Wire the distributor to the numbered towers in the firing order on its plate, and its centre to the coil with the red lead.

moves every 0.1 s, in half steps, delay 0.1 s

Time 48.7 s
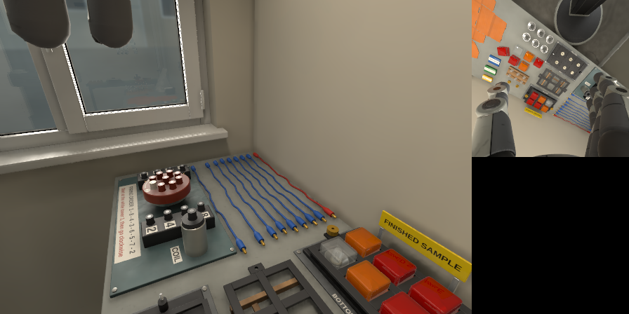C524 R497497267500600500420500560152t500408676i530590678m500590678r470590678e404404243

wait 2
Re499500508
hold
Re497498514
hold
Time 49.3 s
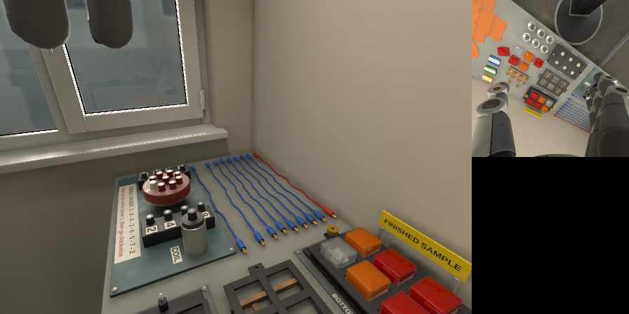C524 R497497267500600500420500560152t500408676i530590678m500590678r470590678e404404245

Re497500512
hold
Re497500512
hold
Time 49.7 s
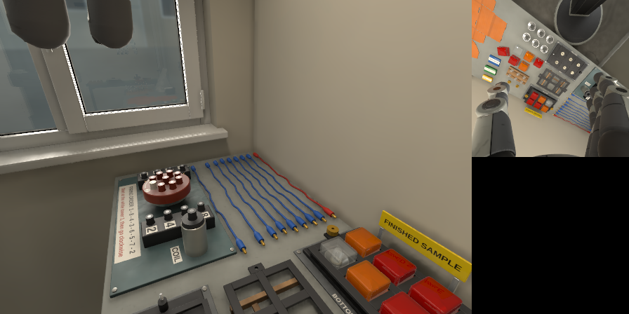C524 R497497267500600500420500560152t500408676i530590678m500590678r470590678e403404247

Re499498512
hold
hold
Re497500510
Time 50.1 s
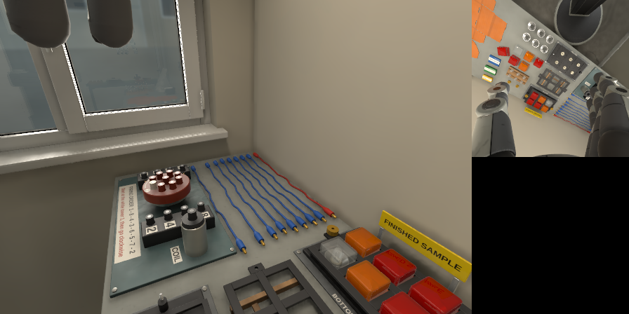C524 R497497267500600500420500560152t500408676i530590678m500590678r470590678e403404249

hold
Re497500512
hold
Re499500510
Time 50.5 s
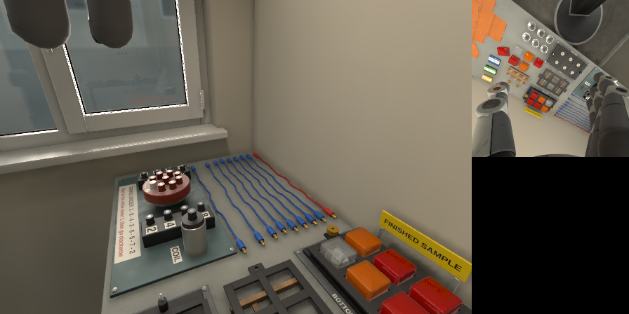C524 R497497267500600500420500560152t500408676i530590678m500590678r470590678e403404251

hold
Re499500512
hold
Re499502512
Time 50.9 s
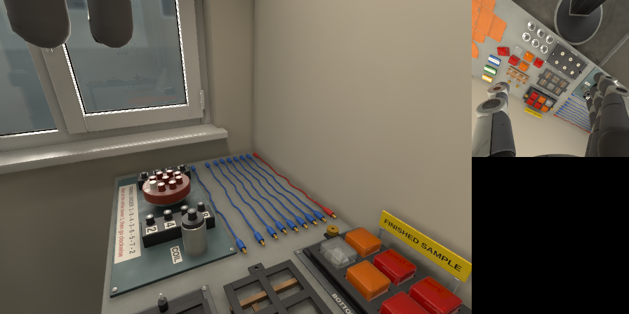C524 R497497267500600500420500560152t500408676i530590678m500590678r470590678e402404253

hold
Re499500512
hold
Re499502512
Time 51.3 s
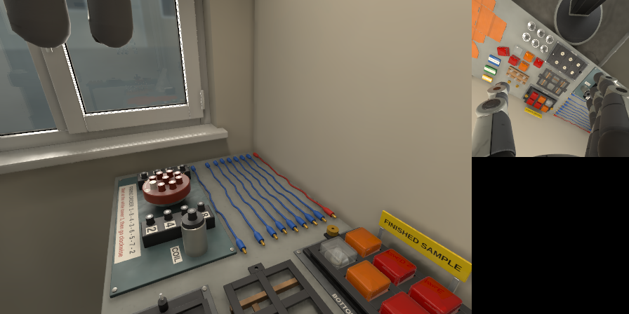C524 R497497267500600500420500560152t500408676i530590678m500590678r470590678e402404256

hold
Re499502514
hold
Re498500516
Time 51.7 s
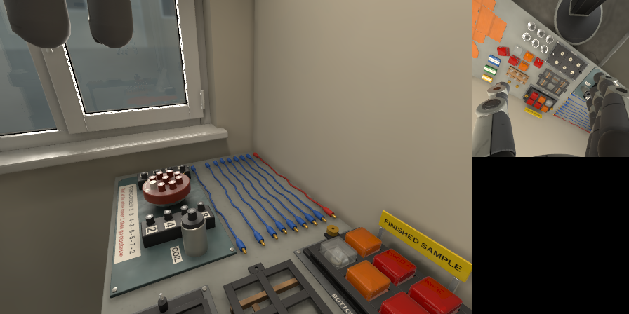C524 R497497267500600500420500560152t500408676i530590678m500590678r470590678e402404258

Re498502520
hold
Re498502518
Re498502524
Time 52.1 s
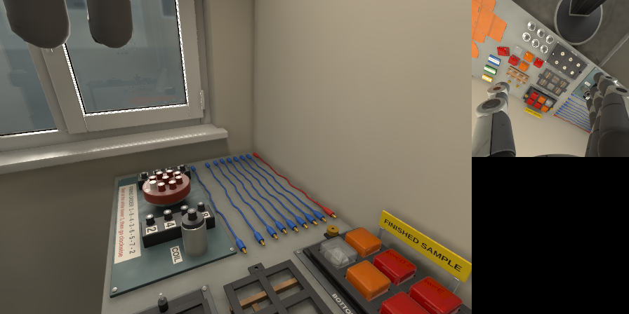C524 R497497267500600500420500560152t500408676i530590678m500590678r470590678e401405262

Re498504524
Re500504522
R498500500500510500500e498504522
R496498504500536500500e496504520
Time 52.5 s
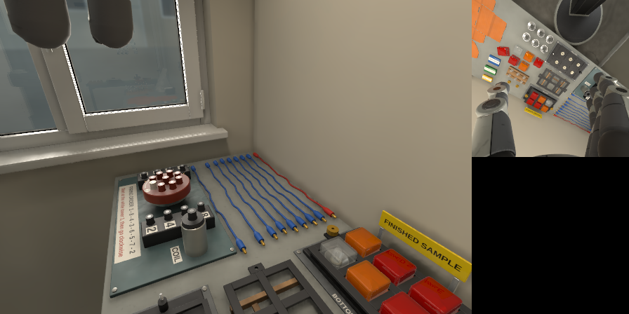C524 R497497267500600500420500560152t500408676i530590678m500590678r470590678e401405267

R493500509498556502500
R491504511498562502500
R489508513498562502500
R486510515500562502500
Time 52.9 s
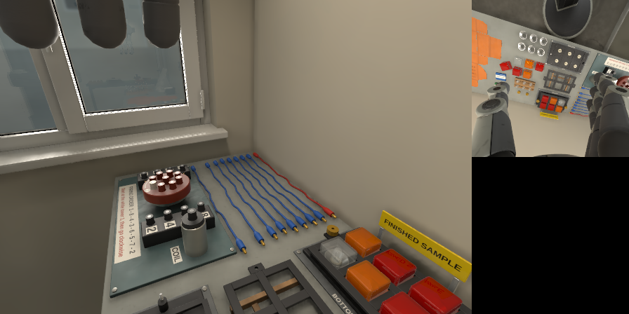C524 R496498269499600499452500587152t500408676i530590678m500590678r470590678e400406271

R484512517500564502500e491504525
R484512519500564502500e489506529
R482512522500562502500e487508529
R480512522500562502500e485508531
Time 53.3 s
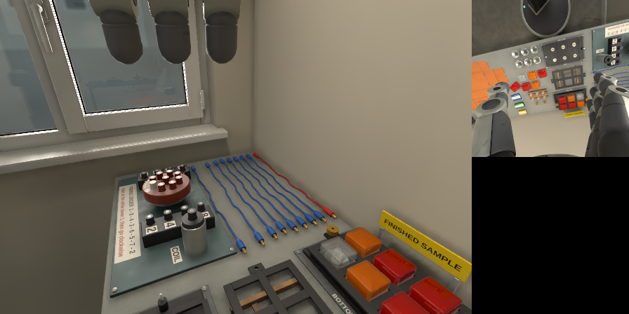C524 R492500273498600500493500600152t500408676i530590678m500590678r470590678e398407275

R478512524500562502500e481508534
R473514528500564502500e478510540
R471512533502564502500e472514543
R466512535502562502500e467518549
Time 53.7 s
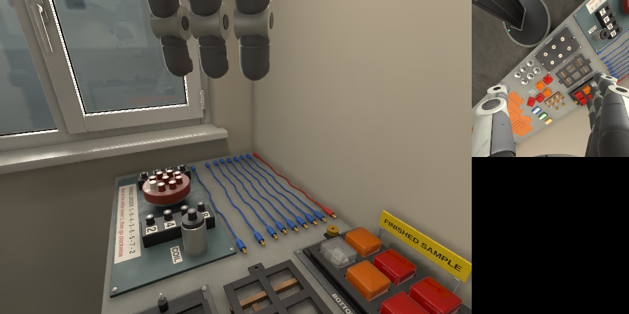C524 R487503279497600501546500589152t500408676i530590678m500590678r470590678e392410285

R464510537502562502500e464522555
R464510539502562502500
R466508539500562502500
R468506537500562500500
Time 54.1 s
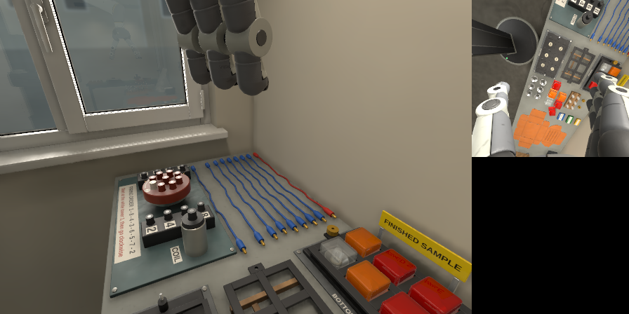C524 R479506287497600504582500557152t500408676i530590678m500590678r470590678e384416298

R470504537502562500500e463544565
R472500535504562500500e468548563
R475500534502562502500
R477498532502562502500
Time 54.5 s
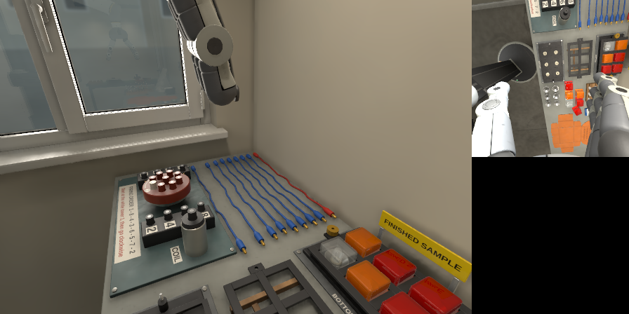C524 R473506294500600506598499518152t500408676i530590678m500590678r470590678e377424309

R479498532502562500500
R481496530502562500500
R481496530502562500500e479562548
R481496528502562500500e479566546
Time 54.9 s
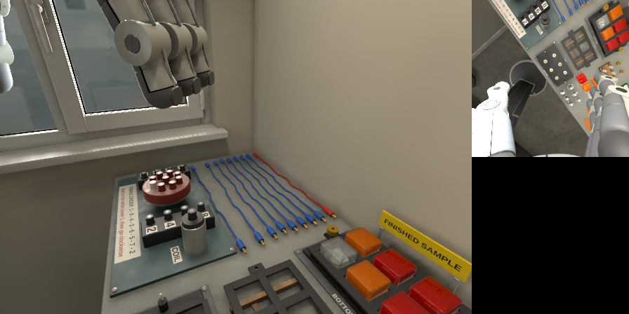C524 R467505302503600506593499464152t500408676i530590678m500590678r470590678e369440323

R482496524502562500500e482564540
R484496521502562500500e486562537
R484496519502564498500e489564535
R484496517502564498500e491564531
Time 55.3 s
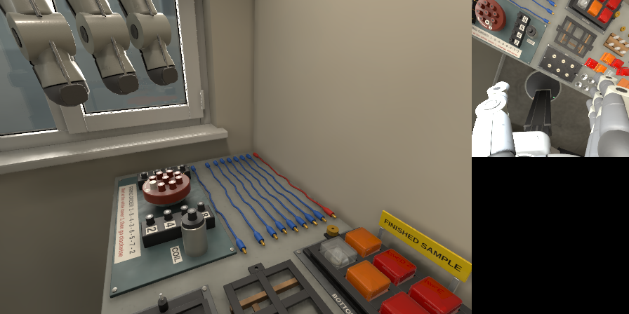C524 R464504307507600505565499424152t500408676i530590678m500590678r470590678e365455332

R482496516502562500500e493560525
R484496515502562500500e498560524
R484496515502562500500
R485498513500562500500
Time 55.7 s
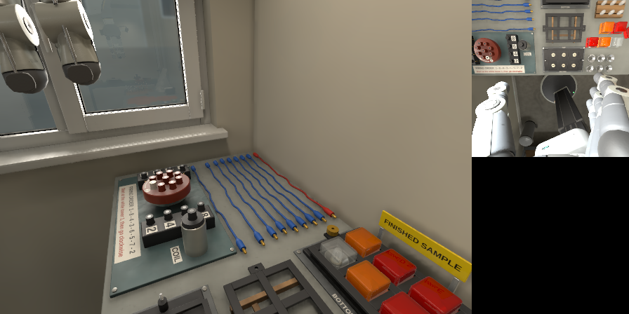C524 R460503311510599502522500402152t500408676i530590678m500590678r470590678e364469338

R485498511500562498500
R485498509500562498500
R485498509500562500500
R485498509500562500500e494514501
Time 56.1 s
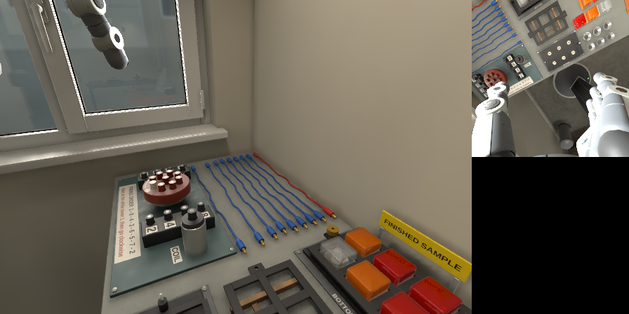C524 R456503313512599497473500404152t500408676i530590678m500590678r470590678e364480341

R487496509500562500500e492504499
R485496507500562500500
R485498505498562500500
R487498505498562500500
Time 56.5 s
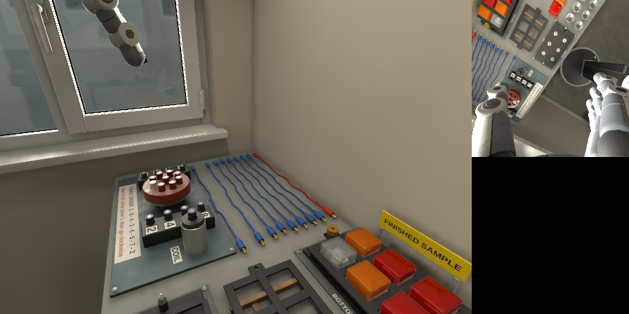C524 R453502315510599491431500427152t500408676i530590678m500590678r470590678e363484341

R485498505500562500500
R485498505500562500500
R487498505498562500500e500498500
R487498505498562502500e492476495
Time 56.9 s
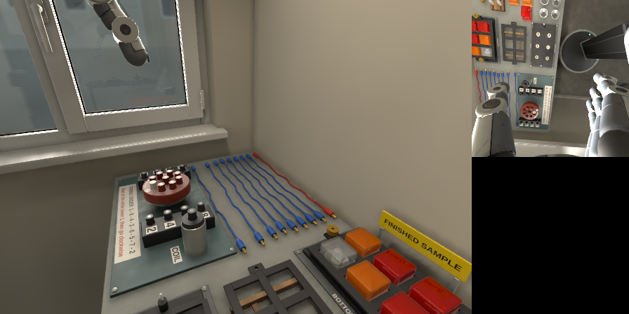C524 R449501316505599487405501468152t500408676i530590678m500590678r470590678e364486342

R484496502500562502500e485466492
R482496502498562500500e483464490
R484496502498562500500e483466490
R483498504498562500500e485462488
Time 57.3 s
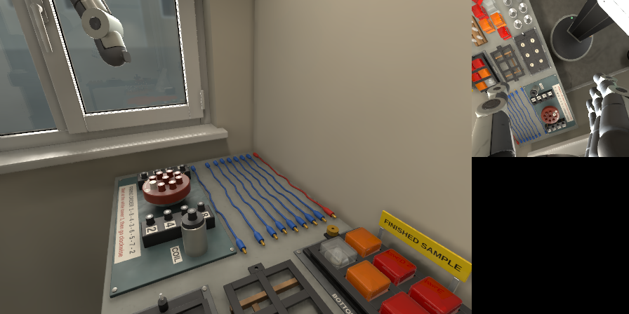C524 R446501317498599485401500516152t500408676i530590678m500590678r470590678e361478340

R480498502498564502500e483460486
R476496500500564502500e481458484
R472494499500558500500e477464484
R462494496500544500500
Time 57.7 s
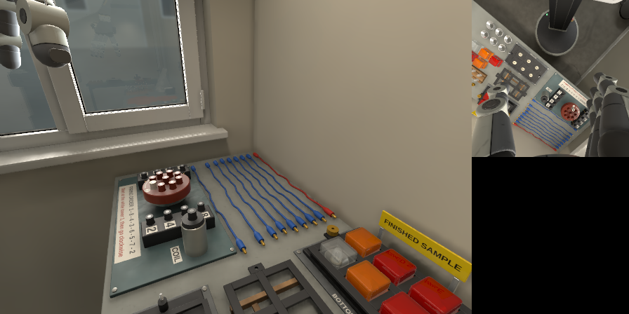C524 R441500317490599487420500560152t500408676i530590678m500590678r470590678e357470336

R457496492500536502500
R463496492500538502500
R475498493498536502500
hold
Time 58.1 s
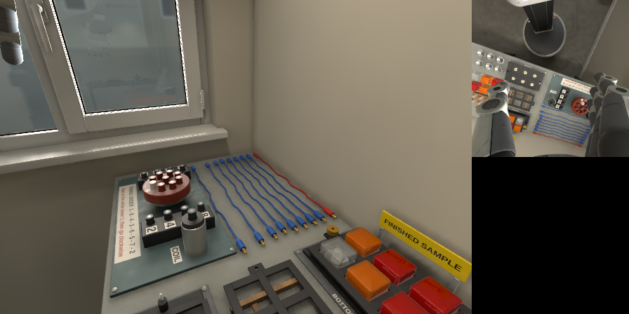C524 R433499316487599490439500579152t500408676i530590678m500590678r470590678e352469335

R498500500500504502500
hold
R500500498500500500500
B500500502
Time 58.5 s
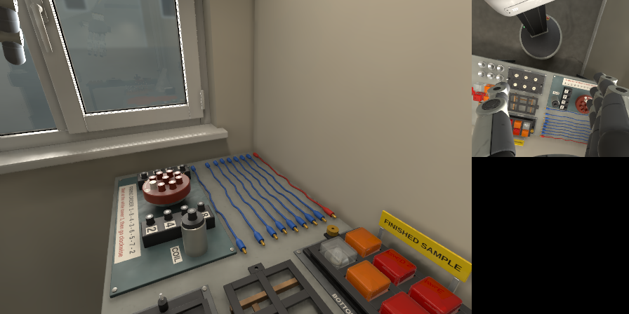C524 R431499315485598490446500584152t500408676i530590678m500590678r470590678e351469334

B501500509
B504500520
B506500532
R500500504 B507500543
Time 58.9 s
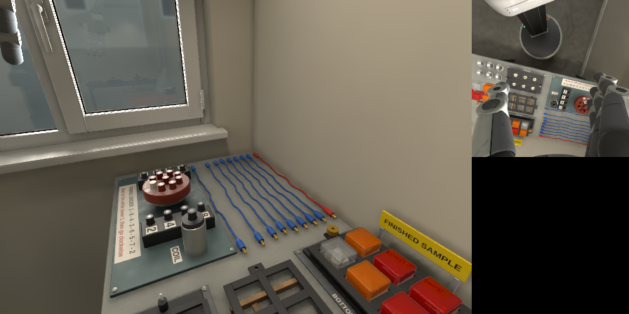C524 R429499318486598490443500582152t500408676i530590678m500590678r470590678e347469334

B509500552
B511501560
R500500500 B512501567
B512501572
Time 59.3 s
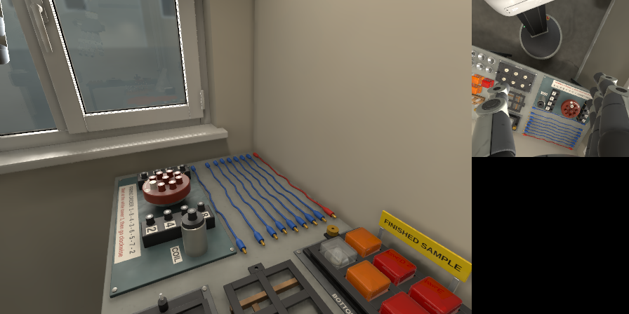C524 R416499331488598488430500571152t500408676i530590678m500590678r470590678e331469332

B513501574
B513501576
R500500500 B513501576
B513501573
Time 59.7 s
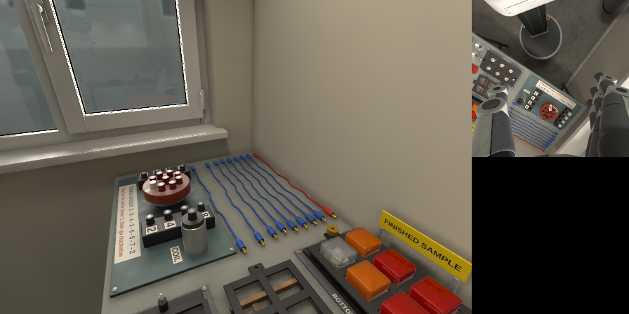C524 R396499343491598485415500553152t500408676i530590678m500590678r470590678e313469325

B512501569
B511501563
B509501556
B508501547
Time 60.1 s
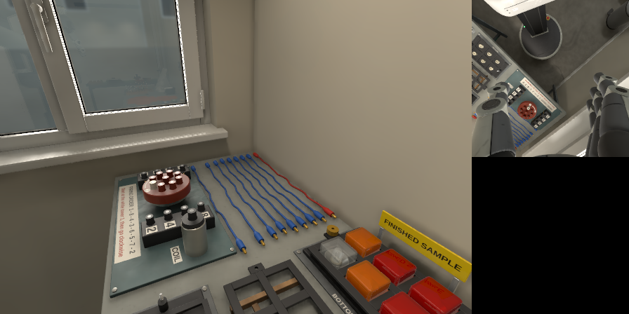C524 R375499350494598483406500535152t500408676i530590678m500590678r470590678e299469315

R502500500 B506501537
B505500525
B503500514
R504500500 B503500504
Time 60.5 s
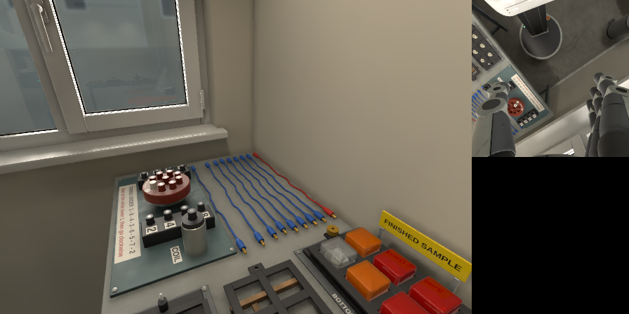C524 R366499352496598483403500526152t500408676i530590678m500590678r470590678e294469311

B510500500
B522500499
B535500499
B546500499
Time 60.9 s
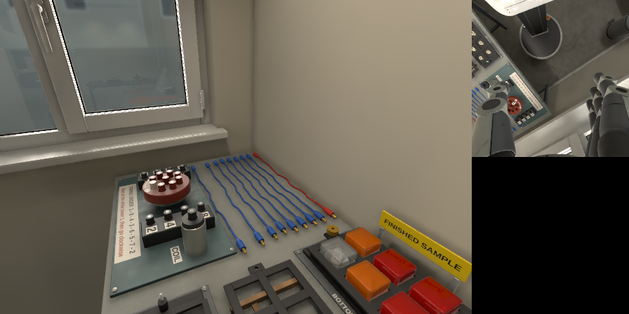C524 R364499358496599483403500525152t500408676i530590678m500590678r470590678e292469320

B554500499
B559500499
B562500499
R500500500 B562500499
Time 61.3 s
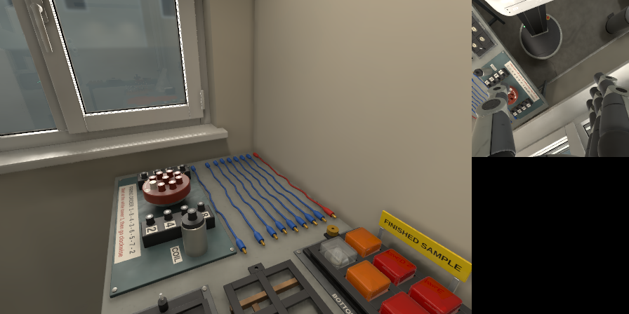C524 R362499382496598483403500525152t500408676i530590678m500590678r470590678e290469345

B560500500
B555500500
B547500500
B537500500
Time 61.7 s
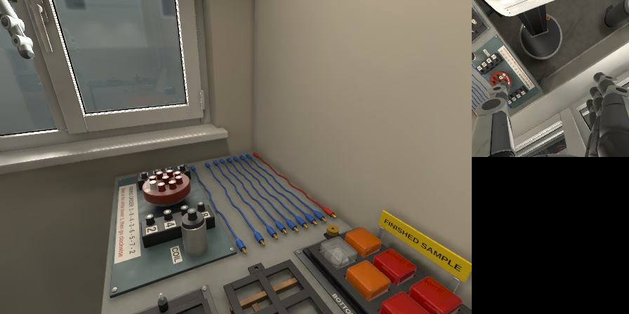C524 R359499408496598483403500525152t500408676i530590678m500590678r470590678e287469370

B527500500
B514500500
B504500498
B501500491
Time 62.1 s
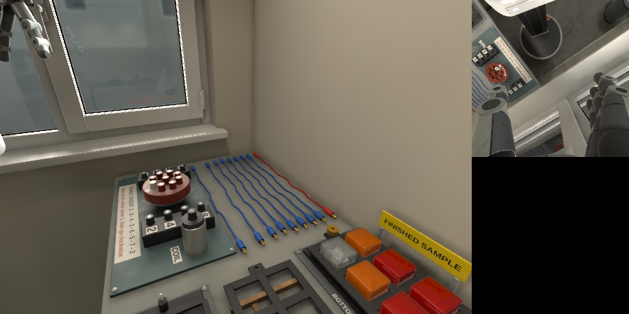C524 R358500418496598483403500525152t500408676i530590678m500590678r470590678e286469377

B502500481
B504500471
B505500461
B506500452
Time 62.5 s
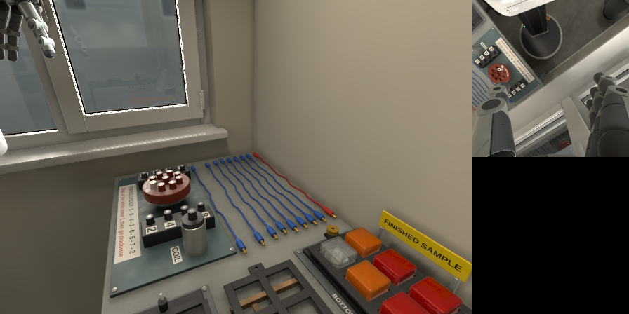C524 R365499420495598483405500532152t500408676i530590678m500590678r470590678e291469386

B507500444
R504500500 B509500438
B510499431
B510499426
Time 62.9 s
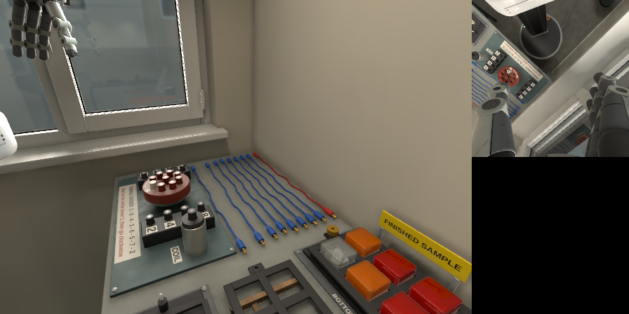C524 R383499422492598485412500548152t500408676i530590678m500590678r470590678e306469403

B510499424
B510499423
B511499421
B511499421
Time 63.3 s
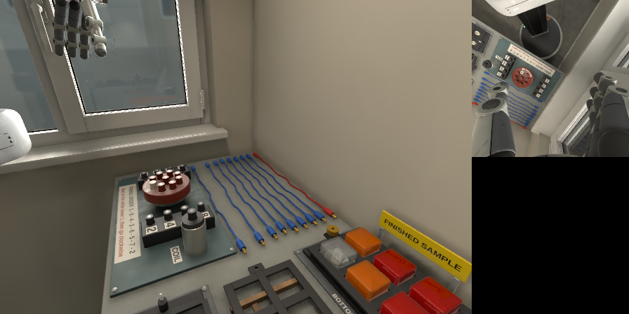C524 R407499420488598487426500567152t500408676i530590678m500590678r470590678e327469420

R502500500 B510499423
B510499427
B509499432
B508499438
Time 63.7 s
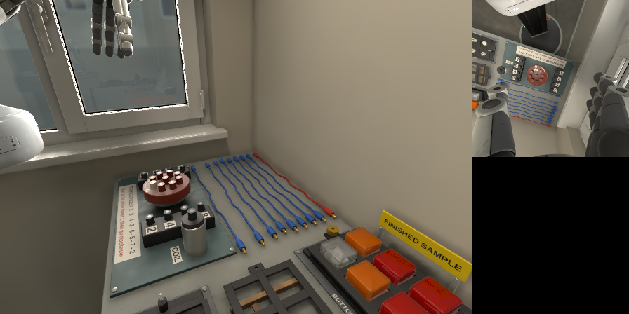C524 R427499415486598489441500581152t500408676i530590678m500590678r470590678e346469429

B507500445
B507500453
R498500500 B506500461
B504500470
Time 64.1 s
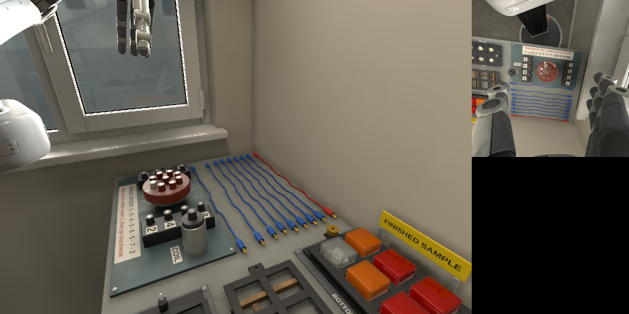C524 R444499406484598492457500590152t500408676i530590678m500590678r470590678e369469436

B502500481
R498498500 B501500491
hold
R498500502
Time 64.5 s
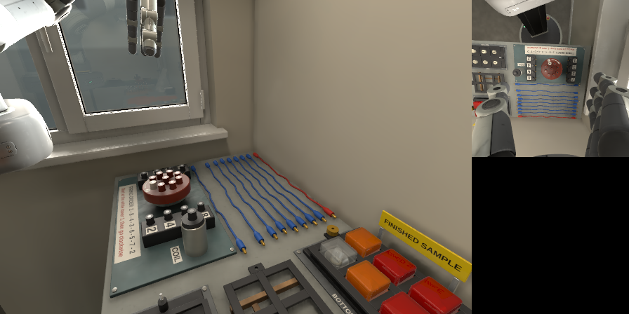C524 R448499403484598493462500593152t500408676i530590678m500590678r470590678e373469436

hold
hold
hold
hold
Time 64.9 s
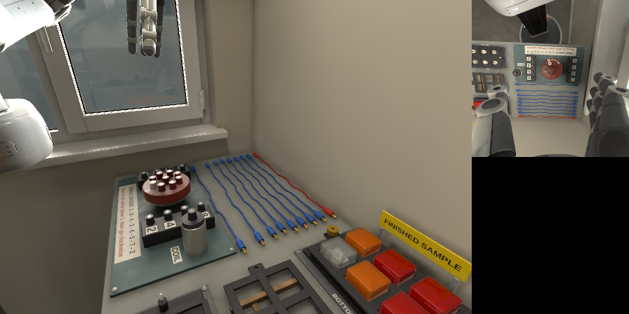C524 R448499403484598493462500592152t500408676i530590678m500590678r470590678e372469436

R500504500
R500512500e500512500
R500522500e500522500
R500530500e500530500
R500538500e500538500
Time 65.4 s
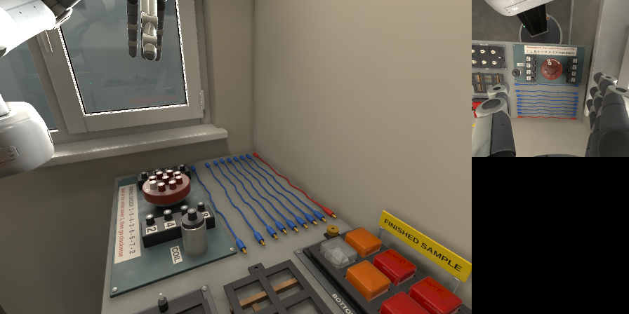C524 R448503403484598493462500592152t500408676i530590678m500590678r470590678e372474436

R500548500e502548502
R500546500e502546502
R500540500e500540500
R500542498e500542500
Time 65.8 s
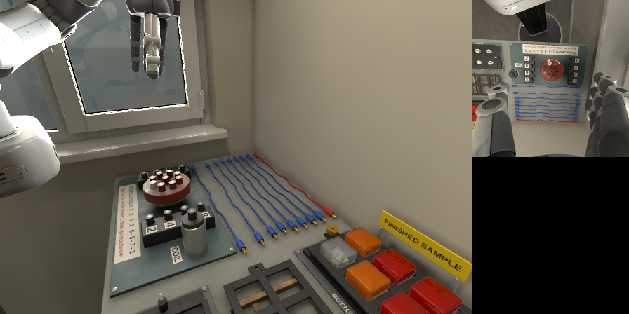C524 R448513403484598493462500592152t500408676i530590678m500590678r470590678e372484437

R500542498e500542500
R502538500e500538500
R500538500e500538500
R500538500e500538500
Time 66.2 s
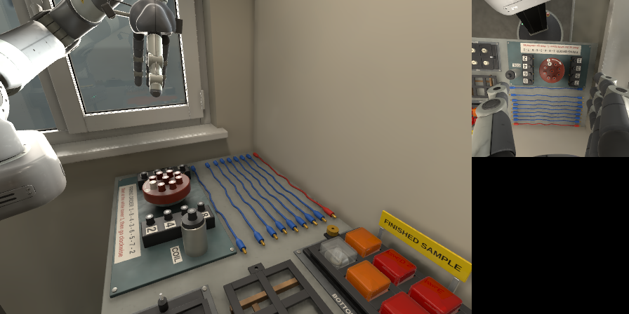C524 R448522403484598493462500592152t500408676i530590678m500590678r470590678e373493437

R500538500e500538500
R500536500e500536500
R500534500e500536500
R500534500e500536500
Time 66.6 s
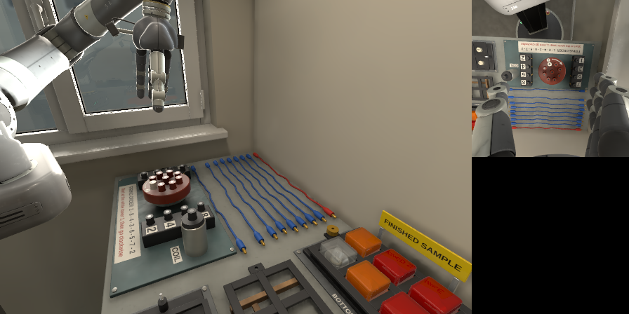C524 R448530403484598493462500592152t500408676i530590678m500590678r470590678e372501437

R500536500e500536500
R500534498e500534498
R500538498e500538500
R500538500e500538500
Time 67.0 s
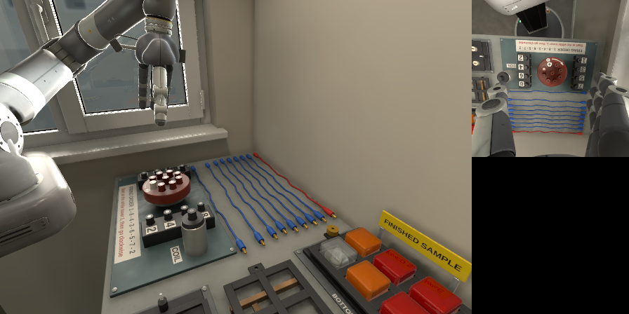C524 R448538403484598493462500592152t500408676i530590678m500590678r470590678e373509437

R500538500e500538500
R500538500e500538500
R500536500e500536500
R500534500e500534500
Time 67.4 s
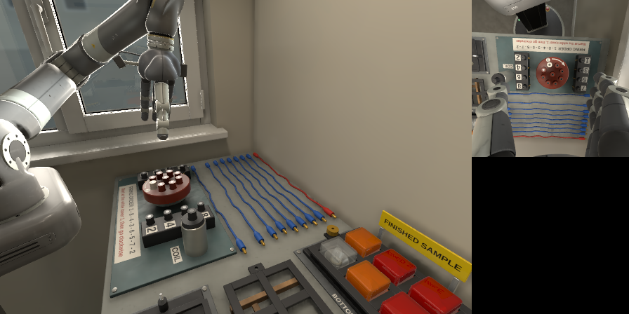C524 R448547403484598493462500592152t500408676i530590678m500590678r470590678e372518437

R500534500e500534500
R500530500e500530498
R500522500e498522496
R500510500e498512496
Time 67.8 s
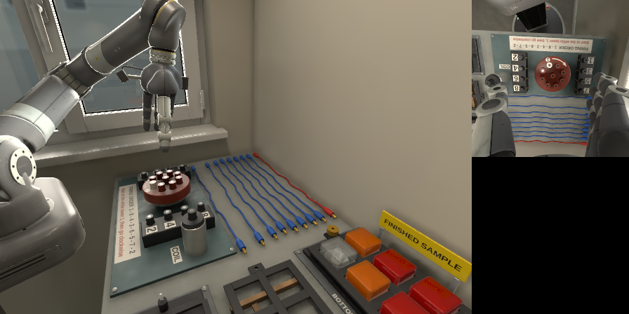C524 R448554403484598493462500592152t500408676i530590678m500590678r470590678e372524436

hold
hold
hold
hold
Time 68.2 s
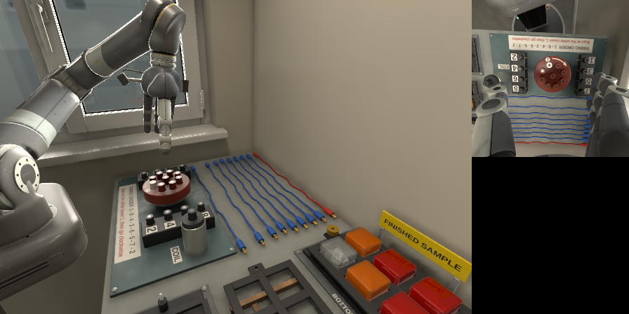C524 R448554403484598493462500592152t500408676i530590678m500590678r470590678e372524436

hold
Ri500503499r500503499
Ri500512494r500512494
Ri500520490r500520490
Ri500529482r500529482
hold
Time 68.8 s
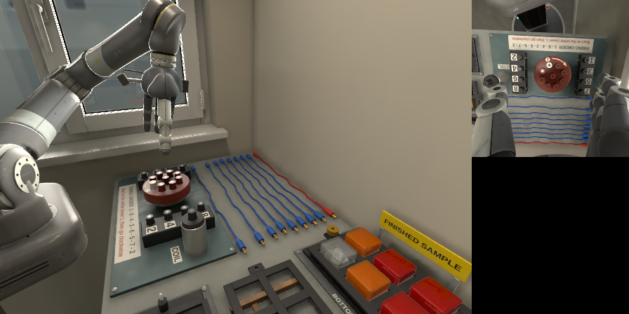C524 R448554403484598493462500592152t500408676i530604672m500590678r470604672e372524436

Ri500515489r500515489
Ri500507494r500507494
hold
Rt500501500m500499500
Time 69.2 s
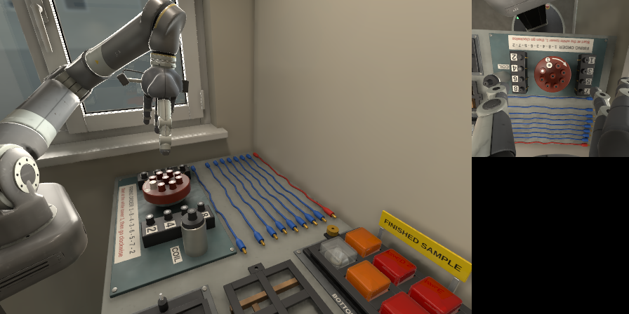C524 R448554403484598493462500592152t500407676i530623658m500590678r470623658e372524436

R504494498500516500500t500509500i500501499m500491500r500501499
R506482497500542498500t500512500m500488500
R511482495500558498500t500511500m500489500
R513490493500562498500t500509499m500490499
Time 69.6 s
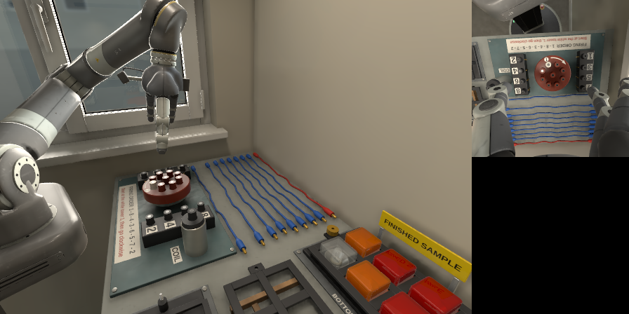C524 R448552403484599495476501597144t500414677i530624657m500582679r470624657e374523436

R513498493500548498500t500508499m500489499
R507500495502524498500t500507500m500489500
Rt500507500m500488500
Rt500507500m500494500
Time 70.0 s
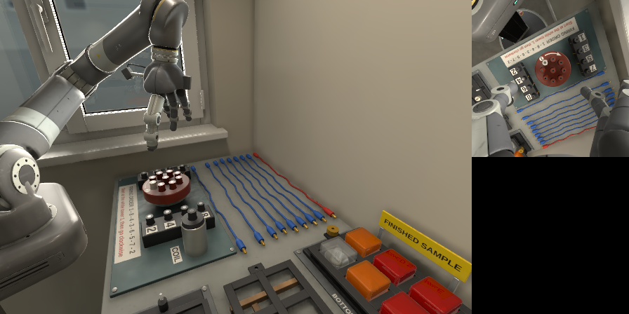C524 R451551402485599502511500599119t500425676i530624657m500568678r470624657e378521436

Rt500507500m500495500
Rt500508500
Rt500499500m500497500
Rt500501500i500497502m500492500r500497502
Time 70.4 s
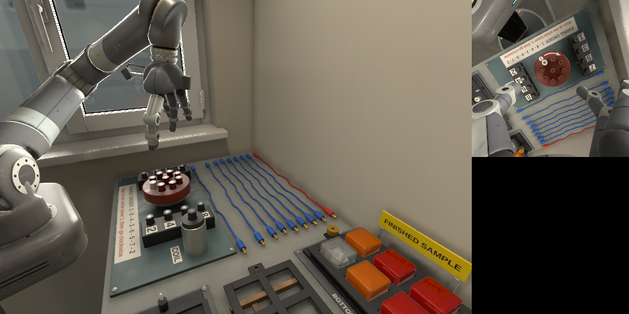C524 R451551402485599502511500599106t500433676i530624657m500562678r470624657e377521436

Rt500503500i500501500m500499500r500501500
Rt500505499
Rt500505500
hold
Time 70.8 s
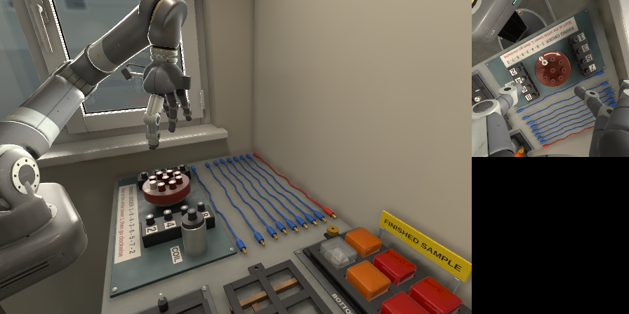C524 R451551402485599502511500599101t500435676i530624657m500559678r470624657e377521436

hold
R502498498500496500500t500501500
R511488493500480498500
R524480484498462498500
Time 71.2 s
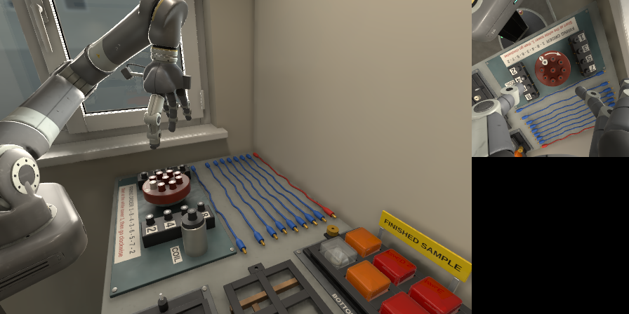C524 R452550401485599501504500600100t500437676i530624657m500560678r470624657e378521435

R543496476500450496500
R561520470500442496500e552508505
R582532468500438496500
R593532469501438494500
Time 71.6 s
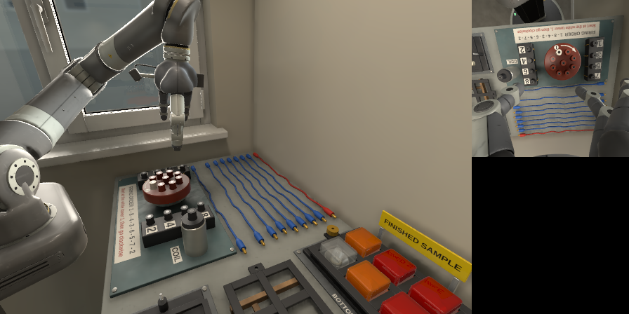C524 R465552395488599495462500592100t500437676i530625657m500560678r470625657e389520436

R601530472503438494500
R601526476503438494500
R599522478503438494500
R596522481505438494500
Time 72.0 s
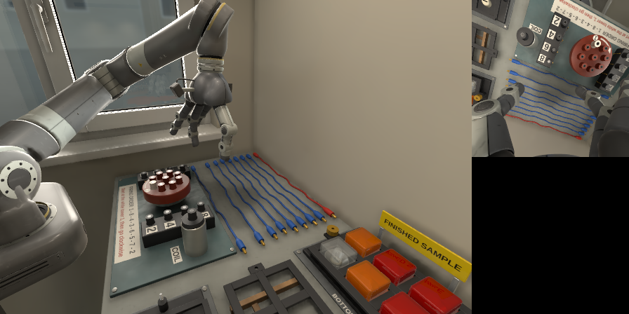C524 R487558390493600493423499564100t500437676i530625657m500560678r470625657e407521434

R596524483505438494500
R598528484505438494500
R600538484505438494500
R602548484504438496500
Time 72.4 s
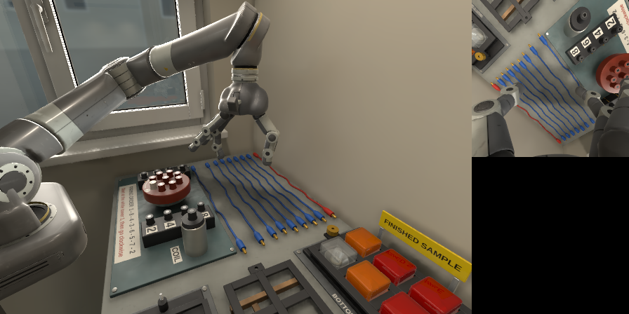C524 R509565387497600495402499522100t500437676i530625657m500560678r470625657e422520428

R594556483506440497500
R580558482506440497500
R556556481504442496500
R534552481504446496500
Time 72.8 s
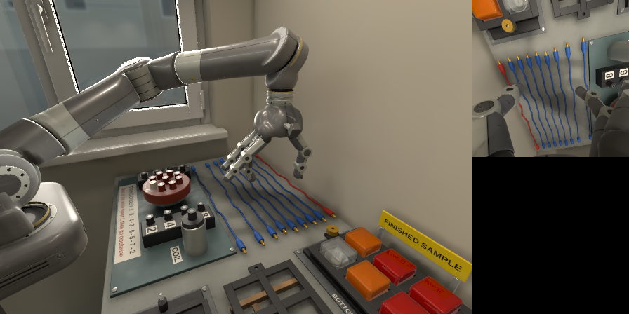C524 R526577383499600498403498476100t500437676i530625657m500560678r470625657e436520421

R517548486504460498500
R509542493502474498500
R504524498500486498500
R500506500
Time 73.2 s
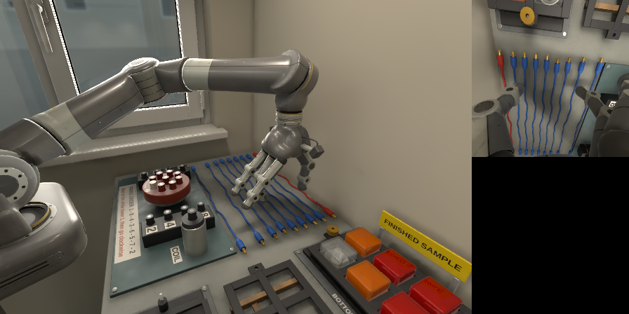C524 R529586381500600500411500454100t500437676i530625657m500560678r470625657e438520420

hold
hold
hold
Re498490496
Re493466487
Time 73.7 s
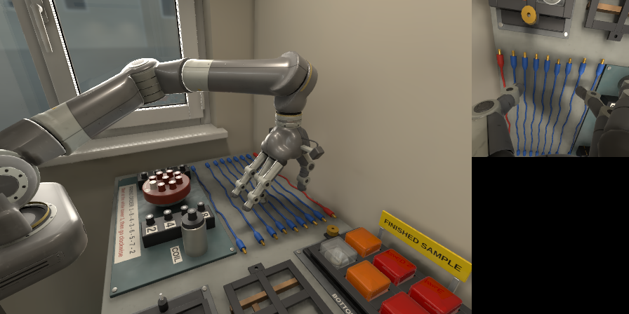C524 R529586381500600500411500454100t500437676i530625657m500560678r470625657e438520420

Re492446479
Re492442475
Re493444471
Re493446467
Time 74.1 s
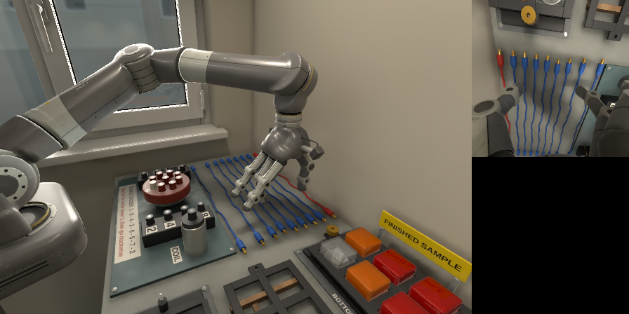C524 R529586381500600500411500454100t500437676i530625657m500560678r470625657e436508414

R498500500e493446465
Re496448463
R500500500e498452462
Re498456460
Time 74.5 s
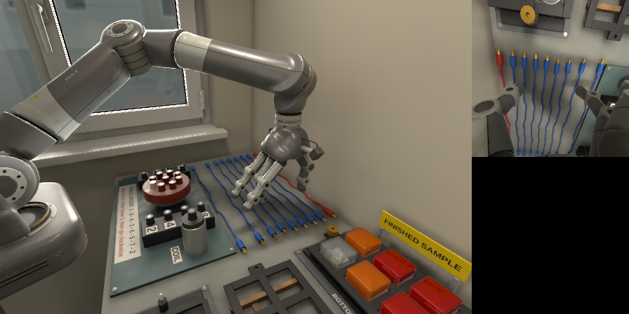C524 R529586381500600500411500454100t500437676i530625657m500560678r470625657e435496406

Re500460458
Re500462456
Re502464456
Re502468456
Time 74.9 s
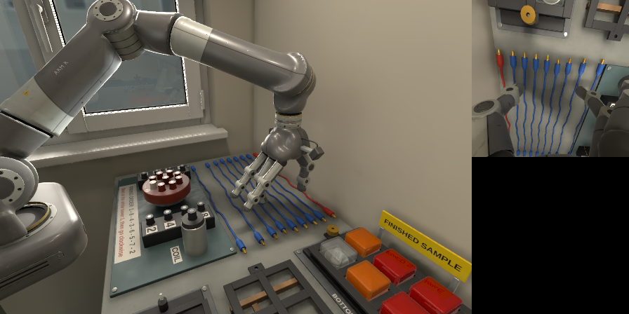C524 R529586381500600500411500454100t500437676i530625657m500560678r470625657e436488396

Re502472456
Re504474456
Re504476456
Re506478456
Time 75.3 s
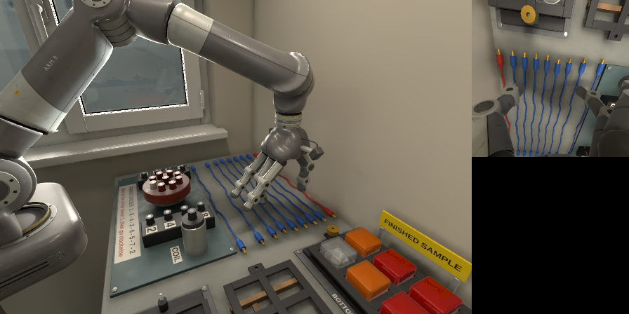C524 R529586381500600500411500454100t500437676i530625657m500560678r470625657e437482387

Re506482458
Re506484458
Re506486458
Re508488461
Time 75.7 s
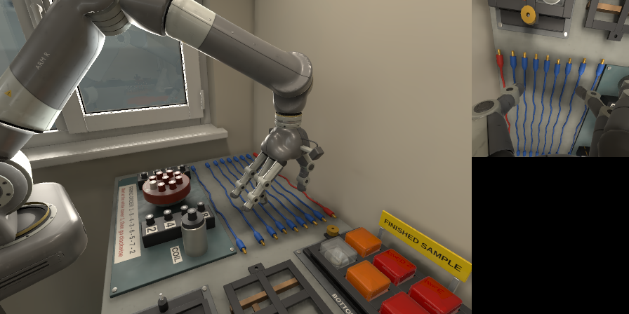C524 R529586381500600500411500454100t500437676i530625657m500560678r470625657e438478377

Re507490467
hold
hold
R476518522504466496500
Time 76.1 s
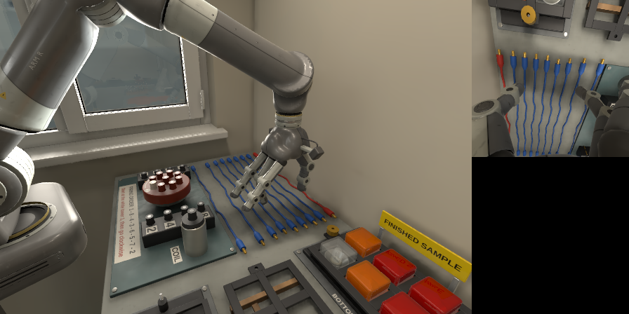C524 R529586381500600500411500454100t500437676i530625657m500560678r470625657e439477373

R452534543509432493500
R445536549511426491500
R452534543511432493500
R460530536509442495500
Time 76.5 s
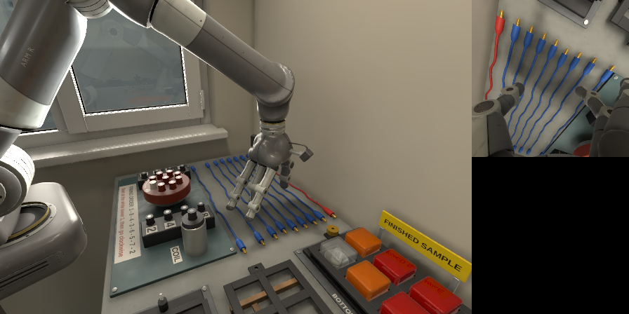C524 R519593389504600507440508420100t500437676i530625657m500560678r470625657e434472369

R469524529507452495500
R478516520506468497500
R487512511504482498500
R493522505502492498500
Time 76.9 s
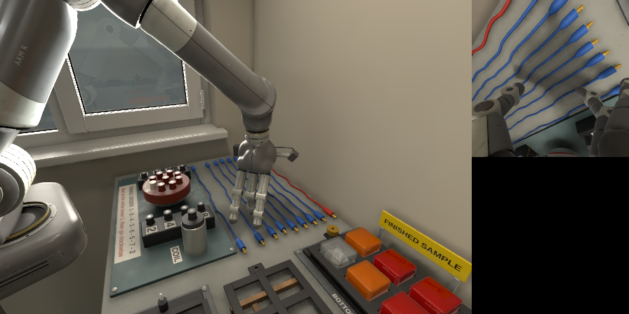C524 R513598395504599513469513406100t500437676i530625657m500560678r470625657e433471367

R498532502
R500528500
R500518500
R498508500500500500500
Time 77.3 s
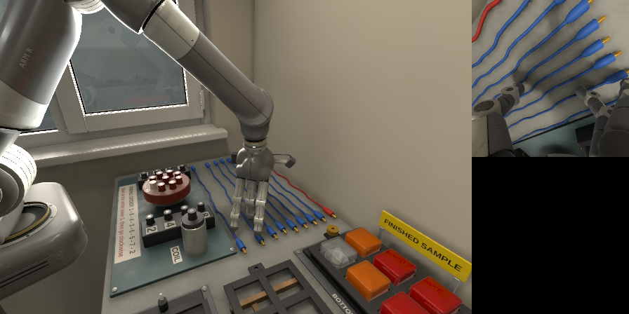C524 R513603396504599513471514405100t500437676i530625657m500560678r470625657e435473368

R496502498
R479500490
R463500484
R471498489
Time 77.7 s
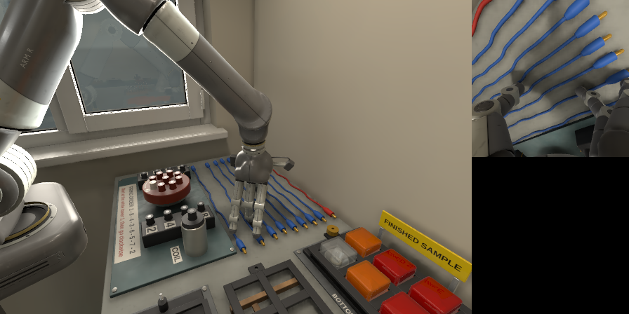C524 R510604394504599513471514405100t500437676i530625657m500560678r470625657e433471367

hold
R500490500
R500478500
R500470500
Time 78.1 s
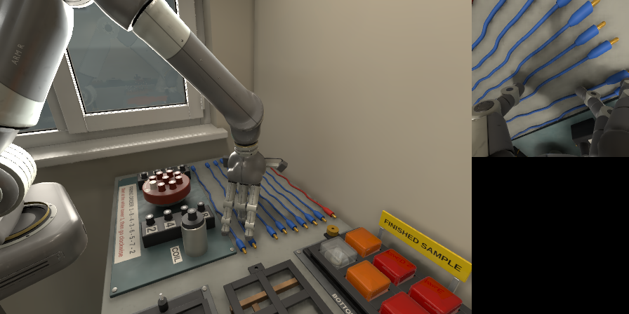C524 R507602393504599513471514405100t500437676i530625657m500560678r470625657e431470366

R510474499500504500500
R559486494500520502500e528516503
R603496490500536502500
R599504490500534500500
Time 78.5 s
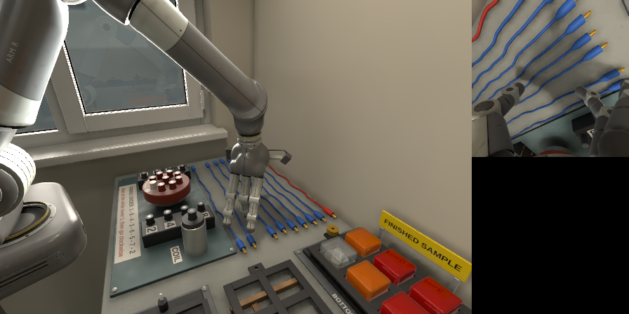C524 R516598392505599513461514409100t500437676i530625657m500560678r470625657e436473367

R567504495500524498500
R532514497500512498500
R510528499
R502528500
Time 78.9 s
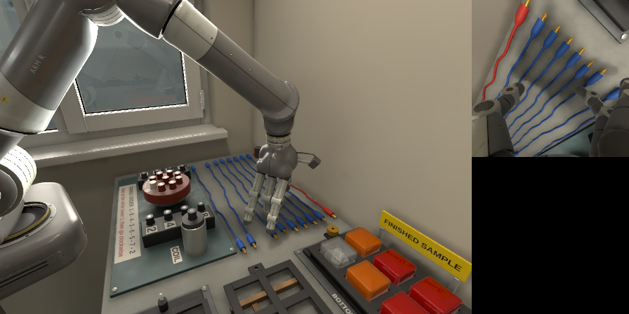C524 R529600391507599512448513416100t500437676i530625657m500560678r470625657e443479370

R498518500
R498508500
R502504502
R517500508
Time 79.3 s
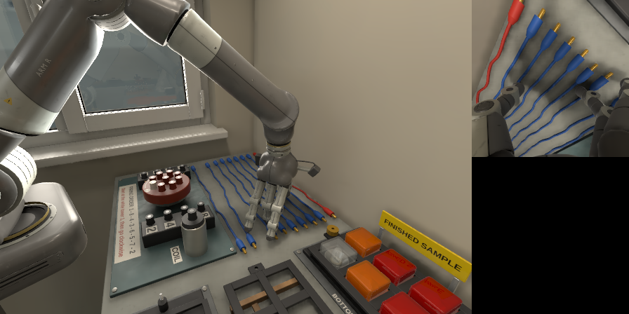C524 R529604391507599512448514416100t500437676i530625657m500560678r470625657e443479370

R535500515
R543500516
R539500516
R523500510
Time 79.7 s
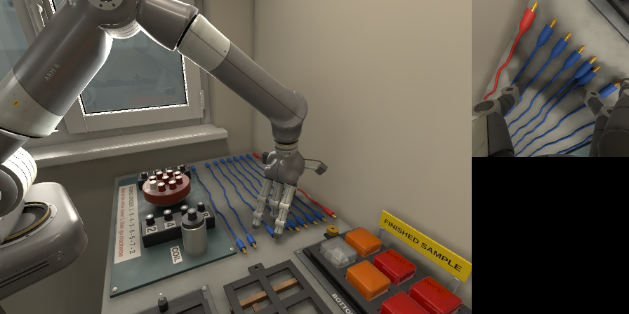C524 R536604395507599512448513416100t500437676i530625657m500560678r470625657e448484373

R508498503
R500488500
R498476500
R500472500
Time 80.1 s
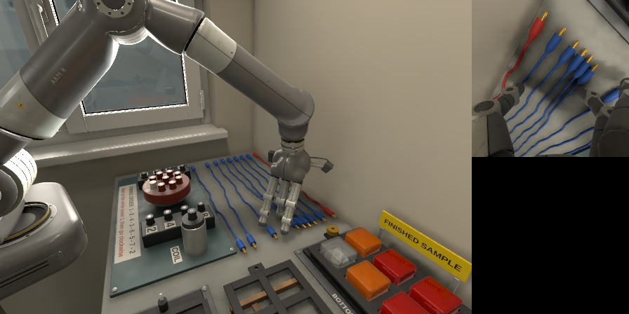C524 R538602395507599512448514416100t500437676i530625657m500560678r470625657e448484373

R498474496500504500500t500504500m500496500
R482486474498518504500t500511500m500488500
R466498452493532509500t500511500m500488500
R459502444491538511500t500509500m500488498
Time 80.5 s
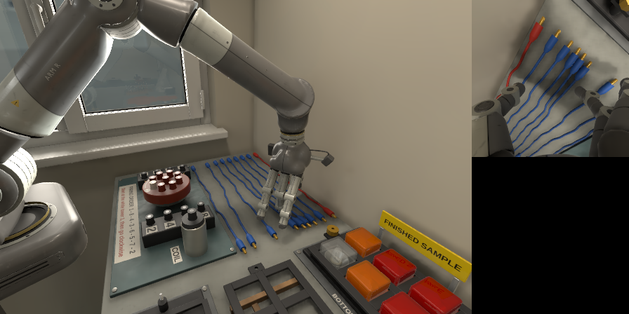C524 R535598392506599510440512421088t500442676i530625657m500554678r470625657e445481373

R461502446491538509500t500506500m500488490
R463502450491536509500t500504500m500488486e486488497
R466502452493534509500t500509491m500488484e490492495
R472502455493530507500t500511486m500490490
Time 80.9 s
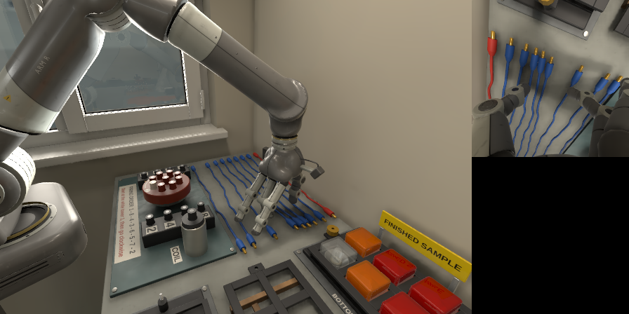C524 R527599380501600503420502441065t500449676i530625657m500538667r470625657e441478372

R473502463493526507500t500512483m500490495
R479502472495520508500t500511487m500490499
R482502476495516506500t500508493m500490500
R490502481496512504500t500506497m500495500
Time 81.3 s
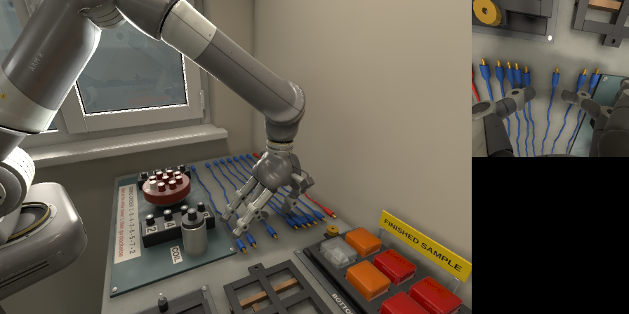C524 R521599372496600499410496457038t500464659i530625657m500526660r470625657e440478373

R493500491498506502500t500504500m500496500
R496500496t500504501
Rt500504501
Rt500507501
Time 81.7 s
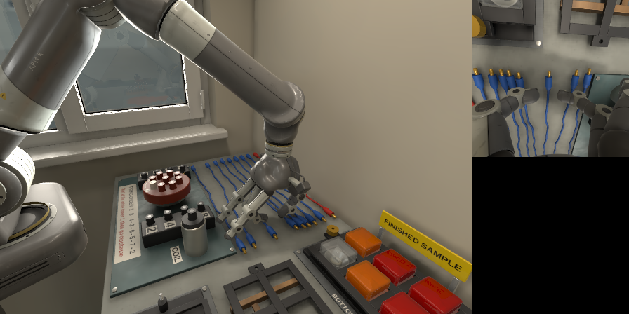C524 R520599370495600498408495461028t500470657i530625657m500521660r470625657e440478373

Rt500503500i500499501m500498499r500499501
Rt500504499i500495504m500495498r500495504
Rt500499500i500501500m500499500r500501500
Rt500502499i500499501m500497499r500499501
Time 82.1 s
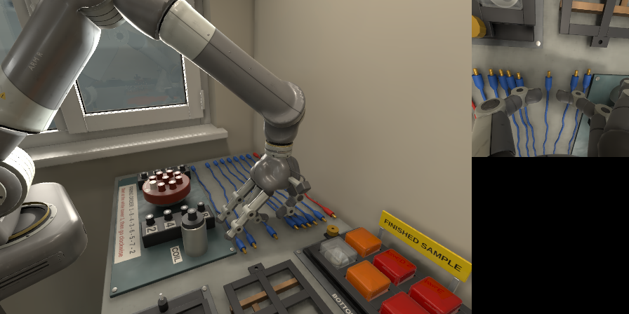C524 R520599370495600498408495461021t500474657i530622659m500518659r470622659e440478373

Rt500503500i500503498m500502501r500503498
R500504500t500502500i500501500m500499500r500501500
R500520500t500503501i500501499m500502501r500501499
R500538500
R500546500t500501500
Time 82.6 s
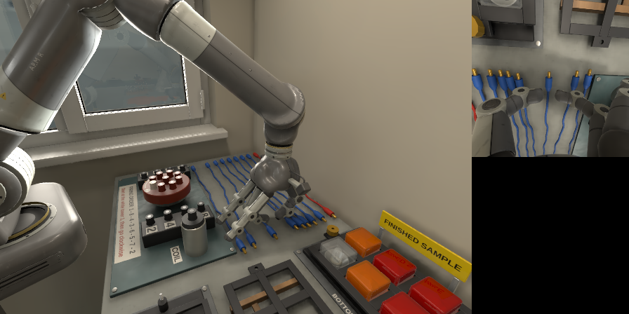C524 R520602370495600498408494460019t500477658i530624658m500519660r470623658e442479374

R500546498i500503497r500503497
R500536498m500501500
R500522500
R500510502
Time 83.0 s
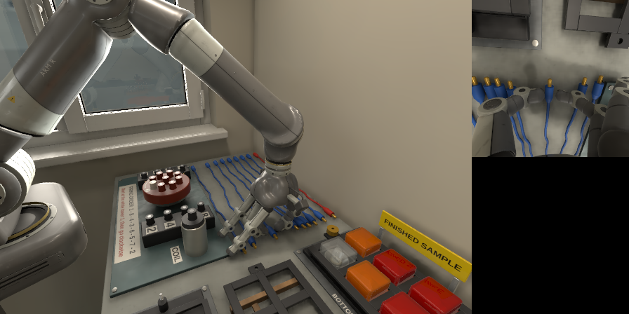C524 R520611369495600498408494461019t500478658i530622660m500520660r470622660e445482375

Rr500502498
Rr500503498
Rt500503501i500503497m500496500
Rt500504501m500495500
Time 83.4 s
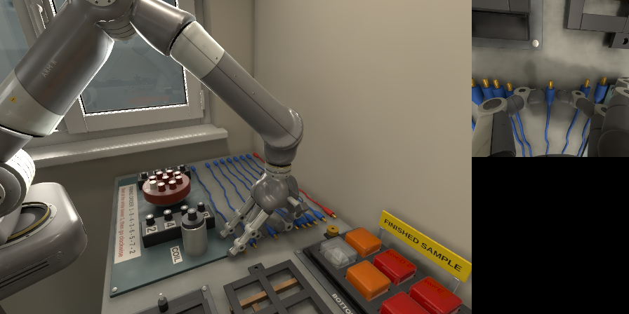C524 R520611369495600498408495461019t500478657i530622659m500520660r470623658e445483375

hold
Rt500503501i500503497m500495500
Rt500499500i500503497m500497498
Rt500502499i500500499m500492496r500494505
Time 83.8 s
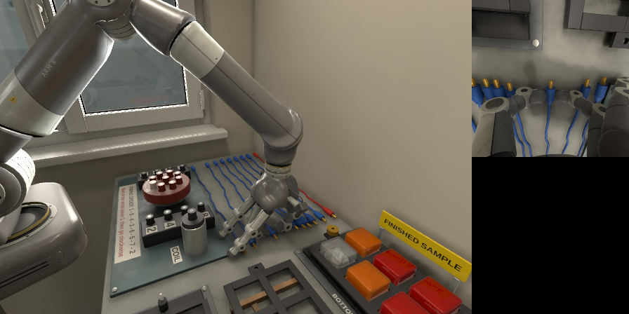C524 R520611370496600498408495461012t500481657i530621660m500516660r470625657e445482375

Rt500505497i500496503m500487493r500493506
Rt500506497i500493505m500487493r500493506
Rt500508497i500493505m500487493r500492506
Ri500494505r500492506
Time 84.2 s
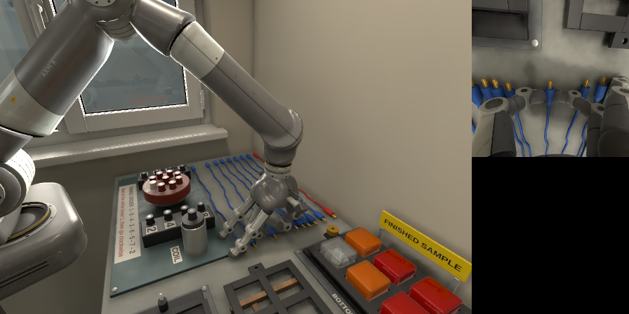C524 R520611369495600498408494460010t500481656i530615665m500514659r470621660e445483375

Ri500496503
Ri500497502r500492506
hold
R500500502
R500492502i500495503
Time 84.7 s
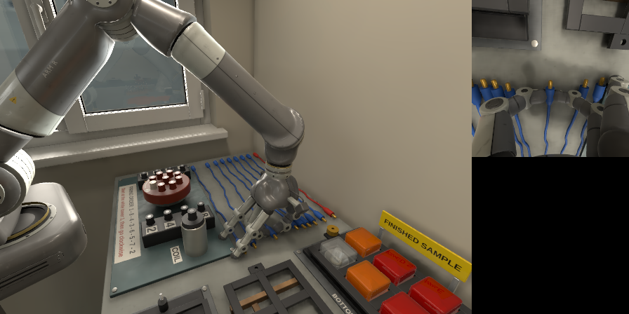C524 R520611369494600497409493460009t500482656i530611668m500514659r470619662e445483375

R502480502500500496500
R500466498498498496500i500495503r500492505
R497460492496496496500i500495503r500492505
R492456477494490495500i500495503r500492505
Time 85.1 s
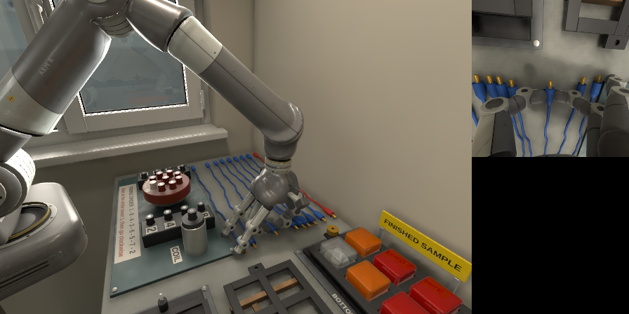C524 R520606369496600496409495459009t500482656i530606671m500514659r470611667e441479374

R487454465491484493500r500492505
R476442457487476489500i500497501r500492505
R462430458483470486500m500487494r500491504
R439430470485470486500i500498501r500492504e399440460
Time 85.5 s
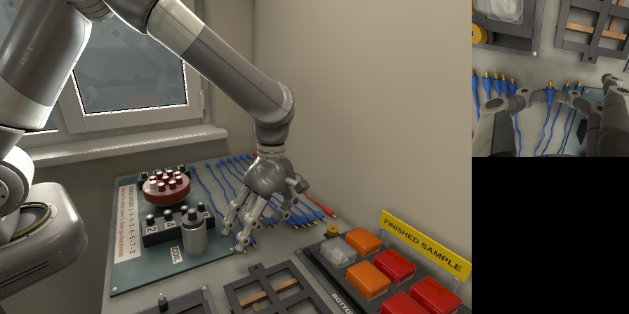C524 R516595361504599489416498446009t500482656i530601674m500514659r470602673e428470370

R421438482487474487500i500496502e389442445
R411450487487478489500
R404464491489482491500
R406474491493486493500
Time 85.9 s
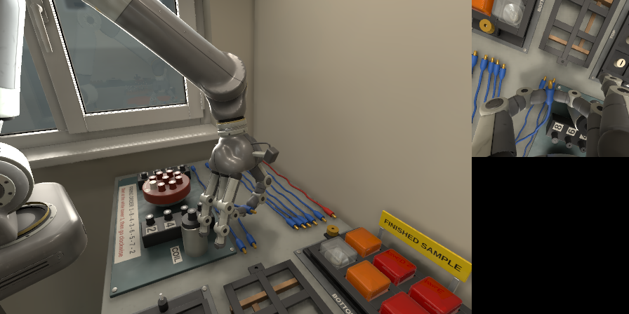C524 R499582356517597482428500431009t500482656i530598675m500514660r470595676e403458355

R416474492494490495500
R429476491496494498500
R442486494496496500500
R458500494
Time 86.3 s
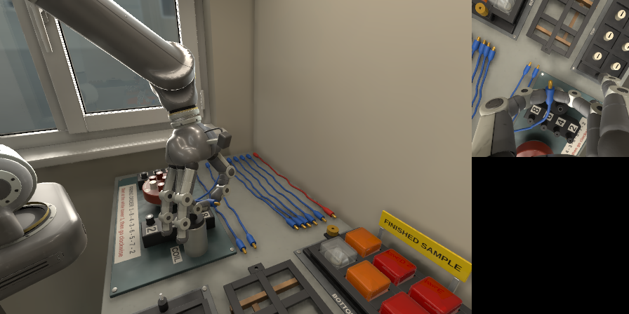C524 R482577354523595481433501426009t500482656i530597676m500514660r470595676e387457337

R476516498498498502500
R490522499
R496514500
hold
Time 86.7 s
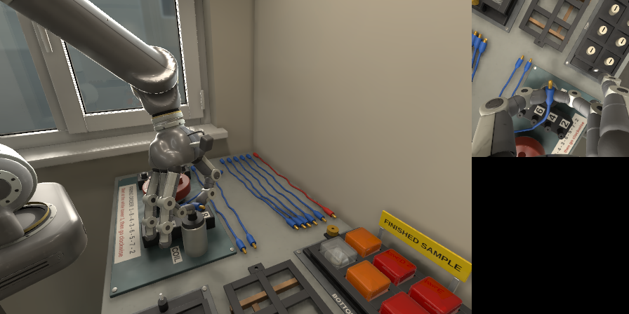C524 R477580353523595480434500425009t500482656i530597676m500514660r470595676e387457337

hold
hold
hold
R502508498
R504516496500498498500
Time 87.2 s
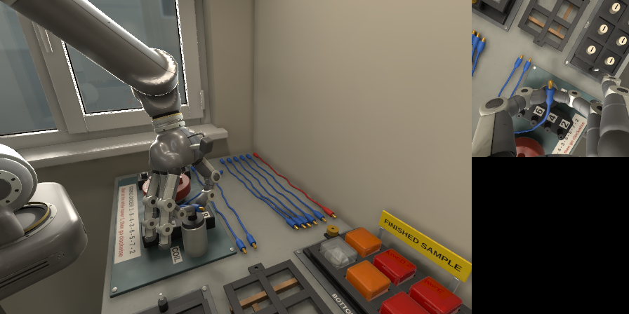C524 R477580353523595480434500425009t500482656i530597676m500514660r470595676e387457337

R506516497
R504510496
R502512496
R502514496
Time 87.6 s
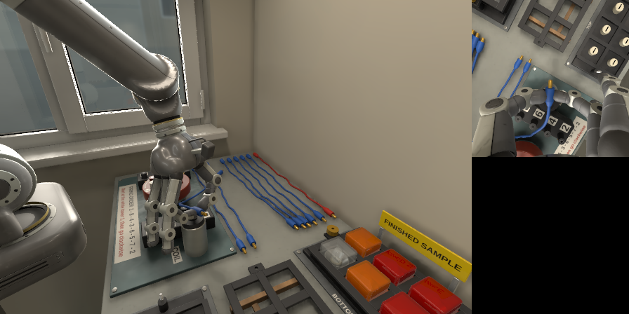C524 R478582353524595480435501424009t500482656i530597676m500514660r470595676e389457339

R500512498
R498510500
hold
hold
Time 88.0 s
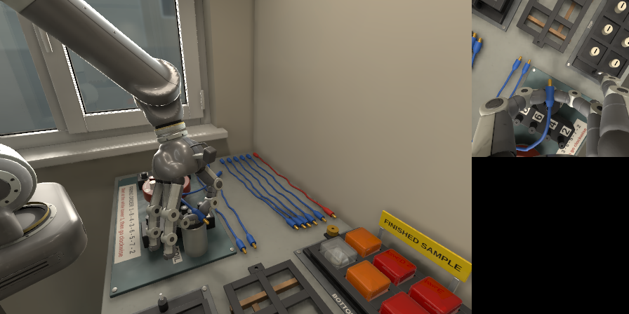C524 R479584352524595480435500424010t500482656i530597676m500515660r470595676e390457340

hold
hold
hold
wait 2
R500504502
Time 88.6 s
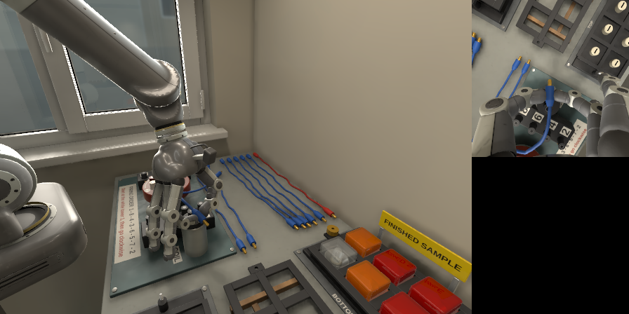C524 R479584352524595480435500424010t500482657i530597676m500515660r470595676e390457340

R500506502
R498508504
R498506504
hold
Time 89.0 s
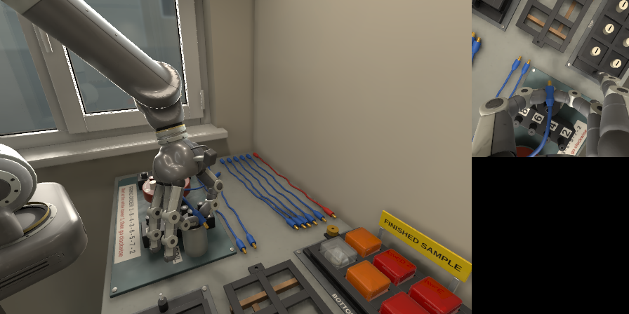C524 R479586352524595480435500424010t500482657i530597676m500515660r470595676e391457341

hold
hold
hold
hold
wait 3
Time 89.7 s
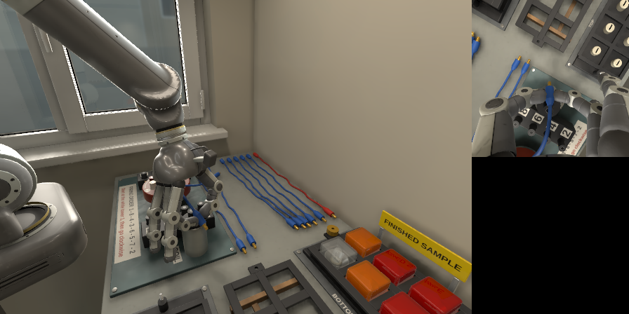C524 R479586352524595480435500424010t500482657i530597676m500514660r470595676e391457341

hold
hold
hold
hold
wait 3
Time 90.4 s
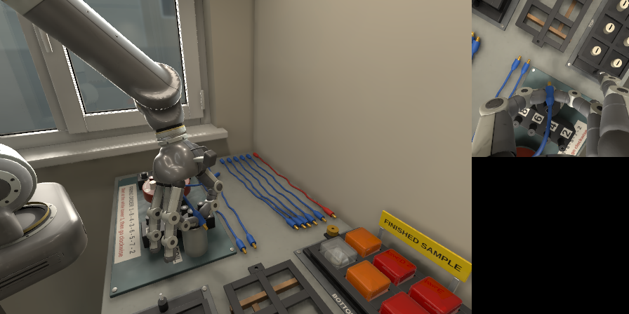C524 R479586352524595480435500424010t500482657i530597676m500514660r470595676e391457341

hold
hold
hold
hold
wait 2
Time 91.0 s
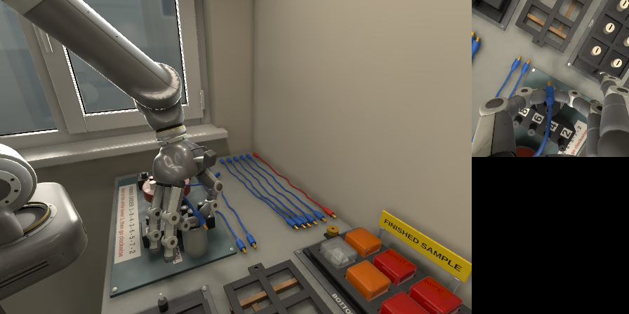C524 R479586352524595480435500424010t500482657i530597676m500514660r470595676e391457341

hold
hold
hold
hold
hold
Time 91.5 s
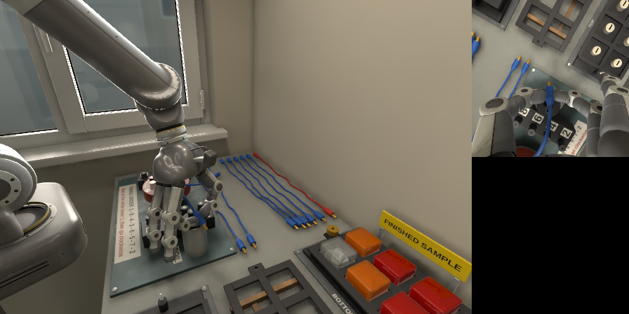C524 R479586352524595480435500424010t500482657i530597676m500514660r470595676e391457341

hold
hold
hold
hold
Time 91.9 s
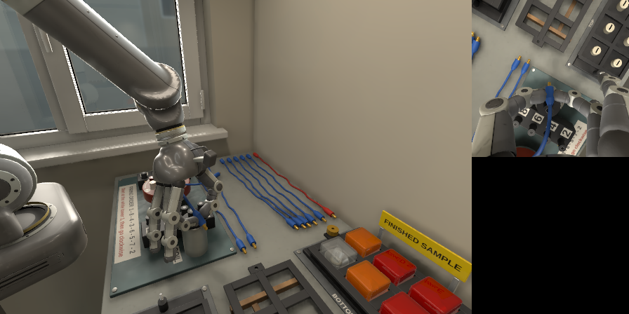C524 R479586352524595480435500424010t500482657i530597676m500514660r470595676e391457341

hold
hold
hold
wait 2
Rt500514492i500500499m500479486r500502499
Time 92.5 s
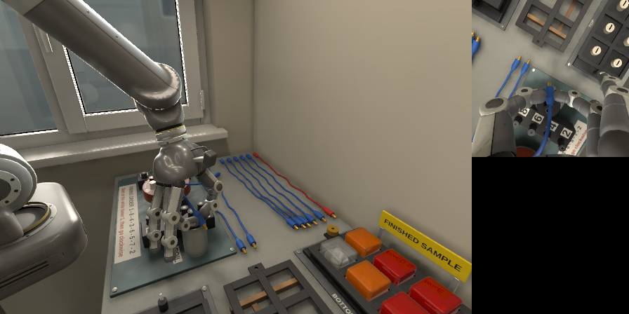C524 R479586352524595480435500424009t500481657i530597676m500514660r470595676e391457341

Rt500519488m500471479
R504492496i500499500r500501499
R515478487t500520487m500470479
R515466489502500502500t500517490i500498501m500473484r500498501
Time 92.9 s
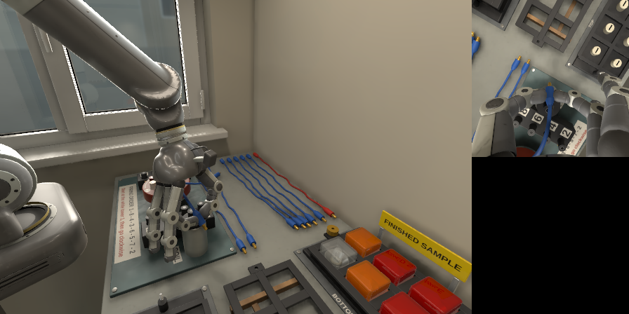C524 R479585351524595480435500424009t500482657i530596675m500514660r470596675e390457341

R504462500503500506500
R490464519507502509500m500473483
R480470538511504513500
R469476551516504522500t500519488m500471480
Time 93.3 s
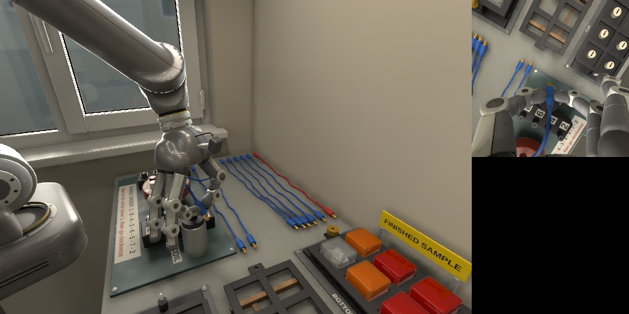C524 R479577353519597484434500425009t500482657i530595676m500514660r470595676e387457337

R456482564523504530500t500520487m500469479
R439490572532506537500
R426494577538508544500
R420496579538508544500
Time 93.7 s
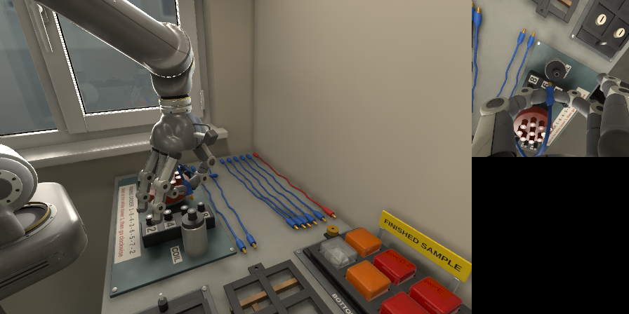C524 R467573368495600502431498428009t500482657i530595676m500514660r470594676e389457339

R416498580536508542500
R417504572529506531500
R423512563518504518500
R436512556511502511500
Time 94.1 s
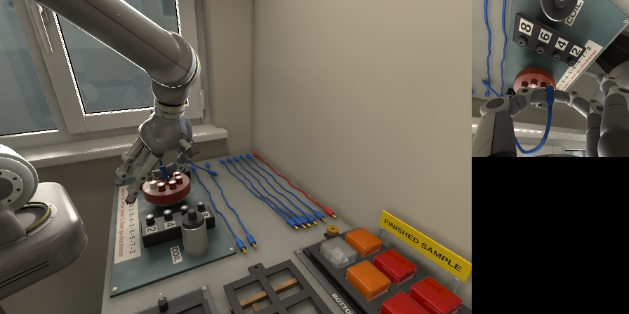C524 R449574385471592524428496430009t500482657i530595676m500514660r470594676e390457340

R453508552507502509500
R468508543507502509500
R477514534507500507500
R486520523506500505500
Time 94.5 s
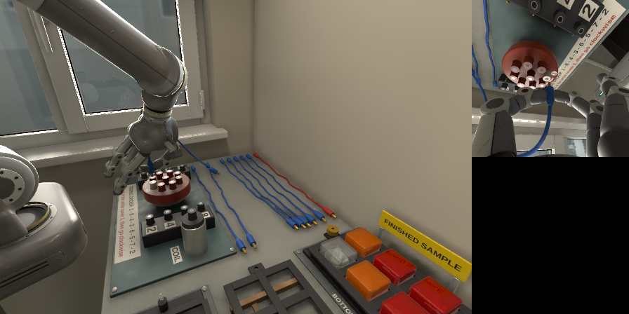C524 R439576395465589530428495431009t500482657i530595676m500514660r470594676e390457341

R495522512504502504500
R498518504504502504500
hold
R500502498
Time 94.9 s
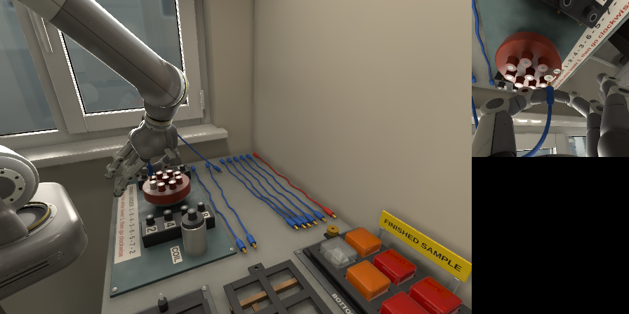C524 R437580398463587532428494431009t500482657i530595676m500514660r470594676e393457345

hold
hold
hold
hold
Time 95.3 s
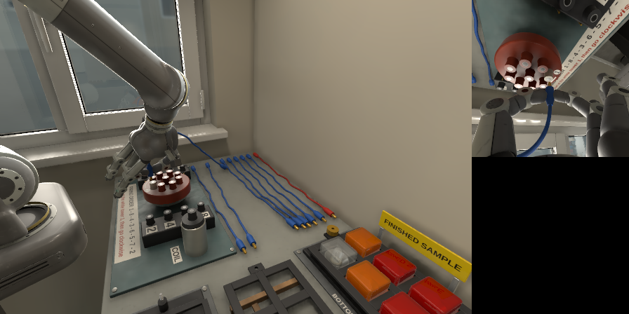C524 R437580398463587532428494431009t500482657i530595676m500514660r470594676e393457345

hold
hold
hold
hold
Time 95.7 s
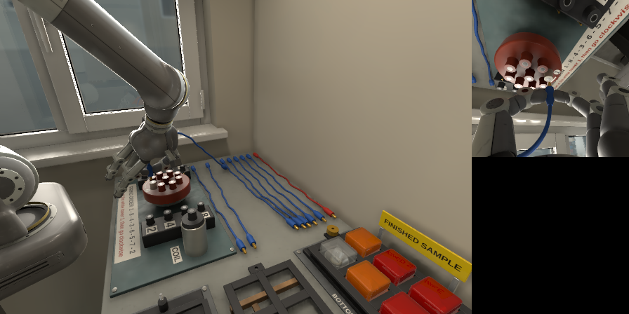C524 R437580398463587532428494431009t500482657i530595676m500514660r470594676e393457345

R502502502495500491500
R504506502491500487500
R500506502493500491500
R500508500
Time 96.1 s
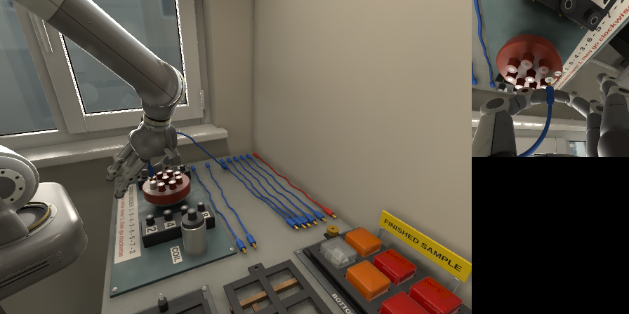C524 R438581398468590529427496431009t500482657i530595676m500514660r470594676e391457343

R502508500
R500508500
R500508500
R500506500
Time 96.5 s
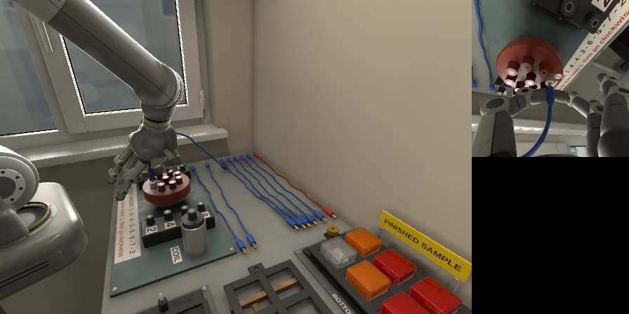C524 R438582398468591528427496431009t500482657i530595676m500514660r470594676e392457344

R500506500
R500504500
hold
hold
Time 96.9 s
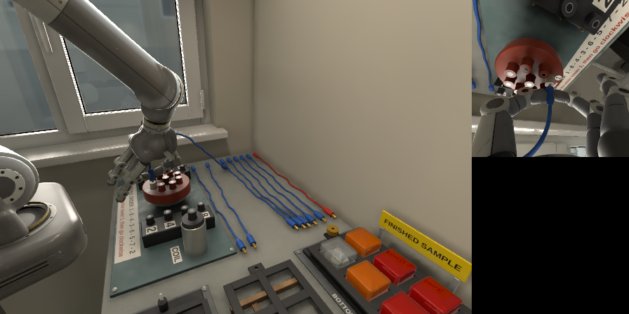C524 R438583398468591528427496431009t500482657i530595676m500514660r470594676e392457345

R500504500
R500508500
R500510502
R498510502
R498512502
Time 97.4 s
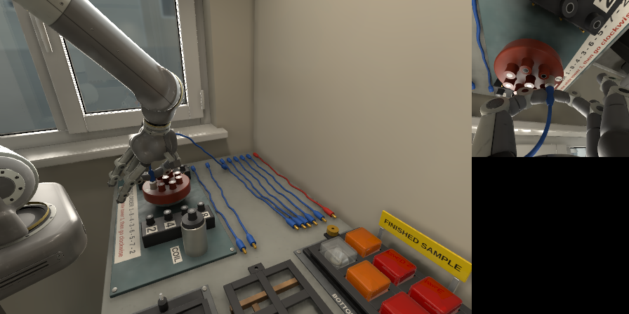C524 R438584398469591528427496432009t500482657i530595676m500514660r470594676e393457345

R498514502
R498514502
R498514502
R496514504
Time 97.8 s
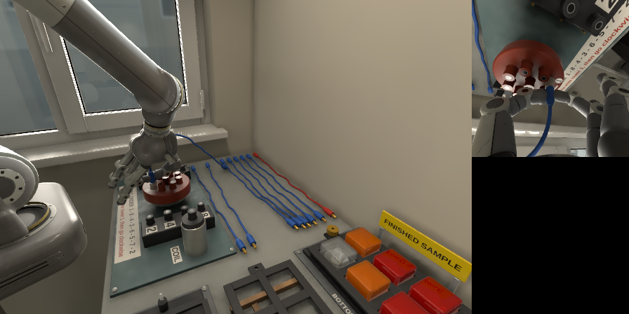C524 R438585398469591528427496432009t500482657i530595676m500515660r470594676e394457346

R496518504t500519488m500468477
hold
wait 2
R498510502t500516491i500499501m500472482r500499500
R498504500t500511494m500480489
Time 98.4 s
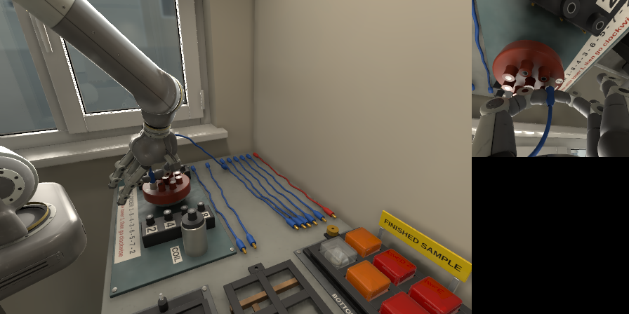C524 R438585398469591528427496432009t500483656i530595676m500515659r470594677e394457346

R498504500t500504498i500499500m500492497
R498504500t500499500i500500499m500500501r500501500
Rt500498500i500501499m500502500
Rt500497500m500503500
Rt500497500m500503500
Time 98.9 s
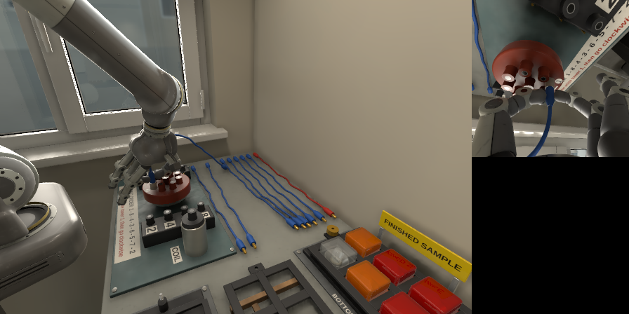C524 R438586398469591528427496431013t500480657i530595676m500517660r470594676e394457346

hold
R500500500t500498500
R502498498t500499500i500505498m500502500r500505497
R511494489500496498500t500500501i500517491r500517491
R522490480498492498500t500500501i500520489r500520488
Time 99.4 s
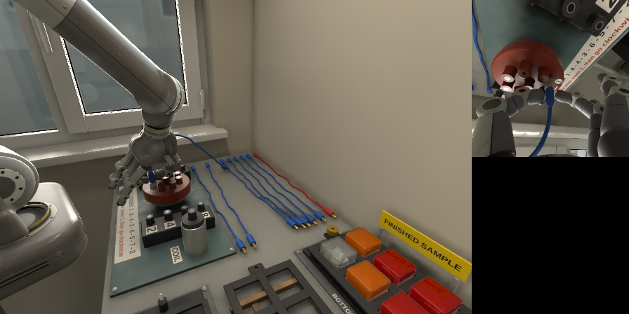C524 R438586398468591528428496431018t500478656i530597675m500519660r470596675e394457346

R531486473498492500500i500519488r500516490
R539482472498492498500i500514490r500515489
R550478485496482496500i500510492r500511492
R562476504493468491500r500509493
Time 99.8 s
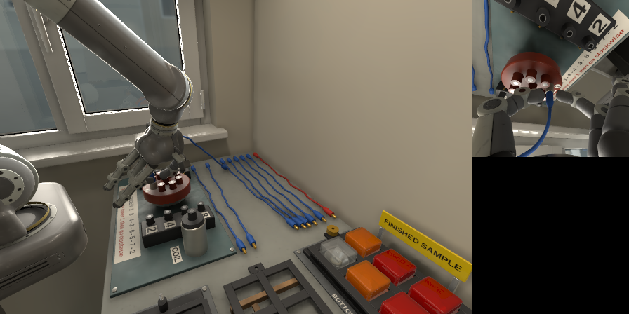C524 R446582392468592525433497426019t500478657i530619662m500520660r470618662e396457349

R565474533489456487500i500504497
R563470552492446483500
R564462565494444481500r500502498e519510556
R565456573494444479500e513512554
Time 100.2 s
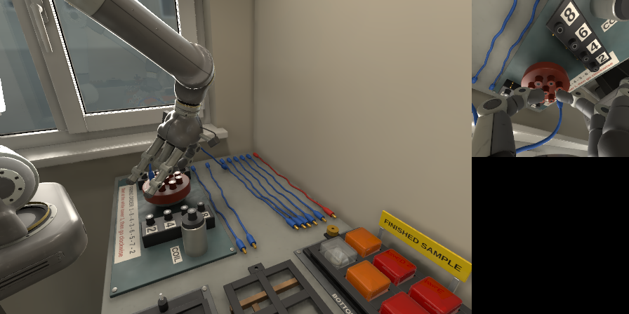C524 R460575399472596508463497407019t500478657i530624658m500520660r470622660e402459361

R557458574496444480500i500502498e510510543
R545466573500444480500i500502498e507508535
R537474570504444480500
R531478571504444478500
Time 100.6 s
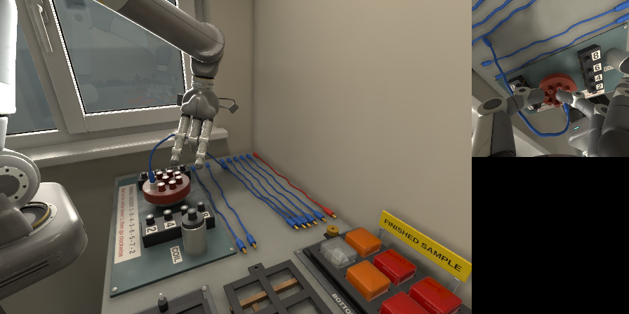C524 R472567416486599497505498400019t500478657i530623659m500520660r470622660e404461370

R529480573506444478500
R527482575508444481500i500503497
R527484573510446483500
R524484567512450485500
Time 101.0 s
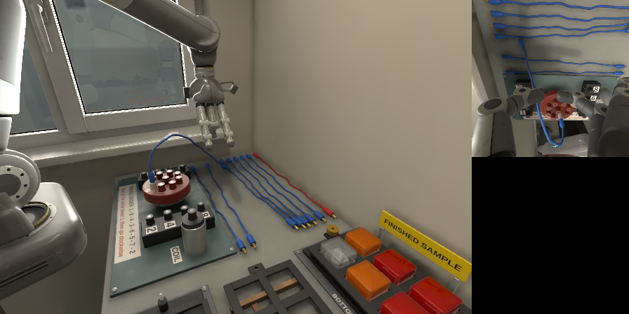C524 R478563432502600499547498412019t500478657i530623659m500520660r470622660e404463374

R521490556513452487500
R518496540513456489500
R512498521509474493500
hold
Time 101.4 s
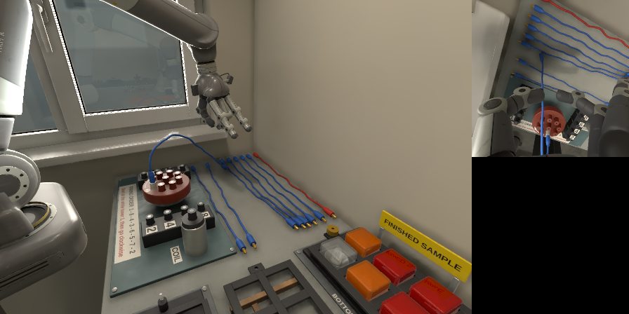C524 R483561444509599509574499433019t500478657i530622659m500520660r470622660e406463375

hold
hold
hold
hold
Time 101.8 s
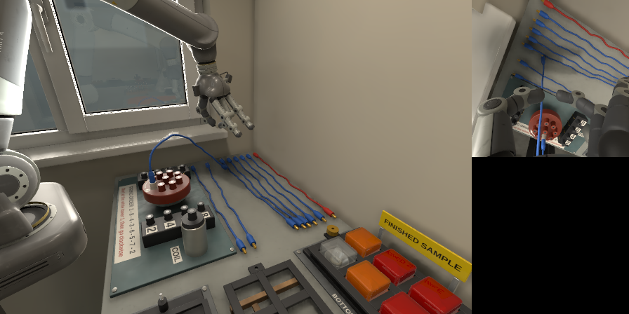C524 R483561444510599510575499433019t500478657i530622659m500520660r470622660e405463374

Rt500497504m500503503
Rt500483515m500518513
Rt500459522m500543521
Rt500442517m500558516
Rt500447507m500552506
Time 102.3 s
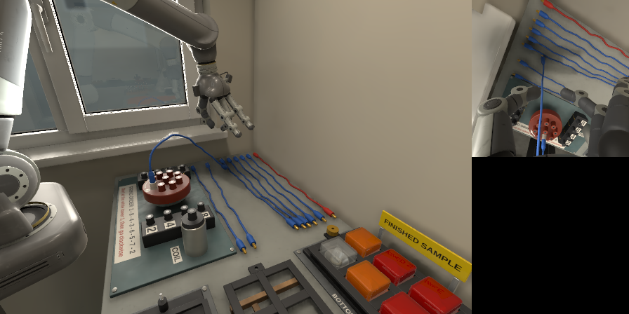C524 R483561444510599510574499433068t500456675i530622659m500547678r470622660e405463374

Rt500462498m500533498
Rt500480495m500515497
hold
hold
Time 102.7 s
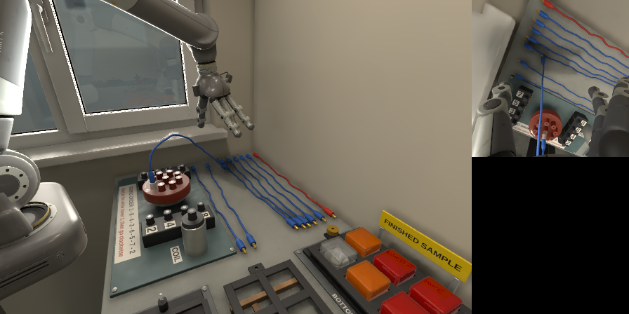C524 R483561444510599510574499433152t500410677i530622659m500589679r470622660e405463374

R506500484500510500500
R513498467500522500500
R519498454502530500500
R521500448502534500500r500504497
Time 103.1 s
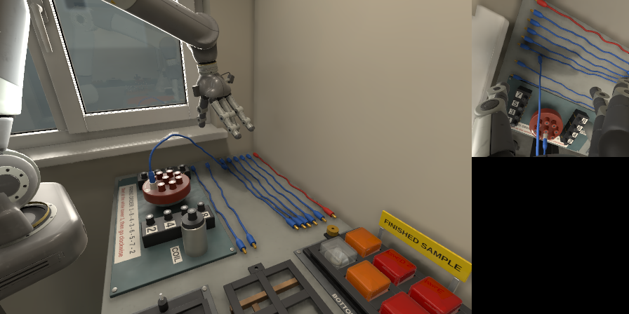C524 R485560439511599509567500426152t500407676i530622659m500590678r470622659e405462372

R521500450500534500500
R518502456498530502500r500502498
R516504463500526502500
R513504469500522500500
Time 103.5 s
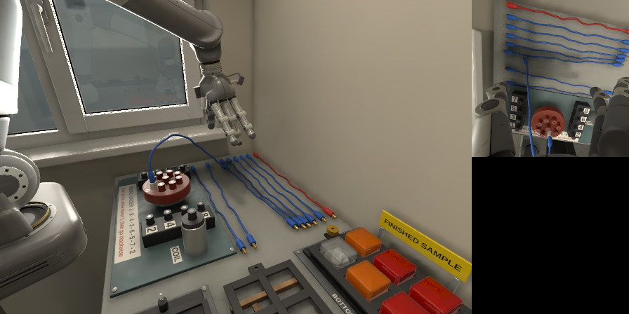C524 R489561430512599507549500413152t500407676i530622659m500590678r470625657e404461370

R506502480
hold
hold
hold
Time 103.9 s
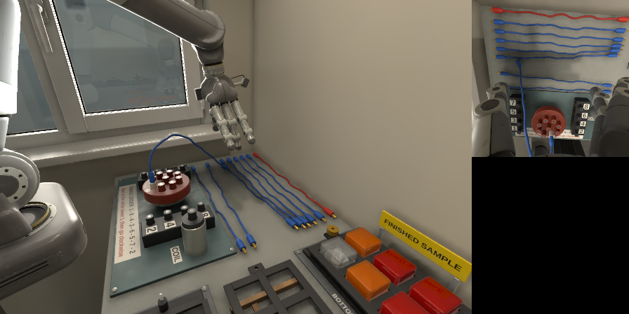C524 R491561425513599506540501408152t500407675i530622659m500590678r470625657e404461369

hold
R499512510500494498500t500509501i500502498m500492500
R496526518500486496500t500513501m500488500
R494530523500482496500t500512500
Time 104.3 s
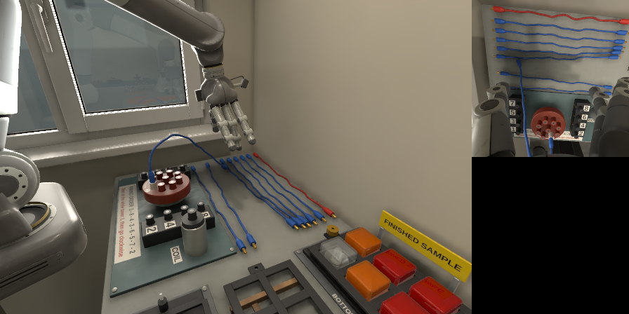C524 R490564427514599507545500411146t500414677i530622660m500583679r470625657e405462370

R491526527502482496500t500509499i500503497m500490499
R491524527502482496500t500507499m500490499
R491524527502482496500t500507499m500489499
R493524527502482496500t500507500m500489500
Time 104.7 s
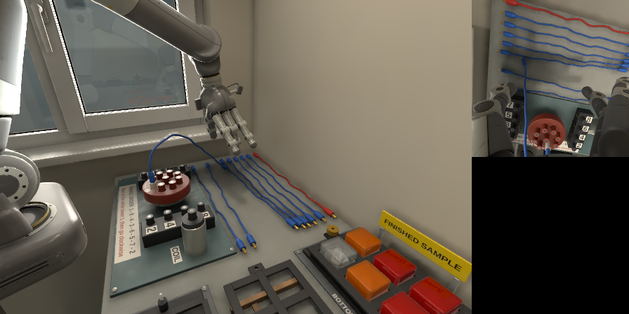C524 R489569433515598510555500417125t500423676i530621660m500572678r470625657e405462372

R493524525502482498500t500507500m500488500
R491524525504482498500t500507500m500487500
R492524523504482496500t500508500m500488500
R492522523504482496500t500508500m500488500
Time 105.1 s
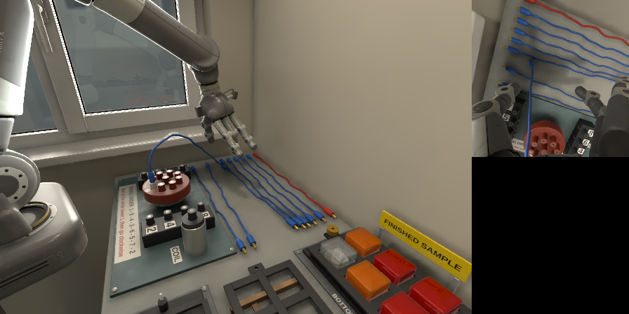C524 R487575439515598514568500427101t500431676i530621660m500556678r470625657e407463375

R493522525502482496500t500509500m500488500
R493524527502482496500t500509500m500488500
R491524527504482498500t500510500m500488500
R491524525504482498500t500510500m500488500
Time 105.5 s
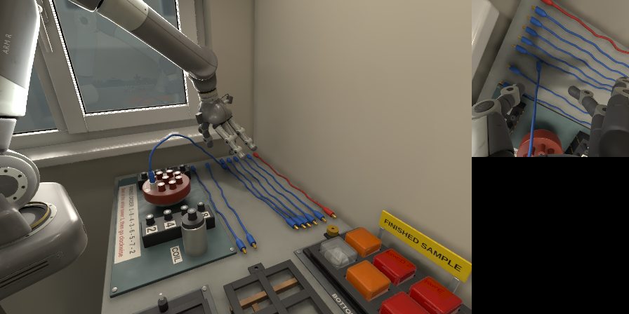C524 R485580445515597518578500437078t500441676i530621660m500542678r470625657e409465377

R494524523504482496500t500510500m500488500
R493526525504484496500t500509500m500488500
R496528524502488498500t500511500m500489500
R498532520502490500500t500512500m500495500
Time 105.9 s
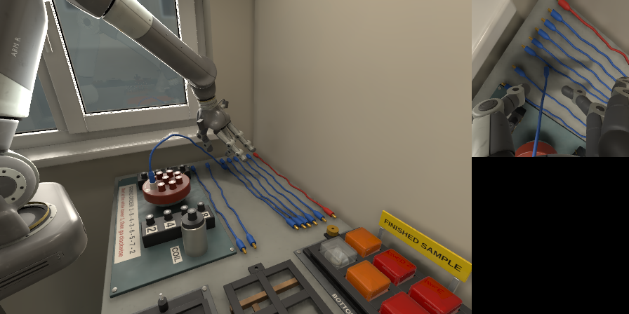C524 R483586451515596522585499447054t500451676i530621660m500529678r470625657e411467380

R502534516502492500500t500512500m500496500
R503532510502494498500t500512500
R503528508t500513500
R502516504t500509500
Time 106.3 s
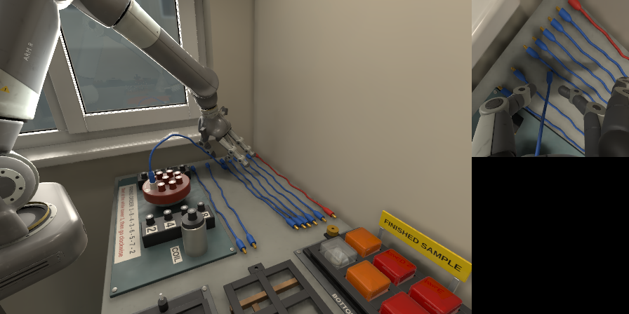C524 R484593454514596524587499451037t500464676i530621660m500525678r470625657e415469384

Rt500503499i500503497m500494499r500498502
Rt500504500i500504496m500499500r500500499
Rt500503499i500504497m500497499r500499500
Rt500506498i500502498m500495498r500497503
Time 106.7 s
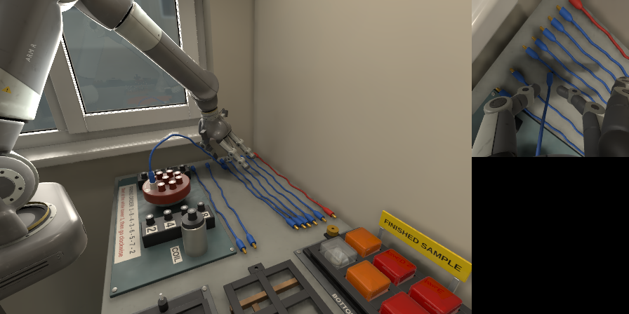C524 R484594454514596524587500451030t500469676i530620661m500522678r470623658e415469384

Rt500501500i500504496m500501500r500501499
Rt500502500m500503501
Rr500501499
R502502500i500501499
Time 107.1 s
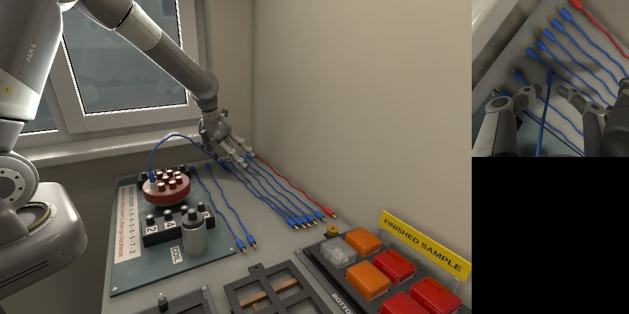C524 R484594454514596524587500451027t500473675i530624657m500523678r470620661e415469384

R504516504498498502500r500503497
R505530511r500504496
R505534513
R505532509r500503497
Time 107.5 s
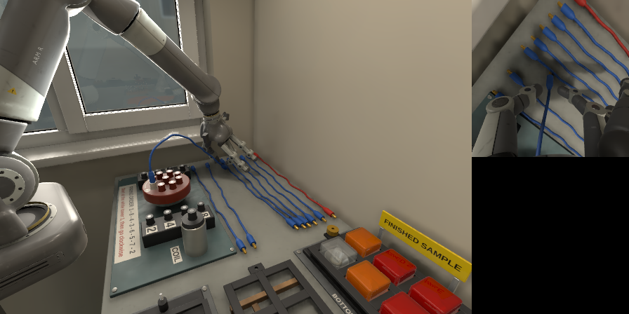C524 R485599456513597523587500451027t500473675i530625657m500524678r470621661e418472388

R504524504
R502518502
R500508502r500503497
hold
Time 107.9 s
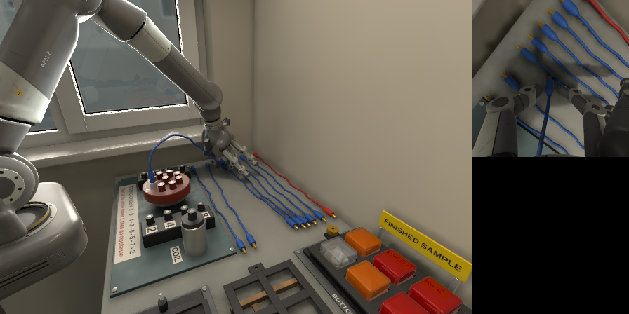C524 R485603456513596523587500451027t500473675i530625657m500524678r470619662e419474390

Rr500503497
Rt500503500m500496500r500506495
Rt500504500
Rm500495500
Rt500504500m500495500
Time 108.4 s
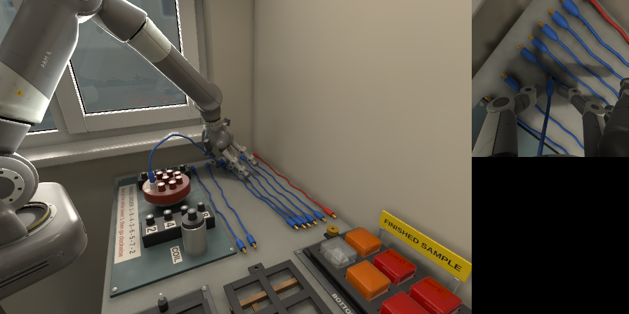C524 R485603457513596523587500451022t500476675i530625657m500521678r470623659e419474390

Rt500504500m500495500
Rm500495500
Rt500504500m500495500
Rt500499501m500499500
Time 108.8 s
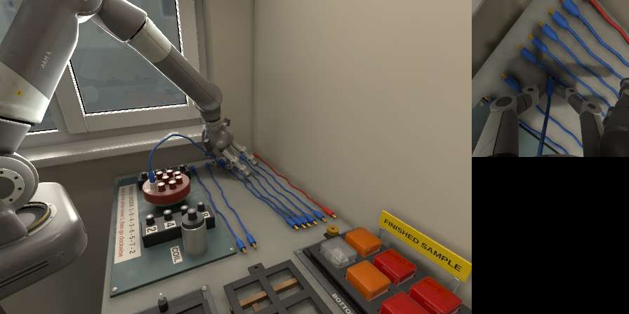C524 R485603457513596523587500451014t500479675i530625657m500516678r470624657e419474390

Rt500504499i500498502m500492497r500499501
Rt500510496i500494505m500483492r500495504
Rt500515494i500493506m500478489r500491507
Ri500492506r500492507
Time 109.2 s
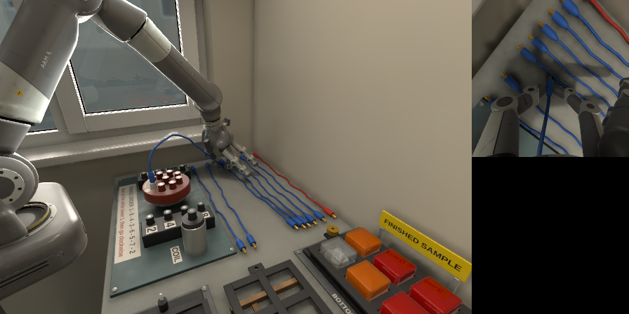C524 R485603457513596523587500451011t500480675i530622659m500514677r470622660e419474390

Rt500515494i500492506m500479490r500492506
Ri500492506m500479491r500492506
Ri500492505r500492506
R500496500500502502500t500518493i500492505m500474488r500492505
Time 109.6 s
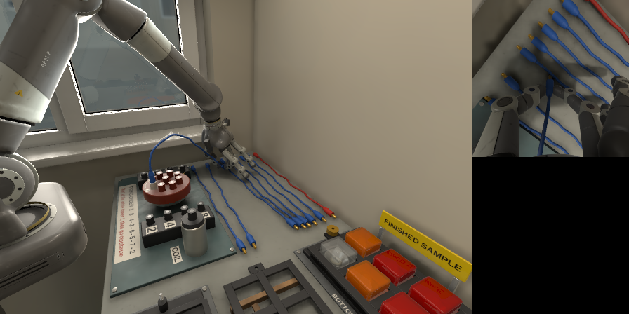C524 R485603457513596523587500451010t500481675i530612666m500514677r470612667e419474390

R496482498496508504500t500527486i500492505m500460476r500495503
R488468495492512503500t500531484i500492505m500455471r500499501
R471464487489520507500i500492505r500497502
R456466480485528511500i500492504m500455470r500496502
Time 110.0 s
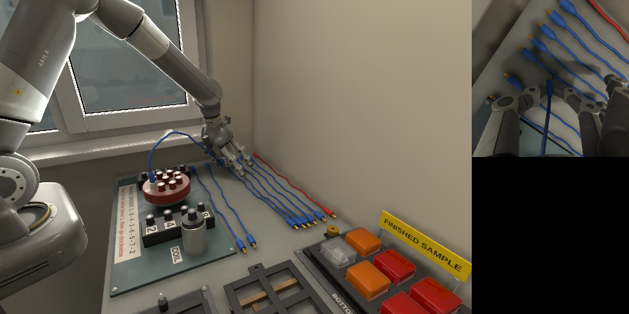C524 R483599456512598518584500445009t500482675i530603672m500514677r470607671e415472390

R443458470482536516500r500499501
R433446465480542520500i500496502r500499500
R423434462480546524500i500497501r500499500
R415430467479550528500r500502499
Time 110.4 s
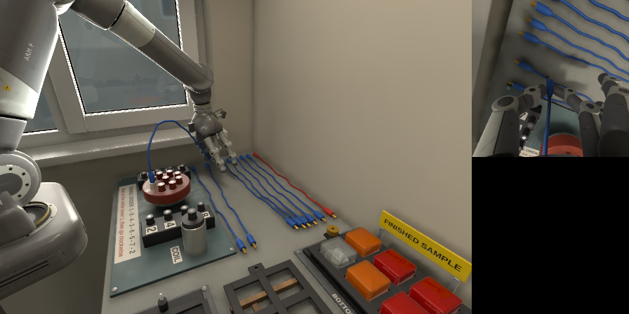C524 R470588448503600503565501424008t500482675i530596676m500514677r470604673e406468387

R406436473481552532500
R398446478485552533500
R392462479489552535500
R388478475491550535500
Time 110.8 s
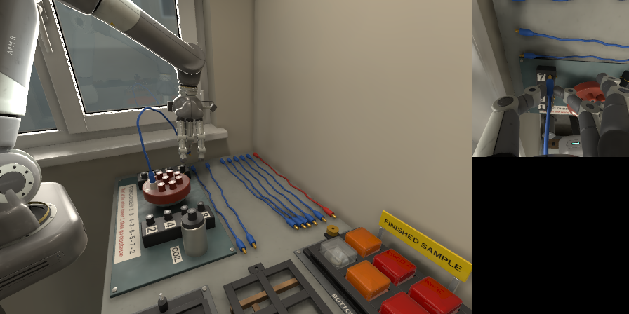C524 R448575442480598495530502405008t500482675i530594676m500514677r470605672e401464380

R399494468495546534500
R414506459499542532500
R436514454499536526500
R456520455500528520500
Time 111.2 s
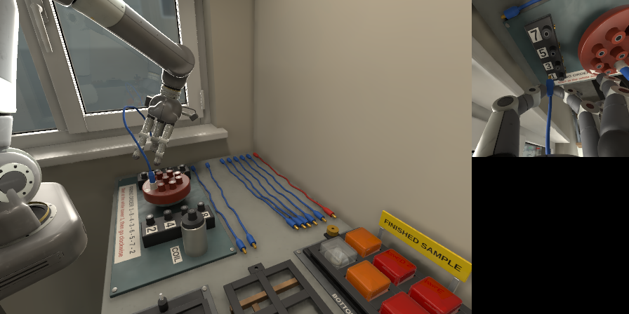C524 R427575434457590503496501400008t500482675i530594676m500514677r470606672e398461370

R469526465502522516500
R478528474503518512500
R488528483501512510500
R495524491501508506500
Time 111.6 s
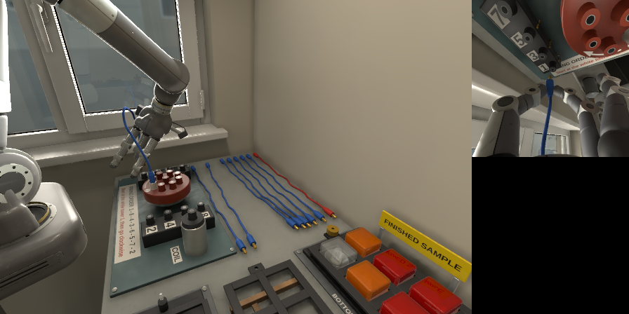C524 R421580427449585512479501402008t500482675i530594676m500514677r470606672e399460368

R498514498
R498504498500502500500
R500500498
hold
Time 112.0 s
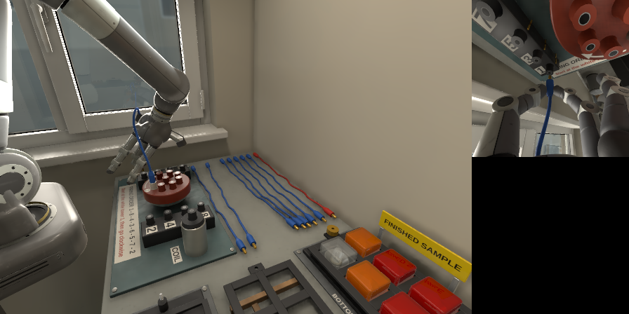C524 R420583427448584514476501403008t500482675i530594676m500514677r470606672e399460369

hold
hold
R500506504495500506500
R501510508493500509500
R501512506
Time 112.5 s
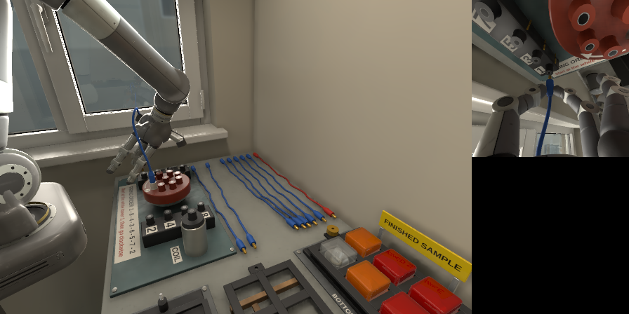C524 R420584427446583512477498403008t500482675i530594676m500514677r470606672e401462373

R500508502
R498506498500500500500
R500508500
R502510500
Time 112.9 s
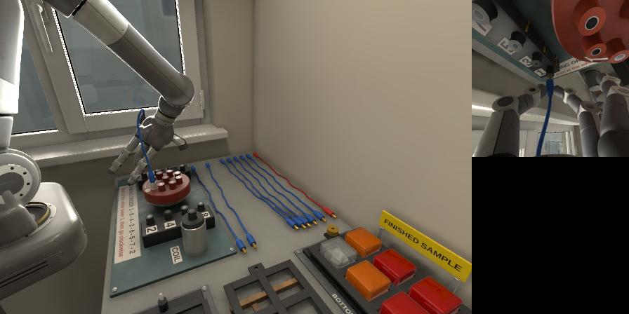C524 R420585428444582511477497403008t500482675i530594676m500514677r470606672e402462375

R500508498
hold
hold
R498506500
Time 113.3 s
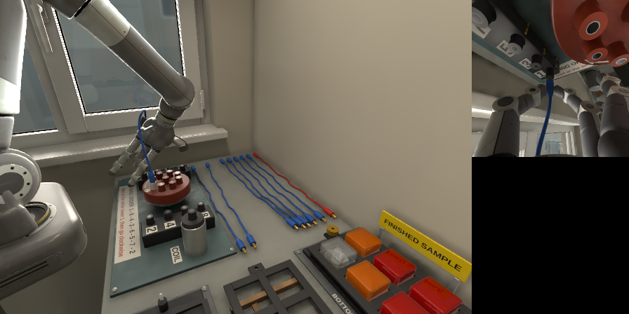C524 R421586428444582511477497403008t500482675i530594676m500514677r470606672e402463375

R498510500
R498516500
R496518500
R496518500
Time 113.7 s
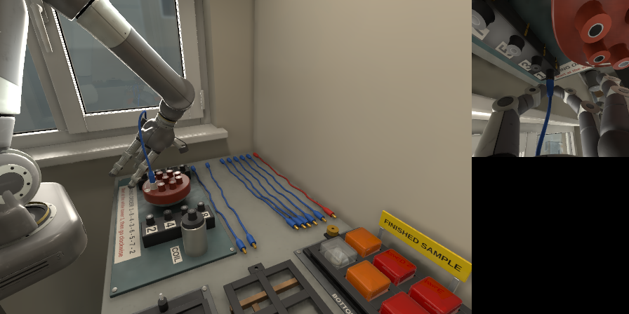C524 R421588428444582511477497403008t500482674i530594676m500514677r470606672e402463376

R494522501
R494526501
hold
hold
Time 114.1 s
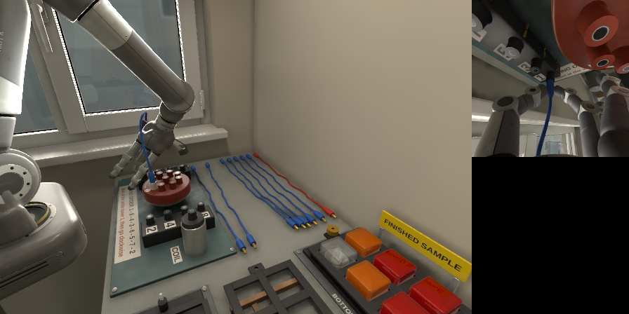C524 R420589428444582511476497403008t500483674i530594676m500514677r470606672e403463377

hold
R496510500t500524488i500499501m500460477
R498504498t500517493m500471486r500501499
Rt500506498i500499500m500489496r500501500
Rt500500499i500500499m500501500
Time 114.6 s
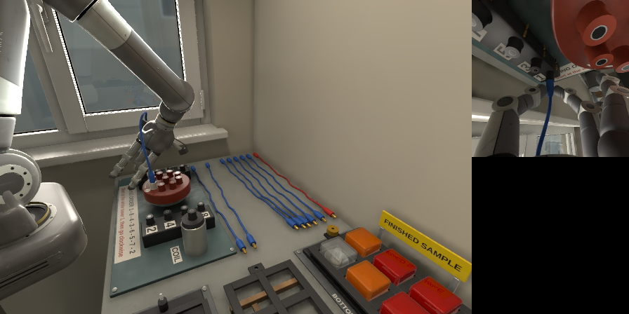C524 R420589428444582511477497403009t500482674i530594677m500514677r470605673e402463377

Rt500499500i500501499m500502500
Rt500498500m500502500r500501499
hold
R500498500m500501500
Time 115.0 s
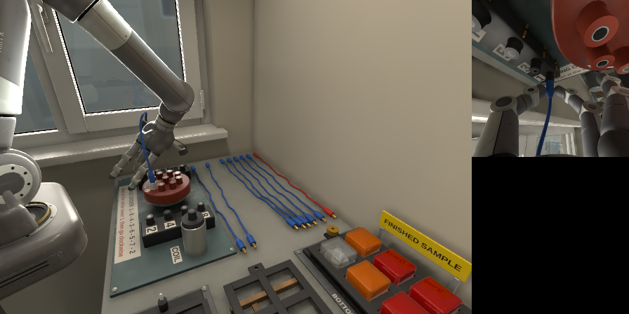C524 R420589428444582511477497403014t500479675i530594676m500517677r470606671e403463377

R504478498500502498500
R512458497t500500499
R533450493500504498500
R549456497498504498500t500500501i500513494m500503500r500508495
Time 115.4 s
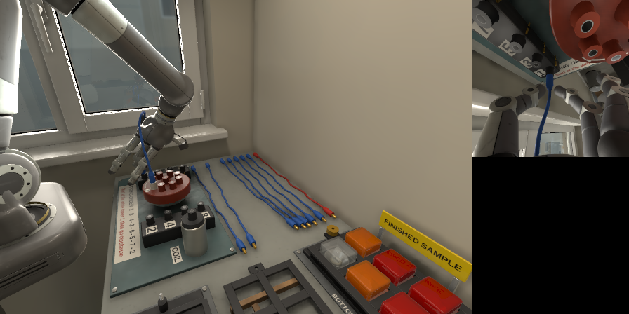C524 R424582427446583512475498403015t500479674i530595676m500518677r470606671e401461372

R526468527498508496500t500498501i500517491r500514490
R502478559497512492500t500498502i500520488m500503501
R531482555497514490500t500498501i500517488
R583482536497516490500i500513490r500505496
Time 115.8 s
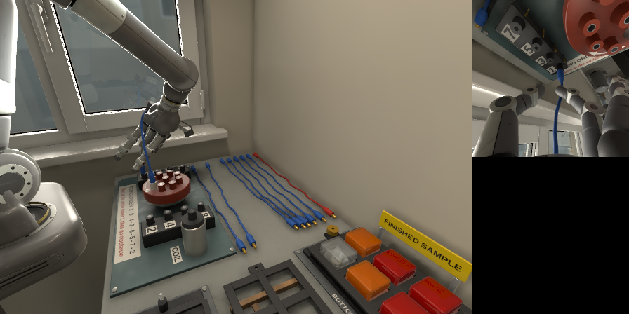C524 R430576436452586514467497406020t500477675i530614665m500521678r470617664e401462373

R616482509497514492500i500509493m500501500r500505496
R619482492499510494500i500506496r500505496
R618486484499510494500r500505495
R621494478497512492500
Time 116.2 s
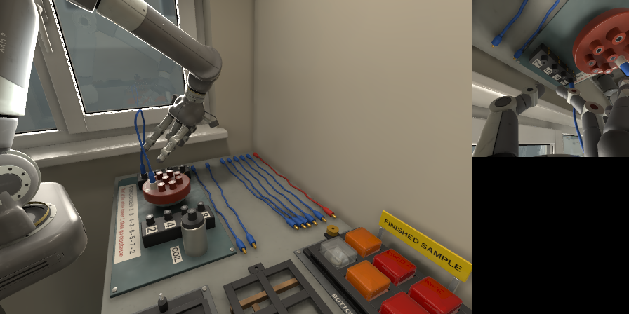C524 R455572436458589517458497409021t500477676i530625657m500521678r470622660e409466380

R620500470495514489500
R614504463495518487500i500501499
R609510452495520487500i500502498
R606518444493522485500
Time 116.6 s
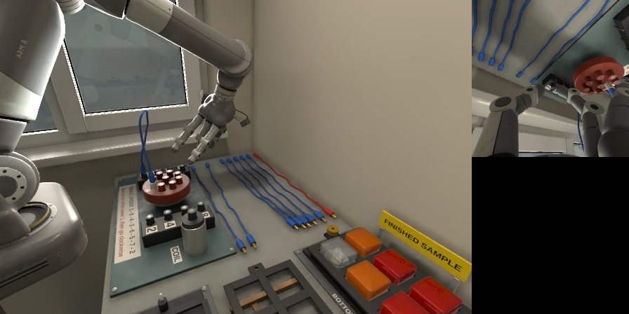C524 R478573430466592518449498414021t500477676i530623659m500522678r470624657e416470384

R601522436491522485500
R595522429491520487500i500503497
R588520422493518487500
R585520416493518489500
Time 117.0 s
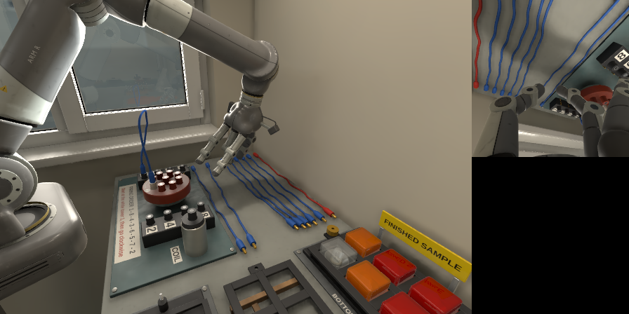C524 R503578413479596517435498424021t500477676i530623659m500522678r470624657e427476386

R581518414489520487500
R581514415487524485500
R574508423485528484500
R567504430485528486500
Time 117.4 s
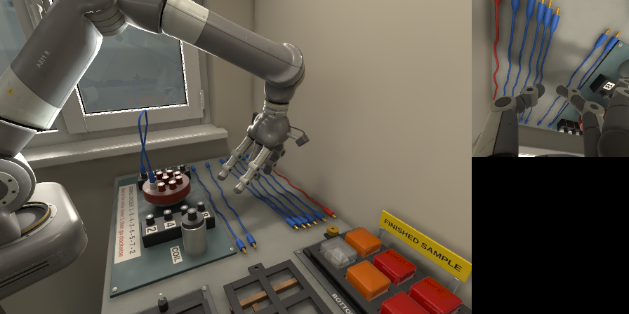C524 R521581394490599511422499438021t500477676i530623659m500522678r470624657e435480386

R554508445485524488500
R545514456487522489500
R531522469489518491500
R520524482491512493500
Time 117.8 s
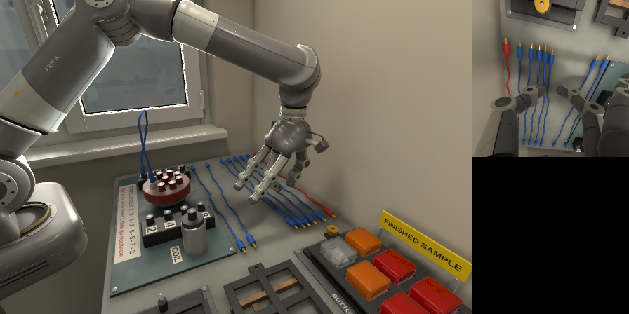C524 R532584384498600503413500451021t500477676i530622659m500522678r470624657e439485389

R509516491494506495500
hold
R498500500
hold
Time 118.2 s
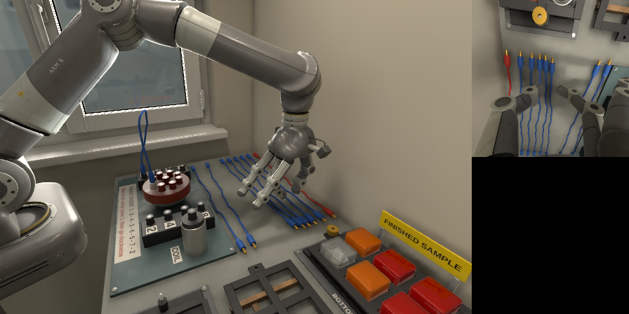C524 R533586383500600500411500454021t500477676i530622659m500522678r470624657e439486390

hold
hold
Rt500496502m500503501
Rt500479506m500520505
Rt500460507m500544506
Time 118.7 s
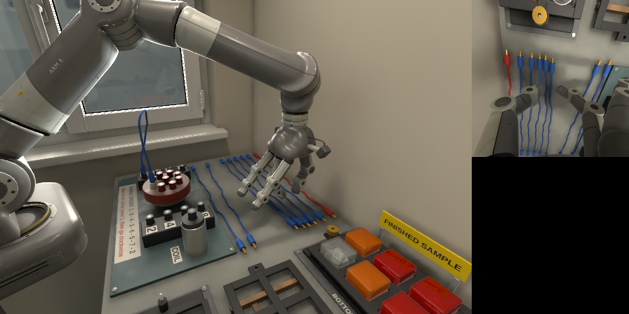C524 R533586383500600500411500454029t500473677i530622659m500526680r470624657e439486390

Rt500442502m500558501
Rt500447496m500551495
Rt500464493
Rt500480493
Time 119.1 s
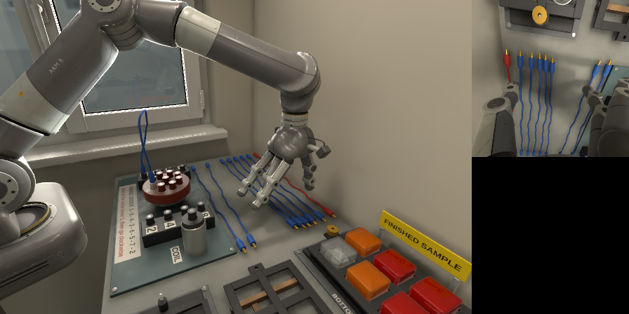C524 R533586383500600500411500454146t500416680i530622659m500585680r470624657e439486390

Rt500491496m500505498
hold
R507506509502498498500t500506499i500502498m500492499
R518520520505494492500t500511500m500488500
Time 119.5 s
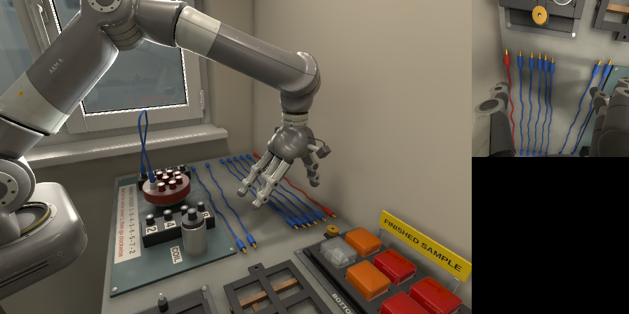C524 R534587384501600501412501453152t500410676i530622659m500588678r470625657e440486390

R523528528505492490500t500512500m500489500
R523528530505490488500t500510500m500489500
R524526526507490489500t500508500m500489500
R520524524507492491500t500506500m500489500
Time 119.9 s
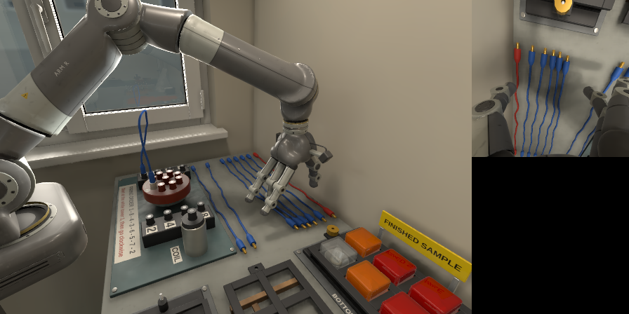C524 R539593390508600506416510447126t500423677i530621660m500573678r470625657e441488391

R518520520505494490500t500506499m500489499
R514516517505494492500t500506499m500496500
R509510513503496494500t500507499m500495500
R507508507502498496500t500508499m500497500
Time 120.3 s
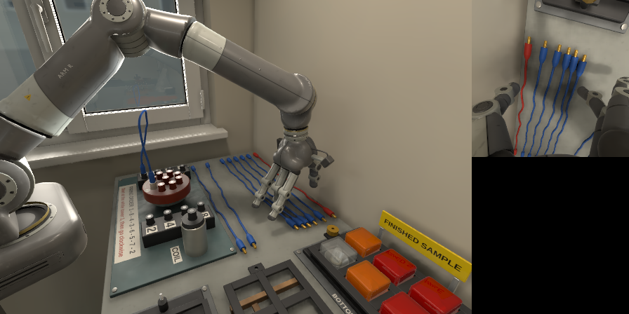C524 R542596394513599509419516444111t500430676i530621660m500564678r470625657e442490391

R504514504t500497500
R502526500t500500501i500501499m500491500r500497503
R500530500t500503500i500503497m500499500r500501500
R498524500
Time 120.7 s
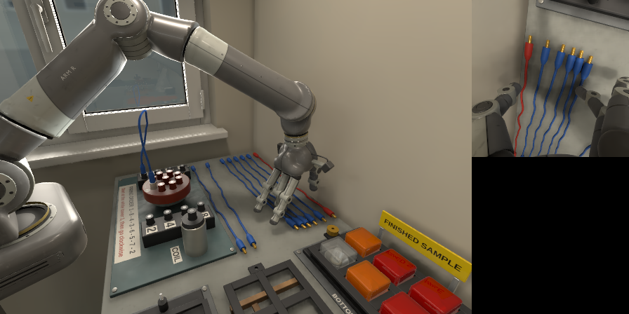C524 R543601395513599510419517444103t500431676i530621661m500558678r470624658e444491392

R498512500t500502499m500502500r500501499
R500504500t500503500i500505496m500502500
R488500495
R467500487500498498500
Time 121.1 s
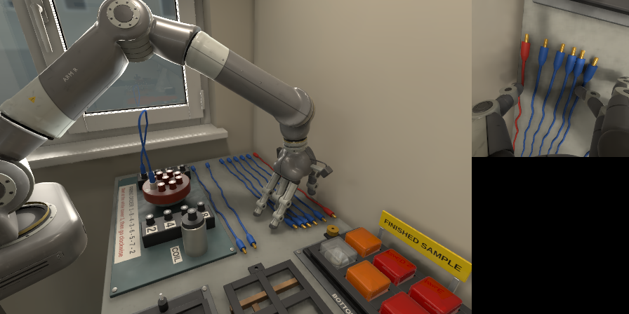C524 R542603394513599510419517444101t500436676i530623658m500560678r470624657e444491392

R450500479i500501499m500502500
R446500479500500500500
R459500484
hold
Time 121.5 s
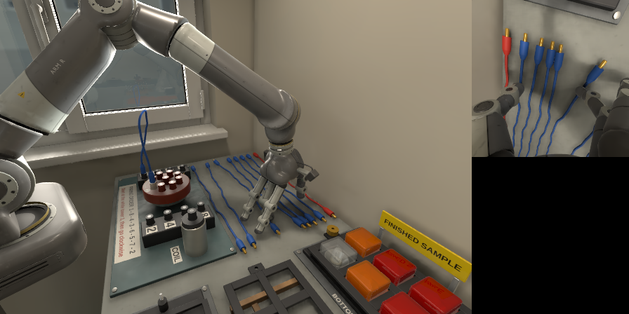C524 R532603390514598510419517443100t500437676i530625657m500560678r470624657e437484390

R496494498
R500484498
R500474500
R500472500m500499500
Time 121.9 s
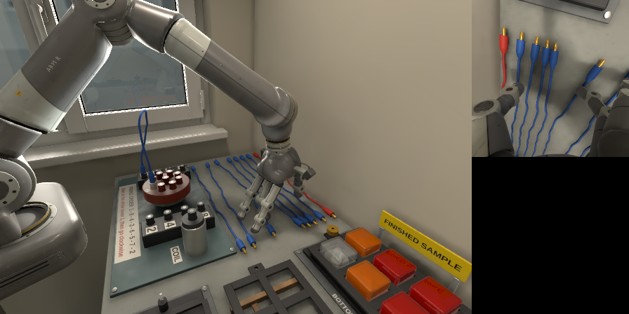C524 R531600390514599510419517444101t500437676i530625657m500561678r470624657e436483389

R497480492498504504500t500508500m500491500
R486494477495512510500t500512500m500488500
R479502466493514511500m500488500
R477506464493516513500t500508500m500488494
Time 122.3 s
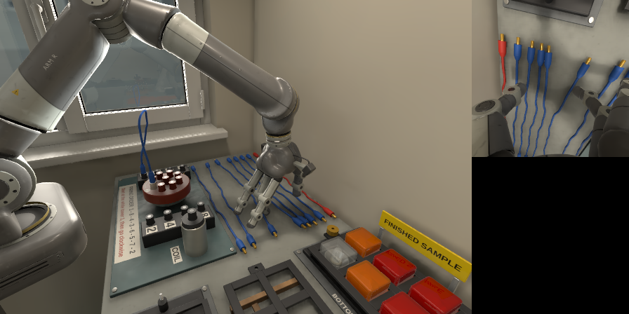C524 R528598385509599506415511449082t500445676i530625657m500551678r470624657e435483390

R477506466495516514500m500488489
R481504466495514512500t500505499m500487483
R483504470495512512500t500510490m500488487
R484504474495512510500t500512486m500489492
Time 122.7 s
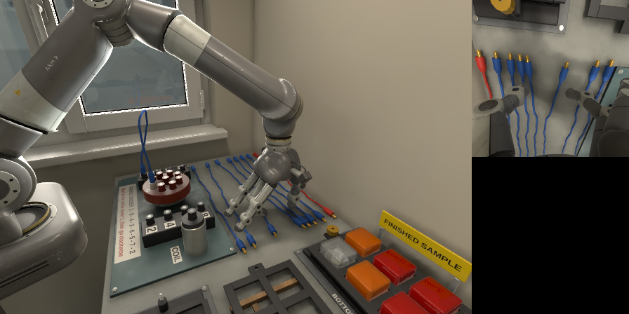C524 R524599378501600501409501458059t500452675i530625657m500535662r470624657e437484391

R488504479495510508500t500512483m500490497
R488502481495508508500t500511488m500488499
R491502487497506506500m500495500
R495502491t500505498m500495500
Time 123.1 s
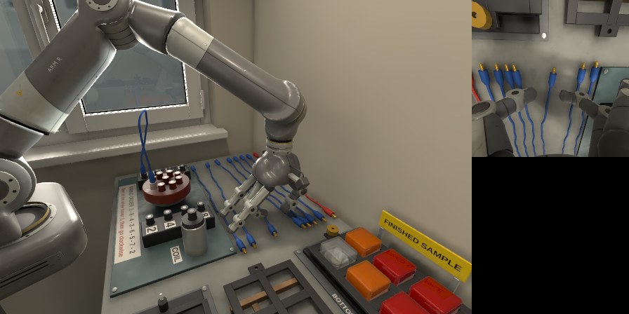C524 R521599374496600499407495465033t500467658i530625657m500523660r470624657e438486391

R496500496498502502500t500504500
Rt500504501
Rt500505501
Rt500507501m500499500
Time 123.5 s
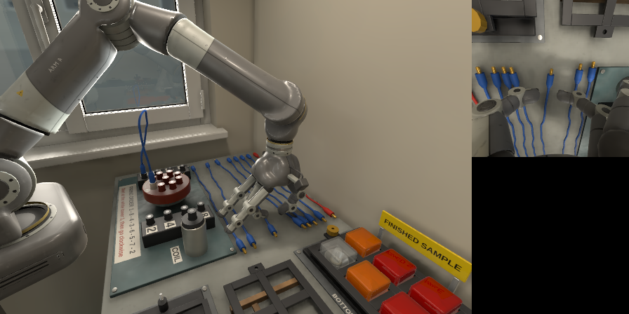C524 R521599373495600498406494466027t500471657i530625657m500521660r470624657e438486392

R500500498
Rt500505500
Rt500500499i500499501m500497499r500499501
Rt500502500i500500499m500500501r500501500
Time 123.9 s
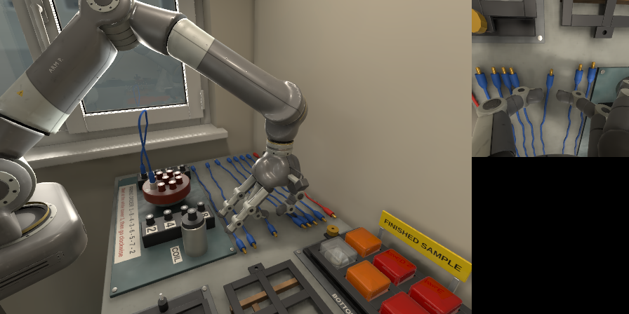C524 R521599373495600498406494465021t500476658i530625657m500520660r470624657e438486391

Rt500500499i500499501m500498499r500499501
R500510498500504500500i500500499m500499500r500499500
R499528494500510500500t500501500i500501499m500501500r500499500
R499544494502512500500r500504497
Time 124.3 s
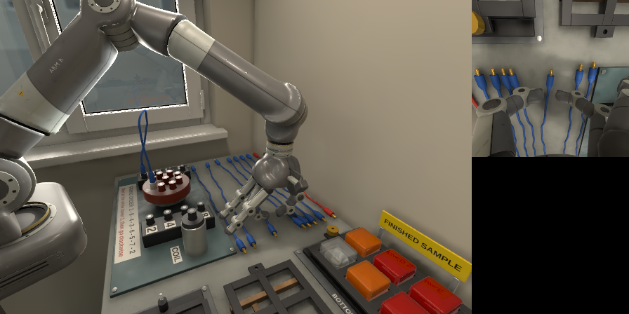C524 R521602372495600498405494469019t500477657i530624658m500519659r470620661e439487392

R498548496502510498500r500503497
R498540496500508498500r500505496
R500528498
R500516498
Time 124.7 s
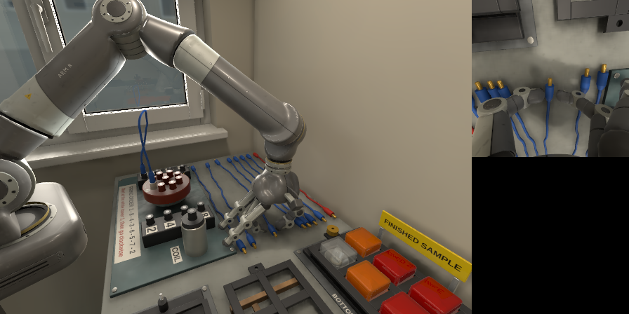C524 R521611372495600499403495474019t500477658i530625657m500520660r470625657e442491394

hold
hold
hold
Rt500504501m500496500
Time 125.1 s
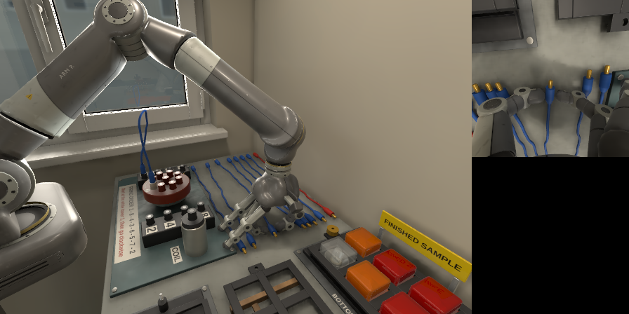C524 R521611372496600499403496474019t500478657i530625657m500520660r470625657e442491394

hold
Rm500495500
Rt500503501m500495500
Rt500499500i500499501m500497499r500499501
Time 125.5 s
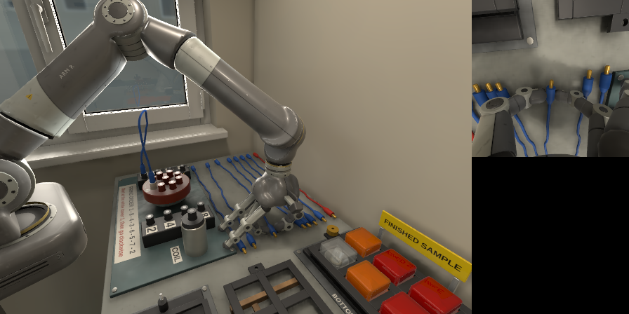C524 R521611371496600499403496474012t500481657i530625657m500517660r470625657e442491394

Rt500503498i500495504m500492495r500495505
R498504500t500506496i500493506m500488492r500493506
Ri500493506m500488493r500492507
Rt500508497i500492506m500488494r500489509
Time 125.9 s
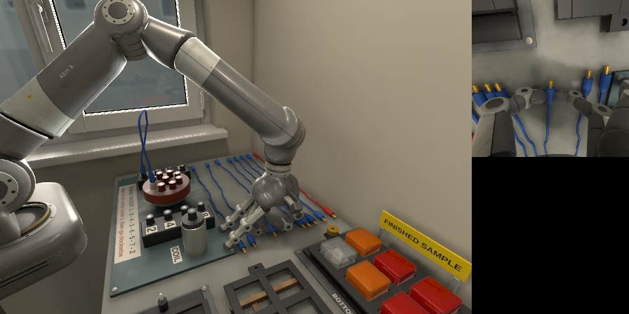C524 R520611371495600499403495474010t500482656i530622659m500515659r470621660e442491394

Ri500492506r500489509
hold
Ri500492506m500487494r500489508
hold
R504496502
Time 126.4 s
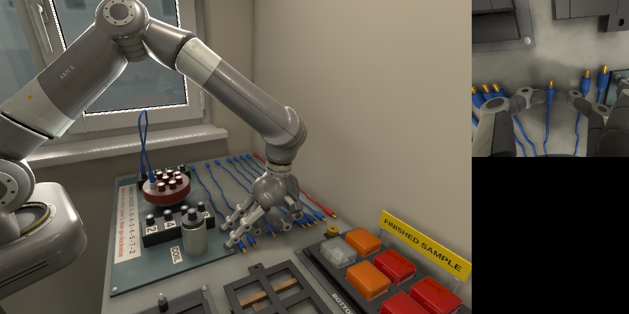C524 R520611371493600499404493475009t500482657i530619661m500515659r470619662e443492394

R504486500500498496500i500492506r500492506
R504474498499494494500i500492506r500492506
R500462496499492494500i500492505r500492505
R495454487494486495500i500492505
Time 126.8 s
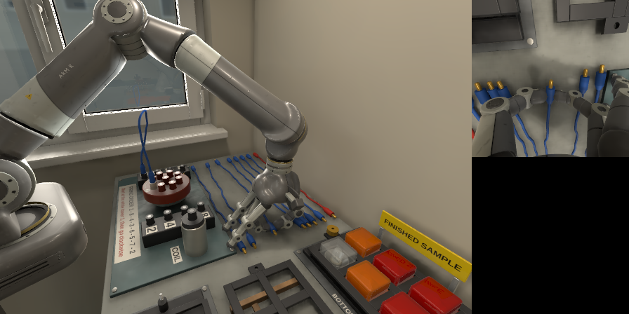C524 R521607371495600498404495472009t500482657i530612667m500515659r470611668e440489393

R495452473491476493500i500492505r500497502
R487442465487466491500i500492505r500496502
R476426459483460488500i500492504r500495503
R462424462483460488500i500491504r500497502
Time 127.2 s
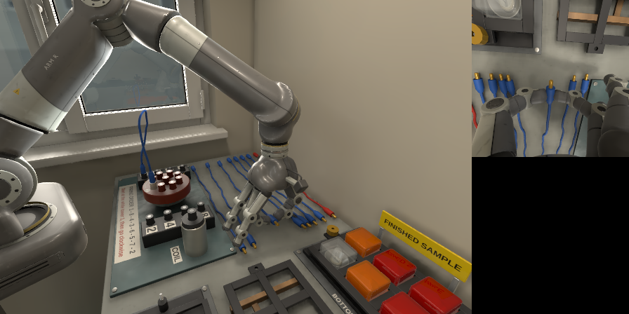C524 R519595365503599490412498453009t500482657i530603672m500515659r470605672e429479390

R442438472487466491500i500493503r500497501
R430448479489472491500
R431462483493478493500r500499500
R439478488494486495500r500497501
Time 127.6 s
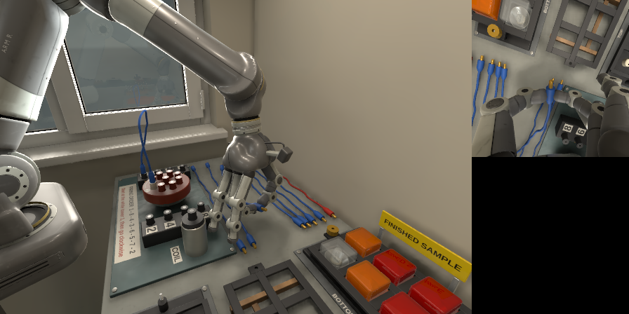C524 R506582358515598483426500433009t500482657i530595676m500515659r470600674e408465379

R447488489496492498500r500496502e444468438
R445488491496492500500e450468413
R447488491496492500500r500496502e458472391
R458490494498494498500e473480385
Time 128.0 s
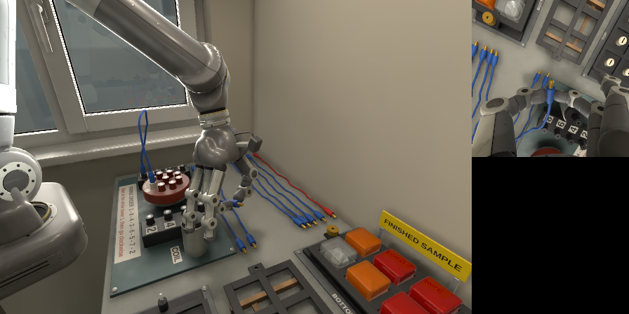C524 R494579356519597482432500427009t500482657i530595676m500515659r470597676e397458359

R466492497498496500500e487490382
R468492497498496500500e496500379
R471490493498496498500e492506395
R466492497498494498500
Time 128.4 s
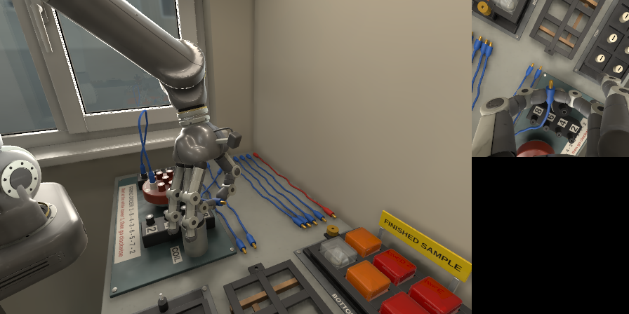C524 R487577355521596482435500424009t500482657i530595676m500515659r470595676e395457333

R460498496496492498500
R460506496496492498500e472506461
R472518495498492498500e478500500
R486522499e490496519
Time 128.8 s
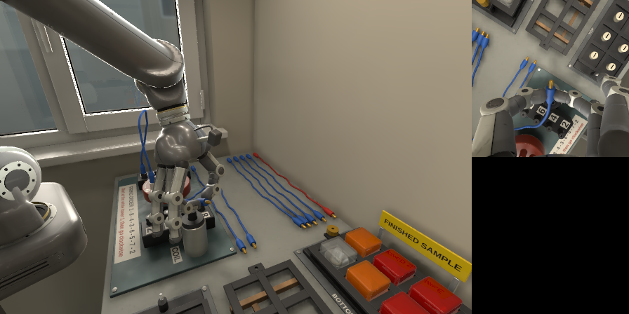C524 R479577354524595482439501421009t500482657i530595676m500515659r470595676e390459324

R494514501e498496516
R498504500500500500500
hold
hold
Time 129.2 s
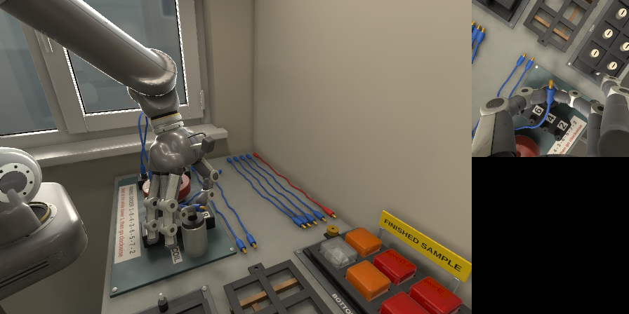C524 R477580353525595482440501420009t500482657i530595676m500515659r470595676e389458326

hold
R504508498
R506516497
R506516497498500502500e506494537
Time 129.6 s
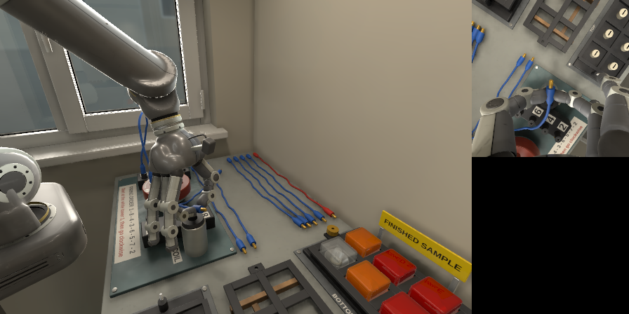C524 R478582353525595482440500420009t500482657i530595676m500515659r470595676e390458328

R504512498e503496532
R502512498e504498522
R500514498e504498517
R498514498e505498515
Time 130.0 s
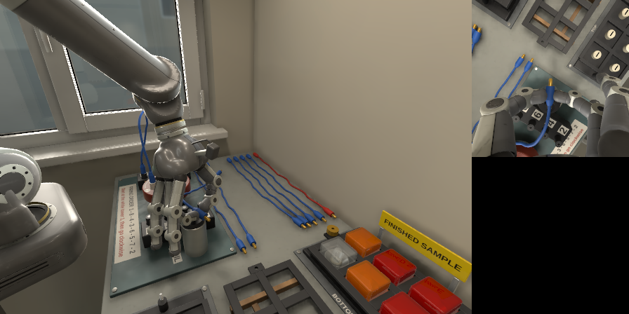C524 R479584353524595481440499420009t500482657i530595676m500515659r470595676e391457334

R498512500
Rt500508496m500487494
hold
hold
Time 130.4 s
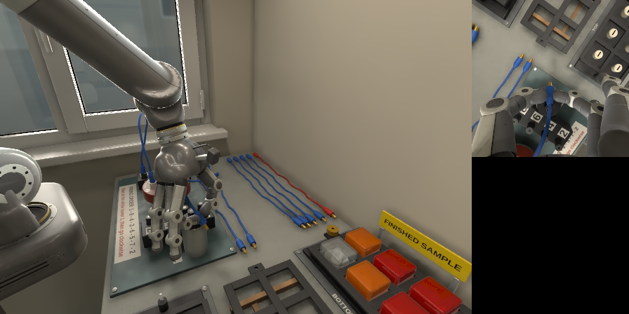C524 R479585353524595481440499420009t500482657i530595676m500514659r470595676e392457335

hold
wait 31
Rt500512493i500502499m500481489r500502499
Rt500518489m500472481
R502496500t500519488i500501500m500471479r500501499
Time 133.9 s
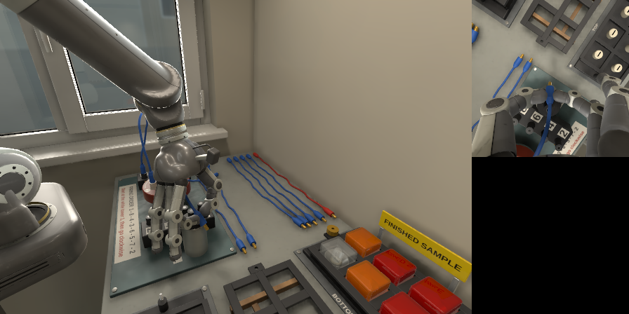C524 R479585353524595481440499420008t500483657i530596675m500514660r470596676e392457335

R509480493t500520488m500470479
R513468491502500500500t500520487i500499501m500469478r500499500
R506464503505500507500e489500485
R496466522509502513500e496500502
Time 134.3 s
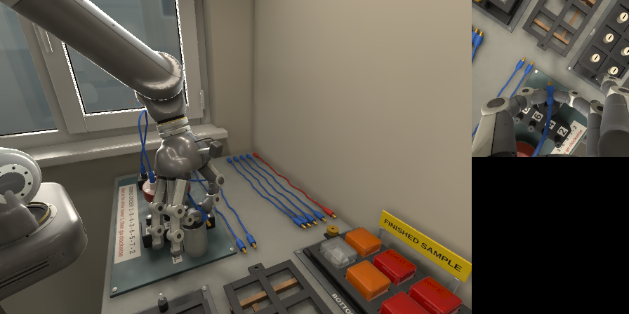C524 R481579352522596483440500420008t500483657i530596676m500515660r470595676e390457332

R488476543514506519500
R480486560520506526500
R468490575525506533500
R451490586529508537500
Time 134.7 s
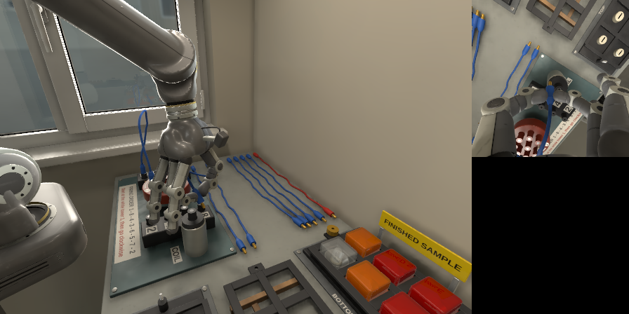C524 R476575365503600496437499423008t500483657i530595676m500515660r470595676e393457338

R431488588532510539500
R418488582532508537500
R415492570527506529500
R422498559520506522500
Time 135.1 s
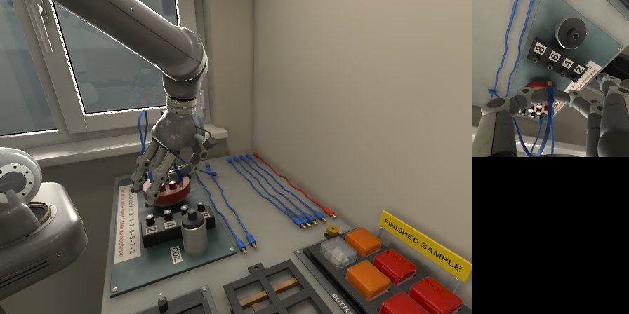C524 R458573383479596517433498426008t500483657i530595676m500515660r470595676e393457340

R435502548514504517500
R452508541511502513500
R466516535509502509500
R478522524507502507500
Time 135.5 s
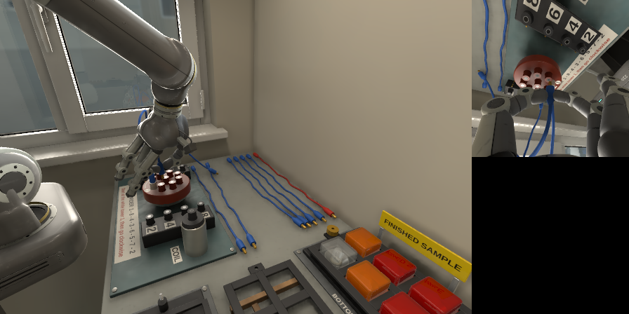C524 R447575392470592525431497428008t500483657i530595676m500515660r470595676e393457340

R489524513506500505500
R495522506
R498512502502500502500
hold
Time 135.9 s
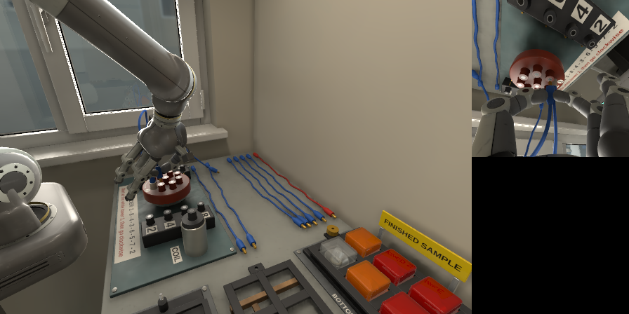C524 R445579394468591527431497428008t500483657i530595676m500515660r470595676e394457345

hold
hold
hold
hold
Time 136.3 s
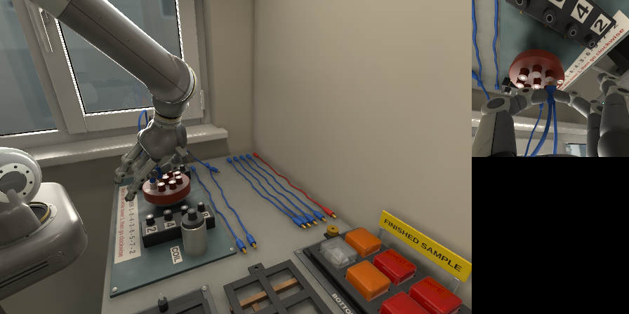C524 R445579394467590528431497428008t500483657i530595676m500515660r470595676e395457346

hold
hold
hold
R500504500501500512500
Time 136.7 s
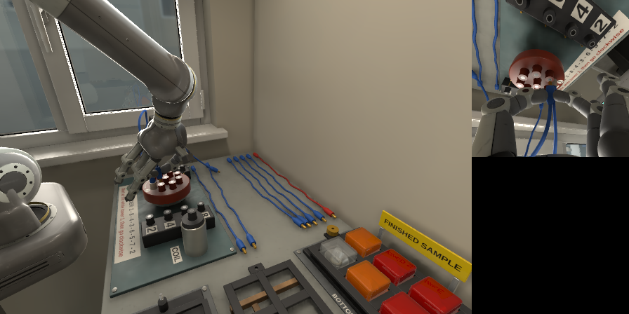C524 R445579394467590528431497428008t500483657i530595676m500515660r470595676e395457346

R502508500504500520500e528510599
R506510503503500514500
R502508502501500506500
R498506496
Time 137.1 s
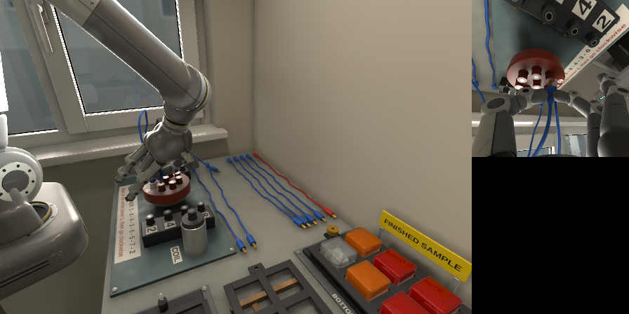C524 R445581394458586529432491428008t500483657i530595676m500515660r470595676e399459361

R500508498
R500508502
R498508500
R498506498
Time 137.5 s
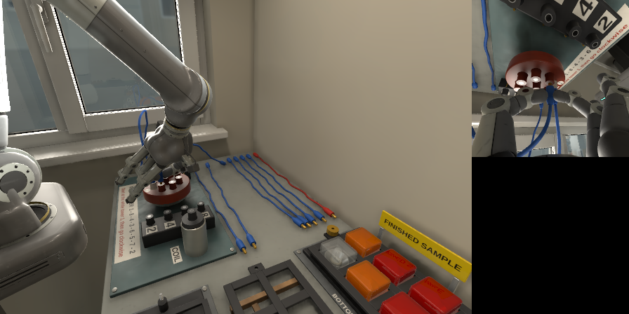C524 R446582394458586529431491428008t500483657i530595676m500515660r470595676e400459363

hold
hold
hold
hold
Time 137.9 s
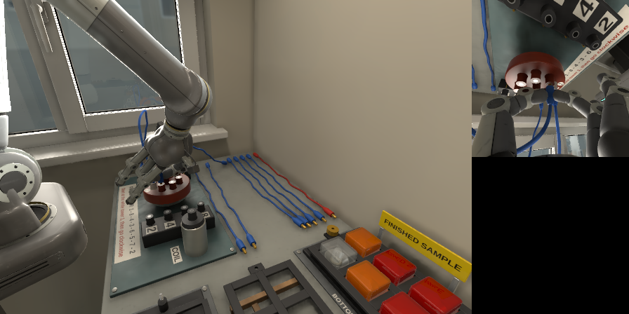C524 R446582394458586529431491428008t500483658i530595676m500514660r470595676e400459363

R496504500
R496506502
R496508502
R496512500
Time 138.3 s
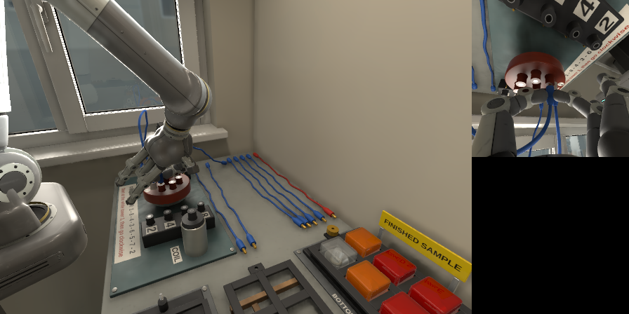C524 R446583395458586529431491428008t500483657i530595676m500515660r470595676e400459364

R494514501
R494514501
R494514501
R494514501
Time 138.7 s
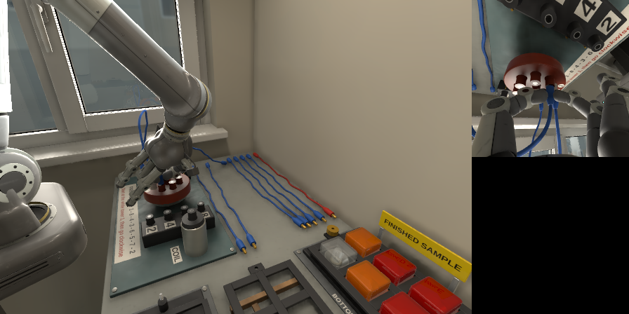C524 R445584395458586530431492428008t500483657i530595676m500515660r470595676e401460365

R494516501
R494518503
hold
hold
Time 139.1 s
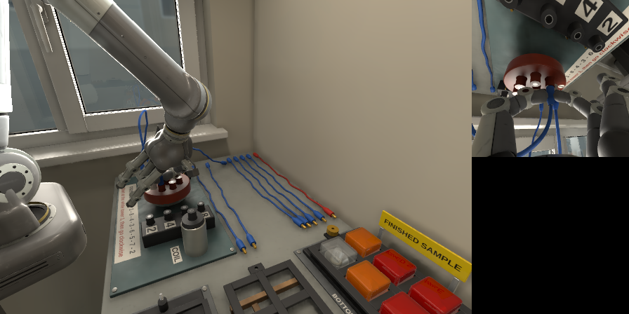C524 R445585395458586530431492428009t500483657i530595676m500515660r470595676e401460366

hold
R496510500t500517491i500498501m500472482r500498501
R498504498t500511494m500479489
R498504498t500504498i500499500m500492497r500499500
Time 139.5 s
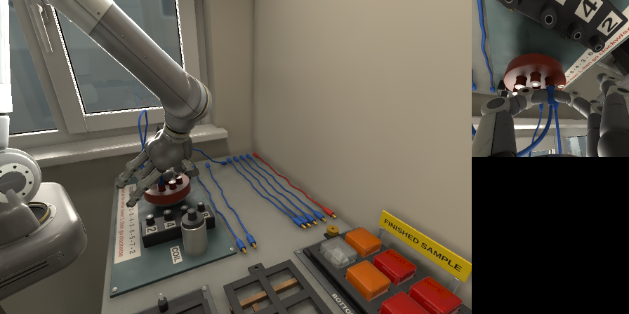C524 R445585395458586530431492428008t500483657i530594677m500515660r470594676e401460365

R498504498t500499499i500501499m500501500r500501500
Rt500498499m500502500
Rt500497499m500504500
Rt500496500i500501500m500504500
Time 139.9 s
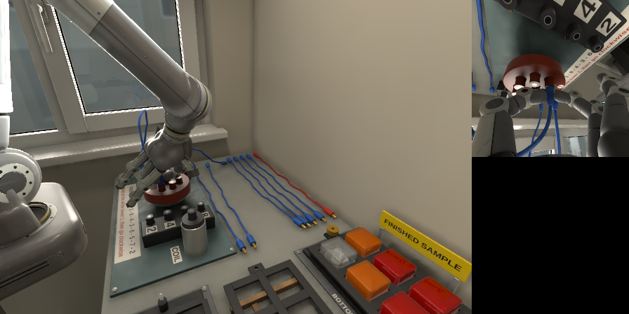C524 R445585394458586529432491428012t500481656i530595676m500517660r470595676e401460365

hold
hold
R502500498t500499501i500512494m500501500r500512493
R513494491498496498500i500517491r500517491
R524490484498492496500i500520487r500519489
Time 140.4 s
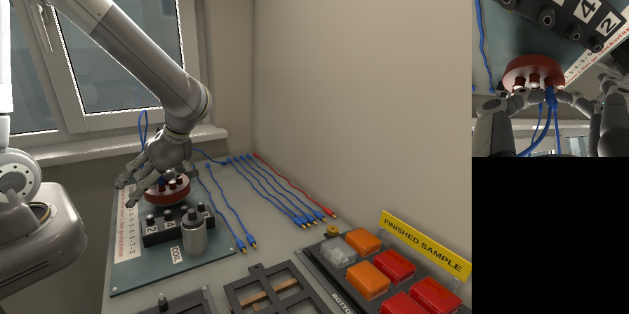C524 R446585394458586529432491427018t500478657i530601674m500520660r470600674e401460366

R532486477498494498500i500515490r500517488
R541482476498494498500t500500501i500511491
R551476489497484494500i500509493r500509492
R558468508493470489500r500506495
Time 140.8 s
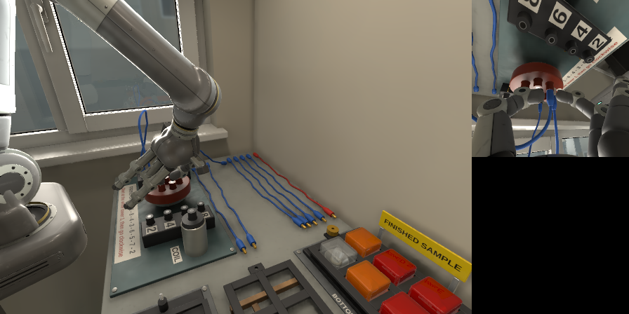C524 R452582390459587526435492424019t500478657i530620661m500520660r470618662e403461367

R557466532491458485500
R555468552492448481500i500503497
R556468564494446479500
R560470568496446478500
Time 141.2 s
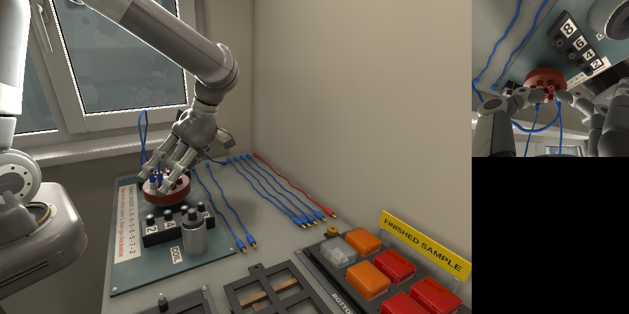C524 R466574397465593507465493407019t500478658i530623658m500520660r470624657e405464376

R562472568498446476500i500503497
R560476566500446476500i500505496
R552480565504446476500
R544482563506446477500i500503497
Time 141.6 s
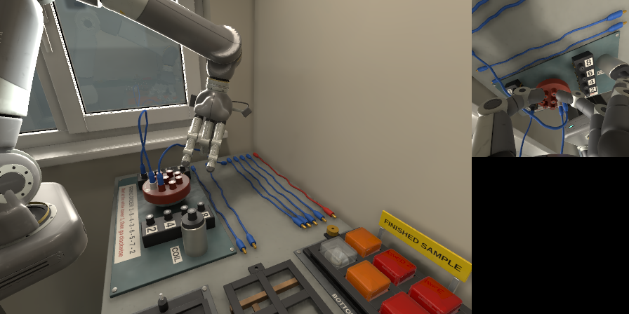C524 R480568412481598494505495400019t500478658i530623658m500520660r470624657e406467383

R538480566508446479500
R531480573512446479500
R525480571514446479500
R520478564514448481500
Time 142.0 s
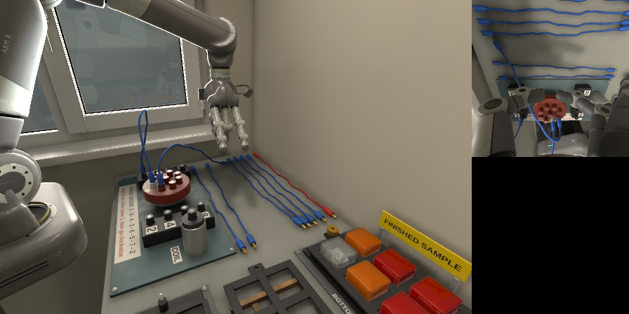C524 R488564428499600497545498411019t500478658i530625657m500520660r470624657e405467384

R517486554516450483500
R514494544517456486500
R508498521511474491500
R502498504
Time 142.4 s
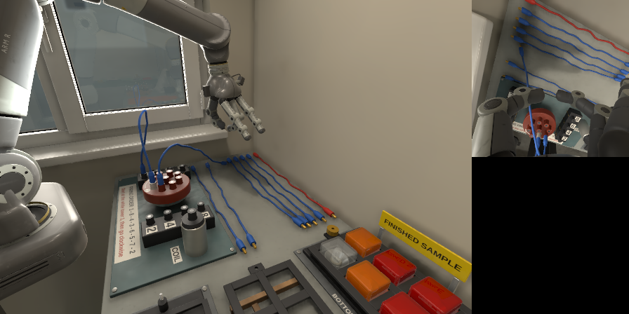C524 R492561439509599509574499432019t500478658i530625657m500520660r470624657e405466381

R498500500502500500500
hold
R500500498t500499500m500501500
Rt500492508m500509508
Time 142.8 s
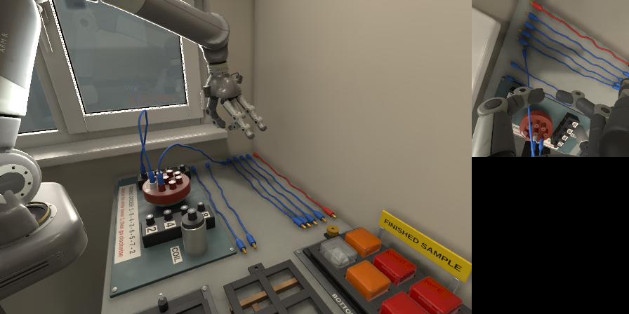C524 R491561439510599510574499433019t500478658i530625657m500520660r470624657e405465381

Rt500473518m500530518
Rt500448521m500548520
Rt500441512m500556511
hold
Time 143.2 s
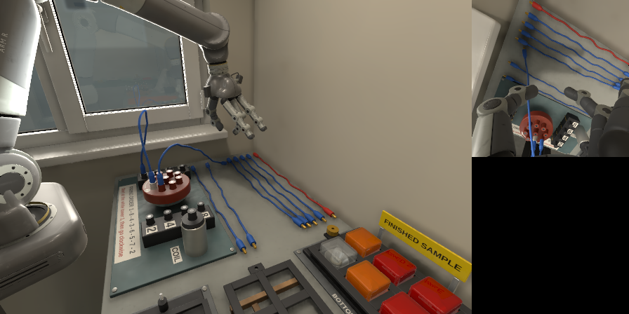C524 R492561439510599510574499433085t500447678i530625657m500555680r470624657e405465381

Rt500474497m500526497
Rt500486496
hold
R500502500t500501499m500497500
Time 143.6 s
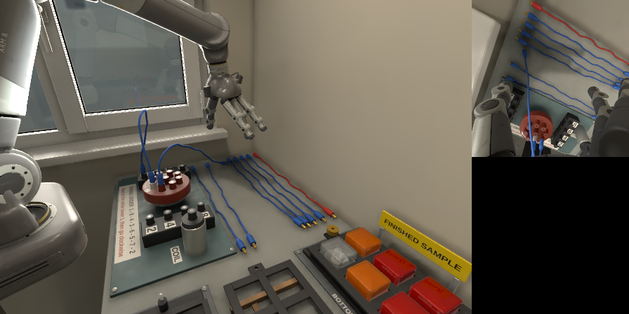C524 R492561439510599510574499433152t500410677i530625657m500589678r470624657e405465381

R497514506502496498500t500510500m500489500
R493524511504494496500t500511500m500489500
R490526517507494495500t500511499m500490499
R490526519507494495500t500508499m500490499
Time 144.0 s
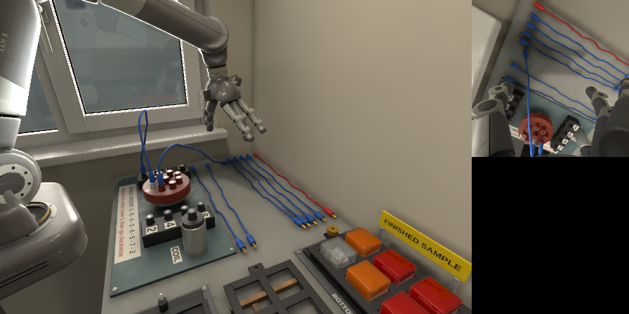C524 R491564441511599512576500435137t500419677i530625657m500579679r470624657e404465381

R490526519507494495500t500507499m500489499
R488526519507494495500t500506500m500489500
R488524519507494495500t500506500m500488500
R490524519507494495500t500507500m500487500
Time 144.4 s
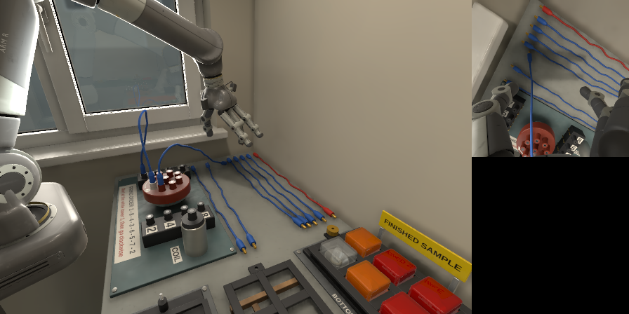C524 R488570445514597518579500439116t500427676i530625657m500566678r470624657e403465381

R490526519509492495500t500508500m500488500
R490526519509492495500t500508500m500488500
R490524517509494495500t500509500m500488500
R488524519507494495500t500509500m500488500
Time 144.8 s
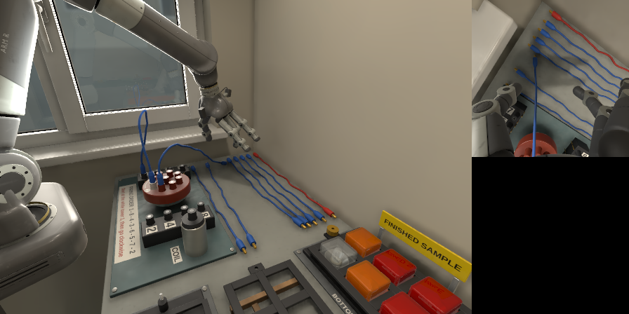C524 R486576450517596524582500443094t500435676i530625657m500552678r470624657e404465381

R488526519507494495500t500509500m500488500
R490524519509492495500t500510500m500488500
R490526519508492497500t500510500m500488500
R490524519508494497500t500509500m500488500
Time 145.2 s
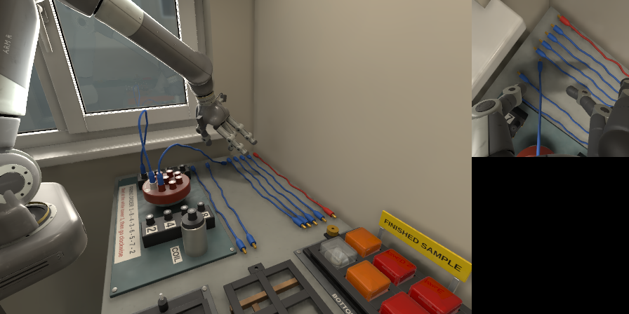C524 R484581454519594530586500448070t500444676i530625657m500538678r470624657e404466382

R488526519506494497500t500511500m500488500
R490526517506494497500t500512500m500495500
R492526517506494497500t500512500m500495500
R494528518506496497500t500512500
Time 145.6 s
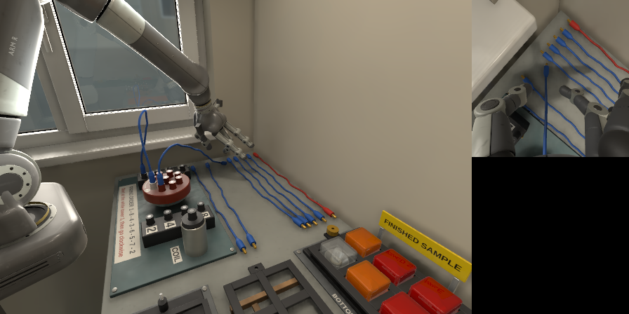C524 R482587459519591536588500452048t500456676i530625657m500527678r470624657e406467383

R498528516504498498500t500513499
R502528516504498498500t500513499
R505528515t500503499i500498501m500495499r500499501
R505526511502498498500t500503500i500500501m500499500r500501500
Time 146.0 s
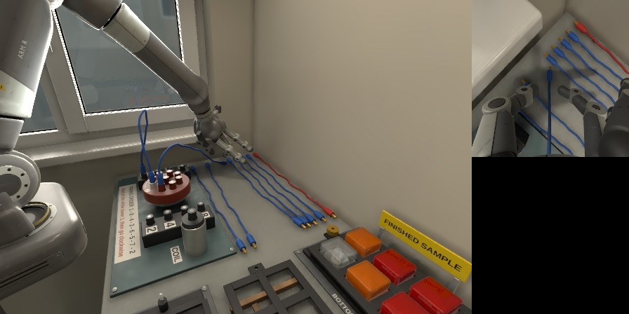C524 R481594462520590539589500454032t500469676i530625657m500525678r470624657e410469386

R501516506t500501500m500498500
Rt500505499i500498502m500495498r500497502
Rt500501500i500501500m500501500r500499500
Rt500503500m500503500r500502498
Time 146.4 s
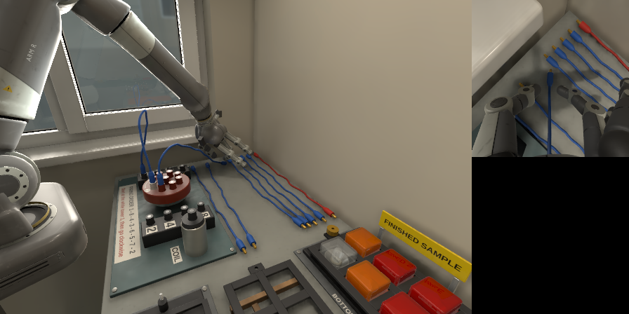C524 R482597463520590539589500455028t500471676i530624657m500522678r470624658e412470387

Rr500503497
Rm500503501r500503497
Rr500505496
Rr500503497
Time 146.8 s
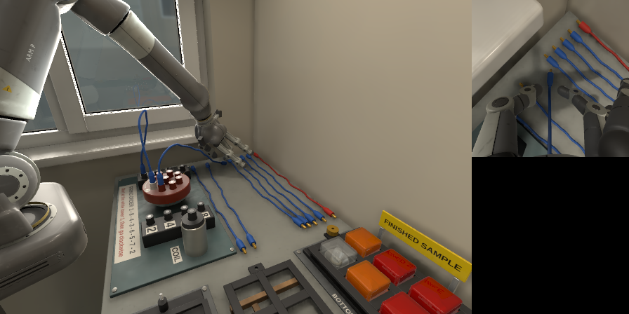C524 R482596463520590540589500455028t500473676i530625657m500525678r470619662e411470387

R502502502r500503497
R505514509500502500500r500505496
R509528515r500503497
R509532515500502500500r500506494
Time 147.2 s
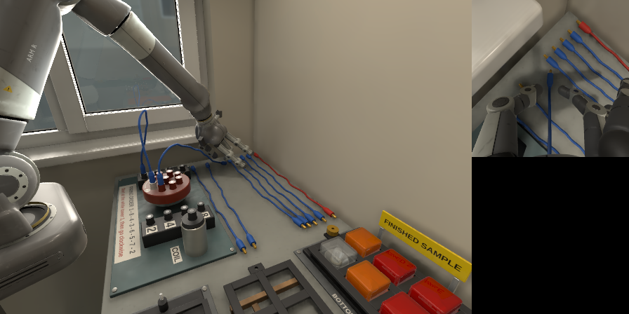C524 R482599465520590539589500454028t500474676i530625657m500525678r470619662e413472390

R507530513
R505522509r500503497
R505516507
R502508504r500503497e501506508
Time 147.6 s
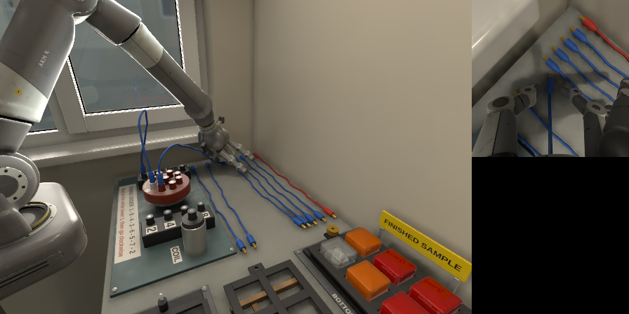C524 R484604467521590539589500453028t500474676i530625657m500525678r470618662e416475393

Rr500507494e498502504
hold
Rt500503500m500496500
Rt500504500m500495500
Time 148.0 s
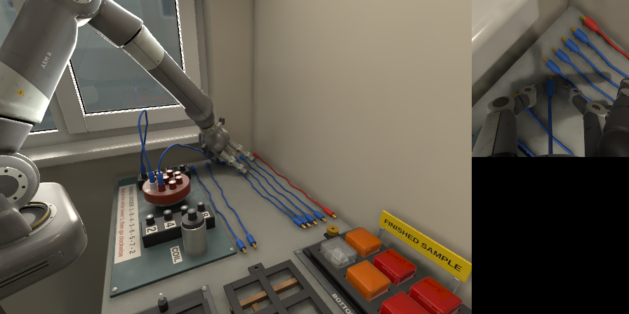C524 R484605468521590539589500454028t500474676i530625657m500525678r470623659e416475393

Rt500504500m500495500
Rt500504500m500495500
Rt500504500m500495500
Rt500504500m500495500
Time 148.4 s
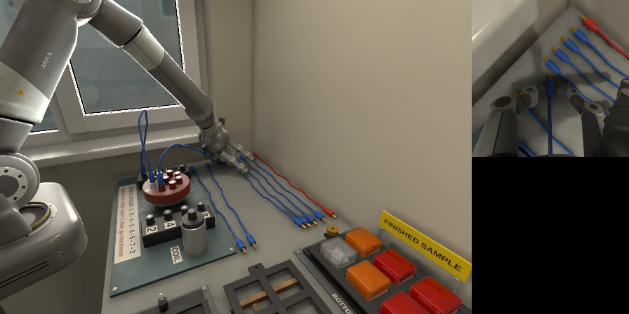C524 R484605468521590539589500453018t500478675i530625657m500519678r470625657e416475393

Rt500504501m500495500
Rt500501501m500499500
Rt500504498i500498502m500491496r500499501
Rt500510495i500494505m500483492r500495504
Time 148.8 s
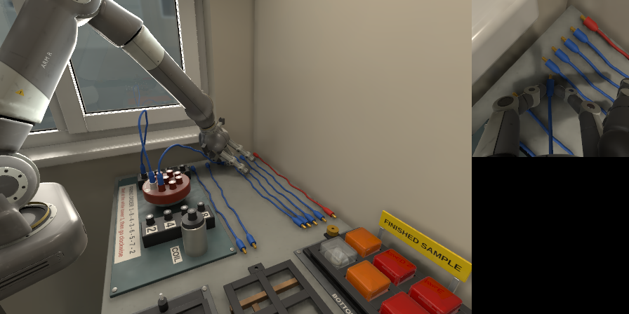C524 R484605468521590539589500453013t500480676i530625657m500517679r470625657e416475393

Rt500514493i500493506m500477489r500491508
Ri500492506
Rt500514494i500492506m500478490r500492506
Rt500513495i500492506r500492506
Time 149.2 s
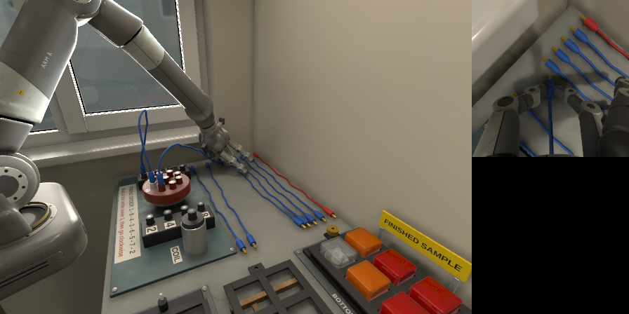C524 R484605468521590539589500453010t500482675i530617663m500515677r470617664e416475393

Ri500492505r500492506
Ri500492505r500492505
Ri500492505r500494504
Ri500492505r500497502
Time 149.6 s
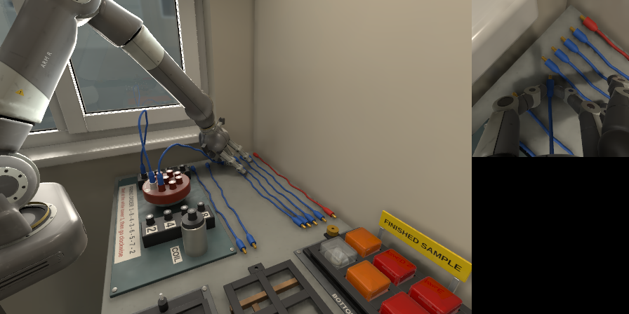C524 R484605468521590539588500453010t500482675i530608670m500515677r470610669e416475393

Ri500492505r500494504
hold
Ri500496502r500495503
hold
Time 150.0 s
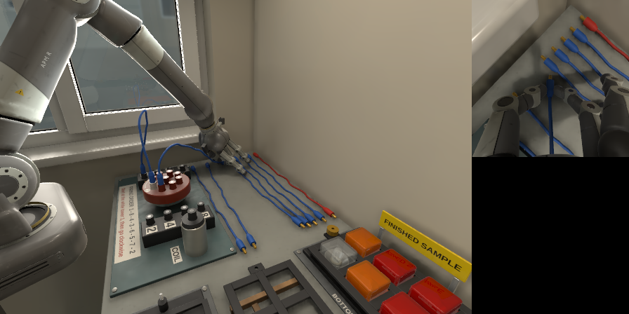C524 R484605468521590539588499453010t500482675i530599675m500515677r470609669e415475394

hold
Ri500499500r500495503
R500496498t500518492m500470485
R497482492498504504500t500528485m500457473r500496503
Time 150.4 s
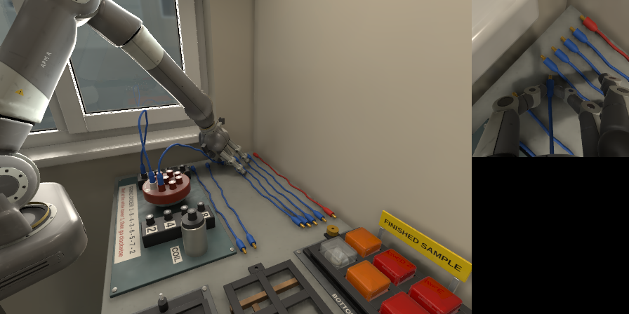C524 R484605468521590539589499454010t500482675i530597675m500515677r470609670e415475393

R494468479493508505500t500530484i500499500m500454470r500495503
R492462463491510507500r500498501
R487464444487512509500i500498501r500501499
R483464426483516510500r500499500
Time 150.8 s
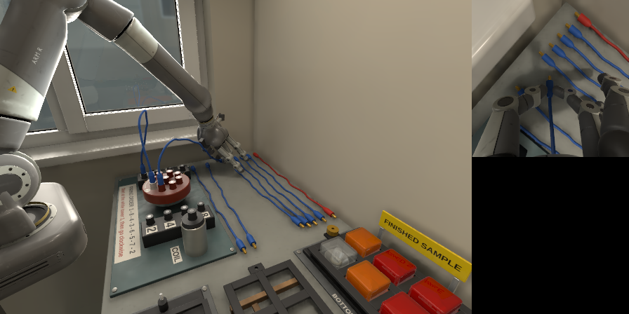C524 R482598461519592533586500448007t500483674i530596676m500513677r470603673e408471391

R476462413479520514500r500498501
R474454401472528521500
R472448395465534529500r500496502
R470446395465536533500
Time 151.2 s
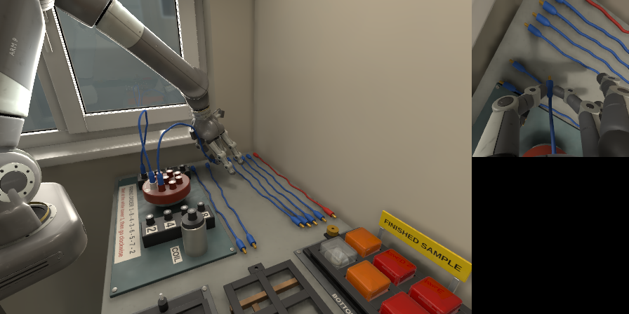C524 R477589441511598513575500434007t500483674i530595676m500513677r470602673e400467385

R470448393466536535500
R473450389470534535500r500497501
R471456389474532536500
R465462388479528534500
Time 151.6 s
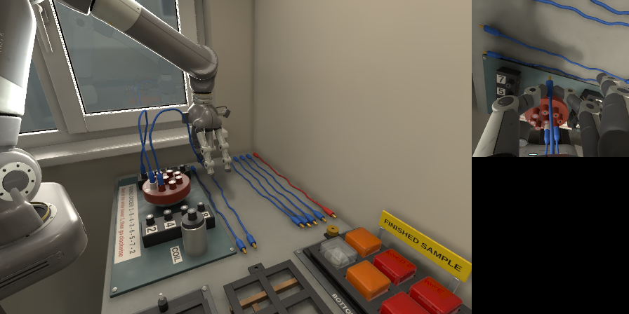C524 R470578416487599491555500416007t500483674i530595676m500513677r470598675e402465381

R457468385481528534500r500497501
R449478386483528534500
R444490394485526533500e512496485
R443504404489520529500e509498489
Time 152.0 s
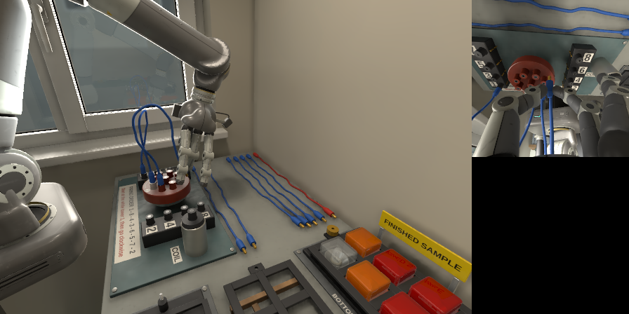C524 R460572392461591485535499406007t500483674i530595676m500513677r470595676e404463375

R448516418492516521500
R458524436494512516500
R467526449495506512500m500456472
R475528463495504510500t500526487i500499500m500460476r500499501
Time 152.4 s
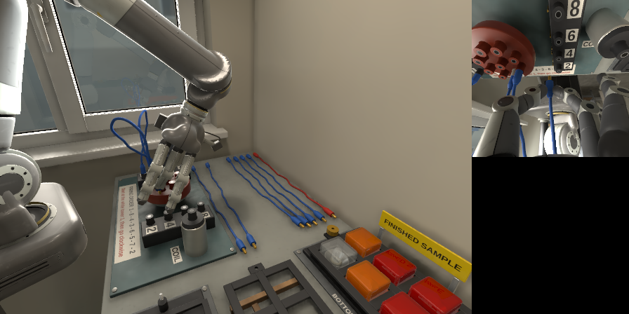C524 R449576375447584486525499403007t500483674i530595676m500513677r470595676e405463373

R482530474497506508500t500523489m500464479
R491530485499506506500t500518492i500496501m500471485r500496502
R497524492500504504500t500513495m500479490
R498512498i500499501r500498500
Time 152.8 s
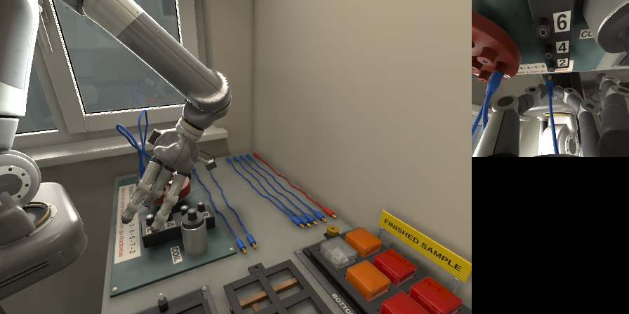C524 R446582370442580487521499402008t500482675i530592677m500514677r470593677e410465377

Ri500502500r500501499
hold
hold
hold
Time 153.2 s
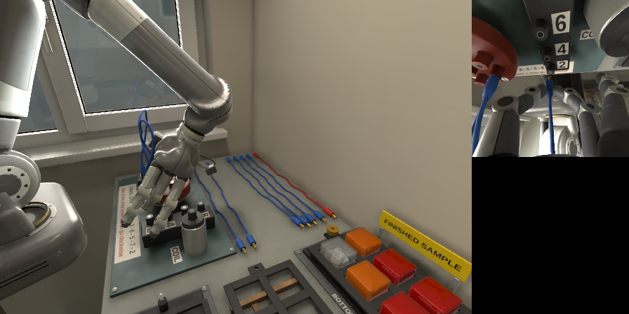C524 R446583370442580487520499402009t500482675i530594677m500514677r470592677e410465377

hold
R502506498496500504500
R504510498491500505500
R504512502
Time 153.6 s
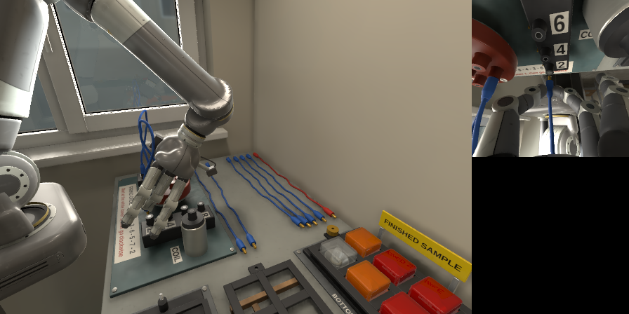C524 R446584370440578484520496402009t500482675i530594677m500514677r470593677e412467380

R500510502
R498508500
R500506500
R500506500
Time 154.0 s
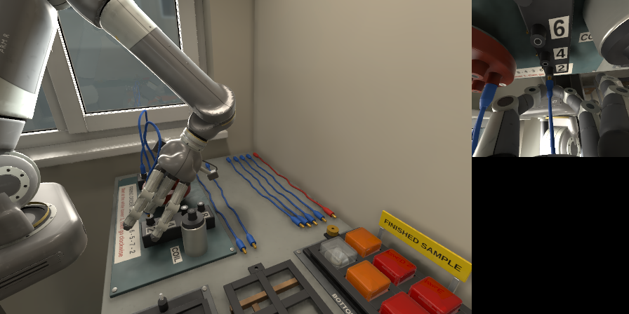C524 R447586370440578484520495402009t500482675i530594677m500514677r470593677e413468382

R500508498
Rt500517493i500501499m500474487r500502499
Rt500520491m500469484
R498504500t500523489m500465480
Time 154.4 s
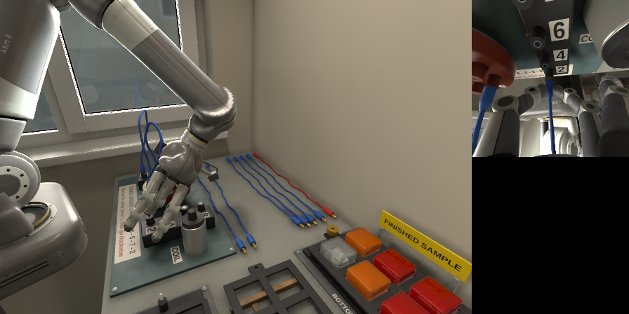C524 R447586370440578484520496402008t500482675i530594677m500514677r470594676e413468383

Rt500526487m500461477r500501500
Rt500530484m500455471
R498508500
R498514500
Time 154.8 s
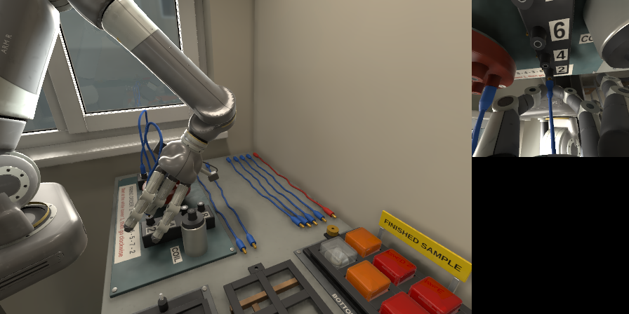C524 R447587370440578484520496402007t500483674i530595676m500513677r470595676e413469383

R496518498
R494516497
R492520497
R494522497
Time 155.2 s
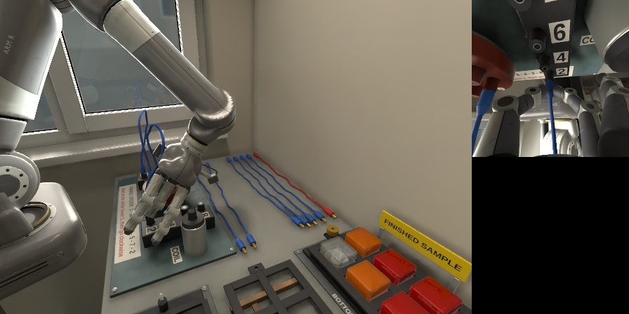C524 R446589370440578484520496402007t500483674i530595676m500514677r470595676e414469384

R494518497
R494516497
hold
hold
R496508498t500524489i500499501m500461477r500499501
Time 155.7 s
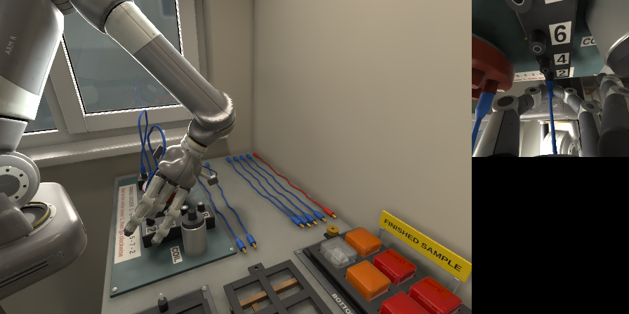C524 R446589370440578484520495402007t500484674i530595676m500514677r470595676e414470384

R500502498t500516493m500472486
R500502496t500506498i500499500m500490496r500499500
R500500496500500500500t500500499i500500499m500501500r500500499
R506482499500502500500t500499499i500501499m500502500r500501499
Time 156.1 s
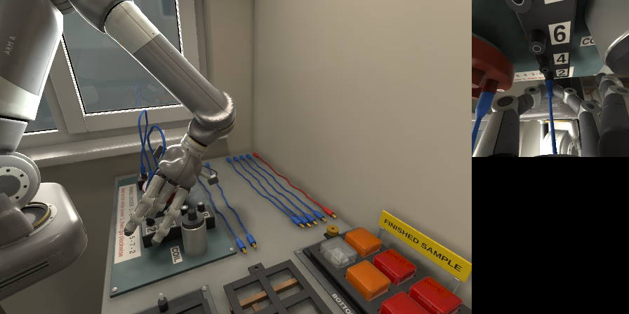C524 R446589370440578484520495402010t500481674i530593677m500514677r470594677e414469384

R518460502500506498500t500498499m500503500
R542452506500506496500
R561454510501508494500t500498501i500512494m500504500r500512494
R566448499501524488500t500497502i500517491m500504501r500520489
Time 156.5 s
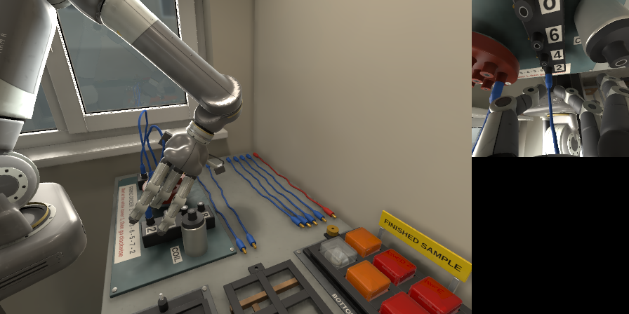C524 R455580371442580487515495401014t500480674i530596675m500517677r470597675e414468381

R564444482502542480500i500521488m500504501r500520488
R576458483503550474500t500498502i500519487r500517488
R594482501499550474500t500498501i500513490r500512491
R613502517496546476500i500509493r500509493
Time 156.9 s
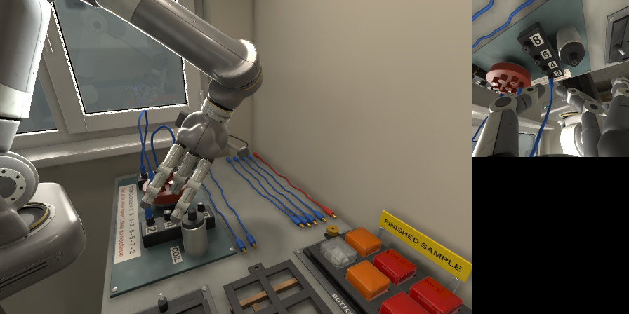C524 R472571370455589506480496402020t500477676i530620661m500521678r470619661e415467376

R618510526494542477500e547538551
R622514528492544475500
R622518530490548475500
R622522528486552475500
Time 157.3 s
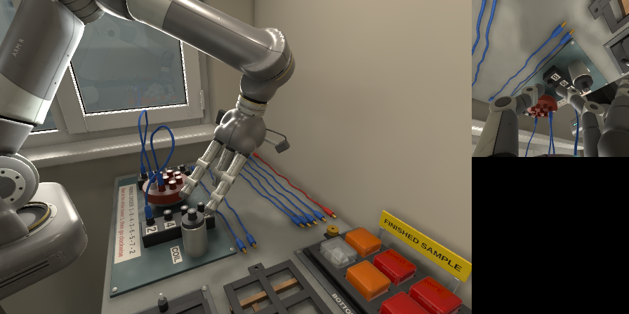C524 R499574376474596513447497415021t500476676i530625657m500521678r470625657e426476388

R622526526484552474500
R612528527484548476500
R602526524484542480500
R587522519485534484500
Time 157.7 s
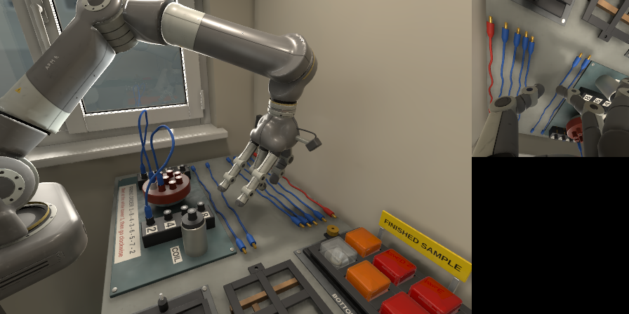C524 R524579382493600506420498440021t500476676i530624657m500521678r470624657e435490400

R567524515489526489500
R543530510493518491500
R526534505495514493500
R512524503496508496500
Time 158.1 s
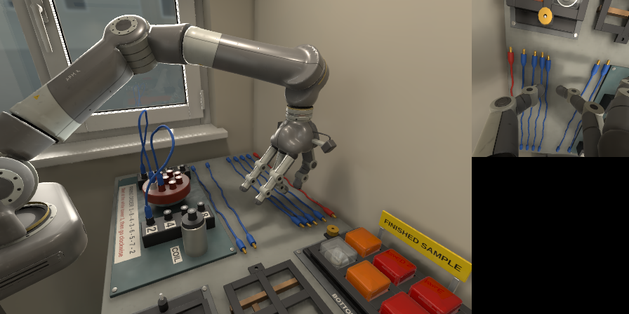C524 R535585384499600500412499453021t500476676i530624657m500521678r470624657e441500405

hold
hold
hold
hold
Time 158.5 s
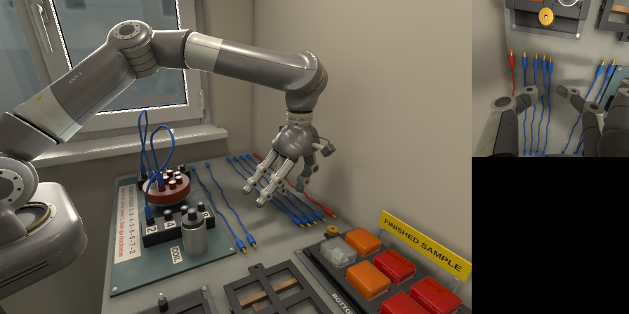C524 R536586384500600500411500454021t500476676i530624657m500521678r470624657e441501406

Re499486488
Re499468470
R498500498e500462462
Re502464460
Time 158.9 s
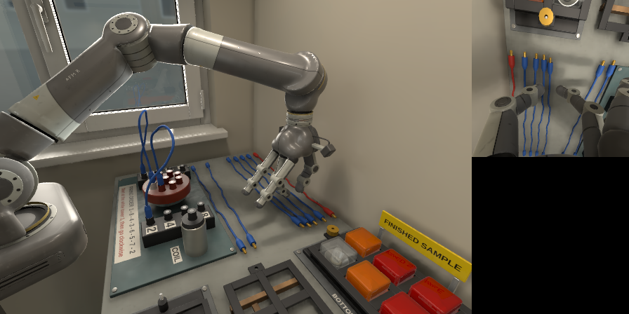C524 R536586384500600500411500454021t500476676i530624657m500521678r470624657e441496400

Re502466460
Re504470460
Re504472460
Re504474458
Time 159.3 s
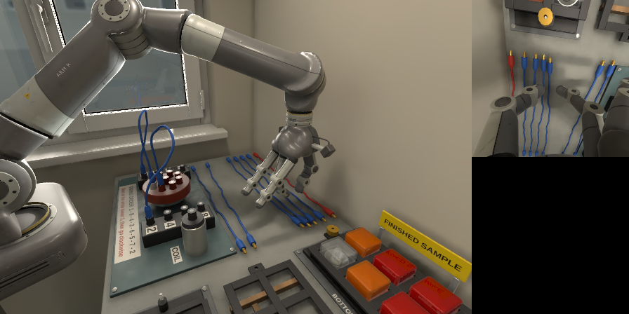C524 R536586384500600500411500454021t500476676i530624657m500521678r470624657e441489392

Re506476458
Re506480460
Re506482460
Re508484461
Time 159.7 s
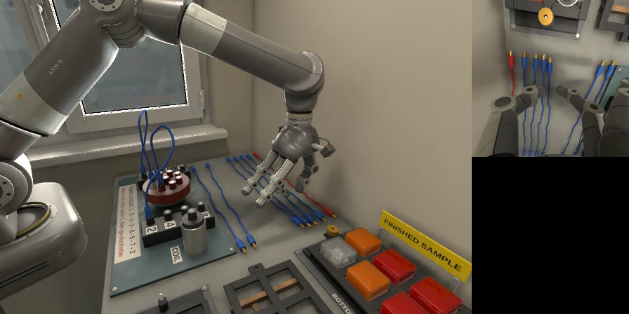C524 R536586384500600500411500454021t500476676i530624657m500521678r470624657e442484383

Re508486461
Re508488461
Re508490463
Re508492463
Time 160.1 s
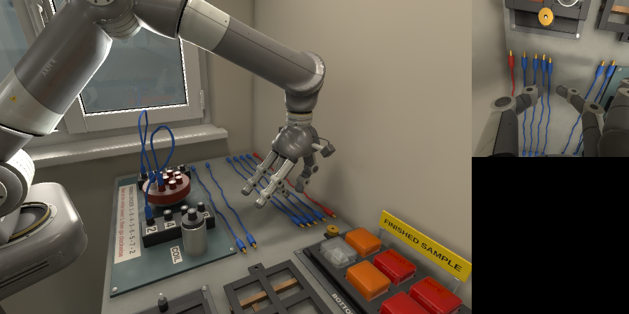C524 R536586384500600500411500454021t500476676i530624657m500521678r470624657e444481374

Re510494463
Re510494463
Re507496471
hold
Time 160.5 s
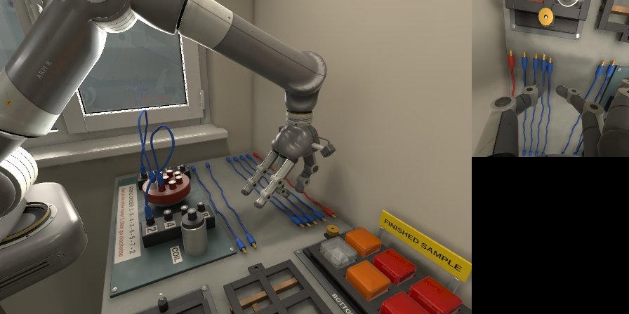C524 R536586384500600500411500454021t500476676i530624657m500521678r470624657e446480367

hold
R500500502
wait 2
Rt500498501m500502501
Rt500484505m500516504
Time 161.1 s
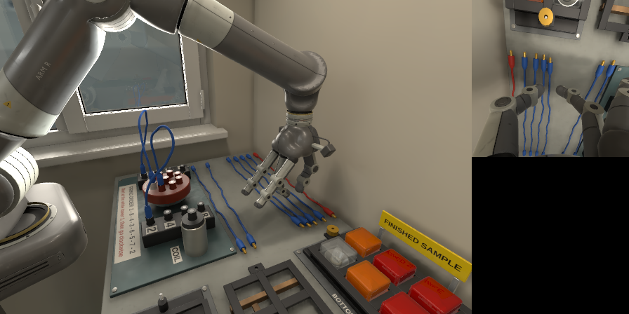C524 R536586384500600500411500454022t500476676i530624657m500521678r470624657e446480366

Rt500460507m500540506
Rt500442502m500555502
Rt500446497m500555496
Rt500463493
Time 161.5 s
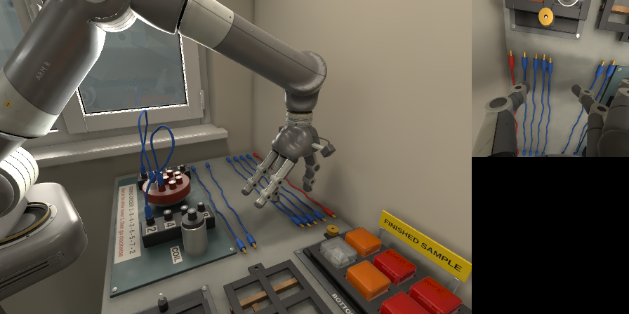C524 R536586384500600500411500454121t500428682i530624657m500572683r470624657e446480366

Rt500479494m500518495
Rt500489496
hold
R503504506500498498500t500504499m500494500
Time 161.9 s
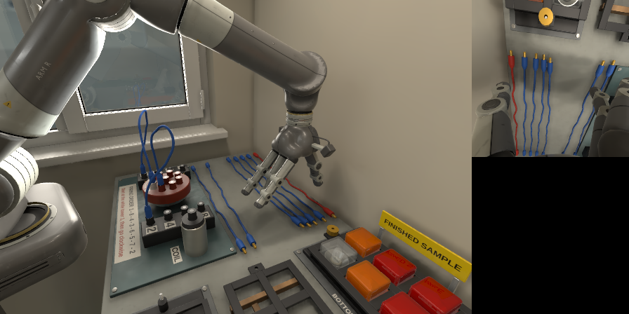C524 R536586384500600500411500454152t500408676i530624657m500590678r470624657e446480366

R516516520503494494500t500511500m500489500
R525528529507490491500m500489499
R529530531507490489500t500510499m500490499
R525526529507490489500t500508499m500490499
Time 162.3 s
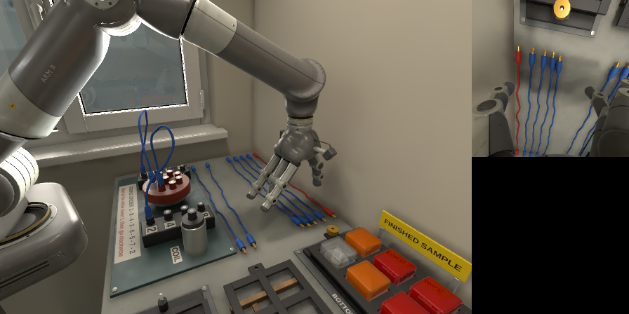C524 R541591389506600504414507449135t500419677i530624657m500577678r470624657e448482367

R521524528507490489500t500507499m500488500
R520520522505492490500t500506499m500488500
R518516518505494492500t500507500m500494500
R513512515505496494500t500507500m500495500
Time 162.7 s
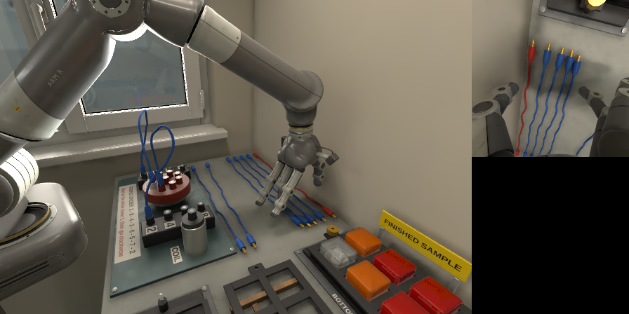C524 R545596395512599508418514444114t500427676i530624657m500564678r470624657e450485368

R509508509503498494500t500508500m500496500
R504510504m500499500
R502522502t500500501i500499501m500493500r500499501
R500532500t500499500i500500499m500499500r500500499e513510495
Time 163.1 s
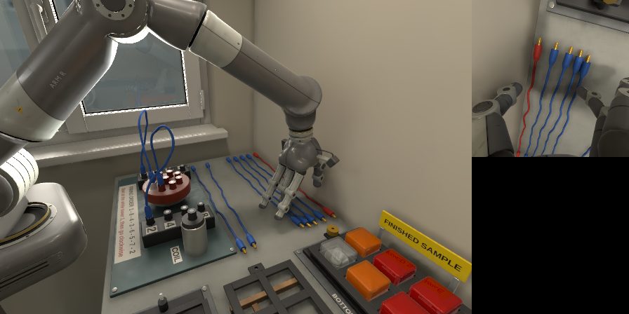C524 R546599396514599509419517443105t500433676i530624657m500562678r470624657e451486368

R500526500t500503500m500499500
R500514498t500505499i500501499r500501499
R500506502t500503500i500502498m500494500r500502498
R490502497i500504496m500501500r500504496
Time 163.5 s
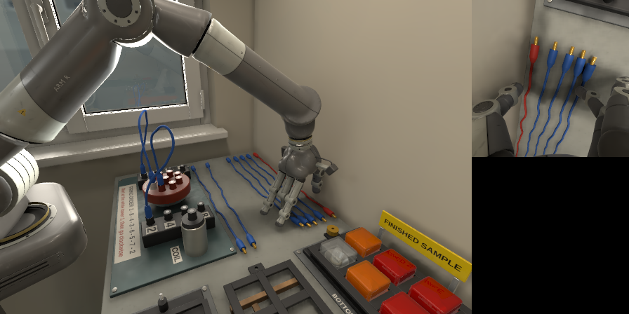C524 R547603396514599509419517443100t500436676i530621660m500560678r470621660e453487368

R465502487t500501500i500505496r500505496
R446500479t500502500
R438500476m500505501
R450500479i500501499m500504500r500501499
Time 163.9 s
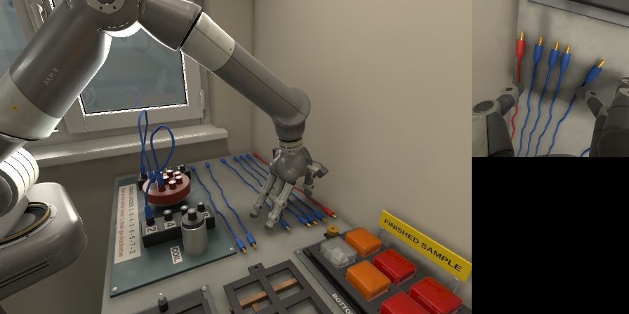C524 R537603392515598510419517443099t500437676i530625657m500559678r470625657e447481366

R473500487
R492498497m500504500
R500486500
R502476500
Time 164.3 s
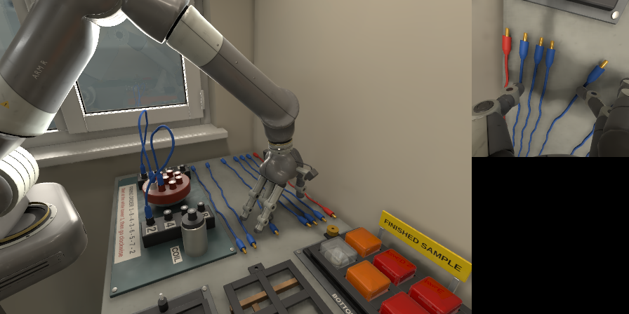C524 R533602391514599510419517443102t500437676i530625657m500562678r470625657e444478365

R502472500m500499500
R497478494500502502500t500507500m500494500
R488490479497508508500t500512500m500489500
R479500466493514513500m500488500
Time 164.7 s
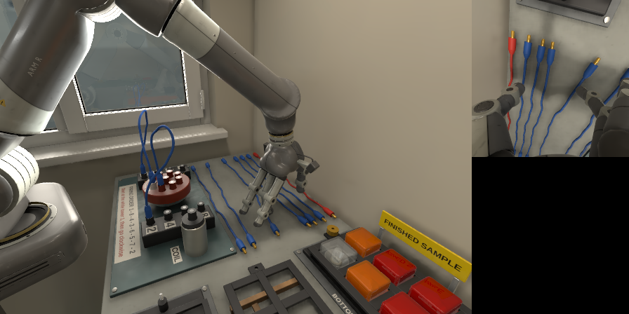C524 R532597389512599508417515446093t500442676i530625657m500558678r470625657e442476364

R479506464493518513500m500488500
R479506466493518513500t500504500m500488493
R479504468495514512500t500503500m500488489
R481504472495512512500t500509492m500487483
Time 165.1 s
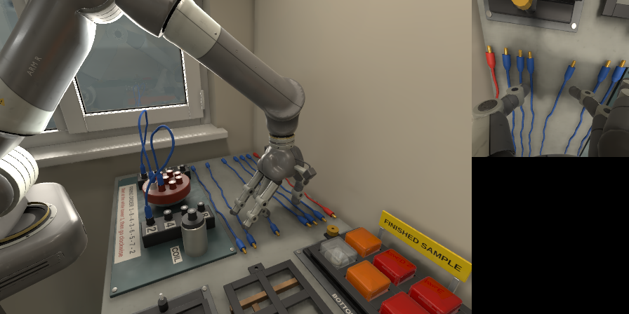C524 R527598381503600503410504456070t500449676i530625657m500542673r470625657e442477365

R482504474495512510500t500512486m500489487e507502495
R486502479495510508500t500512484m500490492
R490502481495508508500t500511487m500490498
R491502485495506506500t500508492m500489499
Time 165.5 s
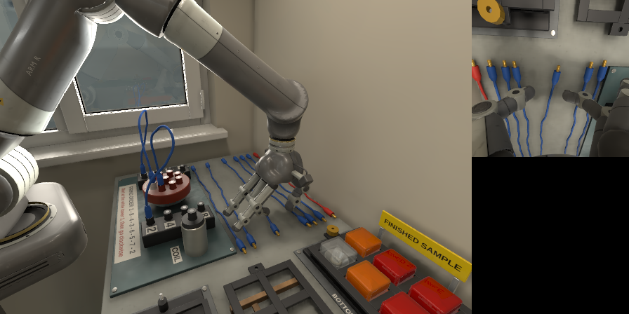C524 R524599376497600499407497463043t500463661i530625657m500529660r470625657e443477364

R495502491498504504500m500495500
R497500494t500504500m500495500
R498500498500502502500t500505502m500497500
Rt500508501
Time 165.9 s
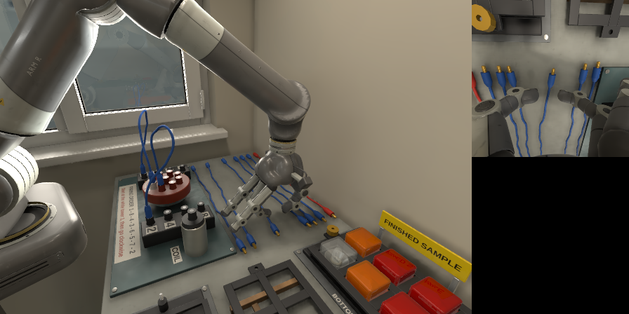C524 R523599374495600498406495465029t500469657i530625657m500522660r470625657e444478364

Rt500506500
Rt500505500
Rt500504500
Rt500500499m500498499
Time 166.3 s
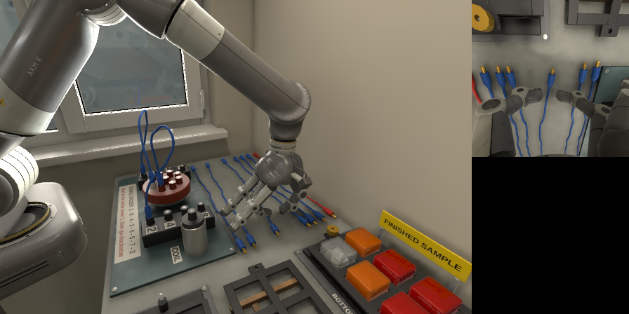C524 R523599374495600498406494466021t500476658i530625657m500520660r470625657e444478365

Rt500501500m500500501
Rt500500499m500498499
R500504498500502500500t500502500m500501500
R498514496500506500500
R497528492500512498500
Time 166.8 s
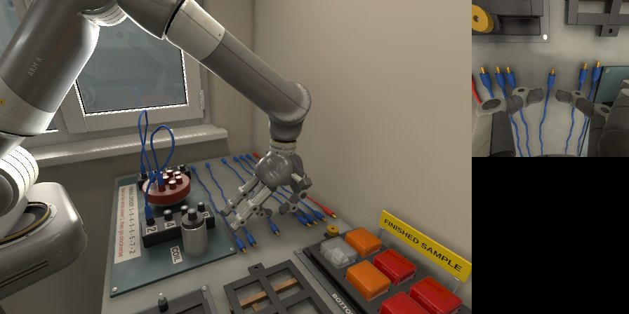C524 R523600374495600498406494467020t500477657i530625657m500520660r470625657e444478365

R497538490500516498500
R497542492500516500500
R498536496
R500528498
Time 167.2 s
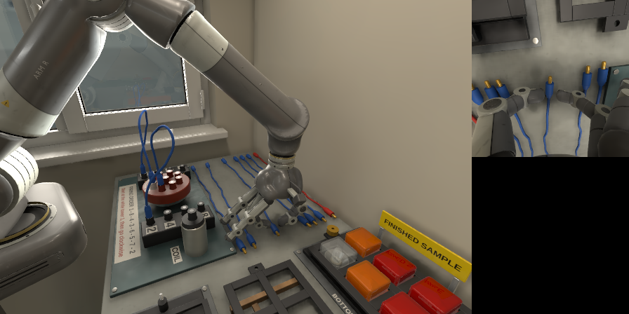C524 R522609372495600499403495477019t500478657i530625657m500520660r470625657e447481366

R500518500500502498500
R498510500
R498504500500500500500
Rt500499501
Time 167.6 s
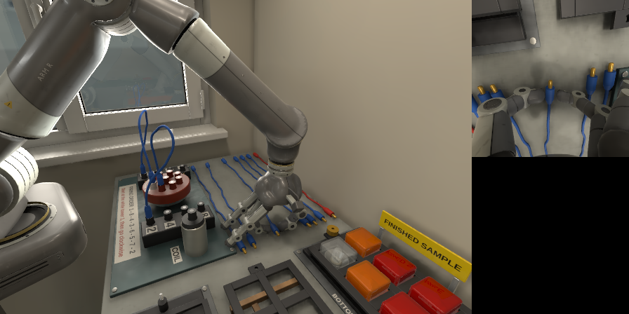C524 R523611372496600499403496478019t500478657i530625657m500520660r470625657e448482366

R500504500t500504501m500495500
hold
hold
Rt500503501m500499500
Rt500500499i500499501m500496498r500499501
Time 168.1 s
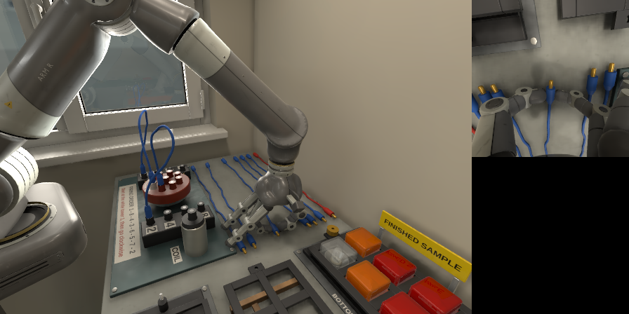C524 R523611372496600499403496478013t500481657i530625657m500517660r470625657e448482366

Rt500503498i500494505m500491495r500494505
Rt500506496i500493506m500486492r500493506
Ri500493506r500493506
Rt500508497i500492506m500488494r500492506
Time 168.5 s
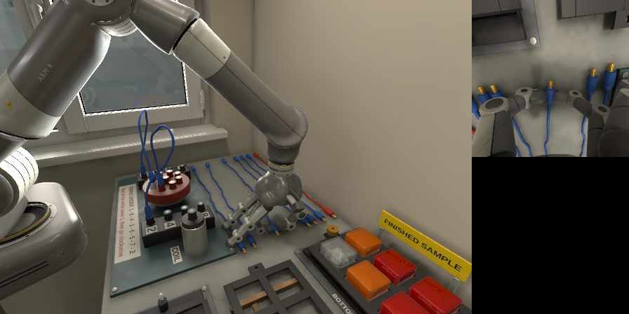C524 R522611372495600499403495478010t500481656i530622659m500515659r470621660e448482366

Ri500492506r500492506
Rm500487494r500492506
Ri500492506r500492505
Rr500492505
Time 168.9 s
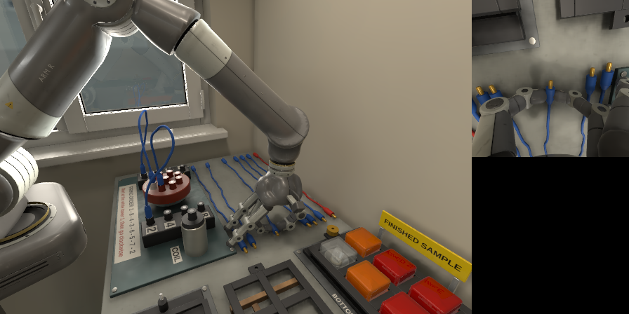C524 R522611372494600498403494478009t500482656i530620661m500515659r470614665e448482366

hold
Rt500508497i500492506m500486493r500492505
hold
R502500500
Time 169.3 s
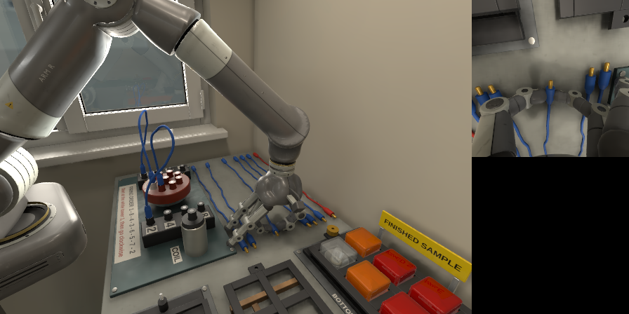C524 R522611372493600498403493478009t500482657i530618662m500515659r470613666e449482366

R502490500500498496500i500492506r500492505
R502480498501496494500
R498470496498494496500i500492505r500492505
R495460493496492498500i500492505r500492505
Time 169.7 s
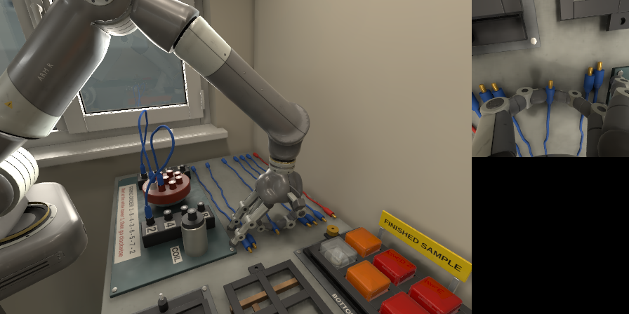C524 R522608372495600498403495476009t500482657i530612667m500515659r470605671e446480366

R495454487494488495500t500508496i500492505r500491504
R490448477492482495500i500492505r500495503
R481442466488474495500i500492504r500497501e452464481
R470436461487468493500r500498501
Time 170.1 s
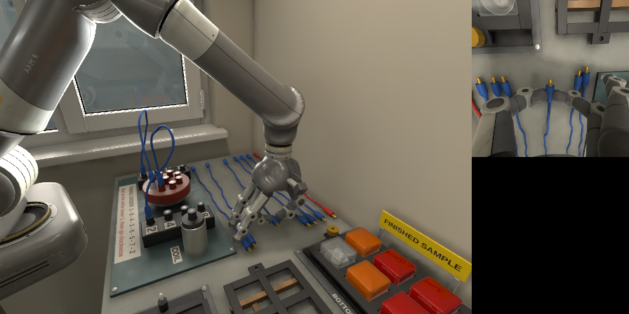C524 R521598368499600493406496465008t500482657i530602673m500514660r470597676e438473363

R452426461485464490500
R433424467485464488500i500496502
R414440479485464488500
R403458486487466489500
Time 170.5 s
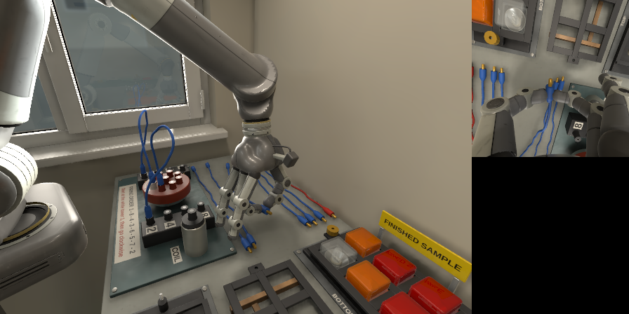C524 R509582360511598484419499441008t500482657i530597676m500514660r470595676e415462356

R401474488489472491500
R403484486493480493500
R417488484496488496500
R433488483498494500500
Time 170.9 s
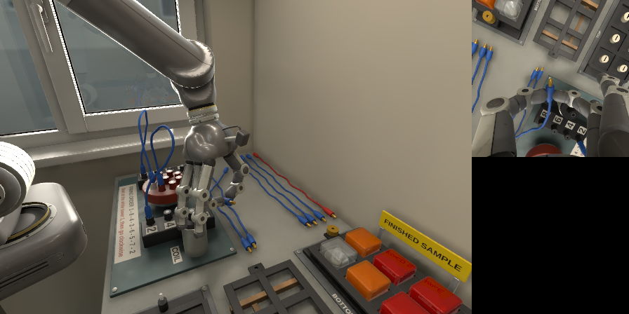C524 R488577356522596481432501427008t500482657i530595677m500514660r470595676e391457344

R451498487498498502500
R465510491498498502500
R478522494498498500500
R490524497498498500500
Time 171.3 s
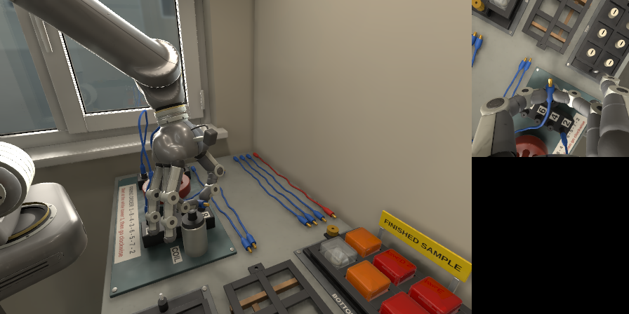C524 R478577353524595480434501425008t500482657i530595677m500514660r470595676e384457340

R498516500
hold
hold
hold
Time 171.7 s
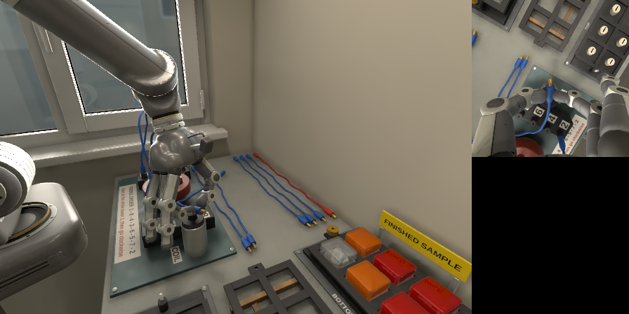C524 R477580353524595480435500424008t500483657i530595677m500514660r470595676e385457341

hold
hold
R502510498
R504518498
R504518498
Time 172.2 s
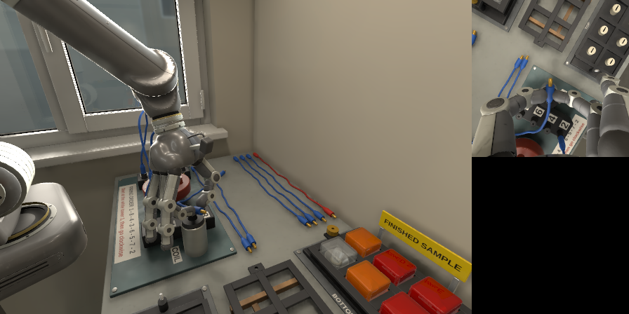C524 R478581353524595480435500424008t500483657i530595677m500514660r470595676e386457342

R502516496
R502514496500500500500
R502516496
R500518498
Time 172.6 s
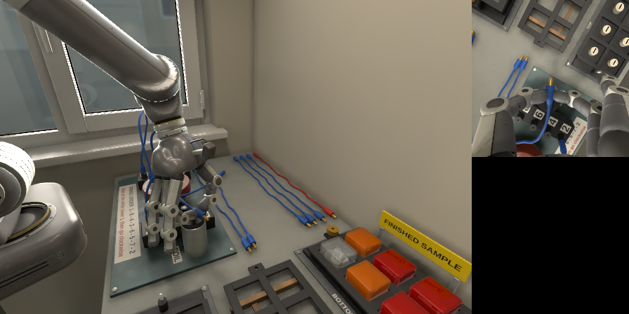C524 R479583353524595480435500424009t500482657i530595677m500514659r470595676e388457343

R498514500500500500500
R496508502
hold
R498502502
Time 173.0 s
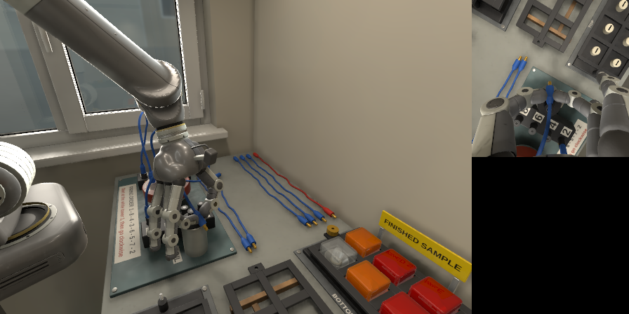C524 R479585352523595480435500424009t500482657i530595677m500514659r470595676e389457344

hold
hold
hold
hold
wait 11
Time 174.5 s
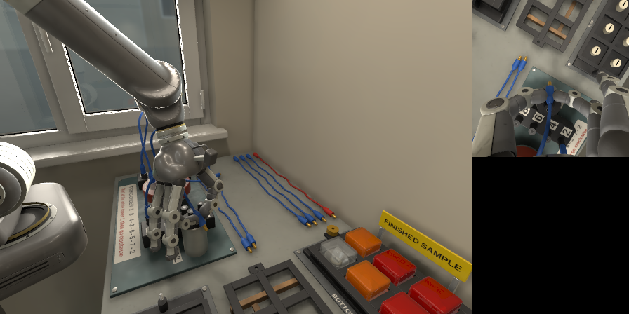C524 R479585352523595480435500424009t500482657i530595677m500514659r470595676e389457344

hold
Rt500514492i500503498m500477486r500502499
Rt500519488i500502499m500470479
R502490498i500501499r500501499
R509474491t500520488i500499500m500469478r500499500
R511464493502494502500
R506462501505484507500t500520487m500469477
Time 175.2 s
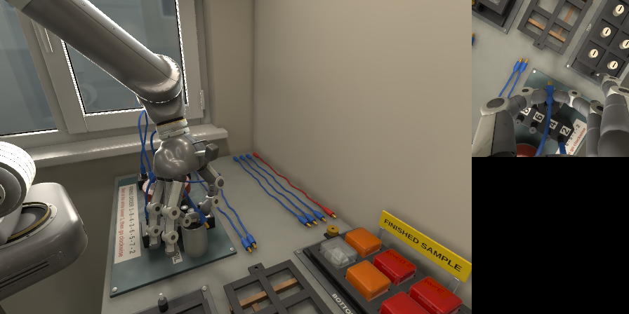C524 R480580351523595481436500423008t500483658i530595676m500514660r470595676e387457342

R498472516509472513500
R495490532512458519500
R496502540512450525500
R496506540509448527500
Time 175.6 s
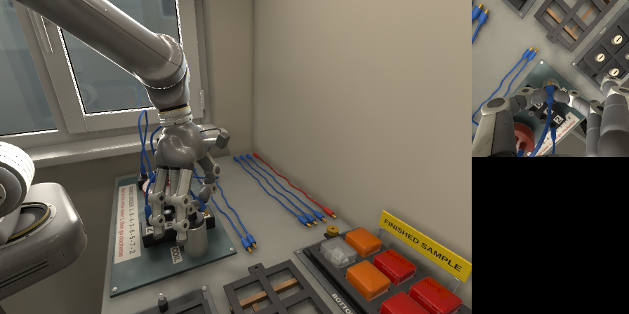C524 R479577357513599493461499408008t500483658i530595676m500514660r470595676e388457342

R496508540509448527500
R496508540507448529500
R496508540503448528500
R496508540499448528500
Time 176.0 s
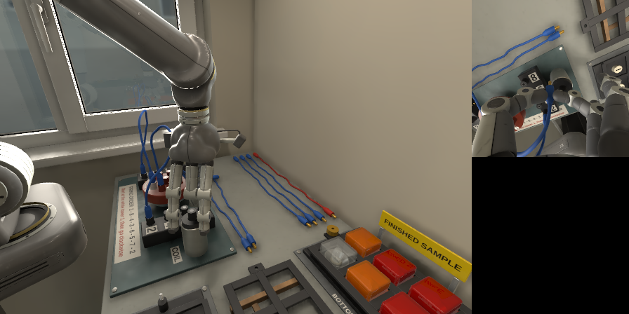C524 R478579366493600499500499400008t500483658i530595676m500514660r470595676e400458350

R494508542497448528500
R496508542493448527500
R496508544491450527500
R494510546489450527500
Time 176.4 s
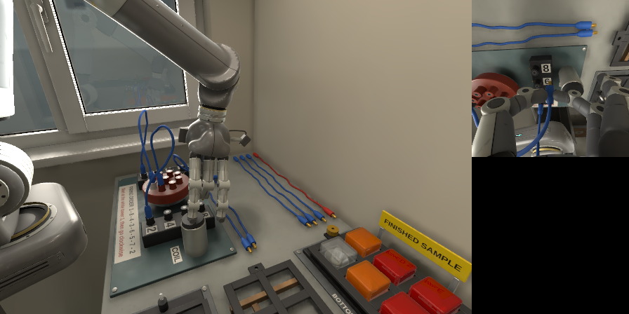C524 R476580375475596487539498408008t500483658i530595676m500514660r470595676e413462360

R494514542488454523500
R495522534488462517500
R496526522493474511500
R497526510495484508500
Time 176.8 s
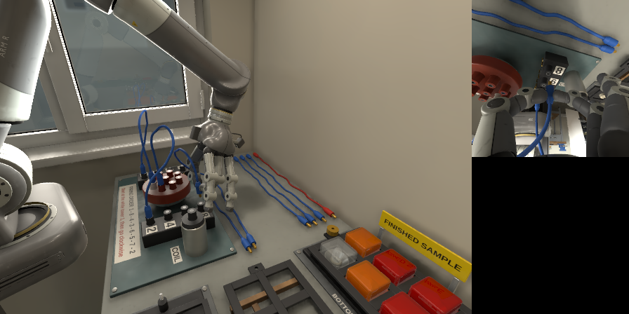C524 R475585382468590471564498423008t500483658i530595676m500514660r470595676e421467370

R500518502
R500506500500498500500
hold
hold
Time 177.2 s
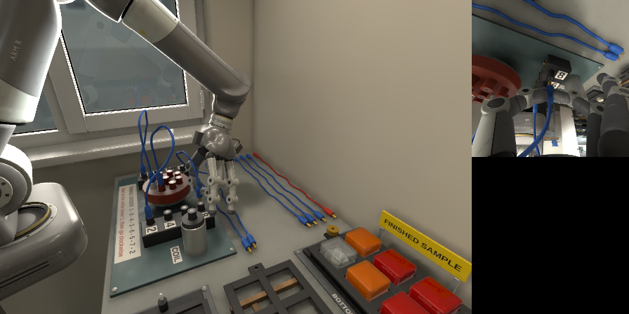C524 R474587383468590469567498425008t500483658i530595676m500514660r470595676e423468372

hold
hold
R500500500
hold
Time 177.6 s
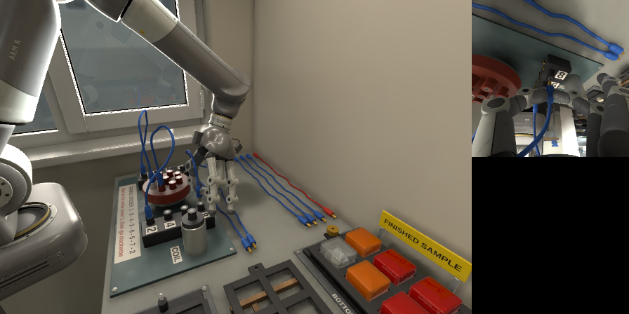C524 R474587383468590469566498425008t500483658i530595676m500514660r470595676e423468372

hold
R502504500496500504500
R502508500491500505500
R504510500492500503500
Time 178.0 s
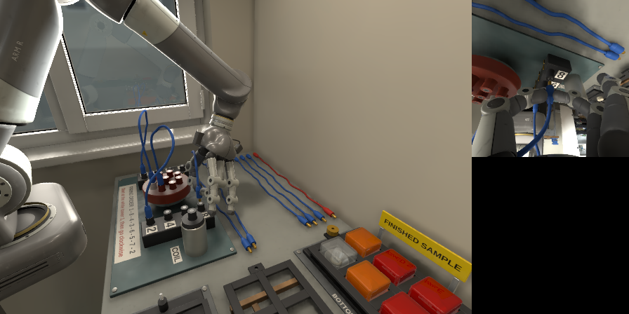C524 R475588383466588466566497425008t500483658i530595676m500514660r470595676e425469373

R500508500
R500508498
R500508500
R500508500
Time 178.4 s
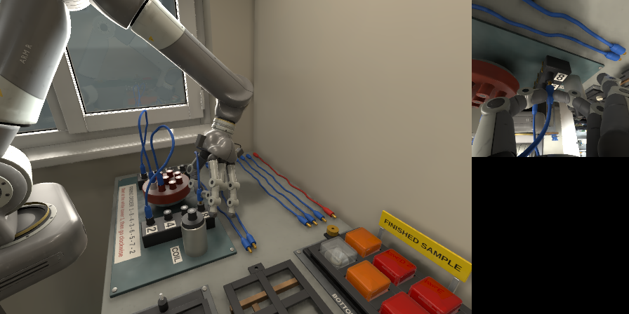C524 R475590383466587465566496425008t500483658i530595676m500514660r470595676e426470375

R500508498
hold
hold
hold
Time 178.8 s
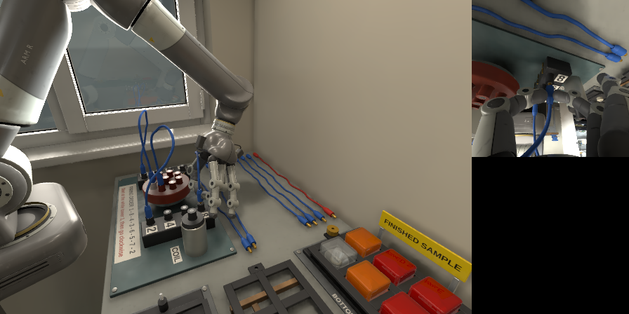C524 R475590383466587465566496425008t500483658i530595676m500514660r470595676e426471375

R498508498
R498510496
R498512496
R498512496
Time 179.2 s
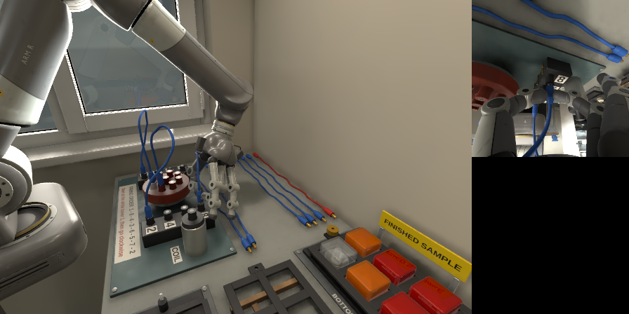C524 R475591383466587465566496425008t500483658i530595676m500514660r470595676e426471375

R496514496
R496516496500500502500
R497518494
R497518494
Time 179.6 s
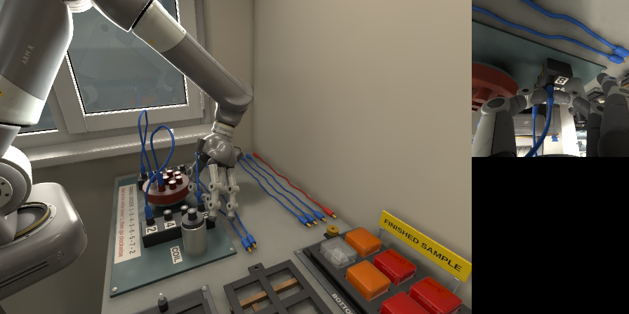C524 R475592382465587465566496425008t500483657i530595676m500514660r470595676e427471375

R497518494
R497520494
hold
hold
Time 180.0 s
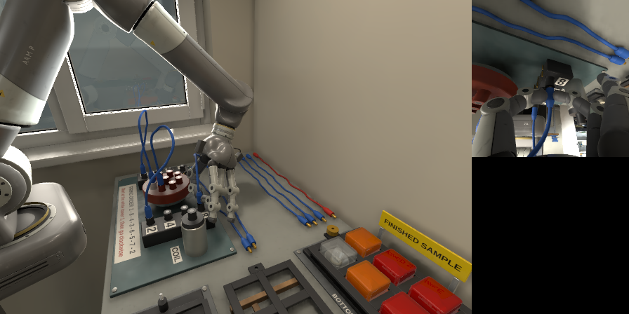C524 R474593382466587465566496425009t500483657i530595676m500515660r470595676e427471376

hold
hold
R498506496t500518490i500498501m500472482r500498501
R500502498t500513494m500479489
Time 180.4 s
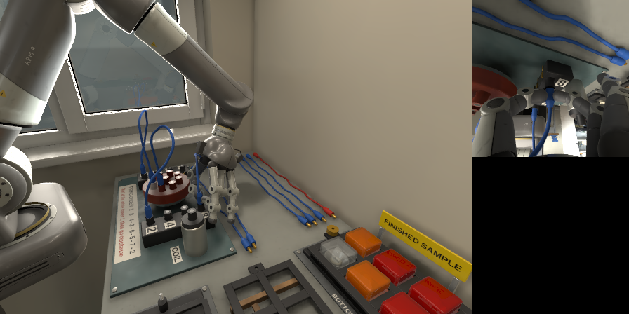C524 R475593382465587465566496425008t500483657i530595676m500514660r470595676e428472376

R500500498t500504498i500499500m500492497r500499500
Rt500499500i500501500m500501500r500501499
Rt500498499m500502499
Rt500496500m500504500
Rt500496500m500505500r500501500
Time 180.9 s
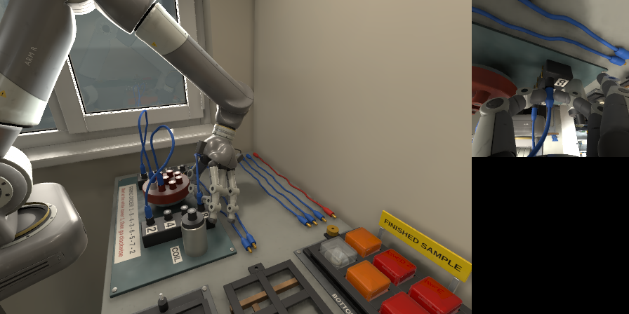C524 R475593382465587465566496425012t500480657i530595676m500516660r470595675e428472376

Rt500494500i500514492m500506500r500512494
Ri500519489r500521488
Rt500498500i500520488r500518489
Ri500517488r500514491
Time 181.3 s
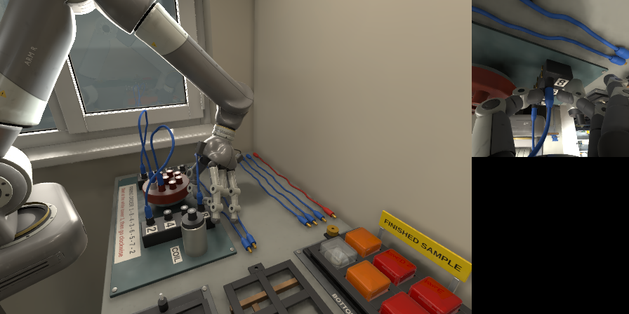C524 R475593382465587465566496425022t500476657i530612667m500521660r470611667e428472376

R502500502i500512491r500510493
R511496511502500498500i500508493
R520490520r500507495
R527484529502498498500i500502498
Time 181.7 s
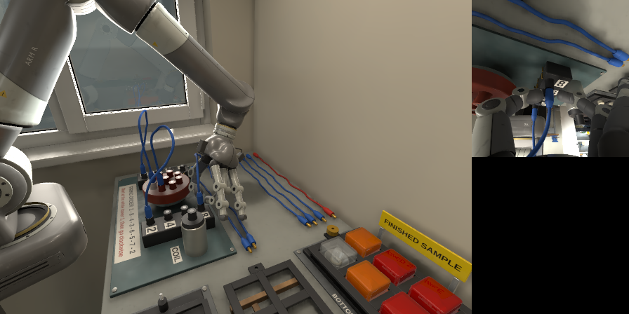C524 R477592384466588466566496425023t500476657i530623658m500522660r470622660e428472376

R535482536r500503497
R540476546502500498500r500501499
R545468557504500496500
R547456569511496487500
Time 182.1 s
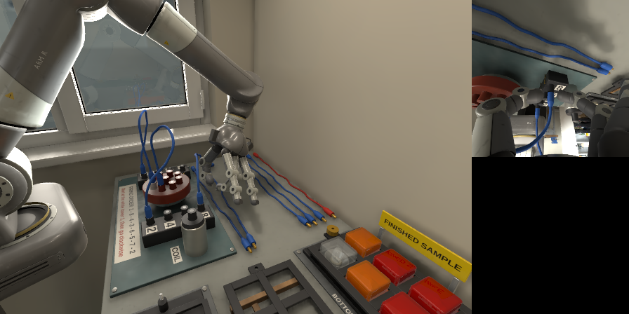C524 R485587395468589467567497426023t500476657i530624657m500522660r470625657e431475380

R546446579520494480500
R546440585529492473500
R548440587533492467500
R546440585535492467500
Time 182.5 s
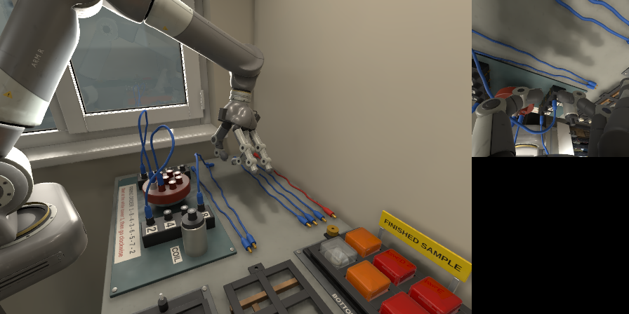C524 R496575414487598484570498429023t500476657i530624657m500522660r470625657e426471378

R544442581535492467500
R539450570531494475500
R535460558522496482500
R530472547515496487500
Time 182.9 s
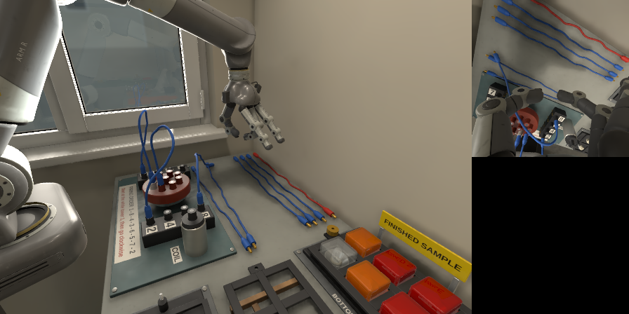C524 R505563430505600505574499432023t500476657i530624657m500522660r470625657e422468374

R522482540511498491500
R512492521
R503498506502500498500
hold
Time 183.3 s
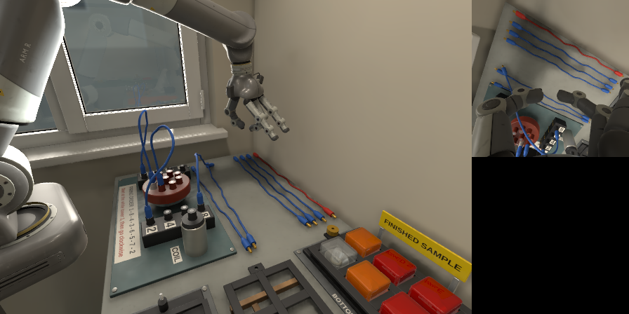C524 R508561436509599510574500433023t500476657i530624657m500522660r470625657e422469375

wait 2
Rt500500501m500500501
Rt500493509m500508508
Rt500474518m500529518
Rt500448520m500547519
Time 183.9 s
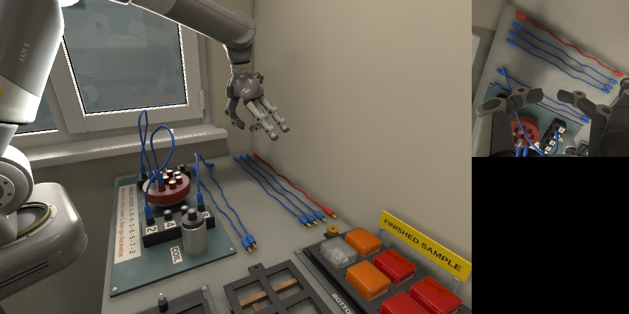C524 R508561435509599510574500433029t500473662i530624657m500526664r470625657e422469375

Rt500444512m500555511
Rt500453502
Rm500526497
Rt500486497
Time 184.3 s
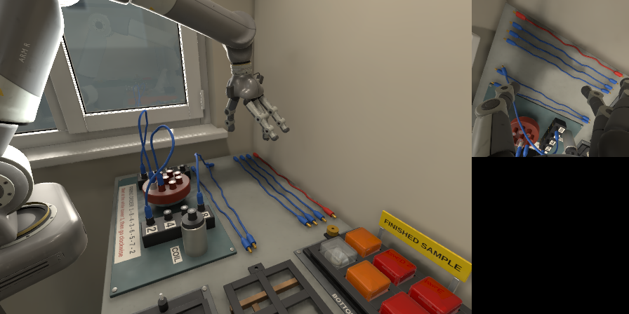C524 R508561435509599510574500433143t500416678i530624657m500582680r470625657e422469375

hold
R500502502500498500500t500502499m500496499
R497508510504494496500t500512500m500488500
R494516518507490495500m500488500
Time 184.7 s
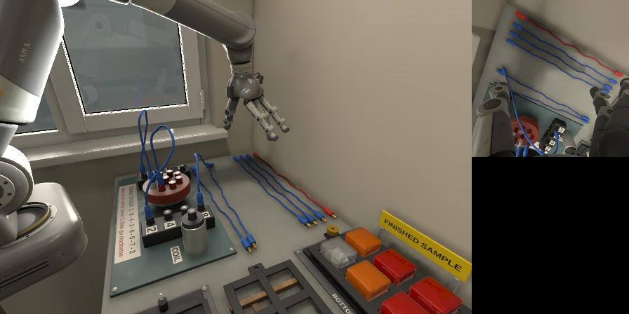C524 R508561436509599511575500434152t500410677i530624657m500587678r470625657e422469375

R492522519507488495500t500510499m500488500
R492528521507488495500t500508499m500489500
R492530523509488495500t500507499m500489500
R490530521509488495500t500506500m500488500
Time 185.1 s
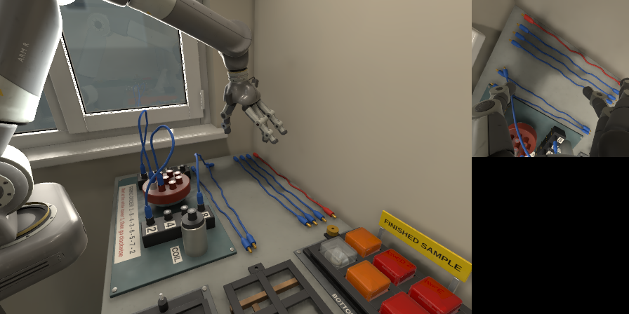C524 R506567441512598517581500441126t500423676i530624657m500572678r470625657e422468374

R490530521507488495500t500507500m500488500
R490532523509488495500t500507500m500488500
R492532523509488495500t500508500m500488500
R494530522509488495500t500509500m500488500
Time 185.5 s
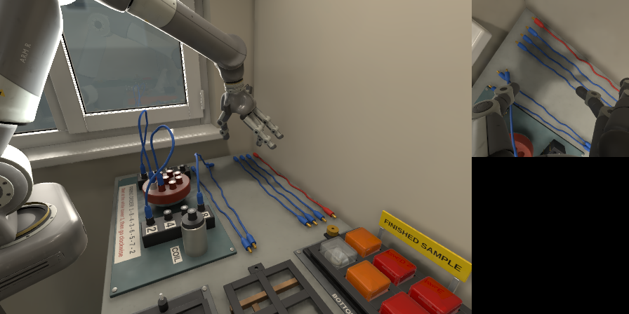C524 R504574446514596524586500449105t500430676i530624657m500558678r470625657e422469375

R492530521509488495500t500509500m500488500
R492530521509488495500t500509500m500488500
R490530521509486495500t500510500m500488500e517504492
R492530521508488497500t500510500m500488500
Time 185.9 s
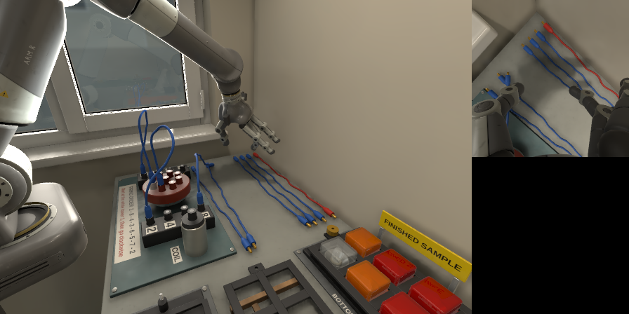C524 R502580451515594531591500458082t500439676i530624657m500544678r470625657e425470374

R492532521508490497500t500510500m500488500
R492530523508490497500t500509500m500495500
R494530520508490499500t500511500m500495500
R498532518506492499500t500512500
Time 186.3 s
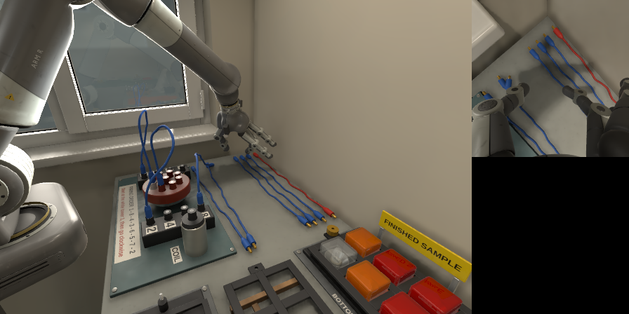C524 R501587456514592537594500466060t500449676i530624657m500533678r470625657e429472374

R502532516504494498500t500512500
R501528514504496498500t500512500
R501516508t500502499m500496499r500499501
R500504502t500504499i500496504m500492498r500495504
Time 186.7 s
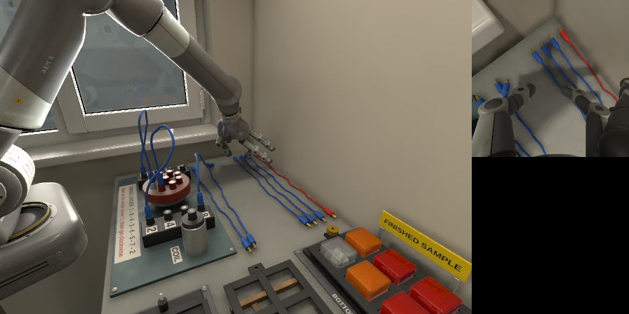C524 R501594459513590541595500470045t500462676i530624657m500531678r470625657e433474376

Ri500501500m500499500r500499500
Rt500505499i500499501m500497499r500499501
Rt500503500i500501499m500505501r500503497
Rt500503501i500501499
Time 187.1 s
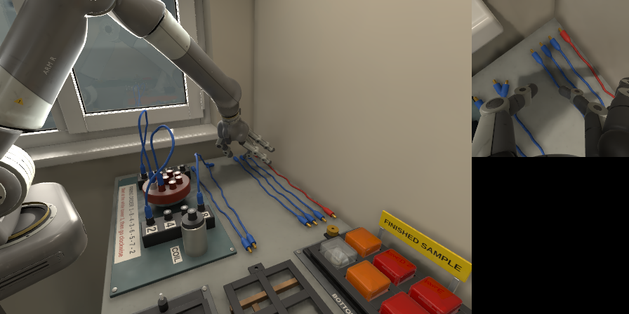C524 R501594459513590541595500470038t500465675i530623659m500526677r470623658e433474375

Rt500502501i500504496
hold
R500502502t500501500i500503497
R503518508i500504497
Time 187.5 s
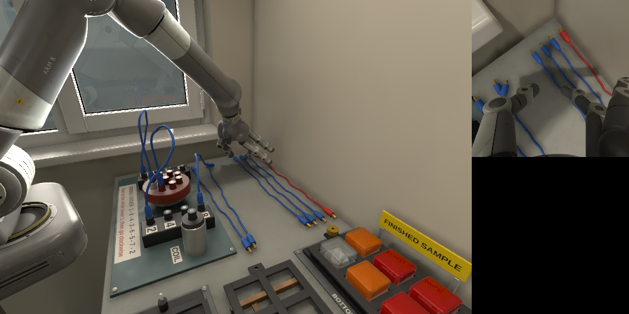C524 R501594460513590541595500470040t500467676i530622659m500530678r470624657e433475376

R505532515
R506536517i500503497
R503530512i500501499
R501516506
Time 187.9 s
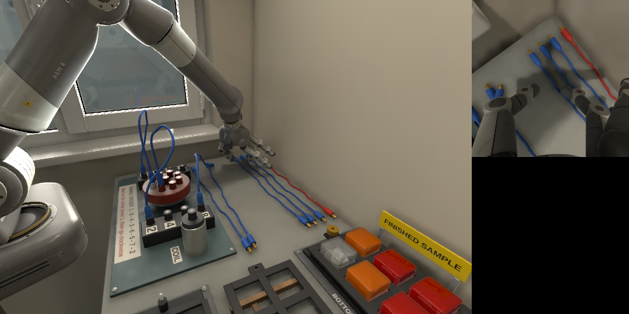C524 R502601463513590541595500470040t500467676i530625656m500530678r470624657e437478379

R500506502
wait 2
Rt500505500m500496500
Rt500506500m500495500
hold
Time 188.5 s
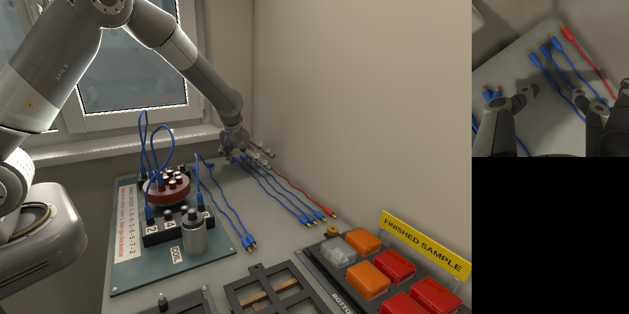C524 R502602463513590541595500470037t500469676i530625656m500529678r470624657e438479379

Rt500506500m500495500
Rt500506500m500495500
Rt500506500
Rt500506500m500495500
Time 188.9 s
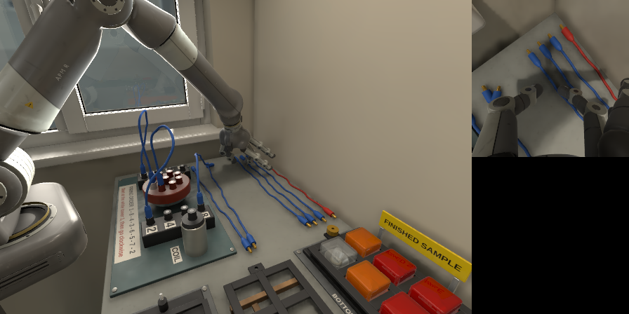C524 R502602463513590541595500470024t500475676i530625656m500523678r470624657e438479379

Rt500505500m500495500
Rt500505500
Rt500505500m500495500
Rt500505500m500495500
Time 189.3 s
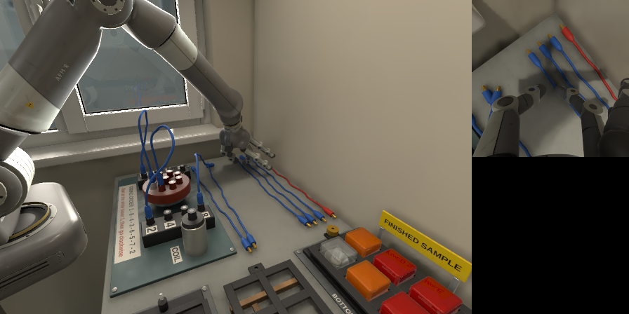C524 R502602463513590541595500470014t500481676i530625656m500518678r470624657e438479379

Rm500495500
Rt500503499i500499501m500497499r500500501
Rt500505498i500494506m500493497r500497503
Rt500501500i500499500m500499500r500500501
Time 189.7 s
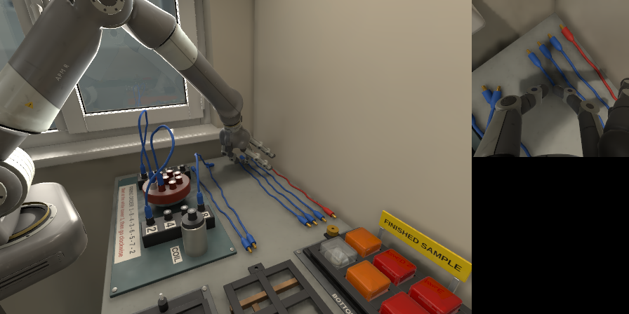C524 R502602463513590541595500470005t500485676i530625657m500513678r470625656e438479379

Rt500499500i500501499
Rt500498501
hold
hold
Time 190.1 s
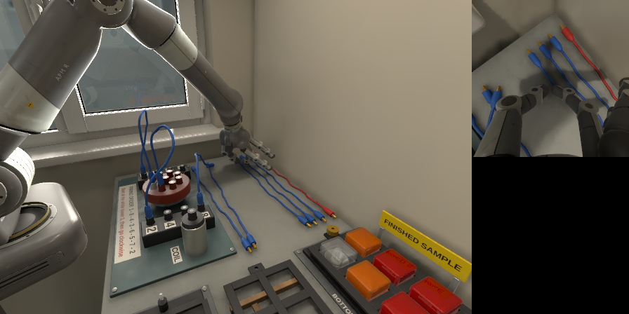C524 R502602463513590541595500470003t500486676i530625656m500512678r470625657e438479379

R502480500
R504460498
R504452498500502500500
R506458497
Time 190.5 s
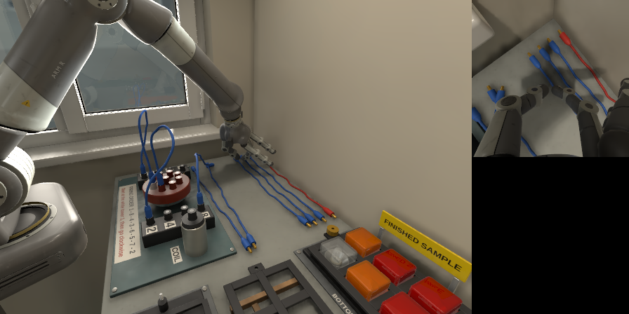C524 R502595463514590541595500469004t500485676i530625656m500512678r470625657e435476378

R517476494500506500500
R527492489500510500500
R533500487500512500500
R533500487500512500500
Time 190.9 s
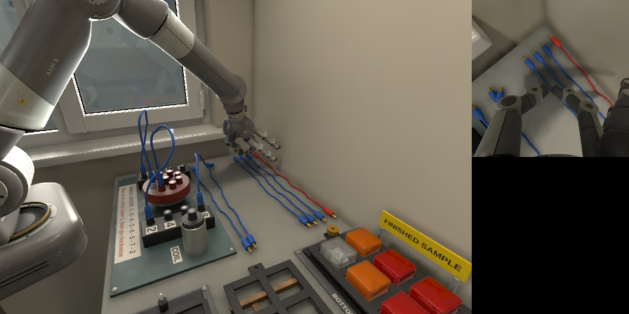C524 R507592461516590540593500464004t500485676i530625656m500512678r470625657e434476378

R532500485500512500500
R528504485500512500500
R519520490
R508536497500502500500
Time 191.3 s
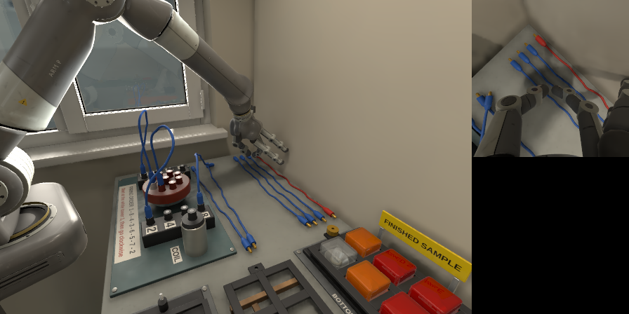C524 R513593458519590539590500456004t500485676i530625657m500512678r470625657e436478379

R506546501500502500500
R504546500
R504528500
Rt500496500m500505500
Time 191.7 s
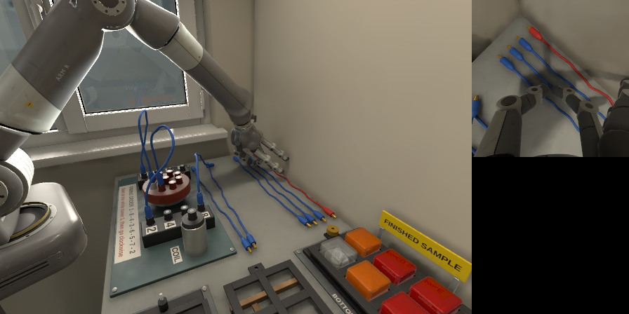C524 R514601458520590538589499454004t500485676i530625657m500512678r470625657e439480381

Rt500487500m500513500
Rt500479500m500521500
Rt500480500m500519500
hold
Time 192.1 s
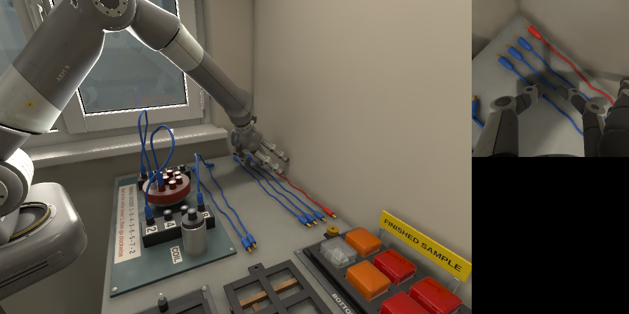C524 R514601458521590538589499454037t500469676i530625657m500529678r470625657e439480381

hold
hold
hold
R500498498
R497476490
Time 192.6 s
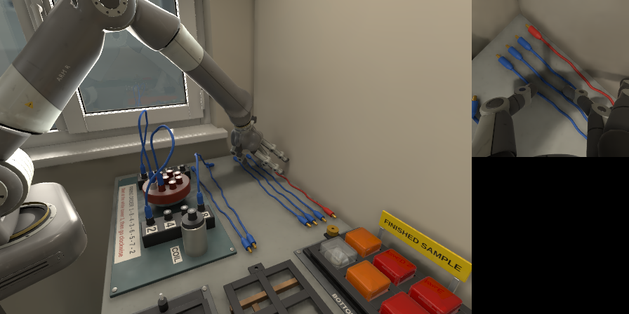C524 R514601457520590538589499454049t500462676i530624657m500535678r470625657e439480381

R490450481
R484436474
R486442475
R493466485
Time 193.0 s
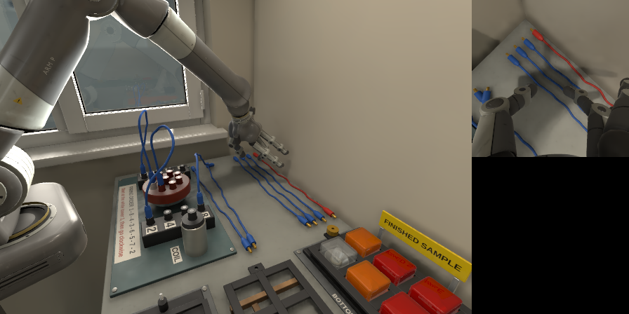C524 R512589453520590539589500455049t500462676i530625657m500535678r470624657e432474375

hold
hold
hold
hold
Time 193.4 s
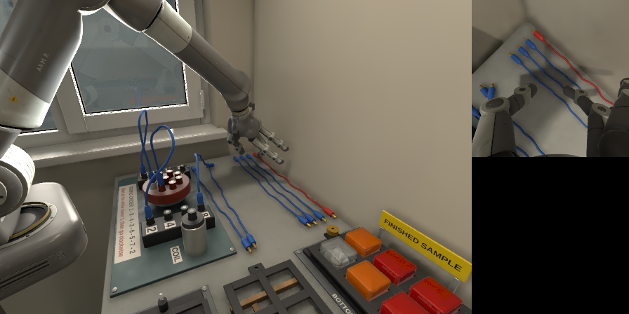C524 R512588452519590538589500455049t500462676i530625657m500535678r470624657e432473374

R478506500502496500500t500504500m500496500
R451510503502492498500t500508500m500493500
R431508505504490496500t500504499i500498502m500496499r500498502
R415504508506490497500t500503500i500499500m500498500r500500499
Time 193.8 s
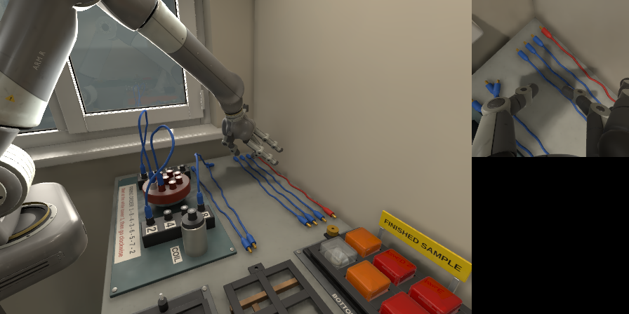C524 R502590453519589541591500460040t500467676i530625657m500530678r470624657e428471372

R401504506508488497500t500505500i500499500m500496500
R393504506508484497500i500501499m500497501
R399504506506486499500t500505500m500496500
R415506508506488501500t500501500m500499500r500504496
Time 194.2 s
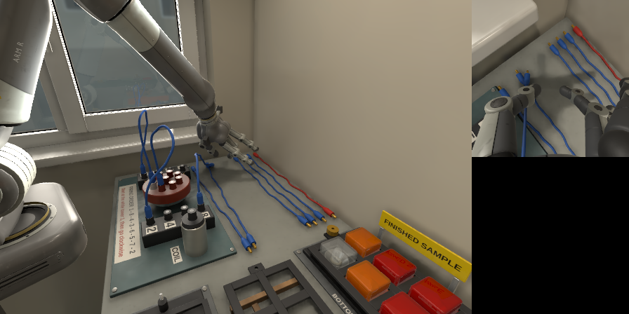C524 R480590454517586548595499469033t500471676i530625657m500527678r470620661e420465365

R441514512506492501500t500504499i500497503m500494499r500503497
R464524517504494500500t500501500i500500501m500498500r500505495
R484530521t500503499i500499501m500497499r500505496
R496528518t500499500i500501499m500501500r500506495
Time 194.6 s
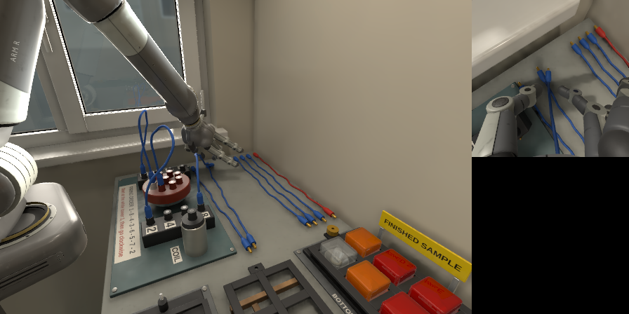C524 R471595457514585551596500473027t500473675i530625657m500524677r470619662e422466365

R501516510t500500501m500501501
Ri500503497m500501501r500504496
Rr500502498
hold
Rr500503497
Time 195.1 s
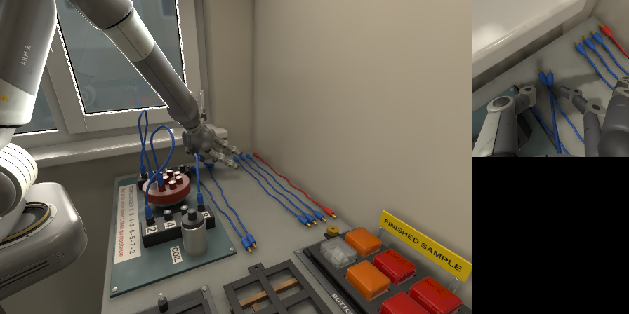C524 R471597459514585551596500473028t500473676i530622659m500525678r470623659e424467366

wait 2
R505514509500494500500
R510528519498490500500
R510532521498492500500
R504528519
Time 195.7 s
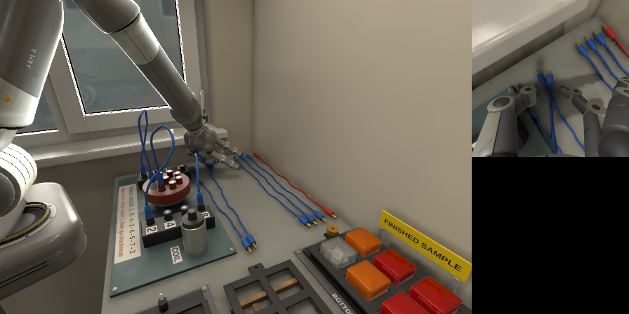C524 R472601461512585551598500478028t500473676i530622659m500525678r470622659e430470369

R501522512
R503516508
Rt500500499
hold
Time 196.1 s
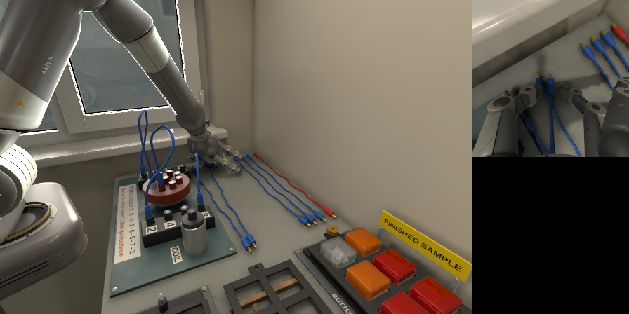C524 R472605464511585551598500479028t500473676i530622659m500525678r470622659e432472371

Rt500501500i500502498m500496500r500502498
R500502500t500500501m500495500
Rt500499500m500495500
Rt500499500i500503497m500495500
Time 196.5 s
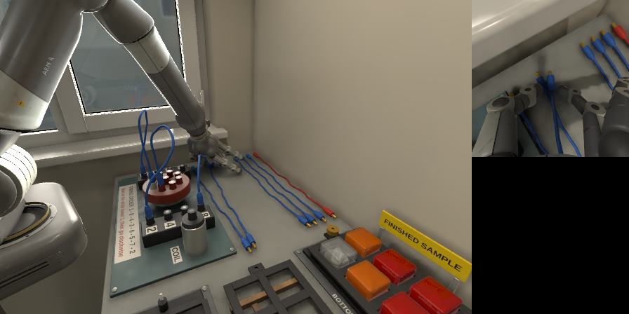C524 R472605464512585551598500478025t500473676i530621660m500521678r470622660e433473371

Rm500495500
Rm500495500
Rm500495500
Rm500495500
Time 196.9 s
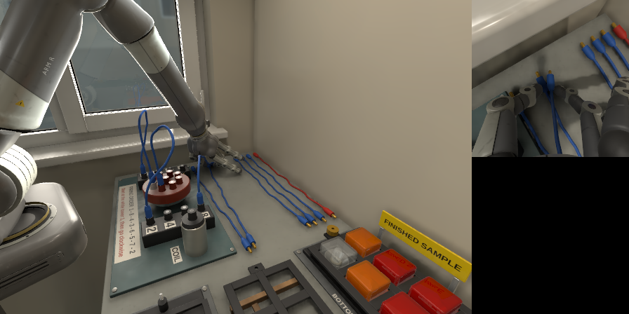C524 R472605464512585551598500478020t500473676i530621661m500516678r470621660e433473371

Rm500495500
Rm500495500
Rm500495500
Rt500501500m500498499
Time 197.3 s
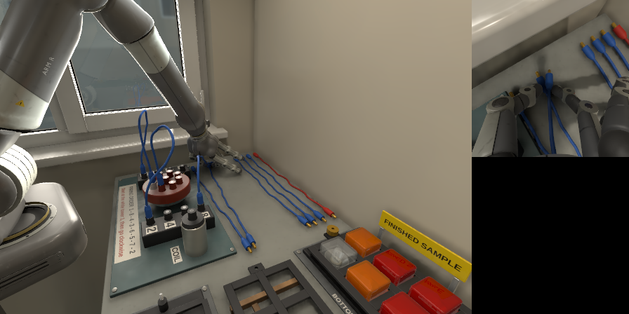C524 R472605464512585551598500478015t500473676i530621661m500511678r470621660e433473371

Rt500505499i500502498m500494497r500501499
Ri500500499r500499500
Rt500506499i500499500m500494498r500499501
Rt500504499
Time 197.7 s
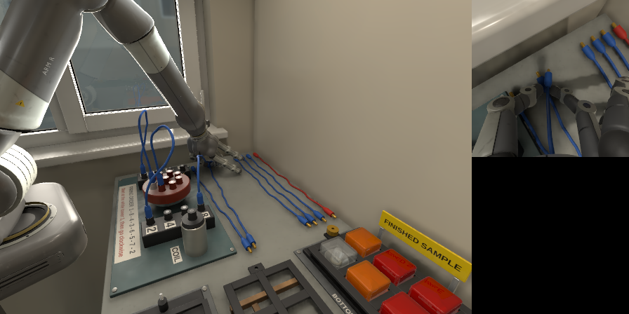C524 R472605464512585551598500478007t500476675i530618663m500506676r470619662e433473371

Rt500503499i500502498r500501499
Rt500503499m500497499
hold
Rr500498501
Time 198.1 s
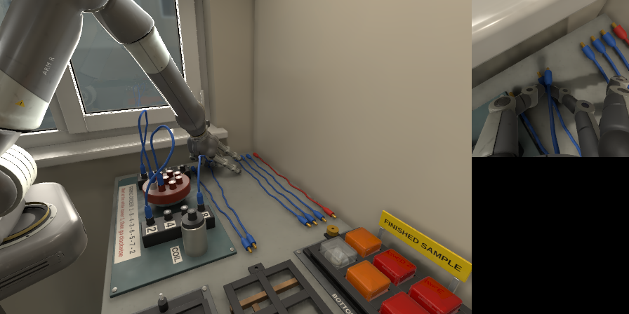C524 R472605464512585551598500478003t500477675i530614666m500504676r470618662e433473371

Rr500497502
Ri500505496r500496502
Rr500497502
hold
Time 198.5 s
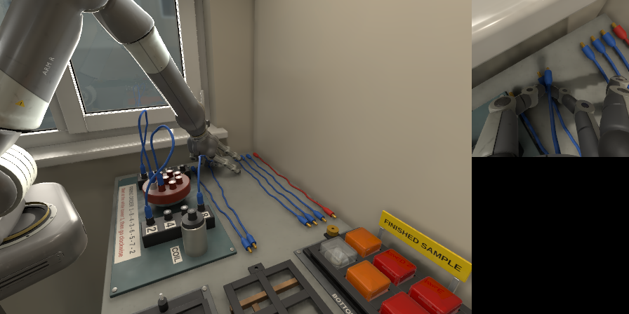C524 R472605464512585551598500478003t500478675i530615665m500503676r470614665e433473371

R500498500
R500482500i500503498r500499501
R502466500i500502498r500498501
R516466500500506500500t500503500i500500499m500498499r500497502
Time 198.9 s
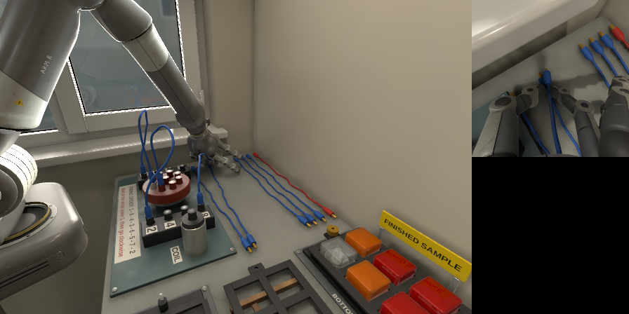C524 R473602464512585551598500478000t500479674i530617664m500502675r470613666e430471371

R530480501500510500500i500497502m500497499r500493504
R538492500500512500500t500502502i500508493m500511503r500513490
R540498498500514500500t500502501
R539508496500516500500t500503501
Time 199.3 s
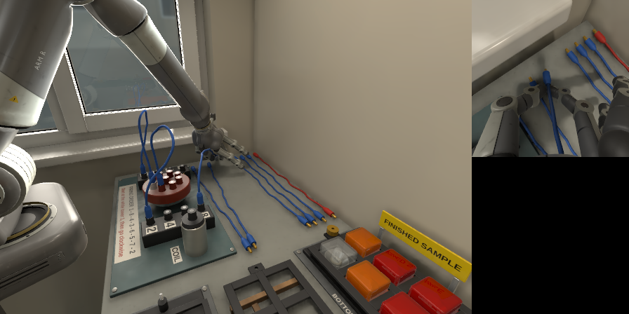C524 R481599464516585550595500469004t500481676i530621660m500508677r470620661e428470373

R534516497500514500500t500504500r500505496
R524522496500508500500t500501499i500500501m500495498r500500501
R510522497t500503500i500501500m500501500r500501500
R504514498500502498500i500499501m500496499r500499501
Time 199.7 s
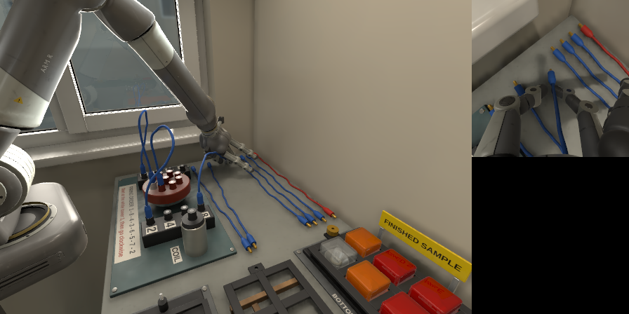C524 R486603463519585549593500463003t500484675i530625657m500510677r470624657e431473375

R500506500t500503499i500498502m500497499r500498501
Rt500499499i500499501m500500499r500499501
Rt500492500i500500499m500509500r500500499
Rt500488501i500501499m500516501r500502498
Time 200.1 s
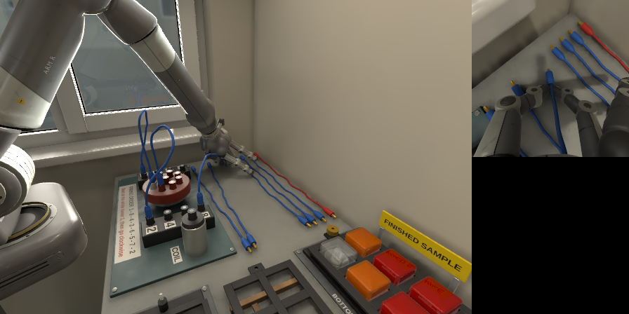C524 R486604463520585549593500462003t500484675i530623658m500510676r470623658e431473375

Rt500489501i500502498m500514502
Ri500505496
Ri500504496
Ri500502498
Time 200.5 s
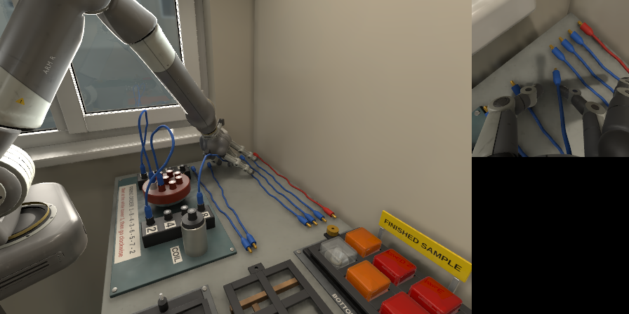C524 R486604463520585549593500462027t500474676i530624657m500524678r470624657e431473375

Rm500501500
hold
hold
hold
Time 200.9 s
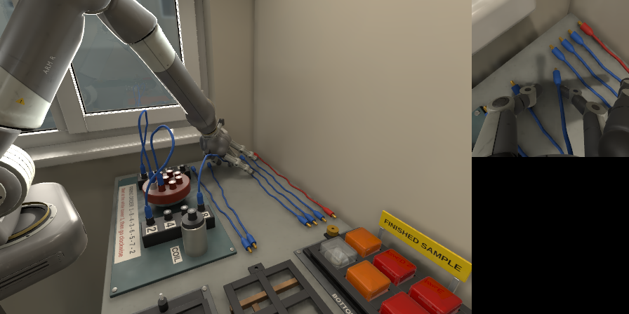C524 R486604463520585549593500462028t500473676i530625657m500524678r470624657e431473375

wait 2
R510488503492494503500
R520476506485488507500
R523468508483486506500
R524472504485488505500
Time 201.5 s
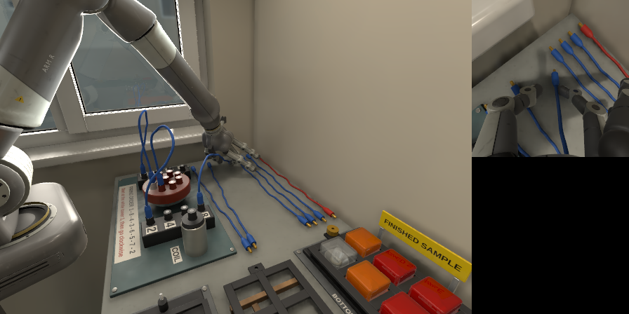C524 R488601464515589544595500468028t500473676i530625657m500525678r470624657e428474380

R516482502490492503500
hold
hold
hold
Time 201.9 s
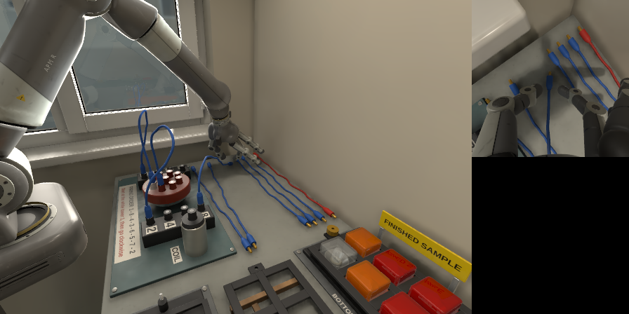C524 R491598464511592539596500473028t500473676i530625657m500525678r470624657e428474382

hold
hold
R498508498506500499500
R498514496512500497500
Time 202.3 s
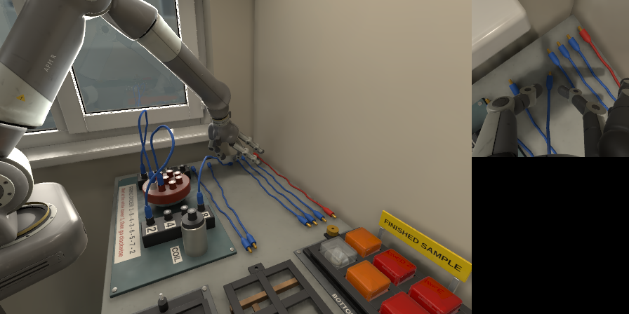C524 R491598464511591539596500473028t500473676i530625657m500525678r470624657e428474382

R499516494515500495500
R498516496513500495500
R502522504508500499500
R503526512
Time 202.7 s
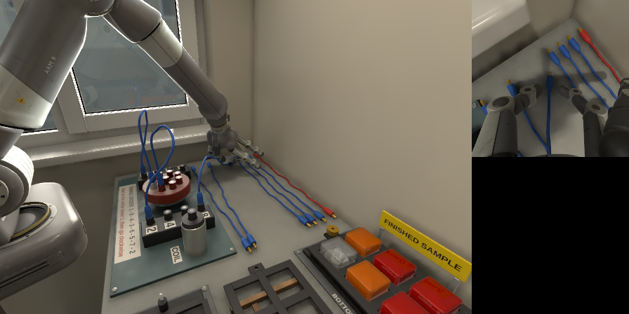C524 R491602464514587547596500473028t500473676i530625657m500525678r470624657e434475377

R505522513
R501514508
R500506504
R500502502
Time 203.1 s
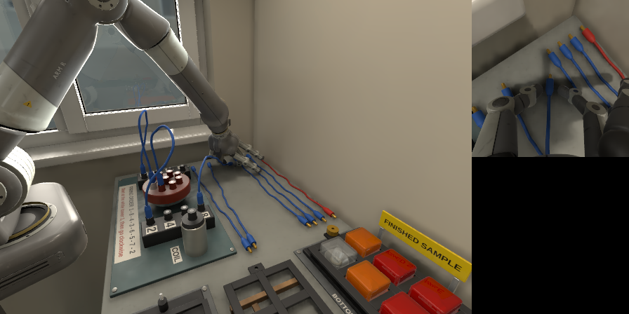C524 R491606466513587548596500473028t500473676i530625657m500525678r470624657e436477379

hold
Rt500504500m500495500
Rt500505500
Rm500494500
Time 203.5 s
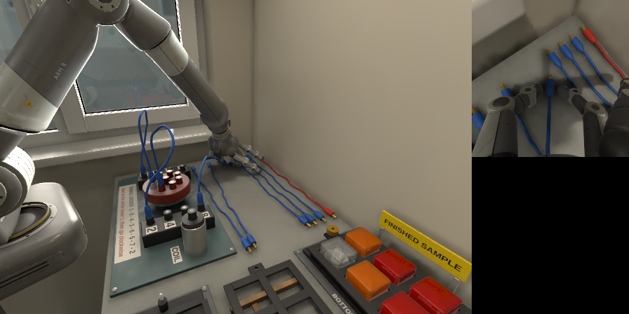C524 R491606466513587548596500473023t500475676i530625657m500522678r470624657e436478379

Rt500505500m500494500
Rt500505500m500494500
Rt500505500m500494500
Rt500502500m500498500
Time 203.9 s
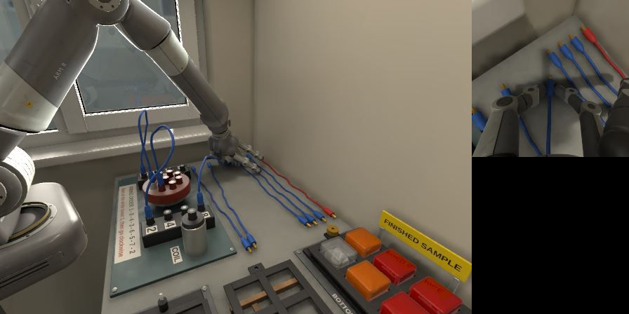C524 R491606466513587548596500473013t500480676i530625657m500517679r470624657e436478379

Rt500505498i500498502m500491496r500498502
Rt500510496i500493506m500482492r500495505
Rt500514493m500476488r500493506
Rt500514494i500493506r500492506
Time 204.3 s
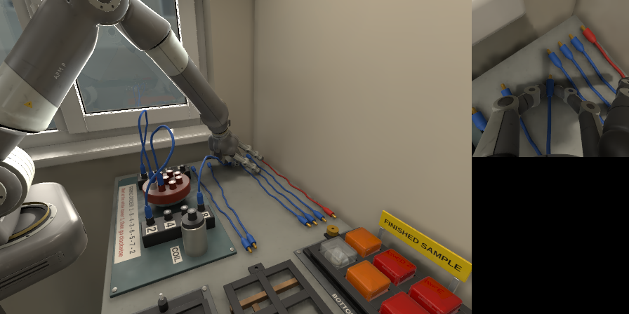C524 R491606466513587548596500473010t500481675i530620661m500515678r470621660e436478379

Rt500515494i500492506m500477489r500492506
Ri500492506r500492506
Ri500492506r500492505
Ri500492505r500492505
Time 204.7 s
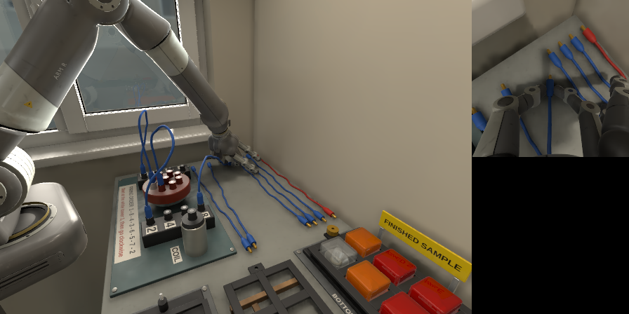C524 R491606466513587548596500473010t500482675i530612668m500515678r470612667e436478379

R500498500t500518492m500472486r500492505
R494484497494502501500t500527486i500498501m500459475r500492505
R487468491488504503500t500531484i500496502m500454470r500492505
R472460481481504506500i500495503r500492505
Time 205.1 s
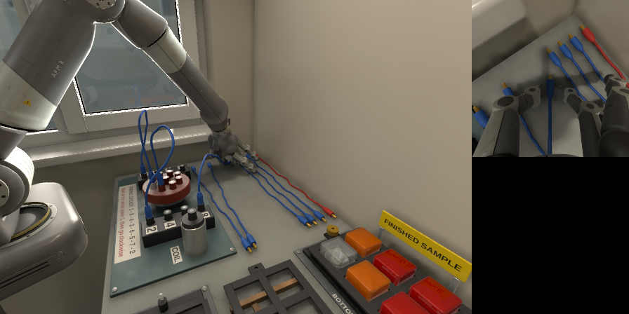C524 R490603465513589544596500471009t500482675i530606671m500514677r470604672e431475381

R459460468473506509500m500454470r500493504
R444460454465508513500t500530484i500495502e432476515
R431458443456508514500
R427456428448510517500
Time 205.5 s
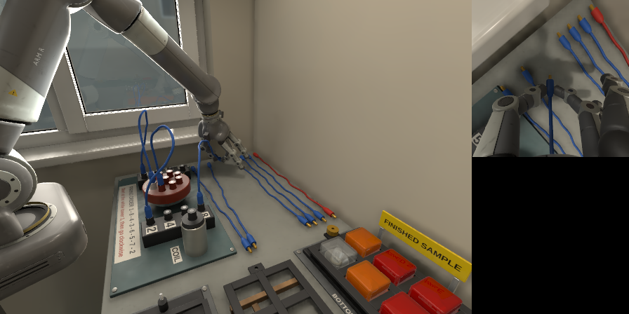C524 R478594455507598521594500466008t500483675i530599674m500514677r470598675e416470383

R423452422446512521500i500496502r500499500
R419450420450512519500
R418450418456510518500
R418452416458508520500i500498501r500498501
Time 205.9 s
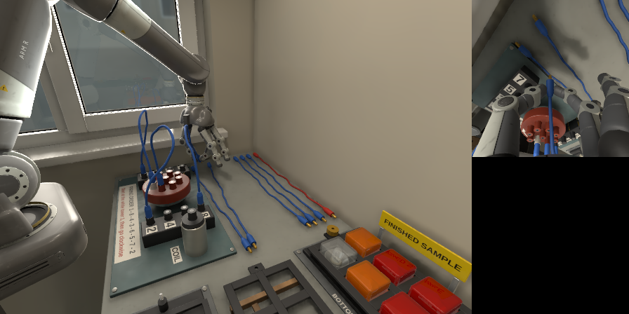C524 R460583436495599486591499458008t500483675i530596676m500514677r470596676e407466382

R420452418458508520500
R427456424462508520500
R435464429464506519500
R448474439470506517500
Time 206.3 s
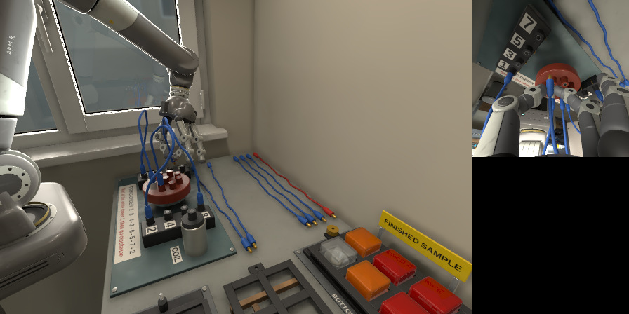C524 R444574419481590461588498453008t500483675i530595676m500514677r470595677e403464379

R461484446477504514500
R470496453481504512500
R478506462483504510500
R486516477487502509500
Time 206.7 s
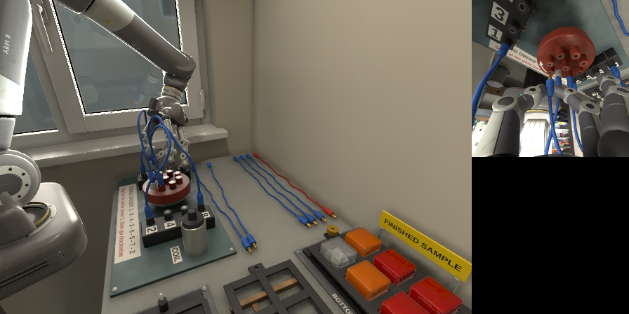C524 R438572409473582450587499451008t500483675i530595676m500514677r470595677e403464378

R495522487491502505500
R498516496494500503500
hold
R500500500500500500500
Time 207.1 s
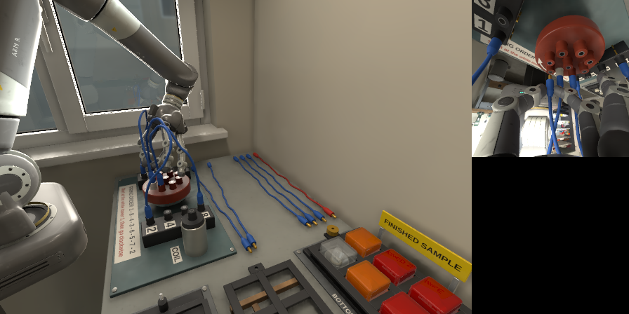C524 R436575406470578445587499450008t500483675i530595676m500514677r470595677e405466382

hold
hold
hold
R500502502496500498500
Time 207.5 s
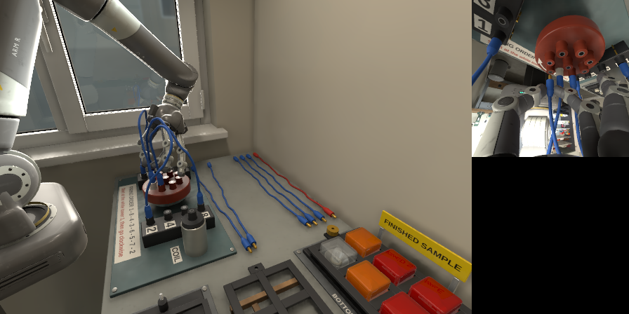C524 R436575406470578446587499450008t500483675i530595676m500514677r470595677e405466381

R500506502494500497500
R500508502494500497500
R500508500
R500508498500500500500
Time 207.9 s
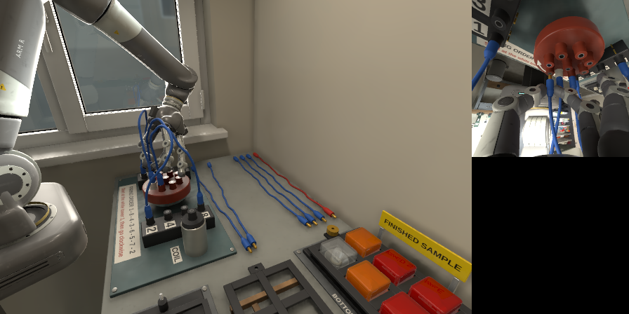C524 R436577407471577443587495450008t500483675i530595676m500514677r470595677e405467384

R500508500
R500508500
R500508500
hold
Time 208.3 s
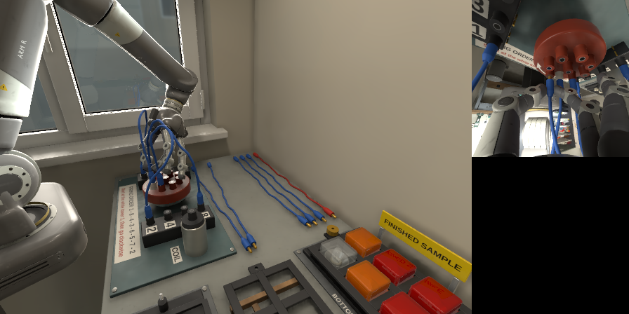C524 R436578407471577443587496450008t500483675i530595676m500514677r470595677e406467385

hold
hold
R500508498
R500514498
R498514496
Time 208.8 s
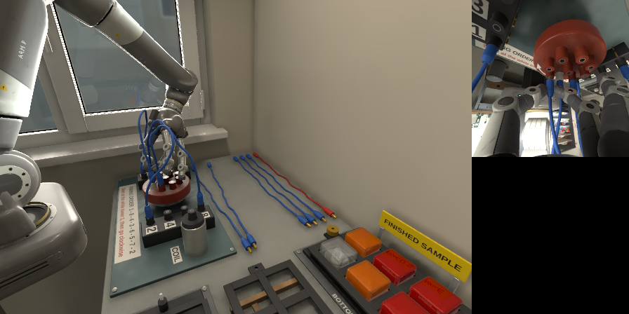C524 R436579407471577443587496450008t500483675i530595676m500514677r470595677e406467385

R499516494
R499518494
R499518494
R499516494
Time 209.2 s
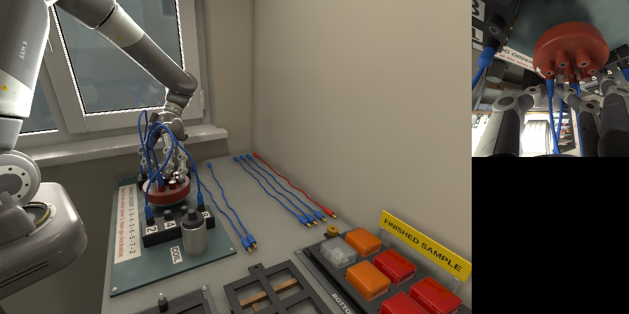C524 R436581406471577443587496450008t500483674i530595676m500514677r470595677e406468386

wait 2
R500508496t500525488i500499500m500459476r500499500
R500502498t500517493m500471486
R500502500t500506498m500489496
Rt500500499i500501500m500501500r500501500
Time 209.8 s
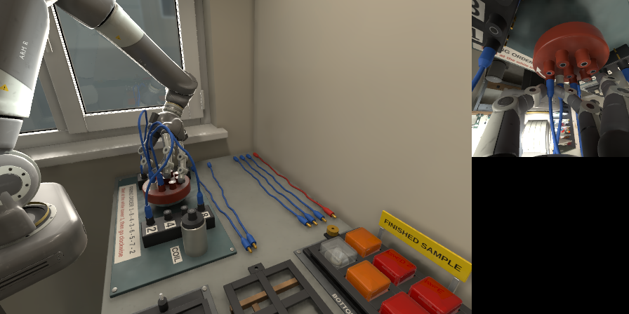C524 R436581406471577443587496450010t500482675i530594676m500515678r470593677e406468385

R500504498t500498500m500501500
Rm500501500
R500502498
R502500502500502500500
R510492517502506498500t500500499
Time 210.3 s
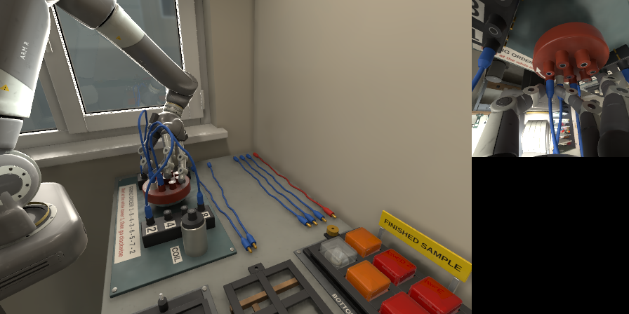C524 R436581406471577443587496450014t500480675i530595676m500517678r470595677e406468386

R523484536504512498500m500500499
R537480552504514498500i500502499m500501499r500502499
R551480555504516498500t500499501i500515491m500503500r500516491
R578484542507530495500i500521488r500517491
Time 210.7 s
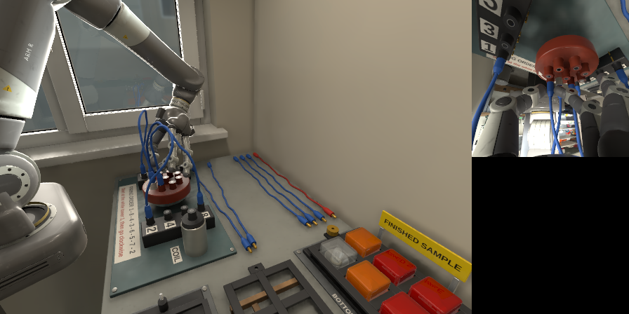C524 R442577415467579448582496443014t500480674i530596676m500517677r470595676e410471390

R608490523511546491500t500498502i500520487r500517490
R624500506513552487500i500516489r500514490
R627506498514554485500i500507494r500513490
R618508487512556483500t500499500i500509492
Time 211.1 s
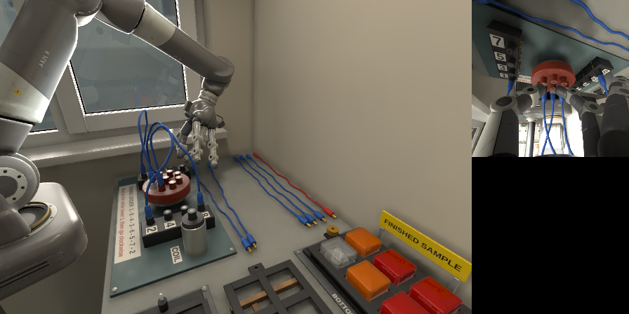C524 R465576421459585466558496419018t500478676i530617664m500520678r470616664e422477392

R609508475510560481500i500505496r500506494
R600506468510562481500i500505496r500503497
R590504463508560479500i500505496
R587506458504560478500
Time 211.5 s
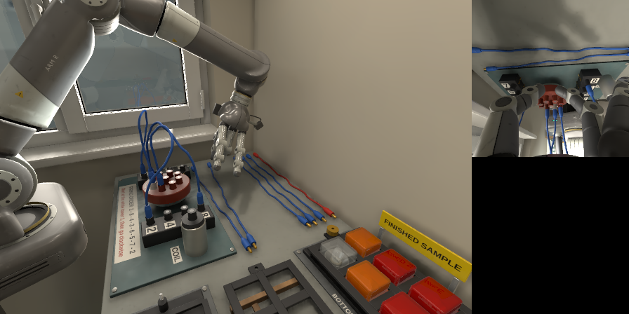C524 R489578416460591491516497401019t500478676i530623659m500520678r470624658e430479389

R583508456500562478500
R581510450498562478500
R578512443496560478500
R576512439494560479500
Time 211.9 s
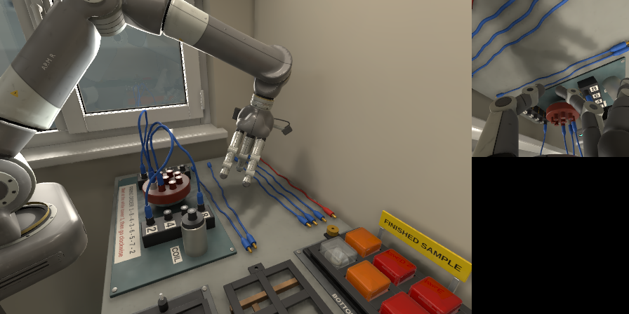C524 R507580407475597506470498405019t500477676i530625657m500520678r470625657e434480386

R577510437492560481500
R577506435490560481500
R573502437488556483500
R564500446489548487500
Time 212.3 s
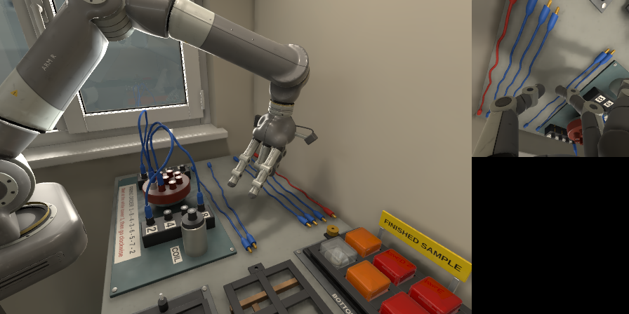C524 R525582393491599507431499427019t500477676i530625657m500520678r470625657e438483388

R553506455489542489500
R537518468491534491500
R522526482493526493500
R509518491494514495500
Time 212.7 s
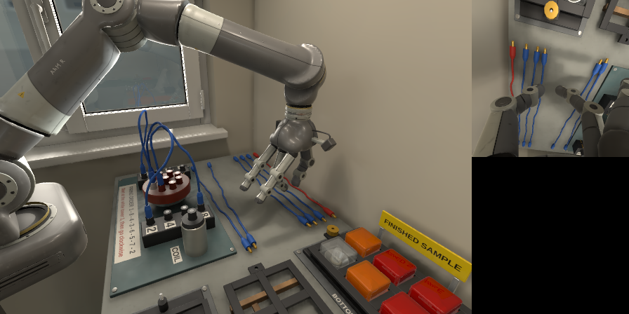C524 R535584385499600502413500451019t500477676i530625657m500520678r470625657e441488391

R502506496
hold
R500500500500500500500
hold
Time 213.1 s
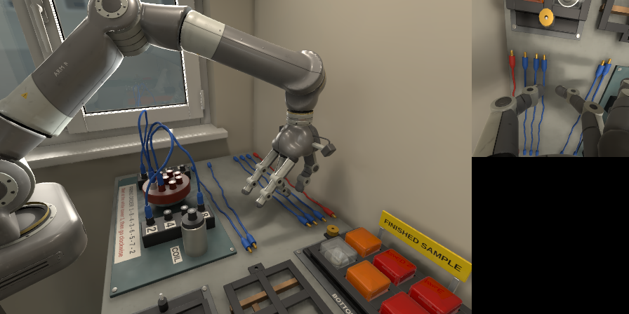C524 R536586384500600500411500454019t500477676i530625657m500520678r470625657e441489391

Rm500501501
Rt500490504m500511504
Rt500467508m500533507
Rt500444504m500555503
Rt500443499m500559497
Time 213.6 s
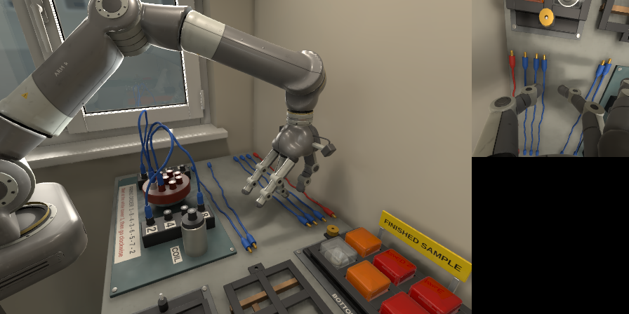C524 R536586384500600500411500454053t500462681i530625657m500538684r470625657e441489392

Rt500454493m500543493
Rt500473493m500522494
Rt500486495
hold
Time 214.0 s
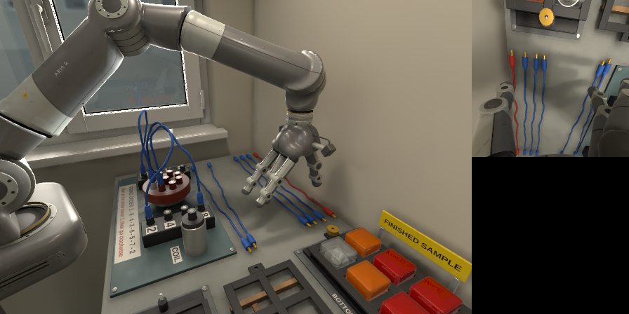C524 R536586384500600500411500454152t500411677i530625657m500589679r470625657e441489392

R498502502500498500500t500502499m500497500
R487516509498490502500t500511500m500488500
R476530516498480504500
R472534519498476504500t500510499m500490499
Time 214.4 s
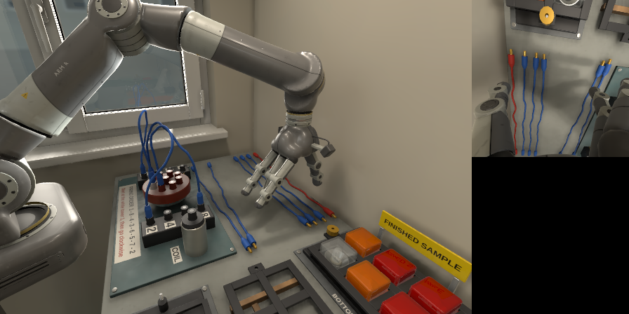C524 R534588385499600499414499449144t500415677i530625657m500582679r470625657e440489392

R474532516496478504500t500508499m500490499
R477528514496480504500t500507499m500489499
R481526514498482504500t500506500m500488500
R483522512498484504500t500507500m500494500
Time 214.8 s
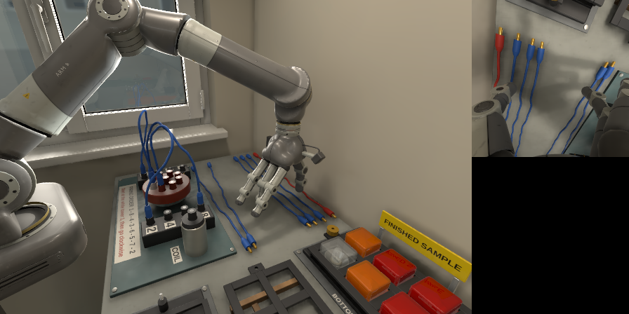C524 R529595389497600496424495436122t500424676i530625657m500569678r470625657e439489394

R485518509498488504500t500507500m500494501
R491512505500492502500t500508499m500495500
R496510502500496500500t500508499
R498518500500498500500t500499500i500499501m500496500r500499501
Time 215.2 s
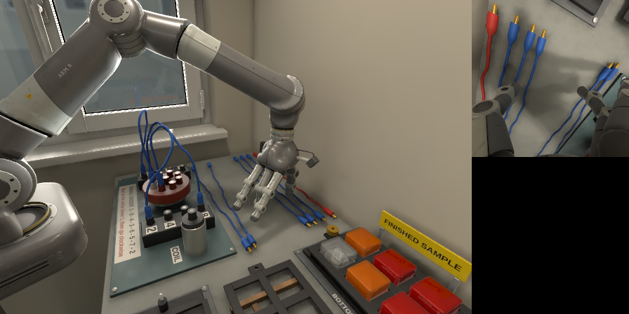C524 R526599390495600495429493430107t500432676i530625657m500562678r470625657e439490395

R498530502t500502501i500495504m500490500r500495505
R500528500t500502500i500499500m500500501r500501500
R500518500t500502500i500501499m500501500r500501499
R500508500t500504500m500505500
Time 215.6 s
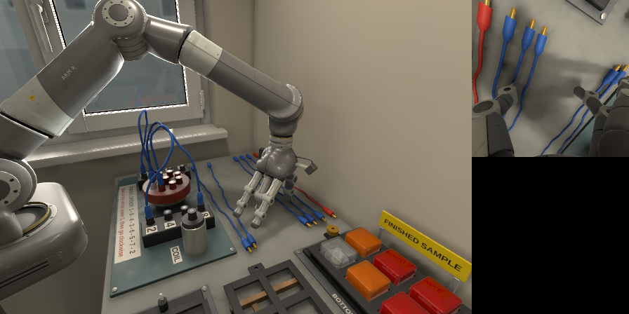C524 R526604391495600495430493429099t500433676i530621660m500556678r470623659e440491396

R496504500
R473500489r500504497
R448498479
R434498473r500503497
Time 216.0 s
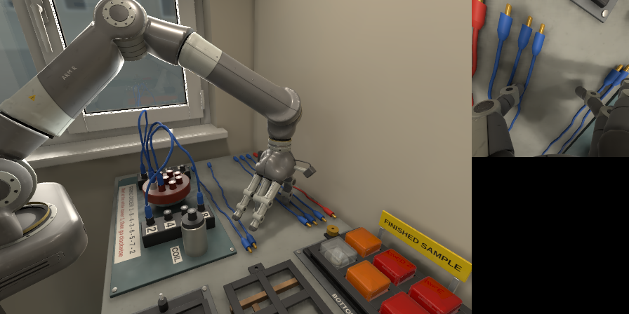C524 R522605389495600495430493429100t500437676i530625657m500560678r470623659e437488396

R440500474
R463500484
R488498495
R500488500
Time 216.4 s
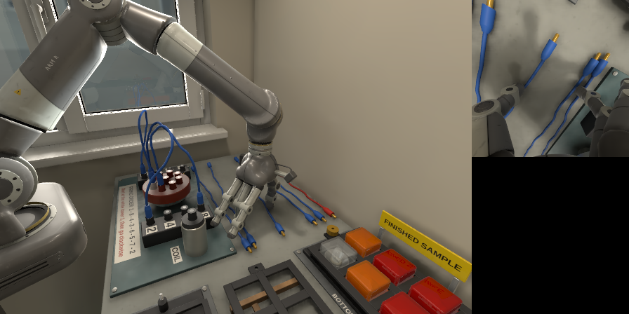C524 R511605384496600496430494429100t500437676i530625657m500560678r470625657e431483394

R502478500
R500472500
R502474498500502500500t500504500m500496500
R515486489500514500500t500512500m500488500
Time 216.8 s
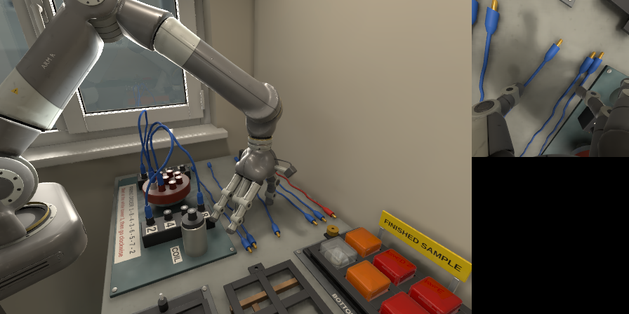C524 R512600385496600495430494429100t500437676i530625657m500560678r470625657e429481393

R526496480500526500500
R532502477500530500500m500488498
R533502475500528500500t500505500m500488490
R528500477502526498500t500504500m500488486
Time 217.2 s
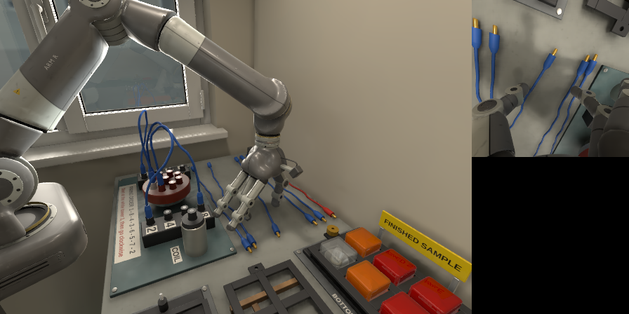C524 R517599380495600496418494444076t500447676i530625657m500547677r470625657e435485394

R526502480502524498500t500509492m500488485
R524502482500522498500t500511487m500490490
R522502484500520500500t500512484m500490495
R515500487500516500500t500511486m500491498
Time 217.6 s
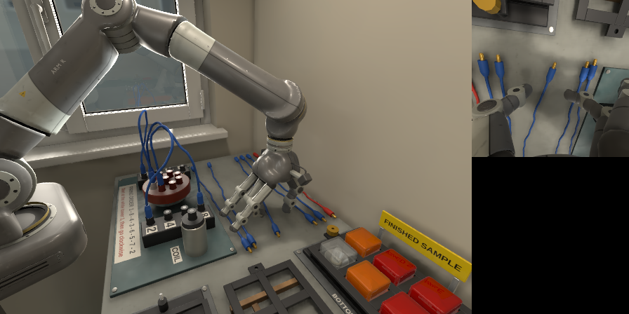C524 R523599376495600498409495459051t500457669i530625657m500532661r470625657e439489394

R513500489500512498500t500508492
R509500495500508498500t500506496m500495500
R504500496500504500500t500504500m500495500
R502500498500502500500t500504501
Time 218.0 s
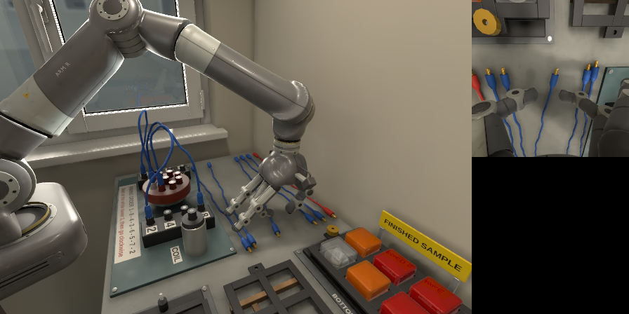C524 R526599374495600498406495467033t500468657i530625657m500524660r470625657e441490394

Rt500504501m500497500
Rt500506501
Rt500506500
Rt500505500
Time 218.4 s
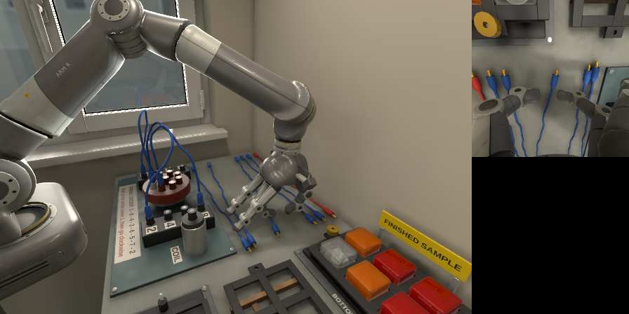C524 R526599374495600498405495468025t500473658i530625657m500521660r470625657e441490394

Rt500500499m500499500
Rt500501499i500497503m500496498r500497503
Rt500502500i500499500m500499500r500500501
R500500498500502500500t500502500i500499501m500498499r500499501
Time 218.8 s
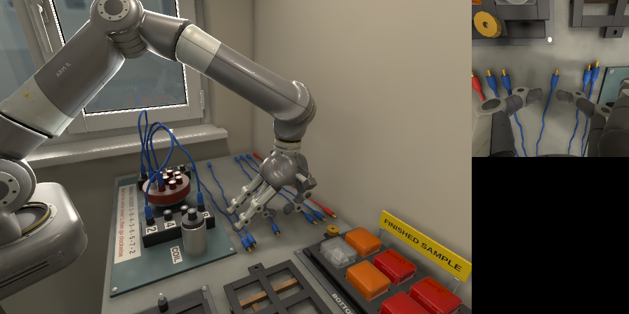C524 R526599374495600498405495468020t500475657i530624657m500519659r470624657e441490394

R496508496500506500500i500500499m500502501r500501499
R493520493500512500500t500501500i500504496
R489532491500518500500
R487538489500522500500
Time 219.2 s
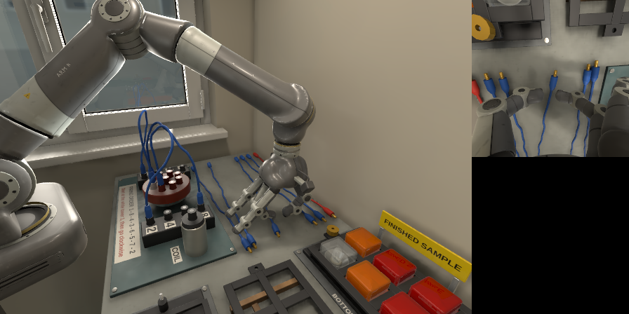C524 R525602373495600499404495474020t500477658i530621660m500520660r470623659e441491395

R491538493500516500500
R496532496
R498524500500502500500
R500516500
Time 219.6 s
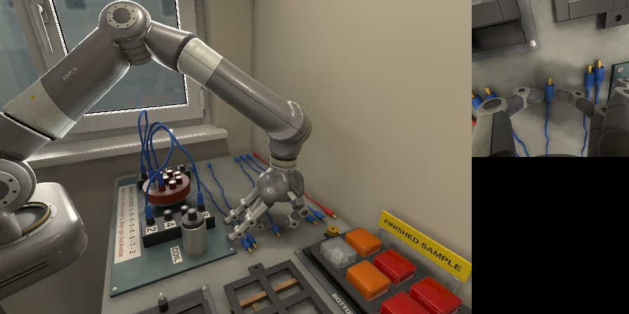C524 R523610372495600499402495483020t500477658i530622660m500520660r470623659e443495396

Re502498496
Ri500505495
Rt500500501i500506495
Rt500504501i500503497m500496500r500502498
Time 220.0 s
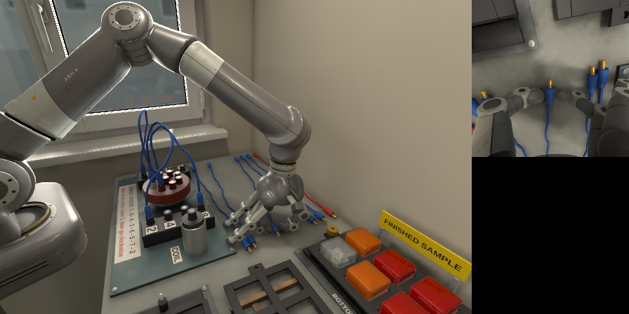C524 R523611372495600499401495484019t500478657i530622659m500520660r470623659e444494396

Ri500502498m500495500
Rt500504501m500495500
R498504500t500503501m500495500
Rt500500499i500499501m500497498r500502498
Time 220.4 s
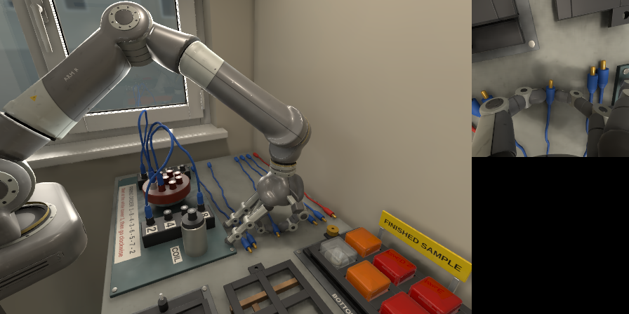C524 R523611372495600499401495484012t500481658i530625656m500516661r470622659e444494396

Rt500503498i500494505m500492495r500499500
Rt500506496i500493506m500487492r500495504
R498502500i500493506r500493506
Rt500508497i500492506m500487494r500494505
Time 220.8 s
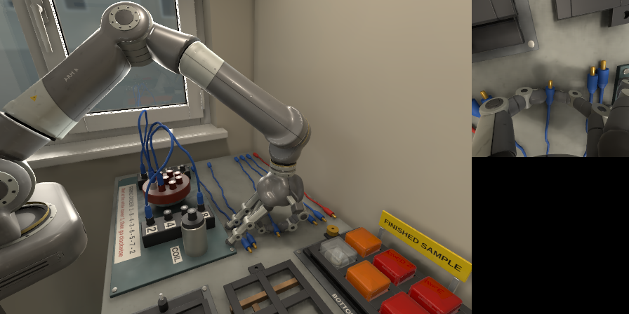C524 R523611372495600499401495484010t500481656i530622659m500514659r470615665e444494396

Ri500492506r500495504
Rr500495503
Ri500492506m500486493r500496503
hold
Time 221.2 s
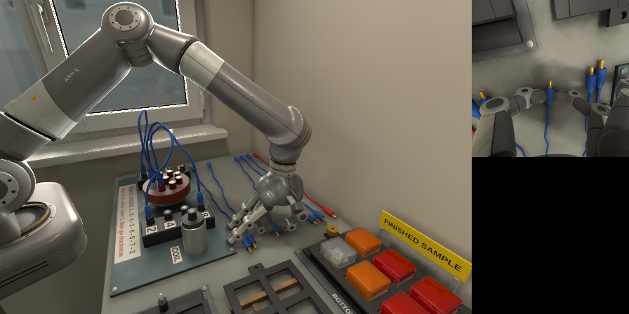C524 R523611372494600499401494484009t500482657i530620661m500514659r470611668e444495396

R502500500t500508497i500492506r500494504
R502490500500498498500r500497502
R502478500
R498468498498494496500t500509496i500492505r500499501
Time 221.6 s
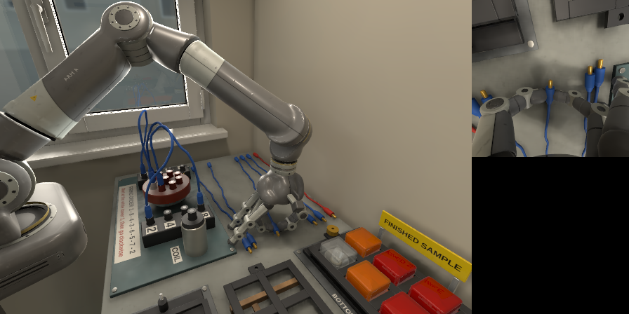C524 R523609372494600499402494483009t500482657i530613666m500514660r470608670e443494396

R492458495496492496500i500492505
R481452488494484497500i500492505
R474448475490474497500i500492505
R473434463487462493500i500492505r500501499
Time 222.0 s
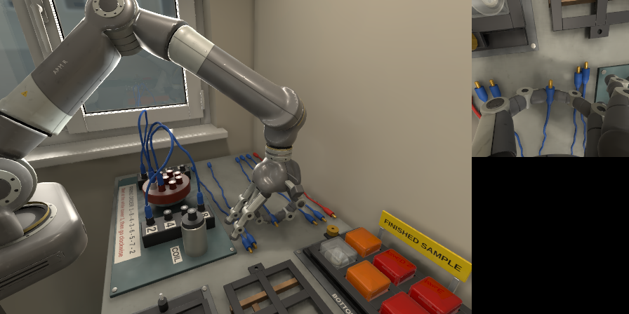C524 R520599369498600494404496471009t500482657i530604671m500514660r470606672e435486394

R470422457483454490500i500492504
R454428461483456490500
R437444470485460490500
R432456477489466491500i500497501
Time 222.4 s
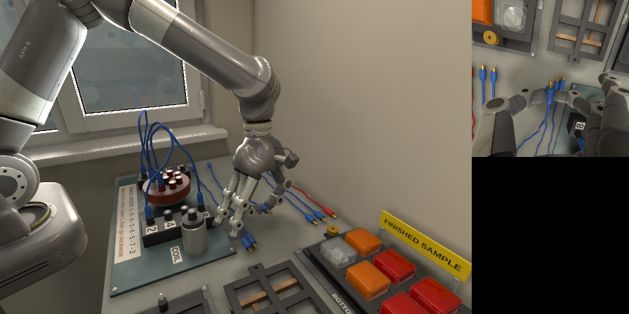C524 R510584360510598484419499442009t500482657i530597675m500514660r470603674e416471387

R441472486493476493500
R455488492494486497500e446470458
R460494496496490500500e458476454
R460492496496490498500e459476450
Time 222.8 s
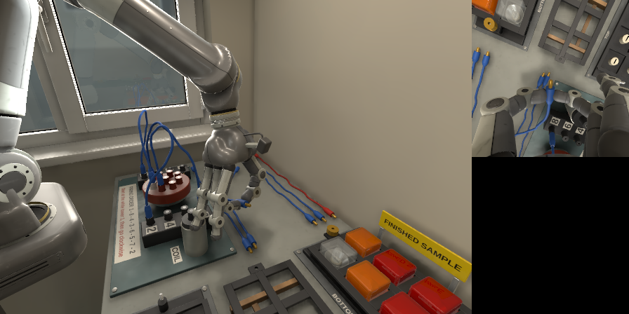C524 R499580358517597482428500431009t500482657i530595676m500514660r470603674e403463375

R458490494496490498500e457478448
R462492494496492498500
R472494495
R478494498498496500500
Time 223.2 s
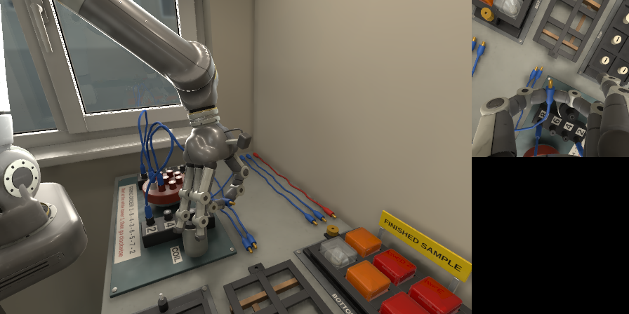C524 R491578356520596481432500427009t500482657i530595676m500514660r470603674e394459364

R480494498
R478494496500498500500
R480494496500496500500
R480494496498496500500
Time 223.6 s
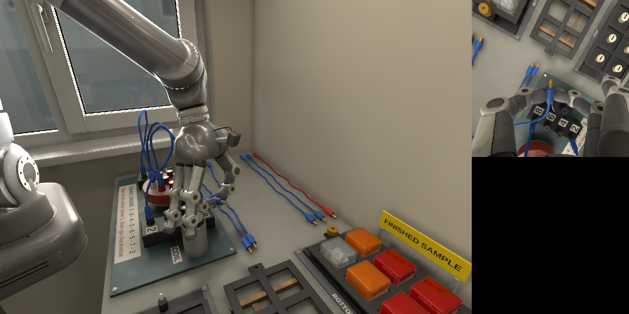C524 R487577355521596482434500425009t500482657i530595676m500514660r470603674e389458362

R480494496498498500500
R470496495498496498500
R459500492498492498500
R462510494498490498500
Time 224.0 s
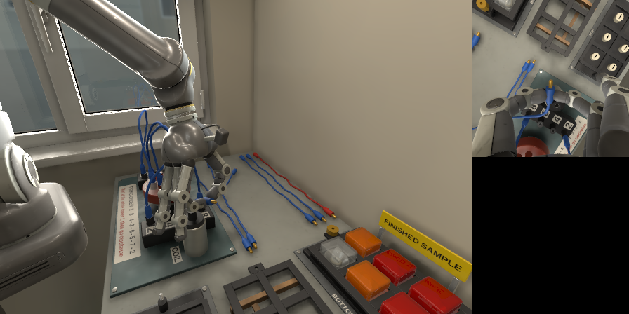C524 R481576354523595481437500422009t500482657i530595676m500514660r470603674e380460369

R476522496498492498500
R490520497
hold
hold
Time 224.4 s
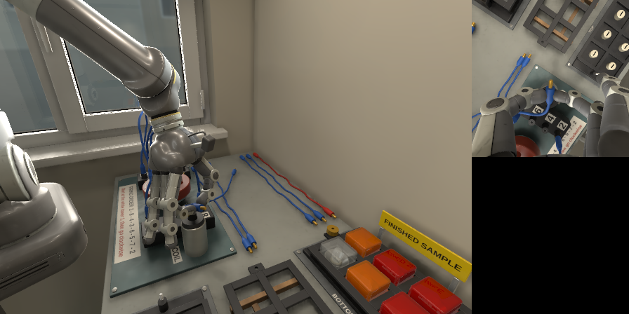C524 R477580354525595481440500420009t500482657i530595676m500514660r470603674e377460370

hold
hold
R502512498
R506520497500498500500
R506518497
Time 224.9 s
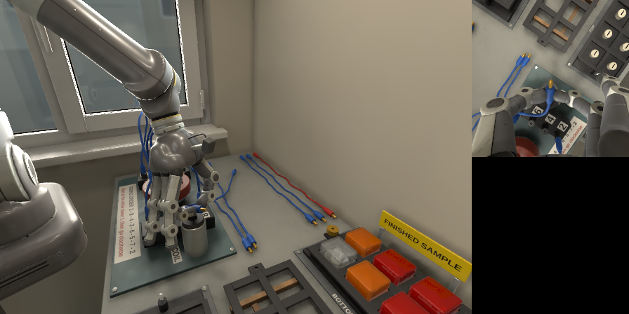C524 R478582353525595481440500420009t500482657i530594676m500515660r470603674e380460369

R504510496
R500510498
R500510500
R500512500
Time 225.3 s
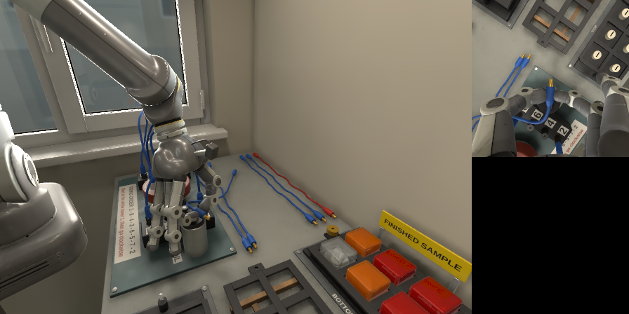C524 R479583353525595481440500420009t500482657i530595676m500515660r470603674e382460368

R500510500
R498508500
hold
hold
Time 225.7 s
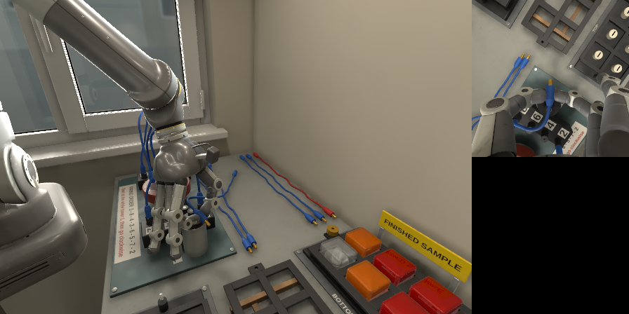C524 R479585352525595481440500420009t500482657i530595676m500515660r470603674e383459368

hold
hold
hold
hold
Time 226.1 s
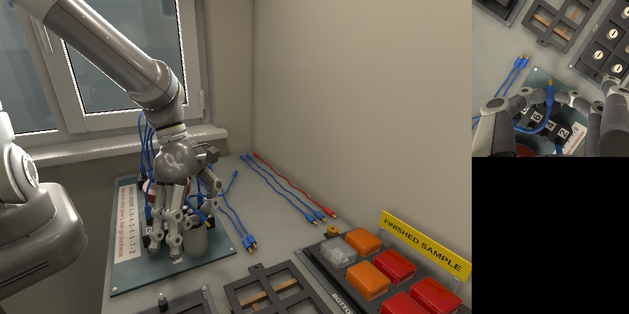C524 R479585353525595481440500420009t500482657i530595676m500515660r470603674e383459368

hold
R498502502
R498504502
R498506502
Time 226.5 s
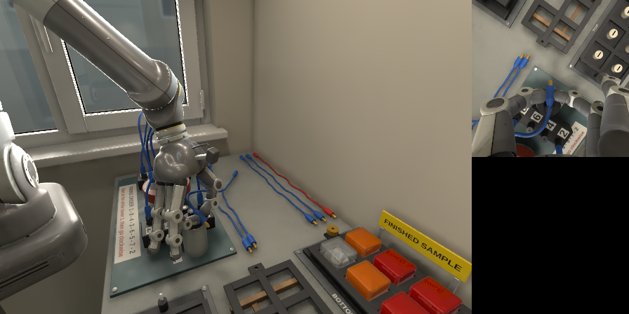C524 R479585353525595481440500420009t500482657i530595676m500515660r470603674e384459367

hold
hold
hold
hold
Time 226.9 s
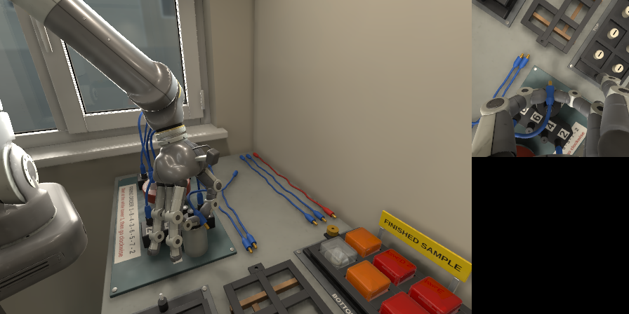C524 R479586353525595481440500420009t500482657i530595676m500515660r470603674e384459367

hold
hold
hold
hold
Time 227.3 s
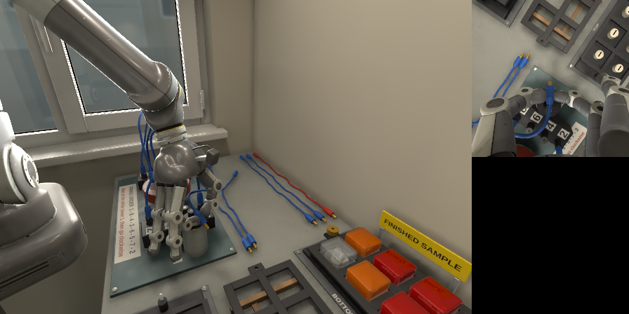C524 R479586353525595481440500420009t500482657i530595676m500515660r470603674e384459367

hold
hold
hold
hold
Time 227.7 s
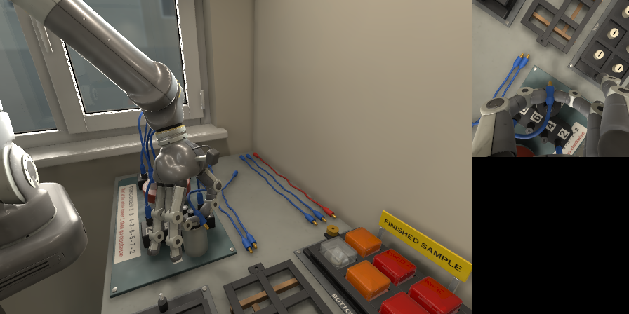C524 R479586353525595481440500420009t500482657i530595676m500515660r470603674e384459367

hold
hold
hold
hold
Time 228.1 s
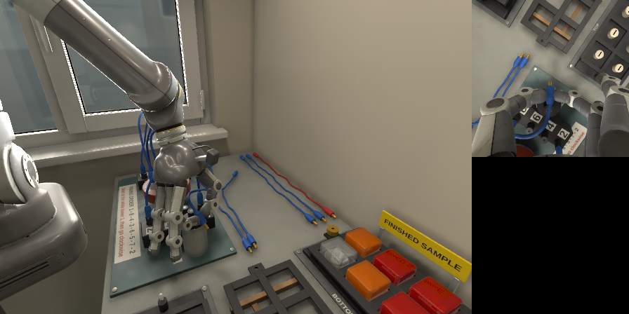C524 R479586353525595481440500420009t500482657i530595676m500515660r470603674e384459367

hold
hold
hold
hold
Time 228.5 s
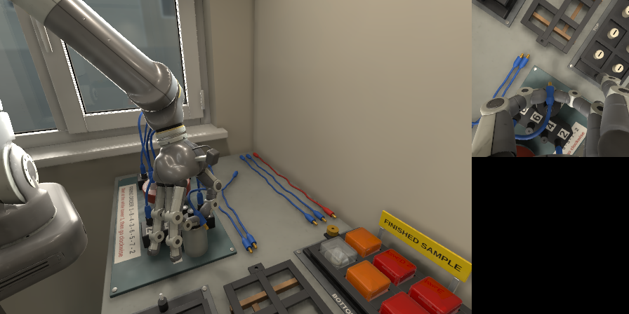C524 R479586353525595481440500420009t500482657i530595676m500515660r470603674e384459367

hold
hold
hold
hold
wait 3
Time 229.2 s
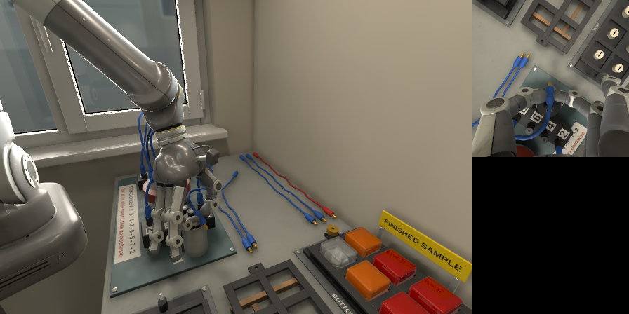C524 R479586353525595481440500420009t500482657i530595676m500515660r470603674e384459367

hold
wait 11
Rt500511494i500502499m500481490r500506496
Rt500517490i500503499m500472482r500507495
Rt500519488i500502499m500469479r500506496
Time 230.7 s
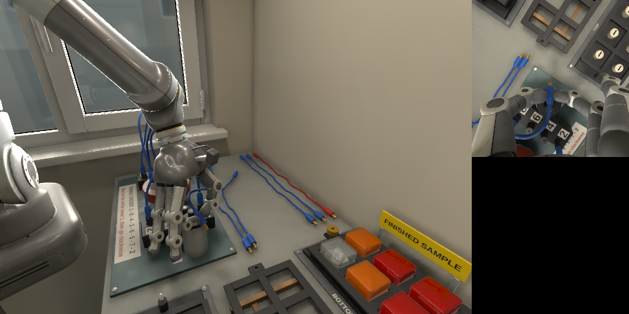C524 R479586353525595481441500420009t500482657i530596676m500514660r470603673e384459367

Rt500520487i500500501m500469478e499502512
Ri500498501e497508532
Rr500504497e494512544
Re493516548
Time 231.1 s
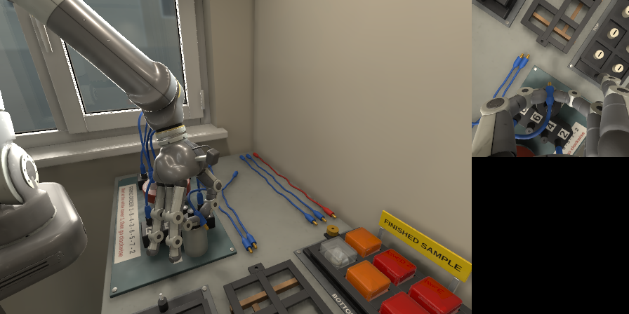C524 R479586353525595481440500420009t500482658i530595676m500514660r470604673e383461373

Re493518550
Re495520550
Re495520550
Re497522550
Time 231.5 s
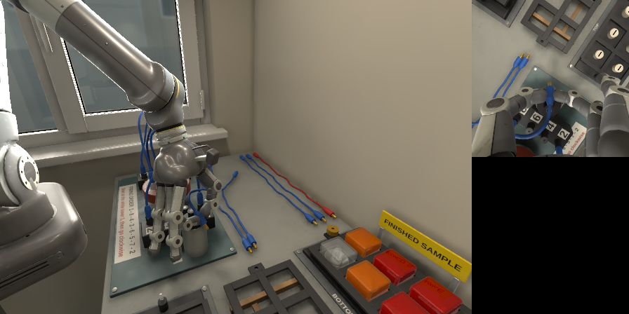C524 R479586353525595481440500420009t500482658i530595676m500514660r470602674e382465383

Re497526552
Re497528552
R504494496e500522538
R513480489e507510515
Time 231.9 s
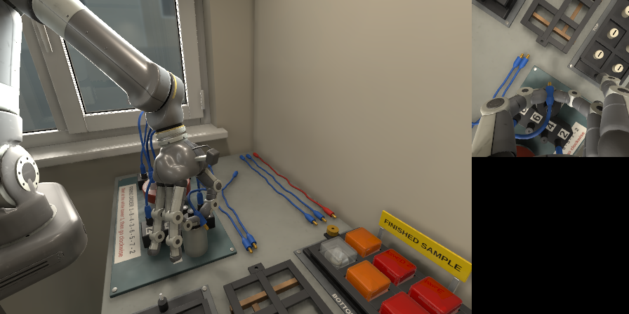C524 R479585352525595481440500420009t500482658i530595676m500514660r470602674e382470393

R519468492502494502500
R516464504505482507500
R514464521507468511500
R518468540507456515500
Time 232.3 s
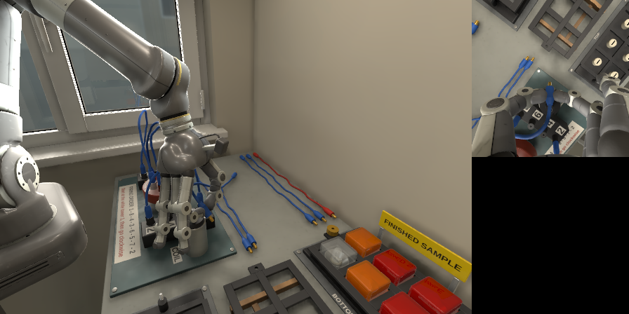C524 R482579353523596486448500414009t500482658i530595676m500514660r470602674e382468390

R523474553508448517500
R524480559506446519500e543468414
R522480560504446520500e550476421
R516478562504446520500e546490458
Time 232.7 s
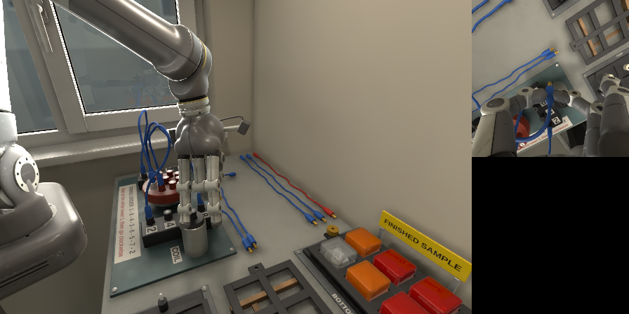C524 R487573366511599498491499400009t500482658i530595676m500514660r470602674e391460371

R508478563502446520500e537506508
R500478566498444522500e533512529
R493478570496442522500e529512527
R485476569494442522500e522510522
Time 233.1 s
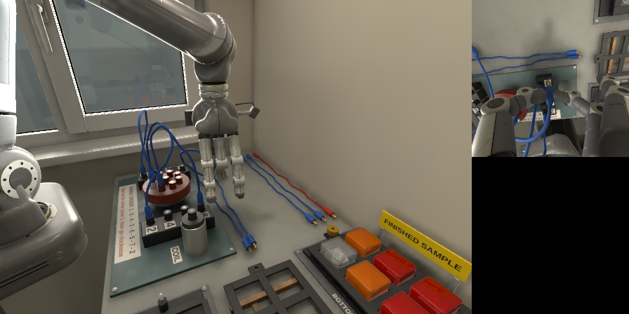C524 R487568381496600497533499406009t500482658i530595676m500514660r470602674e399462374

R475476568492442519500
R465478569488442519500
R453482570486442519500
R435490570484442517500
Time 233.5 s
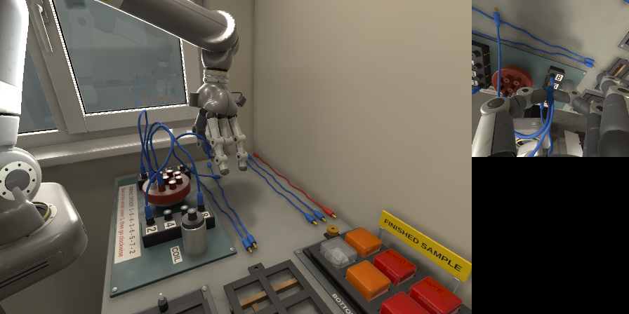C524 R479563396486598484571499430009t500482658i530595676m500514660r470602674e399464379

R417500566483442514500
R404516557481442512500
R401530547481444510500
R406538533483450508500
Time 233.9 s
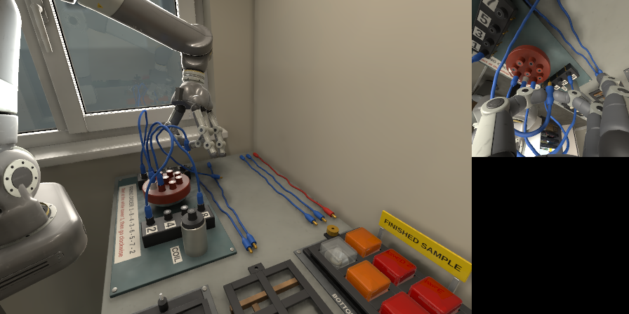C524 R459566408490593464595498468009t500482658i530595676m500514660r470602674e392463380

R416538520485458505500
R429534511488466503500
R441528508490474503500
R455526506492480501500e477504508
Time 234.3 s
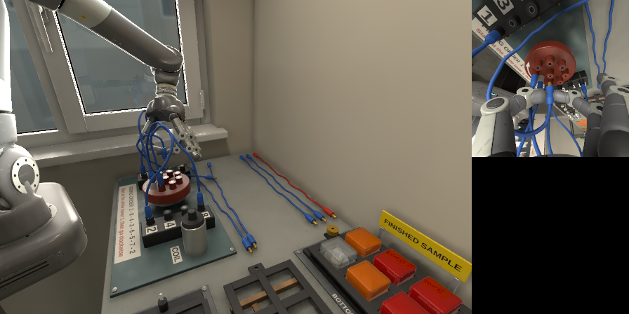C524 R443573411499588453600498495009t500482658i530595676m500514660r470602674e386463380

R470528503494484501500
R482528500496486502500
R494522499498490500500
R498512500
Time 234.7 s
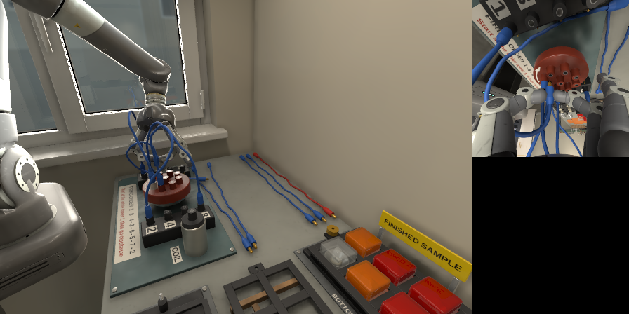C524 R439579411505586450600498506009t500482658i530595676m500514660r470602674e383464382

hold
R500500500500500500500
hold
hold
R504504504
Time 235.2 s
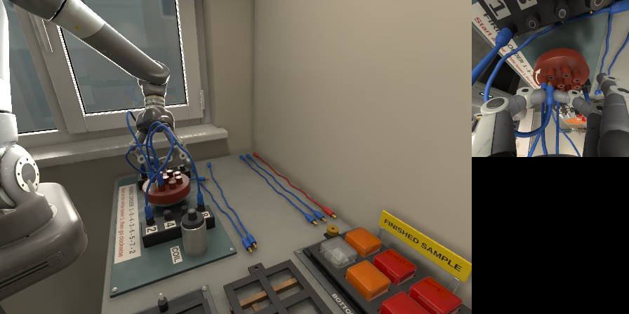C524 R438579411505586450600498507009t500482658i530595676m500514660r470602674e383464383

R505506507
R504508504
R502508500
R500508498
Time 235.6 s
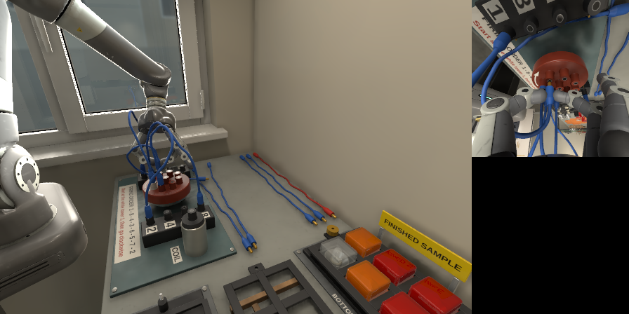C524 R439581412505586450600498507009t500482658i530595676m500514660r470602674e383465385

R500508500
R500508500
R500510498
hold
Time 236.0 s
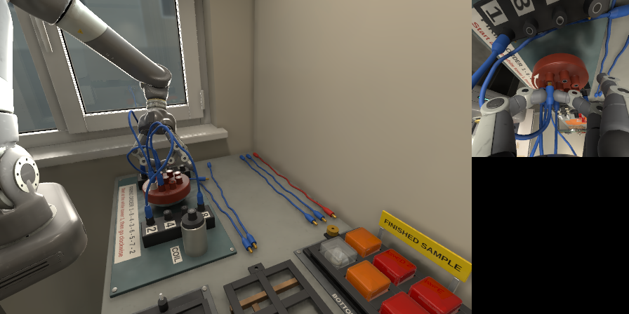C524 R439583412505586450600498507009t500482657i530595676m500514660r470602674e383466386

R500504498
hold
hold
R500506496
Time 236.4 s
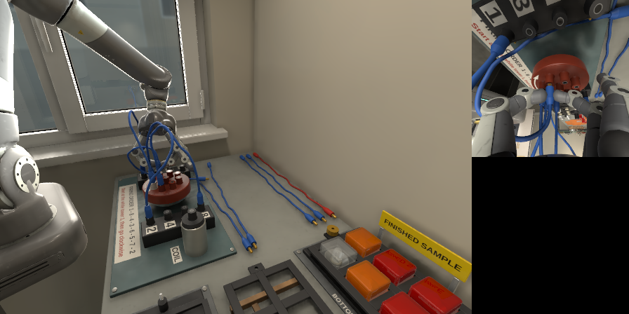C524 R439583412505586450600498507009t500482657i530595676m500514660r470602674e383466386

R500508496
R500510496
R500512496
R501514494
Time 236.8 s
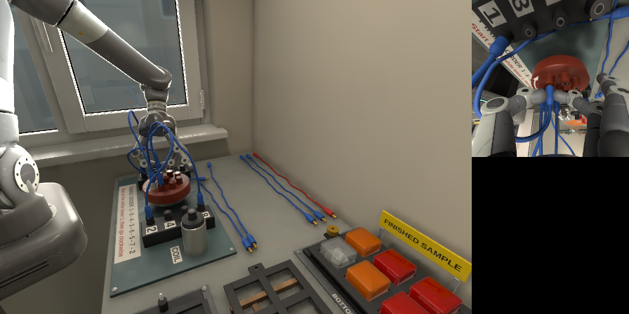C524 R439584412505587450600498507009t500482657i530595676m500514660r470602674e383466387

R501514494
R503516494
R503514492
R503516492
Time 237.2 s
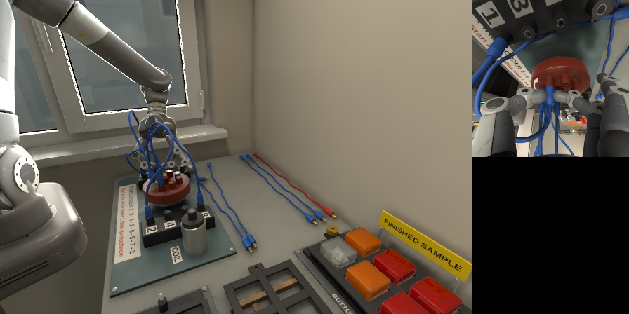C524 R439585412505587450600498507009t500482657i530595676m500514660r470602674e383467387

R503518492
R503518492
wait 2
R500510496t500518491i500499500m500472483r500505497
R500506500t500513494m500480489r500504497
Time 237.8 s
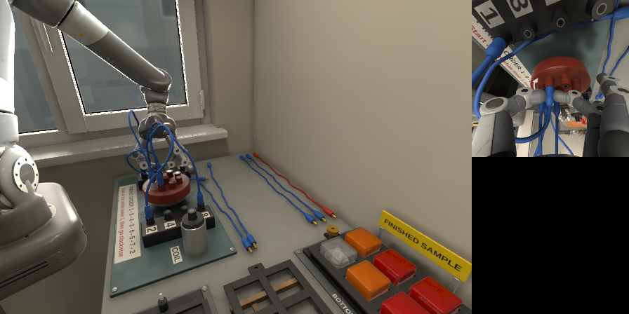C524 R439585412505587450600498507009t500482657i530595676m500514659r470602674e383467387

R500504500t500504498m500492497r500501499
Rt500499500i500501500m500500499r500499500
Rt500498500m500502500
Rt500497500m500503500
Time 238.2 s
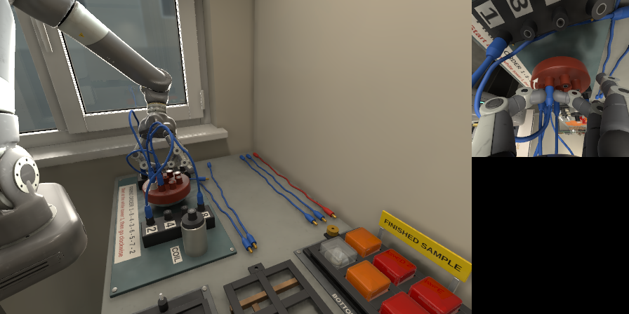C524 R439585412505587450600498507011t500481657i530594676m500515659r470597677e383467387

Rt500497499m500503500
Rt500497500i500505497m500504500r500510494
hold
R500500504t500500501i500516491r500516490
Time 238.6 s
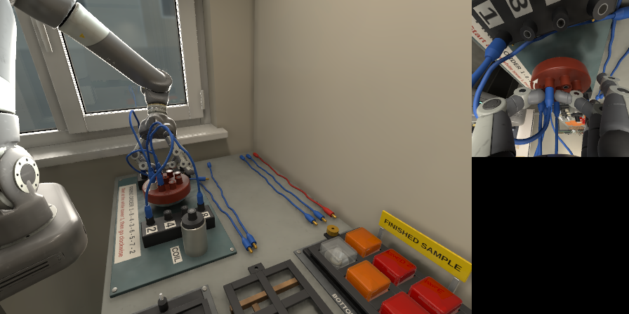C524 R439586412505586450600498507017t500478657i530597675m500518659r470598676e383467388

R498494516502502500500i500516490m500501501r500519488
R497490530504506498500i500516490r500515490
R498486542i500513491r500516488
R501482550502504500500i500509493r500511491
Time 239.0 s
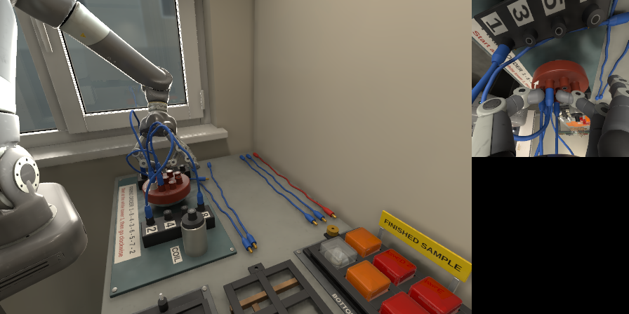C524 R439584416504587451600498505019t500478657i530612666m500520660r470613667e383467389

R522480558i500508494r500506495
R548480561i500506496r500505496
R579482558502506500500
R600480550508514501500
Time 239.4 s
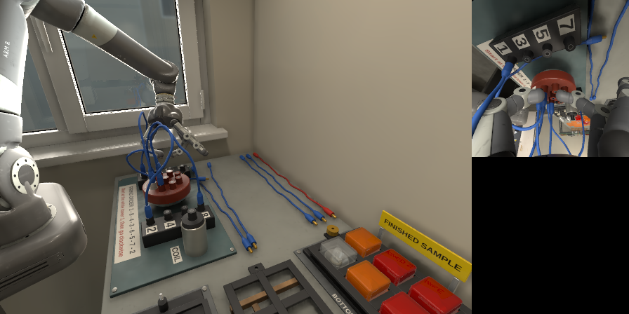C524 R445580430503588452600498502019t500478657i530624657m500520660r470623659e386474400

R603478534518530500500r500502498
R595474519526546497500
R582474508529556493500i500501499r500503497e545502496
R574474501529556491500e533496489
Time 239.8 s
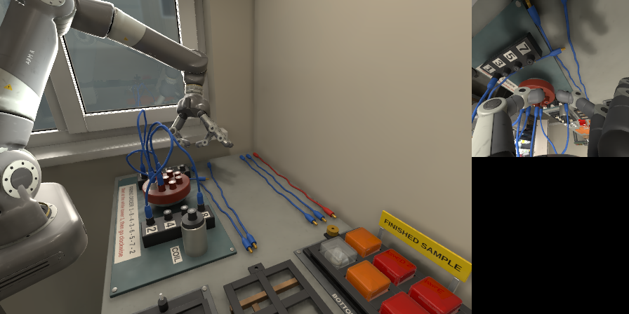C524 R466575437493593465597498476019t500478657i530624658m500520660r470622659e398478404

R585474498529554487500
R599470496528554485500
R602466486526554482500i500502498
R598464480522554480500
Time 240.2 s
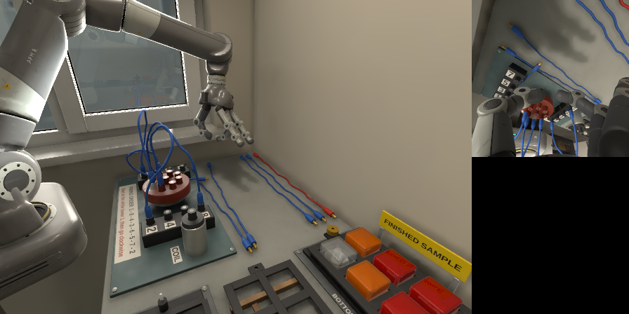C524 R486569438492599488579499438019t500478657i530623659m500520660r470622659e406478402

R587466474520552478500
R575472477516548477500
R562480484514542479500
R549490491510536481500
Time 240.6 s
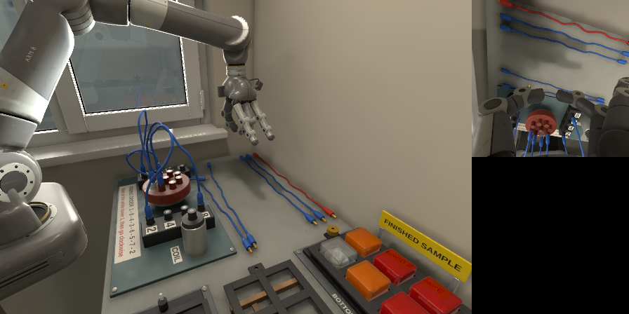C524 R504562434505600502550500413019t500478657i530623659m500520660r470622659e409477400

R529498495505522486500
hold
hold
hold
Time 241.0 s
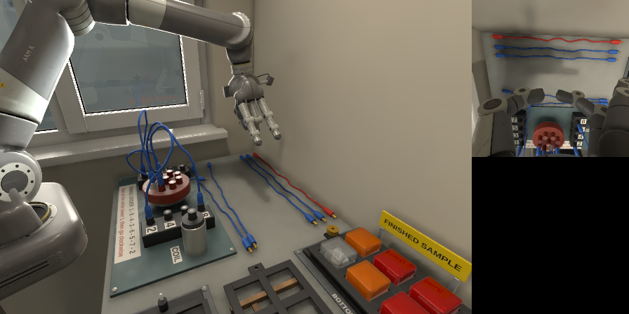C524 R510561433513599505538500407019t500478657i530623659m500520660r470622659e407477401

Rt500499501m500501501
Rt500492508m500509507
Rt500473519m500530518
Rt500446520m500548519
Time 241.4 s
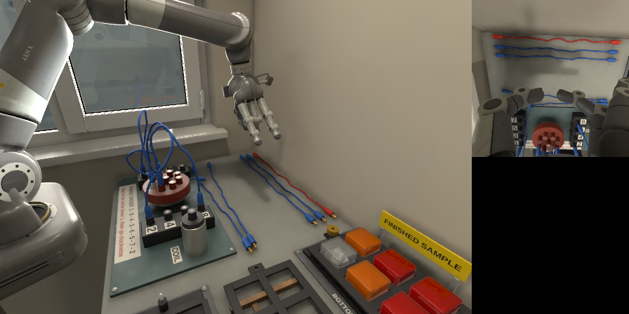C524 R510561433513599505538500408035t500471665i530623659m500529668r470622659e407477401

Rt500440512m500556511
hold
Rm500526497
Rt500487497
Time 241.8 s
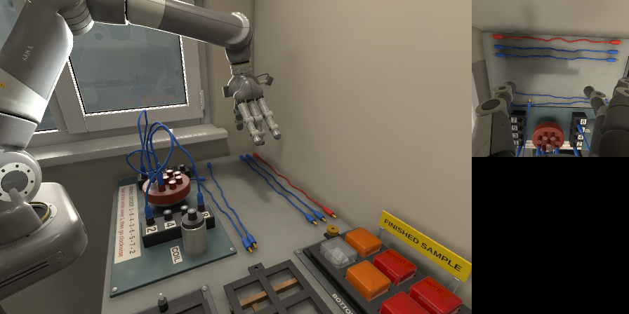C524 R510561433513599505538500408147t500414678i530623659m500584679r470622659e407477401

hold
R494502501
R463522506498500504500t500499499
R431544511495502506500e457496510
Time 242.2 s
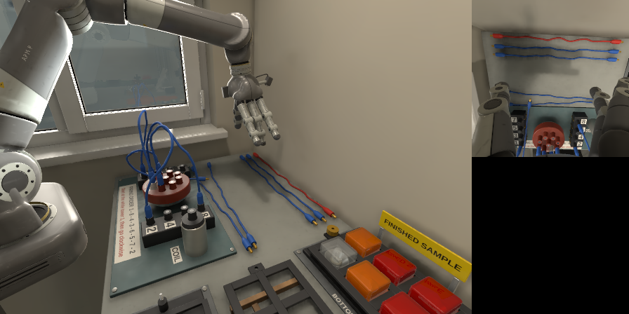C524 R506563433512599505538500408152t500407676i530623659m500590678r470622659e405477401

R414554514493502505500
R416552512493502505500
R423548510495500508500
R427546511495500508500
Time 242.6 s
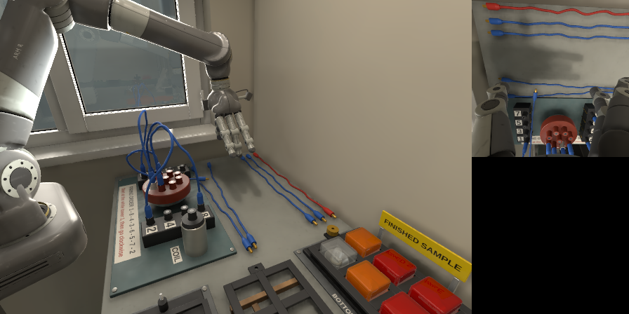C524 R488575436508600500537498407152t500408676i530623659m500590678r470622659e395476402

R431544509495500506500
R437540510495502506500
R447534507495502506500
R453530505496500504500
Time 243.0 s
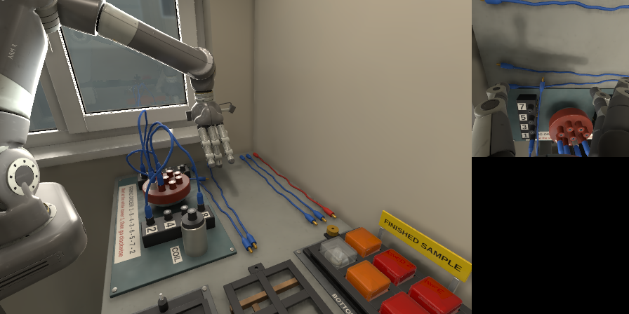C524 R474584438504600497536496407152t500407676i530623659m500590678r470622659e388476403

R461524506498500504500
R469518505
R481512504
R488508501498500502500
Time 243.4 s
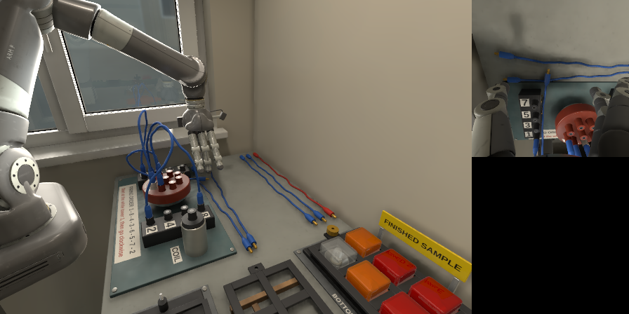C524 R467588439502600496536495407152t500407676i530623659m500590678r470622659e385476404

R494504499
hold
hold
hold
hold
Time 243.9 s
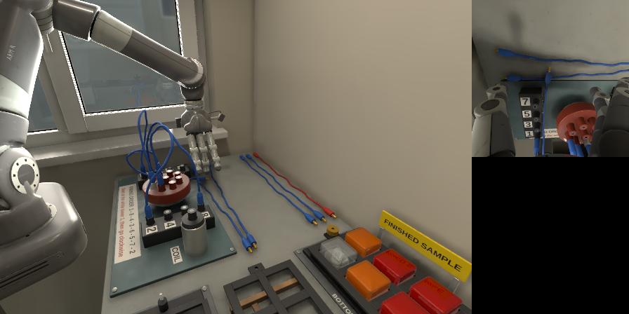C524 R466589439502600495536495407152t500407676i530623659m500590678r470622659e385477404

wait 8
Rt500509500i500502498m500491500r500502498
R498498500t500512500m500488500
Rt500512500m500488500
Rt500510499m500489499r500503497
Rt500508500m500489500
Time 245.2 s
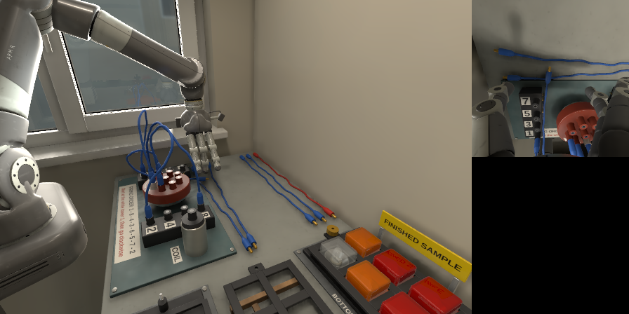C524 R466588439502600495536495407135t500419676i530622660m500577678r470621660e385477404

Rt500507500m500489500
Rt500506500m500488500
Rt500507500m500488500
Rt500507500m500488500
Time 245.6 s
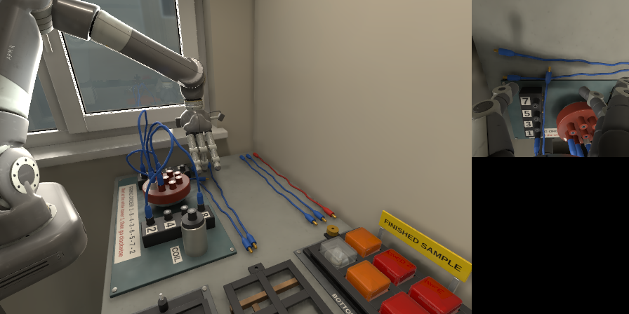C524 R466588439502600495536495407113t500427676i530622660m500564678r470621660e385477404

Rt500508500m500488500
Rt500509500m500488500
Rt500509500m500488495
Rt500509499m500488489
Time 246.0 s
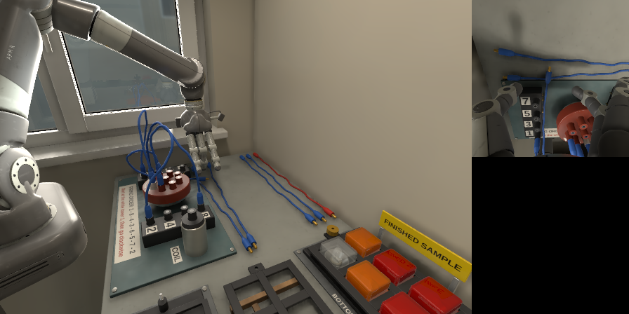C524 R466588439502600495536495407091t500435676i530622660m500550678r470621660e385477404

Rt500510499m500487483
Rt500510500m500489487
Rt500510500m500489492
Rt500512493m500490497
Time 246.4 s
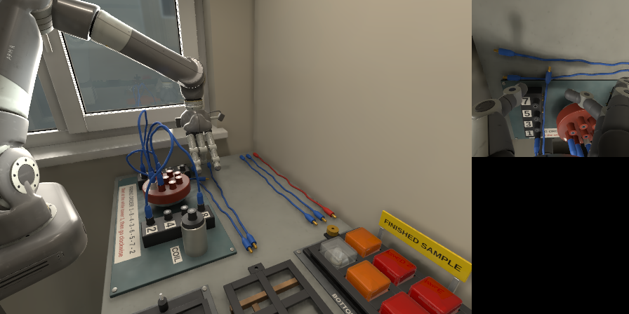C524 R466588439502600495536495407065t500446676i530622660m500534662r470621660e385477404

Rt500512489m500489499
Rt500512485m500494500
Rt500512487m500495500
Rt500510491m500497500
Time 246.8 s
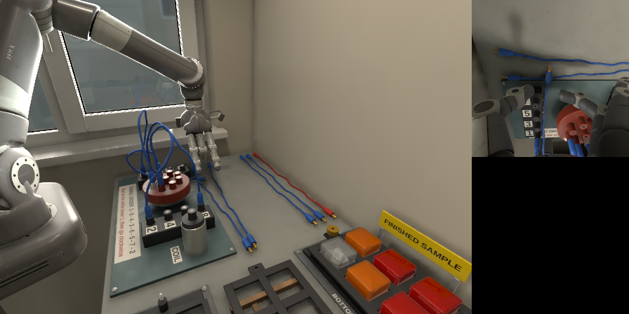C524 R466588439502600495536495407039t500461664i530622660m500523660r470621660e385477404

Rt500508496
Rt500506499
Rt500505501
Rt500507501
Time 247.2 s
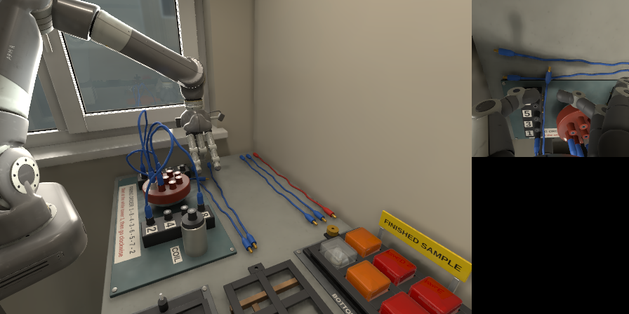C524 R466588439502600495536495407027t500470657i530622660m500521660r470621660e385477404

hold
Rt500505500
Rt500500499i500502498m500497499r500503497
R500504498t500502500i500503497m500499500r500504496
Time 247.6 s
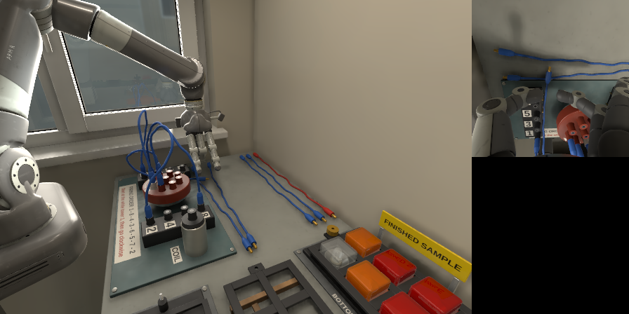C524 R466588439502600495536495407021t500476658i530622660m500521660r470621660e385477404

R500508498t500500499i500502498m500497499r500503497
R498512498t500502500i500505496m500501500
R498512498t500501500r500503497
R498512498i500504496
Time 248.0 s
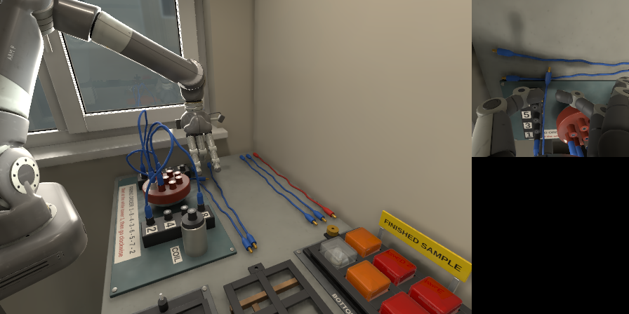C524 R466590438502600495536495407019t500477658i530621660m500519660r470620661e385477404

R498512498i500501499r500503497
R498512498r500503497
R498512498r500503497
R498512498r500503497
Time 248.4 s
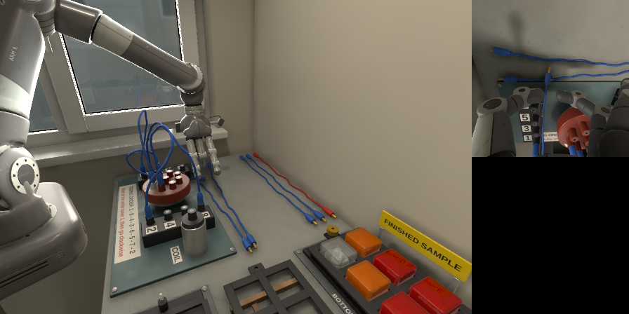C524 R465593438502600495536495407020t500477658i530625657m500520660r470618663e385478406

R498512498r500503497
R498512500
R498512500r500505496
R500512500
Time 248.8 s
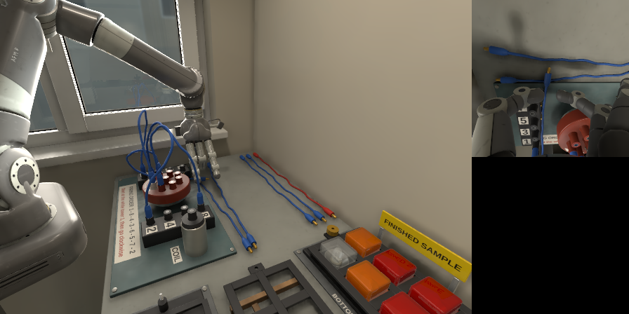C524 R465596438502600495536495407020t500477658i530625657m500520660r470615665e385479407

R500512500
R500510500r500505496
Rr500505496
hold
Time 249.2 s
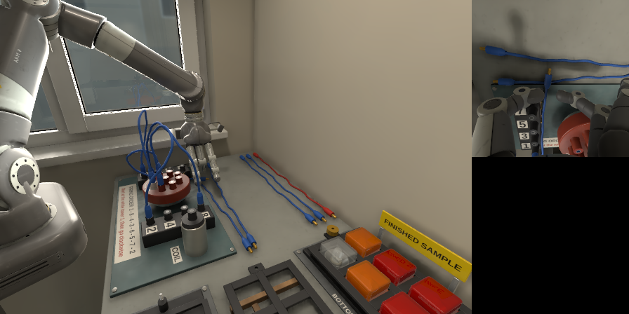C524 R465598438502600495536494407020t500477658i530625657m500520660r470621660e386480407

hold
R500500500
hold
hold
R502518500500496500500
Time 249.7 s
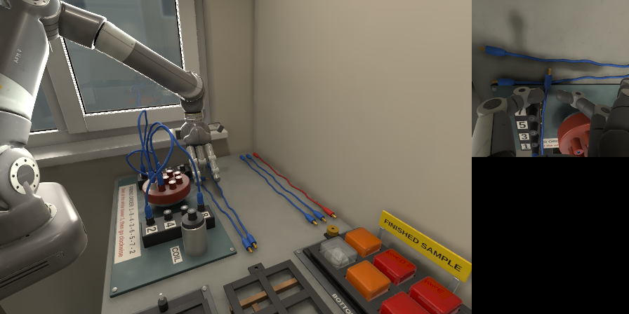C524 R465598438502600495536495407020t500477658i530625657m500520660r470625657e385479407

R504538502502494500500
R504548502502494498500
R502544502500496498500
R500534500
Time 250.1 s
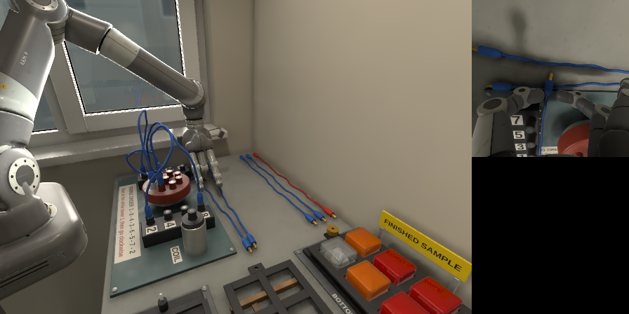C524 R466606438502600496540495409020t500477658i530625657m500520660r470625657e388483411

R502522500
R500510500
hold
Rt500504500m500496500
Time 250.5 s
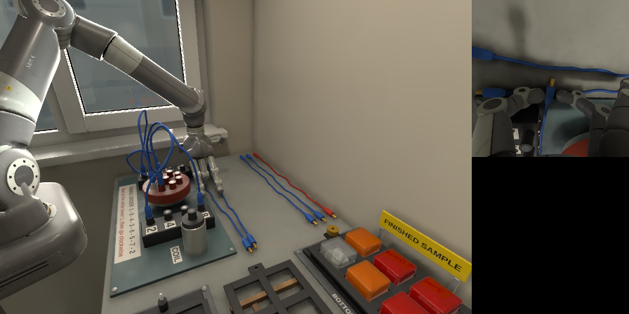C524 R466610438502600496540495409019t500478657i530625657m500520660r470625657e389484413

R500504498m500495500
hold
Rt500500501m500495500
Rt500501500i500498502m500495498r500498502
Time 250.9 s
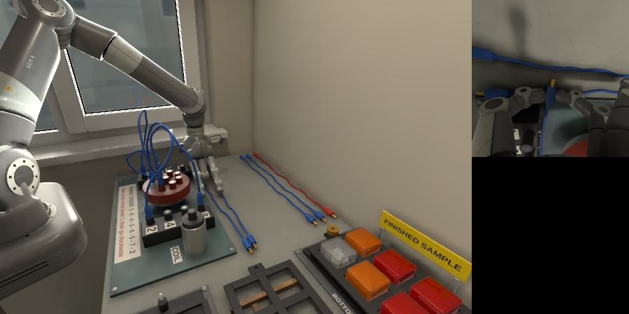C524 R466610439502600496540495409014t500480657i530625657m500517660r470625657e389484413

Rt500505498i500494505m500490495r500494505
Rt500509496i500493506m500486492r500493506
Ri500493506r500493506
R500502498i500492506r500492506
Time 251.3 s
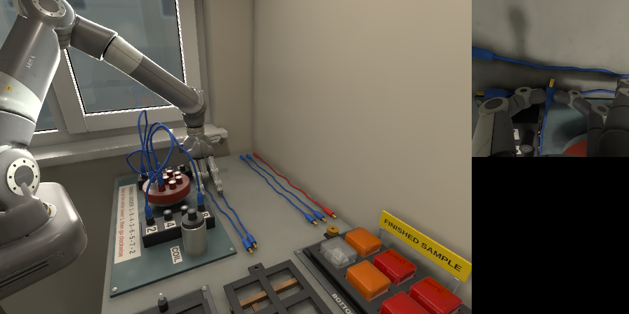C524 R466610439502600496540495409010t500480657i530619662m500514659r470619662e389484413

Rt500509497i500492506r500492506
Ri500492506m500487493r500492506
Ri500492505r500492506
R500500500i500493505
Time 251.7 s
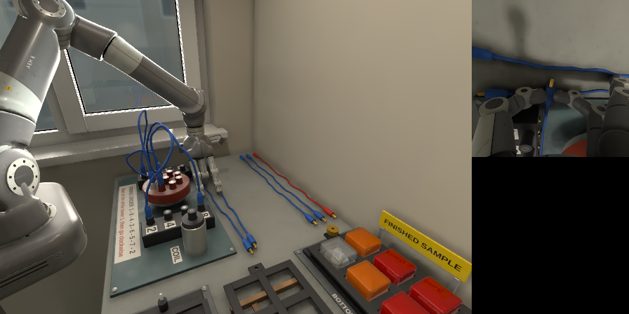C524 R466610438503600495540494409010t500481657i530611668m500514659r470616664e388484413

R500492500t500509496i500496503r500492506
R498480502502498500500i500495503m500486493
R496466502504496498500i500500499
R494458501504496496500
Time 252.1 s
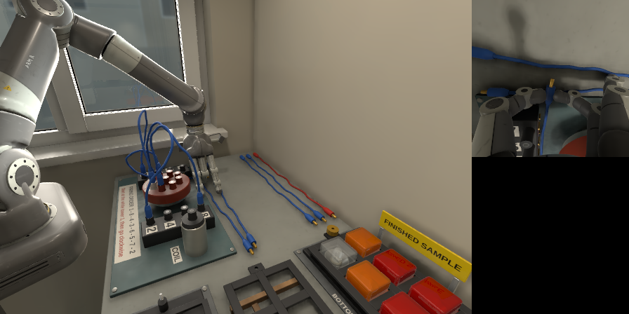C524 R466607439503600495541495409010t500481657i530604673m500514659r470609670e387482410

R485452505507490491500e466468462
R471448511512480485500
R460446514516472479500
R456448516518470478500
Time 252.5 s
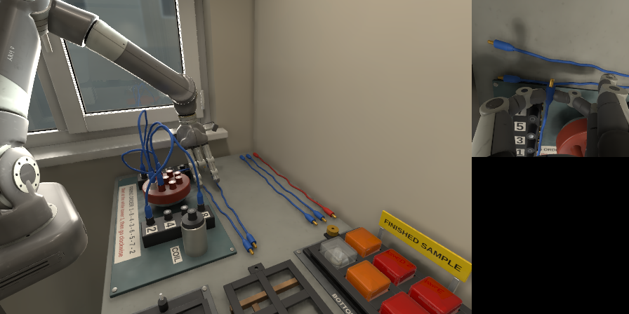C524 R462598440510599502548497413010t500481657i530602674m500514659r470608670e381475402

R460464514518472482500
R469482511516478485500
R483506506509486491500
R492522503504494496500
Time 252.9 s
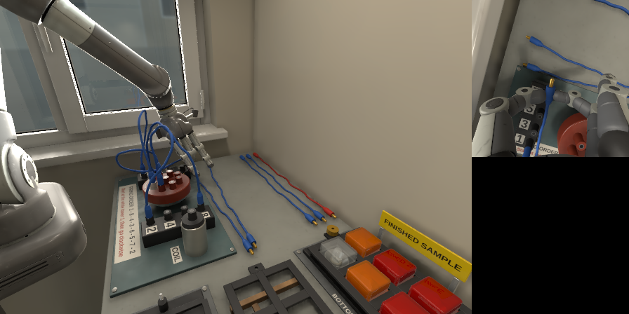C524 R454590443522596519565500424010t500481657i530602674m500514659r470608670e375465383

R500520502
hold
hold
hold
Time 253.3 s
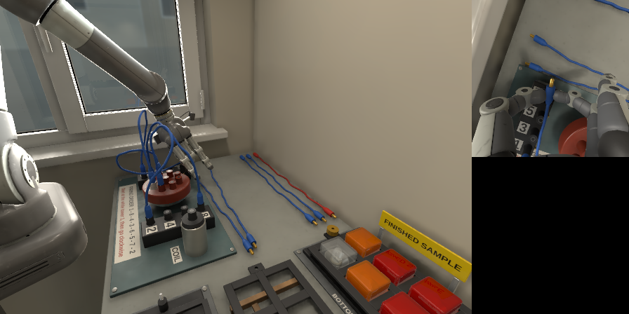C524 R453593444523595521567500426010t500481657i530602674m500514659r470608670e376465383

hold
hold
R502510502
R504518502
R506516505
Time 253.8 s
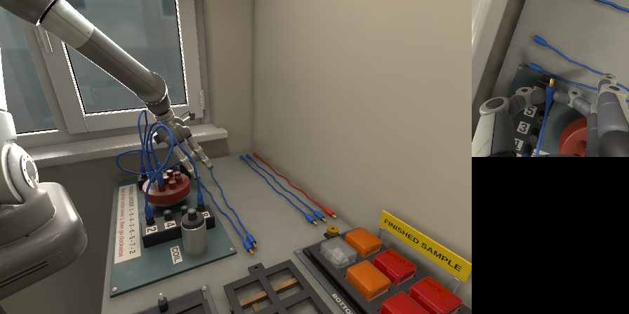C524 R453595444523595521567500426010t500481657i530602674m500514659r470608670e377465385

R506510503
R504512502
R502514502
R500516500
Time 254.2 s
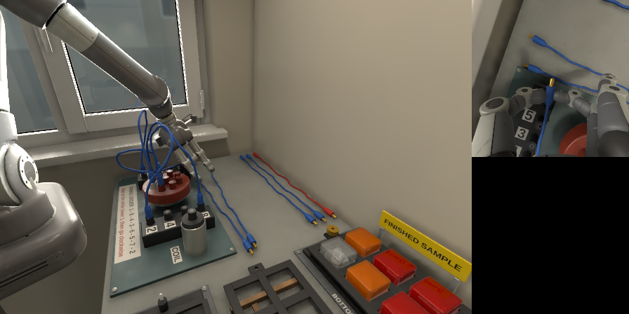C524 R455597445523595521567500426009t500481657i530602674m500514659r470608670e378466387

R498512498
hold
R496504498500498500500
R496502498
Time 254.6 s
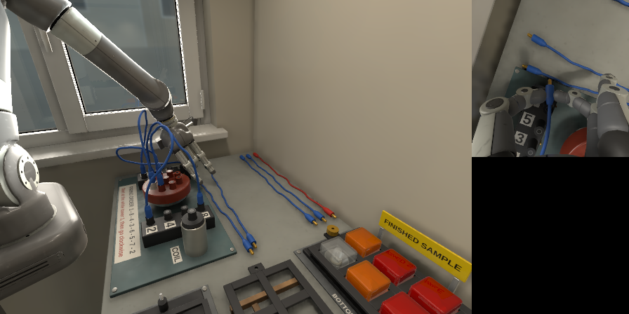C524 R455598445523595521567500426009t500482657i530602674m500514659r470608670e379467388

hold
hold
hold
hold
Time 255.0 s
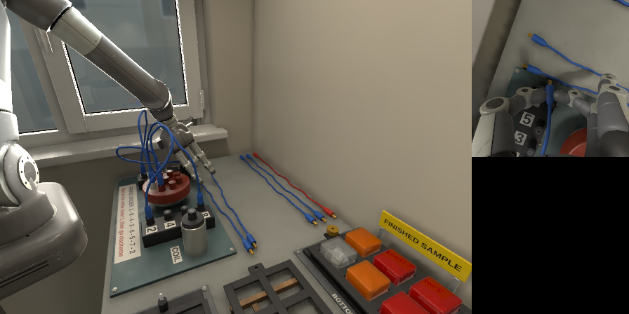C524 R455598445523595521568500426009t500482657i530602674m500514659r470608670e379467388

hold
hold
hold
hold
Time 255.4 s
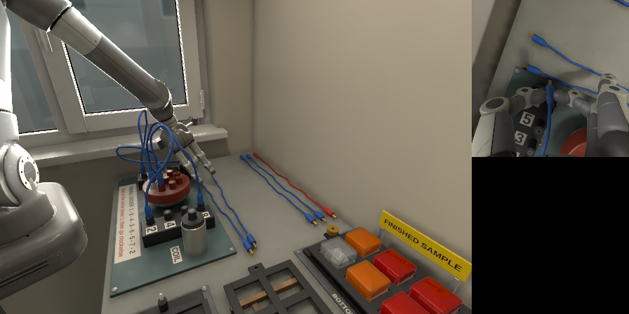C524 R455598445523595521568500426009t500482657i530602674m500514659r470608670e379467388

hold
hold
hold
hold
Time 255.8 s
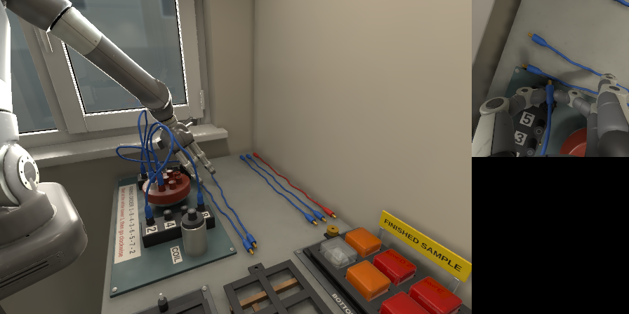C524 R455598445523595521568500426009t500482657i530602674m500514659r470608670e379467388

hold
hold
hold
hold
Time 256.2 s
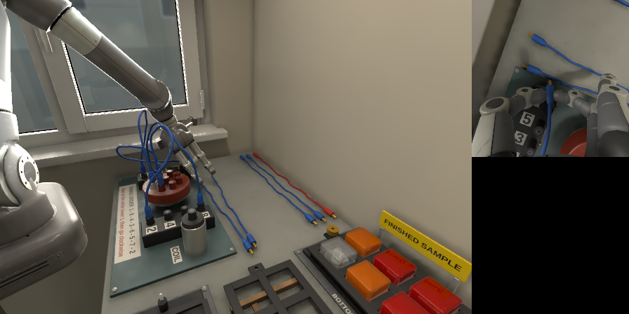C524 R455598445523595521568500426009t500482657i530602674m500514659r470608670e379467388

hold
hold
hold
hold
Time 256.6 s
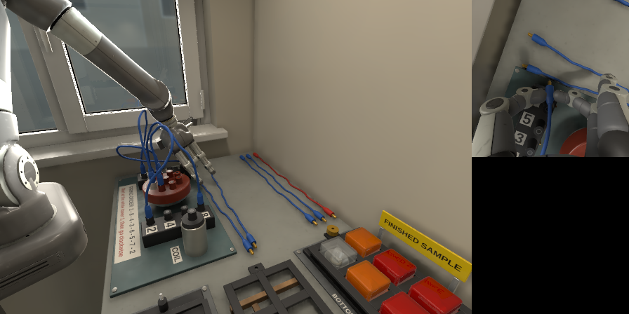C524 R455598445523595521568500426009t500482657i530602674m500514659r470608670e379467388

hold
hold
hold
hold
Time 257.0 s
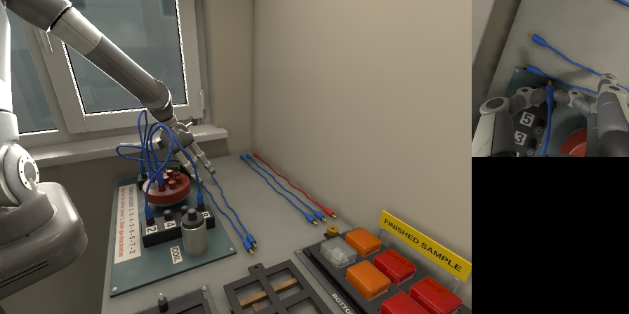C524 R455598445523595521568500426009t500482657i530602674m500514659r470608670e379467388

hold
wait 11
Rt500512494i500507495m500481489r500501499
Rt500518490i500508495m500472481
R500496500t500519488i500507495m500470478
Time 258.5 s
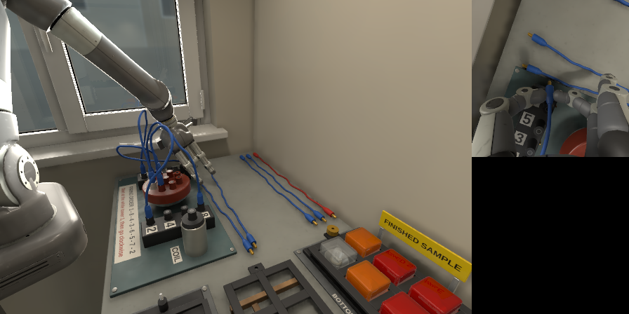C524 R455598445523595521568500426009t500482657i530602674m500514659r470607671e379467388

R507482507t500520488i500506496m500469478
R515468512t500518489i500503498m500471480r500503498
R519460508498502500500t500517490m500473482
R522456504498504502500
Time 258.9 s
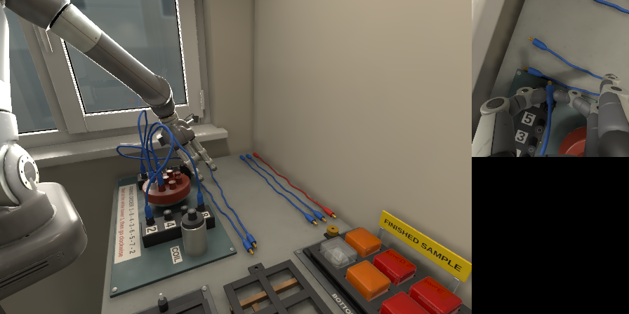C524 R457594446523595521567500426009t500482657i530604673m500514659r470604673e378466387

R530452499498504502500
R543444496498504502500
R557432498t500513492i500501499m500477486r500501499
R571422497t500510495m500482491
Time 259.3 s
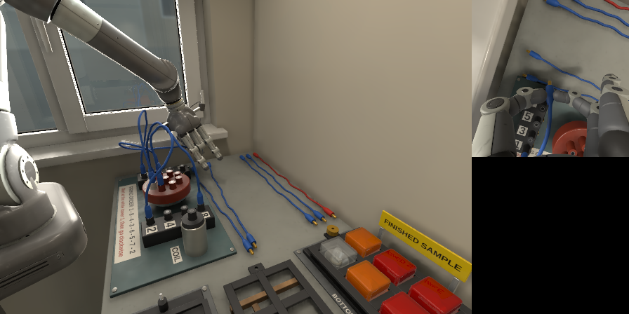C524 R465582446522596519565500424009t500482657i530605672m500514659r470605672e380465385

R583414494500502502500i500502499m500483491r500502499
R589410493498502502500t500512494i500505497m500480489r500505497
R590408487498504502500t500514492m500477486
R585412472495510506500t500516490m500475483
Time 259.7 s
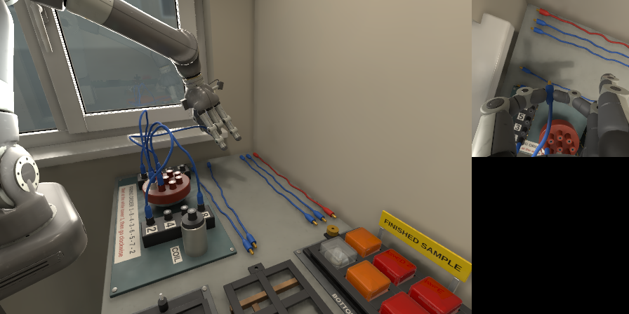C524 R483563445522596518564500423009t500482658i530604673m500514660r470605673e387466387

R572422443491520513500t500518489m500472480
R552442417486532521500t500520488i500501499m500469478r500501499
R518476395483542526500t500520487m500469477
R489506382485548533500
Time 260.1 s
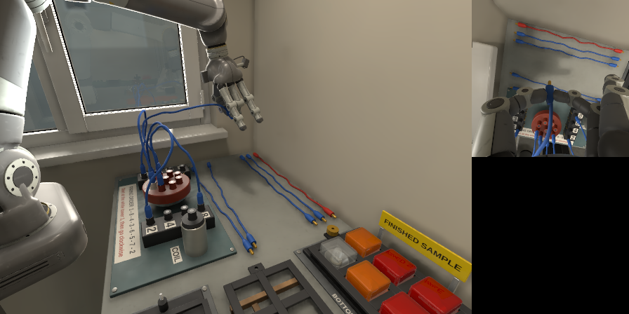C524 R497548431513599507548500413009t500482658i530606671m500514660r470606671e397469391

R476520375487548535500
R474526375489546535500e538510504
R472532375491544535500
R470536376494544536500
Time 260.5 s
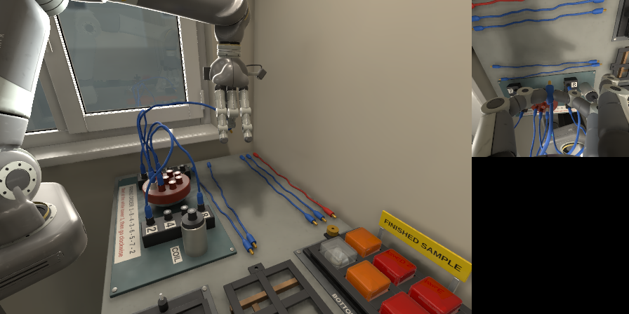C524 R492552403488599497515499401008t500482658i530603673m500514660r470603673e404470390

R466538378498544536500
R459544381500546536500
R449550388504546537500
R436554399507542535500
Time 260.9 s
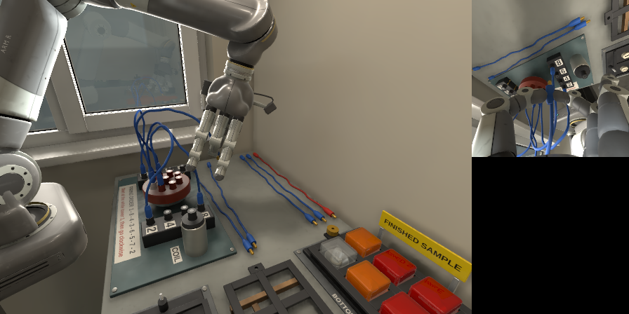C524 R484560377462592506480498402008t500482658i530603674m500514660r470603674e417472387

R419560422507536529500
R409562449506528521500e512504497
R407560481503518512500e491500511
R421552510501508506500
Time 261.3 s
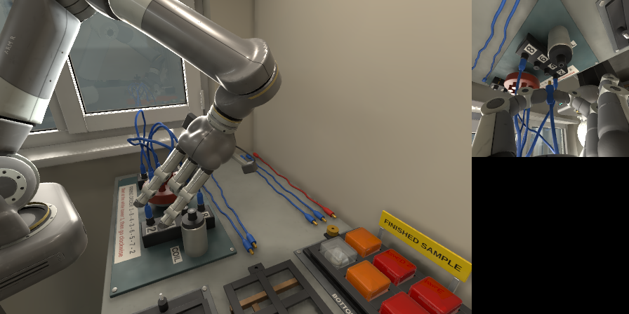C524 R465573362449583523456498410008t500482658i530603674m500514660r470603674e420472385

R446538535498500502500
R469528547496496500500
R484526545
R493526531
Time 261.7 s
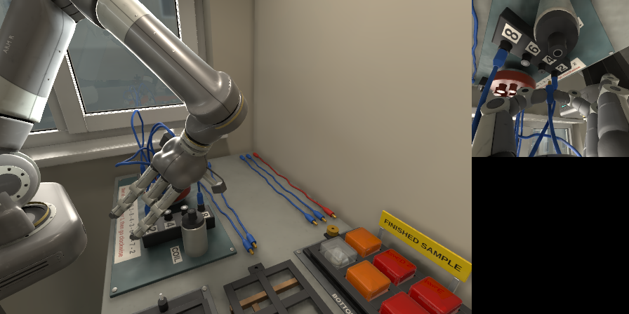C524 R455582370448582523455496411008t500482658i530603674m500514660r470603674e415473391

R496526518502502500500
R497524508
R500514502500502500500
hold
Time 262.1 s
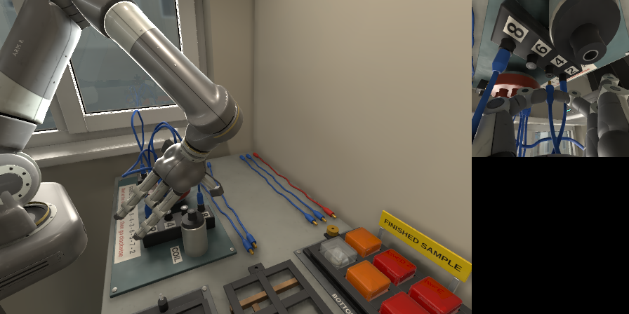C524 R454587374448582524455497411008t500482658i530603674m500514660r470603674e417475394

hold
hold
hold
hold
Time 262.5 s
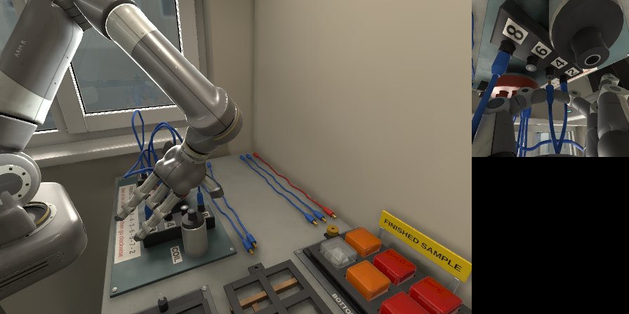C524 R454587374448582524454497411008t500482658i530603674m500514660r470603674e416475394

hold
hold
hold
hold
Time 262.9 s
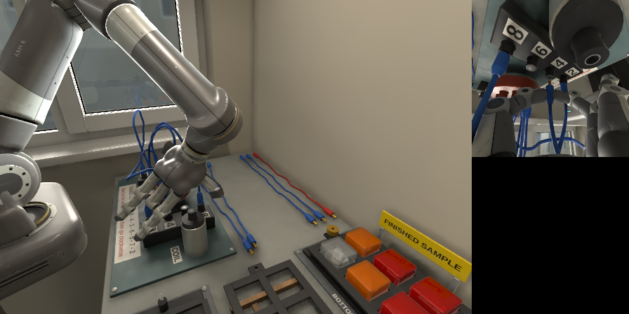C524 R454587374448582524454497411008t500482658i530603674m500514660r470603674e416475394

hold
hold
hold
hold
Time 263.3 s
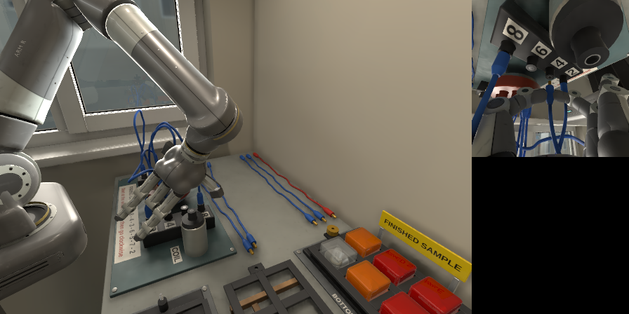C524 R454587374448582524454497411008t500482658i530603674m500514660r470603674e416475394

hold
hold
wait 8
R498502500497500492500
R498506500491500485500
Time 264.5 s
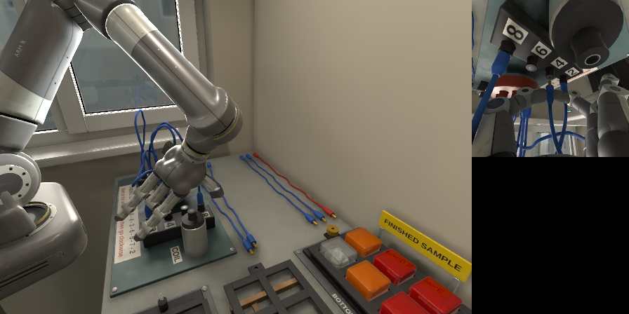C524 R454588373450583523454497411008t500482658i530603674m500514660r470603674e415475394

R496508502493500487500
R500510502
R502510498
R500508498
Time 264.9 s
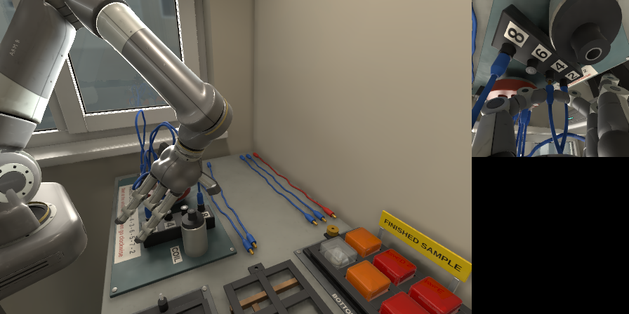C524 R454590373455587521454497411008t500482658i530603674m500514660r470603674e411475396

R498508502
R498508502
hold
hold
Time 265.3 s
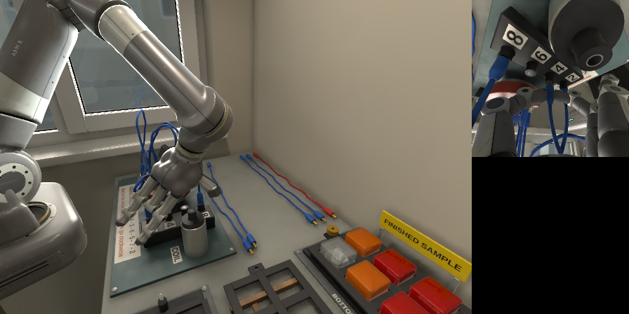C524 R454590374455587521454497411009t500482658i530603674m500514660r470603674e412475396

R498508500
R498512502
R498512502
R496510502
R496514502
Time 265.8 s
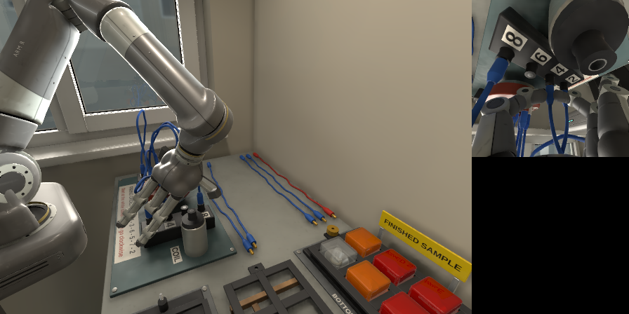C524 R454591374455587521454497411009t500482657i530603674m500514660r470603674e412476397

R496516502
R496516502
R494518503
R494516503
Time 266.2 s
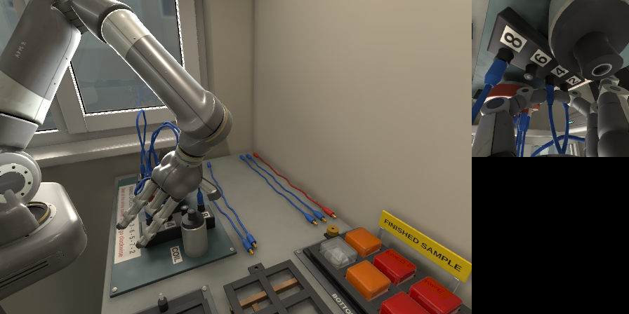C524 R454593374455587521454497411009t500482657i530603674m500515659r470603674e413477398

R494518503
hold
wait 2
R496510500t500518491m500472484
R498504498t500516492i500506496m500474486r500506496
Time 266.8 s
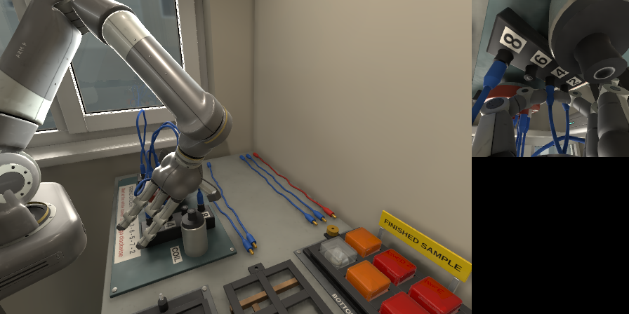C524 R454593374455587521454497411009t500482657i530603674m500515659r470603674e413477398

R498504498t500511494i500510493m500481490r500510493
R498504500t500502498i500516488m500496497r500516488
Rt500495500i500515489m500506500r500515489
Rt500494501m500508501
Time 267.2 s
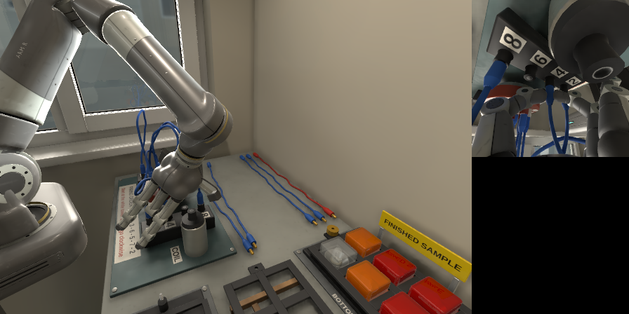C524 R454593374455587521454497411009t500482657i530607671m500514659r470607671e413477398

Rt500494502m500508502
Rt500495501i500506495r500506495
Rt500498500m500501500
R500496500t500500499i500505496r500505496
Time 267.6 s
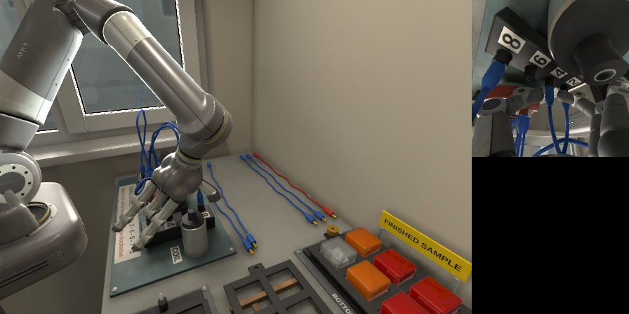C524 R453593374455587521454497411023t500476658i530615665m500522660r470615665e413477398

R500476500t500501500m500499500
R502456496500500502500i500505496r500505496
R506444478503498506500i500505496r500505496
R514442459507498511500i500505496r500505496
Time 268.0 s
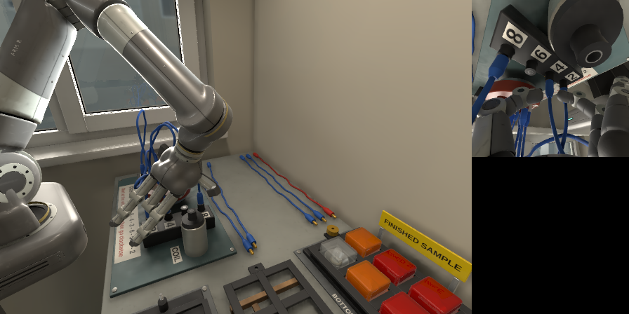C524 R454587373454586521454497411022t500476658i530619662m500522660r470619662e411473393

R542448442505506507500i500505495r500505495
R568458442500512500500
R595472477498512496500
R613486513497510494500
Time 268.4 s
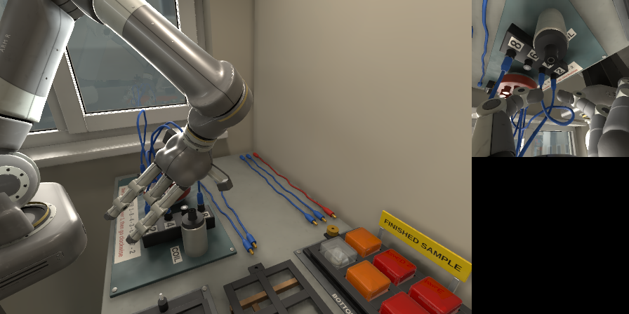C524 R465576362453585525449497414022t500476658i530624658m500522660r470624658e421473386

R622492530495510493500
R621496534493512489500
R619506536490520481500e542554542
R616516542484530474500
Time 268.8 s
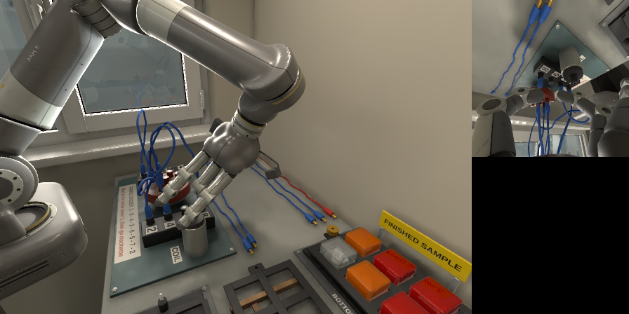C524 R492574368461589525442497419022t500476658i530625657m500522660r470625657e434484392

R614520545479534472500
R614522543475536471500
R607520541474534473500
R597518536476530476500
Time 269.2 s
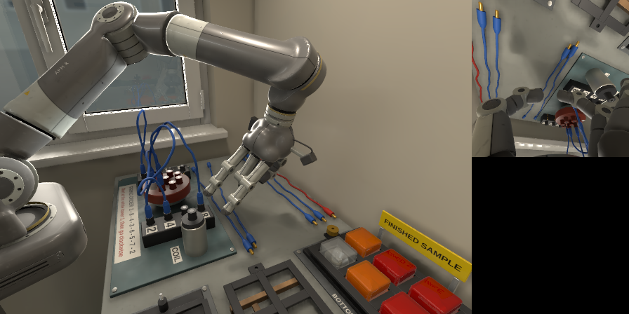C524 R517579377483597516423497436022t500476658i530625657m500522660r470625657e439500406

R581516530480526480500
R566516523483522484500
R545524516487516489500
R525532509491510491500
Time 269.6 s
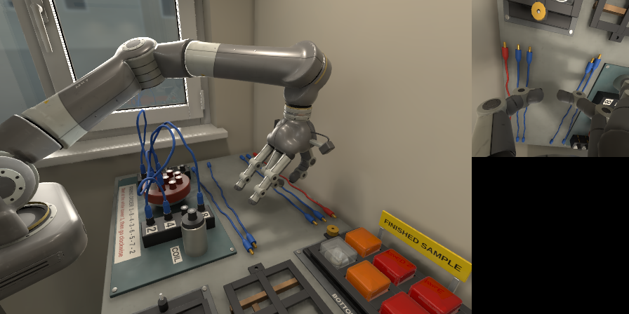C524 R534582383497600503413499451022t500476658i530625657m500522660r470625657e442513413

R510522505
hold
hold
hold
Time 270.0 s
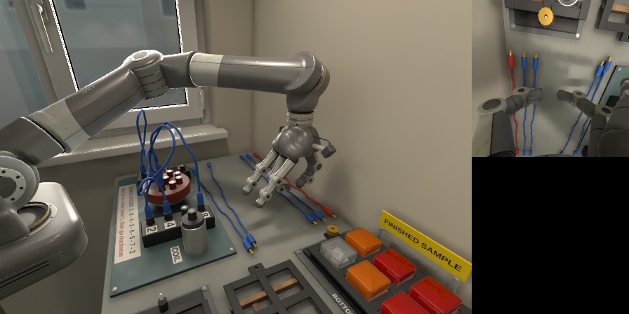C524 R536586384500600500411500454022t500476658i530625657m500522660r470625657e442516414

hold
Re499484492
Re496460480
R500500498e495448471
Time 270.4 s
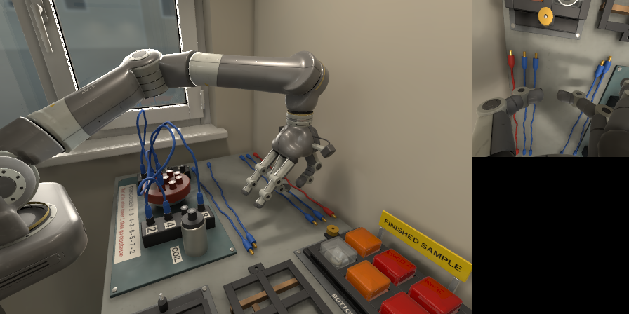C524 R536586384500600501411500454022t500476658i530625657m500522660r470625657e442512412

Re495450469
Re495452467
Re497454466
Re498456464
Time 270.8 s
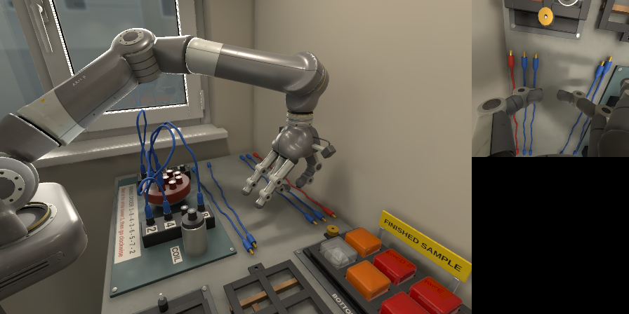C524 R536586384500600501411500454022t500476658i530625657m500522660r470625657e441501405

Re500458460
Re500462460
Re502466460
Re502468458
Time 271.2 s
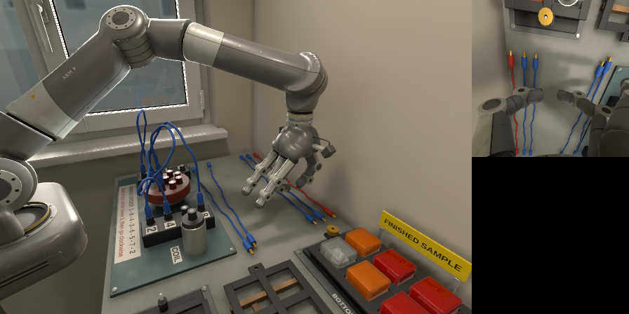C524 R536586384500600501411500454022t500476658i530625657m500522660r470625657e441492396

Re502470458
R500500500e504474458
Re504476458
Re506478458
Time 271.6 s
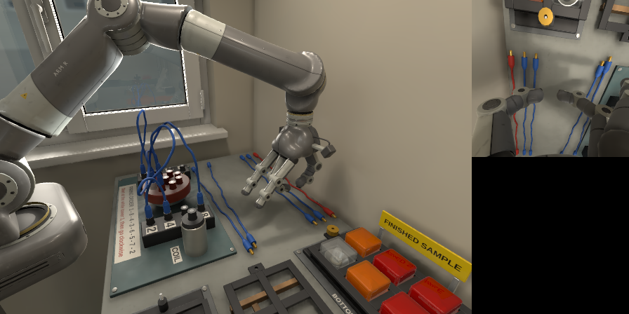C524 R536586384500600501411500454022t500476658i530625657m500522660r470625657e442486387

Re506480458
Re506484460
Re506486460
Re508486461
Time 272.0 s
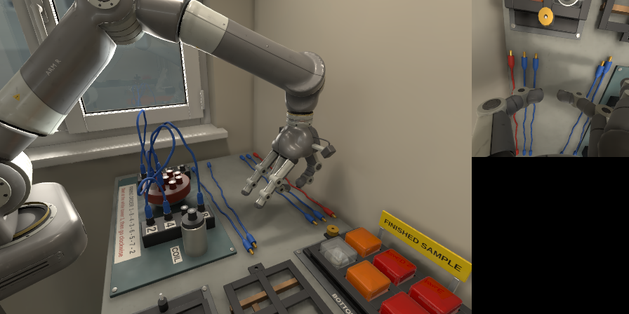C524 R536586384500600501411500454022t500476658i530625657m500522660r470625657e443483378

Re508488461
Re508492461
Re508494461
Re508494463
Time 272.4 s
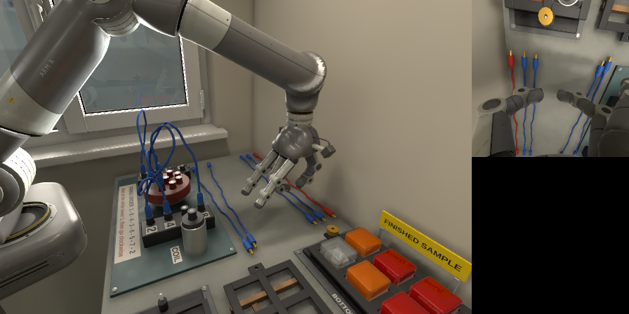C524 R536586384500600500411500454022t500476658i530625657m500522660r470625657e445481370

hold
hold
hold
Rt500493500m500508500
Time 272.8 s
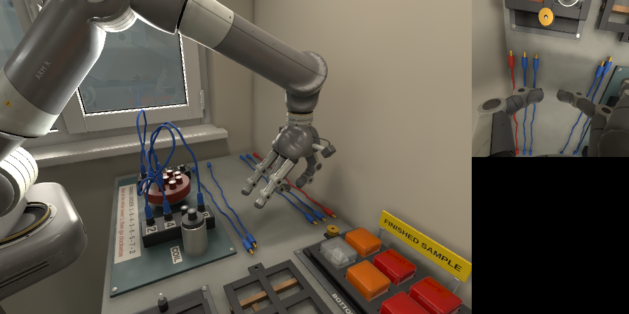C524 R536586384500600500411500454022t500476658i530625657m500522660r470625657e446480367

Rt500486503m500516505
Rt500483510m500523517
Rt500472518m500527517
Rt500471515m500522510
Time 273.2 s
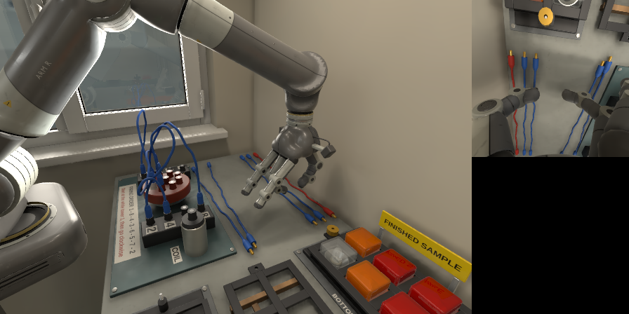C524 R536586384500600501411500454053t500463663i530625657m500540671r470625657e446480367

Rt500469509m500527504
Rt500471503m500528501
Rt500470500m500531501
Rt500479500m500523500
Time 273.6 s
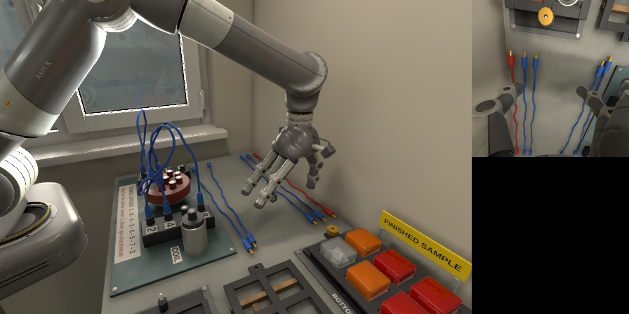C524 R536586384500600501411500454122t500427677i530625657m500573679r470625657e446480367

Rm500513499
hold
Rt500496499
R500518504495502508500t500505499m500493500
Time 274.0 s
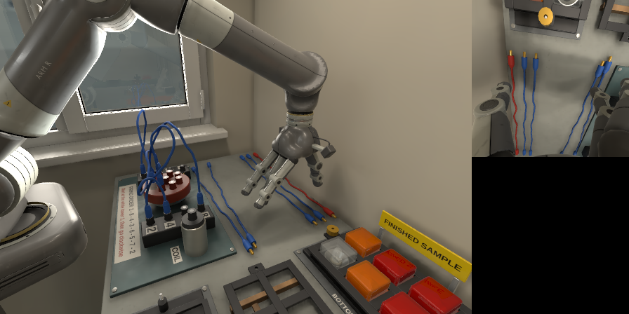C524 R536586384500600501411500454152t500410677i530625657m500590678r470625657e446480367

R499558508488506523500t500509499m500488500
R501582510488506525500t500510499m500488500
R501568506492504515500t500509499m500489500
R498538500t500507500m500489500
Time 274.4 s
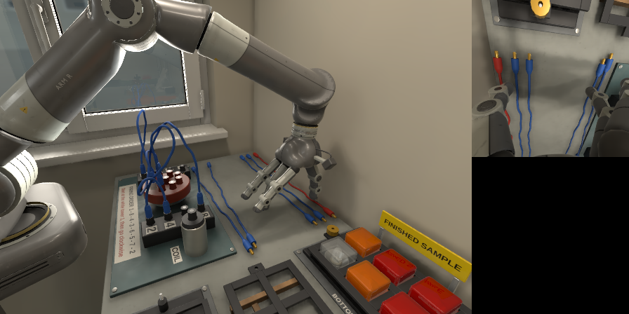C524 R536599385486599494411485458136t500419676i530625657m500578678r470625657e456492373

R498522500t500507500m500489500e507506495
R500516500t500507500m500489500
Rt500507500m500491500
R486506495t500508500m500496500
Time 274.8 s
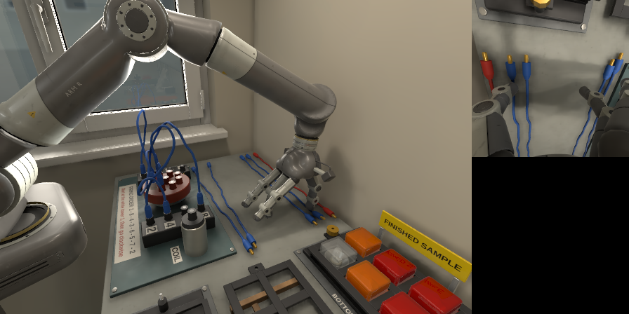C524 R536603385486599494410485458116t500426676i530625657m500565678r470625657e457493372

R463504484t500509500m500497500
R442504476m500500499
R436504474t500501501i500498502m500494500r500498502
R436502476t500501500i500500501m500499500r500500501
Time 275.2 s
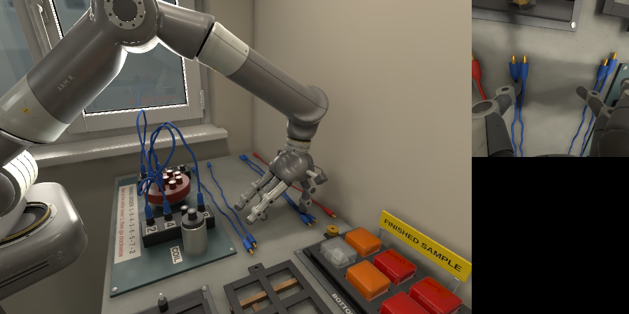C524 R527603382487599494410485458107t500431676i530625657m500562678r470625657e450485370

R438502476t500505500
R436502474
R438502474t500503500m500498500
R450502479t500505501i500498502m500493500r500498502
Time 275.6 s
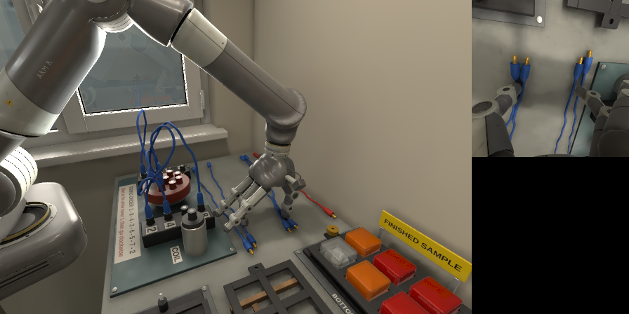C524 R514603376487599494410485458104t500433676i530625657m500560678r470625657e442477367

R475502489t500502500i500500499m500499500r500500499
R494496497t500505500i500500499m500502500
R500486500t500505500i500501499
R500476500r500505496
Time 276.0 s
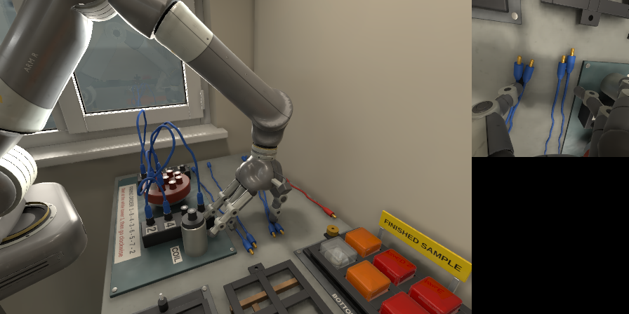C524 R509602374486599494410485458100t500435676i530623657m500559678r470621660e439475367

R502470500r500505496
R525476509t500501500
R572490525t500499500e545536508
R607500539t500499500e573560517
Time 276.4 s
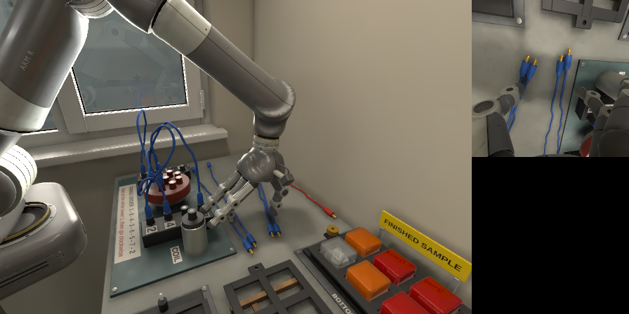C524 R511597374486599493410484458099t500438676i530625657m500560678r470624658e439475367

R613504539500500500500e574570519
R597502536
R582500528
R564500520
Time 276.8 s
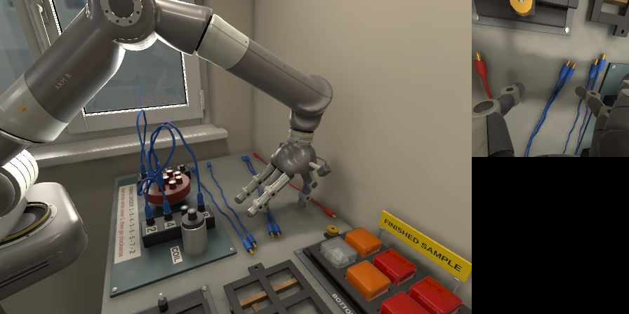C524 R535597384485599493411483458099t500437676i530625657m500560678r470625657e457493372

R543502512
R522508506
R510522503
R502530502
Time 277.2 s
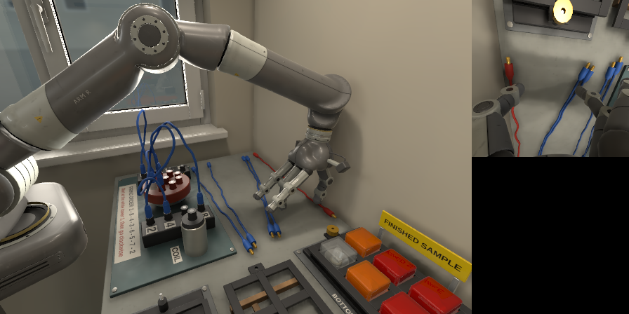C524 R543599386485599493411484458099t500437676i530625657m500560678r470625657e462500373

R500524500
R498514500
hold
R490502497
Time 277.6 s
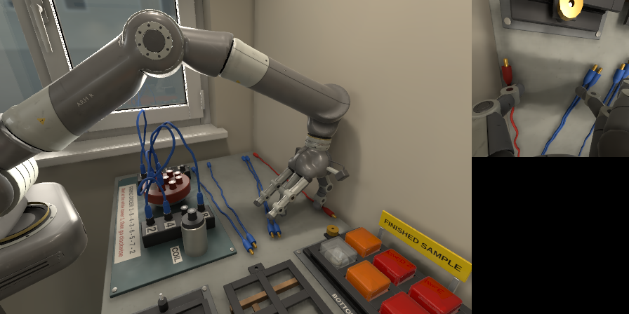C524 R544603386486599493411484458099t500437676i530625657m500560678r470625657e463501373

R469500489
R452498481
R448496477
R448498479
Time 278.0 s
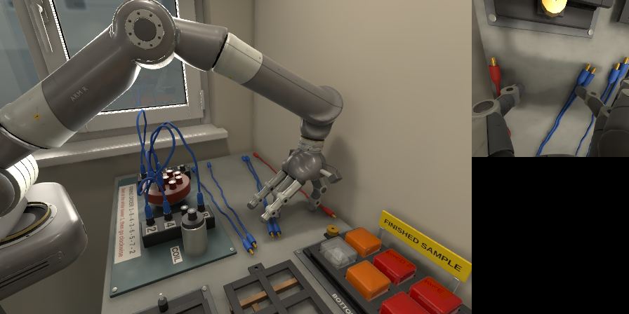C524 R536603383486599493410485458099t500437676i530625657m500560678r470625657e457492372

R448500479
R448500479e469464485
R448500479e470466483
R448498479
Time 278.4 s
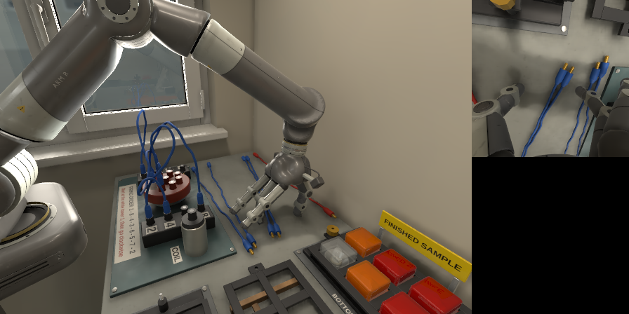C524 R526603379486599493410485458099t500437676i530625657m500560678r470625657e451486370

R448498479
R458500482
R479500492
R496494500
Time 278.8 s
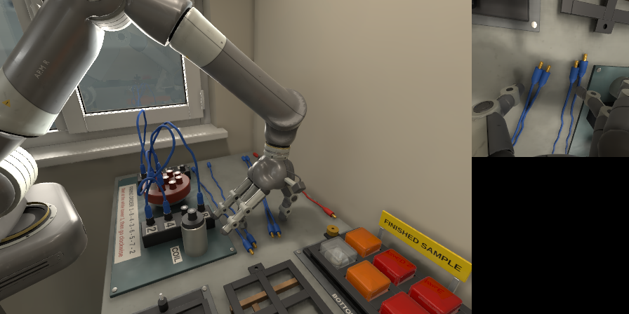C524 R515603374486599493410485458099t500437676i530625657m500560678r470625657e444479367

R502484500
R500476500
R500472500
R513478509t500493500m500508500
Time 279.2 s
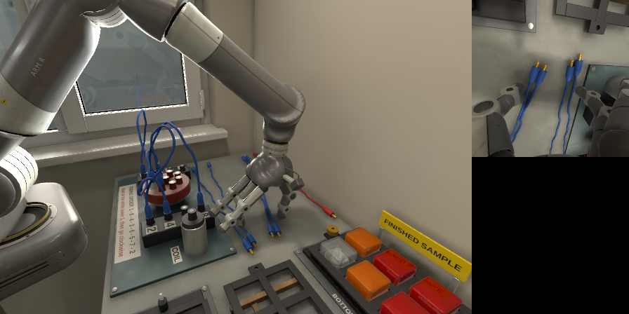C524 R515600374486599493411484458099t500437676i530625657m500560678r470625657e443478367

R544490524502500496500t500484500m500516500
R563502536503500494500t500479500m500523500
R567506539503500494500t500477501m500524500
R561504536503500494500
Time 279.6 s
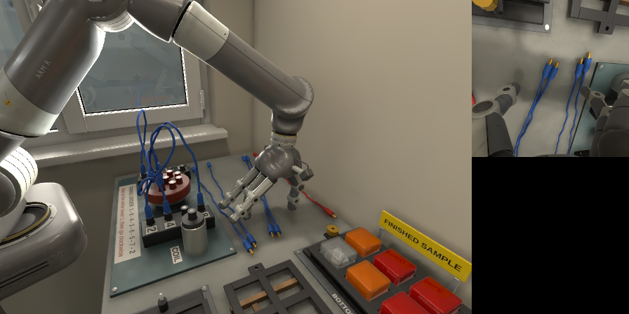C524 R523597379488599494410487458125t500425676i530625657m500574679r470625657e446481369

R555504532503500494500
R547504529503500494500t500495499e526526503
R540502524503500494500
R530500517
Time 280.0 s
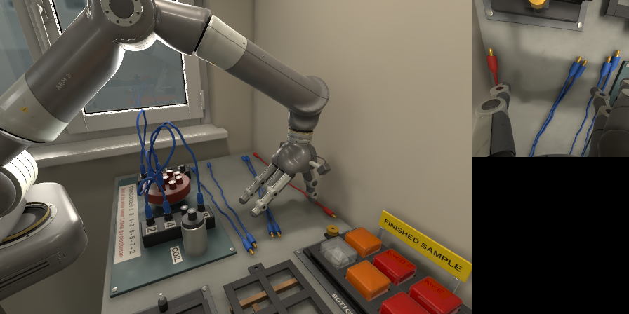C524 R535598387491600496410490458152t500410677i530625657m500591678r470625657e453489371

R519500512
R509508507
R504524500
R500530500500500498500
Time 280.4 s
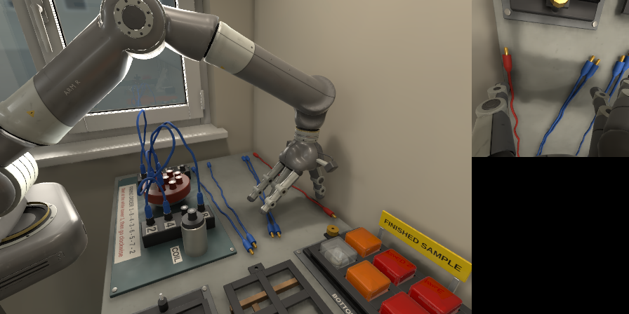C524 R540600390493600496410492458152t500407676i530625657m500591678r470625657e457493373

R500526500
R500514500
hold
R488504495
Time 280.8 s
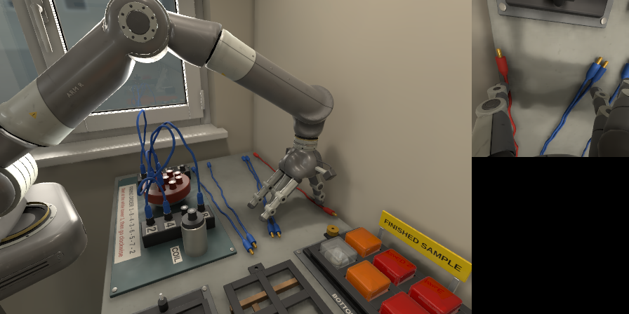C524 R540604390494600497410493458152t500407676i530625657m500591678r470625657e457493373

R465504487
R446502479
R438500474500500502500t500503501
R442500474
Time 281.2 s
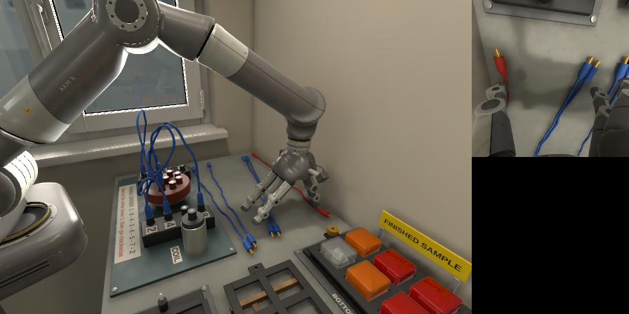C524 R532604386495600497410494458152t500405675i530625657m500591678r470625657e450486371

R444500476t500503502
R454502481t500503501
R475502489
R494496497t500504501
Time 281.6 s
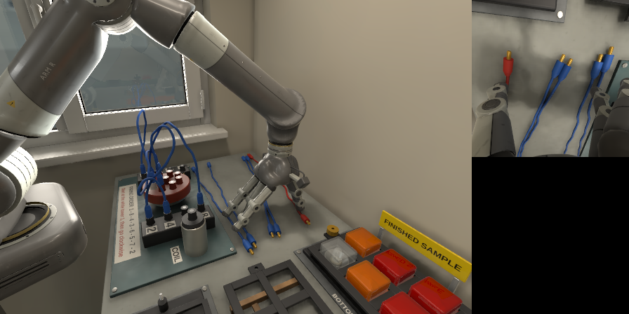C524 R522604382495600497410494458152t500406676i530625657m500591678r470625657e445480369

R500486500
R500476500
R500472500t500499500
R502476502t500498500
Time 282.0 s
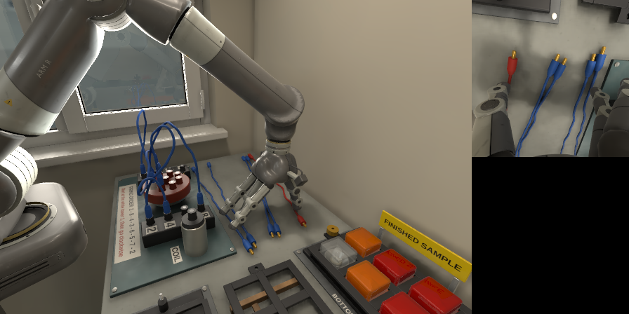C524 R521601381494600497410493458152t500410676i530625657m500591678r470625657e443479369

hold
R500498500t500499500
hold
hold
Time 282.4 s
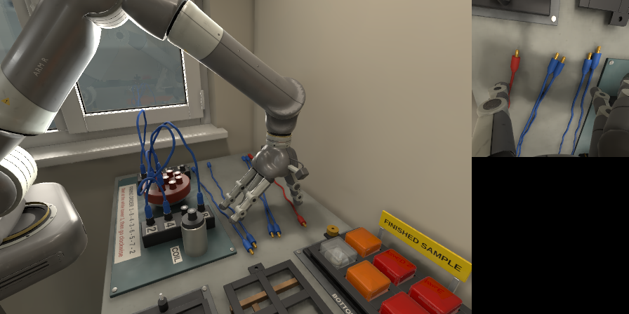C524 R521598382494600497410493458152t500407676i530625657m500591678r470625657e443478369

R510500501500504500500t500508500m500492500
R520500502500506500500t500512500m500488500e515510495
R524502500500508500500
R524500498500508498500t500509499m500490499
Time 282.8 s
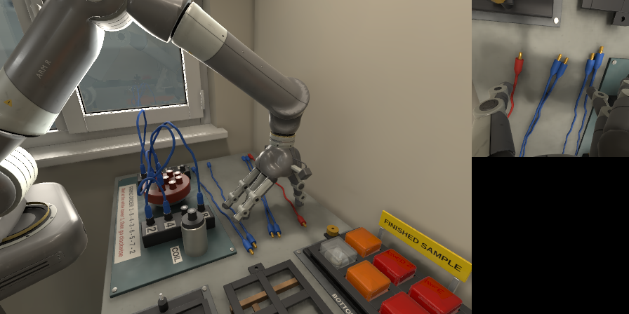C524 R525599382493600497408493461139t500417677i530625657m500580679r470625657e445480368

R522500500500508498500t500508499m500490499
R522500502500506498500t500507499m500489499
R522502500500506500500t500507500m500489500
R520502500500508500500t500507500m500488500
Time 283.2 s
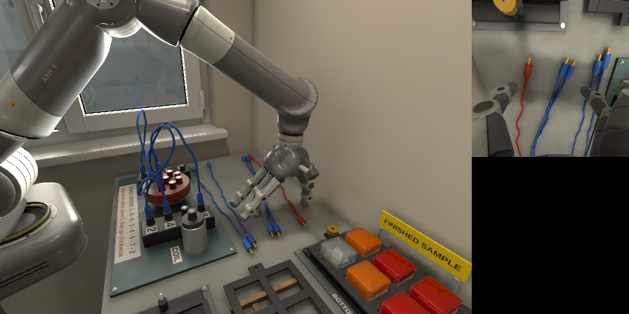C524 R530599382494600497406493467118t500426676i530625657m500567678r470625657e448483369

R522500502502508498500t500507500m500487500
R520500502502506498500t500508500m500488500
R518500500500506500500t500508500m500488500
R518500500500506500500t500509499m500488496
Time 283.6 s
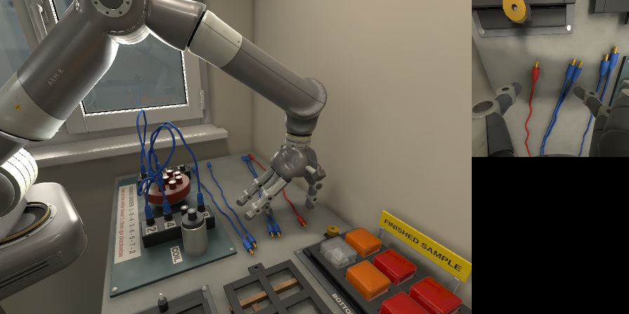C524 R534599382494600498404494472097t500433676i530625657m500553678r470625657e451486370

R518500502500504498500t500509500m500488492
R516502500500504498500t500510500m500487486
R514500499500506500500t500510500m500488486
R512500499t500510500m500489490
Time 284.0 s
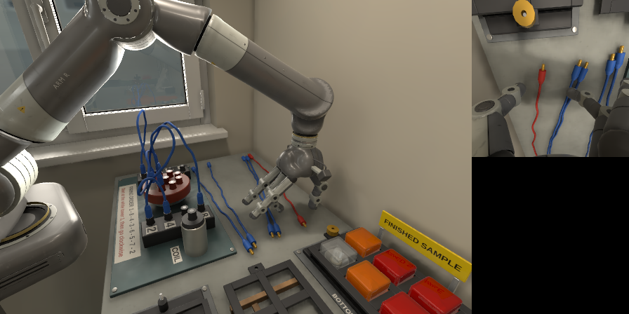C524 R538599382494600498403494475070t500443676i530625657m500536665r470625657e453488370

R512500501500504500500t500509498m500490495
R510502501500504498500t500512490m500491498
R510500501t500512486m500494499
R508498501500502500500t500512484m500495500
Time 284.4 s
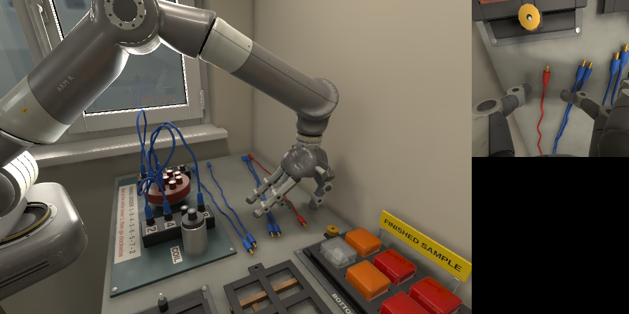C524 R540599383495600499403495478045t500457669i530625657m500526660r470625657e455490370

R506500501t500511489m500495500
R504502500500502500500t500509494
R502500500t500507498m500497500
R502498500t500506500
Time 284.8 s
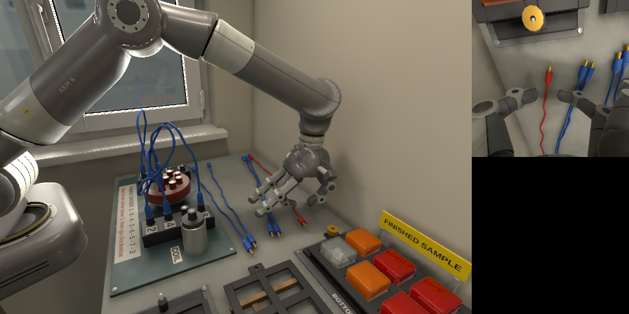C524 R541599383495600499402494479029t500469657i530625657m500521660r470625657e455491371

Rt500505501
Rt500506501
hold
Rt500501500
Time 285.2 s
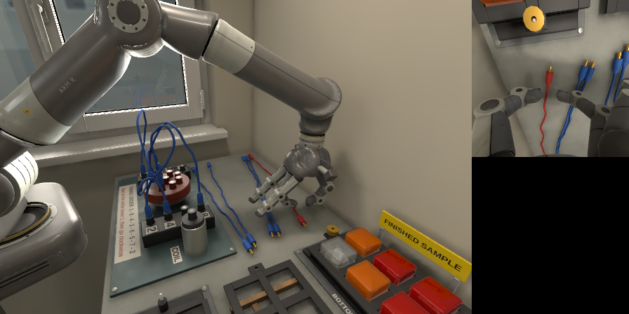C524 R542599383495600499402494479023t500475658i530625657m500521660r470625657e456491371

Rt500501499i500498501m500496499r500498501
Rt500502500i500500499m500499500r500499500
Rt500501499i500499500m500497499r500499501
Rt500502500i500502499m500502500r500502499
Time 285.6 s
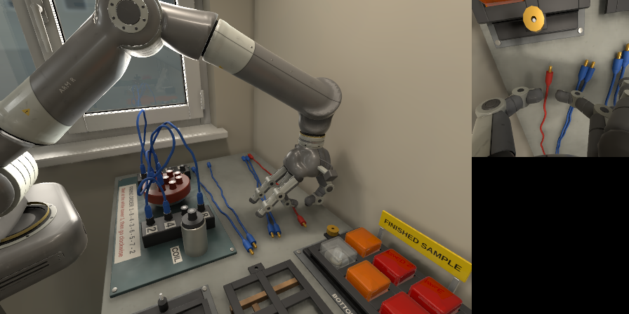C524 R542599383495600499402495479019t500476658i530623657m500519660r470624657e456491371

R500502498i500501500
R500512496500502500500
R501524492500506500500
R501536488500506500500
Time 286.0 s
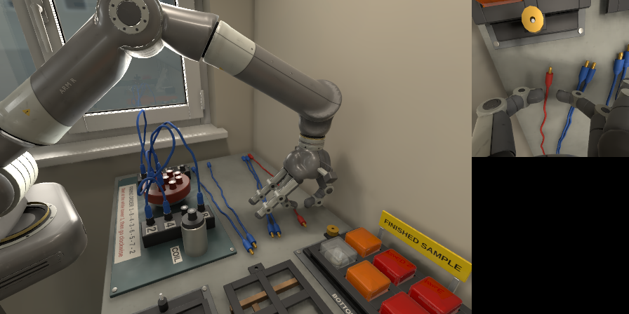C524 R542602382494600499402494481020t500477658i530625657m500520660r470624658e456492371

R501542486500506498500
R501538492
R500530498
R500520500
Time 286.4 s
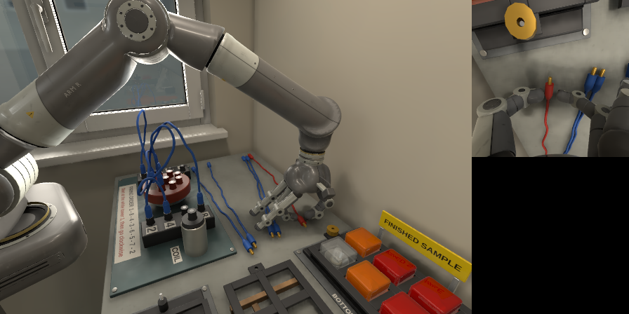C524 R542610380495600499401495484020t500477658i530625657m500521660r470624658e459495371

R500512500
R500506500
hold
Rt500500501
Rt500503501m500496500
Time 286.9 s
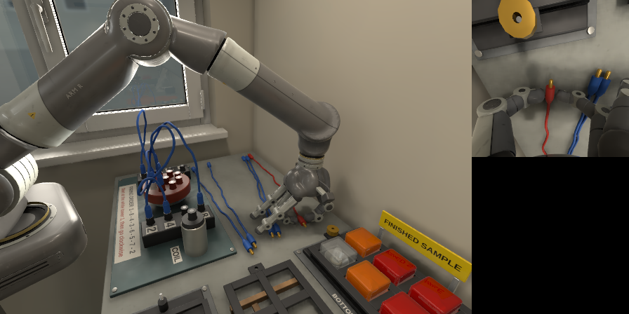C524 R542611380496600499401496484020t500478657i530625657m500521660r470624658e459495371

Rt500504501m500495500
hold
Rt500503501m500495500
Rt500499500m500498499
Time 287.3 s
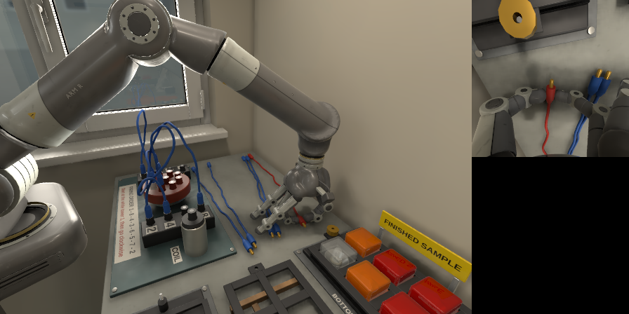C524 R542611380496600499401496484013t500481657i530625657m500517660r470624658e459495371

Rt500502499i500496503m500493496r500498502
Rt500505497i500493506m500488493r500494505
Rt500507497i500493506m500487493r500490508
Rt500508497i500492506m500487494r500491507
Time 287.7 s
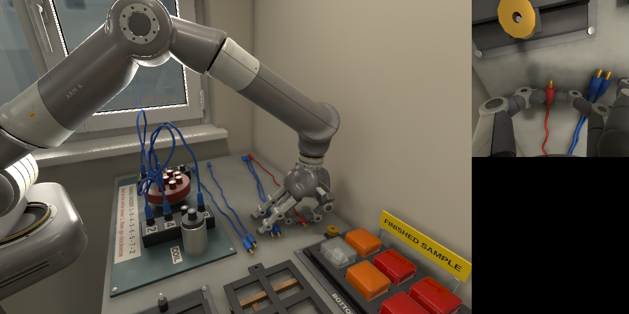C524 R542611380496600499401496484010t500481656i530619662m500514659r470619662e459495371

Ri500492506r500492506
Rt500508497i500492506r500492505
Ri500492505r500492505
Ri500492505r500492505
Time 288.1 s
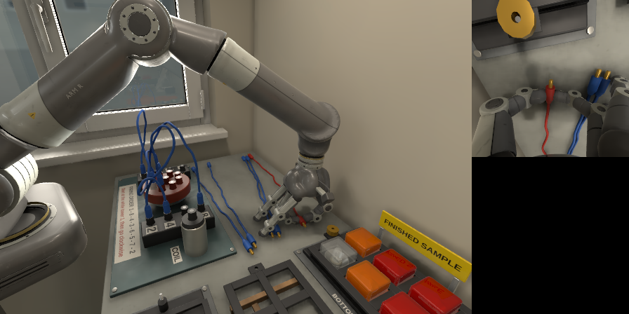C524 R542611380495600499401495484009t500482657i530613667m500514659r470612667e459495371

R500502500i500492505r500492505
R500492500i500492505r500492505
R500480498500498498500
R496468496498494498500i500492505r500492505
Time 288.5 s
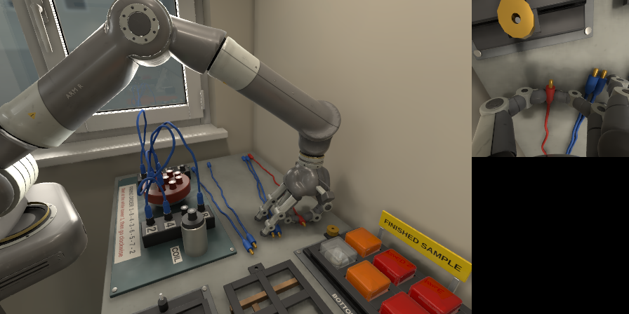C524 R542609380495600499402495483009t500482657i530605671m500514659r470605671e458494371

R489460491496492498500i500493504r500493504
R474460481492486497500e467460491
R457462472490478495500
R441454462487468493500
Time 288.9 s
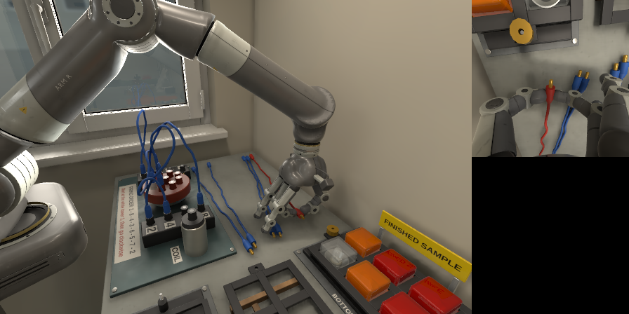C524 R536601376498600494404496473009t500482657i530599675m500514659r470599675e451485369

R430446457483460492500
R420438456483456490500
R414434453483456488500
R408438457485460488500
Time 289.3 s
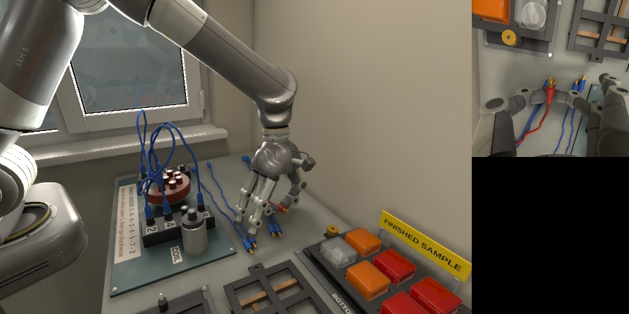C524 R520588365511598483417500444009t500482657i530598675m500514659r470598675e429469364

R403448460487466491500
R397458466491474493500
R390468469494482495500
R394476475496490498500
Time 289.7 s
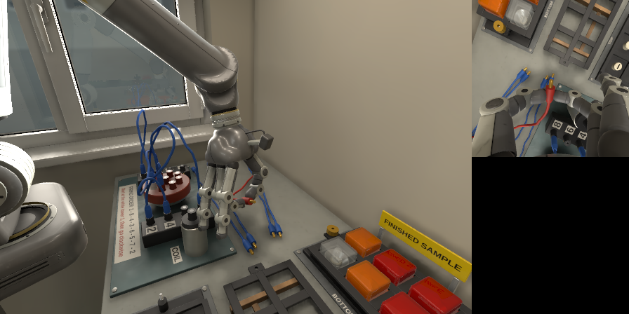C524 R501579358521596481430501428009t500482657i530598675m500514659r470598675e409460355

R407482483
R427488487498498502500
R441498490
R458512494498498502500
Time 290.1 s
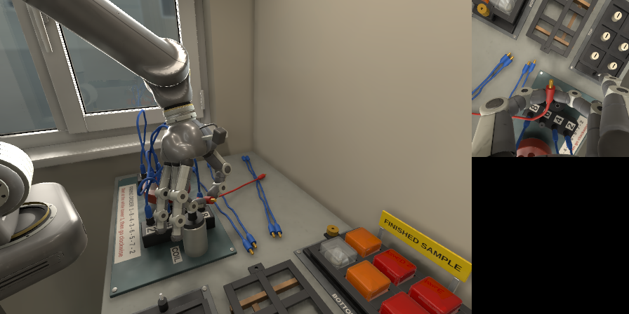C524 R480576354524595480433501425009t500482657i530598675m500514659r470598675e386457340

R478524496
R492522499
R498512500
R500502500500498500500
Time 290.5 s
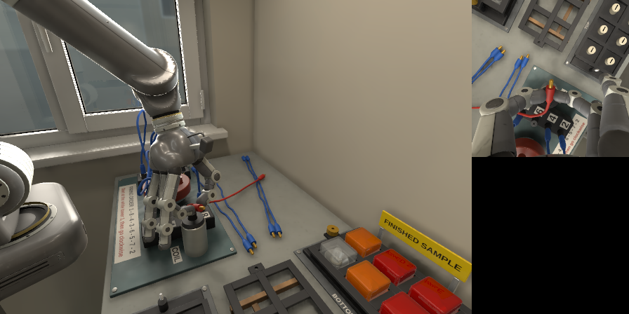C524 R477580353523595480434500425009t500482657i530598675m500514659r470598675e386457340

hold
hold
hold
R502508498
R504516496
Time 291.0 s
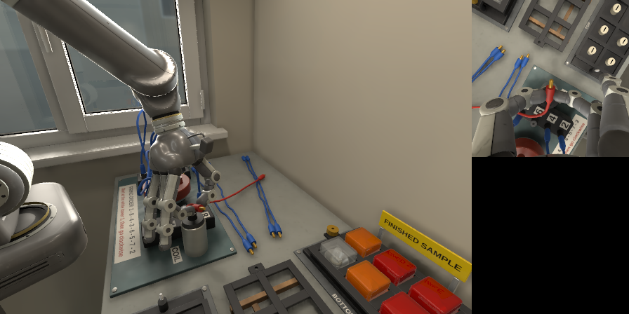C524 R477580353524595480435500424009t500482657i530598675m500514659r470598675e386457341

R504516496
R502512496
R500512496
R500514498
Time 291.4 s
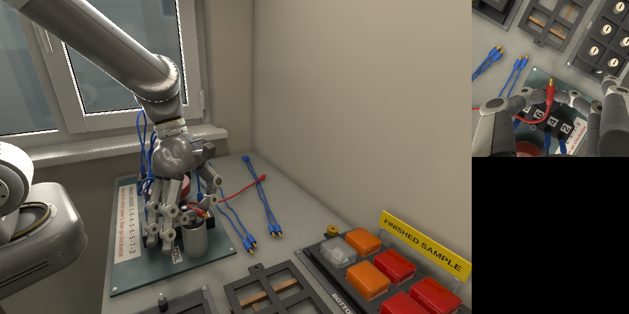C524 R478583353524595480435500424009t500482657i530598675m500514659r470598675e388456342

R500514500
R498512500
hold
hold
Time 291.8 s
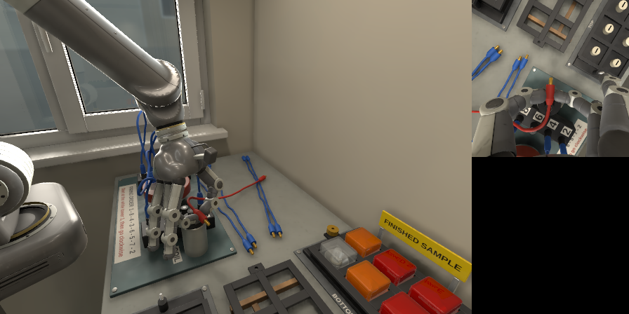C524 R479585352524595480435500424010t500482657i530598675m500515660r470598675e390457343

R498502502
hold
hold
R498502502
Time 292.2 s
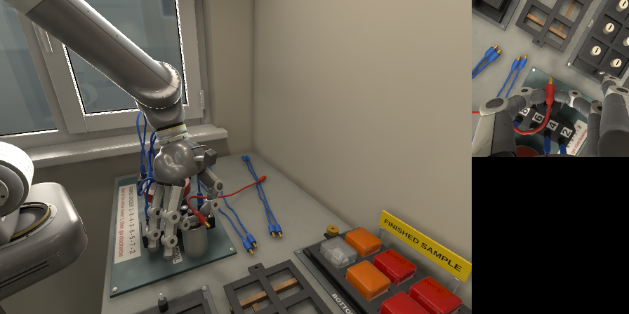C524 R479585352523595480435500424010t500482657i530598675m500515660r470598675e390457343

R496504502
R496506504
R496506504
R496506504
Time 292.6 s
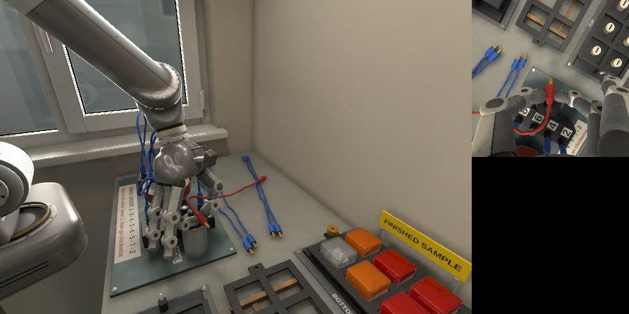C524 R479586352523595480435500424010t500482657i530598675m500515660r470598675e390457344

hold
hold
hold
hold
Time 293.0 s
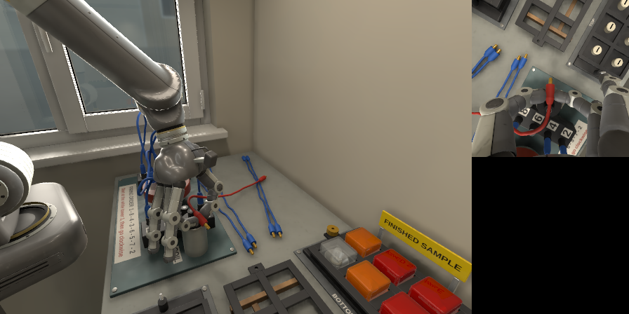C524 R479586352523595480435500424010t500482657i530598675m500515660r470598675e390457344

hold
R496504504
R494506503
hold
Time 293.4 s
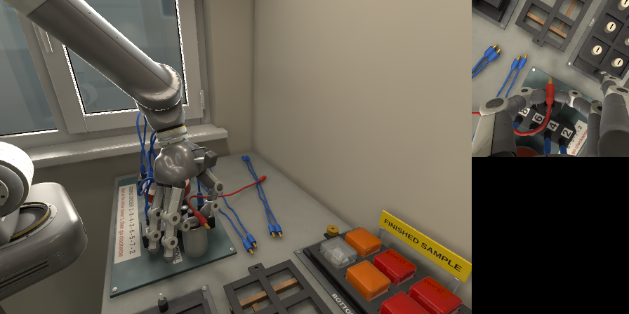C524 R479586352523595480435500424010t500482657i530598675m500515660r470598675e391457344

R493506505
hold
hold
hold
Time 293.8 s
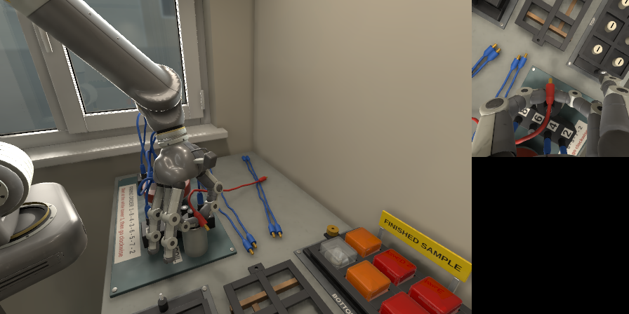C524 R479587353523595480435500424010t500482657i530598675m500515659r470598675e391457344

R493506505
R491506505
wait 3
Rt500513493i500500499m500480488r500500499
Rt500519489m500471481
R500504498t500519488i500499500m500471480r500499500
R513498487t500519488i500498501m500470480r500498501
R518486480502500502500i500497501r500497501
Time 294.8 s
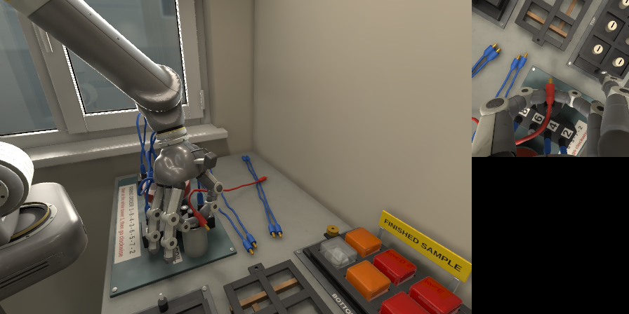C524 R479587352523595480435500424009t500482656i530598675m500515659r470598675e391457344

R510470485507500507500
R493460491515500516500
R477460494523502528500
R469464493531502537500
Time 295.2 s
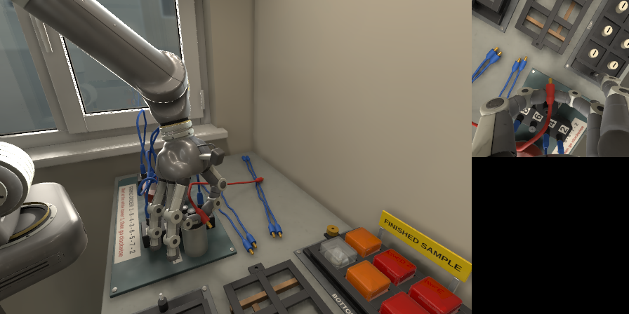C524 R480581350517597486435500424009t500482656i530595676m500515659r470595676e389457342

R463464490536500542500
R455462486542500546500
R452460477543500548500
R460464476543500548500
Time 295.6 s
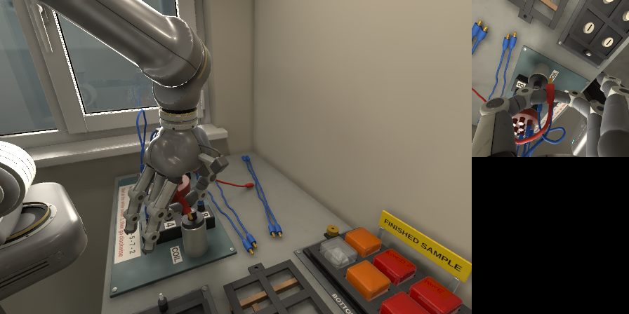C524 R469572347482597515434499425009t500483656i530595676m500515659r470595676e397457344

R484474498538500542500
R510488525529500533500
R526504543516500520500
R530514547507500509500
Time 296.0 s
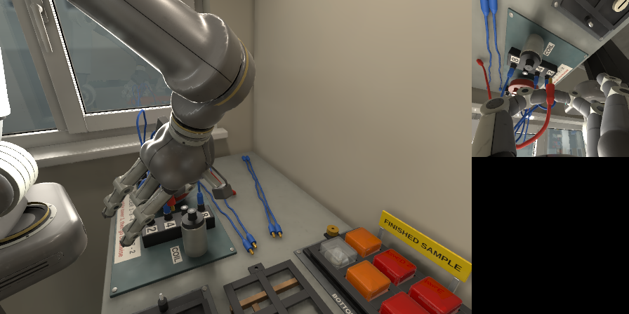C524 R466567348459584536434500425009t500483656i530595676m500515659r470595676e412460348

R524520541
R519524532502500502500
R512526519504500502500
R507524509
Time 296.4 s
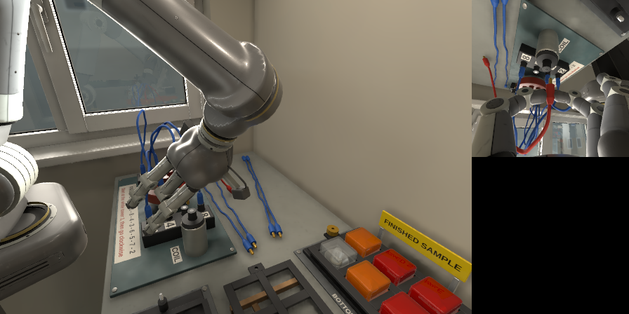C524 R472572357455581538434499425009t500483656i530595676m500515659r470595676e423464354

R502512502502502500500
hold
hold
R500500500
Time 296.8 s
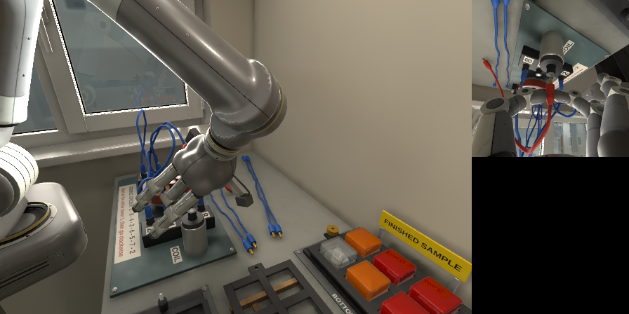C524 R472574358455580540434500425009t500483656i530595676m500515659r470595676e424465354

hold
hold
R500504498503500506500
R500510498509500513500
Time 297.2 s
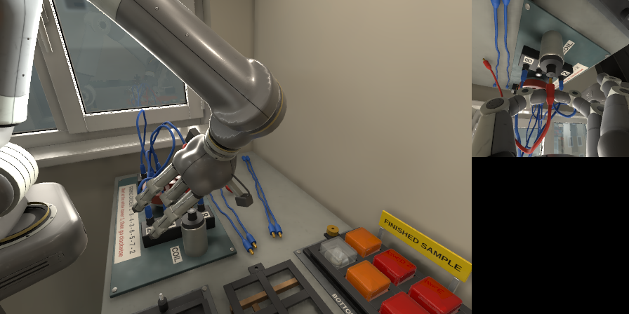C524 R472574358454580540434500425009t500483656i530595676m500515659r470595676e426465354

R502512498
R502510500
R498506502
R498508500
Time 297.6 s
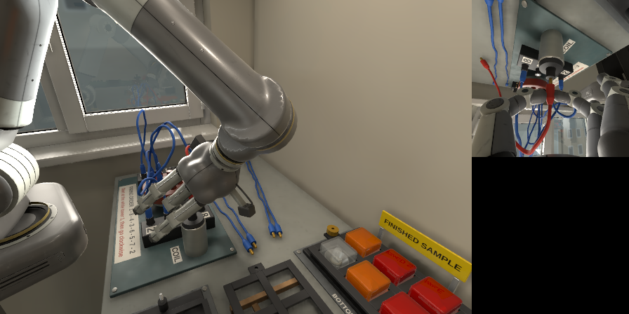C524 R472576358450576543434499425009t500483656i530595676m500515659r470595676e430468355

R500508500
R500508500
hold
hold
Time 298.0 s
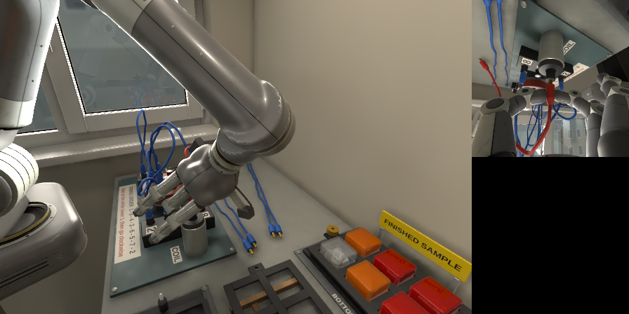C524 R472577358451576543434499425009t500483656i530595676m500515659r470595676e431468355

hold
R500508500
R500510500
R498512500
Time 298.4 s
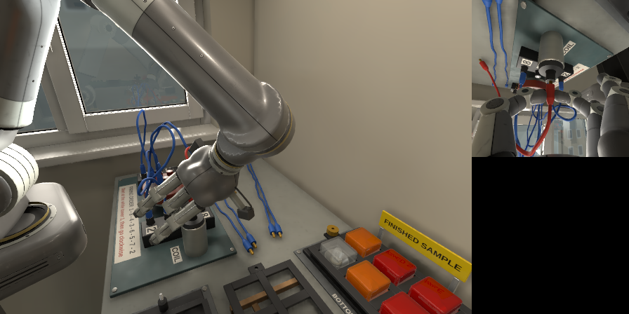C524 R472578358450576543434499425009t500483656i530595676m500515659r470595676e431468355

R498512500
R498514502
R498514502
R496516502
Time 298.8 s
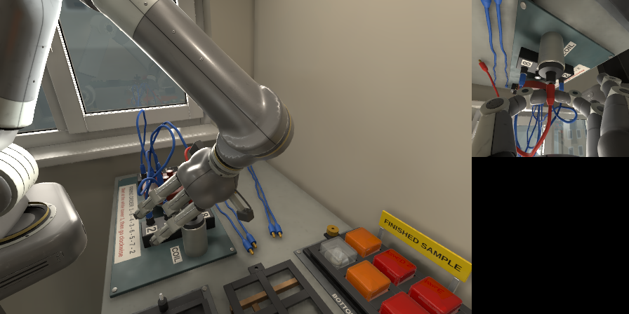C524 R472579358451576543434499425009t500483655i530595676m500515659r470595676e431468355

R496520502
R496522502
R496524502t500518491i500500501m500469480r500500501
hold
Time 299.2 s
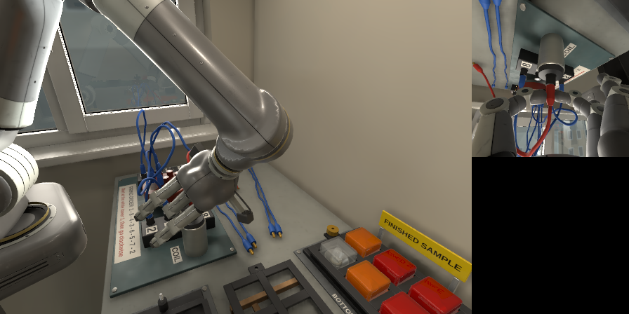C524 R472580358451576543434499425009t500483655i530595676m500515658r470595676e432468355

hold
hold
hold
hold
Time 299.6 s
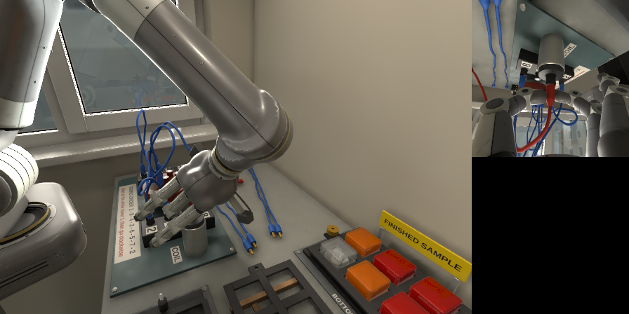C524 R472580358451576543434499425009t500483655i530595677m500515658r470595677e432468355

hold
hold
R496510500
R498504498t500513494m500477487r500499500
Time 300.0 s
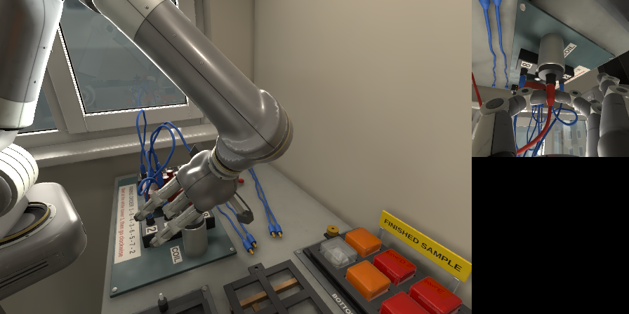C524 R472580358451576543434499425009t500483655i530595677m500515659r470595677e432468355

R498504498t500505498m500491496r500499500
R498504496t500499499m500499500r500501500
R509500489500496500500t500498499m500501500r500501500
R520494480498492498500t500497500m500503500
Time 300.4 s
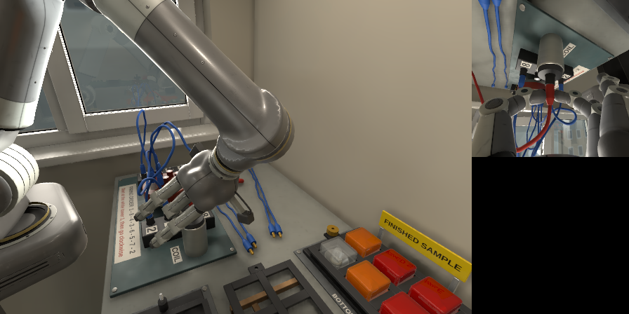C524 R473579357450576542435499424012t500480656i530595677m500516660r470596676e432469355

R533488471498492498500t500498499m500503499
R541482472498492498500t500498500i500507496m500504500r500507497
R553480493495484493500t500498501i500517491m500504500r500516491
R563478518491472487500t500498502i500517490m500503501r500517490
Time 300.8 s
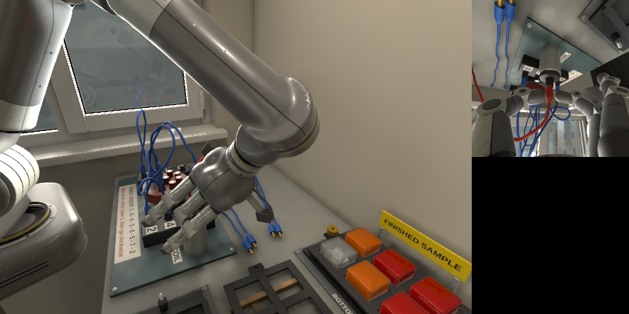C524 R482576352449578536441499419018t500479655i530601674m500519659r470602674e437471355

R568478549488458479500i500516490r500514491
R568478569486450475500i500511492r500513491
R569476577489446473500t500499501i500512491r500511491
R573474578493446471500i500508493r500508493
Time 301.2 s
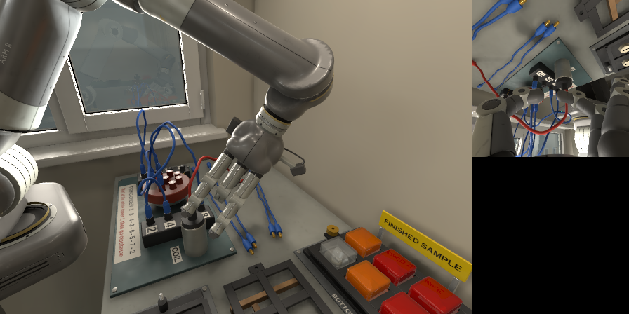C524 R497571365456589511474499404021t500477657i530619662m500521660r470619662e437473363

R566472581497446470500i500505495
R558470588499446468500i500504496r500505496
R545472595503448468500i500505496
R535478598505448470500r500505496
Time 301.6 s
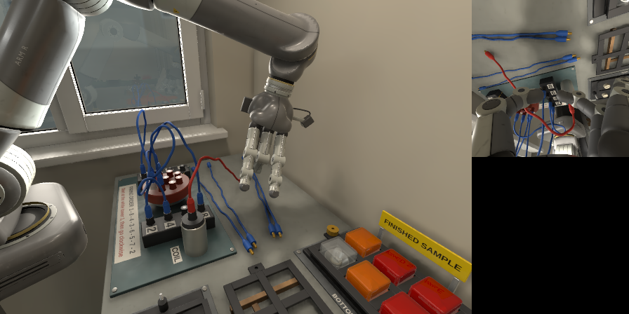C524 R510565384475597496514500401021t500476658i530621661m500521660r470621660e433473370

R525484597509446471500r500504496
R519488596511446471500i500501498
R511490588515450473500
R508492579516452475500r500501499
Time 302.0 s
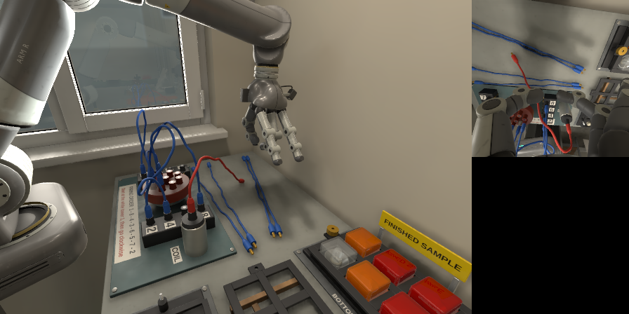C524 R515562405497600498552500415021t500476658i530624657m500521660r470624657e427470372

R506494563518454478500
R503498547518460482500i500500501
R502500524511476489500
Ri500500501
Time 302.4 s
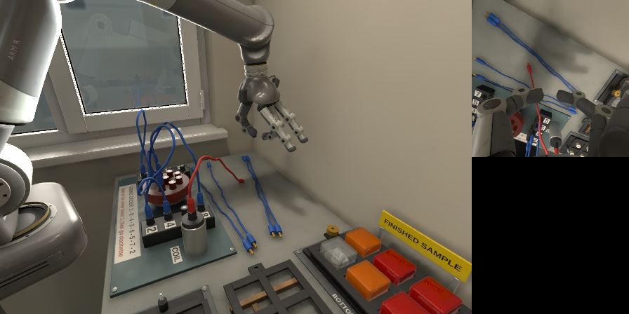C524 R516561416509599509574500433021t500476658i530625657m500521660r470625657e424468370

hold
hold
hold
Ri500501499
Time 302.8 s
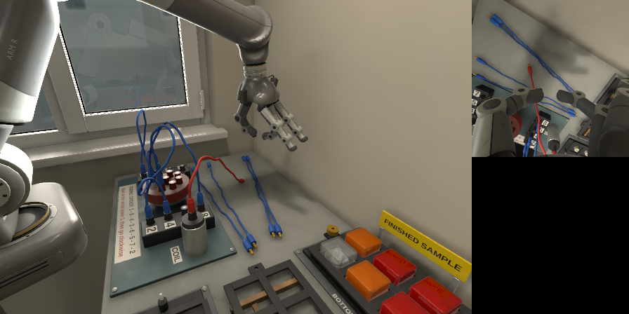C524 R516561416509599510574500433021t500476658i530624658m500521660r470625657e423467370

Rt500497503m500503503
Rt500483514m500518513
Rt500461521m500543520
Rt500444517m500557516
Rt500445507m500552506
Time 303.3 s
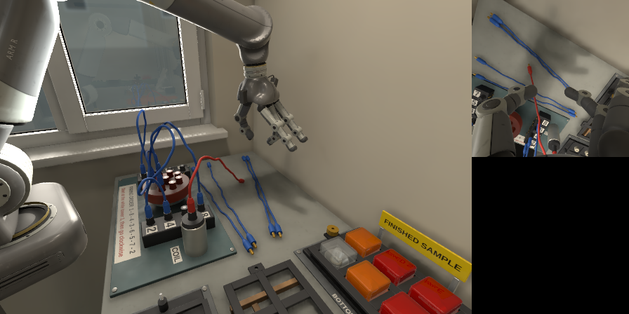C524 R516561416509599510574500433089t500446678i530623658m500558680r470625657e423467370

Rt500466499m500532498
Rt500480496
hold
hold
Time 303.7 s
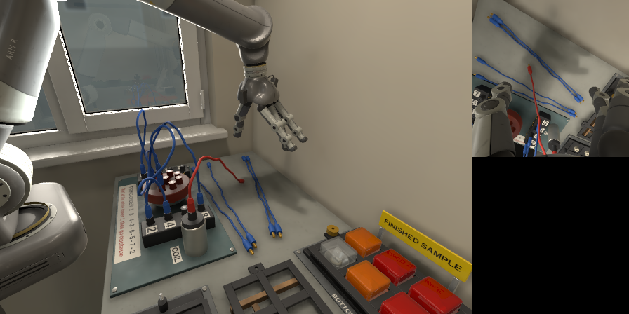C524 R516561416509599510574500433152t500409677i530623658m500589678r470625657e423467370

R494514501502496498500t500507499m500492500
R487526505504492496500t500512500m500488500
R485528507505490494500m500488500
R483526506505490494500t500509499m500489499
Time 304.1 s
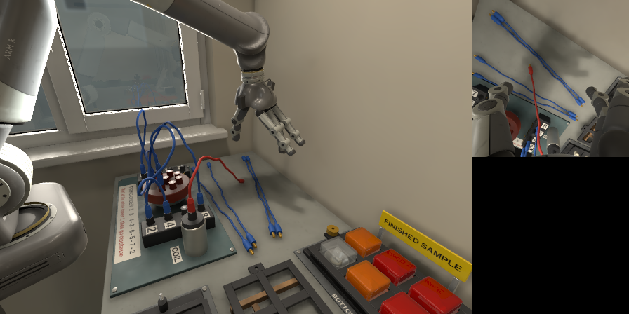C524 R514566417511599513578500437137t500418677i530623658m500578678r470625657e422467369

R481528506506492497500t500508499m500489499
R481528506506492497500t500507500m500489500
R483526506507490495500t500507500m500487500
R481526508507490495500t500507500m500487501
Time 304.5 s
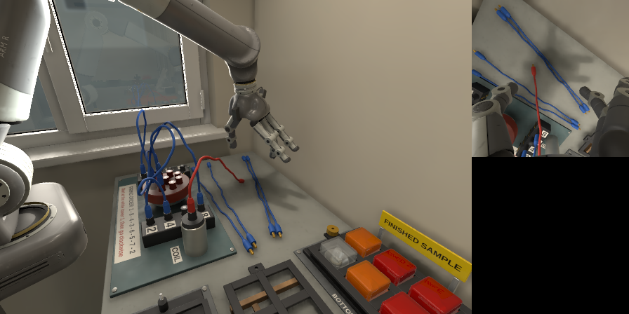C524 R510572418513598518582500443116t500426676i530623658m500565678r470625657e420465367

R481526506506490497500t500508499m500488500
R483526506506490497500t500508499m500488500
R483526508507490495500t500508500m500488500
R481526506507490495500t500509500m500488500
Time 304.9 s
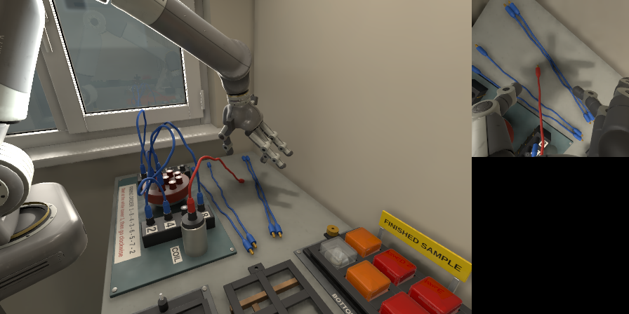C524 R507578420514596524586500449093t500435676i530623658m500551678r470625657e419464365

R481526506506490497500t500510500m500488500
R481528508506490497500t500510500m500488500
R483528506506492497500t500510500m500488500
R481528506506492499500t500510500m500488500
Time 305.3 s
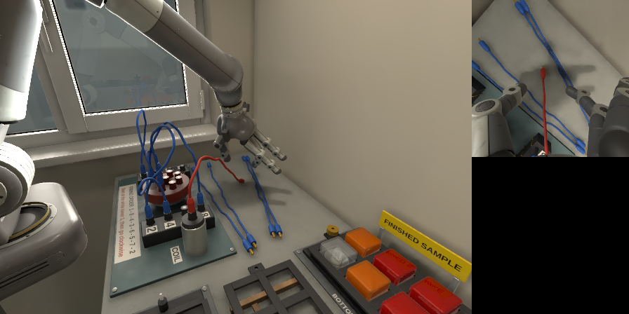C524 R503584422515594529590499456069t500445676i530623658m500537678r470625657e419464364

R485528509506492499500t500511500m500488500
R489528509504494498500t500512500m500495500
R493530509504494498500t500512500m500495500
R499530510t500512500m500497500
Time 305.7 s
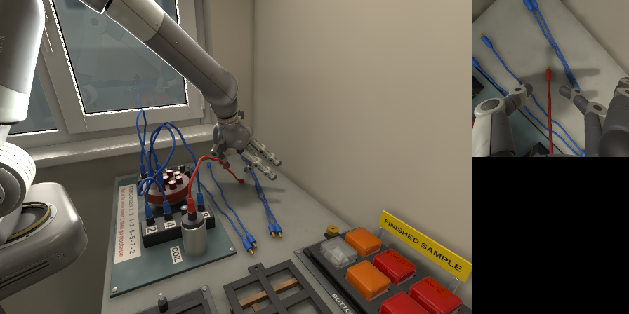C524 R500590424514593533592500461047t500457676i530623658m500527678r470625657e421465364

R501530510502498498500t500512500
R503526510t500512500
R501514506t500502499i500501499m500497499r500499501
Rt500503499i500499501m500492498r500496504
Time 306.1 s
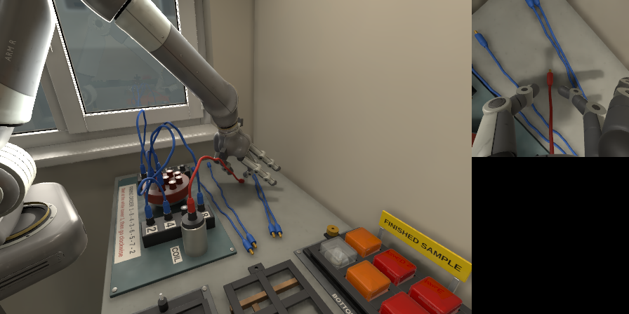C524 R500595426515593534592499462033t500469676i530623658m500524678r470625657e425467366

Rt500501500i500501498m500499500r500500501
R500500500t500504499i500501499m500497499r500499501
Rt500502500i500502498m500504501r500501499
Rt500499500
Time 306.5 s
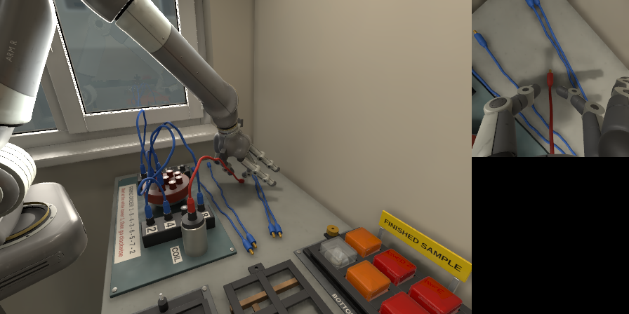C524 R500596426515593534592499462028t500470675i530621660m500522677r470622659e425467366

Rt500502500i500503498m500498500r500501499
Rt500505499i500499501m500492498r500498502
R500502500t500508498i500495504m500487495r500494505
R503512506502496500500t500502501i500503497m500504501r500503497
R507524511i500504496
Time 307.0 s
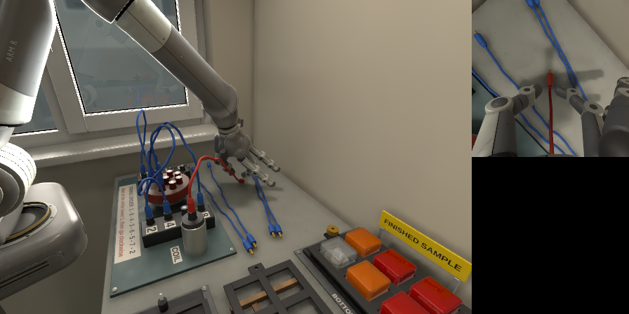C524 R500596426515593535593499462016t500475674i530619662m500514675r470618663e426468366

R509530513500498502500r500505496
R505530513r500505496
R503524508r500505496
R502516504
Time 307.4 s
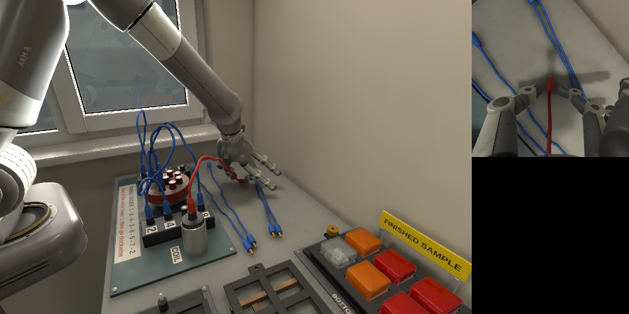C524 R502602429513593535593501464027t500473676i530624657m500524678r470622659e431471368

R502508502
hold
hold
Rt500505500m500496500
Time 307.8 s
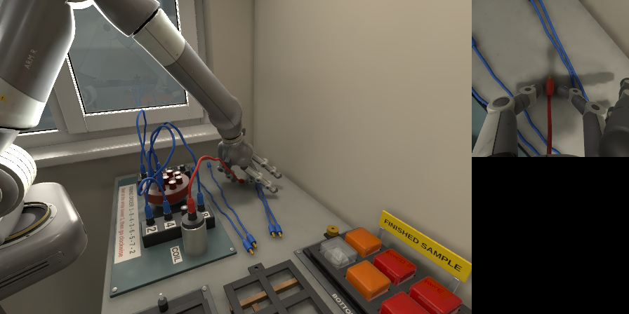C524 R502604429513593535593500464028t500473676i530625657m500524678r470625657e432471369

Rt500506500m500495500
Rm500495500
Rt500506500m500495500
Rt500506500m500495500
Rt500506500m500495500
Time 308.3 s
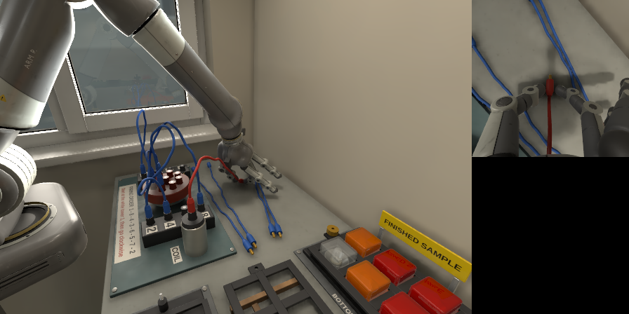C524 R502604429513593535593500464015t500479676i530625657m500518678r470625657e432471369

Rt500501500m500499500
Rt500505498i500497502m500490496r500497502
Rt500510495i500493506m500481492r500494505
Rt500515493i500493506m500476488r500493506
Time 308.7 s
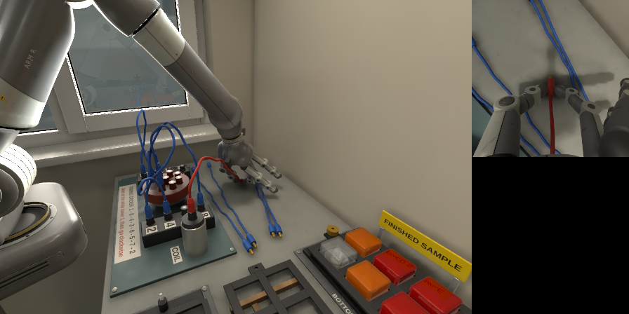C524 R502604429513593535593500464012t500482676i530623658m500517678r470623658e432471369

Ri500492506m500477489r500492506
Rt500515494i500492506m500477490r500492506
Ri500492506m500477490r500492506
Ri500492505r500492505
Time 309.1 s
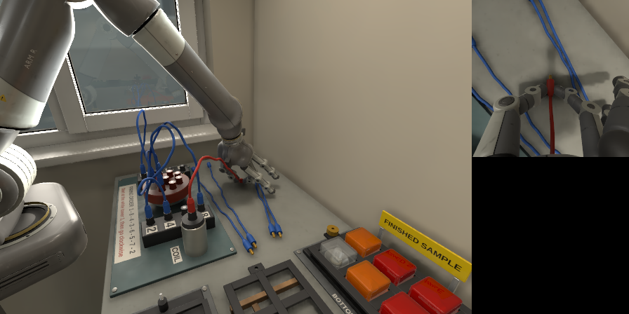C524 R502604429513593535593500464010t500483675i530614665m500516678r470614665e432471369

Ri500492505r500492505
R498496500t500518492i500492505m500472486r500492505
R494482499496504502500t500528486i500492504m500458475r500492505
R486466499490508503500t500531483i500492504m500454470r500492505
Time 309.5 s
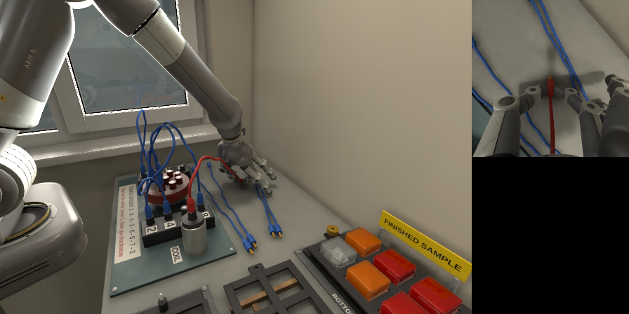C524 R502603429513593535593501463009t500483675i530605671m500515678r470605671e430471369

R468460499483512506500t500531483i500492504m500453470r500494503
R452460495477516512500
R435456492470522515500i500496502
R419450488464528519500r500497501
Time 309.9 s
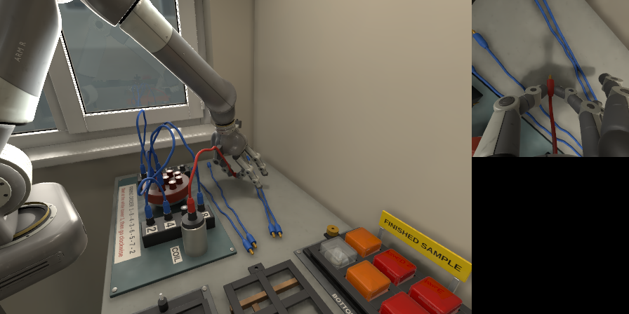C524 R493595428510597520589501454008t500484675i530596675m500515678r470598675e418467374

R407442485462530522500
R401436482463528525500
R398438478465528527500
R396442474467528529500
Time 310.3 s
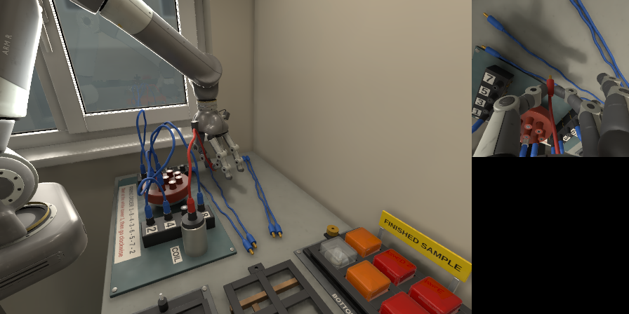C524 R472582423496600494576499435008t500484675i530595676m500515678r470595676e408464374

R405454469469528531500
R419466462471526531500
R442476454477522528500
R461482452482518524500
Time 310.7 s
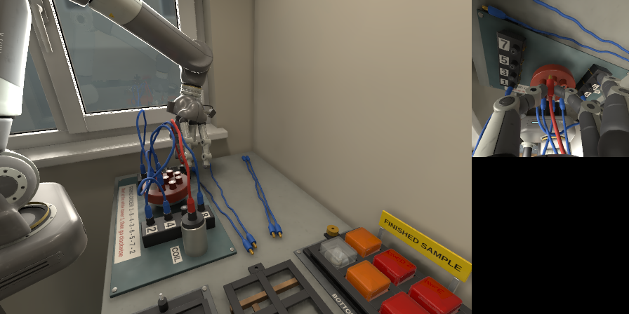C524 R453573415473593476562498421008t500484675i530595676m500515678r470595676e406463373

R472492455486514521500
R481504464488512517500
R488516477491510513500
R495520487495506510500
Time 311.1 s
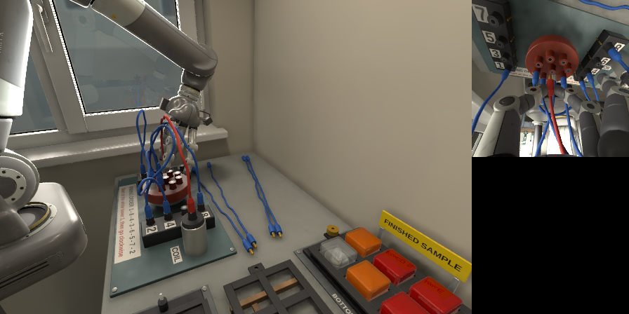C524 R447572406458586471553498415008t500484675i530595676m500515678r470595676e409464374

R498514496497502506500
hold
R500500500
hold
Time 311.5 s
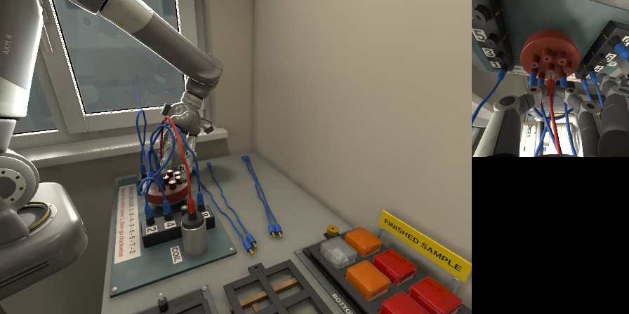C524 R447574405455584470552498415008t500484675i530595676m500515678r470595676e410465376

hold
R502502502494500503500
R502504504487500509500
R503504506485500513500
R504504504487500511500
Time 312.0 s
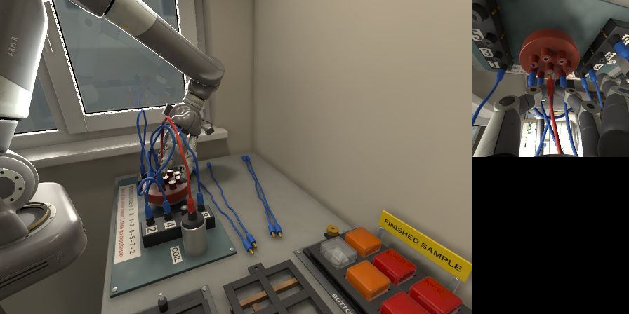C524 R447575406451580465552495415008t500484675i530595676m500515678r470595676e414468381

R502502502493500507500
hold
hold
hold
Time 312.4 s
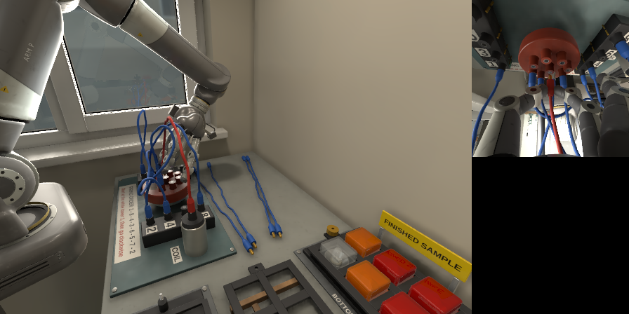C524 R447575406448576462552493415008t500484675i530595676m500515678r470595676e416470384

hold
R498500498505500494500
R496502498509500491500
R498504498507500493500
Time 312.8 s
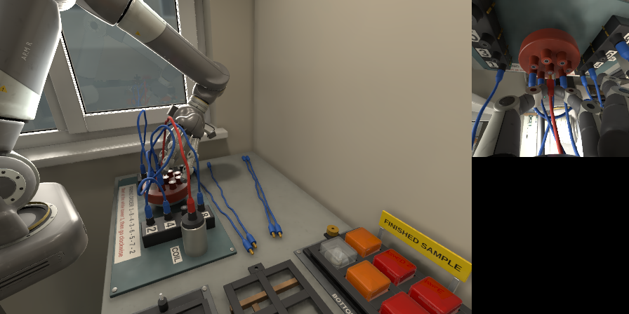C524 R447575406450579464552494415008t500484675i530595676m500515678r470595676e414468381

R500508500
R502510500
R500508500
R500508500
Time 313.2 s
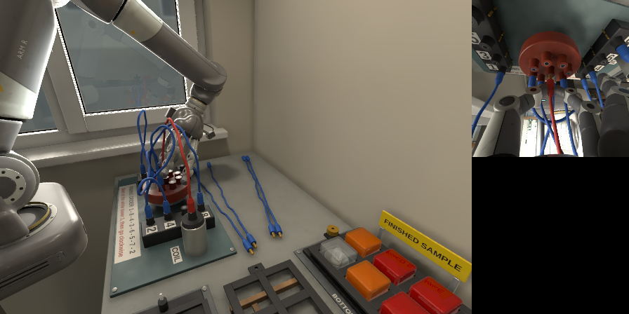C524 R447577406451580465552494415008t500484675i530595676m500515678r470595676e414468381

R500508500
hold
hold
R498508500
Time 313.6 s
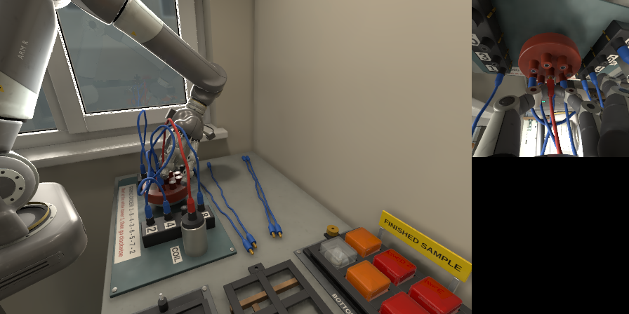C524 R447578406451580465552494415008t500484675i530595676m500515678r470595676e414468382

R498514498
R496516498
R496516498
R494520495
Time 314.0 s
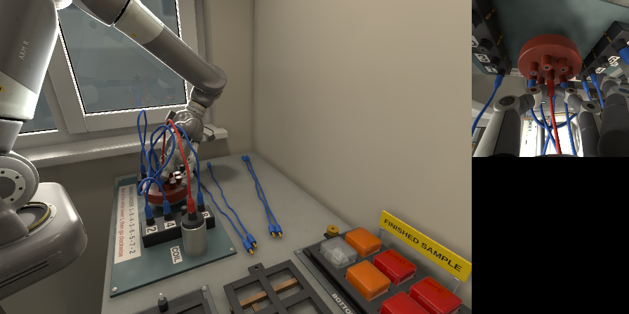C524 R447579406451580465552494415008t500484675i530595676m500516677r470595676e414469382

R494522495
R494516495
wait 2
R498508496t500526487i500498501m500459476r500498501
R500504496t500518492m500470486
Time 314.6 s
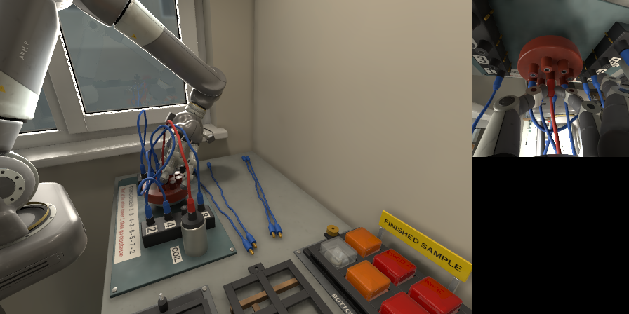C524 R447580406452580465552494415008t500484674i530595676m500516677r470595676e414469383

R500502496t500506498i500499500m500489497r500499500
R503500494t500499500i500501499m500501500r500501499
R501480494t500499500m500502500
R502458498502498498500t500499499m500503500
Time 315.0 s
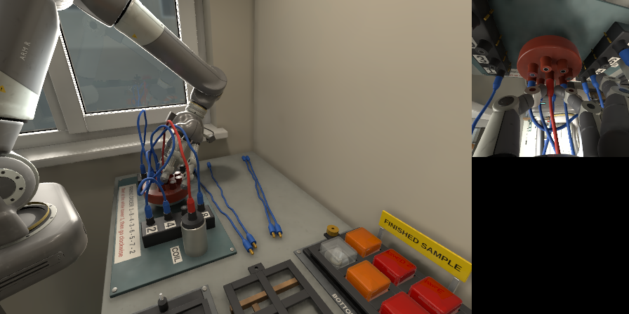C524 R447579405451580465552494415013t500481676i530594676m500517678r470595676e414468382

R510454523514492485500i500501500r500501500
R523470549523488474500t500498500i500510496m500502500r500510495
R550492563521504472500t500497501i500515492m500502500r500519490
R580508562516524477500t500497501i500520488r500520488
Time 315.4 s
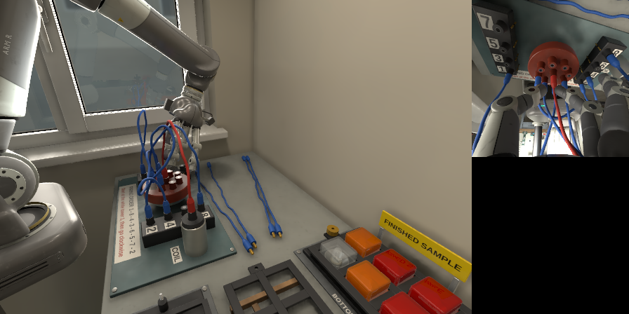C524 R453572414466590475554497416015t500480675i530603672m500519678r470603672e409465376

R608508545512532485500i500518488r500518488
R624498522507536489500i500515489r500512491
R625492500505548488500i500509493r500509493
R621496480505558486500t500499500i500505495
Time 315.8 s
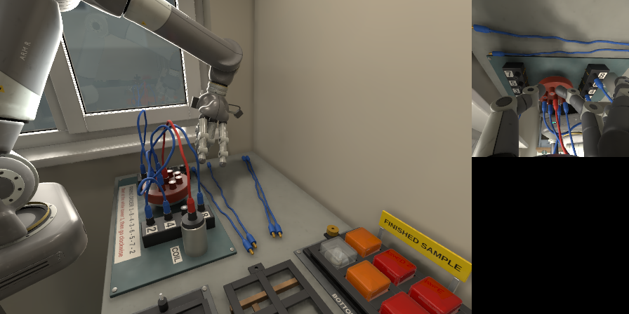C524 R475572422469594487533498405018t500479675i530620661m500520678r470621660e416469382

R611504457504562484500r500502498
R601510438502564484500i500502498
R586516422500566484500
R573518415498564482500i500501500r500503498
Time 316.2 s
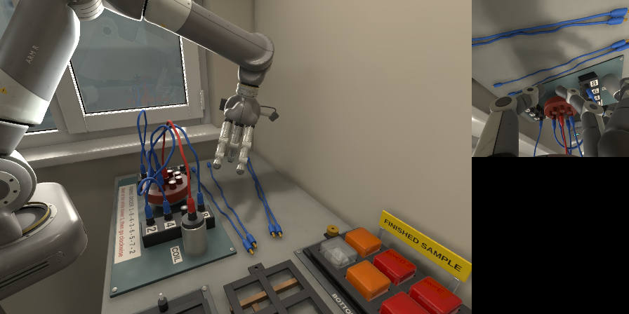C524 R498574412477597502486498401019t500478675i530624657m500520678r470622659e425473382

R559520413496564483500
R549520414493564485500r500502498
R544520416491564485500
R542518420491562487500
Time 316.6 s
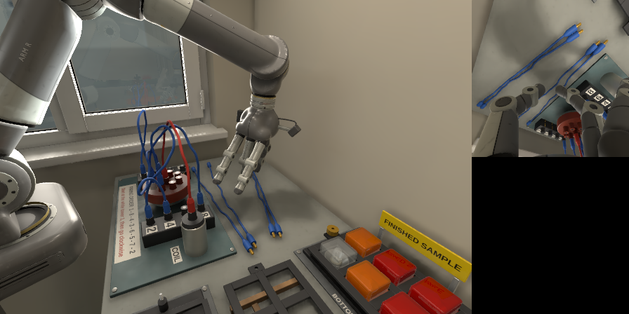C524 R513578392492599506436499423019t500478675i530625657m500520678r470625657e427473379

R541516430491552489500
R538518441491544491500
R528526461493534493500e515512510
R514530479494524495500
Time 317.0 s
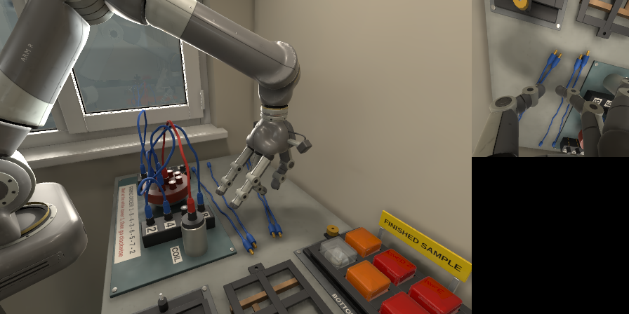C524 R520582380499600502415500448019t500478675i530625657m500520678r470625657e429474381

R505522490496512498500
hold
hold
hold
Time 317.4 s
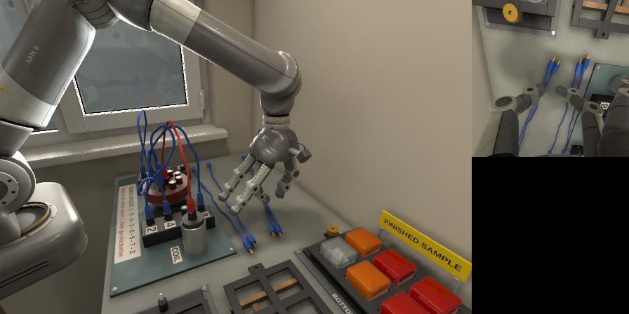C524 R522586378501600500411501455019t500478675i530625657m500520678r470625657e431476382

Rt500499500m500501500
Rt500490504m500510503
Rt500467508m500533506
Rt500444505m500552504
Rt500443499m500556498
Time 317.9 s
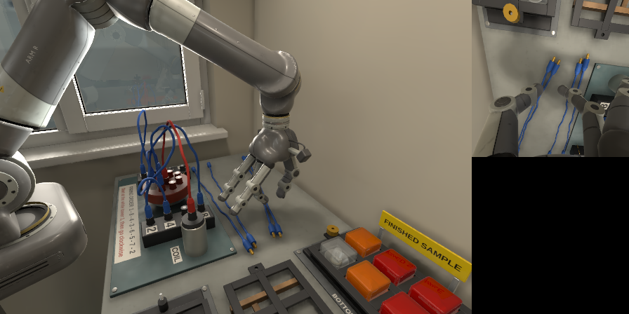C524 R522586378501600500411501454052t500462681i530625657m500538683r470625657e431476382

Rt500454493m500543494
Rt500473492
Rt500486495
hold
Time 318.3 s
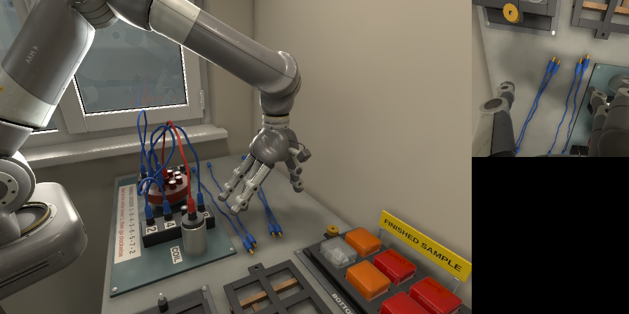C524 R522586378501600500411501454152t500411677i530625657m500589679r470625657e431476382

R501502506500498500500t500502499m500497499
R507514531502490496500t500511500m500489500
R512528557507480491500m500489500
R513532568507476489500t500510499m500489499
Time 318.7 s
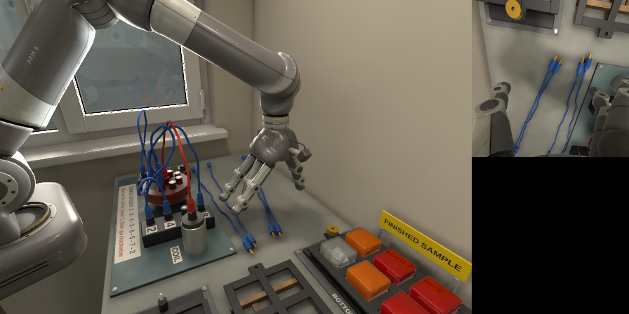C524 R523588382503600502414503450145t500415677i530625657m500583679r470625657e431477384

R514530564507478489500t500508499m500490499
R512526557507480491500t500507499m500489499
R511524551507482493500t500506500m500488500
R510520543507484493500t500507500m500494500
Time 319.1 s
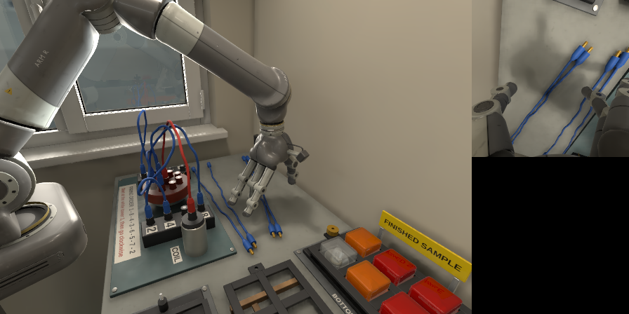C524 R525594395508599507423511437124t500423676i530625657m500571678r470625657e432479386

R507516533505488492500t500507500m500494500
R504510522503492494500t500508500m500496500
R503508514502494498500t500508499m500496500
R501518508t500499500m500495500r500499501
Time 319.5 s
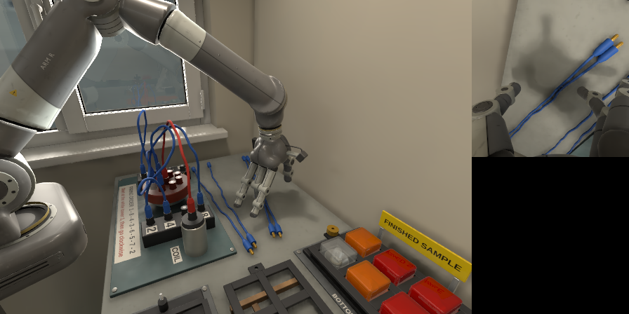C524 R527597403512599511430517430107t500432676i530625657m500562678r470625657e434480387

R500530502t500502501i500497503m500490501r500495504
R500528500t500502500i500500499m500499500r500500499
R500520498t500505500i500500499m500502500r500501499
Ri500502498
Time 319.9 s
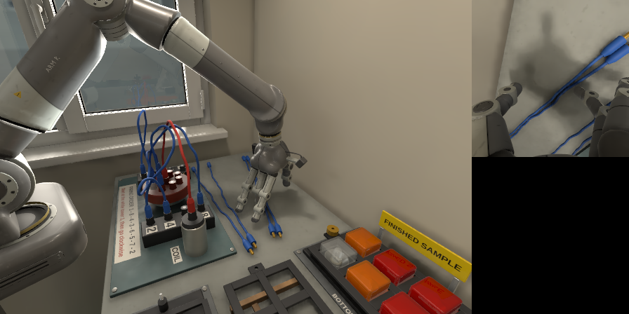C524 R527603404512599512431517430099t500434676i530623659m500557678r470622659e436482388

R502502500
R519500508
R537500516
R544500518
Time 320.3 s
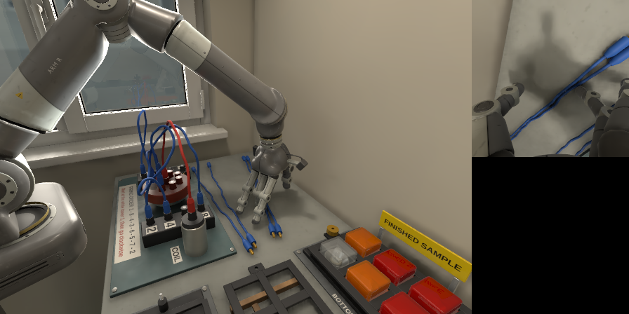C524 R530604405512599512431517430100t500437676i530625657m500560678r470625657e438485389

R544500518
R544500518
R540500518
R525500511
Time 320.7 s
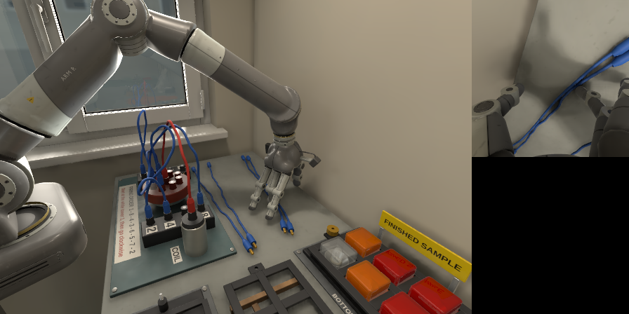C524 R540604409511599512430516430100t500437676i530625657m500561678r470625657e445492391

R508498503
R500488500
R500478500
R500472500
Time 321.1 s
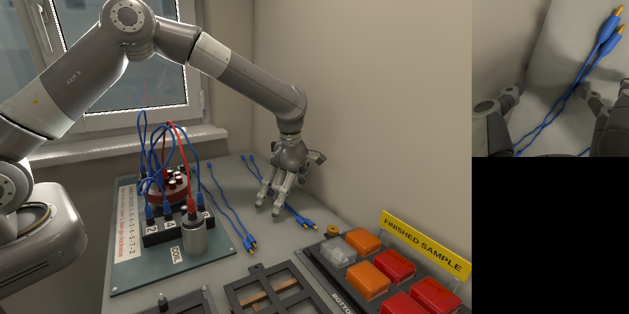C524 R542602410512599512431517430100t500437676i530625657m500561678r470625657e445491391

R498474496500502500500t500504500m500495500
R497486472497516506500t500512500m500488500
R495498445495530512500m500488500
R497504433493536513500m500488497
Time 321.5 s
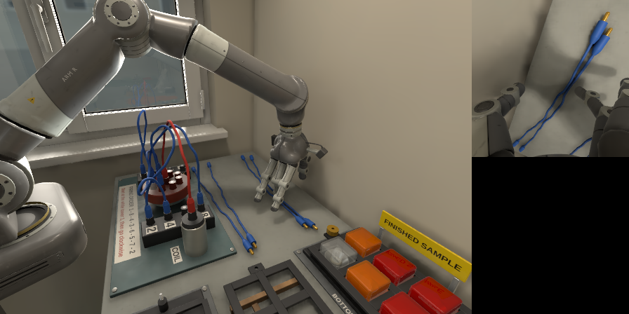C524 R541598405510599510425514436088t500442676i530625657m500554678r470625657e444491391

R496504435493536513500t500506500m500488490
R496504441493534511500m500487485
R496504443493530511500t500509491m500488485
R497502449495526510500t500511486m500489491
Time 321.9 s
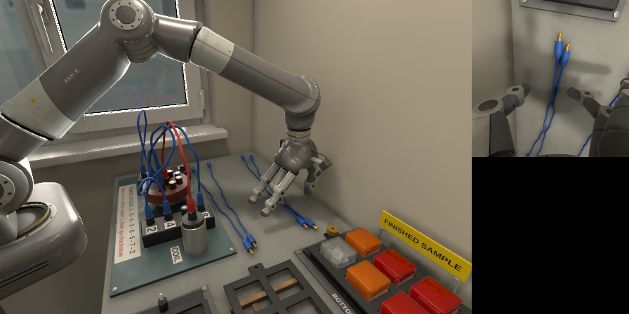C524 R540599392502600503409503458064t500450676i530625657m500537666r470625657e447494391

R496502455495524510500t500512483m500490496
R498502464495520508500t500511487m500490499
R499502474495514506500t500508493m500494500
R498500482498510504500t500506497m500495500
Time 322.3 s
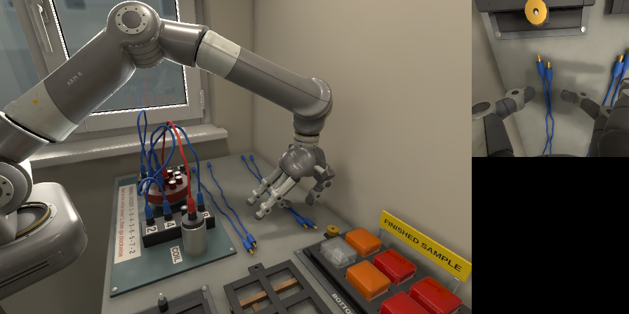C524 R540599382497600500404497474038t500465659i530625657m500526660r470625657e450496390

R499502488500506502500t500504500m500496500
Rt500504501
R500500498t500504501
Rt500508501
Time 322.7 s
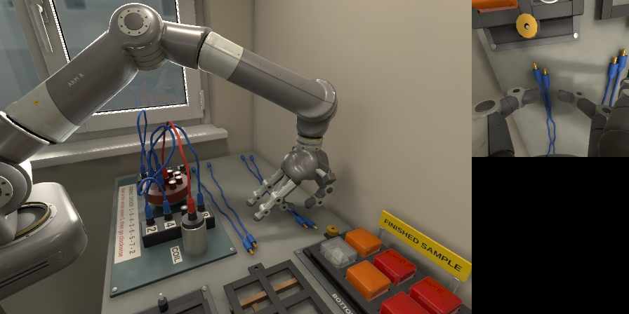C524 R540599380495600499403495478028t500470657i530625657m500521660r470625657e451496389

Rt500506500
Rt500505500
Rt500500499m500498499
Rt500501499i500496504m500495498r500496503
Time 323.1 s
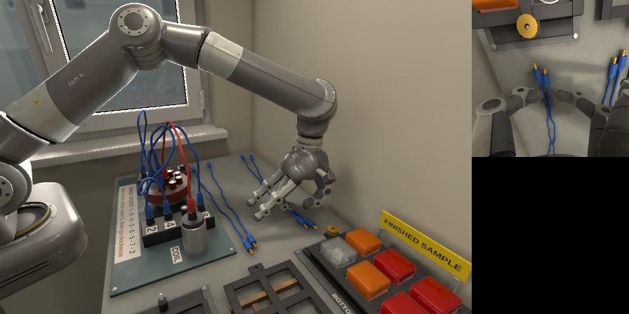C524 R540599380495600499403495478021t500476658i530625657m500521660r470625657e451496389

Rt500499500i500500501m500499500r500500501
R498500502t500501500i500499501m500499500
R489500511498488502500t500493507i500501499m500509507
R480498520498474502500t500477516m500525515
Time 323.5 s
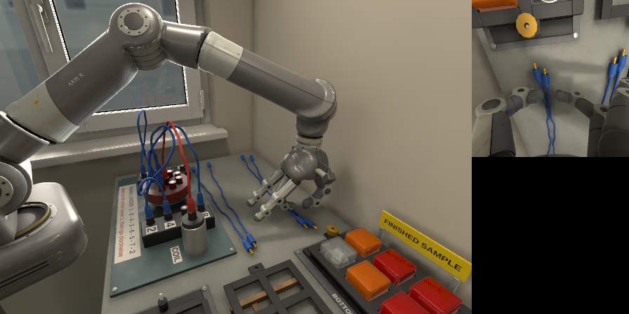C524 R539599381495600498404494474021t500475658i530622659m500519661r470623658e450496390

R475498526500468500500t500464517i500503497m500539517r500501499
R476498524500468500500t500468512m500533512
R478498522500470502500m500521505
R480498522500472502500e486484497
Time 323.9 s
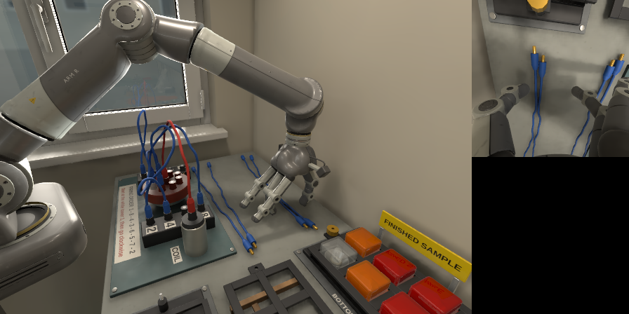C524 R533599386495600497413494452092t500441676i530622659m500557678r470624657e446492391

R480498520500476502500e486486497
R482498518500478502500t500499499e488490499
R484500517498480500500m500501500
R486500515498482500500t500499500
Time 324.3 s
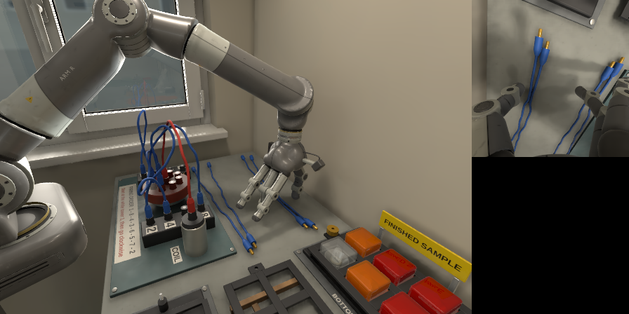C524 R529599390495600495423493437099t500438676i530622659m500560678r470624657e443489390

R489500511500486502500
R493500507500488502500
R495500506500492500500
R495500506
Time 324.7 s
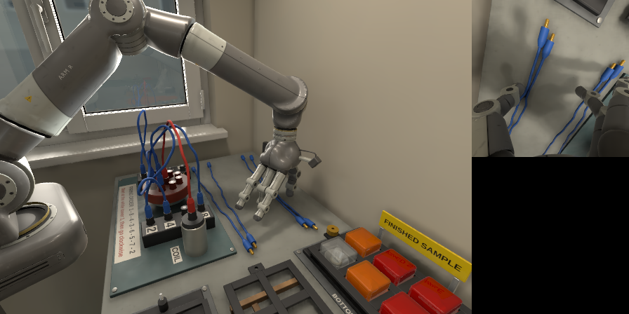C524 R528599392495600494429492430100t500437676i530622659m500560678r470624657e442488391

R498514502
R500530500
R500530500
R500520500500498500500
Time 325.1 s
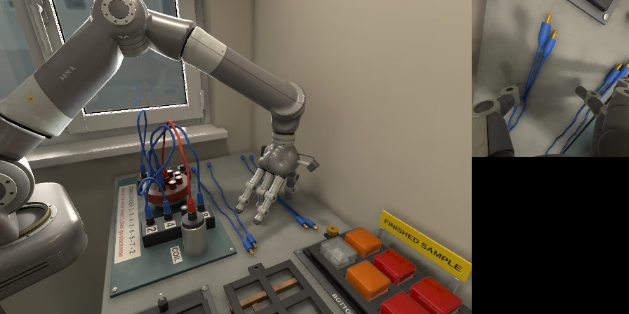C524 R527604392495600494429492430100t500437676i530622659m500560678r470624657e443490392

hold
R496502498
R479500490
R461498484
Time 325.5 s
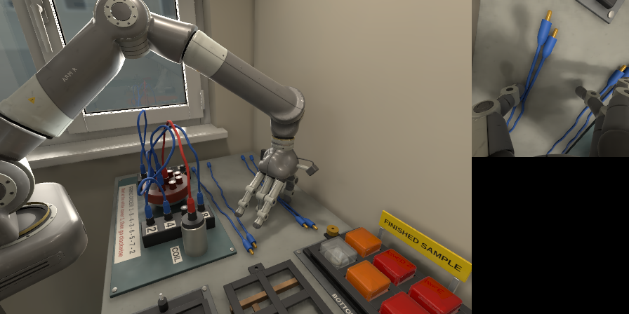C524 R526605392495600494430492429100t500437676i530622659m500560678r470624657e443490392

R454498481
R454498481
R454500481
R457500484
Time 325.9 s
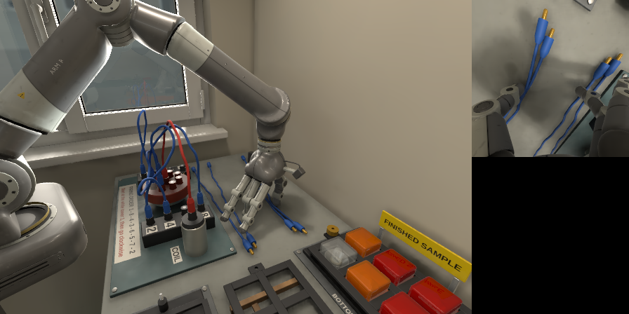C524 R515605387495600495430493429100t500437676i530622659m500560678r470624657e435483389

R473500489
R492498495
R500488500
R500478500
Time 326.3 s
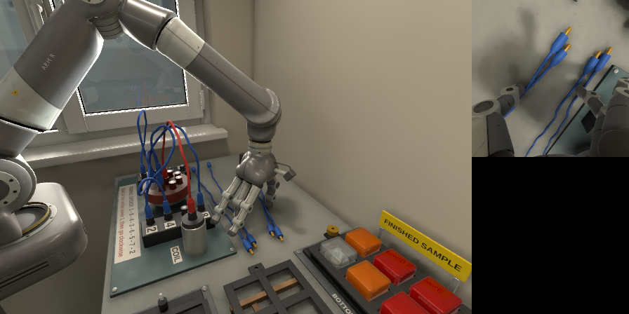C524 R512604386495600494430493429100t500437676i530622659m500560678r470624657e433480388

R500472500
R502474498500504500500t500505500i500502498m500496500
R513486489500516500500t500513500m500488500
R524496476500530500500t500512500
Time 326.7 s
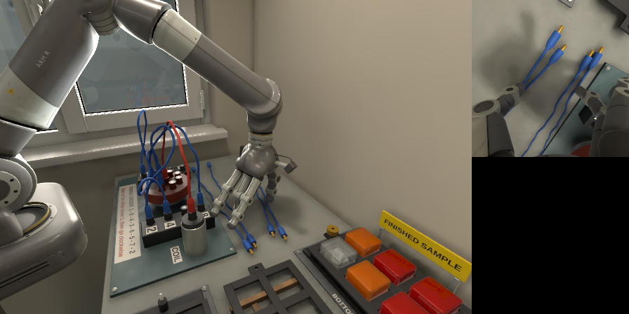C524 R513599385495600495426493433093t500441676i530622660m500557678r470624657e431479387

R529502471500536500500t500509500i500503497m500488498
R529502473502534498500t500505500m500488490
R524502476502532498500t500506497m500488486
R524500476500530498500t500510489m500488484
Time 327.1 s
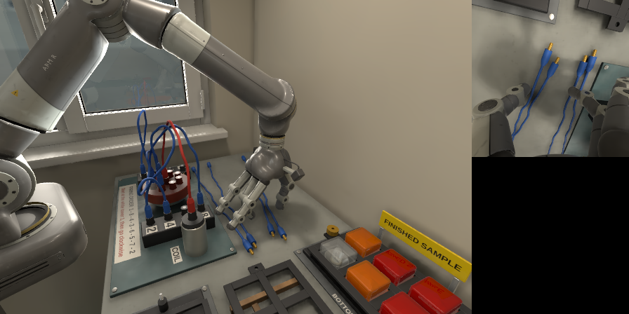C524 R519599379494600497411494455066t500450676i530621660m500540670r470624657e436483388

R520502480500526500500t500512485m500490490
R518500482500522500500t500511484m500490495
R516500485500520498500t500510490m500490499
R511500489500516498500m500493500
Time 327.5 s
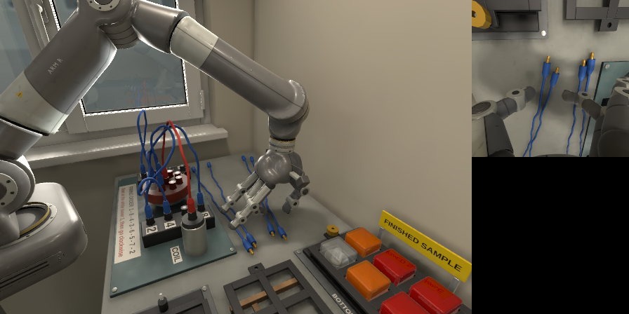C524 R523599375494600498404494472040t500464659i530621660m500528660r470624657e440486388

R507500493500510500500t500505499m500495500
R505500494500506500500t500504500m500495500
Rt500505501
Rt500507501
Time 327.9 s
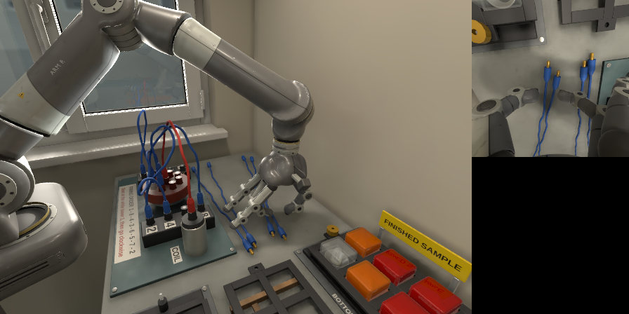C524 R524599374494600499403494477028t500470658i530621660m500521660r470624657e441486388

hold
hold
Rt500501500
Rt500500499i500503497m500497498r500499502
Rt500502500i500504496m500500499r500501500
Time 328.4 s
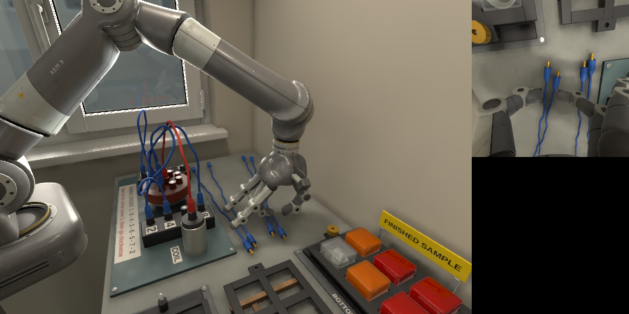C524 R524599374494600498403494477021t500475658i530621661m500520660r470624657e441486388

Rt500501499i500504497m500498499r500500501
R502500502t500497500i500505496m500507501
R510498519501494494500t500488501m500515501
R517496536503490488500t500485506m500523512r500501499
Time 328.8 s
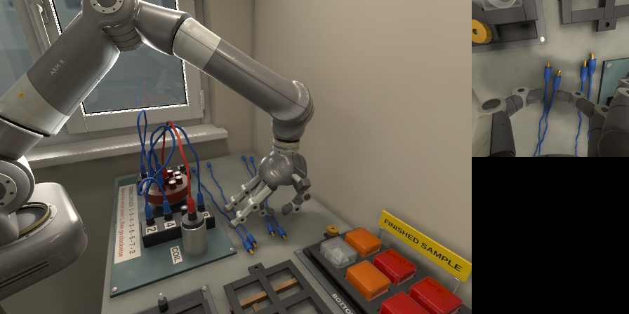C524 R526599375496600499403496475027t500473658i530624658m500524660r470624658e440486389

R520494544505488486500t500478516m500521516r500501499
R520494540505488488500t500472516m500526515e490492499
R520496540503490488500t500475512m500521508e492492499
R518496538503490488500
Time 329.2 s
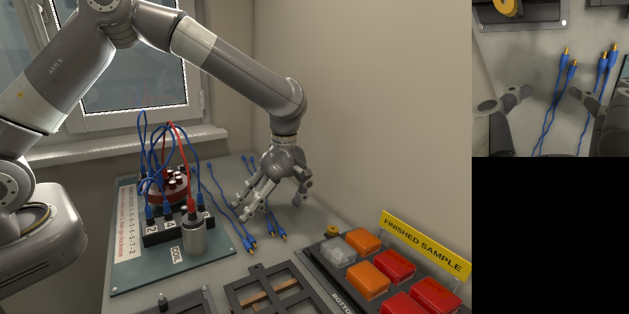C524 R530598385505600502406506467085t500446674i530623658m500554677r470625657e438485389

R517496536503490488500m500507501
R515496532505492490500
R513498527505492492500
R512498523503494492500
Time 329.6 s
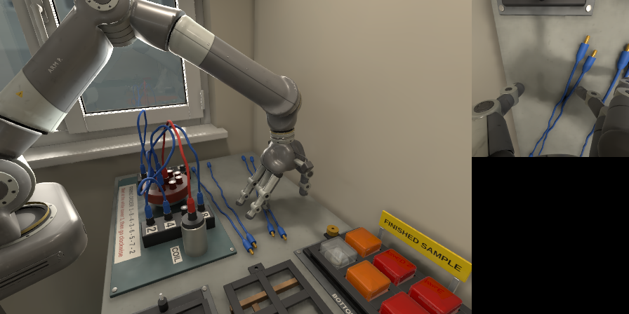C524 R533597392512599505409513461100t500437676i530623658m500561678r470625657e437484390

R510498519501496494500
R507498515500496496500
R505498509502496496500
R504502504
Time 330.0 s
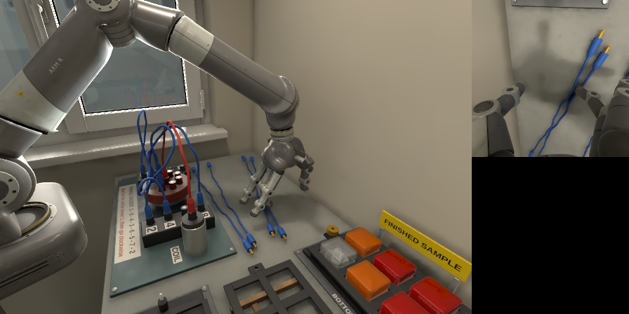C524 R535597396515599507411517458099t500438676i530623658m500561678r470625657e436484390

R502516502
R500530502
R500528500
R500518498
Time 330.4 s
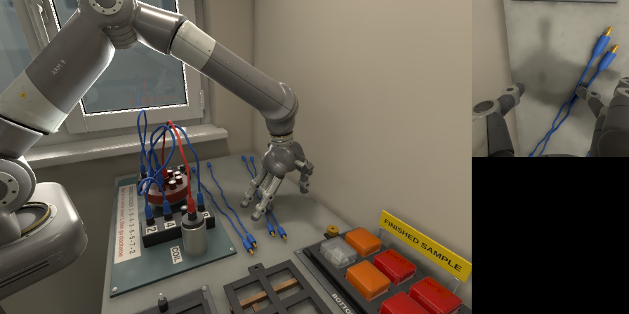C524 R536602396516599507411517458099t500438676i530623658m500561678r470625657e438486391

R500508500
R502502502
R517500508
R533500513
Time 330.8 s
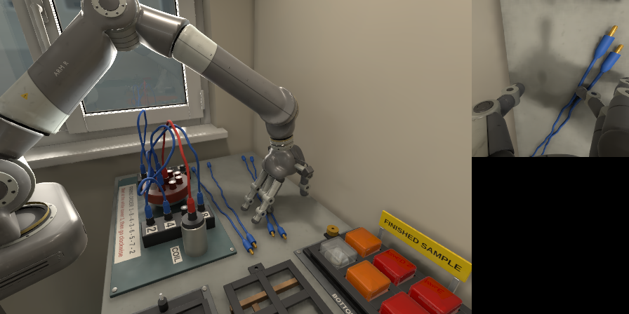C524 R537603397516598507411517458100t500438676i530623658m500561678r470625657e440487392

R541502516
R539500516
R523500510
R508500505
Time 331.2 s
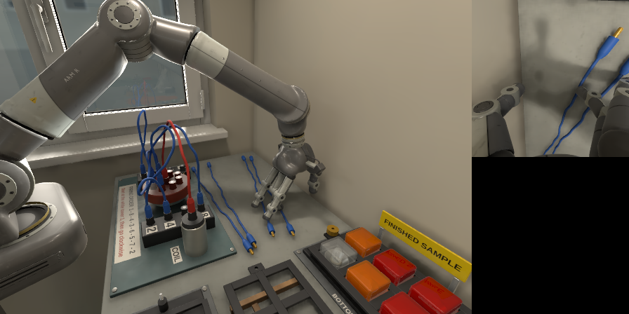C524 R544603400515599507411517458100t500438676i530623658m500561678r470625657e444493393

R500488500
R500478500
R500472500
R494474495t500505500m500495500
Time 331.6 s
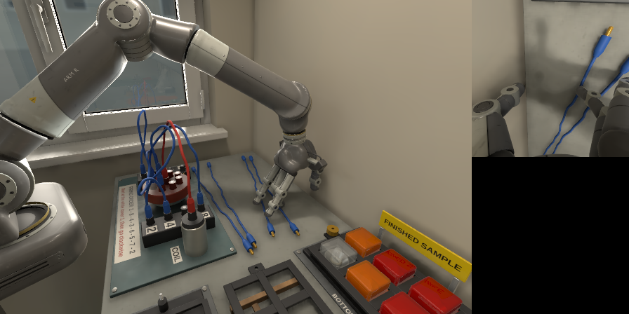C524 R544599400516598507411517458100t500438676i530623658m500561678r470625657e443491393

R476486474497508506500t500513500m500487500
R455498449497516512500
R446504440497518514500t500509500m500488497
R448504441495518514500m500488489
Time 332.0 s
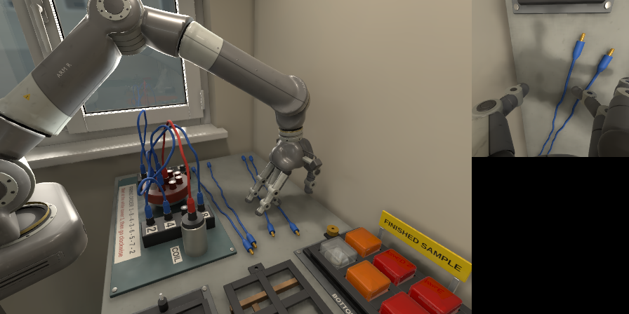C524 R536598391510599504406511466077t500449676i530623658m500549677r470625657e440487391

R451504447495516514500t500508493m500487484
R453506449497514514500t500511487m500488486
R458504454497514512500t500512484m500489492
R464502460497512512500t500511487m500489497
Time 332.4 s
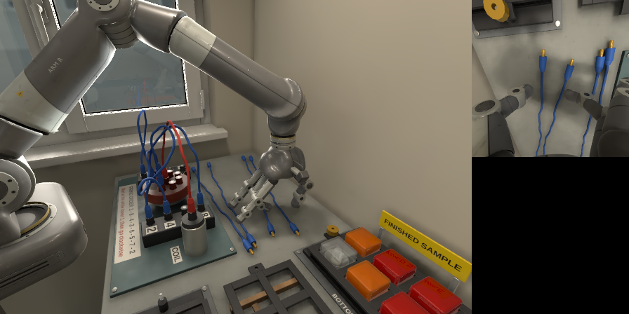C524 R526599379501600501403501478050t500459666i530623658m500533661r470625657e438484389

R471504469497510510500t500508492m500491499
R478504474497508508500t500505496
R486502483t500504499m500494499
R491500491498502502500t500503501
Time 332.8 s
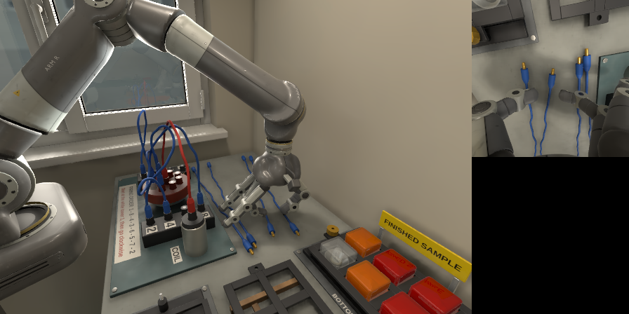C524 R521599373496600499402496483033t500468657i530623658m500524660r470625657e438484388

R494500495500502502500t500504501
Rt500504501m500498500
Rt500504500m500501500
Ri500500499m500498499r500498502
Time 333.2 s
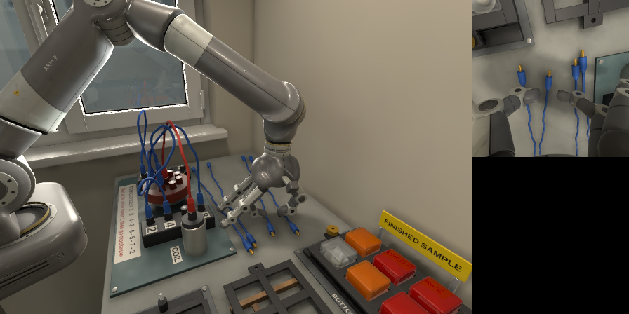C524 R520599373495600499401495484026t500472658i530623658m500521660r470625657e438484388

Rt500503500i500501499m500499500r500499500
Rt500501500m500499500r500499500
Rt500502499i500502498m500497499r500498501
Rt500501500i500504497m500499500r500502499
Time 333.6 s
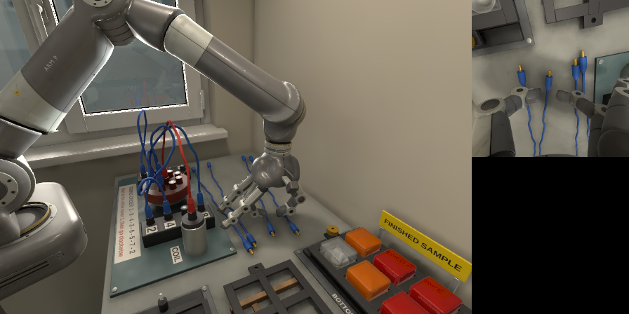C524 R520599373495600499401495484022t500474658i530621660m500520659r470623658e438484388

Rt500503499i500502498m500496499r500500501
R500510500498494500500t500501500i500504497m500499500r500501499
R500522500498488500500t500504499i500499501m500496498r500497503
R500534500500484500500t500502501i500501499m500503501r500501499
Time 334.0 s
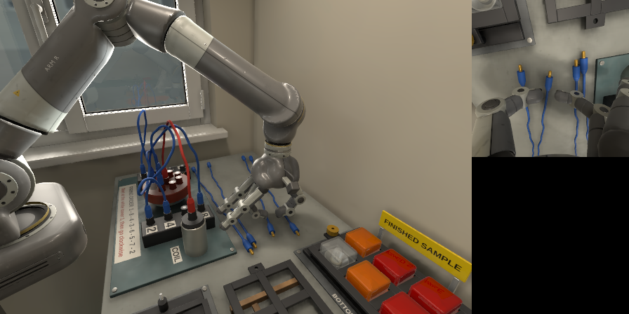C524 R520602373495600498402495480018t500476657i530624657m500517659r470622660e438485389

R500540498500482500500r500504496
R500538498500488500500r500504497
R500530500i500503497r500503497
R500522500500498500500
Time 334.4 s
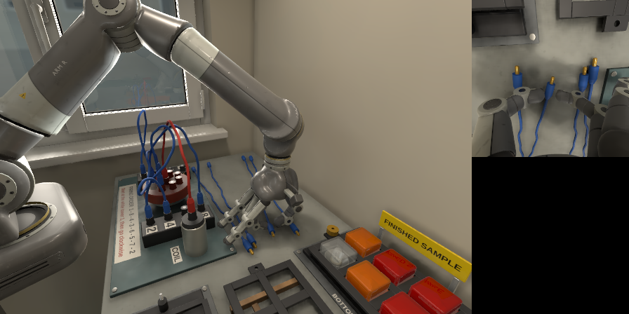C524 R520610373495600498404495471019t500477658i530622660m500520660r470624658e442488389

R500514500r500501499
R500506500i500504496
R498504500i500502498
Rt500504500m500496500
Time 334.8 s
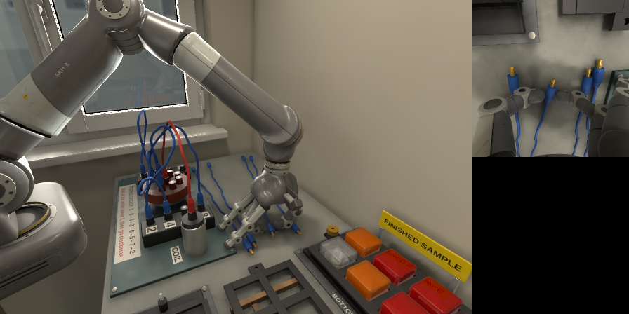C524 R520611373495600498405495470019t500478657i530623659m500520660r470625657e442488390

Ri500502498
Rm500495500
Rt500500501m500495500
Rt500501500i500501499m500496498r500498502
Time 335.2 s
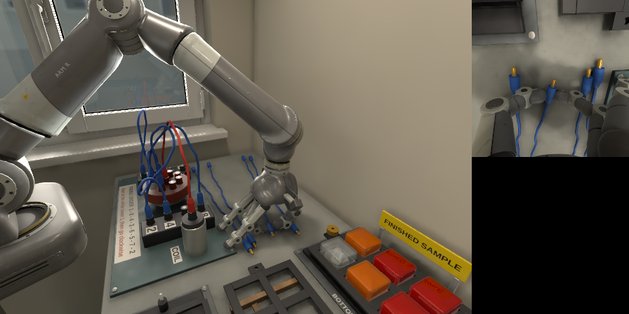C524 R520611373495600498405495470013t500481657i530622659m500517660r470625657e442488390

Rt500504498i500498502m500491495r500493506
Rt500507496i500494505m500487492
Ri500491507m500488493r500493506
Rt500508497i500490508m500487494r500492506
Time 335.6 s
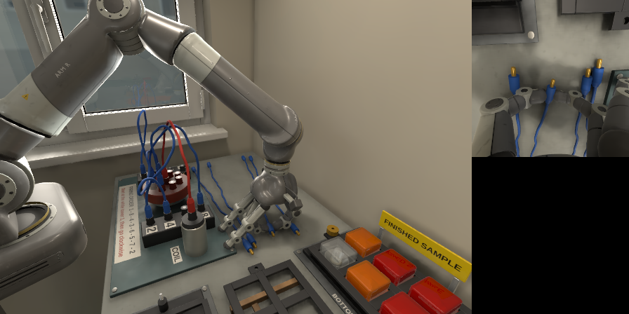C524 R520611373494600498405494470010t500481657i530621660m500515659r470621660e442488390

Rt500508497i500492506
Rr500492506
Rt500508496i500491507r500492506
R504502500
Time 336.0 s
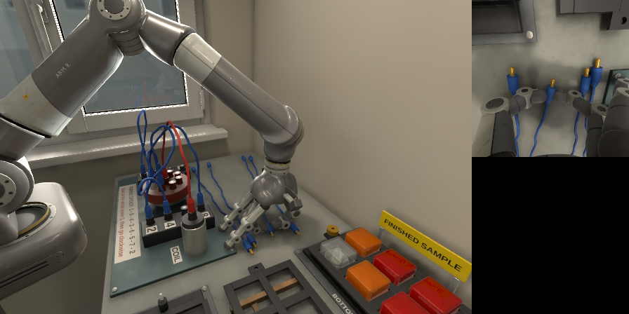C524 R520611373493600497405493471009t500482657i530619662m500515660r470618662e443489390

R504492500
R504480498500498496500i500490507m500487493r500492506e487482489
R502468496499496494500i500491506r500492505
R501460490498492496500r500492505
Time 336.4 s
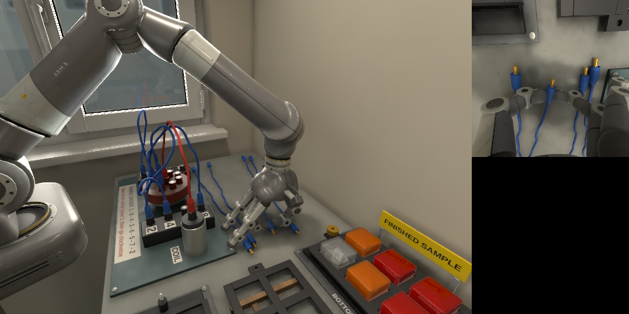C524 R520607372495600497405494469009t500482657i530609669m500515660r470611668e441486388

R498458478494484495500i500495503r500492505
R498458464489476493500i500494503r500492505
R485448450487472491500
R468440441485468488500i500495503
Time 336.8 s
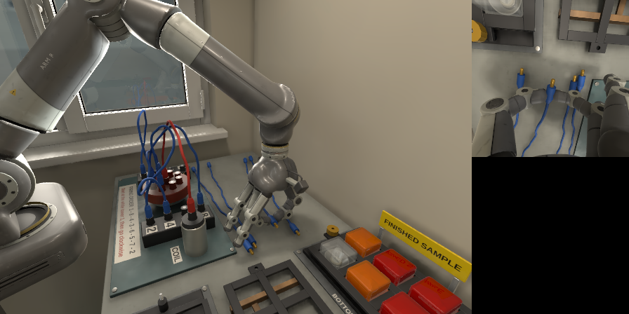C524 R519597365502599490411497455009t500482657i530603673m500515660r470601674e433479385

R446442438483466488500i500495502
R432446439483464486500
R425456448487470489500
R424466460491480493500i500496501
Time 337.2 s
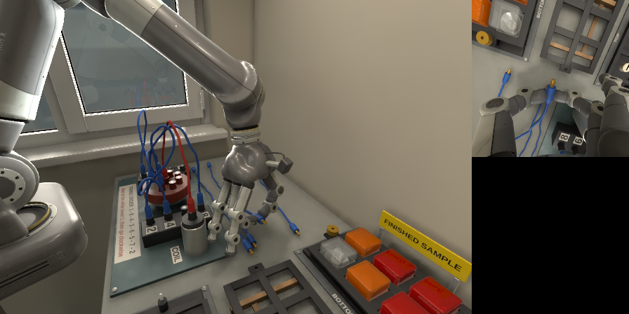C524 R506585351516597482425500434009t500482657i530597675m500515660r470600674e413465373

R428472473492486495500e416458411
R432482499494488495500e428466394
R436492522496490496500e446478390
R445504529496494498500e467490410
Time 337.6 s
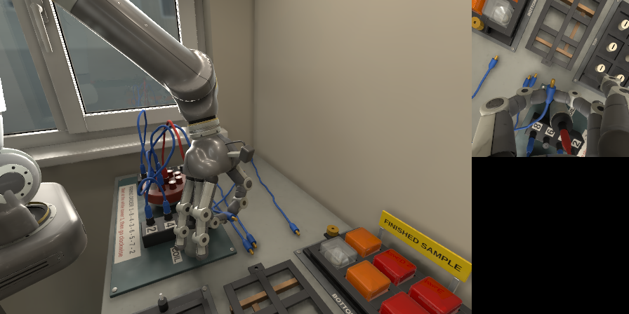C524 R491581350522596481433501426009t500482657i530594676m500515660r470600674e397457350

R454512520496496500500e480498436
R461514510498496500500e488500459
R470514503e491500473
R482510502
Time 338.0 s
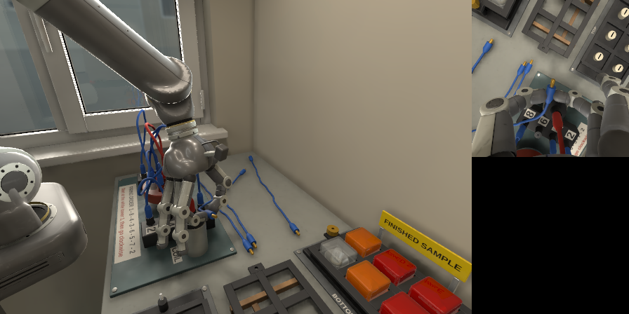C524 R482584353524595480435500424009t500482657i530594676m500515660r470600674e394457339

hold
hold
hold
hold
R502510498
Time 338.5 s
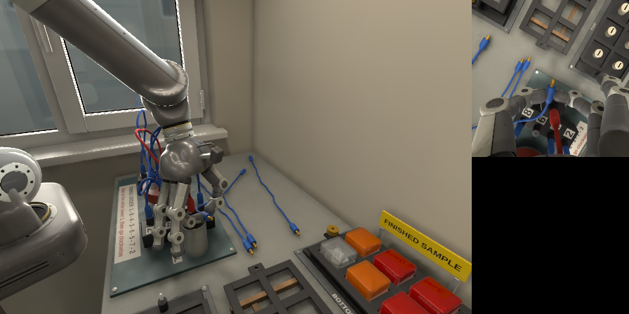C524 R481585353523595480435500424009t500482657i530594676m500515660r470600674e394457339

R505518494
R505518494
R505512494t500507497m500489494
R502512496t500507497m500488494
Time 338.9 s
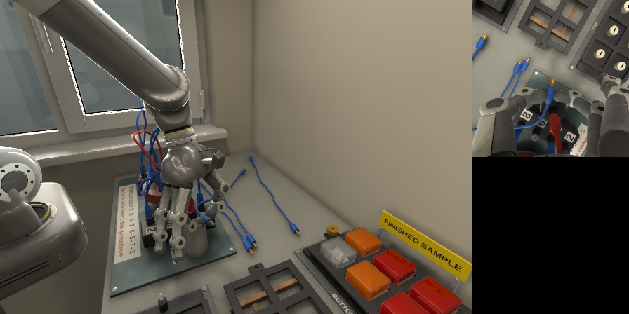C524 R482587352523595480435500424009t500482656i530594676m500514659r470600675e395457344

R500514498m500487493
R500516498
R498514498t500508496
R498510500
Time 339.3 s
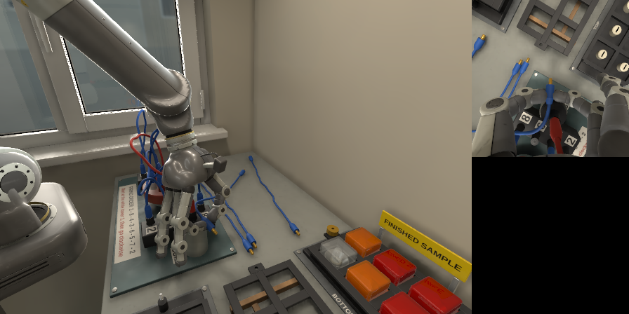C524 R483589352523595480435500424009t500482657i530594676m500514659r470600675e396457348

hold
hold
hold
hold
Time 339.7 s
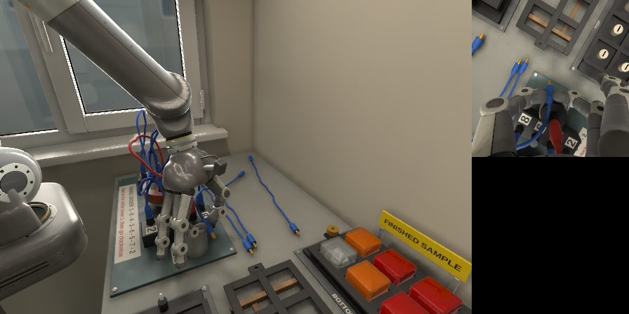C524 R483590352523595480435500424009t500482657i530594676m500514659r470600674e396457349

hold
hold
hold
hold
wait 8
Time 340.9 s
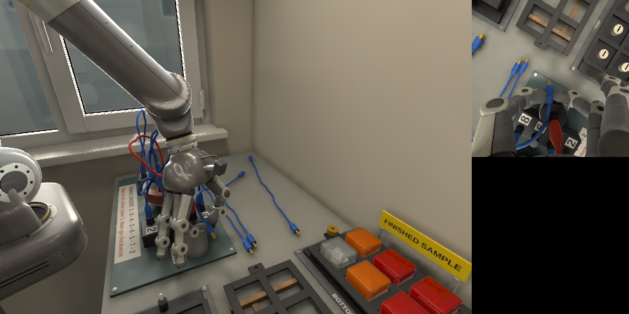C524 R483590352523595480435500424009t500482657i530594676m500514659r470600674e396457349

hold
hold
hold
hold
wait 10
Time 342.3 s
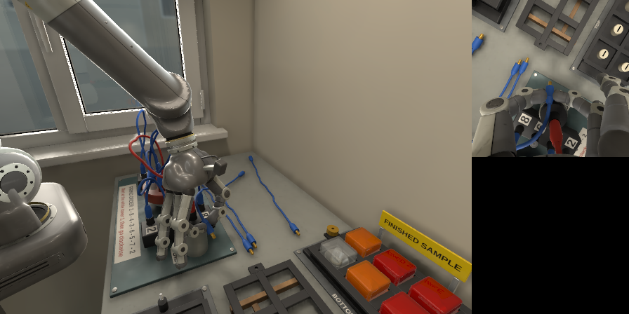C524 R483590352523595480435500424009t500482657i530594676m500514659r470600675e396457349

Rt500512493i500503499m500482489r500501499
Rt500518489m500473481
R502496496t500519488i500502500m500471480r500500499
R509482489t500520487m500470479r500498501
R519472486500498500500t500520487i500498501r500496502
R531474491500494500500t500518489i500497501m500472482r500494503
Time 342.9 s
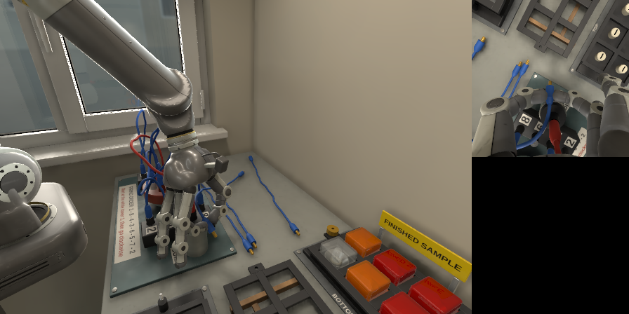C524 R485587350523595480435500424008t500483657i530597676m500514660r470599675e396457346

R540480502502492502500t500515491i500494502m500477485r500494503
R549482515504490504500t500511493i500493503m500482489r500494503
R556480528504488504500t500509495i500496502m500485492r500496501
R558482548505482507500i500500501r500499500
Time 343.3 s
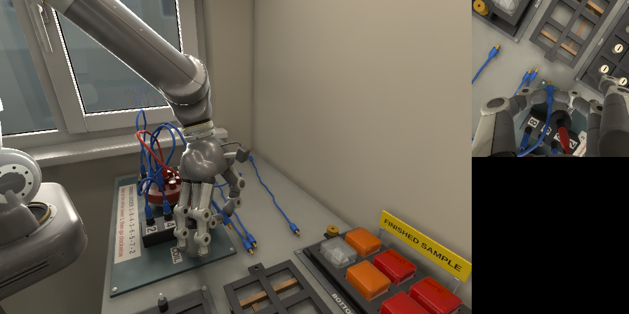C524 R495582353522596483441499419008t500483657i530590678m500514660r470592678e400458357

R550482563507472511500i500503499
R526478567510458517500t500510494i500503498m500484491r500502499
R500474564512448523500t500513493i500503498m500480488r500502499
R482472557510444525500t500515491m500477485
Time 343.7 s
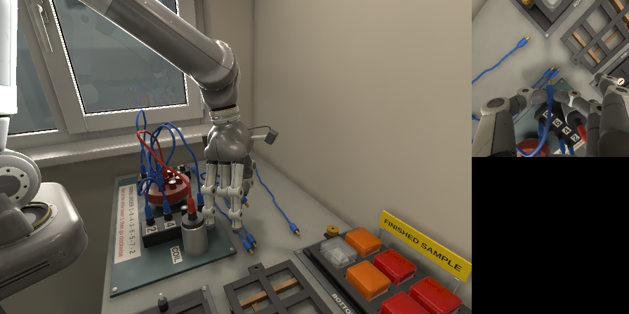C524 R501578367513599494467498406008t500483658i530593677m500514660r470593677e406461364

R472474556507444527500t500516490m500474483
R467474553505444527500t500518488m500472480
R463474553501444528500t500520487m500469478r500501500
R458476556497446528500
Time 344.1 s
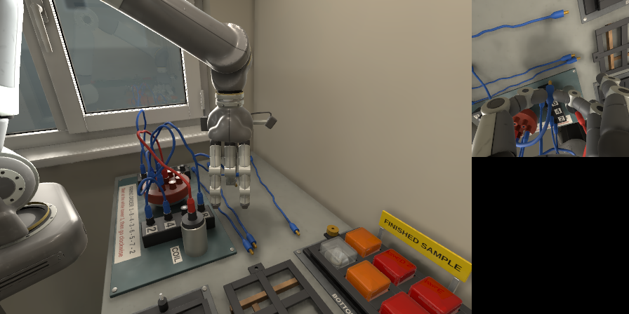C524 R495573378497600499504499400008t500483658i530594676m500514660r470594677e408461365

R456478562495446528500
R451478566493444527500m500469477
R445480571489444527500
R438482580486446525500
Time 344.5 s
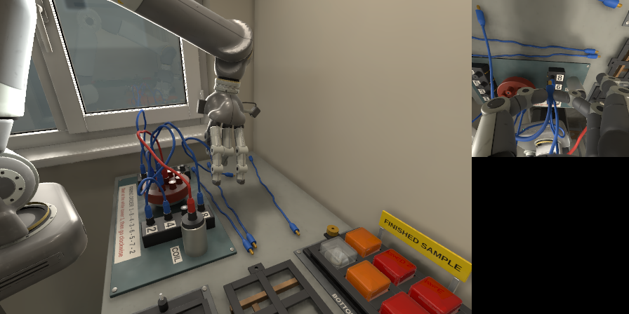C524 R482567394478596486550499413008t500483658i530594676m500514660r470595677e411464373

R429490583486448523500
R418502580486454519500
R413516570489466513500
R417530550t500518488i500499501m500472480r500498500
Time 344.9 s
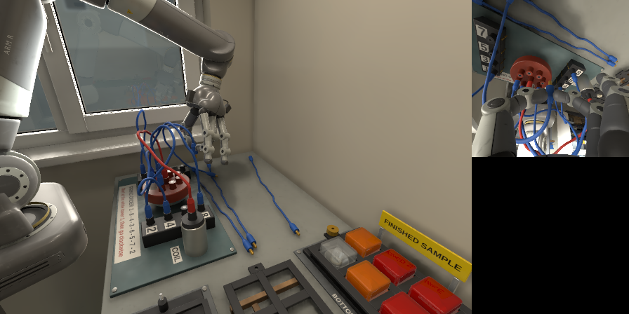C524 R464567411474591467576499435008t500483658i530594676m500514660r470595677e408466381

R427536529t500514491i500498501m500476485
R437530512i500499501m500477485
R447522507500498502500t500516490m500474483r500501500
R460520502498496502500t500518488i500501499m500471480
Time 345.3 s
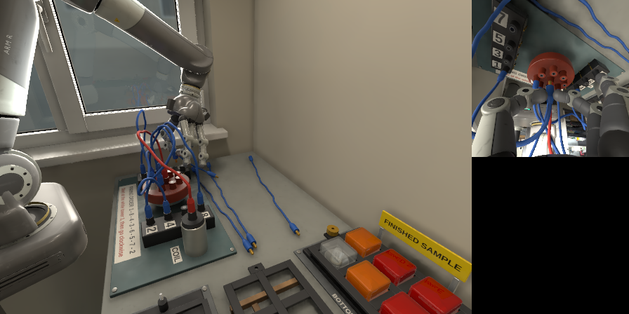C524 R450574415473590466577499437008t500483658i530593677m500514660r470593677e403465380

R472522499498494502500t500516490i500499500m500475483r500500501
R484524498498492504500t500512492i500496501m500479487r500495502
R494520499498494504500t500509494m500484491r500496501
R500512502t500510495i500499501m500483491r500498500
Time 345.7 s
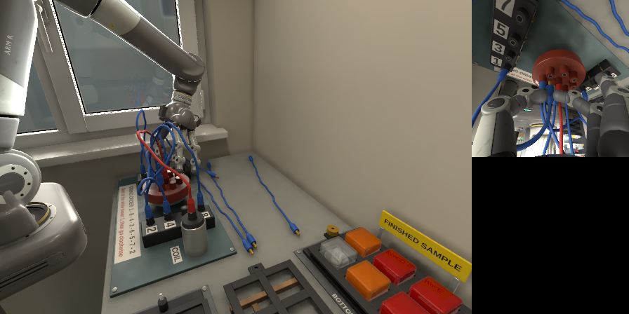C524 R446579414473589463580499441008t500483658i530591678m500514661r470590678e403466382

Ri500502499r500502499
hold
Ri500503499r500503499
hold
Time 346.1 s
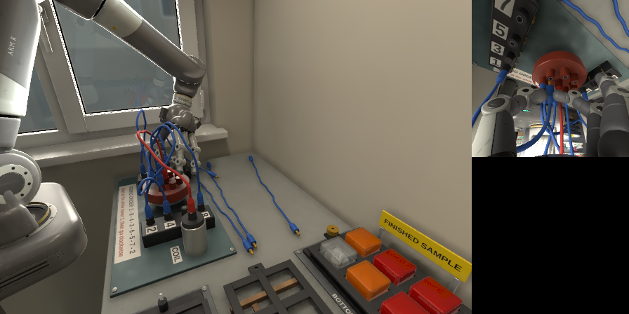C524 R446579415473589463580499441008t500483658i530593677m500514661r470592677e403466383

hold
R502502500498498502500
R504504502494498503500
R504506502
R500508500
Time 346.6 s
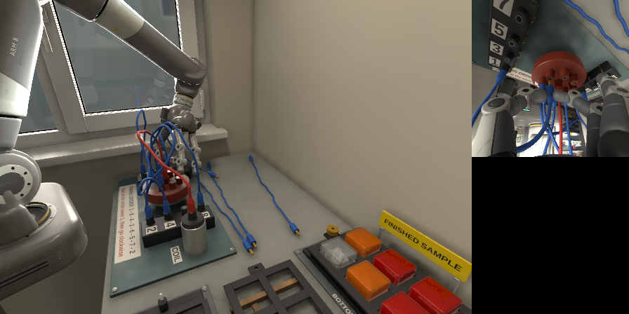C524 R446580415472587460581499441008t500483658i530594677m500514661r470593677e404467385

R500508498
R500508500
R500508500
R500508498m500483490r500501499
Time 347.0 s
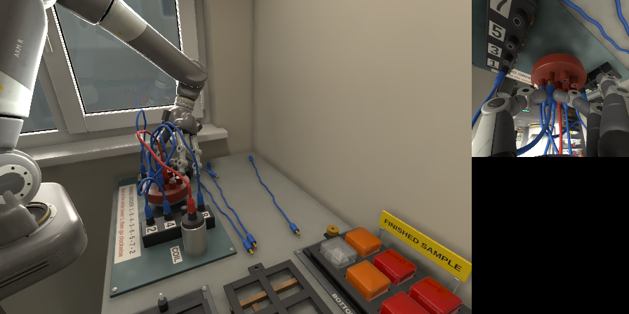C524 R446581415472587460581499441008t500483658i530594677m500514661r470593677e405468386

Rt500511494m500481489
Rt500513492m500478486
Rt500515491m500475484r500501500
Rt500517489m500473481
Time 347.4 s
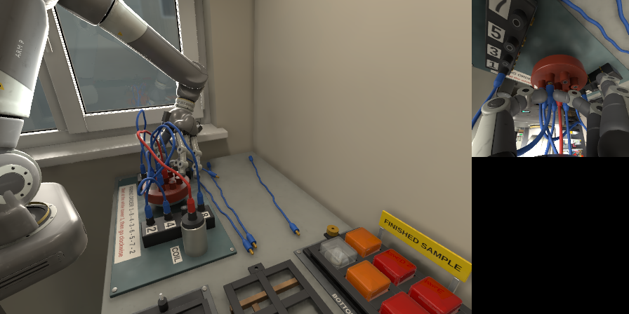C524 R446582415472587460581499441008t500483658i530594677m500514661r470594676e405468386

Rt500520487m500469477
R500506498t500521486m500468476
R498508498
R498510496
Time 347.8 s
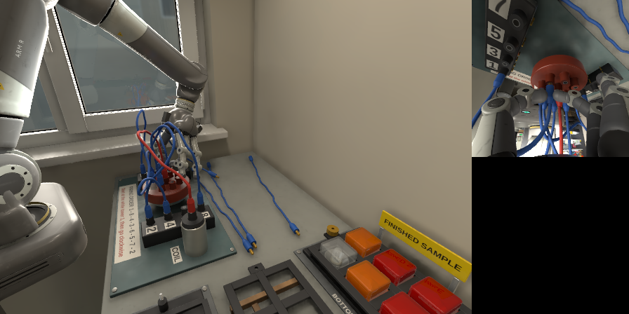C524 R446582415472587460581499441008t500483658i530594677m500514661r470595676e405468386

R498512496
R498514496
R499516494
R497516494
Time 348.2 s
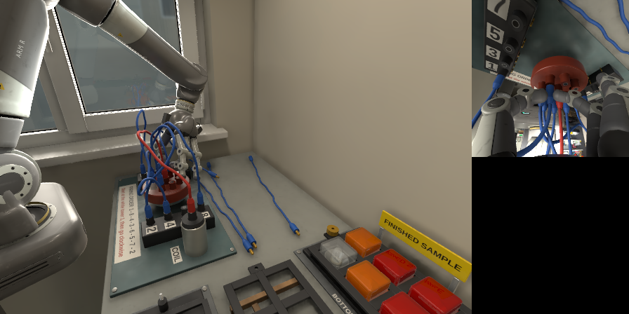C524 R446584415472587460581499441008t500483658i530594677m500515660r470595676e405468387

R497516494
R497518492
R497520492
hold
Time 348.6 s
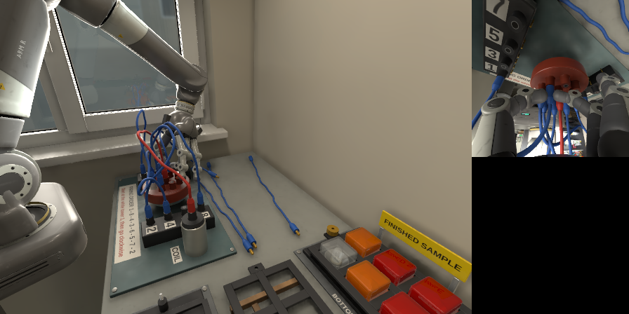C524 R446584415472588460581499441009t500483657i530594677m500515660r470595676e405468387

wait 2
R499510494t500518490i500499500m500471482r500499500
R500506498t500513494m500479489
R500504498t500504498m500492497
Rt500499500i500501500m500501500r500501500
Rt500498500m500502500
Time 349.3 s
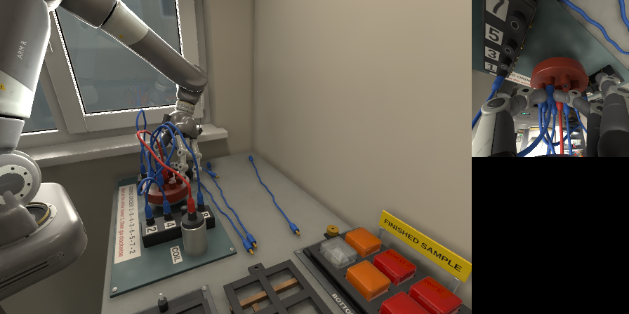C524 R446584415472587460581499441008t500483658i530593677m500514660r470593676e405469387

Rt500496500m500504500
Rt500496500m500504500
Rt500496500
hold
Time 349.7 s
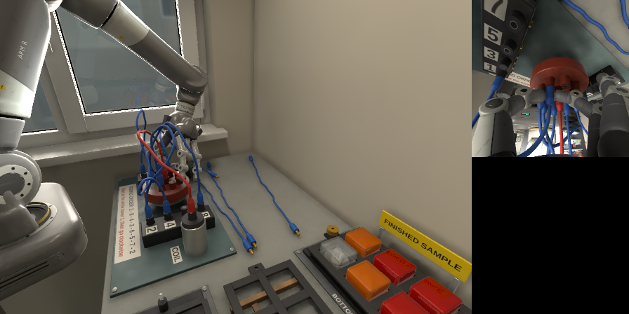C524 R446585415472587460581499441016t500479658i530595677m500518660r470595676e405469387

Rt500499500i500512493m500502500r500512494
Ri500517491m500501500r500517491
R502500502i500517490r500521487
R509496511500502498500i500516489r500516489
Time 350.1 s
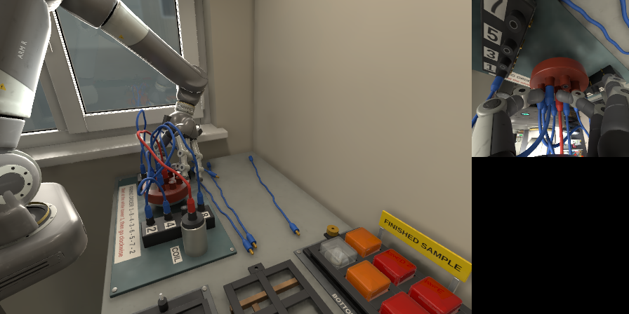C524 R446585415472587460581499441019t500477657i530609669m500520660r470610669e405469387

R516490522502504498500i500514490r500513490
R523486532i500512491r500509493e504510519
R529482533502502498500r500506495e506514523
R537478512i500503497
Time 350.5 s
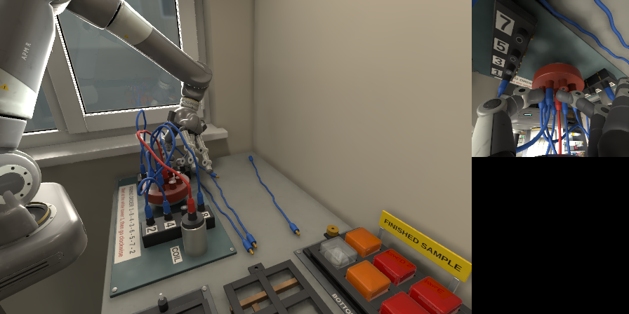C524 R451582421473588462580498440019t500477657i530624658m500520660r470623658e406471391

R546474482502502498500
R562472464506506497500r500501499
R576474463509508495500
R589472495513514489500i500503497
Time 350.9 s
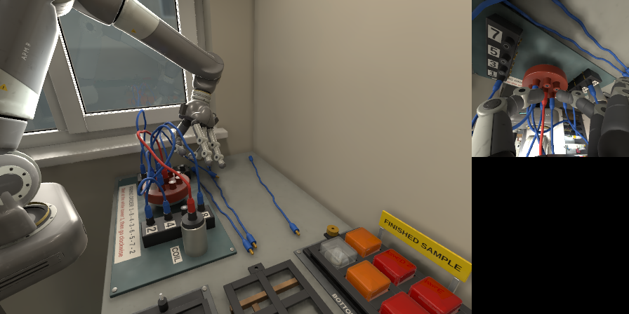C524 R464576416473590466577499436019t500477657i530620661m500520660r470624657e410470388

R598468528518522482500i500503497
R597464540523530474500
R595462535527536469500i500503497
R594460527528538465500i500503497
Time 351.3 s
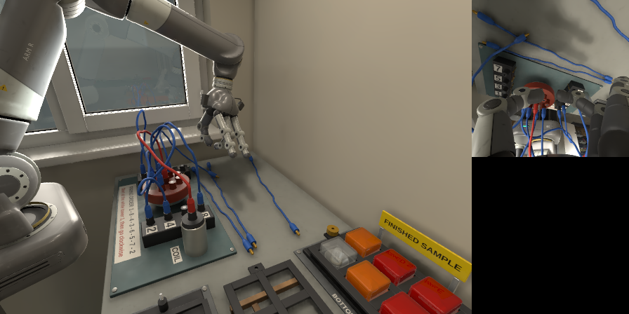C524 R486568423485598487562499421019t500477657i530619662m500520660r470625657e414471386

R590464523526536464500i500503497
R580470522519530470500i500503497
R568476519514524475500
R557486516510518479500
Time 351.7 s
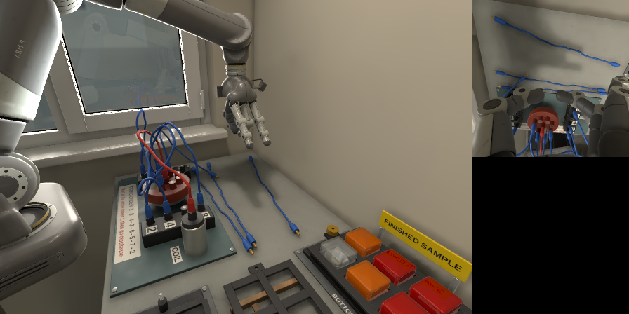C524 R504561428505600502542500409019t500477657i530616664m500520660r470625657e414470385

R543494512508514483500
R523498508505508488500i500506495
hold
hold
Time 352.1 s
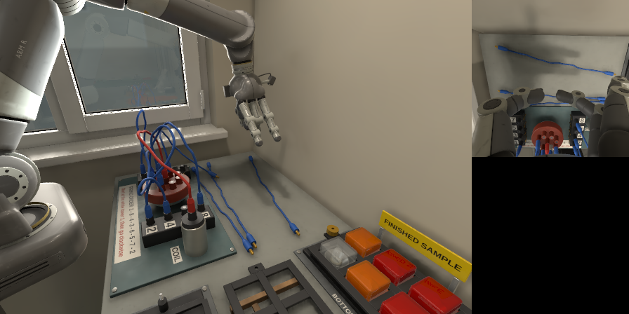C524 R510561430513599505535500406019t500477657i530617664m500520660r470625657e414470385

R500500500i500505496
Rt500500501i500505496m500501500
Rt500492508i500505495m500508507
Rt500473519i500505495m500530518
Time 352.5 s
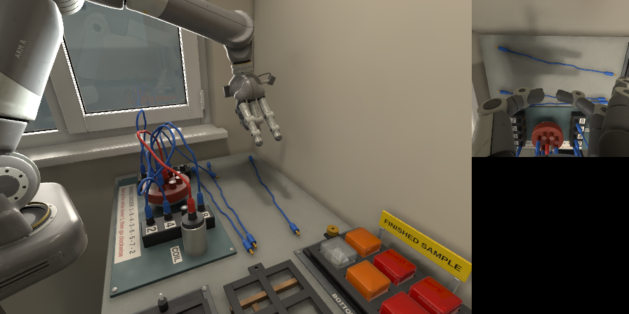C524 R511561430514599505536500407022t500476659i530621660m500522661r470625657e414470385

Rt500447521i500504496m500548520
Rt500440512m500556512
hold
Rm500526497
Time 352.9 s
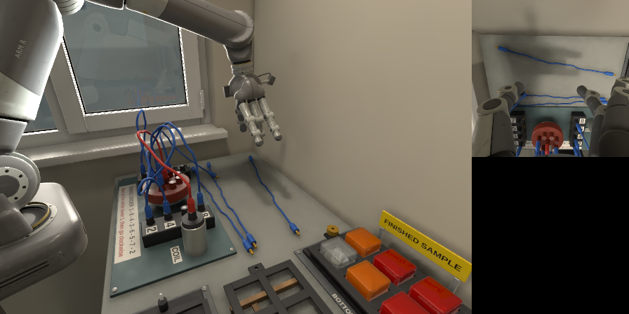C524 R511561430514599506536500407135t500420680i530621660m500579681r470625657e414470385

Rt500487496i500505496
hold
R496504504500502502500
R470524515498510504500i500501499
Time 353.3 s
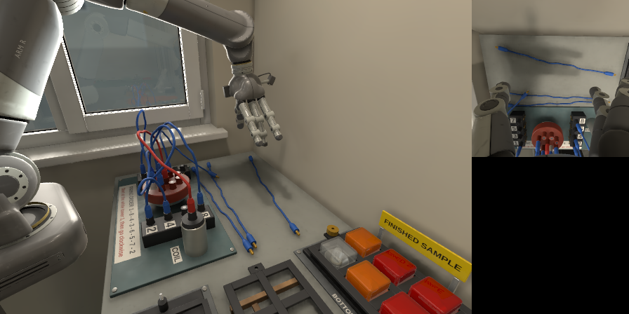C524 R510561430513599505535501406152t500408676i530625657m500590679r470625657e414470385

R445546529495520506500
R432554534495524508500
R434554534495522508500
R439552530495520508500
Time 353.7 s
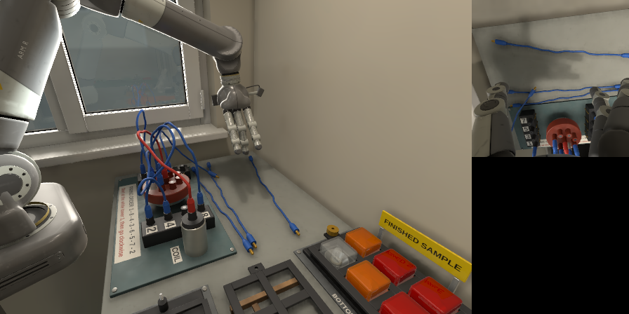C524 R497572437509600500519499402152t500407675i530625657m500590678r470625657e410471390

R441548530497520508500
R445544527497520506500
R451540523497518506500
R458536522497514506500
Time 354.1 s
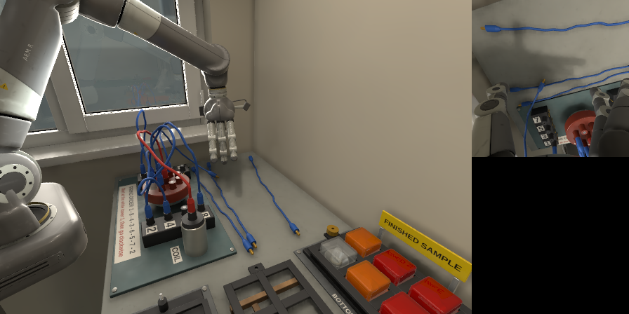C524 R486581442504600497506497400152t500407675i530625657m500590678r470625657e407473394

R464532519497512506500
R470526515498510504500
R477518512498508502500
R483512508500504502500
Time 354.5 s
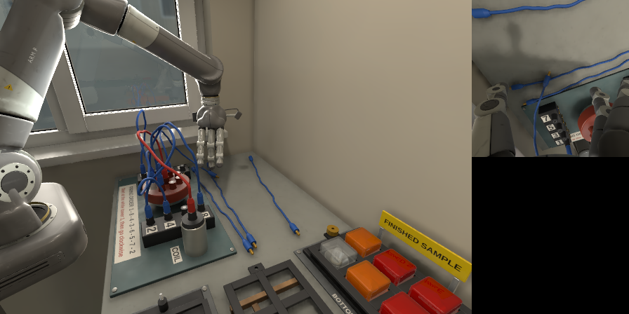C524 R478587446501600495497495400152t500407675i530625657m500590678r470625657e405475398

R489508505500502502500
hold
hold
R500500500
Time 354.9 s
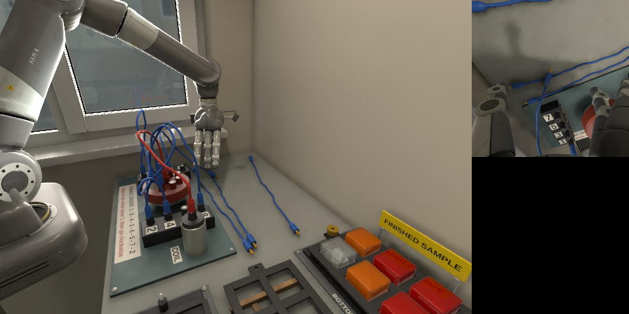C524 R476589447500600495495495400152t500407675i530625657m500590678r470625657e404476400

hold
hold
hold
R500500498
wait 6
Rt500505501m500496500
Rt500513501m500488500
R498500500
Rt500510499m500490499
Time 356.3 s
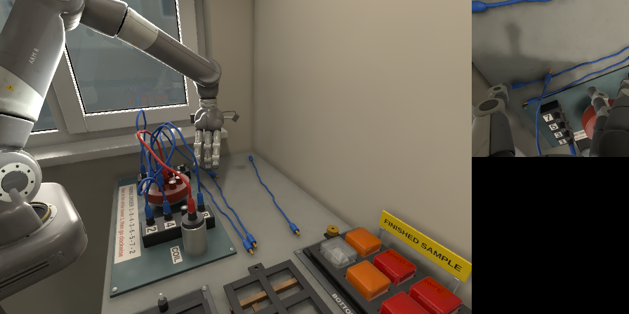C524 R476589447500600495495495400140t500417677i530625657m500580679r470625657e404476399

Rt500508499m500490499
Rt500507499m500490499
Rt500506500m500489500
Rt500507500m500488500
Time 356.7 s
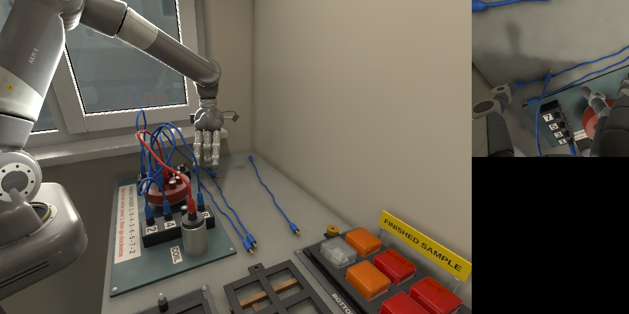C524 R476589447500600495495495400120t500425676i530625657m500568678r470625657e404476399

Rt500507500m500487500
Rt500508500m500488500
Rt500508500m500488500
Rt500509500m500488498
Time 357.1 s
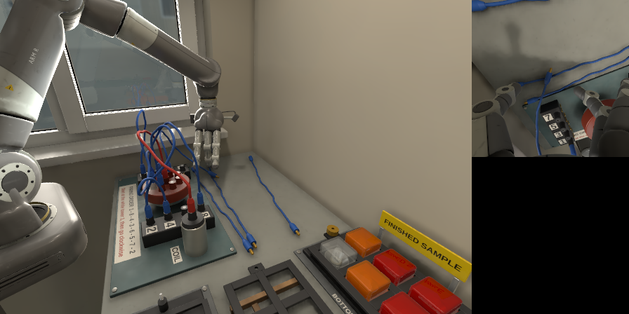C524 R476589447500600495495495400098t500433676i530625657m500554678r470625657e404476399

Rt500509500m500488493
Rt500509500m500488488
Rt500510499m500487484
Rt500510499m500489488
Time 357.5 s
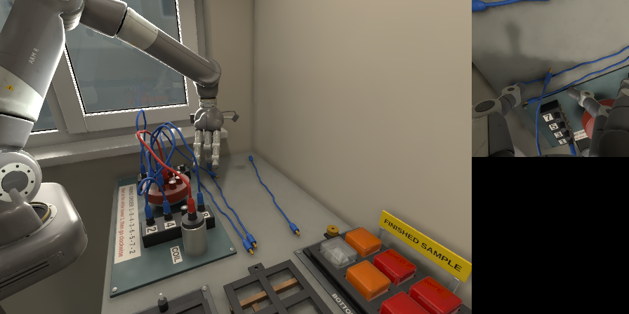C524 R476589447500600495495495400072t500442676i530625657m500537667r470625657e404476399

Rt500510499m500490494
Rt500512492m500490498
Rt500512487m500489499
Rt500513483m500495499
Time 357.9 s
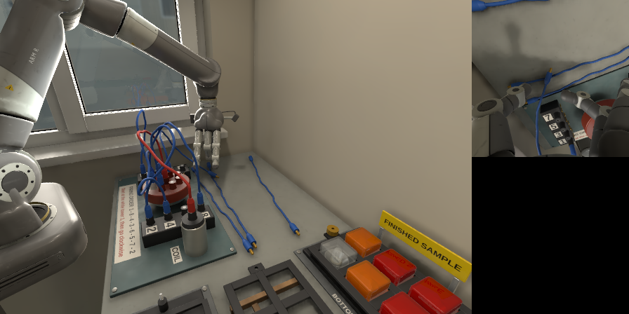C524 R476589447500600495495495400045t500456670i530625657m500525660r470625657e404476399

Rt500512488m500495500
Rt500509493
Rt500507498
Rt500505500
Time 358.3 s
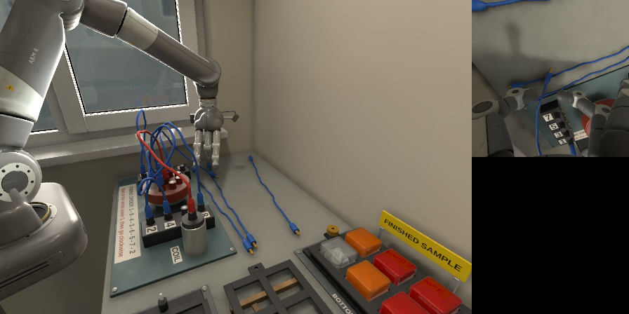C524 R476589447500600495495495400029t500469657i530625657m500521660r470625657e404476399

Rt500505501
Rt500507501
hold
Rt500501500m500499500
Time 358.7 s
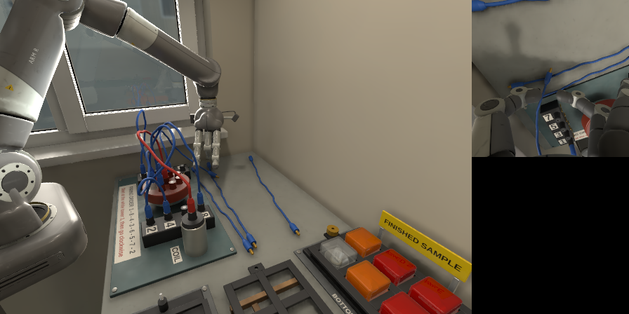C524 R476589447500600495495495400022t500475658i530625657m500520660r470625657e404476399

Rt500501499i500497502m500496499r500497502
R500504500t500502500i500499500m500501500r500501500
R498510500t500502499i500499501m500498499r500500501
R498514500t500502500i500502498m500502500r500502499
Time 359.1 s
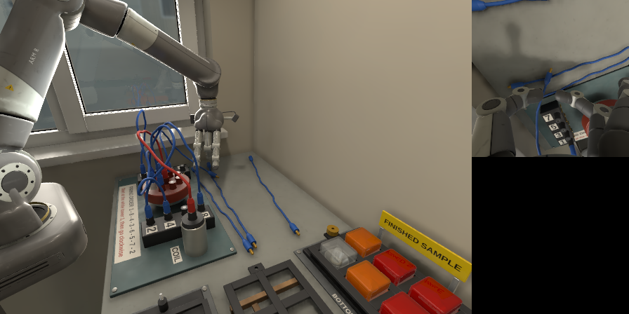C524 R476590447500600494495494400019t500476658i530623658m500519660r470624657e404476400

R498512500i500501499
R498512500
R498512500
R498512500
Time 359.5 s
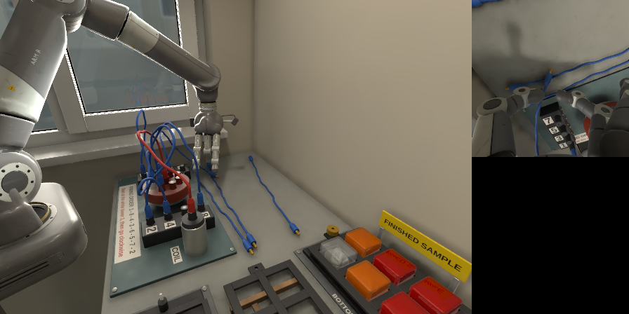C524 R475593447500600495495495400019t500477658i530624657m500520660r470625657e404477401

R498512500
R498512500
R498512500
R498512500
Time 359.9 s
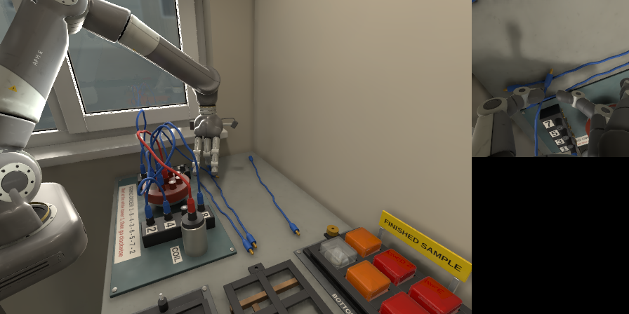C524 R475596447500600495495495400019t500477658i530624657m500520660r470625657e405477402

R498514498
R500514498
R500512500
hold
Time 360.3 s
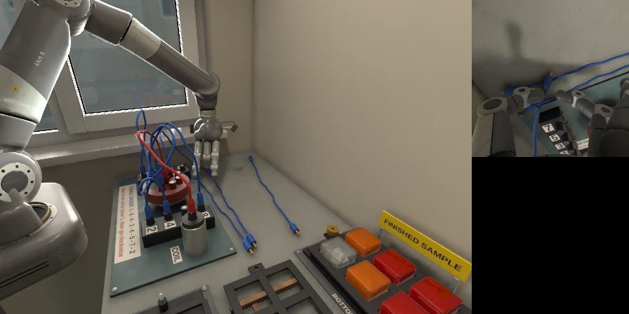C524 R475599446500600494495494400019t500477658i530624657m500520660r470625657e405478403

hold
hold
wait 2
R500518500
R500538500
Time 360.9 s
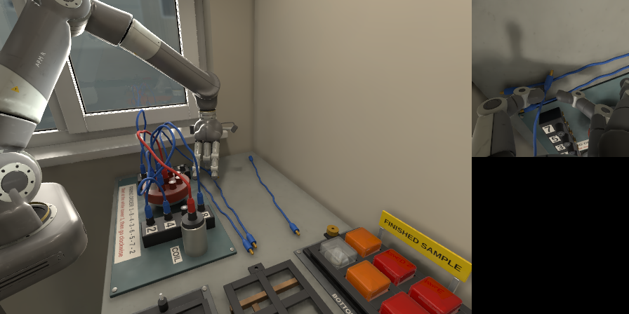C524 R475599447500600495495495400019t500477658i530624657m500520660r470625657e405479403

R500546500500498500500
R500544500
R500534500
R500522500
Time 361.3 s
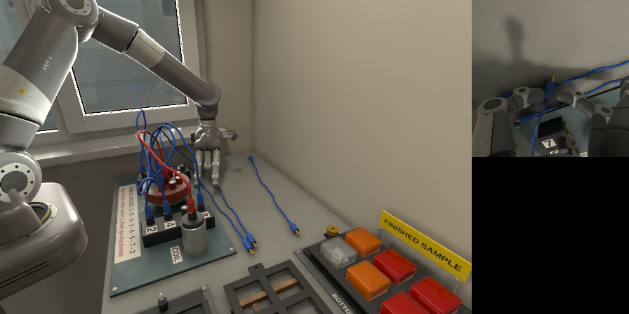C524 R475609447500600494496494400019t500477658i530624657m500520660r470625657e407483407

R500510500
hold
R500504498
Rt500503501m500496500
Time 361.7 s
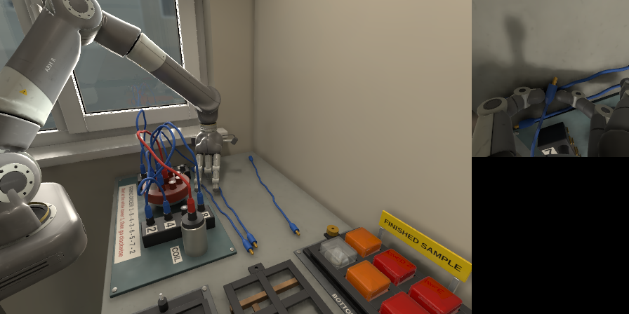C524 R475610447500600495496495400019t500478657i530624657m500520660r470625657e408483408

Rt500504501
Rm500496500
Rt500499501m500499500
Rt500502499i500498502m500494497r500499501
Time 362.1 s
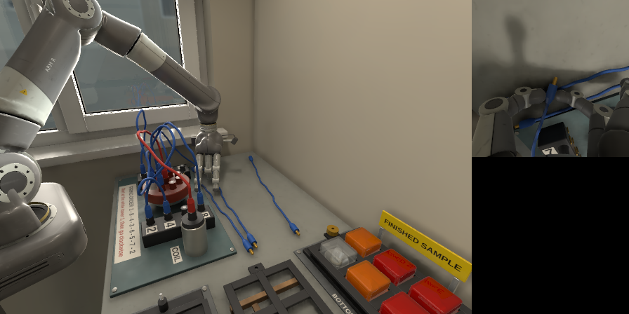C524 R475610447500600495496495400015t500480657i530624657m500518660r470625657e408483407

Rt500505497i500496504m500489494r500495504
Rt500508496i500493506m500486492r500491507
Ri500492506r500492507
Rt500508497i500492506m500488494r500492506
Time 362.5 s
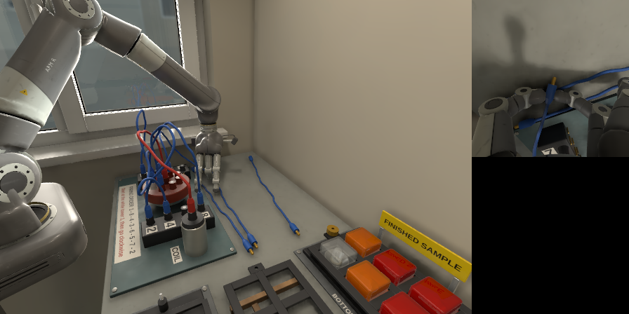C524 R475610447500600495496495400012t500480656i530621660m500515659r470620661e408483408

Ri500492506r500492506
Ri500492505
Ri500492505m500487494r500492506
Ri500492505
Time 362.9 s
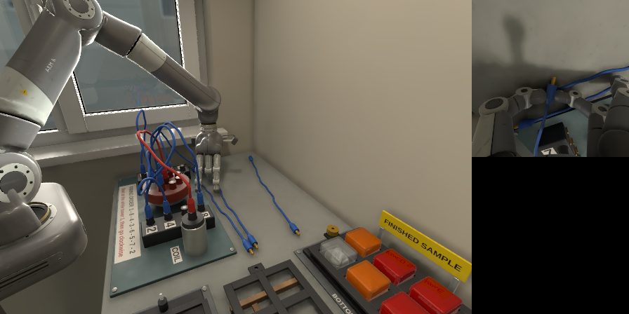C524 R475610447500600494496494400011t500481656i530612667m500515659r470616664e408483408

Ri500492505
R500500498502498500500t500508497i500492504r500492506
R506488499502496502500i500491504
R516476498504492504500i500492504m500486493
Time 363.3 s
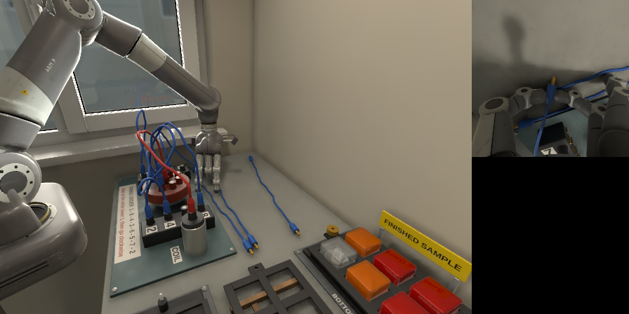C524 R475610446499600494497494400011t500481656i530602672m500515659r470613667e408483407

R533478491505486509500
R550484487505478513500
R566488482502472516500
R574488481502468520500
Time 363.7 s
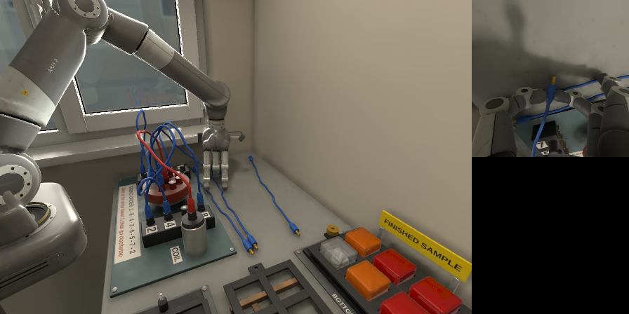C524 R483606445492600496511496401011t500482657i530596676m500515660r470608671e419485405

R572488481500468520500
R566492484500472518500
R551500489499478514500
R539508490499482510500
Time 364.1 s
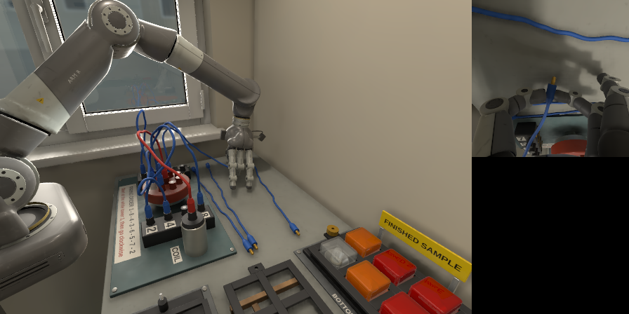C524 R498603441480598492533499406011t500482657i530595676m500515660r470608671e435495405

R523518494499488506500
R508524497500494504500
R500524500
R500524500
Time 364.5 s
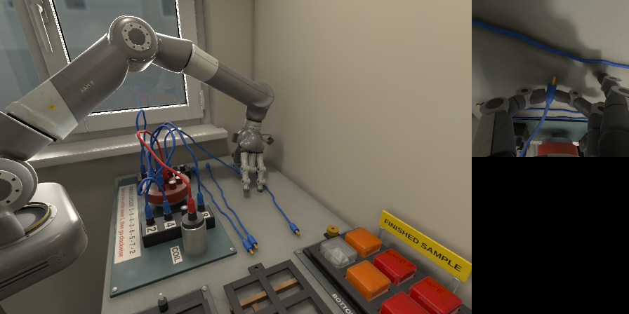C524 R502606440477597489540499409011t500482657i530597675m500515660r470608671e439500406

R502522496
Rt500506498m500489495
Rt500502499i500498501m500496498
Rt500499500i500499500m500501500
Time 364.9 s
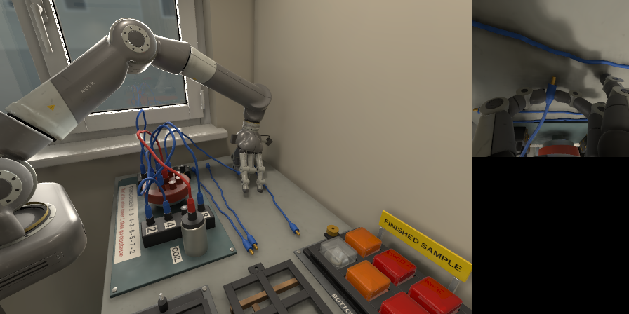C524 R502608441479597487540496408011t500481657i530599674m500516660r470608671e438500407

Rt500498500m500502500
Rt500497500m500503500
Rt500496500i500499501m500503499
Rt500493500i500512494m500507499r500508494
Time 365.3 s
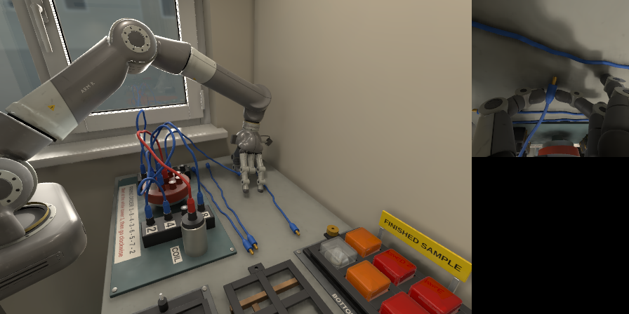C524 R502608441479597487540496408016t500479657i530600673m500518660r470608671e438500407

Ri500513493m500506500r500512491
Rt500496500i500519488r500509493
R500508496i500517487r500509493
R498502498506500501500t500500501i500514489r500507494
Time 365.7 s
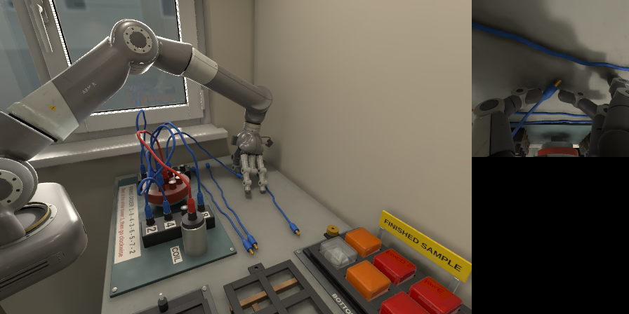C524 R502609440477597488541498409028t500473657i530615664m500524660r470617664e439501406

R492486497512500483500t500500501i500514487r500507494e459450490
R487472493517500466500i500504496e419414482
R483462490520500456500i500499501
R483464490521502454500r500502498
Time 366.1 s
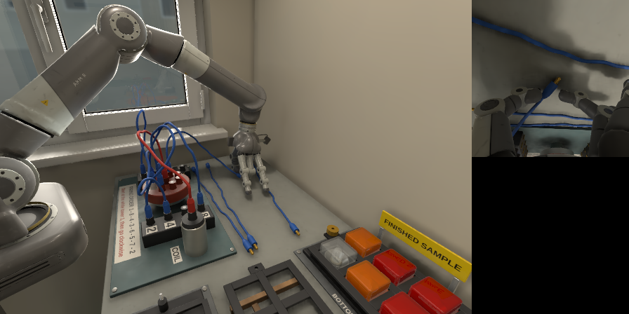C524 R501606439494600498541500409028t500473658i530628653m500525660r470623659e426486402

R485466492519502454500
R483466492519500452500
R483466492519500452500i500499501r500503497
R489476493515500465500
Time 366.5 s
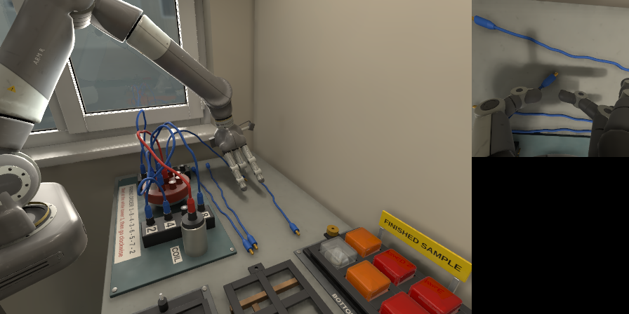C524 R498598438529595513541500409028t500473658i530625656m500525660r470622659e407471391

R496490498506500484500
R502500500500500496500
hold
hold
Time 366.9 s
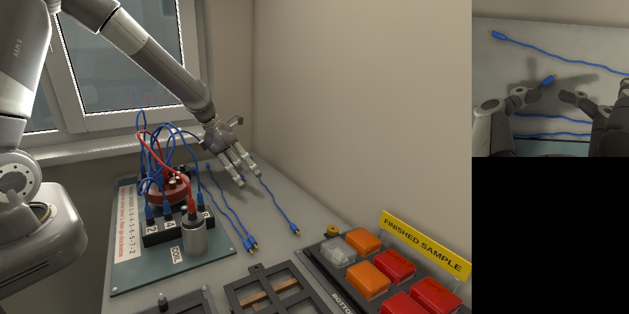C524 R497596437539590518541500409028t500473658i530625657m500525660r470622659e405469389

hold
R500500502
hold
hold
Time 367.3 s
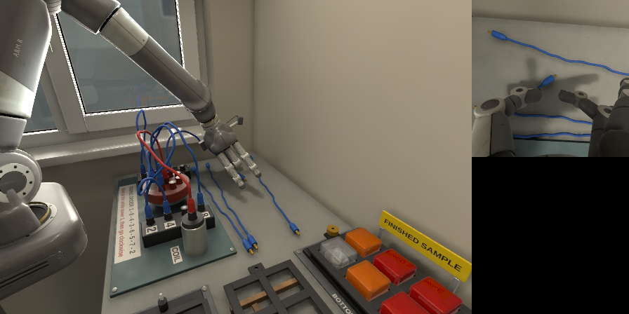C524 R497596437539590518541500409028t500473658i530625657m500525660r470622659e404469389

Rt500497504m500503504
Rt500483514m500518514
Rt500460521m500542520
Rt500445516m500555515
Rt500453507m500548505
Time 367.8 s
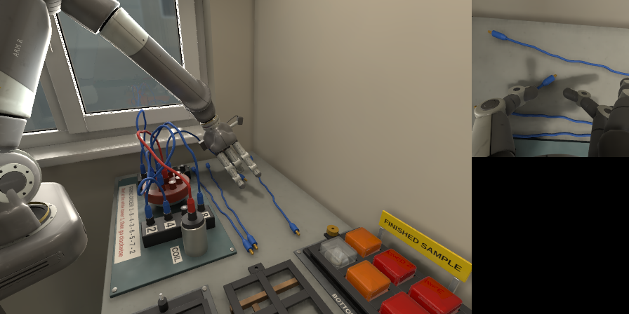C524 R497596437539590518541500409077t500451675i530625657m500551678r470622659e404469389

Rm500529497
Rt500483496m500512497
hold
Rt500496498m500500499r500502498
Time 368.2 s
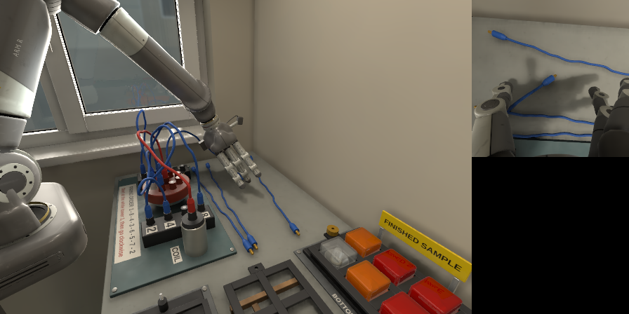C524 R497596437539590518541500409152t500411677i530625657m500590678r470622659e404469389

R502502500500506498500t500507499m500491500
R504502504498516498500t500511499m500488500
R505500509498520500500t500511499m500488500
R507496511498520500500t500510500m500489500
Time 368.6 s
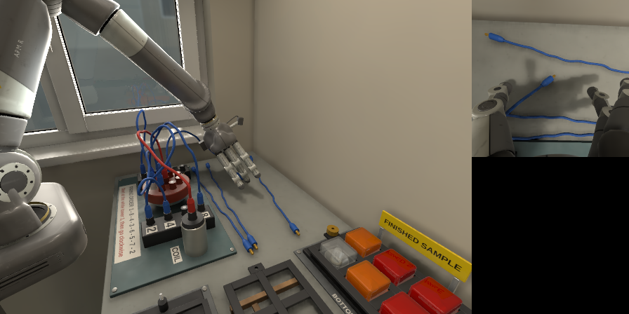C524 R498596438541590514534500406139t500417676i530625657m500580678r470621660e401471394

R505492511498522498500t500508500m500489500
R497492514498522498500t500507500m500489500
R492492517496520498500t500506500m500489500
R492494515496520498500t500506500m500489500
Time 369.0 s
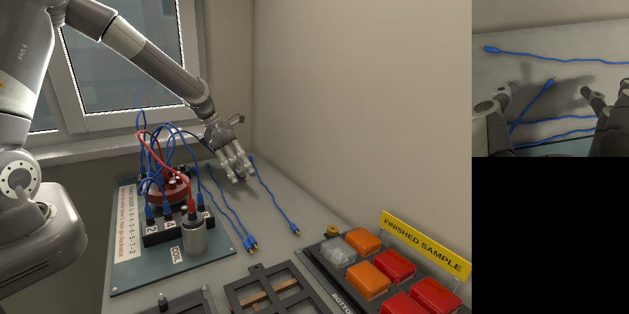C524 R498594440543590506518498402117t500426676i530625657m500567678r470621660e395476402

R492496515498522500500t500507500m500488500
R495496514498522500500t500508500m500488500
R499496510498520500500t500509500m500488500
R499496508498520500500t500509500m500488500
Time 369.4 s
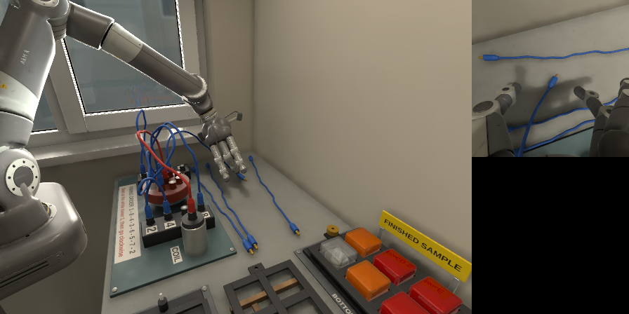C524 R497593443544590497501496400097t500434676i530625657m500554678r470621660e389481410

R500496504498522500500t500509500m500488500
R500498504498520500500t500509500m500488500
R498496504496520500500t500509500m500488500
R496494504496522500500t500509500m500488500
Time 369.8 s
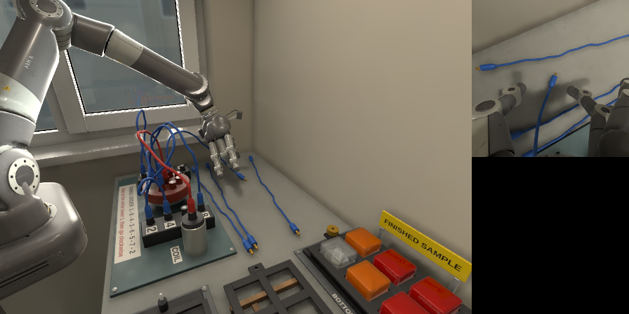C524 R496593444543590489485495401074t500443676i530625657m500540678r470621660e386487415

R493494507498522500500t500510500m500488500
R491494507498520500500t500511500m500494500
R494500503498520500500t500512500m500495500
R500512500498520500500t500512500m500496500
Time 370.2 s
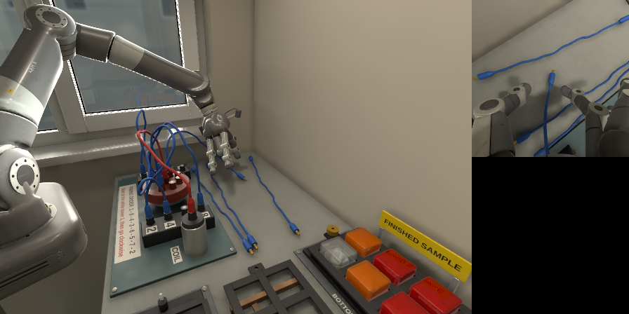C524 R495591445541589481469494405051t500454676i530625657m500528678r470621660e384493420

R506524497498516500500t500513500
R511526493498508500500t500513500
R509518495500504500500t500502499m500497499
R502508498t500505498i500497502m500492497r500502498
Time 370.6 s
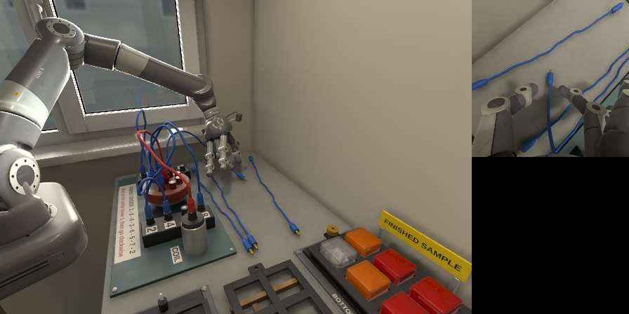C524 R496596444538589475460492409034t500467676i530625657m500525678r470621660e386498424

R500502500t500505500i500501500m500500499r500503497
Rt500507499i500499501m500495499r500502498
Rt500511498i500496504m500489497r500499500
Rt500514495i500493506m500481493r500496504
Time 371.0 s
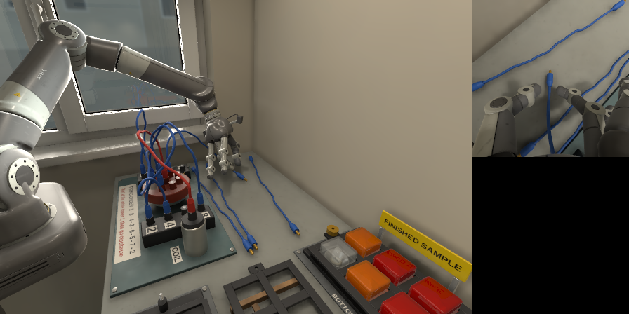C524 R496597444538589476459493409025t500472676i530624657m500521677r470620661e386498424

Rt500500501i500501499m500506502r500505496
Rt500496502i500504496r500505496
Rr500507494
R504508496500498502500
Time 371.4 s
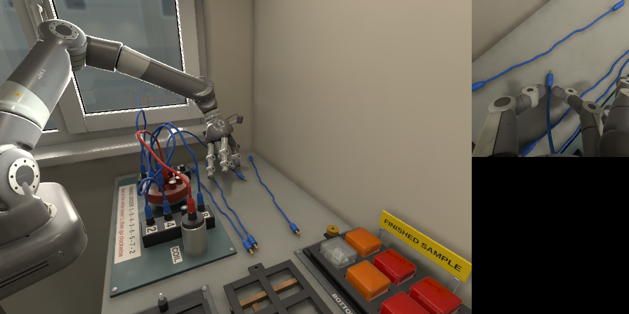C524 R496597444538589476459493409021t500476675i530623658m500521677r470621660e386498424

R511522493500498504500r500503497
R515532491502498504500
R513532491
R509526491500500500500r500503497
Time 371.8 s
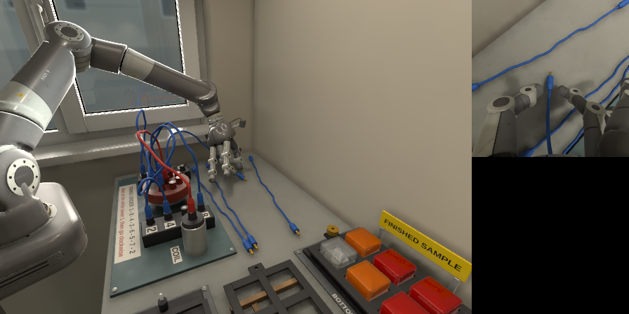C524 R498602443536590476461492408027t500474676i530624657m500524678r470622659e390499425

R507518495
R504512498
R502504498
hold
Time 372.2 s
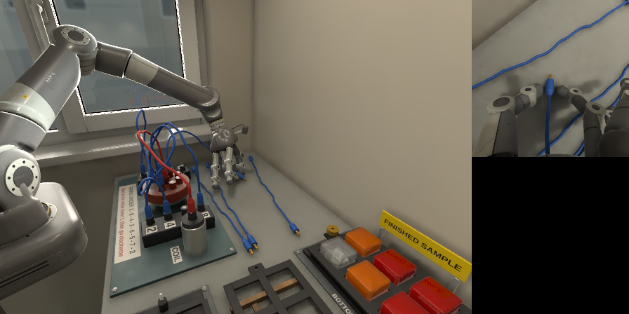C524 R500605442537590476461492408027t500474676i530624657m500524678r470622659e391501426

hold
Rt500505500m500495500r500503498
hold
Rt500505500m500495500
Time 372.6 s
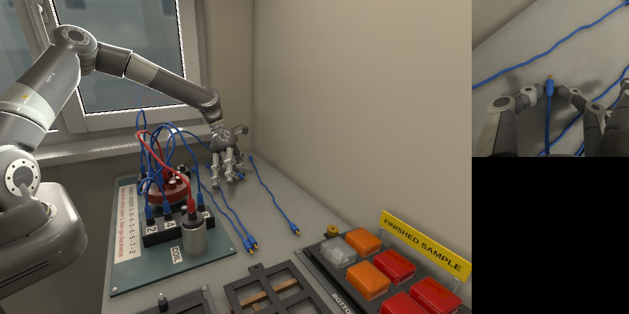C524 R500605442537590476461492408022t500476676i530624657m500521678r470623658e391501426

Rt500505500m500495500
Rt500505500m500495500
Rt500505500m500495500
Rt500501500m500498500
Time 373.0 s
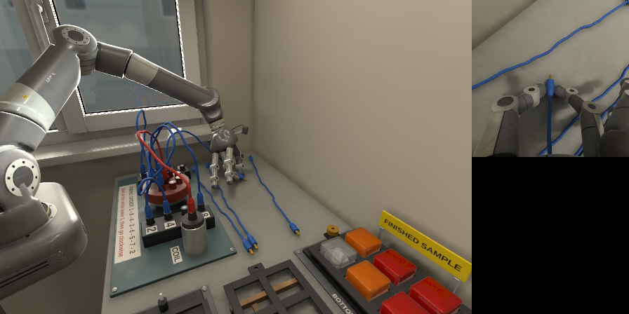C524 R500605442537590476461492408013t500481676i530624657m500517679r470625657e391501426

Rt500505498i500498502m500491496r500498502
Rt500511495i500495505m500482492r500493506
Rt500515493i500493506m500476488
Ri500492506m500478490r500492506
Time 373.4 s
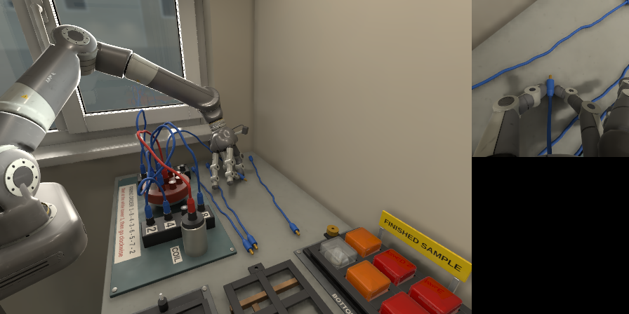C524 R500605442537590476461492408010t500482676i530622659m500516678r470621660e391501426

Rt500514494i500492506m500477490r500492506
Ri500492506r500492506
Ri500492505r500492505
Ri500492505r500492505
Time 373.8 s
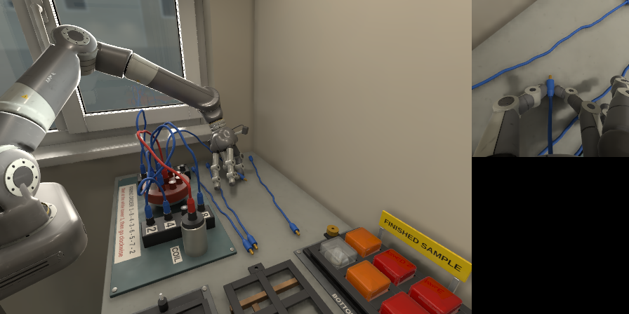C524 R500605442537590476461492408010t500483675i530611667m500516678r470611668e391501426

R498496500500498500500i500492505r500492505
R492482499502490504500i500492505r500492505
R484466498503478508500i500492505r500492505
R468460495505466515500i500492504r500493504
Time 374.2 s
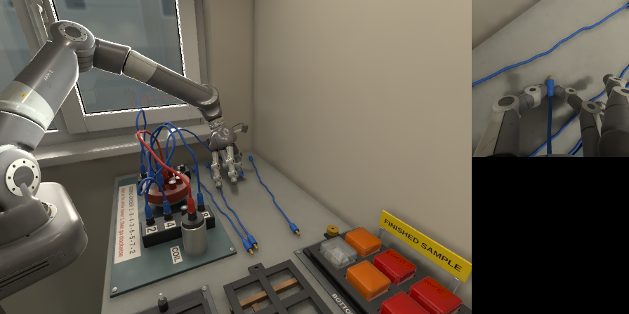C524 R498602442536591480469492405010t500483675i530602673m500515678r470602673e391495422

R454462497506456521500
R442466498504450524500
R438466500502448524500i500497501
R435462506499446526500
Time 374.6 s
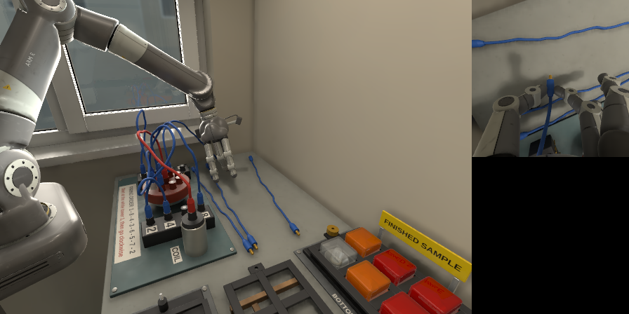C524 R486594442525597494507492401010t500483675i530596676m500515678r470597676e393478405

R433458509497444526500
R427454511493444525500
R421454510489446525500
R429466509488446525500
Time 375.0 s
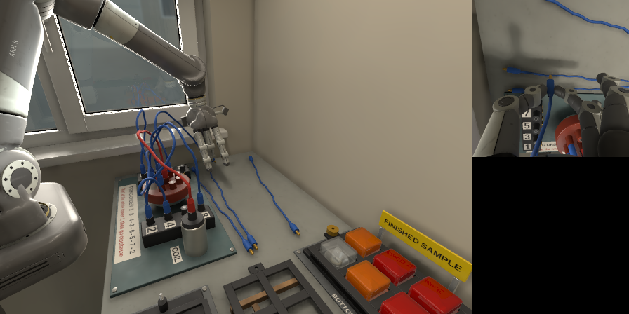C524 R469584444509600497549493413010t500483675i530594676m500515678r470597676e394469392

R441482508486444525500
R453492507484444523500
R454498501480446518500
R439498490478446516500
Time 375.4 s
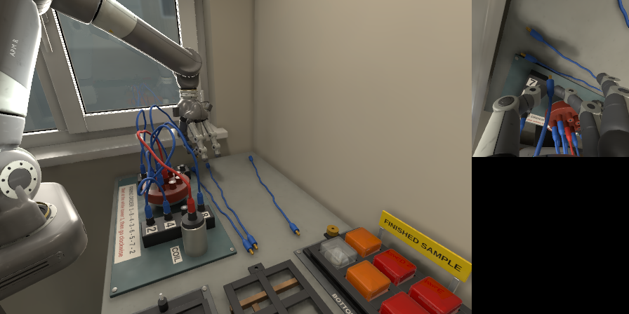C524 R457581444497599485582494442010t500483675i530594676m500515678r470597676e396469392

R424494478481448514500
R419490466485460511500
R424490460487472507500
R433494463490480503500
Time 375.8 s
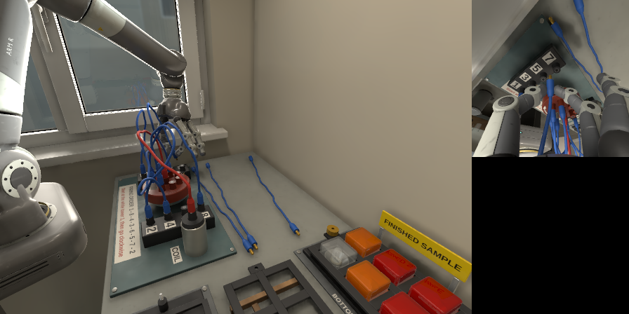C524 R440579437497596472596495472010t500483675i530594676m500515678r470597676e391466386

R445500468492486501500
R456504476494488503500
R468510481494488503500
R479516486494488501500
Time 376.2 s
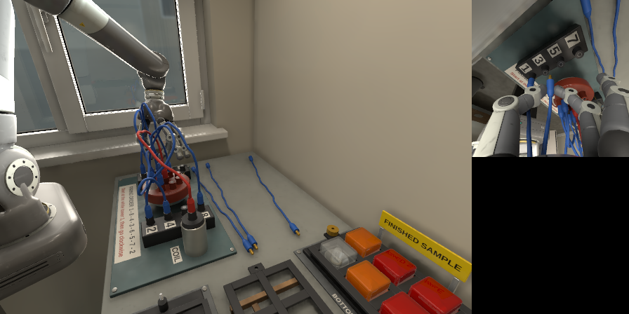C524 R430580431499595467598495483010t500483675i530594676m500515678r470597676e388463381

R487518493496492502500
R492512497496496502500
hold
hold
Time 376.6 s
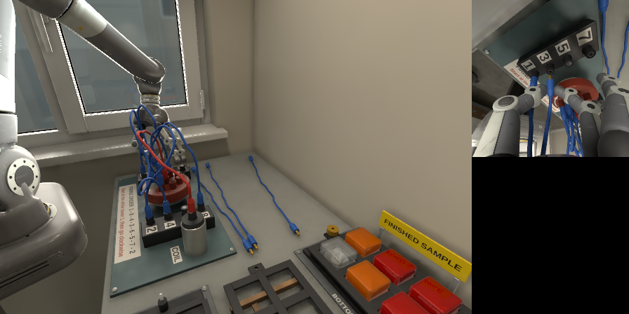C524 R428583430500594465599495487010t500483675i530594676m500515678r470597676e388464383

R500498498502500500500
hold
hold
hold
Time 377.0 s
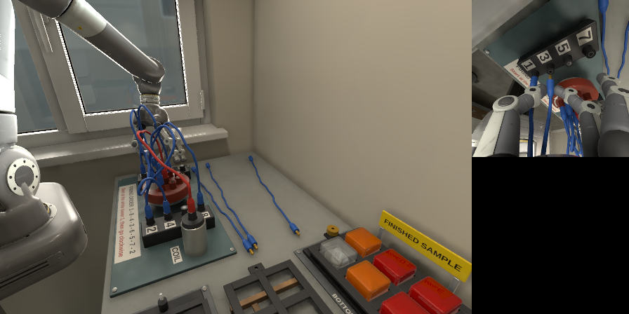C524 R428583430500594465599495487010t500483675i530594676m500515678r470597676e388464382

R502504504500500502500
R503508508
R503510506500500502500
R502508502
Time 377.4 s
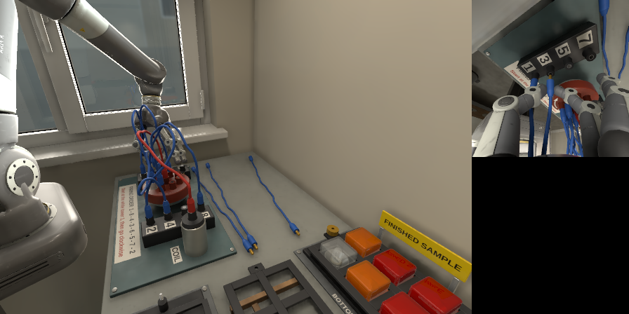C524 R429584431499594465599497487010t500483675i530594676m500515678r470597676e388465384

R502506498502500500500
R500504500
R500502504
R501502508
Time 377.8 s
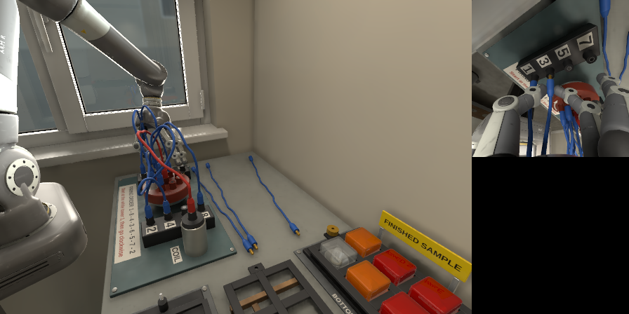C524 R429585432499594466599497487010t500483675i530594676m500515678r470597676e388465385

R501502510
R501502510
R503504510
R503506510
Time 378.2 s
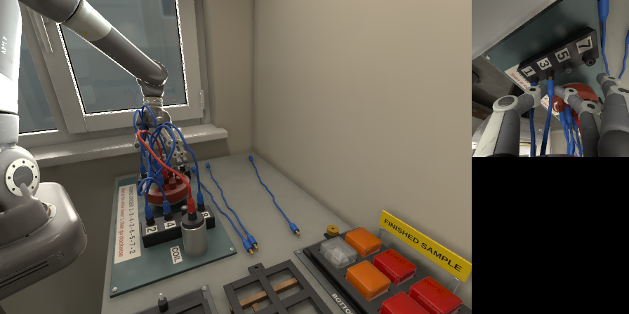C524 R429585434499594466599497487010t500483675i530594676m500515678r470597676e388466387

hold
hold
hold
hold
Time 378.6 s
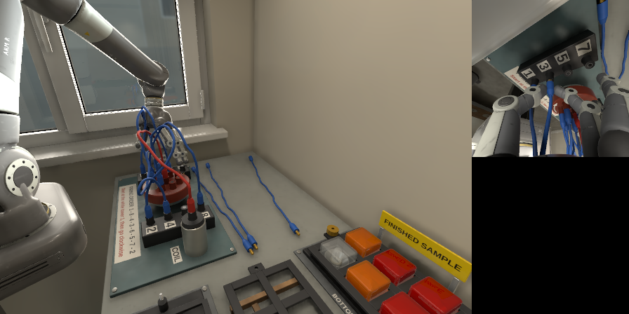C524 R429586434499594465599497487010t500483675i530594676m500515678r470597676e388466387

R498500500504500498500
R498498498510500497500
R498498496513500495500
R498498496511500495500
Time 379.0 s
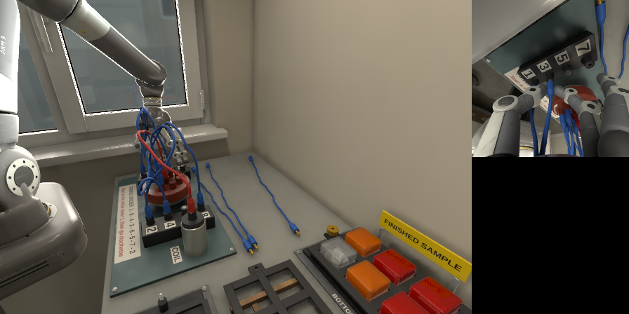C524 R429586434500595470599496487010t500483675i530594676m500516678r470597676e388465385

R498500498506500499500
hold
hold
hold
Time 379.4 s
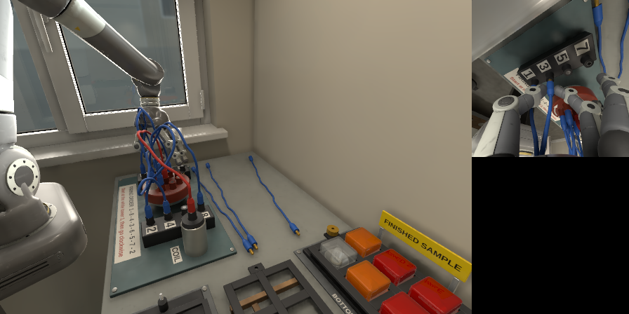C524 R429586433501596473599495487010t500483675i530594676m500516678r470597676e388463381

R500504502t500522490i500502499m500466482r500501499
R500510500t500530484m500455471
R500514500t500531483i500501500m500454470r500500499
R500514500r500498501
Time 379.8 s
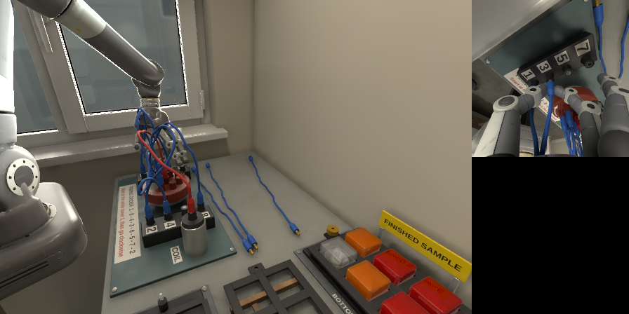C524 R429587433501596473599495487008t500484675i530596676m500515677r470598675e388464382

R500516500i500499501r500497501
R500516498t500529484
R500520498
R500522498
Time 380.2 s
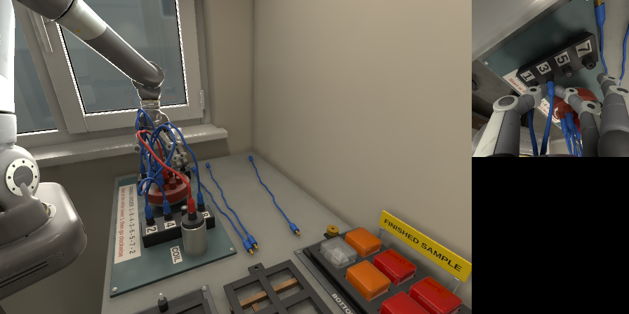C524 R429588433501596473599495487008t500484674i530595676m500516677r470595676e388464382

hold
hold
hold
R500506500t500527486i500499500m500456473
R500502500t500519491m500468484r500499500
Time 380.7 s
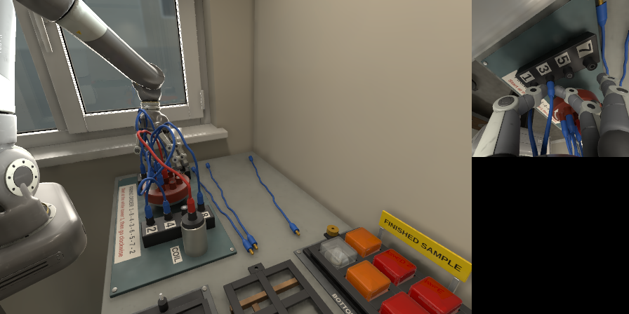C524 R429589433501596473599495487008t500484674i530595676m500516677r470595676e388464383

R502502500t500507498m500488496
R504498500t500499500i500501500m500500501r500501500
R504478500t500498500m500502500r500501500
R508460501500502500500t500498499m500503499
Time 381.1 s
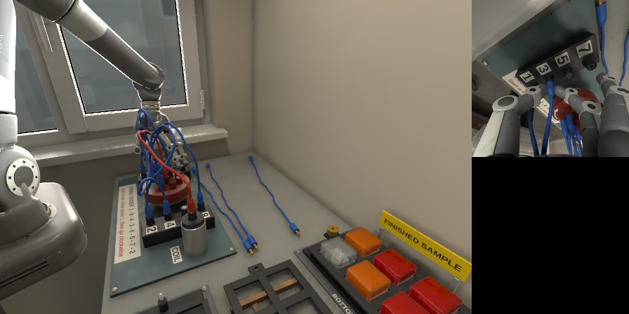C524 R429588433501596473599495487012t500482675i530595676m500517678r470595676e388464381

R527454507498512500500m500502499
R549466515498526500500t500499500i500505497m500503500r500505498
R568484521500540500500t500499501i500516491r500516491
R581496512502550500500t500501500i500517490m500502501r500517491
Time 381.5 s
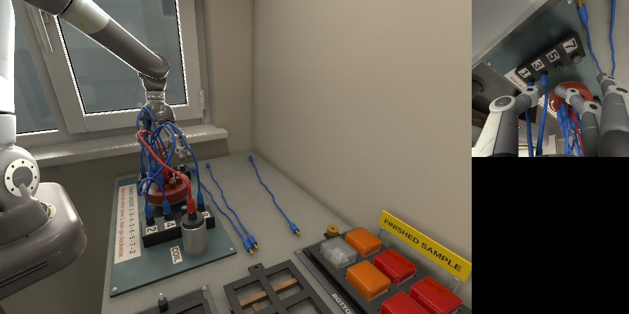C524 R436580436498596473596495473018t500478675i530597675m500519677r470597675e391465384

R587504491504558498500t500498501i500518488m500502501r500519488
R591508471506560497500i500515489r500515489
R599508455508560497500i500512491r500512491
R605510450507560495500i500508494r500508493
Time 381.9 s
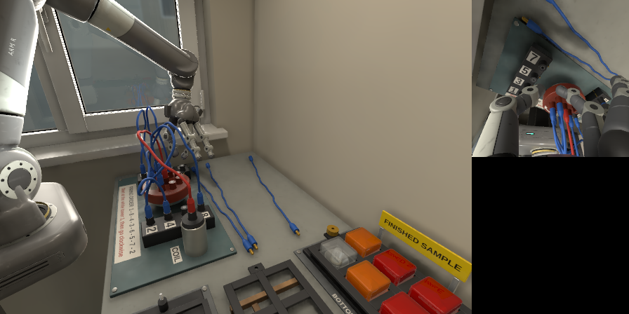C524 R456581433488597479575496435020t500477676i530618662m500521678r470618662e399469390

R610510448507562493500i500504497
R610510448507562493500e544522518
R608504444505560492500
R608498444503560492500
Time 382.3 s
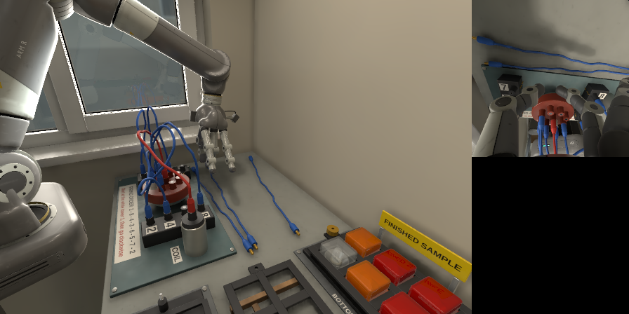C524 R480583422484598490537497407021t500477676i530624658m500521678r470624657e410473394

R604494442503560492500i500501499
R600492440503560490500
R592494439501560490500
R584496438499560492500
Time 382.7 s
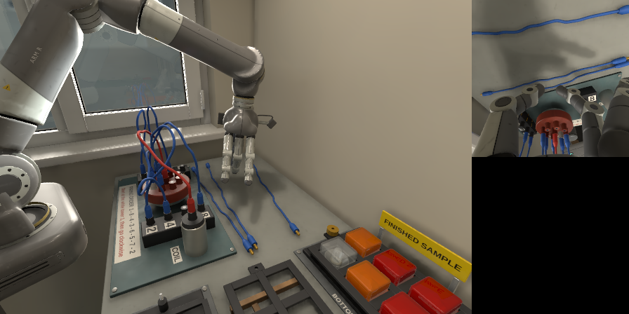C524 R503581409487599499491498400021t500477676i530623658m500521678r470624657e422479396

R577498437499560492500i500502498
R569500434499560490500
R563500436497560490500
R556500437495560491500
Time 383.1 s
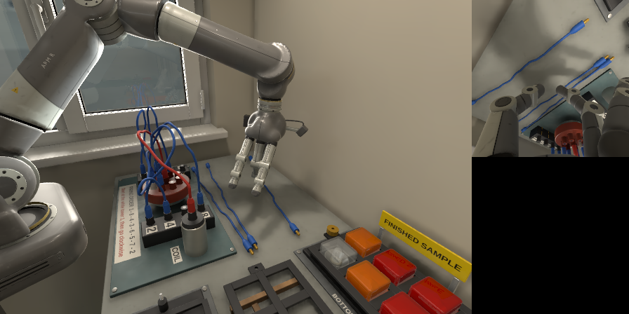C524 R520581395494600503446499416021t500477676i530623659m500521678r470624657e431485397

R550504445495556493500
R539510452497552494500
R527520467497542494500
R516528479496532496500
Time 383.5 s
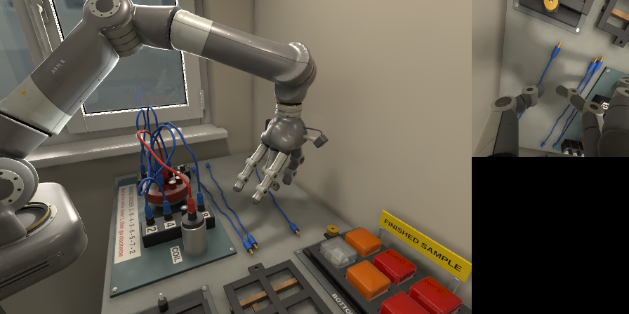C524 R530582384499600501416500445021t500477676i530623659m500521678r470624657e437491399

R507520493498518498500
R500506498
hold
hold
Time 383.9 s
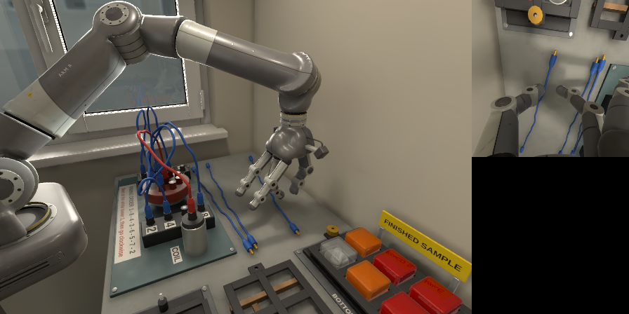C524 R532586382500600500411500455021t500477676i530623659m500521678r470624657e438493400

hold
Re501488486
R500500500e503474470
Re504470462
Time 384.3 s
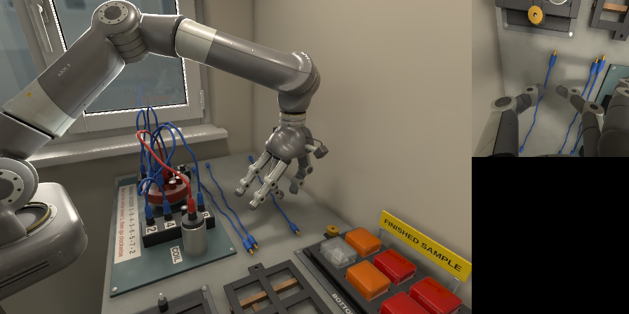C524 R532586383500600500411500454021t500477676i530623659m500521678r470624657e438490397

Re502472458
Re502474458
Re504476460
Re506480460
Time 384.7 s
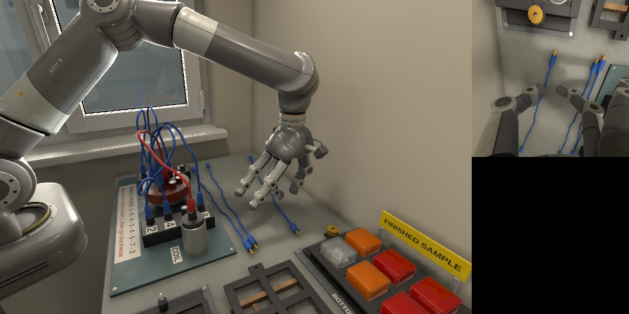C524 R532586382500600500411500454021t500477676i530623659m500521678r470624657e438484388

Re506482460
Re506484462
Re506484462
Re506486462
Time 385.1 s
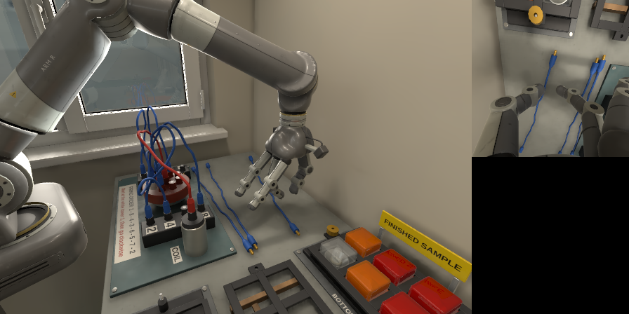C524 R532586382500600500411500454021t500477676i530623659m500521678r470624657e439481382

Re507490467
hold
hold
hold
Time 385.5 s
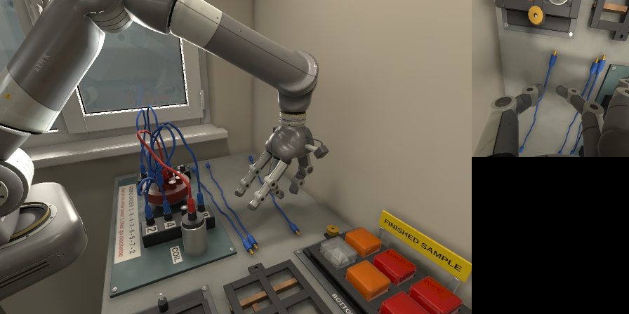C524 R532586382500600500411500455021t500477676i530623659m500521678r470624657e440479376

hold
hold
Rt500497501m500503501
Rt500482506m500518505
Rt500457507m500542506
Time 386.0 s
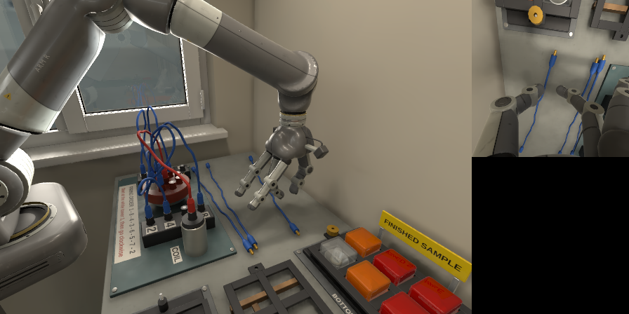C524 R532586382500600500411500455028t500474677i530623659m500525680r470624657e440479376

Rt500440501m500555501
Rt500445495m500553495
Rt500462492
hold
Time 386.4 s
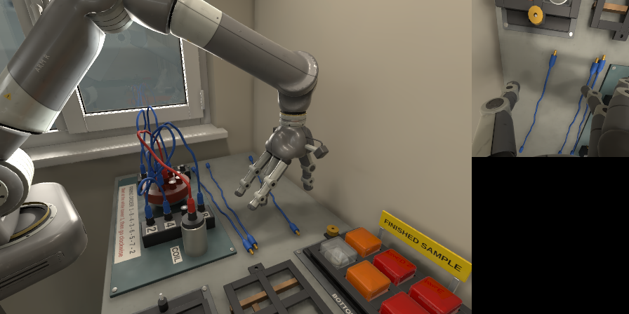C524 R532586382500600500411500455146t500415679i530623659m500585680r470624657e440479376

Rm500506498
hold
R500504498t500506500i500502498m500493500
R503510494498502502500t500511500m500488500
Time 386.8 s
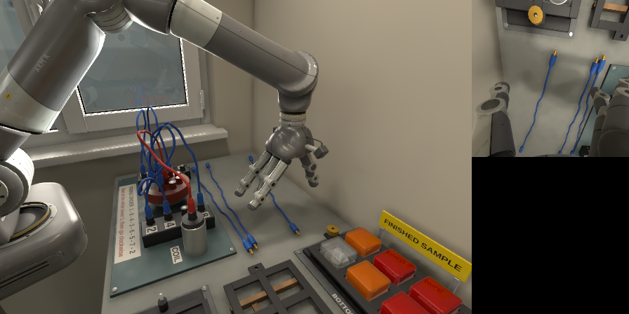C524 R532586382500600500411500455152t500409676i530623659m500589678r470624657e440479376

R503514490498504502500t500511500m500489500
R505516488500504502500t500510499m500490499
R503514486t500508499m500489499
R503514488500504502500t500507499m500489499
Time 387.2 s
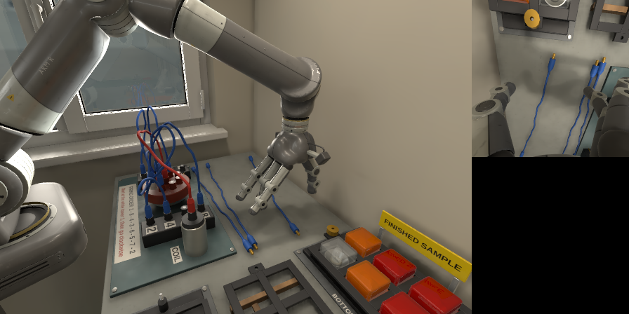C524 R533589380499600499410499457128t500422676i530622659m500573678r470624657e443481376

R503516488t500506500m500488500
R505516488498504500500t500507500m500487500
R503514490t500507500m500487501
R503512492500502502500t500508499m500487500
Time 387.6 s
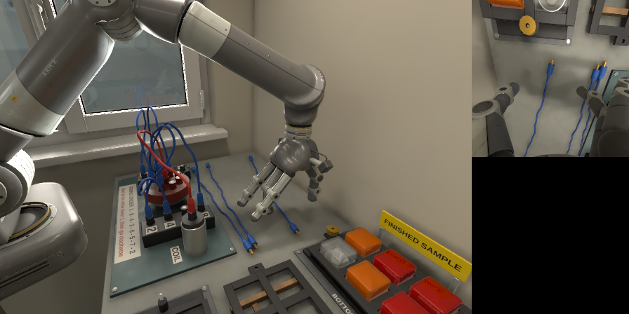C524 R533593377498600499409498459106t500429676i530622659m500558678r470624657e445483376

R503512490500504502500t500509500m500488500
R505512490t500509500m500488495
R503510490500502502500t500509500m500488489
R503510492500502502500t500510500m500487483
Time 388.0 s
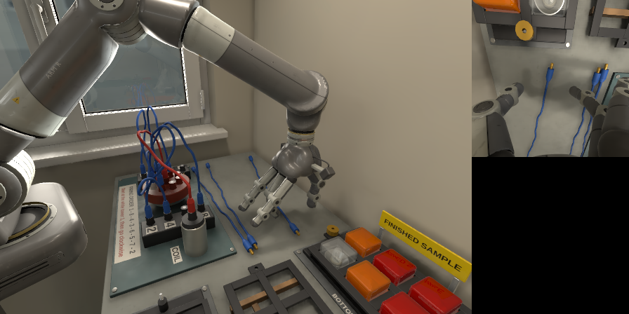C524 R534595375496600499408496461081t500438676i530622659m500543674r470624657e447485376

R503510492500502500500t500510500m500489487e507504493
R503508492498502500500t500510500m500489492e507502493
R503508492498502500500t500511495m500490497e506504499
R502508496500502500500t500512490m500489499
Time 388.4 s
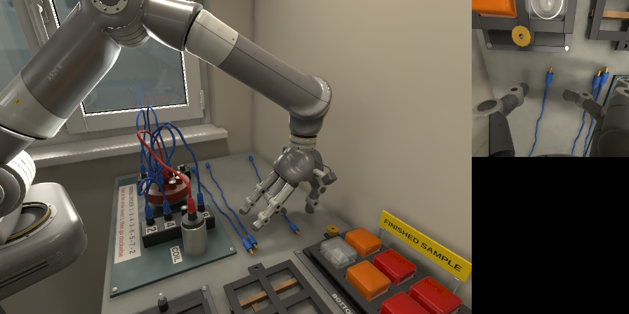C524 R535597374496600498407496463057t500449675i530622659m500529660r470624657e449486375

R500508496500502502500t500512486m500495500
R501504494500502502500t500512485m500495500
R502504496500502500500t500511490m500497500
R500504496t500508495m500497500
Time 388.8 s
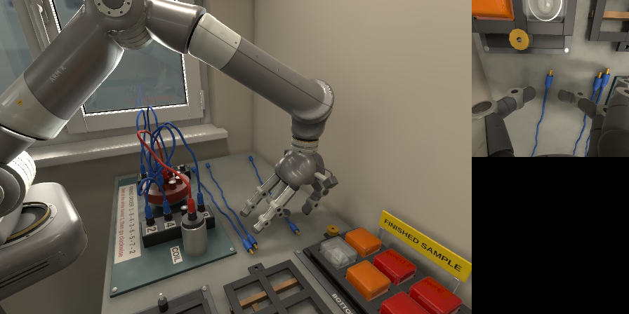C524 R535599373495600498407495464034t500465659i530622659m500522660r470624657e450487375

Rt500506499
R500502498t500505500
Rt500507501
Rt500506500
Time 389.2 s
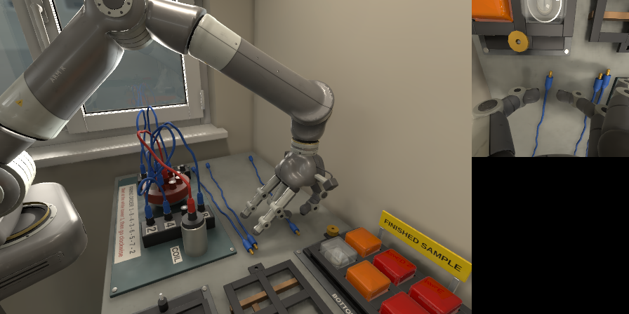C524 R535599372495600498407495464026t500472658i530622659m500521660r470624657e450487375

Rt500505500
Rt500500499m500498499
Rt500501499i500500499m500495498r500497503
Rt500499500i500503497m500499500r500501500
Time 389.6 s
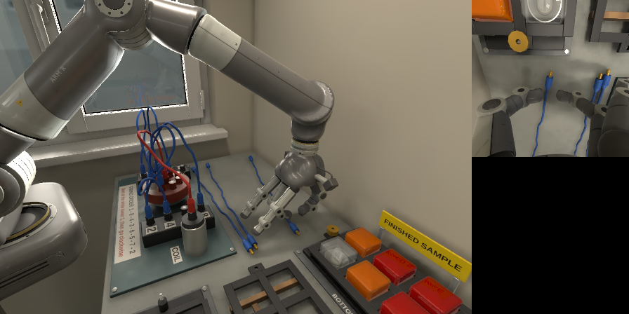C524 R535599373495600498407495464021t500475657i530622660m500519659r470624657e450487375

Rt500502499i500502498m500497499r500498502
Rt500502500i500503497m500503501r500501499
Ri500503497r500501499
R500508500
R500526500i500503497
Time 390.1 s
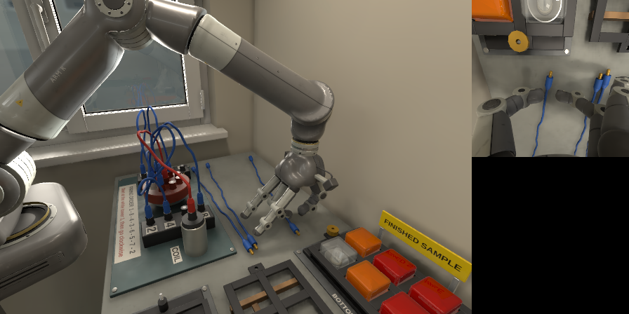C524 R535599373496600498407495464019t500477657i530619662m500520660r470624657e450487375

R500542500i500503497
R500548500500502500500i500506494
R498542500
R500530500
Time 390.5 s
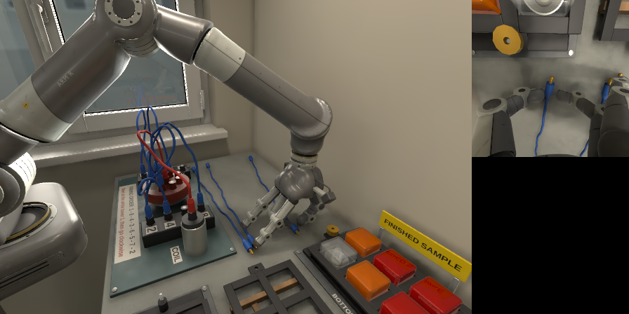C524 R535609373495600498406495465020t500477657i530618663m500520660r470625657e453491377

R500518500
Ri500505495
Ri500505496r500499501
Rt500500501i500505495
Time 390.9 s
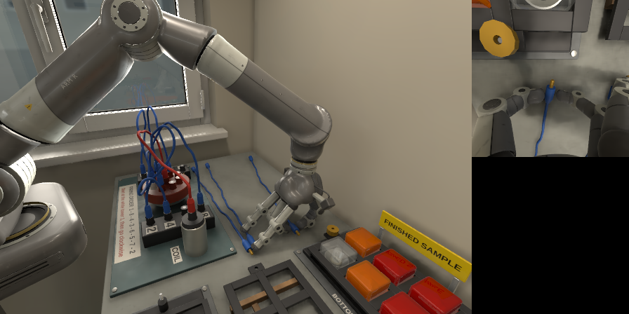C524 R535611372494600497406494465020t500477657i530622660m500520660r470626656e454492377

Rt500504501i500503497m500495500
Rt500504501
R498504500t500504501
Rt500504500m500495500
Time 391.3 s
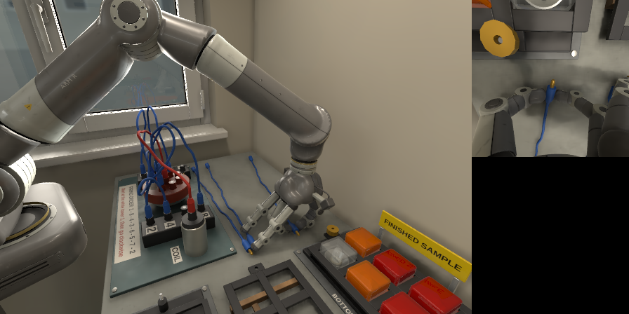C524 R535611372495600498406494465013t500480657i530623659m500517660r470625656e454492377

Rt500501499i500501499m500495498r500498502
Rt500505497i500498502m500490494r500493506
Rt500508495i500494505m500485491
Rt500508496i500490508r500493506
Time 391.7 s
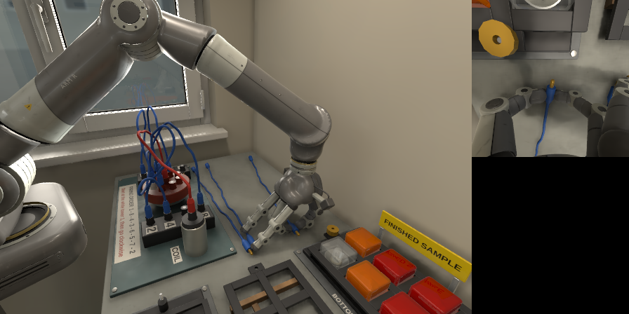C524 R535611372494600497406494465010t500481657i530622659m500515659r470622659e454492377

Rm500486493r500492506
Ri500492506r500492506
Ri500492506r500492506
Rt500508496r500492506
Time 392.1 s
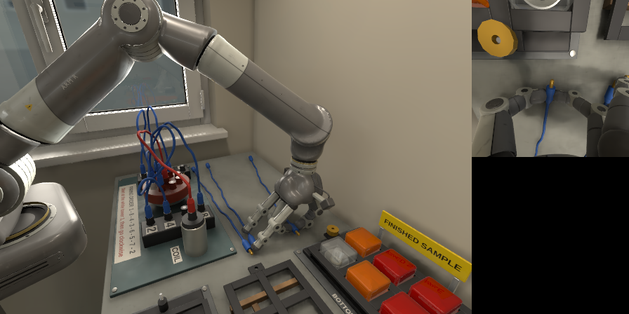C524 R535611372493600497407493465009t500482657i530619662m500514659r470618662e454492377

Ri500492506
Rm500486493r500492506
hold
R502500500
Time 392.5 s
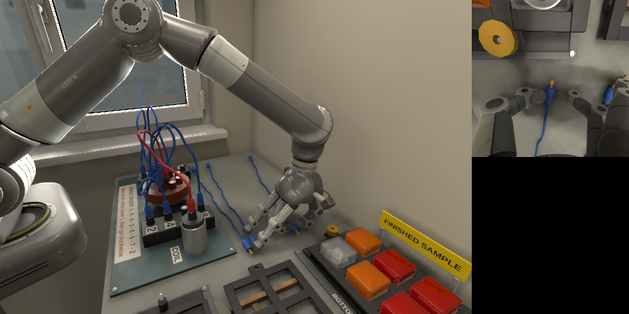C524 R535611372493600497407492465009t500482657i530618663m500514660r470617664e454493377

R500490500503498494500t500509496i500492506r500492506
R496478500501496494500
R490466497499494494500i500492505r500492505
R479462490497490494500t500508497i500492505m500487494r500493505
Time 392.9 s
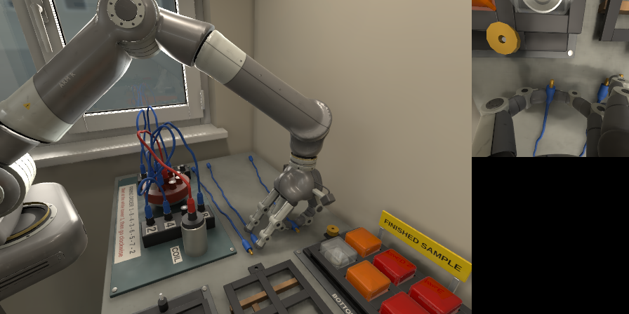C524 R534606372495600496407494463009t500482657i530610669m500514660r470609669e451489377

R460468480493486493500t500505498i500493504m500491496r500494504
R443470470491482493500t500504499i500493504m500493497r500495503
R430464457491482493500r500500499
R421454444491480493500t500505498i500495502m500492496r500501499
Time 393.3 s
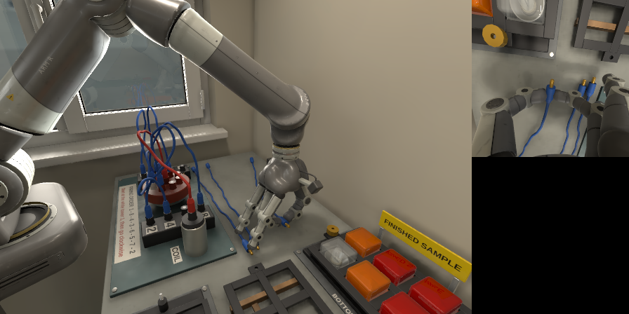C524 R523599365502600490412497452010t500481658i530602673m500515660r470602673e438477375

R414446439489476491500t500506497m500491495r500499500e402428454
R411444441487474489500t500507496i500497501m500489494r500495502e391432445
R415452447485472488500t500508496i500496502m500487493e391444441
R420460456485472488500t500509495m500486492r500495502
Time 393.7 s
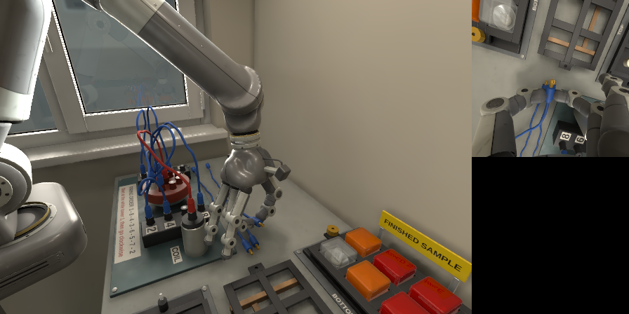C524 R504588352514598483424500435010t500482658i530598675m500514660r470600674e415462362

R428466481489478491500r500495502
R431470507493484493500t500510495m500485492
R440484520494490495500
R448500519496496500500
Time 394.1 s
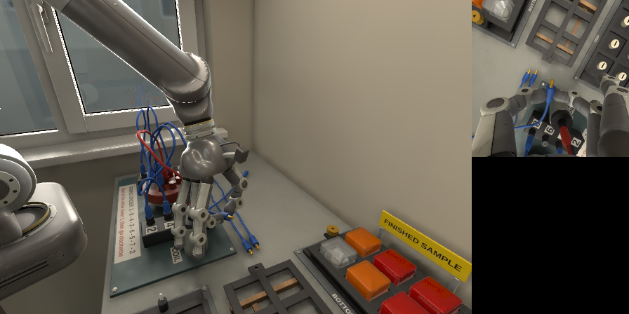C524 R489582351523595481433501425009t500482658i530595676m500514660r470595676e396457347

R459512512498498502500t500509495
R467514507498498500500t500508496i500499500m500487493
R478510504t500505497m500491495r500498501
R490504501500500502500t500504498m500493497r500499501
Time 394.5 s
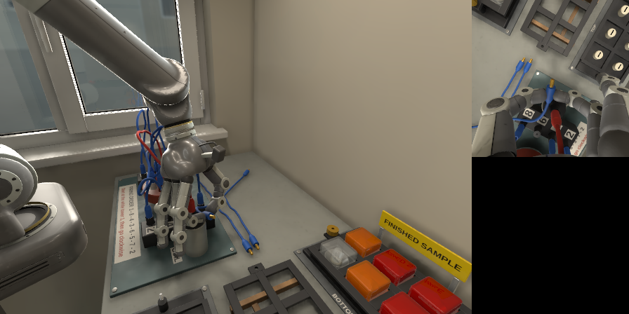C524 R481584353524595480434500424009t500482658i530594677m500515660r470595676e392457343

Rt500505497m500492496
Rm500491495
Rt500505498m500492496
hold
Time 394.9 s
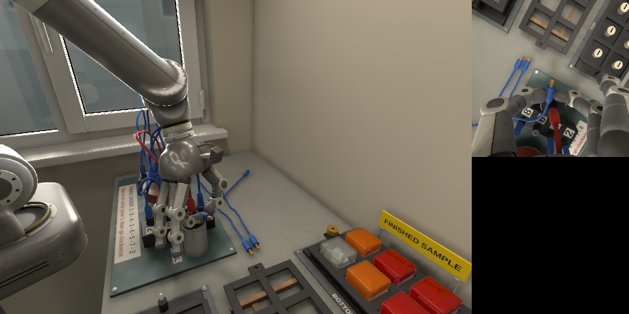C524 R481584353523595480434500425010t500482658i530594677m500515660r470594677e392457343

hold
R502512498
R504520496500498498500
R507520495
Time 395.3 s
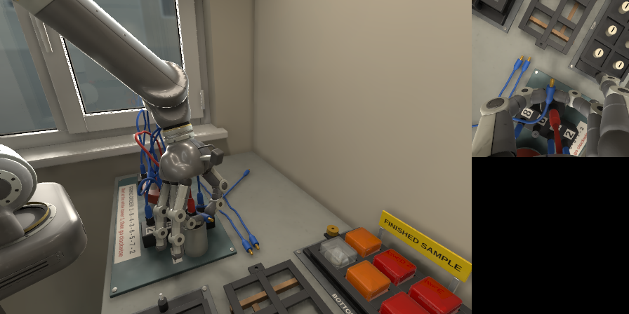C524 R482587353523595480435500424009t500482658i530594677m500514660r470594677e394457345

R505512494i500501500
R502512496t500506497m500491496
R500512498t500507497m500489495r500501499
R500512498t500508496m500488494
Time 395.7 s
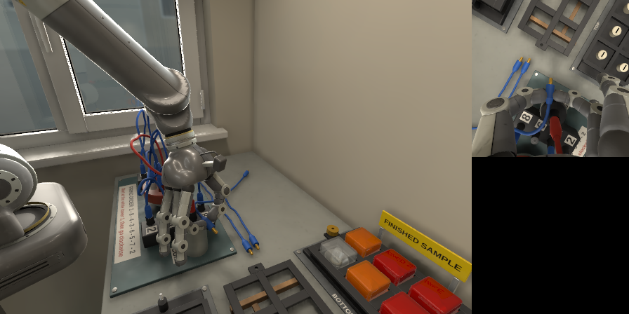C524 R483589352524595480435500424009t500482658i530595676m500514660r470594677e395457346

R498512500m500487493
R498508500t500509495m500486492
hold
hold
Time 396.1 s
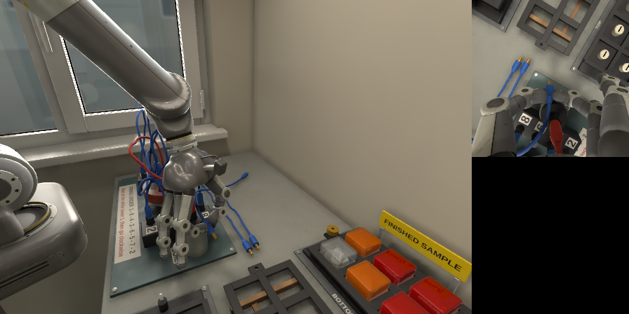C524 R483590352524595480435500424008t500482658i530595676m500514660r470595676e396457348

hold
hold
hold
hold
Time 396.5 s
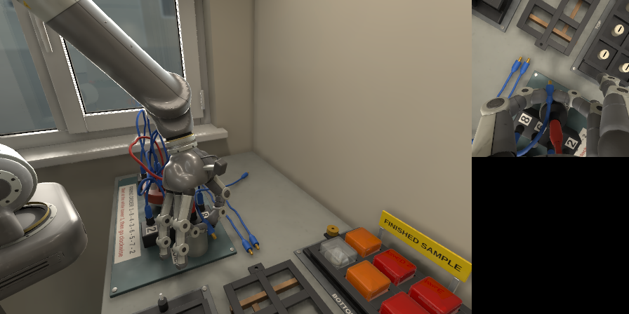C524 R483590352524595480435500424008t500482658i530595676m500514660r470595676e396457348

hold
hold
hold
hold
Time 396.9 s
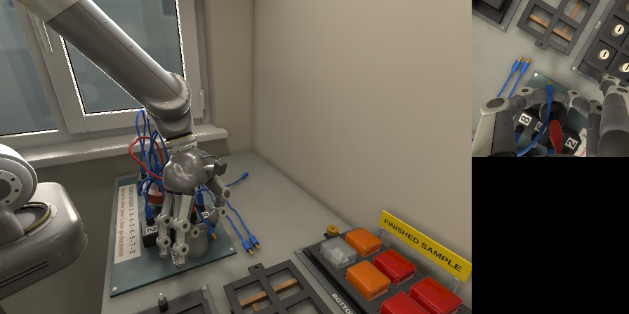C524 R483590352524595480435500424008t500482658i530595676m500514660r470595676e396457348

Rt500514491i500502499m500478487r500502499
Rt500520487m500470479
R502494496t500520486i500501499m500470478r500501500
R509478489t500522486m500469477r500499501
R521470488i500499500
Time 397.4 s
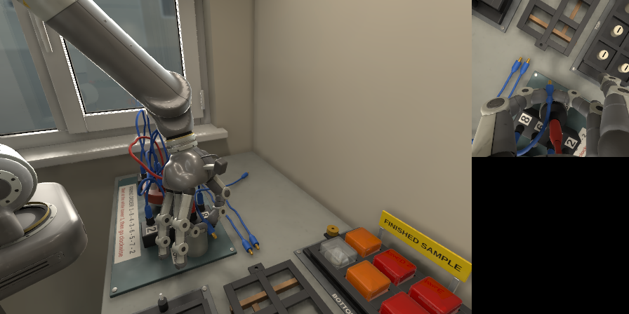C524 R483589352524595480435500424008t500482658i530596676m500514661r470597675e396457348

R531472493502496502500t500521486
R540474506504494504500
R546470519504492504500
R549464533505490507500
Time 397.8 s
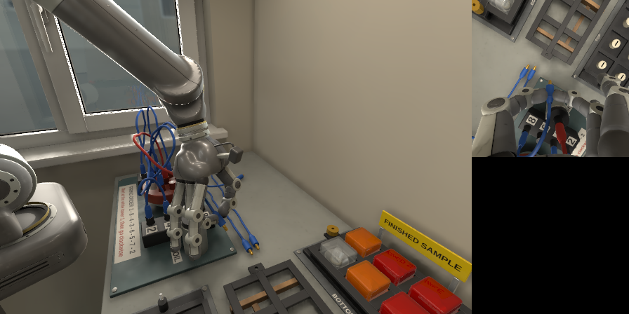C524 R492582352522596483438500422008t500483658i530595676m500514661r470595676e398457349

R551460553509488511500
R545452573510480517500
R535442590514470523500
R521436594517462530500
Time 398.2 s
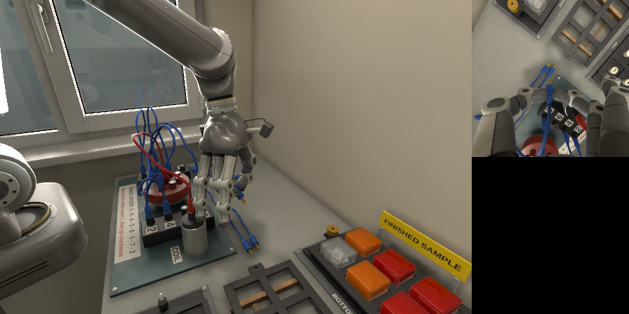C524 R501571368511599492451499413008t500483658i530595676m500514661r470595676e406459357

R507436593519456536500
R495440594516456540500
R486444599514456542500
R477452606510458541500
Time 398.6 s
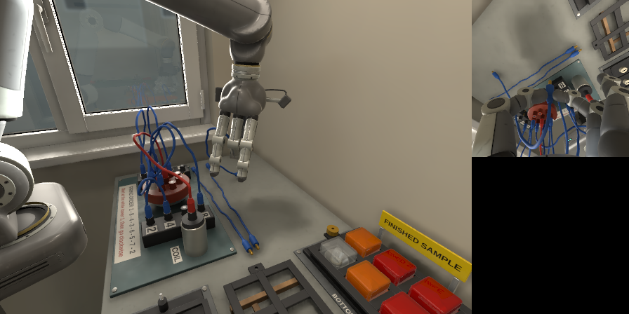C524 R500559386487599502478499403008t500483658i530595676m500514661r470595676e414463364

R471462612504460541500
R463474613502464536500
R453488612501470532500
R434508594500476524500
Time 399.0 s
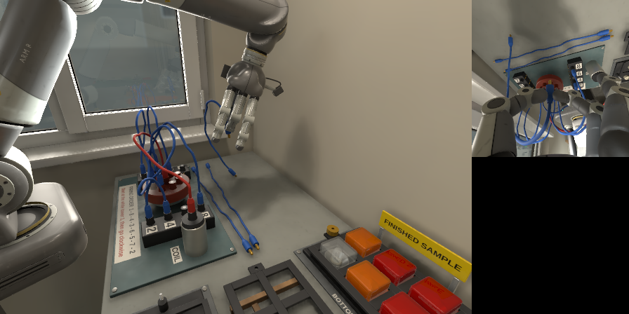C524 R491551414458591496510500400008t500483658i530595676m500514661r470595676e429474379

R413534566498486516500
R400556534499494508500
R401568504500498502500
R405572483
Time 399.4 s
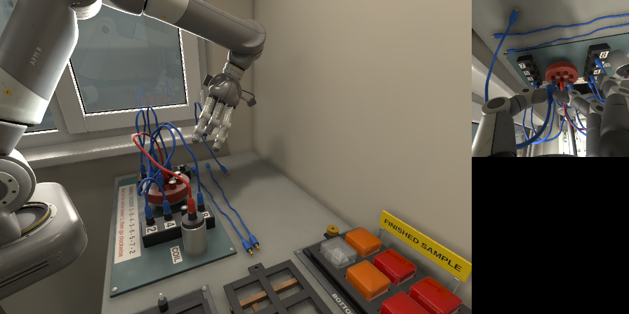C524 R470562422452588492517500401008t500483658i530595676m500514661r470595676e422471381

R409572469500504496500
R420562454501506494500
R438544440500504496500
R464522432
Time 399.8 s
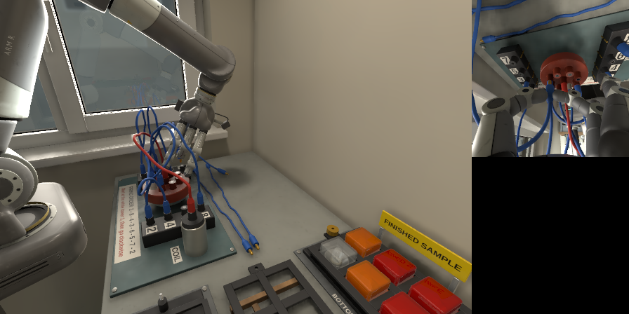C524 R453576413454589493514500401008t500483658i530595676m500514661r470595676e411464373

R490502435
R503494444
R506498454500498502500
R505506466500496504500
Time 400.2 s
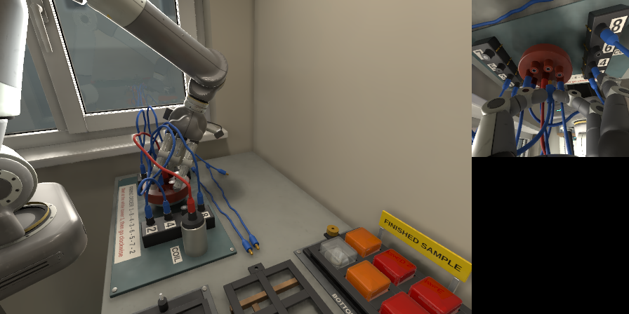C524 R452576401455589494514500401008t500483658i530595676m500514661r470595676e409462368

R504516480497494506500
R503518490
Rt500521486i500499501m500467475
hold
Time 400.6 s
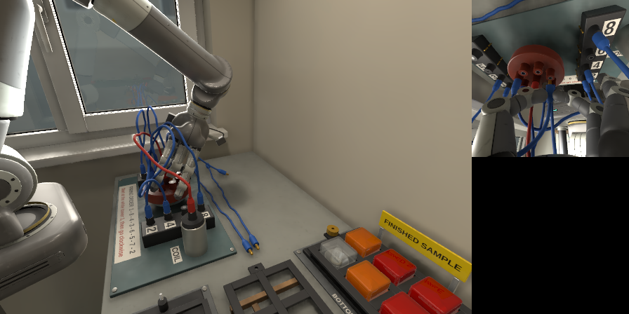C524 R453579397452587492517500401008t500483658i530595676m500514661r470595676e411463369

hold
R500500500
hold
hold
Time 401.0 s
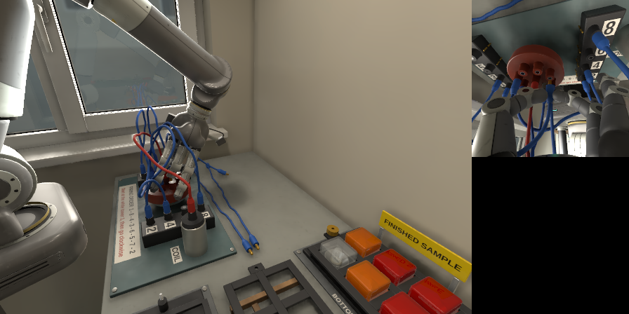C524 R453579397452587492517500401008t500483658i530594677m500514661r470595676e411463369

hold
R500504502495500510500
R500506502488500519500
R502510504
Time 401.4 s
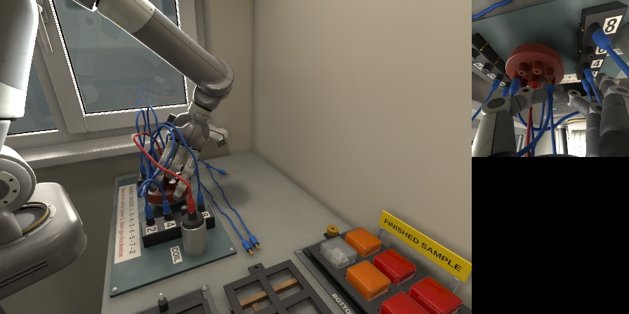C524 R452579397446584488517496401008t500483658i530594677m500514661r470595676e415465373

R500510500498500504500
R498506498
R500508500
R500512500
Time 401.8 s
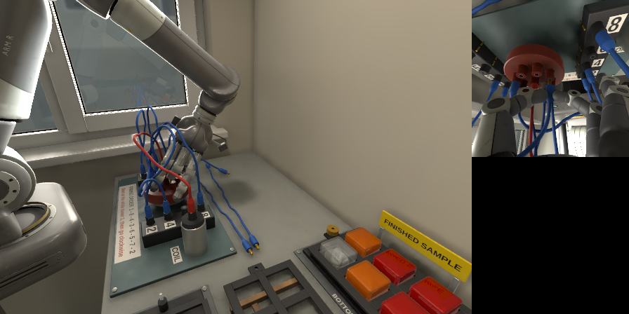C524 R453580397445583487517496402008t500483658i530594677m500514661r470595676e417466374

R500514498
hold
R498510498
hold
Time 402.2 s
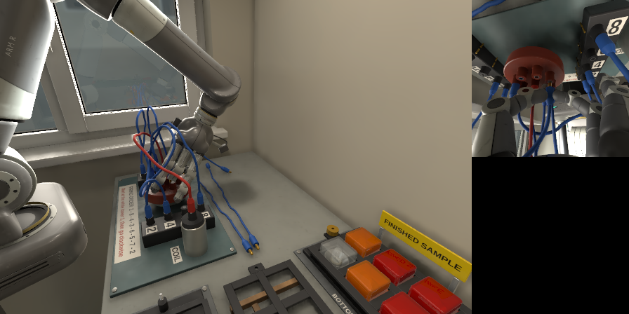C524 R453581397445582487517496401008t500483658i530594677m500514661r470595676e417467375

hold
hold
R498510500
R496512500
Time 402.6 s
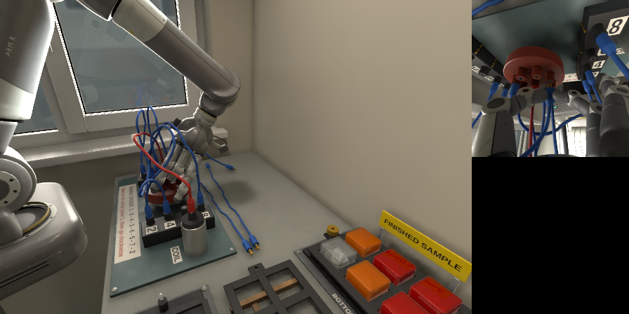C524 R453581397445583487517496401008t500483658i530594677m500514661r470595676e417467375

R496516498
R494518497
R496514498
R496512498
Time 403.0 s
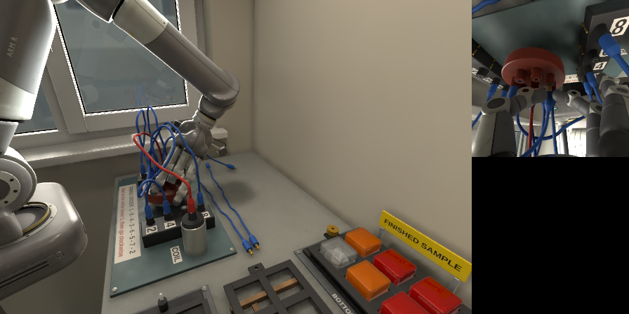C524 R452584397445582487517496402007t500482659i530594677m500513660r470595676e418467376

R498512498
R496514498t500524483m500469479
R494512497t500522484m500479489
R496508500m500479488
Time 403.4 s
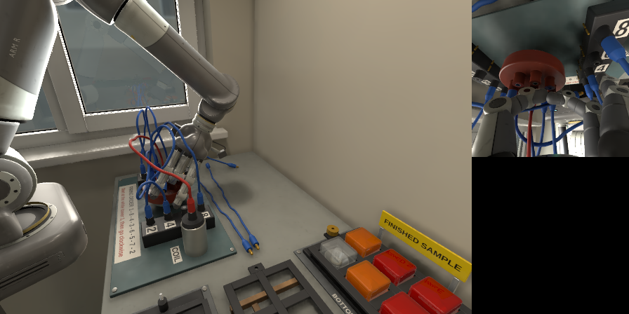C524 R451586397445582487517496402000t500485658i530594677m500503653r470595676e418467376

Rm500478487
Rt500521486m500477486
hold
hold
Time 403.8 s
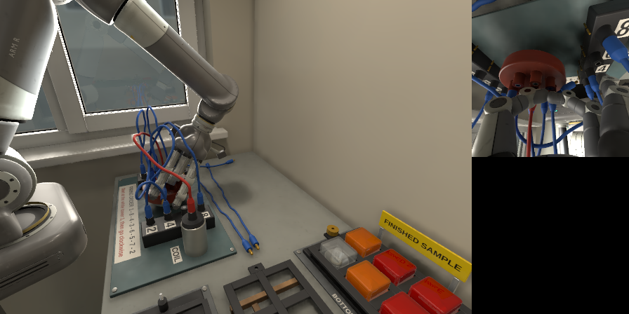C524 R451586397445583487517496401000t500486658i530594677m500504654r470595676e418467376

hold
Rt500521485m500476485
R500500500
hold
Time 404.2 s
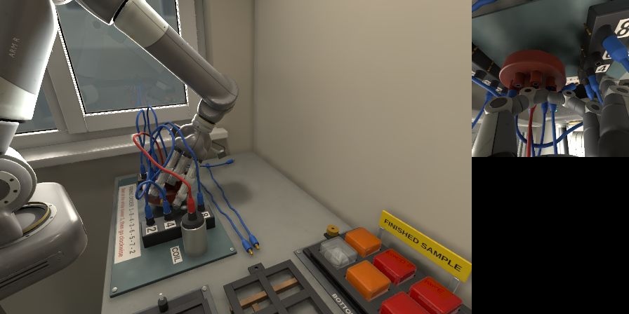C524 R451586397445583487517496402000t500486659i530594677m500504655r470595677e418467376

hold
hold
hold
hold
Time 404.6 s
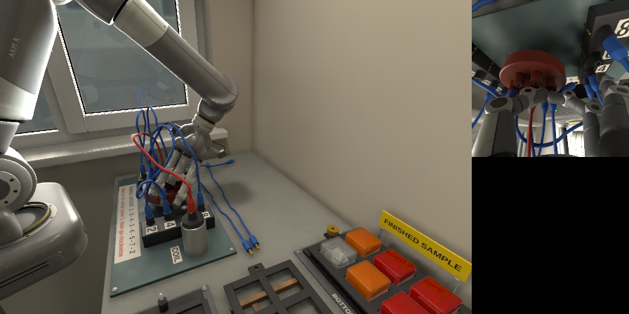C524 R451586397445583487517496402000t500487659i530594677m500504655r470595677e418467376

R500484502t500521485i500501499
R500466504t500515489i500509495m500484491r500509495
R499454508503502494500t500506495i500522487m500498500r500522487
R500454518505504490500t500500498i500522486m500508504
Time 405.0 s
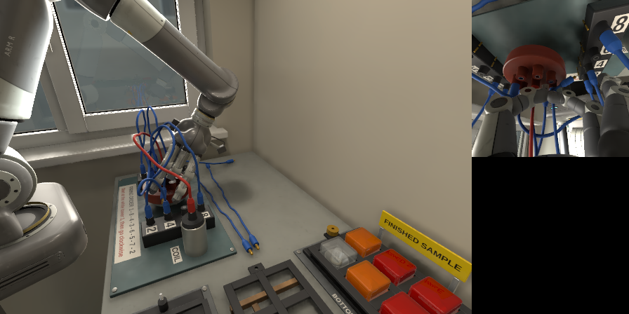C524 R451580398447584488516496401000t500486660i530602672m500504655r470602673e415465373

R499472546507504487500t500499499i500516489m500509505r500518488
R503492577510500485500i500512491r500519485
R514490598508482485500t500499499i500507495r500511490
R528476601506462484500i500505496r500506495
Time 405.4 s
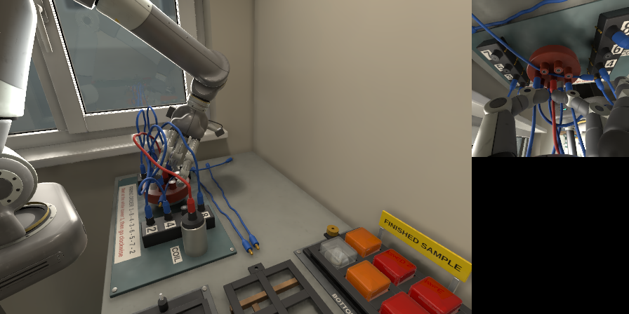C524 R453575413456590491520500402003t500485658i530621659m500512660r470625657e411464373

R528468583506448484500i500503497
R522466562508442483500r500499501
R517466548510440483500
R518466544512438485500r500499501
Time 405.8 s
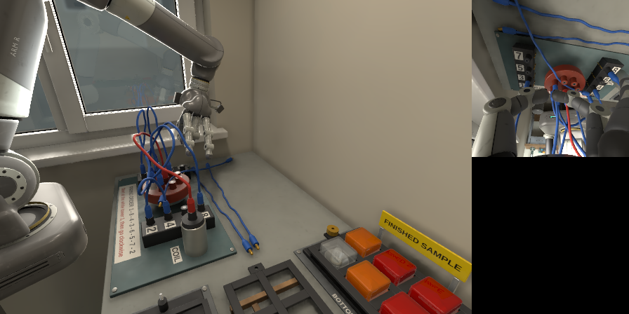C524 R458568428474595481559500419004t500485657i530624657m500512660r470625657e410466379

R518468544514438485500
R516468544515440487500
R516472540515442489500
R517480536515448491500
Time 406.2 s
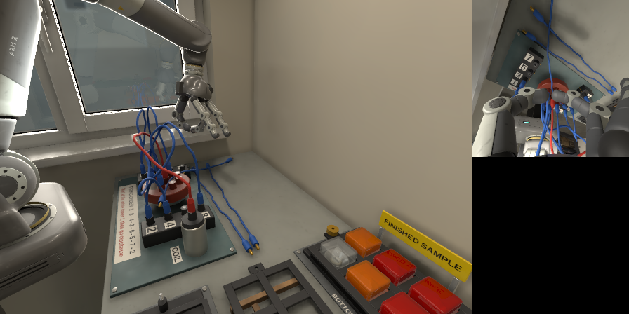C524 R462561438492598483589500455004t500485657i530624657m500512660r470625657e407465378

R510490521511470495500
R503496506504490498500
hold
hold
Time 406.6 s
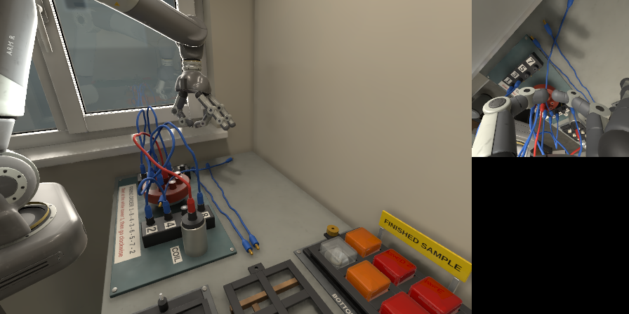C524 R464560441496599487595500468004t500485657i530624657m500512660r470625657e406464377

Rt500500501
Rt500491509m500509508
Rt500468521m500533519
Rt500442521m500554520
Rt500434512m500563511
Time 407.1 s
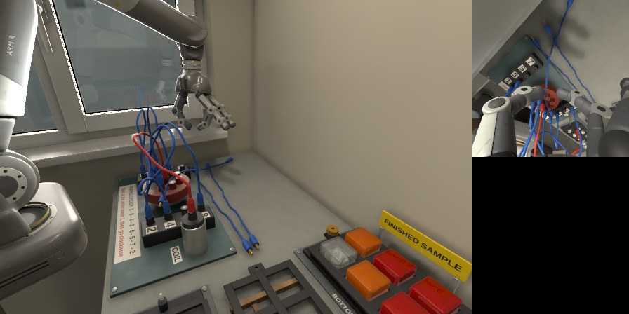C524 R464560441496599487595500468055t500461676i530624657m500540678r470625657e406464377

Rt500448500
Rt500470495m500529496
Rt500486496
Rt500494498m500507498
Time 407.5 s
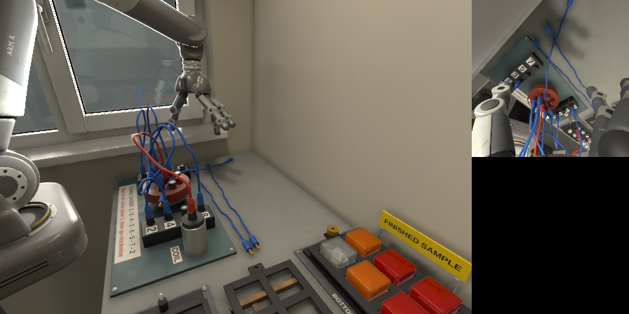C524 R464560441496599487595500468152t500410677i530624657m500588679r470625657e406464377

R500502500t500501499m500497499
R498510498498500502500t500511500m500489500
R497518494496500502500m500488500
R495522491494502501500t500511499m500489499
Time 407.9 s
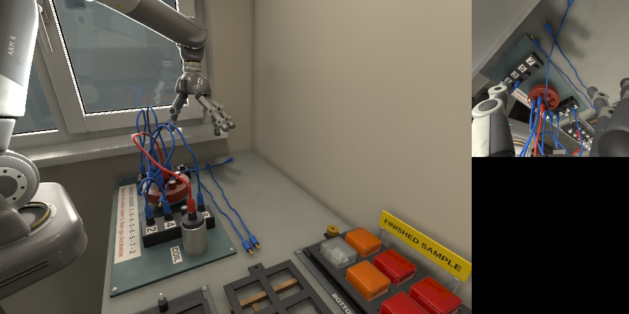C524 R463561441495599486595500468143t500415677i530624657m500582679r470625657e407464377

R493520491494502501500t500508499m500489499
R493520491494500501500t500507499m500489499
R493520489494500503500t500506499m500488500
R493520489494500503500t500506500m500487501
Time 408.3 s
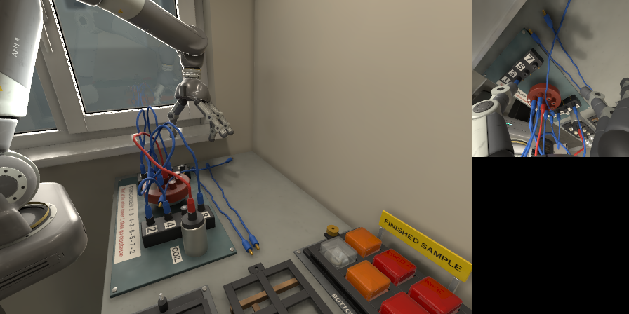C524 R462566438493598481594500467118t500426676i530624657m500567677r470625657e408466379

R495520489494500501500t500507500m500486501
R495518489494500501500t500508500m500487500
R493518489494500503500t500509500m500489500
R493520491494502503500t500510500m500488500
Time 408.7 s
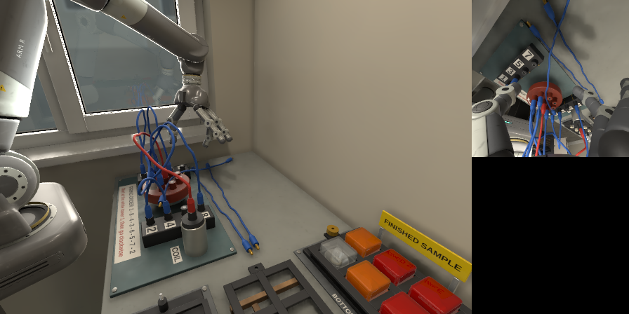C524 R460571436492597476594500467095t500433676i530624657m500551678r470625657e409467381

R493522491494502501500t500510500m500488500
R493520489494500501500t500510500m500488500
R493518489494500503500t500510500m500488500
R495520491t500510500m500488500
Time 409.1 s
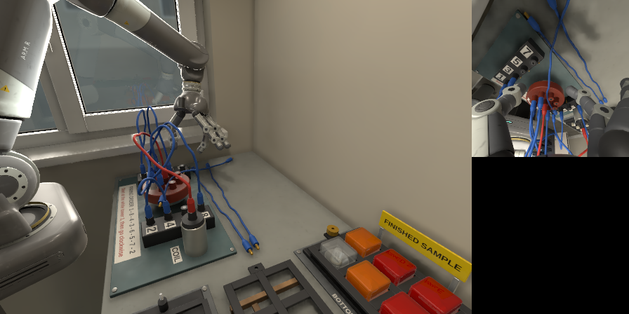C524 R459575434490595471594500466071t500444676i530624657m500538678r470625657e410468384

R495522491496500502500t500511500m500488500
R495520491t500512500m500495500
R495520491498500500500t500512500m500495500
R495522491498500500500t500512500m500496500
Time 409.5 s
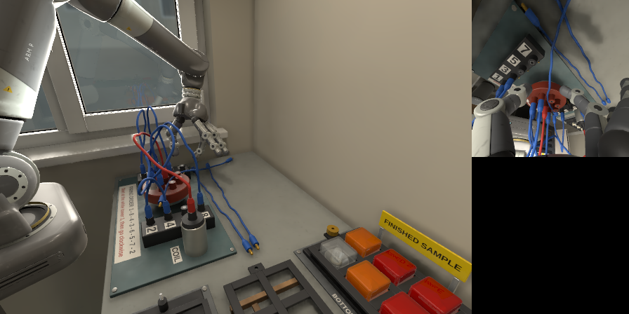C524 R458580432489595469594500466049t500456676i530624657m500528678r470625657e410469385

R497522492t500512500
R497522492t500512500
R499520492500500502500t500501500m500498500
R498512496t500503499i500499501m500494498r500497502
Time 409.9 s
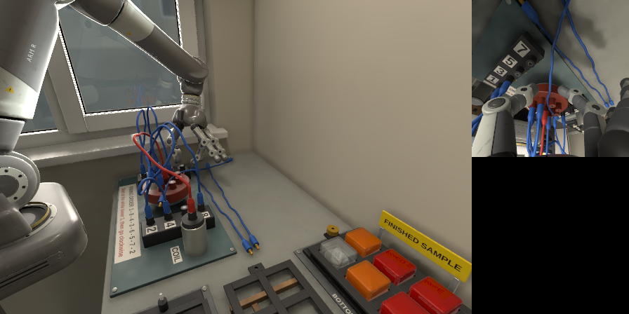C524 R457585430489594469594500466034t500468676i530624657m500525678r470625657e411469386

Rt500504500i500501500m500500499r500499500
Rt500504499i500500501m500498499
Rt500506499i500497503m500496499r500498502
Rt500507498i500493506m500490497r500496504
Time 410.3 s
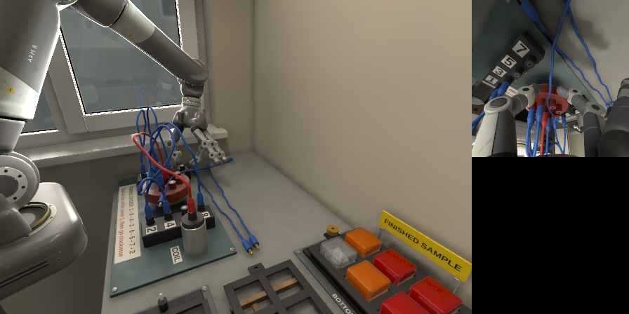C524 R457585430488594469594501466028t500470675i530625657m500522677r470623658e411469386

Ri500492507r500493506
Rt500499501i500503498m500505502r500503498
Rt500499501m500510503
R500502498m500510503
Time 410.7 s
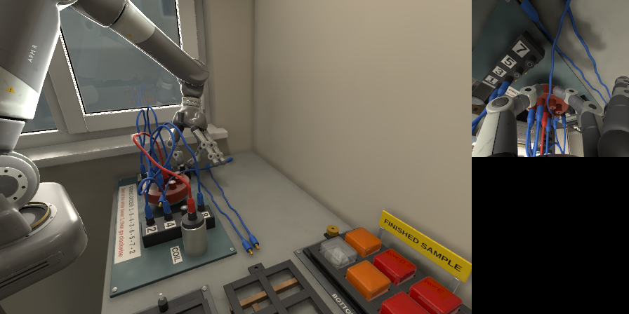C524 R457585430488594469594501466023t500473675i530622660m500520677r470623658e411469386

R501514494500500498500t500500501
R501526490
R499528492i500502498
R499524492
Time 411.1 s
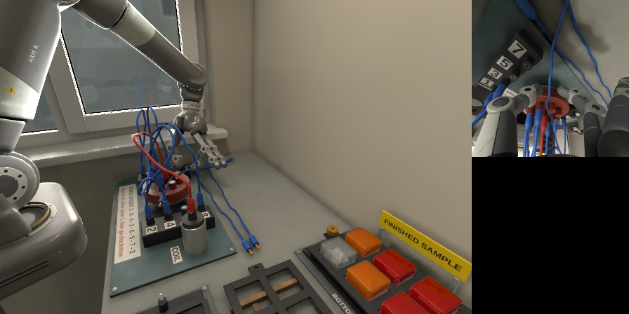C524 R457590428489594468594500466028t500473676i530623658m500524678r470625657e412470387

R497516494
R498510496
Ri500503497
hold
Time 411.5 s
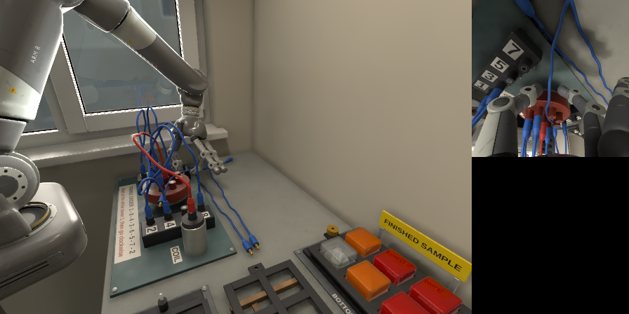C524 R457592427489594468594500466028t500473676i530622659m500524678r470625657e412470388

Rt500505500i500502498m500496500
Rm500495500
Rt500505500
Rt500505500m500495500
Rt500505500m500495500
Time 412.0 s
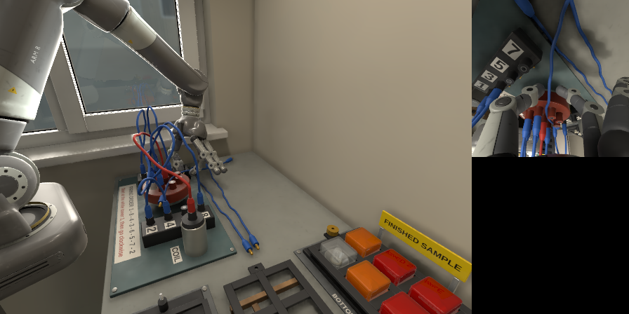C524 R457592427489594469594500466019t500478676i530622660m500520678r470625657e412470387

Rt500505500m500495500
Rt500505500m500495500
Rt500505500m500495500
Rt500505500m500495500
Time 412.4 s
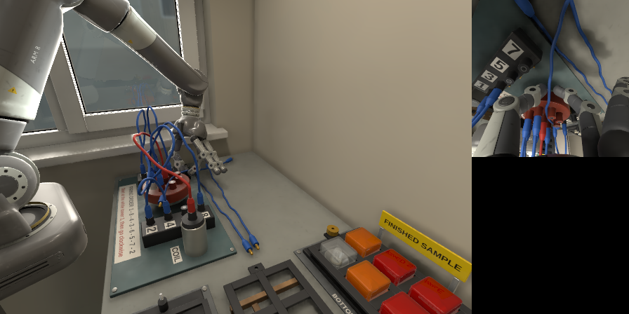C524 R457592427489594469594500466008t500483676i530622660m500515678r470625657e412470387

Rt500505500m500495500
Rt500506500m500495500
Rt500506499m500494499
Rt500503499m500498499
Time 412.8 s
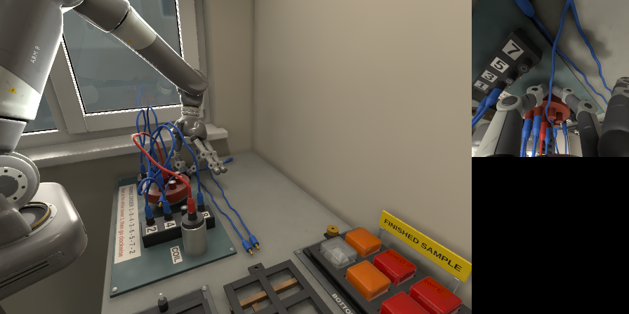C524 R457592427489594469594500466003t500486677i530622660m500512679r470625657e412470387

Rt500510496i500502499m500487495r500498501
Rt500516493i500498502m500478490r500495505
Rt500520490i500494505m500471485r500492507
Ri500492506m500471485r500492506
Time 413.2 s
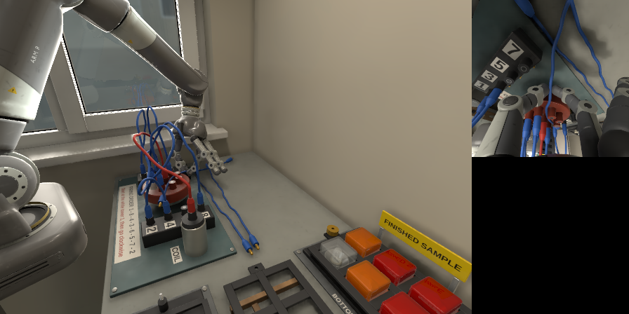C524 R457592427489594469594500466002t500487677i530621660m500512679r470622660e412470387

Ri500492506r500492506
Ri500492506r500492506
Ri500492505r500492505
Ri500492505r500492505
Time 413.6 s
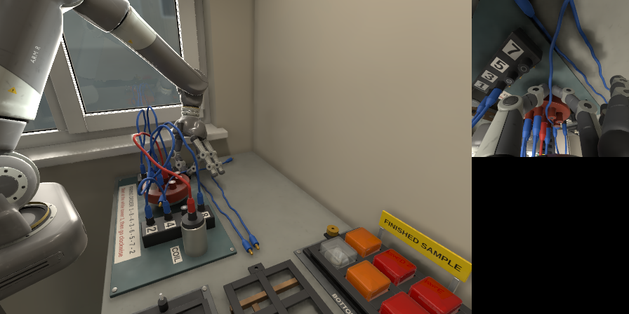C524 R457592427489594469594500466001t500487677i530612667m500512679r470613667e412470387

R500498500i500495503m500472486r500492505
R502482502t500519491i500494503r500492505
R503466506t500518491i500494503m500473486r500492504
R505458507m500473487r500495502
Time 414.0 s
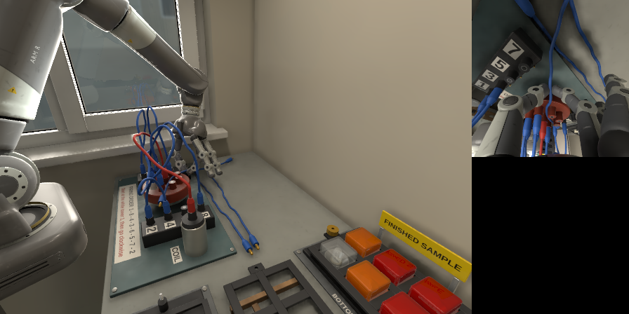C524 R457591428489594469594500466001t500487677i530605671m500512679r470604672e412470387

R505458507498500500500i500495503r500497501
R505456507i500495502r500496501
R505456509m500474487r500496502
R505458507t500518492
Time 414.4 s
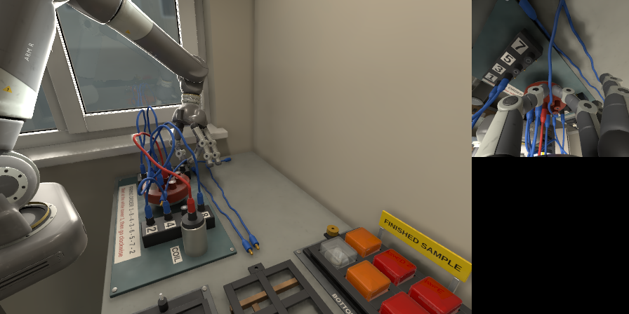C524 R458580429489594468594499466001t500487677i530597675m500511678r470596675e410468384

R505462507i500498501
R502478504
R500492502
hold
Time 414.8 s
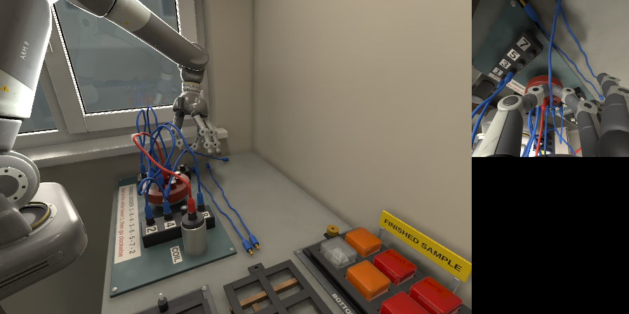C524 R459574430489594468594499466001t500487677i530595676m500511678r470595676e409467383

hold
hold
R502496500
R504490502502500500500
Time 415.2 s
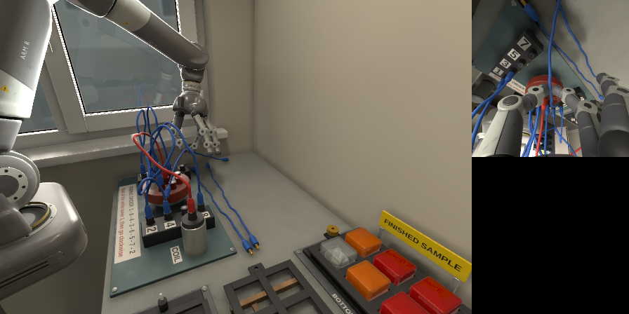C524 R459574430489594468594499466001t500487677i530594677m500511678r470595677e409467383

R505480507504500500500
R507470509504498498500
R511464511504498498500
R513462511506498499500
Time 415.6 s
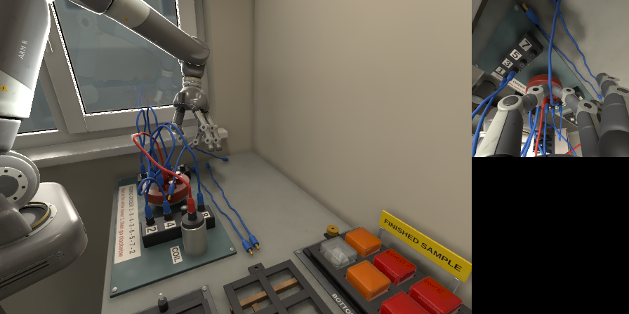C524 R460568432490595471594500467001t500487677i530594677m500511678r470595677e409466381

R521464512506498499500
R527468511504496498500
R537476514504492498500
R545482514504492500500
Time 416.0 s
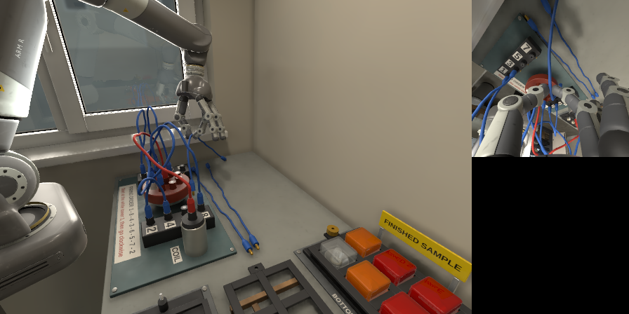C524 R465561435492596474595500470001t500487677i530594677m500511678r470595677e410467381

R551486511504490500500
R553490509504486498500
R554496501504484498500
R555500491506482499500
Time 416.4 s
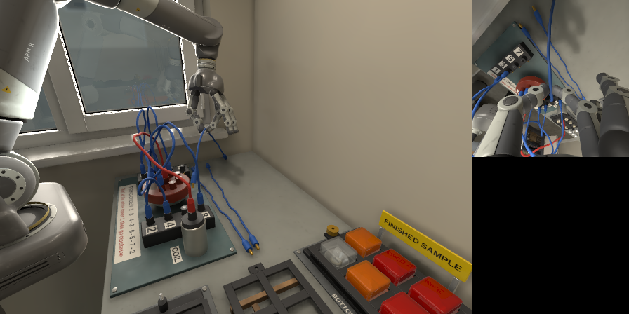C524 R476558438494597477598501479001t500487677i530594677m500511678r470595677e415470384

R558506482508478499500
R559508476510476499500
R559510474508476499500
R557510471508476497500
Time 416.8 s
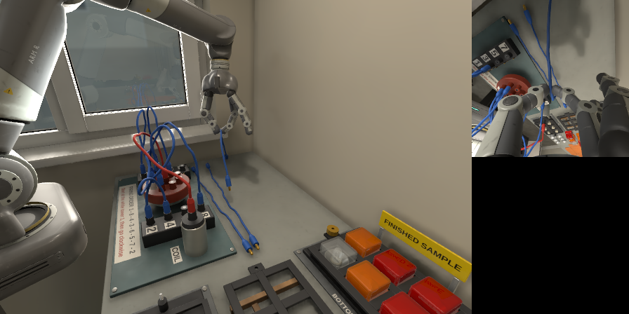C524 R489560434498598482600502495001t500487677i530594677m500511678r470595677e420470382

R555512467508476499500
R550514463508478499500
R548518459508478499500
R545520456508478501500
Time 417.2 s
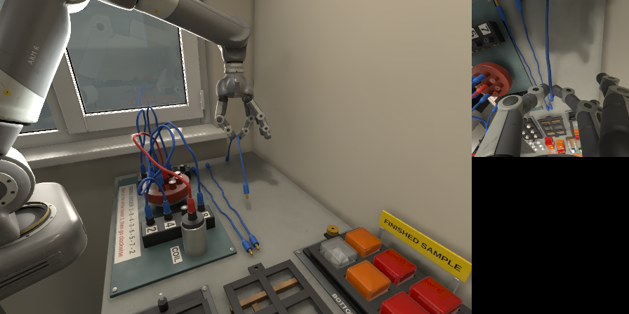C524 R502563427501599488599501514001t500487677i530594677m500511678r470595677e424471378

R543520454508480501500
R541522454508482501500
R537520455508484501500
R534516461506484501500
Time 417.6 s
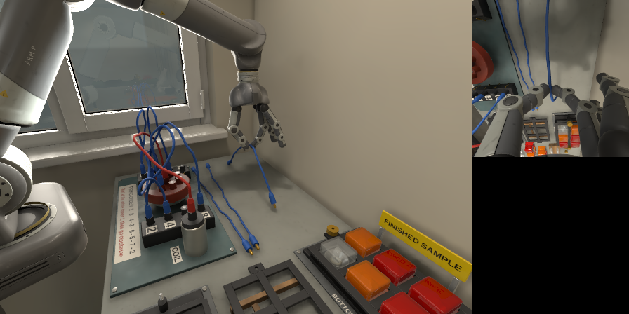C524 R511568417501600494596501529001t500487677i530594677m500511678r470595677e428471374

R525512472504488500500
R514508483502494500500
hold
R502500498
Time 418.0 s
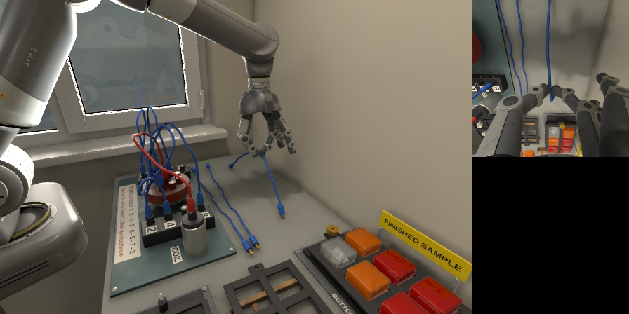C524 R516570411501600497593500536001t500487677i530594677m500511678r470595677e431472372

hold
hold
hold
hold
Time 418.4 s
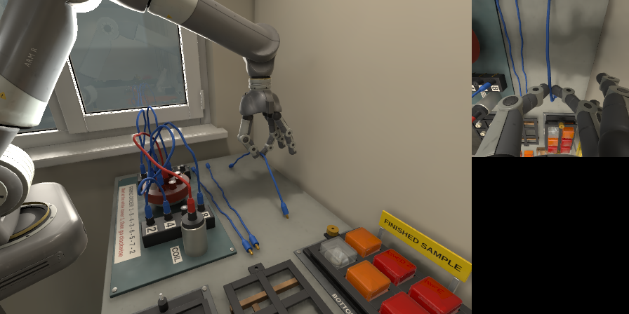C524 R516570411501600497593500536001t500487677i530594677m500511678r470595677e431472372

hold
hold
hold
hold
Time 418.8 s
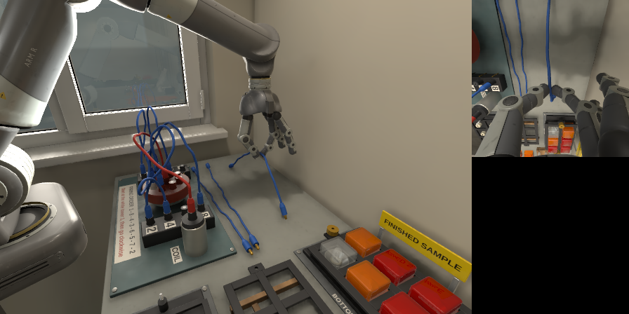C524 R516570411501600496593500536001t500487677i530594677m500511678r470595677e431472372

hold
hold
R500496496502500500500
R503494490
R506488480502498500500
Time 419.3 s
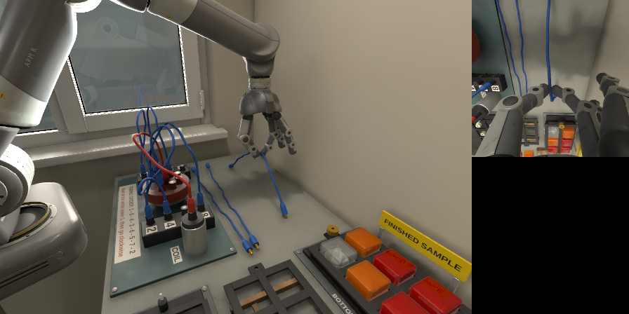C524 R516570411501600497593500536001t500487677i530594677m500511678r470595677e430471372

R509486473504498500500
R509490471504500502500
R509500475
R505514486502500500500
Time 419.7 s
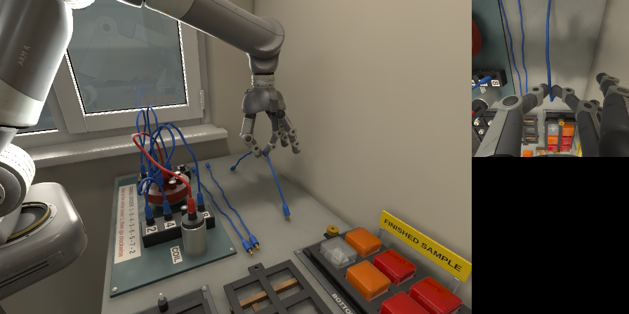C524 R518567405500600500593500536001t500487677i530594677m500511678r470595677e431471369

R500526498
R495534510
R492542519
R487546527
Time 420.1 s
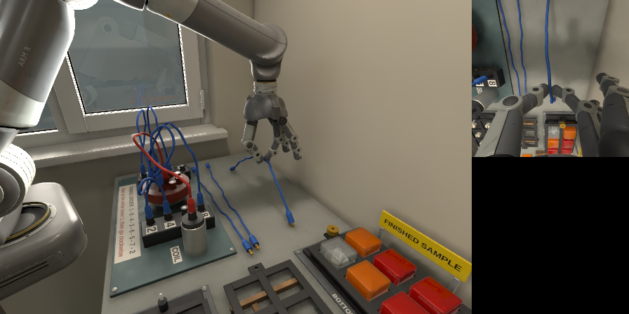C524 R518574406500600500593500536001t500487677i530594677m500511678r470595677e432472370

R487546531
R489546529
R489548527
R490548523
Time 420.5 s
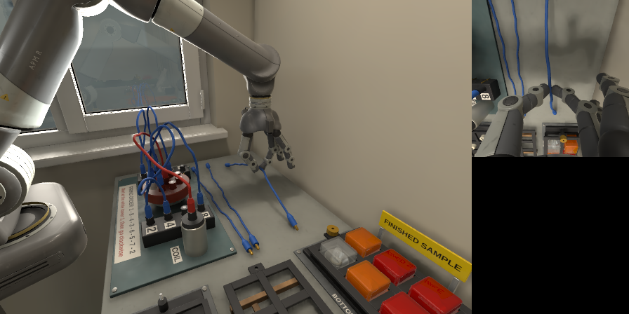C524 R515584412500600500593500536001t500487677i530594677m500511678r470595677e434474374

R490550521
R492548517
R494546516
R495544514
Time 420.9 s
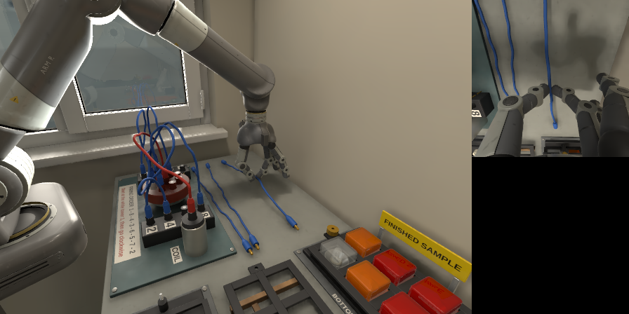C524 R513595416500600500593500536001t500487677i530594677m500511678r470595677e437478377

R495540512
R495534508
R495526506
R498520504
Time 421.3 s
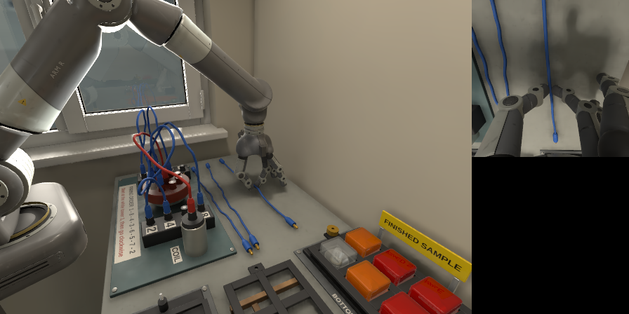C524 R512604419500600500593500536001t500487677i530594677m500511678r470595677e439480380

R500512504
R500504502
R500500500t500517492m500475488
Rt500510495i500508496m500483492r500508496
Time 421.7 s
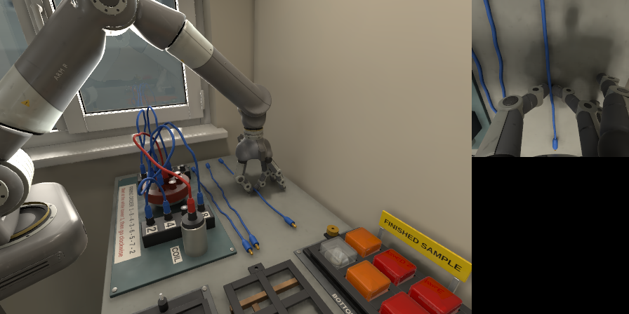C524 R512606419500600500593500536001t500487677i530594677m500511678r470595677e440481380

Rt500496498i500517491m500501497r500517491
Rt500487499i500528482m500513499r500528482
Rt500485500i500523484m500515500r500523484
Rt500486500i500514490m500515501r500513490
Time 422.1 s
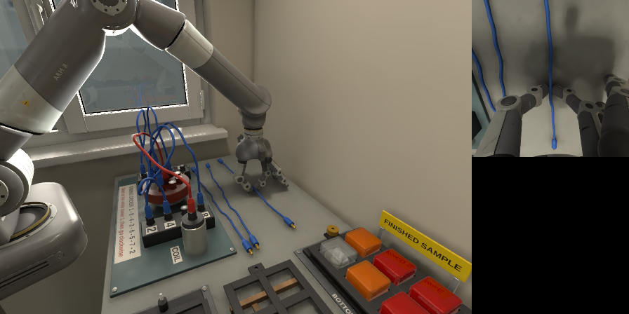C524 R512606419500600500593500536012t500481675i530615665m500516677r470615665e440481380

Rt500493500i500506494m500507501r500506495
Rt500498500m500501500
R500494500m500499500
R500470500i500505496
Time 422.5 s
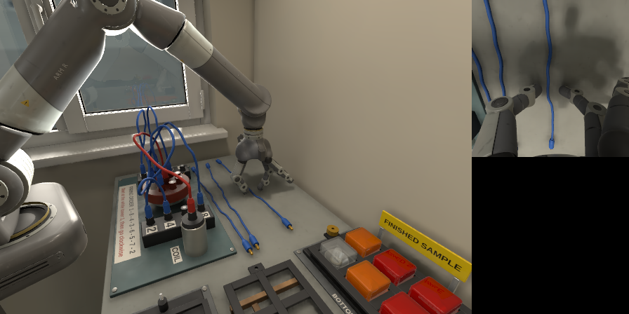C524 R512606419500600500593500536031t500472676i530621661m500526678r470625657e440481380

R500450500i500505496
R498462500
hold
hold
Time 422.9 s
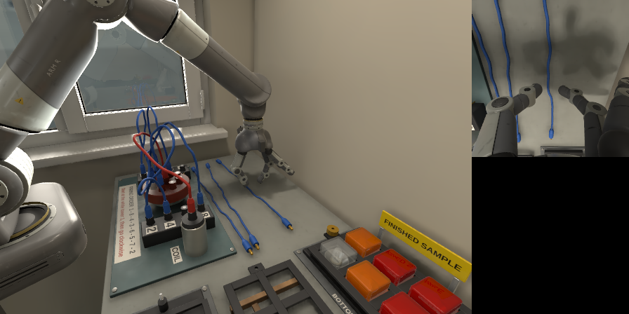C524 R512598419501600500593499536030t500472676i530624658m500526678r470625657e437478379

hold
R503480492500520500500
R508464485500542500500
R510466477500556500500
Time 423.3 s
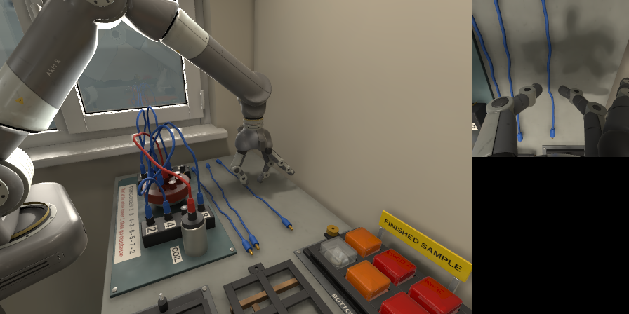C524 R513596418501600500597499526030t500472676i530625657m500526678r470625657e436477378

R513478473500562502500
R515486471500562502500
R515490469500562500500
R513492471500562500500
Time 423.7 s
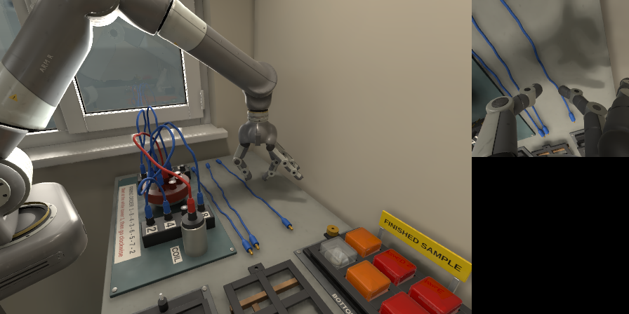C524 R516591412500600500598500480030t500472676i530625657m500526678r470625657e434476379

R513492473500562500500
R515492473498562500500
R513490471498562500500
R513490473500562500500
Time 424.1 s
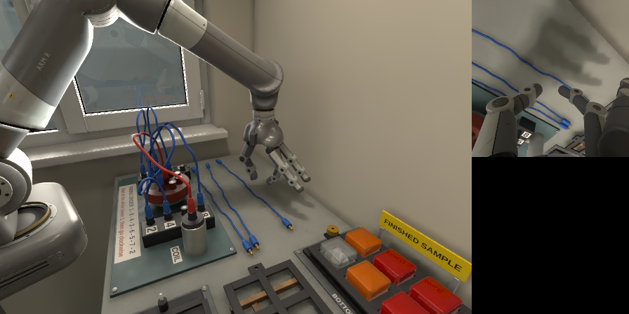C524 R519589406500600500577500436030t500472676i530625657m500526678r470625657e434477380

R513490473500562500500
R513492471500562500500
R513492473500562500500
R513490473500562500500
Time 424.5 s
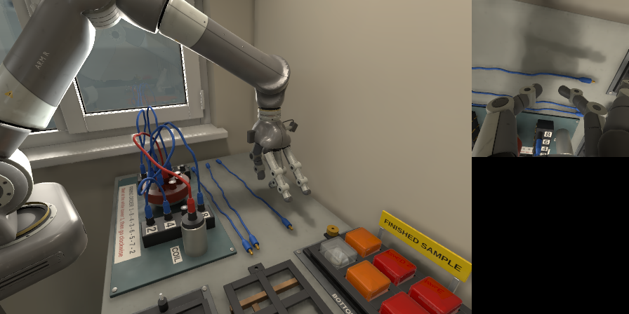C524 R521587400500600500538500408030t500472676i530625657m500526678r470625657e434477381

R515490473498562500500
R513492473498562500500
R513492473500562500500
R513490471500562500500
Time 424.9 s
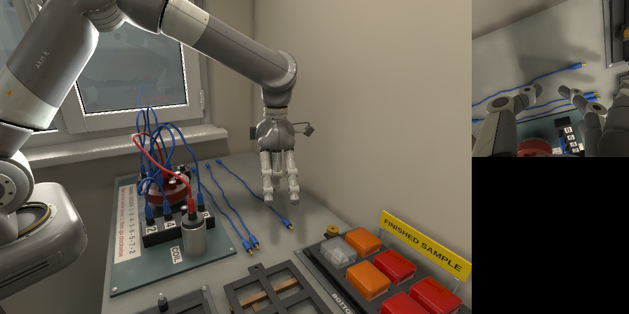C524 R524585395500600500497500400030t500472676i530625657m500526678r470625657e434478383

R513490469500562500500
R515492471500562500500
R515492471498562500500
R515492469498562500500
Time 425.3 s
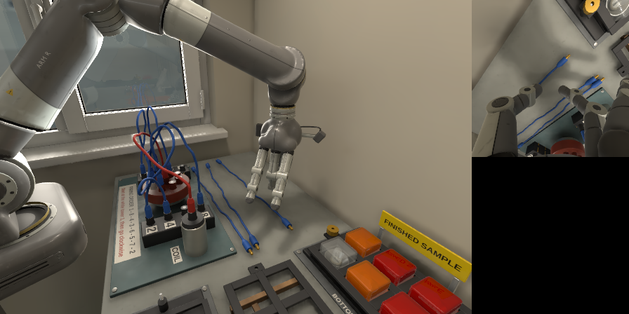C524 R528583388500600500445500416030t500472676i530625657m500526678r470625657e435480386

R513498471500562500500
R510514477500554500500
R508524485500544500500
R503520492500526500500
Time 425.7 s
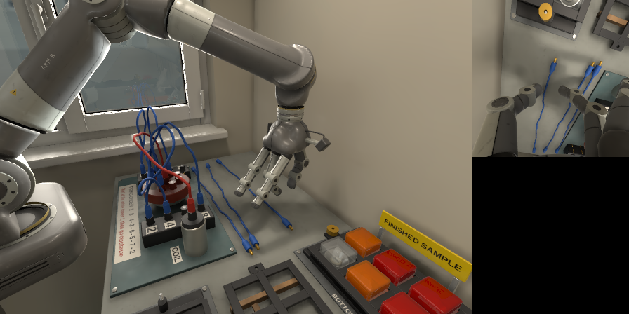C524 R530584382499600500415500448030t500472676i530625657m500526678r470625657e438484389

R500506498
hold
hold
hold
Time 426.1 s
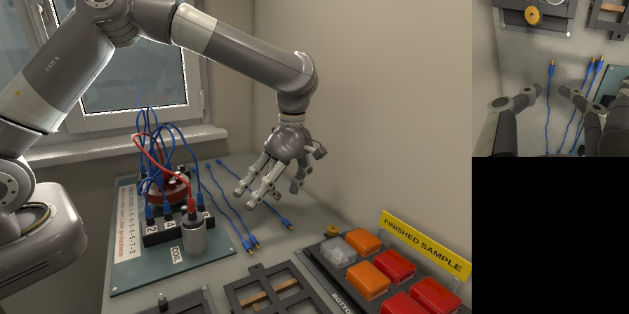C524 R531586382500600500411500454030t500472676i530625657m500526678r470625657e438484389

Rt500491503m500509503
Rt500470507m500530506
Rt500449504m500551503
Rt500443498m500554498
Rt500459494m500539494
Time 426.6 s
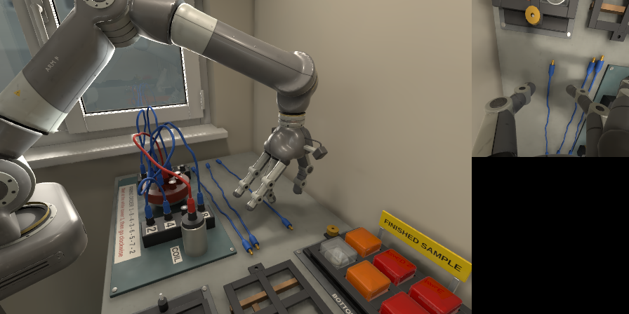C524 R531586382500600500411500454097t500441683i530625657m500561684r470625657e438484389

Rt500477494
Rt500489495
Rt500494498
R502502500t500501499m500497500
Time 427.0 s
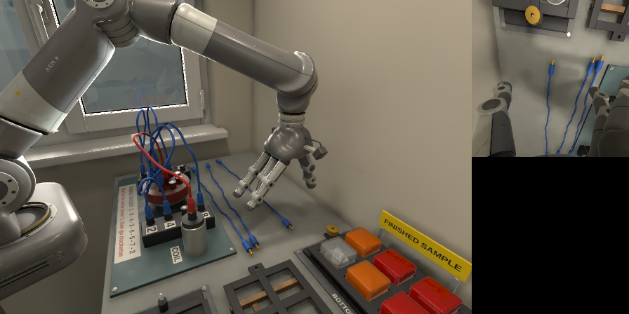C524 R531586382500600500411500454152t500410677i530625657m500589678r470625657e438484389

R509514511503496494500t500510500m500488500
R514526519505492488500t500511500
R516530524507490489500t500510499m500489499
R516528522507490489500t500508499m500490499
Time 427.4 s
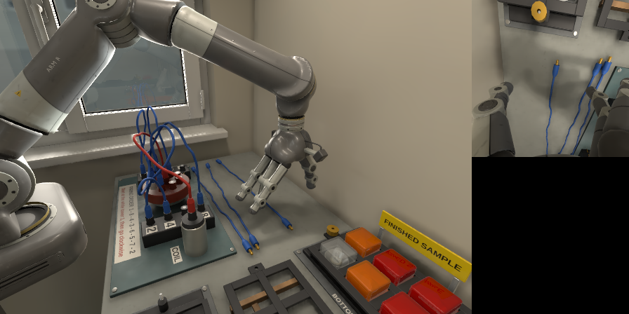C524 R533590385505600503413505450137t500418677i530625657m500578679r470625657e438485389

R516526520505490488500t500507499m500489499
R512522519505492490500t500507500m500488500
R511518515505494492500t500507499m500494500
R509516511503496492500t500507500m500494501
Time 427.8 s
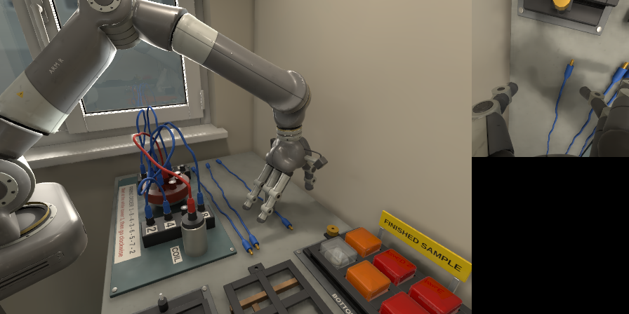C524 R536595389511599508418514445116t500426676i530625657m500566678r470625657e439486390

R505510507503496494500t500508500
R504508504t500508500m500496500
R502518502t500499500i500499501m500495500r500499500
R502530500t500499500i500499500m500499500r500500499
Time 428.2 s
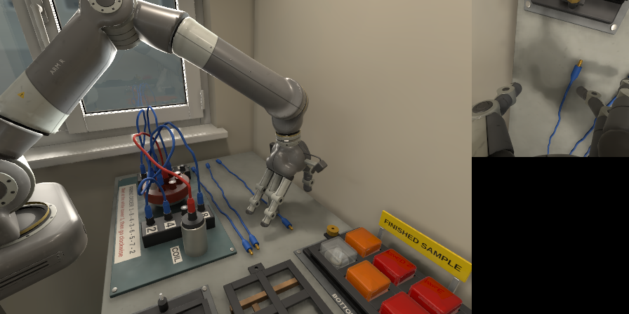C524 R537598390514599510419517443105t500433676i530625657m500562678r470625657e439486389

R500528500t500502500i500499500r500501499
R500520500t500501500i500501499m500501500
Rt500504500i500500501m500495500r500499501
R502502500t500504500i500501499m500501500r500499501
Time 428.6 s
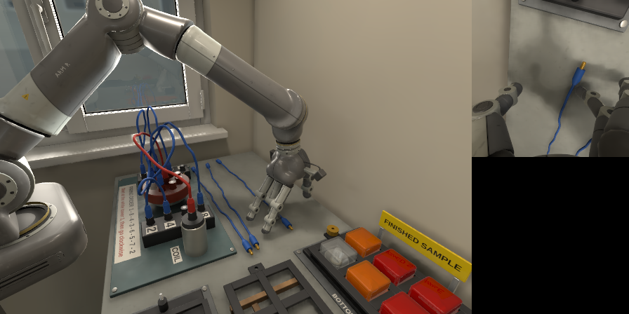C524 R538604391514599510419517443103t500434676i530625657m500560678r470625656e441488390

R517500508i500499501m500496500r500499501
R535500515i500501499m500503500r500501499
R542500518t500501500i500503497
R539500516i500504496
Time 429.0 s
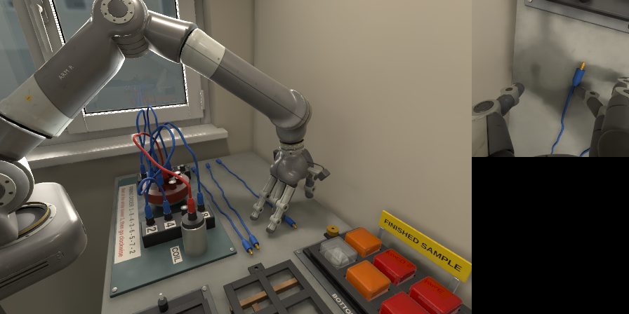C524 R543604393514599509419517443098t500437676i530622659m500559678r470624657e445492392

R523500508
R508498503i500504496
R500488500
R500476500
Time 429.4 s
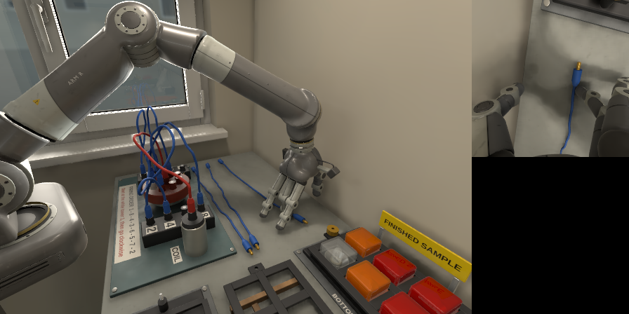C524 R547603395514599509419517443100t500437676i530622660m500560678r470625657e447494392

R500472500
R498474498t500504500i500503497m500496500
R493486487497504506500t500512500m500489500
R488498477495508512500m500488500
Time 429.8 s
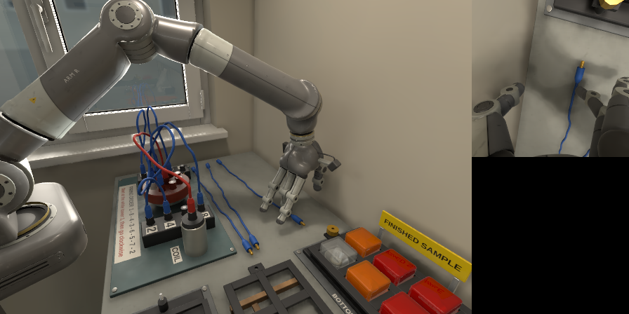C524 R546598394514599509419517444097t500438676i530621660m500559678r470625657e446493391

R487506471493510513500m500488498
R485504470493510511500t500505500m500488491
R486502475493510511500t500504500m500488486
R488504477493508511500t500509491m500488484
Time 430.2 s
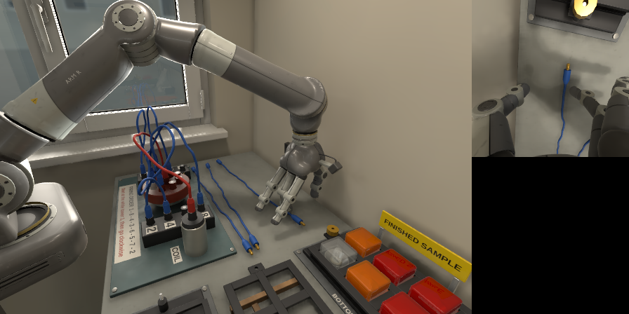C524 R543598388505600503414506449071t500448676i530621660m500543673r470625657e448495392

R490504479493506511500t500512486m500489489
R490502479495506510500t500512484m500489495
R492502483497506508500t500511488m500490499
R493502487497506506500t500508493m500493500
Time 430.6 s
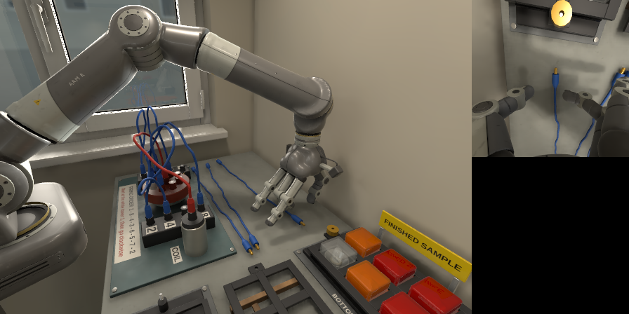C524 R541599383498600499411498454044t500462663i530621660m500529660r470625657e450497391

R495502491t500506497m500495500
R496500496498500502500t500504500m500495500
Rt500505501
Rt500507501
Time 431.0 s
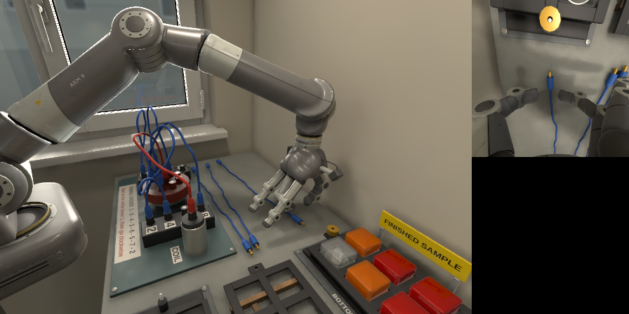C524 R540599381496600497411495456030t500469658i530621660m500522660r470625657e450498392

hold
R500500500
Rt500504500
Rt500500499i500503497m500497498r500499501
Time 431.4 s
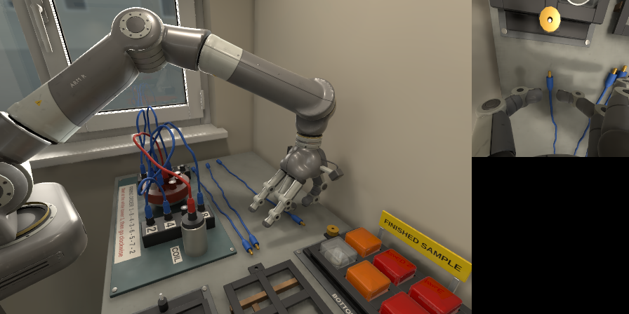C524 R540599381495600497411495456021t500476658i530621660m500520660r470625657e450498392

Rt500501500i500504496m500500499r500500501
Rt500500499i500504497m500498499
R500502500t500502500i500505496m500502501
R498518498500496500500
R496538496500490500500r500501499
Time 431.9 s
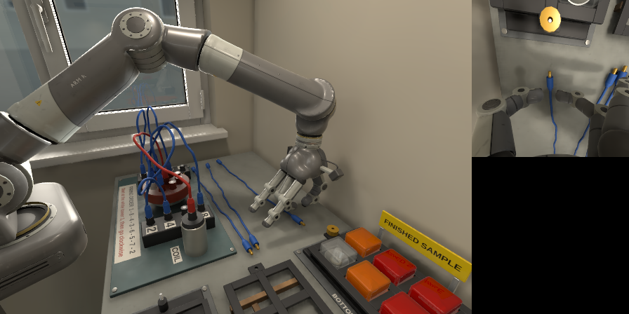C524 R540600381496600497411495455020t500476658i530624658m500519660r470624658e451498392

R496548496500488500500
R498546498500490500500
R500534500
R500522500e507504495
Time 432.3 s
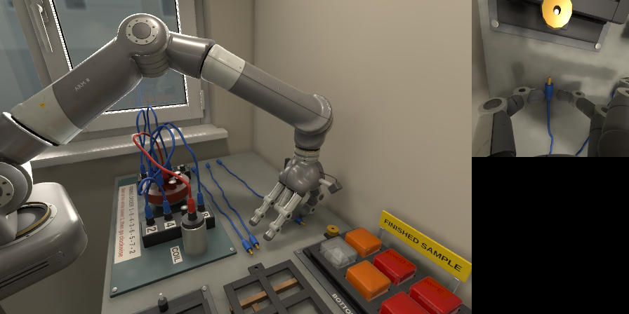C524 R539610381495600497415495448020t500477658i530623658m500520660r470623658e453501392

R498510498e503498494
R498504498
hold
Rt500503501m500496500
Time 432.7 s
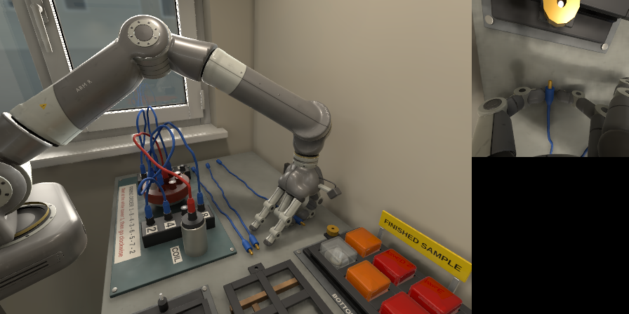C524 R540611381496600497414495448019t500478657i530623658m500520660r470623658e453501392

Rt500504501m500495500
Rm500495500
Rt500503501m500495500
Rt500499500i500501499m500497499r500501499
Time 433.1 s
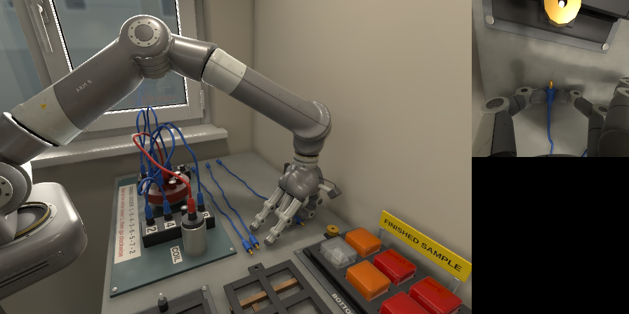C524 R540611381496600497414495448012t500481657i530623658m500517661r470623658e453501392

Rt500502498i500498501m500492495r500498502
Rt500506496i500494505m500488492r500494505
Ri500492507m500487492r500491507
Rt500508497i500493505m500487494r500490507
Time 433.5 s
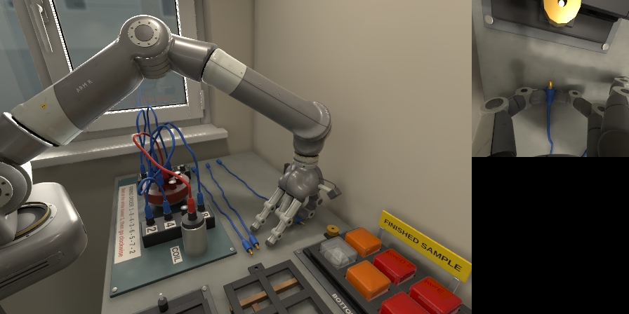C524 R540612381496600497414495448010t500481656i530616665m500514659r470617664e453501392

Ri500494504r500493505
Ri500495504r500496503
Ri500492505r500497502
hold
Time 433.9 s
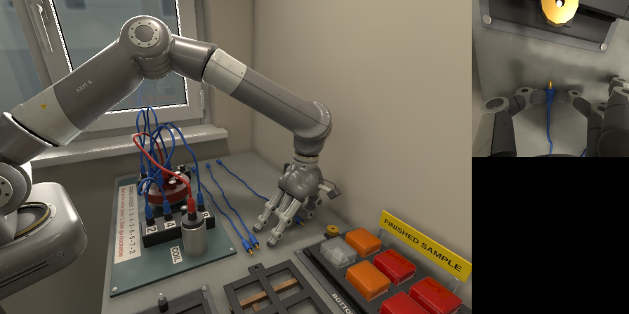C524 R539611380495600497415494448009t500482657i530612668m500514659r470611668e453501392

R502502502
R502492502i500493504r500498502
R500480500i500493504
R494470495i500493504
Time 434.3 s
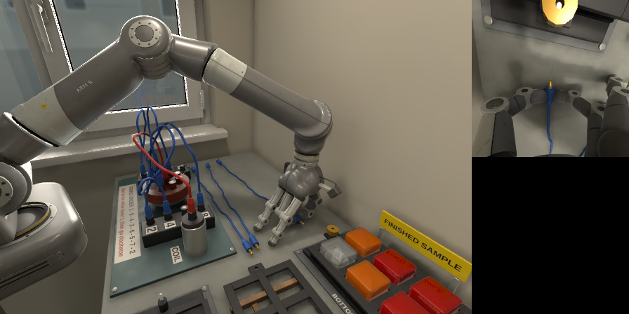C524 R539609380495600497414494449009t500482657i530604672m500514659r470607671e453500391

R487462491i500494503
R476462482r500498501
R465466470
R450468457498498498500i500496501r500497502
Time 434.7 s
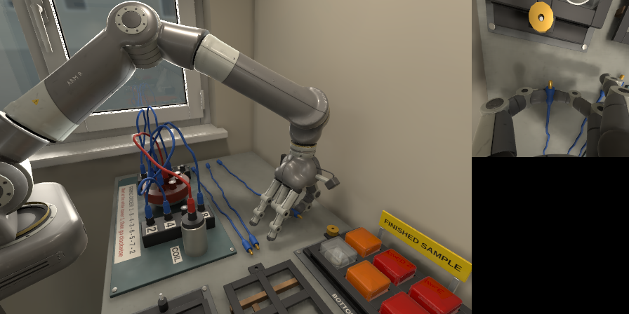C524 R534602376496600497414495448009t500482657i530599675m500514659r470606671e447493390

R435466447496494496500i500496501r500497502
R421454440491486493500
R416446435483478488500i500499501r500499500
R416450439481476484500
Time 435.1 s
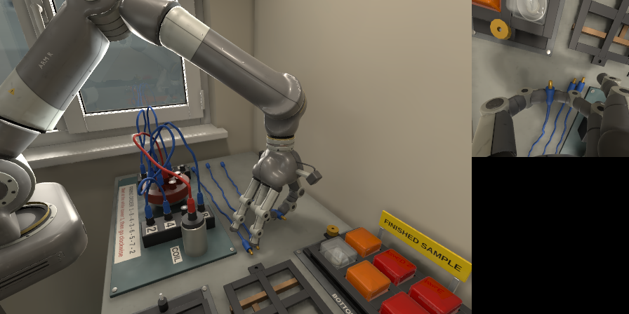C524 R518592363504599491420497440009t500482657i530595676m500514659r470603673e430477385

R415458445482476482500
R417466450485482486500r500497501
R418472452i500499500r500495502
R425476463494496497500e427460422
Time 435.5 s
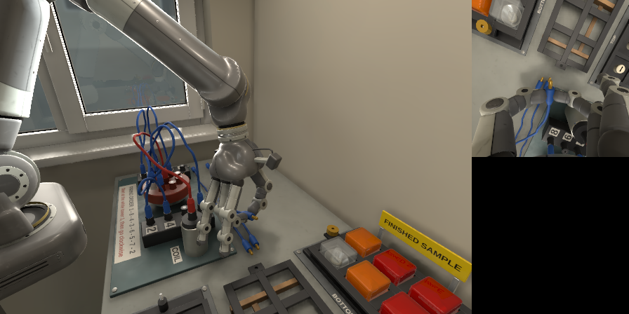C524 R500584351516597484428500430009t500482657i530595676m500514659r470601674e407463373

R443482488494494497500r500495502e438468418
R455488512494492495500r500495502e454478413
R462492518492492495500e468484398
R462502516494494495500
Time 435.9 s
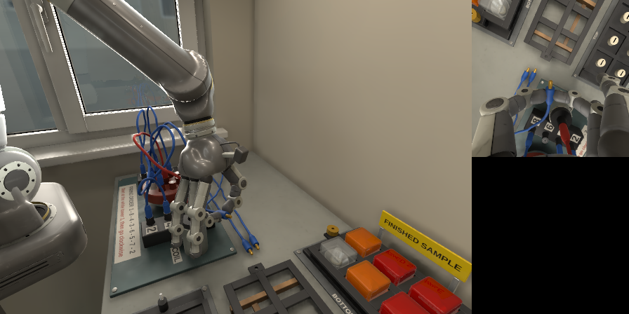C524 R489582351521596481432500426009t500482657i530594676m500514659r470595676e396457351

R461510512496496496500
R465514509
R473512505498498500500e492502477
R484508502e494500495
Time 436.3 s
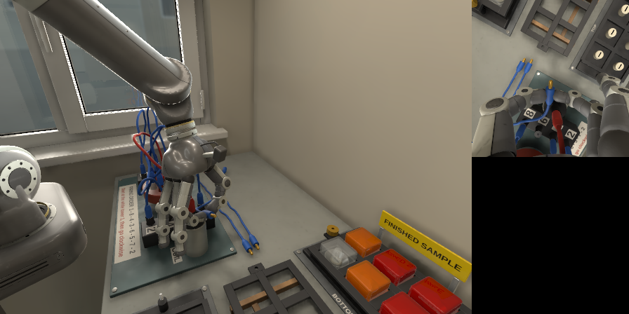C524 R482584353523595480434500425009t500482657i530594676m500514659r470594676e395457337

Re498500500
hold
hold
hold
R502510496
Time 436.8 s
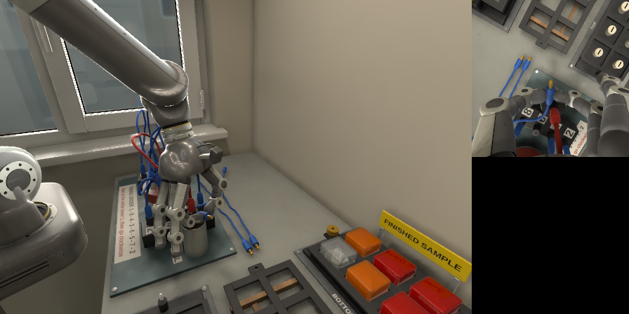C524 R481585353523595480434500425009t500482657i530594676m500514659r470594676e394457337

R505518494
R504516496
R503512494
R502510496500498498500
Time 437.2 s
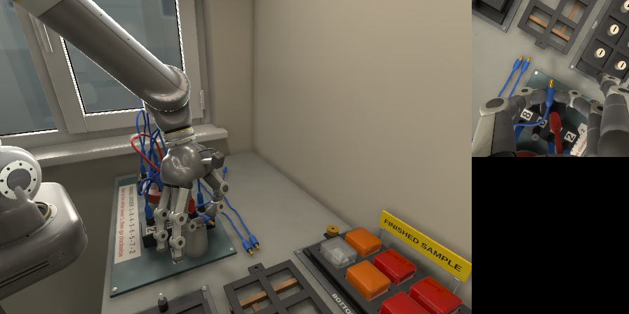C524 R482587352523595480434500425009t500482657i530594676m500514659r470594676e395457344

R500512498
R498514500
R500512500
hold
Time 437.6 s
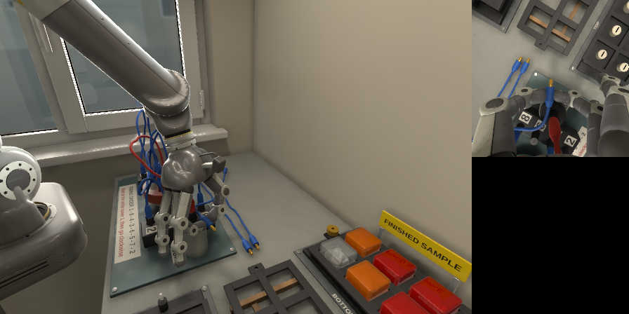C524 R483589352524595480435500424010t500481657i530594676m500514659r470594676e396457347

hold
Rt500508496m500488495
hold
hold
R498510500
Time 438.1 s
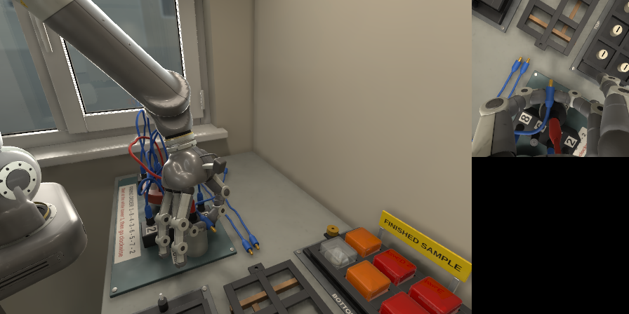C524 R483589352524595480435500424010t500481657i530594676m500514659r470594676e396457347

R498512500
R498512502
R498510502
hold
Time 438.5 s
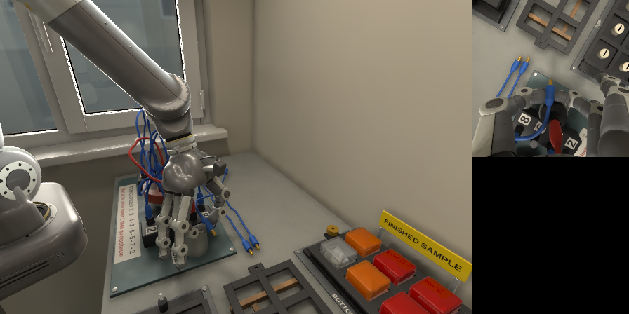C524 R482591352524595480435500424010t500481657i530594676m500515660r470594676e396457350

hold
hold
hold
hold
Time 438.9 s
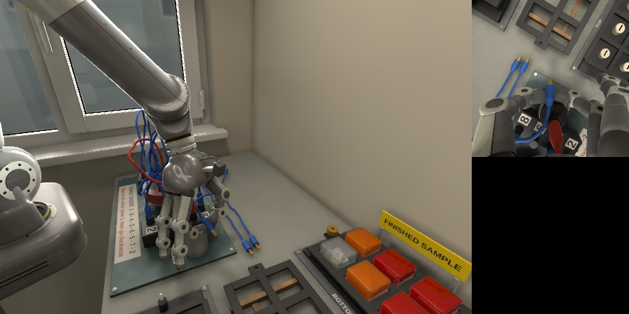C524 R482591352524595480435500424010t500481657i530594676m500515660r470594676e396457350

hold
hold
hold
hold
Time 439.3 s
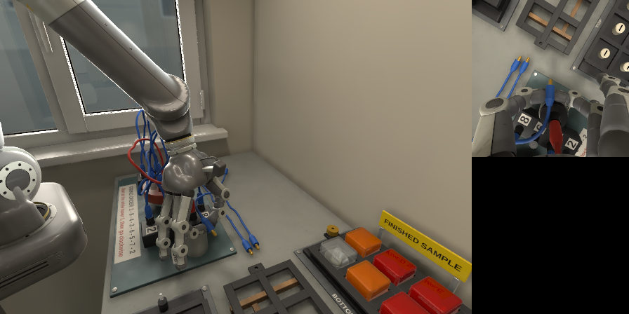C524 R482591352524595480435500424010t500481657i530594676m500515660r470594676e396457350

hold
hold
hold
hold
hold
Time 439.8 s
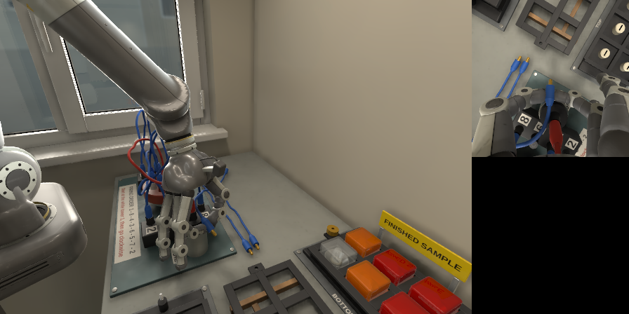C524 R482591352524595480435500424010t500481657i530594676m500515660r470594676e396457350

hold
hold
hold
hold
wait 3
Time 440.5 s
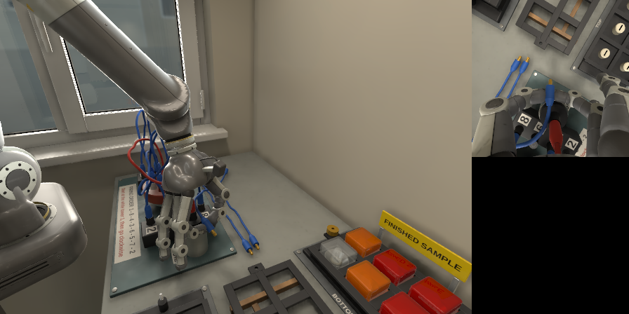C524 R482591352524595480435500424010t500481657i530594676m500515660r470594676e396457351

hold
Rt500509495m500489495
hold
hold
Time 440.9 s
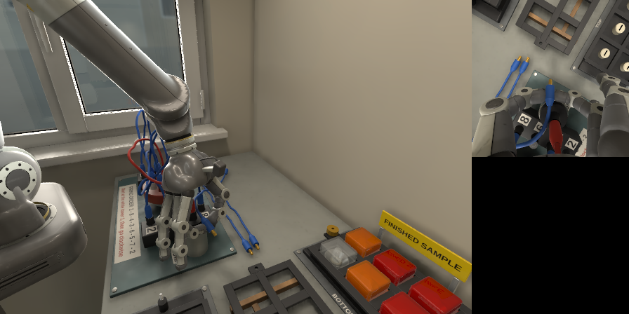C524 R482591352524595480435500424010t500482657i530594676m500515660r470594676e396457351

hold
hold
Rt500511494i500502499m500484492r500502499
Rt500517489i500503499m500475484r500503499
R500500496t500519488i500502499m500471481r500502499
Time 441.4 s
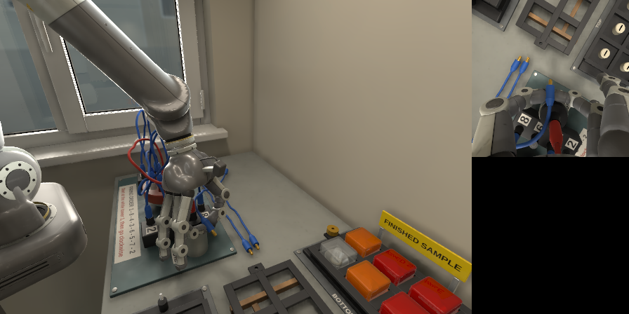C524 R482591352524595480435500424009t500482657i530595676m500515660r470596676e396457351

R509490489t500520487m500470480r500500501
R522478482i500499501
R533474487502498502500i500499501r500498501
R536474500504496504500t500516490i500496502m500474485r500497501
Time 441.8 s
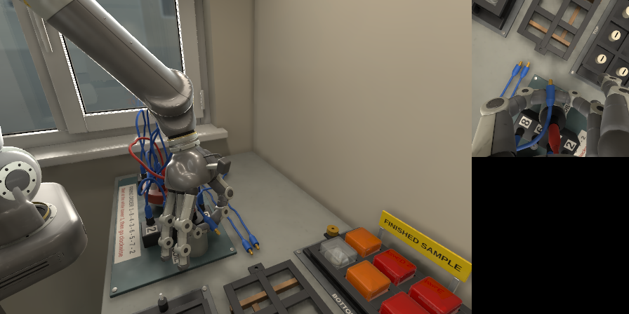C524 R487587349523595480435500424008t500483656i530596676m500514659r470596676e396457350

R539468514504494504500t500513493i500494503m500479489r500496502
R540458524504494504500t500510495m500484493r500495502
R540446538506492505500t500509495i500497501m500486493r500497501
R543436556507490507500i500500499r500500499
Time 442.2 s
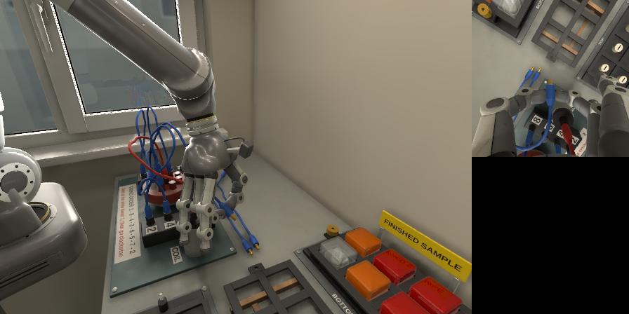C524 R494580353521596484438500421009t500483657i530591678m500515661r470592678e398458355

R541428572507486511500i500502498m500485492
R540424584509482515500t500511494i500503498m500481490r500503499
R539426590512480517500t500513493i500503499m500478487
R537430594514476521500t500515491m500475484r500502499
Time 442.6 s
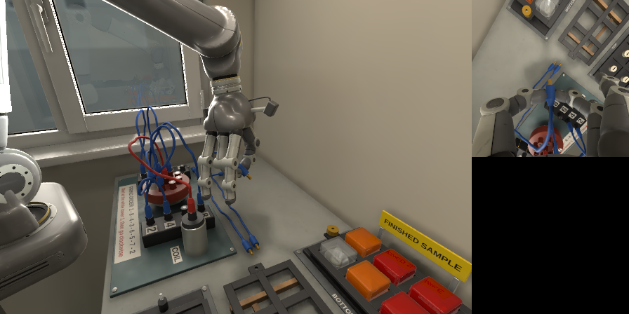C524 R504561373512599493449500414009t500483657i530593677m500515661r470594677e403460366

R530438601516472526500t500517490m500473482
R521450609515468530500t500519488m500470479
R509466613515464534500m500469478
R496482618512464537500
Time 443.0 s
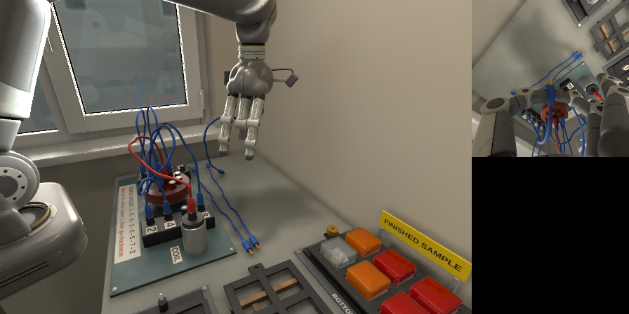C524 R507550397490600503472500404008t500483656i530594676m500515660r470594676e417468379

R484498619510464539500
R469512613508464539500
R441528593505468535500
R413538566503474528500
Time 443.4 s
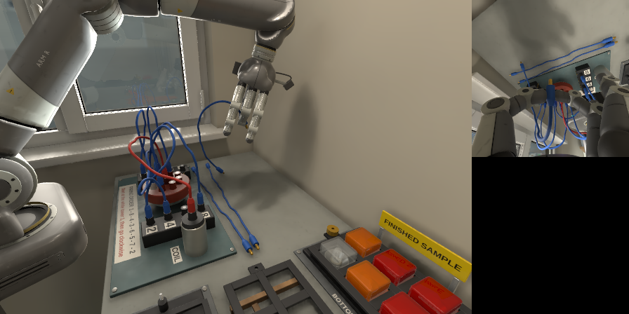C524 R499552421463593501498500400008t500483656i530594676m500515660r470594676e431480389

R395544530502482520500
R390546499501490512500t500517490m500471481
R390546477t500519488m500469478
R391546465500498502500
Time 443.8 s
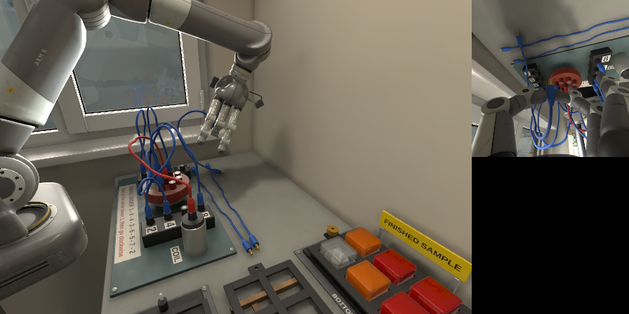C524 R475562423454589498507501400008t500483656i530594677m500515660r470594676e419473388

R394546455
R400544450500498502500
R417538446499494506500
R437530444497490510500
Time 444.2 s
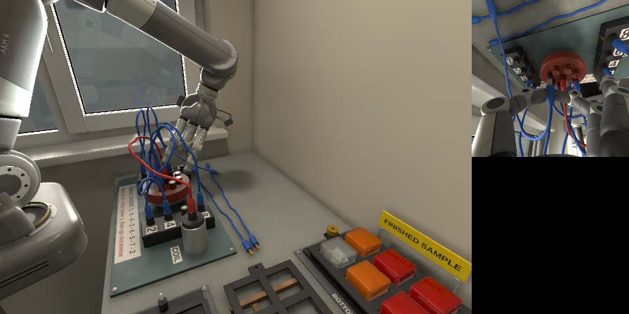C524 R453572412452588497509502400008t500483656i530594677m500515660r470594676e407465378

R469520443497488512500
R494514443497488514500t500519489m500468477
R505514452497488514500
R507518467499488512500t500516491i500498501m500472482r500498501
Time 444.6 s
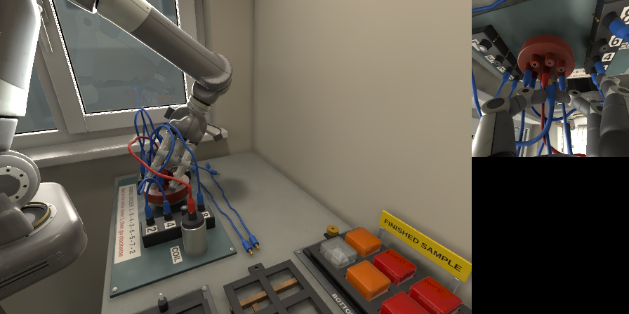C524 R450576400445583491518501402008t500483656i530594677m500515660r470594676e410465377

R504522478499490508500t500513493i500494502m500477486r500494503
R503522488497494506500t500510496m500482490
R500514496t500509496i500498501m500483491r500498501
R500504500i500502499r500502499
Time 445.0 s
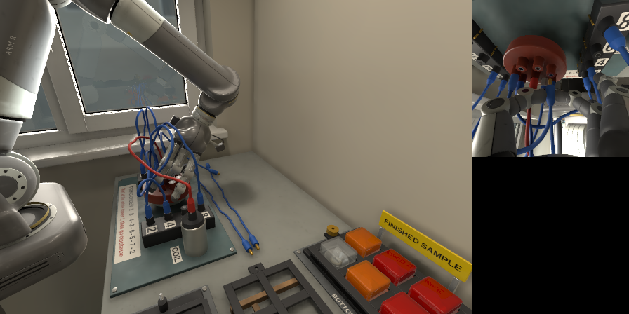C524 R450580397441580487523501403009t500483657i530589678m500515661r470589679e414468381

Ri500504499r500504498
hold
hold
Ri500501499r500502499
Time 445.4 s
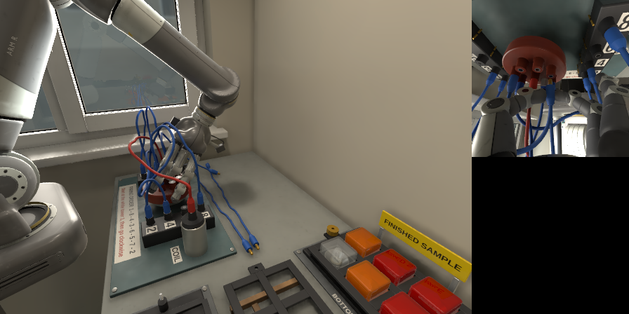C524 R450580397441580487523501403009t500483657i530593677m500515661r470593677e414468381

hold
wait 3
R502502500494498503500
R504506502489498507500
R504508504491500505500
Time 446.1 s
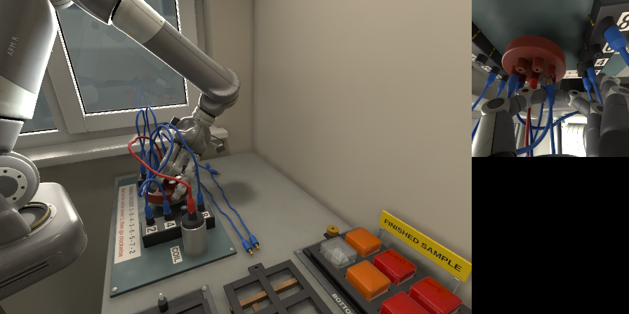C524 R450580397440579484523499403009t500483657i530594676m500515661r470593676e415470384

R502508500t500510495i500501500m500481489r500501500
R500508498t500512494m500478487
R500508500t500514492m500475484
R500508500t500516491m500473482
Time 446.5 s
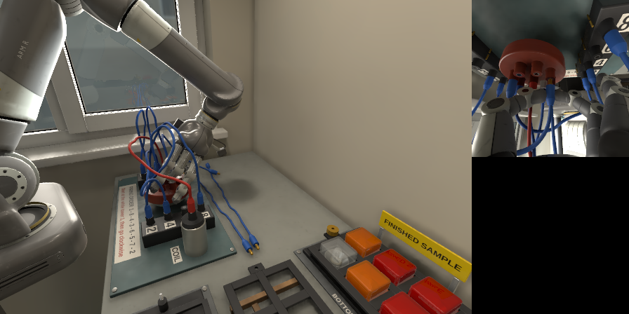C524 R451582397439577482523496403009t500483657i530595676m500515661r470595676e416471386

R500506500t500518489m500470479
R500506500t500520488m500468477
hold
hold
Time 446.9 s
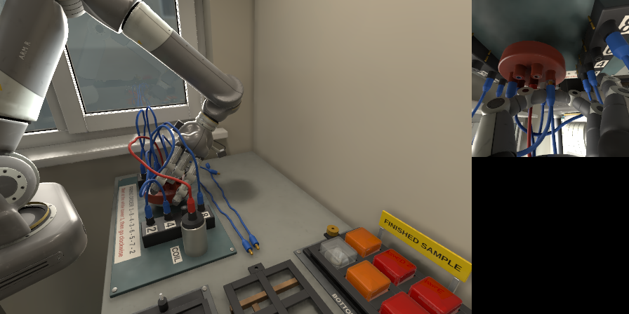C524 R451583397439577482523496403008t500483657i530595676m500515660r470595676e417471386

hold
R502504498
R502508498
R500510498
R498510498
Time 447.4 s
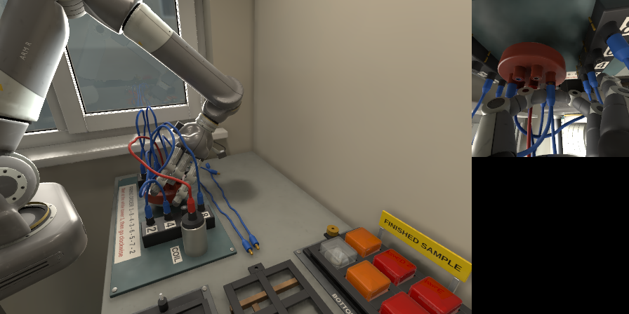C524 R451584397439577483523496403008t500483657i530595676m500515660r470595676e417471386

R498512498
R498512498
R498514498
R498516498
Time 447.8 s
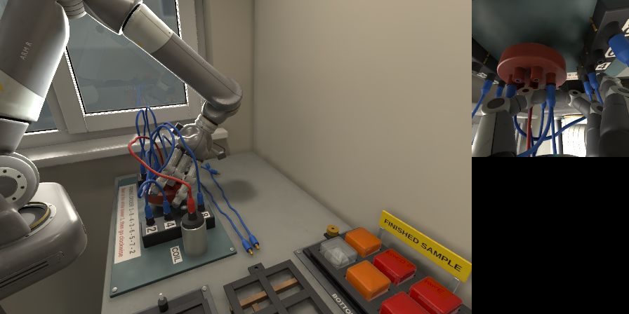C524 R450585397439578483523496403008t500484656i530595676m500515659r470595676e417472387

R496514498
R496514498
hold
R496514498
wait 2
R498508498t500516492i500499500m500472483r500499500
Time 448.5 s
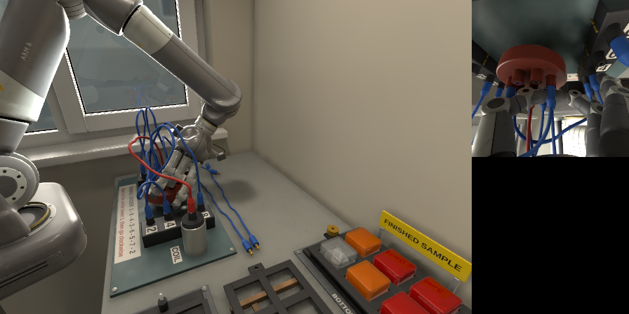C524 R450586397440578483523497403008t500484656i530595676m500515659r470595676e417472387

R500502498t500514493m500474485
R500502496t500510496i500507497m500481490r500507497
R500500496t500501499i500517491m500494497r500521489
R500488496t500495501i500523486m500504500r500529482
R498472498t500495501i500517489m500506500r500526482
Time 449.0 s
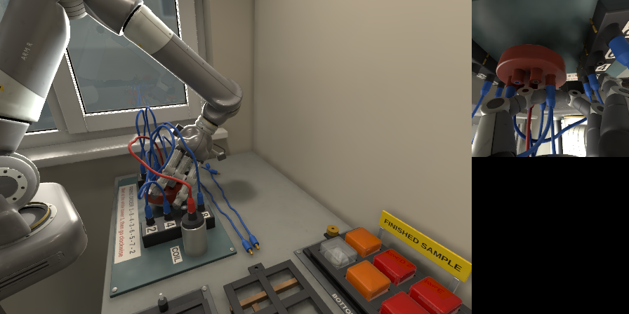C524 R450585397439577483523496403010t500482657i530604672m500515660r470604672e417471386

R498456504502504496500t500495501i500515489m500506500r500521483
R499452514505506490500r500515486
R496462536510510485500t500499500i500507494m500501500r500510490
R500472562512514479500i500504497
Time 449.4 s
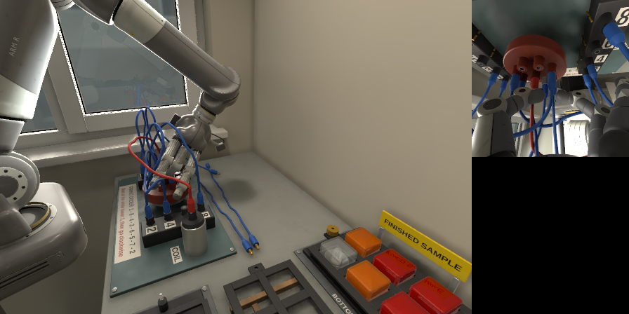C524 R450576399443581487519498402021t500477658i530621660m500521660r470628654e410466379

R523472577508510477500i500503498
R552468584504498478500m500492496r500500501
R576474590507480473500m500501499r500497503
R588482587507464467500t500502499i500498502m500502500r500493507
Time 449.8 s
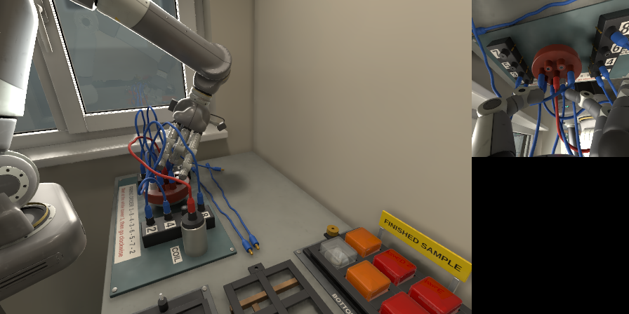C524 R457570415457590494517501401025t500477657i530625656m500526662r470632650e408466380

R587480573510456463500t500511498i500494505m500499496r500491509
R590476565514456461500t500497500i500499500m500493496r500498502
R589476557518456464500t500497500i500499500m500489495r500499500e497504512
R583476550519458466500t500496499i500495504m500491497r500497503
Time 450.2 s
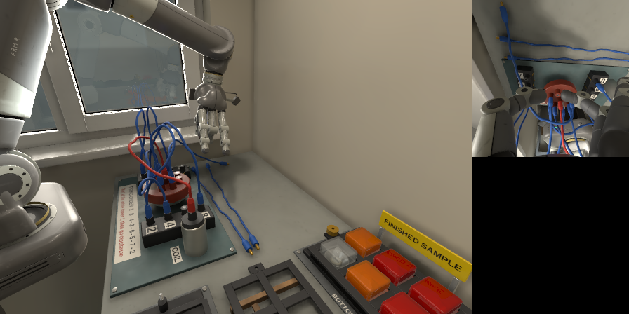C524 R477566431485599493547501412021t500481657i530621660m500526660r470623659e408468386

R576480544519464472500t500500499i500492506m500492497r500492507
R569484535516470477500t500502499m500494498r500491507
R555490530516474481500t500499502i500507495m500501503r500506495
R540494524516476483500t500500501i500508494m500501502r500508493
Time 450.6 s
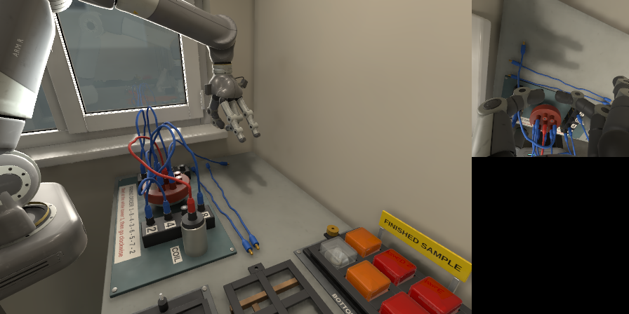C524 R493561441503600504569501427015t500479656i530615664m500517657r470615665e410469386

R521496512509486489500t500499502i500508493m500503503r500508493
R508500503505496494500r500504496
Ri500504496r500502498
Ri500505496
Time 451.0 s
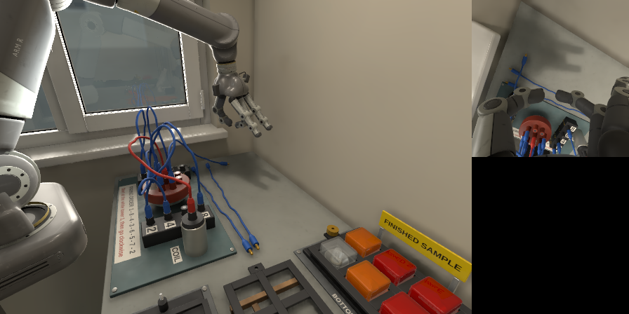C524 R497561443509599511575500433018t500478658i530620661m500520660r470623658e410468384

Rm500501500
Rt500493507i500503497m500508507
Rt500471519m500530518
Rt500449521m500548520
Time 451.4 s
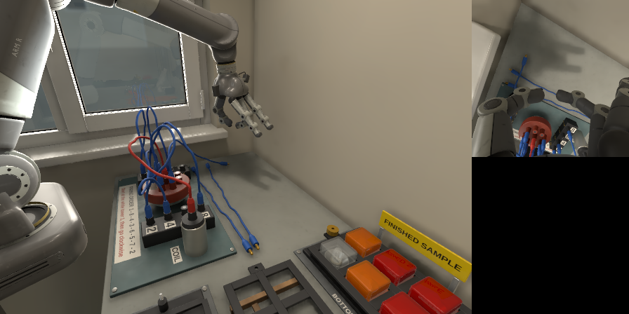C524 R497561443509599511575500433025t500475661i530624658m500524664r470624657e410468384

Rt500439512i500501499m500556512
Rt500456502m500540502
Rt500472496m500521498
Rm500512497
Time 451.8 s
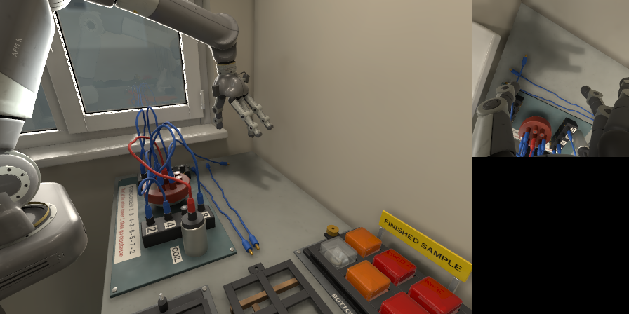C524 R497561443509599511575500433141t500417679i530624657m500581680r470624657e410468384

Rt500493498
R498502502t500501499m500498499
R493512505502498498500t500511499m500489499
R489524509506498497500
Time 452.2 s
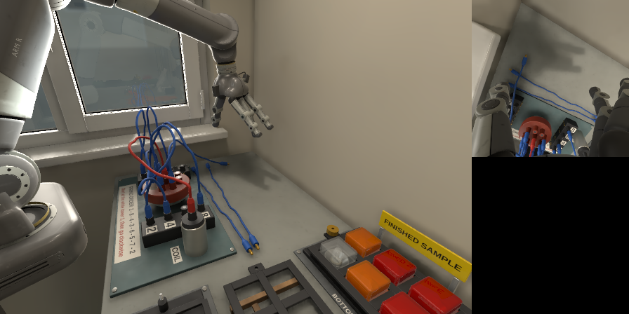C524 R497561444510599511575500434152t500410677i530624657m500586678r470624657e410468384

R487528511506498497500t500511499m500489499
R485526513506498497500t500508499m500488500
R484526515509498495500t500508500m500487500
R482524516509498495500t500507500m500487500
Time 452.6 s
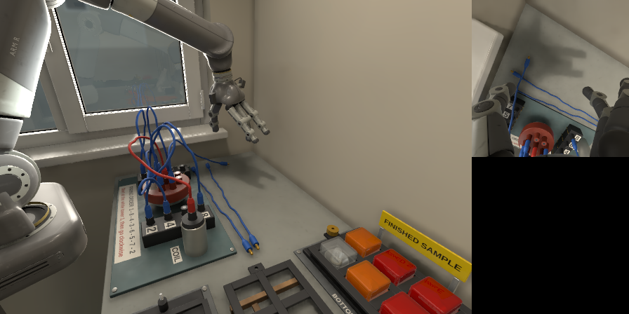C524 R494567447512598516576502435124t500423676i530624657m500571678r470624657e408467383

R482524516508498497500t500507500m500487500
R483526514508500497500t500507500m500487500
R485526513509500495500t500508500m500487501
R484524515509498495500t500509499m500487500
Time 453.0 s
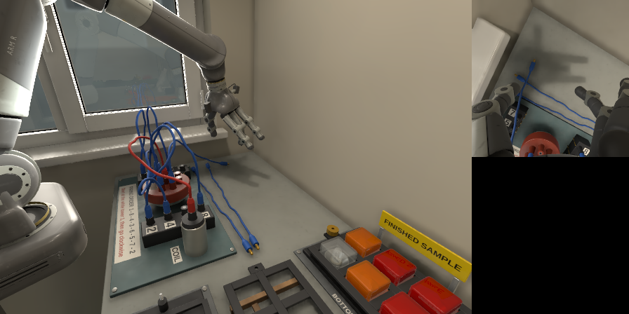C524 R490573450515596522576503436101t500431676i530624657m500555678r470624657e407466382

R483524514509498495500t500510500m500488500
R483526514509498495500t500510500m500488500
R483524514508498497500t500510500m500488500
R484524515508498497500t500510500m500488500
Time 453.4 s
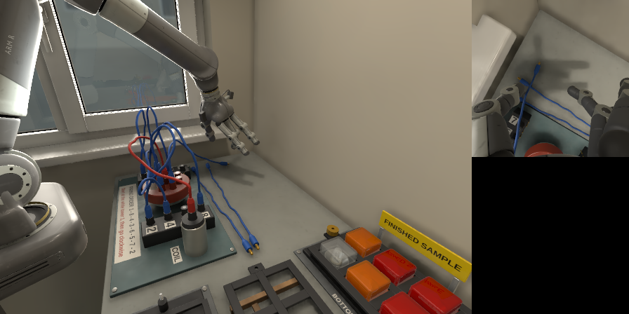C524 R486579453518594529578505437077t500441676i530624657m500541678r470624657e406466381

R484526515509498495500t500510500m500488500
R483526514507498495500t500512500m500489500
R484524515506500497500t500512500m500495500
R484524515508500497500t500512500m500495500
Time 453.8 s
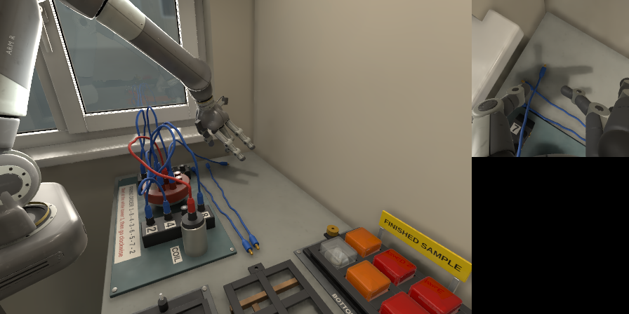C524 R483584457520592534579506439052t500452676i530624657m500528678r470624657e406466381

R487526513508498497500t500512500
R490528515t500512500m500498500
R496530516504500498500t500512500
R500530516504500498500t500501499m500497499
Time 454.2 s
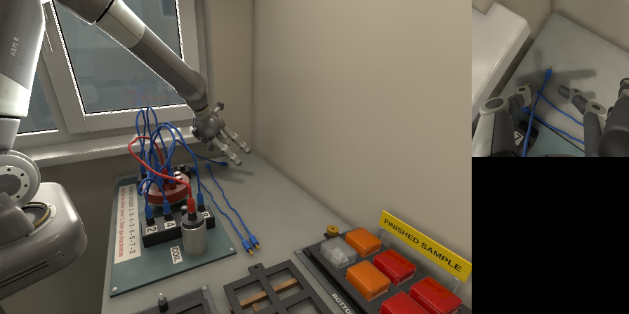C524 R480590460521590538579507439036t500465676i530624657m500525678r470624657e408467383

R503528512t500503499i500496503m500493498r500496503
R505526511t500501500i500501500m500499500r500501500
R503516508502500498500t500505499i500499501m500497499r500499501
Rt500507499i500496504m500495498r500496504
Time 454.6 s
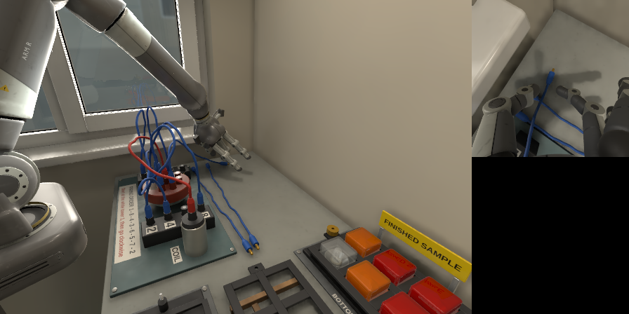C524 R481596463522589540579507440029t500469676i530623658m500521677r470623658e411469386

Rt500501500i500501499m500503500r500501499
Rt500501500i500501500m500499500r500501500
Rt500501501i500503497m500506502r500503497
Rr500502498
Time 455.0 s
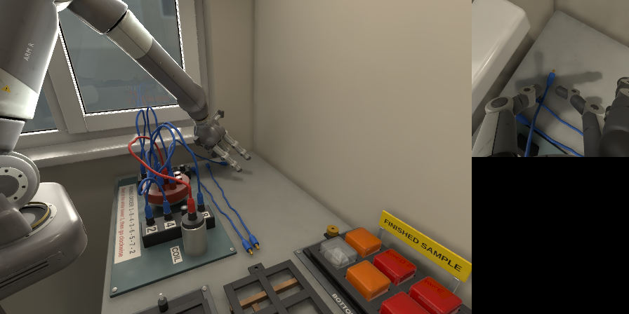C524 R481596463522589540579507440025t500472675i530624658m500521677r470624658e411469386

hold
Ri500504496r500504496
R500502500i500503497
R498508504497498492500
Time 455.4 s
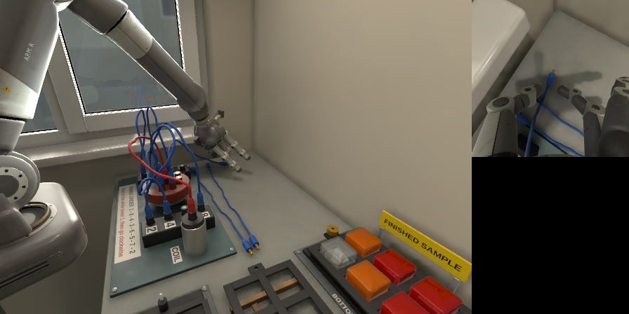C524 R481596463522589540579507440027t500473676i530621660m500524678r470621660e411469386

R497518508496498481500
R497522512494498477500
R499522510494498479500i500503497
R505522513497498488500r500504496
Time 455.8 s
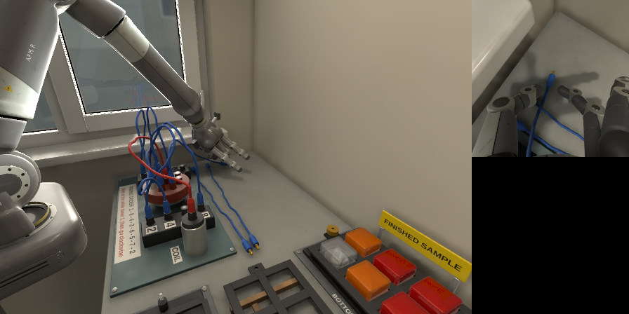C524 R481600465533587538581495441027t500473676i530620661m500524678r470622659e407471392

R509526511
R511522507i500503497
R505516507i500503497
Ri500503497
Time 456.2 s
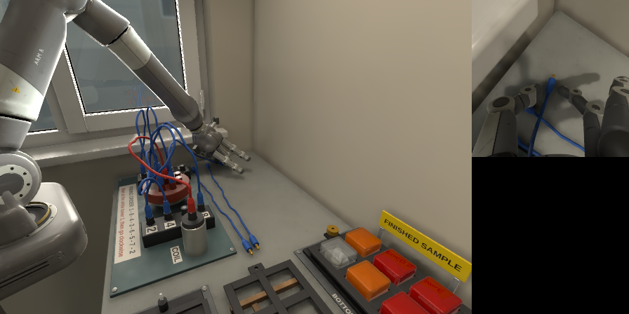C524 R483605467536586537581492441027t500473676i530618663m500524678r470622659e410474395

R500502502i500504497
hold
Rt500505500i500508493m500495500r500503497
hold
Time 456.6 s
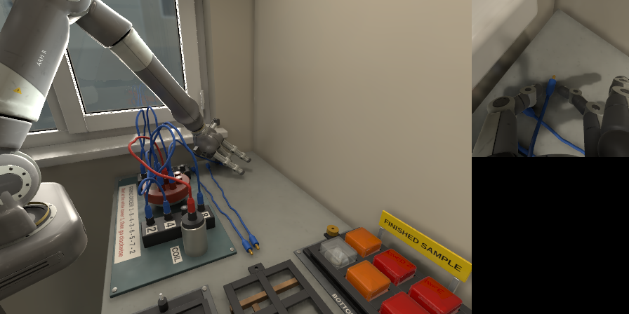C524 R483606468536586538581492441027t500474676i530619662m500524678r470622659e410474395

Rt500505500
Rt500505500m500495500r500503497
Rt500505500m500495500
Rt500505500
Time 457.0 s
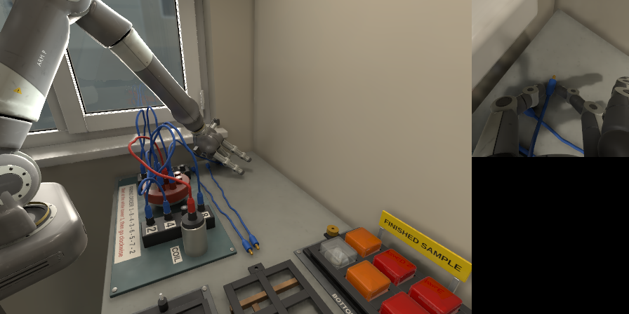C524 R483606468536586538581492441016t500479676i530621660m500518678r470621660e410474395

Rt500501500m500499500
Rt500505498i500502498m500491496r500502498
Rt500510495i500498501m500482492r500499501
Rt500514494i500494505m500476489r500495504
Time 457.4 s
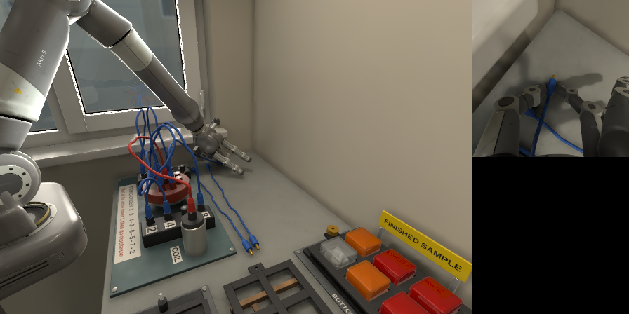C524 R483606468536586538581492441012t500481676i530621661m500517678r470620661e410474395

Rt500509496i500492506m500485494r500493506
Rt500505498i500494505m500491497r500492506
Ri500495504r500493505
Ri500495503r500495503
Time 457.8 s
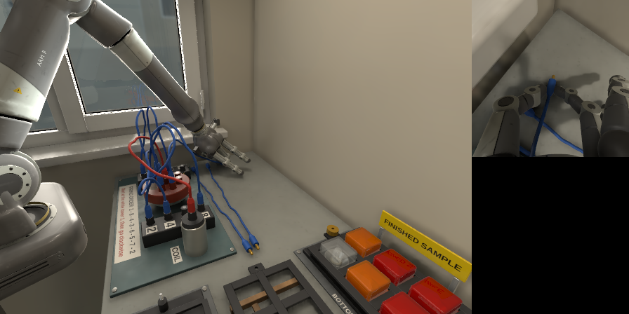C524 R483606468536586538581492441011t500482675i530612668m500516678r470612668e410474395

Ri500497502r500498501
R498490496498500502500t500509497m500485494r500502498
R497476492493502507500t500514494i500498501m500479490
R490468479488502515500i500498501m500478490r500505497
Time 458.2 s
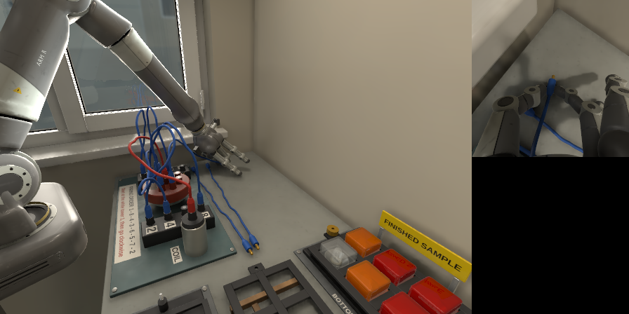C524 R483604467535587536581492441011t500482675i530608670m500516678r470603673e407473395

R484472462482502522500t500516493i500498501m500475488
R477474449475504530500i500497502
R467472445468504535500t500519492i500496502m500471486e507496491
R463466446466504539500t500524489m500464481e530498483
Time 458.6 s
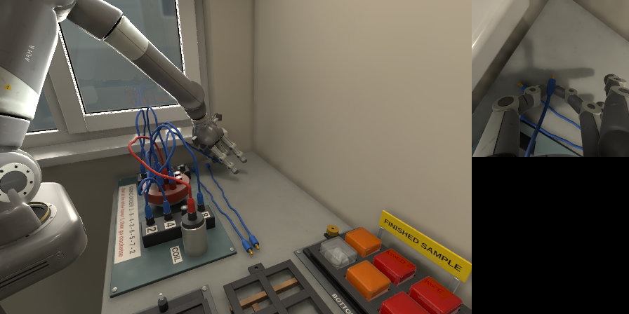C524 R478598458518596522580498440010t500482675i530605672m500515677r470608670e404472394

R463460448466506541500t500527487m500460477e542502486
R456456455468506543500t500529485i500497501m500457473e545508492
R443458462468504543500t500530484i500496502m500455471e538514504
R435462469468504543500
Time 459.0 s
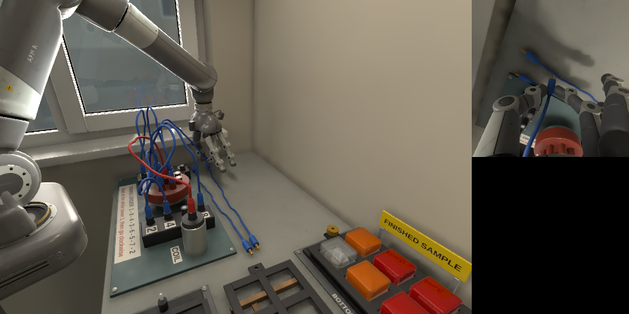C524 R468589447490599498577506436009t500483675i530601674m500515677r470608670e412472391

R438466480472504541500i500496502
R447470489476504538500
R461476492479502534500
R470482495479502532500
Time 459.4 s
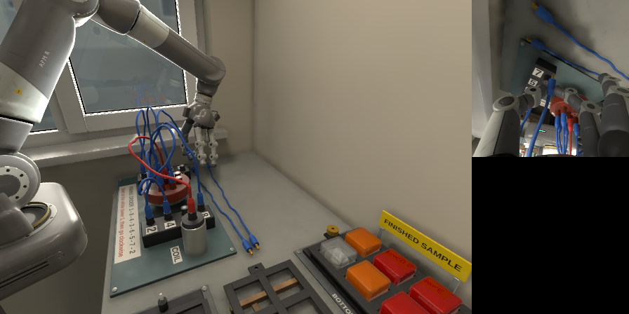C524 R455582442463591479572514432009t500483675i530597676m500515677r470608670e416477396

R480498498484502525500
R492516499490502517500
R496516500t500528485i500498500m500457473r500499500
R498506500498500504500t500523488i500496501m500463479r500498501
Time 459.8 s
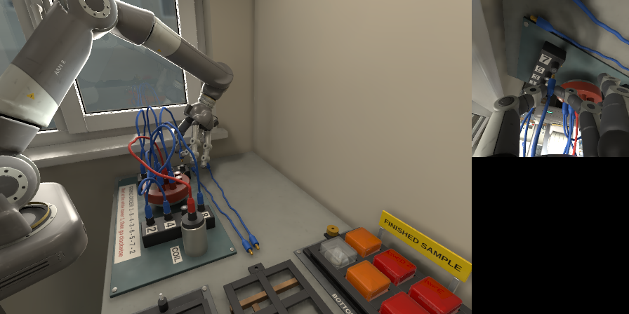C524 R451582441449581471568518429009t500483675i530596676m500515677r470608670e421483401

R498500500500500502500t500518492i500494502m500470485r500496502
R500500500t500513495i500495502m500478490r500493504
Ri500498501r500494503
Ri500501500
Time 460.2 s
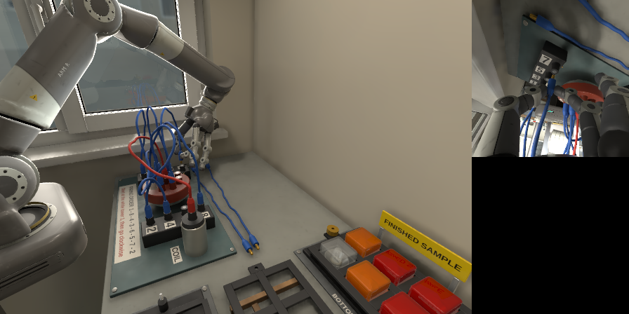C524 R451582441448581471568518429010t500482675i530590678m500515677r470603673e422483401

Ri500503499r500498501
Ri500503499r500498501
hold
R500504500496500500500
R500508502494500501500
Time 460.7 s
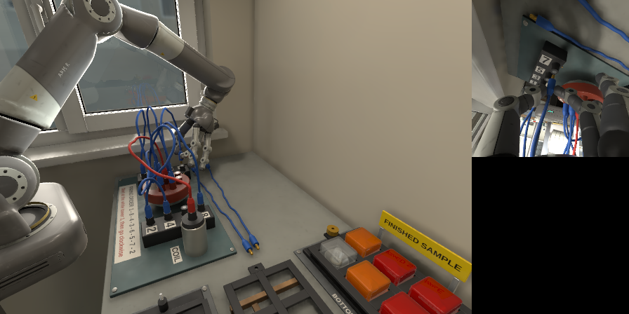C524 R451583441449580470568517429010t500482675i530593677m500515677r470599675e422483401

R500512502496500502500
R502512500
R500508498
R500506498
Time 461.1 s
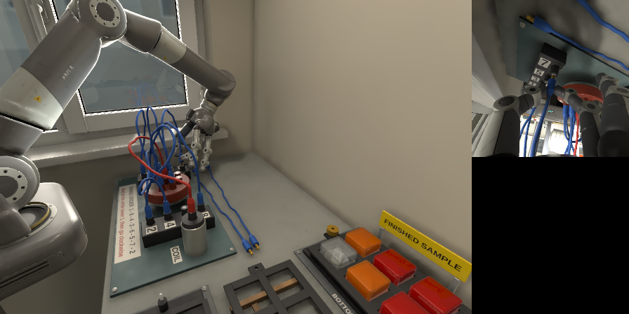C524 R451585442448579469568516429010t500482675i530593677m500515677r470599675e423485403

R500508500
R500508500t500516494i500501499m500476489r500499500
R500506500t500519492m500471486
Rt500522489m500467482r500499500
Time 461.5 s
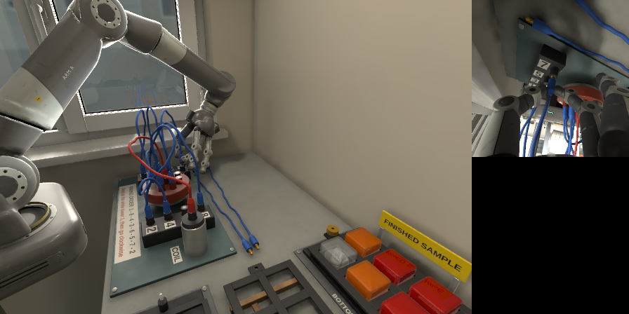C524 R451586442448580469568516429010t500482675i530594676m500515677r470597675e423486403

Rt500525488m500462479r500498501
Rt500528486m500459475r500497501
Rt500530484m500455471
R498508498
R498512498
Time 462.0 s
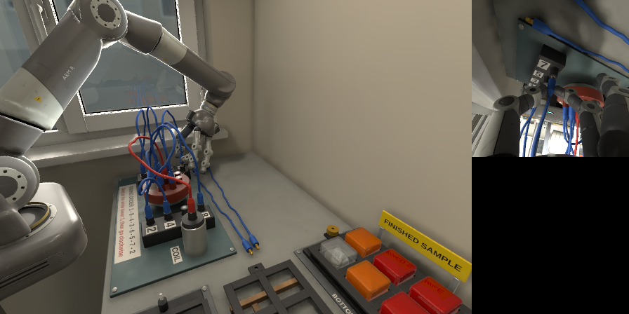C524 R451586442448580469568516429009t500483675i530594676m500515677r470594676e423486403

R496516498
R496516498
R496520496
R494524495
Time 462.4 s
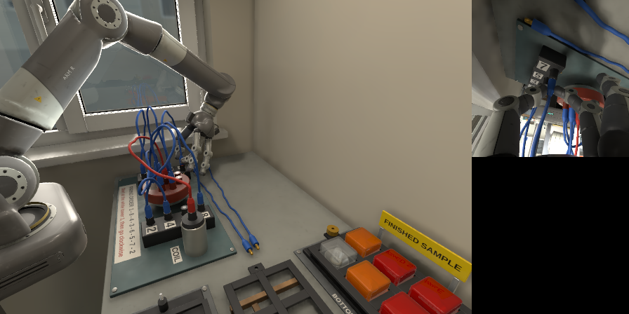C524 R451587442448580469568517429009t500483675i530594676m500515677r470594676e423486404

R494522497
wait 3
R498510498t500525487i500499501m500461477r500499500
R500504498t500518492m500472486
R502504498t500506498i500499500m500490497
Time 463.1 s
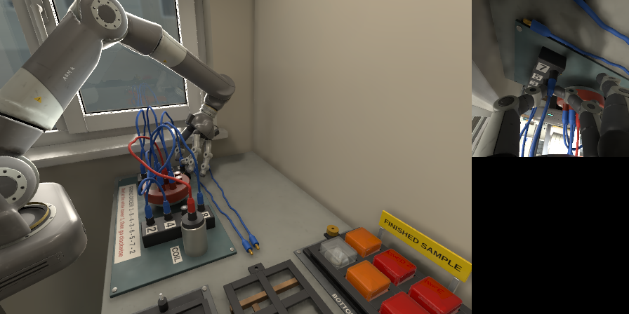C524 R450588441448580469568516429009t500483675i530594676m500515677r470593677e423486404

Rt500499500i500500499m500501500r500501500
Rt500498500i500501499m500502500
Rt500498500m500503500
R500504498
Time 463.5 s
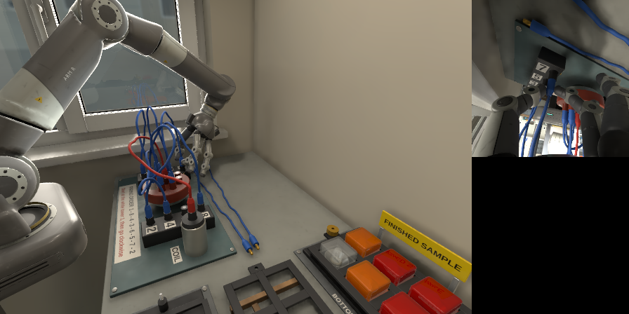C524 R451589441448580469568516429015t500480675i530594676m500517677r470594676e423486404

Ri500502499m500502500r500502499
Rt500500499m500501500
R504498500
R519492510500502498500i500501500
R538484520502504496500
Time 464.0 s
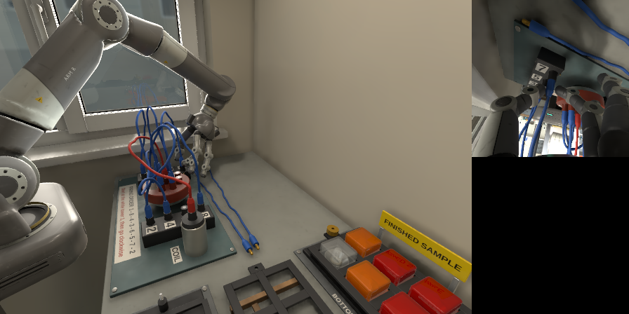C524 R451588442448580469568516428017t500478675i530596675m500519677r470596676e424487404

R558480524503506492500
R571480517505510488500t500499500i500513493m500501500r500514493
R574488485512520475500t500498501i500517491m500502500r500517491e490476481
R573496453518530460500i500516490r500520488
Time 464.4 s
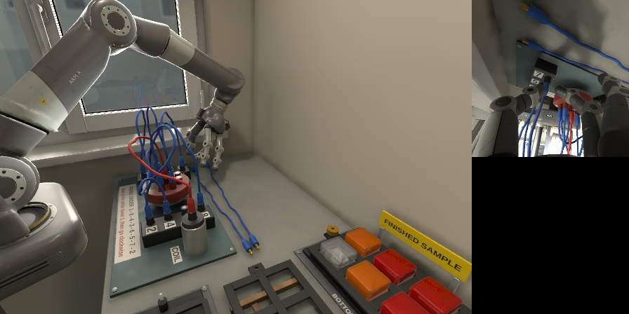C524 R465585446453584475564514425017t500479674i530602673m500519677r470602673e426488403

R578494445519536452500t500498501i500515490m500502501r500514490
R587494452515538449500i500513490r500510492
R577498455510534455500r500508493
R555500455508528461500
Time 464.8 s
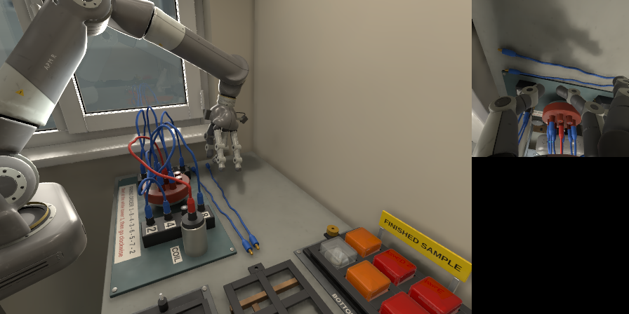C524 R484584435480598495545505411021t500477675i530621660m500522678r470620661e418476393

R534512465505520468500
R518526480502514478500i500501499r500502498
R507524493i500501499r500501499
R500510498498502496500
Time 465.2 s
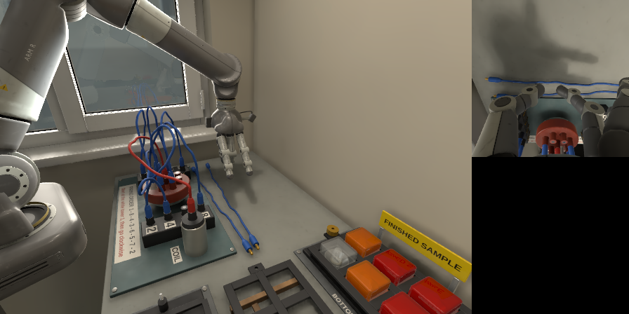C524 R491588429499600500533500406022t500477675i530624658m500522678r470624657e414472390

hold
hold
hold
Rt500491504m500508503
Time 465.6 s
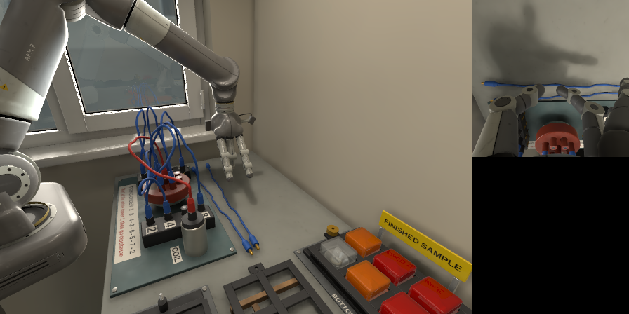C524 R491588429500600499533499406022t500477675i530624657m500522678r470624657e413472391

Rt500470508m500529506
Rt500447505m500551504
Rt500440498m500556498
Rm500544494
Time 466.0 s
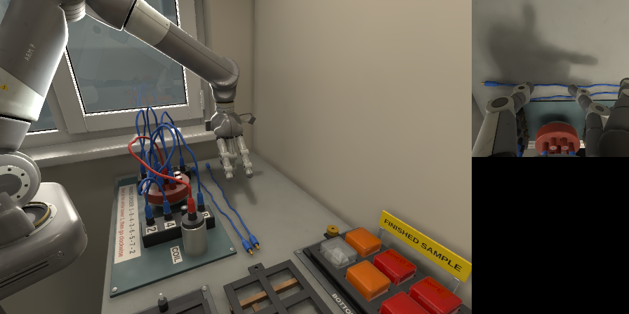C524 R491588429500600499533499406107t500435683i530624657m500566684r470624657e413472391

hold
Rt500486495
hold
R498502498t500496498
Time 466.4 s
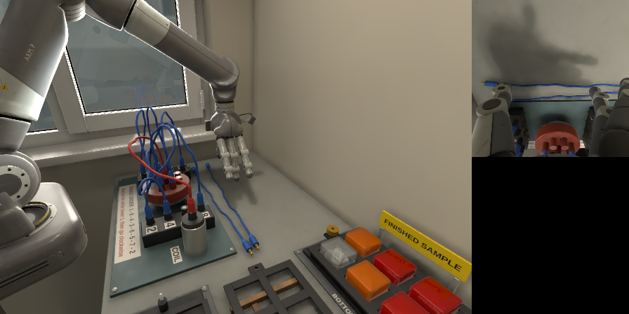C524 R491588429500600499533499406152t500409677i530624657m500590679r470624657e413472391

R486520475502496500500
R475542447502494500500
R472546437502494500500
R473540447502494500500
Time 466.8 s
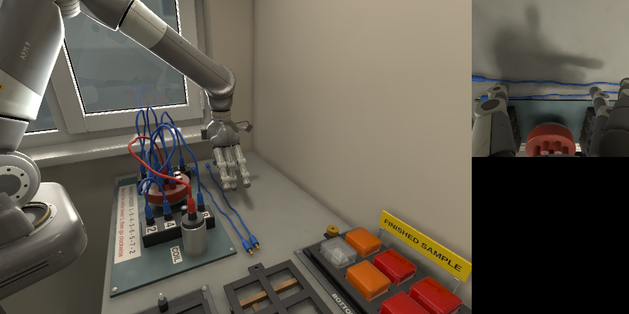C524 R487596420500600501536501407152t500408676i530625657m500590678r470624657e413470387

R480530462500496500500
R488520477500498500500
R495522487500498500500
R498532496
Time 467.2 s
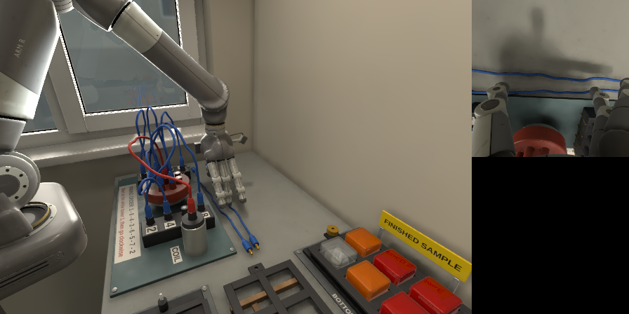C524 R484602414500600501539501408152t500408676i530625657m500590678r470624657e413469385

R500530500
R500520502
R500508500
R504502500
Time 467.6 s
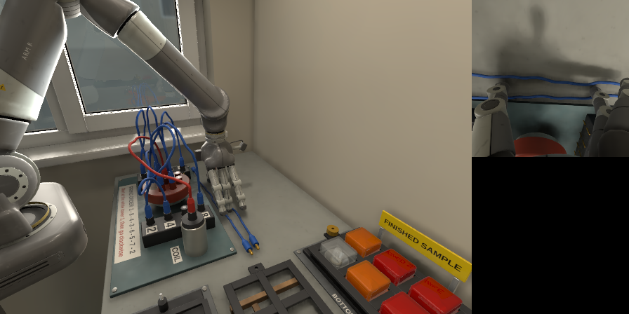C524 R484606414500600501539501408152t500408676i530625657m500590678r470624657e415471387

R525500509
R548500519
R562500526
R562500526
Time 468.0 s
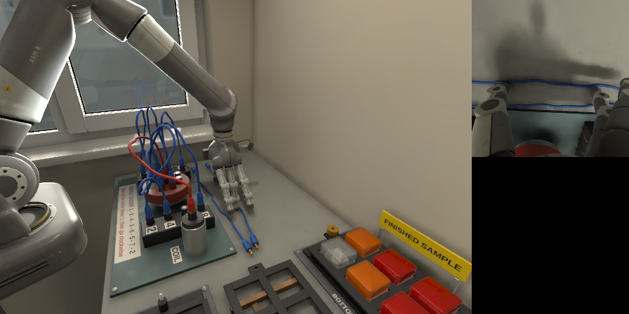C524 R492606418499600501539501408152t500407676i530625657m500590678r470624657e420475391

R562500526
R562500526
R562500526
R562500524
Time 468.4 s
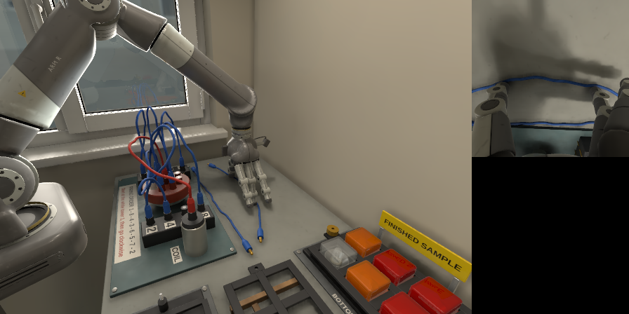C524 R506606424499600501539501408152t500407676i530625657m500590678r470624657e428483396

R562500524
R560500524
R539500516
R512498505
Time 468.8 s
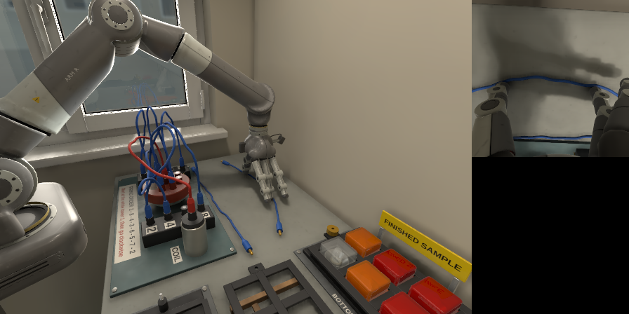C524 R518606429499600501539501408152t500407676i530625657m500590678r470624657e436491399

R496486498
R495472493500502498500t500504500m500497499
R503450474500522500500t500512500m500489500
R515436451500546502500t500512500m500489500
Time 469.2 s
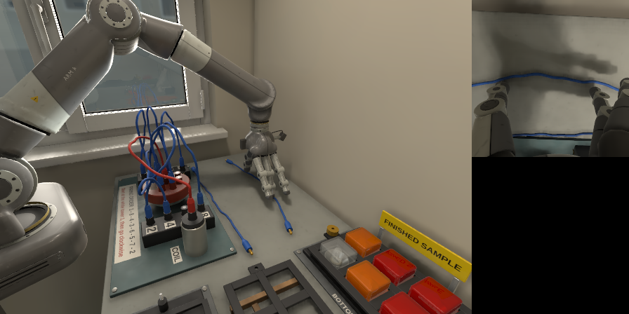C524 R518600426500600501532501405151t500412676i530625657m500586678r470624657e433487398

R522456438498556502500t500511500m500489500
R522486438498556502500t500509500m500489500
R520504442498554502500t500507500m500489500
R522504440498554502500t500506500m500489500
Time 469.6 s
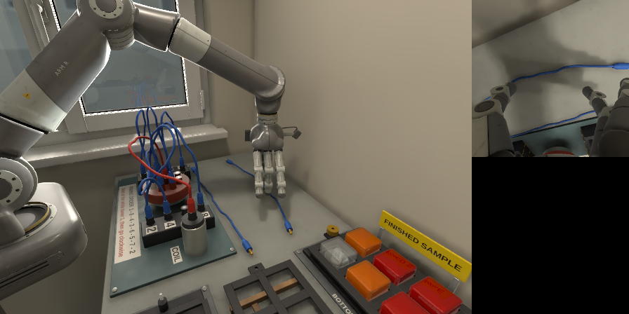C524 R522595413499600500490500400124t500424676i530625657m500571679r470624657e434486396

R522504442498554502500t500506499m500489499
R520504444498550502500t500507499m500489499
R519504446496548502500t500508500m500489500
R519502446496548500500t500508500m500487500
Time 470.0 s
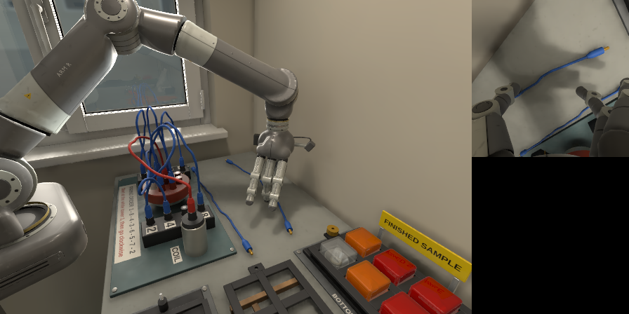C524 R527595400497600499452498412104t500431676i530625657m500558678r470624657e438489396

R519504452498546500500t500509500m500487499
R517504453498542502500t500509500m500488495
R516502455498540502500t500509500m500488488
R516502457498538500500t500509500m500487484
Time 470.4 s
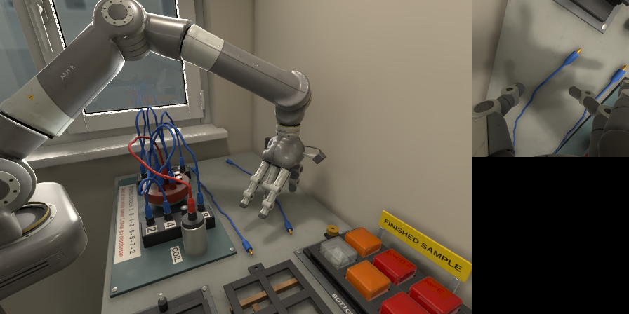C524 R531596390496600499426496433079t500440676i530625657m500542673r470624657e441492396

R512502461500534500500t500509500m500489487
R511502465500532500500t500510499m500489493
R511502467498528500500t500511493m500490498
R511502471498526500500t500512488m500488499
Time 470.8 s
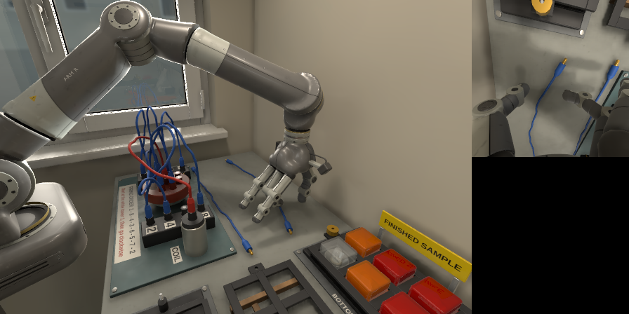C524 R534597382496600499411496454054t500451675i530625657m500529660r470624657e444495395

R508502477500522500500t500512484m500494500
R508502479500518502500t500512487m500495500
R506500482498514502500t500510492
R505500486498512500500t500507497
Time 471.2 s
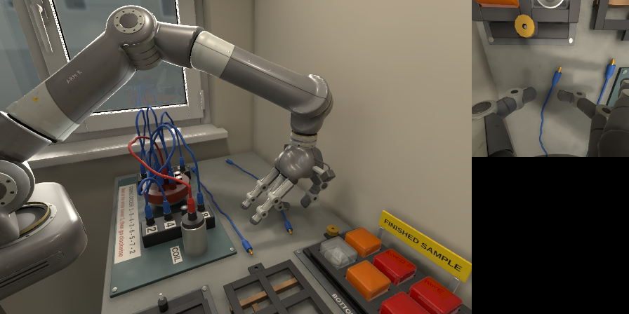C524 R536597377495600499405495468032t500466658i530625657m500521660r470624657e447497395

R503500492500508500500t500506500
R501500494500506500500t500505501
Rt500507501
R500500500t500506500
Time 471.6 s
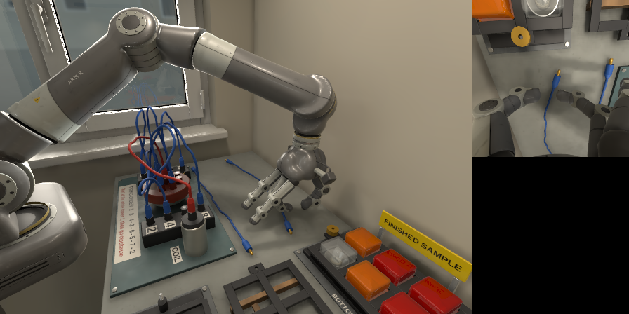C524 R536597376495600499404495473025t500472658i530625657m500520660r470624657e448497395

Rt500500499
Rt500501498i500498502m500496498r500498502
Rt500502500i500501500m500500499r500501500
Rt500502500i500499500m500498499r500500501
Rt500503499i500497503m500497498r500496503
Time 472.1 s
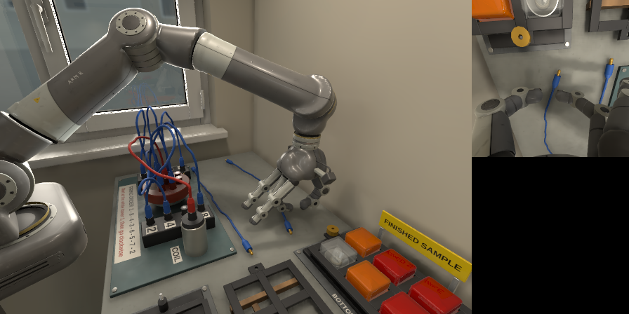C524 R536597376495600499404495473020t500476657i530625657m500519659r470625657e448497395

Rt500501500i500500499m500501501r500500499
R498502500t500501500i500505496r500502498
R494510497500508500500i500505496
R490522497500516500500
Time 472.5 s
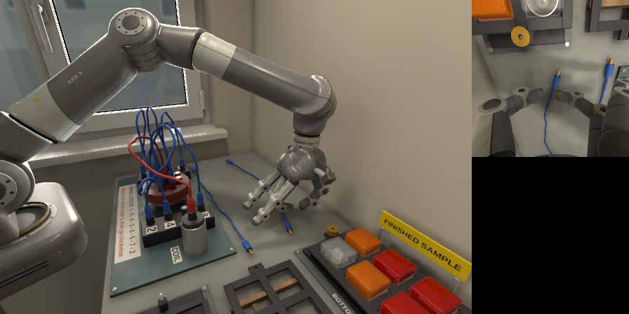C524 R536597376495600499404495473019t500477657i530622660m500519660r470624657e447497395

R484534494500526500500i500502498
R481544492500532500500
R484544494500526500500
R490540497498516500500
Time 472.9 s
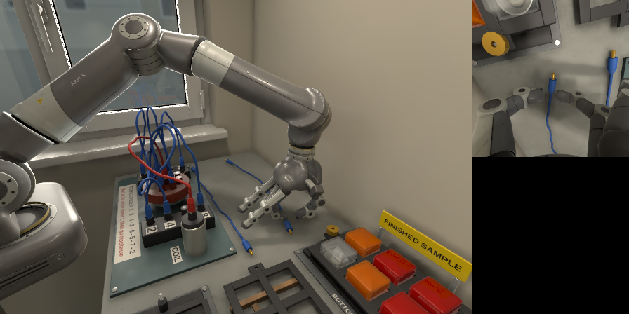C524 R533605374495600500400495493019t500477658i530624657m500520660r470625656e448501398

R496530498
R498522500
R500512500
R500504500
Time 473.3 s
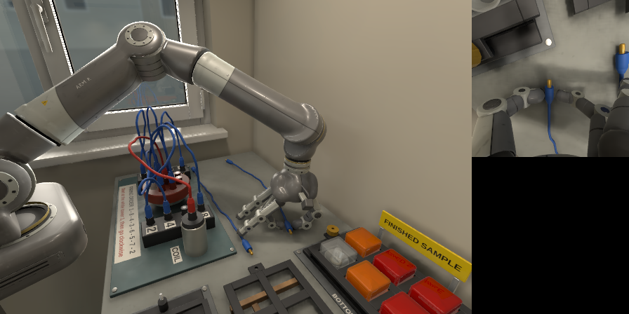C524 R532611374495600499400495498019t500478657i530625657m500520660r470625656e448503400

Rt500503501m500497500
Rt500504501m500495500
hold
Rt500503501m500495500
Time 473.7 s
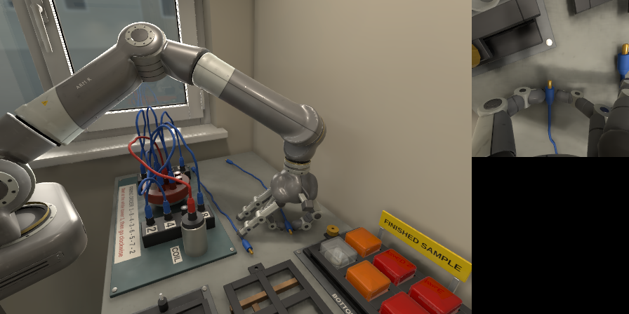C524 R532611374495600499400495498014t500480657i530625657m500517660r470625656e448503400

Rt500499500m500498499r500499501
Rt500503499i500495504m500492496r500495504
Rt500507497i500493506m500487493r500493506
Rt500508496i500493506m500485492r500493506
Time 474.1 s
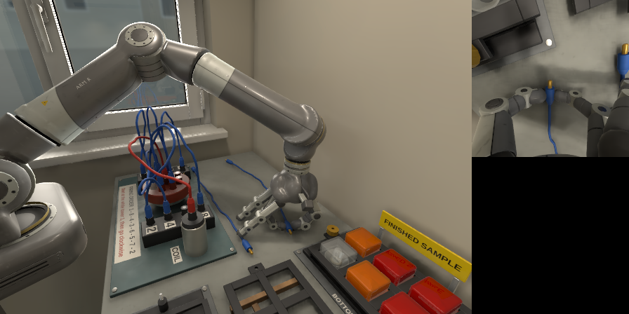C524 R532611374495600499400495498011t500481657i530623658m500515660r470623658e448503400

Ri500492506r500492506
Rt500508497i500492506r500492506
Rr500492506
Ri500492506r500492505
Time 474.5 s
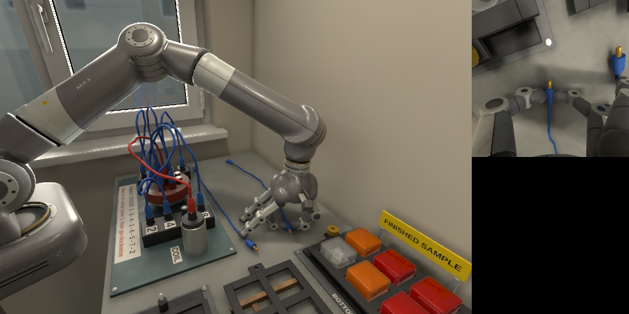C524 R532611374494600499400494498009t500481657i530619661m500514659r470614665e448503400

Rm500486493r500492505
Ri500492506r500492505
Rt500508496r500492505
hold
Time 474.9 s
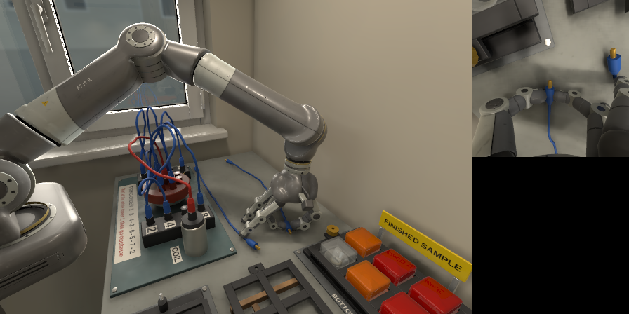C524 R532611374494600499400494498009t500482657i530617663m500514660r470609668e449504400

Rt500509496i500492506r500492505
hold
hold
Rm500485492r500492505
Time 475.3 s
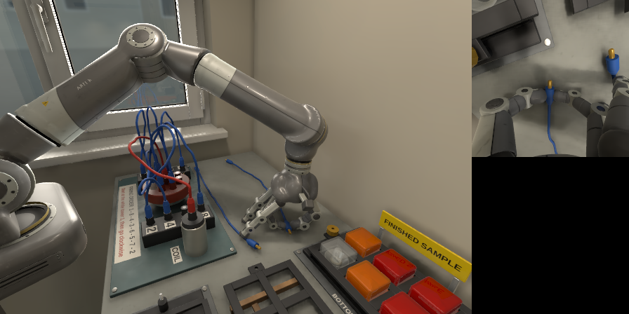C524 R531611374493600499400493498009t500482657i530616664m500514660r470608670e449504399

hold
R502494500
R500484498501496494500i500492505r500493504
R498472496499492494500i500492505
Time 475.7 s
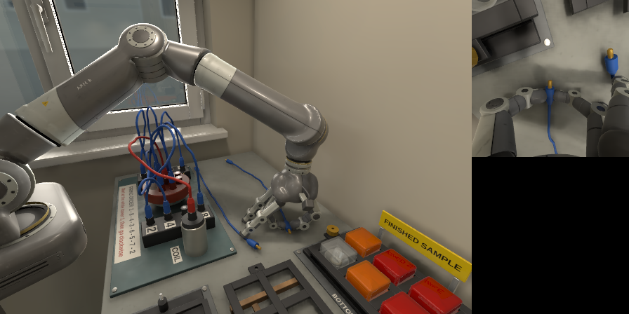C524 R532610374493600499400493498009t500482657i530613667m500514660r470604672e448503399

R493464493496490496500i500492505r500497501
R483462486494482497500i500492505r500497501
R472462477490474497500i500492505r500497501
R460458462486464495500r500496502
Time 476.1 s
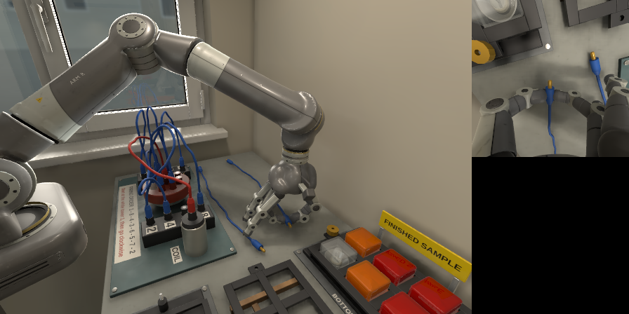C524 R529603371496600495401496486009t500482657i530603673m500514660r470599675e442496399

R450456453485454492500
R443444444483448490500
R438432440481448490500
R429436441483452490500
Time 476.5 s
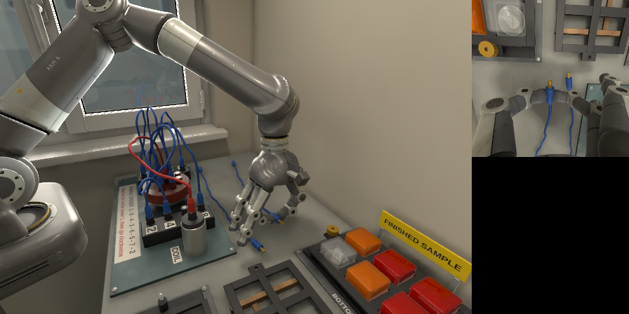C524 R518592360507599484412499453009t500482657i530599675m500514660r470595676e424479395

R425450442487458491500
R430466455491468493500
R438480472494482495500e427454443
R447490485496490498500e441466448
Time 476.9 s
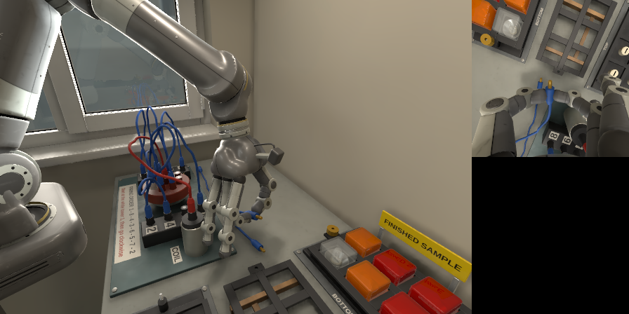C524 R503582349520596481429501430009t500482657i530599675m500514660r470595676e404465381

R451492491496492498500e446476460
R451498507496494500500e448486481
R449504527e451498509
R453510530498498500500e453504524
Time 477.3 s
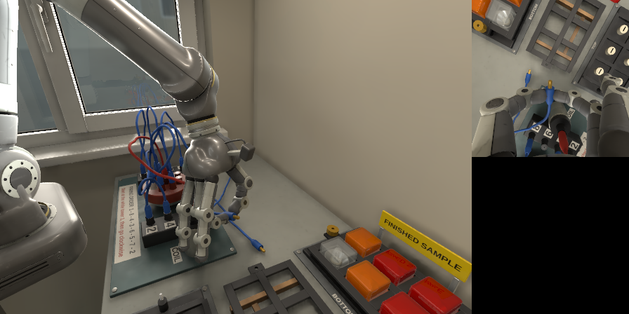C524 R492581349523595480433501426009t500482657i530599675m500514660r470595676e393462376

R458514520
R463516510500498500500
R469514505500496500500
R480510502
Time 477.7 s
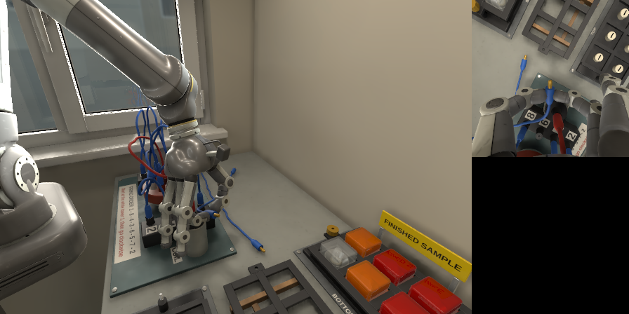C524 R483584353524595480434501425009t500482657i530599675m500514660r470595676e385462378

hold
hold
hold
R498500500
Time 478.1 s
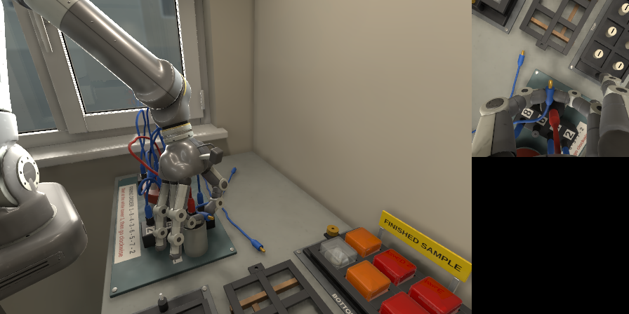C524 R481585353524595480435500424009t500482657i530599675m500514660r470595676e385462378

hold
hold
R500510498
R502518496
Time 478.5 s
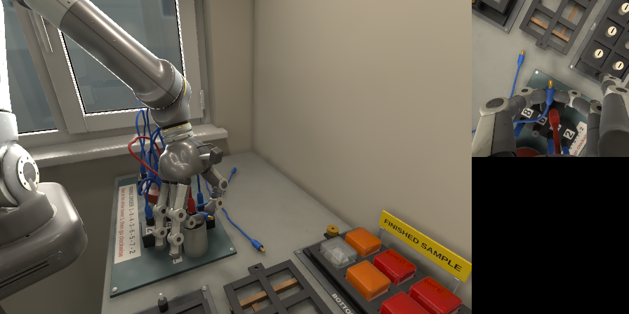C524 R481585353524595480435500424009t500482657i530599675m500514660r470595676e385462378

R504516496
R502512496
R502512496
R500514498498500502500
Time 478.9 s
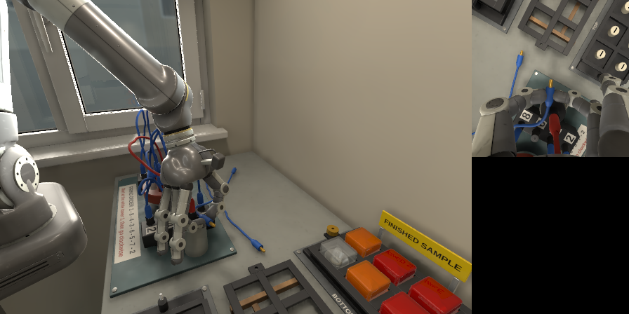C524 R482588352524595480435500424009t500482657i530599675m500514659r470595676e388462378

R500516500
R498512502500500500500
hold
R498504500
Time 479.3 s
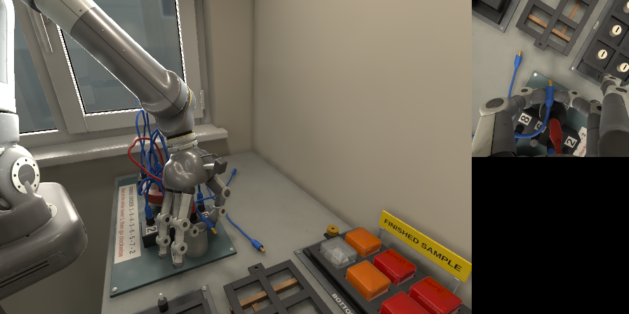C524 R483590352523595479434499424010t500481658i530599675m500514660r470595676e390463379

hold
hold
hold
hold
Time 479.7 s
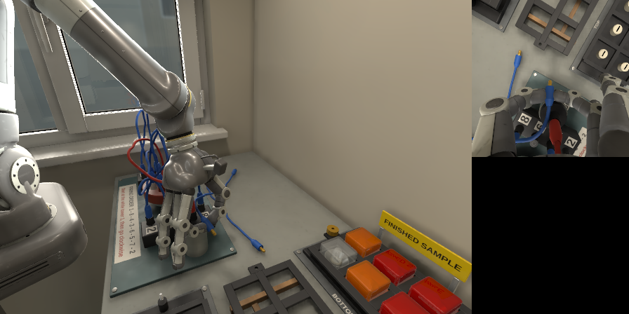C524 R483590352523595479434499424009t500481658i530599675m500514660r470595676e390463379

hold
hold
hold
hold
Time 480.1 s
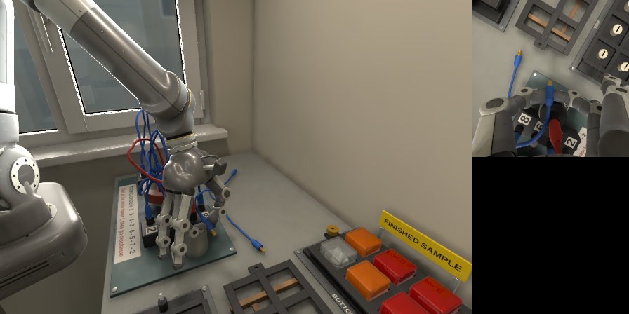C524 R483590352523595480434499424009t500481658i530599675m500514660r470595676e390463379

R498504500
R498508500
hold
hold
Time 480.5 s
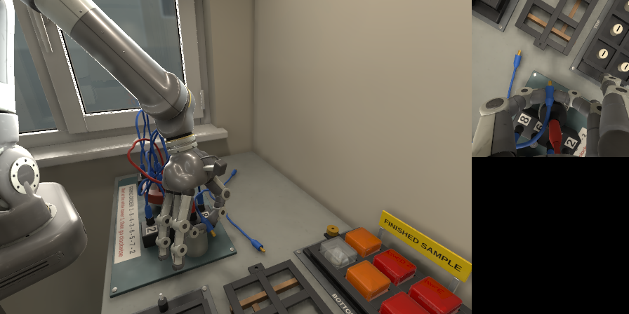C524 R483591352523595480434499425009t500481658i530599675m500514660r470595676e391463379

hold
hold
hold
hold
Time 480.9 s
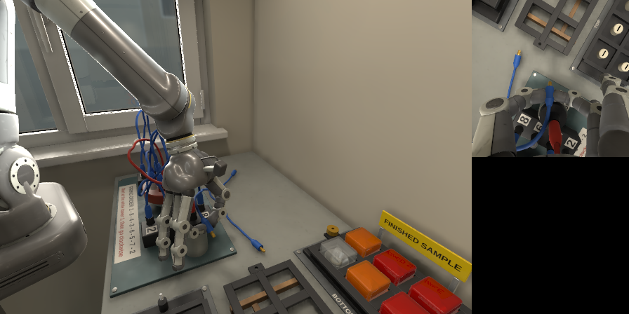C524 R483591352523595480434499425009t500481658i530599675m500514660r470595676e391463379

hold
hold
Rt500510495m500486493r500499500
hold
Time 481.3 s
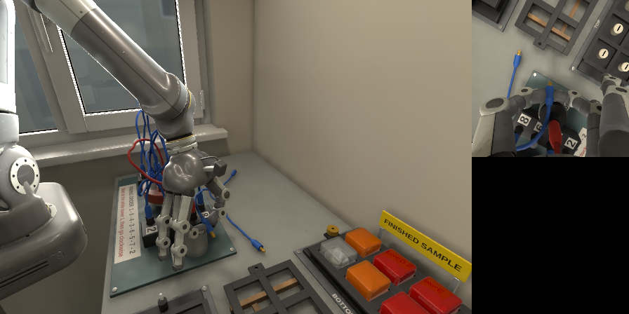C524 R483591352523595480434499425009t500481658i530599675m500514660r470595676e391463379

hold
hold
hold
hold
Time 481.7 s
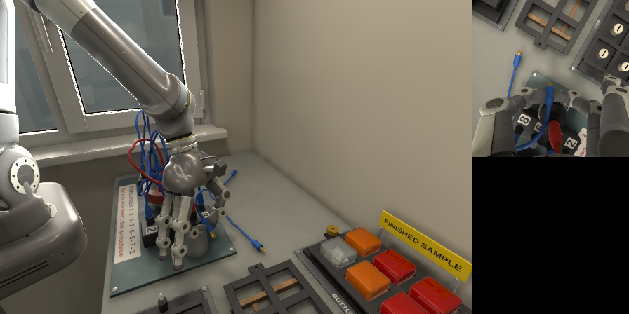C524 R483591352523595480434499425009t500481658i530599675m500514660r470594677e391463379

hold
hold
hold
hold
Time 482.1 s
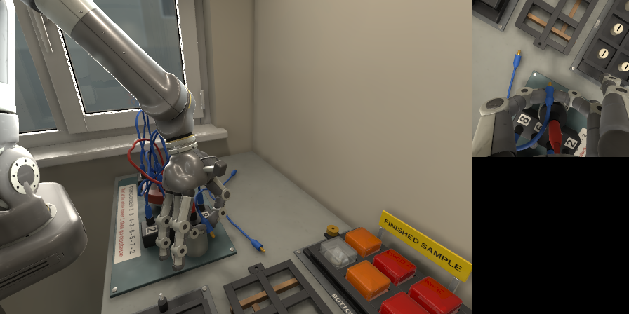C524 R482591352523595480434499425009t500481658i530599675m500514660r470594676e391463379

hold
hold
hold
hold
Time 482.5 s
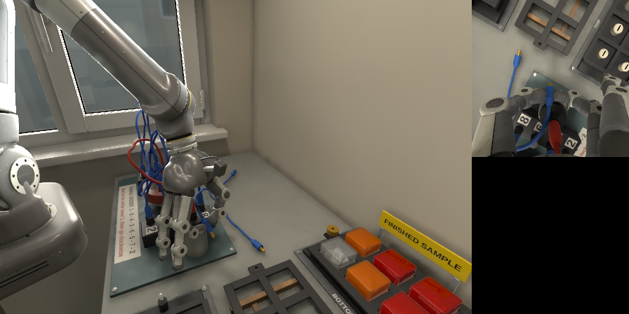C524 R482591352523595480434499425009t500481658i530599675m500514660r470594676e391463379

hold
hold
hold
hold
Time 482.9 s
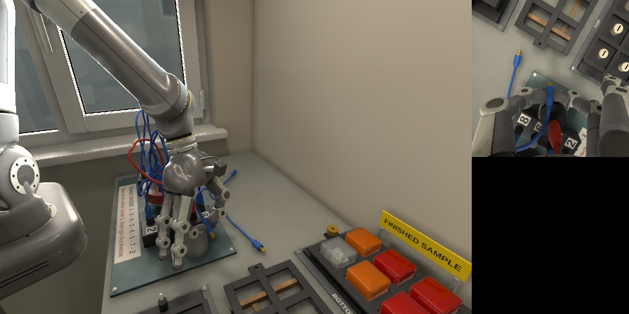C524 R482591352523595480434499425009t500481658i530599675m500514660r470594676e391463379

hold
hold
hold
hold
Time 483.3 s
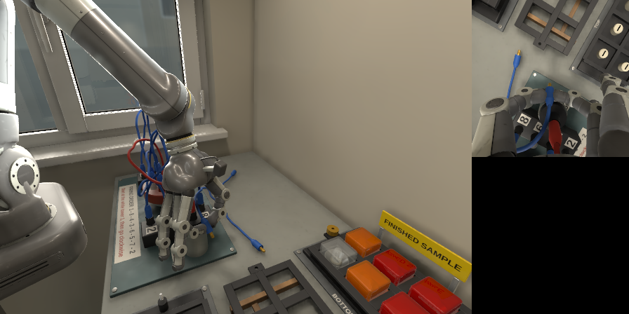C524 R482591352523595480434499424009t500482658i530599675m500514660r470594676e391463379

hold
hold
hold
hold
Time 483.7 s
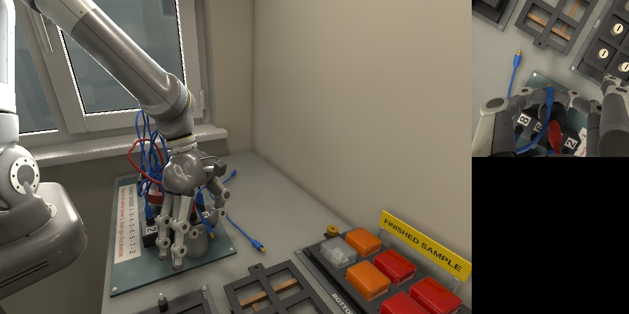C524 R482591352523595480434499424009t500482658i530599675m500514660r470594676e391463379

Rt500514492i500502499m500481489r500503499
Rt500520487m500471481
R502496498t500521486i500501499m500470479r500502499
R511484489m500469479r500499500
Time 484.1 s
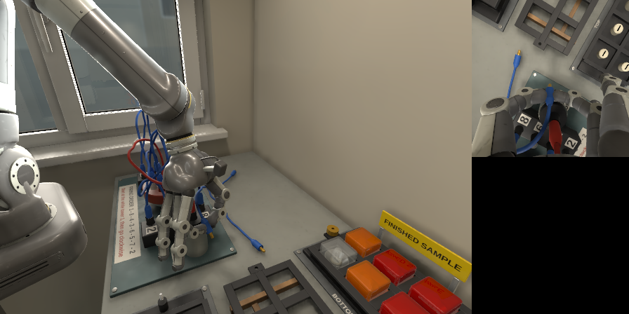C524 R483591352523595479434499425008t500482657i530600675m500514660r470597676e391463379

R521472486500498500500m500469478
R531470491502496502500i500498501m500469479r500498501e512492475
R538470502504494502500t500517489i500495502m500474483r500496502
R543462510506492505500t500514492i500493503m500479488r500492503
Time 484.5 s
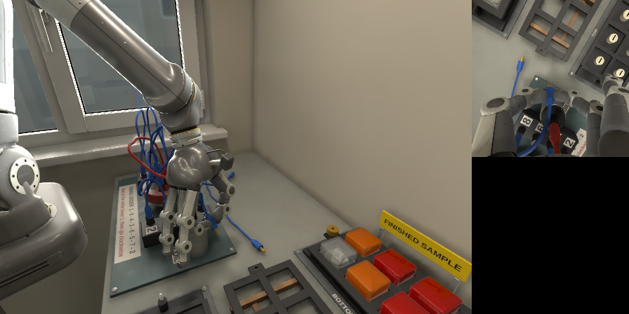C524 R488585350522596481436499423008t500483658i530599675m500514661r470595676e393461375

R544448524505490507500t500510494m500484492r500494502
R544434543507486509500i500496502r500499500
R542424560509482513500i500498501r500503499
R541420576510476517500t500512493i500500499m500481490r500504498
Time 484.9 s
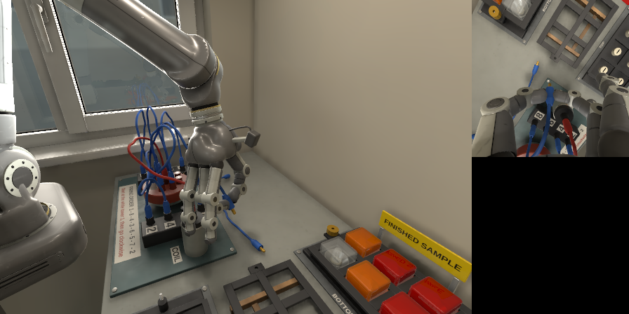C524 R497572357518597487443500418009t500482658i530593677m500514661r470589678e397461371

R533422592512472521500t500514491i500501499m500478487r500504499
R524428605514470525500t500516490i500502499m500475485
R513440614513468527500t500518488m500472482
R500454619511470527500t500520487m500470479
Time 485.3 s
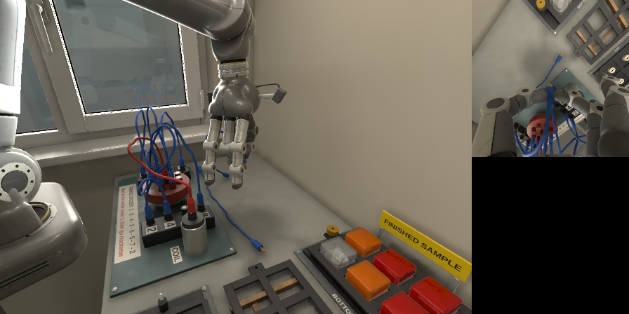C524 R503555378503600497462499407008t500483658i530594676m500514661r470594677e406464377

R486466623510472523500t500520486m500468478
R474480626508476519500
R458494620506480519500
R437514608504478520500
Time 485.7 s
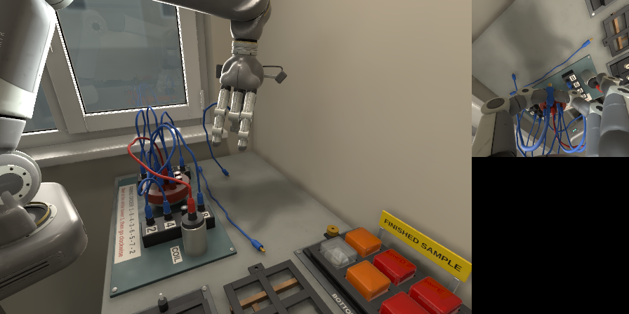C524 R498549405487599501481499402008t500483658i530594676m500514661r470594677e411469386

R419534586504476522500
R404552559504474524500m500469478
R396564532501474526500t500519487m500470479
R395570510499474526500t500520486m500468478
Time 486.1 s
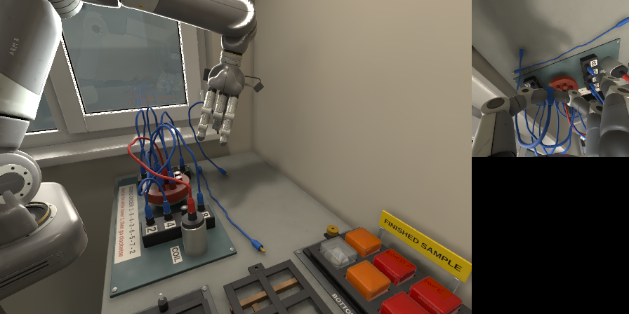C524 R479557422470595499501499400008t500483658i530594676m500514661r470594677e409470389

R400570492500474524500
R415560469498478520500
R437548450499484514500
R464530440499490508500
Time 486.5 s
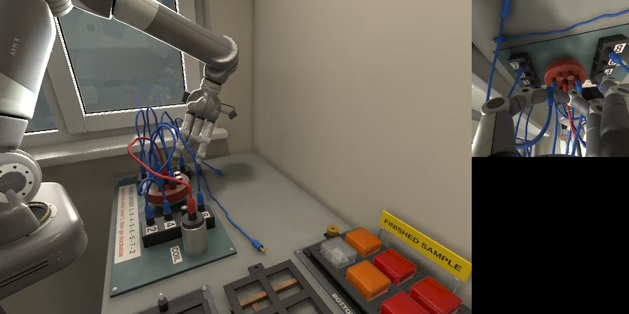C524 R458571418456589490519499402008t500483658i530594676m500514661r470594677e406469388

R484518440499494506500
R493518451
R495522465498496504500t500519487m500471480
R498524480498496504500i500499500
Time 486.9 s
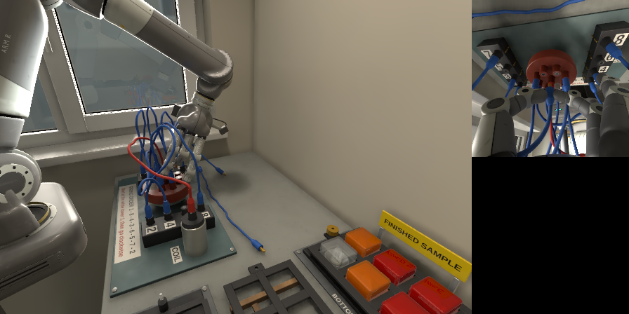C524 R455576406453588489523500403008t500483658i530594676m500514661r470594677e406467385

R501522490498496504500t500516490i500497501m500475484r500497501
R500512496t500513492i500494502m500480488r500495502
Rt500510494i500497501m500484492r500496501
Ri500500501r500499500
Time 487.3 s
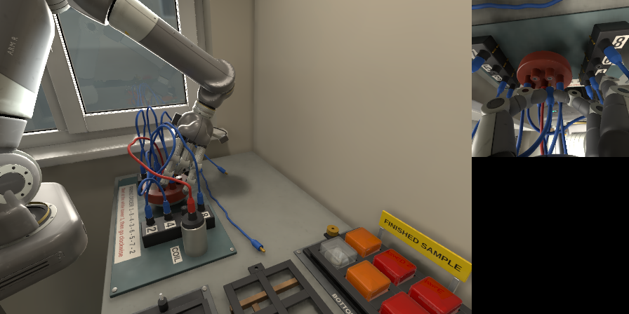C524 R454580404452586486525499403008t500483658i530591678m500514661r470591678e408469387

Ri500503499r500502499
hold
Ri500502499m500484491r500503499
hold
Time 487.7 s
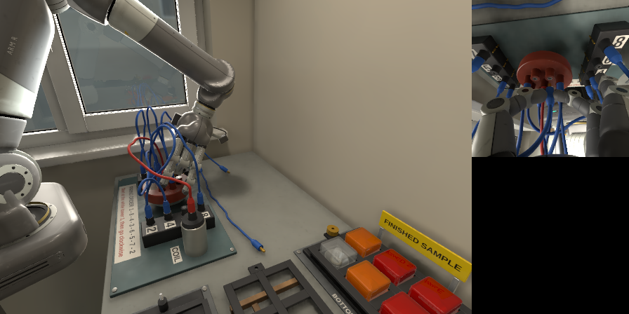C524 R454580404452587486525499403008t500482658i530592677m500514661r470592677e408469387

hold
hold
hold
hold
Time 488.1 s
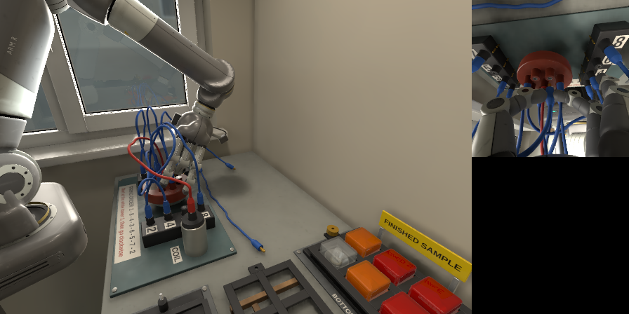C524 R454580404452587486525499403008t500482658i530594677m500514661r470593677e408469387

hold
R502498500501500490500t500510495m500483490r500501499
R504498502500500482500
R502498502500500478500t500511494m500481489
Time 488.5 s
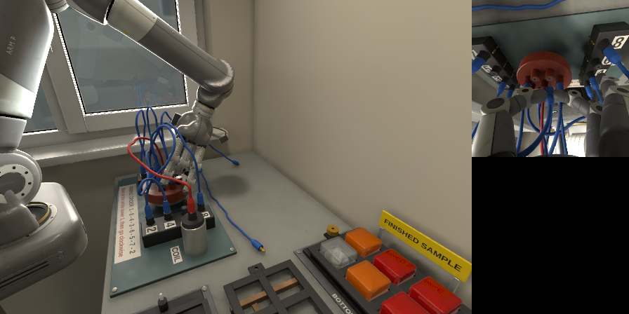C524 R455580404456589487525498403008t500482658i530594677m500514661r470594677e405467384

R504500502500500480500m500483490
R502498500499500488500
hold
Rt500510495
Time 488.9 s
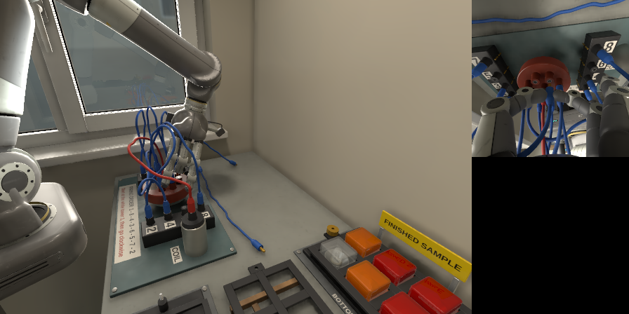C524 R455580404466593486524495403008t500482658i530594677m500514661r470594676e401465381

hold
hold
R500504500502500502500
R502508500502500504500
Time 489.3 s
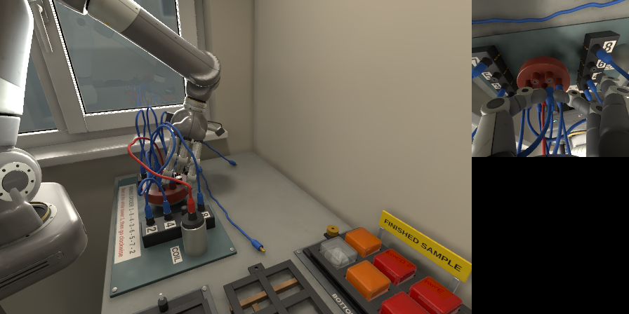C524 R456580404466593486524495403009t500482658i530594677m500514661r470594676e401465381

R502508500
R500508500
R498508500
R500508500e499506514
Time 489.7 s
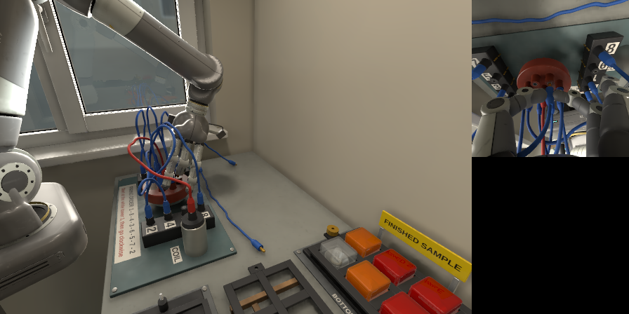C524 R456582404465593487525495403009t500482658i530594677m500514661r470594676e402466383

R500510500t500512494m500481489e499506514
R498510500t500514493i500501499m500478487e501504508
Rt500515491m500475484e502502502
Rt500517490m500473482
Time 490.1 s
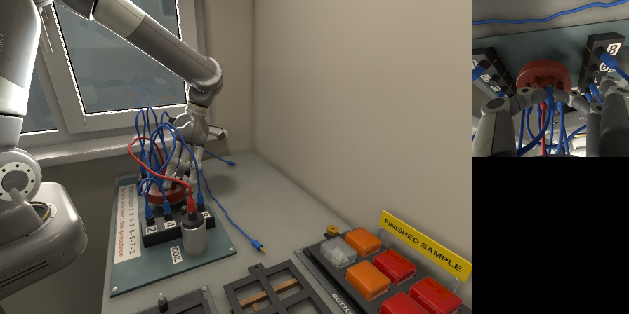C524 R456583404465593487524495403008t500482658i530594677m500514661r470594676e402466384

Rt500519488m500470479
Rt500521487m500467476
hold
R498504500
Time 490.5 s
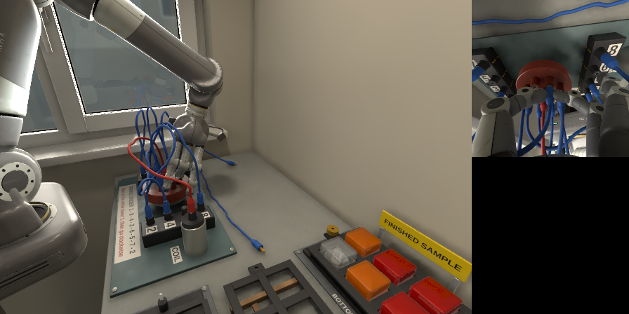C524 R456583404465593487524495403008t500482658i530595676m500514661r470594676e402466384

R498506498
R498510498
R496512498
R496512498
R496516498
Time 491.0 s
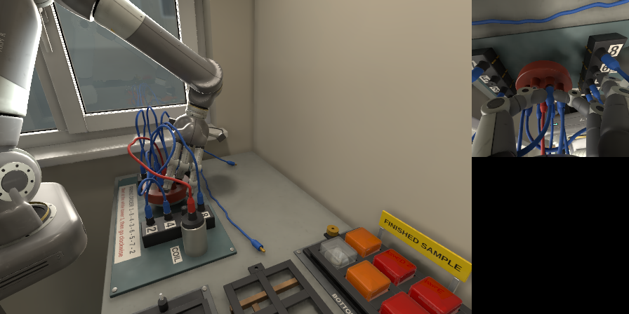C524 R456584404465593487525496403008t500483658i530595676m500514660r470594676e402466385

R496518498
R494518497
R494516497
R494518497
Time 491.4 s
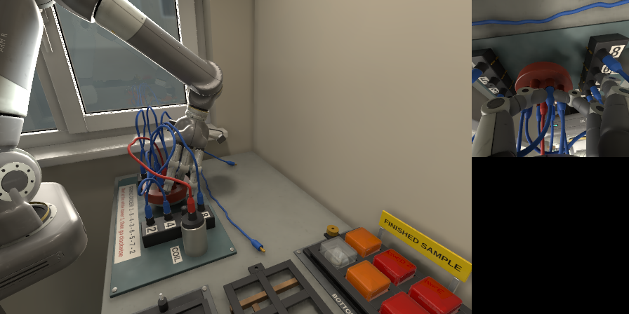C524 R456585404465593487524496403009t500483657i530595676m500514660r470594676e402467385

R494520497
hold
hold
R498512498t500519489i500499501m500468479
R500506498t500513493m500477487
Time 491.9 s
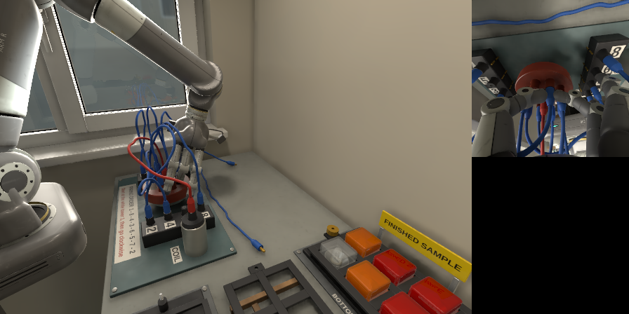C524 R456585404465593487524496403009t500483657i530595676m500515660r470594676e402467385

R500506498t500505497i500499500m500491496
Rt500499500i500500499m500500501
R500506498t500498500i500501499m500502500
Rt500497500m500503500
Rt500496500m500504500
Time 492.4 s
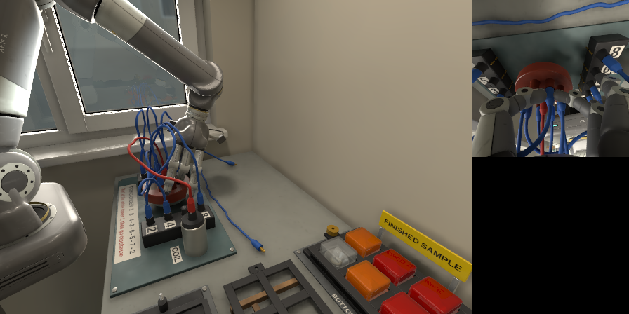C524 R456586404465593487525496403012t500481657i530594676m500516661r470594676e403467386

Rt500496500i500502499m500504500r500502499
hold
Rt500499500i500511495r500512494
Ri500519490r500520489
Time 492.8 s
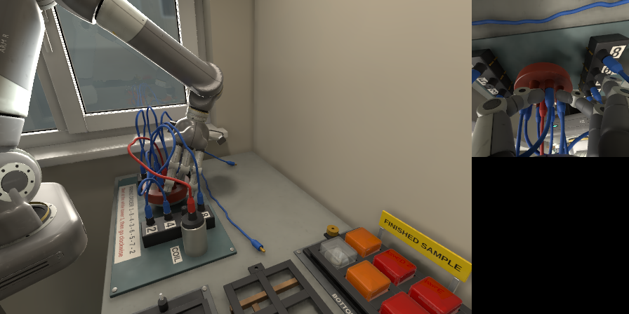C524 R456586404465593487525496403019t500477657i530596675m500520661r470596675e403467386

R500498500i500518490
R500486500t500500501i500518488r500515490
R500470498i500513490r500517487
R500458502500502502500i500512490m500500499r500516486
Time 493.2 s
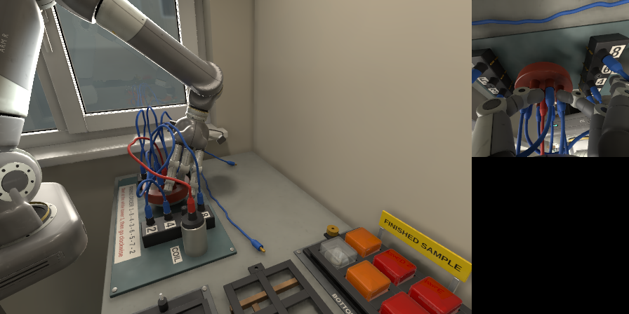C524 R456584404465593487525496403020t500477657i530617663m500520661r470615664e402466384

R501454510501504506500i500508492r500508493
R502460536503504512500i500505495r500501499
R508466559502506516500i500503497
R529466571501510508500i500501499
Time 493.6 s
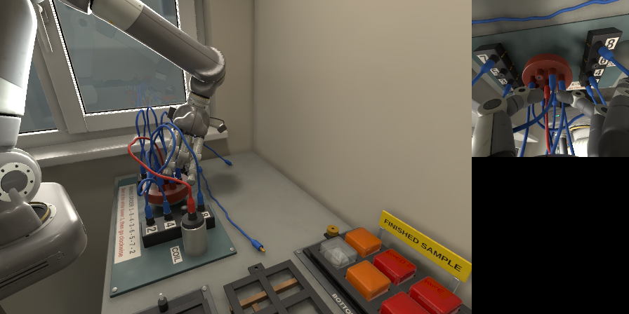C524 R456574409459591489522498402021t500477658i530624658m500521660r470626656e404467385

R551460571502510496500
R573458553506502484500i500503497m500499500
R593462533506490477500i500503497
R607472521509482469500
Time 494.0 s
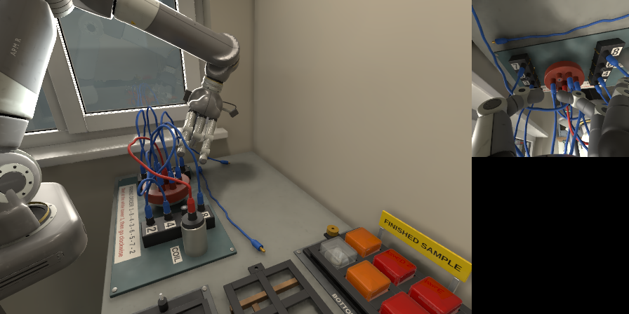C524 R469566423464593492519499402020t500477658i530622659m500520660r470625657e408471391

R611482513512478463500
R610486509512476461500
R604486508514476461500
R590488507513478465500
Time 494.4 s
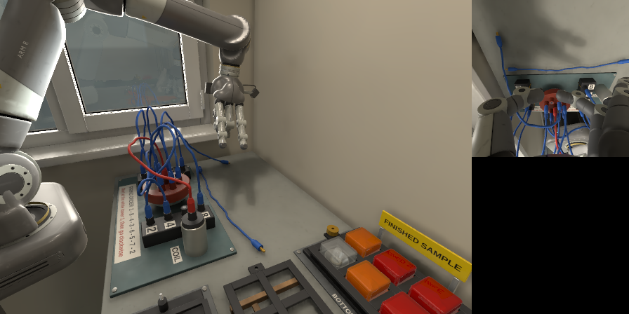C524 R493562426490599496535500406020t500477658i530622659m500520660r470625657e411472392

R576490503513482471500
R562498504511486475500
R548504503510490479500
R526504501507494487500
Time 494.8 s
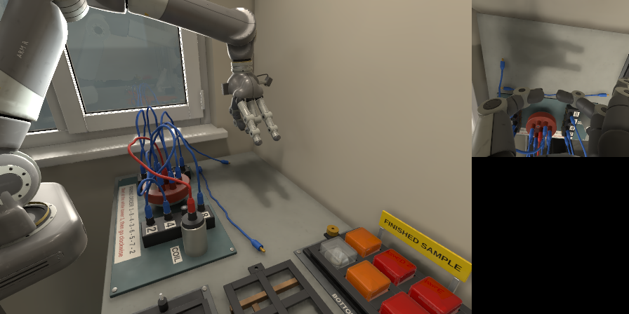C524 R509560428509600505547500412020t500477658i530622659m500520660r470625657e413472390

hold
hold
hold
Rt500498503m500503503
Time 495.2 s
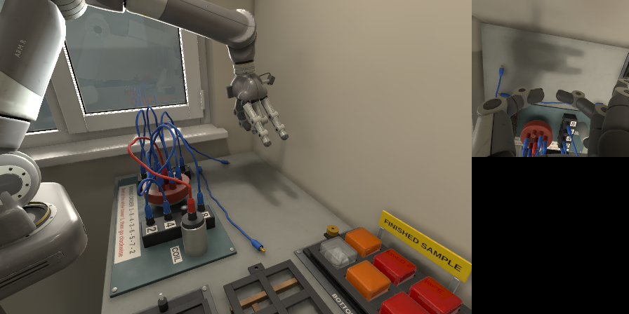C524 R511561428512599507549500413020t500477658i530622659m500520660r470625657e412471389

Rt500483514m500517513
Rt500460521m500543520
Rt500442517m500558516
Rt500447507m500553506
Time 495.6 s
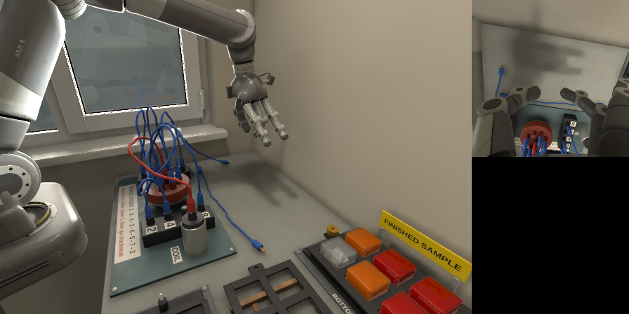C524 R511561428513599507548500413067t500456675i530622659m500546677r470625657e412471389

Rt500463498m500533498
Rt500480496
Rt500491497
hold
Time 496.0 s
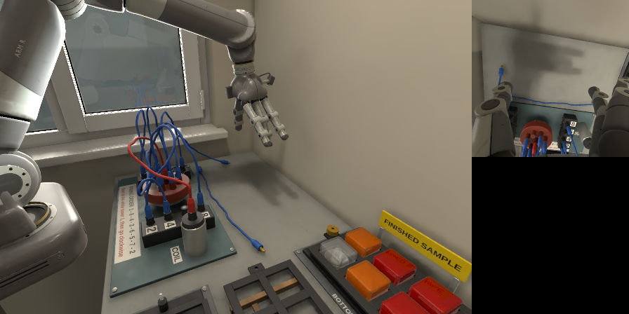C524 R511561428513599507548500413152t500411677i530622659m500589679r470625657e412471389

R491504505502500502500t500507499i500503498m500492499
R476510516507504507500t500511500m500489500
R465516525509506509500t500511499m500489499
R461522528509504507500t500509499m500489500
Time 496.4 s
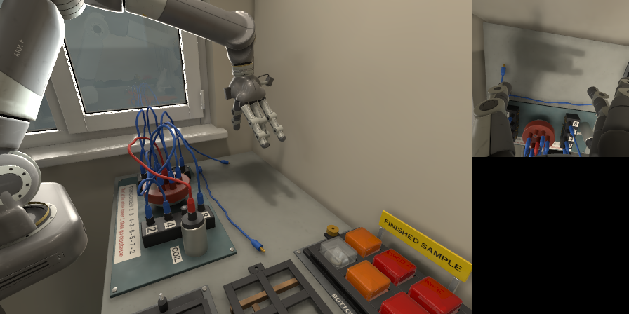C524 R508562430510599510547505412141t500416677i530624658m500581678r470625657e411471388

R461526528511504507500t500507499m500489500
R461526528511506509500t500507500m500488500
R461526528511506509500t500507500m500488500
R459528528511506507500t500507500m500488500
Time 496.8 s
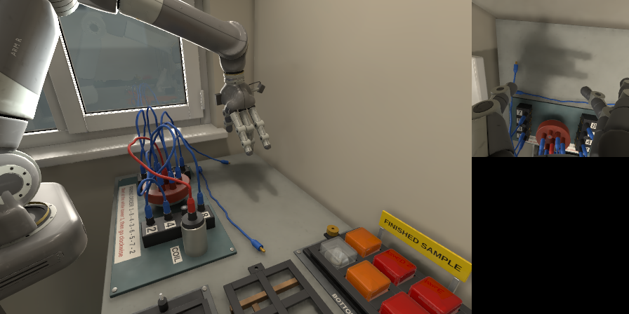C524 R499568437504598518543514411119t500425676i530625657m500568678r470625657e409470388

R459526528511506507500t500507500m500488500
R459526528509504507500t500508500m500488500e490500503
R461528526511504509500t500508500m500488500e490500503
R459528526513506509500t500509500m500488500
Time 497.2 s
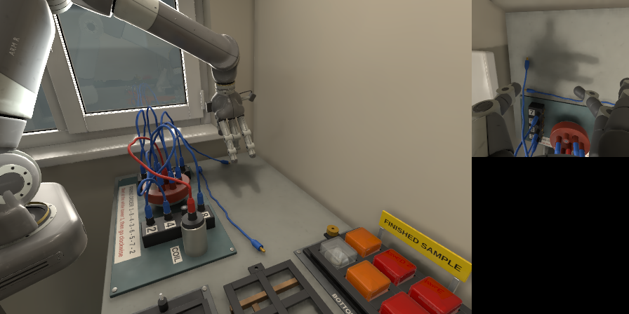C524 R490574443499597525538524411098t500433676i530625657m500554678r470624657e407469388

R459524526515508510500t500509500m500488500
R457522526517508510500t500510500m500488500
R457524526519508510500t500510500m500488500
R455524524519510512500t500510500m500489500
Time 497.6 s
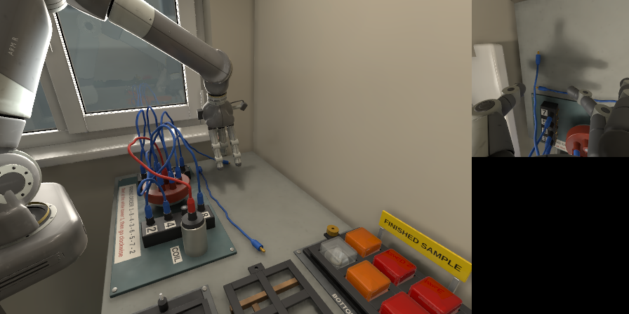C524 R480580449494593537531537412074t500442676i530625657m500540678r470624657e406468386

R460524522519510510500t500509500m500495500
R466526521515508508500t500511500m500496500
R476528520512504505500t500512500
R486528519508502505500t500512500
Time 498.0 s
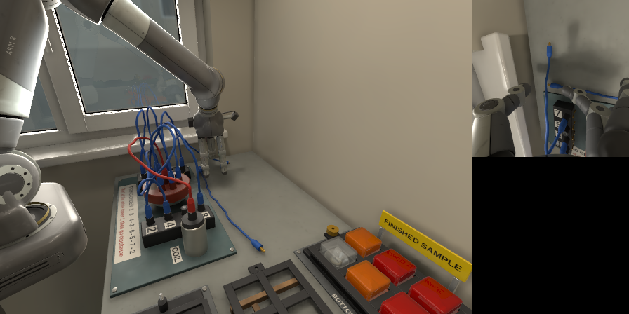C524 R472585455490587549522550416056t500453676i530625657m500532678r470624657e407468385

R493520511504502502500t500512500
R498508504t500502499i500499501m500495499r500499501
Rt500504499i500501500m500499500r500501500
Rt500503499i500500501m500497499r500500501
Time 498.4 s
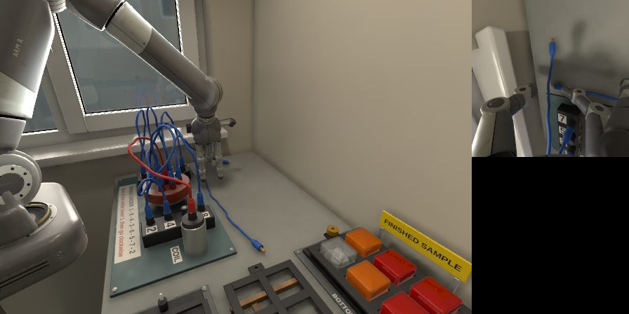C524 R470589457490585551520552417043t500463676i530624657m500529678r470624657e408469386

Rt500507499i500496503m500495499r500496503
Rt500501500i500499500m500501500r500499500
Rt500502500i500501499m500503500
Rm500504501
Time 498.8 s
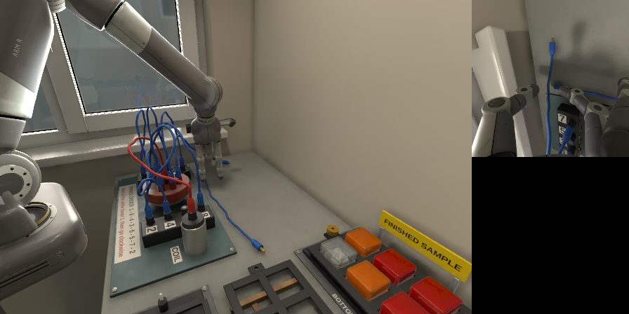C524 R470589457490585551520552417037t500467675i530622659m500527677r470622659e408469386

Rr500502499
R499508506
R496524516
R496534520
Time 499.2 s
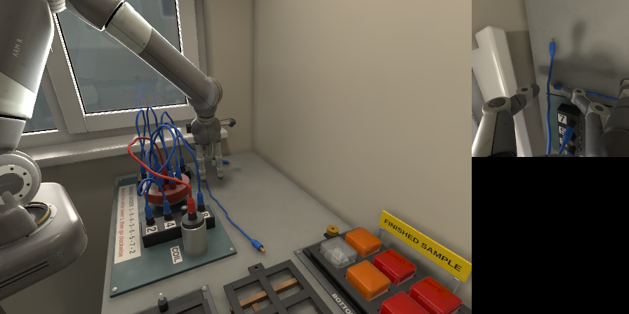C524 R470590458490585551520552417040t500467675i530625657m500530678r470626656e409470388

R496532520
R497522512
R499510506
Rr500499501
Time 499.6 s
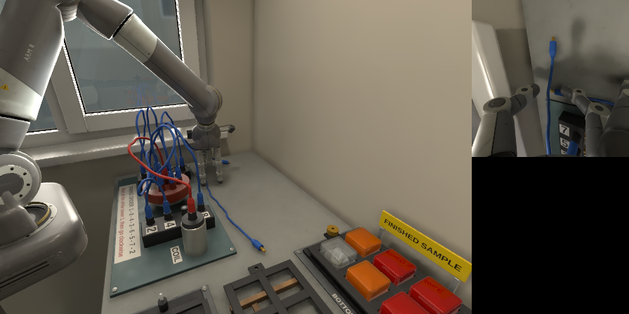C524 R469596461490586551520552417040t500467675i530625657m500530678r470625656e410472392

Rr500499501
hold
hold
Rt500504500m500495500r500499500
hold
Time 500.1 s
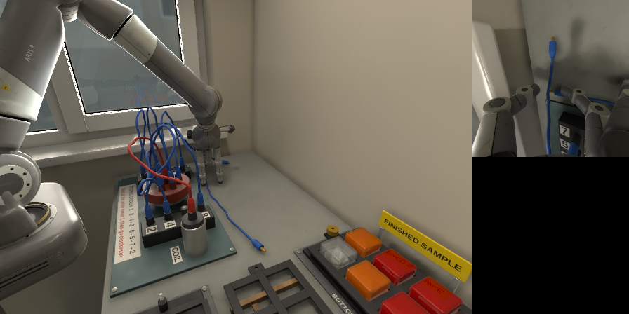C524 R469596461490586550520551417040t500467675i530625657m500530678r470625656e410472392

Rt500504500m500495500
Rt500504500m500495500
Rt500504500m500495500
Rt500504500m500495500
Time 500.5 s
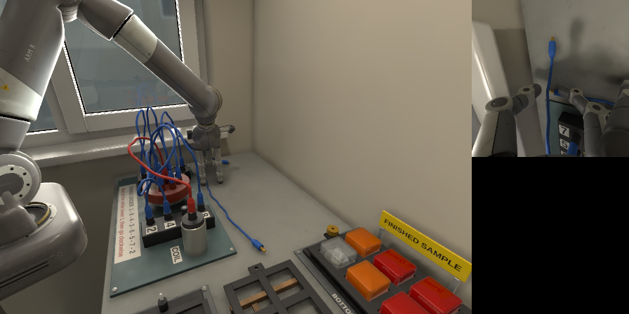C524 R469596461490586550520551416029t500472675i530625657m500524678r470623659e410472392

Rt500504501m500495500
Rt500504501m500495500
Rt500504500m500495500
Rt500505500m500495500
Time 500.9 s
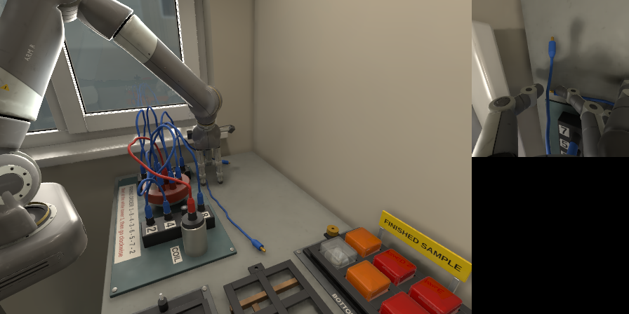C524 R469596461490586550520551416019t500476676i530625657m500519678r470622659e410472392

Rt500506500m500495500
hold
Rt500505500
Rt500502499m500497499r500502498
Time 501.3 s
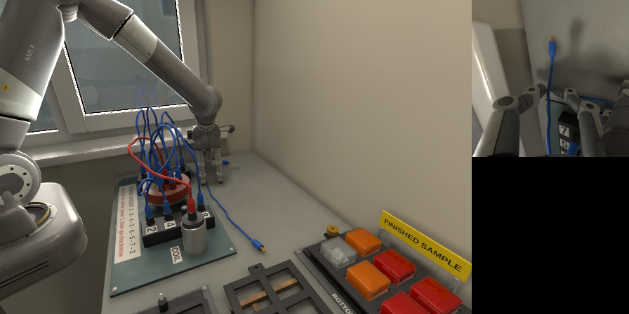C524 R469596461490586550520551416009t500482676i530625657m500513678r470622659e410472392

Rt500505498i500495505m500492497r500499501
Ri500493506m500492497r500495504
Ri500493506r500493506
Ri500492506r500492507
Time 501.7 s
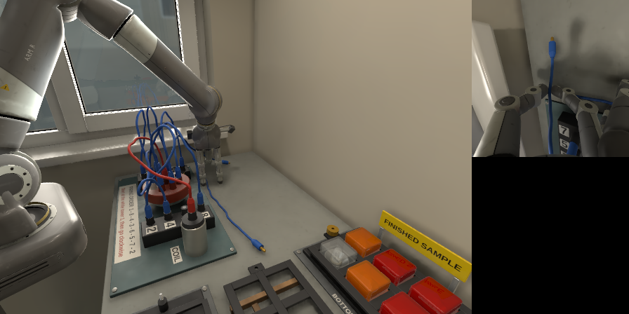C524 R470596461490586550520551416003t500484675i530622660m500510677r470622660e410472392

Ri500492506r500493505
Ri500492506r500493505
Ri500492505
R500492502i500492505r500492506
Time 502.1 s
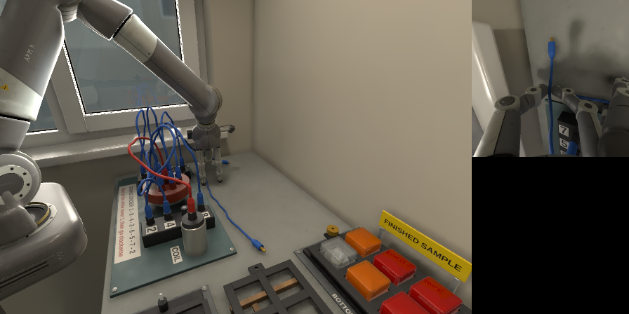C524 R470596461490586549521550416003t500484675i530613666m500510677r470617664e410472392

R502474502506502501500i500492505
R506458499504504500500i500492505r500494504
R508452497502504500500i500493504r500497502
R517464496502508500500
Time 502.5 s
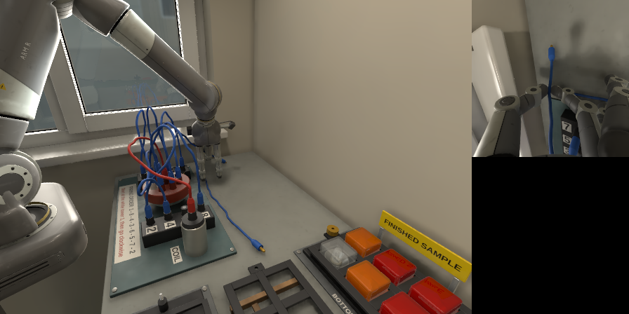C524 R470589461491585551519552417003t500484675i530604672m500510677r470608670e408470388

R533484491502518500500r500498501
R546496482500524500500r500499501
R550500479500526500500
R549500477500526500500i500499500r500499500
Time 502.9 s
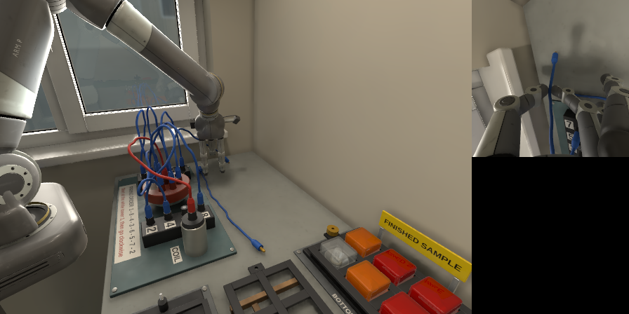C524 R478586458498585552507552415003t500484675i530601674m500510677r470607671e408469387

R547500474500526500500r500503498
R534510479500522500500
R519528488r500499500
R507542495500504498500r500501499
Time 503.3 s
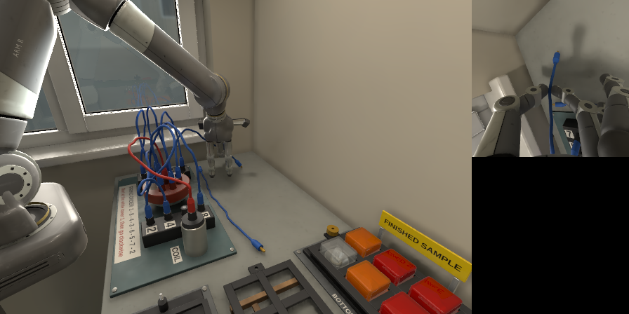C524 R487588454506585552492552415003t500484675i530600674m500510677r470610669e410470389

R504546496
R500534498500502500500r500498501
R500516498
Rt500501500i500503499m500497499r500498501
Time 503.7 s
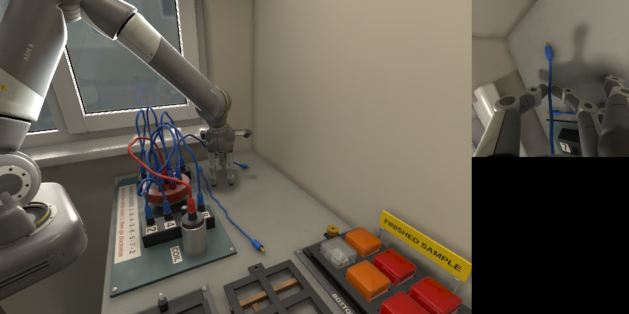C524 R488595453507585552491552415002t500484675i530600674m500510677r470609669e412473391

Rt500492500i500512493m500509500r500505497
Rt500482501i500516490m500521501r500515489
Rt500479501i500521486m500524501r500513490
Ri500516488m500519501r500514488
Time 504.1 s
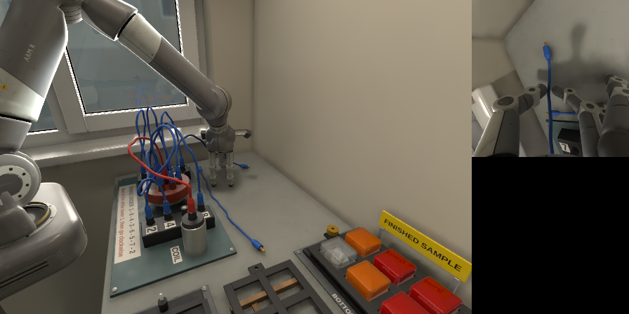C524 R488596453507586550490551414023t500475676i530611667m500521678r470613666e412473392

Ri500510492r500511491
Ri500505496r500511490
Rr500509492
R499488492
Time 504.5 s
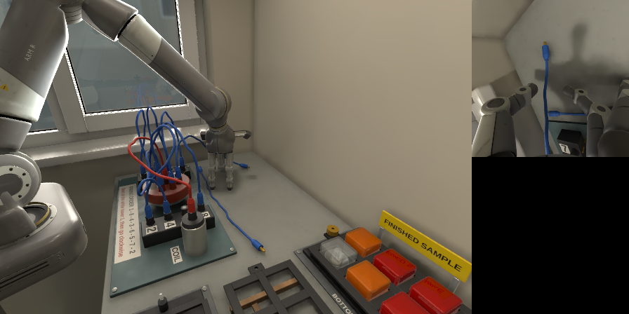C524 R488596453507586551491552415049t500463676i530624657m500535678r470625656e412473392

R496464478i500501499
R495444467i500499500r500498502
R494440463r500496504
R495456473r500495505
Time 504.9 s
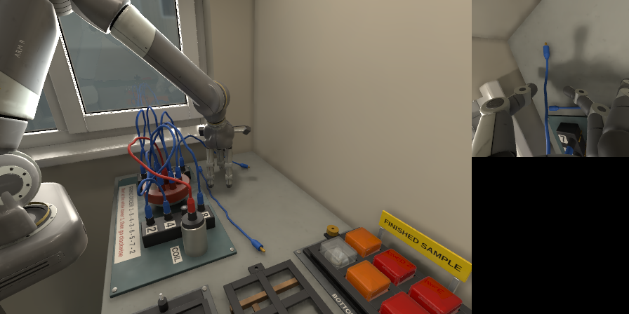C524 R487587448508585552491552415050t500462676i530624657m500535678r470629653e408467383

R497478490
Ri500501500
hold
hold
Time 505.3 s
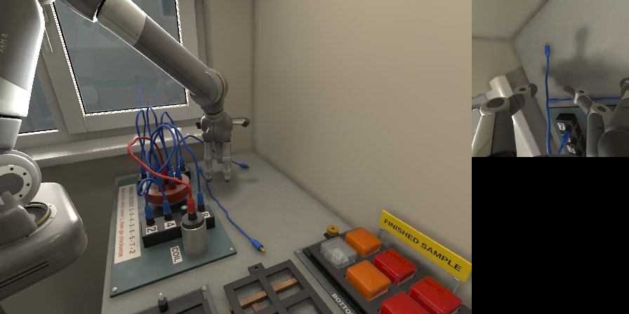C524 R487583445507585552491552415050t500462676i530626656m500535678r470625657e407466381

hold
R508510517481490486500t500506500m500491500e487510533
R515520536464480474500m500489500e474522564
R517526554459476466500m500495500e464534579
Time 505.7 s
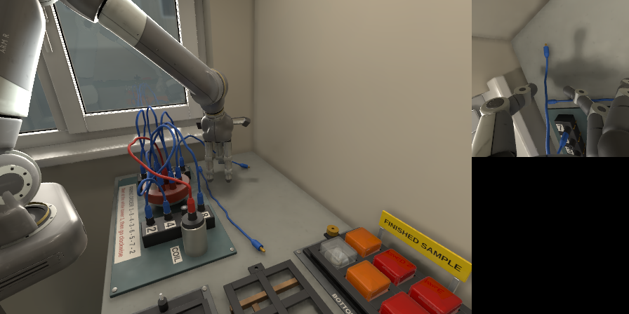C524 R488585447511589545499545411045t500464676i530625657m500532678r470625657e404468388

R521526554460476462500t500506500m500495500
R518520542460474456500t500506500
R515516532462474454500t500503499i500499501m500494499r500499501
R518520526470478457500t500503500i500499500m500498500r500500499
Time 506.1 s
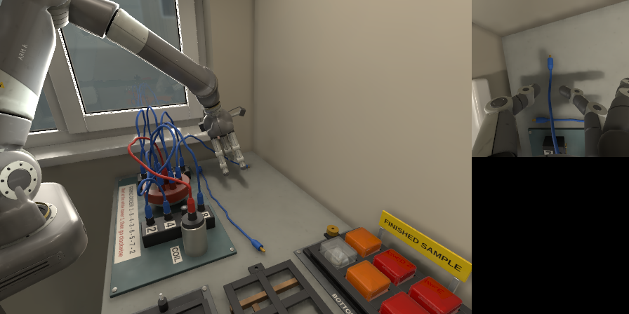C524 R493590457532593521526513404031t500471676i530625657m500526678r470625657e393477404

R522528520479482464500r500500499
R521532512486488477500i500501499r500501499
R518528506493494487500t500501500i500505496
R510516501i500505496
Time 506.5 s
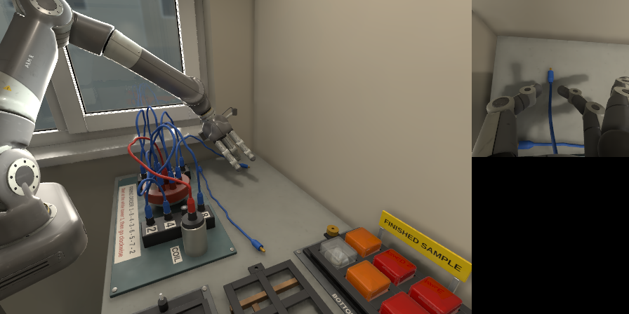C524 R497596460549586513538492408028t500473676i530621661m500524678r470625656e388485414

Rr500499501
hold
hold
hold
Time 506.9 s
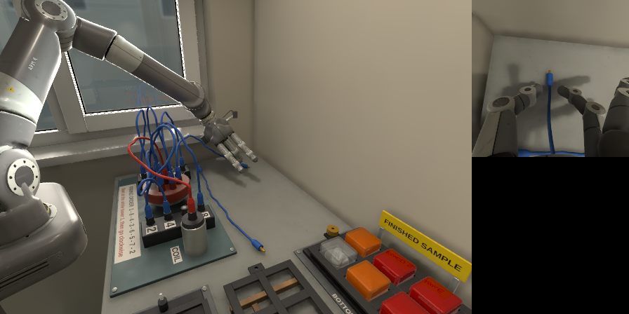C524 R498597460551585513538492408028t500473676i530624658m500524678r470625657e388486414

R500500500
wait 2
R510512501500496504500
R520524504497494508500
R524530502
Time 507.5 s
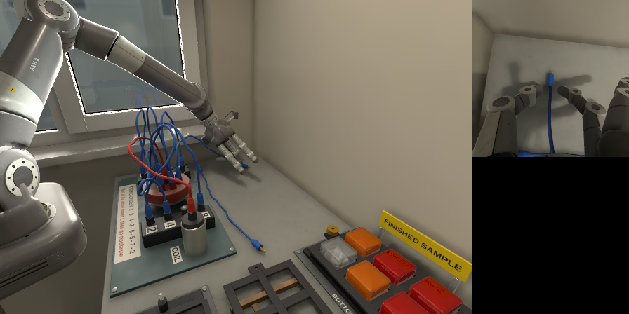C524 R500600461548587513540492409028t500473676i530623658m500524678r470625657e393486414

R516528504
R510520505
R510514501
hold
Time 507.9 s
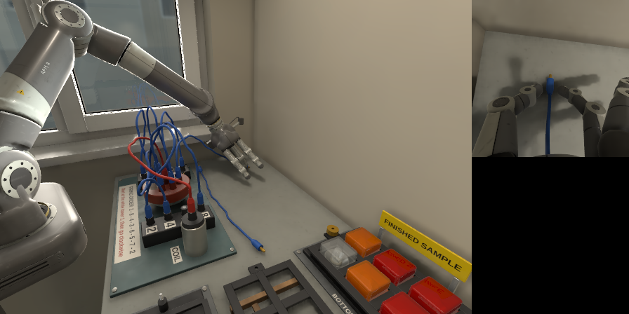C524 R503605462547587513541492409028t500473676i530623658m500524678r470625657e396489417

R500502500
hold
Rt500506500m500495500
hold
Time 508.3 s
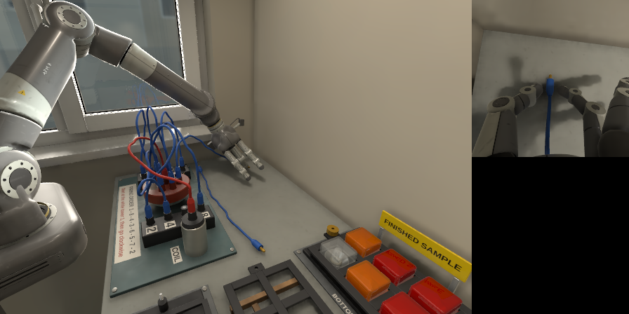C524 R503605462547587513541492409027t500474676i530623658m500524678r470625657e397489417

Rm500495500
Rt500506500m500494500
Rt500506500m500495500
Rm500495500
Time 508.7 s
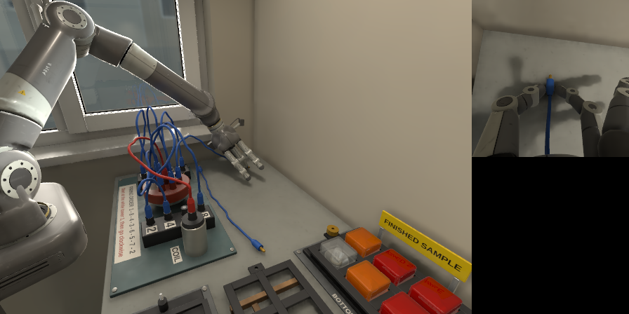C524 R503605462547587513541492409014t500480676i530623658m500517679r470625657e397489417

Rt500501499m500498499
Rt500506497i500499500m500489495r500497503
Rt500511495i500496504m500480491r500493506
Rt500515493i500492506m500476489
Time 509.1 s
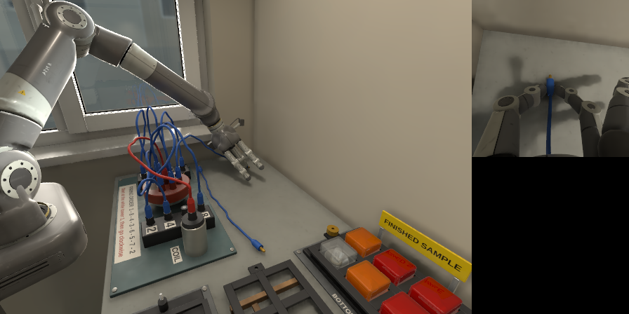C524 R503605462547587513541492409011t500481676i530622660m500516678r470624658e397489417

Ri500492506r500492506
Rt500515494i500492506r500492506
Ri500492505r500492506
Ri500492505r500492505
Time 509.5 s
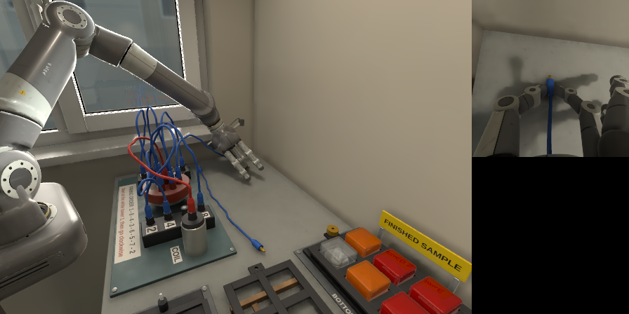C524 R503605462547587513541492409010t500482675i530611668m500515678r470613666e397489417

Ri500492505r500492505
R498492498500498504500t500522490i500493504m500466482r500493504
R495476493497496508500t500530484i500494503m500455471r500492505
R487464485495496514500t500531483m500454470r500493504
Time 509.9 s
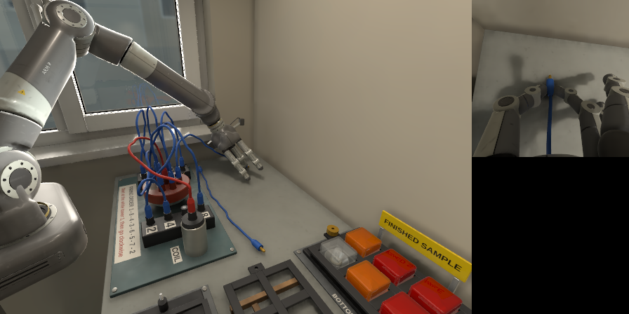C524 R503604461545588513542492409009t500483675i530603673m500515677r470605671e397489416

R474462475492494519500i500496502r500494503
R463460466488490525500i500495502
R452456459485488531500t500530484i500495502r500497501
R443442470483486534500r500497501
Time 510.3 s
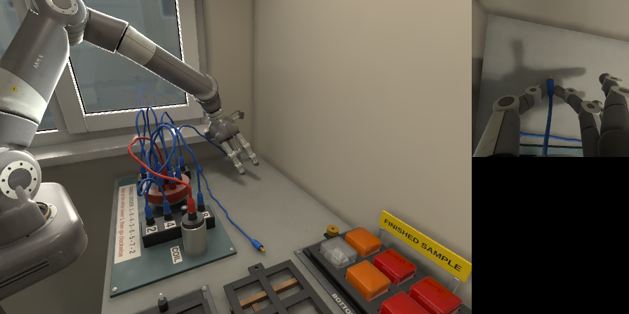C524 R494594454528596508549493413008t500483675i530596675m500515677r470598675e399480407

R439424490478486536500
R437420504476486538500e521494488
R438436502472484541500e545502492
R436452498470482543500e556514502
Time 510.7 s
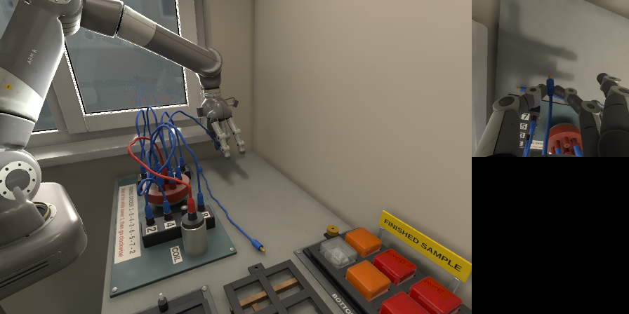C524 R482580452505600495559493420008t500483675i530595676m500515677r470596676e401478403

R423468503466482543500e544532522
R406482511464482543500
R394496514466482539500
R393506504471486531500
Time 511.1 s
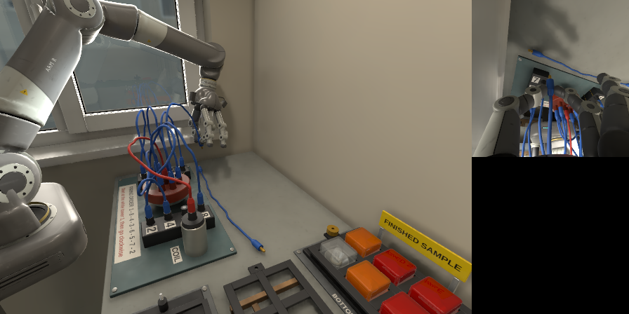C524 R460573452476591466573494432008t500483675i530595676m500515677r470596676e409484409

R408512479480492522500
R430514459489494513500
R453516449
R466516452
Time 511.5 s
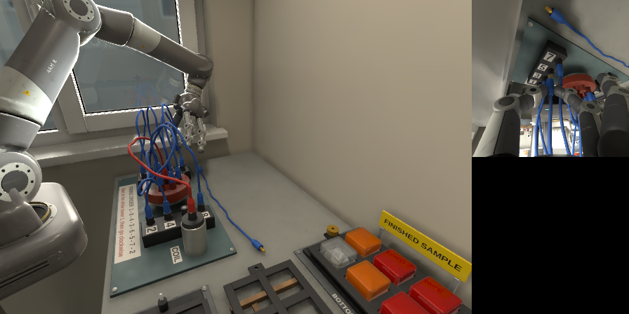C524 R444576445470585456577495436008t500483675i530595676m500515677r470596676e404481407

R476520461498500502500
R481522472496500502500
R488524481496500504500
R493522489
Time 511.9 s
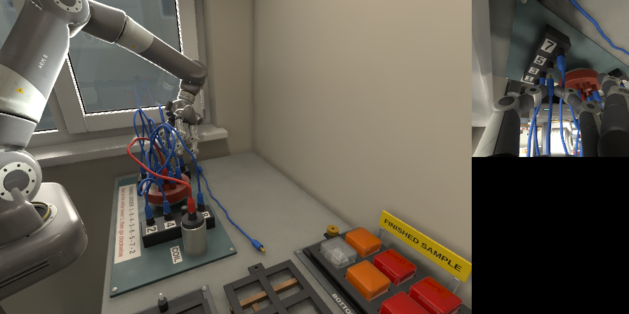C524 R440580439469583455577494436008t500483675i530595676m500515677r470596676e402479405

R497516494498500502500
hold
hold
hold
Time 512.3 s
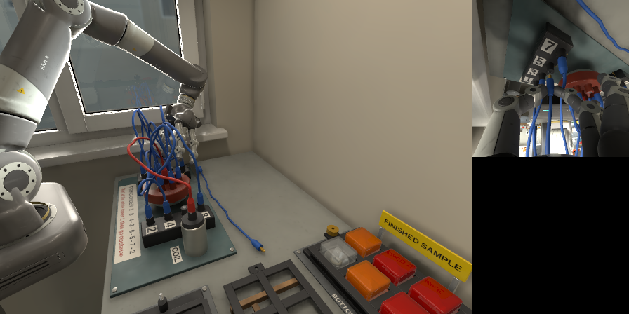C524 R440582438468583454577494437008t500483675i530595676m500515677r470596676e402480406

hold
R499508494502500500500
R499514492506500499500
R499514494
R498512496
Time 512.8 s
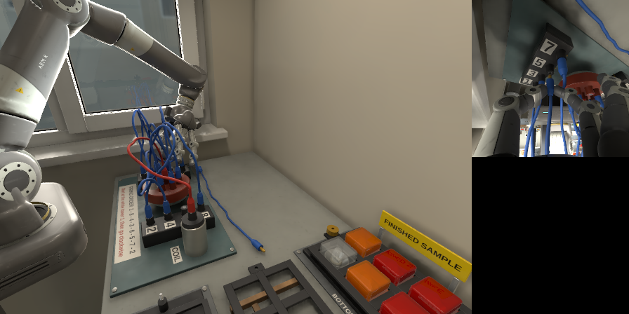C524 R440584438469584456577495437008t500483675i530595676m500515677r470596676e401479405

R498512498500502500500
R500512498
R500512498
R500512500
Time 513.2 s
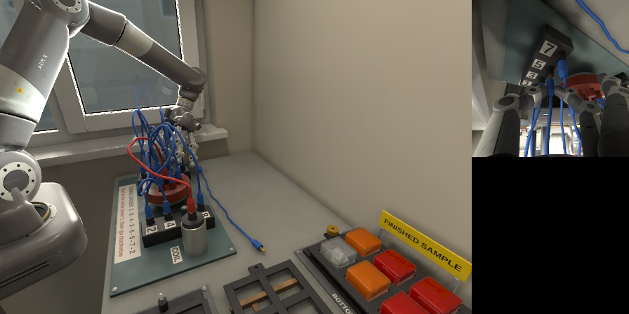C524 R440585437469585456577495436008t500483675i530595676m500515677r470596676e401479405

hold
R498508498
hold
hold
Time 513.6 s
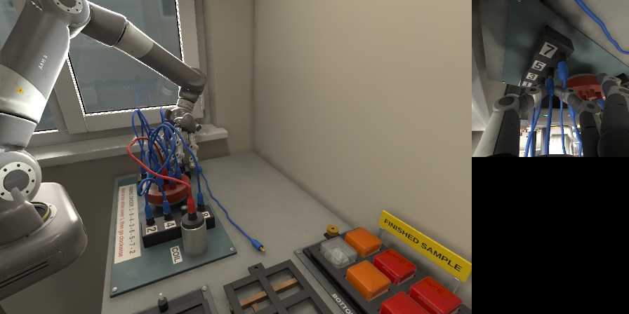C524 R440586437469585456577495436008t500483675i530595676m500515677r470596676e401480406

hold
R500510498
R498514498
R498518496
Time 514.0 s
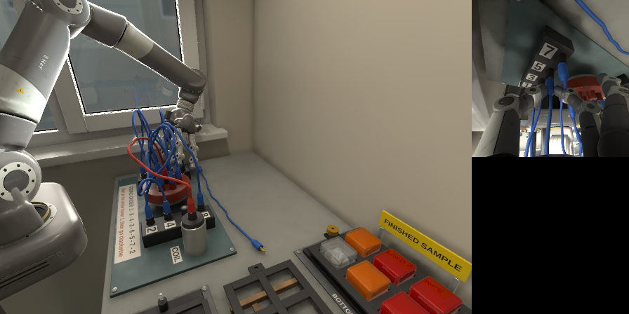C524 R440587437469585456577495436008t500483675i530595676m500515677r470596676e401480406

R498520496
R496520496
R496520496
hold
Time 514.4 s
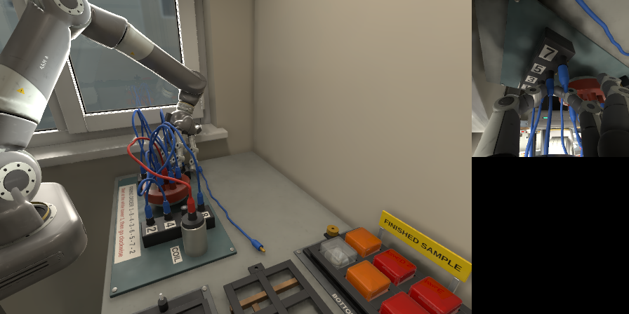C524 R440588437469585457577495436008t500483675i530595676m500514676r470596676e401480406

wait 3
R498512496t500526487i500498501m500461478r500498501
R498508496t500523489m500464481
R498506496t500517493i500506497m500473488r500506497
Rt500504498i500520489m500492497r500517491
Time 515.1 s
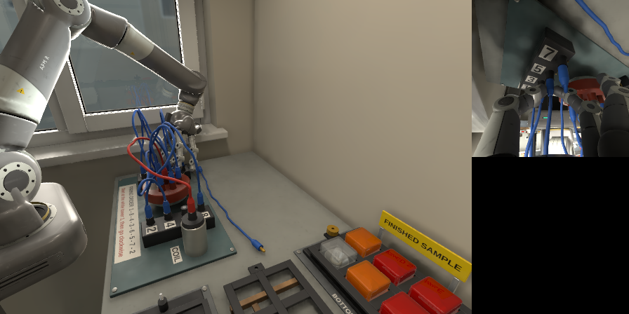C524 R440588437469585457577495436008t500482675i530594676m500514677r470594676e401480406

Rt500495501m500506501r500523487
R498508496t500494501i500521486m500508501r500520487
Rt500494501i500515489m500508502r500514489
Ri500511491m500508502
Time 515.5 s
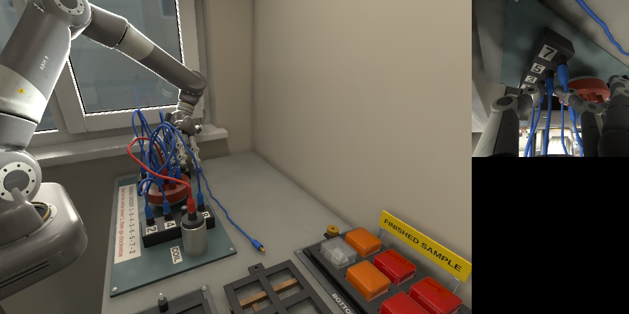C524 R440589437469585456577495436016t500478676i530616664m500518677r470618663e401480406

Rt500498500m500507502r500509492
R500500500t500501500
R500480500t500501500i500503497m500506502
R504458502r500504496
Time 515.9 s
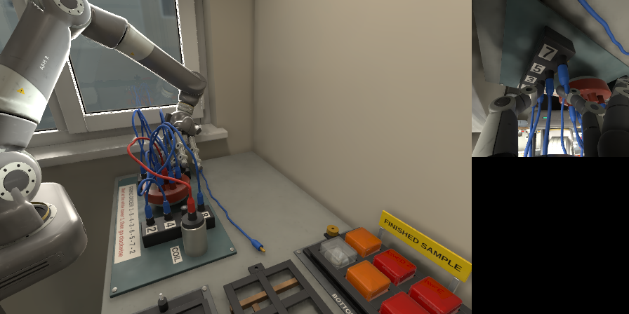C524 R440588437469584456577495436023t500476676i530621660m500522678r470623659e401479405

R514448519m500503501r500502498
R530448545500502500500
R551462569502504498500m500499500
R571476573504508496500i500504496
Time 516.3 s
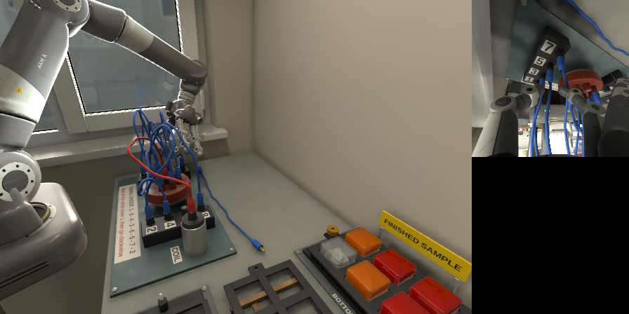C524 R444577443469585457576495435026t500476676i530622659m500525679r470623659e405482407

R591496531513516489500m500497499
R604512480522526482500m500497499
R606518442529534475500
R603524430529540467500
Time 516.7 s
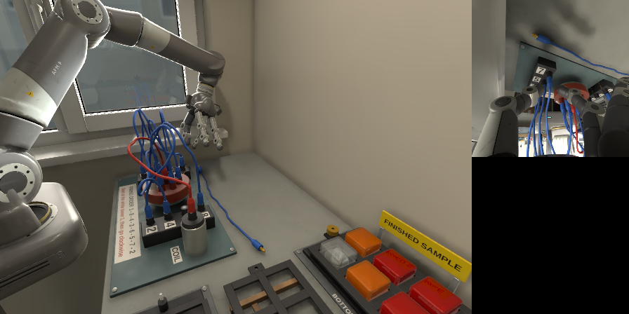C524 R464577447472592471565496424023t500476676i530622659m500523678r470623659e411482405

R591524431527538467500e485458452
R581522438523534468500e486466460
R569522449515528471500
R556524459510522477500
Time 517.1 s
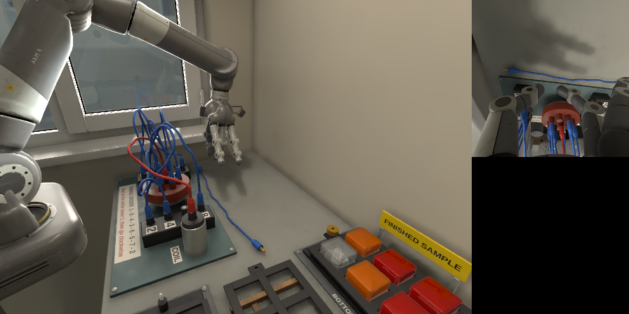C524 R484582433489599495542500409023t500476676i530622660m500522678r470623658e410475396

R535530475508514483500
R517534488505510488500
R507522495
R502508498
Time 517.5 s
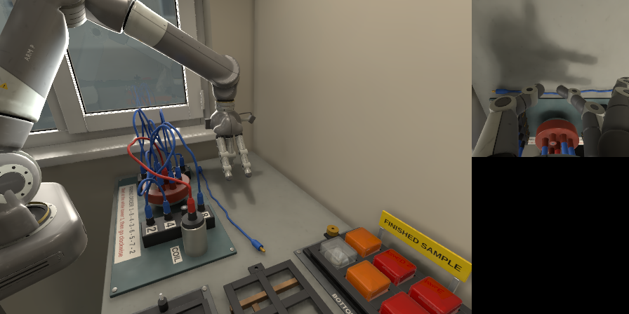C524 R490589429499600500533501405023t500476676i530622660m500522678r470623658e410474396

hold
hold
Rt500497501m500503501
Rt500480506m500519505
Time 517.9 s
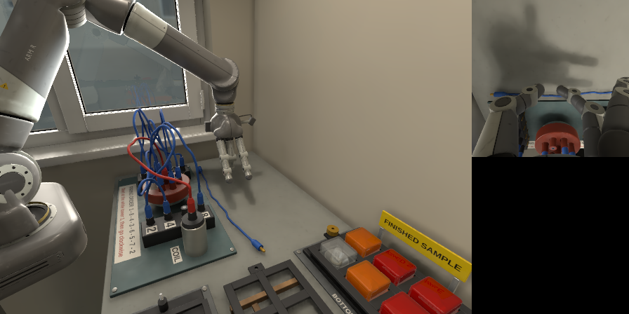C524 R491589429499600500532500405023t500476676i530622660m500522678r470623658e410474396

R500500500t500460507m500544506
Rt500443502m500558501
Rt500448496m500551495
Rt500464493m500531493
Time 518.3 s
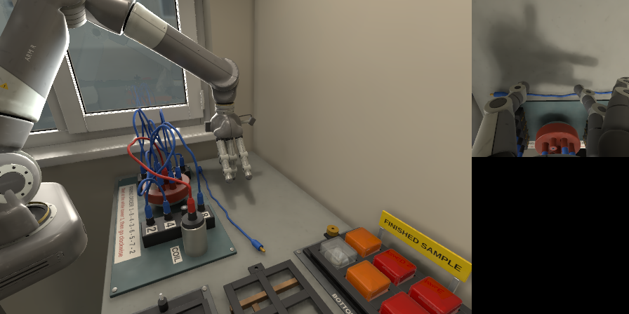C524 R491589429499600500532500405126t500428682i530622660m500577683r470623659e410474396

Rt500480494
Rt500490496
hold
R490512481497496506500
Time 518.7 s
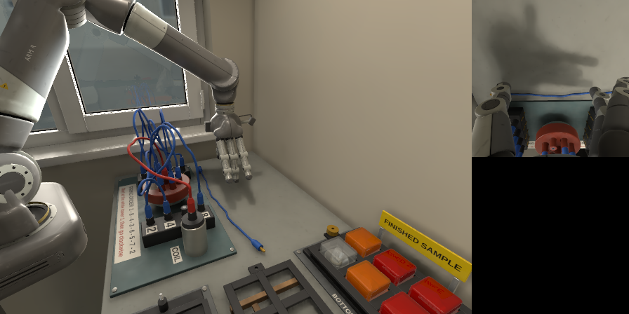C524 R491589429499600500532500405152t500409676i530622660m500590678r470623658e410474396

R471532445492490519500
R461544426489488527500
R461544430491488527500
R469532447494490522500
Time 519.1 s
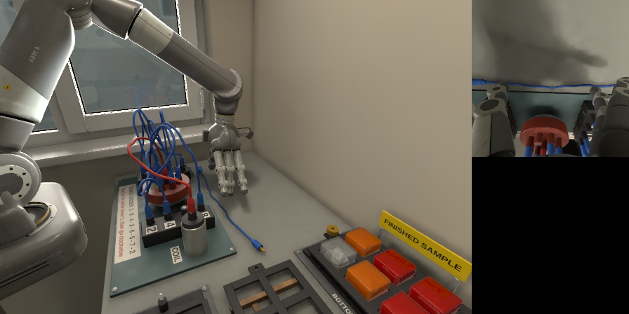C524 R483597415483598493540500408152t500407676i530622660m500590678r470623658e415476395

R479522464495494514500
R488520479495498508500
R489530489
R492532495
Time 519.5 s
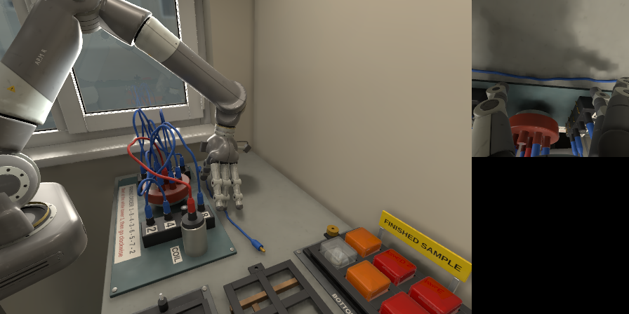C524 R479603409477597490543501410152t500407675i530622660m500590678r470623658e418478397

R498524500
R500512500
hold
R514500505505500492500
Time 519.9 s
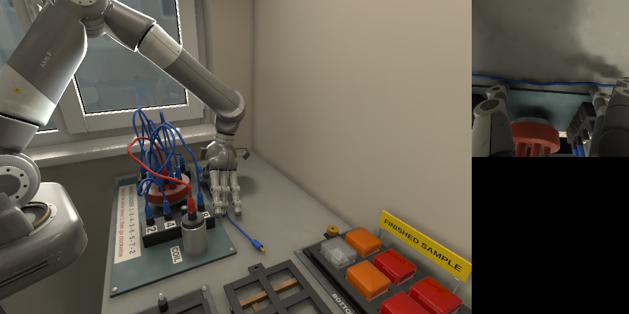C524 R479606409477597490543501410152t500407675i530622660m500590678r470623658e419479398

R537500516510500481500
R552498521513500471500
R558498524513500469500
R556498524511500475500
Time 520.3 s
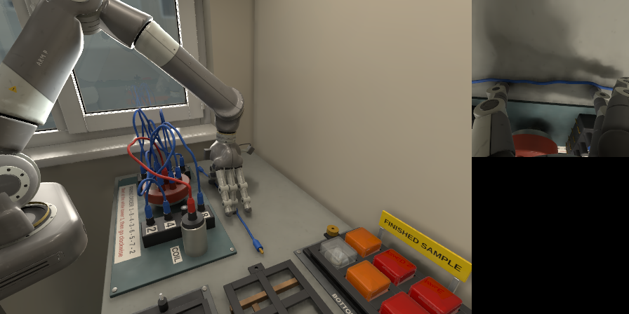C524 R489606414494600498543501410152t500407675i530622660m500590678r470623658e417477396

R554500523
R552500523502500496500
R552500521
R552500519
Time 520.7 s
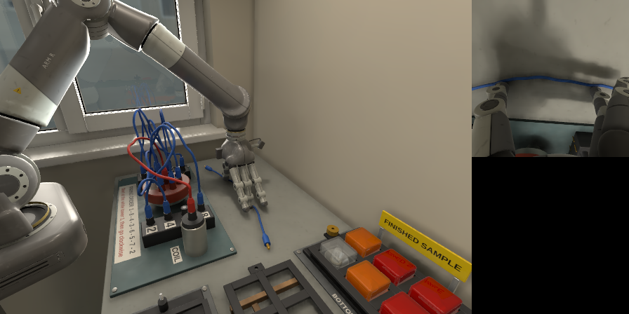C524 R501606419499600500543501410152t500407675i530622660m500590678r470623658e422482399

R552500521
R552500523
R552500521
R541500516
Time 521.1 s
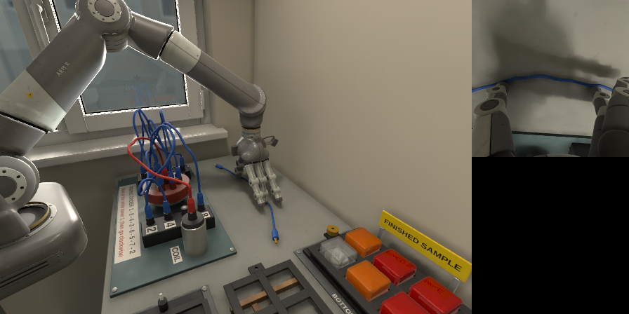C524 R513606424499600500543501410152t500407675i530622660m500590678r470623658e430489402

R519500508
R500492500
R494478497
R500458482500514498500t500509501i500503497m500492500r500502498
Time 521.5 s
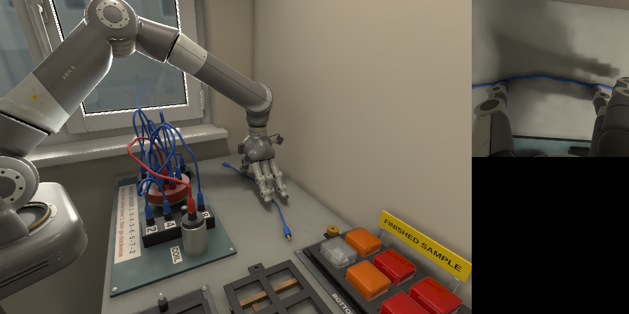C524 R515604425500600501543501410152t500407675i530622660m500590678r470623658e430489402

R512438459498538500500t500513500m500488500
R522444444498554502500t500512500m500489500
R526476440498560502500t500509499m500490499r500502498
R528500440498560502500t500507500m500489500
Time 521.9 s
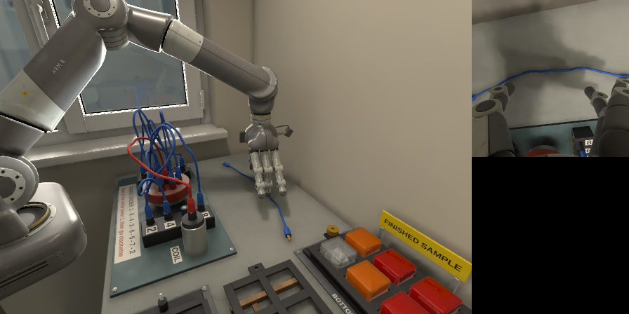C524 R519594414500600500508500400134t500420676i530621660m500577678r470622659e429486400

R526504442498558502500t500507500m500489500
R524502442498556502500t500507500m500488500
R524502444498554500500t500507500m500488500
R523504446498552500500t500507500m500489500
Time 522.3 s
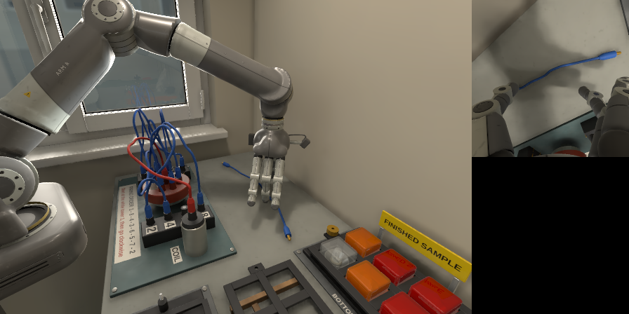C524 R524595401498600499464498407112t500428676i530621660m500563678r470622660e434490401

R521504448498550500500t500507500m500488500
R521504450498548502500t500508500m500488500
R521502452498546502500t500509499m500488497
R520502456498544500500t500510500m500488492
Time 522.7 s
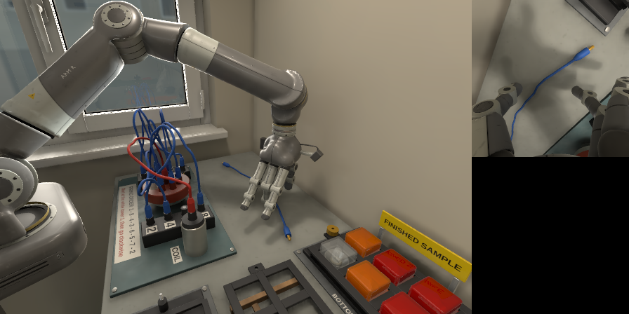C524 R529596390497600498432497426090t500436676i530621660m500549678r470622660e439494401

R518502458498542500500t500510500m500488486
R516504461498538500500t500510500m500488485
R515502465498534500500t500509500m500489489
R513500467500532500500t500509498m500490495
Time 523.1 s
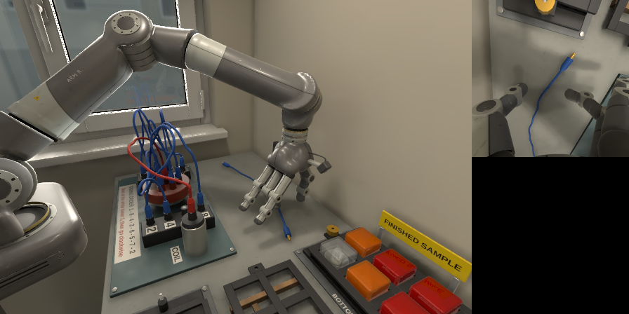C524 R533596382496600498413496450064t500446676i530621660m500533662r470622660e443498401

R511502469500528500500t500512490m500491498
R511502473498524500500t500512487
R510502479498522500500t500512484m500495500
R508500483500518500500t500511489m500495500
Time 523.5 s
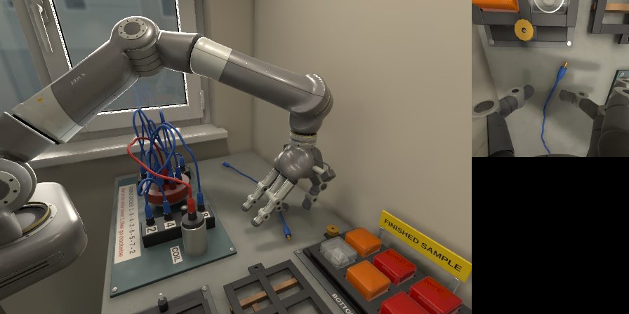C524 R536597376496600498405495468041t500461664i530621660m500525660r470622660e446501400

R505500486500514500500t500509493
R505500490500510500500t500507498m500497500
R503500492500506500500t500505500
Rt500505501
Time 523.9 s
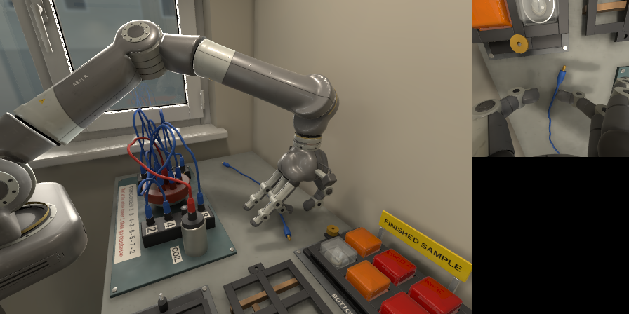C524 R537597373495600499403495476027t500470657i530621660m500521660r470622660e448502399

R500500498500502500500t500506501
Rt500505500
Rt500501500
Rt500501499i500503497m500496499r500502498
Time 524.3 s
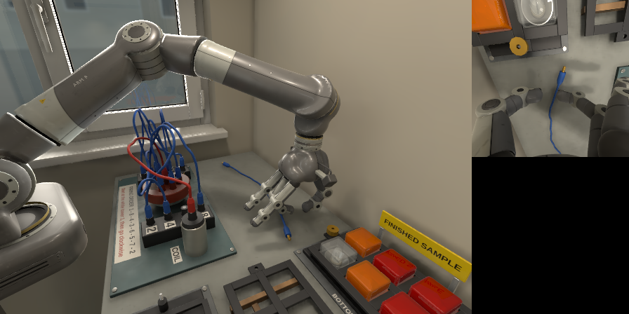C524 R537597373495600499403495477022t500475658i530621660m500521660r470622660e448502399

Rt500502500i500504497m500499500r500503497
Rt500502499i500503497m500498499r500502498
Rt500502500i500505496m500502500r500505496
Ri500502498
R494506497r500504496
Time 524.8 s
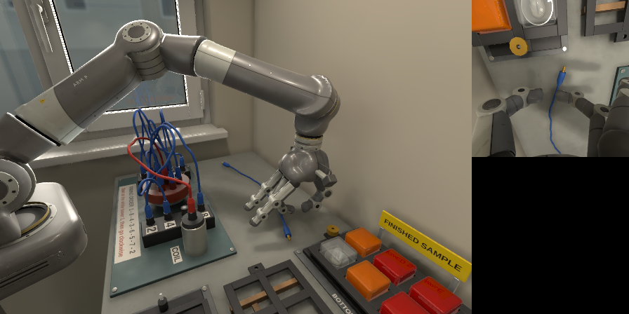C524 R537597373495600499403495477019t500476658i530625657m500519659r470623659e448502399

R487520493500504500500r500501499
R477534486500506500500i500502498
R470548481498508502500
R474548483498508502500e498518518
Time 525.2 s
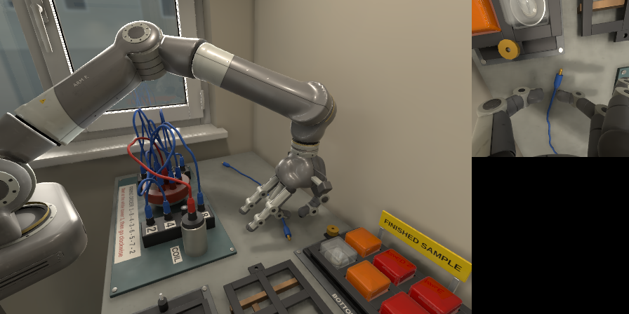C524 R533602371495600499402495480020t500477658i530622659m500521660r470625657e447503401

R483542490
R492532497500502500500
R498522500
R500512500
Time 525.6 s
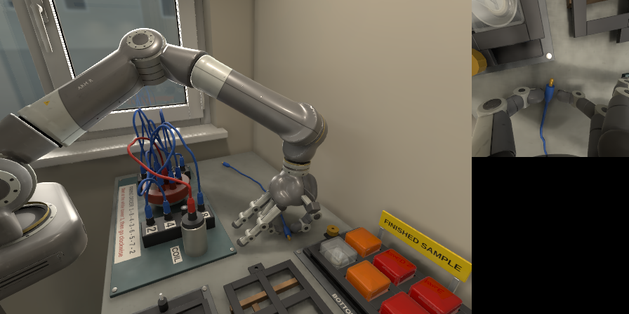C524 R530611369495600499401494484020t500477658i530622659m500521660r470625657e448506403

hold
Rt500500501
Rt500503501i500502498m500496500
Rt500504501
Rm500495501
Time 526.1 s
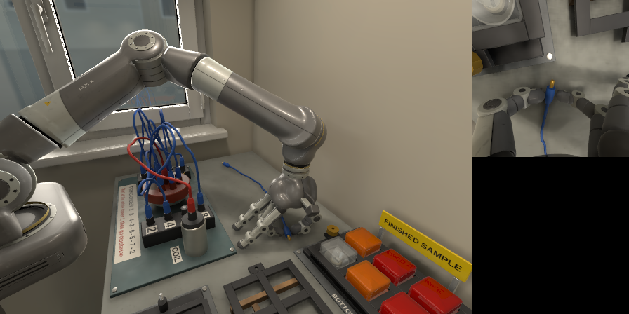C524 R530611369495600499401495484016t500479657i530622660m500518660r470625657e448506403

Rt500503501m500495501
Rt500498501m500499500
Rt500501499i500502498m500495497r500497503
Rt500504497i500498502m500490493r500493506
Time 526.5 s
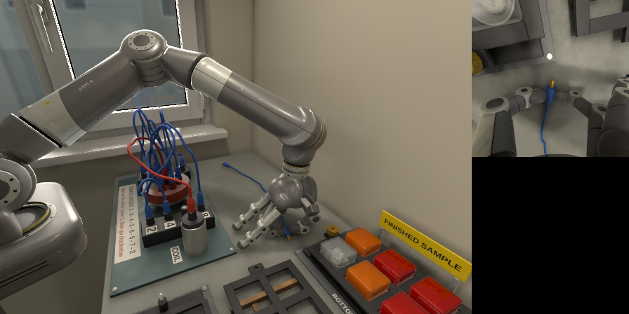C524 R530611369495600499401495484012t500481657i530621660m500516660r470625657e448506403

Rt500507496i500494505m500487492r500493506
Ri500492506r500492506
Rt500508497i500491506m500488494r500492506
Ri500493505r500492506
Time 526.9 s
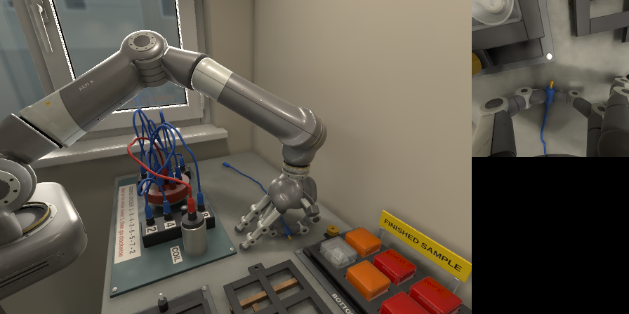C524 R530612369495600499401495484010t500481656i530613666m500514659r470615664e448507403

Ri500492505r500492505
Ri500492505r500492505
R500500500i500492505r500492505
R500490500i500492505m500487494r500492505
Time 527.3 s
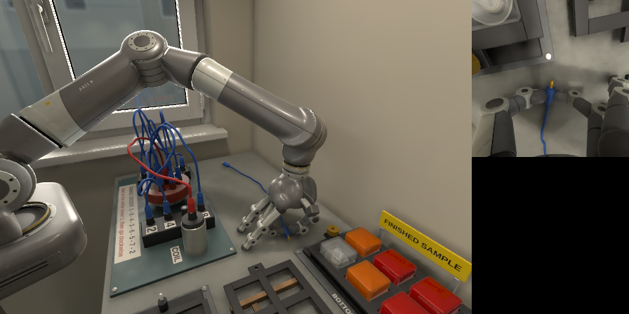C524 R530611369494600498402494484009t500482656i530610668m500515659r470611668e448507403

R500478500500498498500i500492505r500492505
R498466498498494498500i500493504r500492505
R493458493496490498500r500494503
R479456486492482495500
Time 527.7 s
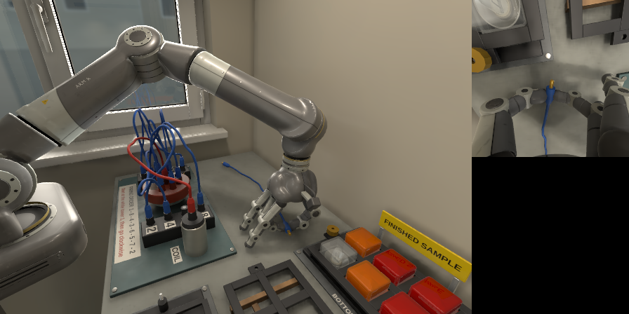C524 R529605368495600497402495480009t500482657i530601674m500514659r470601674e445503403

R466452477490474495500i500497501
R453442467486468495500r500497501
R444434458485464492500
R425440446483456488500i500497501r500496501
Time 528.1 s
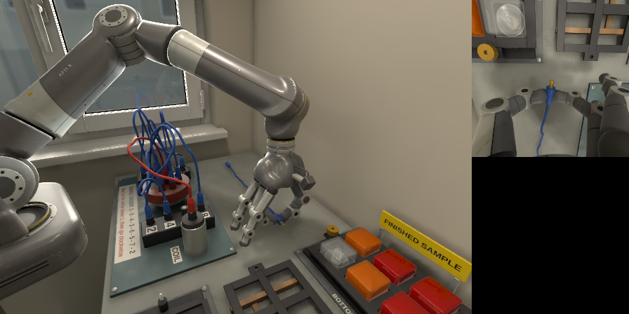C524 R520592361503599487409497458009t500482657i530598675m500514659r470597675e431490403

R410452437483454488500
R409464445485462488500
R420472458489470491500
R428478475491476493500e408450459
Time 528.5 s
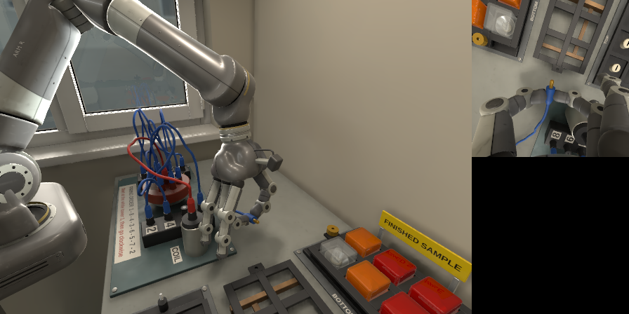C524 R501584349517597481426500433009t500482657i530596676m500514659r470594676e407473395

R436484502492482495500e414468471
R441490524496488498500e423492506
R447500529496494500500
R452510519496496500500
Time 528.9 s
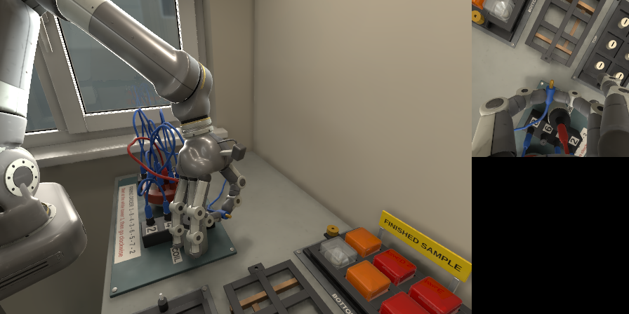C524 R488582352523595480433500425009t500482657i530596676m500514659r470594676e390469393

R461514508
R467514505500498500500
R482510502
hold
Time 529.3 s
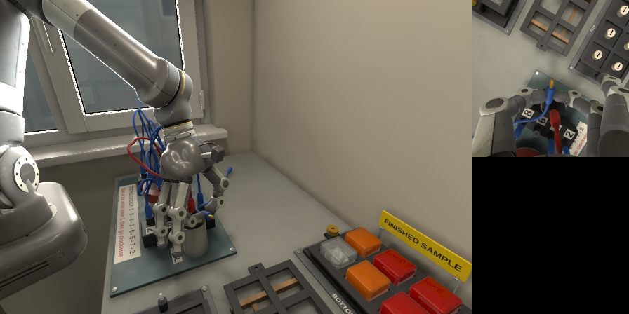C524 R481584353524595479435500424009t500482657i530596676m500514659r470594676e383470394

R500500500500500502500
hold
R500500500
hold
hold
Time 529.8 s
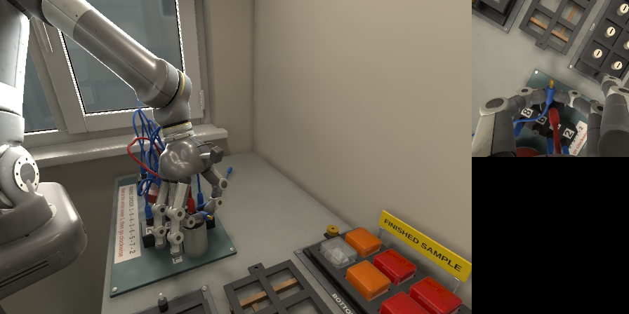C524 R481585353523595479435499424009t500482657i530596676m500514659r470594676e384470394

hold
R502510498
R502518496500500498500
R504518496
R504512498
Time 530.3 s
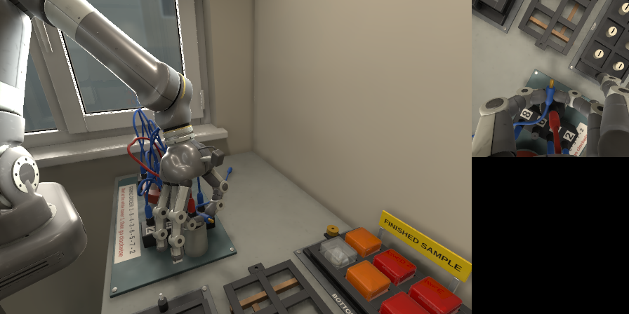C524 R482587352524595479435500424009t500482657i530596676m500514659r470594676e386470394

R502512498
R500512498
R498512500
R498512500
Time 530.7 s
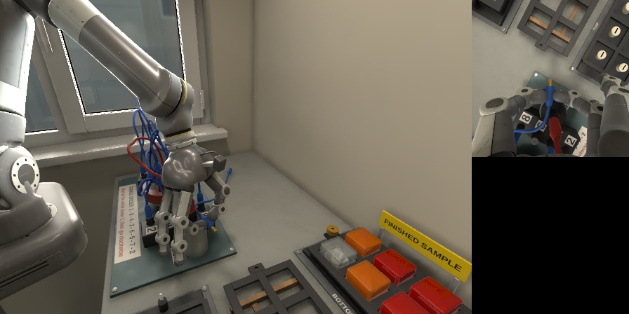C524 R483589352524595479435500424009t500482657i530596676m500514659r470594676e388470394

R498508502
hold
hold
hold
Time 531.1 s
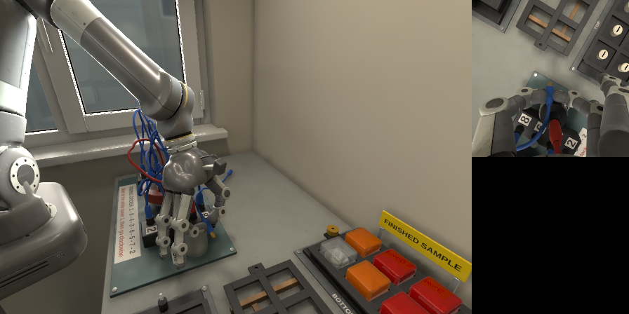C524 R483590352524595479435500424009t500482657i530596676m500514659r470594676e389470394

hold
hold
hold
hold
hold
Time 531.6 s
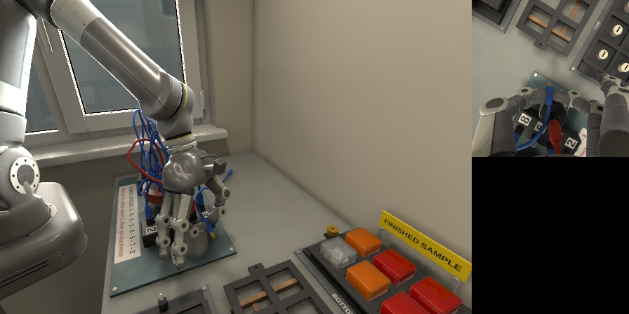C524 R483590352524595479435500424009t500482657i530596676m500514659r470594676e389470394

hold
hold
hold
hold
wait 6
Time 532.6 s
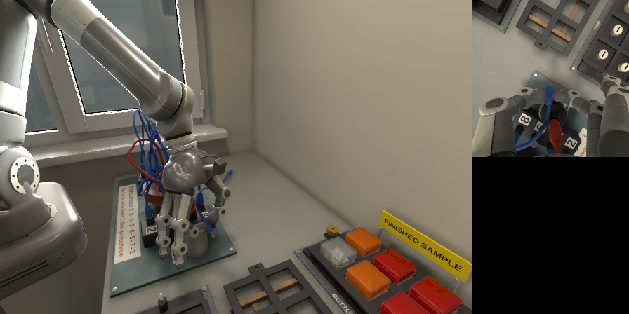C524 R483590352524595479435500424009t500482657i530596676m500514659r470594676e389470394

hold
hold
hold
hold
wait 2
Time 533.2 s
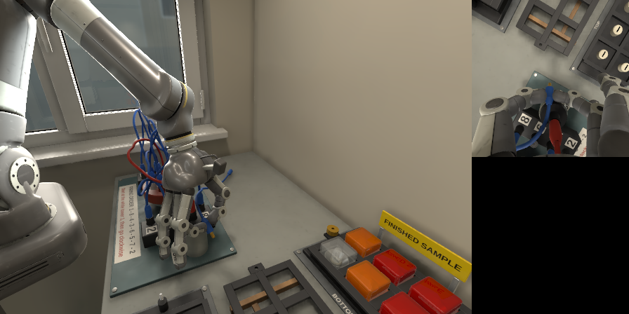C524 R483590352524595479435500424009t500482657i530596676m500514659r470594676e389470394

hold
hold
hold
hold
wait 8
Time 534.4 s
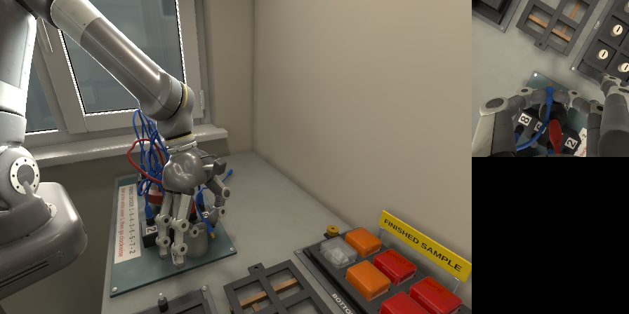C524 R483590352524595479435500424009t500482657i530596676m500514659r470594676e389470394

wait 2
Rt500509495m500487493r500501500
Rt500515491i500502499m500478486r500504499
Rt500519488i500501500m500473481r500503499
R505488494m500472481r500501500
R513474487t500521487i500499501m500470480r500498501
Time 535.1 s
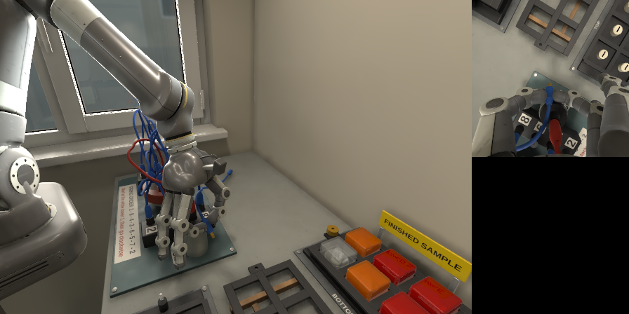C524 R483590352524595479435500424008t500482657i530597675m500514659r470597675e389470394

R525470490502496500500i500498501m500470479e510488477
R534476497504492502500
R543480512505488507500m500469478
R549482529505482509500
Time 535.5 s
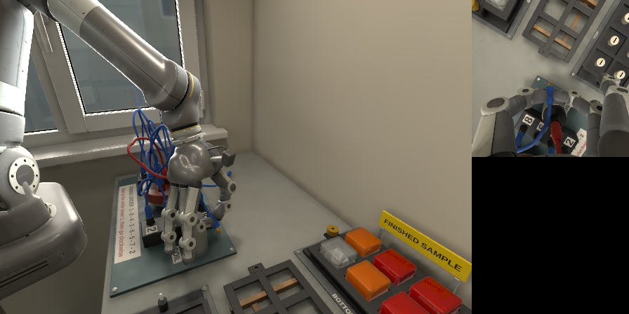C524 R489584351523596482438500422008t500483658i530595676m500514660r470596676e393467389

R553482551507474511500
R551482571511466515500
R535472578512456521500
R512458578512448525500
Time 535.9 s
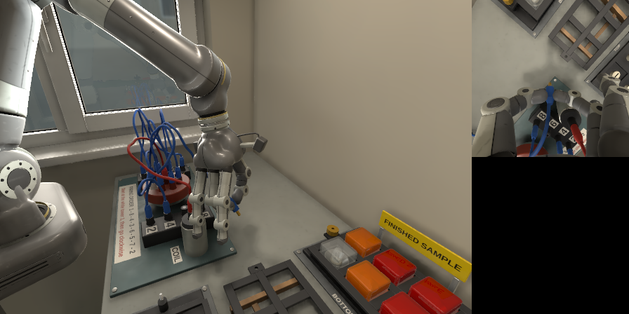C524 R499580364515598492457499410008t500483658i530595676m500514660r470595676e403466383

R489448569509446527500
R472446562507446529500
R462452561503444530500
R458460562501444530500
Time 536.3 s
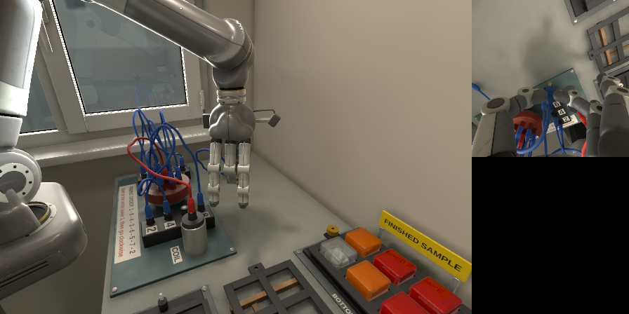C524 R496569379496600499497499400008t500483658i530595676m500514660r470595676e406464378

R455468568497444532500
R453476574493446531500
R446484581489446531500
R435492588487446529500
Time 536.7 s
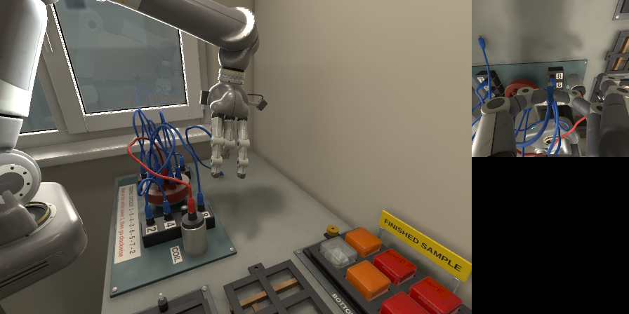C524 R485562394477597489538499408008t500483658i530595676m500514660r470595676e409467384

R425506591488456523500
R417522588490468515500
R419534572495484510500
R423542549498496504500
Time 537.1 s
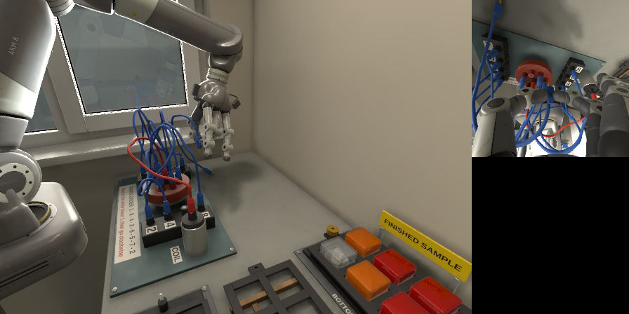C524 R468564412469591472564498423008t500483658i530595676m500514660r470595676e404470391

R436540516
R451536487502502500500
R468532475504504498500
R478530476
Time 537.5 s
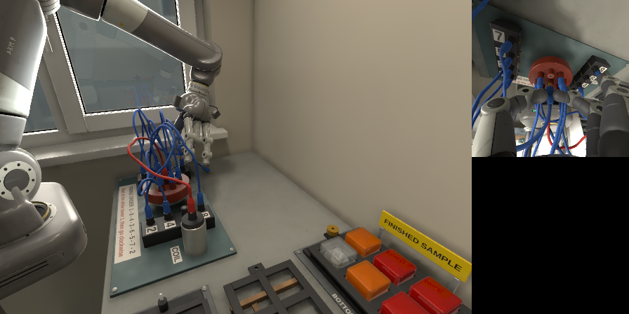C524 R455573414469591472564498423008t500483658i530595676m500514660r470595676e399468388

R487530485500500500500e493502505
R495526493498496502500
R498516498
R500506498
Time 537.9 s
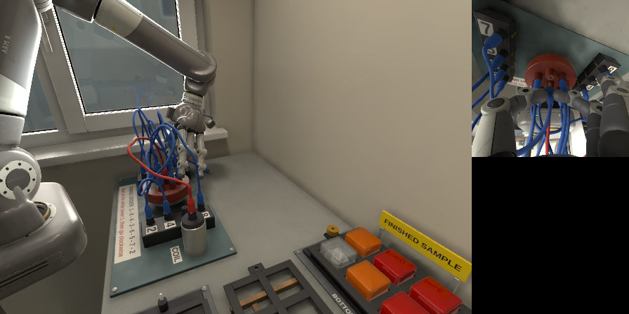C524 R453579411468591472565499424008t500483658i530595676m500514660r470595676e399468390

hold
Rt500521487i500499500m500467476r500499500
hold
hold
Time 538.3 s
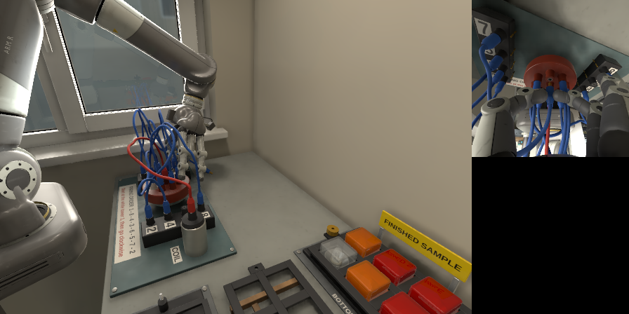C524 R453579411469591472565499424008t500483658i530594676m500514661r470594676e399468390

hold
hold
R504502502500500496500
R506502505503500492500
R502504504
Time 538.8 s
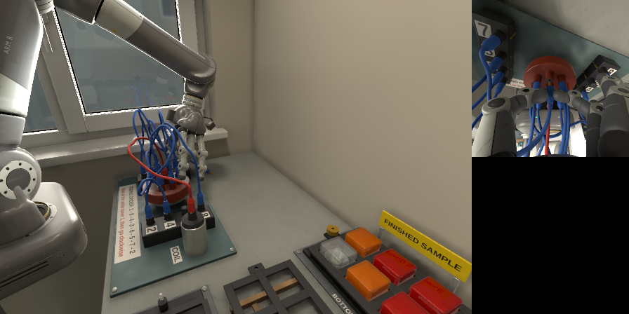C524 R454580412471592473565497424008t500483658i530594676m500514661r470594676e398468389

R500508500500500498500
R500510500
R500508500
R500508500
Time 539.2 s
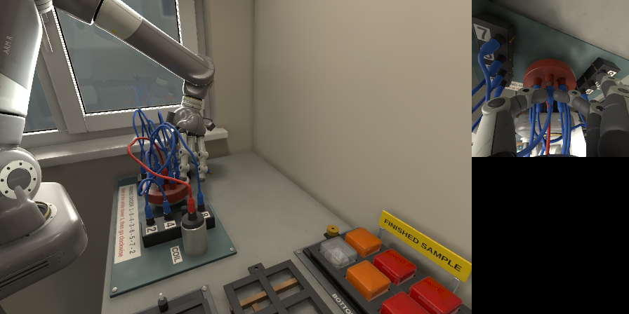C524 R454581412472592473565497424008t500483658i530594676m500514661r470594676e398468390

R500508500
hold
hold
hold
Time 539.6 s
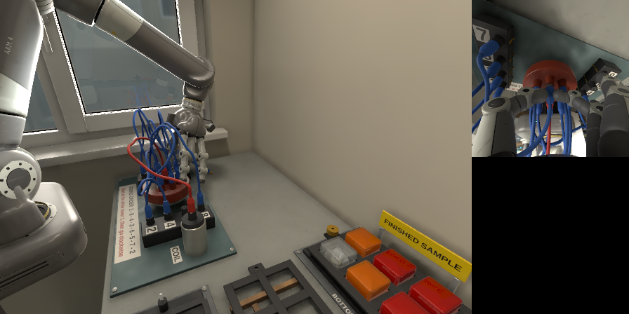C524 R454582412472592473564497424008t500483658i530594676m500514661r470594676e398469391

hold
R500504498
R498506498
R498506498
R498508498
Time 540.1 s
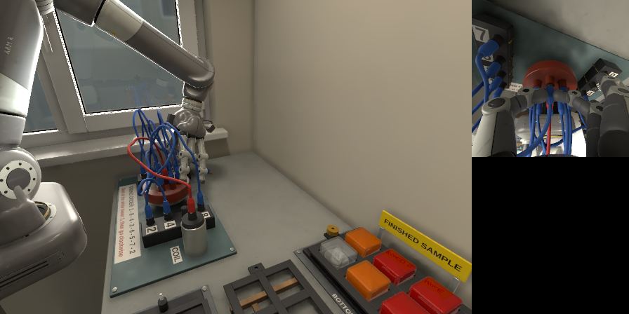C524 R453583412472592473564497424008t500483658i530594676m500515661r470594676e398469391

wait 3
R500504498
R500500498t500516490m500473483
Rt500506497m500490495
Rt500499500m500501500
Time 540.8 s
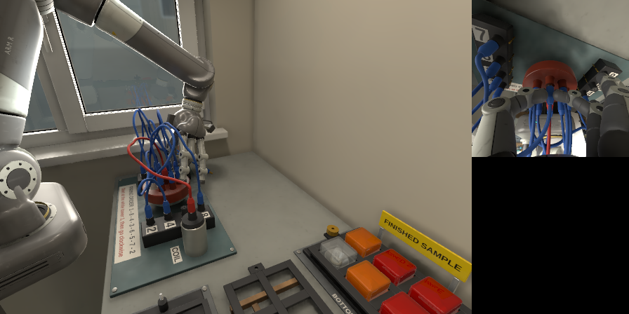C524 R453583412472592473565497424008t500483658i530594676m500514661r470594676e398469391

Rt500498500m500502500
Rt500496500m500504500
R500500500t500495500m500504500
Rt500494500i500515492m500506500r500514493
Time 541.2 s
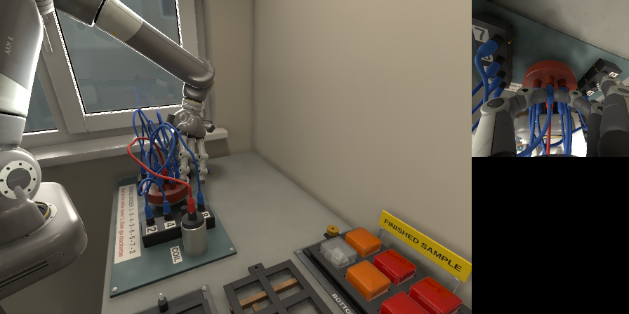C524 R453583412472592473565497424012t500481658i530594676m500516661r470594676e398469391

Rt500496499i500520489m500506499r500517491
Rt500499499i500522487r500521488
Ri500518488r500518488
R500500498500500502500t500501500i500512491r500514490
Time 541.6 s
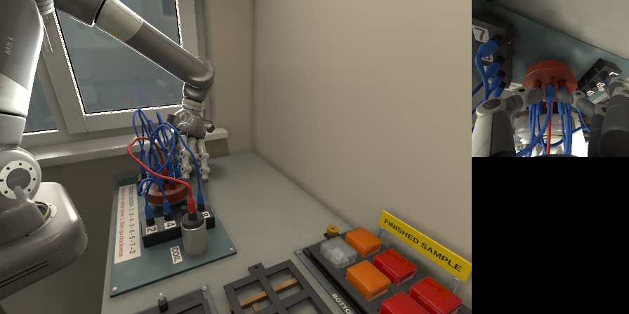C524 R453583412472592473565497424022t500477658i530614665m500522660r470613666e398469391

R500498498495496508500i500507494r500508493
R498494496492492515500r500504496
R496494496490490517500i500501499m500500501r500503497
R496496496490492517500i500504496r500505496
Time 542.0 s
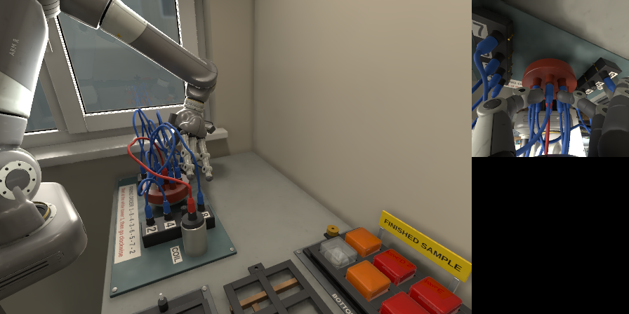C524 R453582411467589468568499427021t500477658i530621660m500522659r470620661e401471395

R496498496493496511500
Ri500504496m500500501
Ri500504496r500501499
Rt500500501m500500501
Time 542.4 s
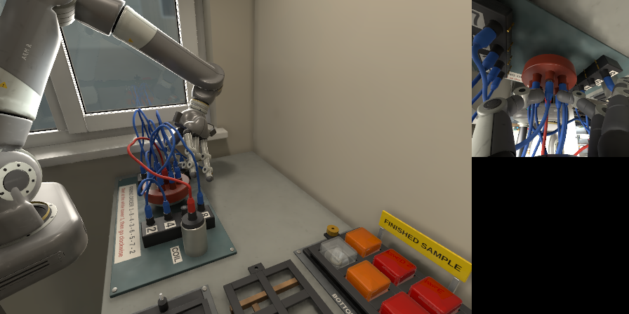C524 R453581411462585463570500429020t500478657i530622660m500521660r470625657e403473397

Rm500500501
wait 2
Rm500500501
R494502495500498498500t500504500i500503497m500496500
Rt500505500m500495500
Rm500495500
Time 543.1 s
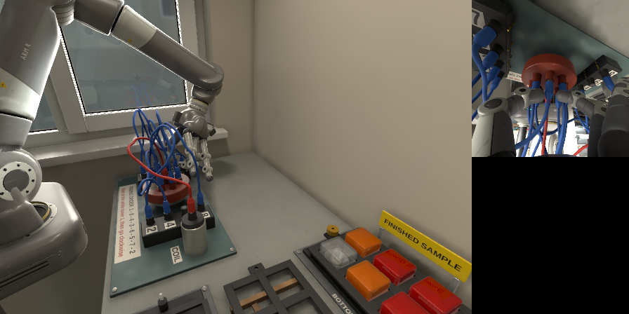C524 R453581411463585463571500429015t500480657i530621660m500518660r470625657e403473397

R496504496t500500501m500495500
Rt500497500m500495500
Rt500502499i500503497m500494497r500499501
Rt500510494i500500499m500483489r500495504
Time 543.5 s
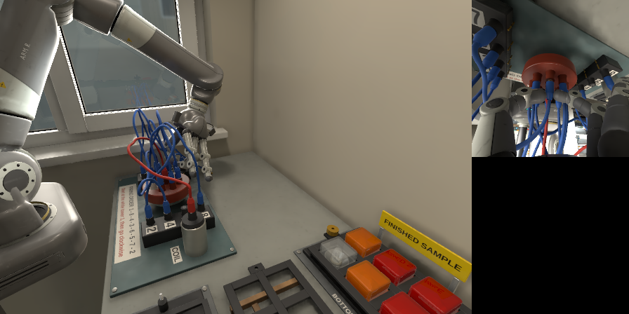C524 R453581411463585463570500429011t500480657i530621660m500515660r470625657e403473397

Rt500518490i500496503m500474481r500493506
Rt500519489i500494505m500472480r500493506
R498502496t500520489i500494504m500471479r500492506
R499502494i500496503m500470479r500492506
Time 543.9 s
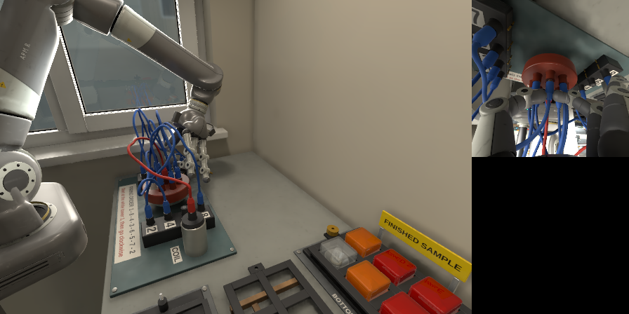C524 R452581411463585463570500429009t500482657i530613667m500514659r470617663e403473397

Ri500496502r500492506
Ri500494503r500492505
Ri500496502r500492505
Ri500493504m500470478
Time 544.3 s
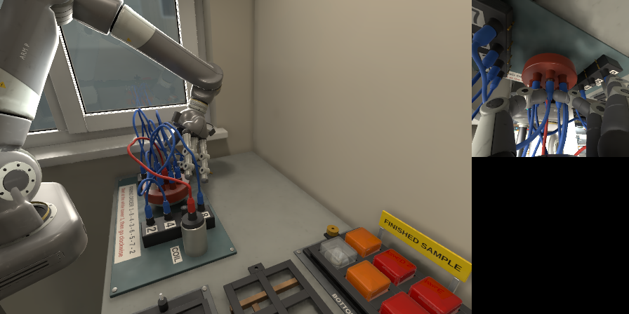C524 R452581411463585463570500429008t500482657i530606671m500514660r470607670e403473396

Ri500492504r500493504
R497506494
R497510494
R497512494i500495502r500497501
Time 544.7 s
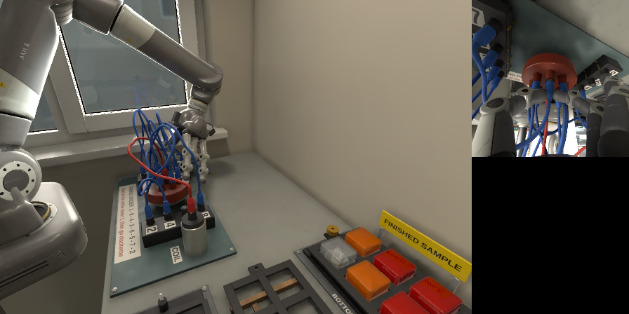C524 R452581411463585463570500429009t500482657i530599674m500514660r470601674e403473396

R497514494
R495518493r500497501
R495520491r500496502
R493520491
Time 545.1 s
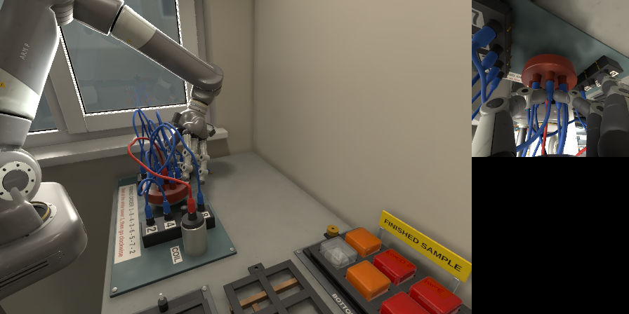C524 R453582411462585464570500429009t500482657i530595676m500514660r470597675e403473397

R491520491
R491520489
R489522489
hold
hold
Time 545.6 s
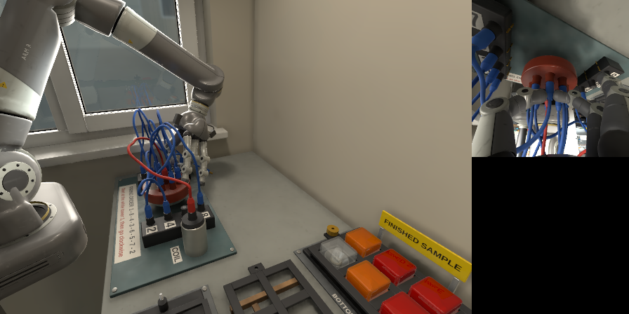C524 R453583411462585464570501429009t500482656i530595676m500514660r470595677e403474397

hold
R493514491t500516491i500498501m500473482r500499500
R496508496t500511494m500481489
Rt500504498i500499500m500493497
Rt500499500i500501499m500501500r500501500
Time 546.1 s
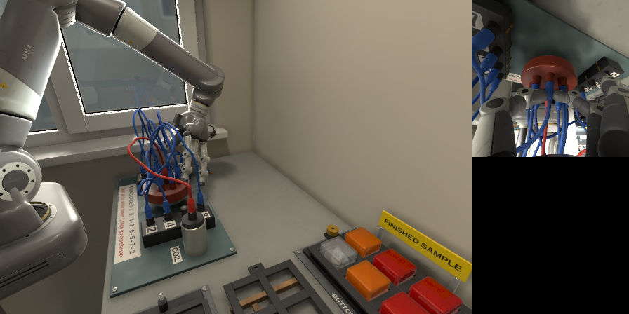C524 R453583411462585463570500429010t500482656i530594676m500515660r470595677e403474397

Rt500498500m500502500
Rt500496500m500503500
Rt500495501i500501500m500504501
Rm500504501
Rt500495502m500504501
Rt500495502m500505501
R494504497t500494503m500505502
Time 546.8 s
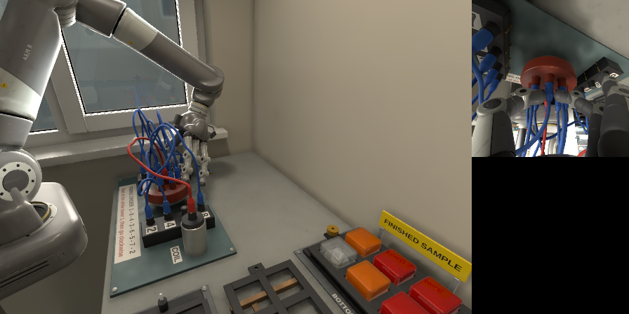C524 R453583411463585463570500429015t500479654i530595676m500517659r470595677e403474398

R494502497500500500500
R494488497m500504502
R496472498500500498500t500495504m500504502
R502458502505506492500t500496503
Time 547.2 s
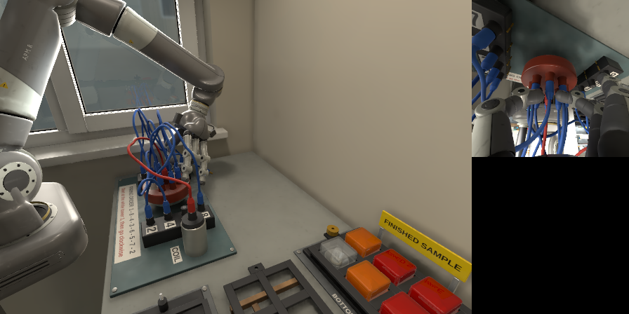C524 R453580411463585463570500429022t500475657i530595676m500520660r470595677e403473396

R513452513509510489500t500499501m500501501
R532452525509510489500t500503500i500514493m500499500r500514492
R551454531509508489500i500520489m500499499r500521487
R578458526512510485500i500520488m500499499r500522486
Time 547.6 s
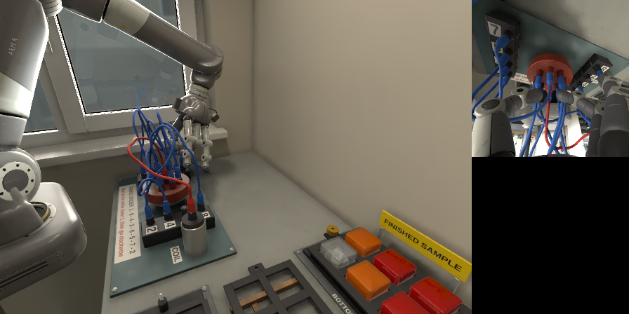C524 R459570416468590472565499424022t500476658i530606671m500521661r470605671e402470391

R599462514516512481500i500515489r500516489
R611470515518516476500i500511491r500511492
R614480521521520470500i500508493r500507494e518508506
R612486525524520464500i500505496r500504496
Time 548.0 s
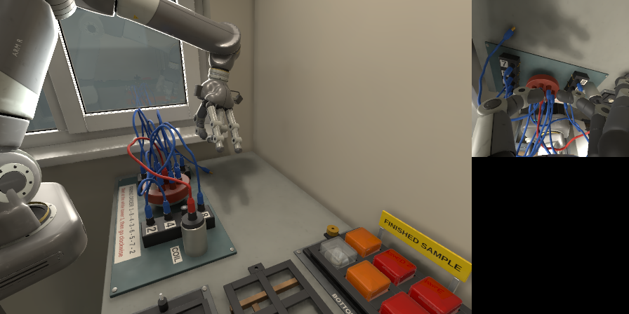C524 R483563421482597487555499417020t500477658i530622659m500521660r470623658e407471392

R608488523522520464500
R595488519519518468500
R581492518515516471500r500503497
R563498514512514475500r500503497
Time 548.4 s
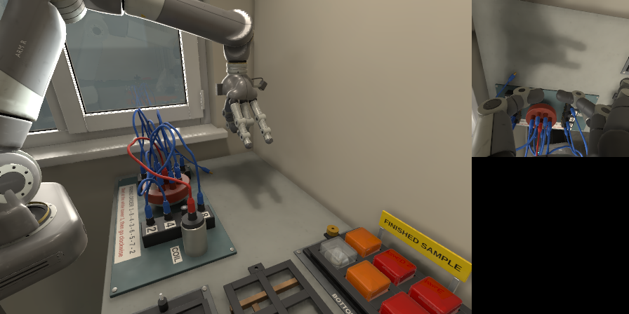C524 R504561426503600502544500410020t500477658i530624657m500521660r470619662e410473393

R547504511510510481500r500503497
R527504507505506488500r500503497
R510502503503502494500r500503497
hold
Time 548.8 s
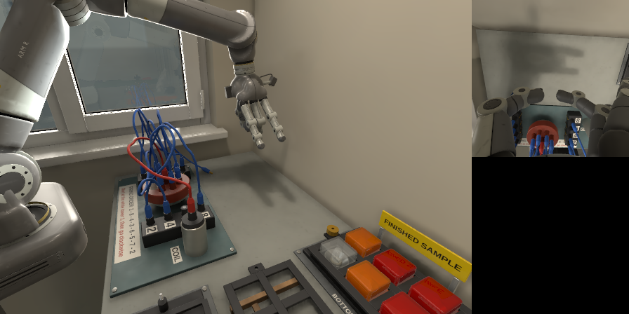C524 R511561428512599506539500408020t500477658i530624657m500521660r470616664e411473394

Rr500505496
Rr500507494
Rt500492508m500508508
Rt500473518m500529518r500505495
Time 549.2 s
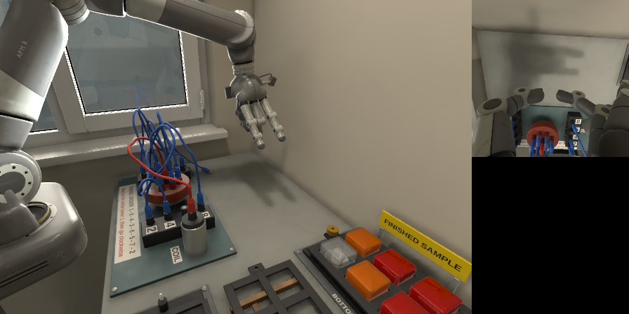C524 R511561428513599506539500408022t500476659i530624657m500522661r470619662e410473394

Rt500447521m500548520r500505496
Rt500443513m500556511
Rt500452502
Rt500473496m500526497r500505496
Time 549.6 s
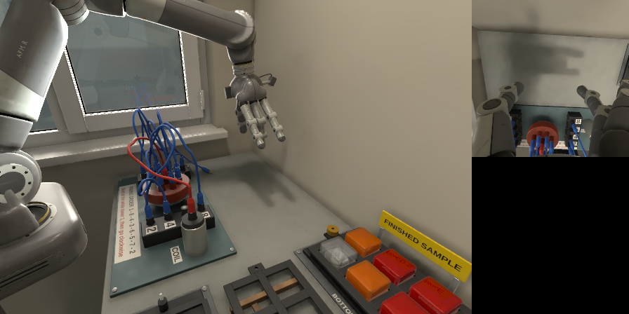C524 R511561428513599506539501408135t500420680i530624657m500578681r470621660e410473394

Rt500487496
hold
R498502502500502500500t500502499m500497499
R485512509498508502500t500511500m500489500
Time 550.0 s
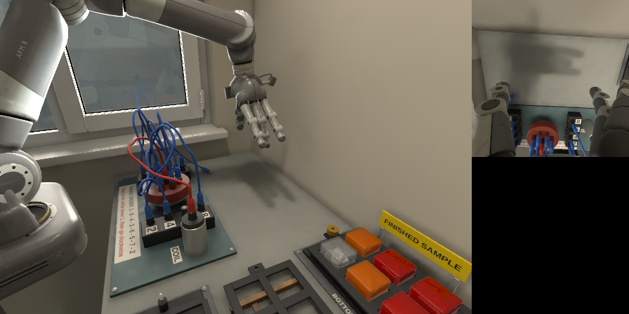C524 R511561428513599506539501408152t500409676i530624657m500589678r470625657e410473394

R472524517498512504500m500489500
R463528525497514506500t500510499m500489499
R461526526497516506500t500508499m500489499
R459524526497516506500t500507499m500489499
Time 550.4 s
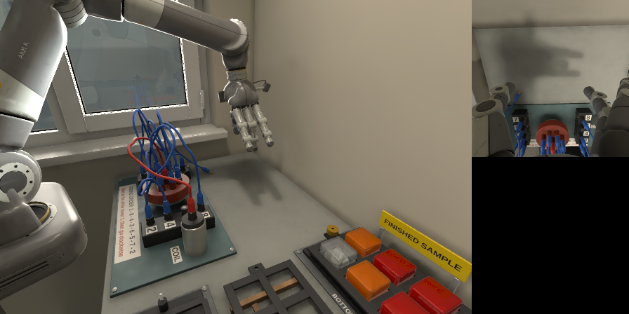C524 R503567432510599503528500404129t500422676i530624657m500574678r470625657e407474397

R459522526499516506500t500506499m500488500
R459524528499516508500t500507500m500487501
R459524526499518508500t500507500m500487501
R459524526499518508500t500508500m500488500
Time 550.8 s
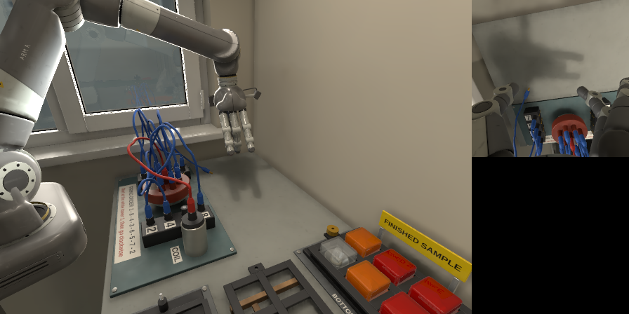C524 R494572438505600501515500401107t500429676i530624657m500559678r470625657e403476401

R457524526499516506500t500509500m500489500
R459524526499516506500t500509500m500488500
R459524528499516508500t500509500m500488500
R459524526499518508500t500510500m500488500e484516523
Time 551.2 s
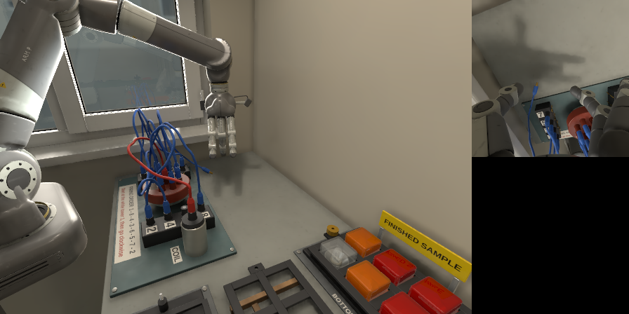C524 R485577444500600500503500400085t500438676i530624657m500546678r470625657e399478405

R459524526499518508500t500510500m500488500
R457522526501516506500t500510500m500488500
R459524526501514506500t500509500m500488500
R461526524501514506500t500511500m500489500
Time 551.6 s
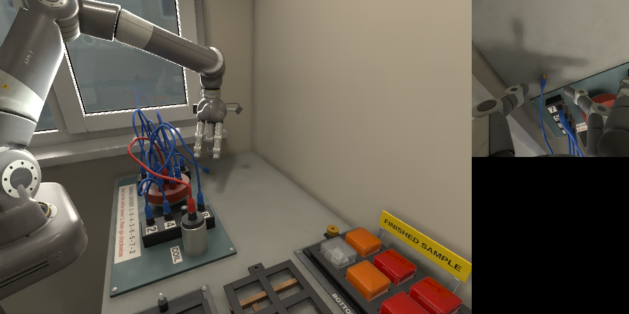C524 R475583450495600500490500401060t500448676i530624657m500532678r470625657e395481408

R463530525501514506500t500512500m500494500
R470534519500512504500t500512500m500496500
R479536512500508504500t500512500
R487534507502504502500t500512500
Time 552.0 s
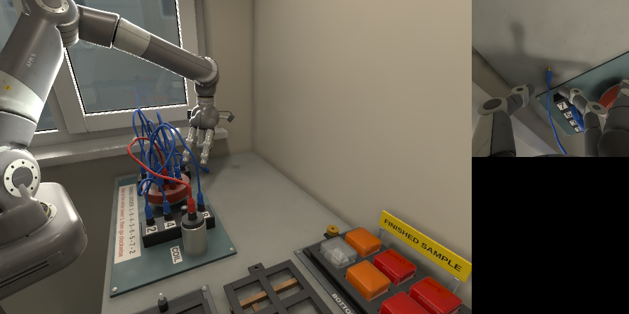C524 R468590454491600501481499402041t500461676i530624657m500525678r470625657e393484412

R496530502502504502500t500513500
R498516500t500502499i500499501m500495499r500499501
R500504500500500500500t500503500i500500499m500499500r500499500
Rt500502499i500500499m500498499
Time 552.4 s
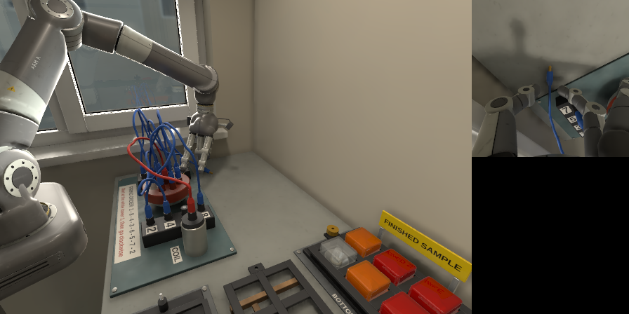C524 R468594454490600502479500402031t500469676i530624658m500523678r470624657e393485413

Rt500506499i500498502m500495498r500497502
Rt500501500i500501499m500501500r500501499
Rt500502499i500499501m500497499r500500501
Rt500501500i500500499m500504501r500502499
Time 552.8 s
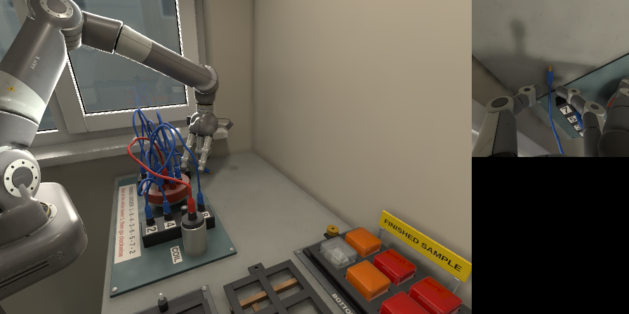C524 R468594454491600502479500402026t500472675i530622659m500521677r470624657e393485413

hold
R500502498t500501501i500503497
R500512500502498502500i500503497
R498524500502494504500i500503497r500501499
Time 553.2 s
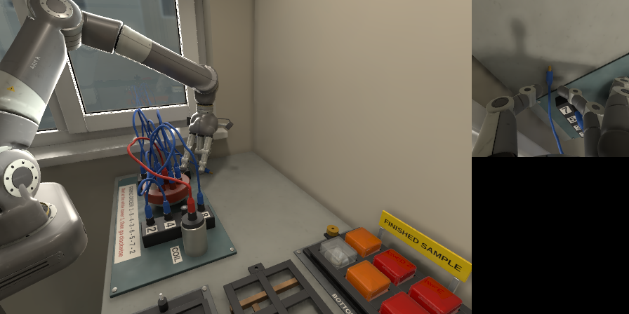C524 R468595454490599502480500402028t500473676i530618663m500524678r470624658e394485413

R498528500501492506500i500507494
R498528500501494506500
R498530500502496504500i500507494
R496532502
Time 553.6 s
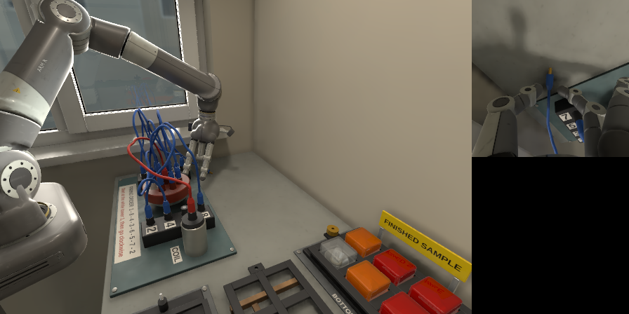C524 R467602454486599502485500401028t500473676i530624658m500524678r470623658e397488415

R496526500
R496518500
hold
hold
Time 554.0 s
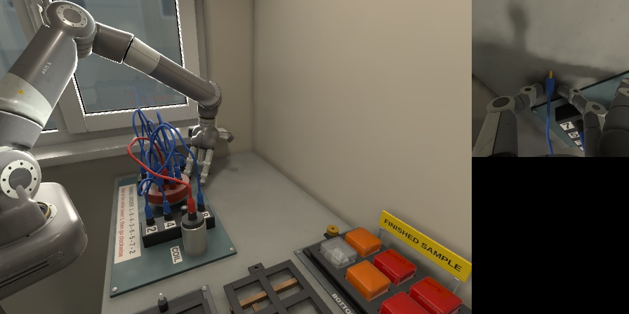C524 R466606454486599503485500401028t500473676i530625657m500524678r470623658e398489417

hold
Rt500505500m500496500
hold
Rt500505500m500496500
Rt500505500m500496500
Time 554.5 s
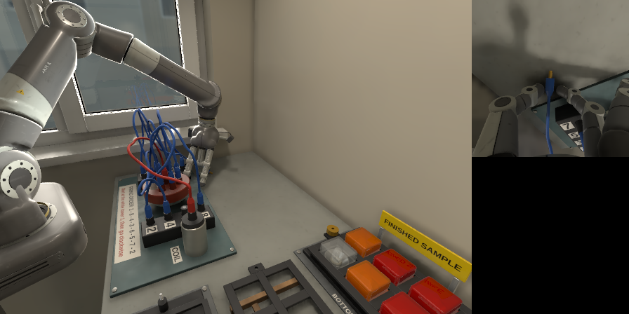C524 R466606454486599503485500401021t500477676i530625657m500521678r470623658e398489417

Rt500505500m500496500
Rt500505500m500496500
Rt500505500m500496500
Rt500501500m500500501
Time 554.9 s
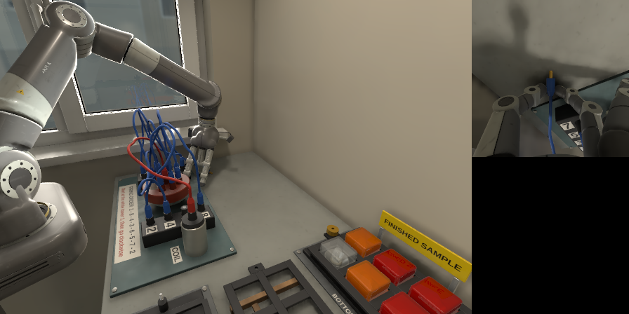C524 R466606454486599503485500401013t500482676i530625657m500518678r470623658e398489417

Rt500505498i500499501m500491497r500500499
Rt500510495i500495504m500482492r500496503
Rt500515493i500491508m500476488r500493506
Rm500478490r500492506
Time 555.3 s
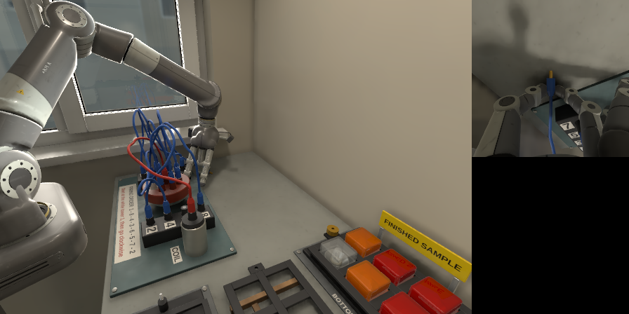C524 R466606454486599503485500401009t500483675i530620661m500516677r470616664e398489417

Ri500492506m500478490r500494504
Rt500514494i500492506r500495504
Ri500492506r500493504
Ri500492505r500492505
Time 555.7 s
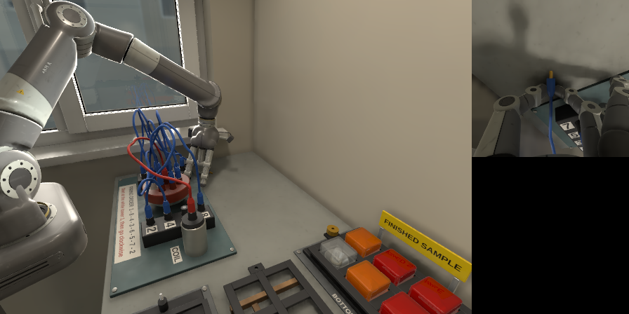C524 R466606454486599503485500401009t500484675i530611668m500516677r470610669e398489417

Ri500495503r500495503
R504492498500498500500i500498501r500494503
R511480495500492500500i500496502
R523476490500486502500
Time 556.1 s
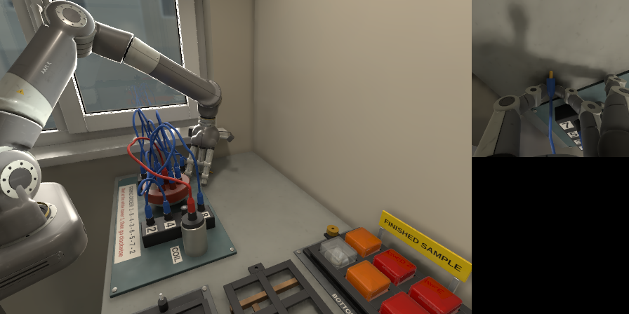C524 R467604454486599502487500401009t500484675i530606671m500516677r470601673e398489416

R540482484500480504500i500495502r500496502
R556488477499474506500i500496502r500496502
R569492471499466506500i500496502r500496502
R576492467499460508500i500495502r500497501
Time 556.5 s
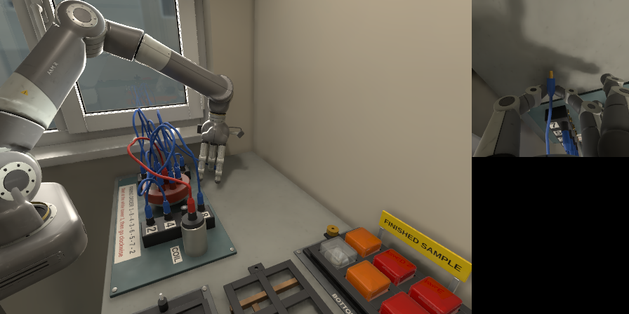C524 R479600449482598498508500400009t500484675i530600674m500516677r470597675e410490414

R580490466499456508500
R578490467499460508500
R567492472499466506500i500498501r500499500
R554498477500472504500
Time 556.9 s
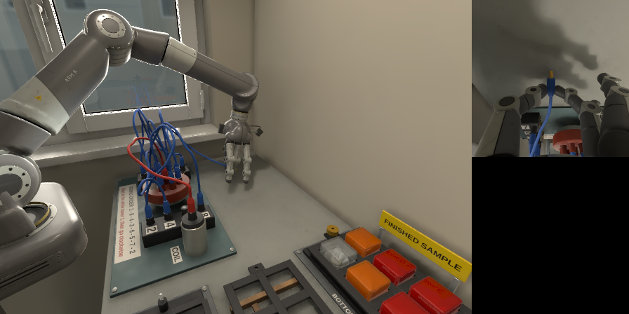C524 R495598442478597491537500407009t500484675i530596676m500516677r470595676e426496412

R542506482500478502500
R529514489500486502500
R515522495500492502500
R504526498498496500500
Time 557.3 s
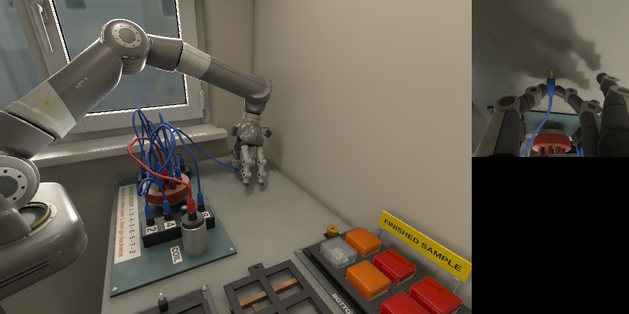C524 R502601440477597488548501412009t500484675i530595676m500516677r470595676e432501412

R500522498
R500514500
hold
R500500500t500507498m500488496
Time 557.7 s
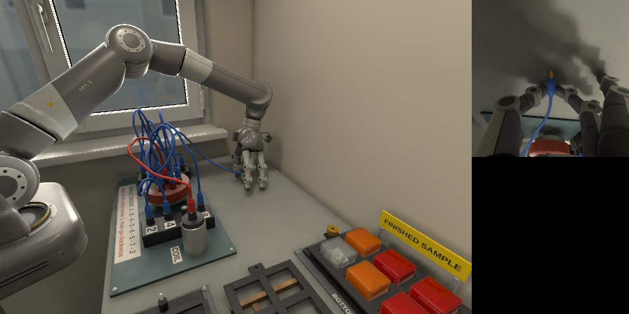C524 R502605440477597487549500413009t500484675i530595676m500516677r470595676e433503413

Rt500501500m500499500
R500500500500498500500t500498500m500501500
Rt500497500m500502500
Rt500496499m500503499
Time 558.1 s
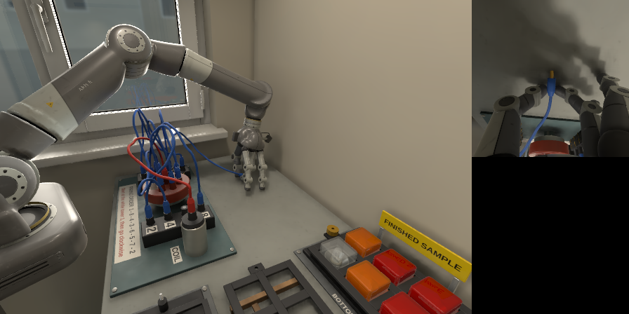C524 R502605440478597487549500413012t500482676i530595676m500517678r470595676e433503413

Rt500492500i500509496m500507500r500509496
Ri500517491r500519490
Ri500520488r500520489
Ri500520486r500518488
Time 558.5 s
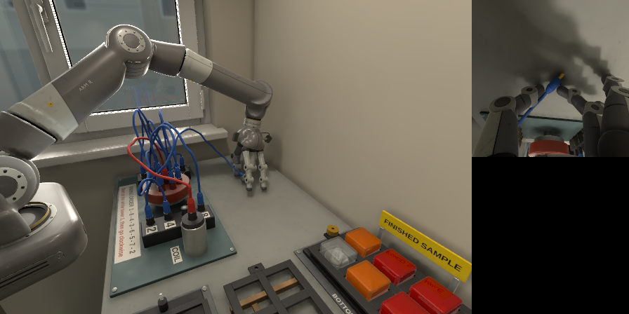C524 R502605440478597487550500413024t500476676i530606671m500523678r470606671e433503413

Rr500513490
R496494498507500491500t500499500i500510492r500509492
R490484495514500475500r500506495e432442497
R485474490520500462500i500503497e404422491
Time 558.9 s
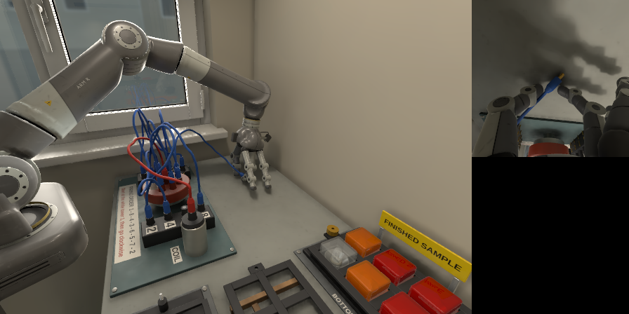C524 R502604439486599492550500413027t500474676i530623659m500524678r470623659e427497412

R485472490522500458500
R487474489524502456500i500501499
R487474491525500454500e406430457
R483474492525500452500e405446463
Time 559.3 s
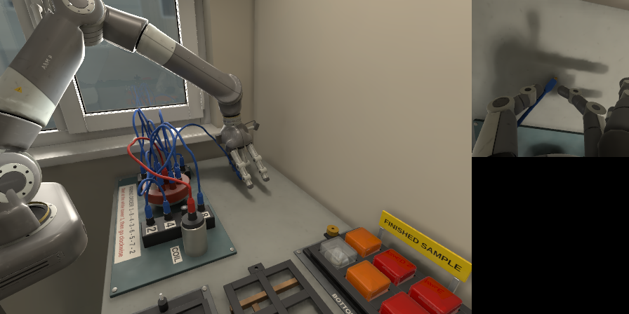C524 R500599438514599509549501413027t500474676i530624657m500524678r470624657e412483406

R487480493518500464500e430464473
hold
hold
R502502502500500500500
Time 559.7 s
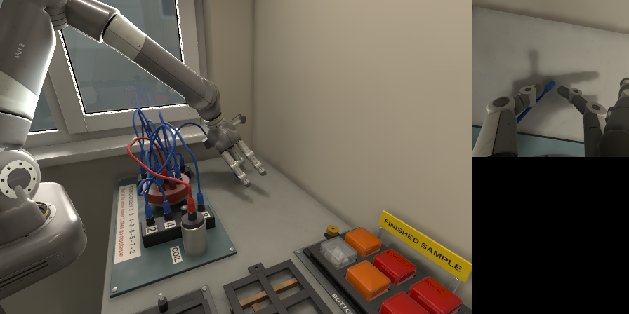C524 R499595437533592519550500413027t500474676i530625657m500524678r470624657e398475400

hold
hold
R500500500
hold
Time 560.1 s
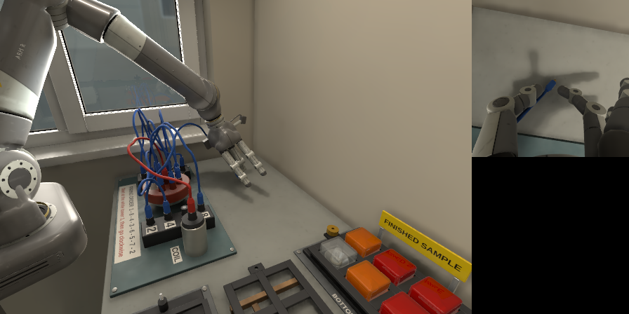C524 R499595437533592519550500413027t500474676i530625657m500524678r470624657e398475400

hold
R500500502493512505500
R499500508483530512500
R500498516476540516500
R500498516474544518500
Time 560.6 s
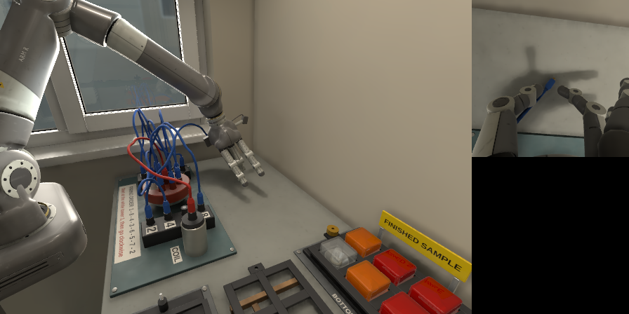C524 R498595438529595507537496407027t500474676i530625657m500524678r470624657e393484412

R503498510474546518500
R503500510474544518500
R501502508481532514500
R502502502491514507500
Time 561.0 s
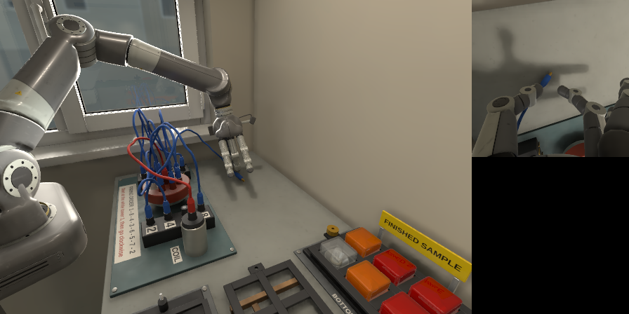C524 R498595440516597481507480402027t500474676i530624657m500524678r470624657e398500425

hold
R500500500500500500500
hold
hold
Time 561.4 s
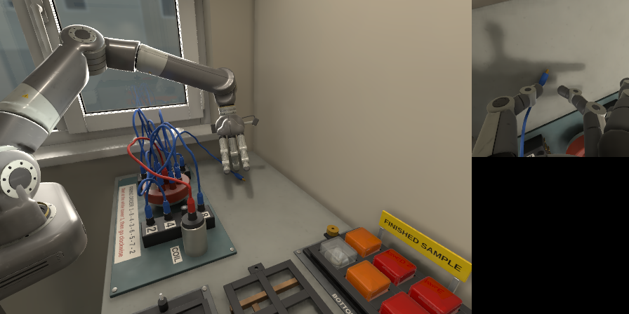C524 R498595440513597479503478403027t500474676i530624657m500524678r470624657e398501425

hold
hold
hold
R497506506501514488500
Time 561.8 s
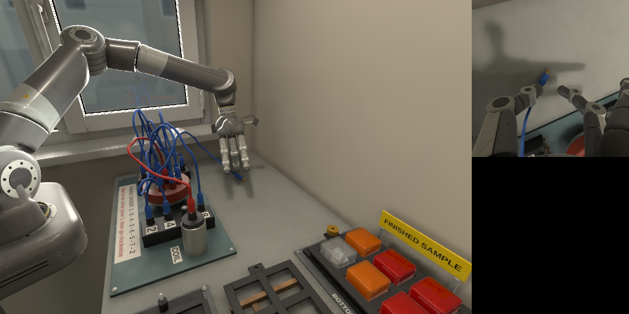C524 R498595440513597479503478403027t500474676i530624657m500524678r470624657e399501425

R493512511500528476500
R488516515499532472500
R493516513499532470500
R495516512499532470500
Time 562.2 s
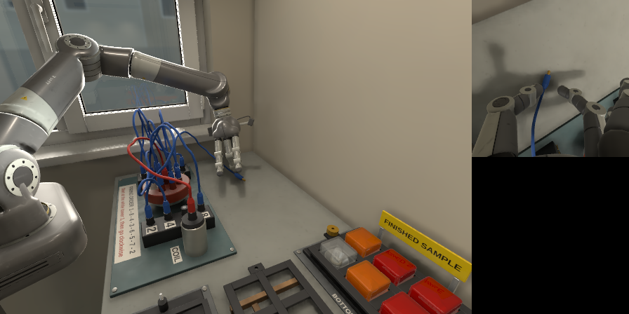C524 R497598442525594475480480404027t500474676i530624657m500524678r470624657e387510431

R493518511499528474500
R500524504500518484500
R509528495
R511522489
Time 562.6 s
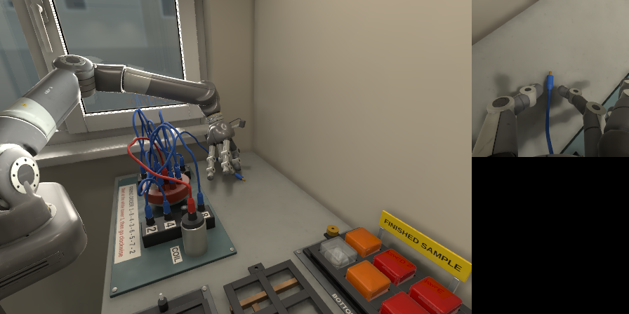C524 R497602444535589470461484409027t500474676i530624657m500524678r470624657e381519435

R507516493
hold
Rt500504500m500497500
Rm500496500
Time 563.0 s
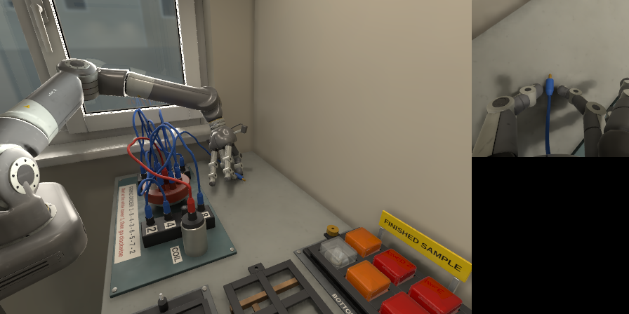C524 R498605442534589470461484409027t500474676i530624657m500524678r470624657e382520436

R500500500t500504500
Rt500504500m500496500
Rt500504500m500496500
Rt500504500m500496500
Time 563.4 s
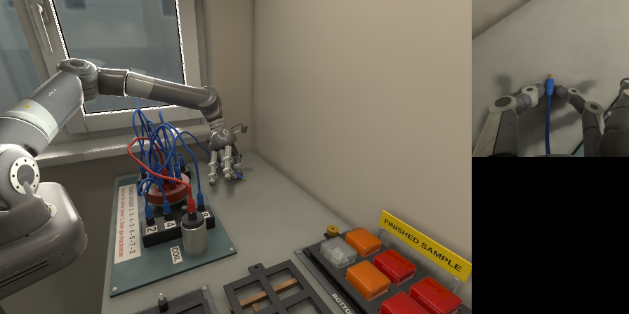C524 R498605442534589470461484409018t500478676i530624657m500520678r470624657e382520436

Rt500504500m500496500
Rt500504500m500496500
Rt500502499m500497499
Rt500507497i500495504m500488495r500497502
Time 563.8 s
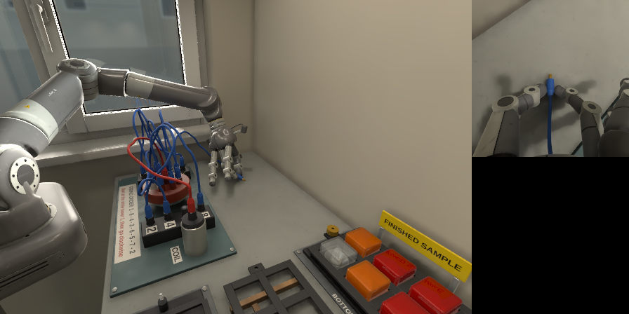C524 R498605442534589470461484409013t500481676i530624657m500517678r470624657e382520436

Rt500512495i500493506m500480491r500494505
Rt500514494i500493506m500478490r500493506
Rt500514494i500492506m500478490r500492506
Ri500492506r500492506
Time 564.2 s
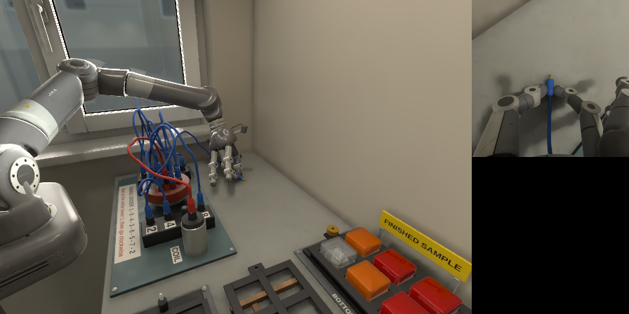C524 R498605442534589470461484409010t500482675i530618662m500515677r470619662e382520436

Ri500492506r500492506
Ri500492505r500492505
Ri500492505r500492505
R498496498500498500500t500517493i500492505m500474488r500493505
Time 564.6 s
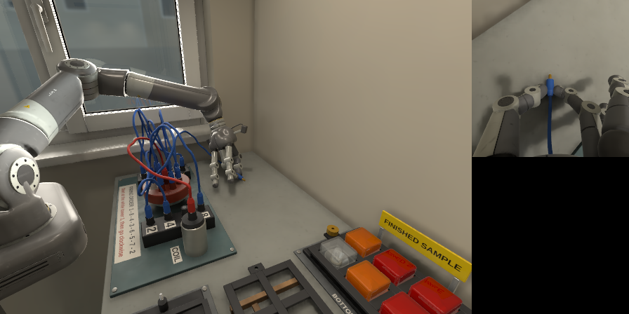C524 R498605442534589470461484409009t500482675i530609669m500515677r470609669e382520436

R497484492503490506500t500527486i500492505m500460476r500493504
R492470483508480517500t500530484i500492504m500456472
R485472466511470527500t500531483i500495502m500455471r500499500
R479480452511460535500t500530484i500497501r500498501
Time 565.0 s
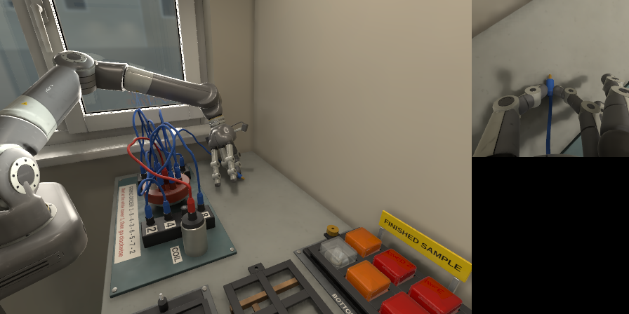C524 R497601440530593477473485405008t500483675i530599674m500515677r470600674e385507430

R476476441510456541500i500497501r500497501
R472466433506454543500
R474452421502456542500
R474444417498458540500i500498501r500496501
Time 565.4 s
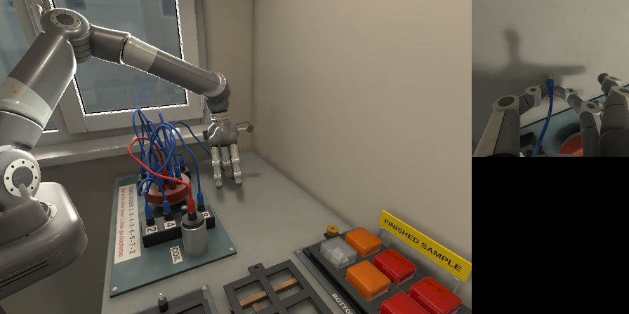C524 R490595427506599488511488401008t500483675i530596676m500515677r470598675e399486413

R478464421494456542500
R479492430490454543500
R476498441484456543500
R469486449480456540500
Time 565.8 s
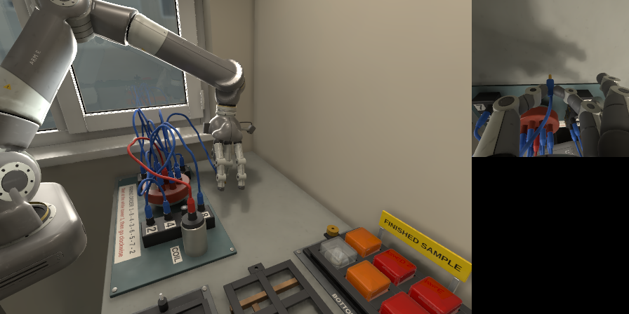C524 R485589410481596481546492412008t500483675i530594676m500515677r470594676e411482405

R461476452478454538500
R457472450475456534500e503508506
R455470443475460528500e487500505
R454472437478468524500
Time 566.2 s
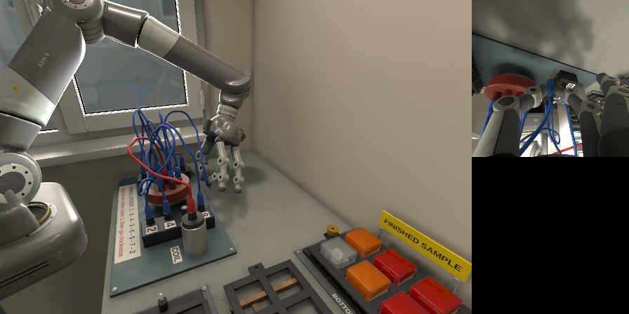C524 R476583398468585457575494434008t500483675i530594676m500515677r470594676e411481404

R458480438484480515500
R467488445489492507500
R474496455494496503500
R482506462494496503500
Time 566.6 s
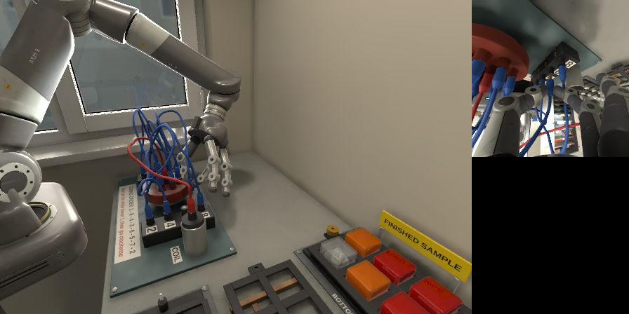C524 R468579385467577445583496445008t500483675i530594676m500514677r470594676e407477400

R487516473494496503500
R492522483496496502500
R495516491
R499508494498500502500
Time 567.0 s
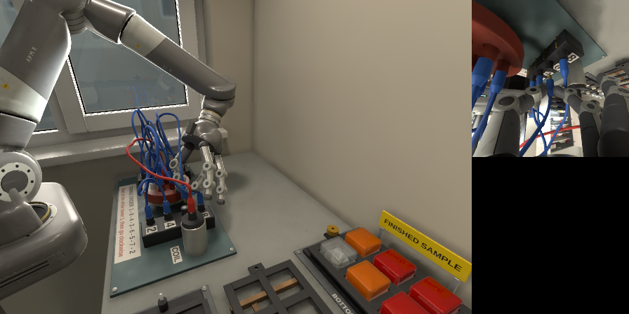C524 R466582381468575442585496448008t500483675i530594676m500514677r470594676e407477401

R498504496
hold
hold
hold
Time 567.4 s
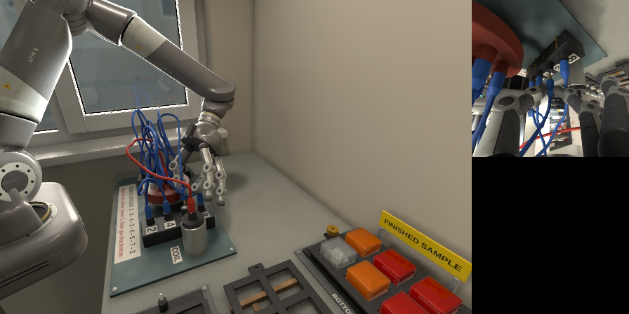C524 R466582381468574441586496449008t500483675i530594676m500514677r470594676e407477401

R500504496500502500500
hold
R498504496
R496510496500502498500
R494516495502502496500
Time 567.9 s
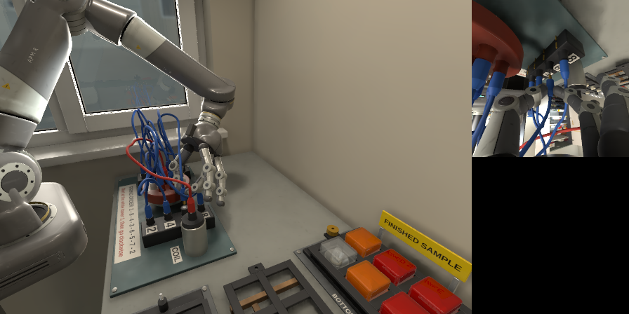C524 R466583380469575441586495449008t500483675i530594676m500514677r470594676e407477401

R494516495502502496500
R498514496
R498514496
R498516496
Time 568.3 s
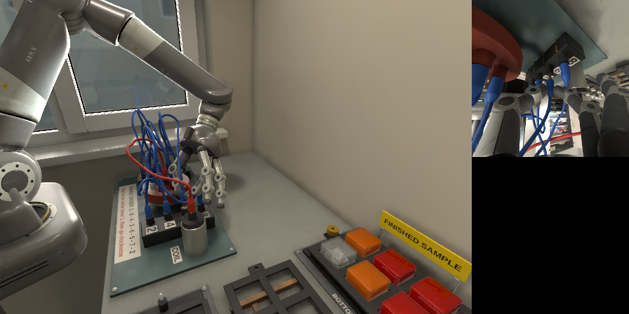C524 R465585380471576442586494449008t500483675i530594676m500514677r470594676e406477401

R498514496
R498514496
R498512496500502502500
R498512496
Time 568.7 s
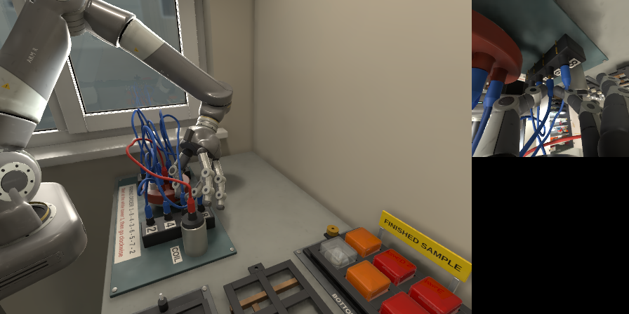C524 R465586380471576442585494448008t500483675i530594676m500514677r470594676e406478402

hold
hold
R498500496
R499490494
R497494492
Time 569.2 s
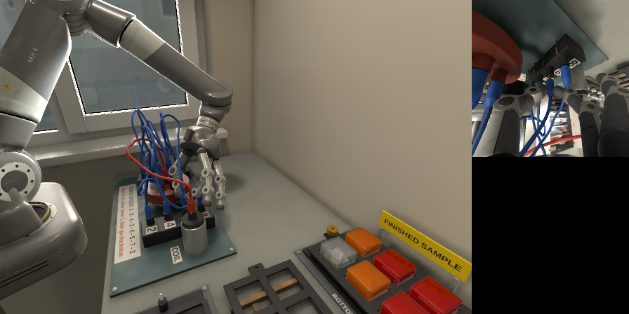C524 R465585380470576442585494448008t500483675i530594676m500514677r470594676e406477401

R495502491
R497506494
R498510496
R498512496
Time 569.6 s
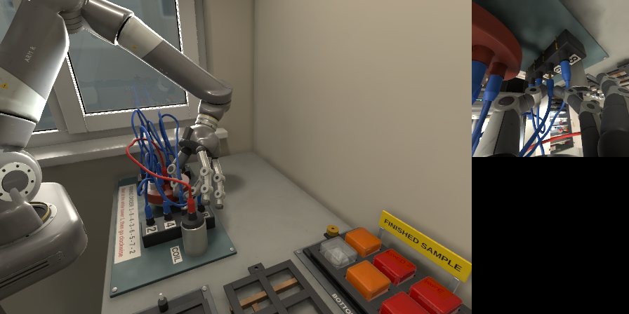C524 R465584379470576442585494448008t500483675i530594676m500514677r470594676e406477401

R500512498
R498512498
R498516496
hold
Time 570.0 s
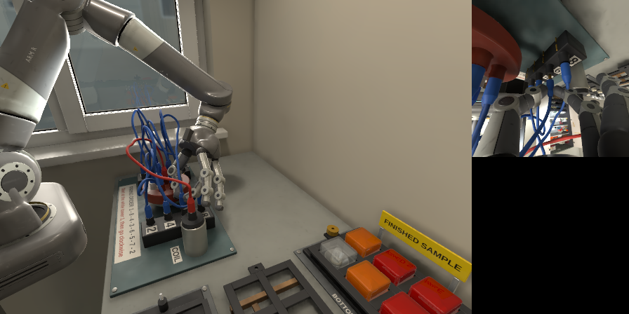C524 R465585379470576442585494448008t500484674i530594676m500514677r470594676e406477401

hold
R498504496
R498496498
R500494500
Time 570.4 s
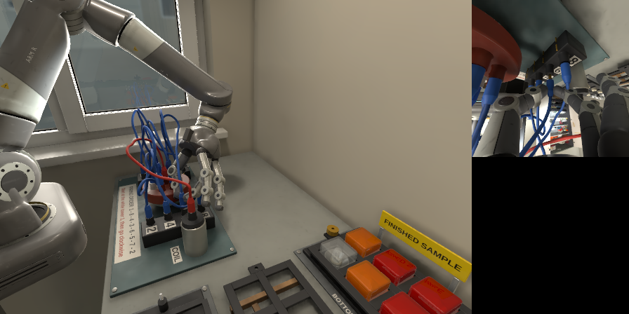C524 R465585379470576442585494448008t500484674i530594676m500514677r470594676e406477401

R502498504
R502506504
R502512502
R502512502
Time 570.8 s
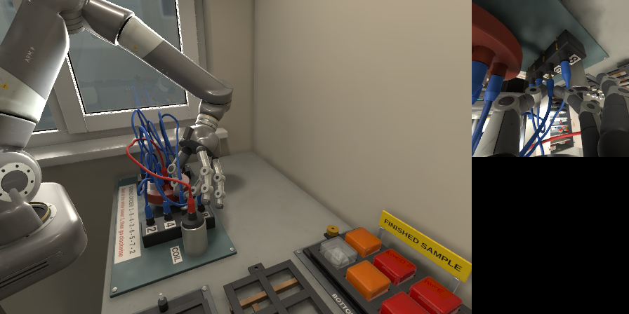C524 R465584380470576442585494448008t500484674i530594676m500515677r470594676e406477401

R502512502
R500512502
R500512502
R500512500
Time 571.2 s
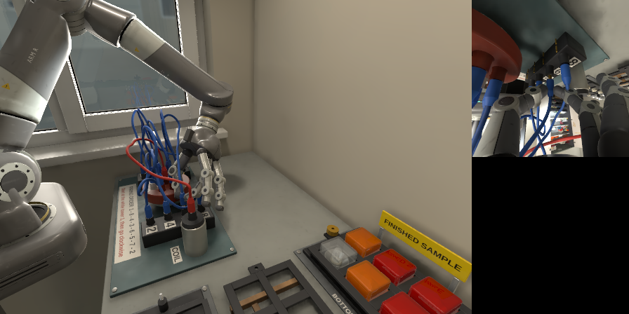C524 R465586380470576442585494448008t500484674i530594676m500515677r470594676e407478402

hold
hold
R500514500
R498520498
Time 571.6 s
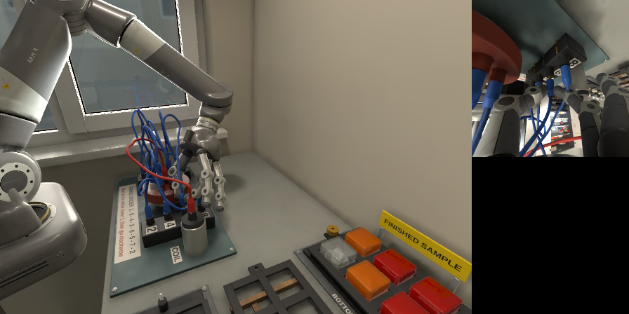C524 R465586380470576442585494448008t500484674i530594676m500515677r470594676e407478402

R498522496
R498522496
R497526494
R497530494
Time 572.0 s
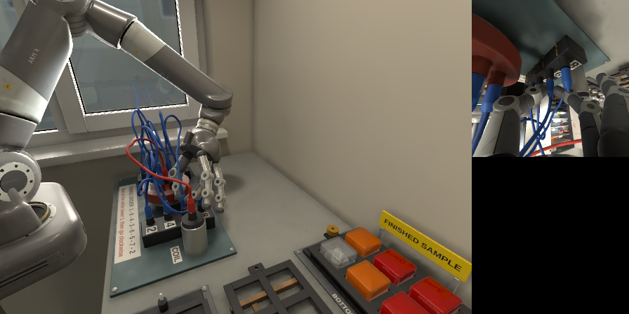C524 R465588380470576442585494448008t500484674i530594676m500515677r470594676e407478403

R497528494
hold
hold
hold
R497522492t500525487i500499500m500461477r500499501
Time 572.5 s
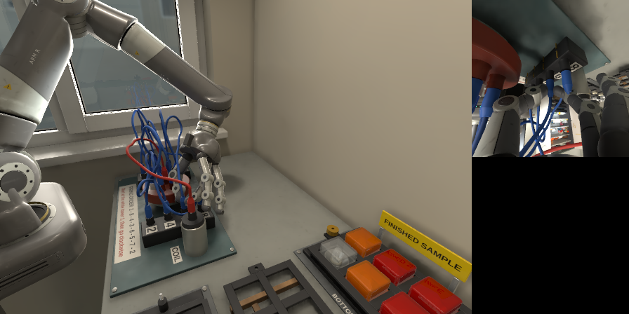C524 R465589380471576442585493448008t500483674i530593676m500515677r470594676e407479403

Rt500522490m500465481
Rt500516493i500507497m500474487r500507497
R499518492t500503499i500517491m500492497r500520489
R499500490t500494501i500523487m500505501r500520489
R501480494t500493502i500520487m500507502r500521486
R507466511502506502500t500494501i500515489m500508502r500515489
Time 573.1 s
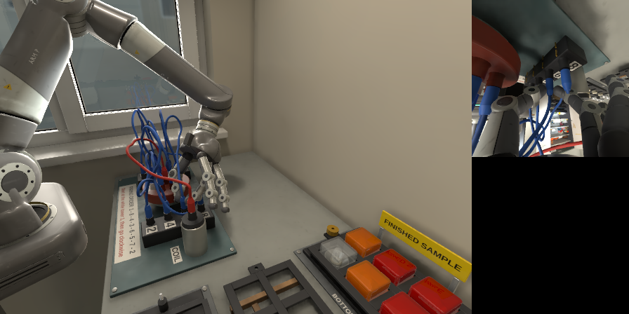C524 R465586379470576442585494448014t500479675i530614665m500517677r470614666e406477401

R521468536504510500500t500496501i500511492m500508502r500511491
R538490564506512501500t500499500m500505501
R550508583508514497500
R559502590517522490500
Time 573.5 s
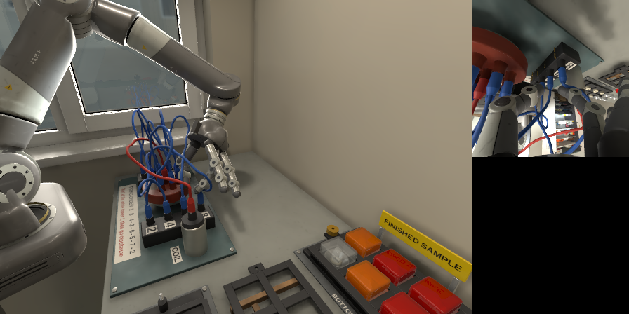C524 R470582388465578448579495439027t500476676i530624657m500526680r470624657e411481404

R572490604528522483500m500497498
R509508509498498502500m500492496 B500500500
Rm500490495
R509502509m500490495
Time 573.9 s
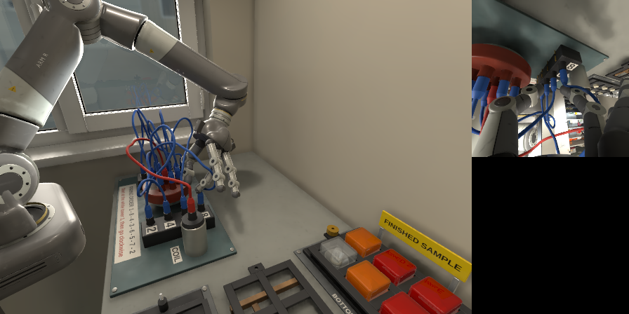C524 R470583389461577450573493432028t500476676i530624657m500527680r470625657e413482404

Rm500490496
Rm500490496
R508498517m500489496
R504490522m500488495
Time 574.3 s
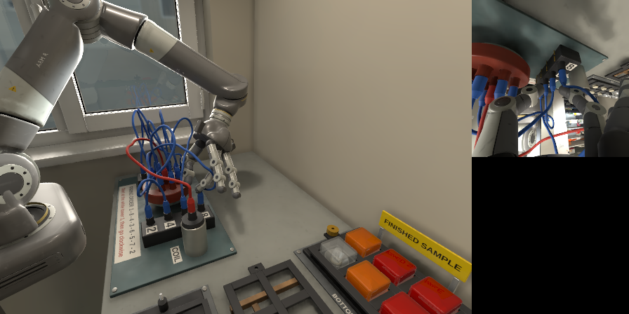C524 R470582388461578450574494433027t500476676i530624657m500526679r470625657e413482404

R503480532m500487495
R502474540m500487495
R500478538m500499501
R508478537m500505503
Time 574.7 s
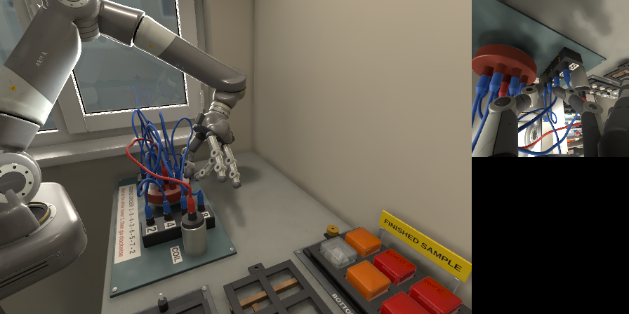C524 R470578396463578450575494435015t500476676i530624657m500514675r470625657e411481404

R522478544m500507503
R537478550
R538482546
R524492524
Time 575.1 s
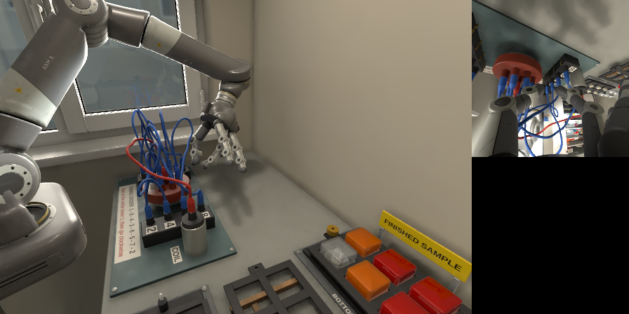C524 R476573405463578450576494435021t500476676i530624657m500520678r470625657e414484406

hold
hold
hold
hold
R526482527516518483500
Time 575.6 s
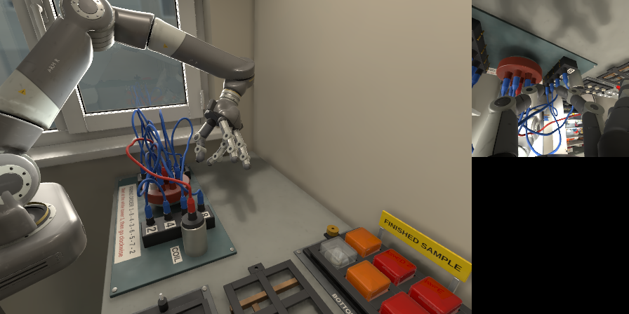C524 R477573407463578450575494435022t500476676i530624657m500521678r470625657e416486407

R551464551529536467500
R559458556534540463500
R553464553532538465500
R544470547527532469500
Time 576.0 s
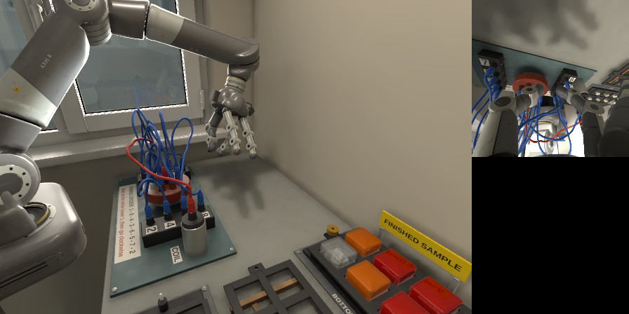C524 R488566417472593475556495418022t500476676i530624657m500521678r470625657e415481402

R534474538523526474500
R526482527516518481500
R517490516509512487500t500495500m500505500
R507496507t500487500m500514500
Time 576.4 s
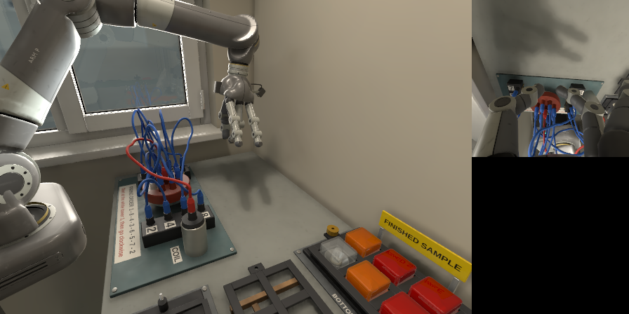C524 R495561425485599493541499409022t500476676i530624657m500521678r470625657e411478400

R502498502502502498500t500479500m500521500
Rt500474500m500526500
R500500500t500471500m500528500
Rt500470500m500529500
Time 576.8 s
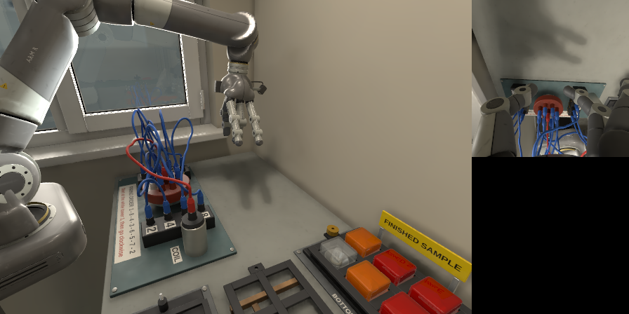C524 R495561426487599494539500408065t500455676i530624657m500544678r470625657e411478400

Rt500474500m500529500
Rt500470500m500528500
Rt500474500m500525500
Rt500482500
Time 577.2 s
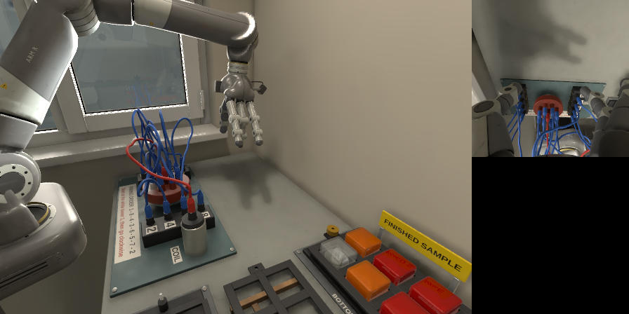C524 R495561426487599494539500408133t500423677i530624657m500579679r470625657e411478400

Rt500491500
Rt500495499m500501500
hold
hold
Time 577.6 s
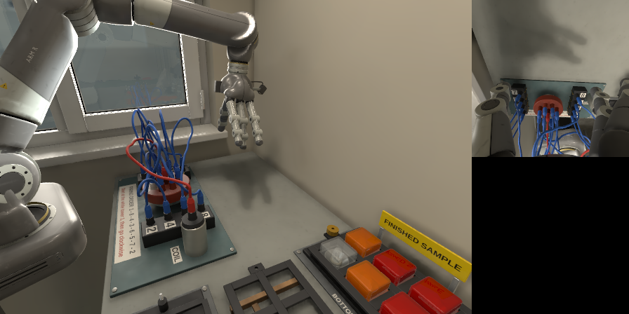C524 R495561426487599494539500408152t500409677i530624657m500591678r470625657e411478400

R497500490500496504500t500507500m500492500
R492502477497494506500t500512500m500488500
R491510471497494508500e504500500
R489518469497494508500t500509499m500490499
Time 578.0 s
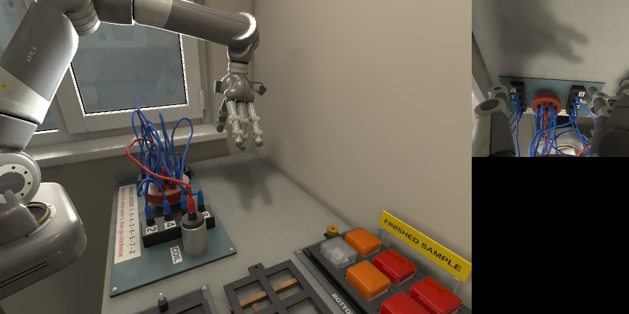C524 R494561423484598493542500409141t500416677i530624657m500581679r470625657e412478399

R491522469495492510500t500507499m500490499
R491520467493490511500t500507499m500489499
R489518467493492511500t500507500m500489500
R487514467495492510500t500507500m500488500
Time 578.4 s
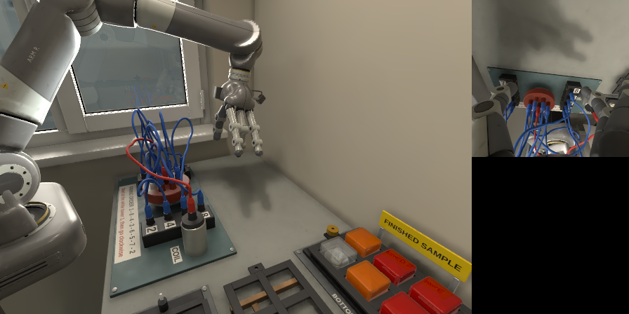C524 R492566415477597488547500412120t500425676i530624657m500568678r470625657e414478399

R487512467495492510500t500507500m500487500
R487512467495492510500t500508500m500488500
R487514467495492508500t500509500m500488500
R487514467495492508500t500509500m500488500
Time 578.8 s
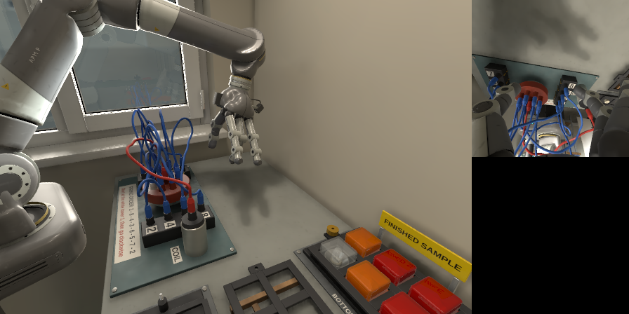C524 R489569408472594483553500415099t500432676i530624657m500554678r470625657e415478398

R487514467493492509500t500509500m500488500
R489516467493492509500t500509500m500488500
R489514467493492509500t500510499m500488500
R487514465493492509500t500510500m500488500
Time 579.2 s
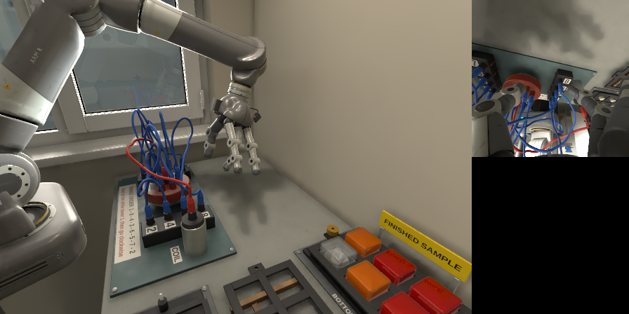C524 R486572400467591477558500418076t500442676i530624657m500541678r470625657e417479398

R489514467493492509500t500509500m500488500
R489514469493492509500t500512500m500488500
R487516469493492507500t500512500m500488500
R485520468495492506500t500512500m500495500
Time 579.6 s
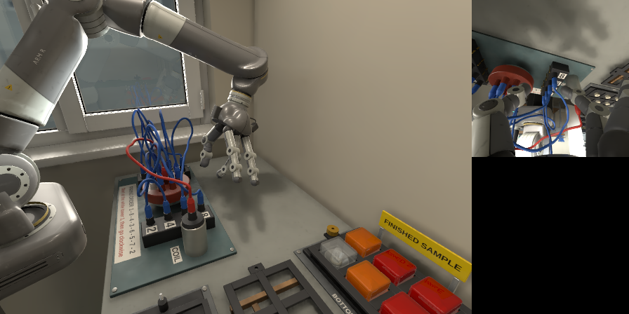C524 R484575393462588470563500422051t500453676i530624657m500527678r470625657e419479398

R485522472495494506500t500512500m500495500
R484524476496496504500t500512500
R486522483t500512500
R487518489498498502500t500513500
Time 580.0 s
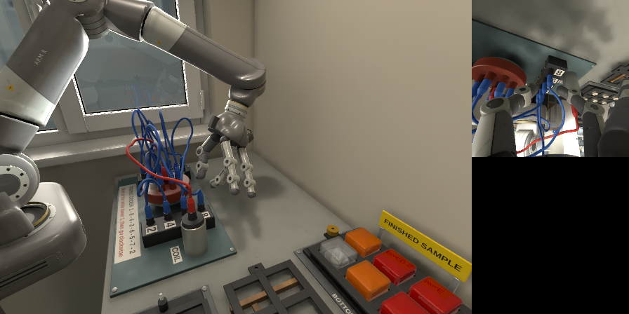C524 R480580387461585466566500425032t500466676i530624657m500521678r470625657e418480399

R493510493t500502499i500499501m500496499r500499501
R498504498500500500500t500503498i500495505m500492497r500494505
Rt500501500i500501500m500499500r500500501
Rt500505499i500499501m500497499r500499501
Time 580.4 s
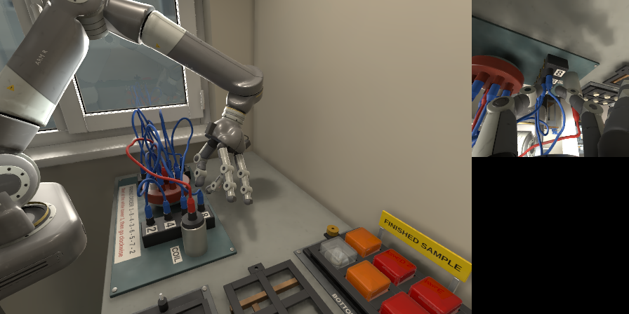C524 R479582386460585465566500425020t500473675i530623659m500516676r470622659e418480399

Rt500507499i500498502m500495499r500495504
Rt500502500i500501499m500504501r500502498
Rm500502501r500502498
Rt500500501m500507502r500505496
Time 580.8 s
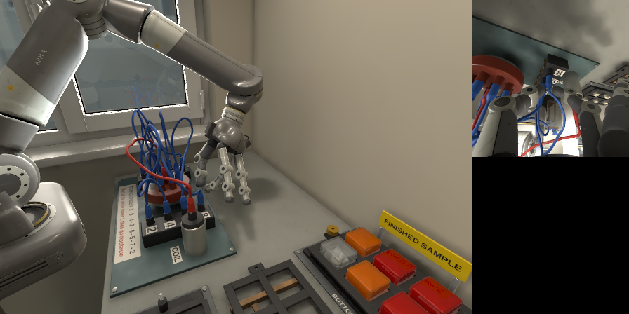C524 R479582386460585465566500425014t500478675i530622660m500515677r470621660e418480399

R500502500i500502498
R494510495
R487518491m500501500
R485520490
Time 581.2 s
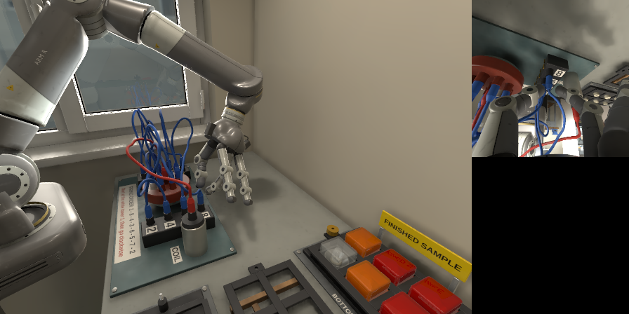C524 R478584385460585465566500425019t500477676i530624657m500520678r470625657e418480399

R487518491
R493512493
hold
hold
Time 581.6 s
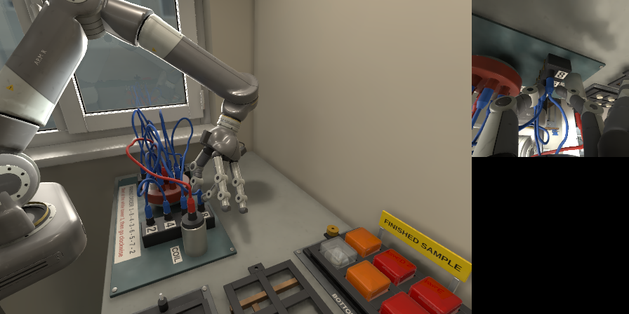C524 R476587383460585465566500425019t500478676i530625657m500520678r470625657e417480399

Rt500503500m500496500
Rt500504500m500495500
Rt500504500
Rt500499500m500495500
Rt500501500m500499500
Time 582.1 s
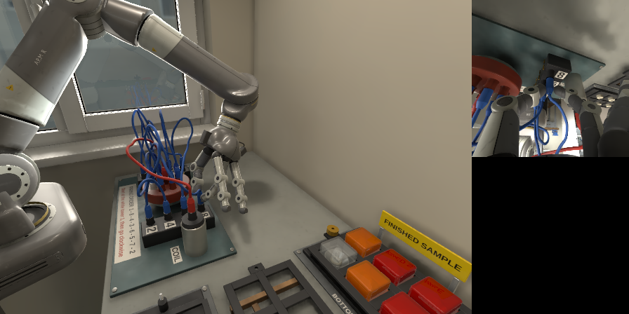C524 R476587383460585465566500425013t500479676i530625657m500516678r470625657e417480399

Rt500512495i500497503m500482492r500498502
Rt500525489i500493506m500466481r500494505
R498500500t500533483m500455470r500492507
Rt500531483i500492506r500492507
Ri500492506m500455471r500492506
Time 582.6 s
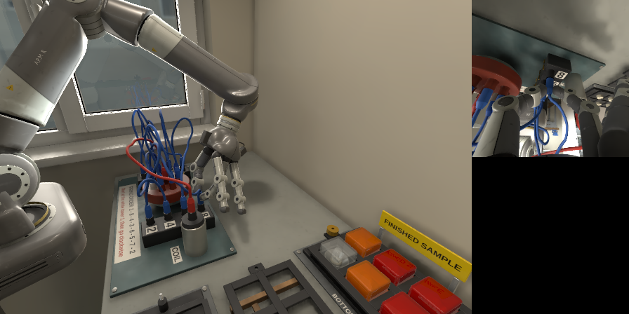C524 R476587383460585465566500425008t500483675i530619662m500514677r470619662e417480399

Rt500530484i500492506r500492506
Ri500492505r500492505
Ri500492505r500492505
Ri500492505r500493504
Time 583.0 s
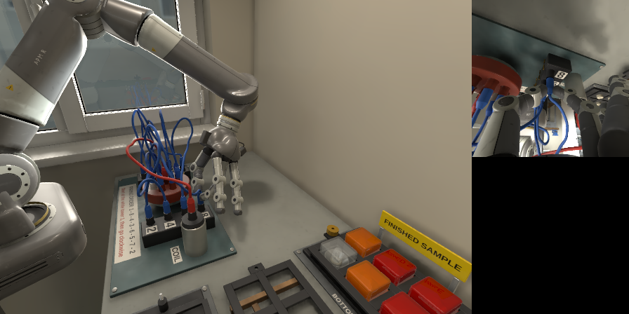C524 R476587383460585465566500425008t500483675i530609669m500514677r470610669e417480399

R498506498i500492505r500492504
R498510498i500492504r500493504
R496516496i500495502r500493503
R496520496i500497501r500494503
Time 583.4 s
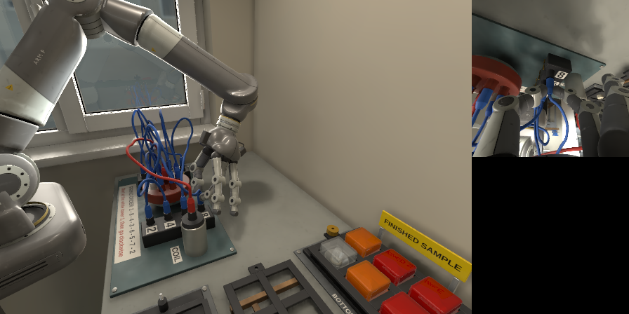C524 R475587383461585465566500425008t500483675i530600674m500514677r470601673e417480399

Rt500530484i500496502
Rr500496502
hold
hold
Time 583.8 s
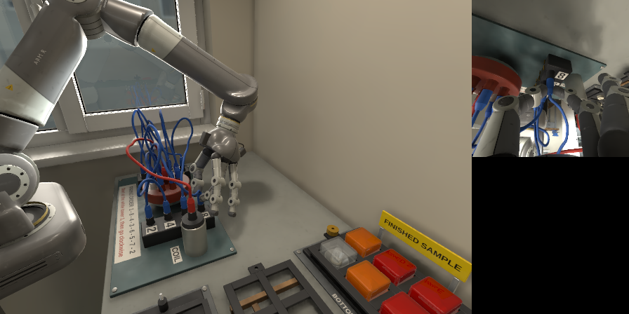C524 R475588383461585466566500425008t500483674i530595676m500514677r470595676e418480399

Rt500526488i500498500m500460477
R497518494t500518492m500472486r500499500
Rt500506498i500501500m500490497
Rt500499500i500502500m500500501r500501500
Rt500498500m500502500
Rt500497500m500503500r500501500
hold
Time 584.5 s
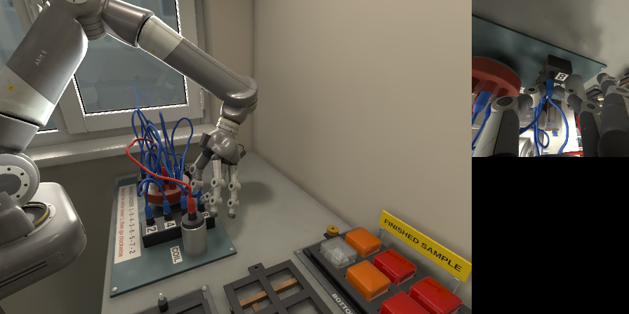C524 R475590383460585465566500425013t500480675i530595676m500516678r470595676e418480400

hold
hold
R502498500498500500500
R502496502
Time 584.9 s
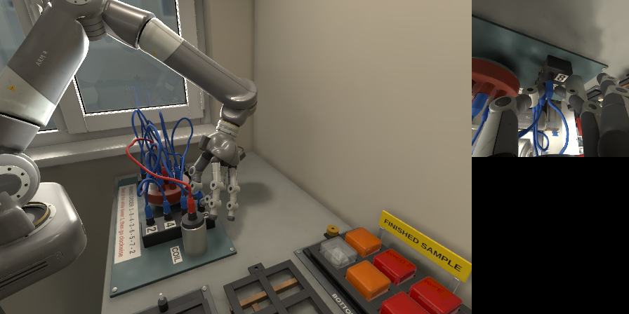C524 R475590382460585465566500425017t500478675i530595677m500518677r470595677e418481400

R504494504
R508490505
R511486507
R517480516
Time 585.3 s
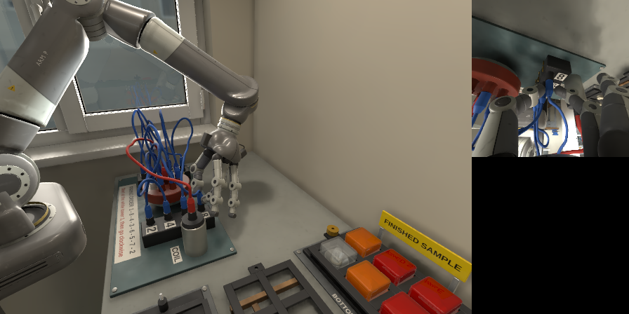C524 R477588384460585465566499425017t500478675i530595677m500518677r470595677e418481400

R522476522
R527472531500502500500i500514492m500503500r500515492e509512509
R531468537502504498500t500499501i500517490r500521488e507512509
R530466545505506492500i500517490r500521487
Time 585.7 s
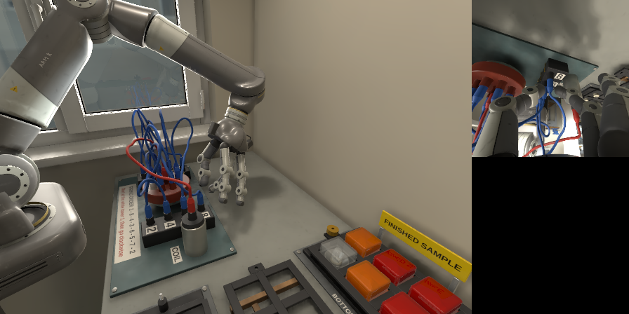C524 R481582389460585465565499424018t500478675i530601674m500519677r470601674e420482401

R529466553507510489500i500516489m500502501r500517488
R528464561510514485500i500514490
R528464565512516483500t500499500r500507494
R523464569512518479500i500506495r500504496
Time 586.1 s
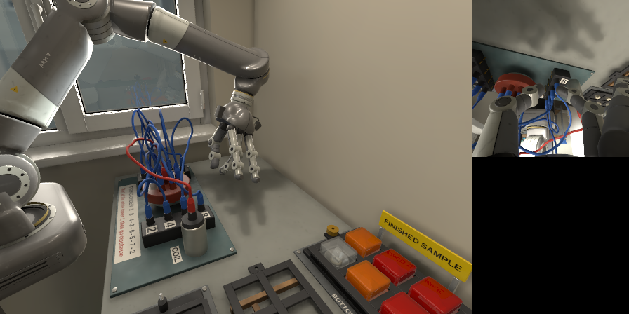C524 R489573404467591475557498418021t500477676i530622659m500522678r470622660e419482401

R521466570514518477500
R517468568514518477500
R516472560514518479500
R513478548512514483500
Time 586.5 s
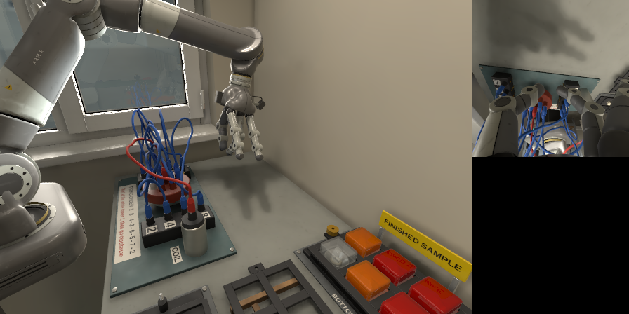C524 R493566419480597488545498411022t500476676i530624657m500522678r470624657e413479401

R510482537507510487500
R508488525505508492500
R504492517505504494500t500496500m500504500
Rt500487500m500512500
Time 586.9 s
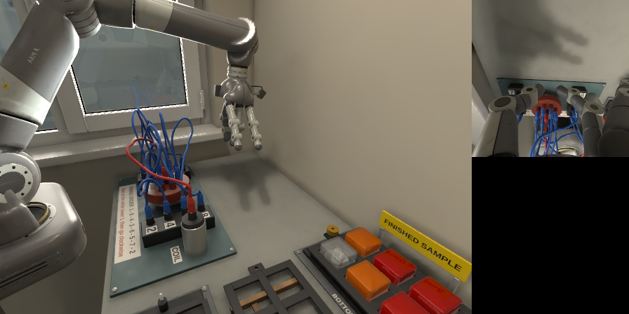C524 R495564425487599493539499408023t500476676i530625657m500522678r470624657e411479401

Rt500479500m500520499
R500500500t500474500m500526500
Rt500471500m500528500
Rt500470500m500529500
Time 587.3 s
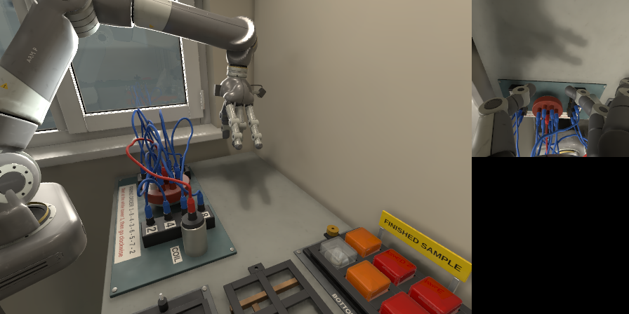C524 R495563425487599494539499408072t500452676i530625657m500547679r470624657e411478401

Rt500473500m500529500
Rt500470499m500528499
Rt500474500m500526499
Rt500482500
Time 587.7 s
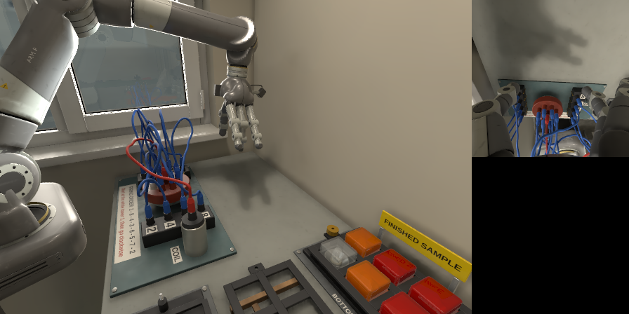C524 R495563425487599494539499408140t500419676i530625657m500582678r470624657e411478401

hold
Rt500494499
Rt500496499
hold
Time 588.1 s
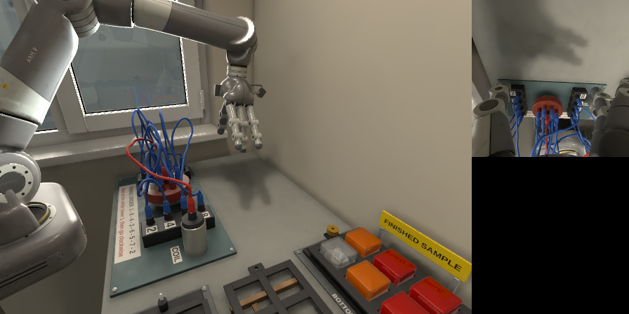C524 R495563425487599494539499408152t500408676i530625657m500591678r470624657e411478401

Rt500499500
hold
hold
hold
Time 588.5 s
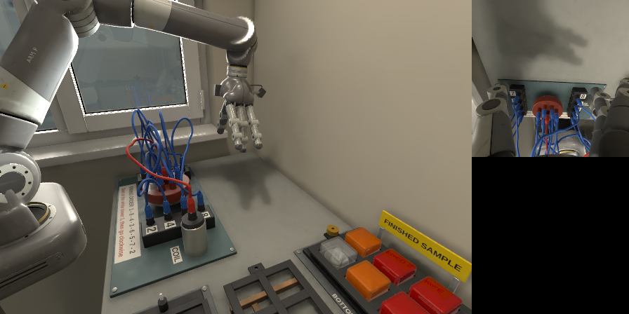C524 R495563425487599494539499408152t500407676i530625657m500591678r470624657e411478401

hold
hold
hold
hold
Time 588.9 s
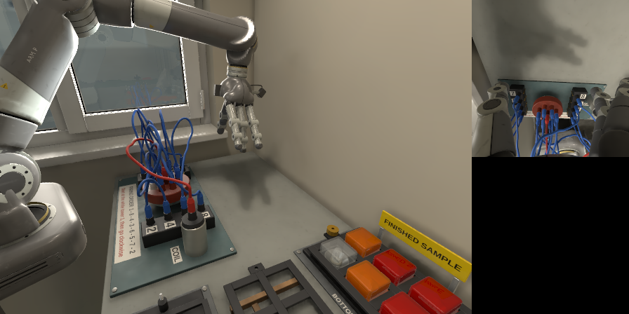C524 R495563425487599494539499408152t500407676i530625657m500591678r470624657e411478401

done
